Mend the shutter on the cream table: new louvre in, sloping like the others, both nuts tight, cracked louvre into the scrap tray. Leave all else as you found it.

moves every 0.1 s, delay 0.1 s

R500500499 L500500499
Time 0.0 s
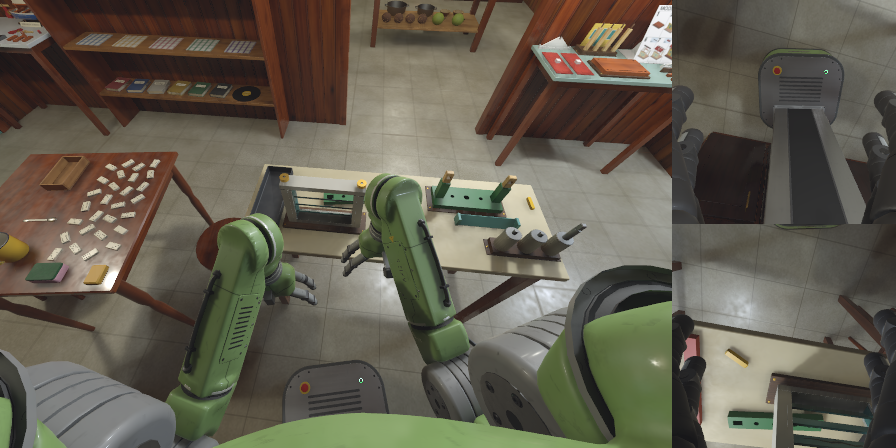C556 R524646320500600500401500489126t518426647i518574647m482574647r482426647e548611252 L469646299500600500599500511126t518574647i518426647m482426647r482574647e446610230

B504502497
B513509489
B526517478
B537524468
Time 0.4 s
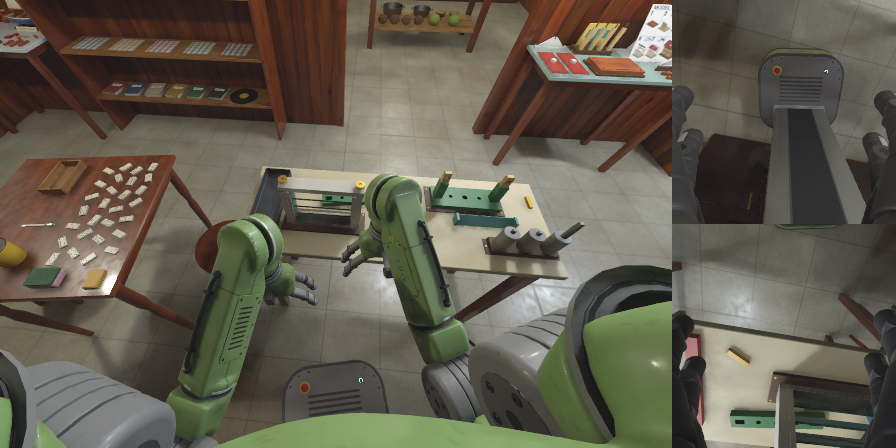C556 R524646321499600501401499489126t518426647i518574647m482574647r482426647e547611254 L468645300500600501599500511126t518574647i518426647m482426647r482574647e446611231

B546529462
B551533458
B551532458
B547529460
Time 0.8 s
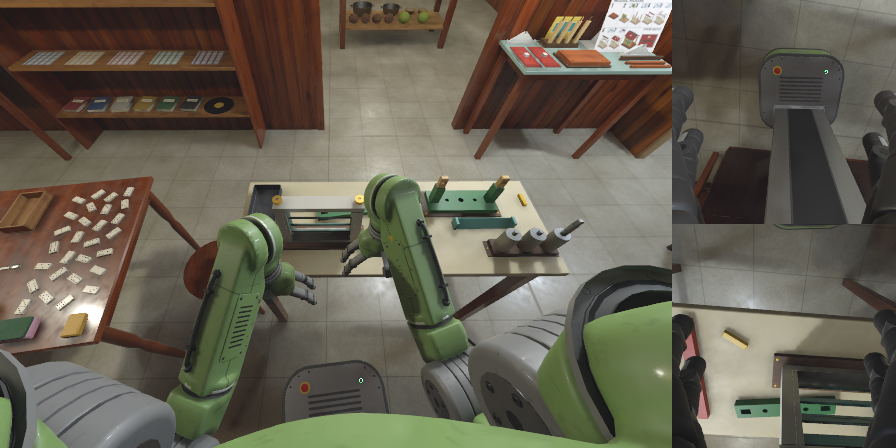C556 R525646321500600500401500489126t518426647i518574647m482574647r482426647e550611251 L469646299500600500599500511126t518574647i518426647m482426647r482574647e449611227

B539524467
B528518475
B515510487
hold
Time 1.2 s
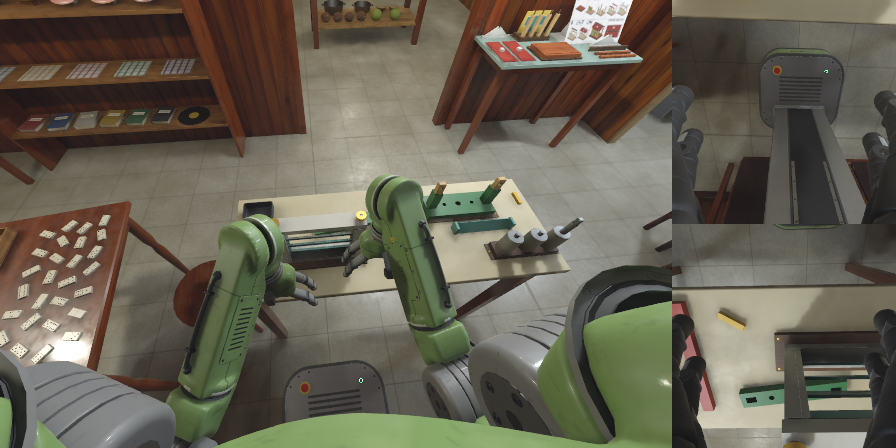C557 R525646319500600500401500489126t518426647i518574647m482574647r482426647e550611249 L469646298500600499599500511126t518574647i518426647m482426647r482574647e448610227

hold
hold
hold
hold
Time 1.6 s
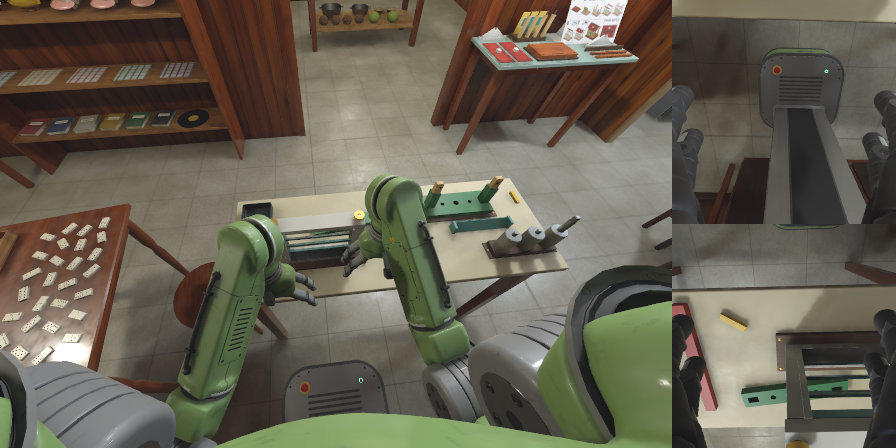C556 R524646321500600501401500489126t518426647i518574647m482574647r482426647e547611253 L468645299500600500599500511126t518574647i518426647m482426647r482574647e446610231

hold
hold
hold
L501499498
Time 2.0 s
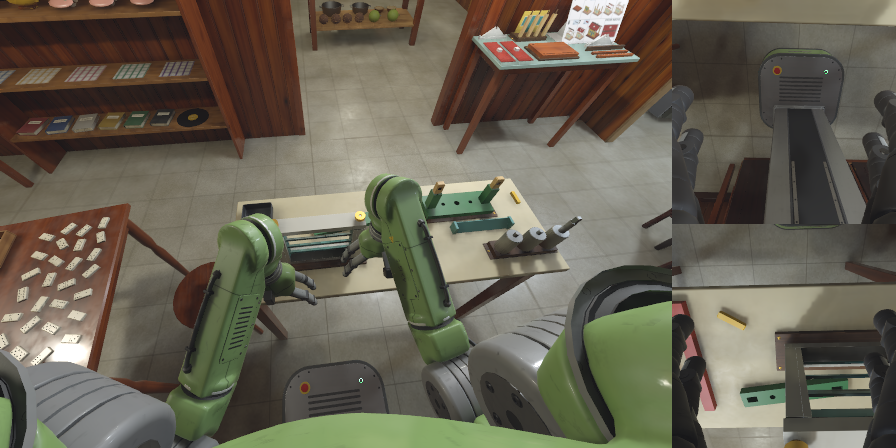C556 R525646320500600500401500489126t518426647i518574647m482574647r482426647e548611252 L469646299500600500599500511126t518574647i518426647m482426647r482574647e447610230

R501499498
hold
R500495500e500495500 L500495499e500495500
R500486500e500486500 L500486500e500486500
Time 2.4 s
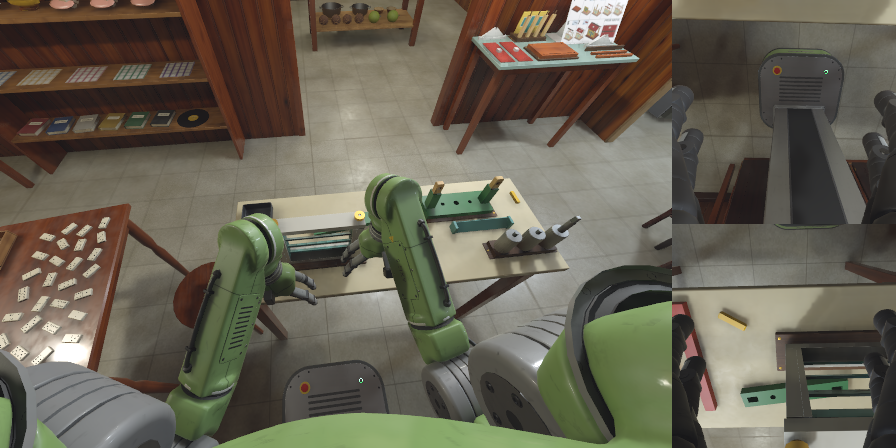C556 R524646320500600500401500489126t518426647i518574647m482574647r482426647e547611253 L469646299500600500599500511126t518574647i518426647m482426647r482574647e446611231

R500478499e500479500 L500479500e500479500
R500476499e500477500 L500476499e500477500
R500478499e500478500 L500478498e500479500
R500484499e500484500 L500484499e500484500
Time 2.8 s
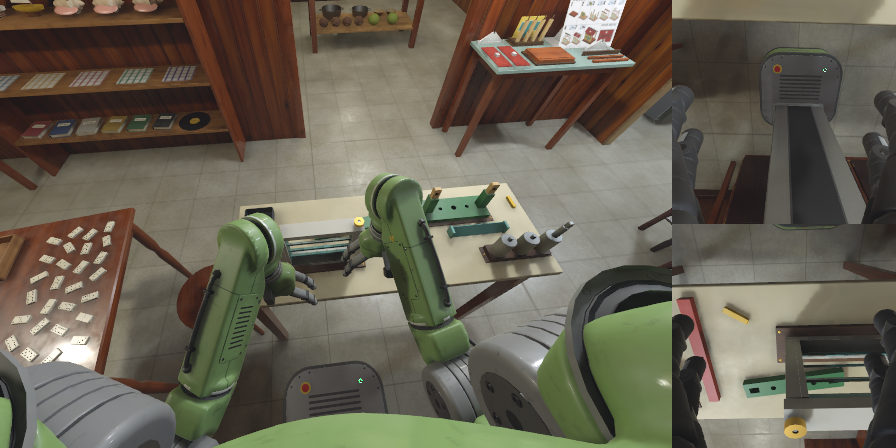C556 R524646320500600500401500489126t518426647i518574647m482574647r482426647e548611252 L469645299500600500599500511126t518574647i518426647m482426647r482574647e446610230

hold
hold
hold
hold
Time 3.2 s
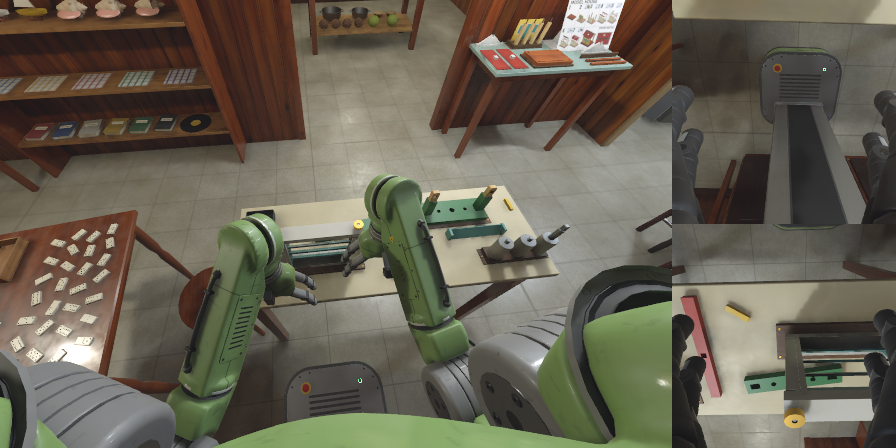C556 R524646320500600500401500489126t518426647i518574647m482574647r482426647e548611252 L469646299500600500599500511126t518574647i518426647m482426647r482574647e446610230

L500499499
R500499500500502500500t500503500i500497500m500497500r500503500 L499499501t500497500i500504500m500504500r500496500
R499500506500511500500t500509500i500491500m500491500r500509500 L497500508500501500500t500491500i500509500m500509500r500491500
R498501513500522500500t500512500i500488500m500488500r500512500 L494501517500503500500t500488500i500512500m500512500r500488500
R497503521500535500500t500510500i500489500m500489500r500511500 L490502527500505500500t500490500i500511500m500511500r500489500
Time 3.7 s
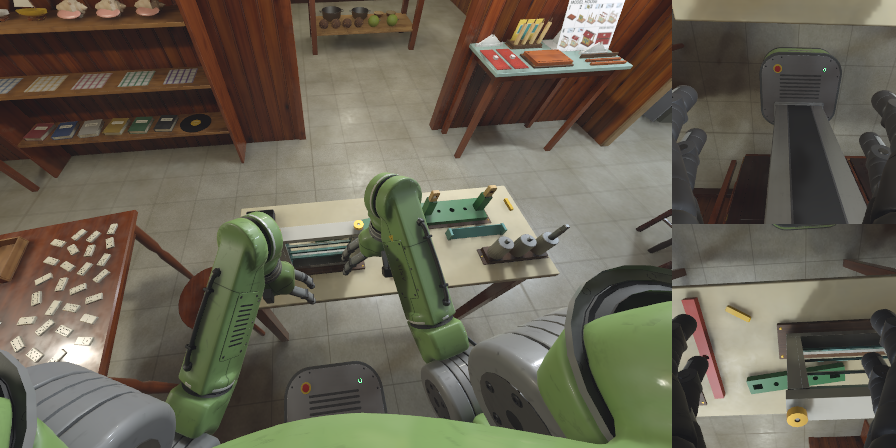C556 R524646322500600500400500495124t518430647i518570647m482570647r482430647e547611254 L468646300500600500599500511124t518570647i518430647m482430647r482570647e447610232

R496504526500543500500t500507500i500489500m500489500r500511500 L488503534500506500500t500492500i500511500m500511500r500489500
R495504530500549500500t500506500i500489500m500489500r500511500 L486504540501507500500t500494500i500511500m500511500r500489500
R494503531501552500500t500505500i500489500m500489500r500511500 L484504544501507500500t500495500i500511500m500511500r500489500
R494503531501554500500t500506500i500489500m500489500r500511500 L484503546501507500500t500494500i500511500m500511500r500489500
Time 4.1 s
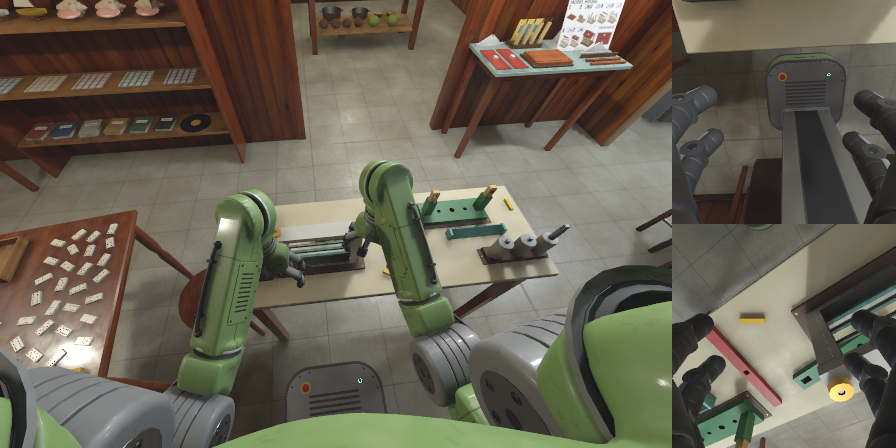C556 R523648332500600499414501551098t518442647i518555647m482555647r482445647e544613263 L463647314500600499600500502097t518558647i518445647m482445647r482555647e450611243

R494503531501553500500t500507500i500489500m500489500r500511500 L486503546501508500500t500493500i500511500m500511500r500489500
R494502530501553501500t500508500i500489500m500489500r500511500 L489503546501508500500t500492500i500511500m500511500r500489500
R493502529501552501500t500509500i500489500m500489500r500511500e493499526 L493503545501507500500t500492500i500512500m500512500r500488500
R494502527501549500500t500509500i500488500m500488500r500512500e493496524 L497502540502506500500t500491500i500512500m500512500r500488500e501495536
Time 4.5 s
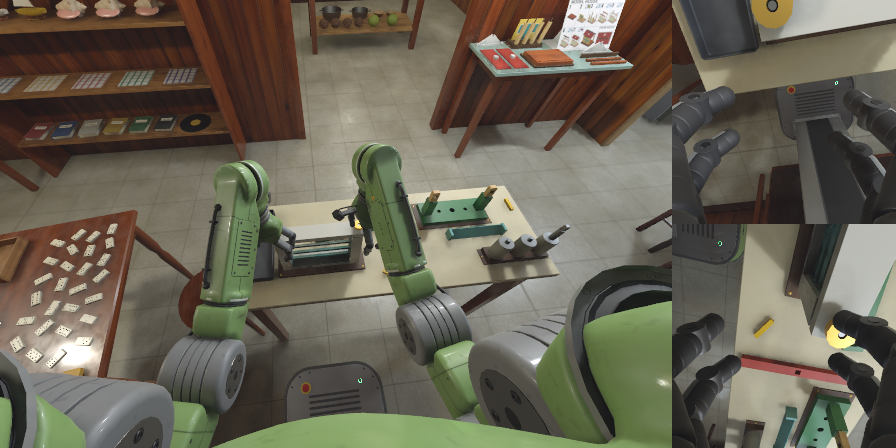C556 R520649345500600499475501597076t518450647i518542647m482542647r482458647e541614276 L458649333500600499600500491076t518550647i518458647m482458647r482542647e452610261

R495501523501542500500t500509500i500489500m500489500r500511500e494496521 L500502532502506500500t500491500i500511500m500511500r500489500e501493528
R496500517501532500500t500509500i500494500m500494500r500506500e495499516 L501501523t500491500i500505500m500505500r500495500e501493520
R497500510501522500500t500512500i500496500m500496500r500504500 L501500515501503500500t500488500i500504500m500504500r500496500e501493514
R498499504501511500500t500501499i500497499m500497499r500503499 L500500507t500499499i500503499m500503499r500497499
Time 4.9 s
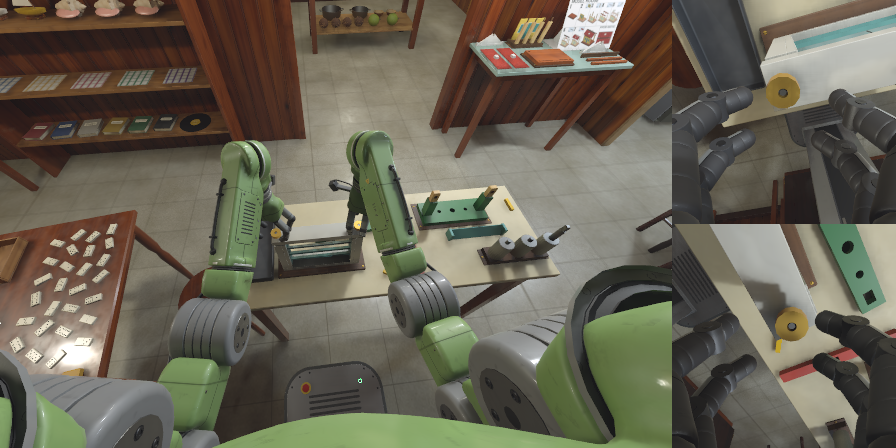C556 R518650355500600499535501594053t518461647i518530647m482530647r482470647e538612285 L457650347500600499599500484053t518539647i518470647m482470647r482530647e452607273

Rt500510497i500482495m500482495r500518495 Lt500490497i500518495m500518495r500482495
Rt500504500i500499500m500499500r500501500 Lt500497500i500501500m500501500r500499500
Rt500508499i500492498m500492498r500508498 Lt500496501
Rt500501501i500508502m500508502r500492502 Lt500499501
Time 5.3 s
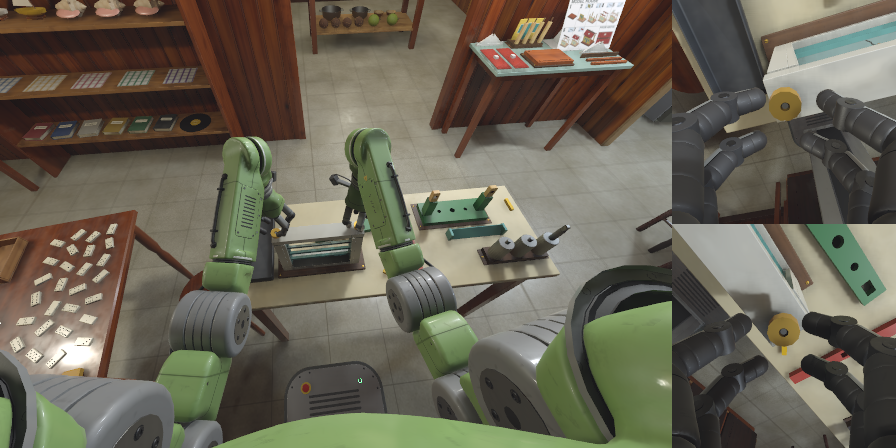C556 R517650357500600500544500590034t518472646i518522645m482521645r482479645e538613287 L457650350500600499598500482035t518529646i518478645m482478645r482522645e452606275

hold
hold
hold
hold
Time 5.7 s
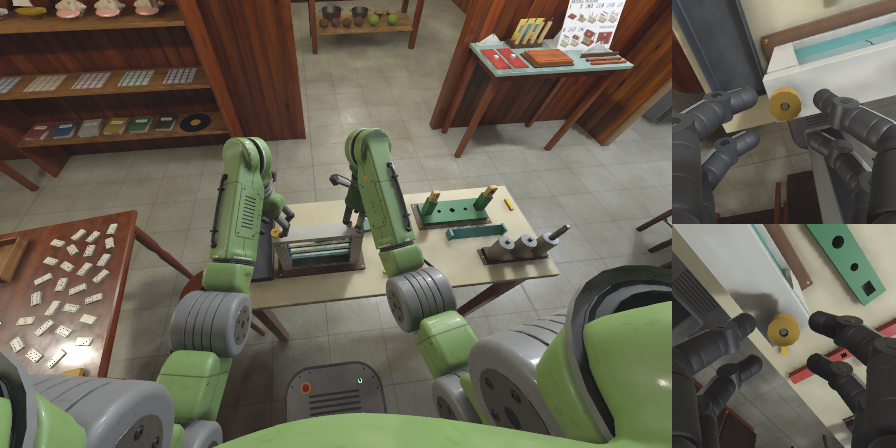C556 R517650357500600500544500590039t518472646i518527647m482527647r482473647e538613286 L457650350500600500598500482040t518528646i518473647m482473647r482527647e452606275

R501502498t500503500i500496500m500496500r500504500 L501502499t500497500i500504500m500504500r500496500
R501506498t500504500i500495500m500495500r500505500 L501506499t500496500i500505500m500505500r500495500
R501508498t500504500i500495500m500495500r500505500 L500508499t500496500i500505500m500505500r500495500
R500508499t500504500i500495500m500495500r500505500 L500508499501500500500t500496500i500505500m500505500r500495500
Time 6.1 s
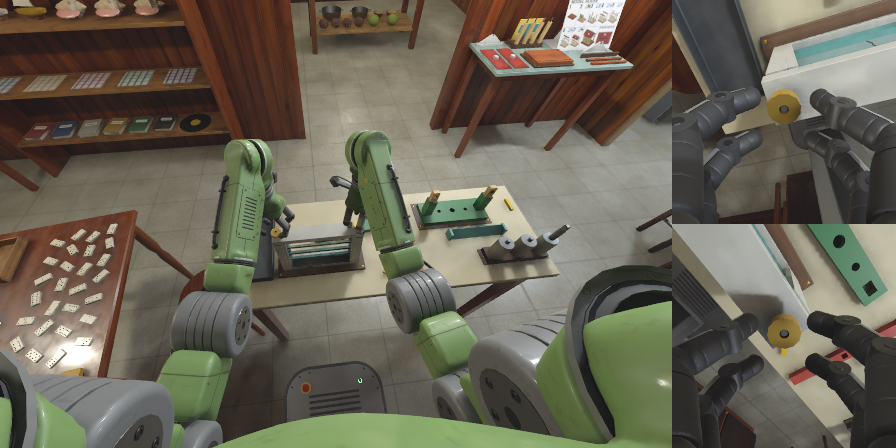C556 R517652356500600500544500590032t518476646i518523647m482523647r482477647e538614286 L457652350500600499598500482032t518525646i518477647m482477647r482523647e452607275

R500508499t500504500i500495500m500495500r500505500 L500508498t500496500i500505500m500505500r500495500
R500507499t500504500i500495500m500495500r500505500 L501507498t500496500i500505500m500505500r500495500
R501505498500501501500t500504500i500495500m500495500r500505500 L500505499t500496500i500505500m500505500r500495500
R501503498t500504500i500495500m500495500r500505500 L500503499t500496500i500505500m500505500r500495500
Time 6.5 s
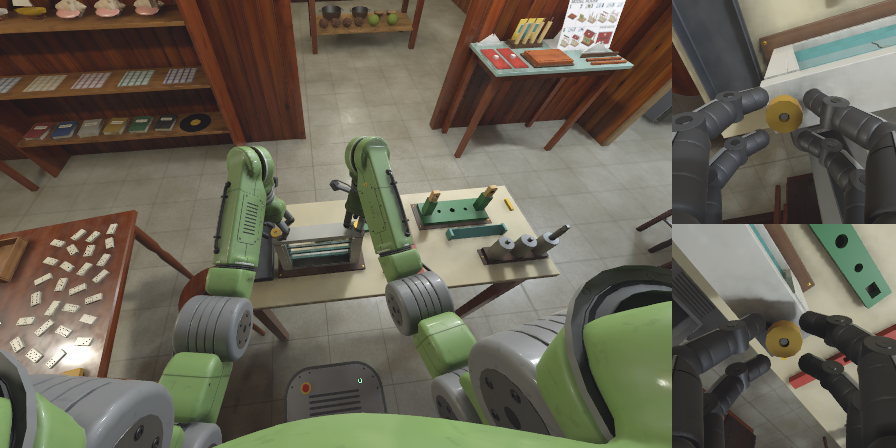C556 R517655356500600500544500590023t518480646i518518647m482518647r482482647e538616286 L457655350500600500598500482023t518521646i518481647m482481647r482519647e452609274

R500502498t500504500i500495500m500495500r500505500 L500502499t500496500i500505500m500505500r500495500
R500502499t500504500i500495500m500495500r500505500 L501502499t500496500i500505500m500505500r500495500
R500502499t500504500i500495500m500495500r500505500 Lt500496500i500505500m500505500r500495500
R500502499t500504500i500495500m500495500r500505500 L500501499t500496500i500505500m500505500r500495500
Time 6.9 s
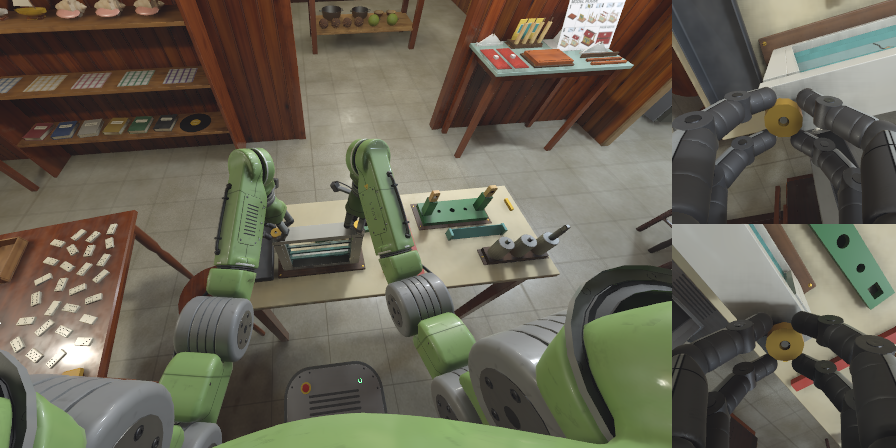C556 R518656356500600500545500590012t518485646i518513647m482513647r482487647e538617286 L457657350500600500598500482013t518516646i518487647m482487647r482513647e452610274

R500501499501499500500t500504500i500495500m500499500r500505500 L500501499500499501500t500496500i500506500m500501500r500494500
Rt500504501i500494500r500505500 Lt500496501i500503500r500494500
R500500498500498500500t500501500i500498499m500497499r500503499 L500500499500498500500t500495500i500500499r500500499
Rt500504498i500492496m500490496r500508496 Lt500498498i500507497m500507497r500494497
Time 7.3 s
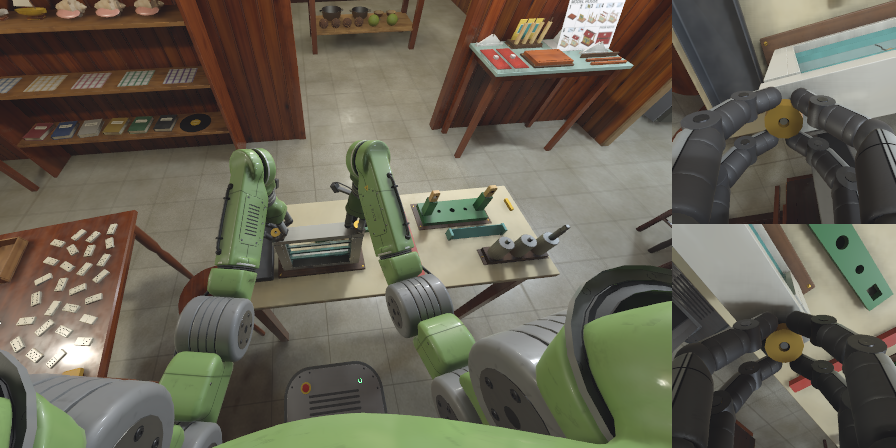C556 R517657356500600501544500590005t518489647i518510648m482512647r482491647e538618285 L457657350499600500599501483006t518512647i518490648m482488647r482509648e452610274

R500500499500498500500t500507496i500487493m500485494r500512494 L500501499500498500500t500494496i500514494m500514494r500488494
R500500499500496500500t500508496i500485493m500485494r500513494 L500500498500496500500t500494496i500515494m500515494r500487494
R500499499500485500500t500506497i500488495m500489495r500511495 L500499498500485500500t500493497r500487494
R500499498500471500500t500505498i500489495m500490496r500511495 L500499499500472500500t500494498i500513494m500512495r500487494
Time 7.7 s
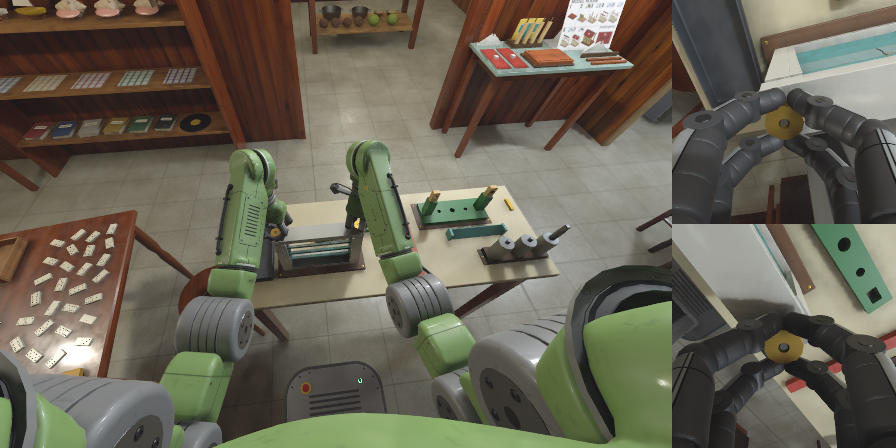C556 R518657356500600500538500592000t519492645i518507646m482506645r482493646e538618285 L457657349500600500599500489000t519509645i518494646m482494645r482507646e452610274

R500499498500457500500t500506498i500487494m500488495r500513494 L501499498501457500500t500493497i500514493m500513494r500485493
R500499498500448500500t499504498i500490495m500491496r500511495 L501498498501447500500t500492497i500514493m500514494r500485493
R500499498501443500500t499505498i500488495m500489495r500513495 L501498499500443500500m500513494
R500499498501441500500t499506497i500486493m500487494r500514493e501488498 L501498499500442500500m500513494r500486493
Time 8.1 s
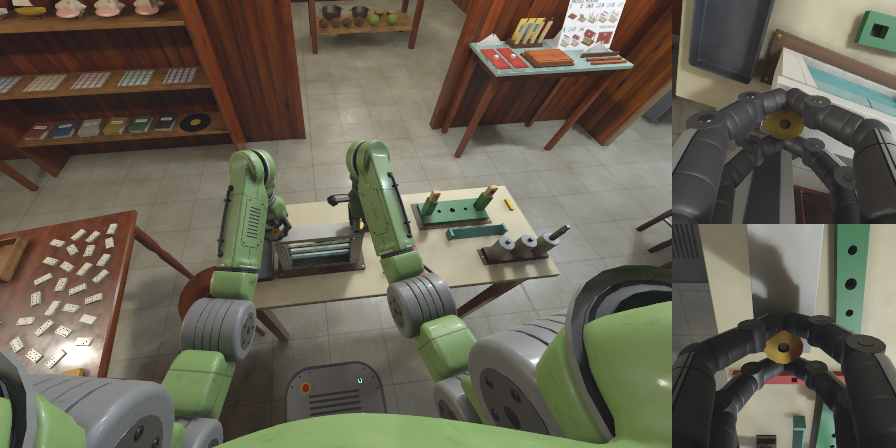C556 R518657356500600500475500597000t519493645i518507646m482506645r482493646e538615284 L457657349500600500586500552000t519507644i518496645m482495645r482505645e452613274

R500499498500442500500t500507497i500484493m500485493r500516492 L500498499501442500500i500514493
R500499498500445500500 L500498499501445500500r500485493
R500499498500458500500 L500498499500458500500
R500499498500471500500 L500498499500471500500
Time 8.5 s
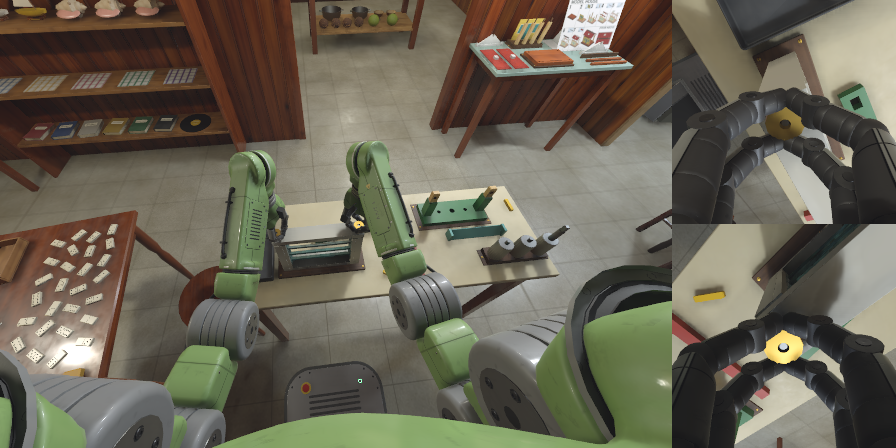C556 R517658356500600500413499549000t519493645i518506646m482506645r482493646e539612283 L457658349500600500523500597000t519506644i518497645m482495645r482505645e452618275

R500499498500479500500e500499501 L500499499500479500500e500498502
R501499498500481500500 L500499499500481500500
R501499498500481500500 L500498499500481500500
R501499498500478500500 L500498499501478500500
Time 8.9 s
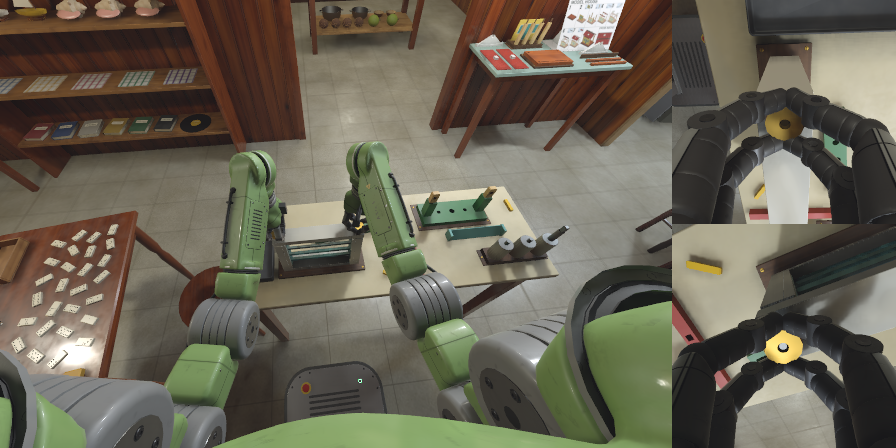C556 R517658356499600500402499519000t519493645i518506646m482506645r482493646e539611283 L457659349500600500491500600000t519506644i518497645m482495645r482504645e452619275

R501499498501466499500 L500499499501466500500
R501499498501454500500 L500499499500454500500
R501499498500459500500 L500499499500459500500
R501499499500472500500 L500499499500472500500
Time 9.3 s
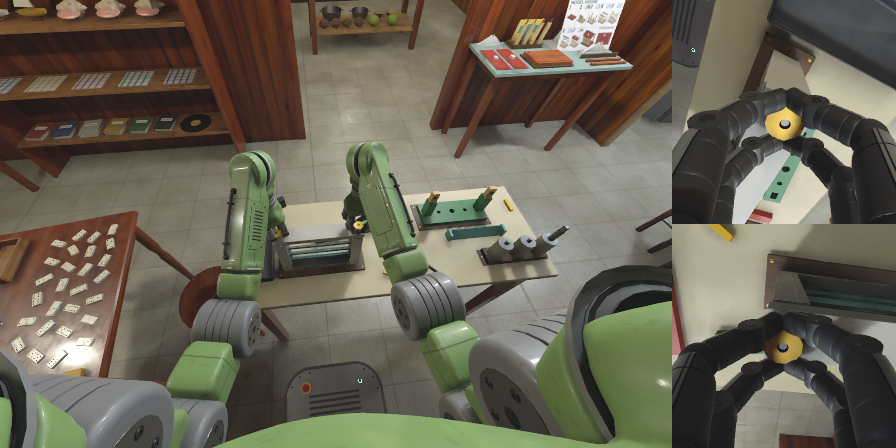C556 R517658356499600500408499462000t519493645i518506646m482506645r482493646e539609283 L457659349500600501438500578000t519506644i518497645m482495645r482504645e452622276

R501499499500479499500 L500499499500479500500
R501499499500481499500t499506498i500487494m500488495r500514494 L500499499500481500500
R501499499500481500500t499505498i500489495m500490495r500512495 L500499499500481500500
R501499499501479500500t499506498i500487494m500488495r500514494 L500499499500479500500
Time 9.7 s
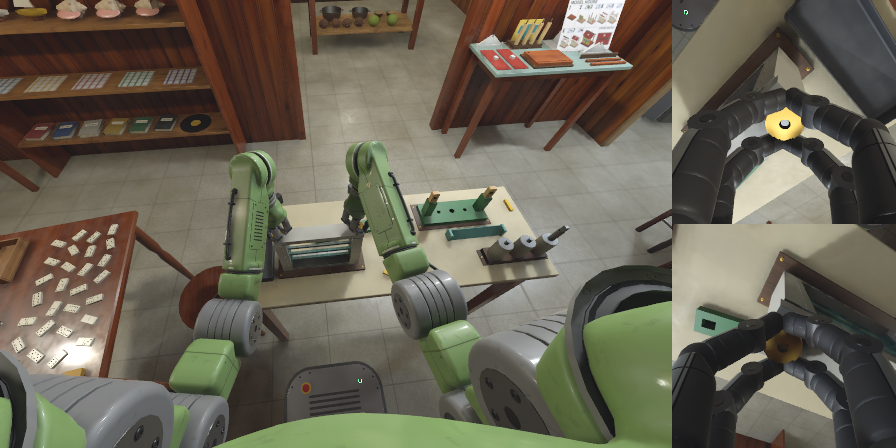C556 R517658356500600500421500439000t519493645i518506646m482506646r482493646e539607283 L457658350500600501420500560000t519506644i518497645m482495645r482504645e452623277

R501500499501466500500t499505498i500489495m500490496r500512495e500500500 L500499499500465500500
R501499499500454500500t500506498i500487494m500488495r500514494e500503502 L500499499500454500500
R501499499500459500500t500507497i500485493m500486494r500516493 L500499499500459500500
R501500499500472500500t500508496i500484492m500485492r500518491 L499499499500472500500
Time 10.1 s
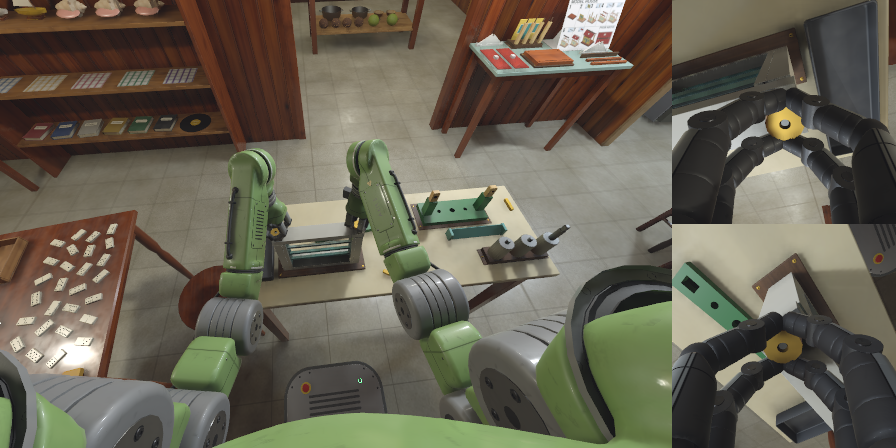C556 R517657356499600500462500408000t519493645i518506646m482506646r482493646e539606283 L457657350500600501401500511000t519506644i518497645m482495645r482504645e452623278

R500500499500479500500t499508496i500483492m500484492 L499499498500479500500
R500500499500481500500 L500499498500481500500
R500500499501481500500e500504501 L500499498500481500500
R500500499501478500500 L500499498500479500500
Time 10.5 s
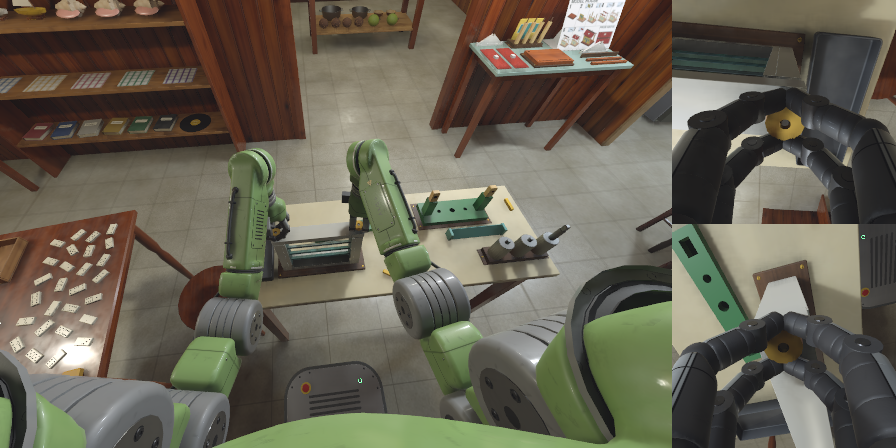C556 R517657356499600500492500400000t519494645i518506646m482505646r482493646e539605282 L457657350500600501402500480000t519506644i518497645m482495645r482504645e452623277

R500499499500465500500 L500499498500465500500
R500500499500451499500 L500499498500451499500
R500500499501444500500 L500499498500444499500
R500500499501445500500 L500499498500445500500
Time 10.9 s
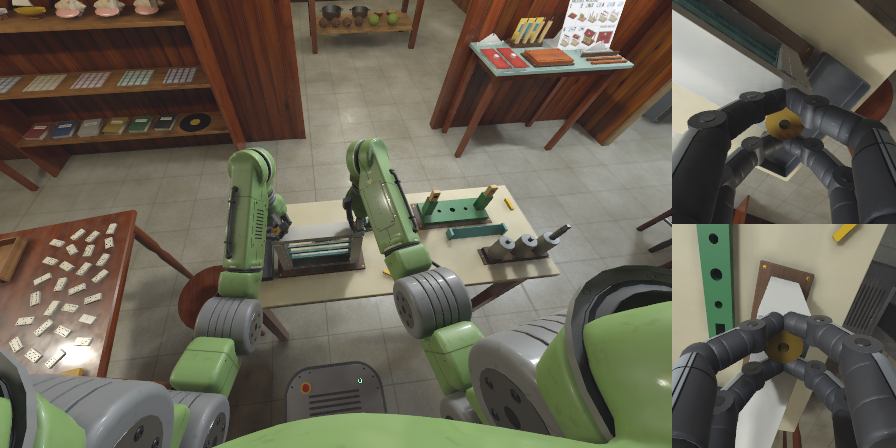C556 R518656356500600500556500417000t519494645i518506646m482505646r482494646e539603282 L457657350500600501436500424000t519506644i518497645m482495645r482504645e452622277

R500500499500457500500 L500499498500457500500
R500500499500471500500 L500499498500471499500
R500500499500479500500 L500499498500479499500
R500500499501481500500 L500499498500481500500
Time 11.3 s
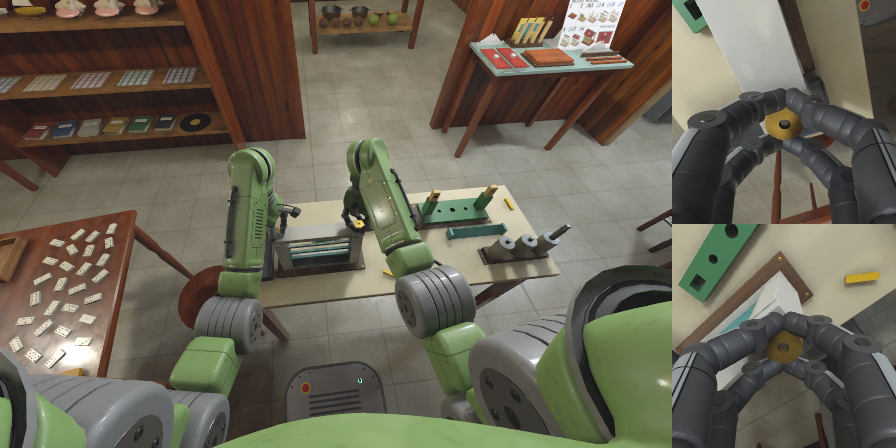C556 R518656356500600500588500453000t519494645i518506646m482505646r482493646e539601282 L457657350500600500480500402000t519506644i518497645m482495645r482504645e452622278

R500500499501481500500 L500499498500481500500
R500500499500478500500 L500499498500479500500
R499500499500465500500e499521505 L500499498500466500500e499482495
R499500499500453500500e499523504 L500499498500453500500
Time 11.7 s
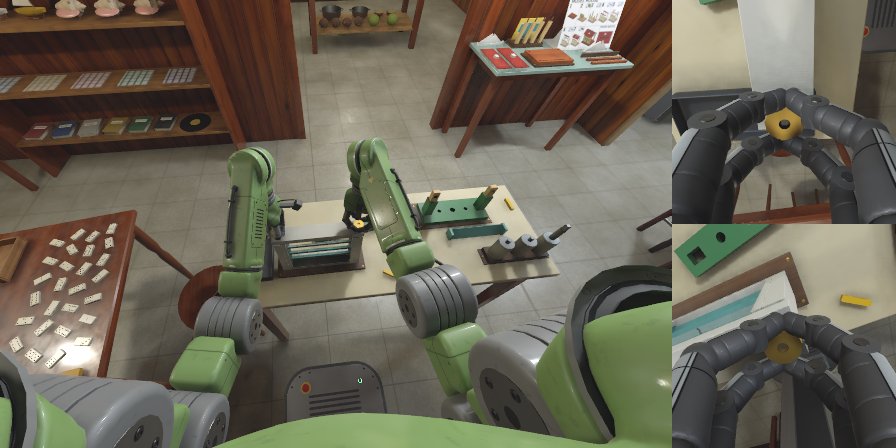C556 R518657356500600500598500480000t519494645i518505646m482505646r482493646e539600282 L457657350499600500507500400000t519506644i518497645m482495645r482504645e452622278

R499500498501453500500 L500499498501453499500
R499500498500462500500 L500499498501462499500e500505503
R499500498500478500500 L501499498500478500500
hold
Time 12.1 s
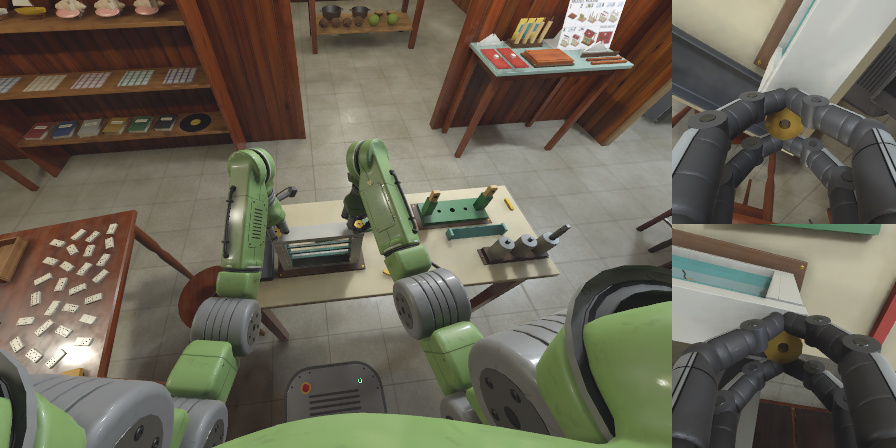C556 R518657356500600500592500539000t519495645i518505646m482504645r482494646e539605282 L457657350500600500563500422000t519506644i518497645m482495645r482504645e452621277

hold
L500499498500500499500
hold
hold
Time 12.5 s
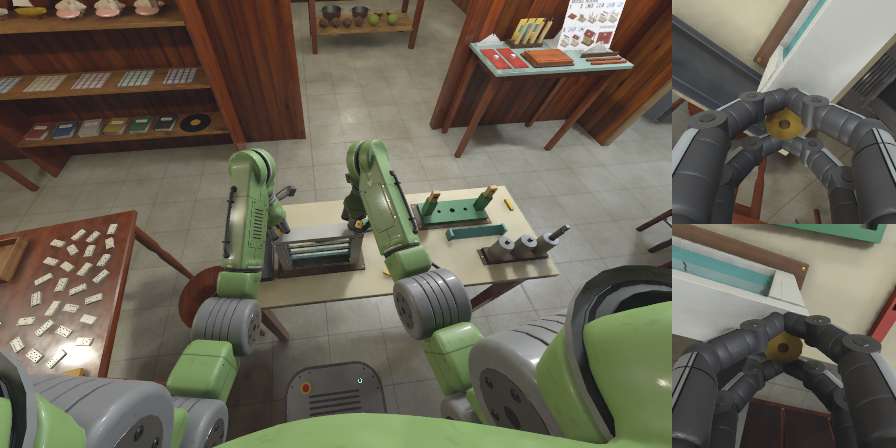C556 R518657356500600500591500542000t519495645i518505646m482504645r482494646e539605282 L457657350500600500566500424000t519506644i518497645m482495645r482504645e452620277

R499500498500501500500i500485492m500486493r500516492 L501499498500501500500t499493497m500514493
R499500498500502500500t499502498i500491495m500493496r500510495 L501499498500502500500t499498499i500507496m500508496r500492496
Rt499494501i500504499m500505500r500497499 Lt499506501i500495500m500496500r500505500
R500499498500505500500t499488502i500512501m500513501r500488501 L500499498500505500500t499512502i500486501m500488501r500513501
R500499498500516500500t499487502i500514501m500514501r500487501 L500499498500516500500t499512502i500485501m500487501r500515501
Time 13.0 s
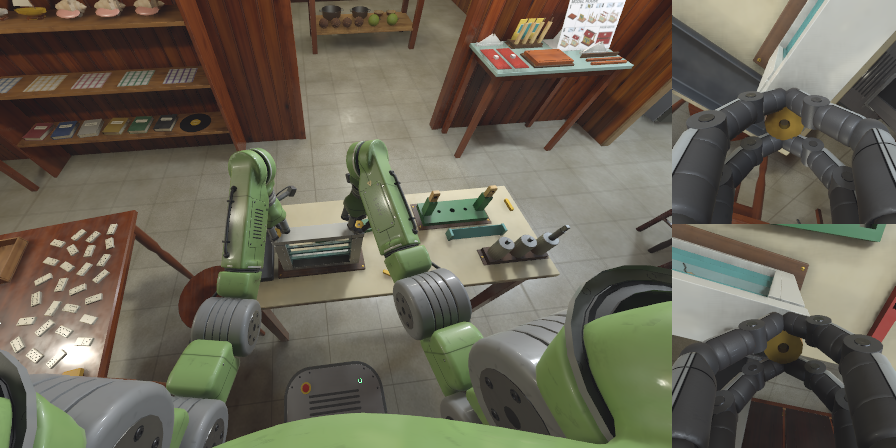C556 R518657356500600500591500541000t519493645i518506646m482506645r482494646e539605282 L457657350500600500565500424000t519507645i518495645m482493645r482505646e452620277

R500498499500529500500t500489501i500514501m500513501r500487501 L500498499500529500500t500510501i500486501m500487501r500515501
R500498499500543501500t500496500i500508500m500506500r500494500 L500498499500543500500t500504501i500493501m500493501r500507501
R500498499500553500500t501500500i500502500m500501500r500499500 L501498499500553500500t500501500i500498500m500499500r500501500
R500499499500557500500t500502500i500498500 L500499499500557500500t500499500i500501500
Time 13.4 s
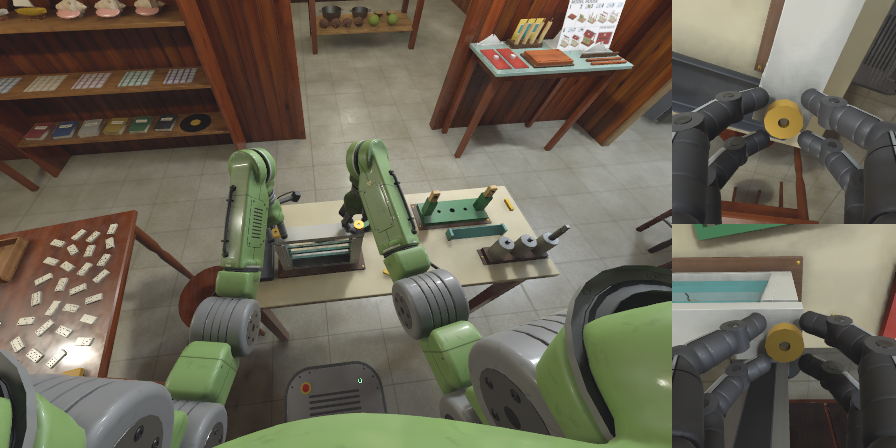C556 R518657356500600500600500503025t518480646i518520646m482520646r482480646e539607283 L457657350500600500530500405024t518520647i518480646m482480646r482520646e452619276

R500499499500558500500 L500500499500558500500m500502500
R500499499500558500500 L500499499500558500500t500499500
R500499499500558500500 L500499498500558500500
R500500499500558500500 L500499499500558500500
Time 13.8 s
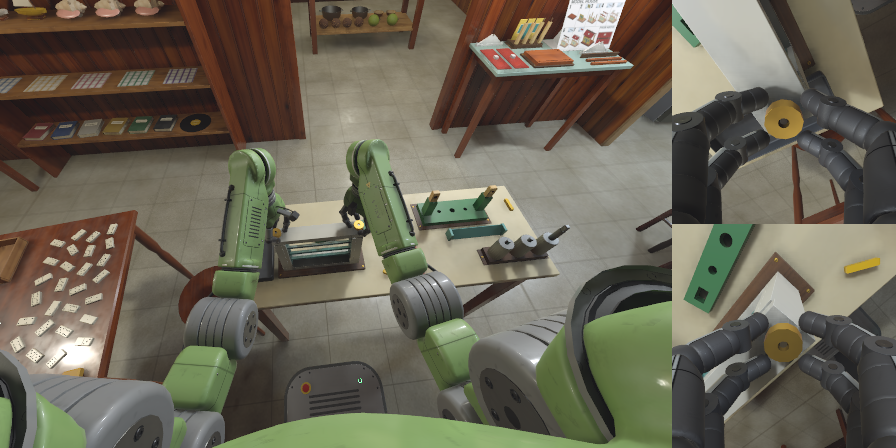C556 R518657356500600500561500421021t518482646i518519646m482519646r482481646e538612284 L457657350500600500441500419022t518519647i518481646m482481646r482519646e452614275

R500500499500558500500 L500500499500558500500
R500499499500558500500 L500499499500558500500
R501499499500558500500 L500499499500558500500
R501499499500558500500 L500499499500558500500
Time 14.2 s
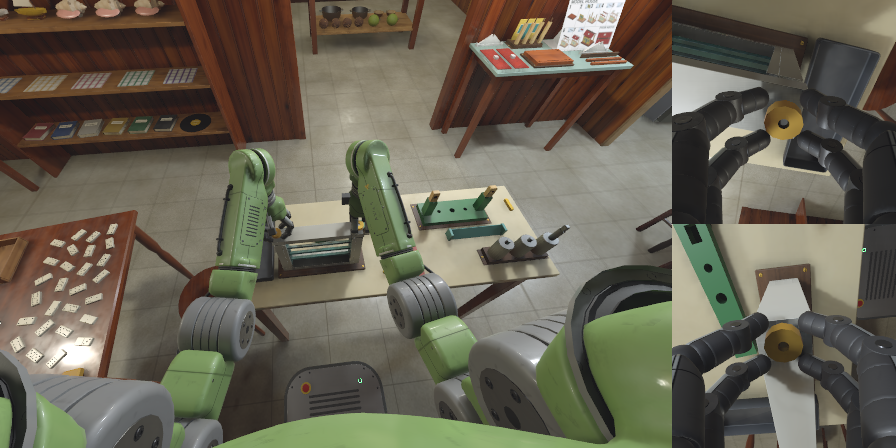C556 R517657356500600500492500400021t518482646i518518646m482519646r482481646e538616285 L457657350500600500402500481022t518519647i518481646m482482646r482519646e452611274

R500500499500558500500 L500500498500558501500
R500500499500558500500 L500499499500558501500
R500499499500558500500 L501499499500558500500
R500499499500558501500 L500499499500558500500
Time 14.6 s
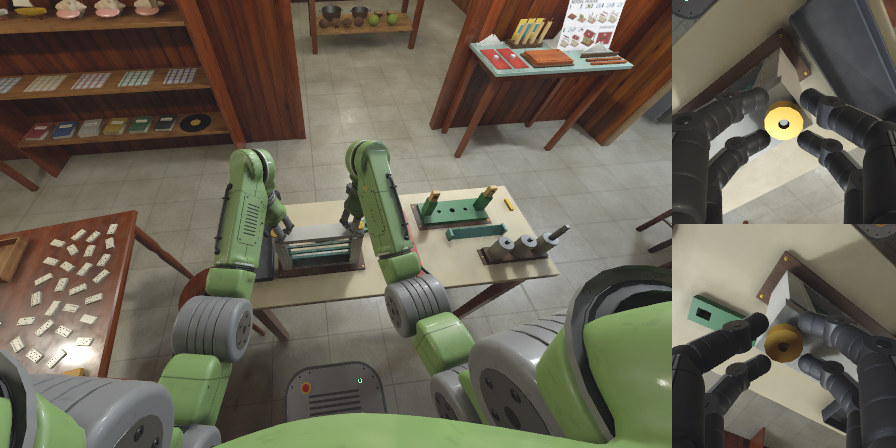C556 R518657356500600500420500440021t518482646i518518646m482519646r482481646e538620286 L457657350499600500420500560022t518519647i518481646m482482646r482519646e452607273

R500500499500558501500e500505503 L500500498500558500500e500499500
R500499499500558500500 L500499499500558500500
R501499499499558500500 L500499499500558500500e500502501
R500499499500558501500 L500499499500558500500
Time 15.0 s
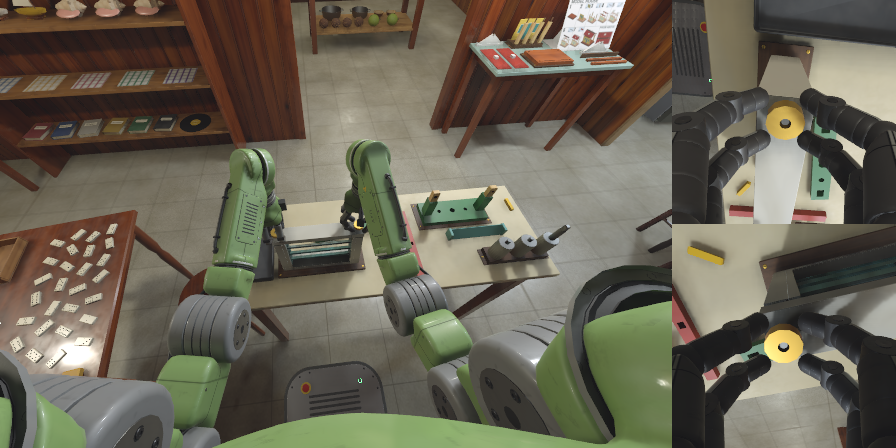C556 R518657356500600501402500520021t518482646i518518646m482519646r482481646e538622287 L457657350500600500492500600022t518519647i518481646m482482646r482519646e452605273

R500499498500557501500 L500500499500558500500e500502501
R500499498500557500500 L500499499500558500500e500503501
R500500499500558500500 L500499499501558500500
R500500499500558500500 L500500498500558500500e500500500
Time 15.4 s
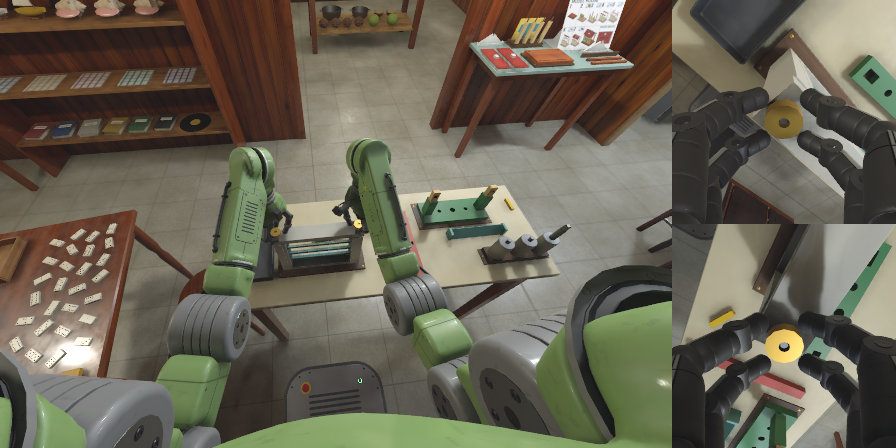C556 R518656356500600500449500586021t518482646i518518646m482519646r482481646e538622287 L457656350500600500569500572022t518519647i518481646m482482646r482519646e452605273

R500500499500557500500 L500501498500557500500
R500500499500549500500 L500500499500549500500
R500500499500538501500 L500500499500538500500
R500500498500522501500 L500500499500522500500
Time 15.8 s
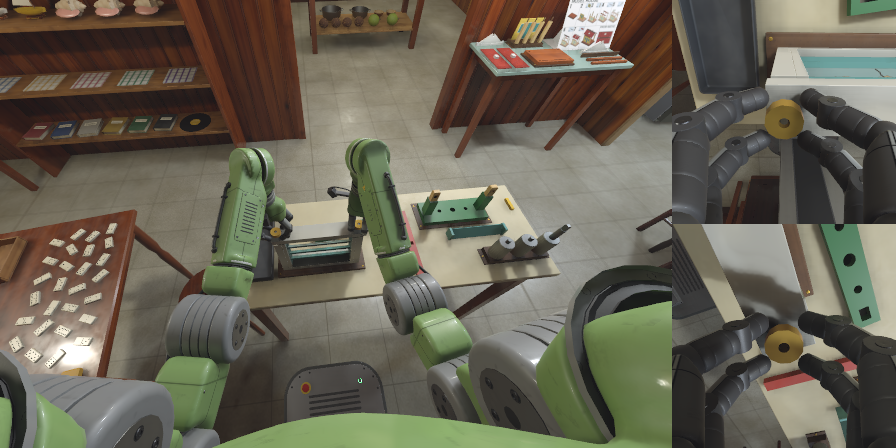C556 R518656356500600500526500597021t518482646i518518646m482519646r482481646e537622287 L457656350500600500600500502022t518519647i518481646m482482646r482519646e452604273

R501500498500508500500
R501499499 L500500499500501500500
hold
Rt500502500i500498500m500498500r500502500 Lt500497500i500502500m500502500r500498500
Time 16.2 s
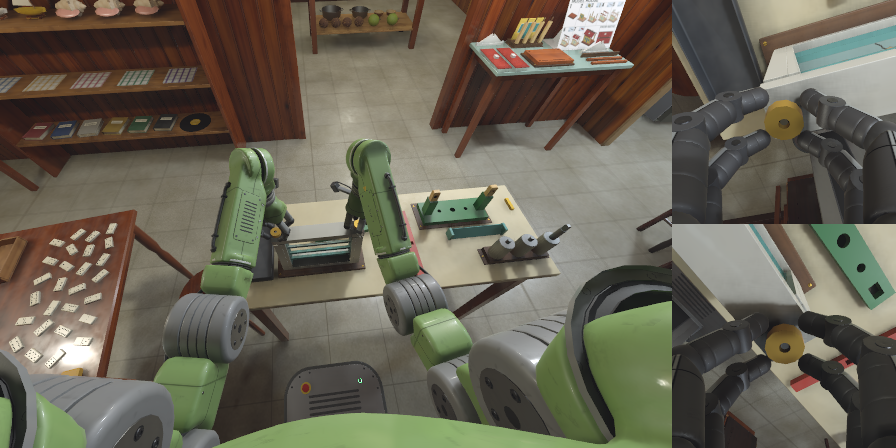C556 R518656356500600500544500590021t518482646i518518646m482519646r482481646e538622287 L457657350500600500598500482022t518519647i518481646m482482646r482519646e452603273

Rt500504500i500496500m500496500r500505500 L500499499500499500500t500495500i500504500m500505500r500495500
R500499499500499500500t500504500i500496500 Lt500495500i500504500
R500499499500498500500t500504500i500496500m500496500r500505500e500497500 L500499499500498500500t500495500i500504500m500505500r500495500e500506501
R500499499501498500500t500504500i500496500m500496500r500505500e500496499 Lt500495500i500504500m500505500r500495500e500508501
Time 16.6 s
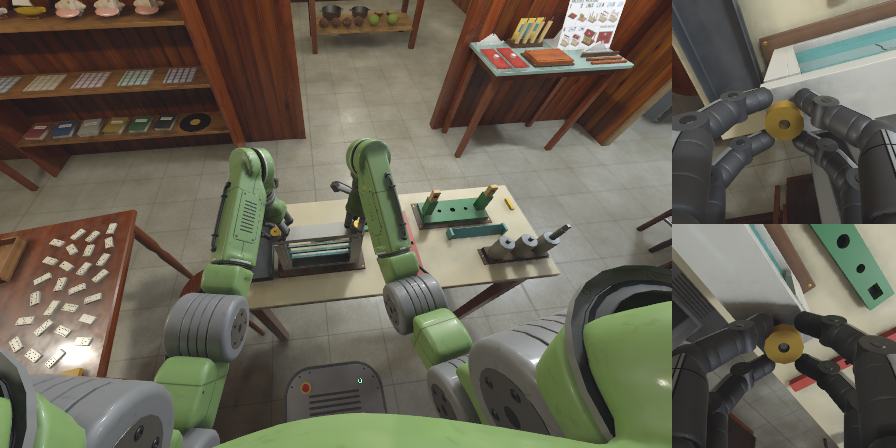C556 R518656356500600500543500590013t518486646i518514646m482515646r482486647e538621287 L457656350500600500599500484013t518513647i518485646m482486646r482514646e452604273

R500500499501498500500t500504500i500496500m500496500r500505500 L501499499500498500500t500497500i500504500m500505500r500495500
R500500499500496500500t500504500i500496500m500496500r500505500 L500499498500496500500t500501500i500504500m500505500r500495500
R500499499500485500500t500504500i500495500m500496500r500505500 L500500498500485500500i500504500m500506500r500495500
R500499499500472500500t500505500i500495500m500496500r500506500 L500500499501471500500i500505500m500506499r500495500
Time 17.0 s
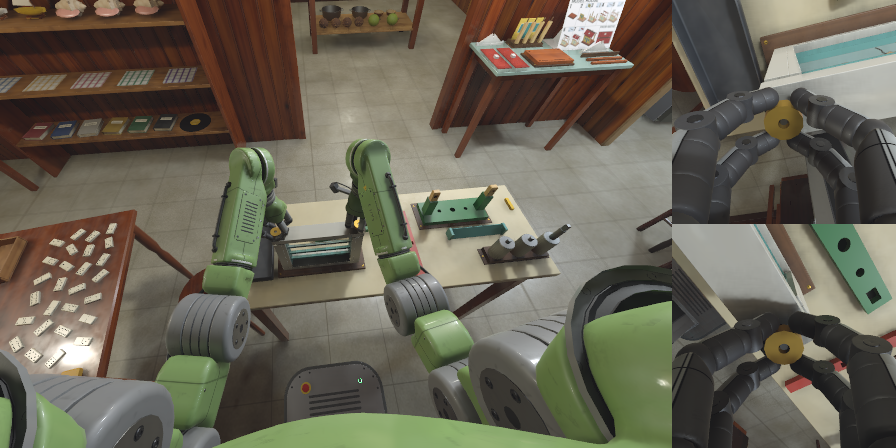C556 R518656356500600500538500593005t518490647i518511647m482512646r482490647e538621287 L457656350500600500599500489008t519513647i518489646m482490647r482510647e452605273

R500499499500457500500t500505500i500495500m500495500r500506499 L500499499501457500500i500505500m500505500r500495500
R500499499500447500500t500505500i500495500m500495500 L500499499500448500500i500505500
R500500499500443500500i500499499m500494499r500503498 L501500499500443500500t500497499i500503499m500505498r500496498
R500500499500442500500t500505497i500493496m500493497r500509496 L501500499500442500500t500492497i500509495m500512494r500489495
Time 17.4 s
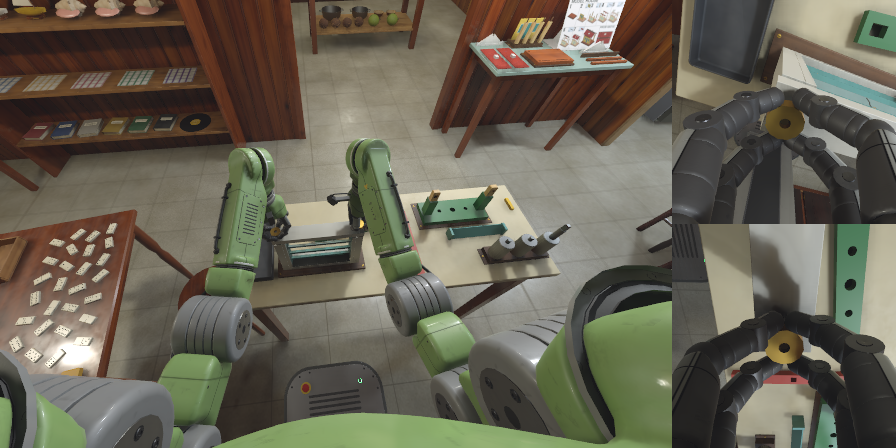C556 R518656357500600500474500597000t519493648i518509648m482510648r482491648e538618286 L457656350500600500586500551005t518513647i518492647m482492648r482507648e452608274

R500500499500442500500t500509495i500486493m500488494r500515493 L500500499500442500500t500488495i500515492m500518491r500483491
R500500499501442500500t499512493i500481491m500483491r500520490 L500500499500442499500t500488495i500516492m500518490r500482491
R500499499501442500500 L500499499500441500500t500491496
R500499499500442499500t499510495 L500499499500442500500m500518491
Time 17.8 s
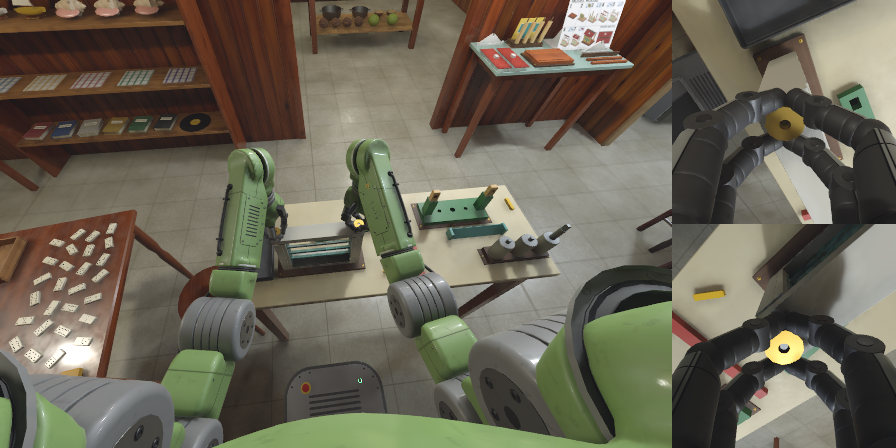C556 R518656356500600500411499545000t519497645i518506646m482506646r482494647e538615285 L457657349500600500519500598000t519508645i518494646m482495646r482505646e452612274

R500499499500442499500 L500499500500442500500m500516492
R500499499500442500500 L500499499500442500500
R500499499500442500500e500496500 L500499499500442500500e500502502
R500499499500442500500 L499499499500442500500
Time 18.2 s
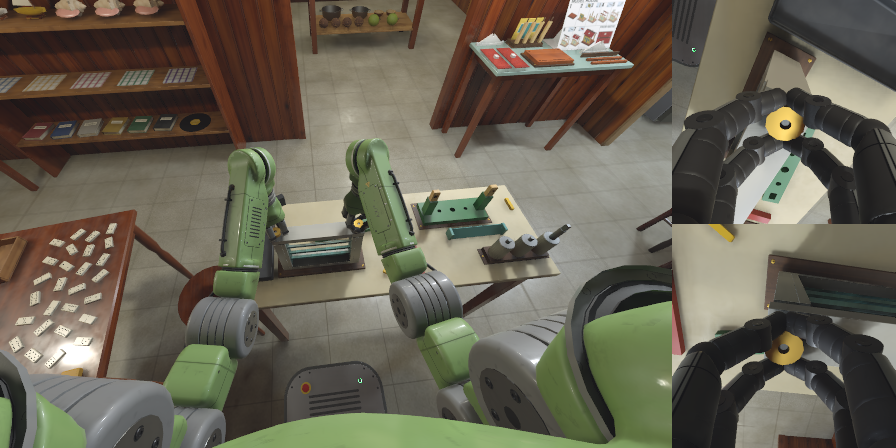C556 R517656356500600500407500464000t519497645i518506646m482506646r482494646e538611284 L457657350500600500439500579000t519508645i518495646m482495646r482504646e452617276

R500499499501442500500e500497501 L499499499500442500500e500499501
R500499499501442500500 L499499499500442500500
R500499499500442500500 L499499498500442500500
R500499499500442499500 L499499498500442500500
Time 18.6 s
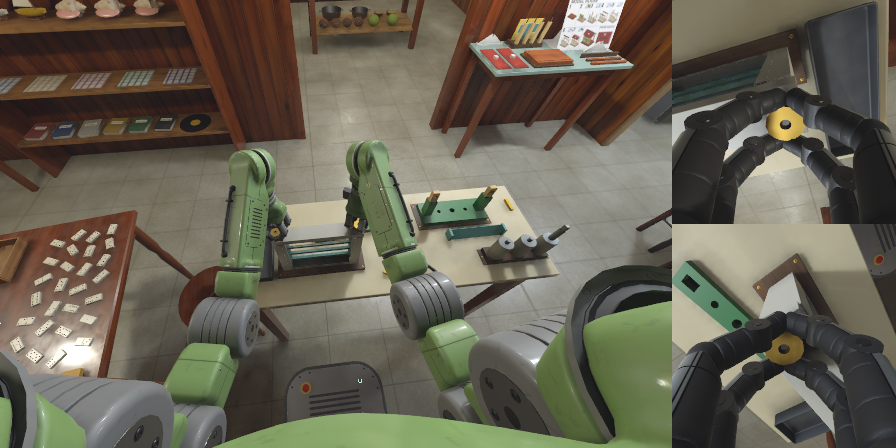C556 R517657356500600500475500403000t519497645i518506646m482506646r482494646e539609283 L457657350500600500400500497000t519508645i518495646m482495646r482504646e452619276

R500499499501442500500 L499499498500442500500
R500499499501441500500e500496500 L500499498500441500500
R500499499500442500500e500499502 L500499498500442500500
R500499499500442499500 L500499498500442500500
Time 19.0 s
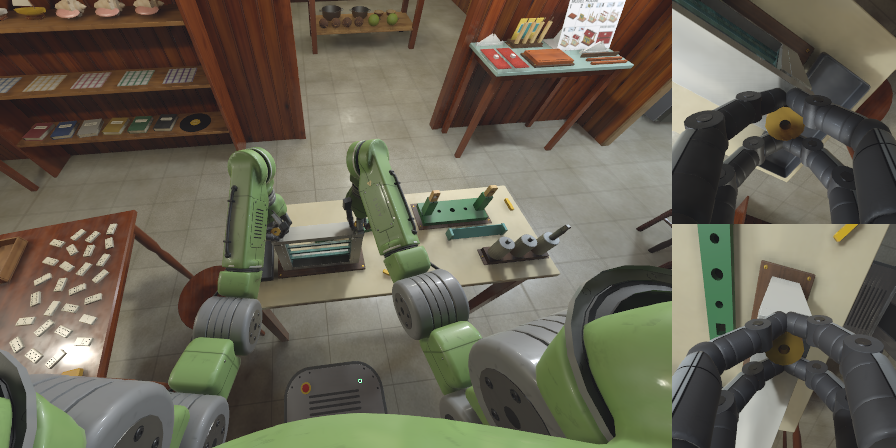C556 R517656356500600500547500412000t519497645i518506646m482506646r482494646e539606282 L457656350500600500428500430000t519508645i518495646m482495646r482504646e452621277

R500499499500442500500e499500501 L500499498500442500500
R500499499501441500500 L500499497500442500500
R500499499501442500500 L500499498500442500500
R500499499500443500500e499502502 L500500498501443500500e500490496
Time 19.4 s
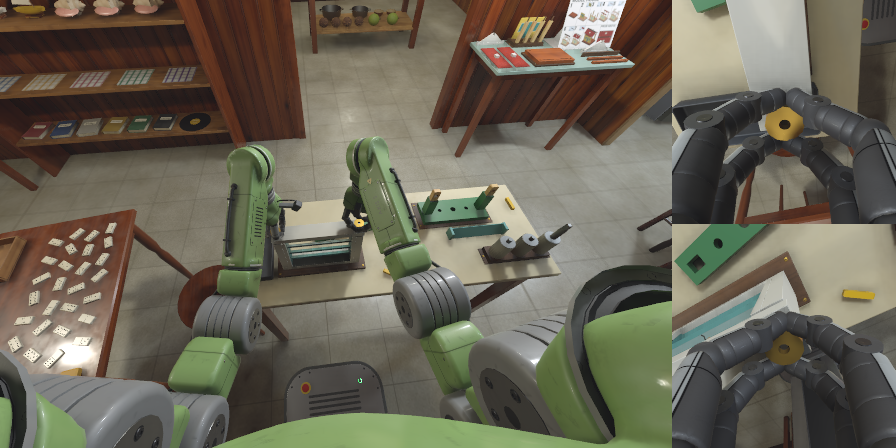C556 R518655356500600500597500476000t519497645i518506646m482506646r482494646e539605282 L457656350500600500503500400000t519508645i518494646m482495646r482504646e452621278

R500499499500451500500e499507504 L501500498501451500500e500489495
R500499499500462500500 L501500498500462499500
R500499499500478500500 L501499498500478499500
R500499499500492500500t499506497i500487494m500488494r500515493 L501499498500492500500
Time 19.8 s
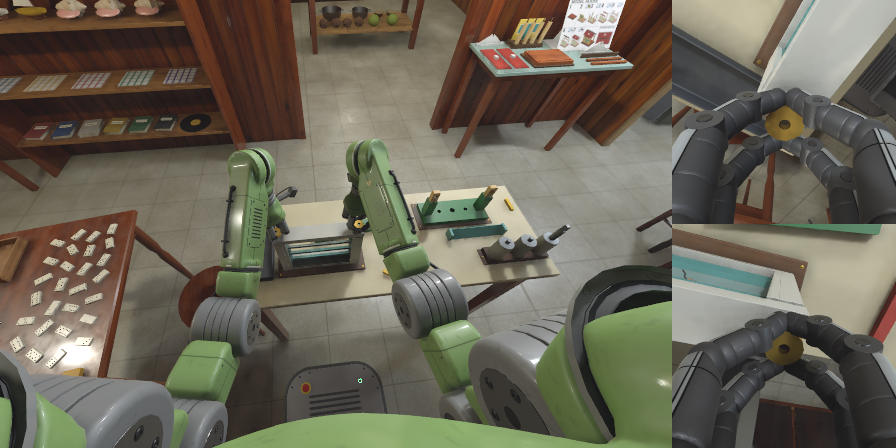C556 R518657356500600500592500539000t519497645i518506646m482506646r482494646e539607283 L457657350500600500563500422000t519508645i518494646m482495646r482504646e452620277

Rt499505498i500488495m500490495r500514494
Rt499506497i500487494m500488494r500515493
Rt499507496i500486493r500516492 Lt499494498i500511495m500513494r500489495
Rt499502498i500492496m500493496r500510495 Lt500498499i500504498m500505498r500496498
R500499499500501500500t499492500i500504499m500504499r500497498 L501500498500501500500t500501500i500499500m500499500r500501500
R500499499500502500500t499486501i500512500m500511501r500489500 L501500498500502500500t500501500i500499500m500499500r500501500
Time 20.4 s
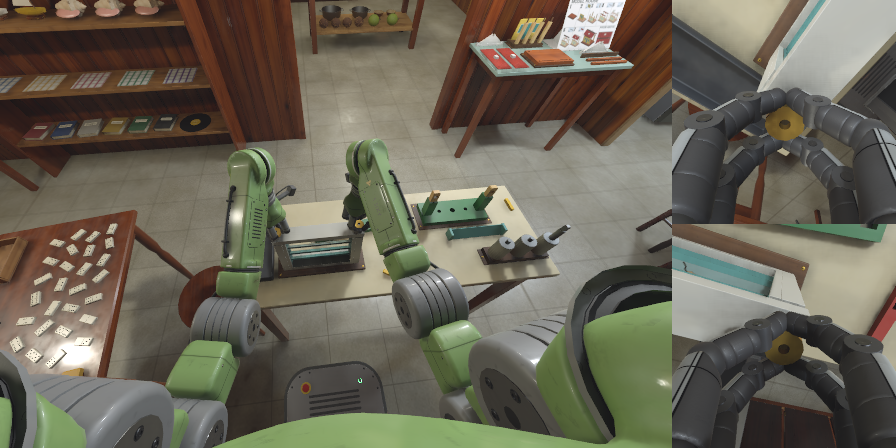C556 R518657356500600500591500542000t519496645i518506646m482507646r482493646e539606283 L457657350500600500565500424000t519508645i518493646m482494647r482505646e452620277

R500499499501504500500t499485502i500513501m500512502r500488501 L501499498500505500500t500502500i500499500m500499500r500501500
R500498499501515500500t499488501i500512501m500512501r500488501 L501499499500516500500t500503500i500498500m500498500r500502500
R500499498500529501500t500496501i500505501m500507501r500494501 L500499499500529500500t500507500i500494499m500493499r500508499
R500499499500543501500i500501500m500502500r500499500 L500499499500543500500t499512500i500490499m500487499r500514499
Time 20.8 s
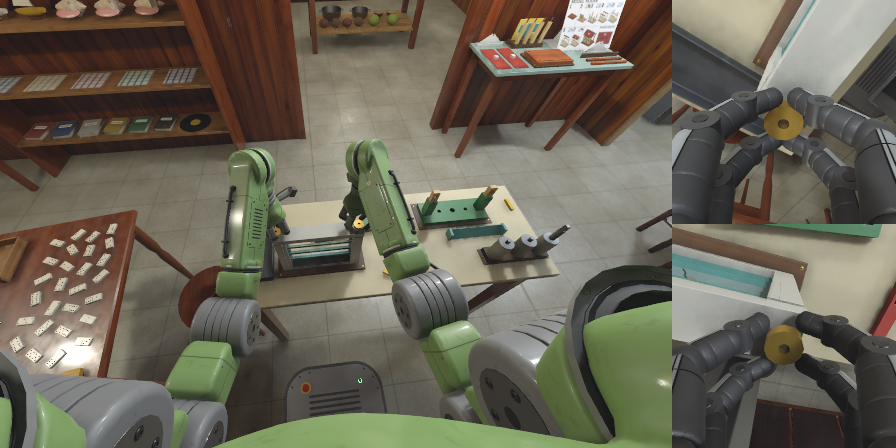C556 R518657356500600501595499532021t518481647i518518646m482518647r482483647e539607283 L457657350500600500557500418003t519510645i518491646m482493647r482507647e452619276

R501499499500553500500t500502500m500499500 L501498499500552500500t499510501i500490499m500486499r500515499
R501499499500557500500i500499500 L501498499500557500500t499504501i500493501r500508501
R500499499500558500500 L500499499500558500500t500498501i500498501m500498501r500501501
R500499499500558500500m500499500 L500500499500558500500i500501501m500502501
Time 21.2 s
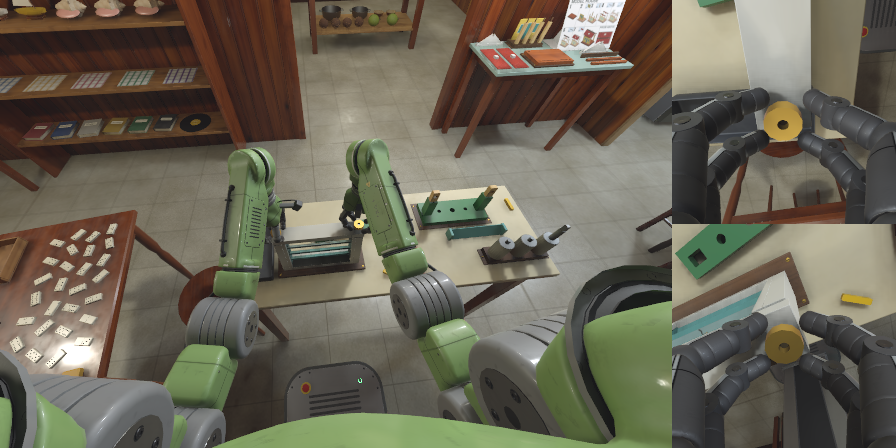C556 R517656356500600501588500453022t518481647i518519647m482519647r482481647e538611284 L457656350500600500479500402025t518521646i518480646m482479646r482521646e452615275

R500499498500558500500 L500499499500558500500
R500499499500558500500 L500499499500558500500
R500500499500558501500 L500499498500558501500
R500500499500558501500 L500499499500558501500
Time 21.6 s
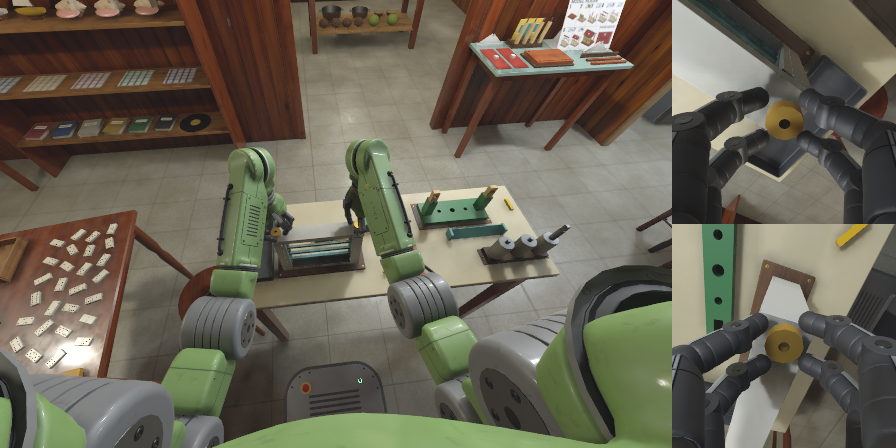C556 R518656356500600500524500403021t518482647i518519647m482519647r482481647e538616285 L457657350500600500413500450021t519518647i518481647m482481647r482519646e452612274

R500499499500559500500 L500499499500558500500
R500499499499558500500 L500500499500558500500
R500499499500558500500 L500499499500558500500
R500500499500558500500 L500499499500558500500
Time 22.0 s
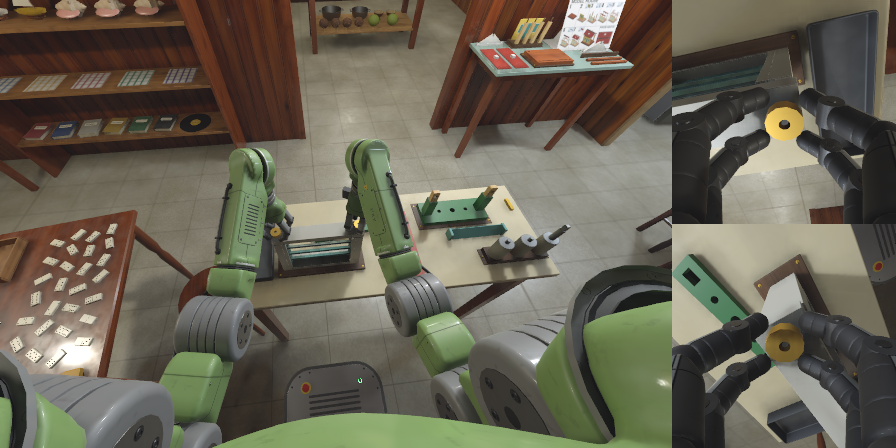C556 R517656356500600500443500418021t518482647i518519647m482519647r482481647e538620286 L457657350500600500405500532021t519518647i518481647m482481647r482518646e452608274

R500500498500558500500 L500499499500558500500
R500499499500558501500 L500499498500559500500e500498500
R500499499500557501500 L500499498500558500500
R500499499500558500500 L500499499500558500500e500503501
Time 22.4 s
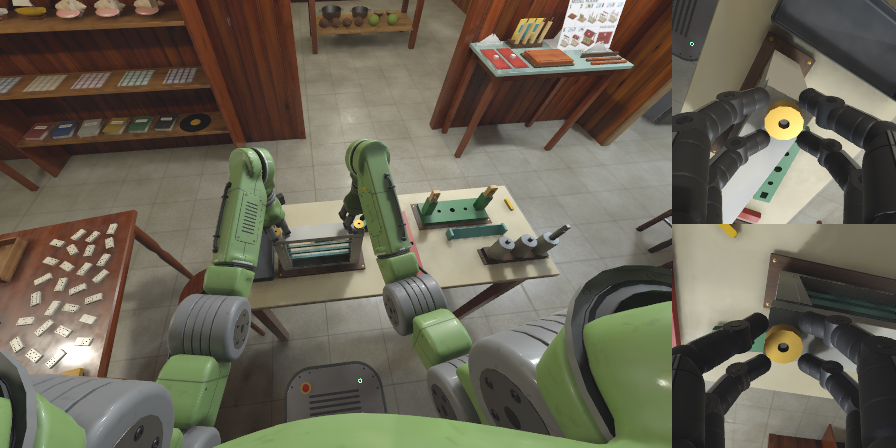C556 R517656356500600501401500488021t518482647i518519647m482519647r482481647e538622287 L457656350500600500461500592021t519518647i518481647m482481647r482518646e452605273

R500499499500558500500 L500499499500558500500
R500500498500559500500 L500500499500559500500e500501501
R500499499500558501500e500499501 L500499499500558500500e500502501
R500500499500558501500 L501499499501558500500
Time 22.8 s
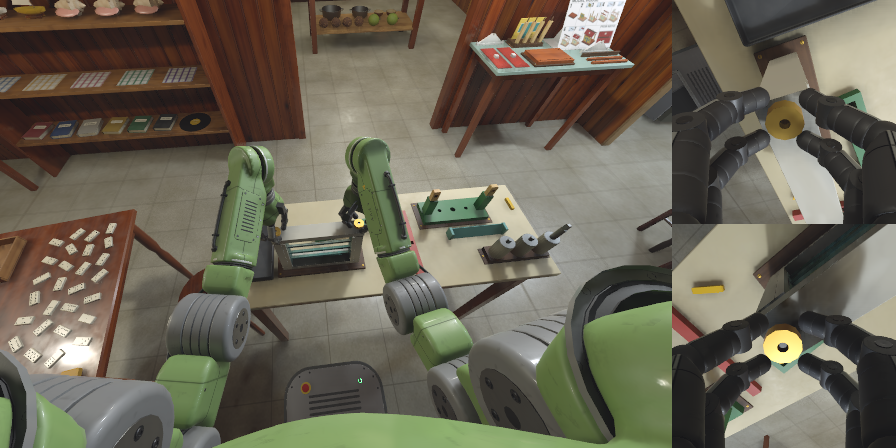C556 R517655356500600500425500567021t518482647i518519647m482519647r482481647e537621287 L457655350500600500543500590021t519518647i518481647m482481647r482518646e452605273

R501499499500558500500 L501500499500558500500e500501500
R501500498500559500500 L500501498500559500500
R500500498500557500500 L500500499500557500500
R500500499500549500500e501490498 L500500499500549500500e500500501
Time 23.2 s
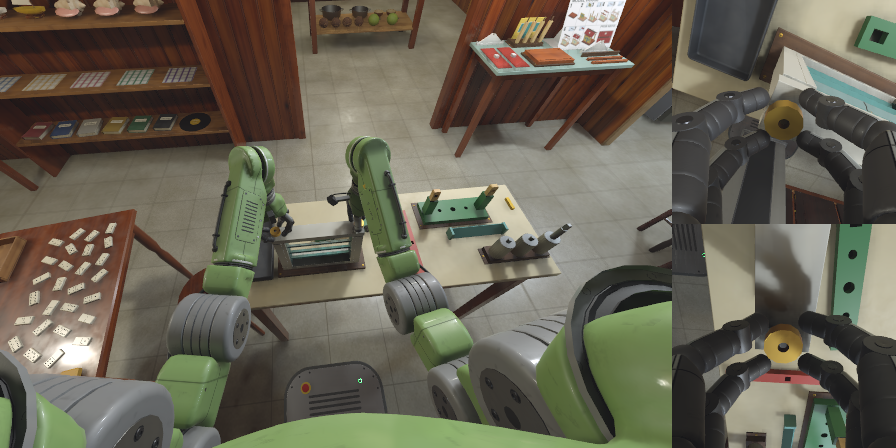C556 R517655356500600500490500599021t518482647i518519647m482519647r482481647e537621287 L457655350500600500593500538021t519518647i518481647m482481647r482518646e452605273

R500500499500538500500 L500500499500538500500
R500500499501522501500 L500500499500522500500
hold
hold
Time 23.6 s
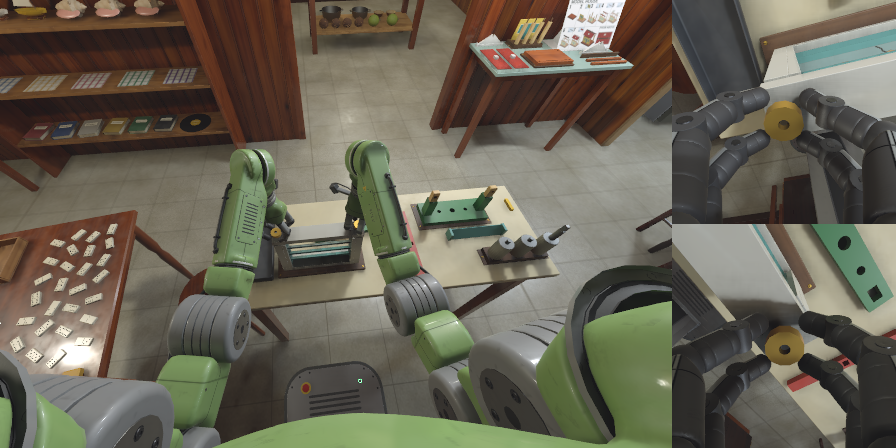C556 R517657356500600500544500590021t518482647i518519647m482519647r482481647e538621286 L457657350500600500598500482021t519518647i518481647m482481647r482518646e452605273

hold
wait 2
L500499498
L500499497
hold
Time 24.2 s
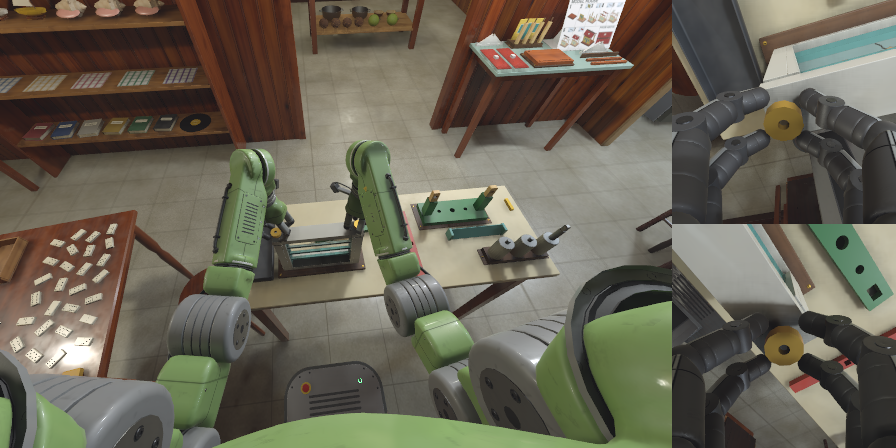C556 R517657356500600501544500590021t518482647i518519647m482519647r482481647e538621286 L457657349500600500598500482021t519518647i518481647m482481647r482518646e452605273

hold
L500499499
hold
Rt500505500i500495500m500495500r500505500 Lt500495500i500505500m500505500r500495500
R500499499499499499500 L500499500501499500500
Rt500505500i500495500m500495500r500505500 Lt500495500i500505500m500505500
R500499499500498500500t500505500i500495500m500495500r500506500 L500500499500498500500t500495500i500505500m500505500r500495500
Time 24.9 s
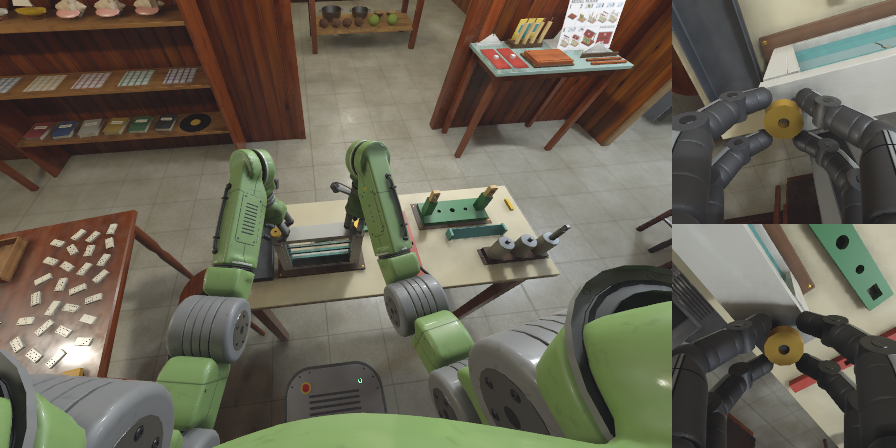C556 R517657356500600500544500590015t518485647i518516647m482516647r482484647e538620286 L457657349500600500599500483014t519514647i518484647m482484647r482515646e452606273

Rt500505500i500495500m500495500r500505500 Lt500495500i500505500m500505500r500495500
R501500499500498500500t500505500i500495500m500495500r500506500 L500499499500498500500t500495500i500505500m500505500
R500499499500491500500t500505500i500495500m500494500r500506500 L500499499500491500500t500494500i500506500m500505500r500495500
R500499499500479500500t500505500i500494500m500494500r500506500 L500499499500478500500t500494500i500506500m500505500r500495500
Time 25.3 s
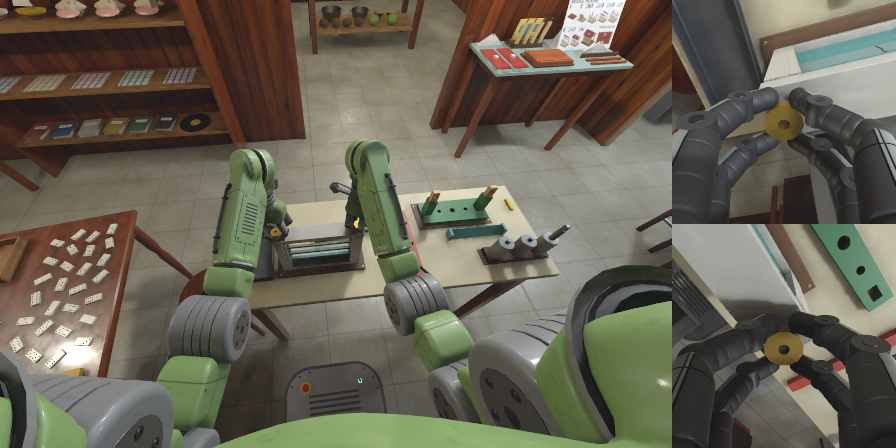C556 R518657356500600500540500592004t518491647i518510647m482510647r482490647e538620287 L457657350500600500599500487005t519510647i518489647m482490647r482510647e452606273

R500499499500464500500t500502499i500497499m500497499r500504498 L500499498500464500500t500495499i500507499m500506500r500495500
R500500499500451500500t500507497i500490496m500490496r500511495 L500500498500452500500t500495498i500507497m500506498r500495498
R500500499500444500500t500511495i500485493m500485493r500517492 L500500498500445500500t500489495i500514493m500513494r500488494
R500499499500442500500t500513494i500482491m500482491r500520491 L500500498500442500500t499485493i500520490m500518490r500482491
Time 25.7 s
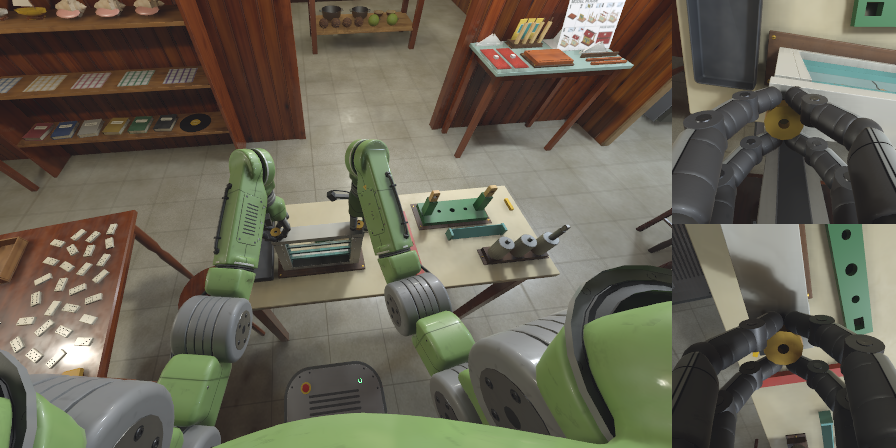C556 R517657356500600500495500600000t519492647i518508647m482508647r482491647e538618286 L457657350500600500595500532001t519508648i518491648m482492648r482508647e452608273

R500499498500442500500r500519491 L500500499500441500500t499485493i500520490m500518490r500482491
R500499498500443500500 L500499499500442500500m500517491
R500499499500442500500m500484492 L500499499501442500500i500518491
R500498499500442500500 L500499499501442500500
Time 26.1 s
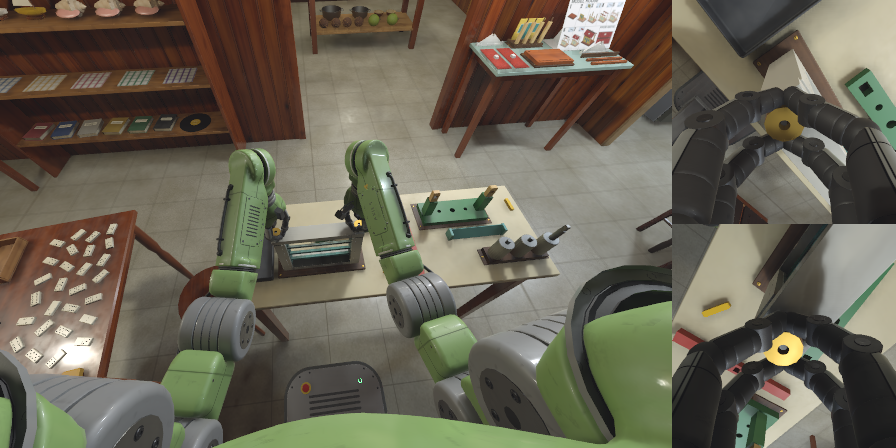C556 R517657356500600500422500563000t520497645i518506646m482506646r482493647e538615285 L457657349500600500539500592000t519505647i518493647m482495646r482505646e452613274

R501498499500442500500 L499499498500442500500
R501499499500442500500 L499499499500442499500
R501499499500442500500 L499499499500442499500
R501498499500442500500 L500499498500442500500
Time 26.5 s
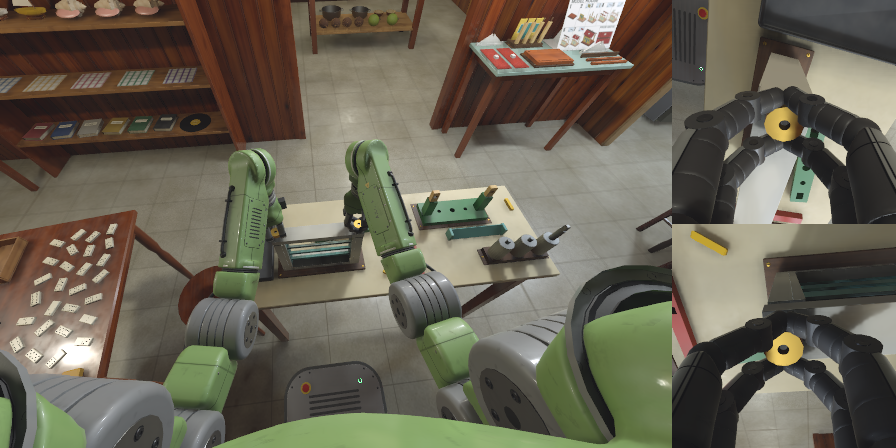C556 R517657356500600500404500474000t520498645i518506646m482505646r482493647e538610283 L457657350500600501448499585000t519505647i518493647m482495646r482505646e452618276

R500498499500442500500 L500499498500441500500
R500498499500442500500 L499499498500442499500
R500498499500442500500 L499499498500442499500
R500498499500442500500e500497501 L500499498500442500500
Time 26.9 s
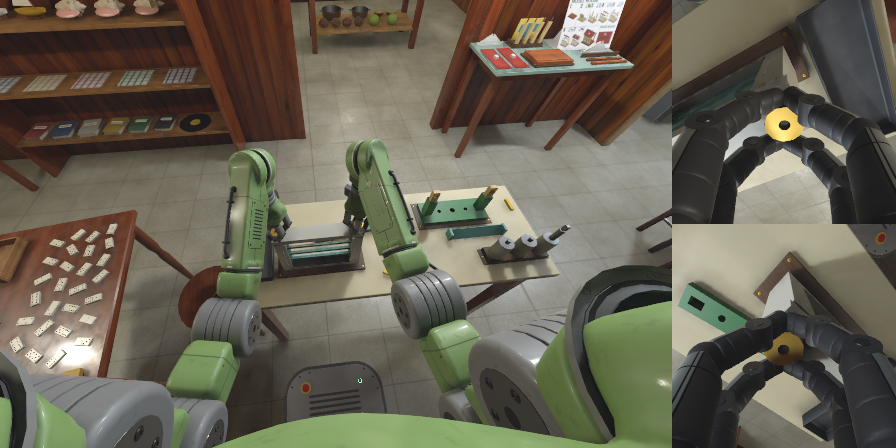C556 R517657356500600500455500410000t520498645i518506646m482505646r482494647e539606283 L457657350500600501402500518000t519505647i518493647m482495646r482505646e452622277

R500498499501442500500 L500499498500442500500
R500498499501442500500e500501502 L500499498500442499500
R500498499500442500500e499502503 L500499498500442499500
R500498500500442500500 L500499498500442500500
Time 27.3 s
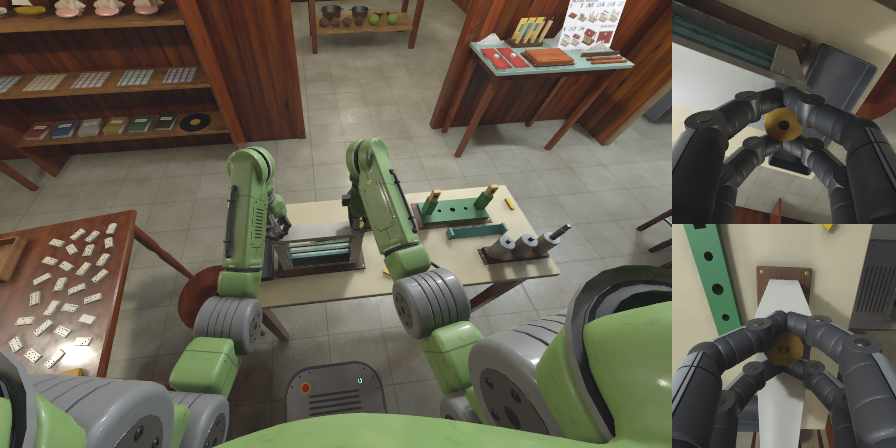C556 R518656356500600500527500404000t520498645i518506646m482505646r482494647e539605282 L457656350500600500415500447000t519505647i518493647m482495646r482505646e452622277

R500498499500441500500e500499502 L500499498500442500500
R500498499501441500500 L500499498500442500500
R500498499500442500500 L500499498500442500500
R500498499500442500500 L500499498500442500500
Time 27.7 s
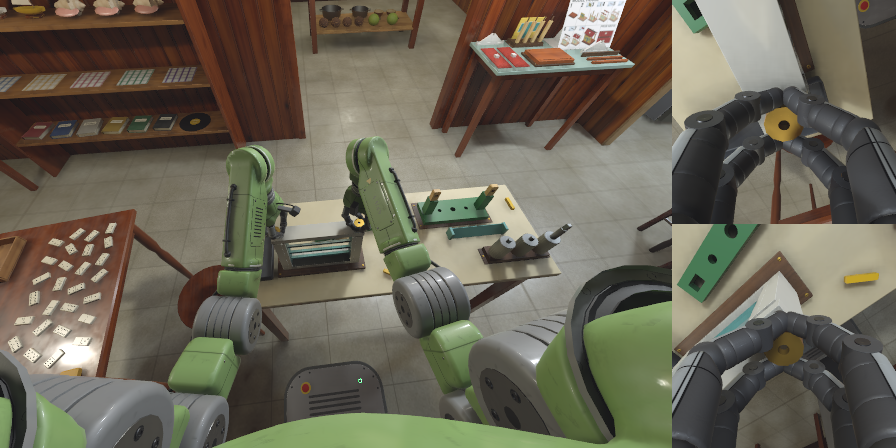C556 R518655356500600500590500457000t520498645i518506646m482505646r482494647e539604283 L457655350500600500483500401000t519505647i518493647m482495646r482504646e452621278

R500498499500447500500e499504503 L500499498501447500500e500488496
R500498499500456500500 L500499498501456500500
R500499499500470500500e499505502 L500499498501470500500
R500499499501486500500 L500499498500486500500e500500502
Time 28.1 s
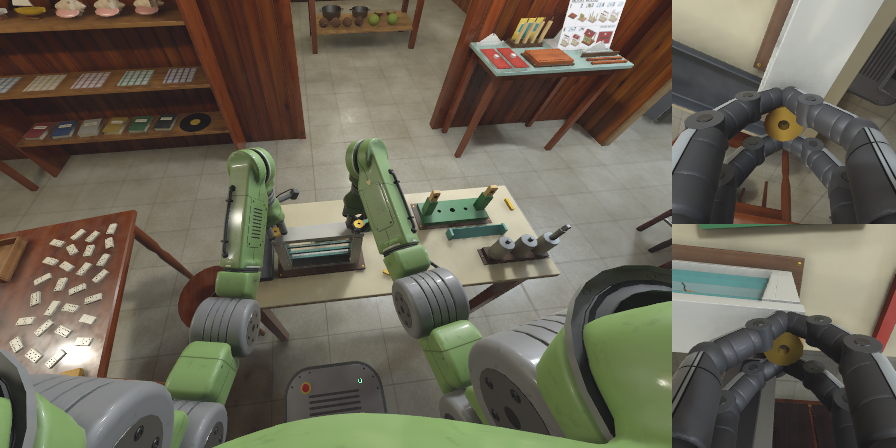C556 R518657356501600500594500535000t520498645i518506646m482504646r482494647e539606283 L457657349500600500560500420000t520504647i518493647m482495646r482504646e452620276

Rt499505498i500489495m500490495r500513494 Lt499489495i500517492m500515493r500487494
Rt499506497i500487494m500488494r500514493 Lt499488494i500518491m500516492r500486493
R500498499500500500500i500488495m500489495r500514494
Ri500486494m500487494r500515493
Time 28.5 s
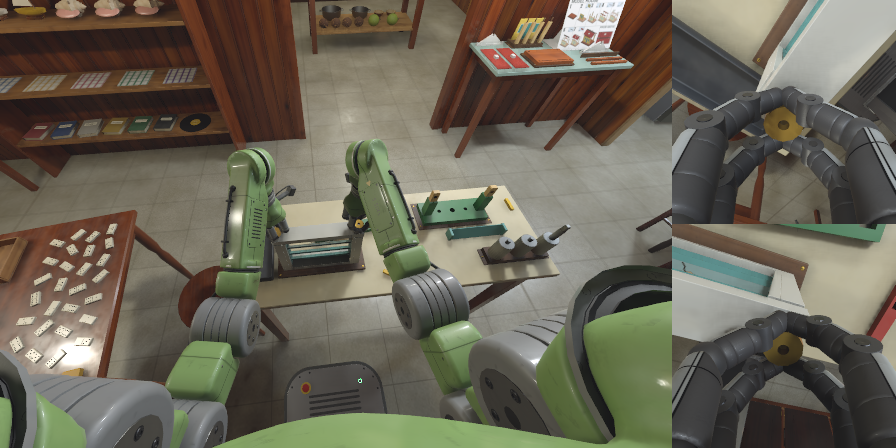C556 R518657356501600500591499541000t520497645i518506646m482504646r482494647e539606283 L457657349500600500565500424000t520504647i518493647m482495646r482504646e452620276

Ri500487494m500489494r500514493
Rt499504498i500490495m500491495r500512494 Lt499491495i500515493m500514493r500488494
R499499499500501500500t499496500i500499498m500500498r500502497 L500499499500501500500t499500498i500505497m500503497r500498498
R499499499500502500500t499487501i500509500m500510500r500492499 L500499499500502500500t499511500i500493500m500491500r500510501
R500498499t499485501i500512500m500513501r500488500 Lt499514500i500488500m500487501r500514501
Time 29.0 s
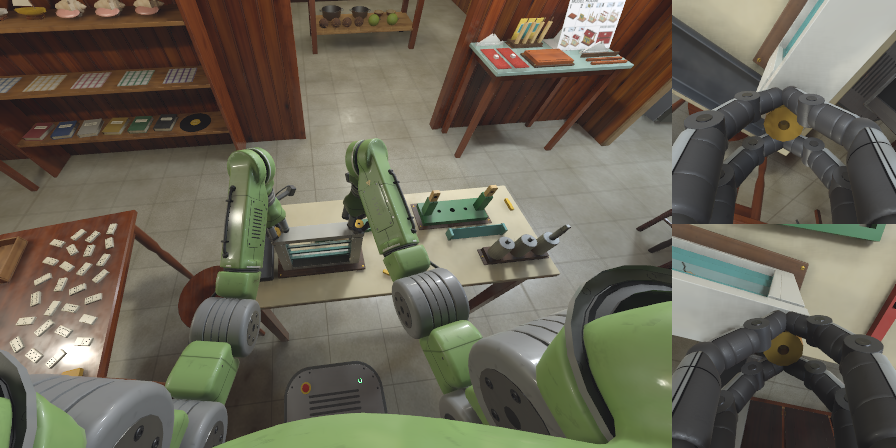C556 R518657356501600500591499541000t520495645i518507646m482506646r482493646e539606283 L457657350500600500565500424000t520505646i518493647m482494646r482506646e452620276

R500498499500509501500t499486501i500513501m500514501r500488501 L500498498500509500500t499514501i500488500m500486501r500514501
R500499499500522500500t499494501m500511501r500491501 L500498498500522500500i500489500m500489500r500511500
R500499498500536500500i500503500m500504500r500497500 L500498499500537500500t499502500i500496500m500496500r500503500
R500498499500548500500t500501500m500499500 L500498500500549500500t500499500i500500501m500500501
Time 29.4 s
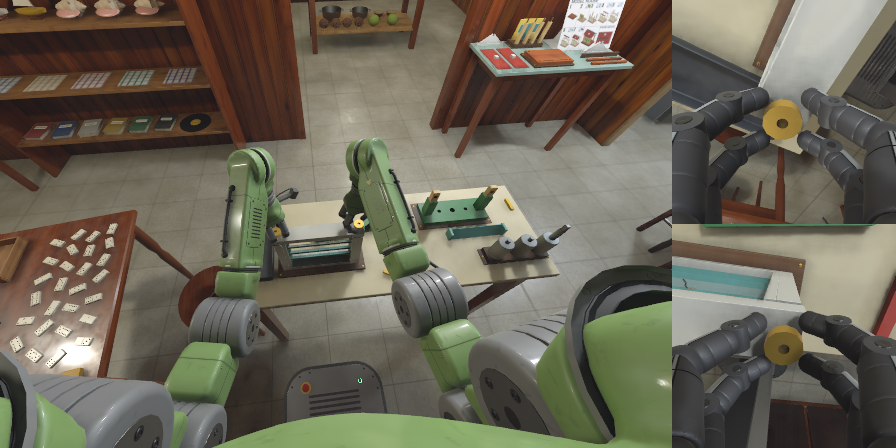C556 R517656356500600500599500512023t518480647i518520647m482521647r482480647e539607283 L457656350500600500539500408024t519520647i518480646m482480646r482520646e452618276

R500499499500556500500i500499500m500498500r500501500 L500499499500555500500i500502500m500502500
R500499499500558500500r500501500 L500499498500558500500t500499500r500499500
R500500498500558500500 L500499499500558500500m500501500
R501500498500558500500 L500499499500558500500
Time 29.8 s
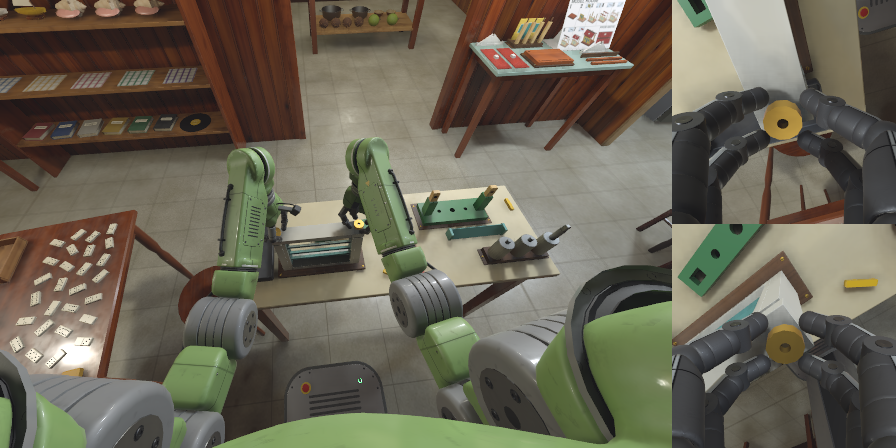C556 R517656356500600500577500436022t519481647i518519647m482519647r482481647e538611284 L457656349500600500459500409021t518519647i518481646m482482646r482519646e452614275

R500499499500559500500 L500499499501558500500
R500499499500558500500 L500499499501558500500
R500499499500558499500 L500500499500558501500
R500499499500558499500 L500499499500559501500
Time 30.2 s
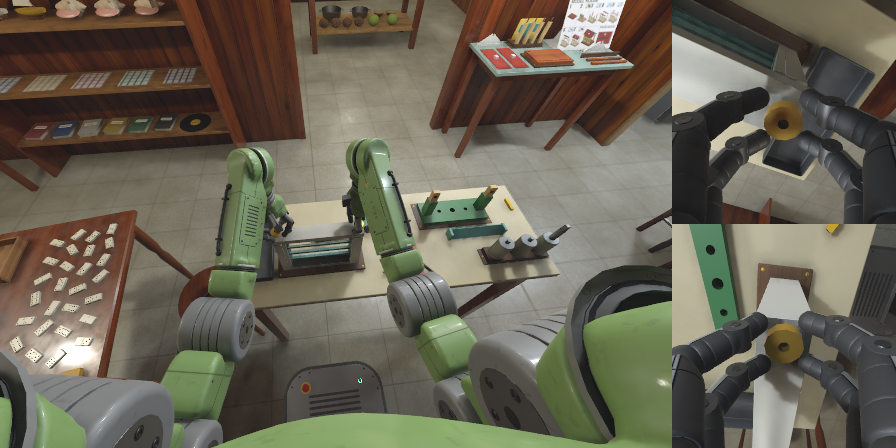C556 R518656356500600500503500400021t519481647i518519647m482519647r482481647e538616285 L457656350500600501405500470021t518519647i518481646m482482647r482519646e452611274

R500500499500558500500 L501499498500558500500
R500500499500558500500 L500499499500558500500e500487499
R501499499500558500500 L500499499500558500500
R500499499500558500500 L500499499500558500500e500496500
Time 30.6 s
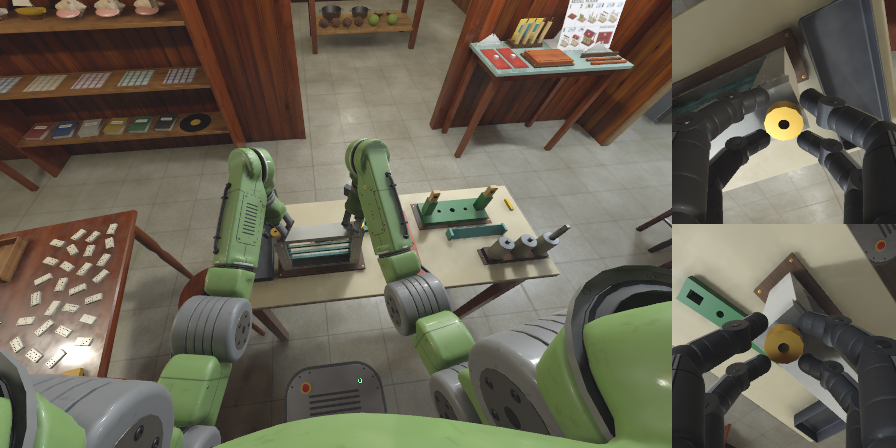C556 R517656356500600500435500424021t519481647i518519647m482519647r482481647e538619286 L457656350500600500409500542021t518519647i518481646m482482647r482519646e452608273

R500500499500558500500 L500500498500558500500e500503501
R500499499500558500500 L500499499500558500500
R500498499500558500500 L500498499501558500500
R500500498500558500500 L500499499501558500500
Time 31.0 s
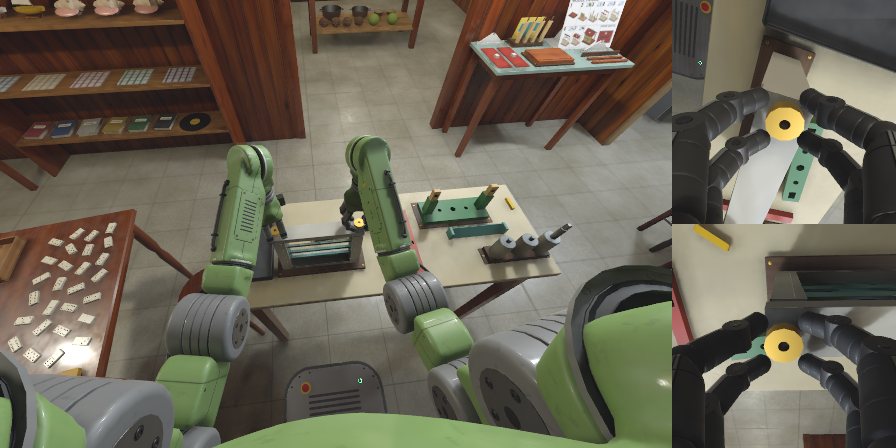C556 R518655356500600500400500499021t519481647i518519647m482519647r482481647e537620287 L457655350500600500471500596021t518519647i518481646m482482647r482519646e452605273

R500500498500558500500 L500500498500558501500
R501499499500558500500e501485496 L500500499500558501500e501509503
R501499499500558500500 L501499499500559500500
R500499499501558500500e501498500 L500500499500558500500e500506501
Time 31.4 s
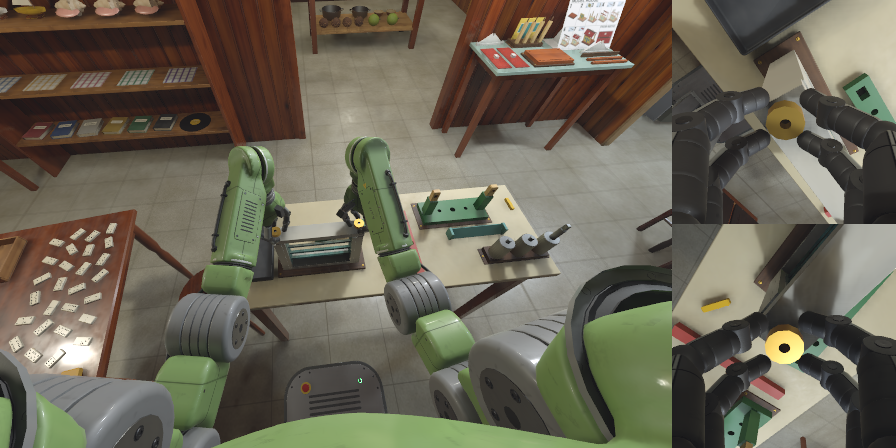C556 R518656356500600499440501580021t519481647i518519647m482519647r482481647e538618286 L457656350500600500561500579021t518519647i518481646m482482647r482519646e452606273

R500500499501559500500e500502501 L500501498500558500500e500505501
R500500499501559500500 L500500499501558500500
R500500499500553500500e499504502 L500499499500553500500e500500501
R500500499500544500500e500496500 L500500499500544500500e500502503
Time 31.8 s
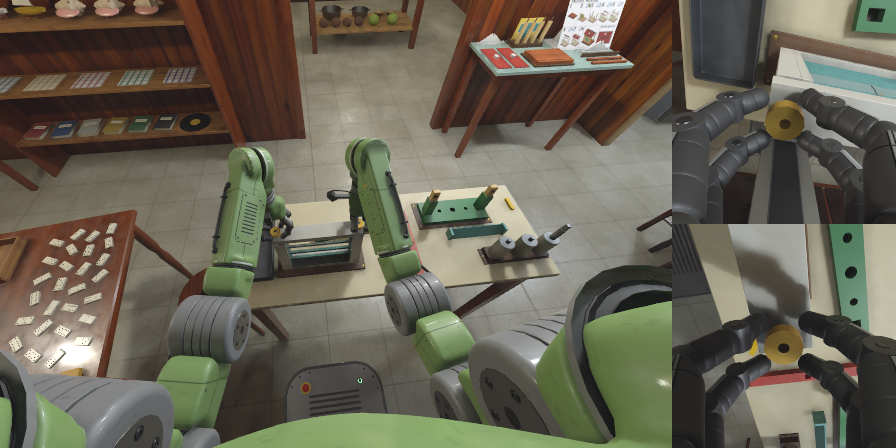C556 R518656356500600500510500599021t519481647i518519647m482519647r482481647e538619286 L457656350500600501598500518021t518519647i518481646m482482647r482519646e452606273

R500500499500530500500 L500500499500530500500
R500500499501514500500 L500499499500514500500
L501500498500504500500
hold
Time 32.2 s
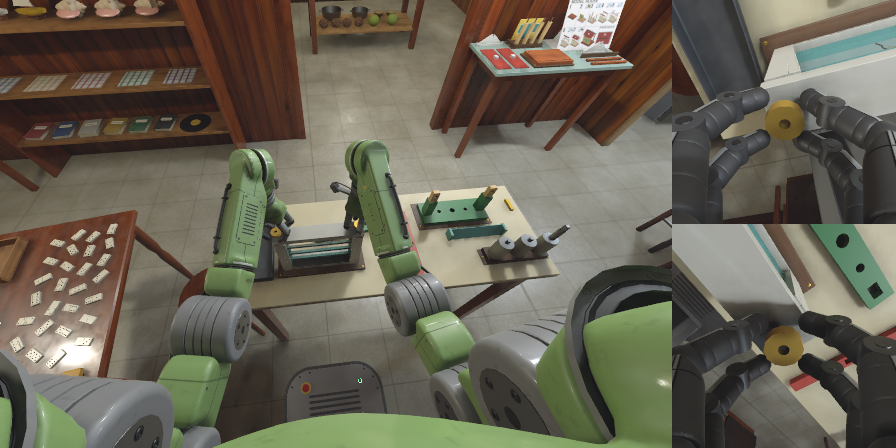C556 R518657356500600500545500590021t519481647i518519647m482519647r482481647e538619286 L457657350500600500598500482021t518519647i518481646m482482647r482519646e452607273

L500500499
Rt500505500i500495500m500495500r500505500 Lt500495500i500504500m500506500r500495500
R500499499500499500500 L500500499500499500500
R500499499500498501500t500505500i500495500m500495500r500505500 L500500499500498500500t500495500i500504500m500506500
R500499499500498501500t500505500i500495500m500495500r500505500 L500499499500498500500t500495500i500505500m500506500r500495500
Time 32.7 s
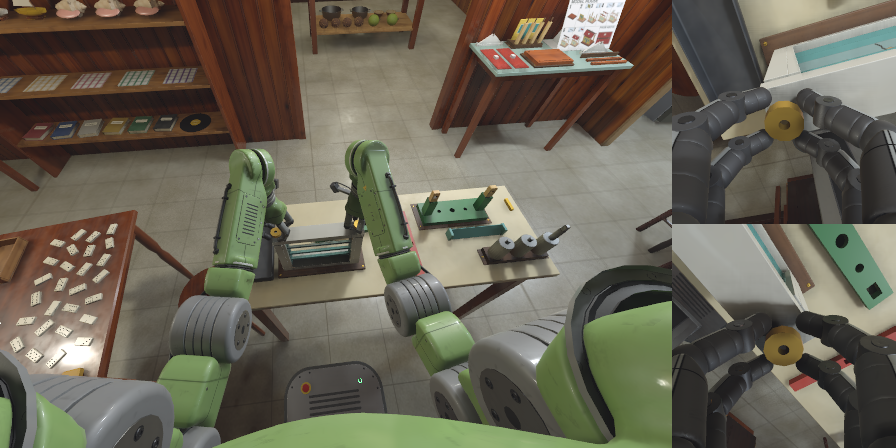C556 R517657356500600500544500590013t519486647i518515647m482515647r482485647e538619286 L457657350500600500599500483014t518514647i518484646m482486647r482515646e452607273

R501499498500498500500t500505500i500495500m500495500r500505500 L500499499500498500500t500495500m500506500r500495500
Rt500505500i500495500m500495500r500505500 Lt500495500i500505500m500506500r500495500
R500499499500491500500t500505500i500495500m500495500r500506500 L500500498500491500500t500494499i500505500m500507499r500495500
R500499499500478500500t500506500i500494500m500495500r500506500 L500499498500478500500t500494499i500505500r500495500
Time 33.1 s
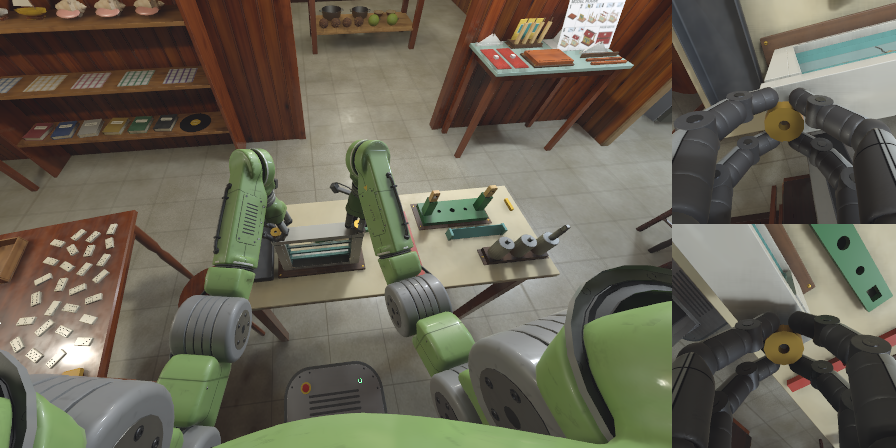C556 R518657356500600500541500591004t519490647i518511647m482510647r482490647e538619286 L457657350500600500599500486005t518510647i518489647m482491648r482511647e452607273

R500499499500464500500i500494499m500494499r500506499 L500499499500464500500i500505500r500495500
R500500499500452500500t500506497i500491496m500492497r500509496 L500500499500452500500i500506499r500495499
R500500499500445500500t499509495i500486493m500487494r500514493 L500500499500445500500t500494497i500508497m500509496r500493497
R500499499500442500500t499513493i500481490m500482491r500519490 L500500499500442500500t500489495i500514493m500516492r500486493
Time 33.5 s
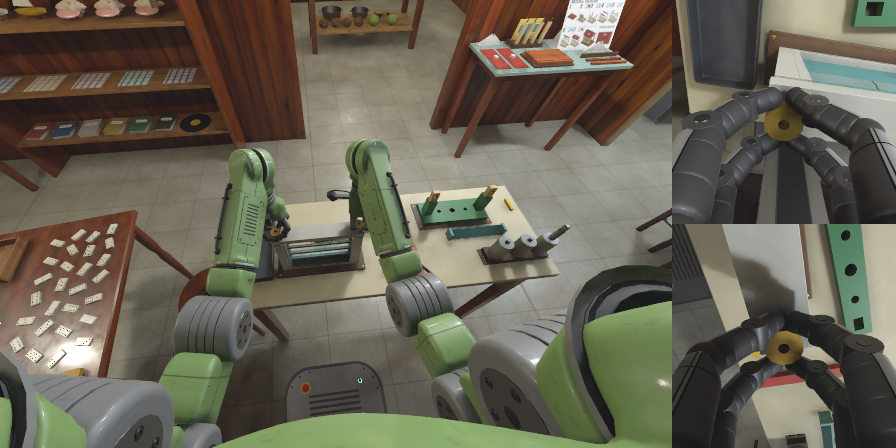C556 R517657356500600500495500600000t519493648i518508648m482508647r482492648e538617285 L457657350500600500595500532001t519508647i518491648m482492648r482508647e452609274

R500499499500442500500t499512494 L500499498500441500500t500486494i500518491m500521490r500482491
R500499499500442500500 L500499498500442500500
R500498499500442500500 L500499499500442500500t499488494
R500498499500442500500 L500499499500442500500m500516491
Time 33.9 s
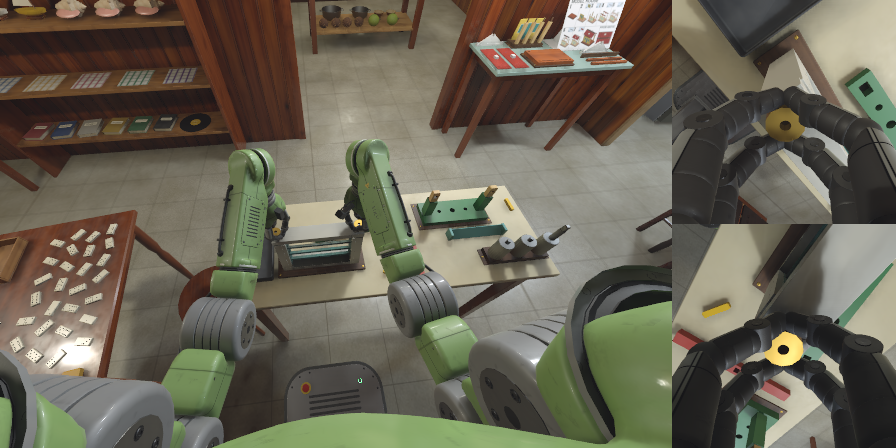C556 R517657356500600500416500554000t519497646i518506646m482505646r482493647e538612284 L457657349500600500529500596000t520506647i518493646m482497646r482505646e452615275

R500498499500442500500 L500499499500442500500
R500498499501442500500 L499498499500442500500
R500498499501442500500 L499498499500442500500
R500498499500442500500 L499499499500442500500
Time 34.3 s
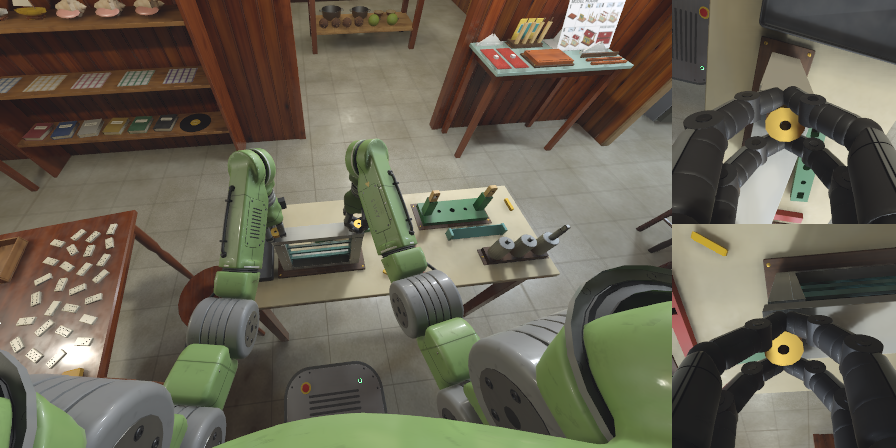C556 R517657356500600500401500484000t519497645i518506646m482505646r482493647e538610283 L457657349500600500457500590000t520505646i518493646m482497646r482505646e452618276

R500498499500442500500 L499499499500442500500
R500498499500442500500e500495501 L499498498500442500500
R500498499500442500500e500499502 L499498498500442500500
R500498499500442500500 L499499498500442500500
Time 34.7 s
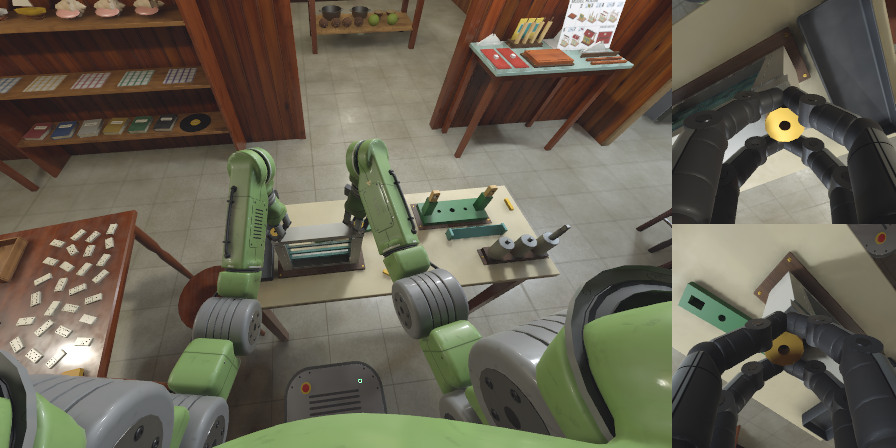C556 R517657356500600500447500416000t519497645i518506646m482505646r482493646e539606283 L457657350500600500404500528000t520505646i518493646m482496646r482505646e452622277

R500498499500442500500e500499502 L499499498500442500500
R500498499501442500500e500502502 L500498498500442500500
R500498499501442500500 L500498497500442500500
R500498499500441500500 L500499497500442499500
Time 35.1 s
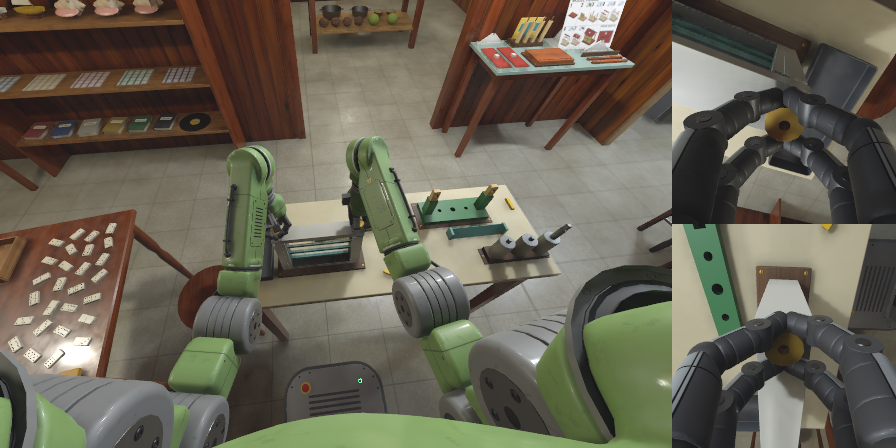C556 R517655356500600500527500404000t519497645i518506646m482505646r482493646e539605283 L457656350500600500415500447000t520505646i518493646m482496646r482505646e452621278

R500498499500442500500 L500499498500442499500
R500498499501442500500 L500498498500443500500
R500498499501442500500e499510503 L500498498500442500500e500485496
R500498499500442500500e499514504 L500498498500442500500
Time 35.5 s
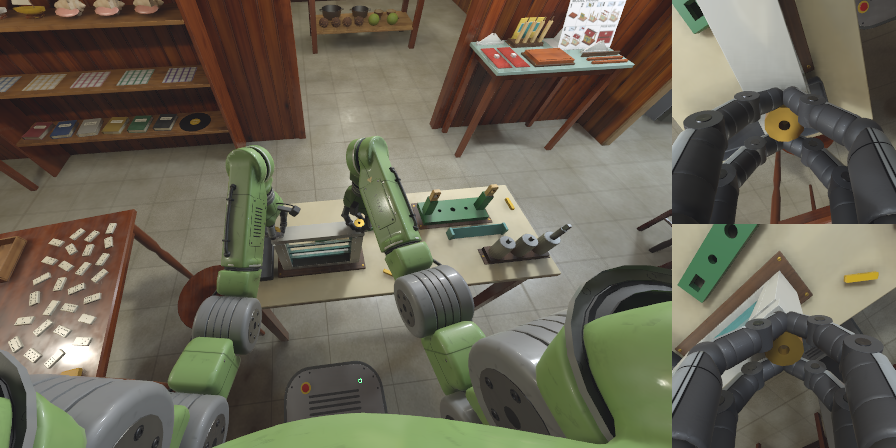C556 R518656356500600500590500456000t519497645i518506646m482505646r482493646e539602282 L457656350500600500483500401000t520505646i518493646m482496646r482504646e452621278

R500498499500447500500e499508503 L501498498501447500500e500493498
R500498499500455500500 L501498498501456500500
R500498499500470501500 L501498498500470500500
R500498499500486501500 L500498498500486500500
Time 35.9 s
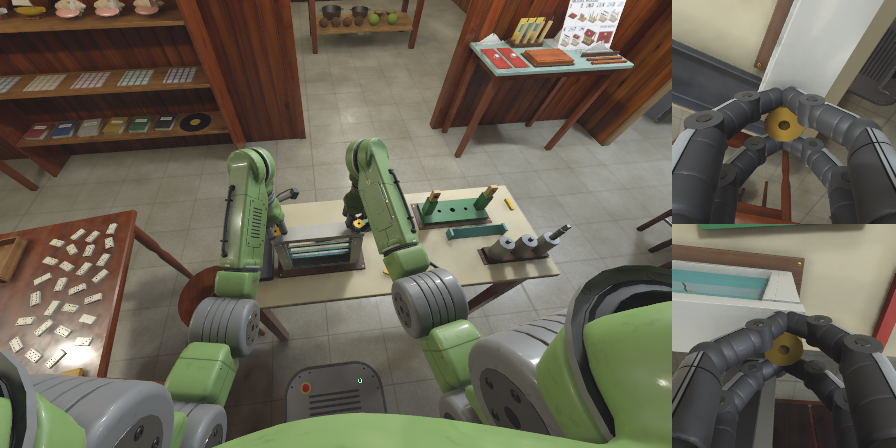C556 R518657356501600500595500530000t519497645i518506646m482505646r482493646e539606283 L457657349500600500555500416000t520505646i518493646m482496646r482504646e452619276

L501498498500496500500
hold
R500498499501500500500
hold
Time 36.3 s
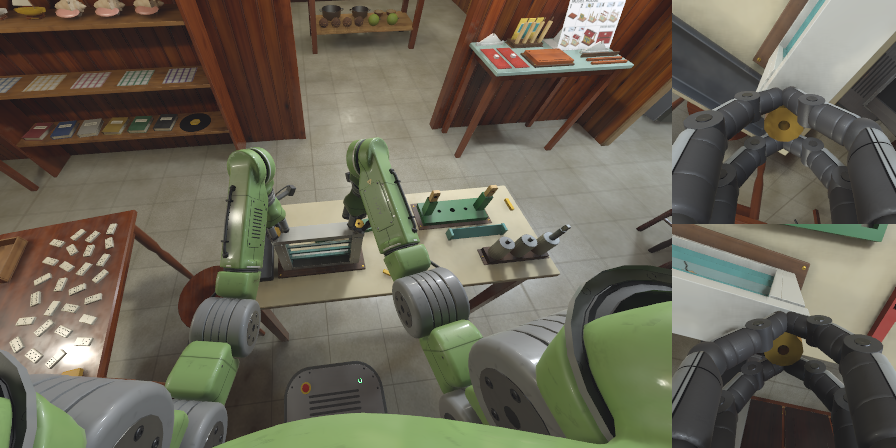C556 R518656356500600499591500542000t519497645i518506646m482505646r482493647e539605283 L457657349500600500566500425000t520505646i518493646m482496646r482504646e452619276

hold
R500498499500501500500t499506497i500486493m500487493r500515493 Lt499492496i500514493m500514493r500488494
R500498499500502500500t499497499i500496497m500497497r500505497 L500498498500502500500t499501498i500504497m500503497r500498497
Rt499488501i500508500m500509500r500493500 L500498498500503500500t499510500i500493500m500490500r500510500
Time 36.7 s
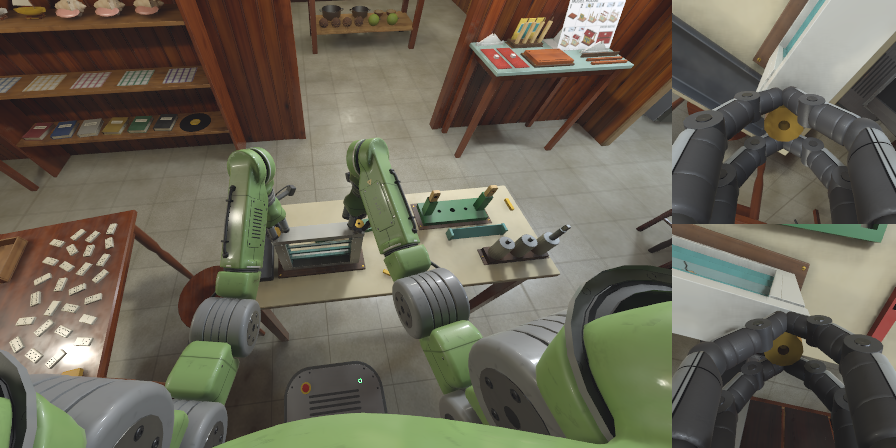C556 R518656356500600500591500542000t519497645i518506646m482506646r482493647e539605282 L457657349500600500566500425000t520505646i518493646m482496646r482504646e452619276

R500498499500505500500t499485501i500512500m500513500r500489500 L501498498500505500500t499513501i500489500m500486500r500513501
R499497498500516500500t499486502i500514501m500514501r500488500 L501497498500516500500t499513502i500488501m500485501r500514502
R499498498500529500500m500511501r500490500 L500498499500529500500t499507501i500490501m500488501r500509501
R500500499500543500500t500498500i500503500m500503500r500496500 L499499500500543500500t500502500i500496500m500496500r500503500
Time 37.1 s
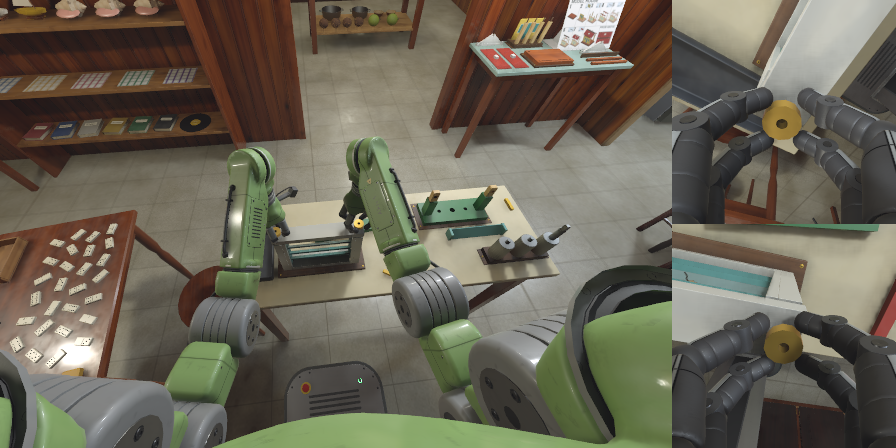C556 R517656356500600500596500527020t518481647i518518646m482518646r482483646e539606283 L457656350500600500552500415020t519518647i518482647m482483646r482517647e452619277

R500499500500553500500t500501500m500499500r500500501 L499499500500553500500i500500499
R500499499500557500500i500499500r500502500 L500499499500557500500t500499500i500502500m500502500
R500499499500558500500 L501499498500558500500
R501500498500558500500 L501500498500558500500
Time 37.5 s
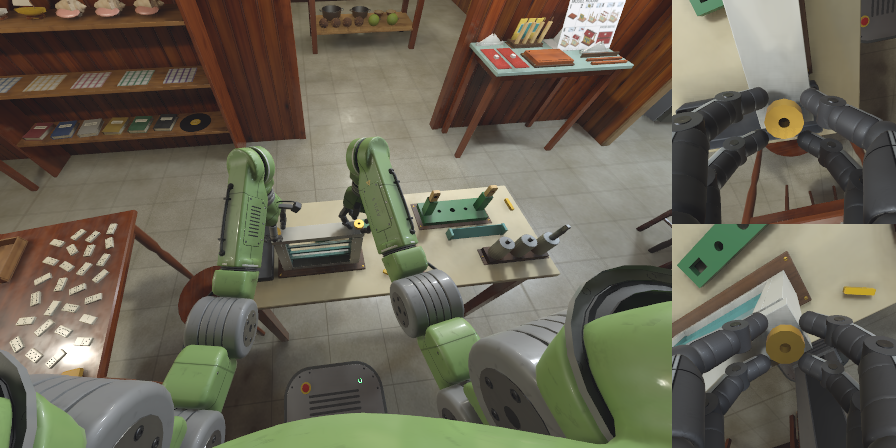C556 R517656356500600500588500453022t518481647i518519646m482519646r482481647e539609284 L457656350500600500479500402022t519519647i518481646m482480647r482519647e452616275

R501499498500558499500 L500499499500558500500
R500499499500558499500 L500499499500558500500
R499499499500558500500 L500499499500558500500
R500500499500558500500 L500499499500558500500
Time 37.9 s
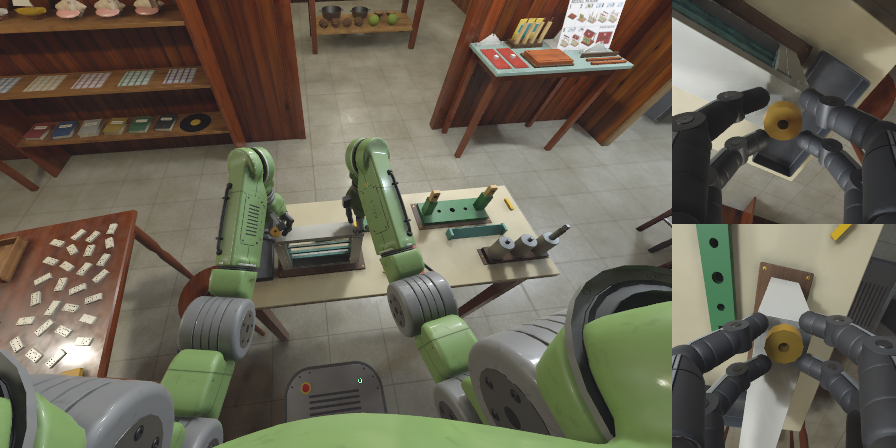C556 R518656356500600500523500403022t518482647i518519647m482519646r482482646e538614285 L457656350500600500413500451021t518518647i518481647m482481647r482519647e452612275

R501500499500558500500 L500499499500558500500
R500499499500558500500 L500500498500558500500
R500499499500558500500 L500499498500558500500
R500499499500558500500 L500499499501558500500
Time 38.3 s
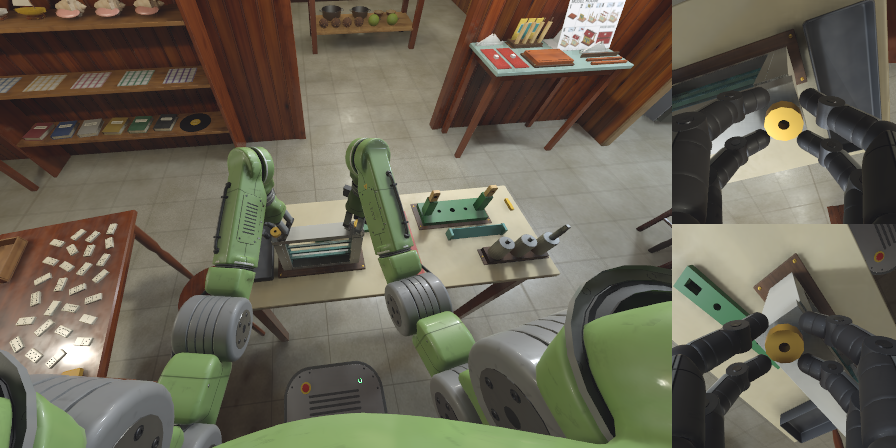C556 R518656356500600500443500418022t518482647i518519647m482519646r482482646e538618286 L457656349500600500405500532021t518518647i518481647m482481647r482519647e452608274

R500499499500558500500 L500499499501558500500e500497500
R500499499500558500500 L500500499500558501500
R500500499500558500500e500499502 L501499499500558501500e500501502
R500499499500558500500 L501499499500558500500
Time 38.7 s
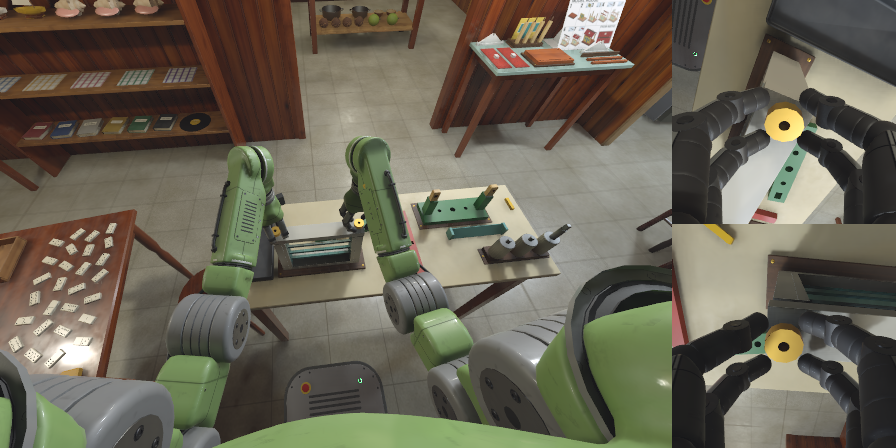C556 R517655357500600500400500499022t518482647i518519647m482519646r482482646e537620287 L457655350500600500471500596021t518518647i518481647m482481647r482519647e452605273

R501500498500558500500e500499502 L500499498500558500500e500502501
R501499498500558500500 L500499498500559500500
R500499498500558500500e500499501 L500499499500558500500e500501501
R500499499501558500500e500498501 L500499499500558500500e500502502
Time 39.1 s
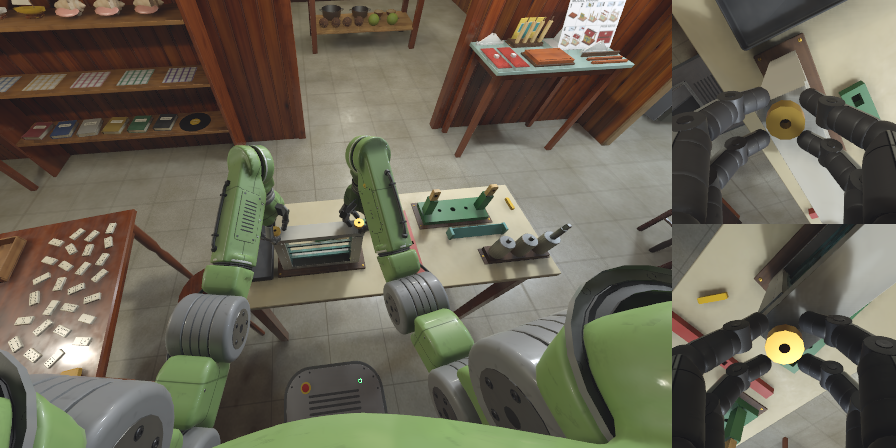C556 R518655356500600500425501566022t518482647i518519647m482518646r482482646e537620287 L457655349500600500543500590021t518518647i518481647m482481647r482519647e452604273

R500500499500558500500 L500500499500558500500
R500500499500558501500e500500503 L500500499501558500500e500500501
R500500499500557500500e500499501 L500501499500557500500e500503501
R501500499500549500500 L500501499500549500500
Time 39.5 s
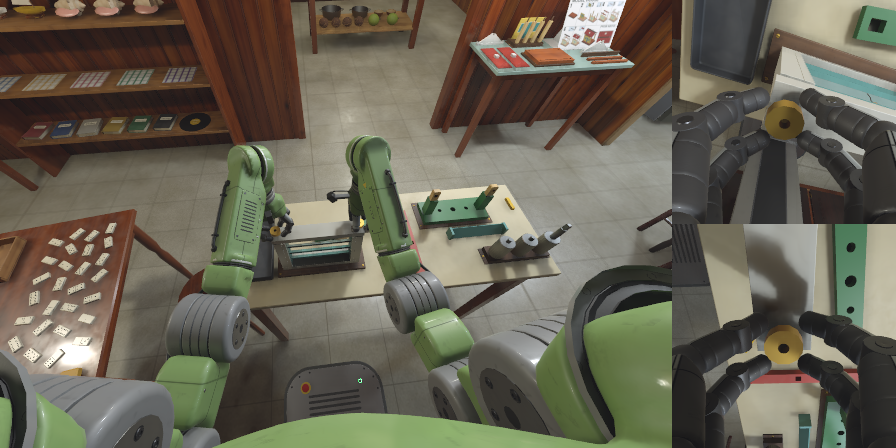C556 R518655356500600499509501600022t518482647i518519647m482518646r482482646e538619287 L457655349500600500598500518021t518518647i518481647m482481647r482519647e452605273

R500500499501538500500 L500499499500538500500
R500500499501522500500 L500500498500521500500
L500499499500508500500
hold
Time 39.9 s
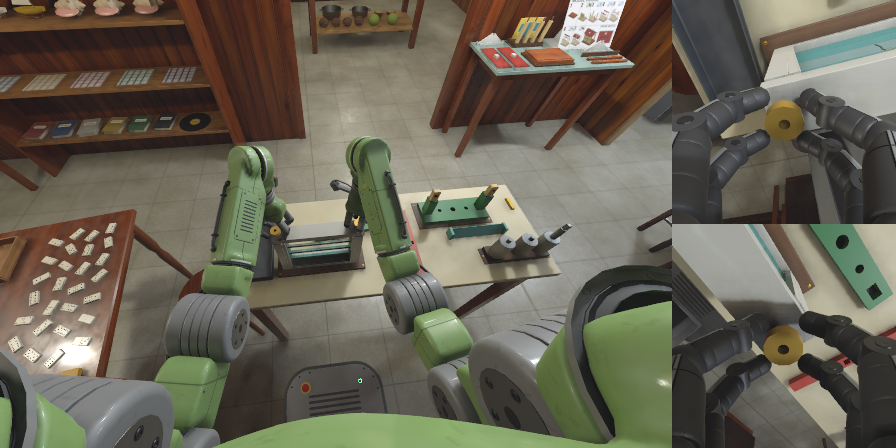C556 R518655356500600500544500590022t518482647i518519647m482518646r482482646e537620287 L457655349500600500598500483021t518518647i518481647m482481647r482519647e452604273

L500499499
Rt500503500i500497500m500498500r500502500 Lt500497500i500503500m500503500r500497500
R500499499500499500500t500505500i500495500m500496500r500505500 Lt500494500i500506500m500505500r500495500
Rt500505500m500496500 L500500499501499500500m500505500
R500500499500498500500t500505500i500495500m500496500r500505500e500496501 L500500499501498500500t500494500i500506500m500505500r500495500e500508501
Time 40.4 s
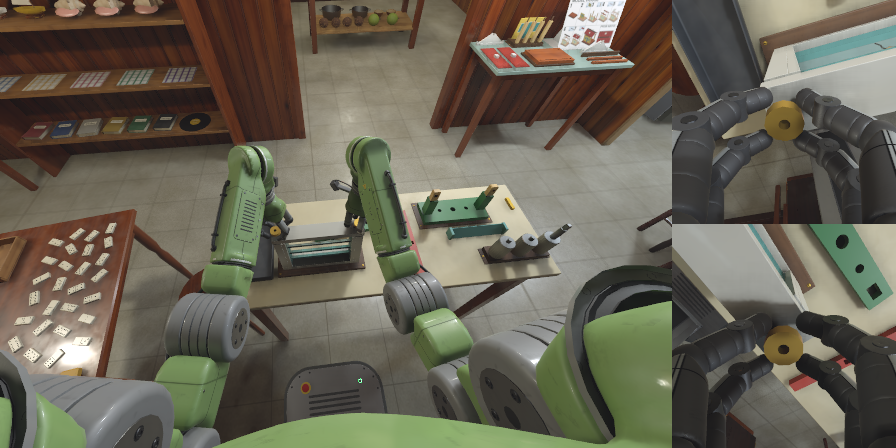C556 R518655356500600500544500590015t518485647i518516647m482516646r482484646e537620287 L457655350500600500598500483014t518515647i518485647m482484647r482516647e452604273

Rt500505500i500495500m500495500r500505500e500496500 L500500499500498500500t500494500i500506500m500505500r500495500
R500499498500498500500t500505500i500495500r500505500 L500499499500498500500t500494500i500506500m500505500r500495500
R500499499500496500500t500506500i500495500m500495500r500505500 L500499498500496500500t500494500i500506500m500505500r500495500
R500499499500485500500t500506500i500495500m500495500r500505500 L500499498500485500500t500494499i500506499m500506500r500495500
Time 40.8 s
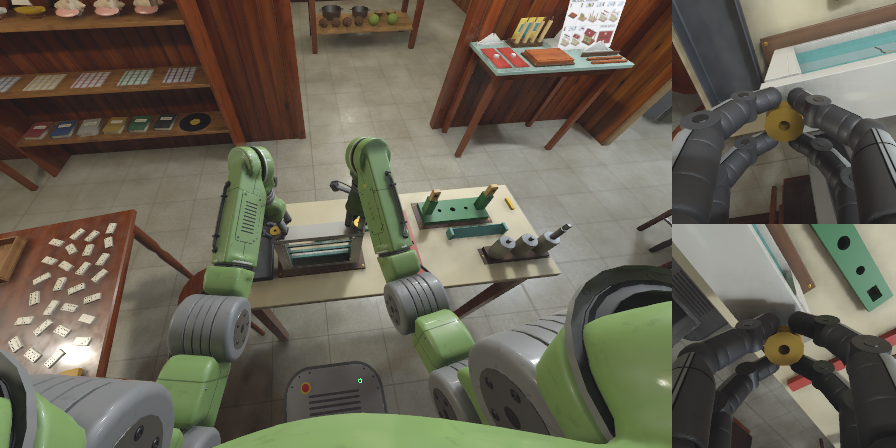C556 R517655356500600500540500592003t518491647i518510647m482511647r482489647e538619287 L457655350500600500599500487002t519509648i518491648m482490647r482510647e452606273

R501499499500471500500i500494500m500495500r500506500 L500500499500471500500m500506500r500494500
R501499499500457500500m500494500r500506499 L500500499500457500500t500495498i500505498m500504499r500497499
R500499499500448500500t500504498i500495498m500496498r500505498 L500500498500447499500t500491496i500511495m500510495r500491496
R500499499500443500500t500509496i500489495m500490495r500511495 L500500498500443499500t500487494i500517492m500516492r500485492
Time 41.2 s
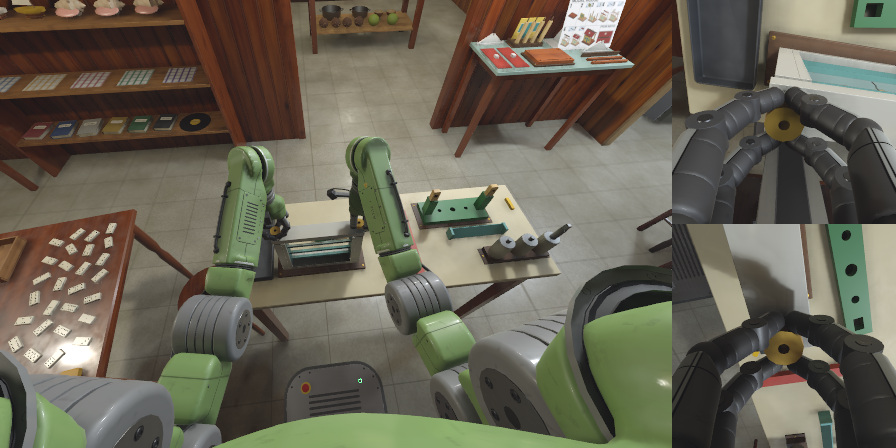C556 R518655356500600500495500600000t519493648i518509648m482509648r482491648e538618286 L457655350500600500594500533000t519507648i518492647m482492648r482508647e452608274

R500499499500442500500t499513493i500484491m500485491r500517491 L500499499500443500500t499485493i500520490m500518490r500482491
R500499499500442500500t499513493i500482490m500484491r500518490 L500499499500442500500m500517491
R500499499500442501500i500483491m500485493r500517491 L500499499500442500500
R500498499500442501500 L500498499500442500500
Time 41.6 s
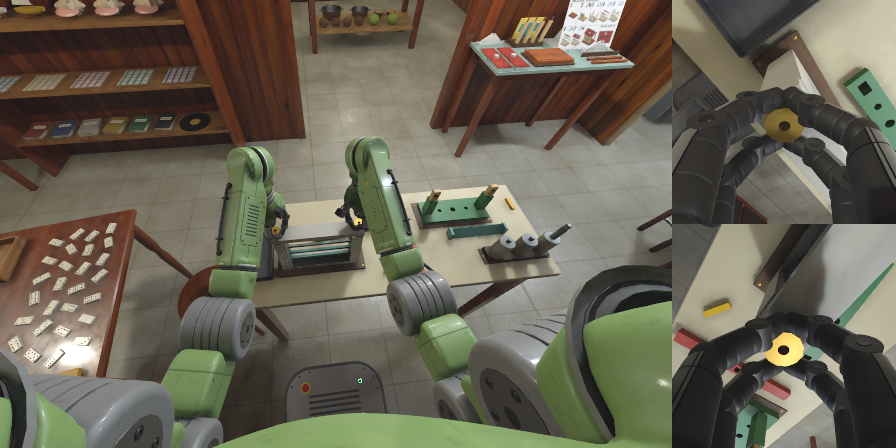C556 R517655356500600499422501563000t519497646i518506646m482506645r482493646e538614285 L457655350500600501539499592000t519505647i518494647m482495646r482505646e452612274

R500498499501442500500t499510495i500484492 L500498499500442500500
R500498499501442500500e500496499 L500498499500442500500e500502503
R500498499500442500500e500500502 L500498498500442499500e500497502
R500498499500442500500 L500499498500442499500
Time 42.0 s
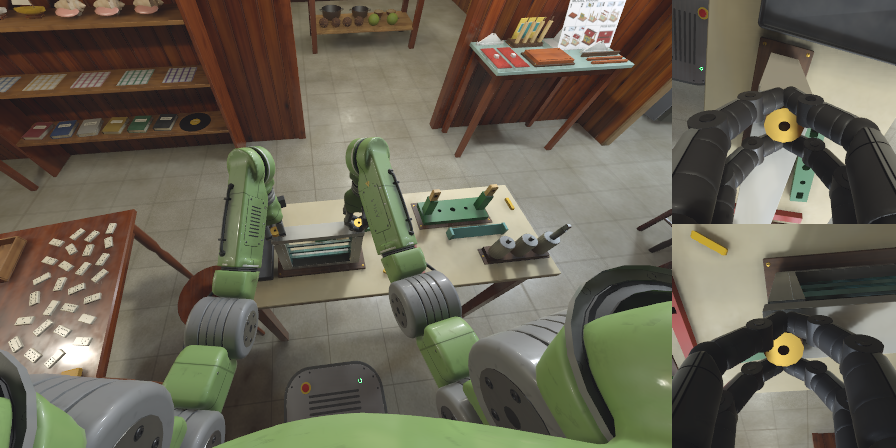C556 R517656356500600500401500484000t520498645i518506646m482506645r482493646e538611284 L457656350500600500457500590000t519504647i518495647m482495646r482505646e452616275

R500498499500442500500 L500498499500442500500
R500498499500442500500 L500498498500442500500
R500498499500442500500 L500498498500441499500
R500498499501442500500 L500499498500441499500
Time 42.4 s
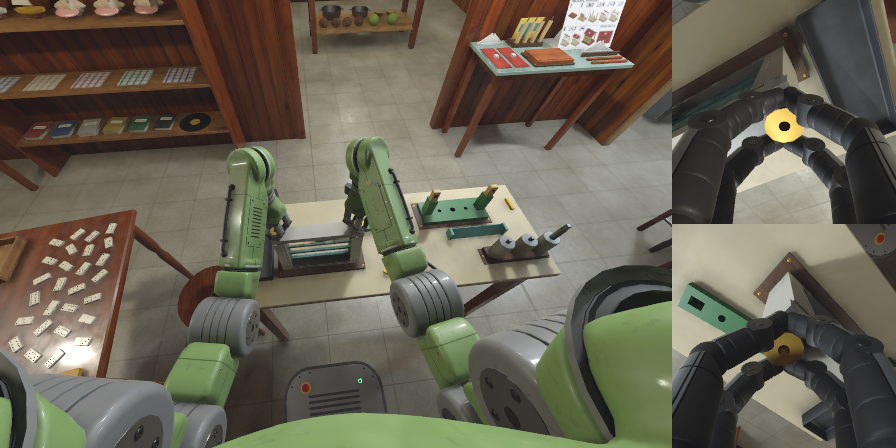C556 R517656356500600499446499416000t520498645i518506646m482506645r482493646e538609284 L457656349500600501404500528000t519504647i518495646m482494646r482505646e452618276

R500498498501441500500 L500498498500442500500
R500499498500441500500e500495501 L500498498500442500500
R500499499500442500500e500499502 L500499499500442499500
R500500499500443500500e500501502 L500500499500442499500
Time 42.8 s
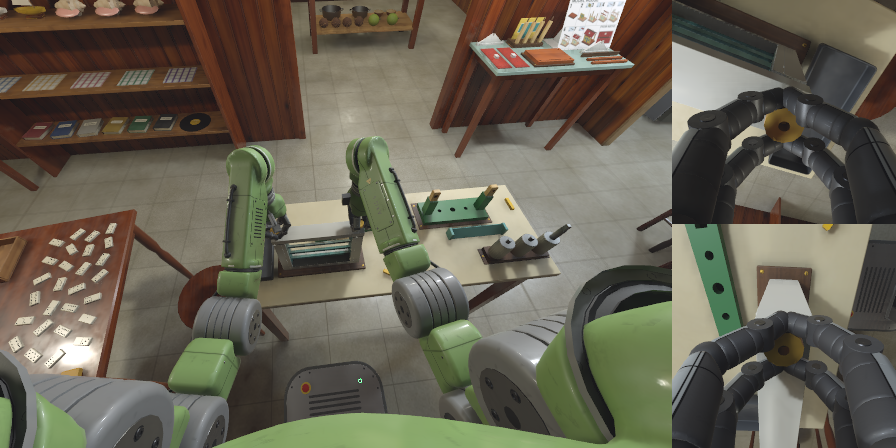C556 R517655356500600500528500404000t520499645i518506646m482506646r482493646e539606283 L457655350500600501415500447000t519504646i518495646m482495646r482505646e452621277

R500499499500442500500 L500500499500442500500
R500499499500442500500e500501502 L500499498499443500500
R500499499500442500500 L500499498500442499500
R500500499500442500500e500501501 L500499499500442500500
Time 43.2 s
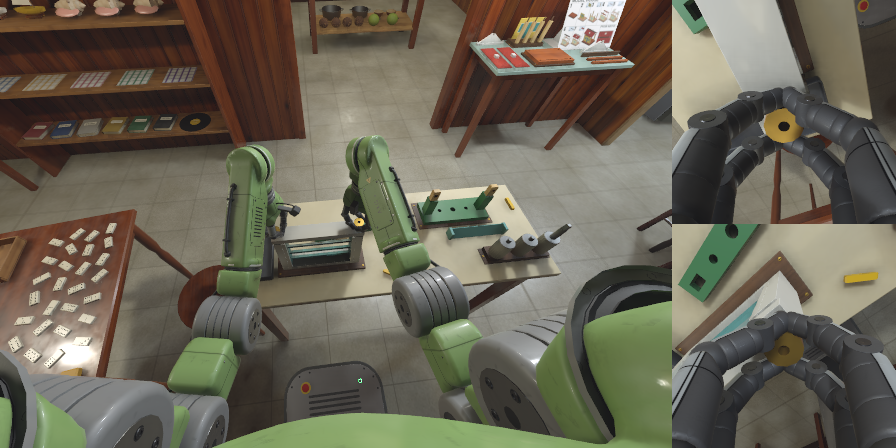C556 R518655356500600500594500466000t520499645i518506646m482506646r482493646e539605283 L457655350500600500494500400000t519503646i518495646m482495646r482505646e452621277

R500499498500443501500e500503501 L500499499500444500500
R500499499500451501500 L500499499500451500500
R500499499500462500500 L500499498500461500500
R500496499500478500500 L500496498500478500500
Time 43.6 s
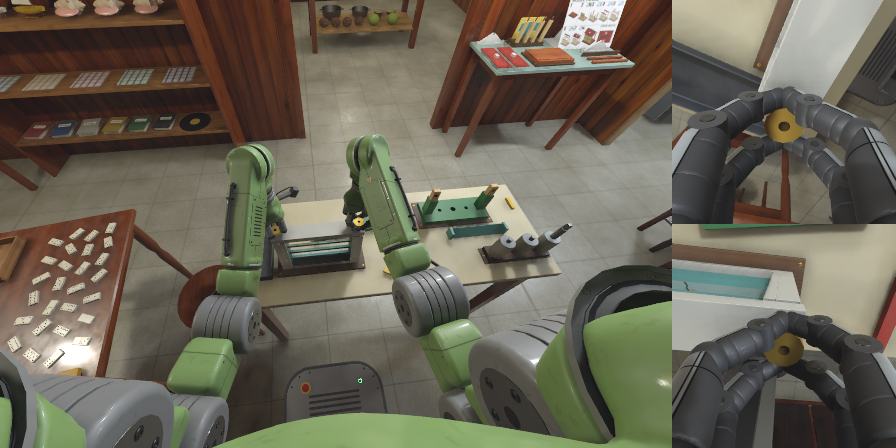C556 R517655356500600499595500530000t520499645i518506646m482506646r482493646e539605283 L457655350500600500555500417000t519503646i518495646m482495646r482505646e452620278

R500494498 L500494498
R500492498 L500492499
R500492499e499501502 L500492499t499492496i500512494m500510495r500490495
R500492499e499503503 L500492498
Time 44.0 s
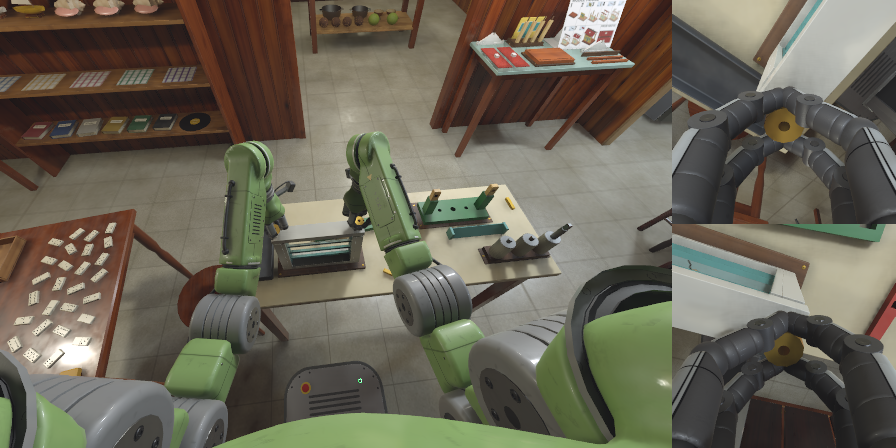C556 R517652356500600499591500542000t520499645i518506646m482506646r482493646e539603283 L457653350500600500565500424000t519503646i518495646m482495646r482505646e452618278

R500493499e499502503 L500493498
Lm500511495
R500498499 L500498499t499491495i500515493m500512494r500488494
Lt499490495i500516492m500514493r500486493
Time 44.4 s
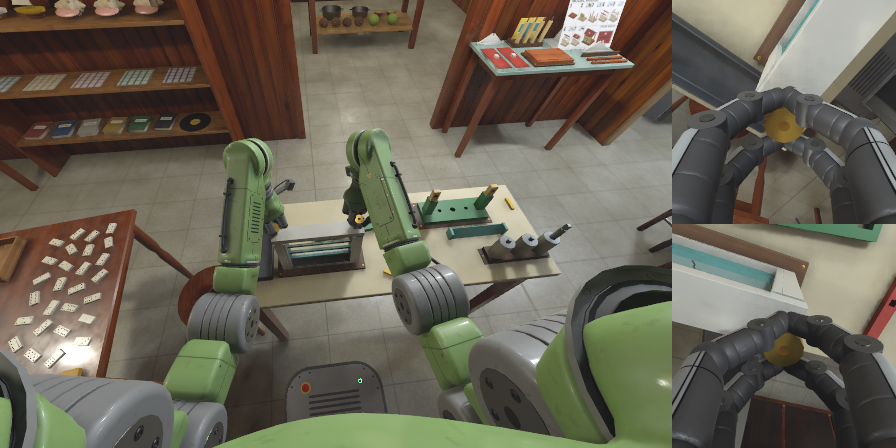C556 R517651356500600499591500542000t520499645i518506646m482506646r482493646e538604284 L457651349500600500565500424000t520503646i518495647m482495646r482506646e452616277

Lt499489494i500518491m500515492r500485492
R503499499 L501499497
R513499500501502500500 L507499488501502500500
R525501502501504500500 L515499477501504500500r500485493
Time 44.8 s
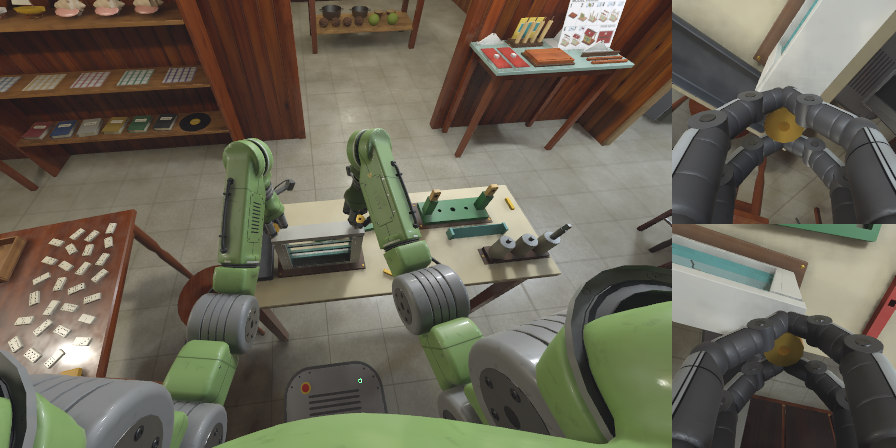C556 R518651356500600499591500541000t520499645i518506646m482506646r482493646e539604284 L457651349500600500565500424000t520503646i518495646m482495646r482505645e452616277

R538507504500506500500 L524501464500506500500
R546517505500508500500 L530503458499510500500
R541535505500509500500e508508501 L533511463499520500500e505505469
R530550504500509500500e506505500 L533520473500530500500e504510478
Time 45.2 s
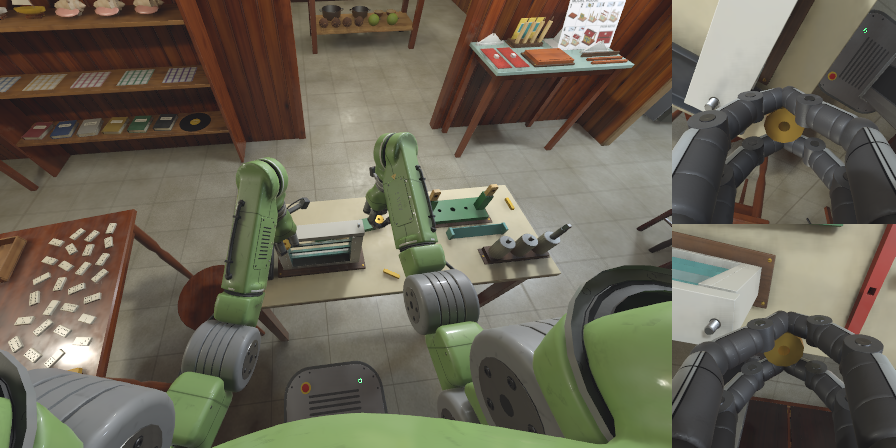C556 R534656359499600500595501532000t520499645i518506646m482506646r482493646e543606284 L467652335500600501555501416000t520503646i518495646m482495646r482506646e454618265

R523559503500509499500e504503499 L531528484500538500500e504513487
R520560503501509499500 L527532493499543500500
R519560503501509500500 L526534498499545500500
R519558502501508500500 L527535499500546499500
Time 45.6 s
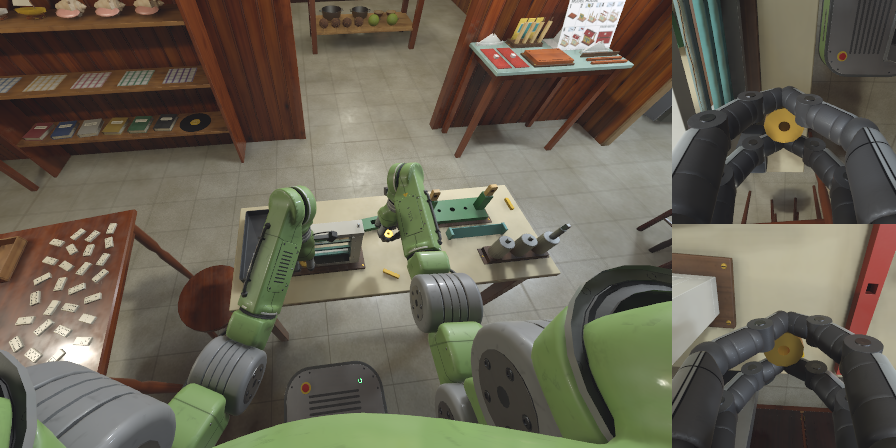C556 R546684361500600499598501518000t520499645i518506646m482506646r482493646e547612285 L482666329499600500493500400000t520503646i518495646m482495646r482506646e457624259

R515550501502506500500 L527536499500546499500
R510543500502504500500 L527536499500546499500
R504535499 L526535499501546500500
R500528499501501499500 L526535500501546499500
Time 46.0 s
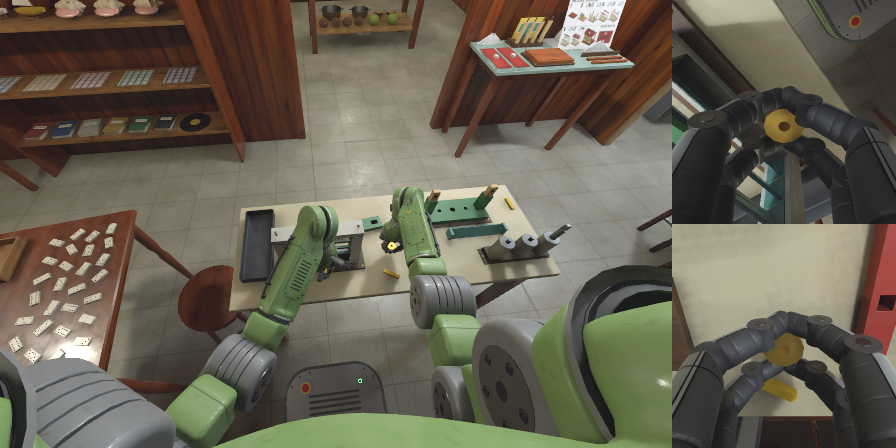C556 R550703361499600499599501512000t520499645i518506646m482506646r482493646e548619287 L493682329499600500432500427000t520503646i518495646m482495646r482506646e459628260

R499519499 L526535500500546499500
R499511499 L524535500500543499500
R499505499 L519533499501534499500
L512531499501524500500
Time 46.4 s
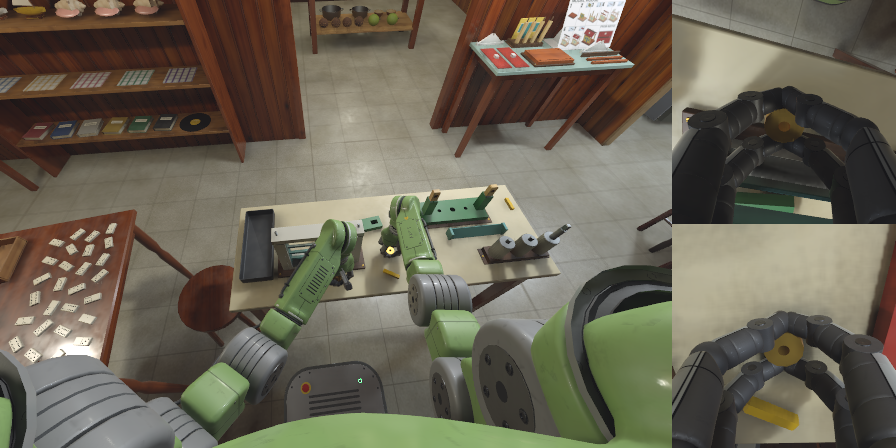C556 R550709361500600500599500511000t520499645i518506646m482506646r482493646e548621288 L503697329500600500402500478000t520503646i518495646m482495646r482506646e463630263

L506529499501512500500
L501527499
L499519500
L499511500500500499500
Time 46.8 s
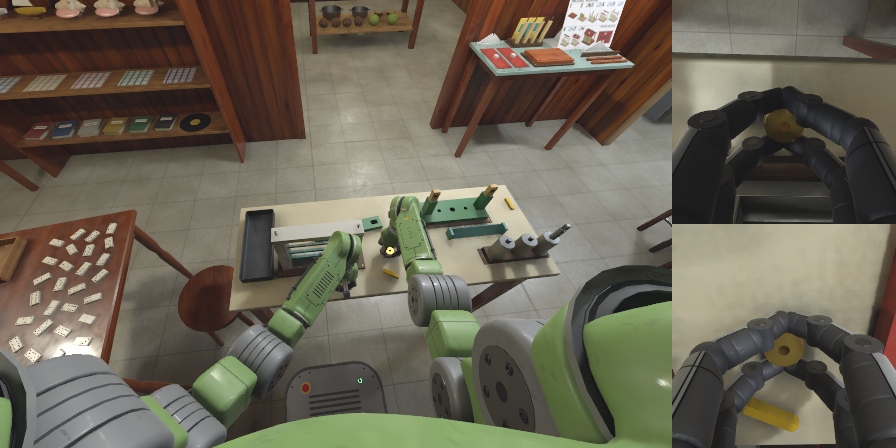C556 R550709361500600500599500511000t520499645i518506646m482506646r482493646e548621288 L505707329500600500401500489000t520503646i518495646m482495646r482506646e465632264

L499505499
hold
hold
Rt499506496i500487493m500488494r500514493 Lt499492496i500514493m500512494r500488494
Rt499496499i500497497m500498498r500503497 Lt499502499i500503497m500502498r500498498
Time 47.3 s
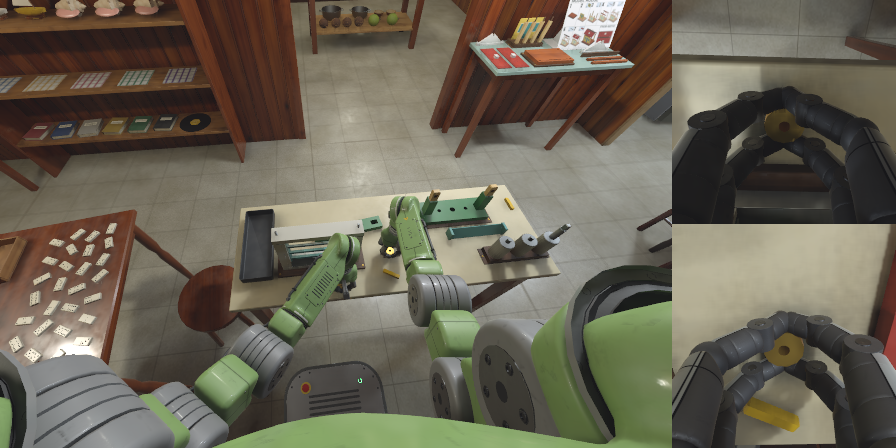C556 R550709361500600500599500511000t520499645i518506646m482506646r482493646e548621288 L505709329500600500401500489000t520503646i518495646m482495646r482506646e465633265

Rt499486501i500510500m500510500r500491500 Lt499513500i500490499m500490500r500510500
Rt499483502i500514501m500514501r500487501 Lt499516501i500485501m500485501r500514501
Rt499483502i500516502m500515502r500486501 Lt499516501i500484501m500484501r500515501
Rt499487501i500512501m500512501r500488501 Lt499513501i500487501m500487501r500512501
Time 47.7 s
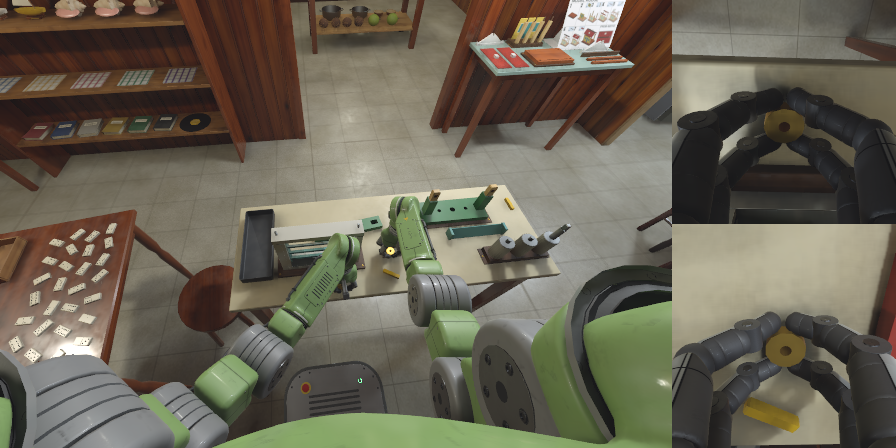C556 R550709361500600500599500511009t519488645i518512646m482513645r482488646e548621288 L505709329500600500401500489008t519512645i518488646m482488645r482512645e465633265

Ri500509501m500508501r500491501 Li500490501m500492501r500508501
Lt499505501m500495501
Rt500503499i500496499m500496499r500504499 Lt500497499i500504499m500504499r500497499
Rt500511497i500486496m500486496r500514496 Lt500489497i500514496m500513496r500487496
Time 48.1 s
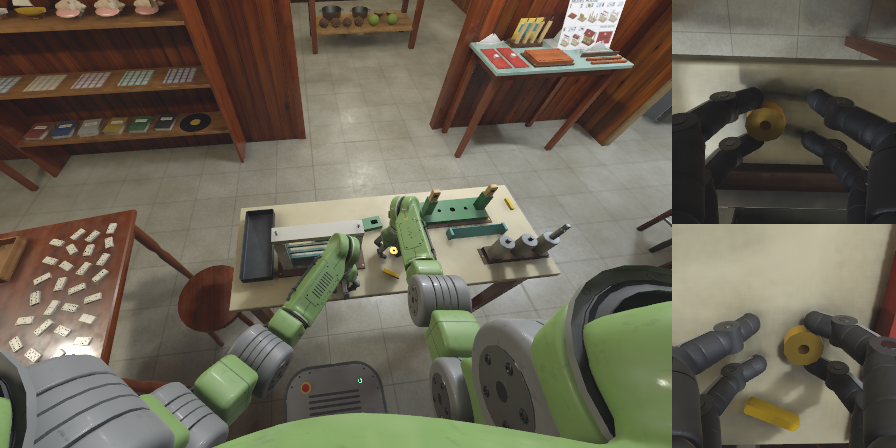C556 R550709361500600500599500511032t518475647i518523647m482524647r482477646e549621289 L505709330500600500401500489032t518525647i518477647m482477646r482523646e465633265

Rt500516495i500477492m500477492r500522492 Lt500483494i500523492m500522492r500479492
Rt500515495i500479492m500478492r500521492 Lt500485495i500522492m500521492r500479492
Rt500511497i500485494m500484494r500515494 Lt500489497i500515494m500515494r500485495
Rt500508498i500489496m500488496r500512496 Lt500493498i500511496m500511496r500488496
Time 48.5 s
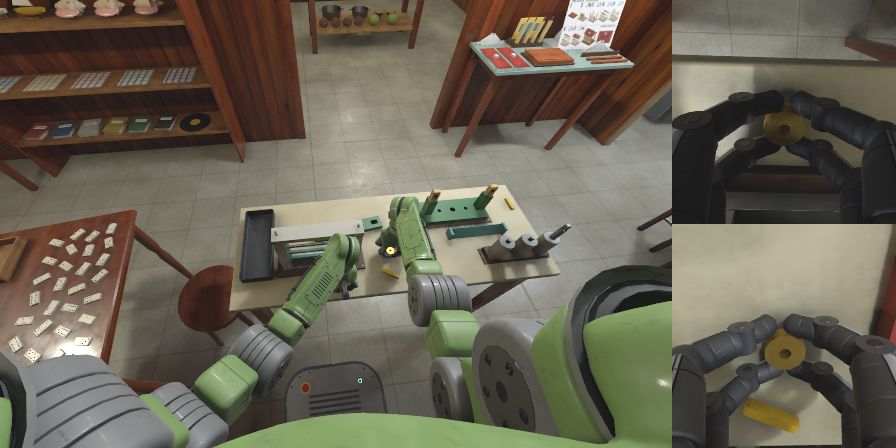C556 R550710361500600500599500511000t518489642i518506641m482507642r482492642e548621288 L505710329500600500401500489000t518510642i518494641m482493641r482508641e465633264

Rt500505499i500492498m500491497r500510497 Lt500495499i500508497m500508497r500491497
Rt500498501i500501501m500500501r500501500 Lt500502501i500499501m500500501r500499500
Rt500491503i500511504m500510503r500491503 Lt500509503i500489504m500490504r500509503
Rt500489503i500515504m500513503r500488503 Lt500511503i500486504m500487504r500512504
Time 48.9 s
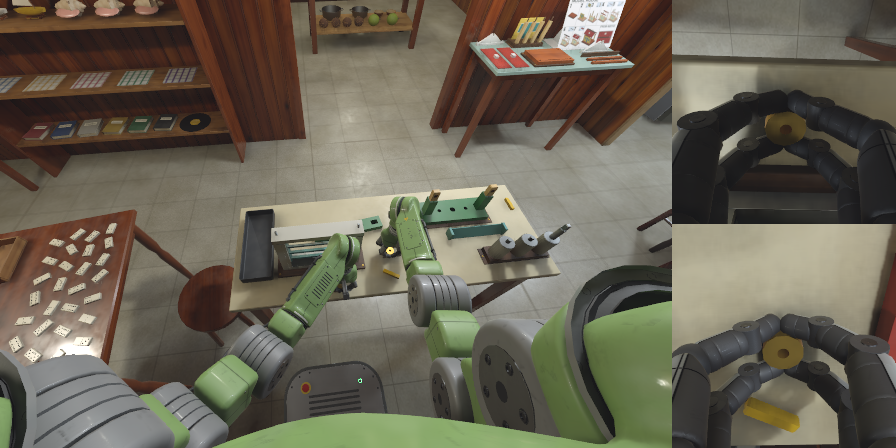C556 R550709361500600500599500511000t518491643i518505642m482507643r482492643e548621288 L505709329500600500401500489000t518509643i518494642m482493642r482508643e465633265

Rt500490503i500515504m500514504r500487504 Lt500511503i500485504m500486504r500513504
Ri500512502m500511502r500492502 Lt500505501i500489502m500490502r500508502
Ri500509502m500508502r500497501 Lt500502501i500492502m500493502
Rt501500500i500506501r500498500 Lm500495501
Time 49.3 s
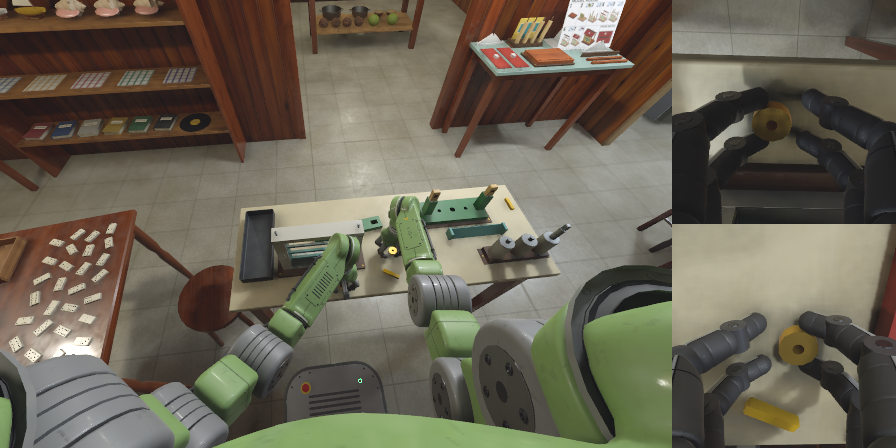C556 R550709361500600500599500511025t518479647i518520647m482520647r482481646e548621288 L505709329500600500401500489025t518521646i518480646m482480646r482519646e465633265

Rt500501500r500499500 L499501499t500499500
Rt500502500i500501500m500501500r500502500 Lr500499500
Rt500506500i500495500m500495500r500505500 Li500498501m500498501r500499500
Ri500494500m500494500 Li500499501m500499501
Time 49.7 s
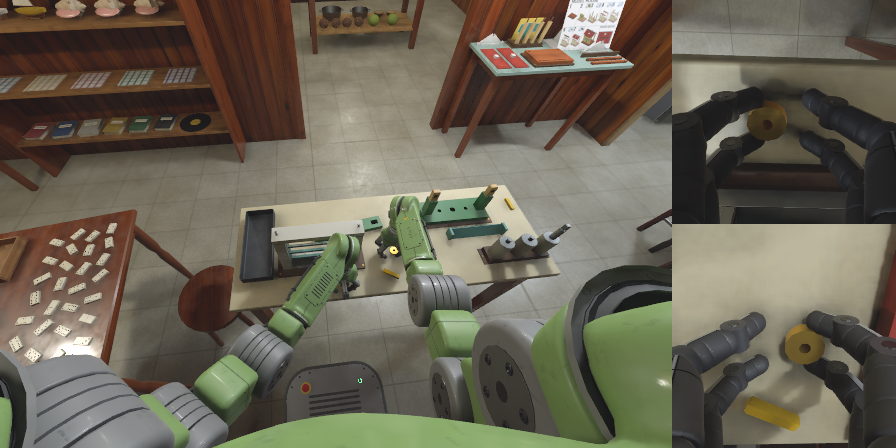C556 R550709362500600500599500511028t519480647i518524647m482523647r482480647e549621289 L505709330501600500401501489027t518520647i518477647m482477647r482521647e465633265

Rt500506500r500505500 Lm500500501
Rt500506500i500494500m500494500r500505500 Li500499500
Rt500505500i500494500m500494500r500505500 Li500499500m500501500
Rt500506500i500494500m500494500r500505500 Li500499500
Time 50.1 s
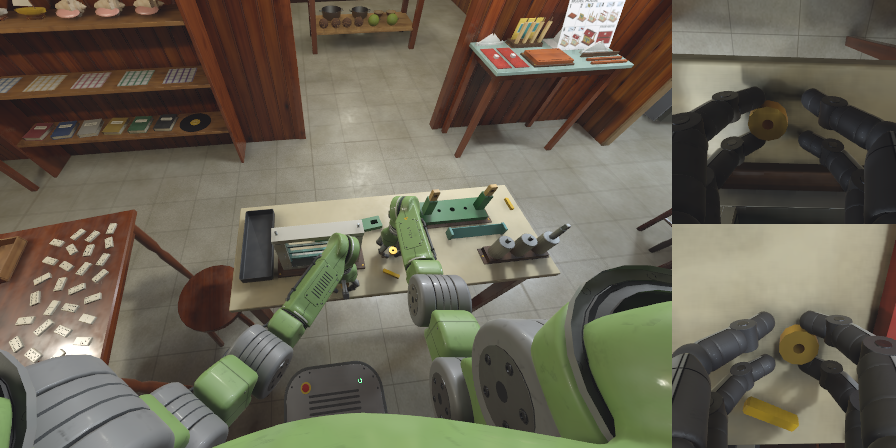C556 R550709362501600500599499511016t519487647i518519647m482518647r482485647e548621289 L505709330501600500401501489026t518520646i518478647m482478647r482520647e465633265

Rt500506500i500493500m500494500r500505500 Li500501500
Rt500505500i500493500m500494500r500505500 Lm500501500
Ri500493500m500494500r500505500
Ri500493499m500493499r500505499 Li500502500m500501500
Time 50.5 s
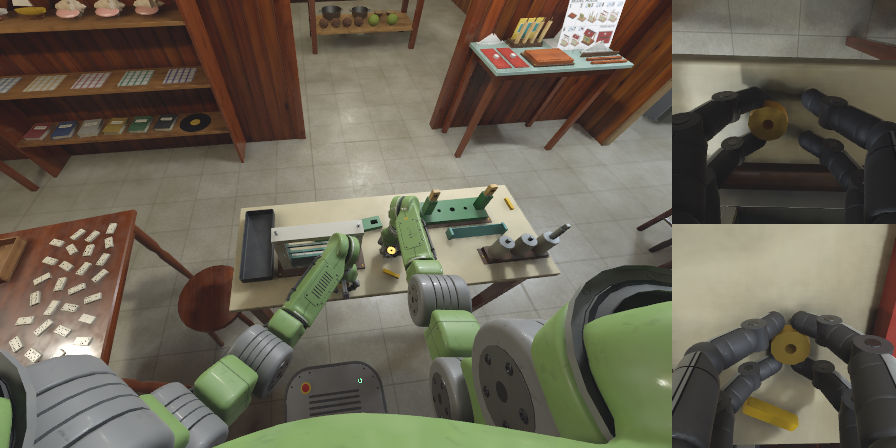C556 R550709362501600500599499511002t519494647i518512648m482511647r482492647e548621289 L505709330501600500401501489026t518520646i518478647m482478647r482520647e465633265

Rt500503499i500496498m500496498r500502499 Lm500502500
Rt500509496i500487494m500488494r500511495
Rt500515493i500480490m500480490r500519490
Rt499516491i500477488m500478488r500522488 Li500502499
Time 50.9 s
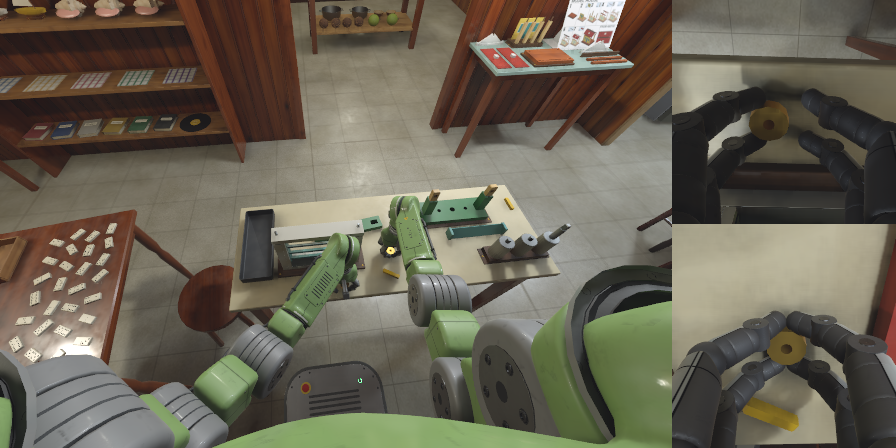C556 R550709362500600500599500511000t519495647i518509647m482508647r482493647e548621289 L505709330501600500401501489025t518520646i518479647m482479647r482520647e465633265

Rt499507495i500486493m500486493r500513493 Lm500502499
Rt499492499i500502498m500502498r500497498
Rt499482502i500513501m500513501r500486501 Li500501500
Rt499482502i500515501m500515501r500485501
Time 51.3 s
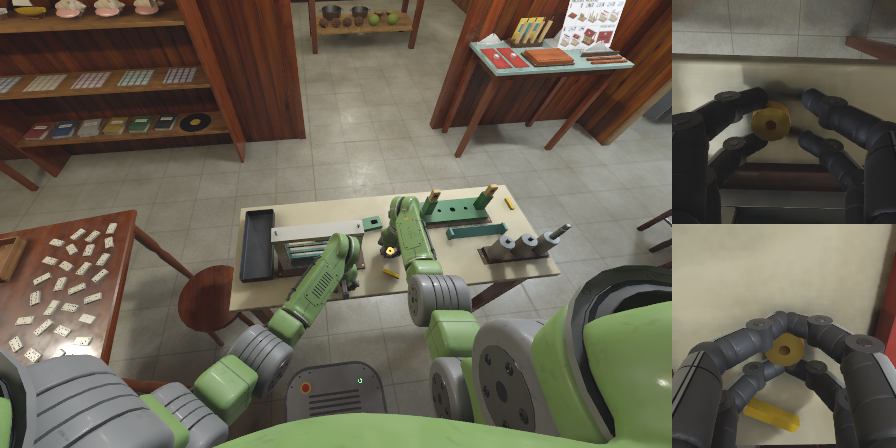C556 R550709361500600500599500511000t520496645i518506645m482506645r482494646e548621288 L505709330501600500401501489023t518520646i518480646m482480646r482520646e465633265

Rt499484502i500515502m500515502r500485502
Rt499489501i500511501m500510501r500493501
Rm500507501r500496501
Rt500499500i500501500m500501500r500501500
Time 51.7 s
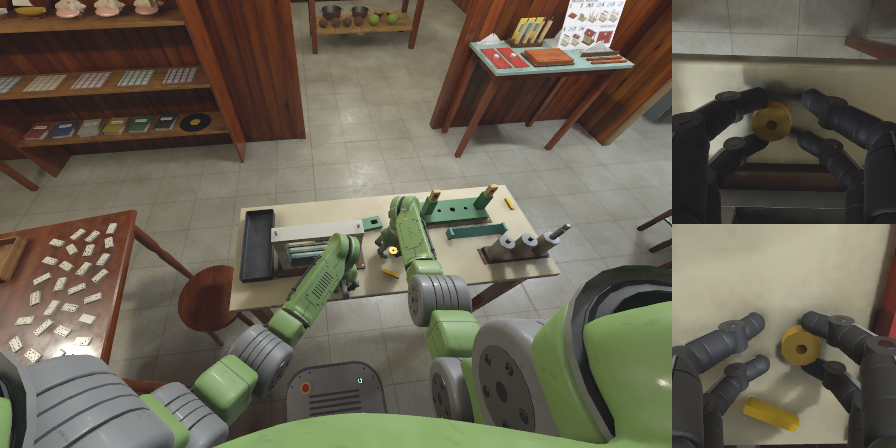C556 R550709361500600500599500511028t518477647i518522646m482522646r482480646e548621288 L505709330500600500401500489023t518520646i518481646m482481646r482519646e465633265

Rt500509498i500489497m500489497r500510497 Lm500500501r500501501
Rt500516495i500479493m500480493r500518493 Li500500501
Rt500518494i500476491m500476491r500522491
Rt500513495i500482493m500482493r500516493 Li500499500
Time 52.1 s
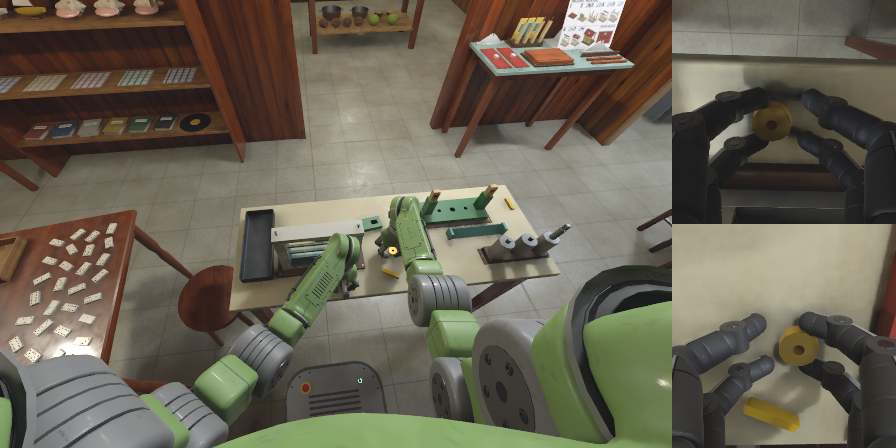C556 R550710361500600500599500511008t518487644i518510643m482511643r482491642e548621288 L505709330500600500401500489023t518520646i518481647m482481647r482519647e465633265

Rt500508498i500488496m500488496r500512496 Li500499500m500499500r500502500
Rt500507498m500488496
Rt500508498i500489496r500513495 Li500499500
Rt500509497i500488495m500487495r500514494 Lm500498500
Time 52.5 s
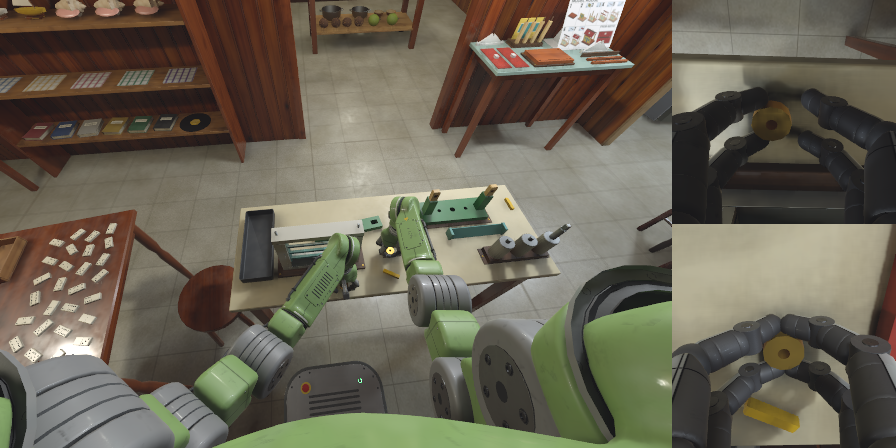C556 R550710361500600500599500511000t518492643i518505642m482506642r482493643e548621288 L505709329500600500401500489023t518520646i518481647m482481647r482520646e465633265

Ri500488495m500486494r500515494
Rt500509496i500487494r500516493 Lr500501501
Rm500485493
Ri500486493r500517492
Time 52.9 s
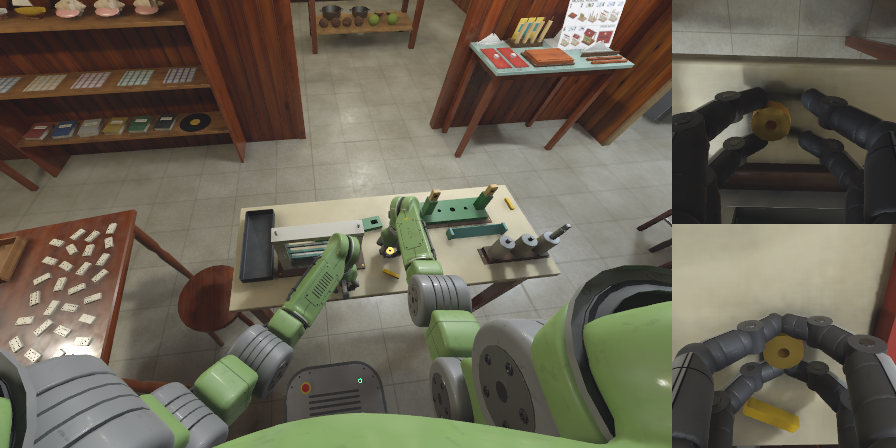C556 R550709361500600500599500511000t519494643i518504643m482506643r482494644e548621288 L505709329500600500401500489023t518520646i518480646m482480646r482520646e465633265

Rm500484493
Rt499509497 Lr500502501
Rt499508497i500488494m500486493r500515492
Rt499500499i500497498m500495497r500506496 Li500499500
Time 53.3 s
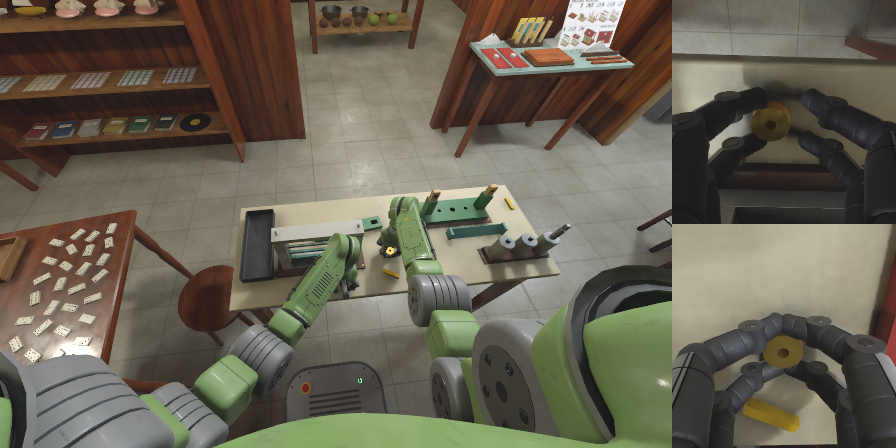C556 R550709361500600500599500511000t519495644i518504643m482505644r482494644e548621288 L505709329500600500401500489023t518520646i518480646m482479646r482520646e465633265

Rt499490502i500510502m500508501r500493501
Rt499486503i500516504m500514503r500487503 Li500499501
Rt500486503i500517504m500515503r500486503 Lm500500501
Ri500514503m500513502
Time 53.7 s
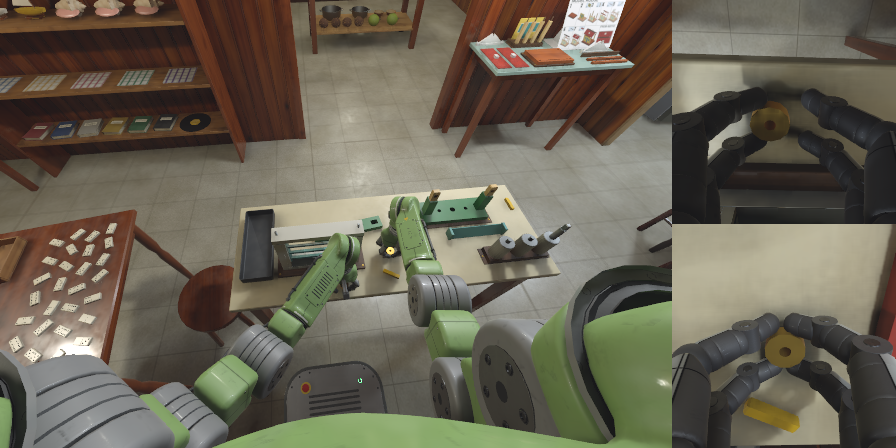C556 R550709361500600500599500511008t518487645i518511644m482511645r482489645e548621288 L505709329500600500401500489024t518520646i518480647m482479646r482520647e465633265

Rt500495501i500509501m500509501
Rt500499500i500506501r500496500 Lm500501500
Rt500501500
Rt500504499i500497499m500497499r500504499
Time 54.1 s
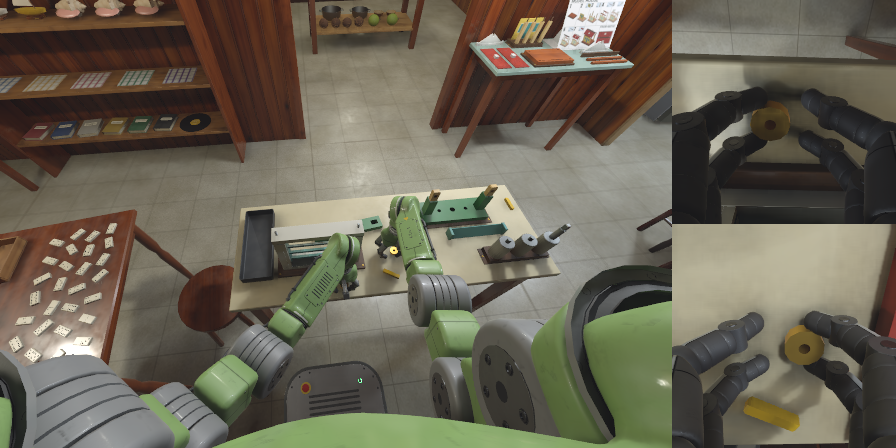C556 R550709362500600500599500511029t519478647i518523647m482524647r482479647e548621289 L505709330501600500401501489024t518520646i518480647m482479647r482520647e465633265

Rt500509497i500488496m500488496r500513496 Li500499500
Rt500513495i500479493m500479493r500521493
Rt500514494i500477491m500477491r500522491
Rt500511496m500483494
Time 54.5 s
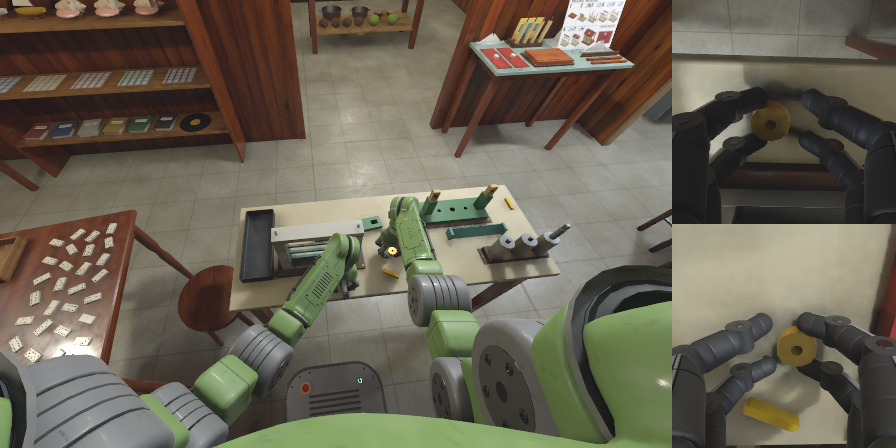C556 R550710361500600500599500511004t519489643i518509642m482510642r482493642e548621288 L505709330500600500401500489024t518520646i518480647m482480647r482520647e465633265

Rt500507498i500489496m500488496r500512495 Lm500501499
Rt500507498r500513495 Lr500501500
Ri500489496m500488495r500514495
Rt500507497i500488495m500487494r500515494 Li500499500
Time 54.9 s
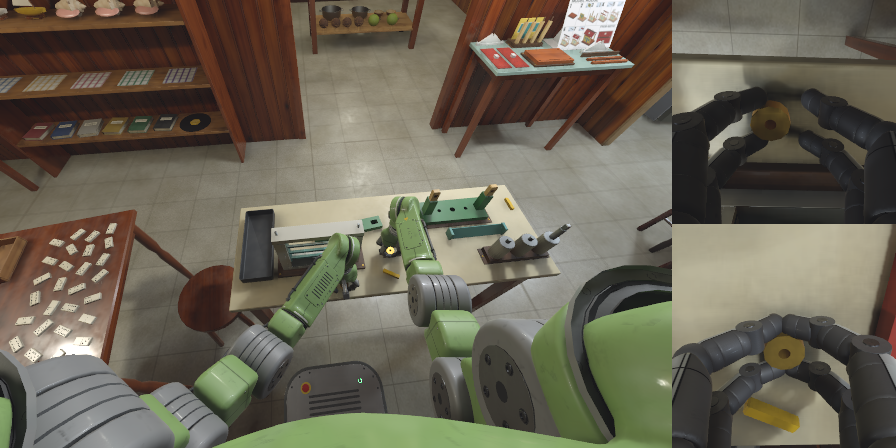C556 R550709361500600500599500511000t519494642i518505642m482507642r482494642e548621288 L505709330500600500401500489024t518520646i518480647m482480646r482520647e465633265

Rt499508497m500486494
Ri500488495r500515493
hold
Rt500508497i500487494m500485493r500516492
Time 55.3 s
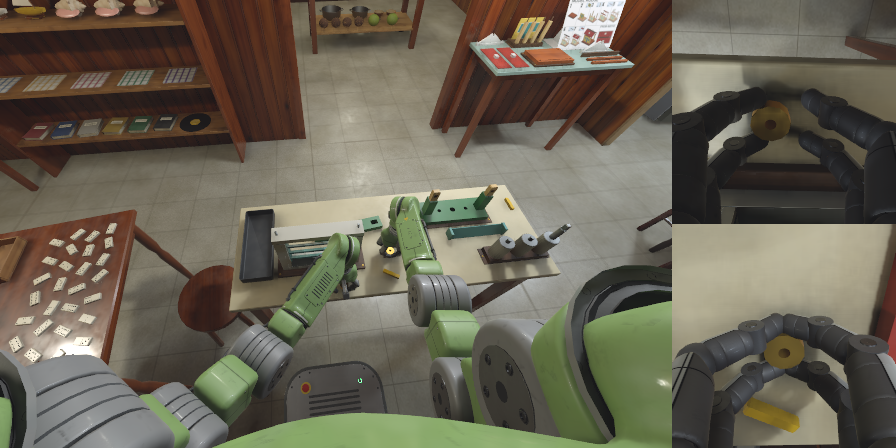C556 R550709361500600500599500511000t519495643i518505642m482506643r482495643e548621288 L505709329500600500401500489024t518520646i518479647m482480646r482520646e465633265

hold
Rt500509496i500486493r500517492 Li500500499m500500501
Rt499509496m500484493
R499499499
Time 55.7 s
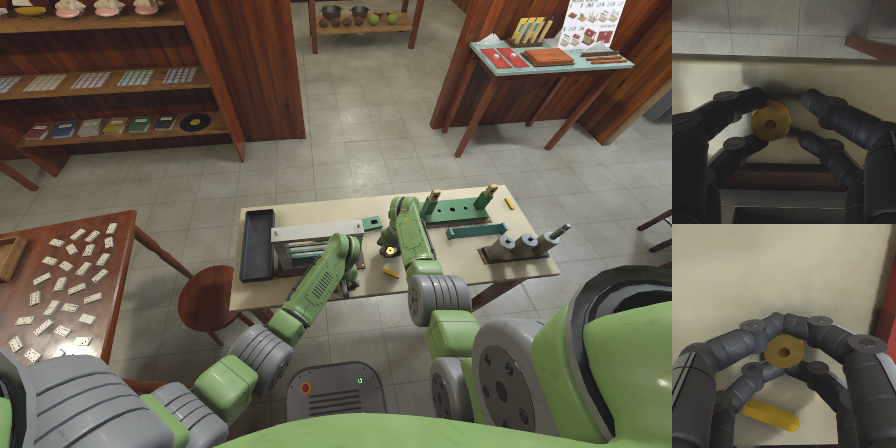C556 R550709361500600500599500511000t519495643i518504643m482506643r482495644e548621288 L505709329500600500401500489024t518520646i518479646m482480646r482520646e465633265

Li500500501
Lm500499500
Rt499509496i500485493m500483492r500518491 Li500501501r500500501
hold
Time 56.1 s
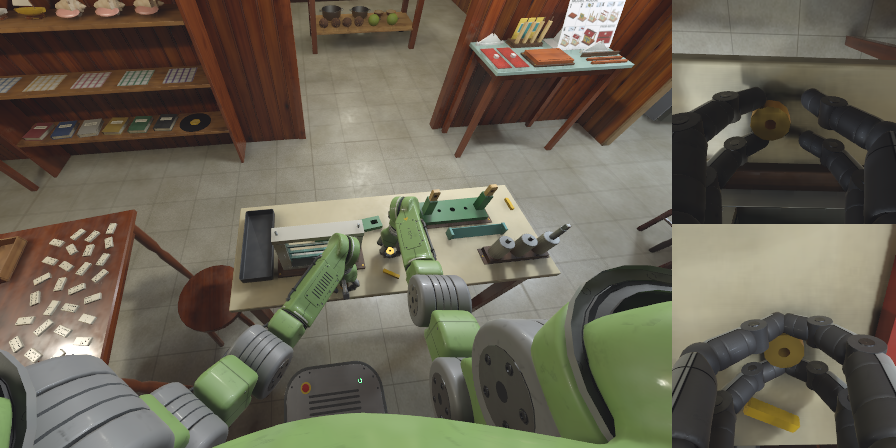C556 R550709361500600500599500511000t519496643i518504643m482506644r482495644e548621288 L505709330500600500401500489025t518520646i518479647m482481647r482520646e465633265

hold
Ri500486493m500485492r500517491
R499498499t499501499i500495497m500494496r500507496
Rt499490502i500509502m500507501r500493501
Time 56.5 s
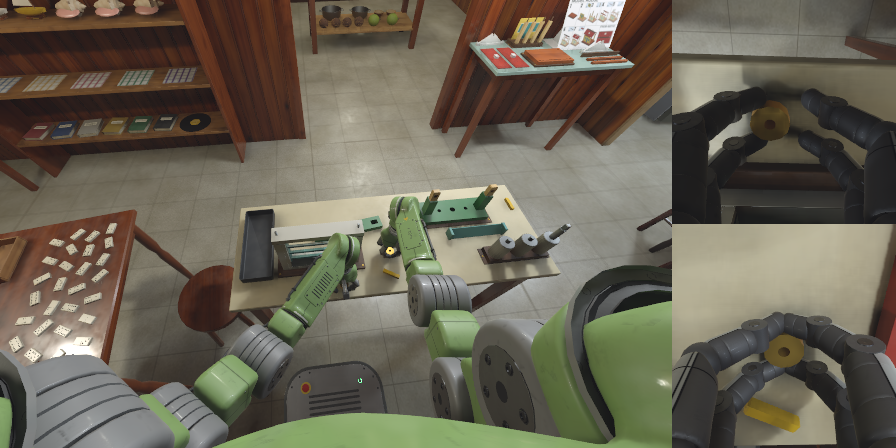C556 R550709361500600500599500511000t519496644i518504644m482506645r482495644e548621288 L505709330500600500401500489024t518520646i518479647m482480647r482520647e465633265

Rt499485503i500515503m500514502r500486502 Li500502499
Rt499484502i500516503m500515502r500485502
Rt500491501i500514502m500513502
Ri500510501m500509501r500496500 Li500501500r500501500
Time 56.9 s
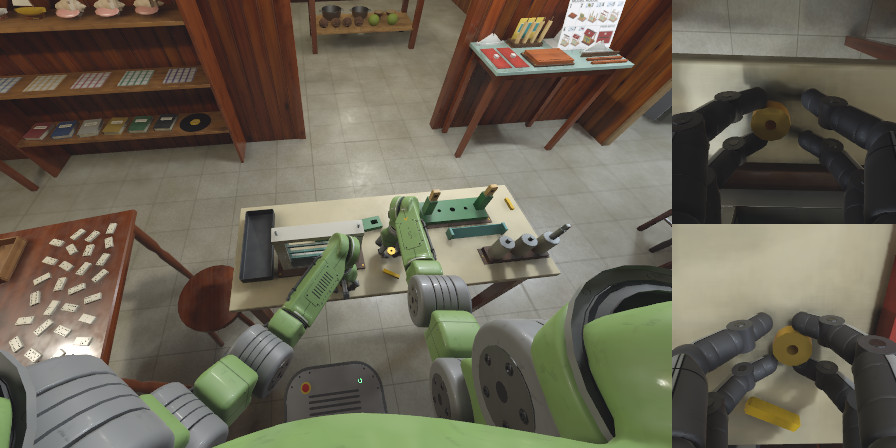C556 R550709361500600500599500511018t518482646i518516646m482517646r482484646e548621288 L505709330500600500401500489023t518520646i518480646m482480647r482520647e465633265

Rt500501500
Rr500501500
Rt500504500i500497500m500496500r500504500
Rt500505500i500495500 Li500499500
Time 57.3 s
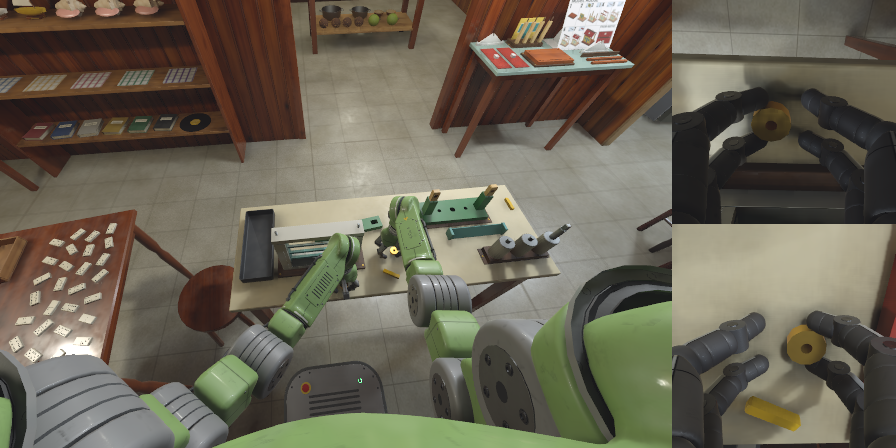C556 R550709361500600500599500511029t518480647i518525647m482525647r482479646e548621288 L505709330500600500401500489023t518520646i518481646m482480647r482520647e465633265

Rt500505500m500494500r500505500
Rt500505500i500494500m500494500r500505500
Rt500505500i500494500m500494500
Rt500505500i500494500m500494500r500505500
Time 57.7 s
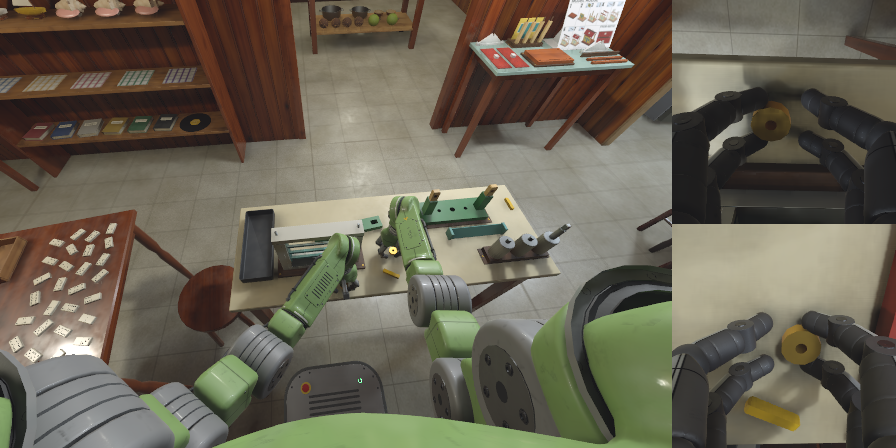C556 R550709361500600500599500511017t518486647i518519647m482518647r482485646e548621288 L505709330500600500401500489023t518520646i518480646m482480647r482520646e465633265

Rt500505500i500494500m500494500r500505500
Rt500505500i500494500m500494500r500505500
Rt500505500i500494500m500494500r500505500
Rt500504500i500494500m500494500r500505500
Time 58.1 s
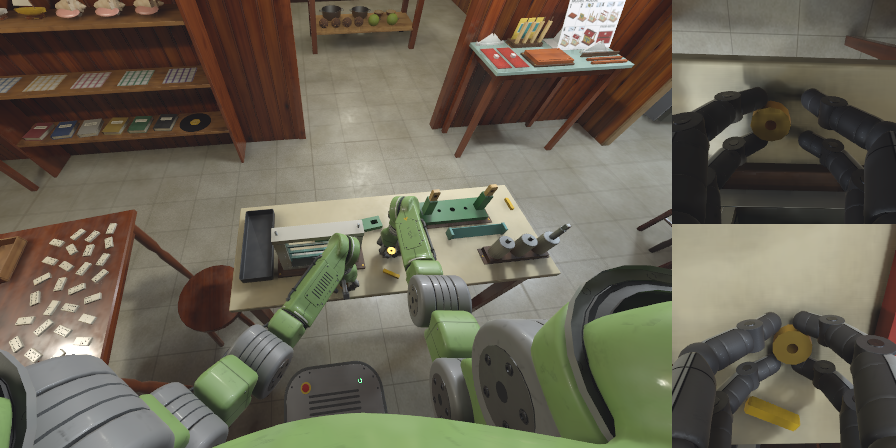C556 R550709361500600500599500511006t518492647i518514647m482512647r482490647e548621288 L505709330500600500401500489023t518520646i518480646m482480647r482520646e465633265

Ri500493500m500494500r500505500
Ri500493499m500494499
Rt500504499i500494498m500495498r500503499 Lm500501500
Rt500493500i500504500m500504500r500496500 Li500499500
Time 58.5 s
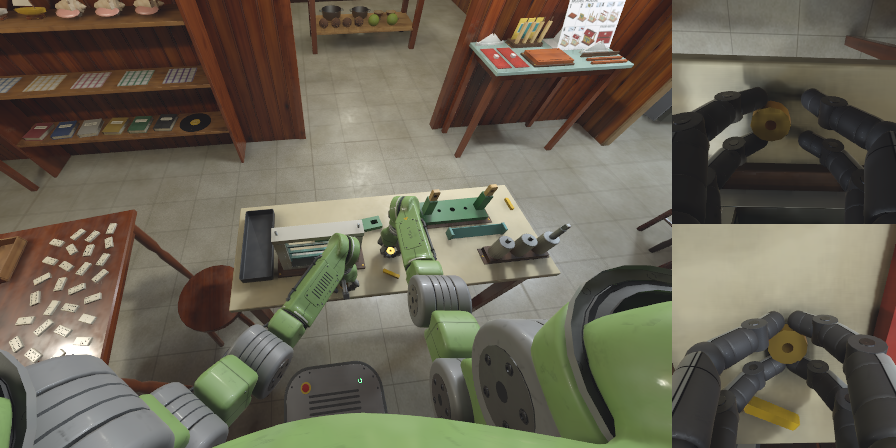C556 R550709361500600500599500511001t519493648i518510648m482508648r482494647e548621288 L505709330500600500401500489023t518520646i518480646m482480647r482520646e465633265

Rt500495499 Li500499500
Rt500495499i500504500m500504500 Li500499500
Rt500494499i500504499m500504499r500496499 Li500500501
Rt500497501i500504500m500505500r500496500 Li500500501
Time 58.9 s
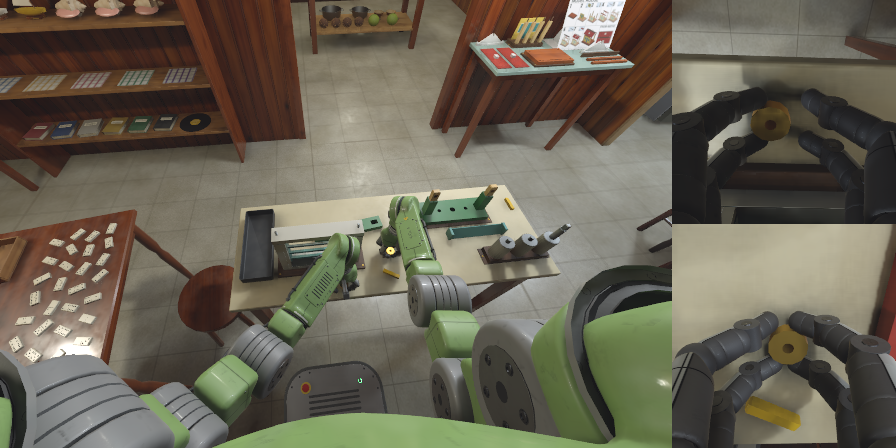C556 R550709361500600500599500511007t519489647i518512647m482510647r482490647e548621288 L505709330500600500401500489024t518520646i518480646m482480647r482520646e465633265

R500500499t500499501i500504499m500506500r500496499
Ri500506501m500507502r500495500
hold
Lm500499500
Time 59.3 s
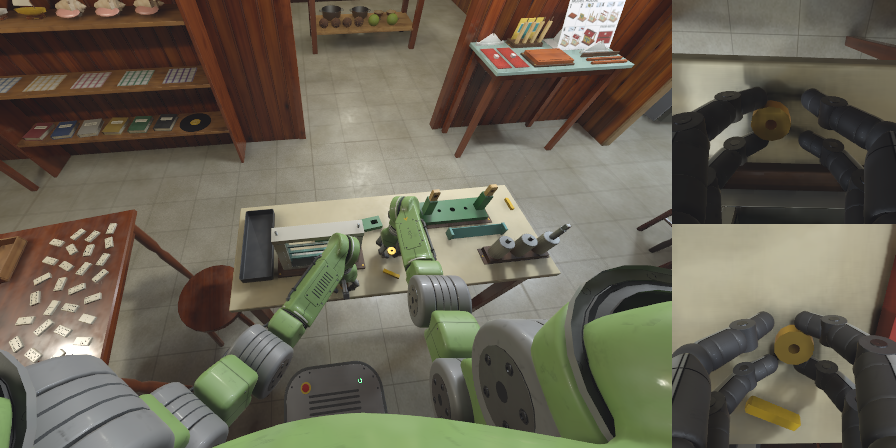C556 R550709361500600500599500511015t519486647i518517647m482516647r482486646e548621288 L505709330501600500401501489024t518520646i518480647m482481647r482520647e465633265

Ri500508501m500497501r500493501
Rt500501501i500509502m500496501
Ri500509502r500493501
Rt500501500i500510501r500493500
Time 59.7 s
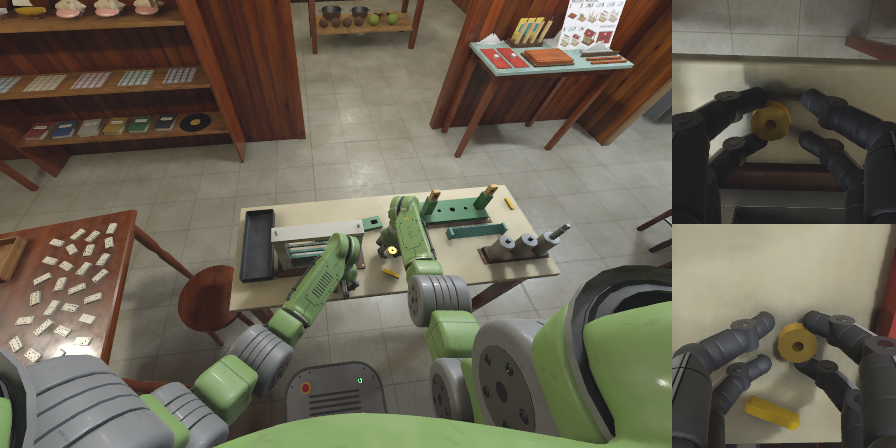C556 R550709361500600500599500511021t519486648i518523648m482515648r482480647e548621288 L505709330501600500401501489024t518520646i518480647m482480647r482520647e465633265

Ri500509501m500497500r500494500
Rt500500499i500509501r500494500 Li500494500
Ri500509501
Rm500498500r500497500
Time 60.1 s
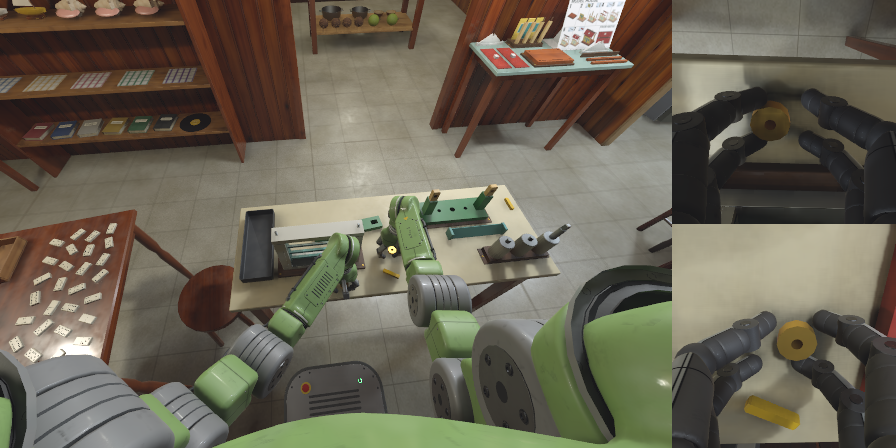C556 R550709362501600500599499511026t519487648i518529649m482513648r482473647e548621288 L505709330501600500401501489024t518520646i518480647m482479647r482520647e465633265

Ri500506500 Li500493500m500501500
Ri500504500 Li500492501
Li500491501
Ri500493499 Li500491501
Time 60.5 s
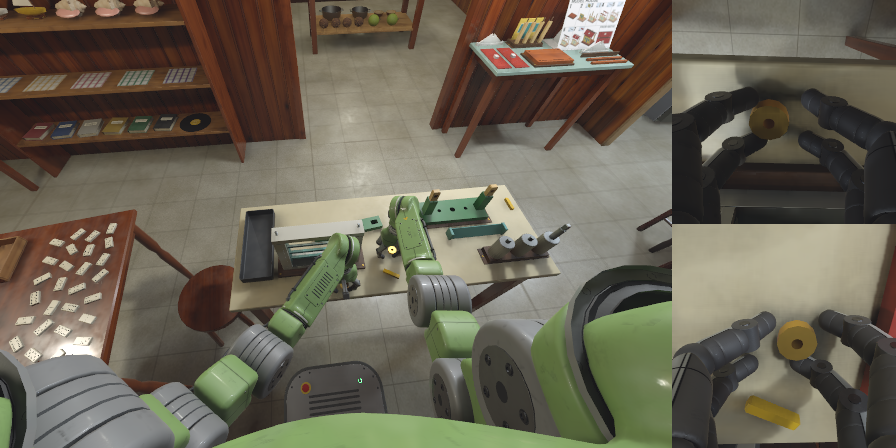C556 R550709362501600500599499511031t519487647i518534649m482512648r482470647e548621288 L505709330500600500401500489032t518520646i518472647m482479647r482520646e465633265

hold
Ri500492499 Li500492500
Ri500497500 Li500491501
Ri500501500 Li500490501
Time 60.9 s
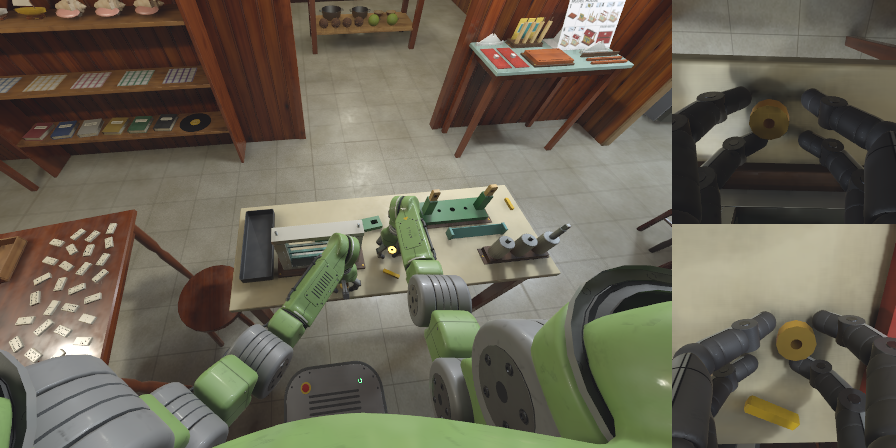C556 R550709362501600500599499511024t519487647i518527648m482511648r482470647e548621288 L505709330501600500401501489038t518520646i518466647m482480647r482520647e465633265

Ri500502501
Li500494501
R499497498 L500497499i500497501
R499486498i500502500 L500486498i500499501
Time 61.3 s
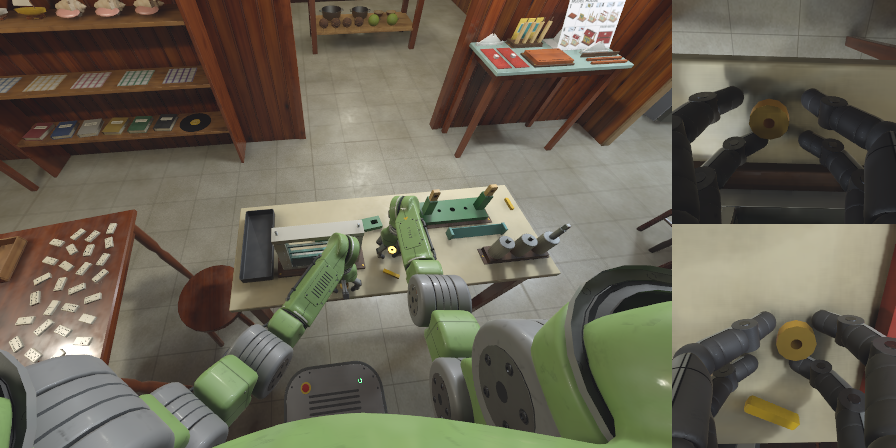C556 R550709361501600500599499511026t519487647i518529648m482511648r482470647e548621289 L505709330501600500401501489042t518520646i518462647m482480647r482520647e465633265

R500475499t500499500 L500475499i500503500
R500471499i500502499r500499500 L499473498i500504499
R499481499 L499481499
R499492499i500501499
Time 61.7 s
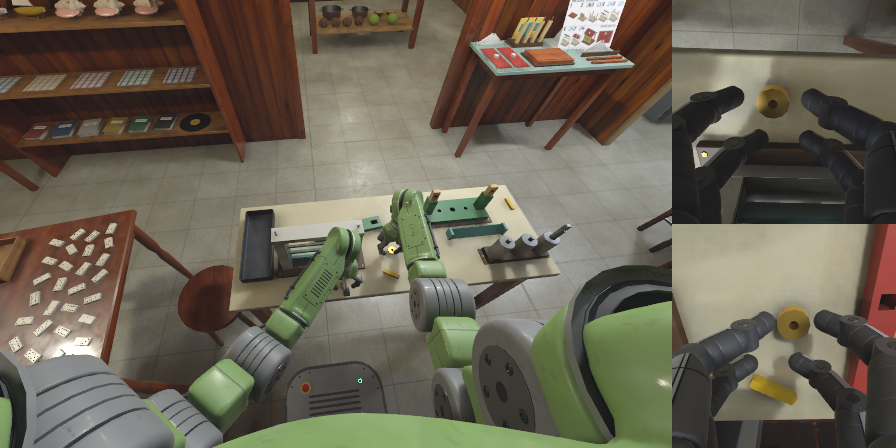C556 R550700361500600500599500511028t519486647i518530648m482511648r482470647e548619286 L505700329501600500401501489040t518520646i518463647m482480647r482521647e464631263

Rr500499499
Rt500499499
Ri500500499
R499499499
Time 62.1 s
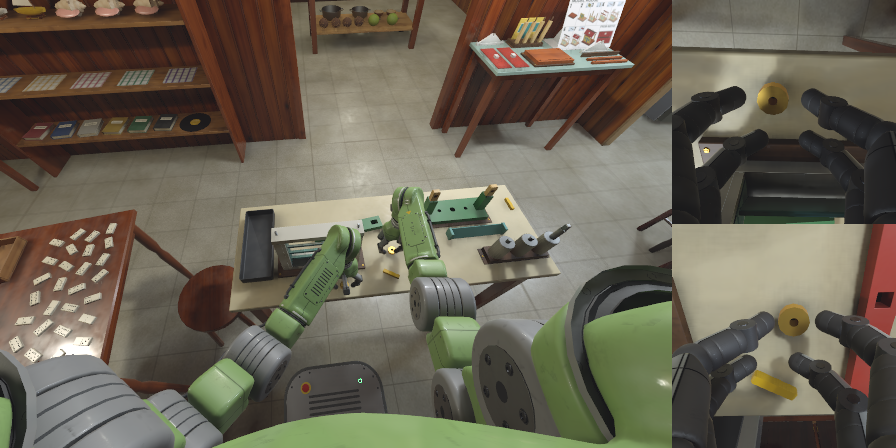C556 R550699361500600500599500511029t519486647i518531647m482511648r482469647e548618286 L505699329500600500401500489040t518520646i518464647m482480647r482521647e464631264

R499497498500501500500t500493500i500490499m500510498r500510500 L499497498500501500500t500506500i500510500m500494500r500505500
R500491499500507500500t500490500i500494500m500514498r500506500 L497487496500507500500t500511500i500505500m500489500r500511500
R500483500500515500500i500496500 L494474495500515500500t500516500i500498499m500484500r500515500
R500473501500524500500 L490459492500523500500t500517500i500488499m500482500r500518500
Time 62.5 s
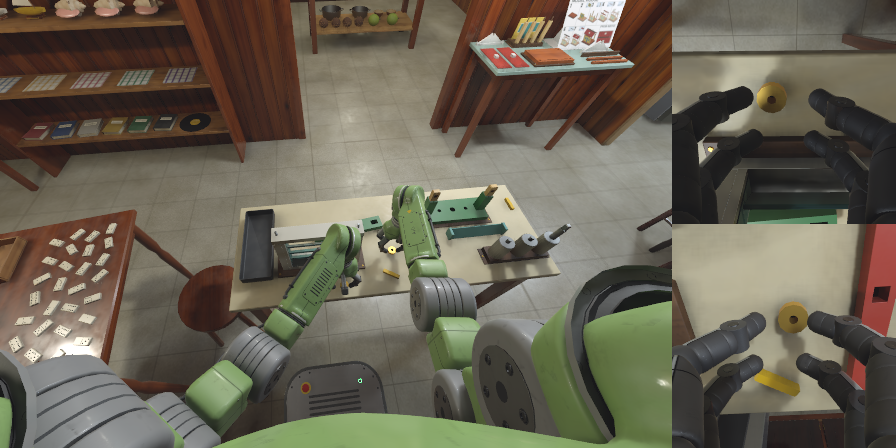C556 R550697361500600500600500504031t519478646i518525646m482520647r482475646e548618286 L504696329500600500400500495042t518528646i518470647m482473647r482527647e464631263

R500466501500531500500 L487448490500529500500t500513500m500486500
R500461501500536500500 L486441488500533500500i500492500
R500458501500539500500 L486438489500536501500
R500455502500540500500 L485438496500540501500
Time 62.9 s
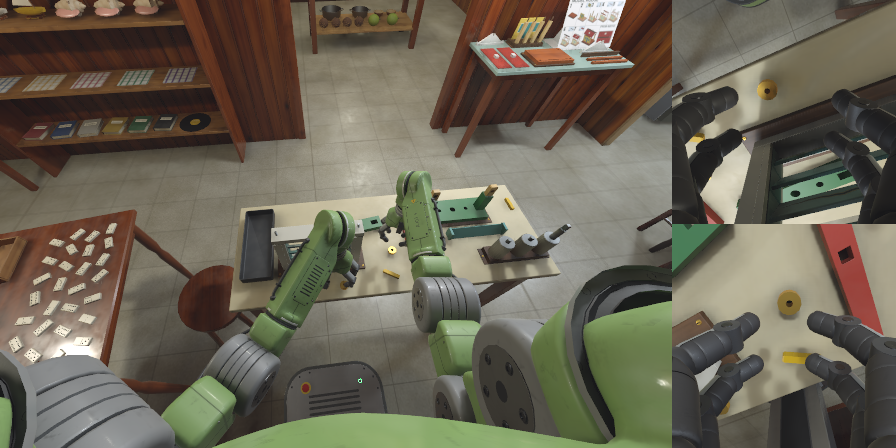C556 R550683362500600500591500459034t519475646i518525646m482525646r482475646e549615285 L499674325501600501407501537069t518543646i518458646m482458647r482542647e461625259

R500456501500540500500 L483442507499543501500
R501457502499540500500 L482457526499543501500
R501458502499539500500 L482472544500543501500
R501462502499535500500 L484486552500538501500
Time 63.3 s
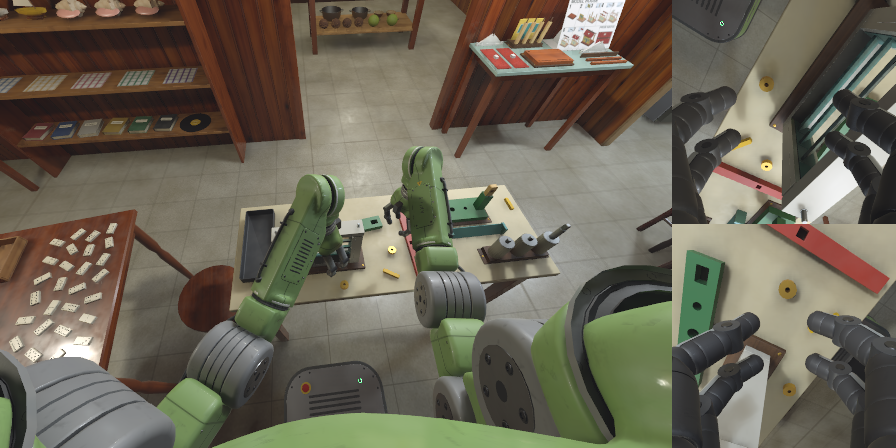C556 R551664363500600501553501415034t519475646i518525646m482525646r482475646e549610286 L492653332501600500445500583070t518543646i518457647m482457647r482542647e460611262

R500467502500530500500 L487493551500532500500
R500475501500523500500 L490497539501524500500
R500482499499516500500 L492498527501517500500
R500489498499509500500 L496499512
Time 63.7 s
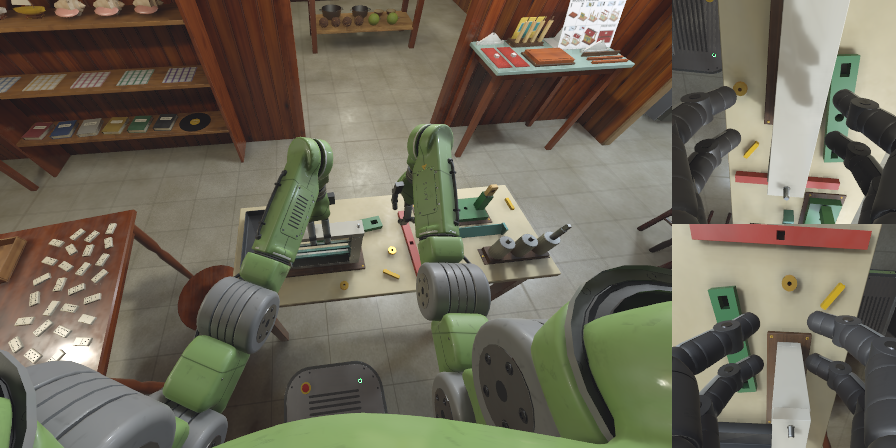C557 R551652363500600501516501401034t519475646i518525646m482525646r482475646e549606287 L487651350500600499484501599070t518543646i518457647m482457647r482542647e463603277

R499495498 L499499503501503500500
hold
L499500498501500500500
hold
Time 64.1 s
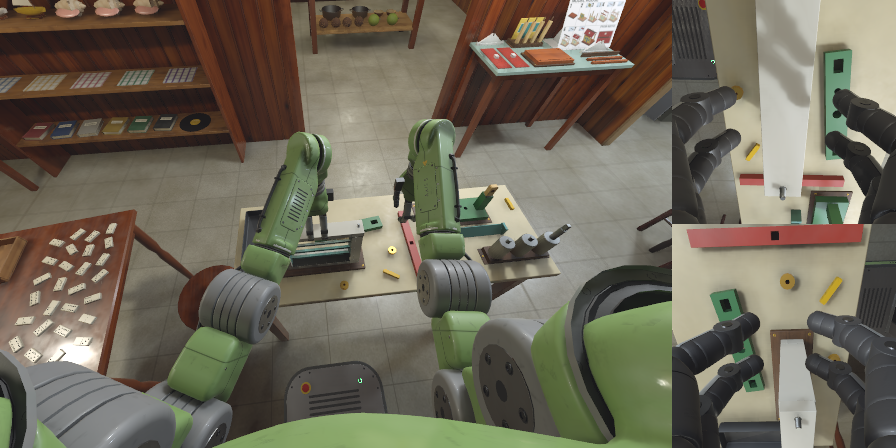C556 R551650364500600500511500401034t519475646i518525646m482525646r482475646e549604288 L487650353500600500489500599070t518543646i518457647m482457647r482542647e463602281

hold
L500507500t500497500i500503500m500503500r500497500
L500514499t500495500i500505500m500505500r500495500
L500517499t500495500
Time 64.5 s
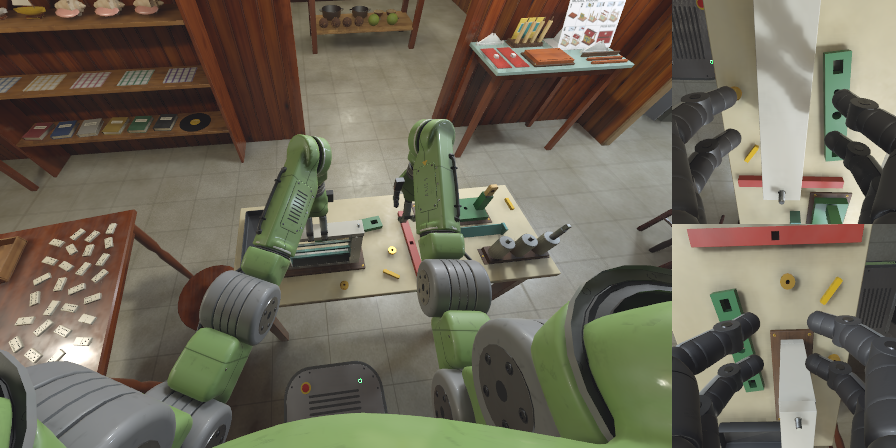C556 R551650364500600500511500401034t519475646i518525646m482525646r482475646e549604288 L487653353500600500489500599067t518542647i518458647m482458647r482541647e463603280

L500517499t500495500i500505500m500505500r500495500
L500516499t500495500i500505500m500505500r500495500
L500514499t500495500i500505500m500505500r500495500
Lt500495500i500505500m500505500r500495500
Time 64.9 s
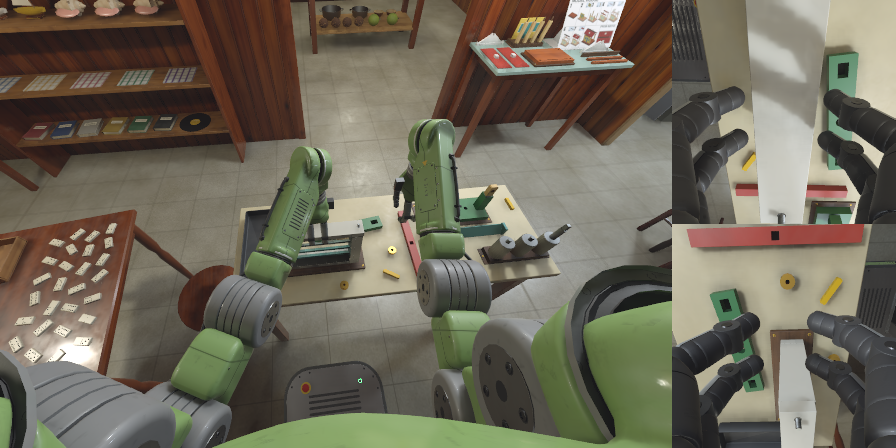C556 R551650364500600500511500401034t519475646i518525646m482525646r482475646e549604288 L487660353500600500489500599055t518535647i518464647m482464647r482535647e463607280

L500502499t500495500i500505500m500505500r500495500
Lt500495500i500505500m500505500r500495500
Lt500495500i500505500m500505500r500494500
Lt500499500i500501500m500502500r500498500
L499498499t500489497i500516496m500517495r500483495
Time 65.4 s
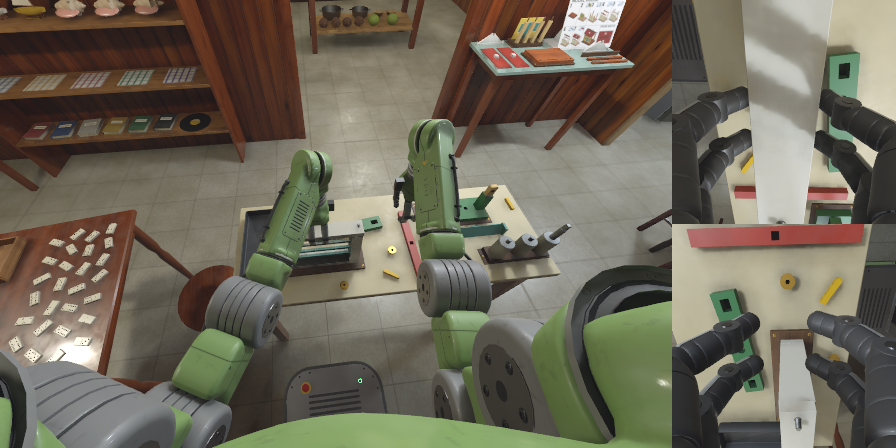C556 R551650364500600500511500401034t519475646i518525646m482525646r482475646e549604288 L487661353500600500489500599045t518530647i518469647m482469647r482530647e463608280

L499490499t500478492i500532488m500532488r500469488
L499481499t500471488i500541481m500542481r500459481
L499476498i500540482m500540482
R498499497501500500500 L498476495
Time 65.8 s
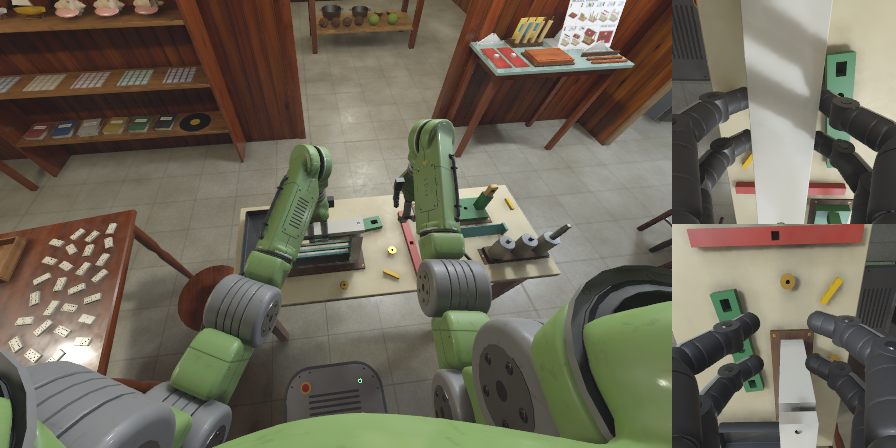C556 R551650364500600500511500401034t519475646i518525646m482525646r482475646e549604288 L487656353500600500489500599041t518528646i518471646m482471646r482528646e463606280

R489499494503500500500 L494483484r500461482
R477499491506500501500 L488492471
R464500487510500501500e495507490 L481499456e486511462
R454501483513500501500 L476502446
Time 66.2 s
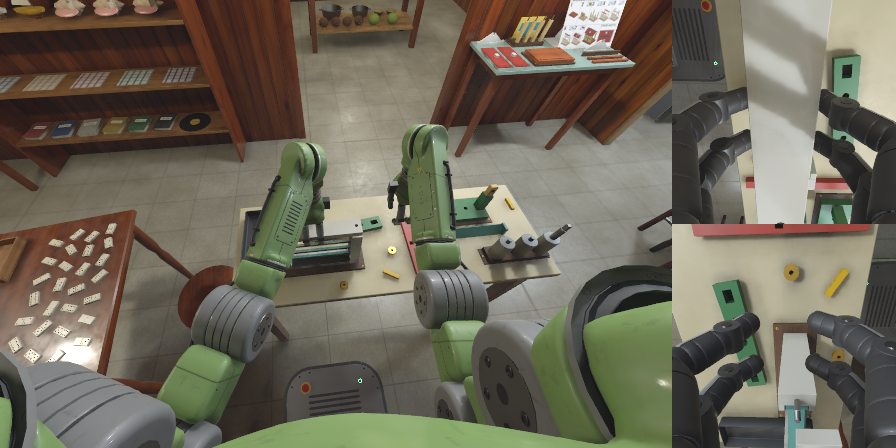C557 R545650362499600506511506401034t519475646i518525646m482525646r482475646e547607284 L484651345500600500489500599041t518528646i518471646m482471646r482528646e461604274

R447501480516500502500 L472510443
R444502479516500502500 L469520448
R444502480516500502500 L469536463
R444504482516499503500 L470549480
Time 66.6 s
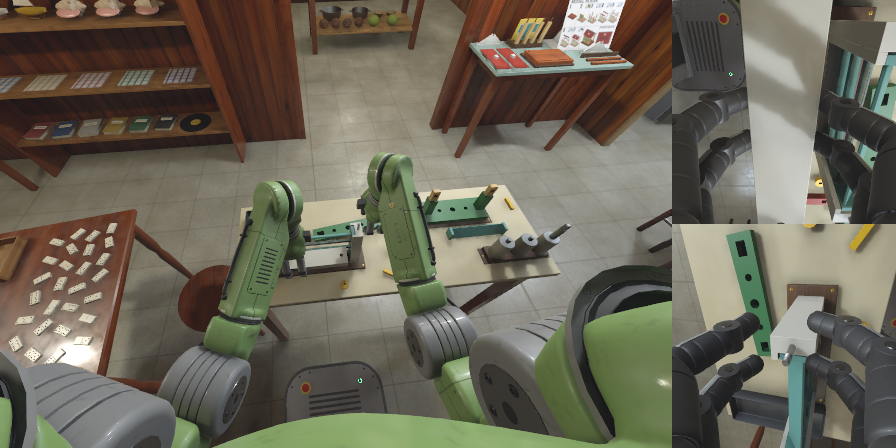C556 R520651355498595531511531405034t519475646i518525646m482525646r482475646e543617267 L471659324501600501489499599041t518528646i518471646m482471646r482528646e452612250

R445508483516499503500 L473558494
R446512483516500503500 L475560502
R452515484514500503500 L476559505
R460516486513500502500 L477557505
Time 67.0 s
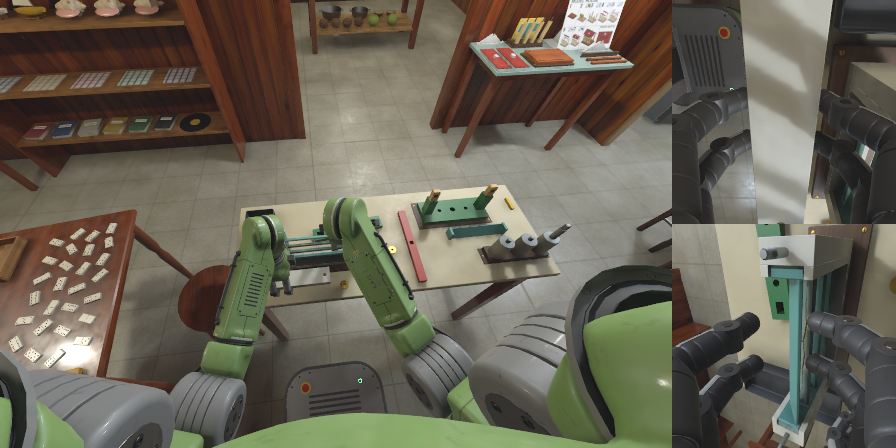C556 R500654349495587549510549414034t519475646i518525646m482525646r482475646e544623258 L461681322500600499489501599041t518528646i518471646m482471646r482528646e451620246

R471515489510500502500 L482550503
R480511491507500502500 L488543502
R490505495 L494535501
R497502498 L499529500
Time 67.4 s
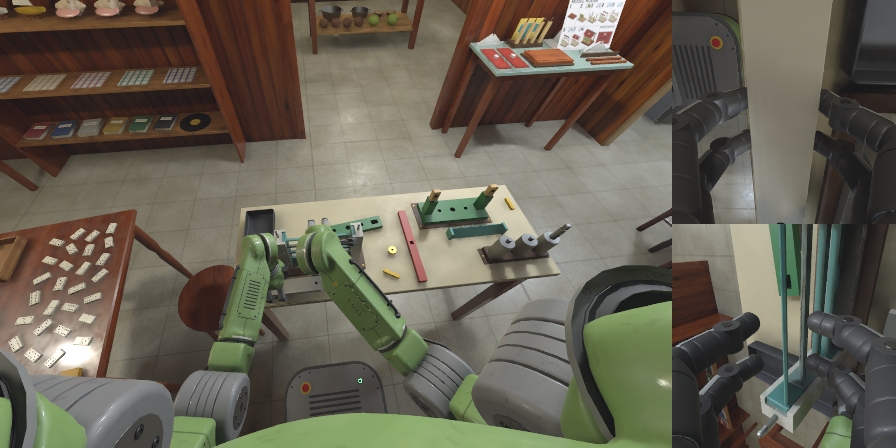C556 R488660345494580560509560421034t519475646i518525646m482525646r482475646e545628255 L454702324501600499489501599041t518528646i518471646m482471646r482528646e450627248

L501520499
R501500499 L501511499
L500504499
hold
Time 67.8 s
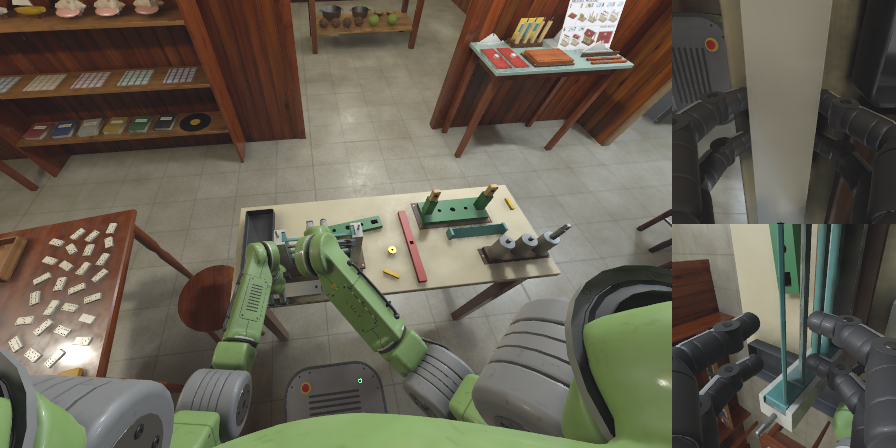C556 R488660345493580560509560421034t519475646i518525646m482525646r482475646e545628254 L454709324500600500489500599041t518528646i518471646m482471646r482528646e450630249

hold
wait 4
R501500499
hold
hold
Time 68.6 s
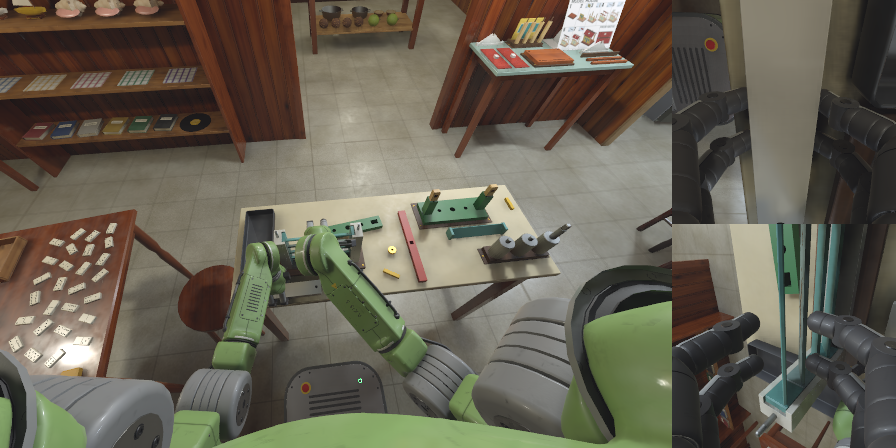C556 R488660345493580560509560421034t519475646i518525646m482525646r482475646e545628255 L454709324500600500489500599041t518528646i518471646m482471646r482528646e450630249

hold
R500504503t500504500i500495500m500495500r500505500 Lt500486496i500522494m500522494r500479494
R500510508 Lt500501500i500501500m500501500r500499500
R499513510t500504500i500495500 Li500499500m500499500r500501500
R498513510t500504500i500495500m500495500r500505500 Lt500501500i500498500m500498500r500501500
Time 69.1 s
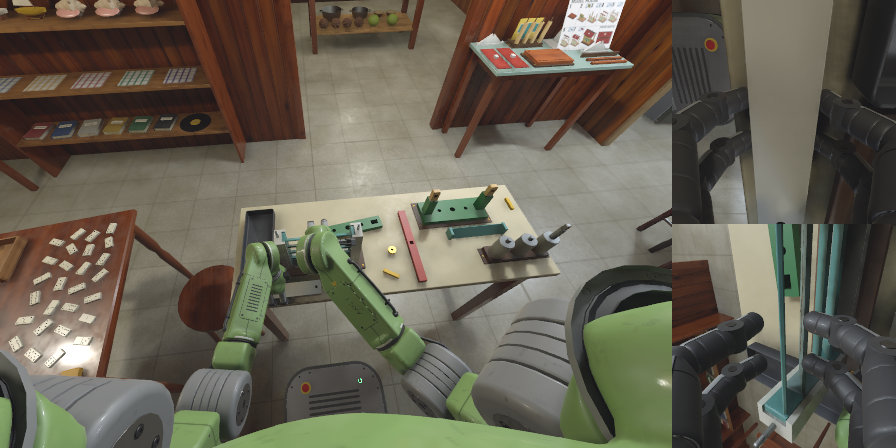C556 R488663348493580560509560421027t519479646i518521646m482521646r482479646e544629255 L454709324500600500489500599044t518530646i518470646m482470646r482530646e450630249

R499512509t500504500i500495500m500495500r500505500 Lt500501500i500498500m500498500r500501500
R500510508t500504500i500495500r500505500 Lt500502500i500498500m500498500r500502500
Rt500504500i500495500m500495500r500505500 Lt500506500i500494500m500494500r500507500
R500501501t500504500i500495500m500495500r500505500 Lt500507500i500493500m500493500r500508500
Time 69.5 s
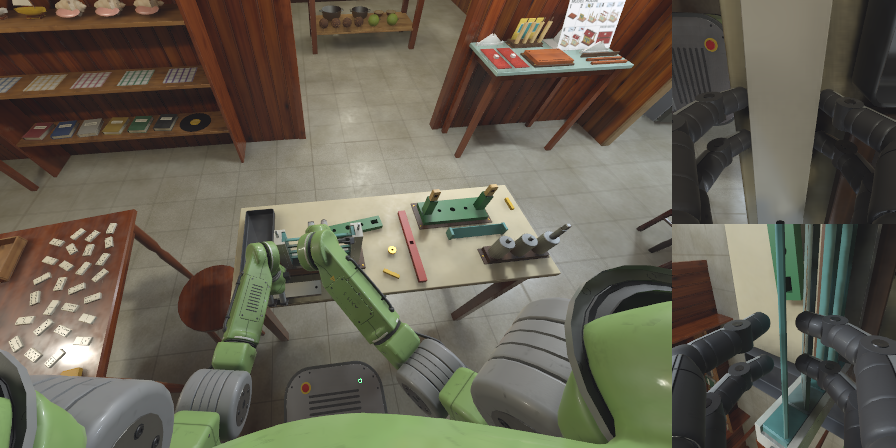C556 R488668352493580560509560420017t519483646i518516647m482516646r482484646e543630257 L454709324500600500489500599048t518531646i518468646m482468646r482531646e450630249

Rt500504500i500495500m500495500r500505500 Lt500508500i500493500m500493500r500509500
Rt500504500i500495500m500495500r500505500 Li500495500
Rt500504500i500495500m500495500r500505500 Lt500501501i500496501m500497501r500505501
Rt500504500i500495500m500495500r500505500 Lt500498501
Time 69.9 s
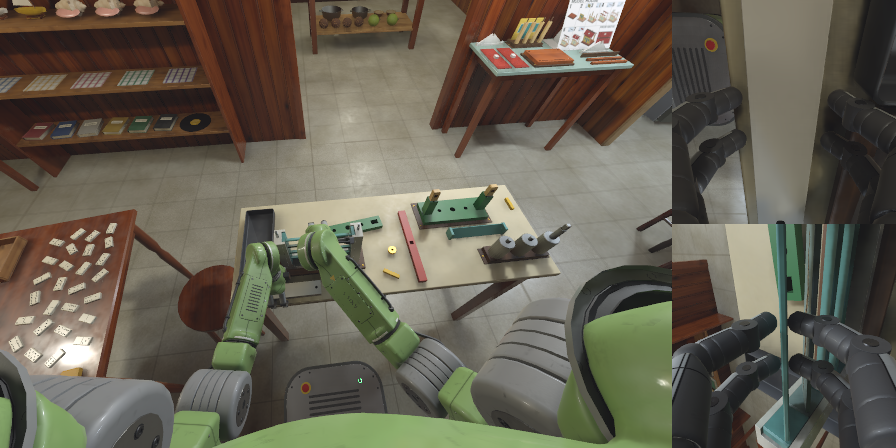C556 R488668352493580560509560421006t519488646i518510647m482511647r482490647e542630258 L454709324500600500489500599062t518540646i518461646m482462646r482539646e450630249

Rt500504500i500495500m500495500r500502500 Li500498501r500502501
R500498499t499500500i500498499m500498499r500502499 Li500500501r500500501
R500489499t500508496i500486493m500487493r500514493 Lr500499500
R500477499t500516492i500475486m500476486r500526486 L501499499i500501500m500501500
R500468499t500522488i500469480m500469481r500532480 L501491499r500498500
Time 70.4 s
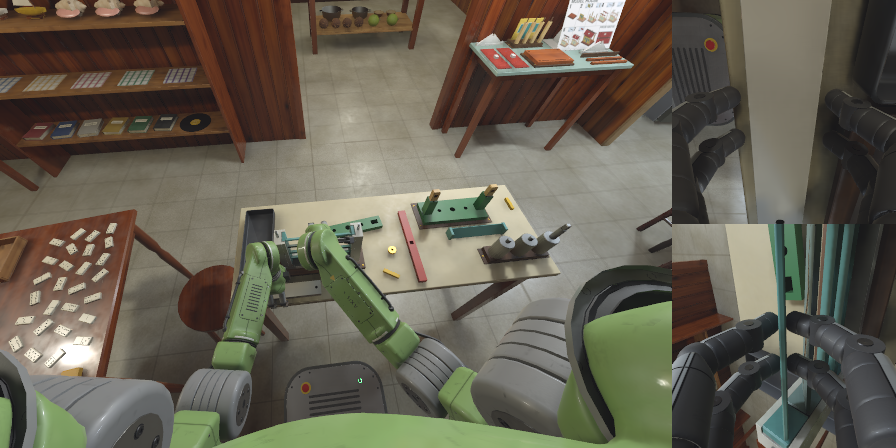C556 R488665352493580560509560421000t518491646i518508646m482508646r482491647e542629258 L454709324500600500489500599061t518537647i518460647m482460647r482540647e450630249

R500465499t500521488i500470481 L501479499501500500500i500501500m500502500r500498500
R501461499496500499500 L506470501504500500500i500502500m500502500r500498500
R506459500492500499500 L514467502507500501500r500498500
R525468505488500498500t500519489 L527466504511500502500
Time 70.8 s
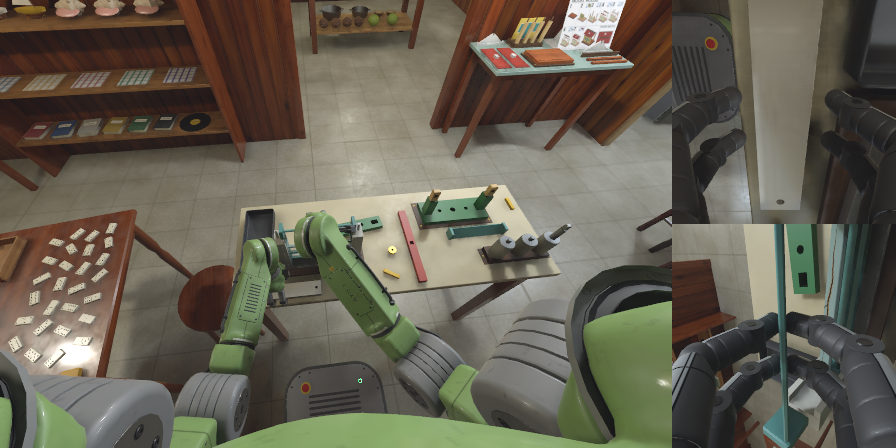C556 R488650352494582557509557419000t518492646i518507646m482507646r482492646e539624262 L456700324500600504489496599060t518537647i518462647m482462647r482538647e450628245

R545482510485500498500 L537465506516500502500
R557492513484500498500 L543464507519500502500
R560496513485500498500 L544465509519500502500
R560497513485500498500 L541466516520500502500
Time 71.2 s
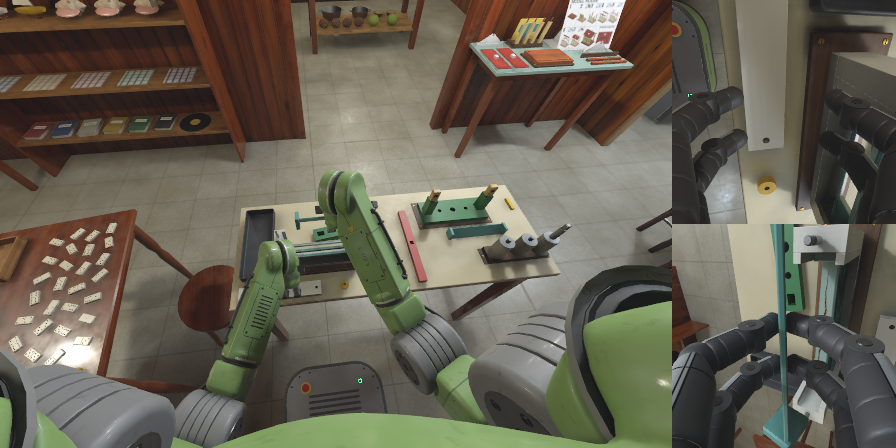C556 R503644355495591541510541410000t518492646i518507646m482507646r482492646e540618267 L469687327497597523489476597059t518537647i518462647m482463647r482537647e450627239

R560498513485500497500 L537469523520500501500
R559498513485500497500 L528475528518500501500
R558498512486500497500 L520481529516500501500
R553497511487500498500 L514487525512500501500
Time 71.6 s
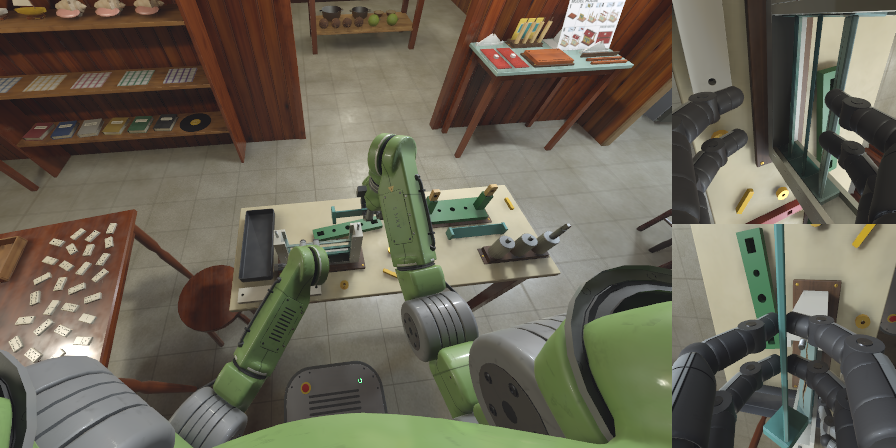C556 R532643361498598517511517402000t518492646i518507646m482507646r482492646e545608280 L485673339494585552490448585059t518537647i518462647m482463647r482537647e450629241

R546498509488500498500 L509491517508500501500
R535498507491500498500 L505494508
R524498504494500498500 L501498501502500500500
R512498501
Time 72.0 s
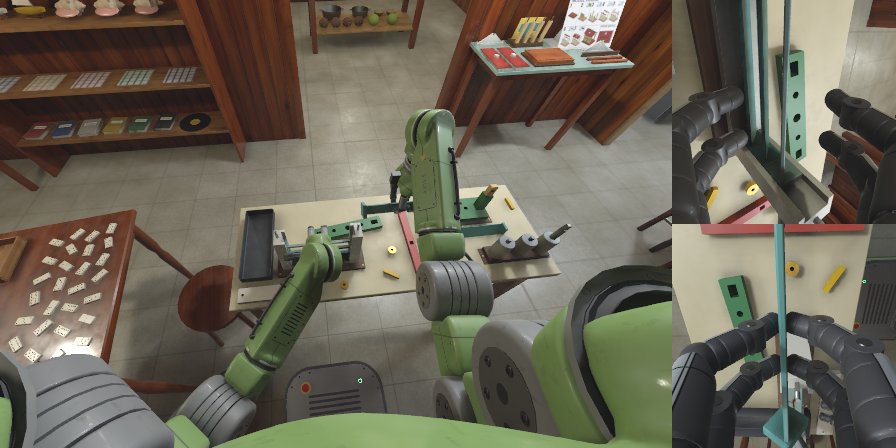C556 R548643363499600503512503401000t518492646i518507646m482507646r482492646e548601287 L488670345493580559491440580059t518537647i518462647m482463647r482537647e451629243

hold
L499499499
hold
R500500499
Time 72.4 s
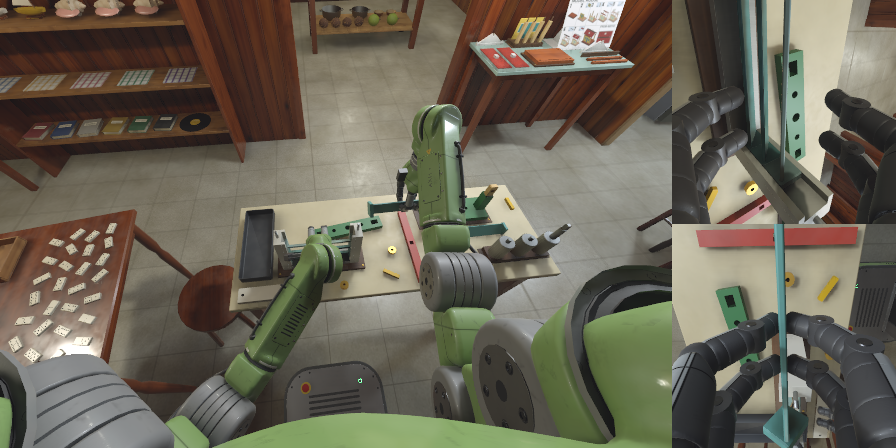C556 R551642364500600500512500401000t518492646i518507646m482507646r482492646e549600290 L488670345493580560491440579059t518537647i518462647m482463647r482537647e452629243

hold
L499502501t500495500i500505500m500505500r500495500
L499507505
L498512508t500494500i500505500m500505500r500495500
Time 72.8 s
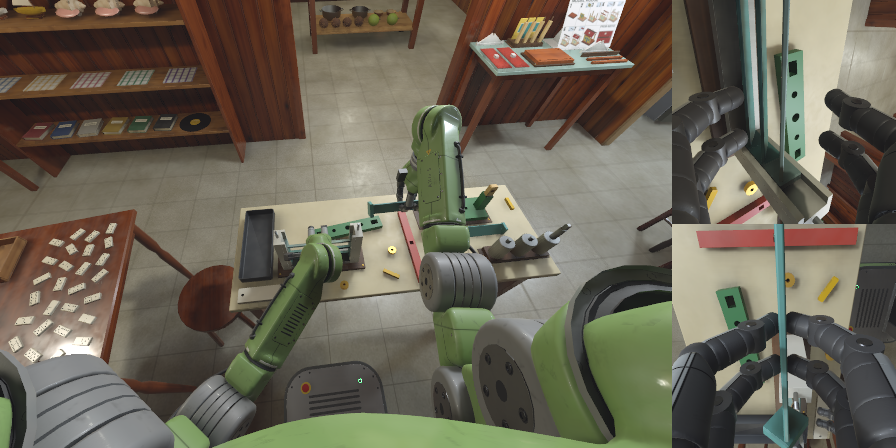C556 R551643364500600500512500401000t518492646i518507646m482507646r482492646e549600289 L488670346493580560491440579057t518536647i518463647m482463647r482536647e451629243

L498514510t500494500i500506500m500506500r500494500
L499513509t500494500i500506500m500506500r500494500
L499511508500501500500t500494500i500506500m500506500r500494500
L499508505t500494500i500506500m500506500r500494500
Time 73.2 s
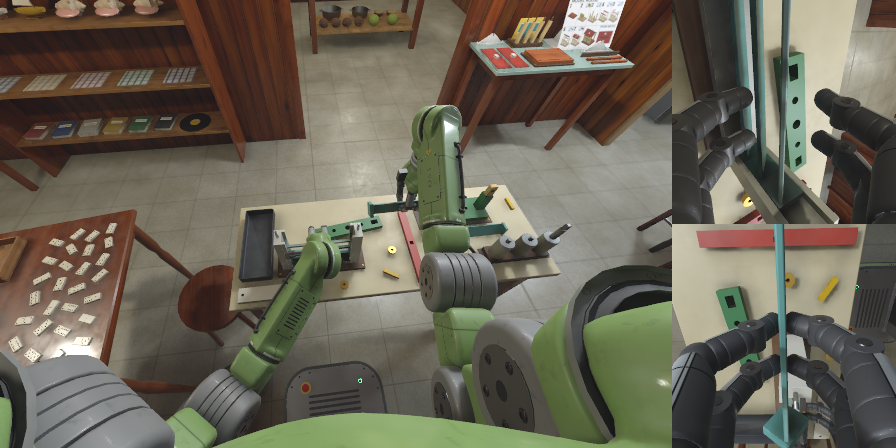C556 R551642364500600500512500401000t518492646i518507646m482507646r482492646e549600289 L487676350493580560491440579042t518528647i518470647m482470647r482530647e453631246

L499504502t500494500i500506500m500506500r500494500
Lt500494500i500506500m500506500r500494500
Lt500494500i500506500m500506500r500494500
Lt500494500i500506500m500506500r500494500
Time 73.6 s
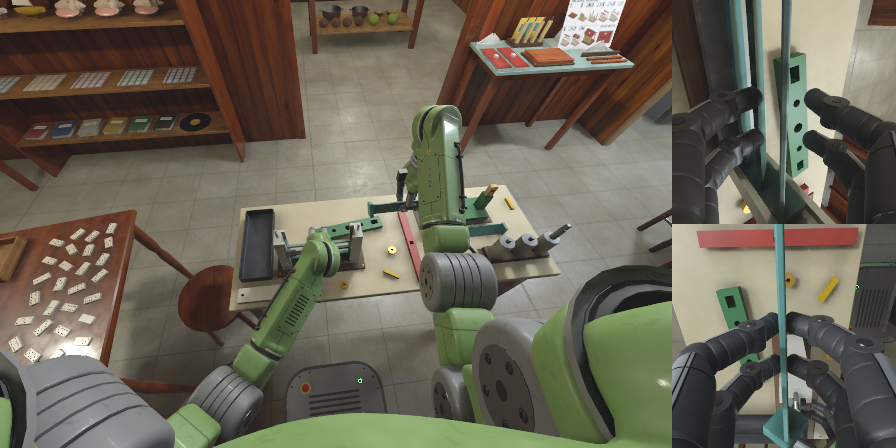C556 R551642364500600500512500401000t518492646i518507646m482507646r482492646e549600289 L487678352493580560492440579026t518520647i518478647m482478647r482522647e453631247

Lt500494500i500506500m500506500r500494500
Lt500494500i500506500m500506500r500494500
Lt500494499i500506499m500506499r500494499
Lt500494499i500506499m500506499r500494499
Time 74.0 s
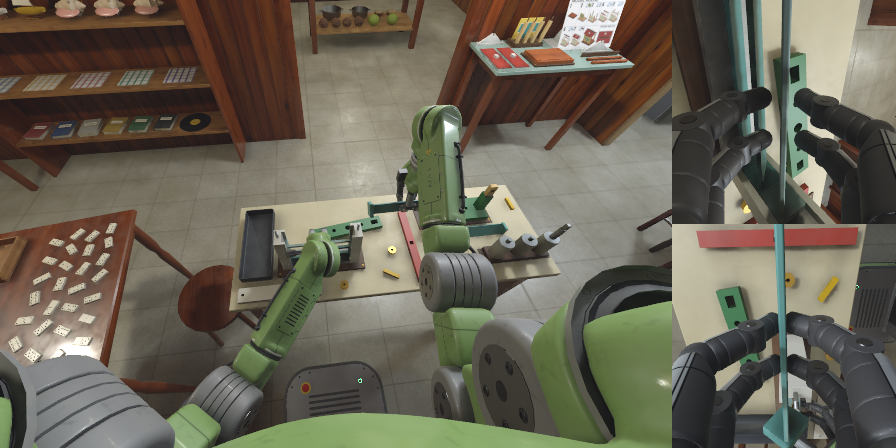C556 R551642364500600500512500401000t518492646i518507646m482507646r482492646e549600289 L487678352493580560492440579014t518514647i518484647m482484647r482516647e453631247

Lt500494500i500506500m500506500r500494500
Li500505500m500505500r500495500
Lt500501500i500505500m500505500r500495500
Lt500499499i500502499m500502499
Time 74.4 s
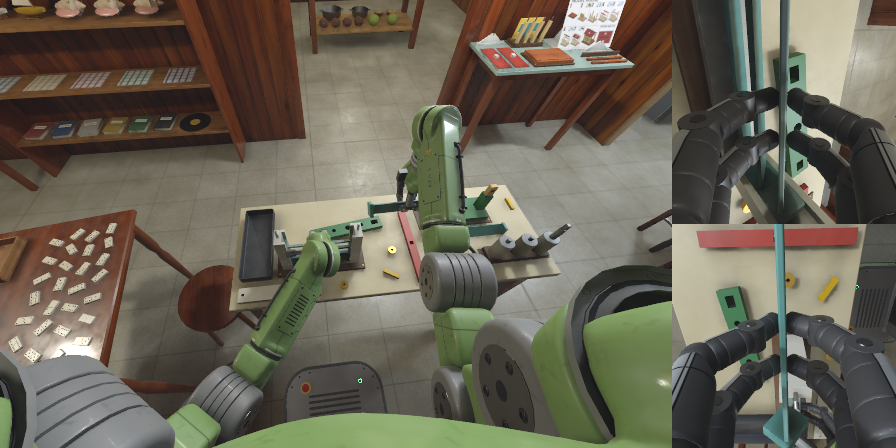C556 R551642364500600500512500401000t518492646i518507646m482507646r482492646e549600289 L487678352493580560492440579002t518508647i518490647m482490647r482509647e453631247

Lt500489495i500513494m500513494r500488494
Lt500480490i500523487m500523487r500476486
Lt500476487i500531481m500531481r500469480
L500493499
L500481499r500471482
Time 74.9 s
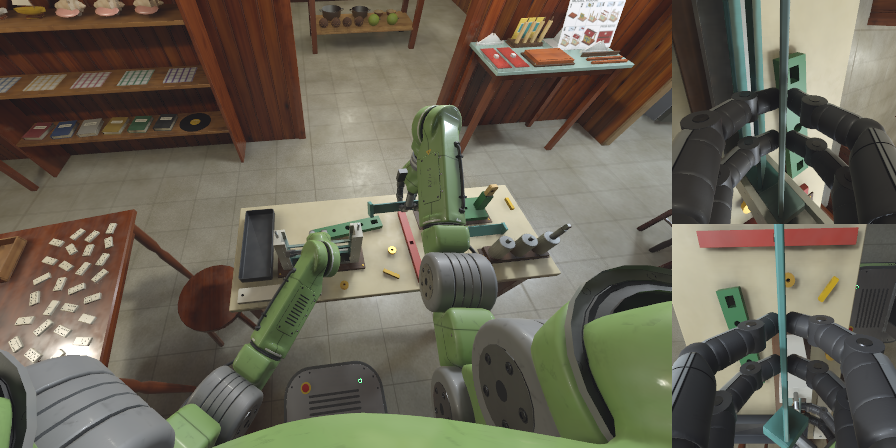C556 R551643364500600500512500401000t518492646i518507646m482507646r482492646e549600289 L487678352493580560492440579000t518506646i518492646m482492646r482507646e453631247

L499470498
L499463498
L500462498
L500460499
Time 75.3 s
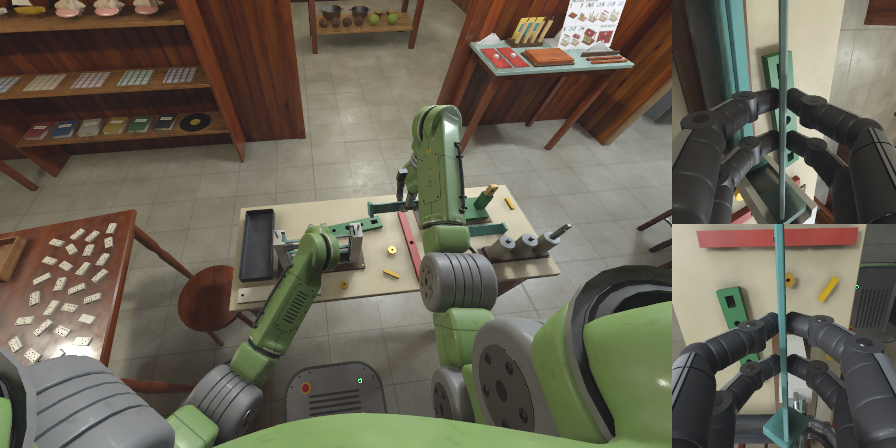C556 R551643364500600500512500401000t518492646i518507646m482507646r482492646e549600289 L487666352494580560492440579000t518506646i518491646m482492646r482507646e454628248

L499459499499505500500
L497457499497513500500
L484463502493523500500
L463475509490533501500
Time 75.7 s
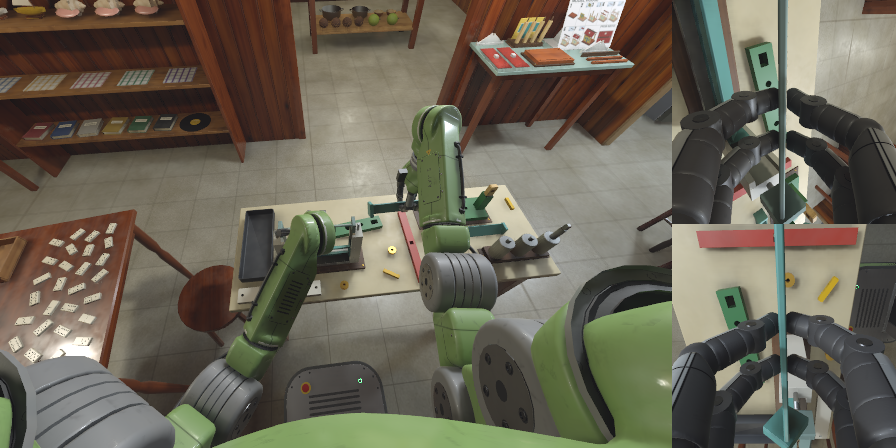C556 R551642364500600500512500401000t518492646i518507646m482507646r482492646e549600289 L487651352499581559498441581000t518506646i518491646m482492646r482507646e454624249

L445488514489539503500
L437494516491541504500
L434498516492542506500
L434500515492542508500
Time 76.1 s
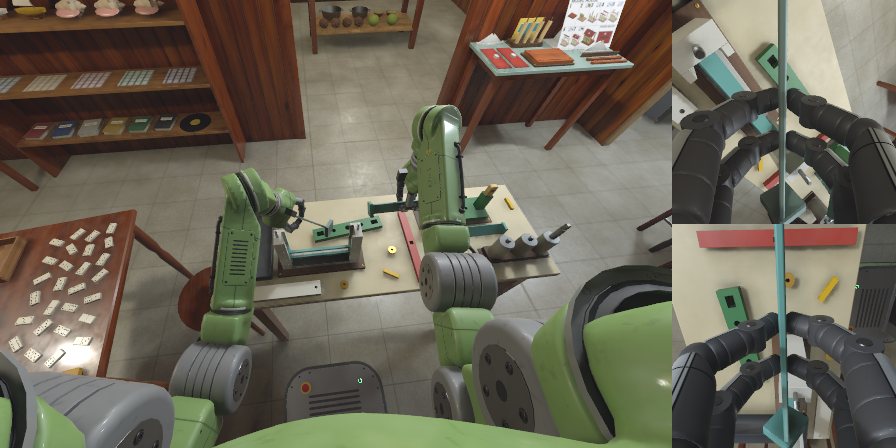C556 R551642364500600500512500401000t518492646i518507646m482507646r482492646e549600289 L465644357525589537549455575000t518506646i518491646m482492646r482507646e448614264

L438503514493542509500
L444511513494543510500
L453525510496538510500
L463541507498526507500
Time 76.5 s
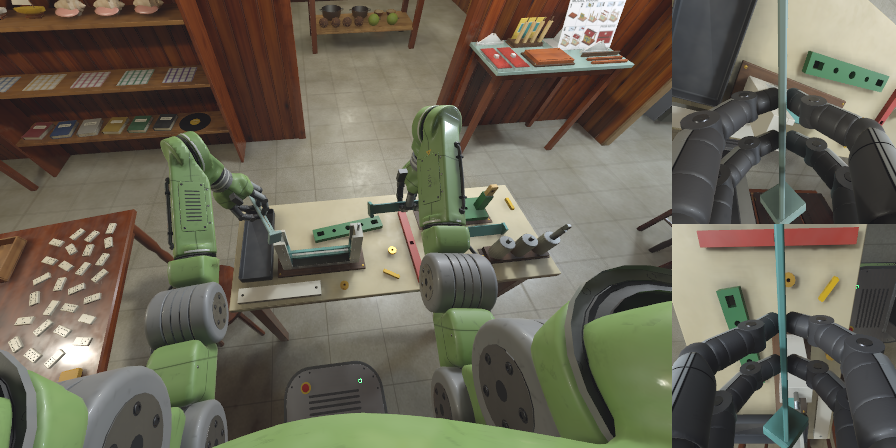C556 R552642364500600500512500401000t518492646i518507646m482507646r482492646e549600289 L442646362529595514585468542000t518506646i518491646m482492646r482507646e441604280

Rt501520488i499470481m499471482r499530482 L476555504500515505500
L488563501500509504500
L497564499501507503500
L501560499501505502500
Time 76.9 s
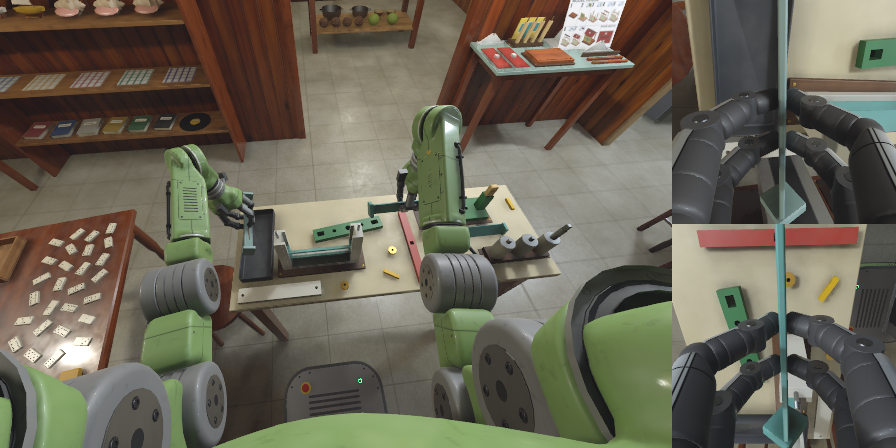C556 R552642364500600500512500401000t519493645i518507646m482507646r482492646e549600289 L431670364525597503595475516000t518506646i518491646m482492646r482507646e436608288

L502550499501504502500
L503537499501503502500
L502523498
L502510498
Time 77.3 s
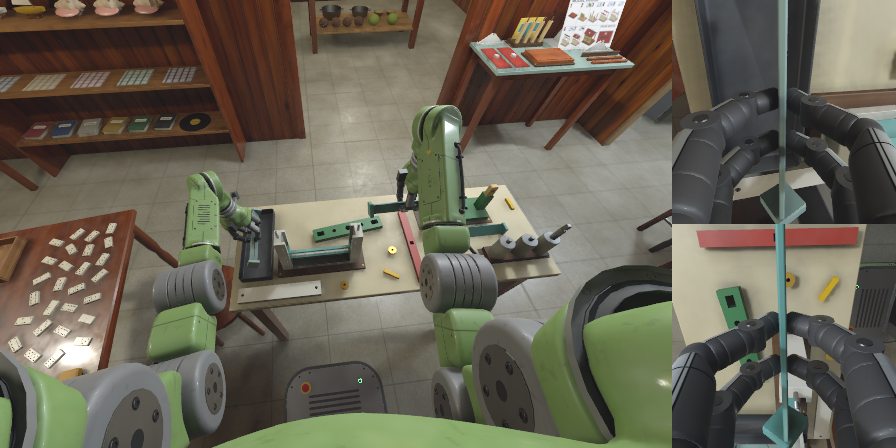C556 R552642364500600500512500401000t519493645i518507646m482507646r482492646e549600289 L431687365523597502597476511000t518506646i518491646m482492646r482507646e436612290

hold
hold
hold
L500511499
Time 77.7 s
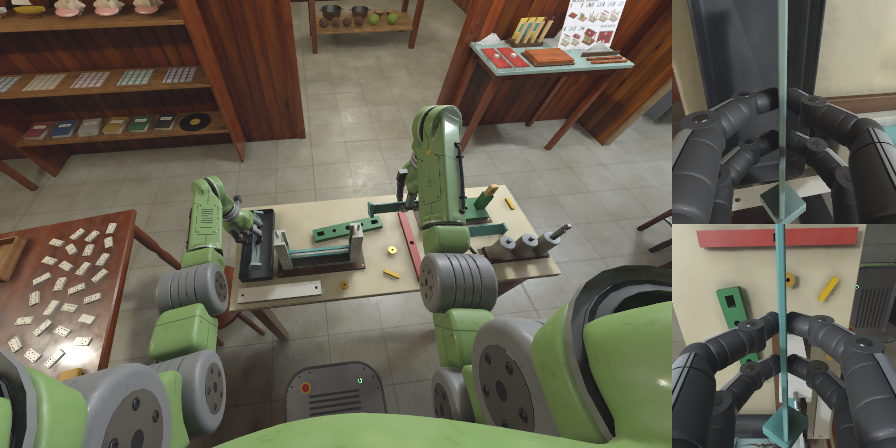C556 R552642364500600500512500401000t519493645i518507646m482507646r482492646e549600289 L431690365523597503597477511000t518506646i518491646m482492646r482507646e436613289

L500522498
L500526497
L499522497
L500516497
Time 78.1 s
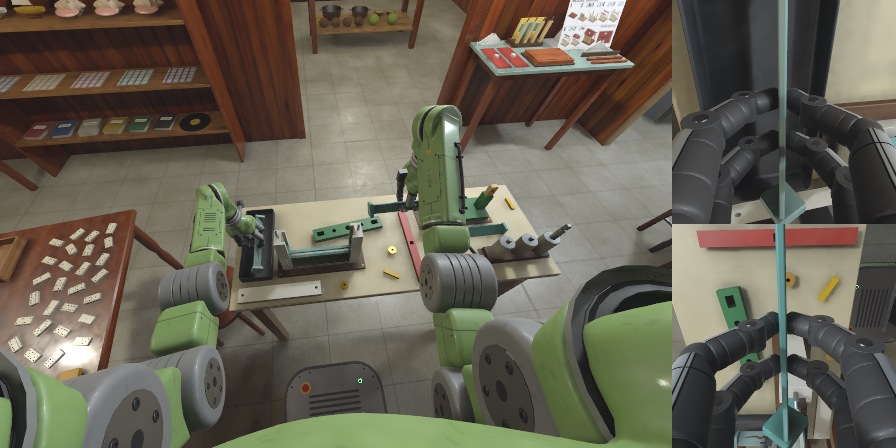C556 R552642364500600500512500401000t519493645i518507646m482507646r482492646e549600289 L431699364523597502597477511000t518506646i518491646m482492646r482507646e436616291

L500509498
L501504498
hold
hold
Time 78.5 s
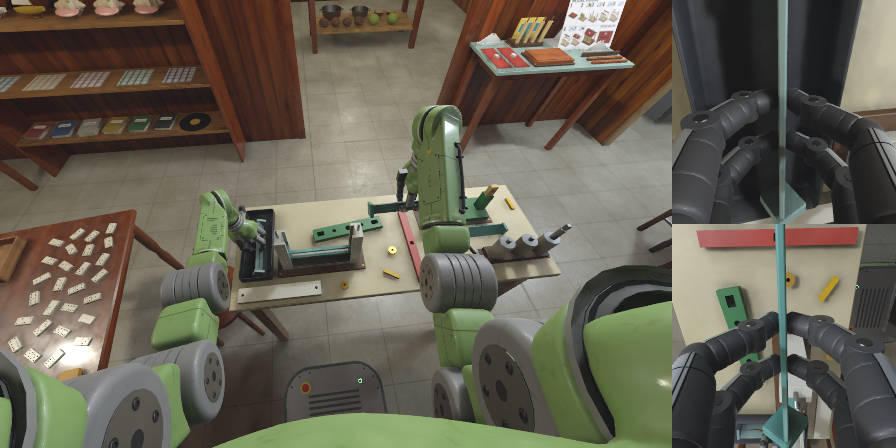C556 R552642364500600500512500401000t519493645i518507646m482507646r482492646e549600289 L431703364523597503597477511000t518506646i518491646m482492646r482507646e436617291

L500499499
Lt500483491i500524487m500523487r500478488
Lt500494498i500509497m500508497r500492497
Lt500501500i500499500m500499500r500501500
L500499499t500501500i500499500m500499500r500501500
Lt500502499i500499499m500499499r500501499
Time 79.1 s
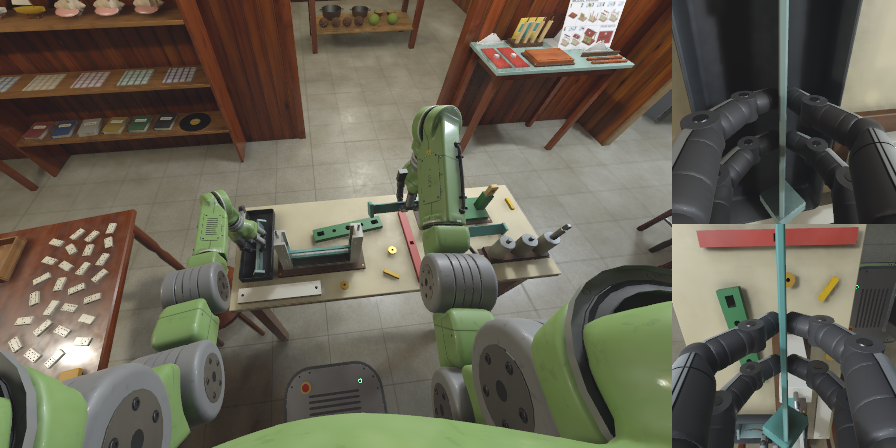C556 R552642364500600500512500401000t519493645i518507646m482507646r482492646e549600289 L431703364523597503597477511002t518508647i518490647m482490647r482508647e436617291

Lt500502499i500498499m500499499r500502499
L500497499t500506500i500495500m500495500r500505500
L498488499t500512500i500489500m500488500r500512500
L497479498500499500500t500516500i500485500m500484500r500516500
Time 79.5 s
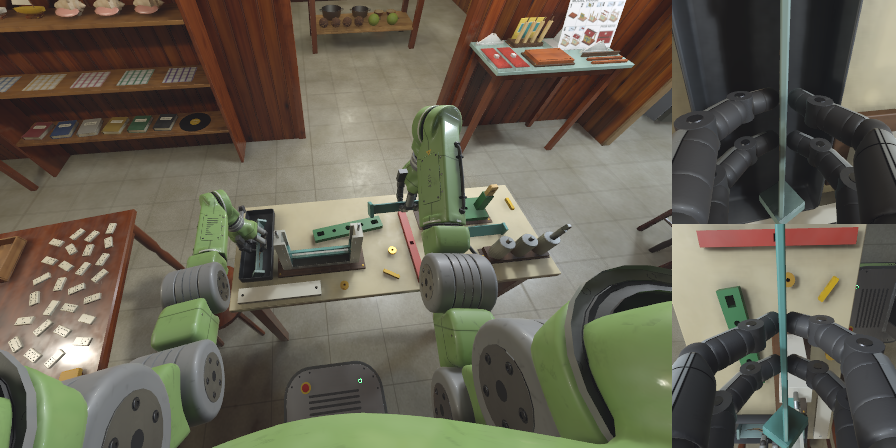C556 R552642364500600500512500401000t519493645i518507646m482507646r482492646e549600289 L431703364523597503597477511007t518511646i518488646m482488646r482511646e436617291

L498476498500495500500t500517500i500482500m500482500r500518500
L499478498500489501500t500512500i500488500m500488500
L501481498499478501500
L503483498499468501500
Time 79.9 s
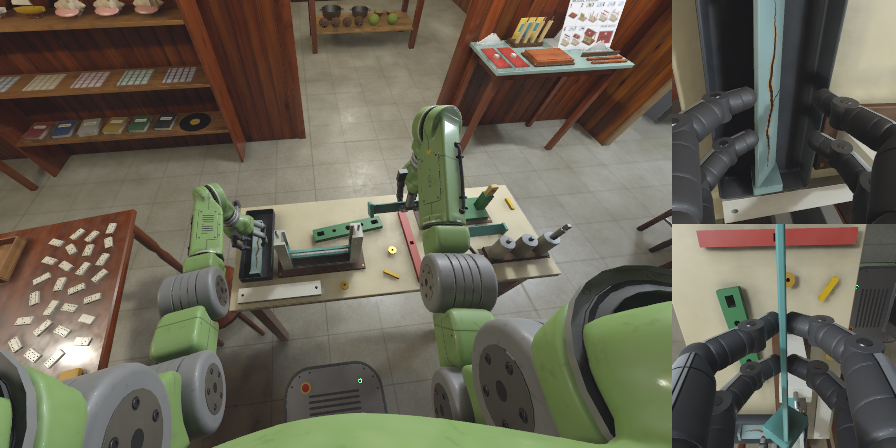C556 R552642364500600500512500401000t519493645i518507646m482507646r482492646e549600289 L430693364521598506595478522046t518531646i518469646m482469646r482530646e437616286

L505483498499460502500
L506482498498456502500
L506482498498455501500
L506482499498455501500
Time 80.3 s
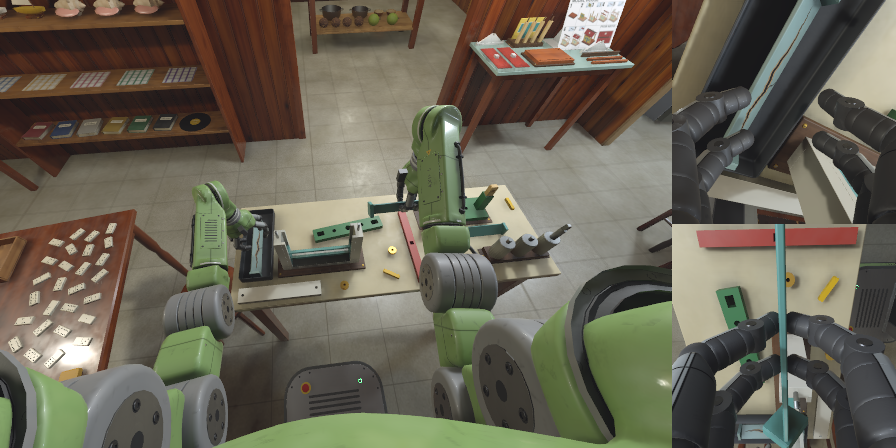C556 R552642364500600500512500401000t519493645i518507646m482507646r482492646e549600289 L431687363514598513573481566048t518532646i518468646m482468646r482532646e440619280

L506482499498454501500
L506482499498454501500
L506482499498455500500
L506481500498455500500
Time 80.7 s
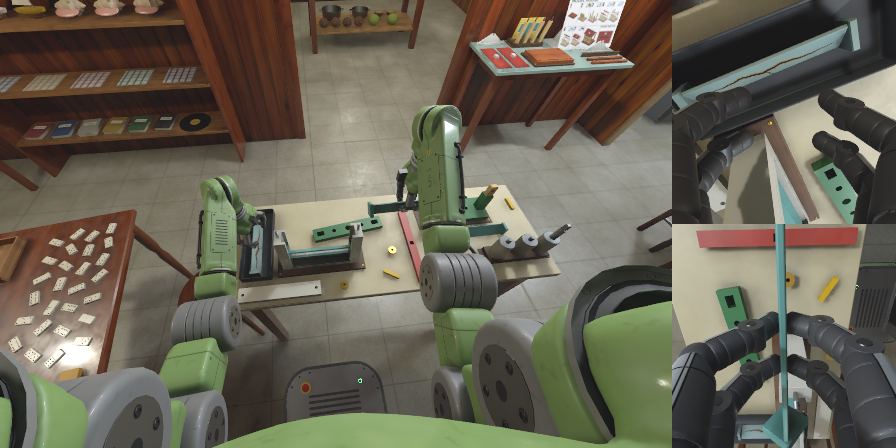C556 R551642364500600500512500401000t519493645i518507646m482507646r482492646e549600289 L433679363503599516517483597048t518532646i518468646m482468646r482532646e444620277

L507482500497455499500
L507482499497454499500
L508483499498454499500
L508483500498455498500
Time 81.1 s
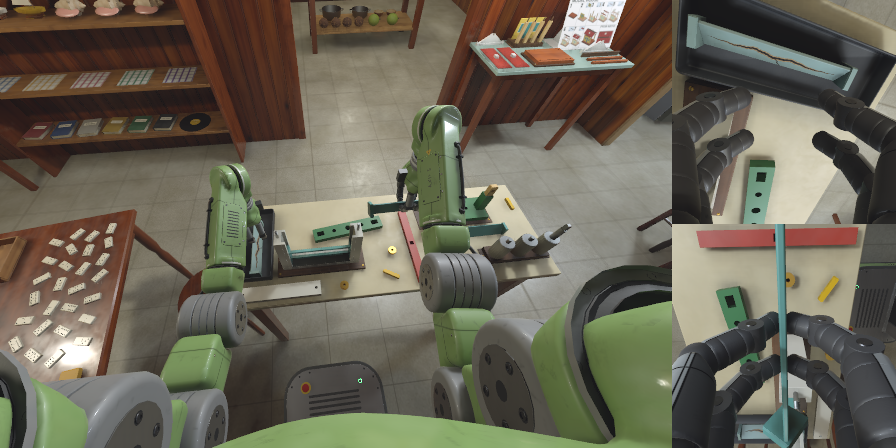C556 R551642364500600500512500401000t519493645i518507646m482507646r482492646e549600289 L436672363494599512454487588048t518532646i518468646m482468646r482532646e446619279

L509484499498455498500
L509484499499455498500
L510485499499455498500
L510485499499455498500
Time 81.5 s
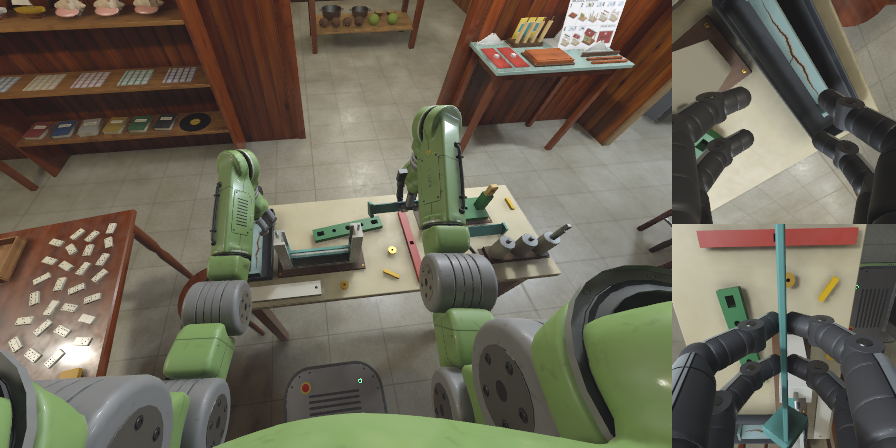C556 R551642364500600500512500401000t519493645i518507646m482507646r482492646e549600289 L439665363491599505409490541048t518532646i518468646m482468646r482532646e448616284

L511485499500454497500
L511485499500455497500
L511485499500455498500
L512487498500455498500
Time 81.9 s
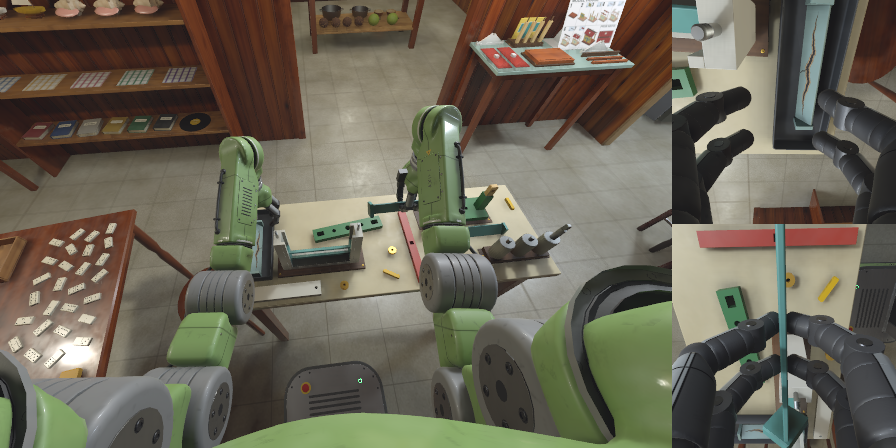C556 R551642364500600500512500401000t519493645i518507646m482507646r482492646e549600289 L444659363494600499403493477048t518532646i518468646m482468646r482532646e449614288

L513487498501455498500
Re500501502 L513486499502455498500e503494503
L513487499502455498500
L513488498502456499500
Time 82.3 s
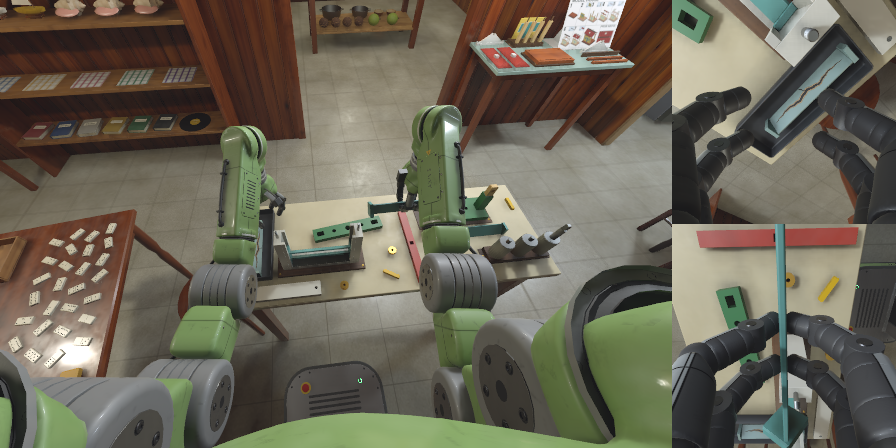C556 R551643364500600500512500401000t519493645i518507646m482507646r482492646e549600289 L449654363498600497438496422048t518532646i518468646m482468646r482532646e450613290

L512488498502459499500
L511489498502463499500
L508491498501471499500
Rt499519489 L505494498500480500500
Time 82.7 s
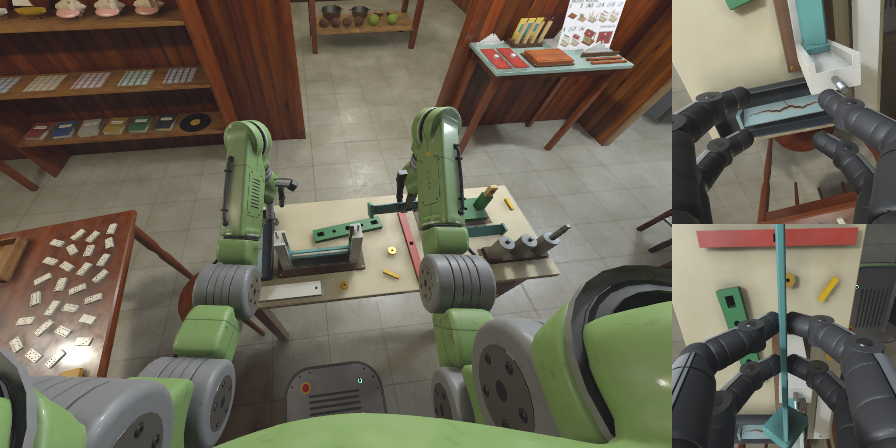C556 R551643364500600500512500401000t519493645i518507646m482507646r482492646e549601289 L455650363500600500498500400048t518532646i518468646m482468646r482532646e452614291

L502496499500490500500
hold
hold
hold
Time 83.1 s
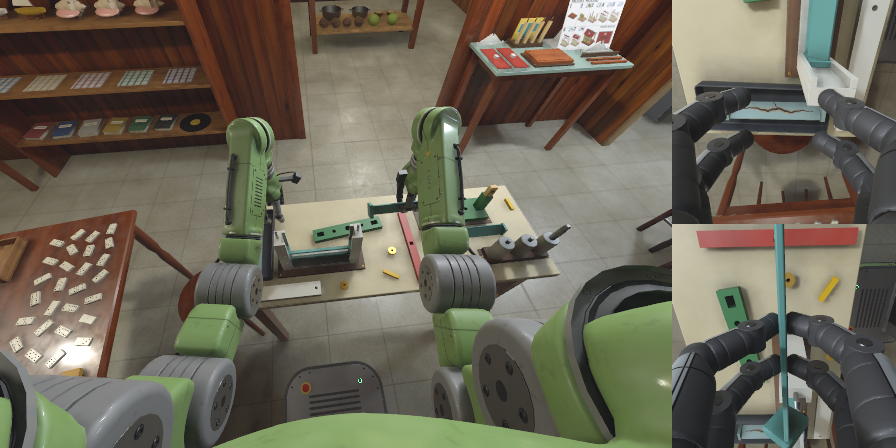C556 R551643364500600500512500401000t518492645i518507646m482507646r482492646e549601289 L456648363500600500511500401048t518532646i518468646m482468646r482532646e452614291

B500497500
B500493500
B500487500
B500481500
B500476500
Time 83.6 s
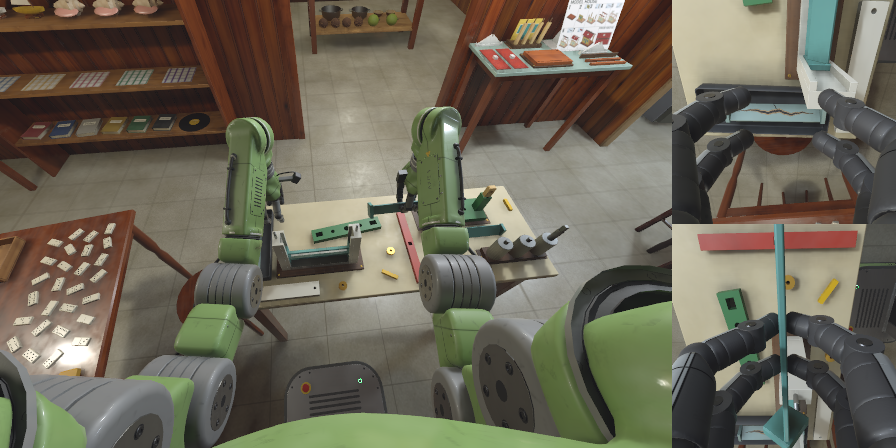C556 R552643364501600500512500401000t518492645i518507646m482507646r482492646e550601289 L457649363501600500511500401048t518532646i518468646m482468646r482532646e454614291

L504499499 B500471500
B500466500
B500461500
B500457500
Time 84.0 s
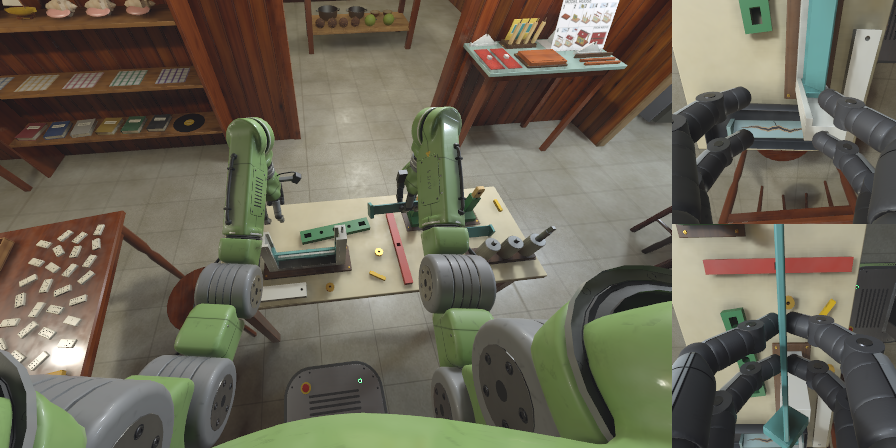C556 R552643364500600500512500401000t518492645i518507646m482507646r482492646e552601289 L457649363500600500511500401048t518532646i518468646m482468646r482532646e455614291

B500453500
B500450500
B500446500
B500442500
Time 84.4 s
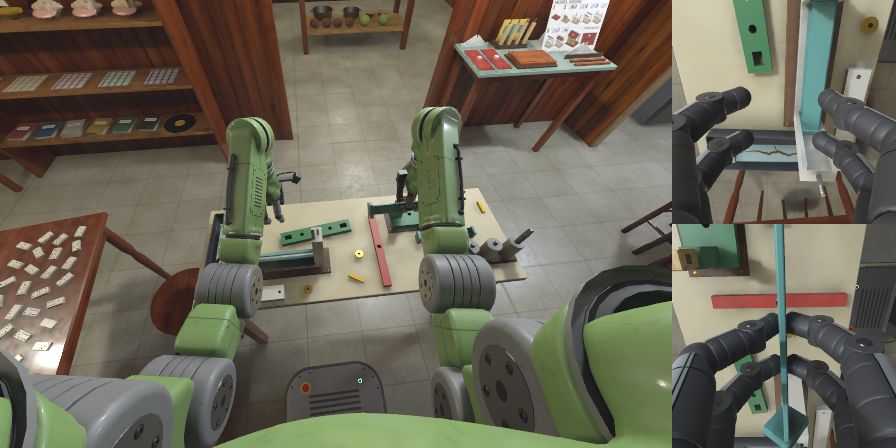C556 R552643364500600500512500401000t518492645i518507646m482507646r482492646e552601289 L457649363500600500511500401048t518532646i518468646m482468646r482532646e456614291

B500439500
B500437500
B499436500
B499434500
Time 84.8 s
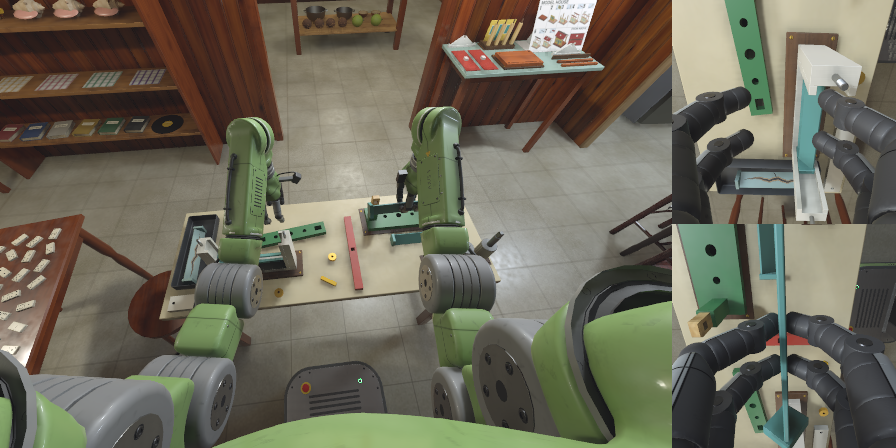C556 R552643364500600500512500401000t518492645i518507646m482507646r482492646e549601289 L456649363500600500511500401048t518532646i518468646m482468646r482532646e453614291

B500432500
B500432500
B500432500
B500433500
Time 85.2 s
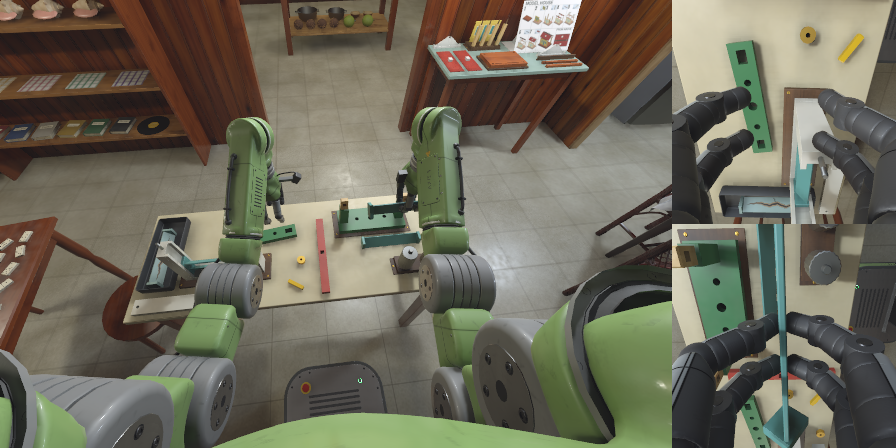C556 R551643364500600500512500401000t518492645i518507646m482507646r482492646e553601289 L456649363500600500511500401048t518532646i518468646m482468646r482532646e456614291

B500433500
B500433500
B500435500
B500438499
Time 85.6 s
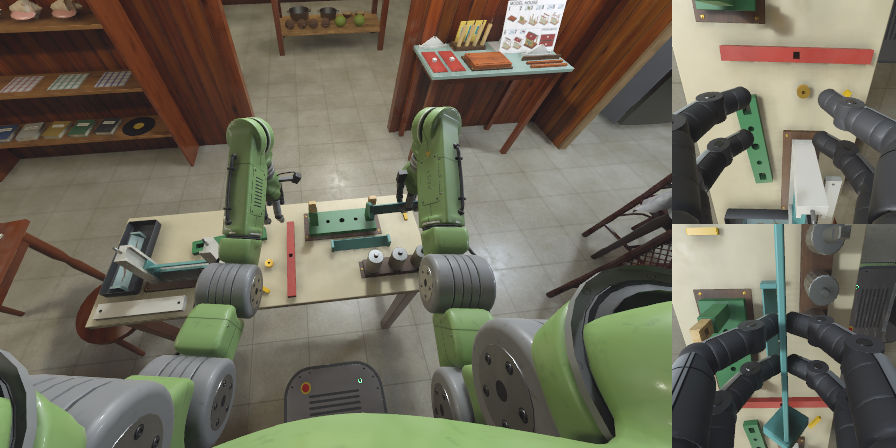C556 R551643364500600500512500401000t518492645i518507646m482507646r482492646e549601289 L456649363500600500511500401048t518532646i518468646m482468646r482532646e452614291

B500440499
B500442500
B500446501
B500449500
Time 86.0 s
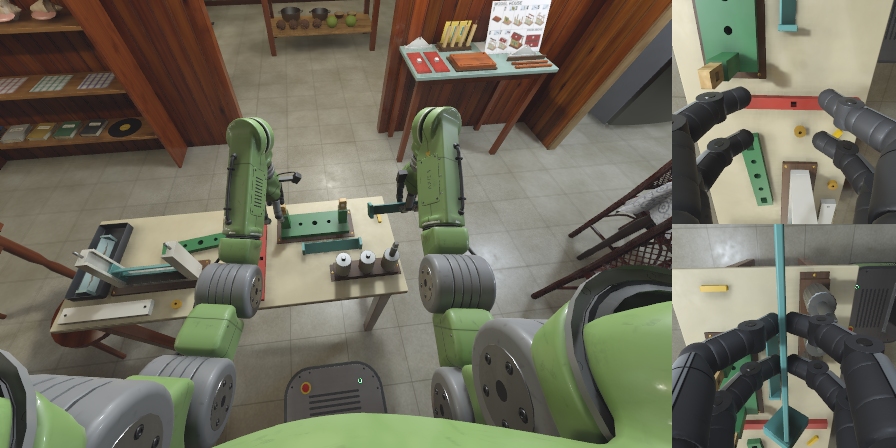C556 R551643364500600500512500401000t518492645i518507646m482507646r482492646e548601289 L456648363500600500511500401048t518532646i518468646m482468646r482532646e452614291

B500453500
B500457500
B499462500
B499466500
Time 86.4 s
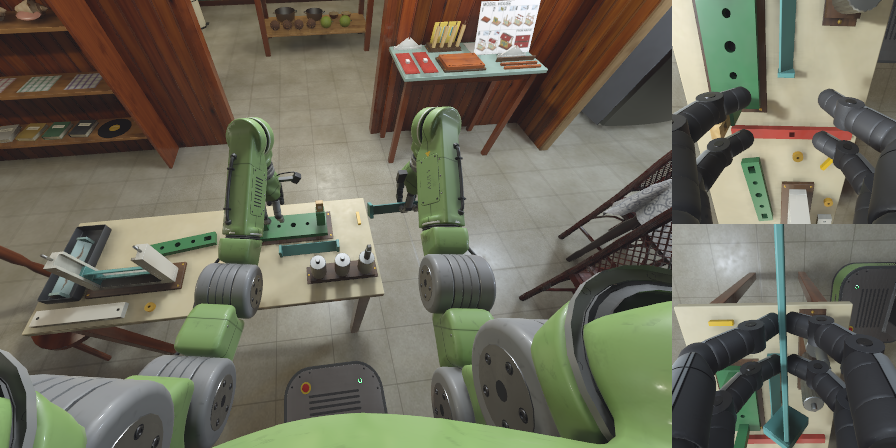C556 R551643364500600500512500401000t518492645i518507646m482507646r482492646e550601289 L456648363500600500511500401048t518532646i518468646m482468646r482532646e454614291

B500471500
B501477500
B500482500
B500487500
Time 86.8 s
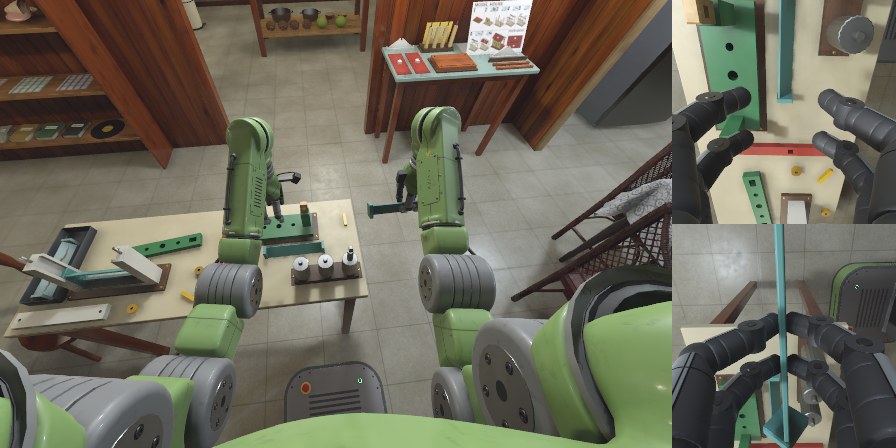C556 R551643364500600500512500401000t518492645i518507646m482507646r482492646e548601289 L456648363500600500511500401048t518532646i518468646m482468646r482532646e451614291

B500493500
hold
hold
hold
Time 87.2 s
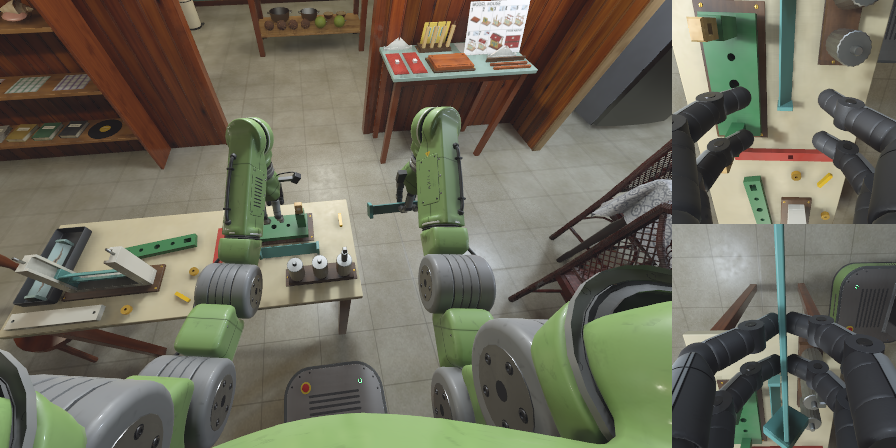C556 R551643364500600500512500401000t518492645i518507646m482507646r482492646e548601289 L456648363500600500511500401048t518532646i518468646m482468646r482532646e451614291

hold
hold
hold
L501510505
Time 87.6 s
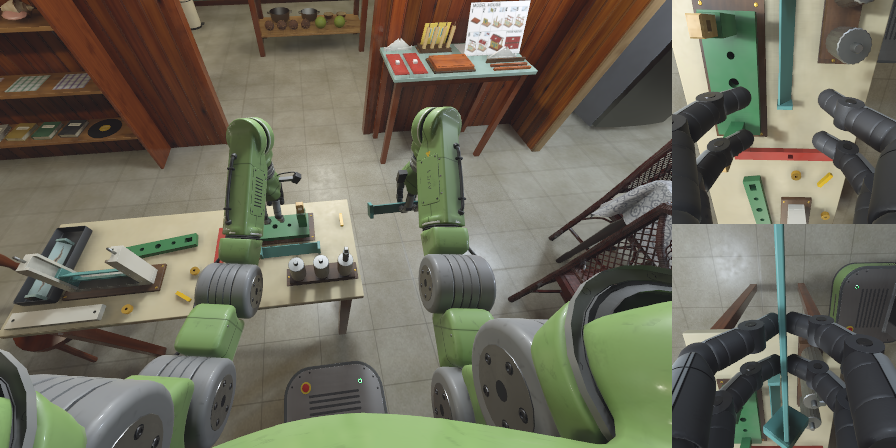C556 R552643364500600500512500401000t518492645i518507646m482507646r482492646e549601289 L457649363500600500511500401048t518532646i518468646m482468646r482532646e453614291

L500522512
Re500499502 L500536518e500514513
L500545521
L502555513
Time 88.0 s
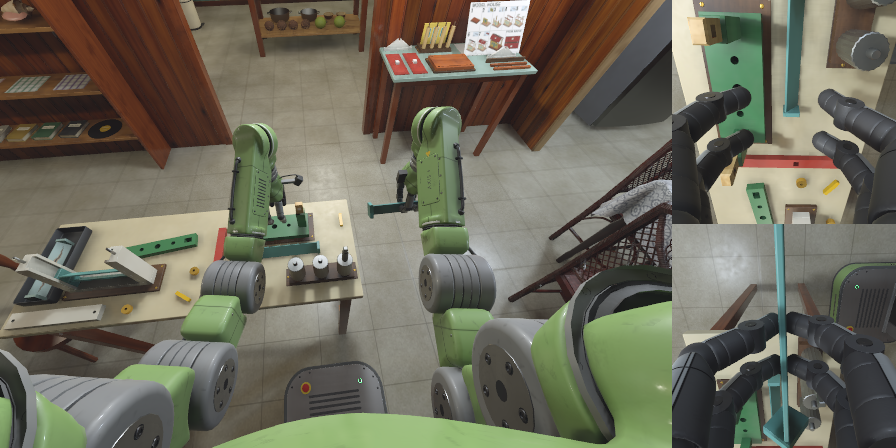C556 R551643364500600500512500401000t518492645i518507646m482507646r482492646e549600289 L456657368500600499511499401048t518532646i518468646m482468646r482532646e452617295

L505557501
L507555486
L507546478
Rt501520489i499470481m499471483r499530482 L505535478
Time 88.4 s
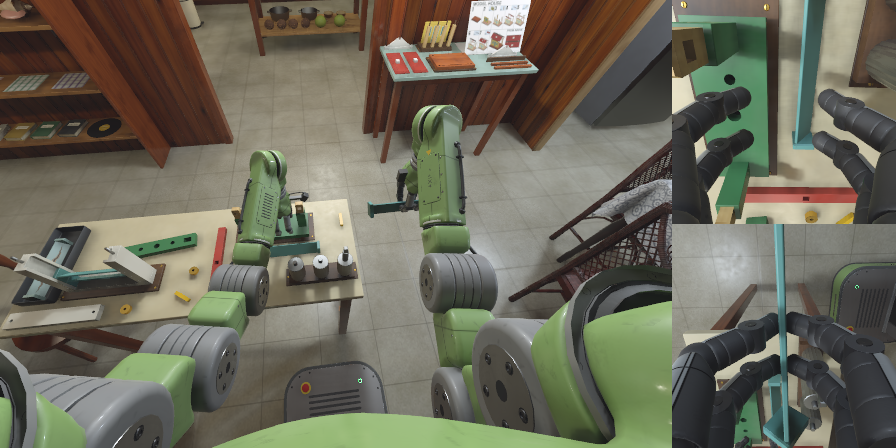C557 R551642364500600500512500401000t518492645i518507646m482507646r482492646e549600288 L458679369500600499511499401048t518532646i518468646m482468646r482532646e453624292

Ri499470481m499471483r499530482 L503523485
Ri499470481m499471483r499530482 L501512492
Ri499470481m499471483r499530482
Ri499470481m499471483r499530482
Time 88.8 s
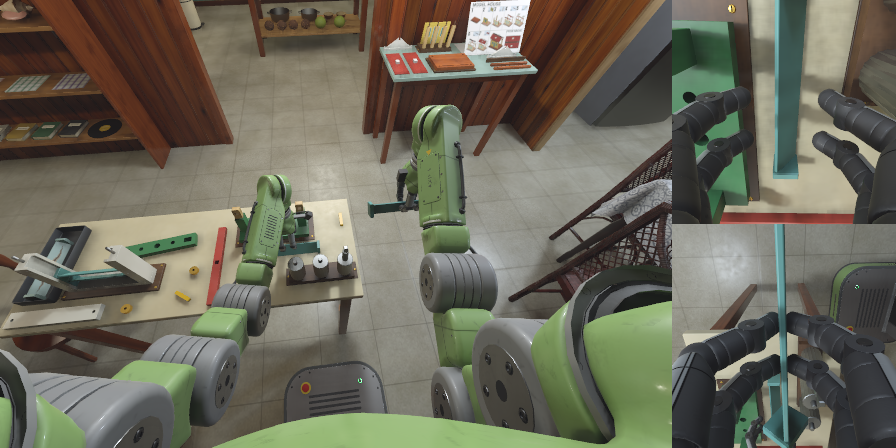C556 R551642364500600500512500401000t519492645i518507646m482507646r482492646e549600289 L460690364500600500511500401048t518532646i518468646m482468646r482532646e454630287

Ri499470481m499471483r499530482
Ri499470481m499471483r499530482
Ri499470481m499471483r499530482
Ri499470481m499471483r499530482
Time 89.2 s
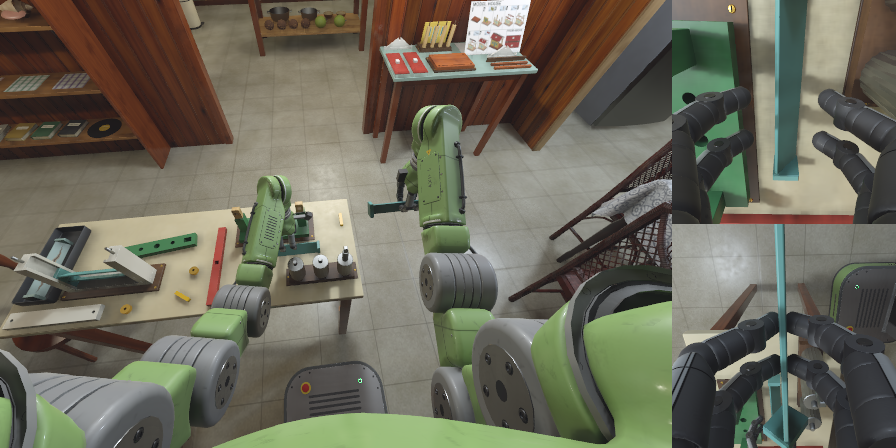C556 R551642364500600500512500401000t519492645i518507646m482507646r482492646e549600289 L460691363500600500511500401048t518532646i518468646m482468646r482532646e453630286

Ri499470481m499471483r499530482 L499499499
Ri499470481m499471483r499530482
hold
hold
L499508498t500495500i500505500m500504500r500496500
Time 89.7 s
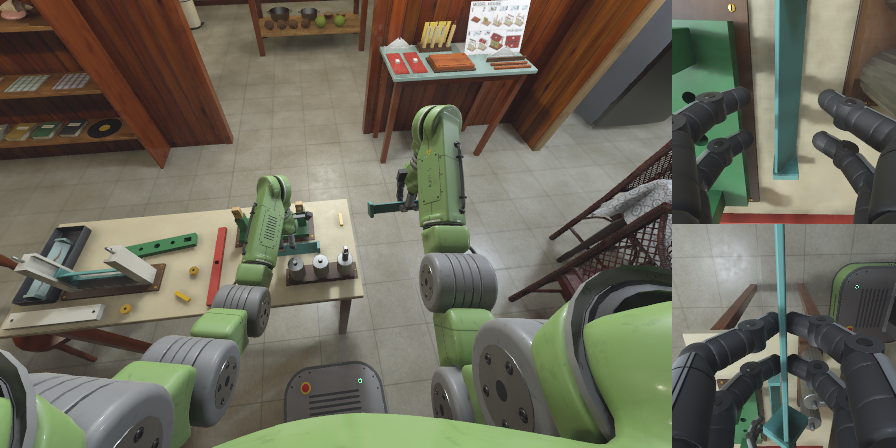C556 R551642364500600500512500401000t519492645i518507646m482507646r482492646e549600289 L460691363500600500511500401048t518532646i518468646m482468646r482532646e453630286

L498517498
L497523498t500495500m500505500
L497522499t500495500i500505500m500504500r500496500
L498522498t500495500i500505500m500504500r500496500
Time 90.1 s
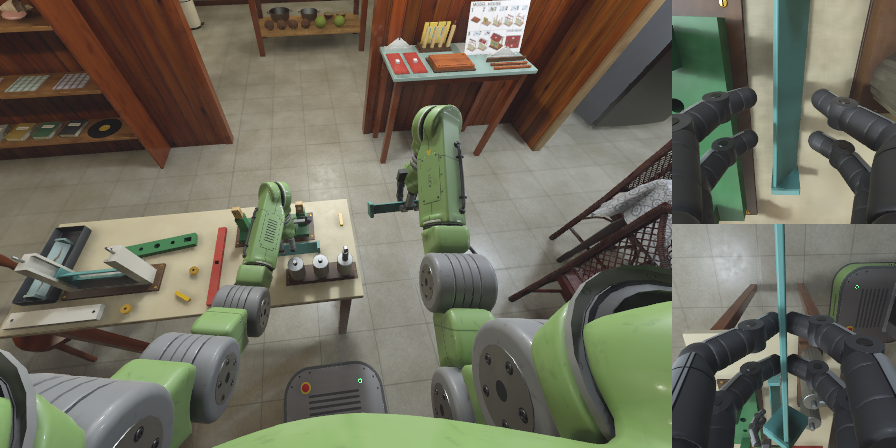C556 R551642364500600500512500401000t519492645i518507646m482507646r482492646e549600289 L459698363500600500511500401038t518527646i518473646m482472646r482528646e453630286

L498518499t500495500m500504500r500496500
L499510499t500495500i500504500m500504500r500496500
Lt500496500i500504500m500504500r500496500
Lt500496500i500504500m500504500r500496500
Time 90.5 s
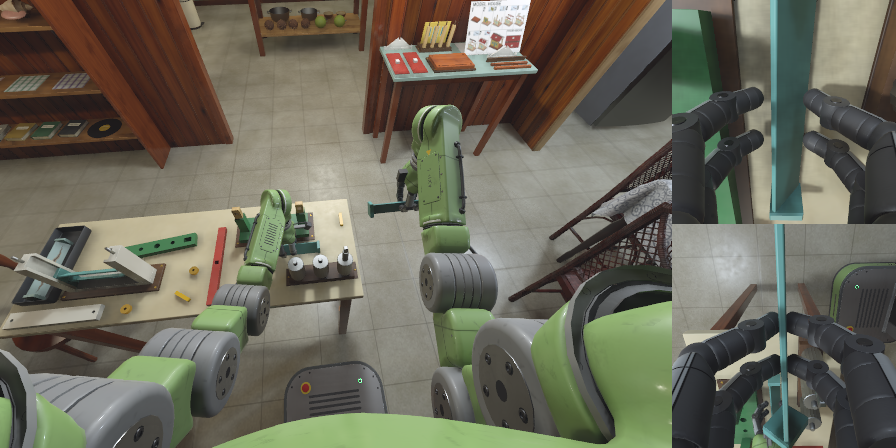C556 R551642364500600500512500401000t519492645i518507646m482507646r482492646e549600289 L458704363500600500511500401027t518520646i518478646m482477646r482523646e453630287

L500499498t500496500i500504500m500504500r500496500
Lt500496500i500504500m500504500r500496500
Lt500496500i500504500m500504500r500496500
Lt500496500i500504500m500504500r500496500
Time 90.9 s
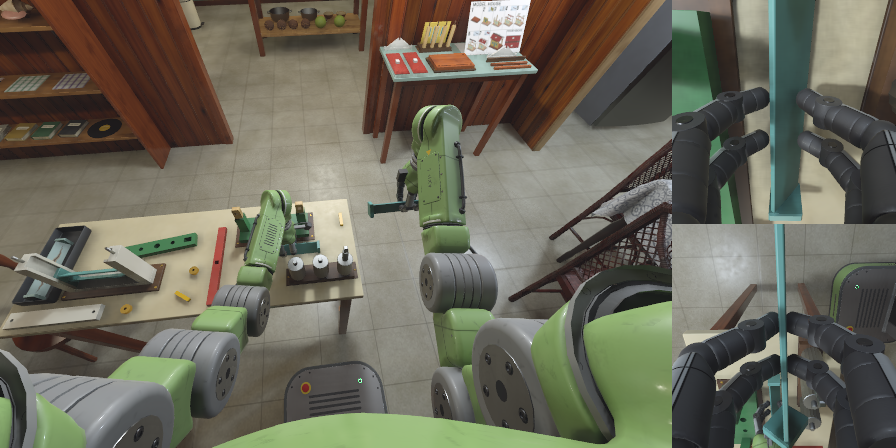C556 R551642364500600500512500401000t519492645i518507646m482507646r482492646e549600289 L458704363500600500511500401017t518515646i518482646m482481646r482519646e453631286

Lt500496500i500504500m500504500r500496500
Lt500496500i500504500m500504500r500496500
Lt500496500i500504500m500504500r500496500
Lt500495500i500505500m500504500r500496500
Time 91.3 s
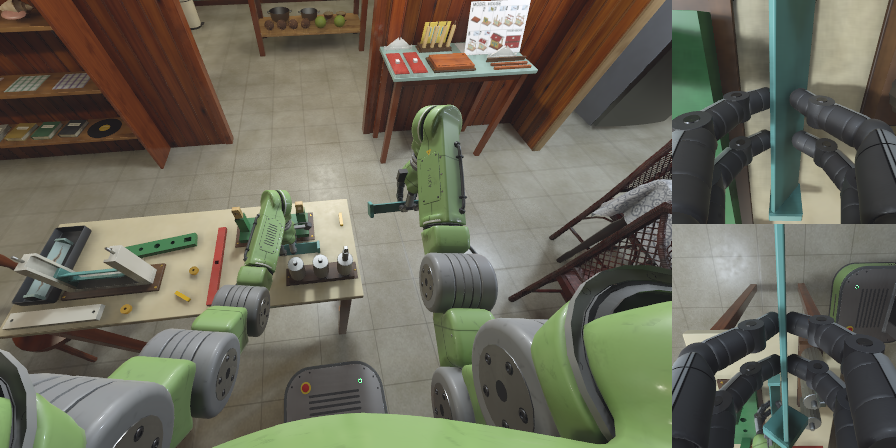C556 R551642364500600500512500401000t519492645i518507646m482507646r482492646e549600289 L459704363500600500511500401009t518511647i518486647m482486646r482514646e453631286

L500498499t500501500i500499500m500504500r500496500
L500489499i500499500m500499500r500496501
L500479499m500499500r500496501
L501471500500501501500r500495500
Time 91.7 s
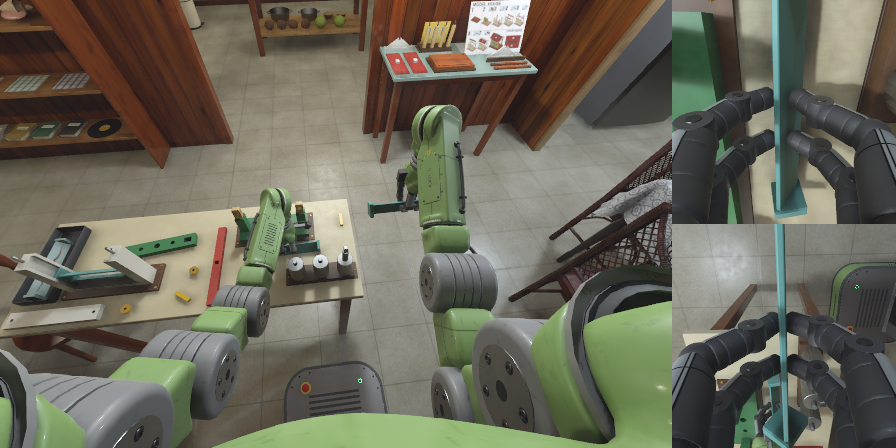C556 R551642364500600500512500401000t519492645i518507646m482507646r482492646e549600289 L459702363500600500511500401009t518511647i518486647m482487647r482510647e453631286

L504466501500502501500t500499500i500501500m500501500
L510458504499503500500t500491496i500513495m500513495r500488494
L514449507499504500500t500498500i500503500m500502500r500498500
L517442508498505500500t500496501i500504501m500504501r500500501
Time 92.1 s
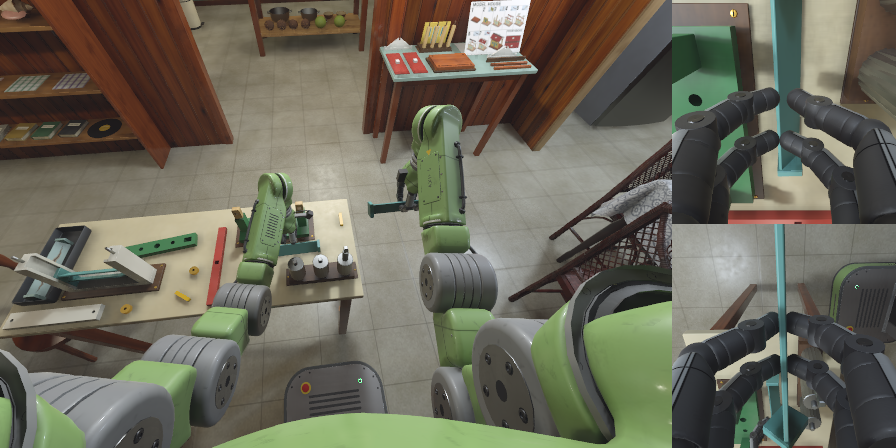C556 R551642364500600500512500401000t519492645i518507646m482507646r482492646e549600289 L462683365500600500507500400000t518507645i518493645m482491645r482504645e455628288

L518439507498506500500i500501501
L520437505498506500500t500496500i500504500m500505500r500499500
L521441502498508500500t500496498i500506497m500506497r500494497
L518456498495520501500t500488494i500518492m500518491r500481491
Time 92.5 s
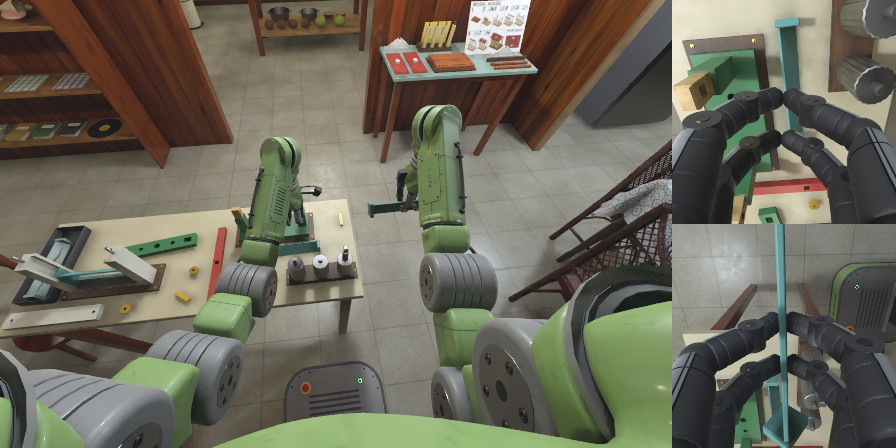C556 R551642364500600500512500401000t519492645i518507646m482507646r482492646e549600289 L469661367500600498499498400000t518506647i518492647m482492647r482505647e458620293

L514473495492532502500t500493497i500510496m500510496r500489496
L510485493490540503500t500497499i500505498m500505498r500494498
L508489493490544505500m500505498r500496498
L507491493491546506500t500497498
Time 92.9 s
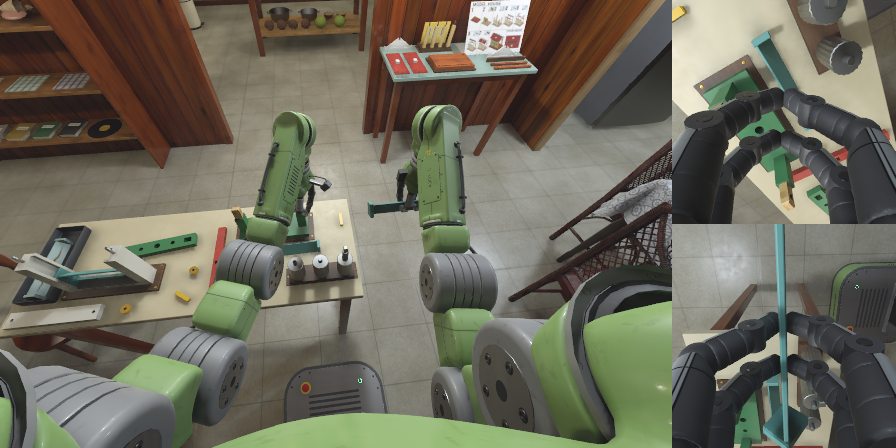C556 R551642364500600500512500401000t519492645i518507646m482507646r482492646e549600289 L475650365493599489454487412000t518505647i518493647m482492647r482504647e462607298

L508492492493546508500t500497498i500505498
L508492490494545509500m500505497
L509493489495545510500i500504498
L509493488497546510500t500497499
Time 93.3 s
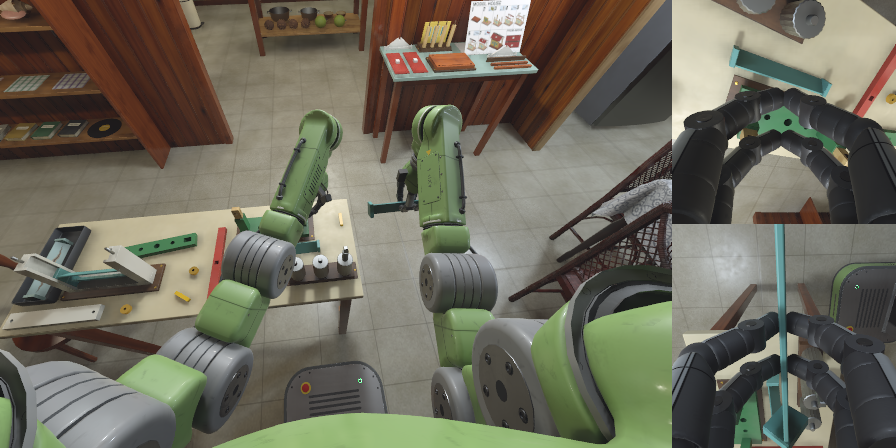C556 R551642364500600500512500401000t519492645i518507646m482507646r482492646e549600288 L478647362471595492410470468000t518506646i518493646m482492646r482504647e470598295

L508494488499545510500r500496498
L508494487501545511500m500504498
L508494487502545511500
L507494487504545510500
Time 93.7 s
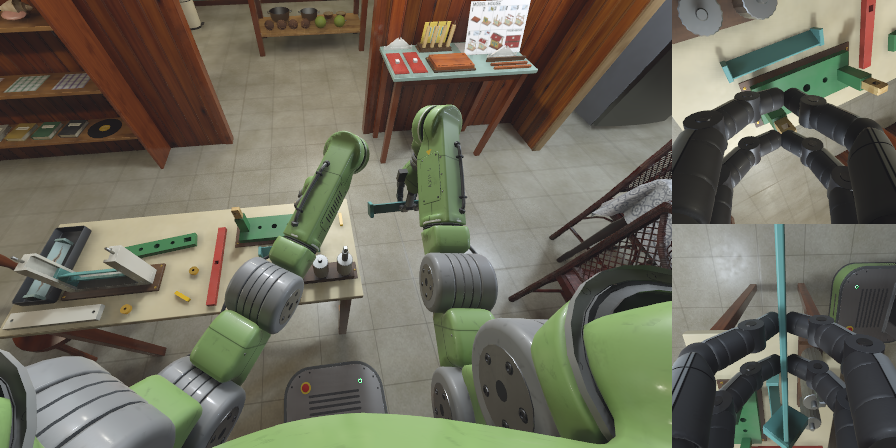C556 R551642364500600500512500401000t519492645i518507646m482507646r482492646e549600289 L482644358459589517415455528000t518506647i518493646m482492646r482504646e472603280

L507494487505545509500t500498498
L506495486507545508500e478515451
L506495487508544507500e474515452
L505496488508541505500
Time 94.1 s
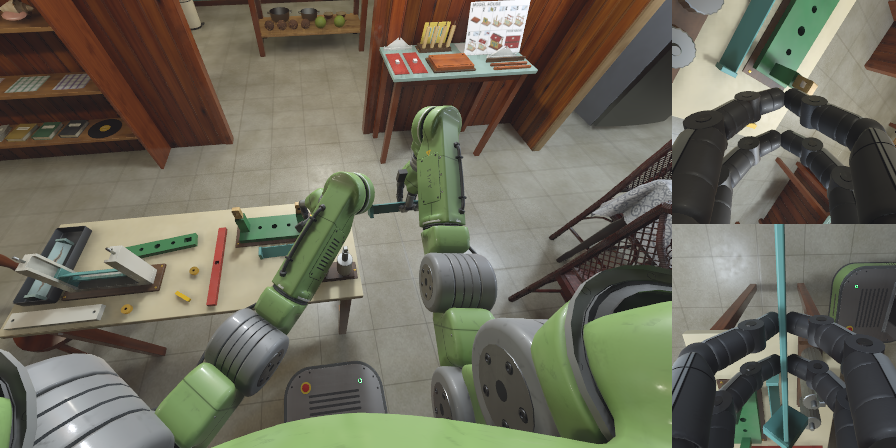C556 R551643364500600500512500401000t519492645i518507646m482507646r482492646e549601289 L485643355468583546448444565000t518506646i518493646m482492646r482504646e466610266

L503498489508536504500t500497499
L502496492507528502500r500497498
L501498494505520501500
L501499497502511500500
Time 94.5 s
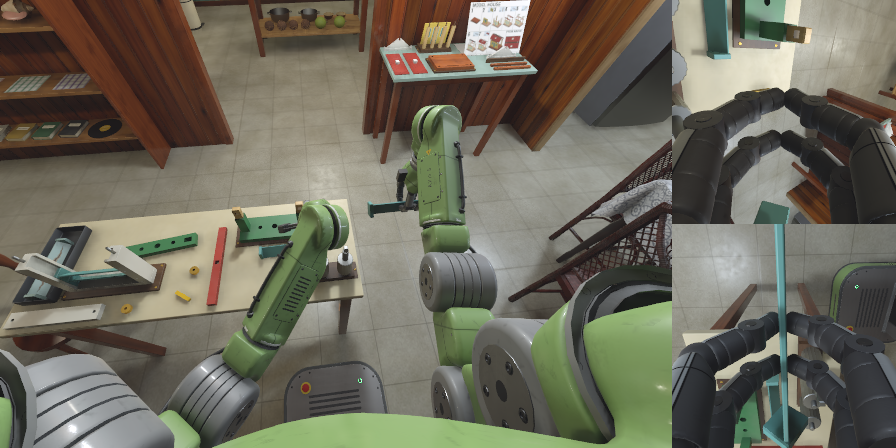C556 R551643364500600500512500401000t519492645i518507646m482507646r482492646e549600290 L488640352493575565488434574000t518506646i518493646m482492646r482504646e454616248

hold
L500500499500500500500
hold
L499500499500498500500t500498499i500503499m500503499
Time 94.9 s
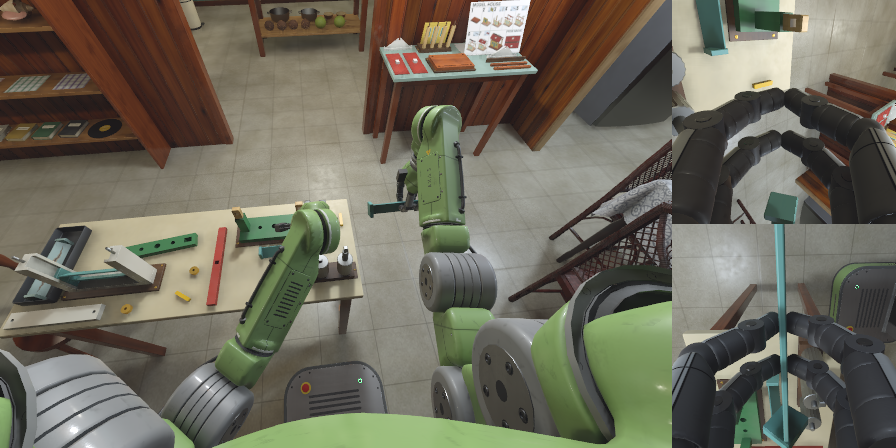C556 R551643364500600500512500401000t519492645i518507646m482507646r482492646e549600289 L488640351495575566490434574000t518506646i518493646m482492646r482505646e453616246

L496502501499491500500t500505500i500496500m500497500r500504500
L491506503497482499500t500517501i500483501m500484501r500518501
L487511507495472498500t500525501i500475501m500477501r500527501
L483514510493463497500m500479500
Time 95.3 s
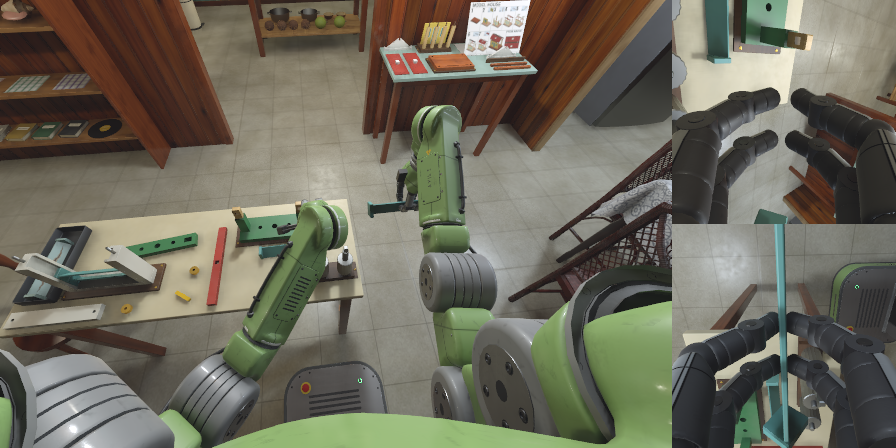C556 R551643364500600500512500401000t519492645i518507646m482507646r482492646e549600290 L485642353484577562476436573015t518517647i518485647m482484647r482513646e456616250

L481515511493457496500m500488500
L480517511494455496500
L481519511494455495500
L482520510495455493500
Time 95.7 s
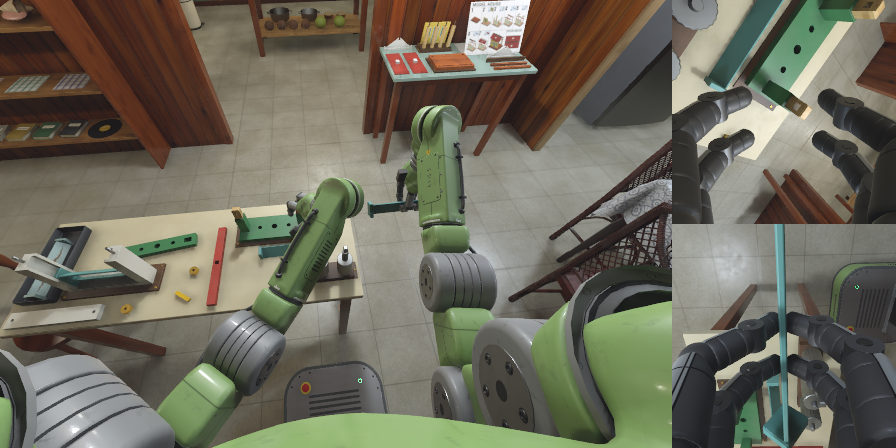C556 R551643364500600500512500401000t519492645i518507646m482507646r482492646e549600289 L476650357458584535433445550048t518532647i518468647m482468647r482532647e464612266

L483521509497455492500t500499500
L485523508499455492500i500501500m500501500r500499500
L486525507500455491500
L487526506501455491500
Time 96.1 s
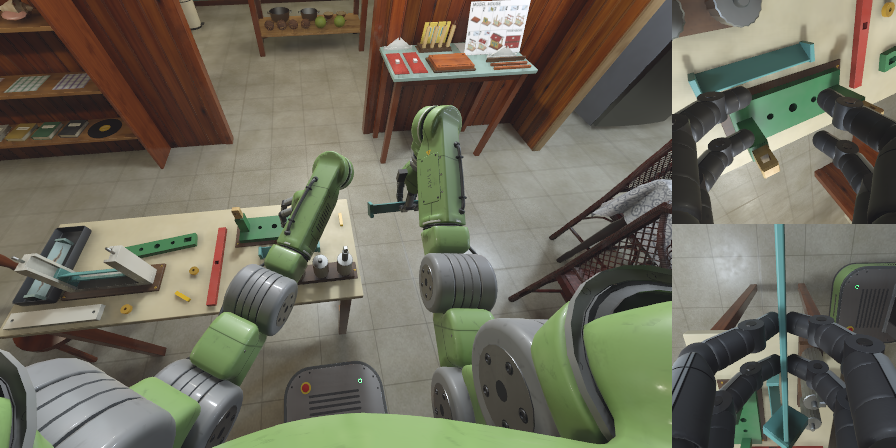C556 R551643364500600500512500401000t519492645i518507646m482507646r482492646e549600289 L469662360457590498410457491047t518531647i518468647m482469647r482532647e468607289

L487527506503455491500
L487527505504455491500
L487528504506455492500
L486528504507455493500e481510511
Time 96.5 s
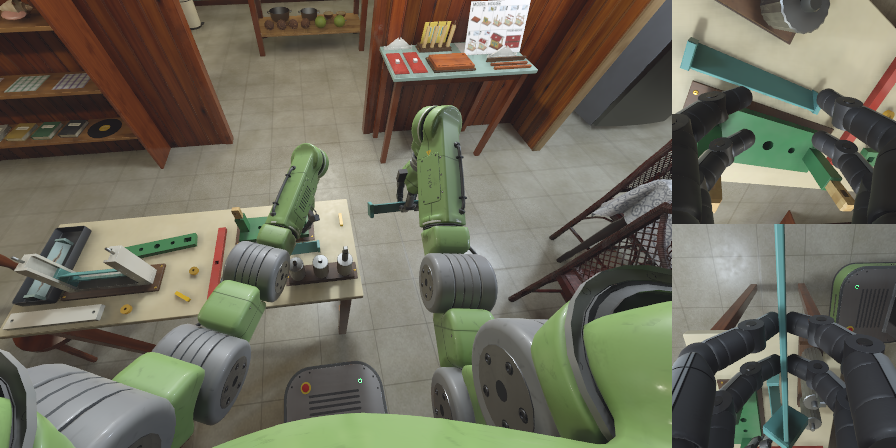C557 R551643364500600500512500401000t519492645i518507646m482507646r482492646e549600288 L465674362476595479431468435046t518531647i518469647m482469647r482531647e463610299

L486528504508455495500
L487527503508456496500
L489526502508459497500
L490523502508463498500
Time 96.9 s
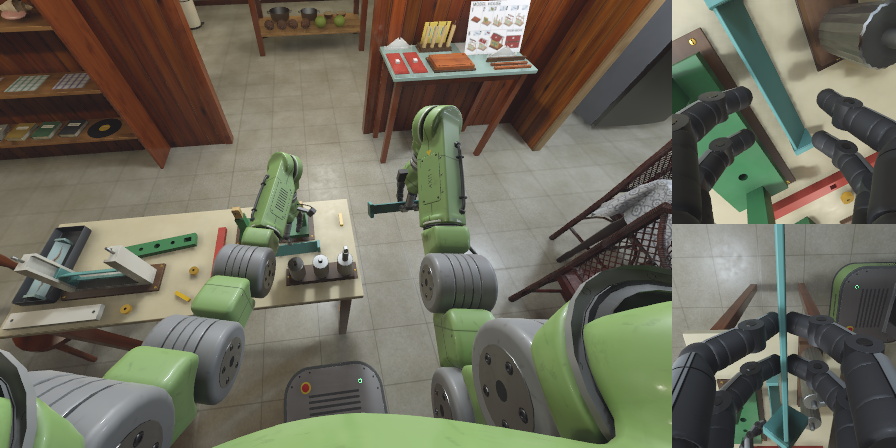C556 R551642364500600500512500401000t519492645i518507646m482507646r482492646e549600288 L460685364495598480483479404046t518531647i518469647m482469647r482531647e456616300

L492517502507471499500
L494511501505480500500
L498506499503489500500
hold
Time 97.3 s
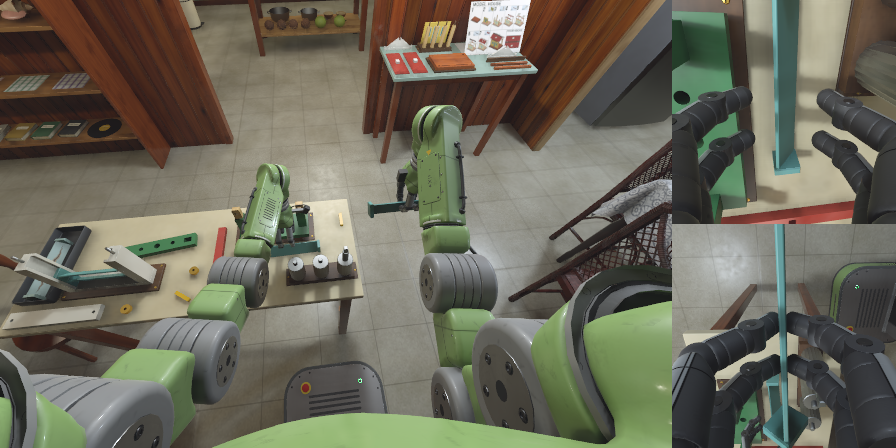C556 R552642364500600500512500401000t519492645i518507646m482507646r482492646e549600289 L458691365501599486513486402046t518531647i518469647m482469647r482531647e453620297

hold
hold
L500508498500501500500t500496500i500504500m500503500r500497500e500492504
L500517497t500494500i500506500m500505500r500494500e500493504
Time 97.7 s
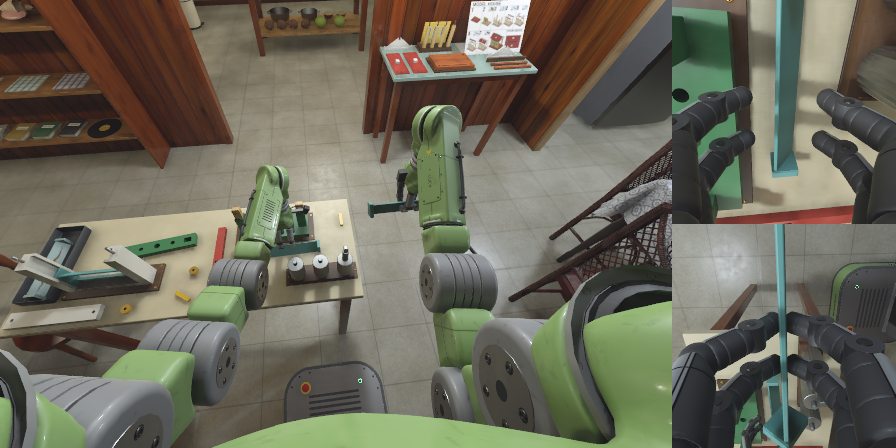C556 R551643364500600500512500401000t519492645i518507646m482507646r482492646e549600289 L458691365502599487515487402046t518531647i518469647m482469647r482531647e453621296

L500522496500501500500t500494500i500506500m500505500e500497504
L500523495t500494500i500506500m500505500r500494500
L500521496t500494500i500506500m500505500r500494500
L500518496500501499500t500494500i500506500m500505500r500494500
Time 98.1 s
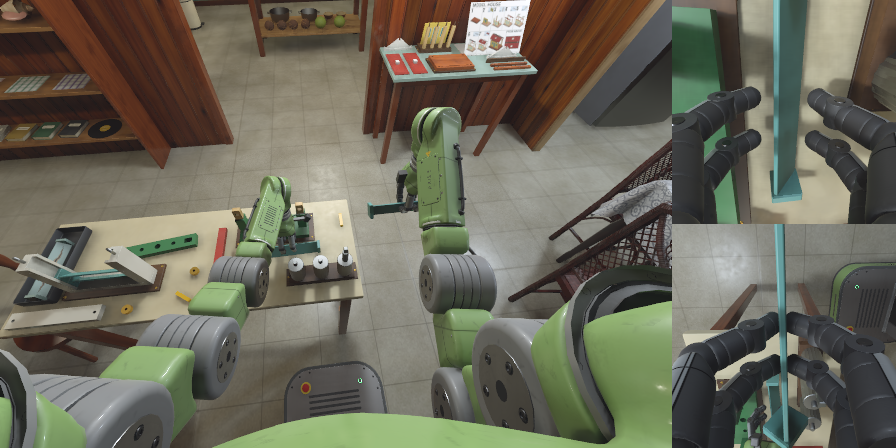C556 R551643364500600500512500401000t519492645i518507646m482507646r482492646e549600288 L458703364501599486513486402029t518522647i518477647m482475647r482524647e453621298

L500510497t500494500i500506500m500505500r500494500
L500502498t500494500i500506500m500505500r500494500
Lt500494500i500506500m500505500r500494500
Lt500494500i500506500m500505500r500494500
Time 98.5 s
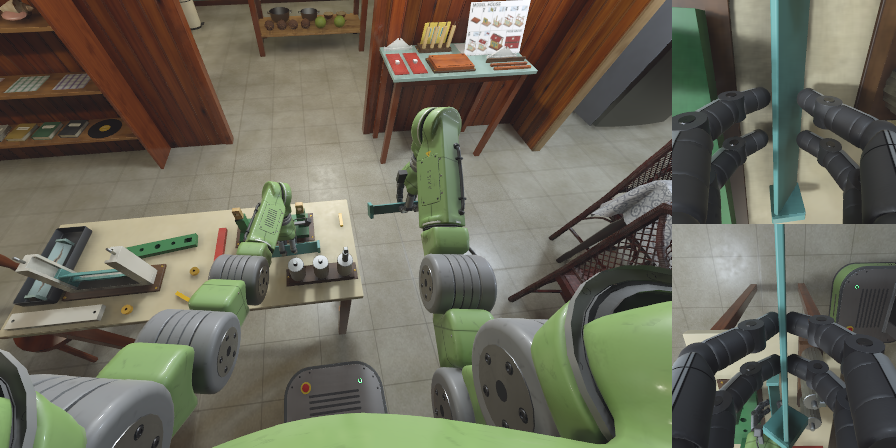C556 R551643364500600500512500401000t519492645i518507646m482507646r482492646e549600288 L459706363502599486513485402017t518516647i518483647m482481647r482518647e453620298

L499499499t500494500i500506500m500505500r500494500
Lt500494500i500507500m500505500r500494500
Lt500494500i500507500m500506500r500494500
Lt500500499i500502499m500506500r500494500
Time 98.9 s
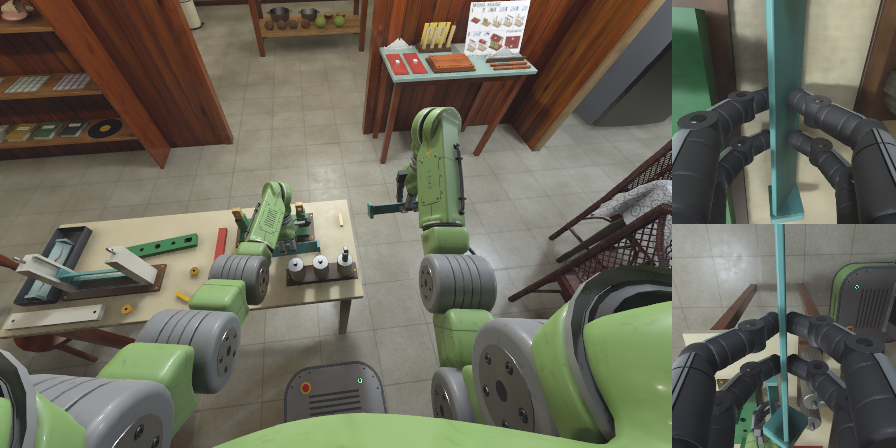C556 R551643364500600500512500401000t519492645i518507646m482507646r482492646e549600289 L458706364502599486513486402005t518509647i518489648m482486647r482511647e453620299

Lm500506500r500499499
L500500498t500493497i500511495m500506497r500492496
Lt500484493i500523489m500517491r500481490
Lt500477489i500532482m500527484r500470483
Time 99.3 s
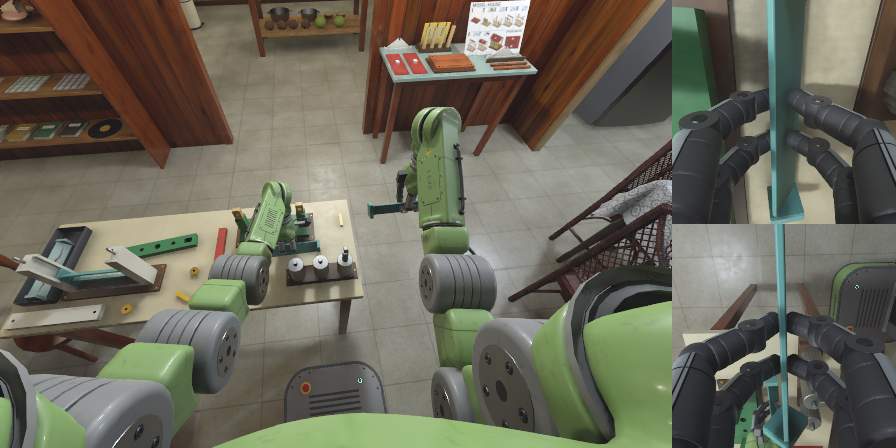C556 R551643364500600500512500401000t519492645i518507646m482507646r482492646e549600289 L458706363502599486513485402002t518508646i518490647m482490647r482509647e453620299

Lt500476487i500534480m500530482r500469481
Lr500471482
hold
hold
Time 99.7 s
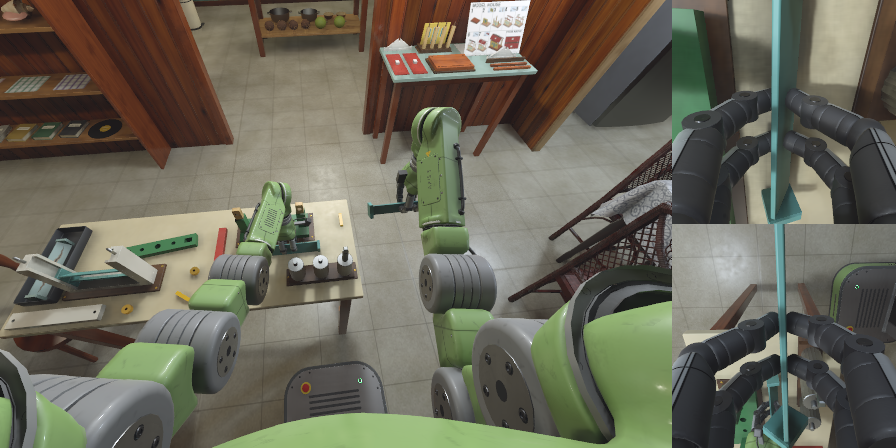C556 R551643364500600500512500401000t519492645i518507646m482507646r482492646e549600289 L459706364502599486512485402000t518507646i518492647m482491646r482506646e453620299

L499497499
L499492499
L500484499
L500476499
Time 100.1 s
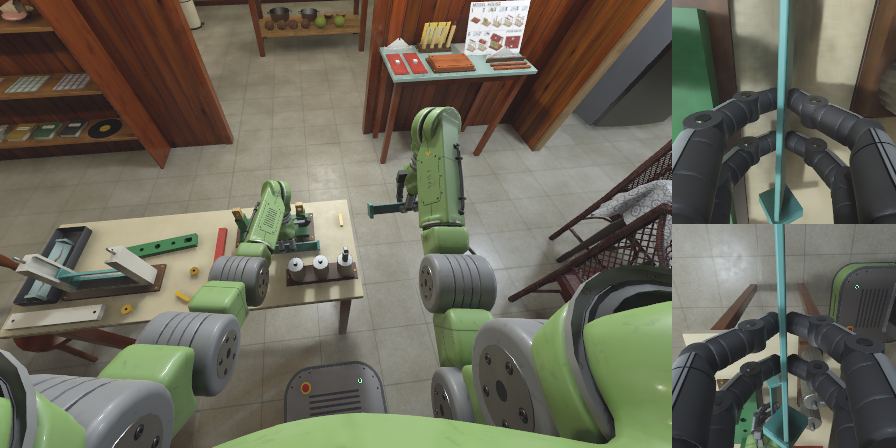C556 R551643364500600500512500401000t519492645i518507646m482507646r482492646e549600288 L458704363502599486512485402000t518507647i518492646m482492645r482507646e453621298

L501470499
L504467500500501501500
L509459503499503501500i500531482m500527484
L514452506499505500500
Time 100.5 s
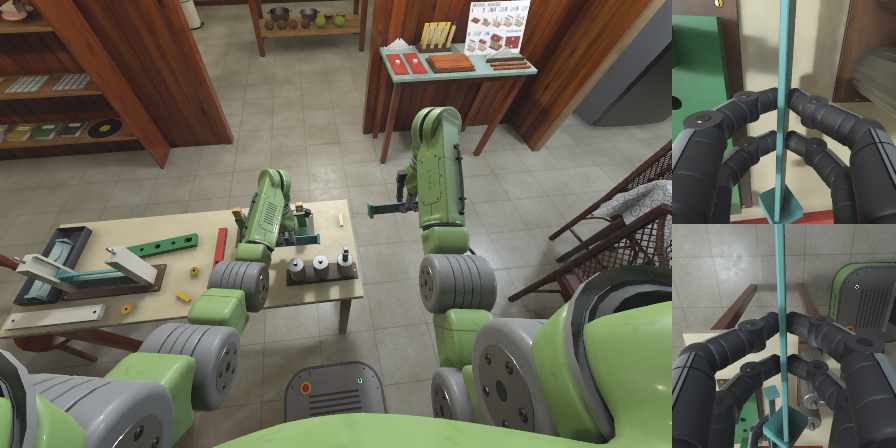C556 R551643364500600500512500401000t519492645i518507646m482507646r482492646e549600289 L460691364501599486512486402000t518507647i518493646m482492645r482507646e453621296

L517444508499506500500
L519440507498506500500
L521438504498506500500
L522441501498508500500
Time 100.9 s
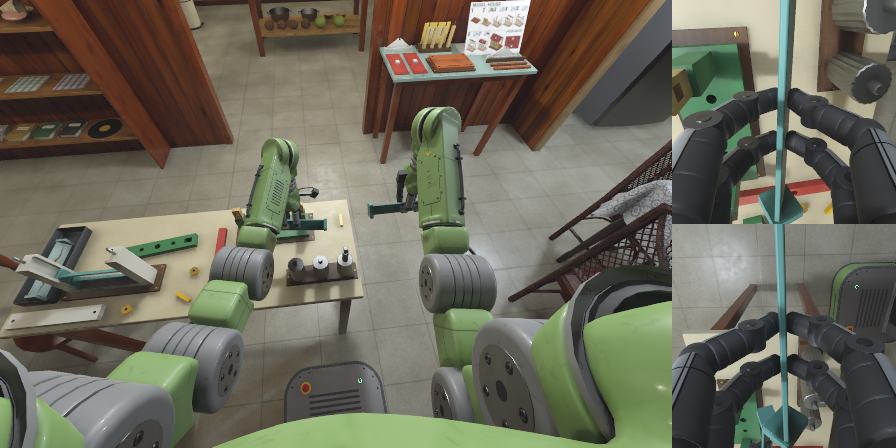C556 R551643364500600500512500401000t519492645i518507646m482507646r482492646e549600288 L467668367500599485503485401000t518507647i518492646m482492645r482507646e457613299

L519457497496520500500
L514473494493533501500
L510486493491541503500
L508489494492544504500
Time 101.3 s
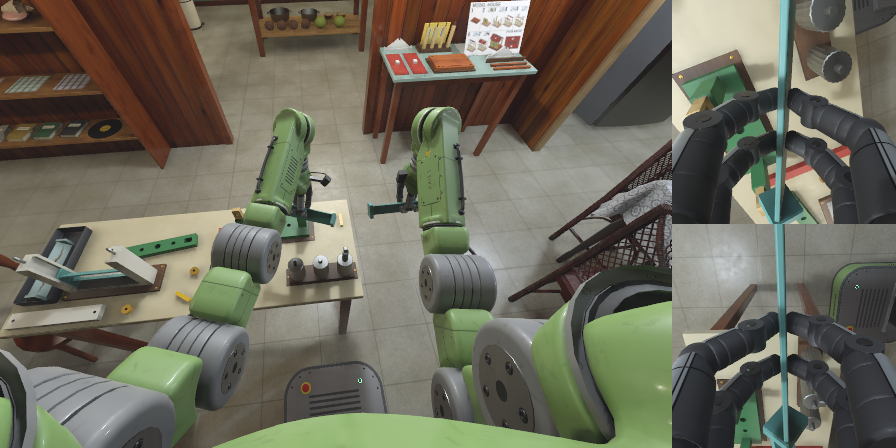C556 R551643364500600500512500401000t519492645i518507646m482507646r482492646e549600289 L474652366493598480470478407000t518507647i518492646m482492645r482507646e462600303

L508491492493546505500
L508491491494546506500
L509492489495546507500e517496485
L509493488496546508500e515506478
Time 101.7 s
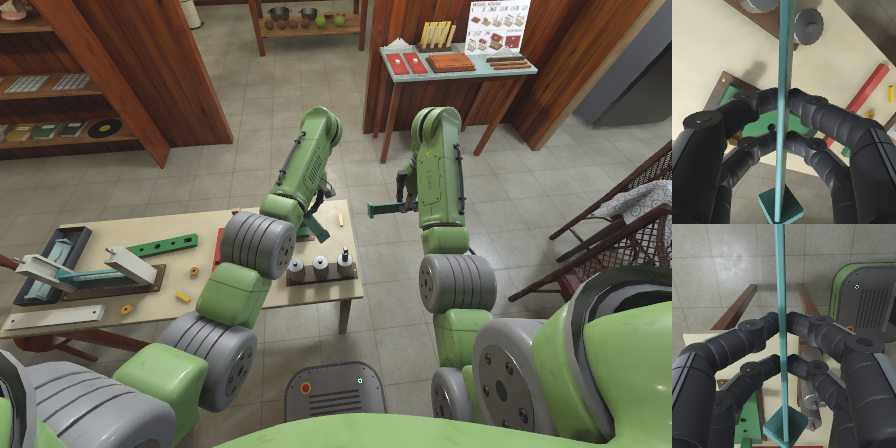C557 R551644364500600500512500401000t519492645i518507646m482507646r482492646e549600288 L477649363472594482422466447000t518507647i518492646m482492645r482507646e469591301

L508493487498546509500e511515471
L507494487499545509500
L507494487500545509500
L507494487502545509500
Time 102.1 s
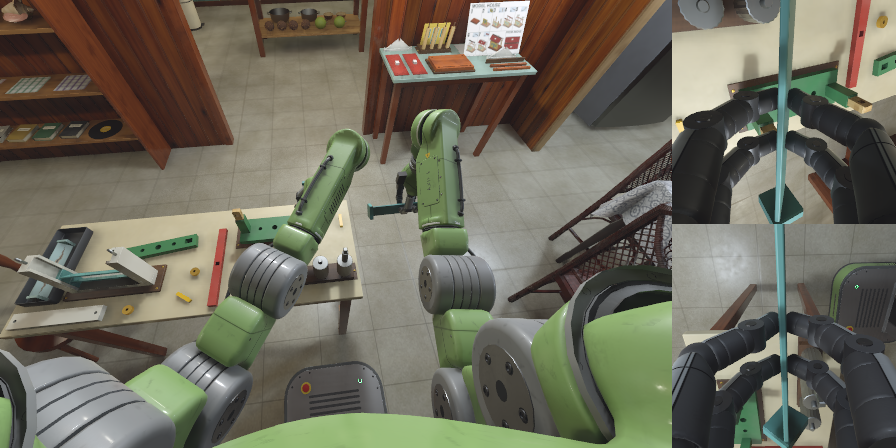C556 R551645364500600500512500401000t519492645i518507646m482507646r482492646e549601289 L480647359455589505411455506000t518507647i518492646m482492645r482507646e473597289

L507494486504545508500
L507495486504546507500
L506495486505545507500
L505495487507544506500
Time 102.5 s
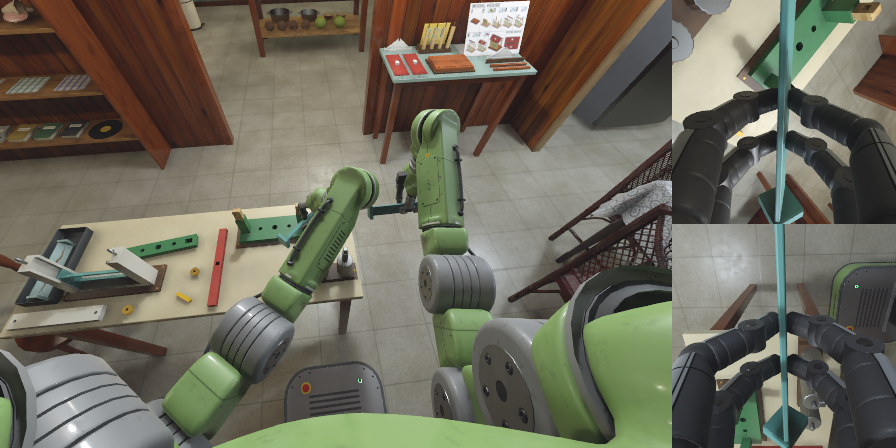C556 R551645364500600500512500401000t519492645i518507646m482507646r482492646e549601289 L484644356461583540439444556000t518507647i518492646m482492645r482507646e468606269

L504496488507541504500t500476486r500471482
L503496489506537503500
L502497492505529501500
L502497494504520500500
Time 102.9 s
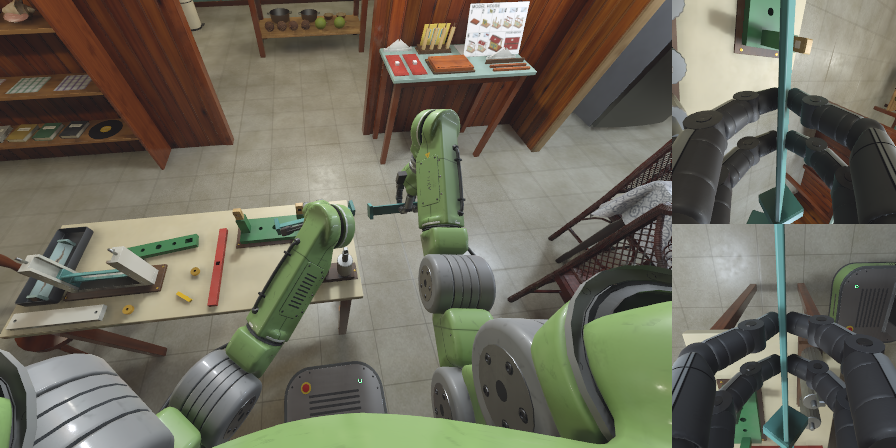C556 R551645364500600500512500401000t519492645i518507646m482507646r482492646e549601289 L487642352486576563481435574000t518507647i518492646m482492645r482507646e457613251

L501499497503510500500
hold
L500500499
L500499499500500500500
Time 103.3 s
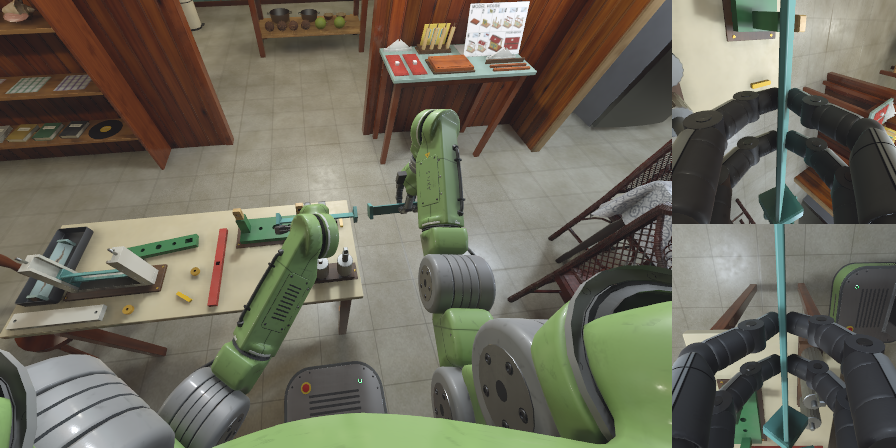C556 R551645364500600500512500401000t519492645i518507646m482507646r482492646e549601289 L487642351495574567490433574000t518507647i518492646m482492645r482507646e453615245

L499499498
hold
hold
Le503511505 B500503500
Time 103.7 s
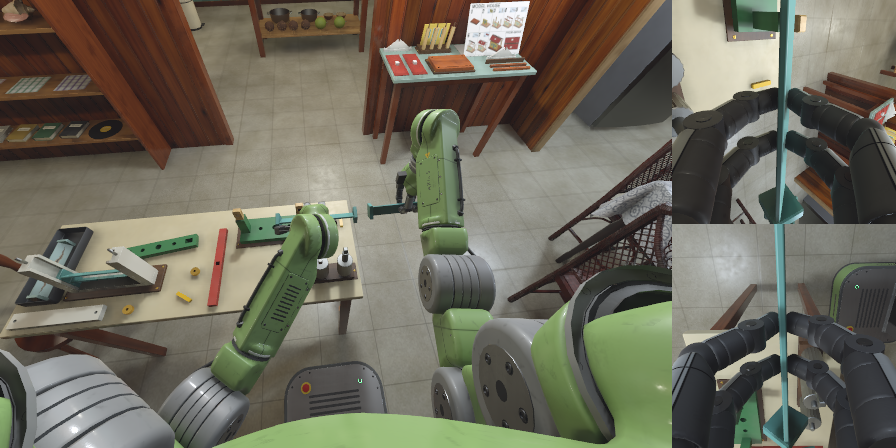C556 R551645364500600500512500401000t519492645i518507646m482507646r482492646e549601289 L487642351495574567490433574000t518507647i518492646m482492645r482507646e452615245

Le502511504 B500508500
B500515500
Li500530483 B500521500
B500526500
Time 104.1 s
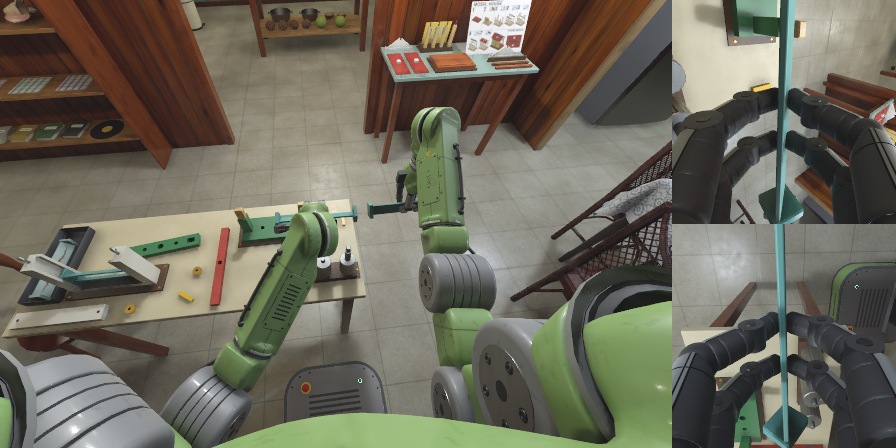C556 R550644364500600500512500401000t519492645i518507646m482507646r482492646e547600289 L486641351495574567491433574000t518507647i518492646m482492645r482507646e451617245

L496500498 B500532500
B500537500
B500542500
B500547500
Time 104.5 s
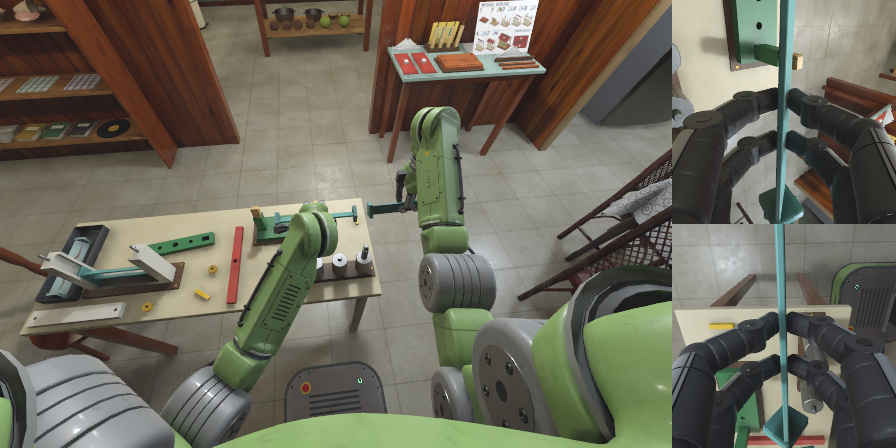C556 R551643364500600500512500401000t519492645i518507646m482507646r482492646e550600289 L487641351495574567490433574000t518507647i518492646m482492645r482507646e454617246

B500552500
B500555500
B500559500
B500562500
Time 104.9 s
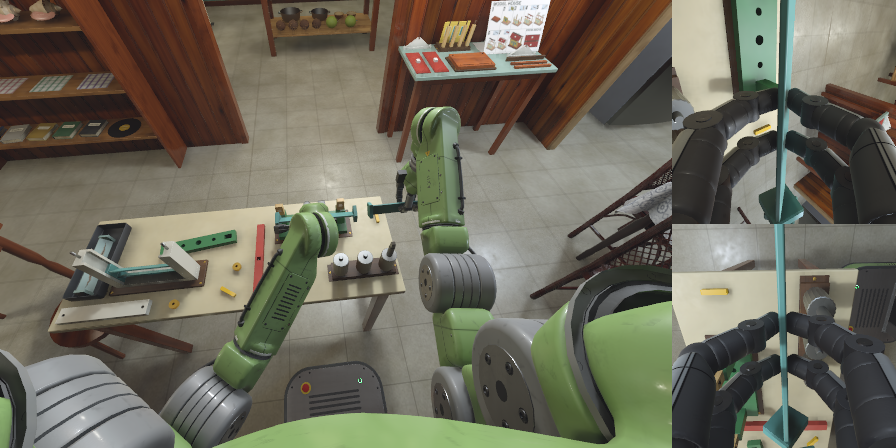C556 R551644364500600500512500401000t519492645i518507646m482507646r482492646e551600289 L487641351495574567490433574000t518507647i518492646m482492645r482507646e455617246

B501566500
B501567500
Lt500475485m500527485 B500569500
B500570500
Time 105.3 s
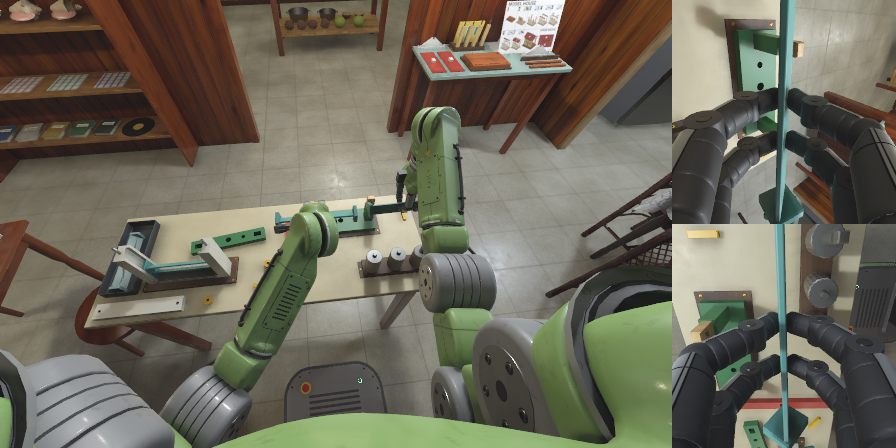C556 R551644364500600500512500401000t519492645i518507646m482507646r482492646e549600289 L487641351495574567490433574000t518507646i518492646m482492645r482507646e453617245

B500571500
B500572500
B500571500
B500571500
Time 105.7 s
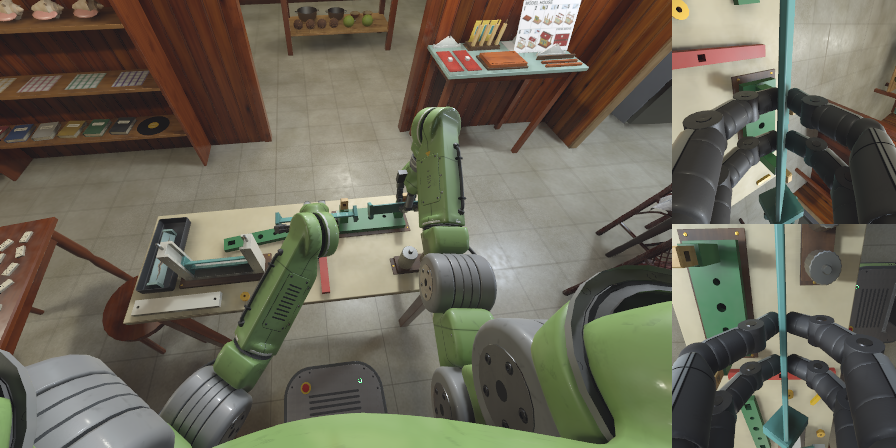C556 R551643364500600500512500401000t519492645i518507646m482507646r482492646e549600289 L488641351495574567490433574000t518507646i518492646m482492645r482507646e453617246

B500570499
B500568499
B501565500
B500562500
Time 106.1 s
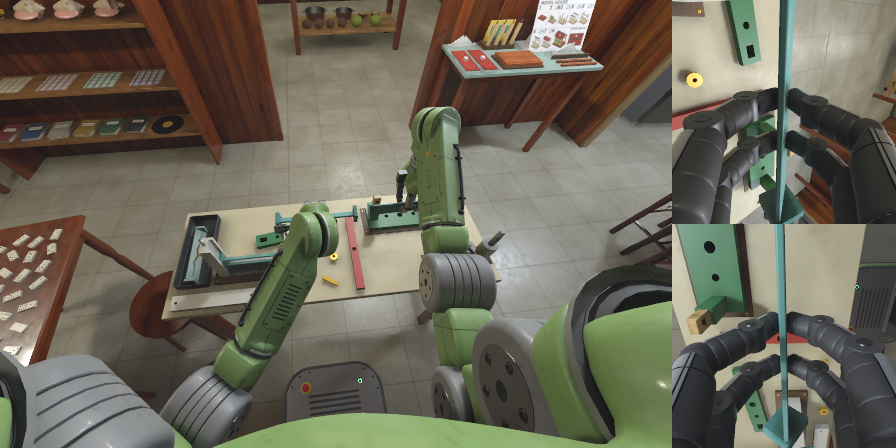C556 R552643364500600500512500401000t519492645i518507646m482507646r482492646e550600289 L488641351495574567490433574000t518507646i518492646m482492645r482507646e453617246

B500559500
B500556500
B500552500
B500548500
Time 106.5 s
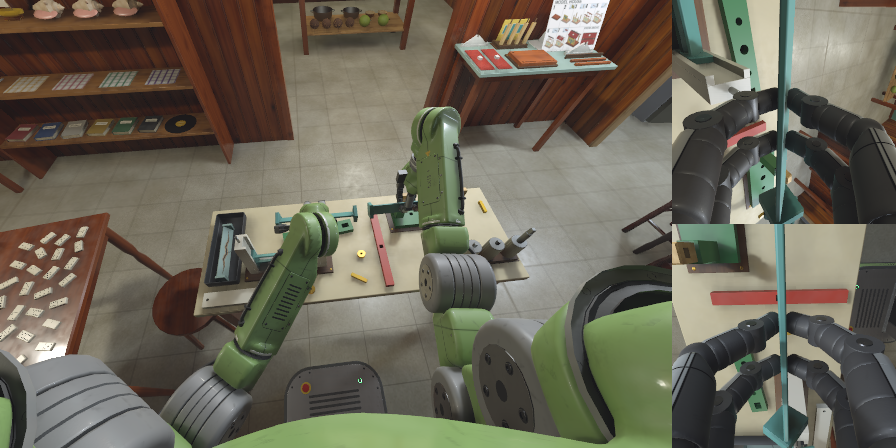C556 R552643364500600500512500401000t519492645i518507646m482507646r482492646e552600290 L488641351495574567490433574000t518507646i518492646m482492645r482507646e456617246

B500543500
B500538500
Rt499520488i501469480 B500533500
B500527500
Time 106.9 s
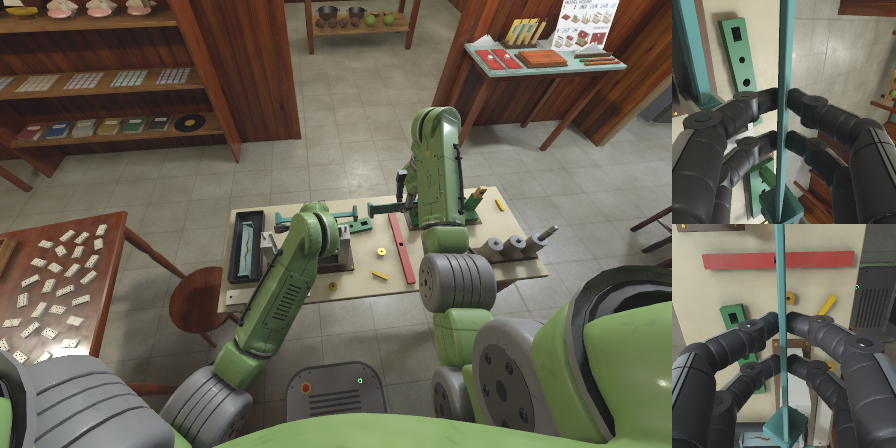C556 R552643364501600500512500401000t519492645i518507646m482507646r482492646e552600290 L488641351495574567490433574000t518507646i518492646m482492645r482507646e456617246

B500521500
B500515500
B500509500
hold
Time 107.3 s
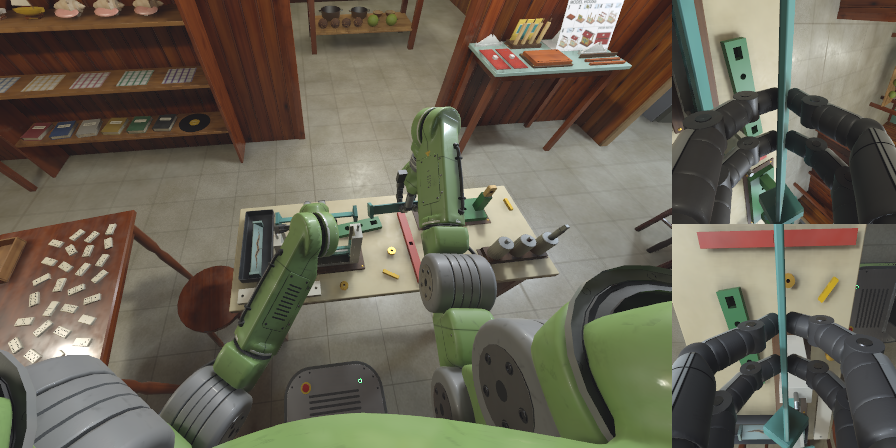C556 R552643364501600500512500401000t518492645i518507646m482507646r482493646e550600289 L488641351495574567490433574000t518507646i518492646m482492645r482507646e454617246

hold
L502502499i500529484
L502514501498499500500
L502526502496499500500
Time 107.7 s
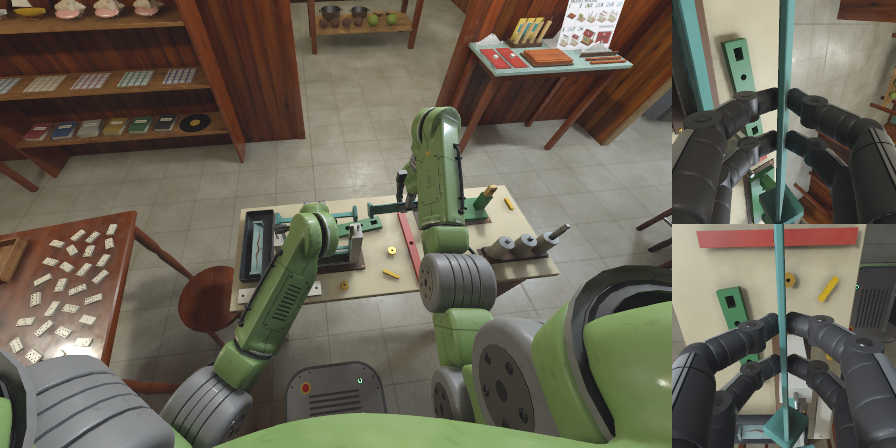C556 R551644364500600500512500401000t518492645i518507646m482507646r482493646e549600289 L487642351495574567490433574000t518507646i518492646m482492645r482507646e452617245

L501528502
L499524500
L499520498
L500517498
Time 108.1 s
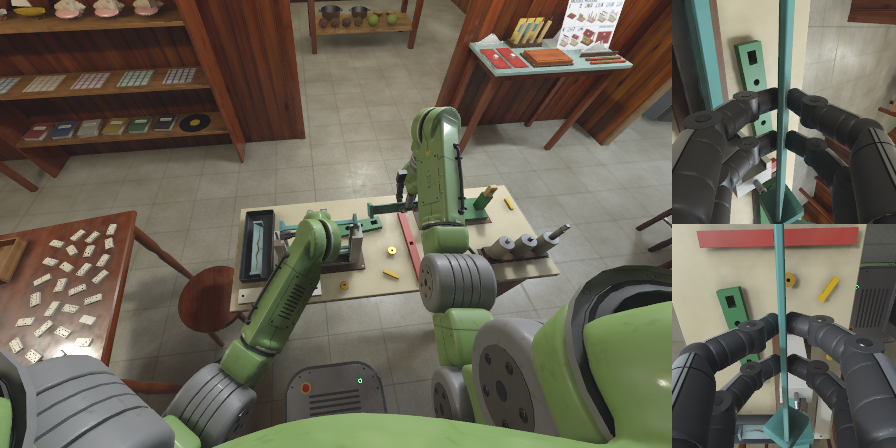C556 R551643364500600500512500401000t518492645i518507646m482507646r482493646e549600289 L488653352494577564490436576000t518507646i518492646m482492645r482507646e454619246

L500512498
L500508499
L498505499
L496502499
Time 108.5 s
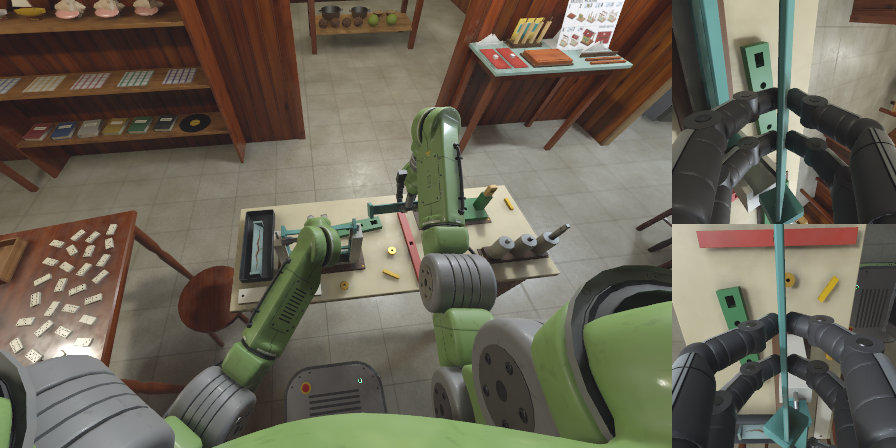C556 R551643364500600500512500401000t518492645i518507646m482507646r482493646e549600289 L488658352494577564490436576000t518507646i518492646m482492645r482507646e453621246

L497501498499500501500
L499502498499500502500
L501502497500500502500
L502502496
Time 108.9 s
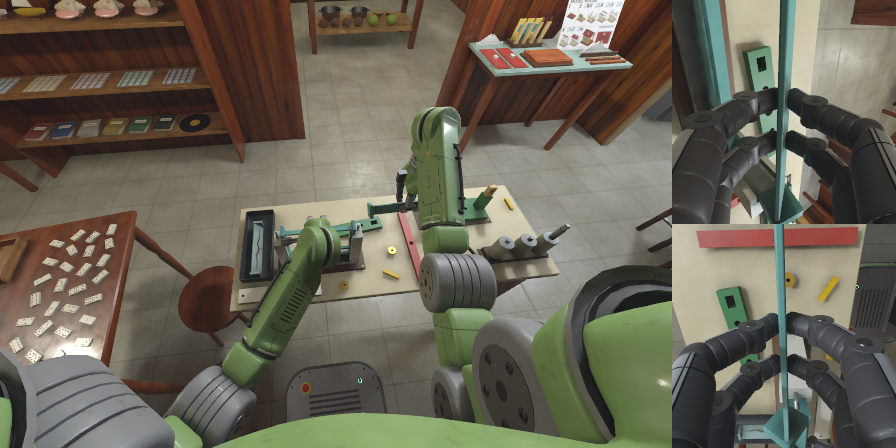C556 R551643364500600500512500401000t518492645i518507646m482507646r482493646e549600289 L487659352493577563491436576000t518507646i518492646m482492645r482507646e453621246

L501503497498500500500
L501504498496500499500
L501506500495500499500
L500508501493500499500
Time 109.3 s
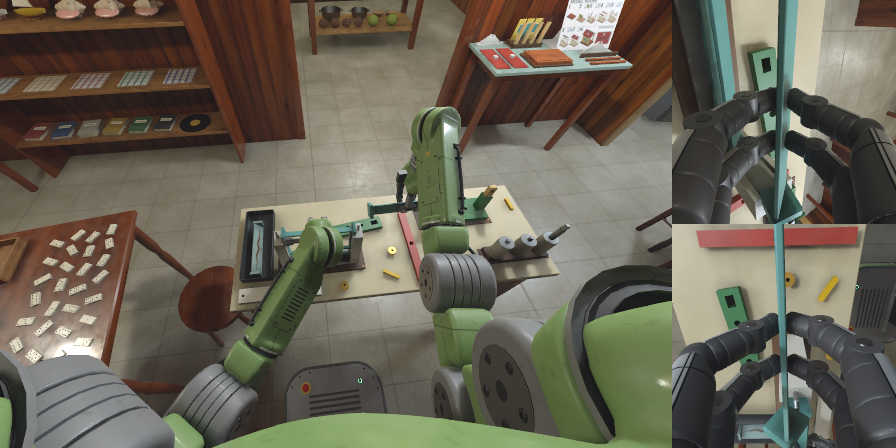C556 R551643364500600500512500401000t518492645i518507646m482507646r482493646e549601290 L488660352492579561491439579000t518507646i518492646m482491646r482506646e454621248

L500512503492500498500
L500517503491500498500
L500525503t500477488i500533480m500529483r500471482
L500534502
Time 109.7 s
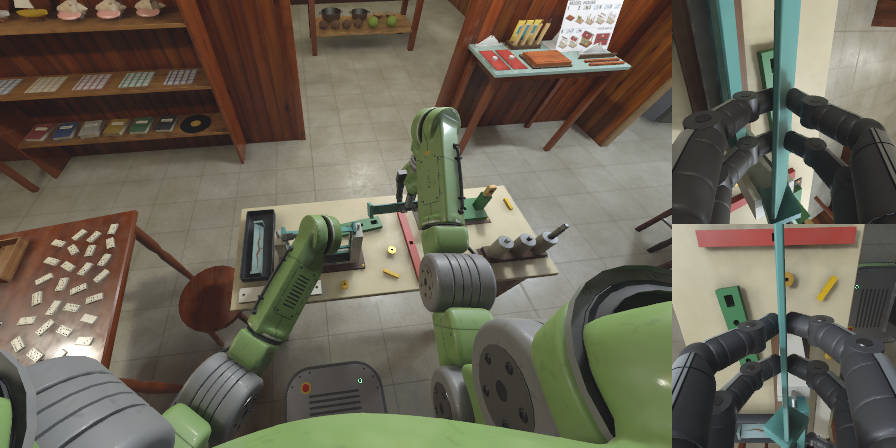C556 R551643365500600501512501401000t518492645i518507646m482507646r482493646e549601292 L488661354493583555491444583000t519506645i518492647m482491646r482506645e456620254

L499542501
L499550501
L499557500
L498558498
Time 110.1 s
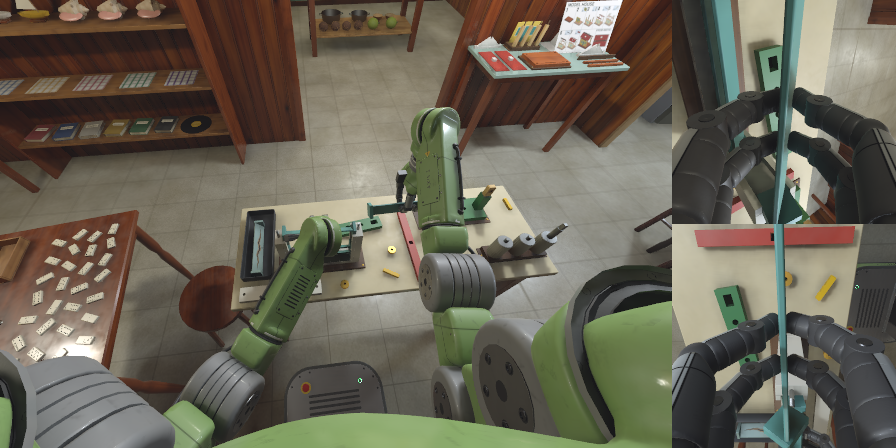C556 R551643365500600501512501401000t518492645i518507646m482507646r482493646e549601291 L488673354493584554491446584000t518511648i518496645m482496644r482510646e456623253

L500521499
L500506496
L500502496t500476486r500470482
Li500532479m500528482
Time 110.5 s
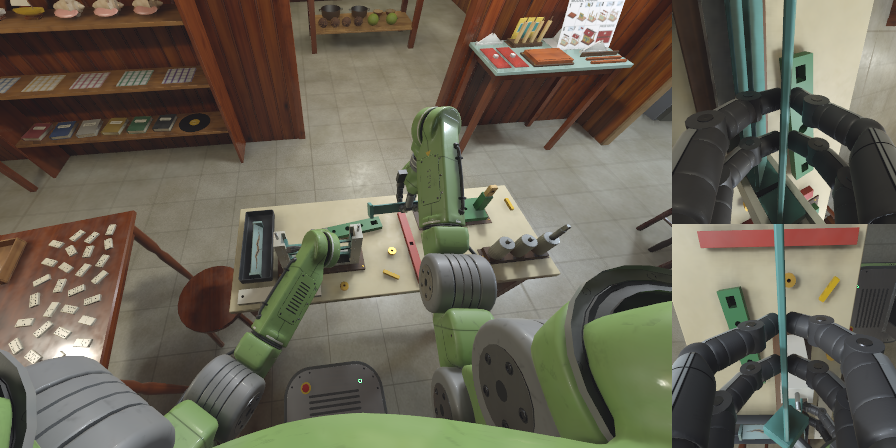C556 R551643364500600500512500401000t518492645i518507646m482507646r482493646e549600289 L488679352494585553490447584000t518509648i518494646m482494645r482508646e455625251

hold
hold
L500501497499500501500i500530480r500470482
L500501498499500502500
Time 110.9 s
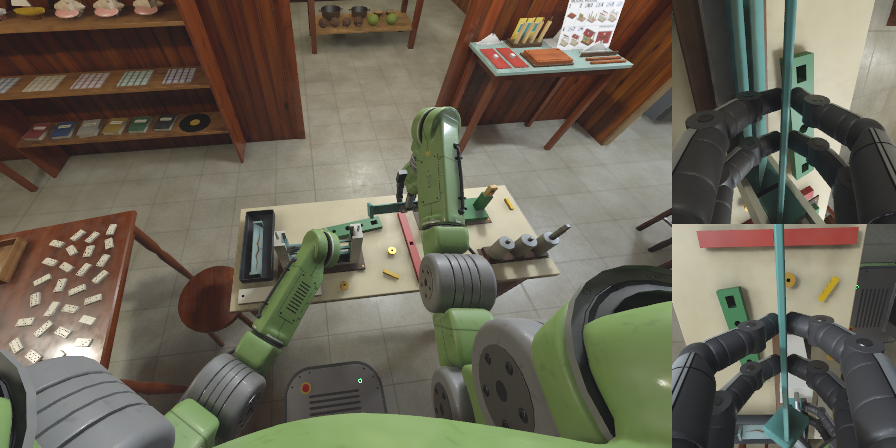C556 R551644364500600500512500401000t518492645i518507646m482507646r482493646e549600289 L488679352494585553490447584000t518509648i518495646m482494644r482508646e456625251

L499502498499500503500
hold
L500502498
hold
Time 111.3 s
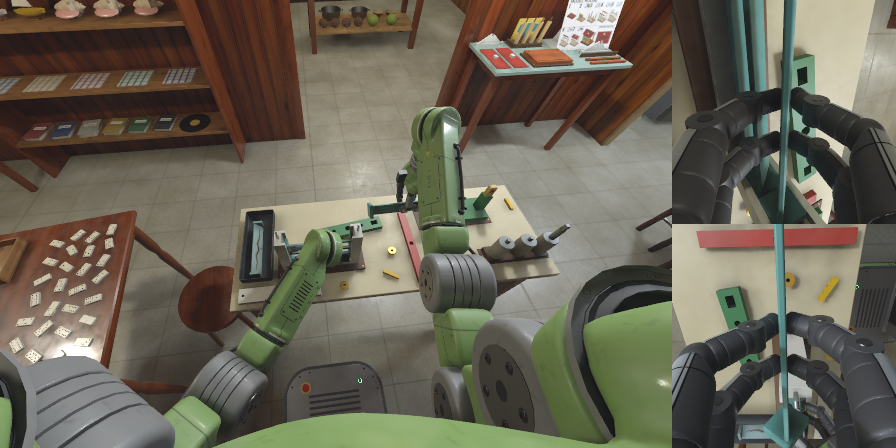C556 R551643364500600500512500401000t518492645i518507646m482507646r482493646e549600289 L488680353492585552492447585000t519509648i518494646m482494644r482509646e456625252

hold
L500499499500500500500
hold
hold
hold
L500499499500500500500
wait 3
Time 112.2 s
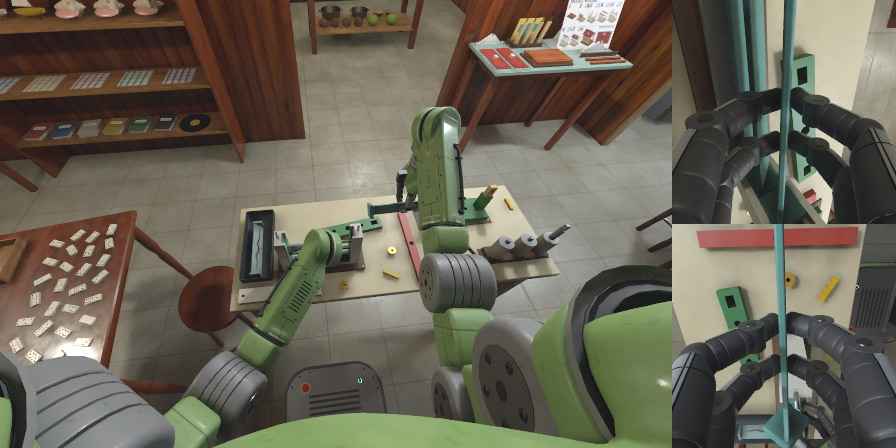C556 R551643364500600500512500401000t518492645i518507646m482507646r482493646e549600289 L488680353492585552492447584000t518509648i518494646m482494644r482508646e456625252

L500500498500500501500t500482491i500523487m500521488r500478489
L499501498t500495498i500507497m500507497r500493498
Rt501520488i499470480m499471482r499529482 L499501498499499501500t500501500i500499500m500499500r500501500
Lt500501500i500499500m500499500
L500500499500500501500t500501500i500499500m500498500r500501500
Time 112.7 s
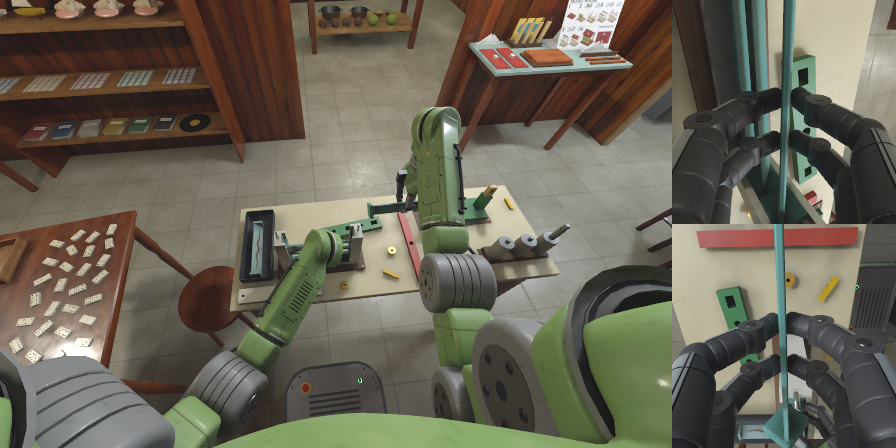C556 R551643364500600500512500401000t519492645i518507646m482507646r482492646e549600289 L488680353491585552491448585003t518511648i518492647m482492645r482511647e456625252

R498499498501500500500 L500498498t500502499i500499499m500498499r500501499
R489500496504500500500 L500489494t500507499i500494499m500493500r500506499
R478501493508500500500 L501481488t500510498i500486499m500487501r500513499
R465502490512500501500 L500480480498500500500t500513499i500481500m500482502r500516500
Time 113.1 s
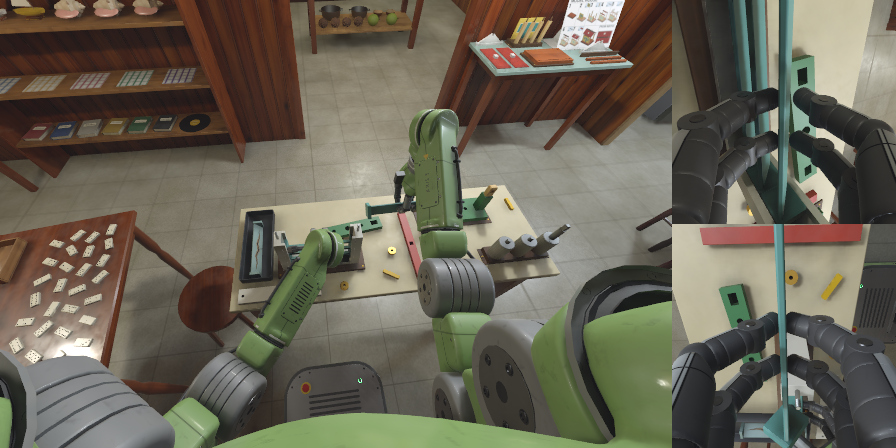C556 R549644363500600504512504401000t519492645i518507646m482507646r482492646e548602287 L488678351491585552492447585011t518516648i518489646m482488645r482514646e456624251

R457503487515500502500 L496484474496500499500t500515500i500480501m500480502r500518501
R450504486518500502500 L489495466491500498500t500517500i500482501m500479501r500518501
R446505485520500502500 L482508461487500498500t500517499i500483500m500480500r500519500
R444504486520500502500 L472519463483500497500t500514500i500485500m500484500r500515500
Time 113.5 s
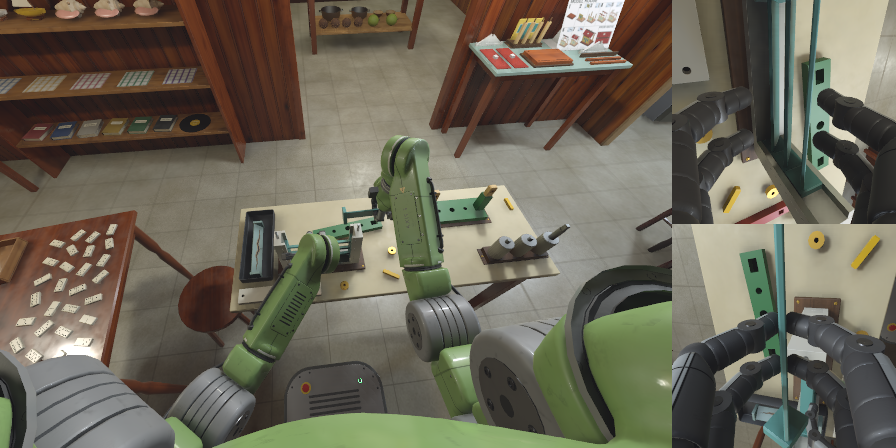C556 R530645360499596527511527404000t519492645i518507646m482507646r482492646e544613275 L485673340493589544491455589052t518534647i518466647m482465647r482535647e453622246

R444504486520500502500 L464526469481499497500t500509500m500491500r500509500
R445504486520500502500 L458530478481499497500m500497500
R447505486520500503500 L456532486482500497500r500501500
R452504488519499503500 L458529490484500498500
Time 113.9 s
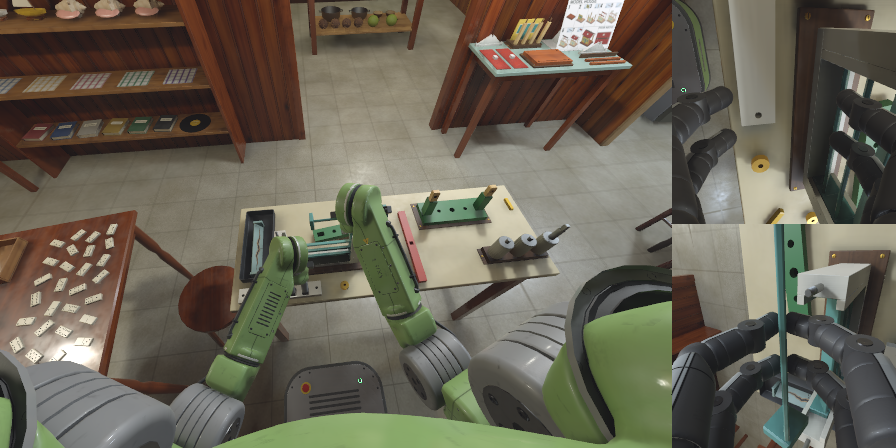C556 R507647355497584554511554416000t519492645i518507646m482507646r482492646e543624261 L470685328497598520489480597075t518546647i518454647m482454647r482546647e450621241

R459504490516499502500 L464525492487500498500
R469503492512500502500 L472519494490500499500
R478502494508500502500 L481513496493500500500
R488501496504500501500 L490506497496500500500
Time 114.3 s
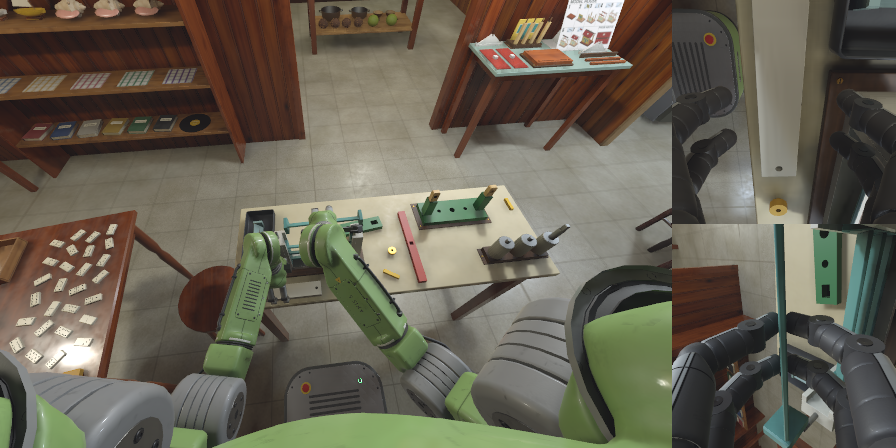C556 R491648352495571570509570429000t519492645i518507646m482507646r482492646e544629255 L456695324500600502489498599076t518546647i518454647m482454647r482546647e450622246

hold
hold
L501499499
hold
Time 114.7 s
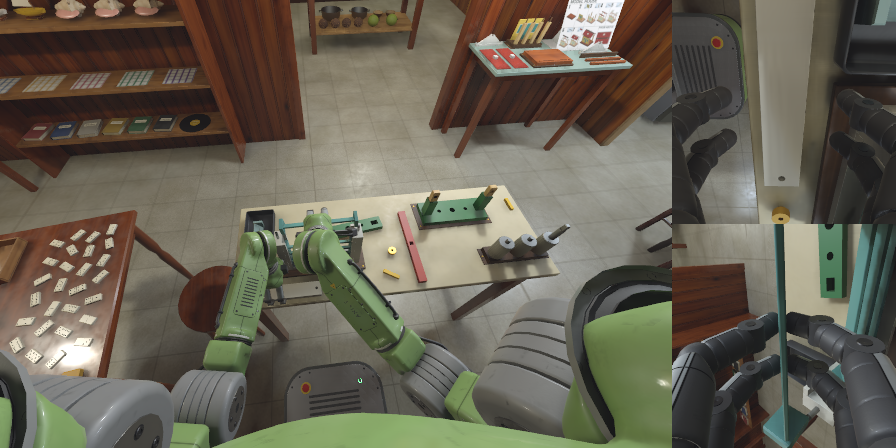C556 R489648351495570572509572431000t519492645i518507646m482507646r482492646e544630255 L455696324500600500490500599076t518546647i518454647m482454647r482546647e450622248

hold
L501500500
L501501500
L501500500
hold
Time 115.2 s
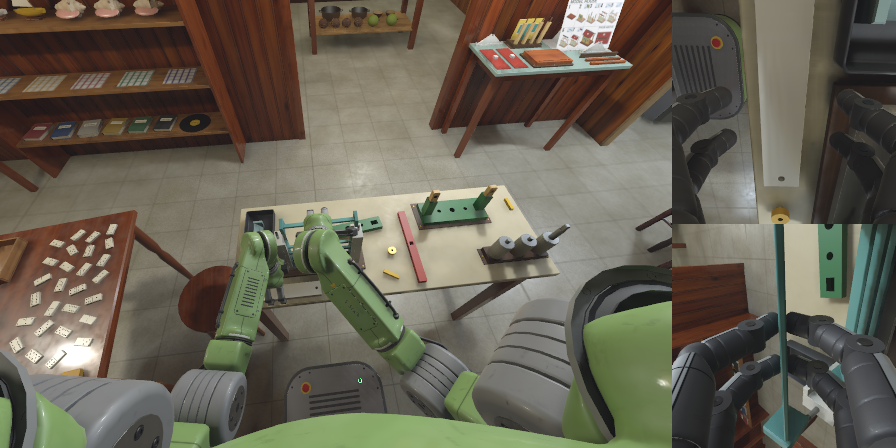C556 R489649352495570571509572431000t519492645i518507646m482507646r482492646e544630255 L455696324500600500489500599076t518546647i518454647m482454647r482546647e450622248

hold
hold
R499507498
R498515498
R498519498
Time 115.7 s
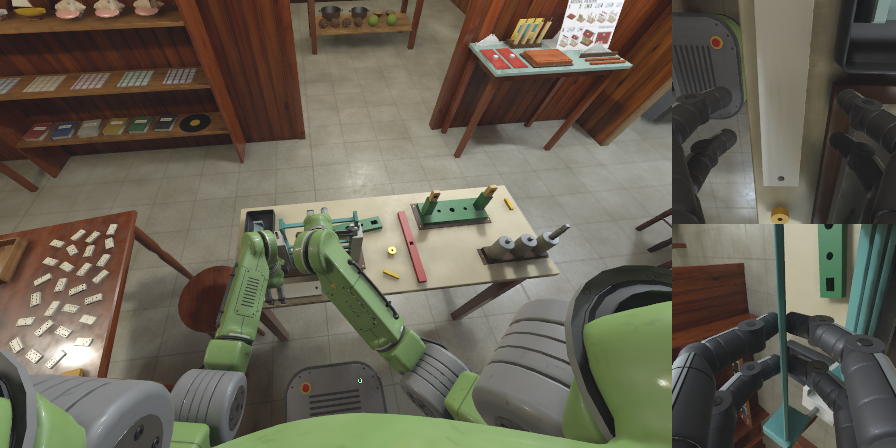C556 R489650351495570571509572431000t519492645i518507646m482507646r482492646e544630255 L455696324500600500489500599076t518546647i518454647m482454647r482546647e450622248

R499517498
R500513499
R501509499
R499505499
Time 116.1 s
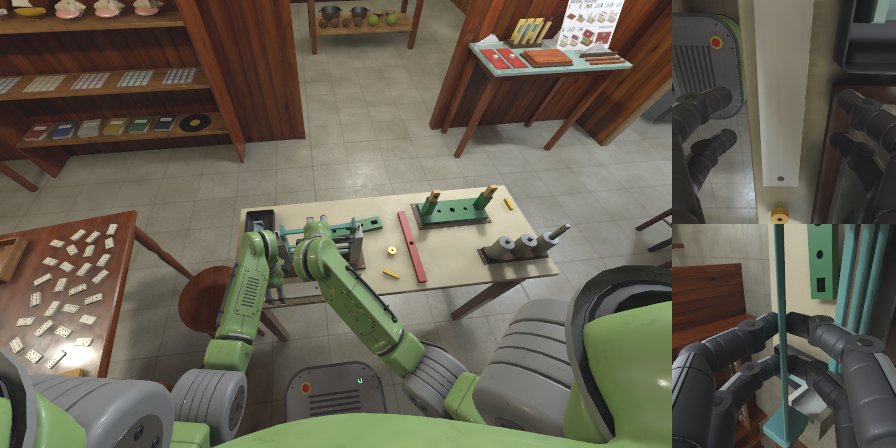C556 R488657351495570571509572431000t519492645i518507646m482507646r482492646e545632254 L455696324500600500489500599076t518546647i518454647m482454647r482546647e450622248

R497502498500500501500
R498501499500500502500
R500502499500500503500t500520489i499470481m499471482r499530482
R502502497
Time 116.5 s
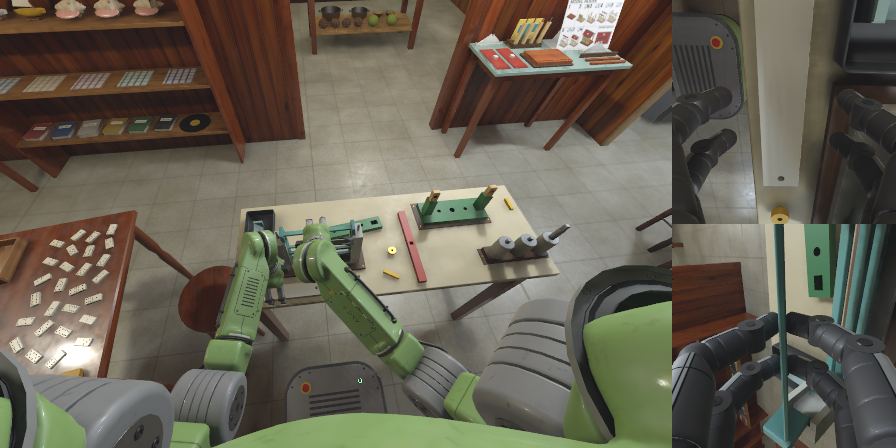C556 R487659351493570571508572431000t519492645i518507646m482507646r482492646e545632254 L455696324500600500489500599076t518546647i518454647m482454647r482546647e450622248

R503501496
R502502497498500500500
R501504498496500500500
R501506499494500499500
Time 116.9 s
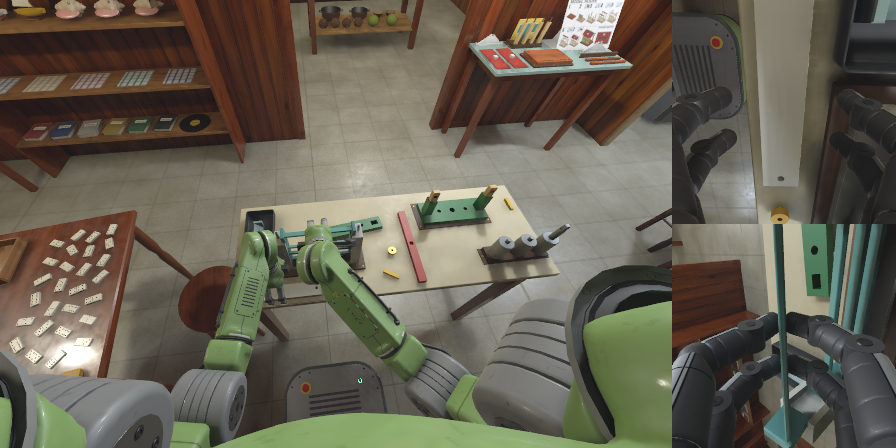C556 R488660351493570571507571430000t519492645i518507646m482507646r482493646e546632253 L455696324500600500489500599076t518546647i518454647m482454647r482546647e450622248

R501507501493500499500
R500508501492500499500
R500509501493500499500
R500512500
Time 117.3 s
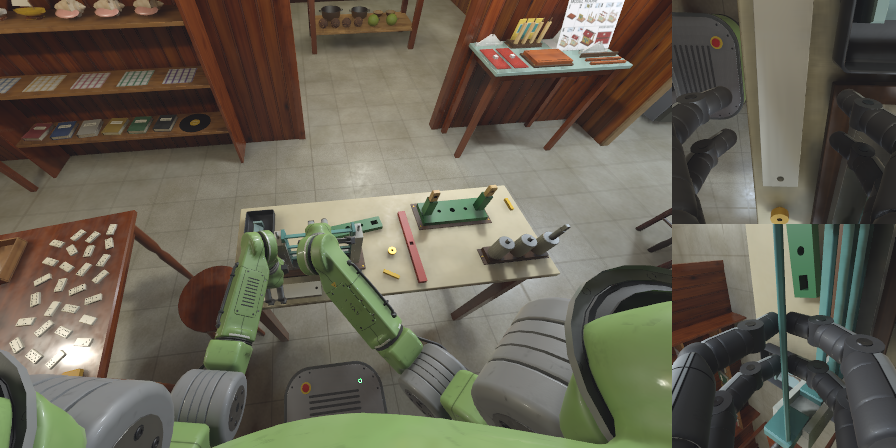C556 R488663351493577564508564424000t519492645i518507646m482507646r482493646e544632256 L455696324500600500489500599076t518546647i518454647m482454647r482546647e450622248

R500514500498500500500
R501512499
R501507499
R500503499
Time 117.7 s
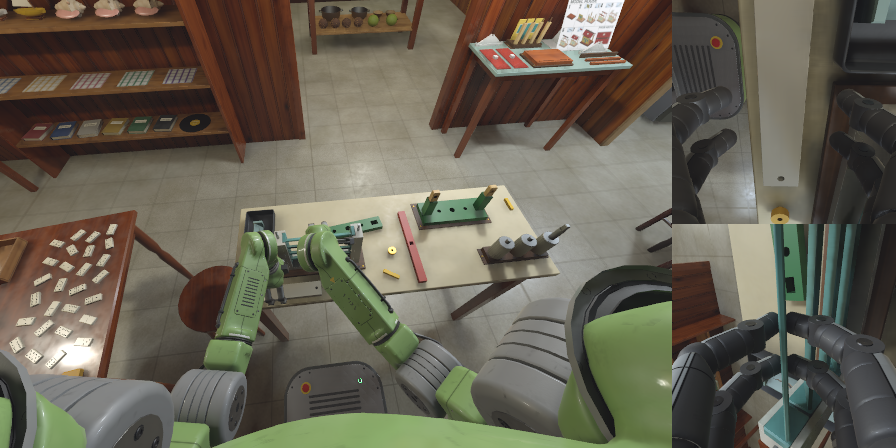C556 R488668352494579560509561421000t519492645i518507646m482507646r482493646e543632257 L455696324500600500489500599076t518546647i518454647m482454647r482546647e450622248

hold
hold
hold
Rt500511495i500484492m500484492r500516492 L500509499t500495500i500505500m500505500r500495500
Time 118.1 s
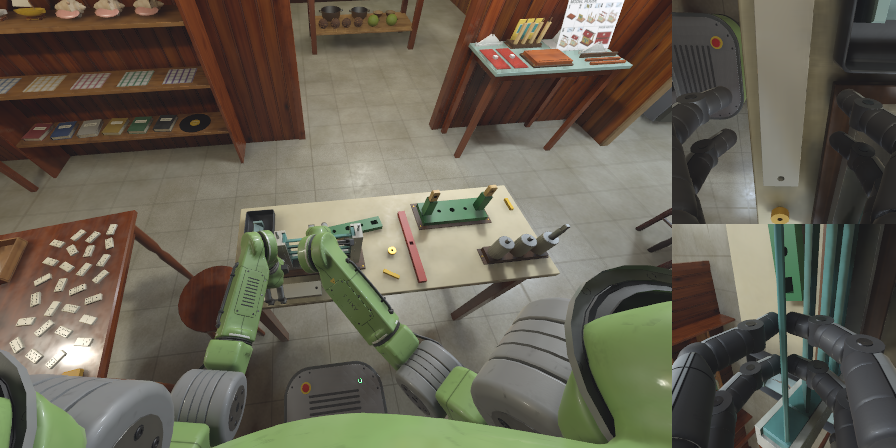C556 R488669352493579561508561421000t519492645i518507646m482507646r482492646e543633257 L455696324500600500489500599076t518546647i518454647m482454647r482546647e450622248

Rt500501500i500499500m500499500r500501500 L499518498
Rt500499500i500501500m500501500r500499500 L499522498i500505500m500505500r500495500
Rt500499500i500501500m500501500r500499500 L499522498t500495500i500505500m500505500r500495500e500505502
Rt500498499i500501499m500501499r500499499 L499521498t500495500i500505500m500505500r500495500e500503502
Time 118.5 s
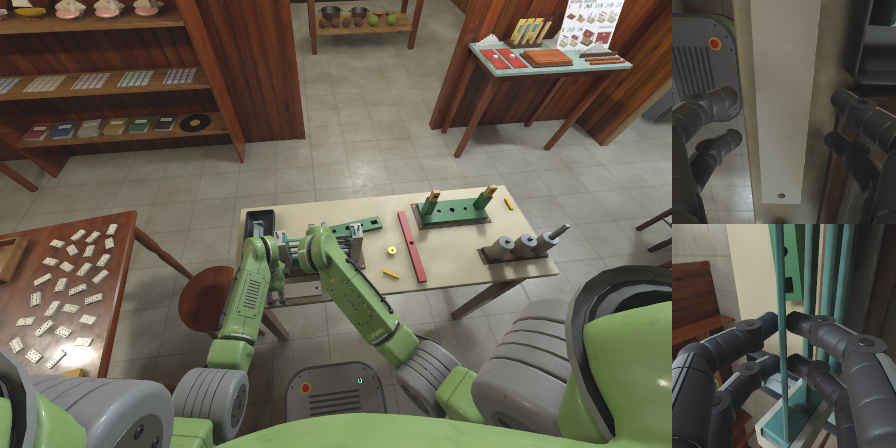C556 R488669352493579561508561421003t519490646i518509647m482509646r482490647e543632257 L454705324500600500489500599065t518541647i518459647m482459647r482541647e450625249

R501498498t500498499i500502499m500502499r500498499 L499518498t500495500i500505500m500505500r500495500
R501490492t500490500i500511500m500510500r500490500 L500510499t500495500i500505500m500505500r500495500
R503481485t500485500i500516500m500515500r500484500 L500504498t500495500i500505500m500505500r500495500
R508477482499496500500t500482501i500519501m500519501r500482501 Lt500495500i500505500m500505500r500495500
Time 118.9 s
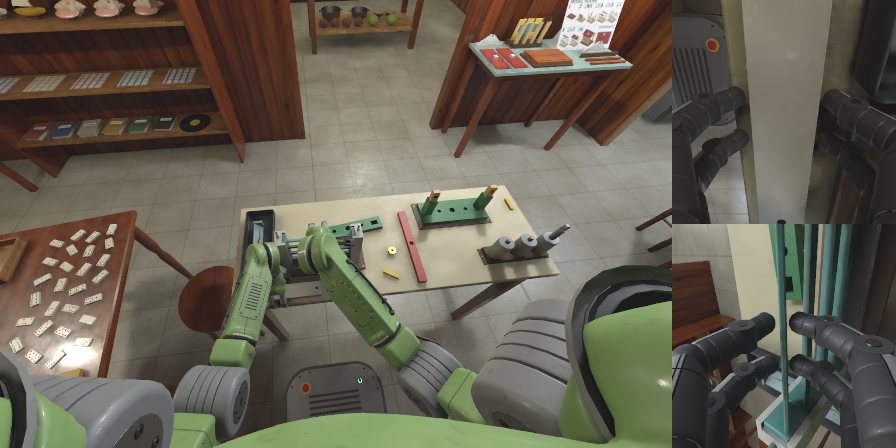C556 R488665348493579561508561421021t519481646i518517646m482517646r482482646e544632255 L454710323500600500489500599053t518534647i518465647m482465647r482535647e450626249

R516479483496490499500t500486500i500516500m500516500r500485500e512490487 Lt500495500i500505500m500505500r500495500e500501500
R530484488491479497500i500510500m500510500 Lt500495500i500505500m500505500r500495500
R542489492487468495500t500497500m500505500r500495500 Lt500499500i500505500m500505500r500495500
R549491494485461492500 Li500501500m500501500r500495500
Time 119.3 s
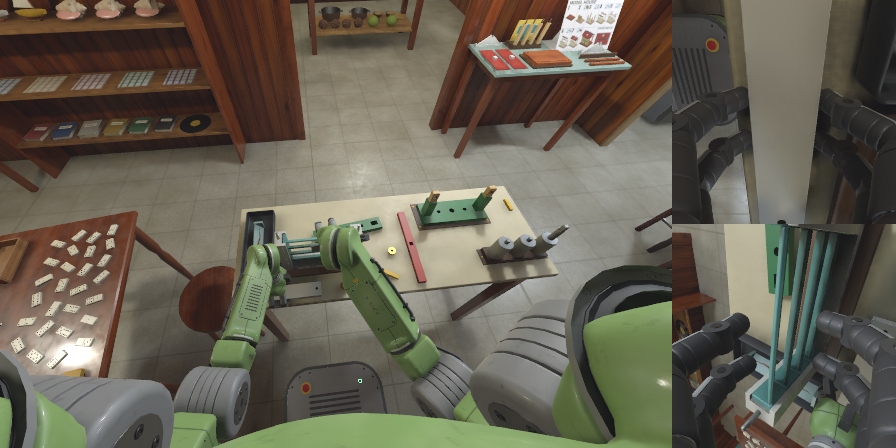C556 R499660343481586547533551421049t519467646i518532646m482532646r482468646e549628250 L454711324500600500489500599045t518530647i518469647m482469647r482531647e450627250

R551490495486458490500 L500498500t500493498i500509498m500509498r500492498
R550491495487458488500 L500490500t500481494i500524492m500524492r500476492
R550493495488458486500 L500480500t500471489i500538484m500538484r500463484
R546497496491458484500e498480528 L503473500t500470488i500541482m500541482r500460482e500497498
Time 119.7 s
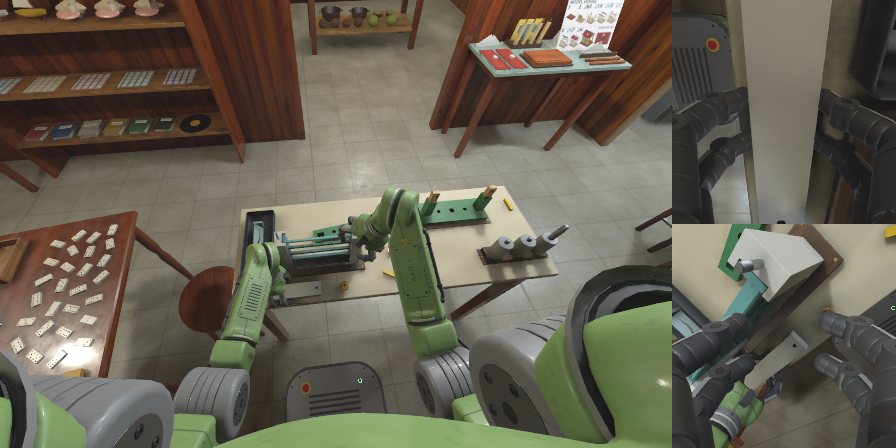C556 R517657340475595520576532443050t519467646i518533646m482533646r482467647e547622254 L454708323500600500489500599042t518529646i518470646m482470646r482529646e450626249

R543502499493459483500 L507471500
R541512505496464484500e500493522 L513465502
R540522511498472487500 L520459504r500462483
R535534519499482491500 L525454506
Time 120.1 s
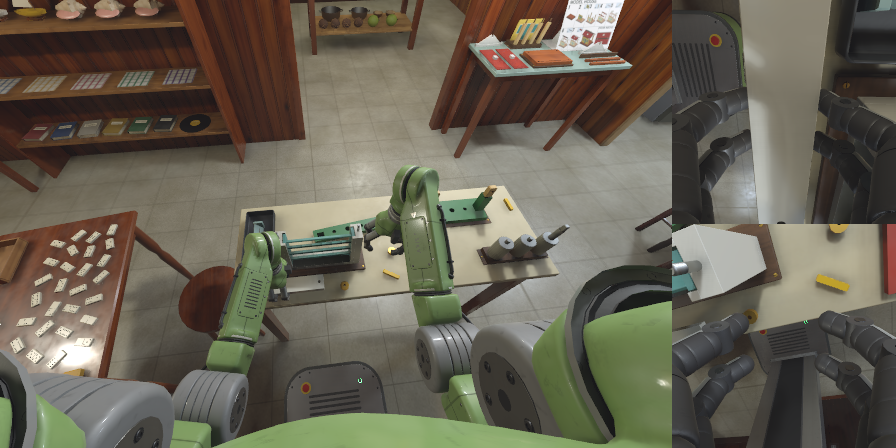C556 R536660341491600502599510491050t519467646i518533646m482533646r482467647e547615264 L458694324500600500489500599041t519528646i518470646m482471646r482528646e450624248

R529544526500490495500 L528449507e505480511
R522551530500494497500 L530447507e506482514
R518552531501495497500e501512516 L530447507e507489517
R515548529502496497500e501504512 L529449508e509492521
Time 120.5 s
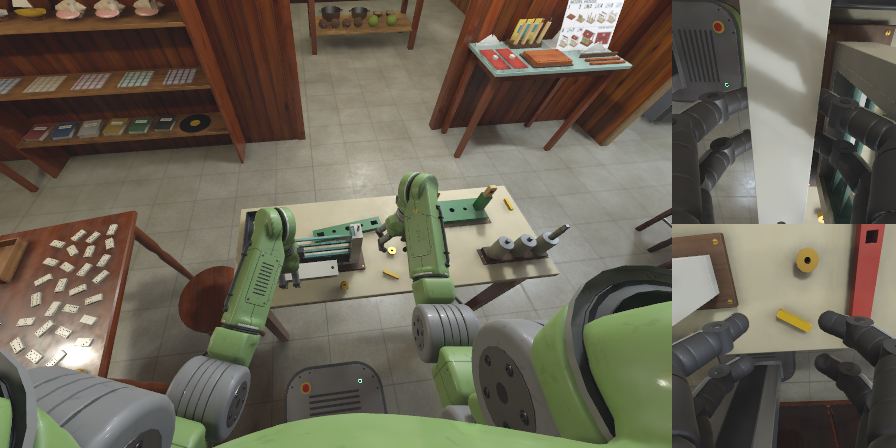C556 R548680353498600499600503507050t519467646i518533646m482533646r482467647e548620277 L471670327500600500489500599041t519528646i518470646m482471646r482528646e453616252

R512541526502497498500 L529449513500499500500e512482526
R509532520501497498500 L528458524e515476535
R507523514 L525468537
R503512507 L520481543
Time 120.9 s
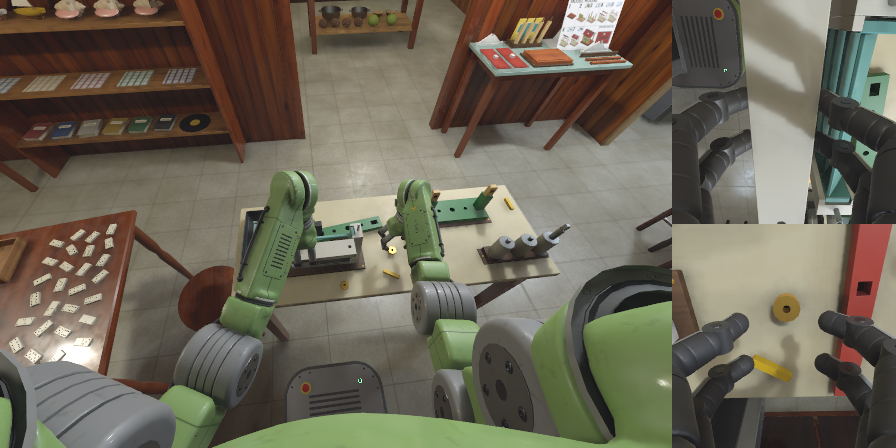C556 R552694362500600499599500511050t519467646i518533646m482533646r482467647e549620285 L481654335499600500488500599041t519528646i518470646m482471646r482528646e457610261

R500504502 L515491542
R499499500 L509496533
L505497522
L501499510
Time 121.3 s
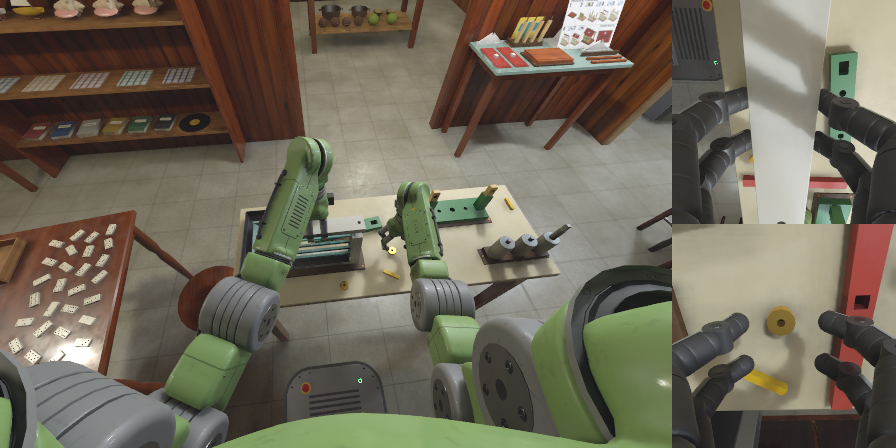C557 R553696362500600500599500511050t519467646i518533646m482533646r482467647e549621285 L487650351499600499489501599041t519528646i518470646m482471646r482528646e463603280

L499499502
hold
hold
hold
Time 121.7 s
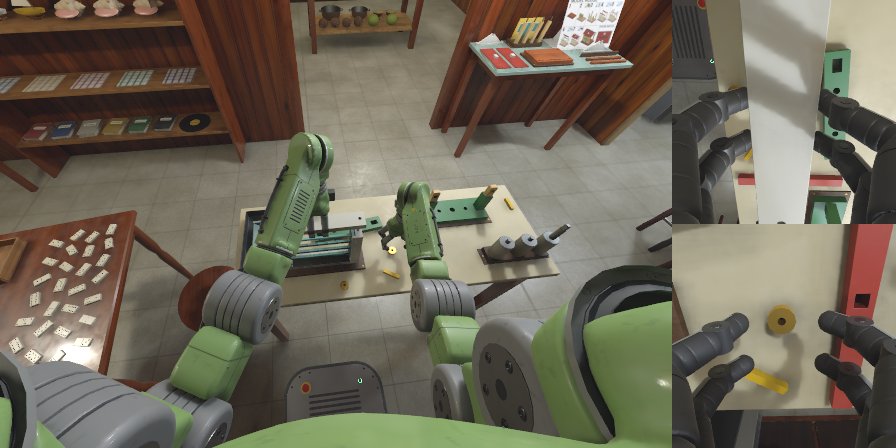C556 R553696363500600501599500511050t519467646i518533646m482533646r482467647e549621286 L487650353500600500488500599041t519528646i518470646m482471646r482528646e464603281

L500500499
hold
R499499499
hold
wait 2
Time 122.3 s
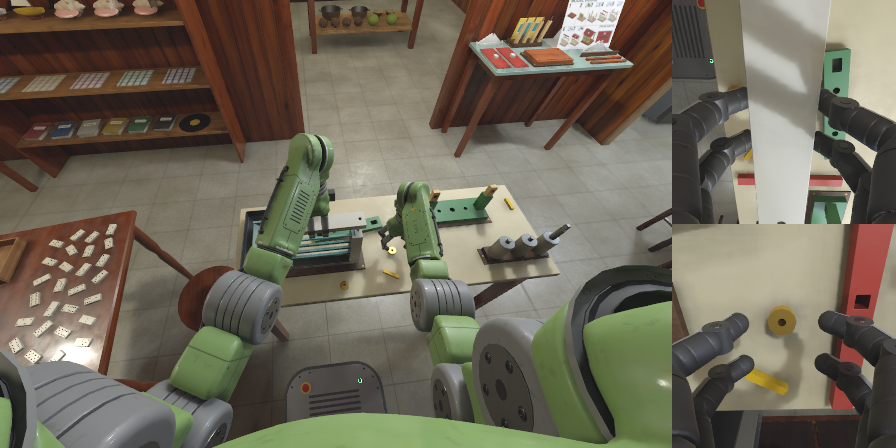C556 R553696363500600500599500511050t519467646i518533646m482533646r482467647e549621286 L488651353500600500489500599041t519528646i518470646m482471646r482528646e464604281

L499505499500501500500
L498510500
L498512499
L499511499
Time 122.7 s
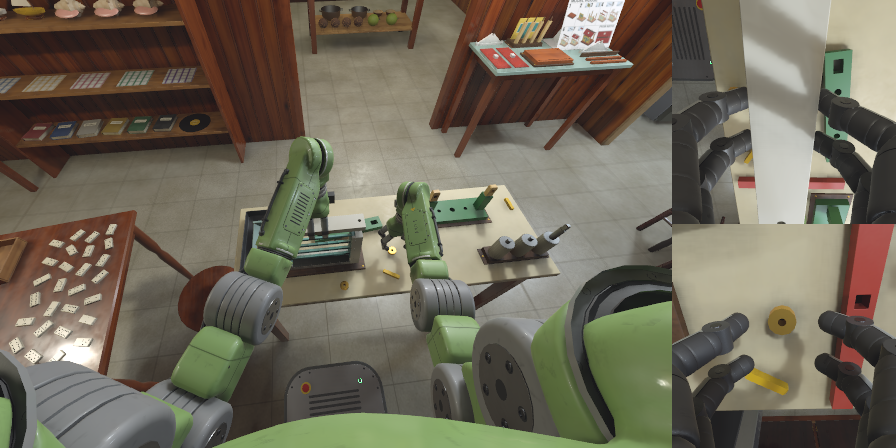C556 R553696363500600500599500511050t519467646i518533646m482533646r482467647e549621286 L487654353500600500489500599041t519528646i518470646m482471646r482528646e463606281

hold
hold
L499499499
hold
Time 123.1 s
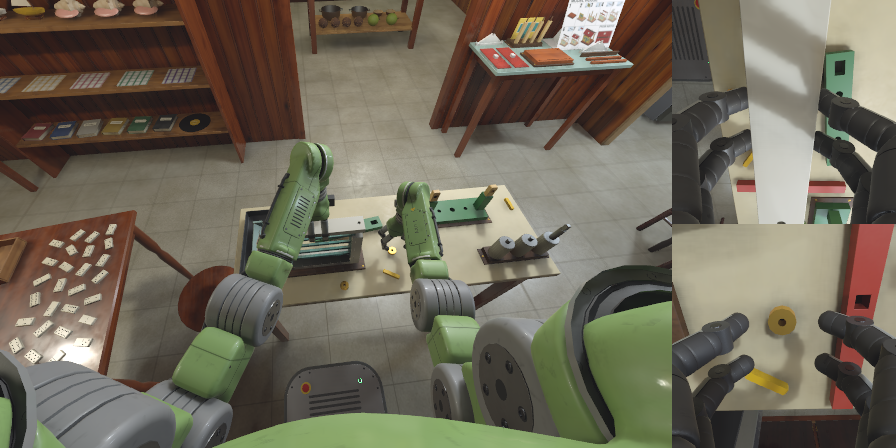C556 R553696363500600500599500511050t519467646i518533646m482533646r482467647e549621286 L487656353500600500489500599041t519528646i518470646m482471646r482528646e463607281

hold
L500501499
L500503498500501500500
L499503498
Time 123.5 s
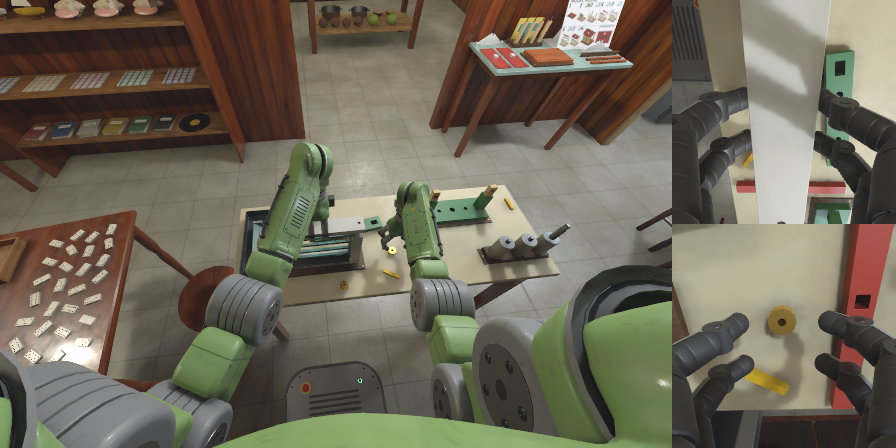C556 R553696363500600500599500511050t519467646i518533646m482533646r482467647e549621286 L487657353500600500490500599041t519528646i518470646m482471646r482528646e463607280

L498501498
L499500499
L500499500
L502499500
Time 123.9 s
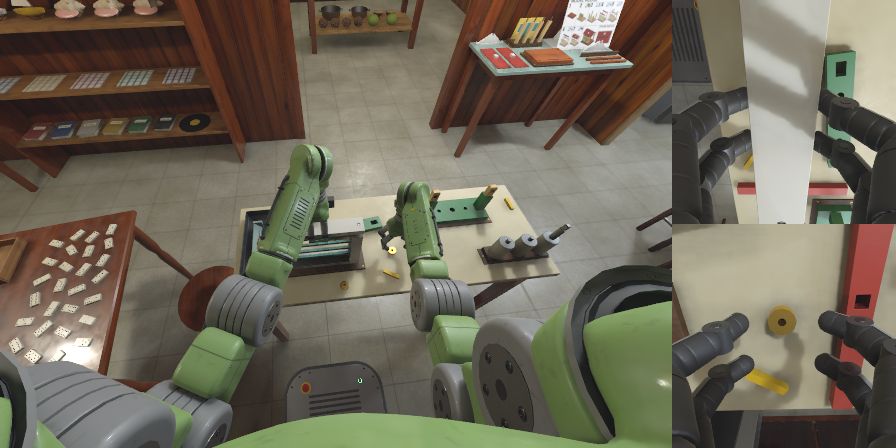C556 R553696363500600500599500511050t519467646i518533646m482533646r482467647e549621286 L487658353500600500490500600041t519528646i518470646m482471646r482528646e463607280

L502500499
L502499498
L502500497
L501503498
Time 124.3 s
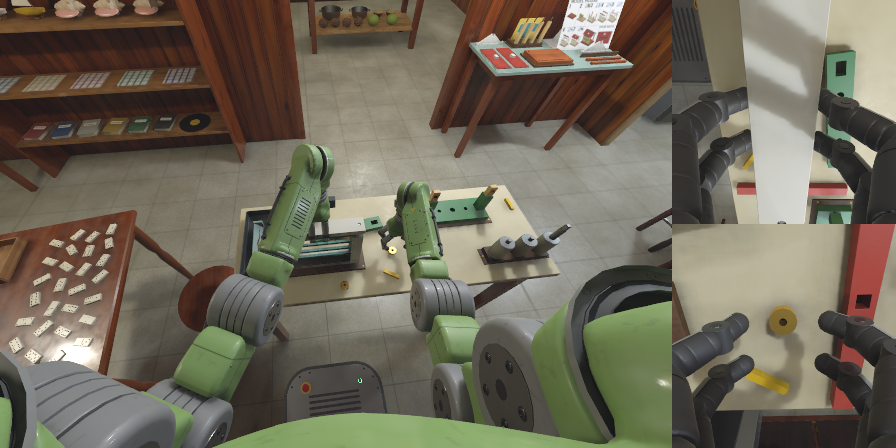C556 R553696363500600500599500511050t519467646i518533646m482533646r482467647e550621286 L488658353499600500490500600041t519528646i518470646m482471646r482528646e464607281

L500506498
L500508499
L500508499
L500505499
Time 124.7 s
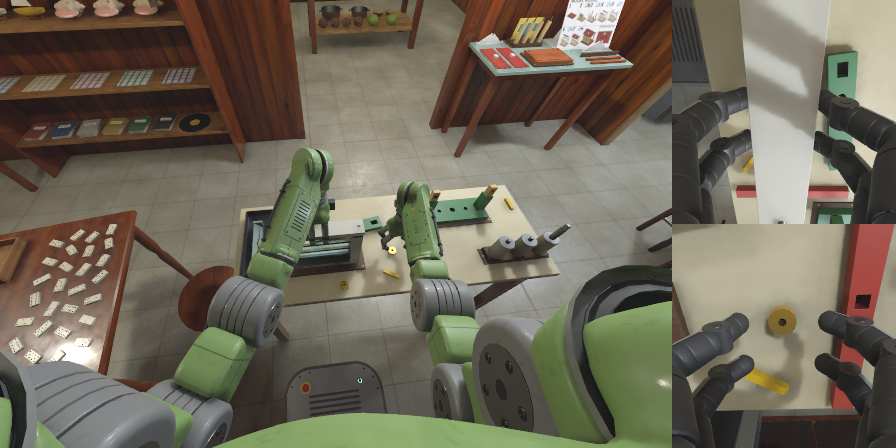C556 R553696363500600500599500511050t519467646i518533646m482533646r482467647e549621286 L487661353499600500490500600041t519528646i518470646m482471646r482528646e463609280

hold
L500500499
hold
Lt500479493i500532488m500532488r500470489
Lt500493499i500512498m500511498r500489498
Lt500501500i500499500m500499500r500501500
Lt500501500i500499500m500499500r500501500
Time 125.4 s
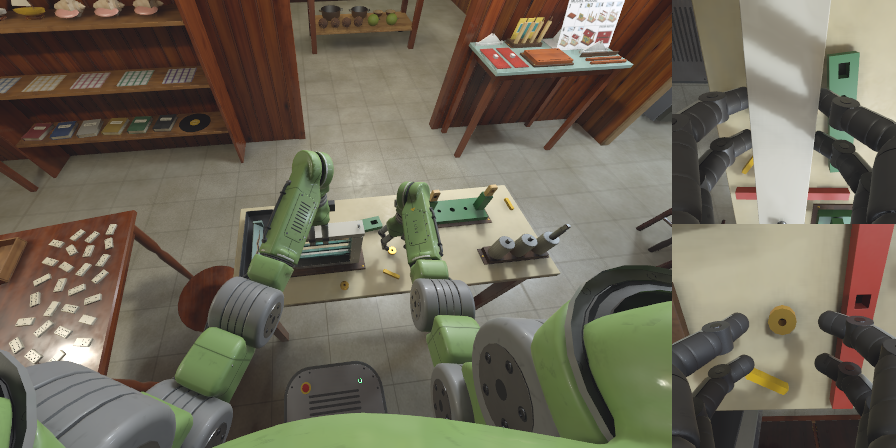C556 R553696363500600500599500511050t519467646i518533646m482533646r482467647e549621286 L487662353500600500490500600043t519529646i518470646m482470646r482529646e463609280

L500498499t500501500i500498500m500499500r500501500
L500488498t500501500i500498500m500498500r500501500
L502478496500498500500t500505500i500495500m500495500r500505500
L510476487500491500500t500506500i500495500m500494500r500506500
L519481476500482500500i500497500m500496500
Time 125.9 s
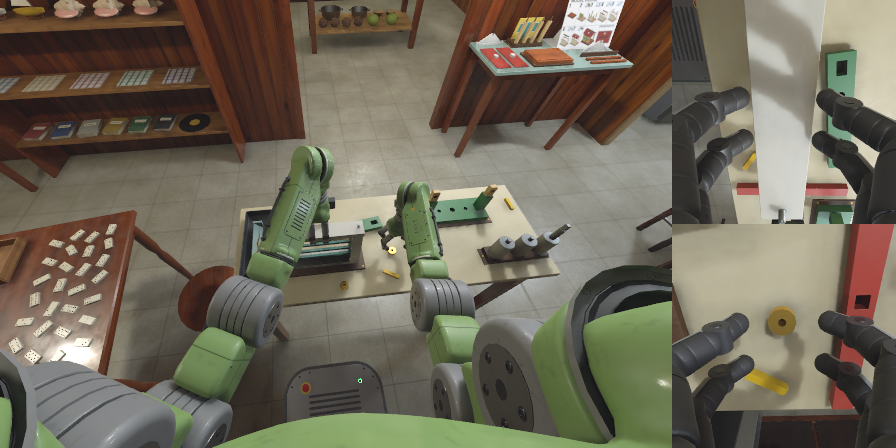C556 R553696363500600500599500511050t519467646i518533646m482533646r482467647e549621286 L488657353500600500489500599049t519532646i518466646m482467646r482532646e463607280

L529489464500473500500
L535496458500466500500
L535507458500461500500
L530519463499459499500
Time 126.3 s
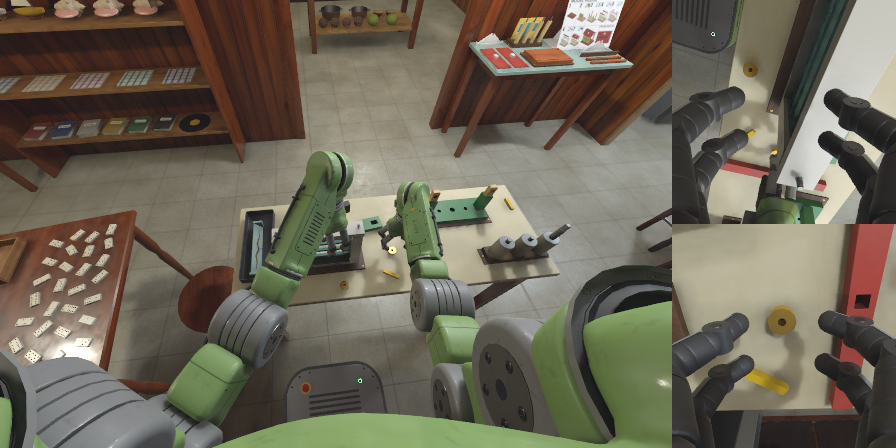C556 R553696363500600500599500511050t519467646i518533646m482533646r482467647e549621286 L499652340500600501455499589057t519536646i518464646m482463646r482537646e466609272

L519537476499460499500
L508552489499461499500
Re500499501 L501559497499462500500e497531495
L499558500500464499500
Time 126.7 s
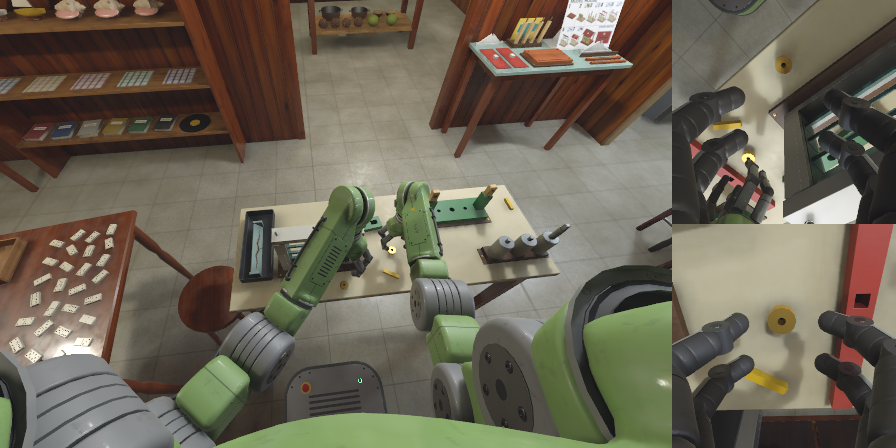C556 R553696363500600500599500511050t519467646i518533646m482533646r482467647e549621286 L508669329500600500410500543057t519536646i518464646m482463646r482537646e467625266

L499554499501467499500
L499547499501471499500
L499535499501478500500
L499524500501484499500
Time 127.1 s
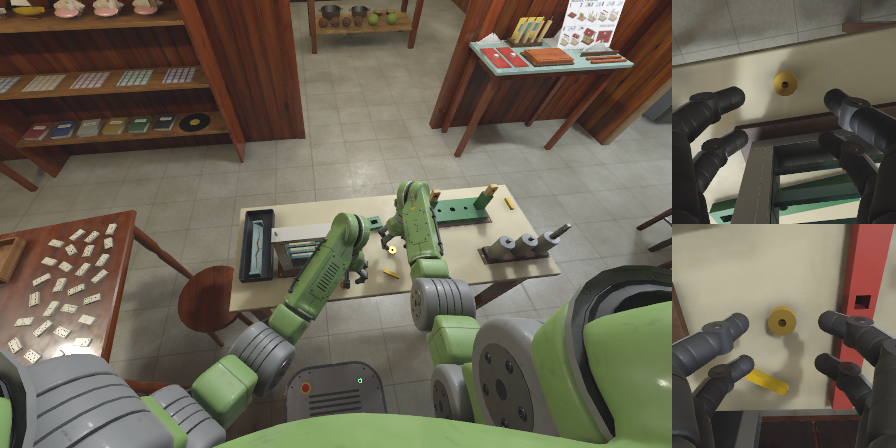C556 R553695363500600501599500511050t519467646i518533646m482533646r482467647e549620286 L508691329500600499400500500057t519536646i518464646m482463646r482537646e466632265

L499513500501492499500
hold
hold
L500499499500500500500
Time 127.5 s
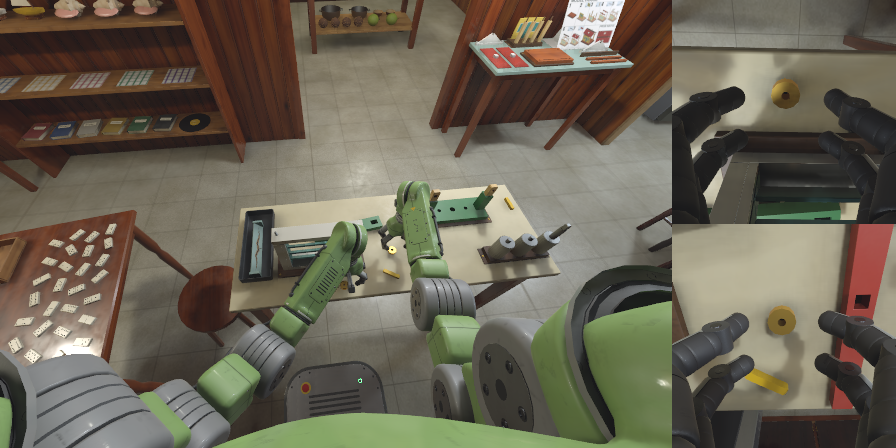C556 R553695363500600500599500511050t519467646i518533646m482533646r482467647e549620286 L508695329500600500401500489057t519536646i518464646m482463646r482537646e466633265

hold
hold
L499499499
hold
L498499499
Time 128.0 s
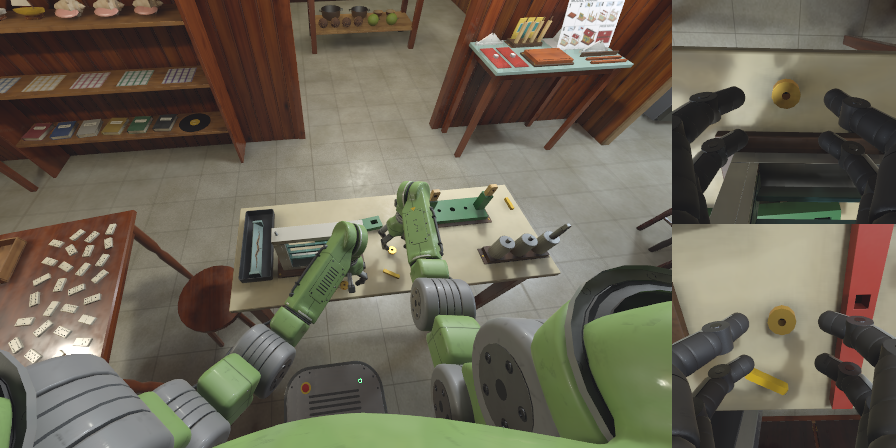C556 R553695363500600500599500511050t519467646i518533646m482533646r482467647e549620286 L508695329500600500401500489057t519536646i518464646m482463646r482537646e466633265

hold
hold
hold
R499509498t500504500i500495500m500495500r500505500 L499508498t500495500i500505500m500505500r500495500
R499518498 L499517498
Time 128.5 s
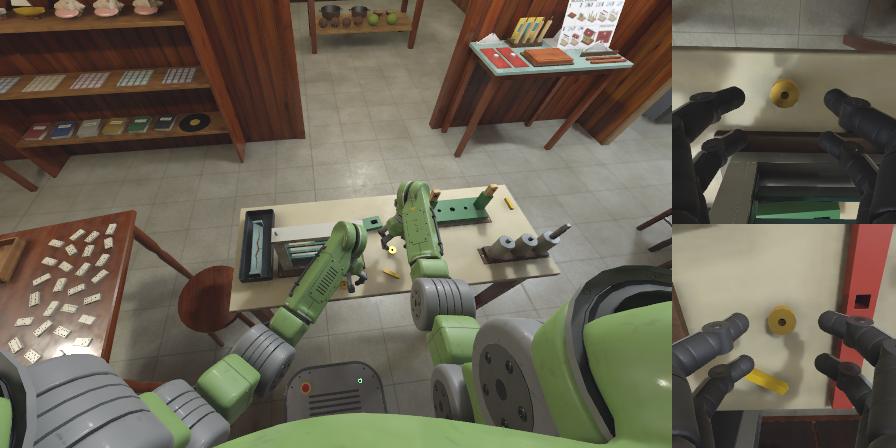C556 R553695363500600501599500511050t519467646i518533646m482532646r482467647e549621286 L508696329500600500401500489057t519536646i518464646m482463646r482537646e466633265

R499523498t500504500r500505500 L499523499t500495500i500505500m500505500r500495500
R499521499t500504500i500495500m500495500r500505500 L499522499t500495500i500505500m500505500r500495500
R499521498t500504500i500495500m500495500r500505500 L498521498t500495500i500505500m500505500r500495500
R499517499t500504500r500505500 L499518498t500495500i500505500m500505500r500495500
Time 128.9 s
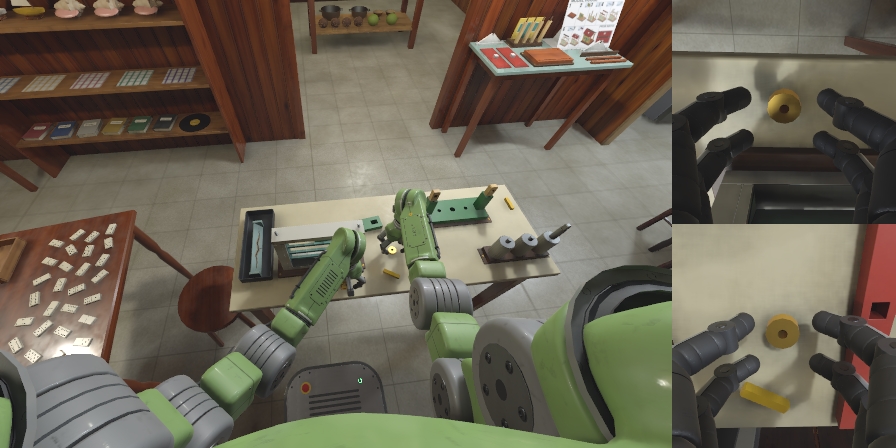C556 R553704362500600500599500511040t519472646i518528646m482527646r482473647e549623287 L508704329500600499401500489046t519531647i518469647m482468647r482532647e466634265

R499511498500499500500t500504500i500495500m500495500r500505500 L499511499t500495500i500505500m500505500r500495500
R499503499t500504500i500496500m500496500r500505500 Lt500495500i500505500m500505500r500495500
Rt500504500i500496500m500496500r500505500 Lt500495500i500505500m500505500r500495500
Rt500504500i500496500m500496500r500505500 Lt500495500i500505500m500505500r500495500
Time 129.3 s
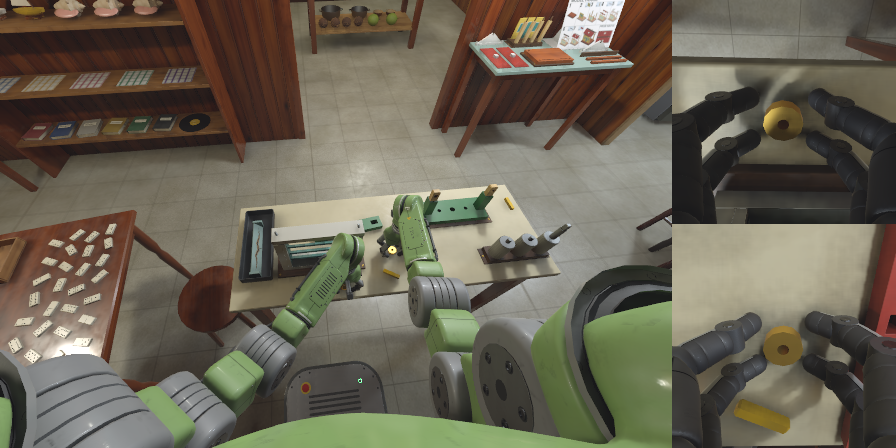C556 R552709362500600500599500512029t519477646i518522646m482522646r482478647e549624288 L507709329500600500401500489033t519524647i518475647m482474647r482526646e466635265

Rt500504500i500496500m500496500r500505500 Lt500495500i500505500m500505500r500495500
Rt500504500i500496500m500496500r500505500 L500500499t500495500i500505500m500505500r500495500
Rt500504500i500496500m500496500r500505500 Lt500495500i500505500m500505500r500495500
Rt500504500i500496500m500496500r500505500 Lt500495500i500505500m500505500r500495500
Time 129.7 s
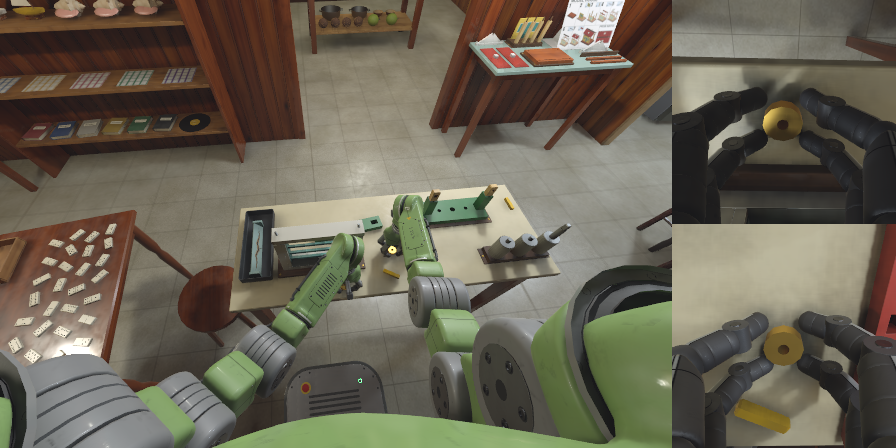C556 R552709362500600500599500512020t519482646i518518646m482517646r482484647e549624288 L507709329500600500401500489021t519518646i518480647m482480647r482520647e466635265

Rt500504500i500496500m500496500r500505500 Lt500495500i500505500m500505500r500495500
Rt500504500i500495500m500495500r500505500 Lt500495500i500505500m500505500r500495500
Rt500504500m500495500r500505500 Lt500495500i500505500m500505500r500495500
Rt500504500i500495500m500495500r500505500 Lt500495500i500505500m500505500r500495500
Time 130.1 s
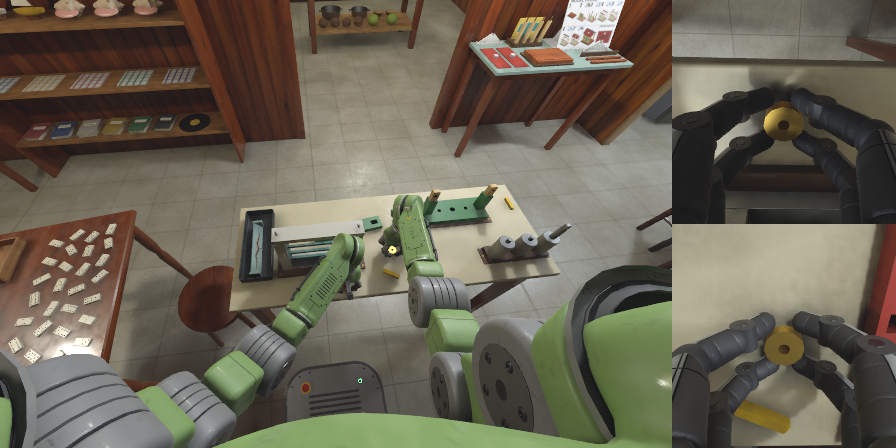C556 R552709362500600500599500512010t519487646i518513646m482513647r482489647e549624288 L508709329500600500401500489010t519512647i518486647m482486647r482514647e466635265

Rt500499500i500495500m500501500r500500499 Lt500495500i500505500m500505500r500495500
R500499499t500501499i500498499m500497498r500504498 Lt500495500i500505500m500506500r500495500
R499490499t500506497i500492496m500490495r500510495 Li500501500m500506500r500499500
R498478499t500511496i500488494m500484493r500516493 L499499499m500507499
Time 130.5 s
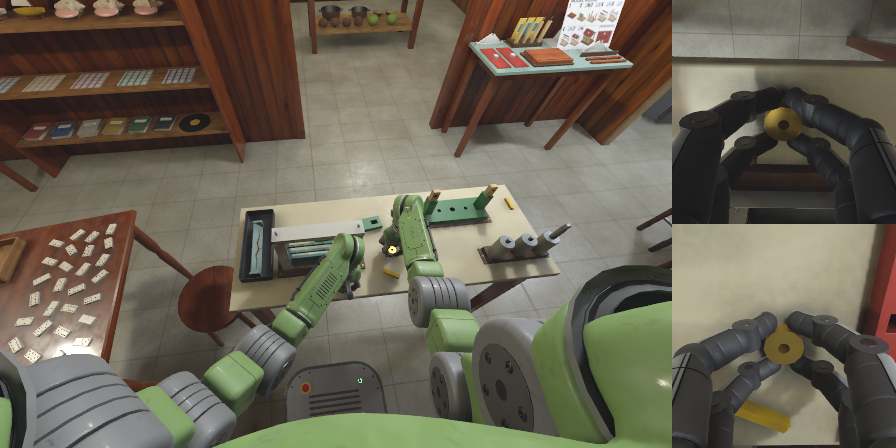C556 R552709362500600500599500512006t519488646i518510647m482512647r482490647e549624288 L508709329500600500401500489001t519507647i518490647m482489647r482510647e466635265

R495468499500497500500t500511495i500486493m500484493r500516493 L498490498t499496498i500506498m500506498r500494498
R491461498500493500500i500487494r500515493 L497480498500498500500t499492496i500513495m500512494r500487495
R486452497500490500500t499507497m500487494e496495493 L494472500501490500500t499488494i500518492m500517491r500482492e499497500
R483444496500487500500 L489468500500481500500t500487493i500518491m500517491r500483491e495495497
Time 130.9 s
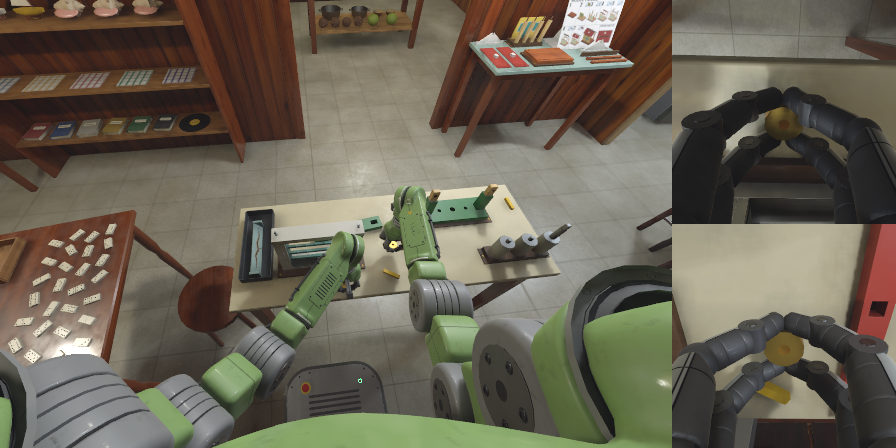C556 R551697362500600500599500516000t519494644i518507645m482507645r482494645e548621285 L507705329500600500401500488000t519506647i518492647m482492647r482508647e465635264

R481439496500486499500e497490499 L483461499500470500500r500484492e493493496
R481437496499485499500 L479454500500462500500t499490495
R480439496499485500500 L477451500500458500500
R480438496499485500500 L475449500499456500500
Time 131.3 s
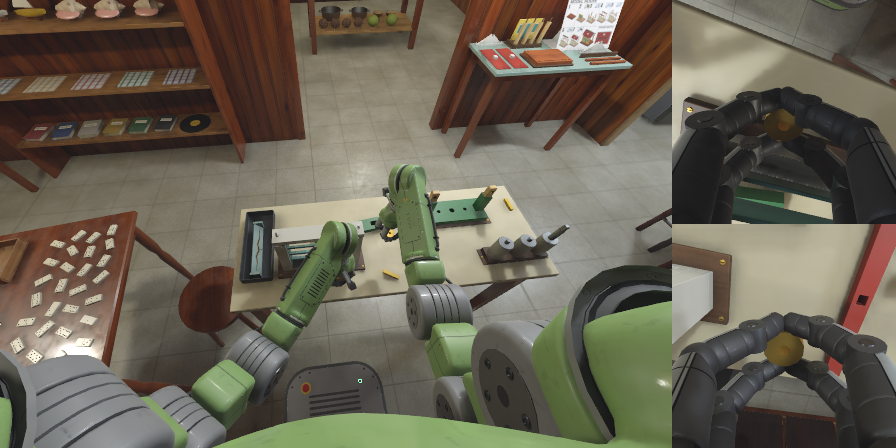C556 R544675361501600501594499535000t519494644i518506645m482507645r482494645e546619283 L501691329500600501413501451000t520502645i518495646m482493646r482506646e462634262

R475442495499484500500 L475449500499455500500
R469449494499483500500 L476449501499455500500
R461473492499484500500 L474453503499456501500
R456496491499486500500 L472458506499456501500
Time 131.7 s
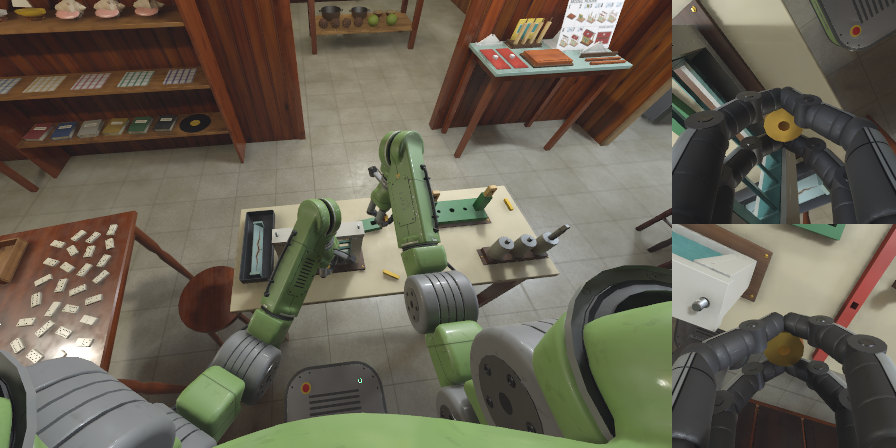C556 R534651359500600501583499556000t519494644i518506645m482507645r482494645e543607284 L491669330501600500460501408000t520502645i518495646m482493646r482506646e460630262

R462508492499490500500 L468466511500455501500
R474508495500494500500 L465474517500456501500
R487504497500497501500 L461483523499456500500
L459489527499456500500
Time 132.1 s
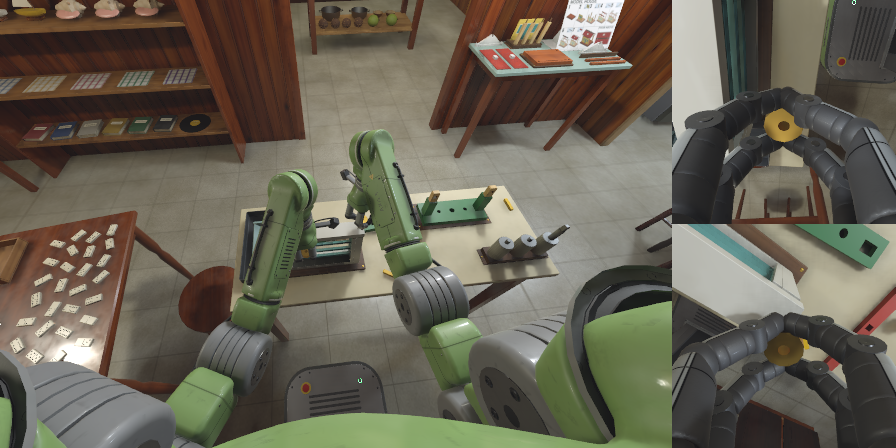C556 R519652357501600500574499568000t519494644i518506645m482507645r482494645e539606284 L478655334500600500523500403000t520502645i518495646m482493646r482506646e458621265

Re500495499 L461495527500460501500
L464497525501465501500
L472498519501473501500
L481498512501482500500
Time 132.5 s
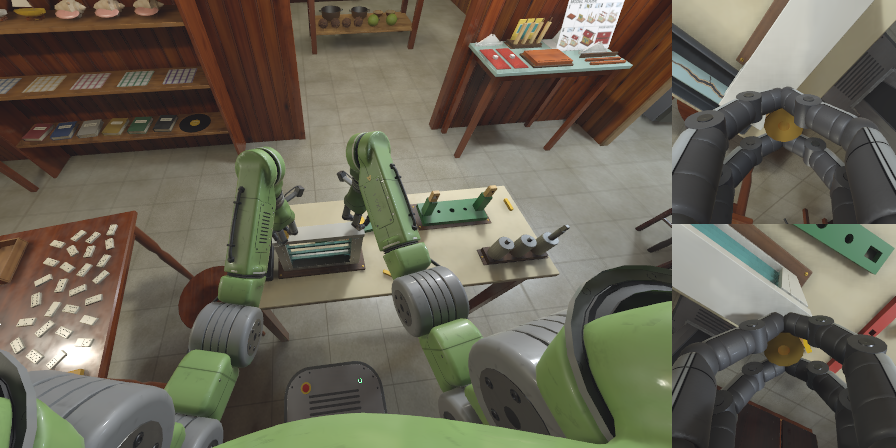C556 R518652356500600500573500568000t519494644i518506645m482507645r482494645e538605283 L462652346501600500573499432000t520502645i518495646m482493646r482506646e454618274

L491499505501491500500
L497499501
L500499499500500501500
R500500499
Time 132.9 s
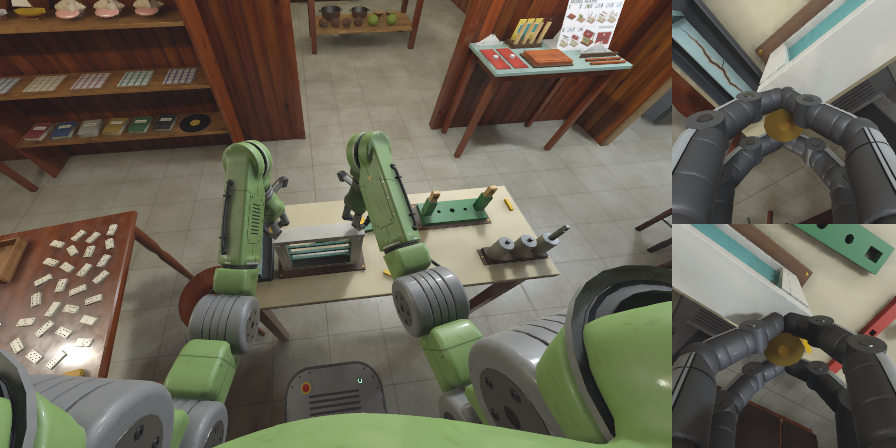C556 R518652356500600500573500568000t519494644i518506645m482507645r482494645e539605283 L457652349501600500584499445000t520502645i518495646m482493646r482506646e452618277

R500500499
hold
hold
L501499498
hold
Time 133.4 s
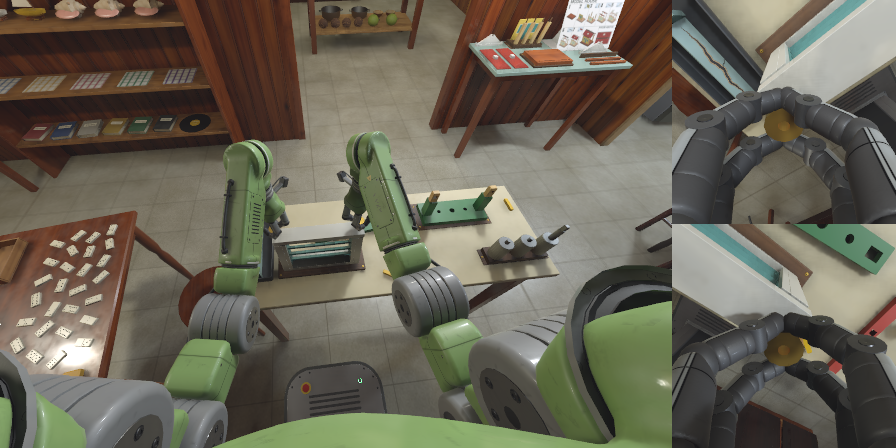C556 R518652356500600500573500568000t519494644i518506645m482507645r482494645e539605283 L457652349500600500584500445000t520502645i518495646m482493646r482506646e452618277

hold
L501499499
hold
hold
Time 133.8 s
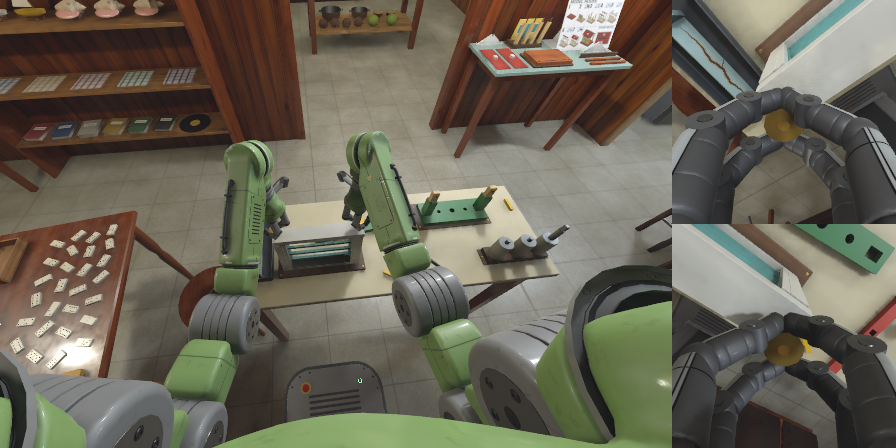C556 R518652356500600500573500568000t519494644i518506645m482507645r482494645e539605283 L457652349500600500583500445000t520502645i518495646m482493646r482506646e452618277

R500502499 L500502499
R500505499 L500505499
R500506499 L500506499
R500505499 L500505499
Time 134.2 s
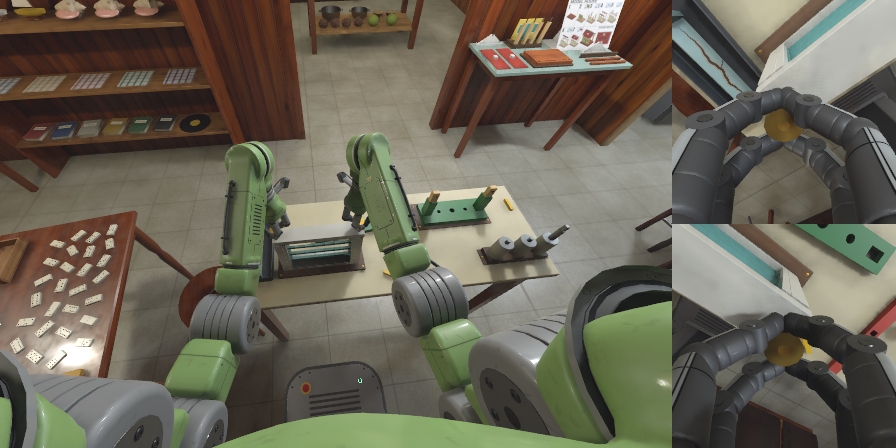C556 R518654356500600500573500568000t519494644i518506645m482507645r482494645e539606283 L457654349500600500583500445000t520502645i518495646m482493646r482506646e452619277

R500505499 L500505498
R500505498 L500505498
R500505499 L500505499
R500505499501502500500 L500505499500502500500
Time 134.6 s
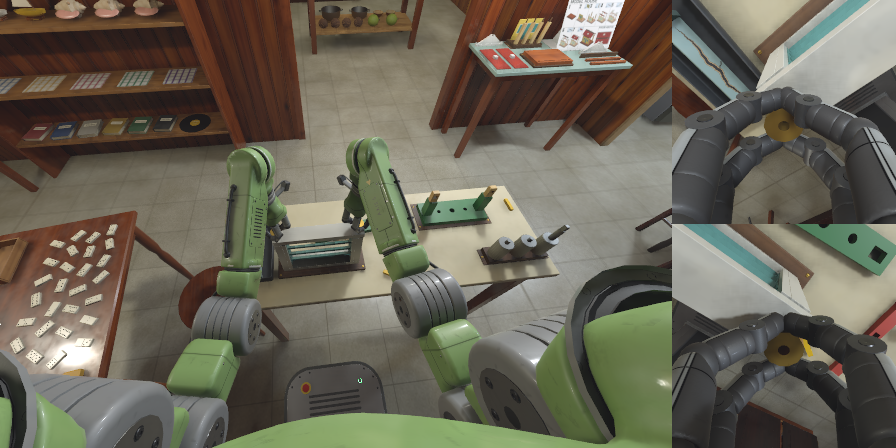C556 R518656356500600500573500568000t519494644i518506645m482507645r482494645e539608283 L457656349500600500583500445000t520502645i518495646m482493646r482506646e452621277

R500503499501514500500 L500503499500514500500
R500500499500528500500 L501501498500529500500
R500500499500543500500 L500501499500543500500
R500500499500553500500 L500501499500553500500
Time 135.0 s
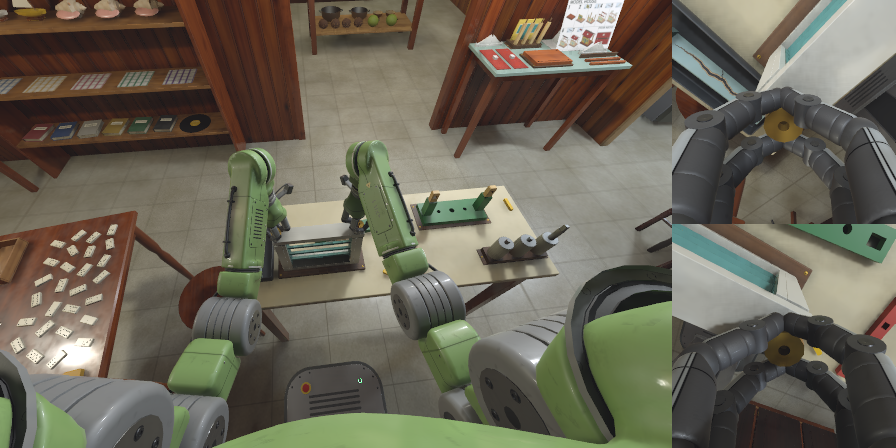C556 R518657357500600500585500553000t519495644i518506644m482506644r482496645e539609283 L457657350500600500571500429000t520502645i518494646m482494645r482506646e452621277

R500500499500558500500 L500501498500558500500
R500500499500558500500 L500501498500559500500
R500499499500558500500 L500500498500559500500
R500499499500559500500 L500500498500559500500
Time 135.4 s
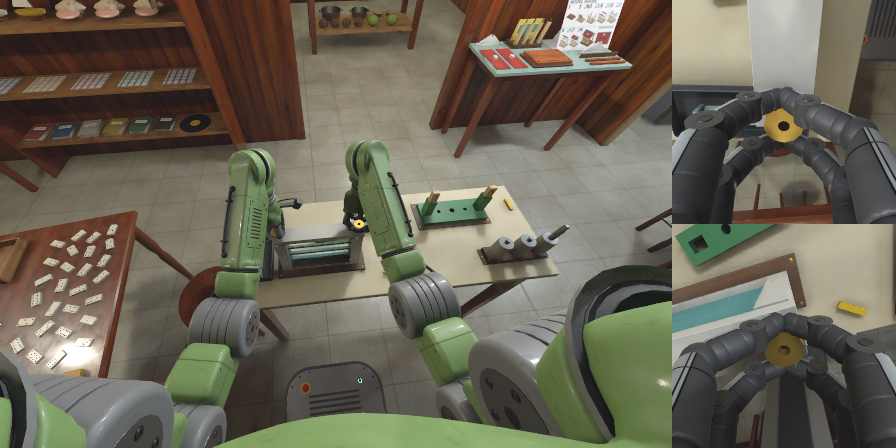C556 R518657356500600500597500476000t519495644i518505644m482506644r482496645e538613284 L457657350500600500499500400000t520502645i518495646m482495645r482506646e452618276

R500499499500559500500 L500500499500559500500
R500499499501558500500 L500500499500558500500
R500499499501558500500 L500500498500558500500
R500499499500559500500 L500500498500559500500
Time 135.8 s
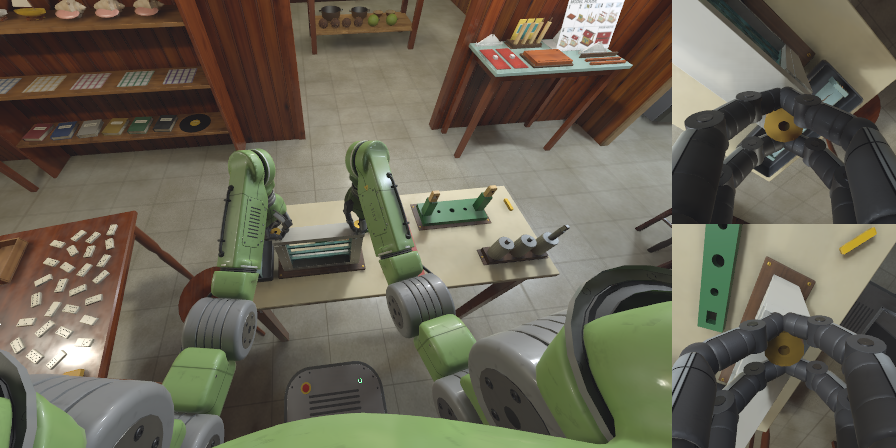C556 R518657356500600500546500411000t519494644i518505644m482506644r482496645e538617285 L457657350500600500424500435000t520502645i518495646m482495645r482506646e452614275

R500499499500558500500 L500500499500559500500
R500498499500558500500 L500500499500559500500
R500498499500559500500 L500500498500558500500
R500499499500559500500 L500499498500558500500
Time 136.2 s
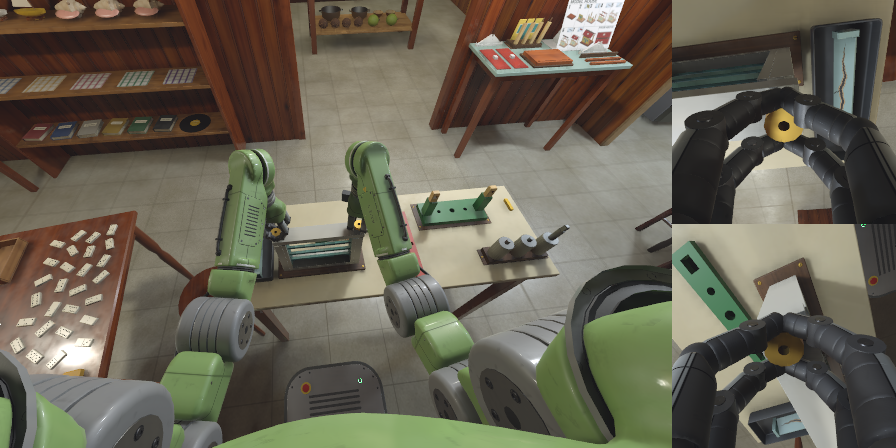C556 R518657356500600500464501407000t519494644i518505644m482506644r482496645e538621286 L457657350500600500401500514000t520502645i518494646m482495645r482506646e452610274

R500498499500558500500 L500499499501559500500
R500498499500558500500 L500499499501559500500
R500498499501559501500 L500499498501559500500e500498501
R500498499501559501500 L500499499500558500500
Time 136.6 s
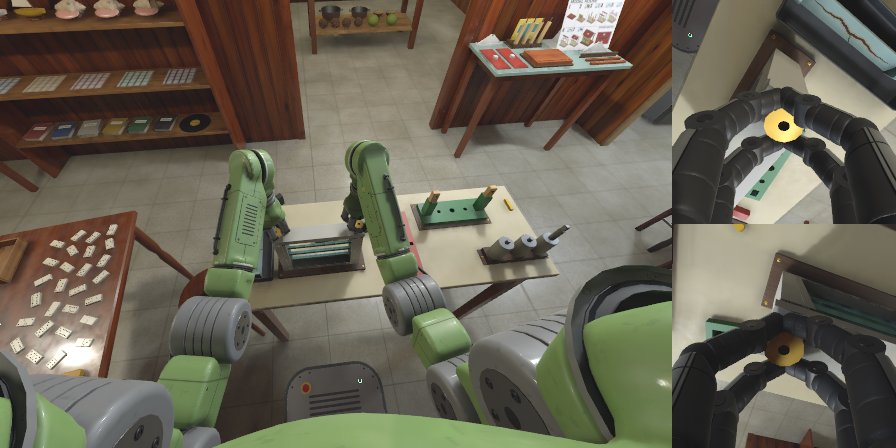C556 R518657356501600500406501465000t519494644i518505644m482506644r482496645e537623287 L457657349501600500445500584000t520502645i518495646m482495645r482506646e452607273

R500498499500559500500 L500499499500558501500e500501502
R500498499500559500500 L500499499501559500500
R500498499500559500500 L500499498501559500500e500501501
R500498499501558501500 L500499498500559500500e500503502
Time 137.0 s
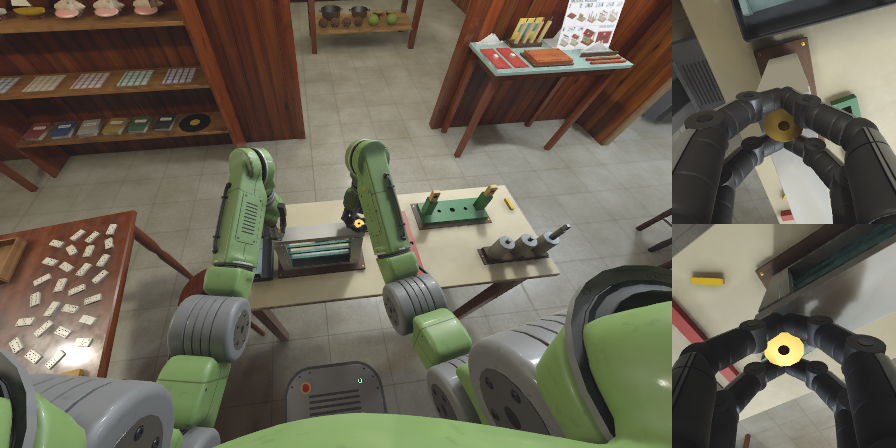C556 R518657356501600500412501548000t519494644i518505644m482506644r482496645e537622287 L457656349500600500526500597000t520502645i518494646m482495645r482506646e452605273

R500498499501558500500 L501499499500559500500
R500498499500557500500 L501499499500557500500
R500498499500549500500 L500499498500549500500
R500498499501538501500 L500499498501538500500
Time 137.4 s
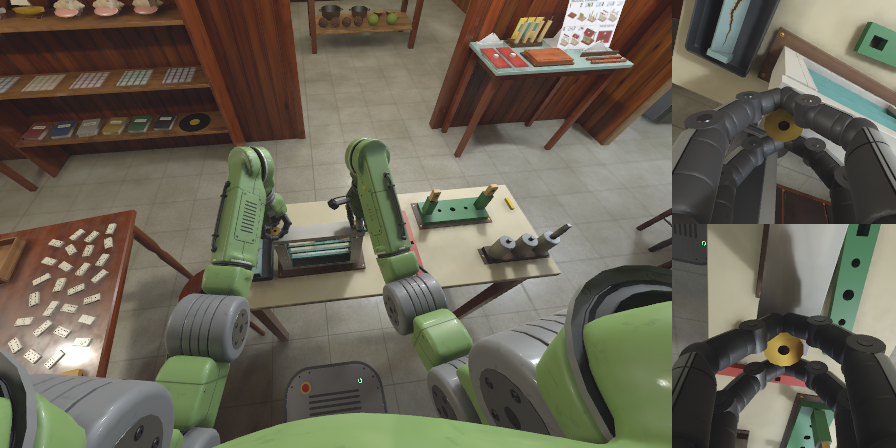C556 R518656356501600500477500597000t519494644i518505644m482506644r482496645e537621287 L457656349500600500589500545000t520502645i518494646m482495645r482506646e452604273

R500498499501522500500 L500499498501522500500
R500498499500508500500 L500499498500508500500
hold
hold
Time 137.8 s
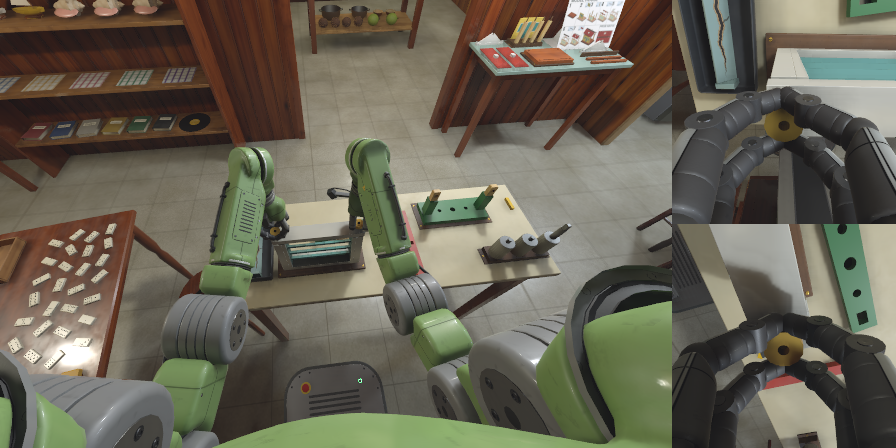C556 R518656356500600500513500599000t519494644i518505644m482506644r482496645e537621287 L457656349500600500600500510000t520502645i518494646m482495645r482506646e452602272

R500499499500500500500
hold
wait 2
R500498499501499500500i500489495m500487495 L500499498500499500500
R500498499501498500500t500504498i500493496m500492496r500509495 Lt499496497i500511494m500509495r500489494
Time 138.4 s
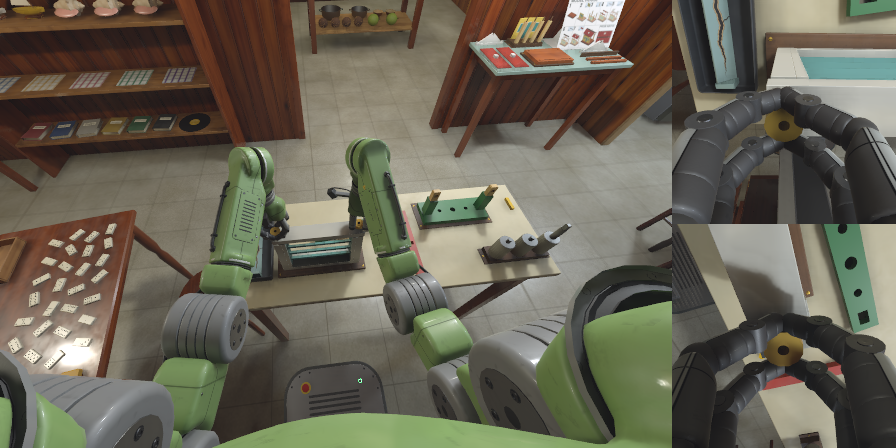C556 R518656356500600500513500599000t519494645i518505644m482506644r482496645e537621287 L457656349500600500600500510000t520502645i518494646m482495645r482506646e452602272

Rt500495500i500504500m500503500r500497499 L500499498500498500500t499507500i500498499m500498499r500501499e500505502
R499498499500496500500t499488502i500513502m500512502r500487501 L500499498500495500500t499516501i500488501m500488501r500511501e500506502
R499498498500485500500t499487502i500514502m500514502r500486501 L501498498500485500500t499518501i500485501m500486501r500513501e500504502
R499498498500471500500t499489502i500514503m500514502r500486502 L500498499500472500500t499515502i500485502m500486502r500513502
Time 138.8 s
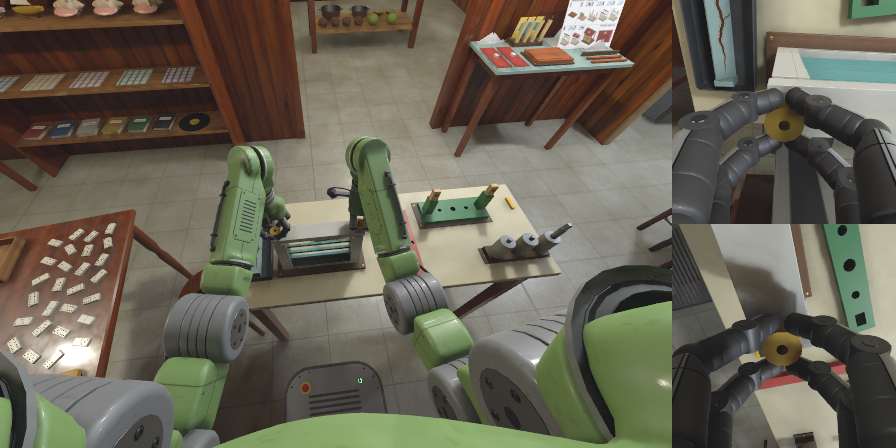C556 R517655356500600500503500600014t518484646i518514646m482514646r482486646e537620287 L457655349500600500598500520013t519515646i518486646m482486646r482513646e452603272

R500499498500458500500t500496501i500506501m500507501 L500499499500458500500t499506501i500491501m500493501r500507501
R500499499500449500500t501500500i500501500m500502500r500498500 L500499499500449500500t499500500i500498500m500499500r500502500
R501499499500444500500t500501500m500499500r500501500 L500499499500445500500t500498500i500502500r500499500
R501499499500443499500t500502500m500498500r500503500 L500499499500443500500t500498500
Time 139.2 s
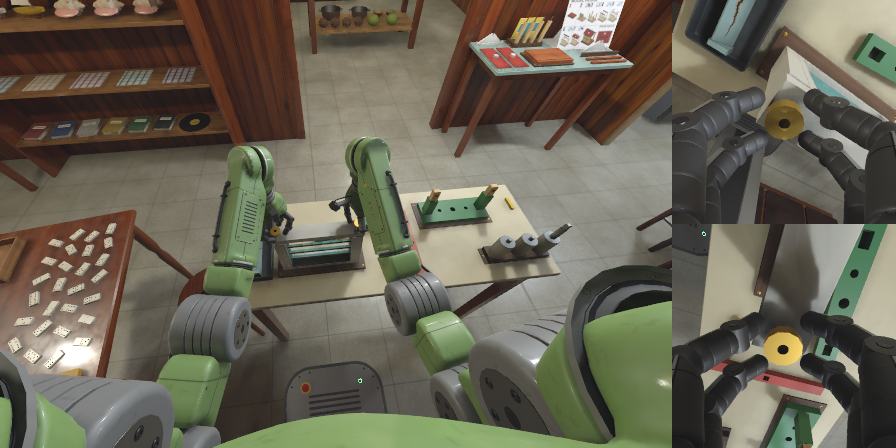C556 R517655356500600500447500585024t519480647i518520647m482520647r482479647e538618286 L457655349500600500571500571026t518521647i518478647m482480647r482520647e452606273

R501499499500443499500i500499500 L500499499500443500500m500501500
R500499499500444500500 L500499499500443500500t500499500i500502500
R500499499500443500500 L500499499500443500500t500499500i500501500
R500500498500444500500 L500500499500444500500
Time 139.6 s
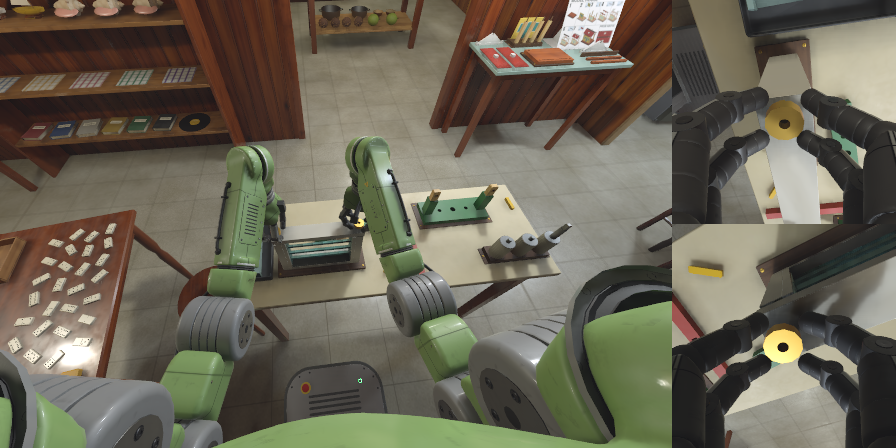C556 R517655356500600500402500519021t518482647i518519647m482519647r482482647e538614285 L457655349500600500495500600022t518519647i518481647m482481646r482519647e452611274

R500499499500444500500 L500500499500444500500
R500499499500443500500 L500499499500443500500e500505504
R500499499500443500500 L500499499499443500500
R500499498500444499500 L500499499500443500500
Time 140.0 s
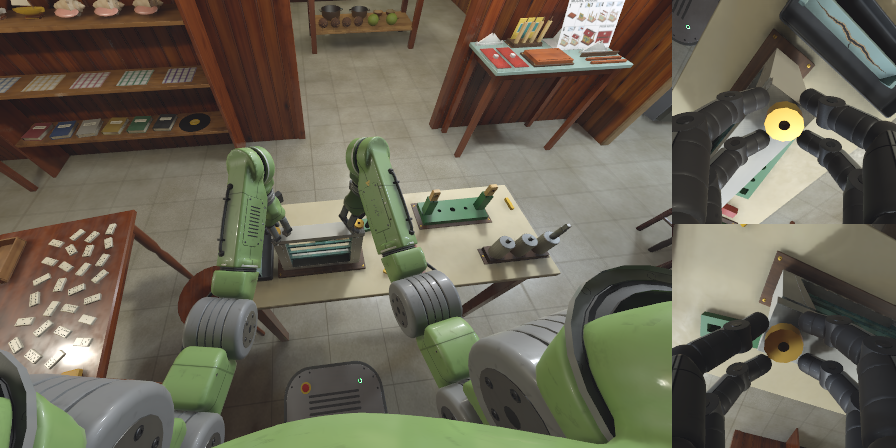C556 R517656356500600500420500440021t518482647i518519647m482519647r482482647e538611284 L457656349500600500423500564021t518519647i518481647m482481646r482519647e452616275

R500500498500443499500 L501500498500443500500
R500499499500443500500 L501499499500444500500
R500499499500444500500 L500499499500444500500
R500500499500444500500e500498500 L500499499500444500500
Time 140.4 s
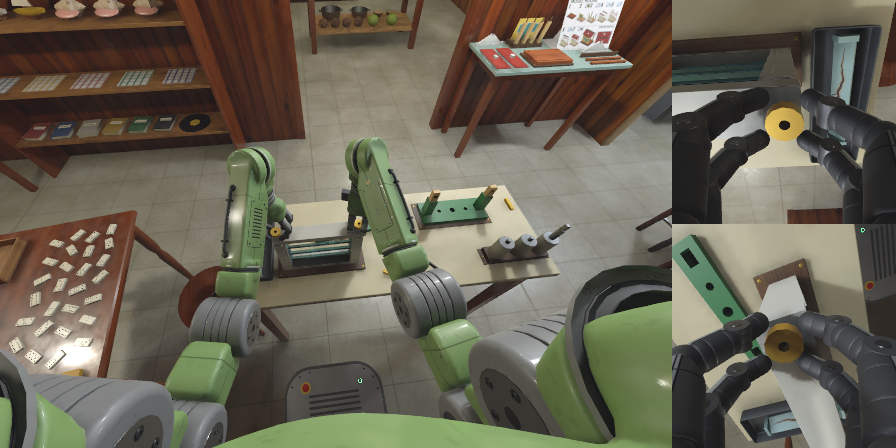C556 R517656356500600500490500401021t518482647i518519647m482519647r482482647e539607283 L457656349500600500401500487021t518519647i518481647m482481646r482519647e452619276

R501500499500444500500 L500500499500444499500
R501499499500443500500e500500501 L500499499500444499500
R500498499500443500500e500502501 L500498499500443500500
R500500498500443500500 L500500498500443500500
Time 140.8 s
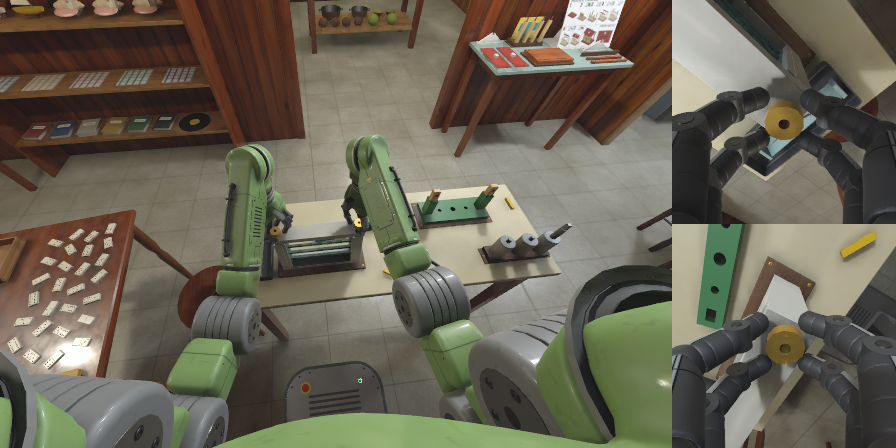C556 R518655356500600500566500425021t518482647i518519647m482519647r482482647e539604283 L457655349500600500442500419021t518519647i518481647m482481646r482519647e452620277

R500499499500443500500e500500501 L500500499500444500500
R500499499500443500500e500502501 L500499499500443500500
R500500499500444500500 L500499499500443500500
R500500499500445500500 L500500499500445500500
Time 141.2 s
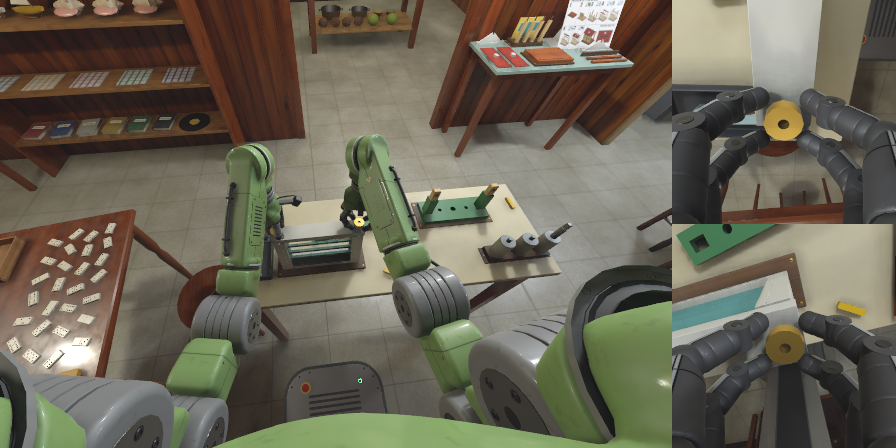C556 R517654356500600500600500497021t518482647i518519647m482519647r482482647e539605283 L457654349500600500520500402021t518519647i518481647m482481646r482519647e452620278

R500501498500452500500e499502501 L500501499500453500500e500490497
R500500499500463500500 L500500499500463500500
R500500499500479500500 L501500498501478500500
R501500498500492500500 L500500498
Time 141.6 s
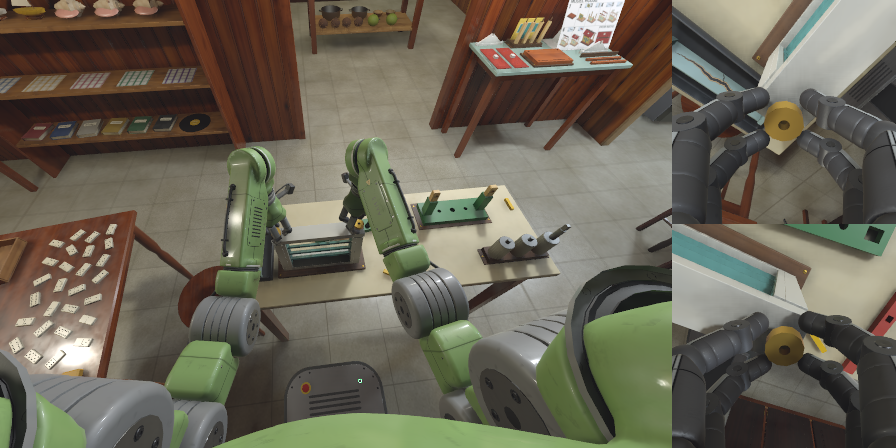C556 R517656356500600500583500556021t518482647i518519647m482519647r482482647e539606283 L457656349500600500573500432021t518519647i518481647m482481646r482519647e452619277

R500499499 L500500499500499500500
hold
L500499499
Rt500503500i500497500m500497500r500503500 Lt500497500i500503500m500502500r500496500
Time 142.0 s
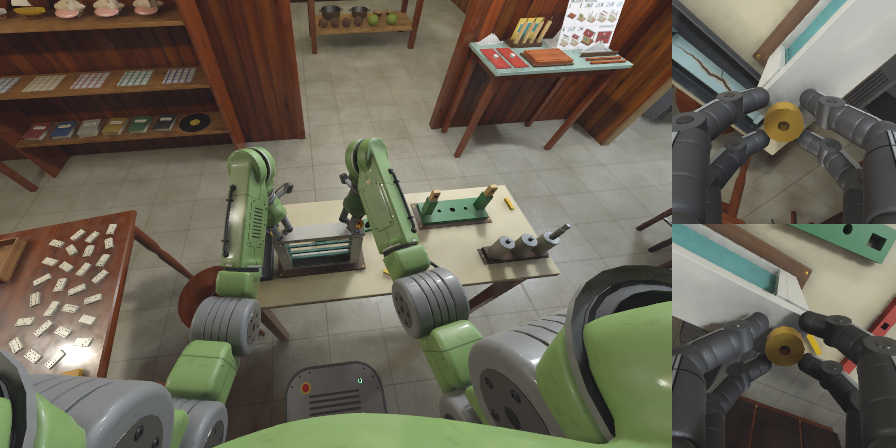C556 R517656356500600500581500558021t518482647i518519647m482519647r482482647e539605283 L457656349500600500575500434021t518519647i518481647m482481646r482519647e452619277

Rt500505500i500495500m500495500r500505500 Lt500495500i500506500m500504500r500494500
R501500498500501500500t500505500m500495500r500505500 L500499499500501500500t500495500m500504500r500494500
R501500498500502500500t500505500i500495500m500494500r500505500 L500499499500502500500t500495500i500506500m500505500r500494500
R501499499500502500500t500505500i500495500m500494500r500505500 Lt500495500i500506500m500505500r500494500
R500499499500502500500t500505500i500495500m500494500r500505500 L500499499500502500500t500495500i500506500r500494500
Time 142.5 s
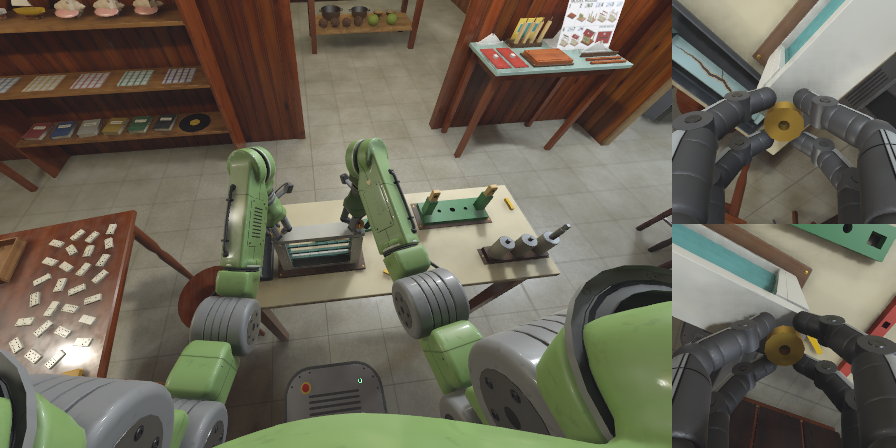C556 R518656356500600500582500557011t518487647i518514647m482513647r482487647e539606283 L457656350500600500574500433010t518513647i518487647m482485646r482513647e452619277

R500499499500504500500t500506500i500495500m500494500r500505500 L500499499500504500500t500500499i500506499m500505500r500493499
R500499499500515500500t500506500i500495500m500494500r500506500 L500500499500515500500i500506499m500505500
R500500499500529500500i500494499r500506499 L500500499500529500500i500502500m500506500r500497499
R500500499501543500500t500505498i500494498m500493497r500506498 L500499499501543500500i500501499m500506499
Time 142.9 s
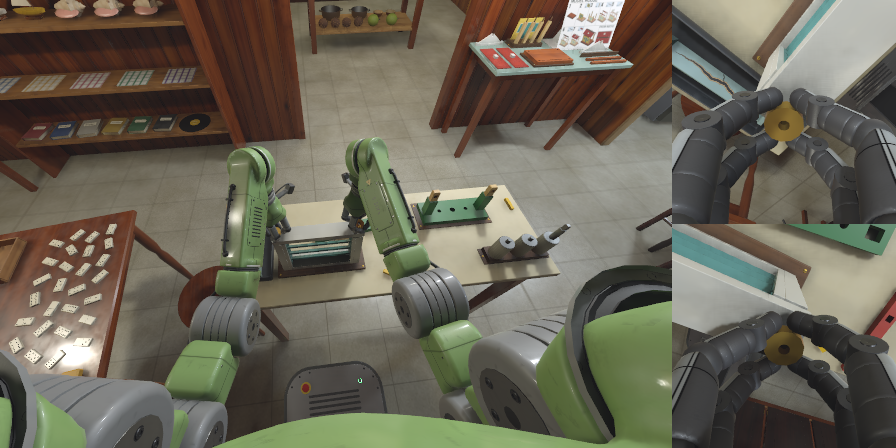C556 R518656356500600500587500549002t519492648i518510647m482509648r482490648e539606283 L457656350500600500567500426004t518512646i518492647m482489647r482509648e452619277

R501500499501552500500t500510495i500487494m500486493r500513494 L500499498500552500500t500499500i500504498m500504498r500495498
R501500499500557501500t500513493i500482491m500480490r500518491 L501500498500557500500t500494498i500511495m500509495r500488495
R500500499500558501500t499514493i500481491m500480490r500519491 L501500499500558500500t500490496i500518492m500515492r500482491
R500499499500558500500 L500499499500558500500t500490495i500519491m500516492r500481490
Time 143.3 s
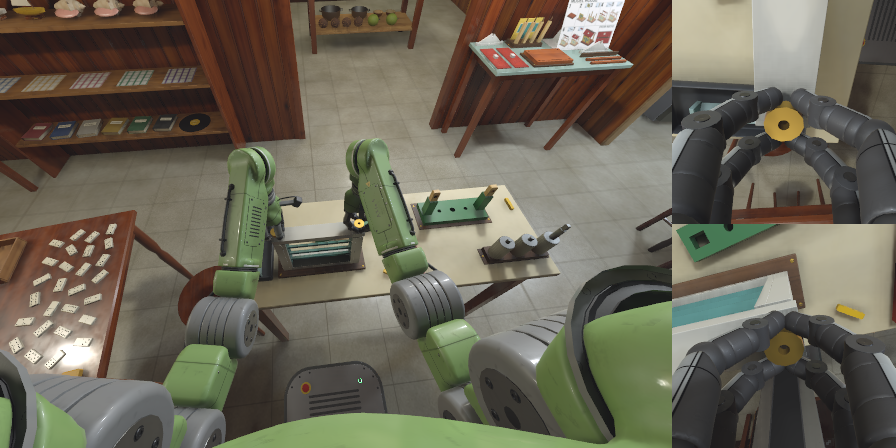C556 R518656356500600500595500470000t519495647i518507646m482506647r482494646e539611283 L457656349500600500492500400001t518510646i518493647m482492646r482507647e452615275

R500499499500558500500 L500499498500558500500r500482491
R500499499500558500500 L500498498500558500500t500493497m500515493
R500499499500558500500 L500498498500558500500
R500499499500558500500 L500498498500558500500
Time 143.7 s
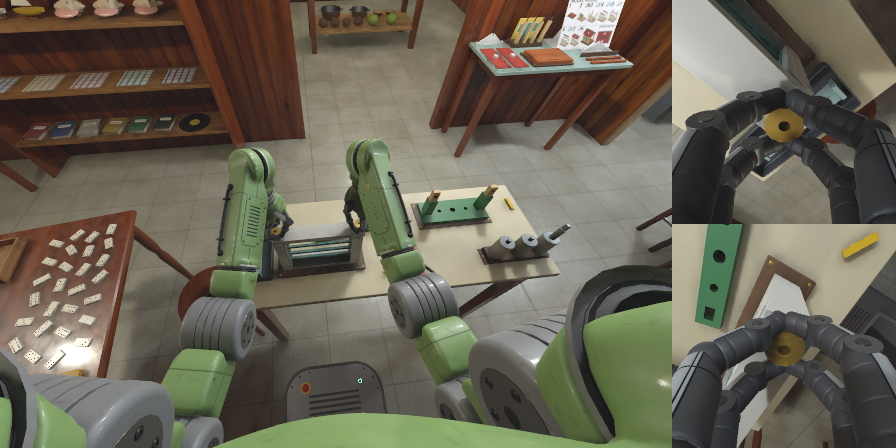C556 R518656356500600500550500414000t519496646i518506646m482505647r482496646e538614284 L457656349500600500427500431000t519508644i518494646m482495645r482505646e452612274

R500498499500558500500 L500498498500558500500
R500499499500558500500 L500499498500558500500
R500499499500558500500 L500498498501557500500i500516492e500486499
R500499499500558500500 L500498498501558500500e500491500
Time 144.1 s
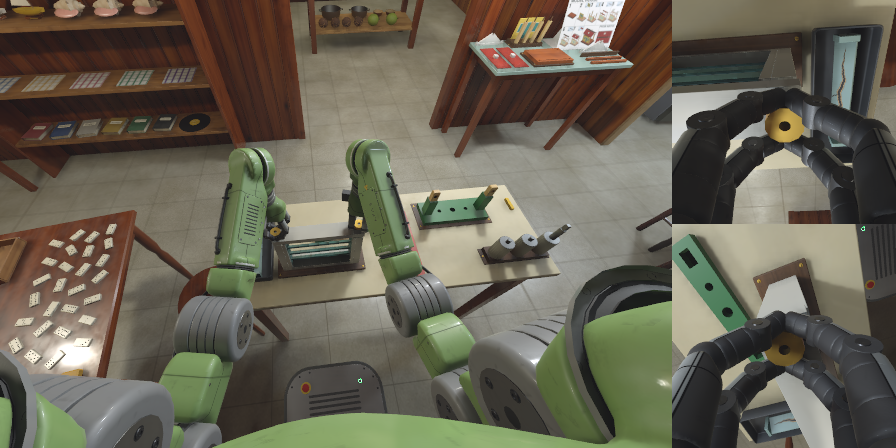C556 R518657356500600500469500405000t519496646i518506646m482505647r482496646e538619285 L457657349500600500400500509000t519507644i518495646m482495645r482505646e452609273

R500499499500558500500e499505504 L500498499500558500500e500498501
R500499499500558500500 L499498499500558500500
R500499499500558500500 L499498499500558500500e500499502
R500499499500558500500 L500498499501559500500
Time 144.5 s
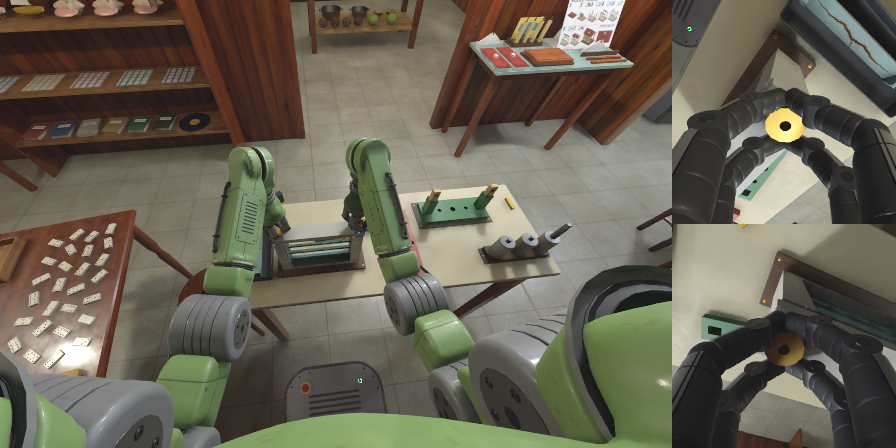C556 R518656356500600500408500460000t519496646i518506646m482505646r482496646e538621287 L457656349500600500440500580000t519507644i518496646m482495645r482505646e452605273

R500499499500558500500 L500498499501558500500
R500499499500558500500 L500498499500558500500
R500499499500558500500 L500499500500558500500
R500499499500558501500e501485496 L500499500501558500500e501509503
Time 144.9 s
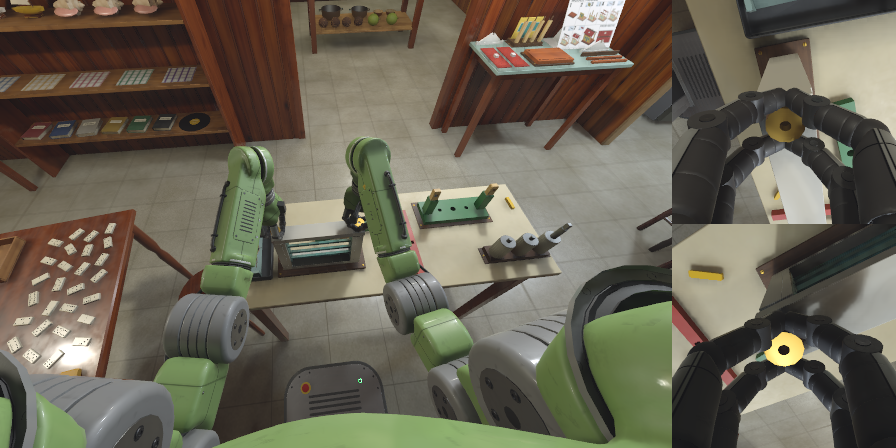C556 R518655356500600500414500551000t519496646i518506646m482505646r482495646e538620287 L457655349500600500530500595000t519507644i518496646m482495645r482505646e452602273

R500499499501558501500 L500498499501558500500
R500499499501559500500e501499498 L501498499501558500500e500506502
R500499499500557500500e499501501 L501499499500557500500e500504503
R500499499500549500500 L501499499500549500500
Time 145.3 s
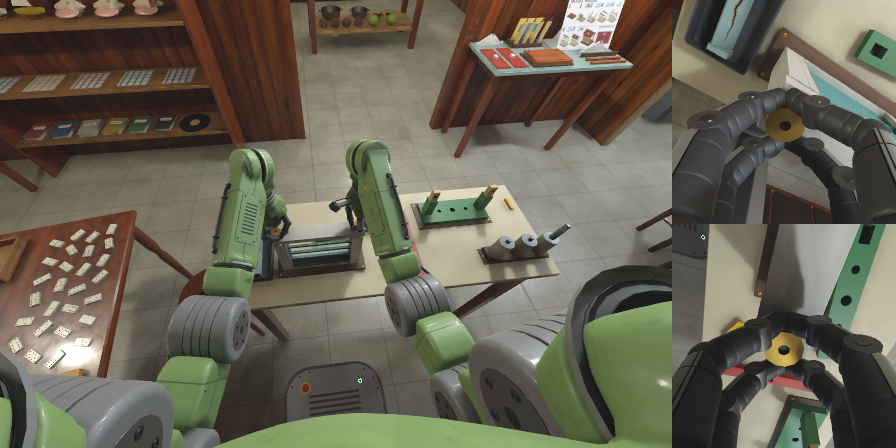C556 R518657356500600500470500595000t519496646i518506646m482505646r482495646e538619286 L457656349500600500586500551000t519506644i518496646m482495645r482505646e452606273

R500499499500538500500 L501498499500538500500
R500499499500522500500 L501498499500522500500
Re501491497
hold
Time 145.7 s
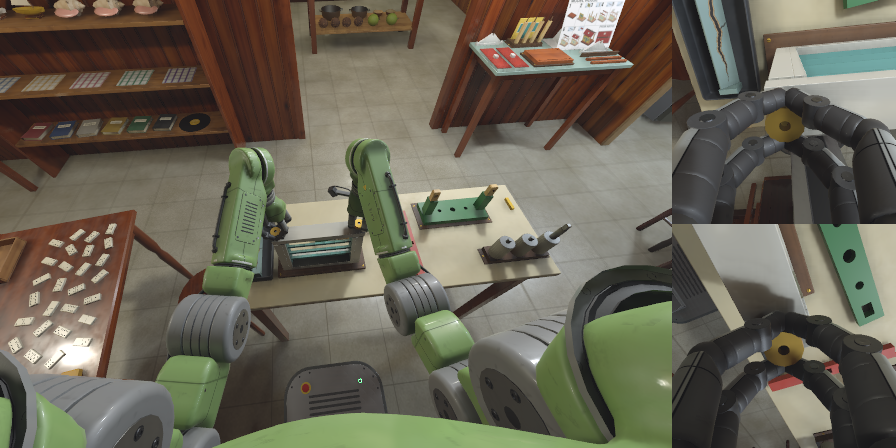C556 R518656356500600500525500597000t519496646i518506646m482505646r482495646e538620286 L457656349500600500600500498000t519506644i518496646m482495645r482505646e452605273

hold
Rt499509495i500486493m500485492r500513493 Lt499495498i500513494m500511495r500485493
R500499499501498500500t499500498i500497497m500496497r500503497 L501498499500498500500t499502500i500503497m500501498r500496497
Rt499489500i500508500m500509500r500491500e500489498 Lt499509502i500491500m500490501r500509500
R500498499500496500500t499486500i500512500m500513500r500487500 L501498499500496500500t499511502i500487500m500487501r500513500
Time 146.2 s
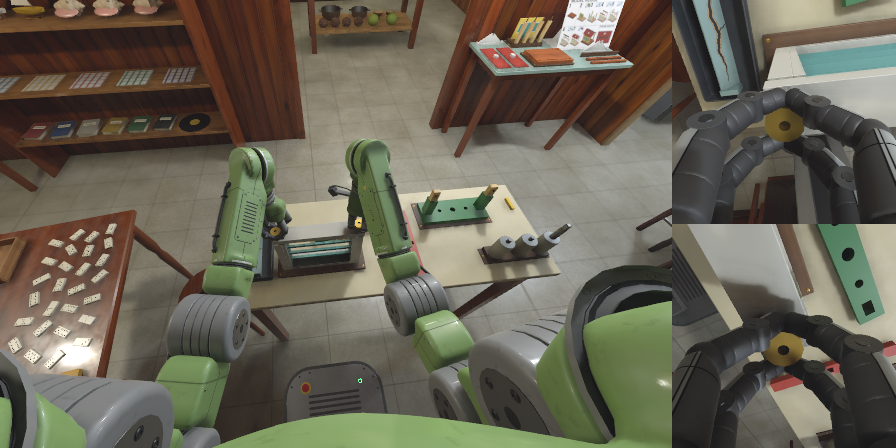C556 R518656356500600501525499597000t519494646i518507646m482506646r482494646e538620286 L457656349500600500600500498000t519508645i518494646m482494645r482506646e452605273

R500498499500485500500t499486501i500513501m500514501r500487501 L501498499501484500500t500511502i500486501m500487502r500514501
R500498498500471500500i500510501m500511501r500488501 L500498498500471500500t500506501i500488501m500489501r500512500
R500499498500457500500t500498500i500504500m500504500r500496500 L499499498500457500500t500502500i500496500m500496500r500504500
R500498499500447500500t500501500i500500501r500501500 L499499499500447500500m500501500r500499500
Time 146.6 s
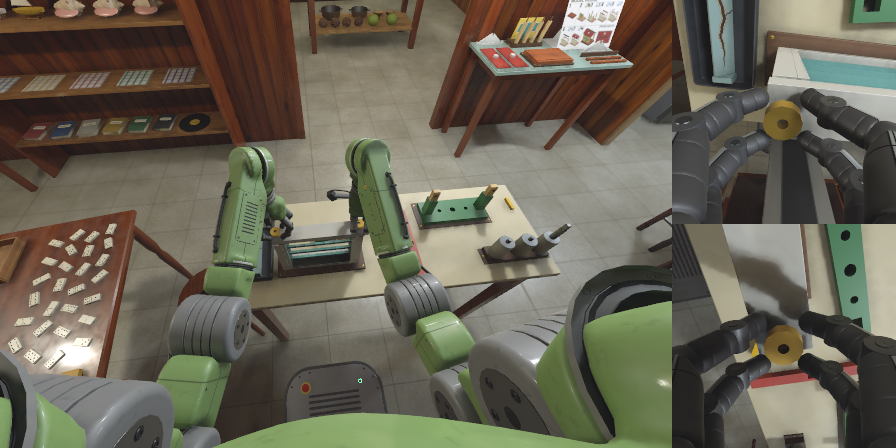C556 R518656356500600500487500599024t518480647i518520647m482520647r482479647e538618286 L457655350500600500593500535024t518519647i518479647m482479647r482521646e452607273

R500499499500443500500t500502500i500499500m500498500r500502500 L500500499500443500500t500499500i500502500m500502500r500498500
R500499499500442500500i500499500m500499500 L500500499500442500500
R500499499500442500500 L501499499500442500500
R501499499500442500500 L500499498500442500500
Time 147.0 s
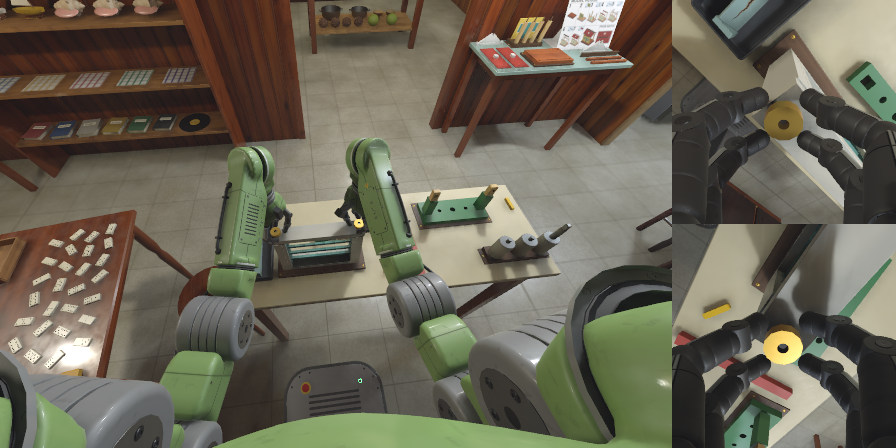C556 R517655356500600500424499565022t518482647i518519647m482519647r482481647e538616285 L457656350500600500546500589021t518518647i518481646m482481647r482519646e452610274

R500500499500442499500 L500499498500442500500
R500499499500442499500 L500499499500442500500
R500499498500442500500 L500500499500442500500e500506504
R500499499500442500500e501494499 L500500499500442500500e500501502
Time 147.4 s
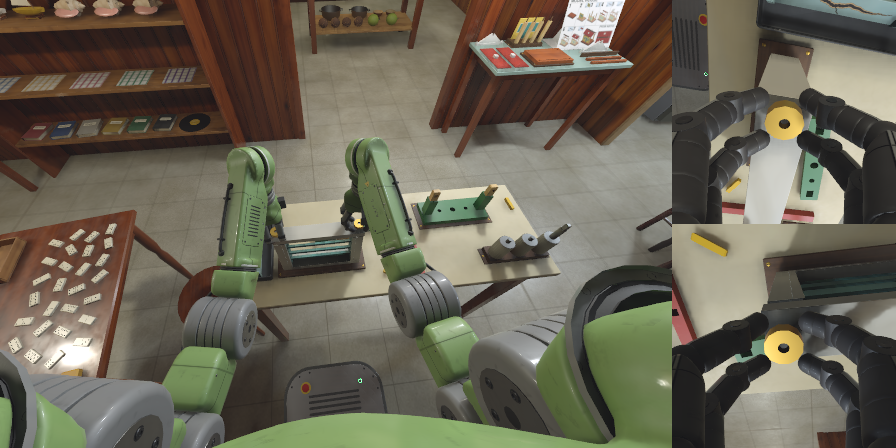C556 R518656356500600500401500486021t518482647i518519647m482519647r482481647e538612284 L457656349500600500464500593021t518518647i518481646m482481647r482519646e452615275

R500500499500442500500 L500499499500442500500
R500500499500442500500 L500500499500442500500
R501499499500442500500 L501499499500441500500
R501499499500442500500 L501499499500442499500
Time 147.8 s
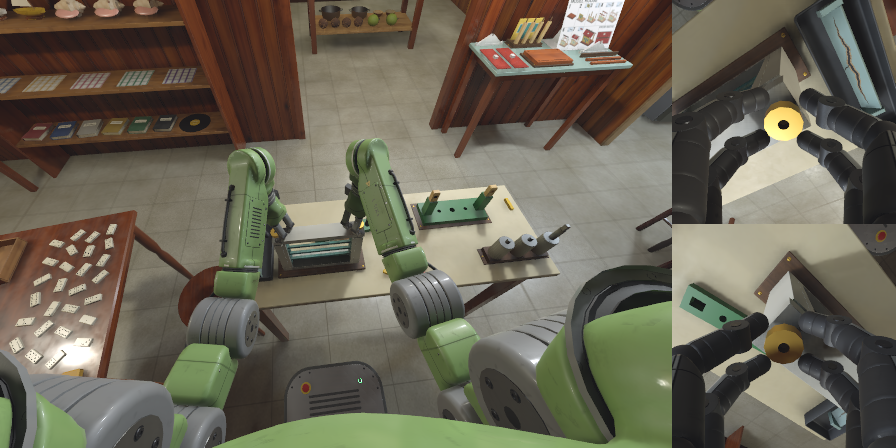C556 R517657356500600500445500417021t518482647i518519647m482519647r482481647e539609284 L457656350500600500406500535021t518518647i518481646m482481647r482519646e452617276

R500499498501442500500 L500499499500442499500
R500499498501442500500e500499500 L500499499500442500500
R500499498500442500500 L500500498500442500500
R500499499500442500500e499501503 L500500499500442500500
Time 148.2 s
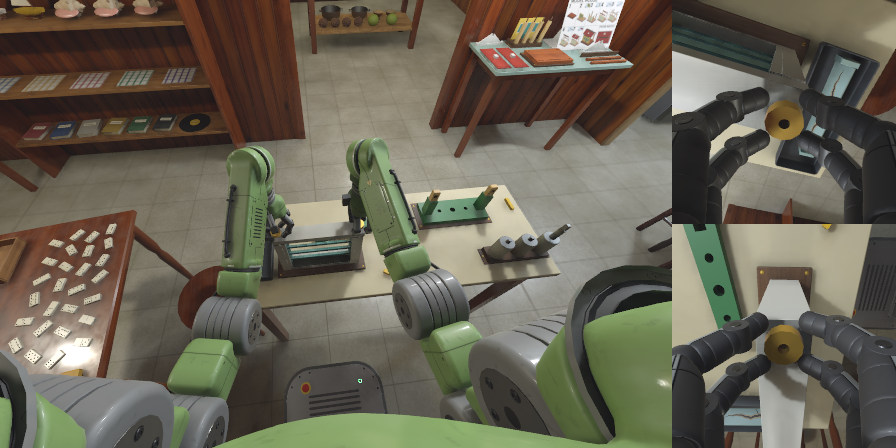C556 R518655356500600500525500403021t518482647i518519647m482519647r482481647e539605283 L457655349500600500412500453021t518518647i518481646m482481647r482519646e452620277

R500499499500442500500 L500498499500442500500
R500500499500442500500 L500499499500442500500
R500499499501441500500 L500499499500442499500
R500500499501441500500 L500500499500442499500
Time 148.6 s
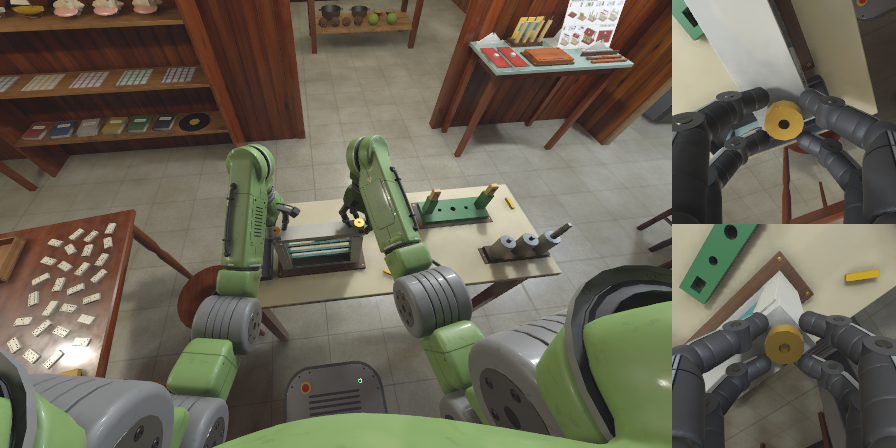C556 R518655356500600500589500455021t518482647i518519647m482519647r482481647e539603283 L457655349500600500477500403021t518518647i518481646m482481647r482519646e452620277

R500500499500442500500e499510503 L500500498500442500500e500487497
R500500499500443499500e499515504 L500500498500443500500e500485495
R500500499500451500500 L501500499500451500500
R500501498500462500500 L500501499500462500500
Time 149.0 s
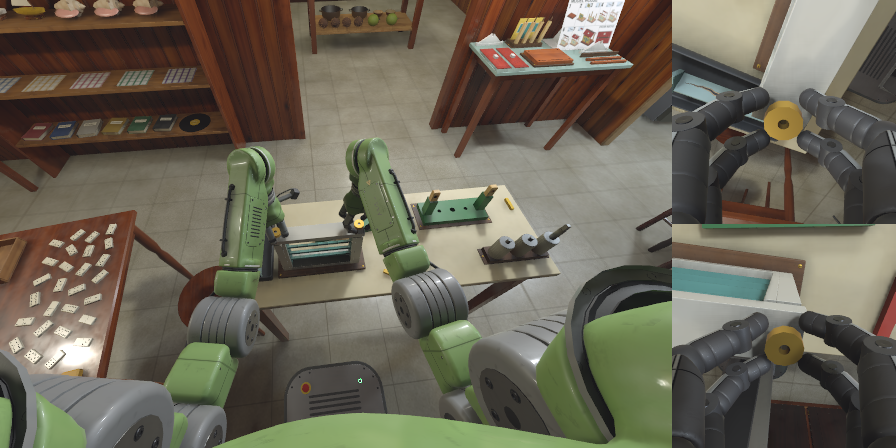C556 R517656356500600500594500535021t518482647i518519647m482519647r482481647e539607283 L457656349500600500555500416021t518518647i518481646m482481647r482519646e452618276

R501500499500479500500 L500500499501478500500
R501499499500492500500
L500499499500499500500
L500499499
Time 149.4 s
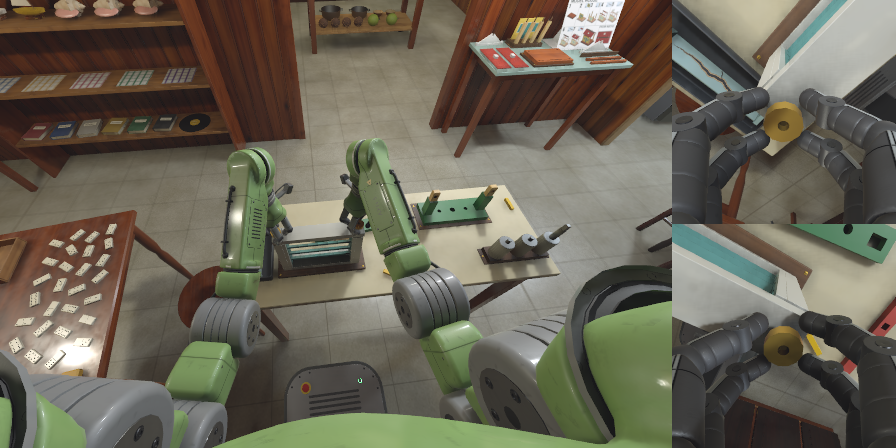C556 R518657356500600500581500559021t518482647i518519647m482519647r482481647e539605283 L457657349500600500575500434021t518518647i518481646m482481647r482519646e452620276

hold
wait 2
R500500499500501500500t500505500i500495500m500495500r500505500 Lt500495500i500505500m500505500r500496500
R500500499500502500500 L500499499500501500500
R500499499t500505500i500495500m500495500r500505500 L500499499500502500500t500495500i500505500m500505500r500496500
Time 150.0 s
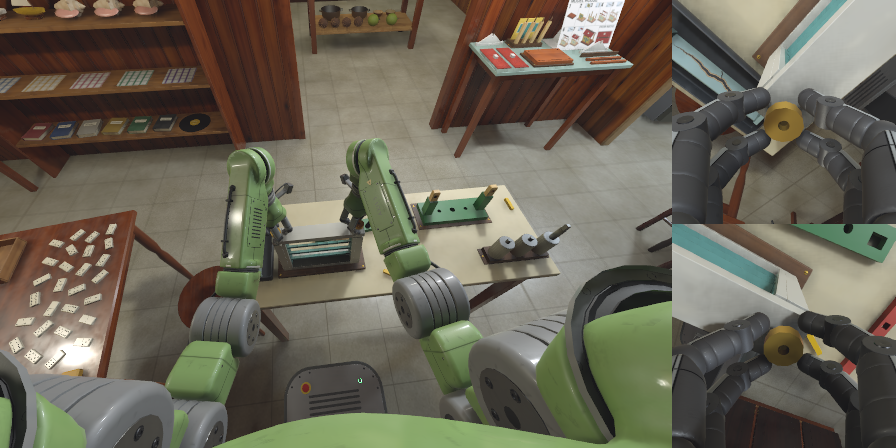C556 R518657356500600500581500558017t518484647i518517647m482517647r482483647e539605283 L457657349500600500575500434017t518516647i518483647m482483647r482517646e452619277

R500499499501502500500t500505500i500495500m500495500r500505500 L500499499500502500500t500495500i500505500m500505500r500495500
Rt500505500i500495500m500495500r500505500 Lt500495500i500505500m500505500
R500500498500504500500t500505500i500495500m500495500r500505500 L500500499500504500500t500495500i500505500m500505500r500495500
R500499499500515500500t500505500i500495500m500494500r500506500 L500500499500515500500t500495500i500505500m500505500r500495500
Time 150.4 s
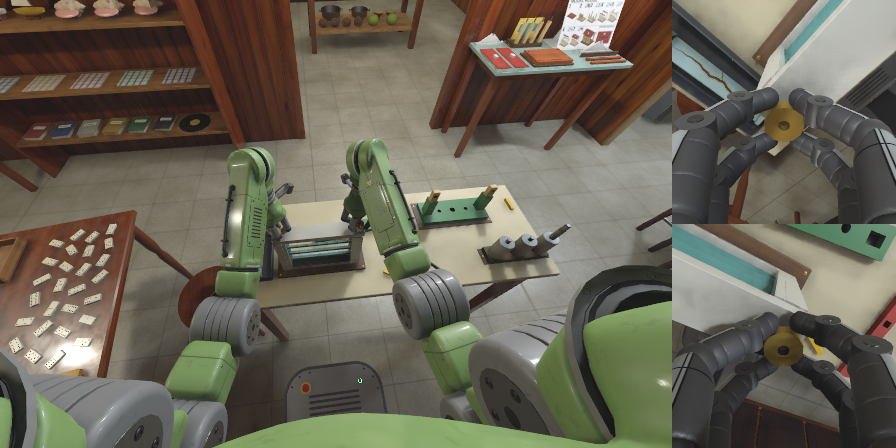C556 R518657356500600501583500556005t518490647i518511647m482512647r482488647e539606282 L457656350500600500573500432005t518510647i518489647m482489647r482513647e452619277

R500499499500529500500t500505500i500495500m500494500r500506500 L500499499500529500500t500494500i500505500m500506500r500495500
R500500499500543500500t500503499m500496499r500504499 L500499499500543500500i500506500m500506500r500495500
R500500499500552500500t500506497i500492496m500491496r500509496 L500500499500552500500r500494499
R500500499500557500500t500511495i500485493m500484493r500515493 L501500499501557500500t499495497i500508496m500507496r500493497
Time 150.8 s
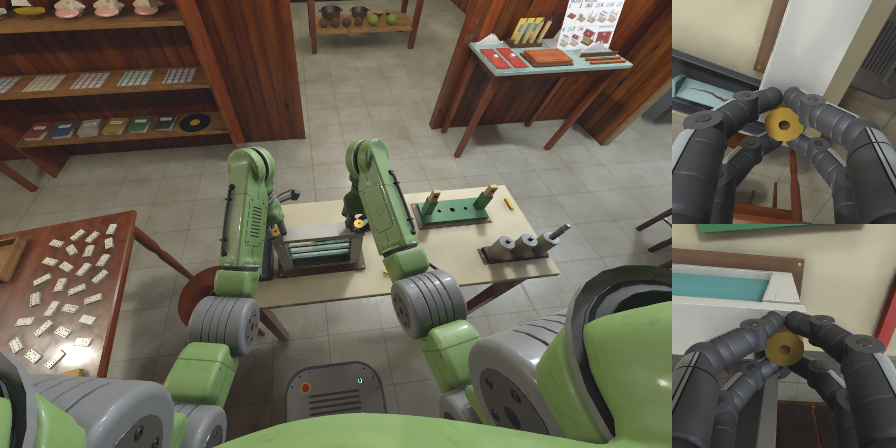C556 R518657356500600500600500501000t519492647i518508647m482509647r482492647e539609283 L457656350500600500524500403000t519506648i518491648m482493648r482509648e452617276

R500500499500558501500t500514494i500481491m500480491r500519491 L501500499501558500500t499490495i500514493m500513493r500487494
R500499499500558500500 L500500498500558500500t499487493i500518490m500517490r500483491
R500499499500558500500m500482491 L500499499500558500500
R500499499500558500500 L500499499500558500500
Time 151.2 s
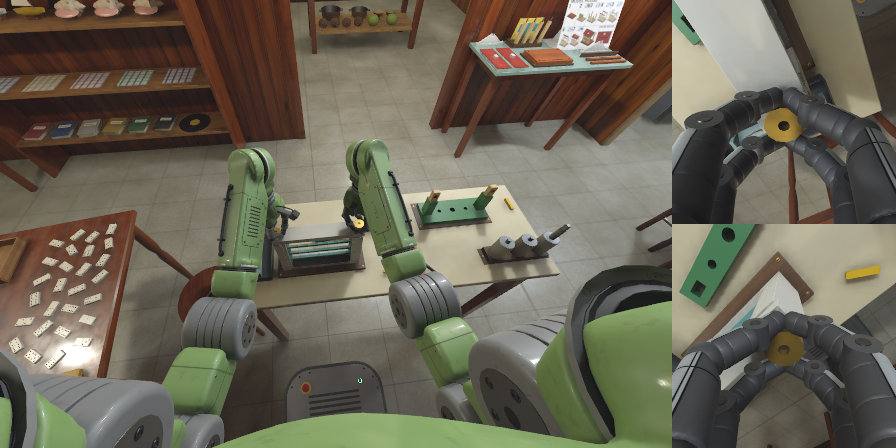C556 R518657356500600500567500426000t519495647i518507647m482506647r482496646e538613284 L457657350500600500443500418000t519505647i518493647m482495646r482507646e452613275

R500499499500558500500 L500499499500558500500
R500499499500558500500 L500498499500558500500
R500499499500558500500 L500498499501558500500
R500499499500558500500 L500499499501558500500
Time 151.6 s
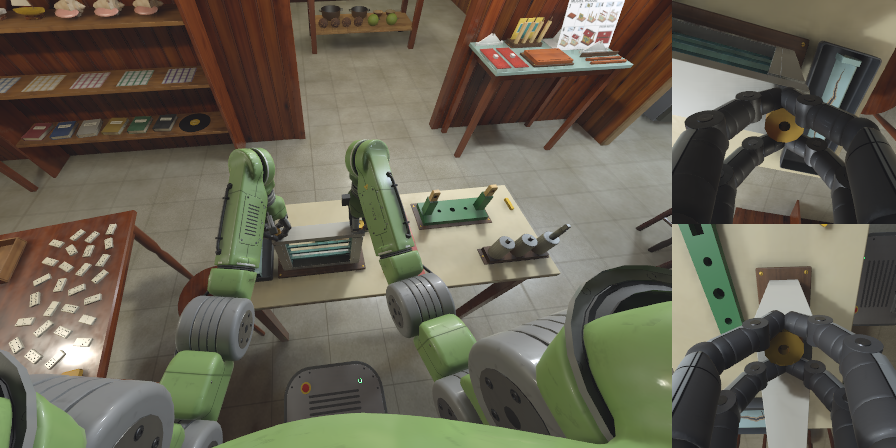C556 R517657356500600500490500401000t519495647i518507647m482505646r482496646e538617285 L457657349500600500401500487000t519503646i518494646m482495646r482507646e452610274

R500499499500558500500 L500498499500558500500
R500499499500558500500 L500498499500558500500
R500499499500558500500 L500498499500558500500
R500499499501558500500 L500498499501558500500e500498501
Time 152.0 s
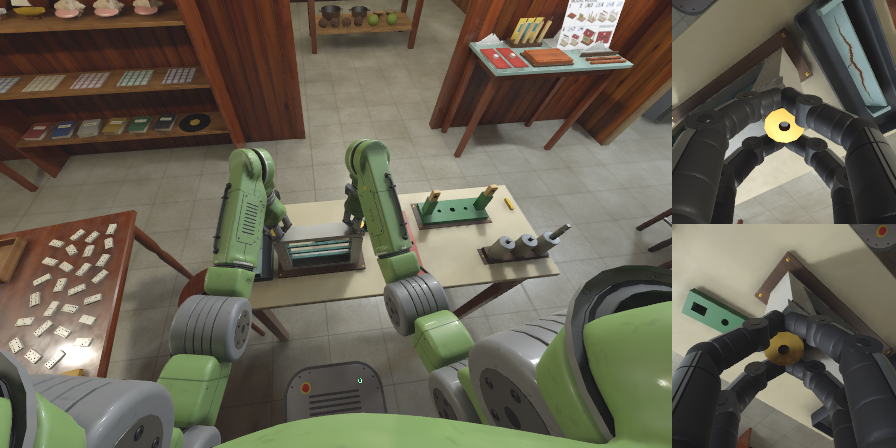C556 R518657356500600500419500442000t520495647i518507647m482505646r482496646e538621287 L457657349500600500424501565000t519503646i518494646m482495646r482507646e452606273

R500498499501558500500 L500498499501559500500e500502501
R500498499500558501500 L500498499501558500500e500502502
R500499499500558501500 L500498499500558500500e500500502
R500498499500558500500 L501498499500558500500
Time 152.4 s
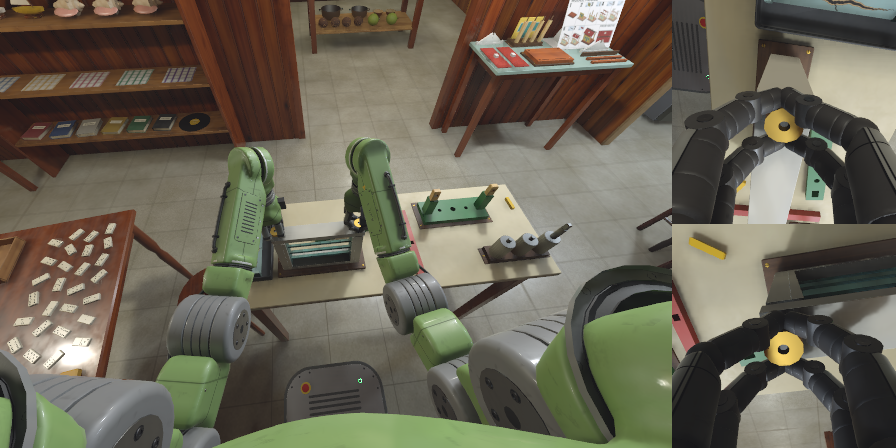C556 R518656356500600500402500522000t520495647i518507647m482505646r482496646e537621287 L457656349500600500499500600000t519502645i518494646m482495646r482507646e452605273

R500498499500558500500e499497502 L501498499500558500500e500499502
R500498499501558500500e500497501 L501498499501559500500e500502501
R500498498501558500500 L501498499501559500500
R500498498501558500500 L501498499500558500500
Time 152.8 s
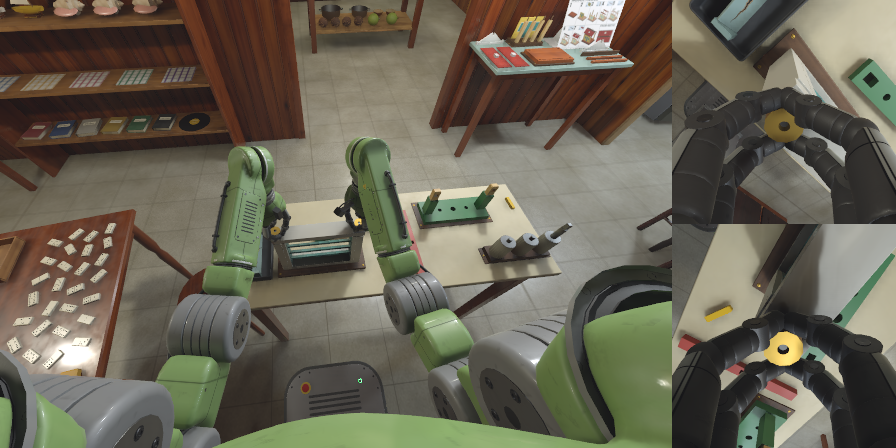C556 R518655356501600500442500581000t520495647i518506647m482505646r482496646e538620287 L457656349500600500566500575000t519502645i518494646m482495646r482507646e452605273

R500498499501557501500 L501498499500557500500
R500498499500549501500 L501498499501549500500
R500498499500538500500e501485497 L501498499501538500500e500511502
R499498499500522500500 L501498499500522500500
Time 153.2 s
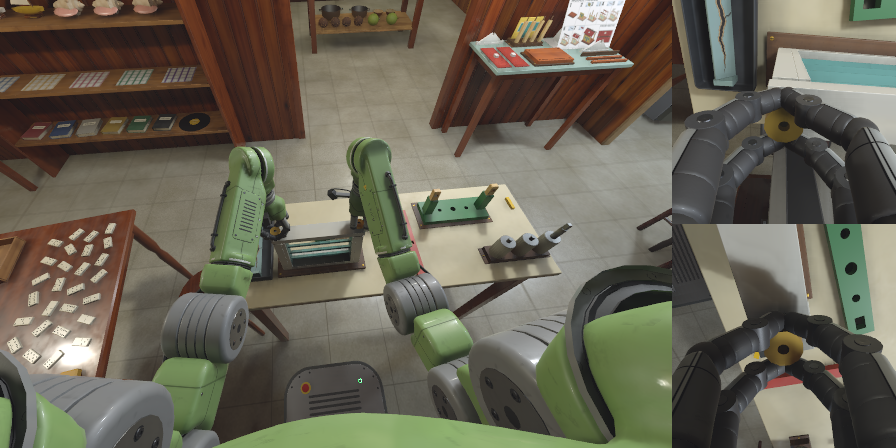C556 R518656356500600500514500599000t520494647i518506647m482505646r482496646e538621287 L457656349500600500600500509000t519502645i518494646m482495646r482507646e452602273

Rt499511495i500485493m500487494r500513494
Rt499512494i500483491m500485492r500515492
Rm500484492
Lt499492495i500515492
Rt499506496i500489494m500491495r500509495 Lt499498498i500509495m500509495r500491495
R500498499501498500500t499495499i500502499m500504499r500496499 L501498499500498500500t499508500i500497499m500496499r500502499
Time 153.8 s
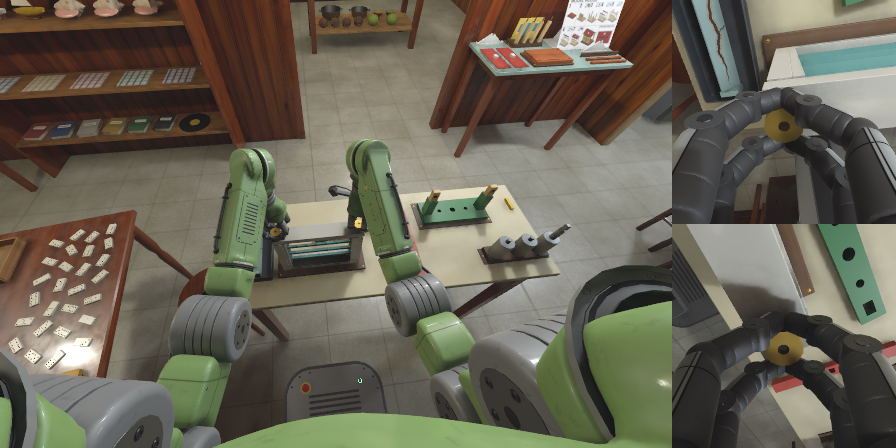C556 R518657356500600500526500596000t520495647i518506647m482505646r482496646e538619286 L457657349500600500600500496000t519502645i518494646m482495646r482507646e452606273

Rt499488500i500511500m500512500r500487500 Lt499515501i500489500m500488500r500510500
R499498499500496500500t499487500i500512500m500514500r500486500 L501497499501495500500t499515502i500488501m500487501r500511501
R500498499500485500500t499489501i500513501m500514501r500486501 L500497499501484500500t499513501i500488501m500488501r500512501
R500499498500471499500t500496500i500506500m500506501r500491501 L499499498500471500500t500505501i500495501m500491501r500505501
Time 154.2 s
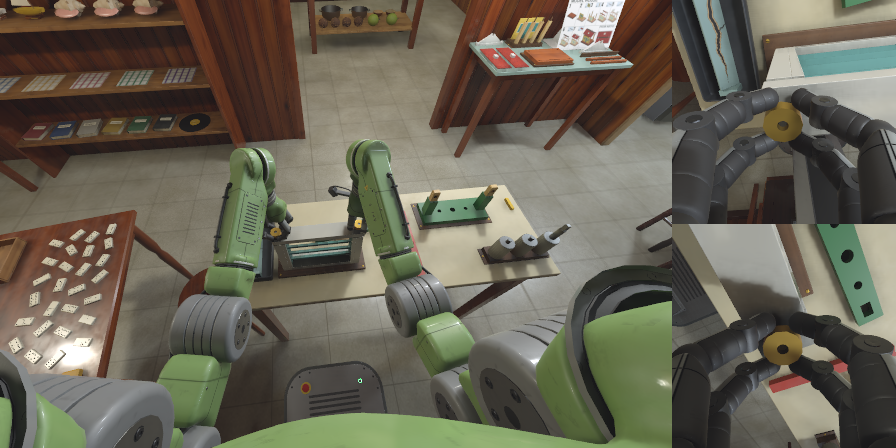C556 R517656356500600500521500598017t519482646i518516646m482516646r482484646e538618286 L457656350500600501600500502017t518517646i518484646m482484646r482516646e452607273

R500499499500457499500t500500501i500501500m500501500r500498500 L499500498499457500500t500501500i500499500m500498500
R500499499500447500500t500502500r500502500 L500499499500447499500t500498500m500501500r500499500
R500499499500443500500 L500499499500443500500m500503500
R501499498500442500500m500499500 L500499499500442500500
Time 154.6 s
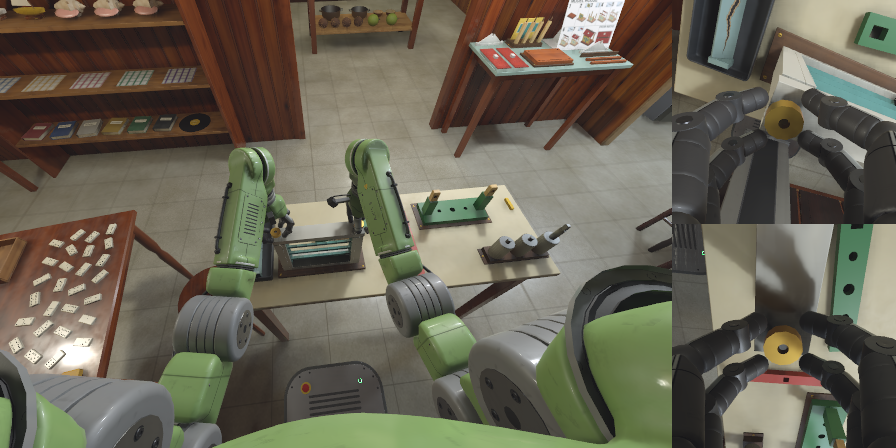C556 R518656356500600500467500594022t518481647i518519646m482519646r482480646e538616285 L457656350500600500584500554023t518520647i518481647m482479647r482519647e452609274

R500499498500442500500 L501499498500442500500
R500499499500442500500 L500499498500441500500
R500499499500442499500 L500499499500442500500
R501499499500442499500 L500500500500442500500
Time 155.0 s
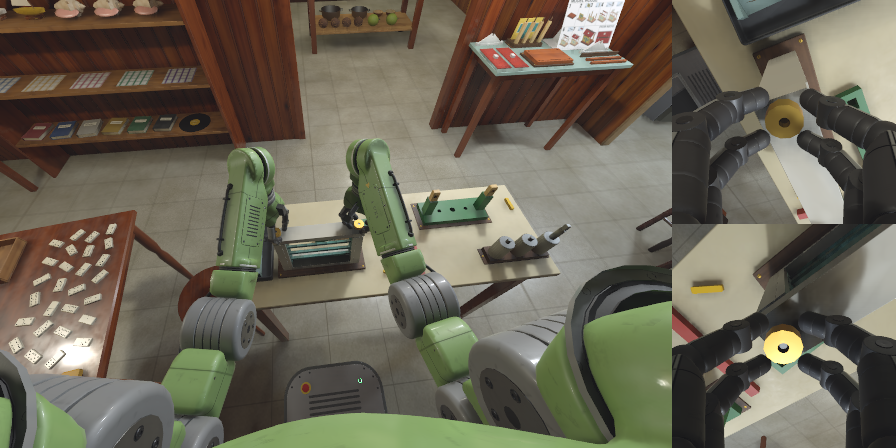C556 R517656356500600500408500538021t518482647i518519646m482519646r482481646e538612284 L457656349500600500516500599021t518519647i518481647m482481647r482519647e452614275

R500499499500442500500e500495500 L500500499500442500500e500502503
R500500499500442500500 L500499499500442500500
R500499499500442500500 L501499498500442500500
R500500498500441500500 L501500499500442500500
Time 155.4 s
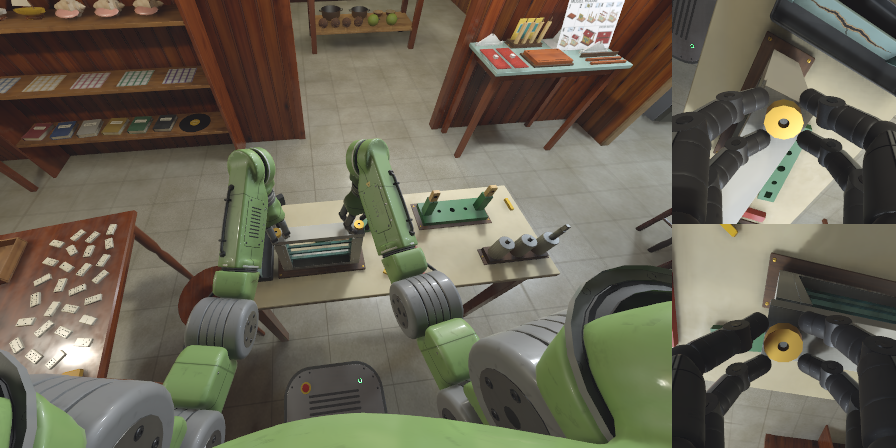C556 R518657356500600500410500456021t518482647i518519646m482518646r482481646e539610283 L457657350500600500437500577021t518519647i518481647m482482647r482519647e452617275

R501499499501442500500 L500499499500442500500
R501499499500442500500e500495500 L500499499500442500500
R500499499500442499500 L500499499500442500500
R500499499500442500500e499500501 L500500499500442499500
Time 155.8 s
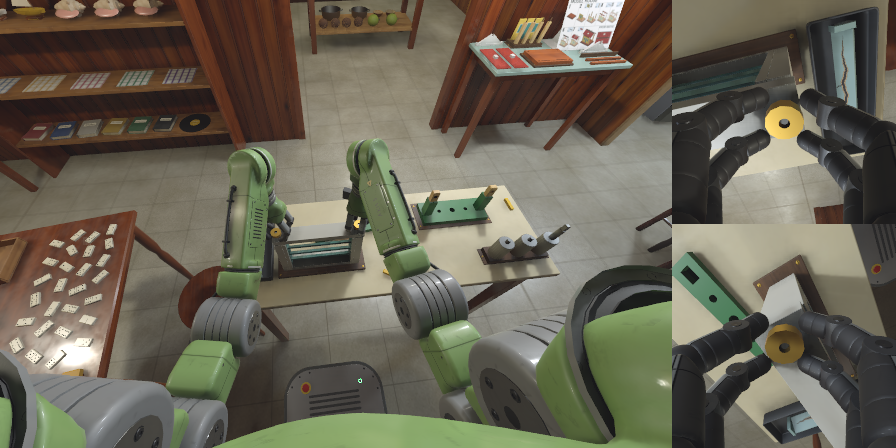C556 R518656356500600500484500401021t518482647i518519646m482518646r482481646e539606283 L457656349500600500400500493021t518519647i518481647m482482647r482519647e452621277

R500499499500442500500e500503501 L500499499500442499500
R500500498500442500500 L500499498500442500500
R500499498500442500500 L500499499500442500500
R500499498500442500500 L500500499500442500500
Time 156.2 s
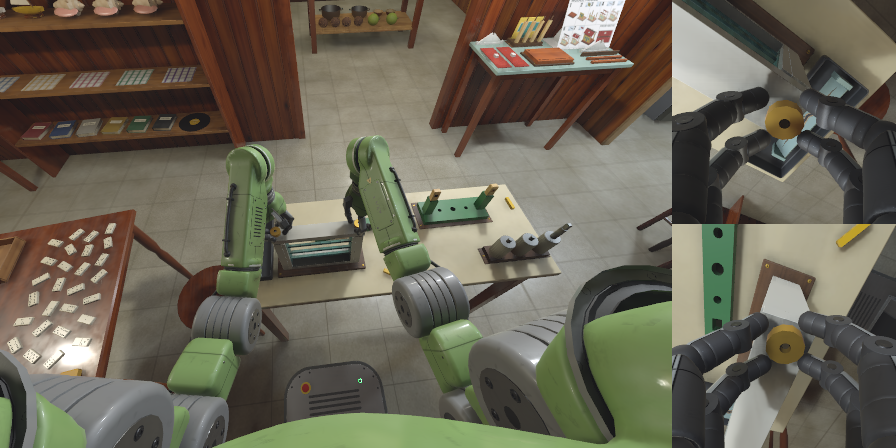C556 R518655356500600500554500416021t518482647i518519646m482518646r482481646e539605283 L457655349500600500431500428021t518519647i518481647m482482647r482519647e452620277

R500499499501442500500 L500499499500442500500
R500500499501441500500e499509502 L500499498500442500500e500486496
R500500499500442500500e499514504 L500500498500442500500e500486495
R500500499500443500500 L500500499501443500500
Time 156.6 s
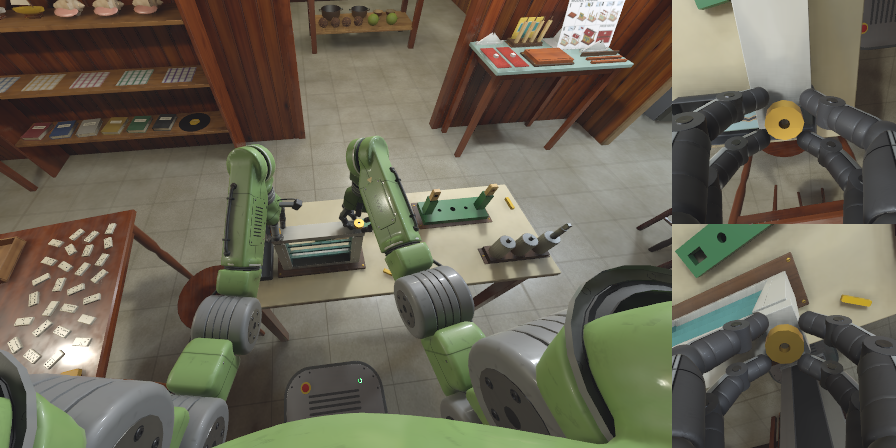C556 R518656356500600500599500485021t518482647i518519646m482518646r482481646e539604282 L457656349500600499507499400021t518519647i518481647m482482647r482519647e452619277

R500501499500451500500 L500501499501450500500
R500500499500462500500 L500500500500462500500
R501500499500478500500 L500500499500478500500
hold
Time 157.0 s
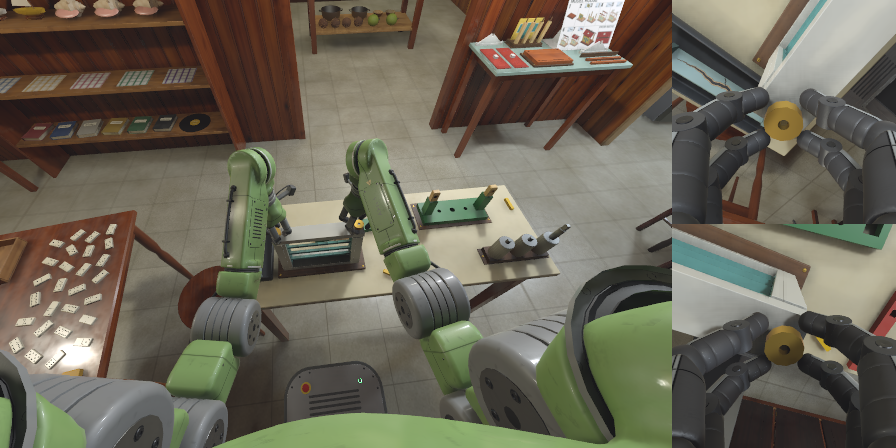C556 R518657356500600500585500552021t518482647i518519646m482518646r482481646e539605283 L457657350500600500570500429021t518519647i518481647m482482647r482519647e452620277

hold
hold
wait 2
R500499499
hold
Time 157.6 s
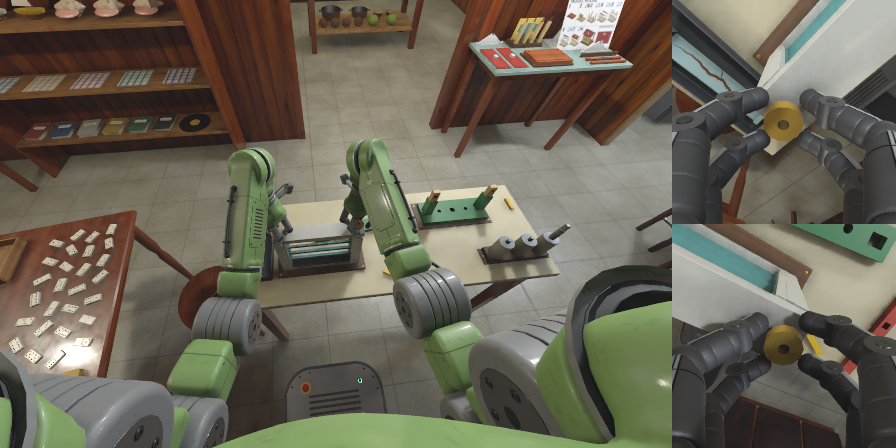C556 R518657356500600500581500558021t518482647i518519646m482518646r482481646e539604283 L457657349500600500575500434021t518519647i518481647m482482647r482519647e452621277

hold
Rt500505500i500495500m500495500r500504500 Lt500495500i500505500m500505500r500495500
R500499498500501500500 L501499499500501500500
R500499498500502500500t500505500m500495500r500504500 L501499499500502500500t500495500i500505500m500505500r500495500
Rt500505500i500495500m500495500r500504500 Lt500495500i500506500m500505500r500494500
R500499499500502500500t500505500i500495500m500495500r500504500 L500499499500502500500t500495500i500505500m500505500r500495500
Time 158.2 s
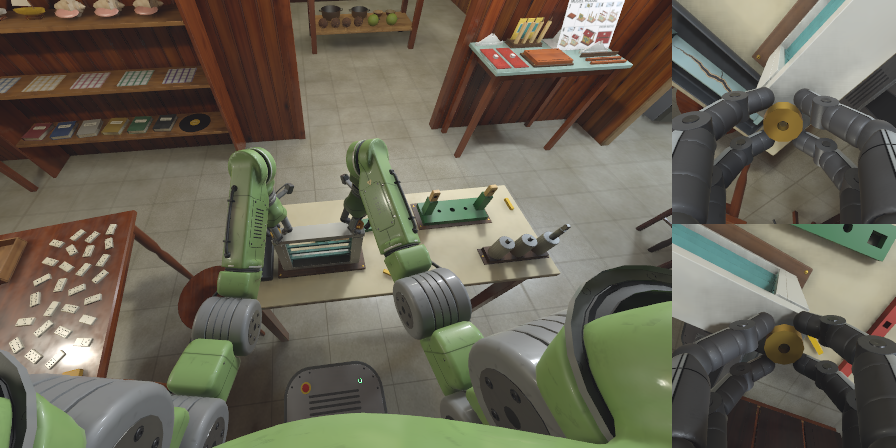C556 R518657356500600500582500557012t518486647i518514646m482514646r482485646e539604282 L457657350500600500574500433012t518514647i518485647m482486647r482514647e452621277

R501499499500504500500t500505500i500495500m500495500r500504500 L500499499500504500500t500495500i500506500m500505500r500494500
R501499499500515500500t500506500i500495500m500495500r500504500 L500499499500515500500t500495500i500506500m500506500r500494500
R500500499500528500500t500506500i500495500m500494500r500505501 L500499499500528500500t500494500i500506500m500506500r500494500
R500500499501543500500t500505499i500494500m500494500r500505500 L500499499500543500500t500497499i500503499m500504499r500496499
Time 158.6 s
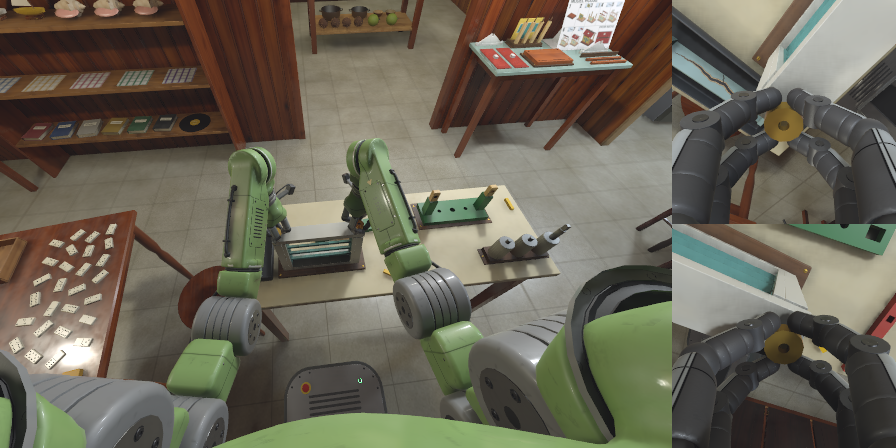C556 R518656356500600500587500548003t518491647i518510647m482510647r482489646e539605283 L457657350500600500567500426002t518509647i518491647m482489647r482510648e453620277

R501500499501553500500r500506500 L500500499500553499500t500495497i500508496m500508496r500491496
R501500499500557500500t500507497i500493497m500492497r500506497 L500500499500557499500t500491495i500514493m500514493r500485492
R500500499500558500500t500511495i500487493m500487493r500512494 L500499499501558500500t500489494i500518491m500518491r500482490
R500500499500558500500t500514493i500483491m500482490r500517491 L501499499501558500500t499489495i500518491r500482491
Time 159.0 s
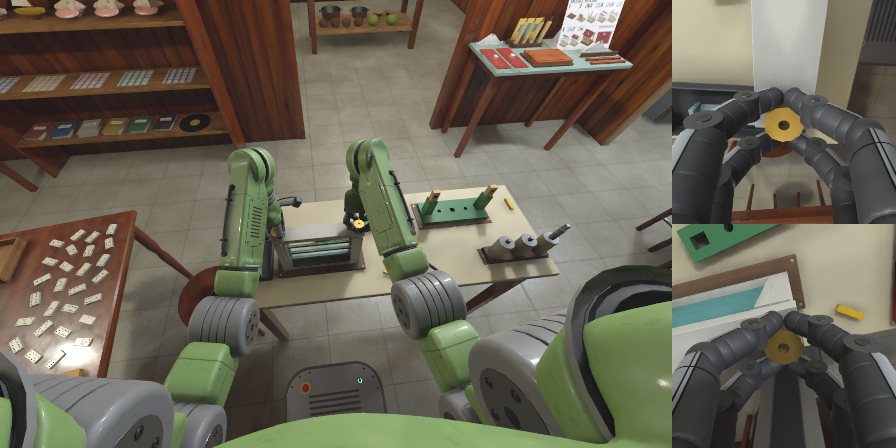C556 R518656356500600500598500480000t519493648i518508648m482508648r482491648e539609283 L457657350500600500503500400000t519506646i518492647m482492647r482508647e452617276

R500499499500558500500t499514493i500482491m500481490r500518491 L501498499500558500500
R501499499500558500500 L501498499500558500500
R501499499501558500500r500515493 L500498499500558500500
R501498499501558500500 L500498499501558500500
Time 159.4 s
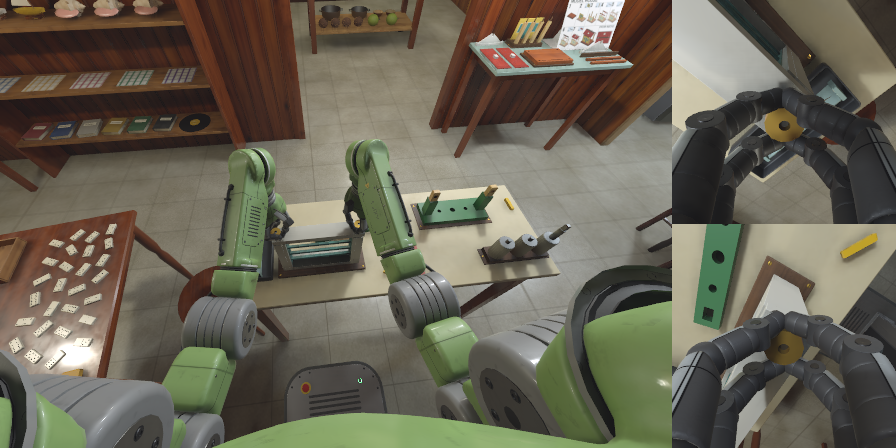C556 R518657356500600500551500414000t519495647i518507647m482505646r482495646e538613284 L457657349500600500427500431000t519504645i518494646m482494646r482507646e452614275

R501498499500558501500 L500498499501558500500
R501498499500559501500 L500498499500558500500
R501499499500558500500 L500498499500558501500
R501499499500558500500 L500498499501558500500
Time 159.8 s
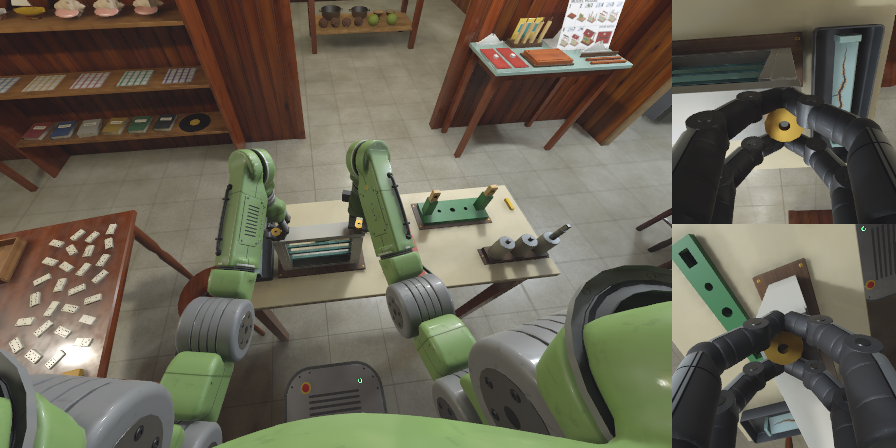C556 R518657356500600500469500405000t519495647i518507647m482505646r482495646e538618285 L457657349501600500400501508000t519504645i518494646m482494646r482507646e452610274

R501498499500558500500 L500498499501558500500
R501498499500558500500 L500498499500558500500
R501498499500558500500 L501498499500559501500e500496502
R501498499500558500500 L501498499501558500500e500501502
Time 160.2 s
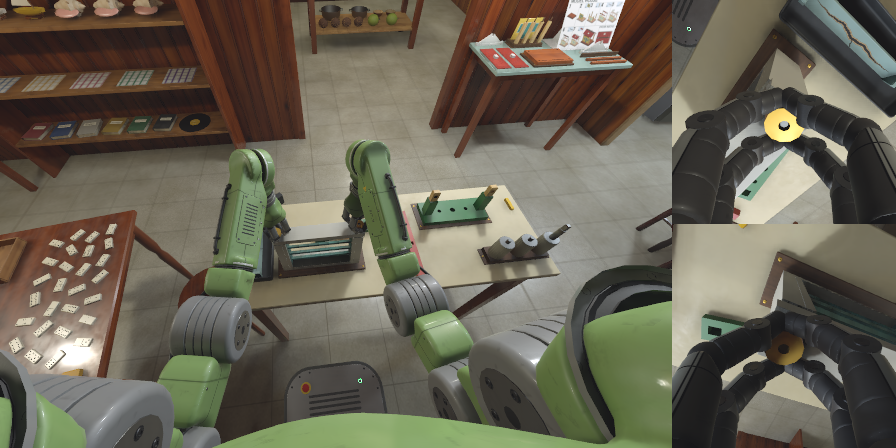C556 R518657356500600500408500460000t519496646i518506646m482505646r482495646e538621286 L457657349500600500440500580000t519503645i518494646m482494646r482507646e452606273

R501498499500558500500 L501497499501558500500
R501498498500558501500 L501497499500558500500e500499502
R501498498501558501500 L501498499500559500500
R500498498500558500500 L501497499500558500500e500500502
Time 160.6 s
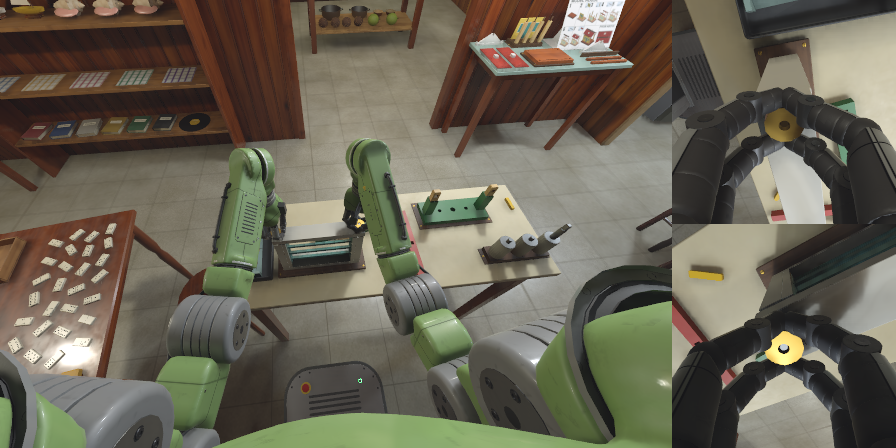C556 R518656356500600500414500551000t519496646i518506646m482505646r482495646e538621286 L457656349500600500530500595000t519503645i518494646m482494646r482507646e452605273

R500498498500559500500 L501497499501558500500e500502502
R500498499500558500500 L501498499501558500500
R500498498500557500500 L501497499501557500500
R500498499500549500500 L501497499500549500500
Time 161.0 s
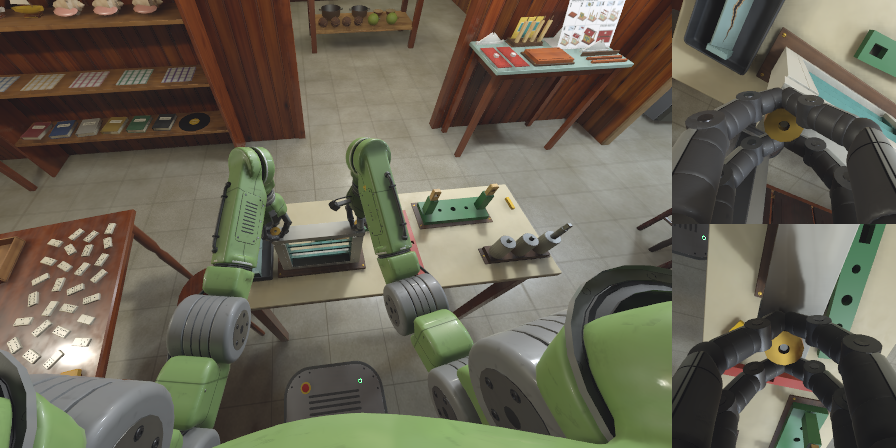C556 R518655356500600500471500596000t519496646i518506646m482505646r482495646e538621287 L457656349500600500586500551000t519503645i518494646m482494646r482507646e452605273

R500498499501538500500 L501497499500538500500
R501498498501522500500 L501497499500522500500
hold
hold
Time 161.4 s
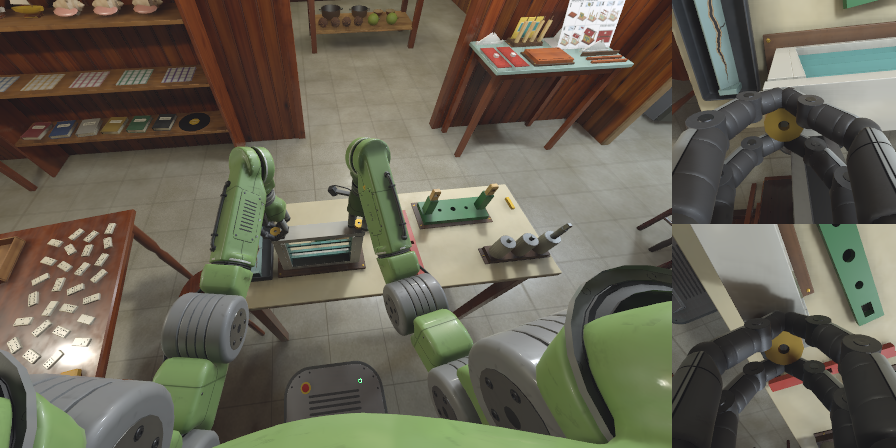C556 R518656356501600500525500597000t519496646i518506646m482505646r482495646e538621287 L457656349500600500600500498000t519503645i518494646m482494646r482507646e452602273

Rt499510495i500486493m500486493r500512494 L501497499501500500500
Rt499508496i500488494m500488494r500510495
hold
Ri500488494m500489494 Lt499492496
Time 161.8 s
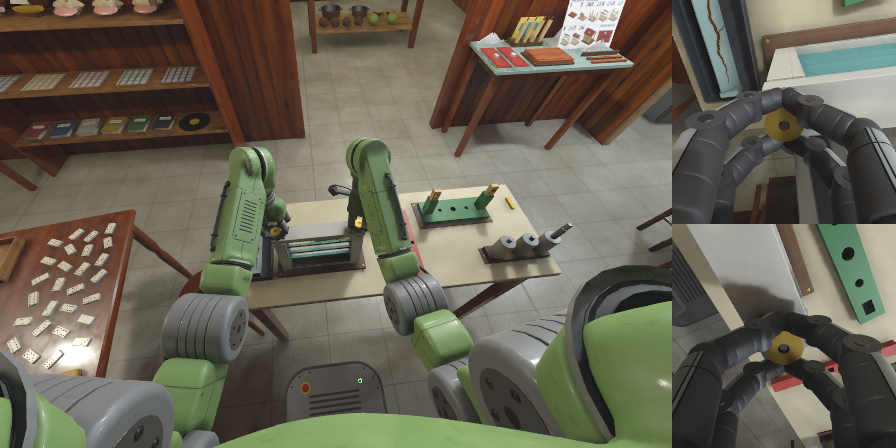C556 R518656356501600500526500597000t520496646i518506647m482505646r482494646e538621286 L457656349500600500600500496000t519503645i518494646m482494646r482507646e452602272

Rt499501498i500496497m500496497r500503497 L501497499500499500500t499499498i500508495m500507496r500491495
R500498499500499501500t499488500i500510500m500510500r500489500 L501497499500498500500t499513501i500492499m500492500r500507499
R500498499500498501500t499479500i500519500m500520500r500481500e500495502 Lt499522501i500481500m500481500r500518500e500506503
R501497498500496500500t499479500i500520500m500521500r500480501e500493501 L501496499500495500500t499522502i500479501m500479501r500520501
R502498498500485499500t500487500i500515500m500517500r500484501 L500498497500484500500i500483501m500481501r500518501
R503498499500472500500t500496500i500506500m500507500r500493500 L500499496500471500500t500504500i500493500m500492500r500508500
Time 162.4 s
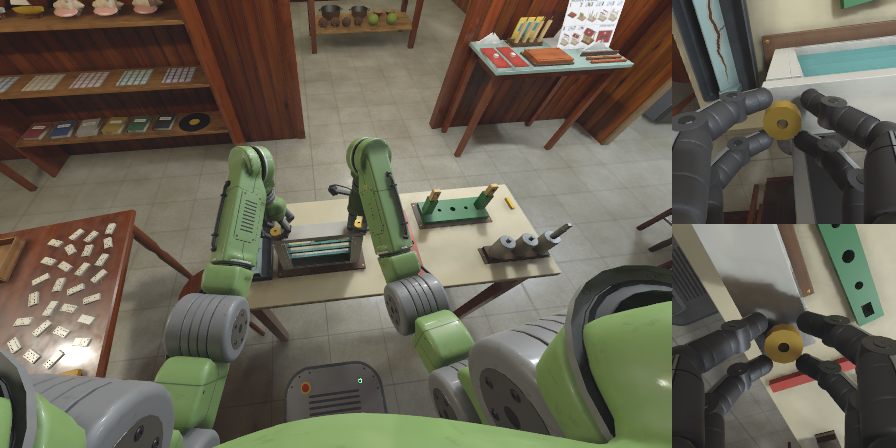C556 R518655356500600500523500597027t519477646i518521646m482521646r482479646e538620287 L457655350500600500600500499027t518523647i518480646m482480646r482520646e452604273

R503498501500458500500m500501500r500498500 L501499496500458500500m500499500r500502500
R503498502500448500500r500501500 L503498496500448500500i500501500r500499500
R502498503500444500500 L505499497500444500500
R501499503500443500500 L506499499500443500500
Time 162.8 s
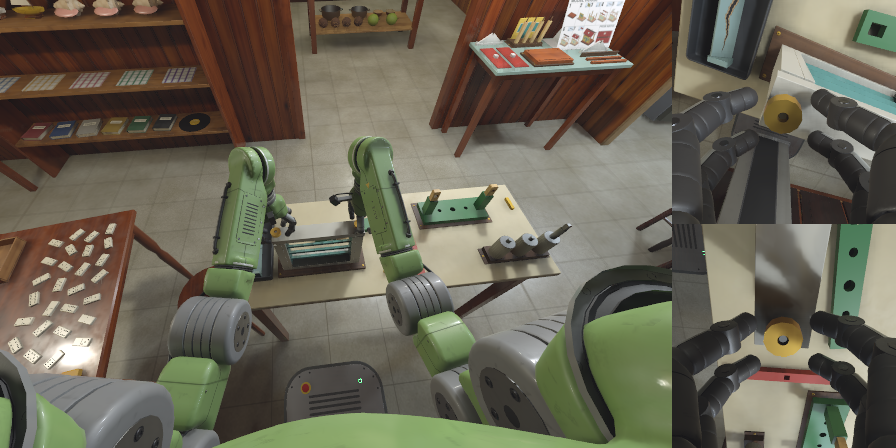C556 R519655357500600500468500595038t519473646i518527646m482527646r482473646e538617286 L458655349500600500585500553038t518527647i518473646m482472646r482527647e452607272

R500499503500443500500 L505499501500443500500
R498499504500443500500 L504500502500443500500
R496499504501443500500 L504500504500443500500
R494499504501443500500 L503499505500443499500
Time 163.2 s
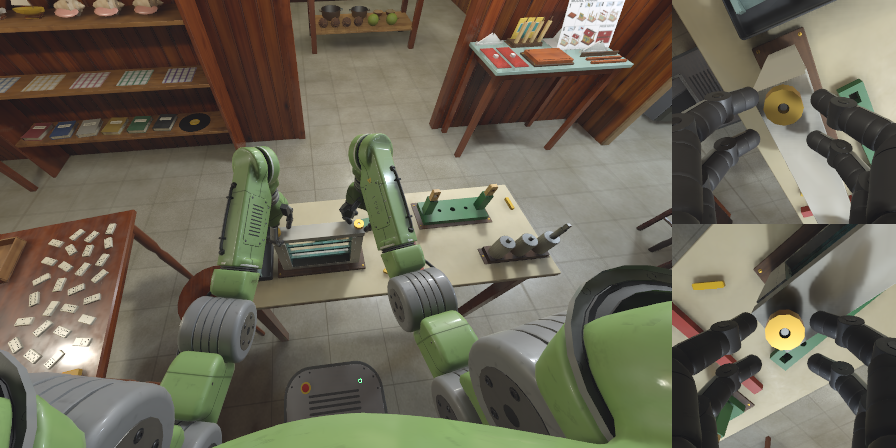C556 R519655359500600500408500540038t519473646i518527646m482527646r482473646e538613287 L460655349500600500519500598037t518527647i518474646m482473647r482527647e453611274

R493499502500443499500 L501499507500443499500
R492499500500443499500 L499499507500442500500
R492500497500444500500e498496501 L497499506500443500500e500501509
R493500494500443500500e499501500 L494499504500444500500e498497506
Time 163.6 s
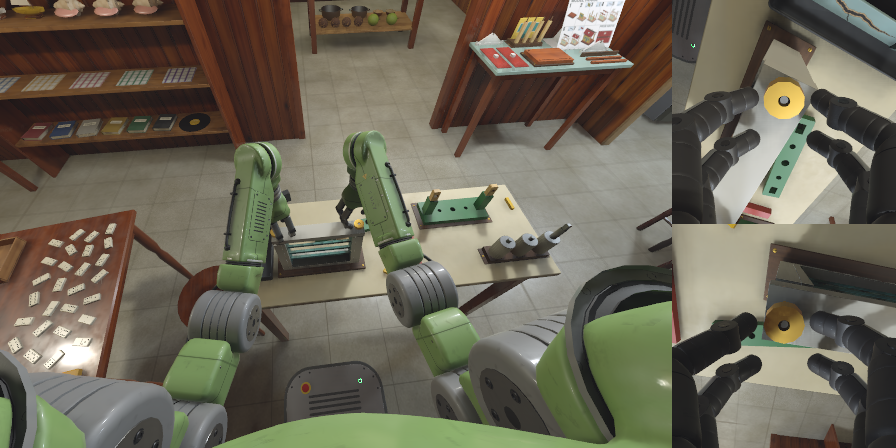C556 R516655360500600500409500459038t519473646i518527646m482527646r482473646e537609288 L460655352500600500439500580037t518527647i518474646m482473647r482527647e454615278

R495499491501442500500e499503499 L492499503500443500500e497498505
R496499490501443500500e500504497 L491499501500443500500e497500504
R498499490500443500500e500504498 L491499499500443500500e497501502
R499499490500443500500e500503499 L492499497500443500500e497500500
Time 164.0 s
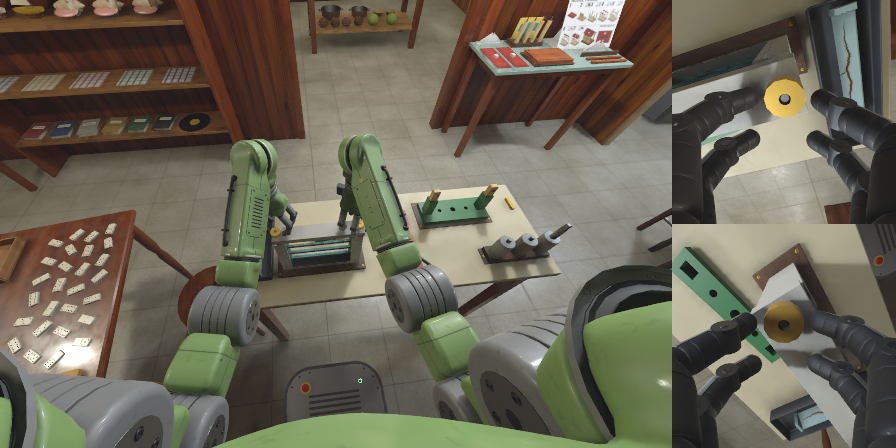C556 R514655358500600500468500405038t519473646i518527646m482527646r482473646e537610285 L457655354500600500400500510037t518527647i518474646m482473647r482527647e453614280

R501499490500443500500e500503498 L492500495500443500500e497500498
R503499490500443500500e501503498 L493500494500443500500e497499496
R505500491500442500500e501503498 L494499493500443500500e498500495
R507500492500443500500e501503498 L496499492500443500500e498500494
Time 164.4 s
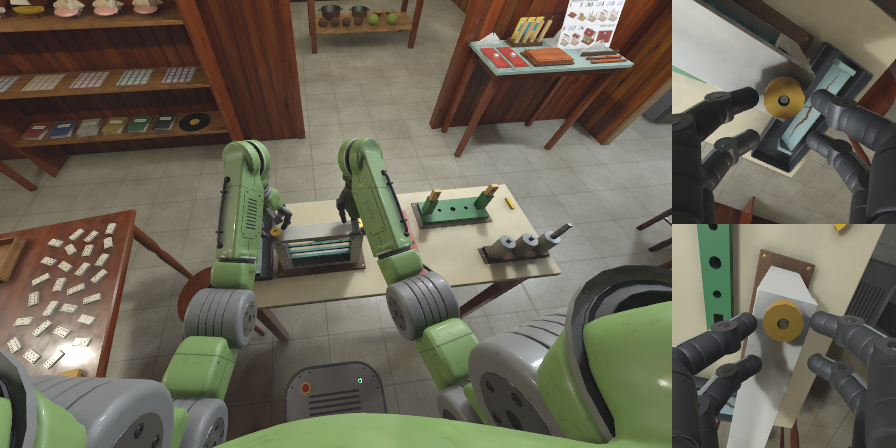C556 R514654354500600500548500412038t519473646i518527646m482527646r482474646e537611283 L454655353500600500426500433037t518527647i518474646m482473647r482527647e451614279

R508499494501443500500e502503498 L497500490500442500500e499501493
R509500495500443500500e502503498 L499500490500443500500e499501492
R509501497500443500500e502503500 L501500490500443500500e500501492
R509501499500444500500 L502501491500445500500e500504494
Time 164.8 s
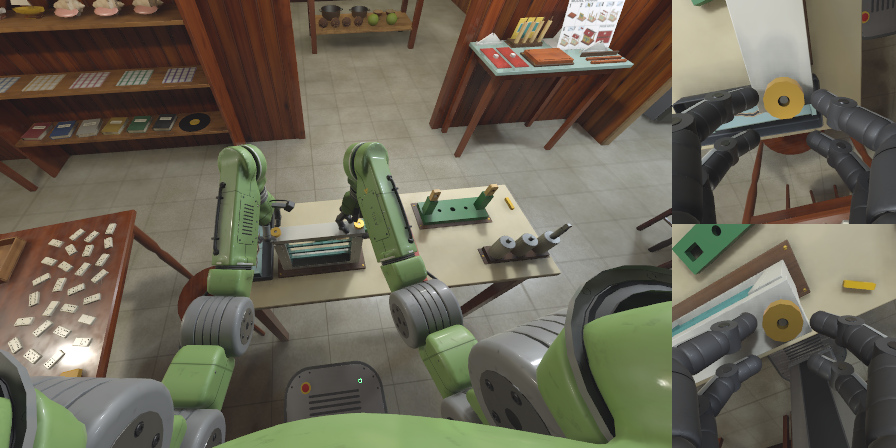C556 R517655352500600500599500487038t519473646i518527646m482527646r482474646e539614280 L453655349500600500510500400037t518527647i518474646m482473647r482527647e451615275

R508501501500452500500 L503501493500452500500e501507496
R506501501500463500500 L503501494500463500500
R503501500500479500500 L502501496500479500500
R501500499 L501500498500492500500
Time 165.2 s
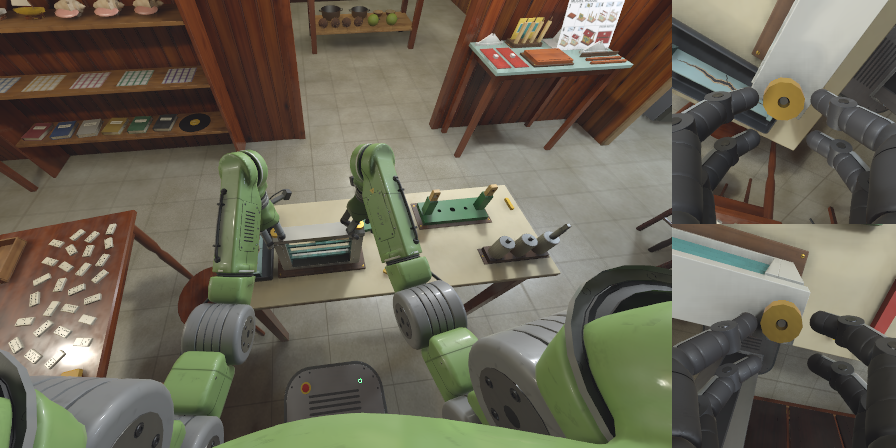C556 R520656352500600500590500544038t519473646i518527646m482527646r482474646e540612280 L454656347500600500563500422037t518527647i518474646m482473647r482527647e451618273

hold
hold
Rt500502500i500498500m500498500r500502500 L500499499500501500500t500497500i500503500m500503500r500497500
R499499499501501500500t500504500i500496500m500496500r500505500 L499499499500502500500t500495500i500505500m500505500r500495500
R499499499501502500500t500504500i500496500e500497500 L499499499500502500500r500495500
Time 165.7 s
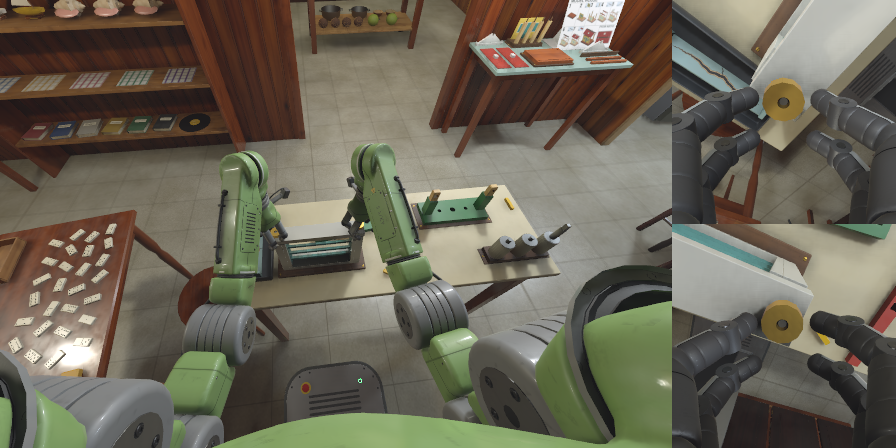C556 R520656352500600500587500550037t519474646i518527646m482526646r482474646e540612280 L454656346500600500568500427036t518526647i518474646m482474647r482526647e451618273

R500499499500502500500t500504500i500496500m500496500r500505500e500494500 L500499499500502500500t500495500i500505500m500505500r500495500e500500501
Rt500504500i500496500m500496500r500505500 Lt500495500i500505500m500505500r500495500
R500500498500502500500t500505500i500496500m500496500 L500500499500502500500t501500500i500501500m500505500r500495500
Rt500499500i500501500m500496500r500504500 Lt500501500m500505500r500495500
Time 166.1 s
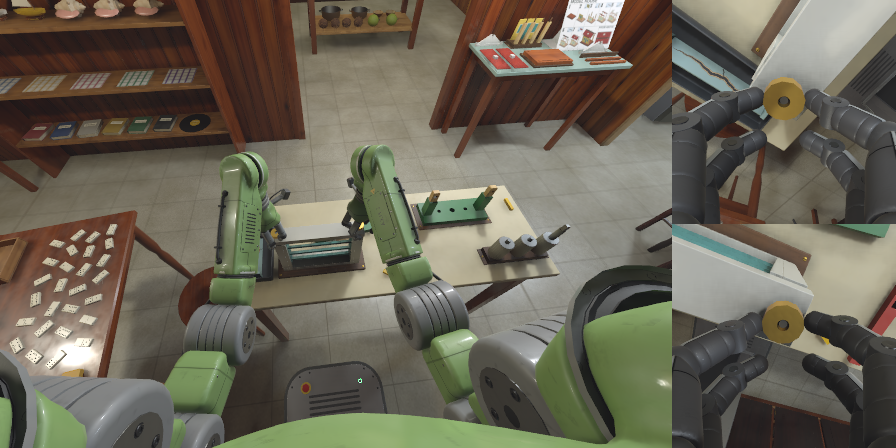C556 R520657352500600500588500548028t519478647i518522646m482522646r482480646e540611280 L454657347500600500566500425027t518521647i518478647m482479647r482520647e451619273

R500500499500502500500i500501500m500496500r500504500 L500499499500502500500m500505500r500495500
Rm500496501r500504501 Lm500505500r500495500
R500499499500502500500m500496500r500505500 L500499499500502500500m500505500r500495500
Rm500496500r500505500 Lm500505500r500495500
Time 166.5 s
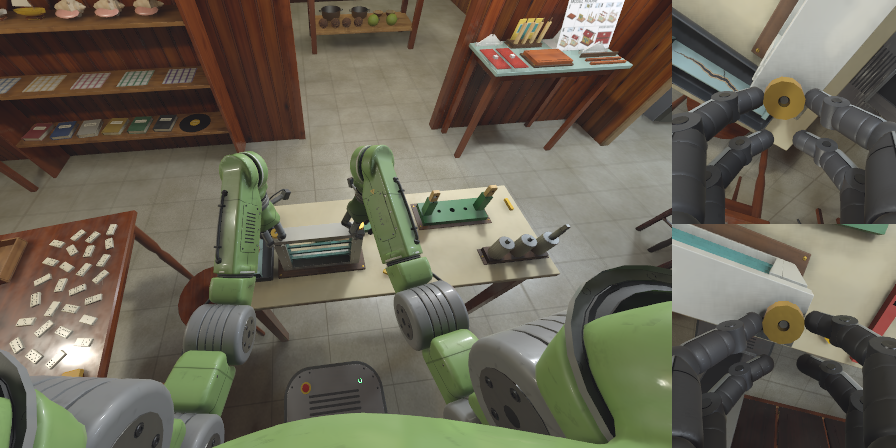C556 R520657352500600500589500545030t519477647i518523647m482517647r482485647e540611279 L454657347500600500564500423028t518522647i518478647m482486647r482514647e451619273

R500499499500502500500m500495500r500506500 L500500499500502500500m500505500r500495500
Rm500495500r500505500 Lm500505500r500495500
R500500498500504500500m500495500r500505500 L500499499500503500500m500505500r500494500
R498500498500514500500m500495500r500506500 L499499501501514500500m500505500
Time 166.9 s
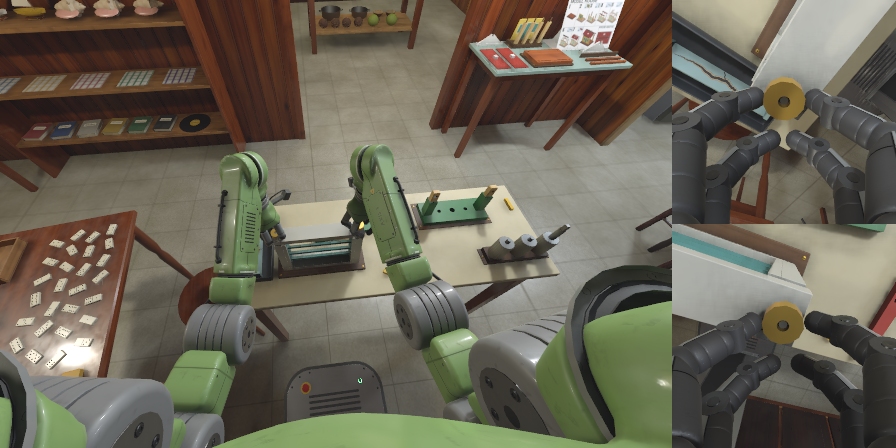C556 R520657352500600500590500543030t519477647i518523647m482512647r482490647e540611280 L453657347500600500562500422028t518522647i518478647m482491647r482509647e451619273

R496500497500526500500m500495500 L498499503501527500500t500486495i500520493m500517491r500482491
R494499498500540500500m500495500 L498500505500540500500t500472487i500538480m500534476r500466475
R493499499500549500500t500508498i500489497m500490496r500511495 L498499506500549500500t500464479i500548467m500544461r500456460
R492499501501553500500t500522491i500469486m500472482r500529481 L500499507500553500500i500547468m500543463r500457462
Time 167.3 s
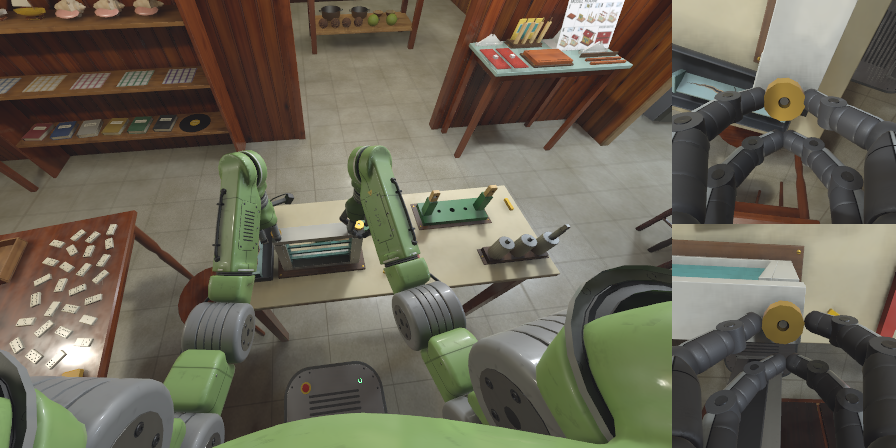C556 R518657352500600500600500509030t519477647i518523647m482508647r482494648e539613280 L453657348500600500531500405022t518519646i518481646m482495646r482505646e451617274

R492499501501553500500t500499500i500501500m500497499r500502499 L501498507501553500500t500466480m500542464r500458463
R493499503500553500500t500512496i500482494m500480490r500521489 L503498507501553500500r500458464
R494499505500554501500t500525488i500465481m500464475r500536474 L504498507500554500500t500467481
R495499506500555500500t500535480i500453469m500454460r500546459 L506498506500555500500
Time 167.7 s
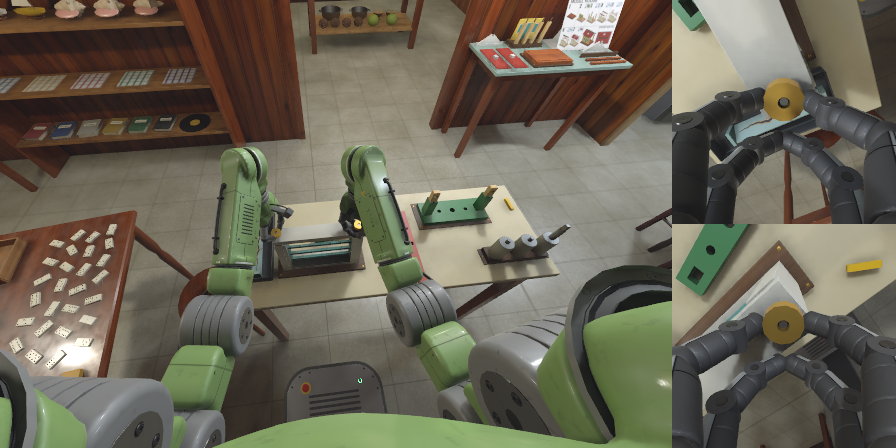C556 R515657353500600500578500437025t519479646i518520646m482506647r482495647e538617282 L453657351500600500456500410020t518518645i518481646m482495645r482504645e451613276

R497499506500554500500t500533481m500455461r500545460 L507498505501554500500
R498498507500554500500t500533481r500545460 L508498503501554500500
R500498507501554500500m500455462 L509498501500554500500
R502498507501554500500 L509498500500553500500
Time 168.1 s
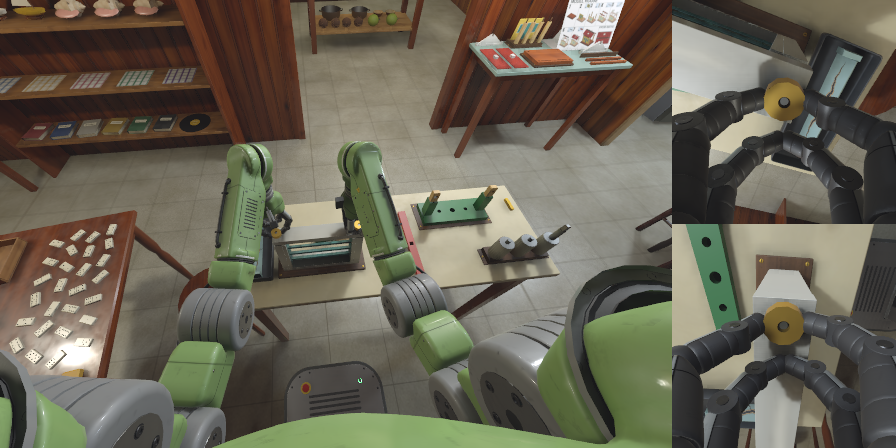C556 R513657356500600500510500401021t519482645i518519645m482505646r482496646e536620287 L456657354500600500405500468020t518518645i518481646m482495645r482504645e452609278

R503498507500554500500 L509498498500553500500
R504498506500554500500 L509498496500554500500
R506498505501554500500 L508498495500554500500
R507498504501553500500 L507498493500554500500
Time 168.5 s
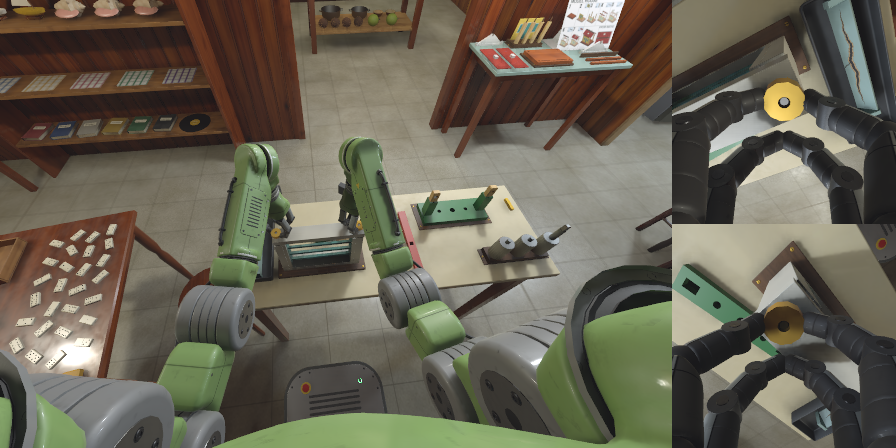C556 R514657359500600500437500423021t519482645i518519645m482505646r482496646e536622290 L459657353500600500410500544021t518518646i518481646m482495645r482504645e453606277

R508498502500553500500 L506498492500554500500e501499495
R508498501500554500500 L505498491500554500500e501503495
R509498500500552500500 L503498491500552500500e500504495
R508498498500546500500 L502498491500546500500e500504496
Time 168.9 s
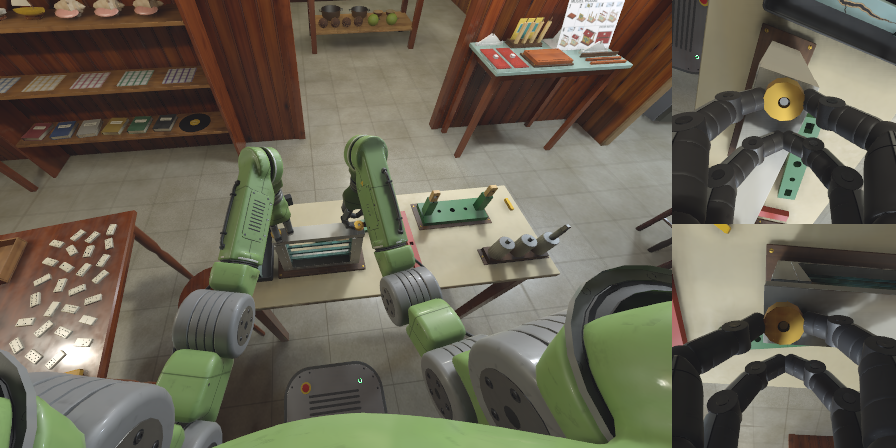C556 R517657360500600500401500489021t519482645i518519645m482505646r482496646e537622291 L461657351500600500467500594021t518518645i518481646m482495645r482504645e454605274

R506498498500538500500 L501498493500537500500e500503497
R505498497500531500500 L500498494500531500500e500502498
R504498497500528500500 L500498494500528500500e500502498
R504498497500527500500e500500501 L499498494500526500500e500501498
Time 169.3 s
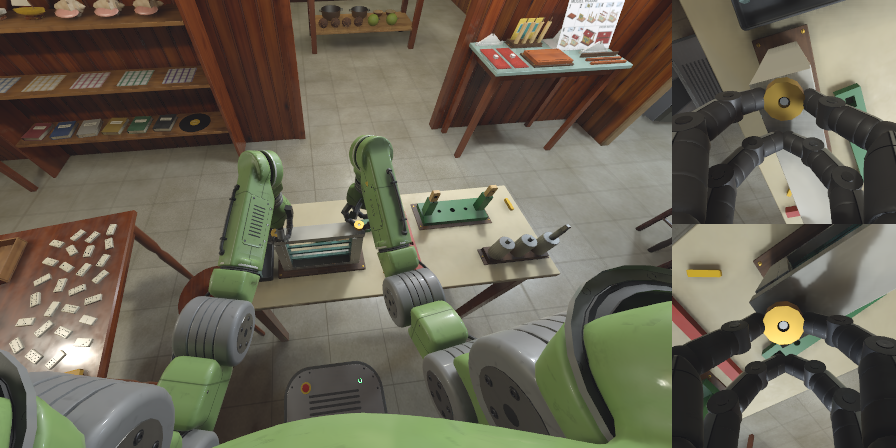C556 R520657360500600500411500545021t519482645i518519645m482505646r482496646e538623290 L462657348500600500524500597021t519518645i518481646m482495645r482504645e453607272

R504498497500526500500e501500501 L499498495500526500500e500501498
R504498496500526500500 L498498495500526501500
R503498496500527500500 L498498495500527501500e500501498
R503498496500527500500 L498498495501527500500e499503498
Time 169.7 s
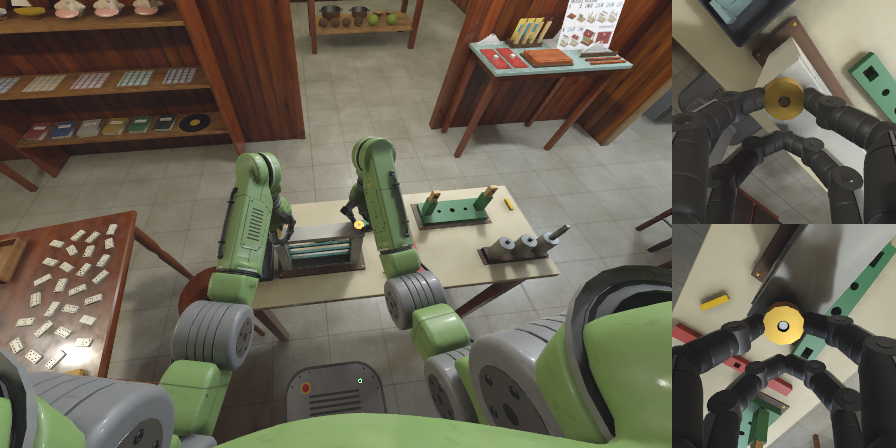C556 R521657359500600500434500575022t518481645i518519645m482505646r482496646e539623289 L461657347500600500558500582021t519518646i518482646m482495645r482504645e453608271

R503498496500526500500 L497498496501526500500e499503498
R502498496500520500500 L498498497500520500500
R500499499500495500500 L501499499500495500500
hold
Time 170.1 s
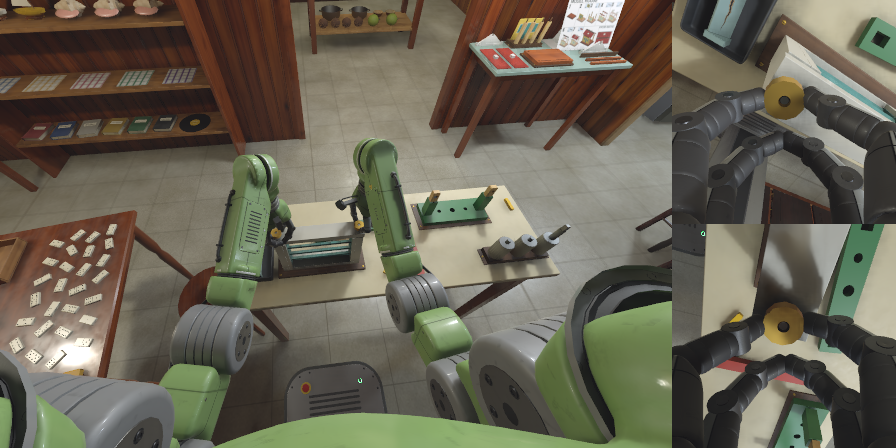C556 R522657358500600500463500593022t517481645i518519645m482505646r482496646e539623288 L460657346501600500581500558021t520518646i518481646m482495645r482504645e453609270

hold
hold
Li501547468
Li501547468
L500498498500502500500i501547468
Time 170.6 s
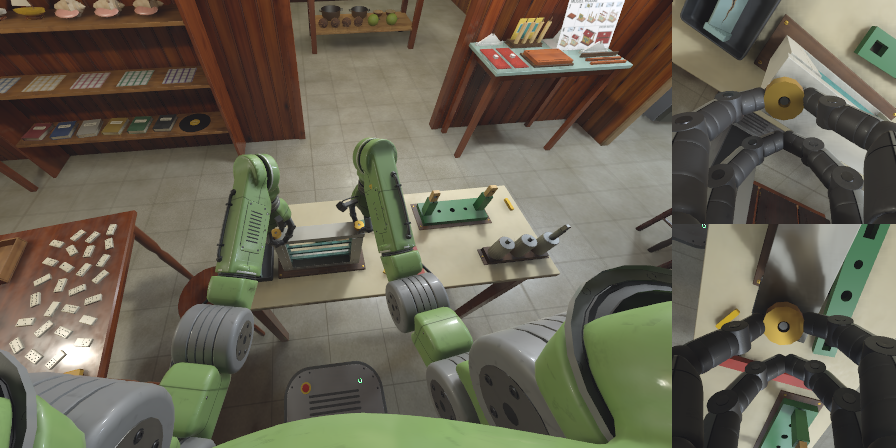C556 R522657358500600500453500589021t518482645i518519645m482505646r482496646e539622288 L460657346501600500575499567021t519518645i518481646m482495645r482504645e453609270

L500498498500504501500i502547468
L500498498500509501500i502547468
L499498497501515500500i502547468
L498498497501518500500i502547468
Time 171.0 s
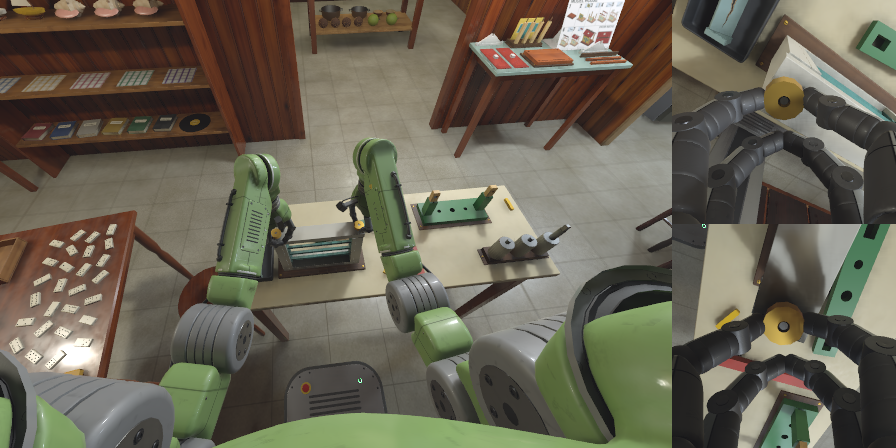C556 R522657358500600500454500589021t518482645i518519645m482505646r482496646e539622288 L460657345500600500582500558021t520518646i518481646m482495645r482504645e453609269

L500499499500499500500i502547468
Li502547468
L501499499i502547468
Li502547468
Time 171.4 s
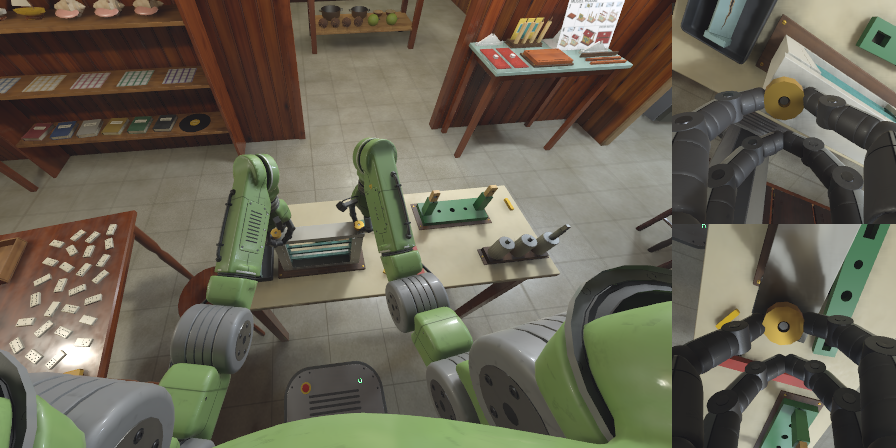C556 R522657358500600500454500589021t518482645i518519645m482505646r482496646e539622288 L460657346500600500580500559021t520518645i518481646m482495645r482504645e453609270

Li503547468
Rt500528486i499459476m500460469r500541468 Lt499471485i502542475m500538471r500462471
Rt500512496i500481493m500481490r500520490 Lt499487495i501520492m500518490r500482490
Rt500499500i500500501m500500501r500500501 Lt500501500i500500501m500500501r500500501
Rt500499500i500501500m500501500r500499500 Lt500501500i500499500m500499500r500501500
Rt500499499i500501499m500501499r500499499 Lt500501500i500499500m500499500r500501500
R500491499t500499500i500501500m500501499r500499499 L500491499500500500500t500501500i500499500m500499499r500501499
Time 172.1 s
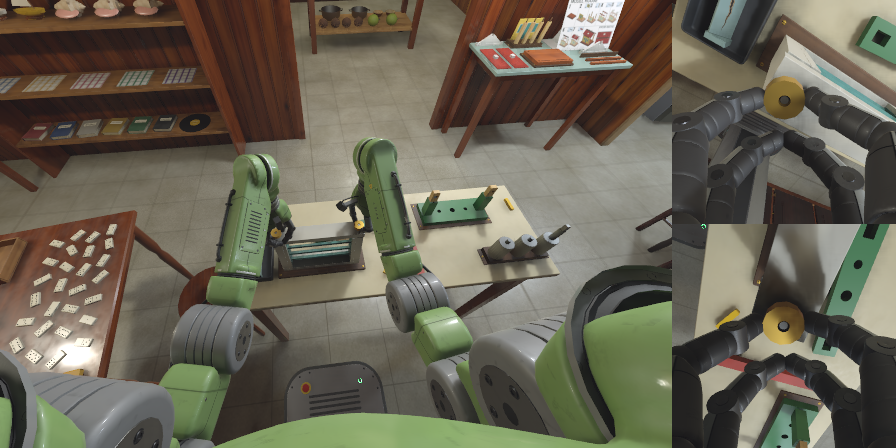C556 R522657358500600500454500589026t518479646i518521646m482507647r482494648e539622288 L460657346500600500581500559025t520520646i518479647m482493647r482506647e453609270

R501480498t500496500i500503500m500504499r500496499 L500480498t500504499i500496499m500496499r500504499
R505472492504500500500t500488501i500510500m500515500r500485500 L495471493504500501500t499511500i500489500m500484500r500516500e498496494
R511470484508500501500t500483501i500515500m500524500r500474500 L488470485508500501500t499516501i500485500m500476501r500525501e496506480
R520473472514500502500t500481500i500518500m500527500r500472500e505497485 L479474473514500501500t499518501i500482500m500473501r500527501e493515461
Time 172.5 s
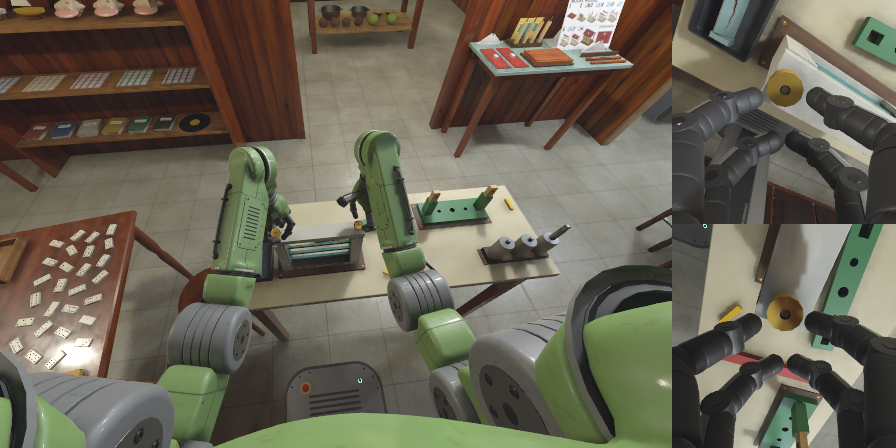C557 R523649356500600504454497589040t518471646i518527646m482515646r482486647e540617282 L458649344500600504581498559039t519528646i518473646m482485646r482515646e452608265

R528477462519500502500t500482500i500519500m500525500r500474499e518504436 L470478464519500502500t499518500i500482500m500476500r500525500
R530481458521500502500t500482500i500519500m500522500r500478499 L468482461520500503500t499518500i500481500m500478500r500521500
R527481462521500503500t500485500i500516500m500517500r500483500 L470482464519500503500t500515500i500484500m500482500r500517500
R522487471516500501500t500492500i500509500r500489500e509512449 L476488473515500502500t500508500i500491500
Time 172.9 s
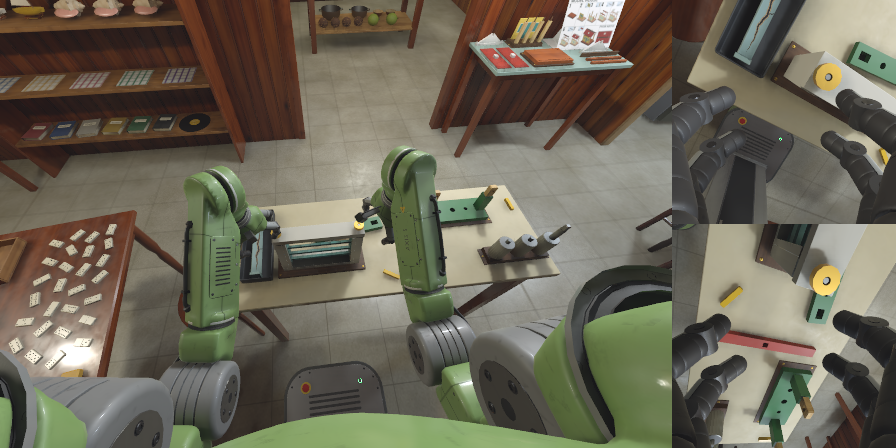C556 R532640345497596526454475585080t518451646i518547647m482542647r482458646e546619263 L448640333498596527581486557078t518548647i518454647m482458647r482542647e450614247

R516492482511500500500t500499500i500502500 L482492483511500502500t500501500i500498500
R509496491506500500500t500503500i500498500 L490496492506500501500t500497500i500502500
Rt500504500 L496499498i500502500
R501501500 L499501500
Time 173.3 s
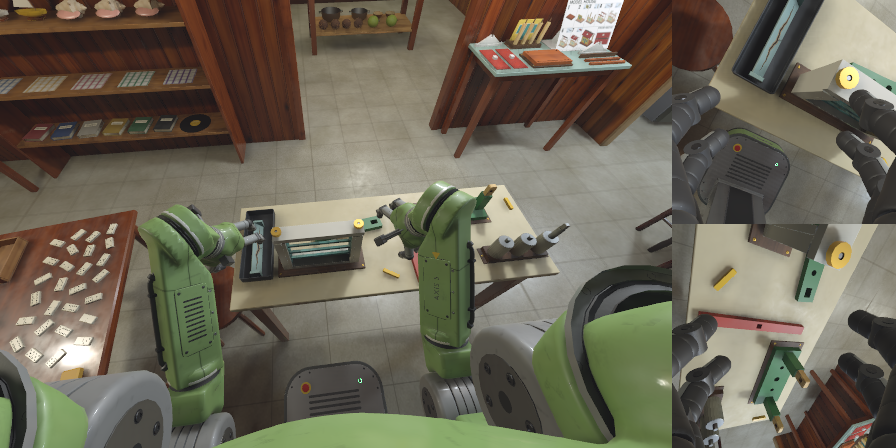C556 R539635337495590544454459579093t518445646i518554647m482552647r482447647e548623247 L440635326496590544582478553092t518554647i518446647m482447647r482552647e451618233

hold
hold
hold
hold
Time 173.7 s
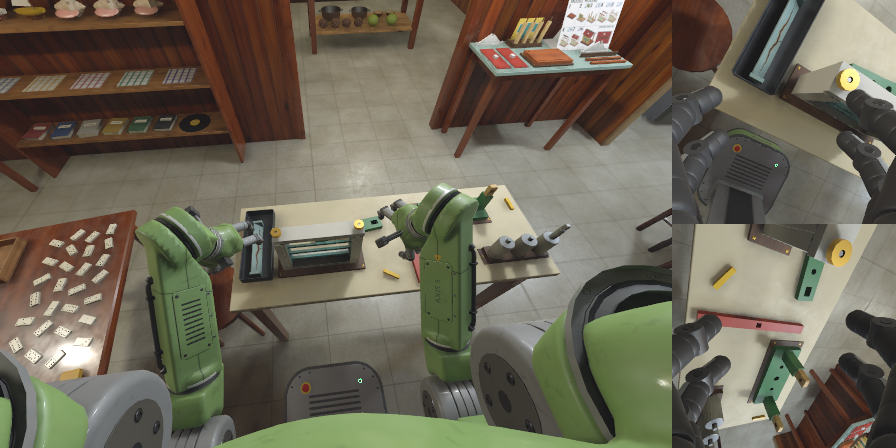C556 R540635336496590543454460579090t518447646i518553647m482552647r482447647e548623247 L440636325496590543582478554090t518553647i518447647m482447647r482552647e451618232

hold
hold
hold
hold
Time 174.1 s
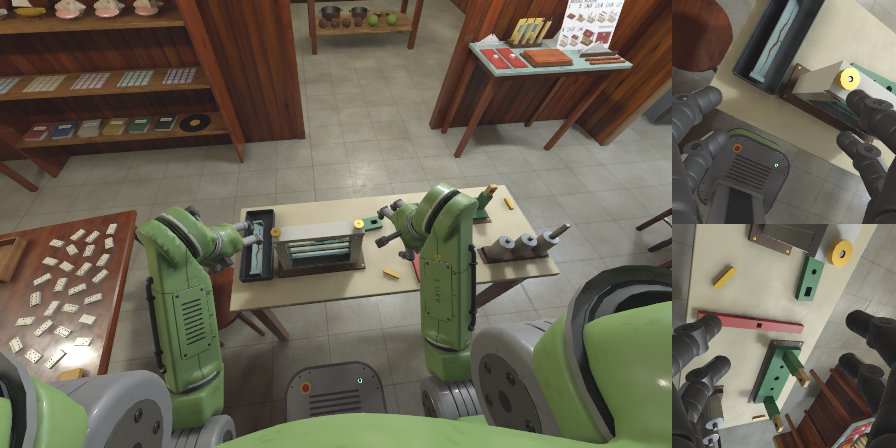C556 R540635336496590543454460579090t518447646i518553647m482552647r482447647e548623247 L440636325496590543582478554090t518553647i518447647m482447647r482552647e451618232

hold
hold
hold
hold
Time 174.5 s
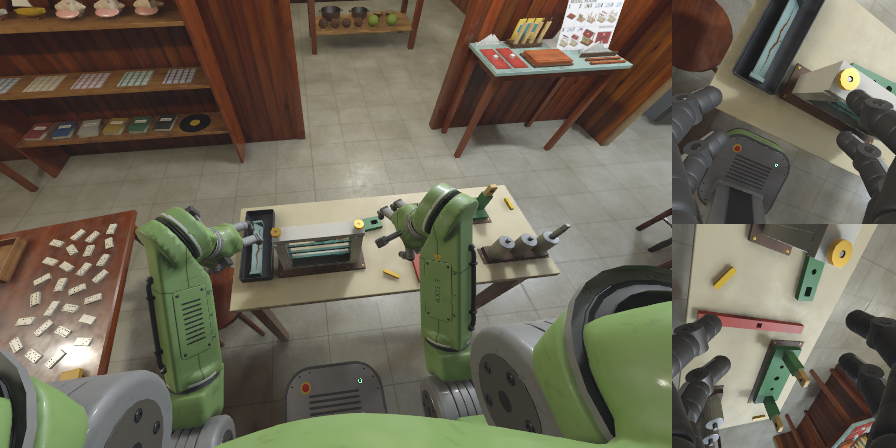C556 R540635337496590543454460579090t518447646i518553647m482552647r482447647e548623247 L440636325496590543582478554090t518553647i518447647m482447647r482552647e451618232

hold
hold
hold
hold
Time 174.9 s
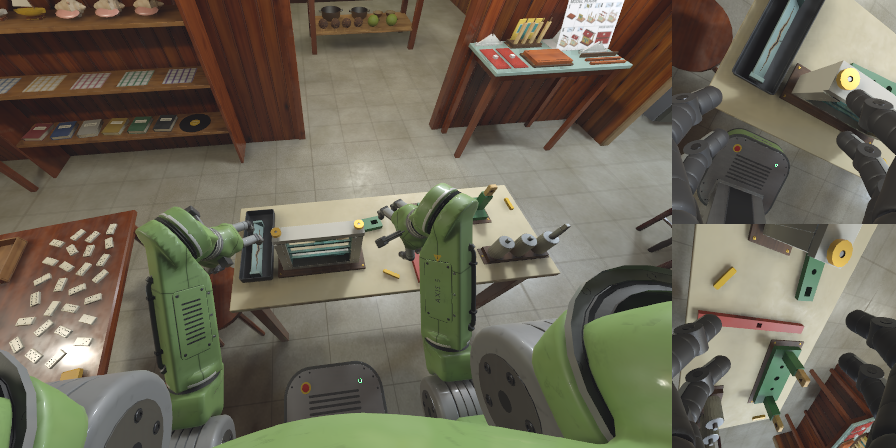C556 R540635336496590543454460579090t518447646i518553647m482552647r482447647e548623247 L440636325496590543582478554090t518553647i518447647m482447647r482552647e451618232

done
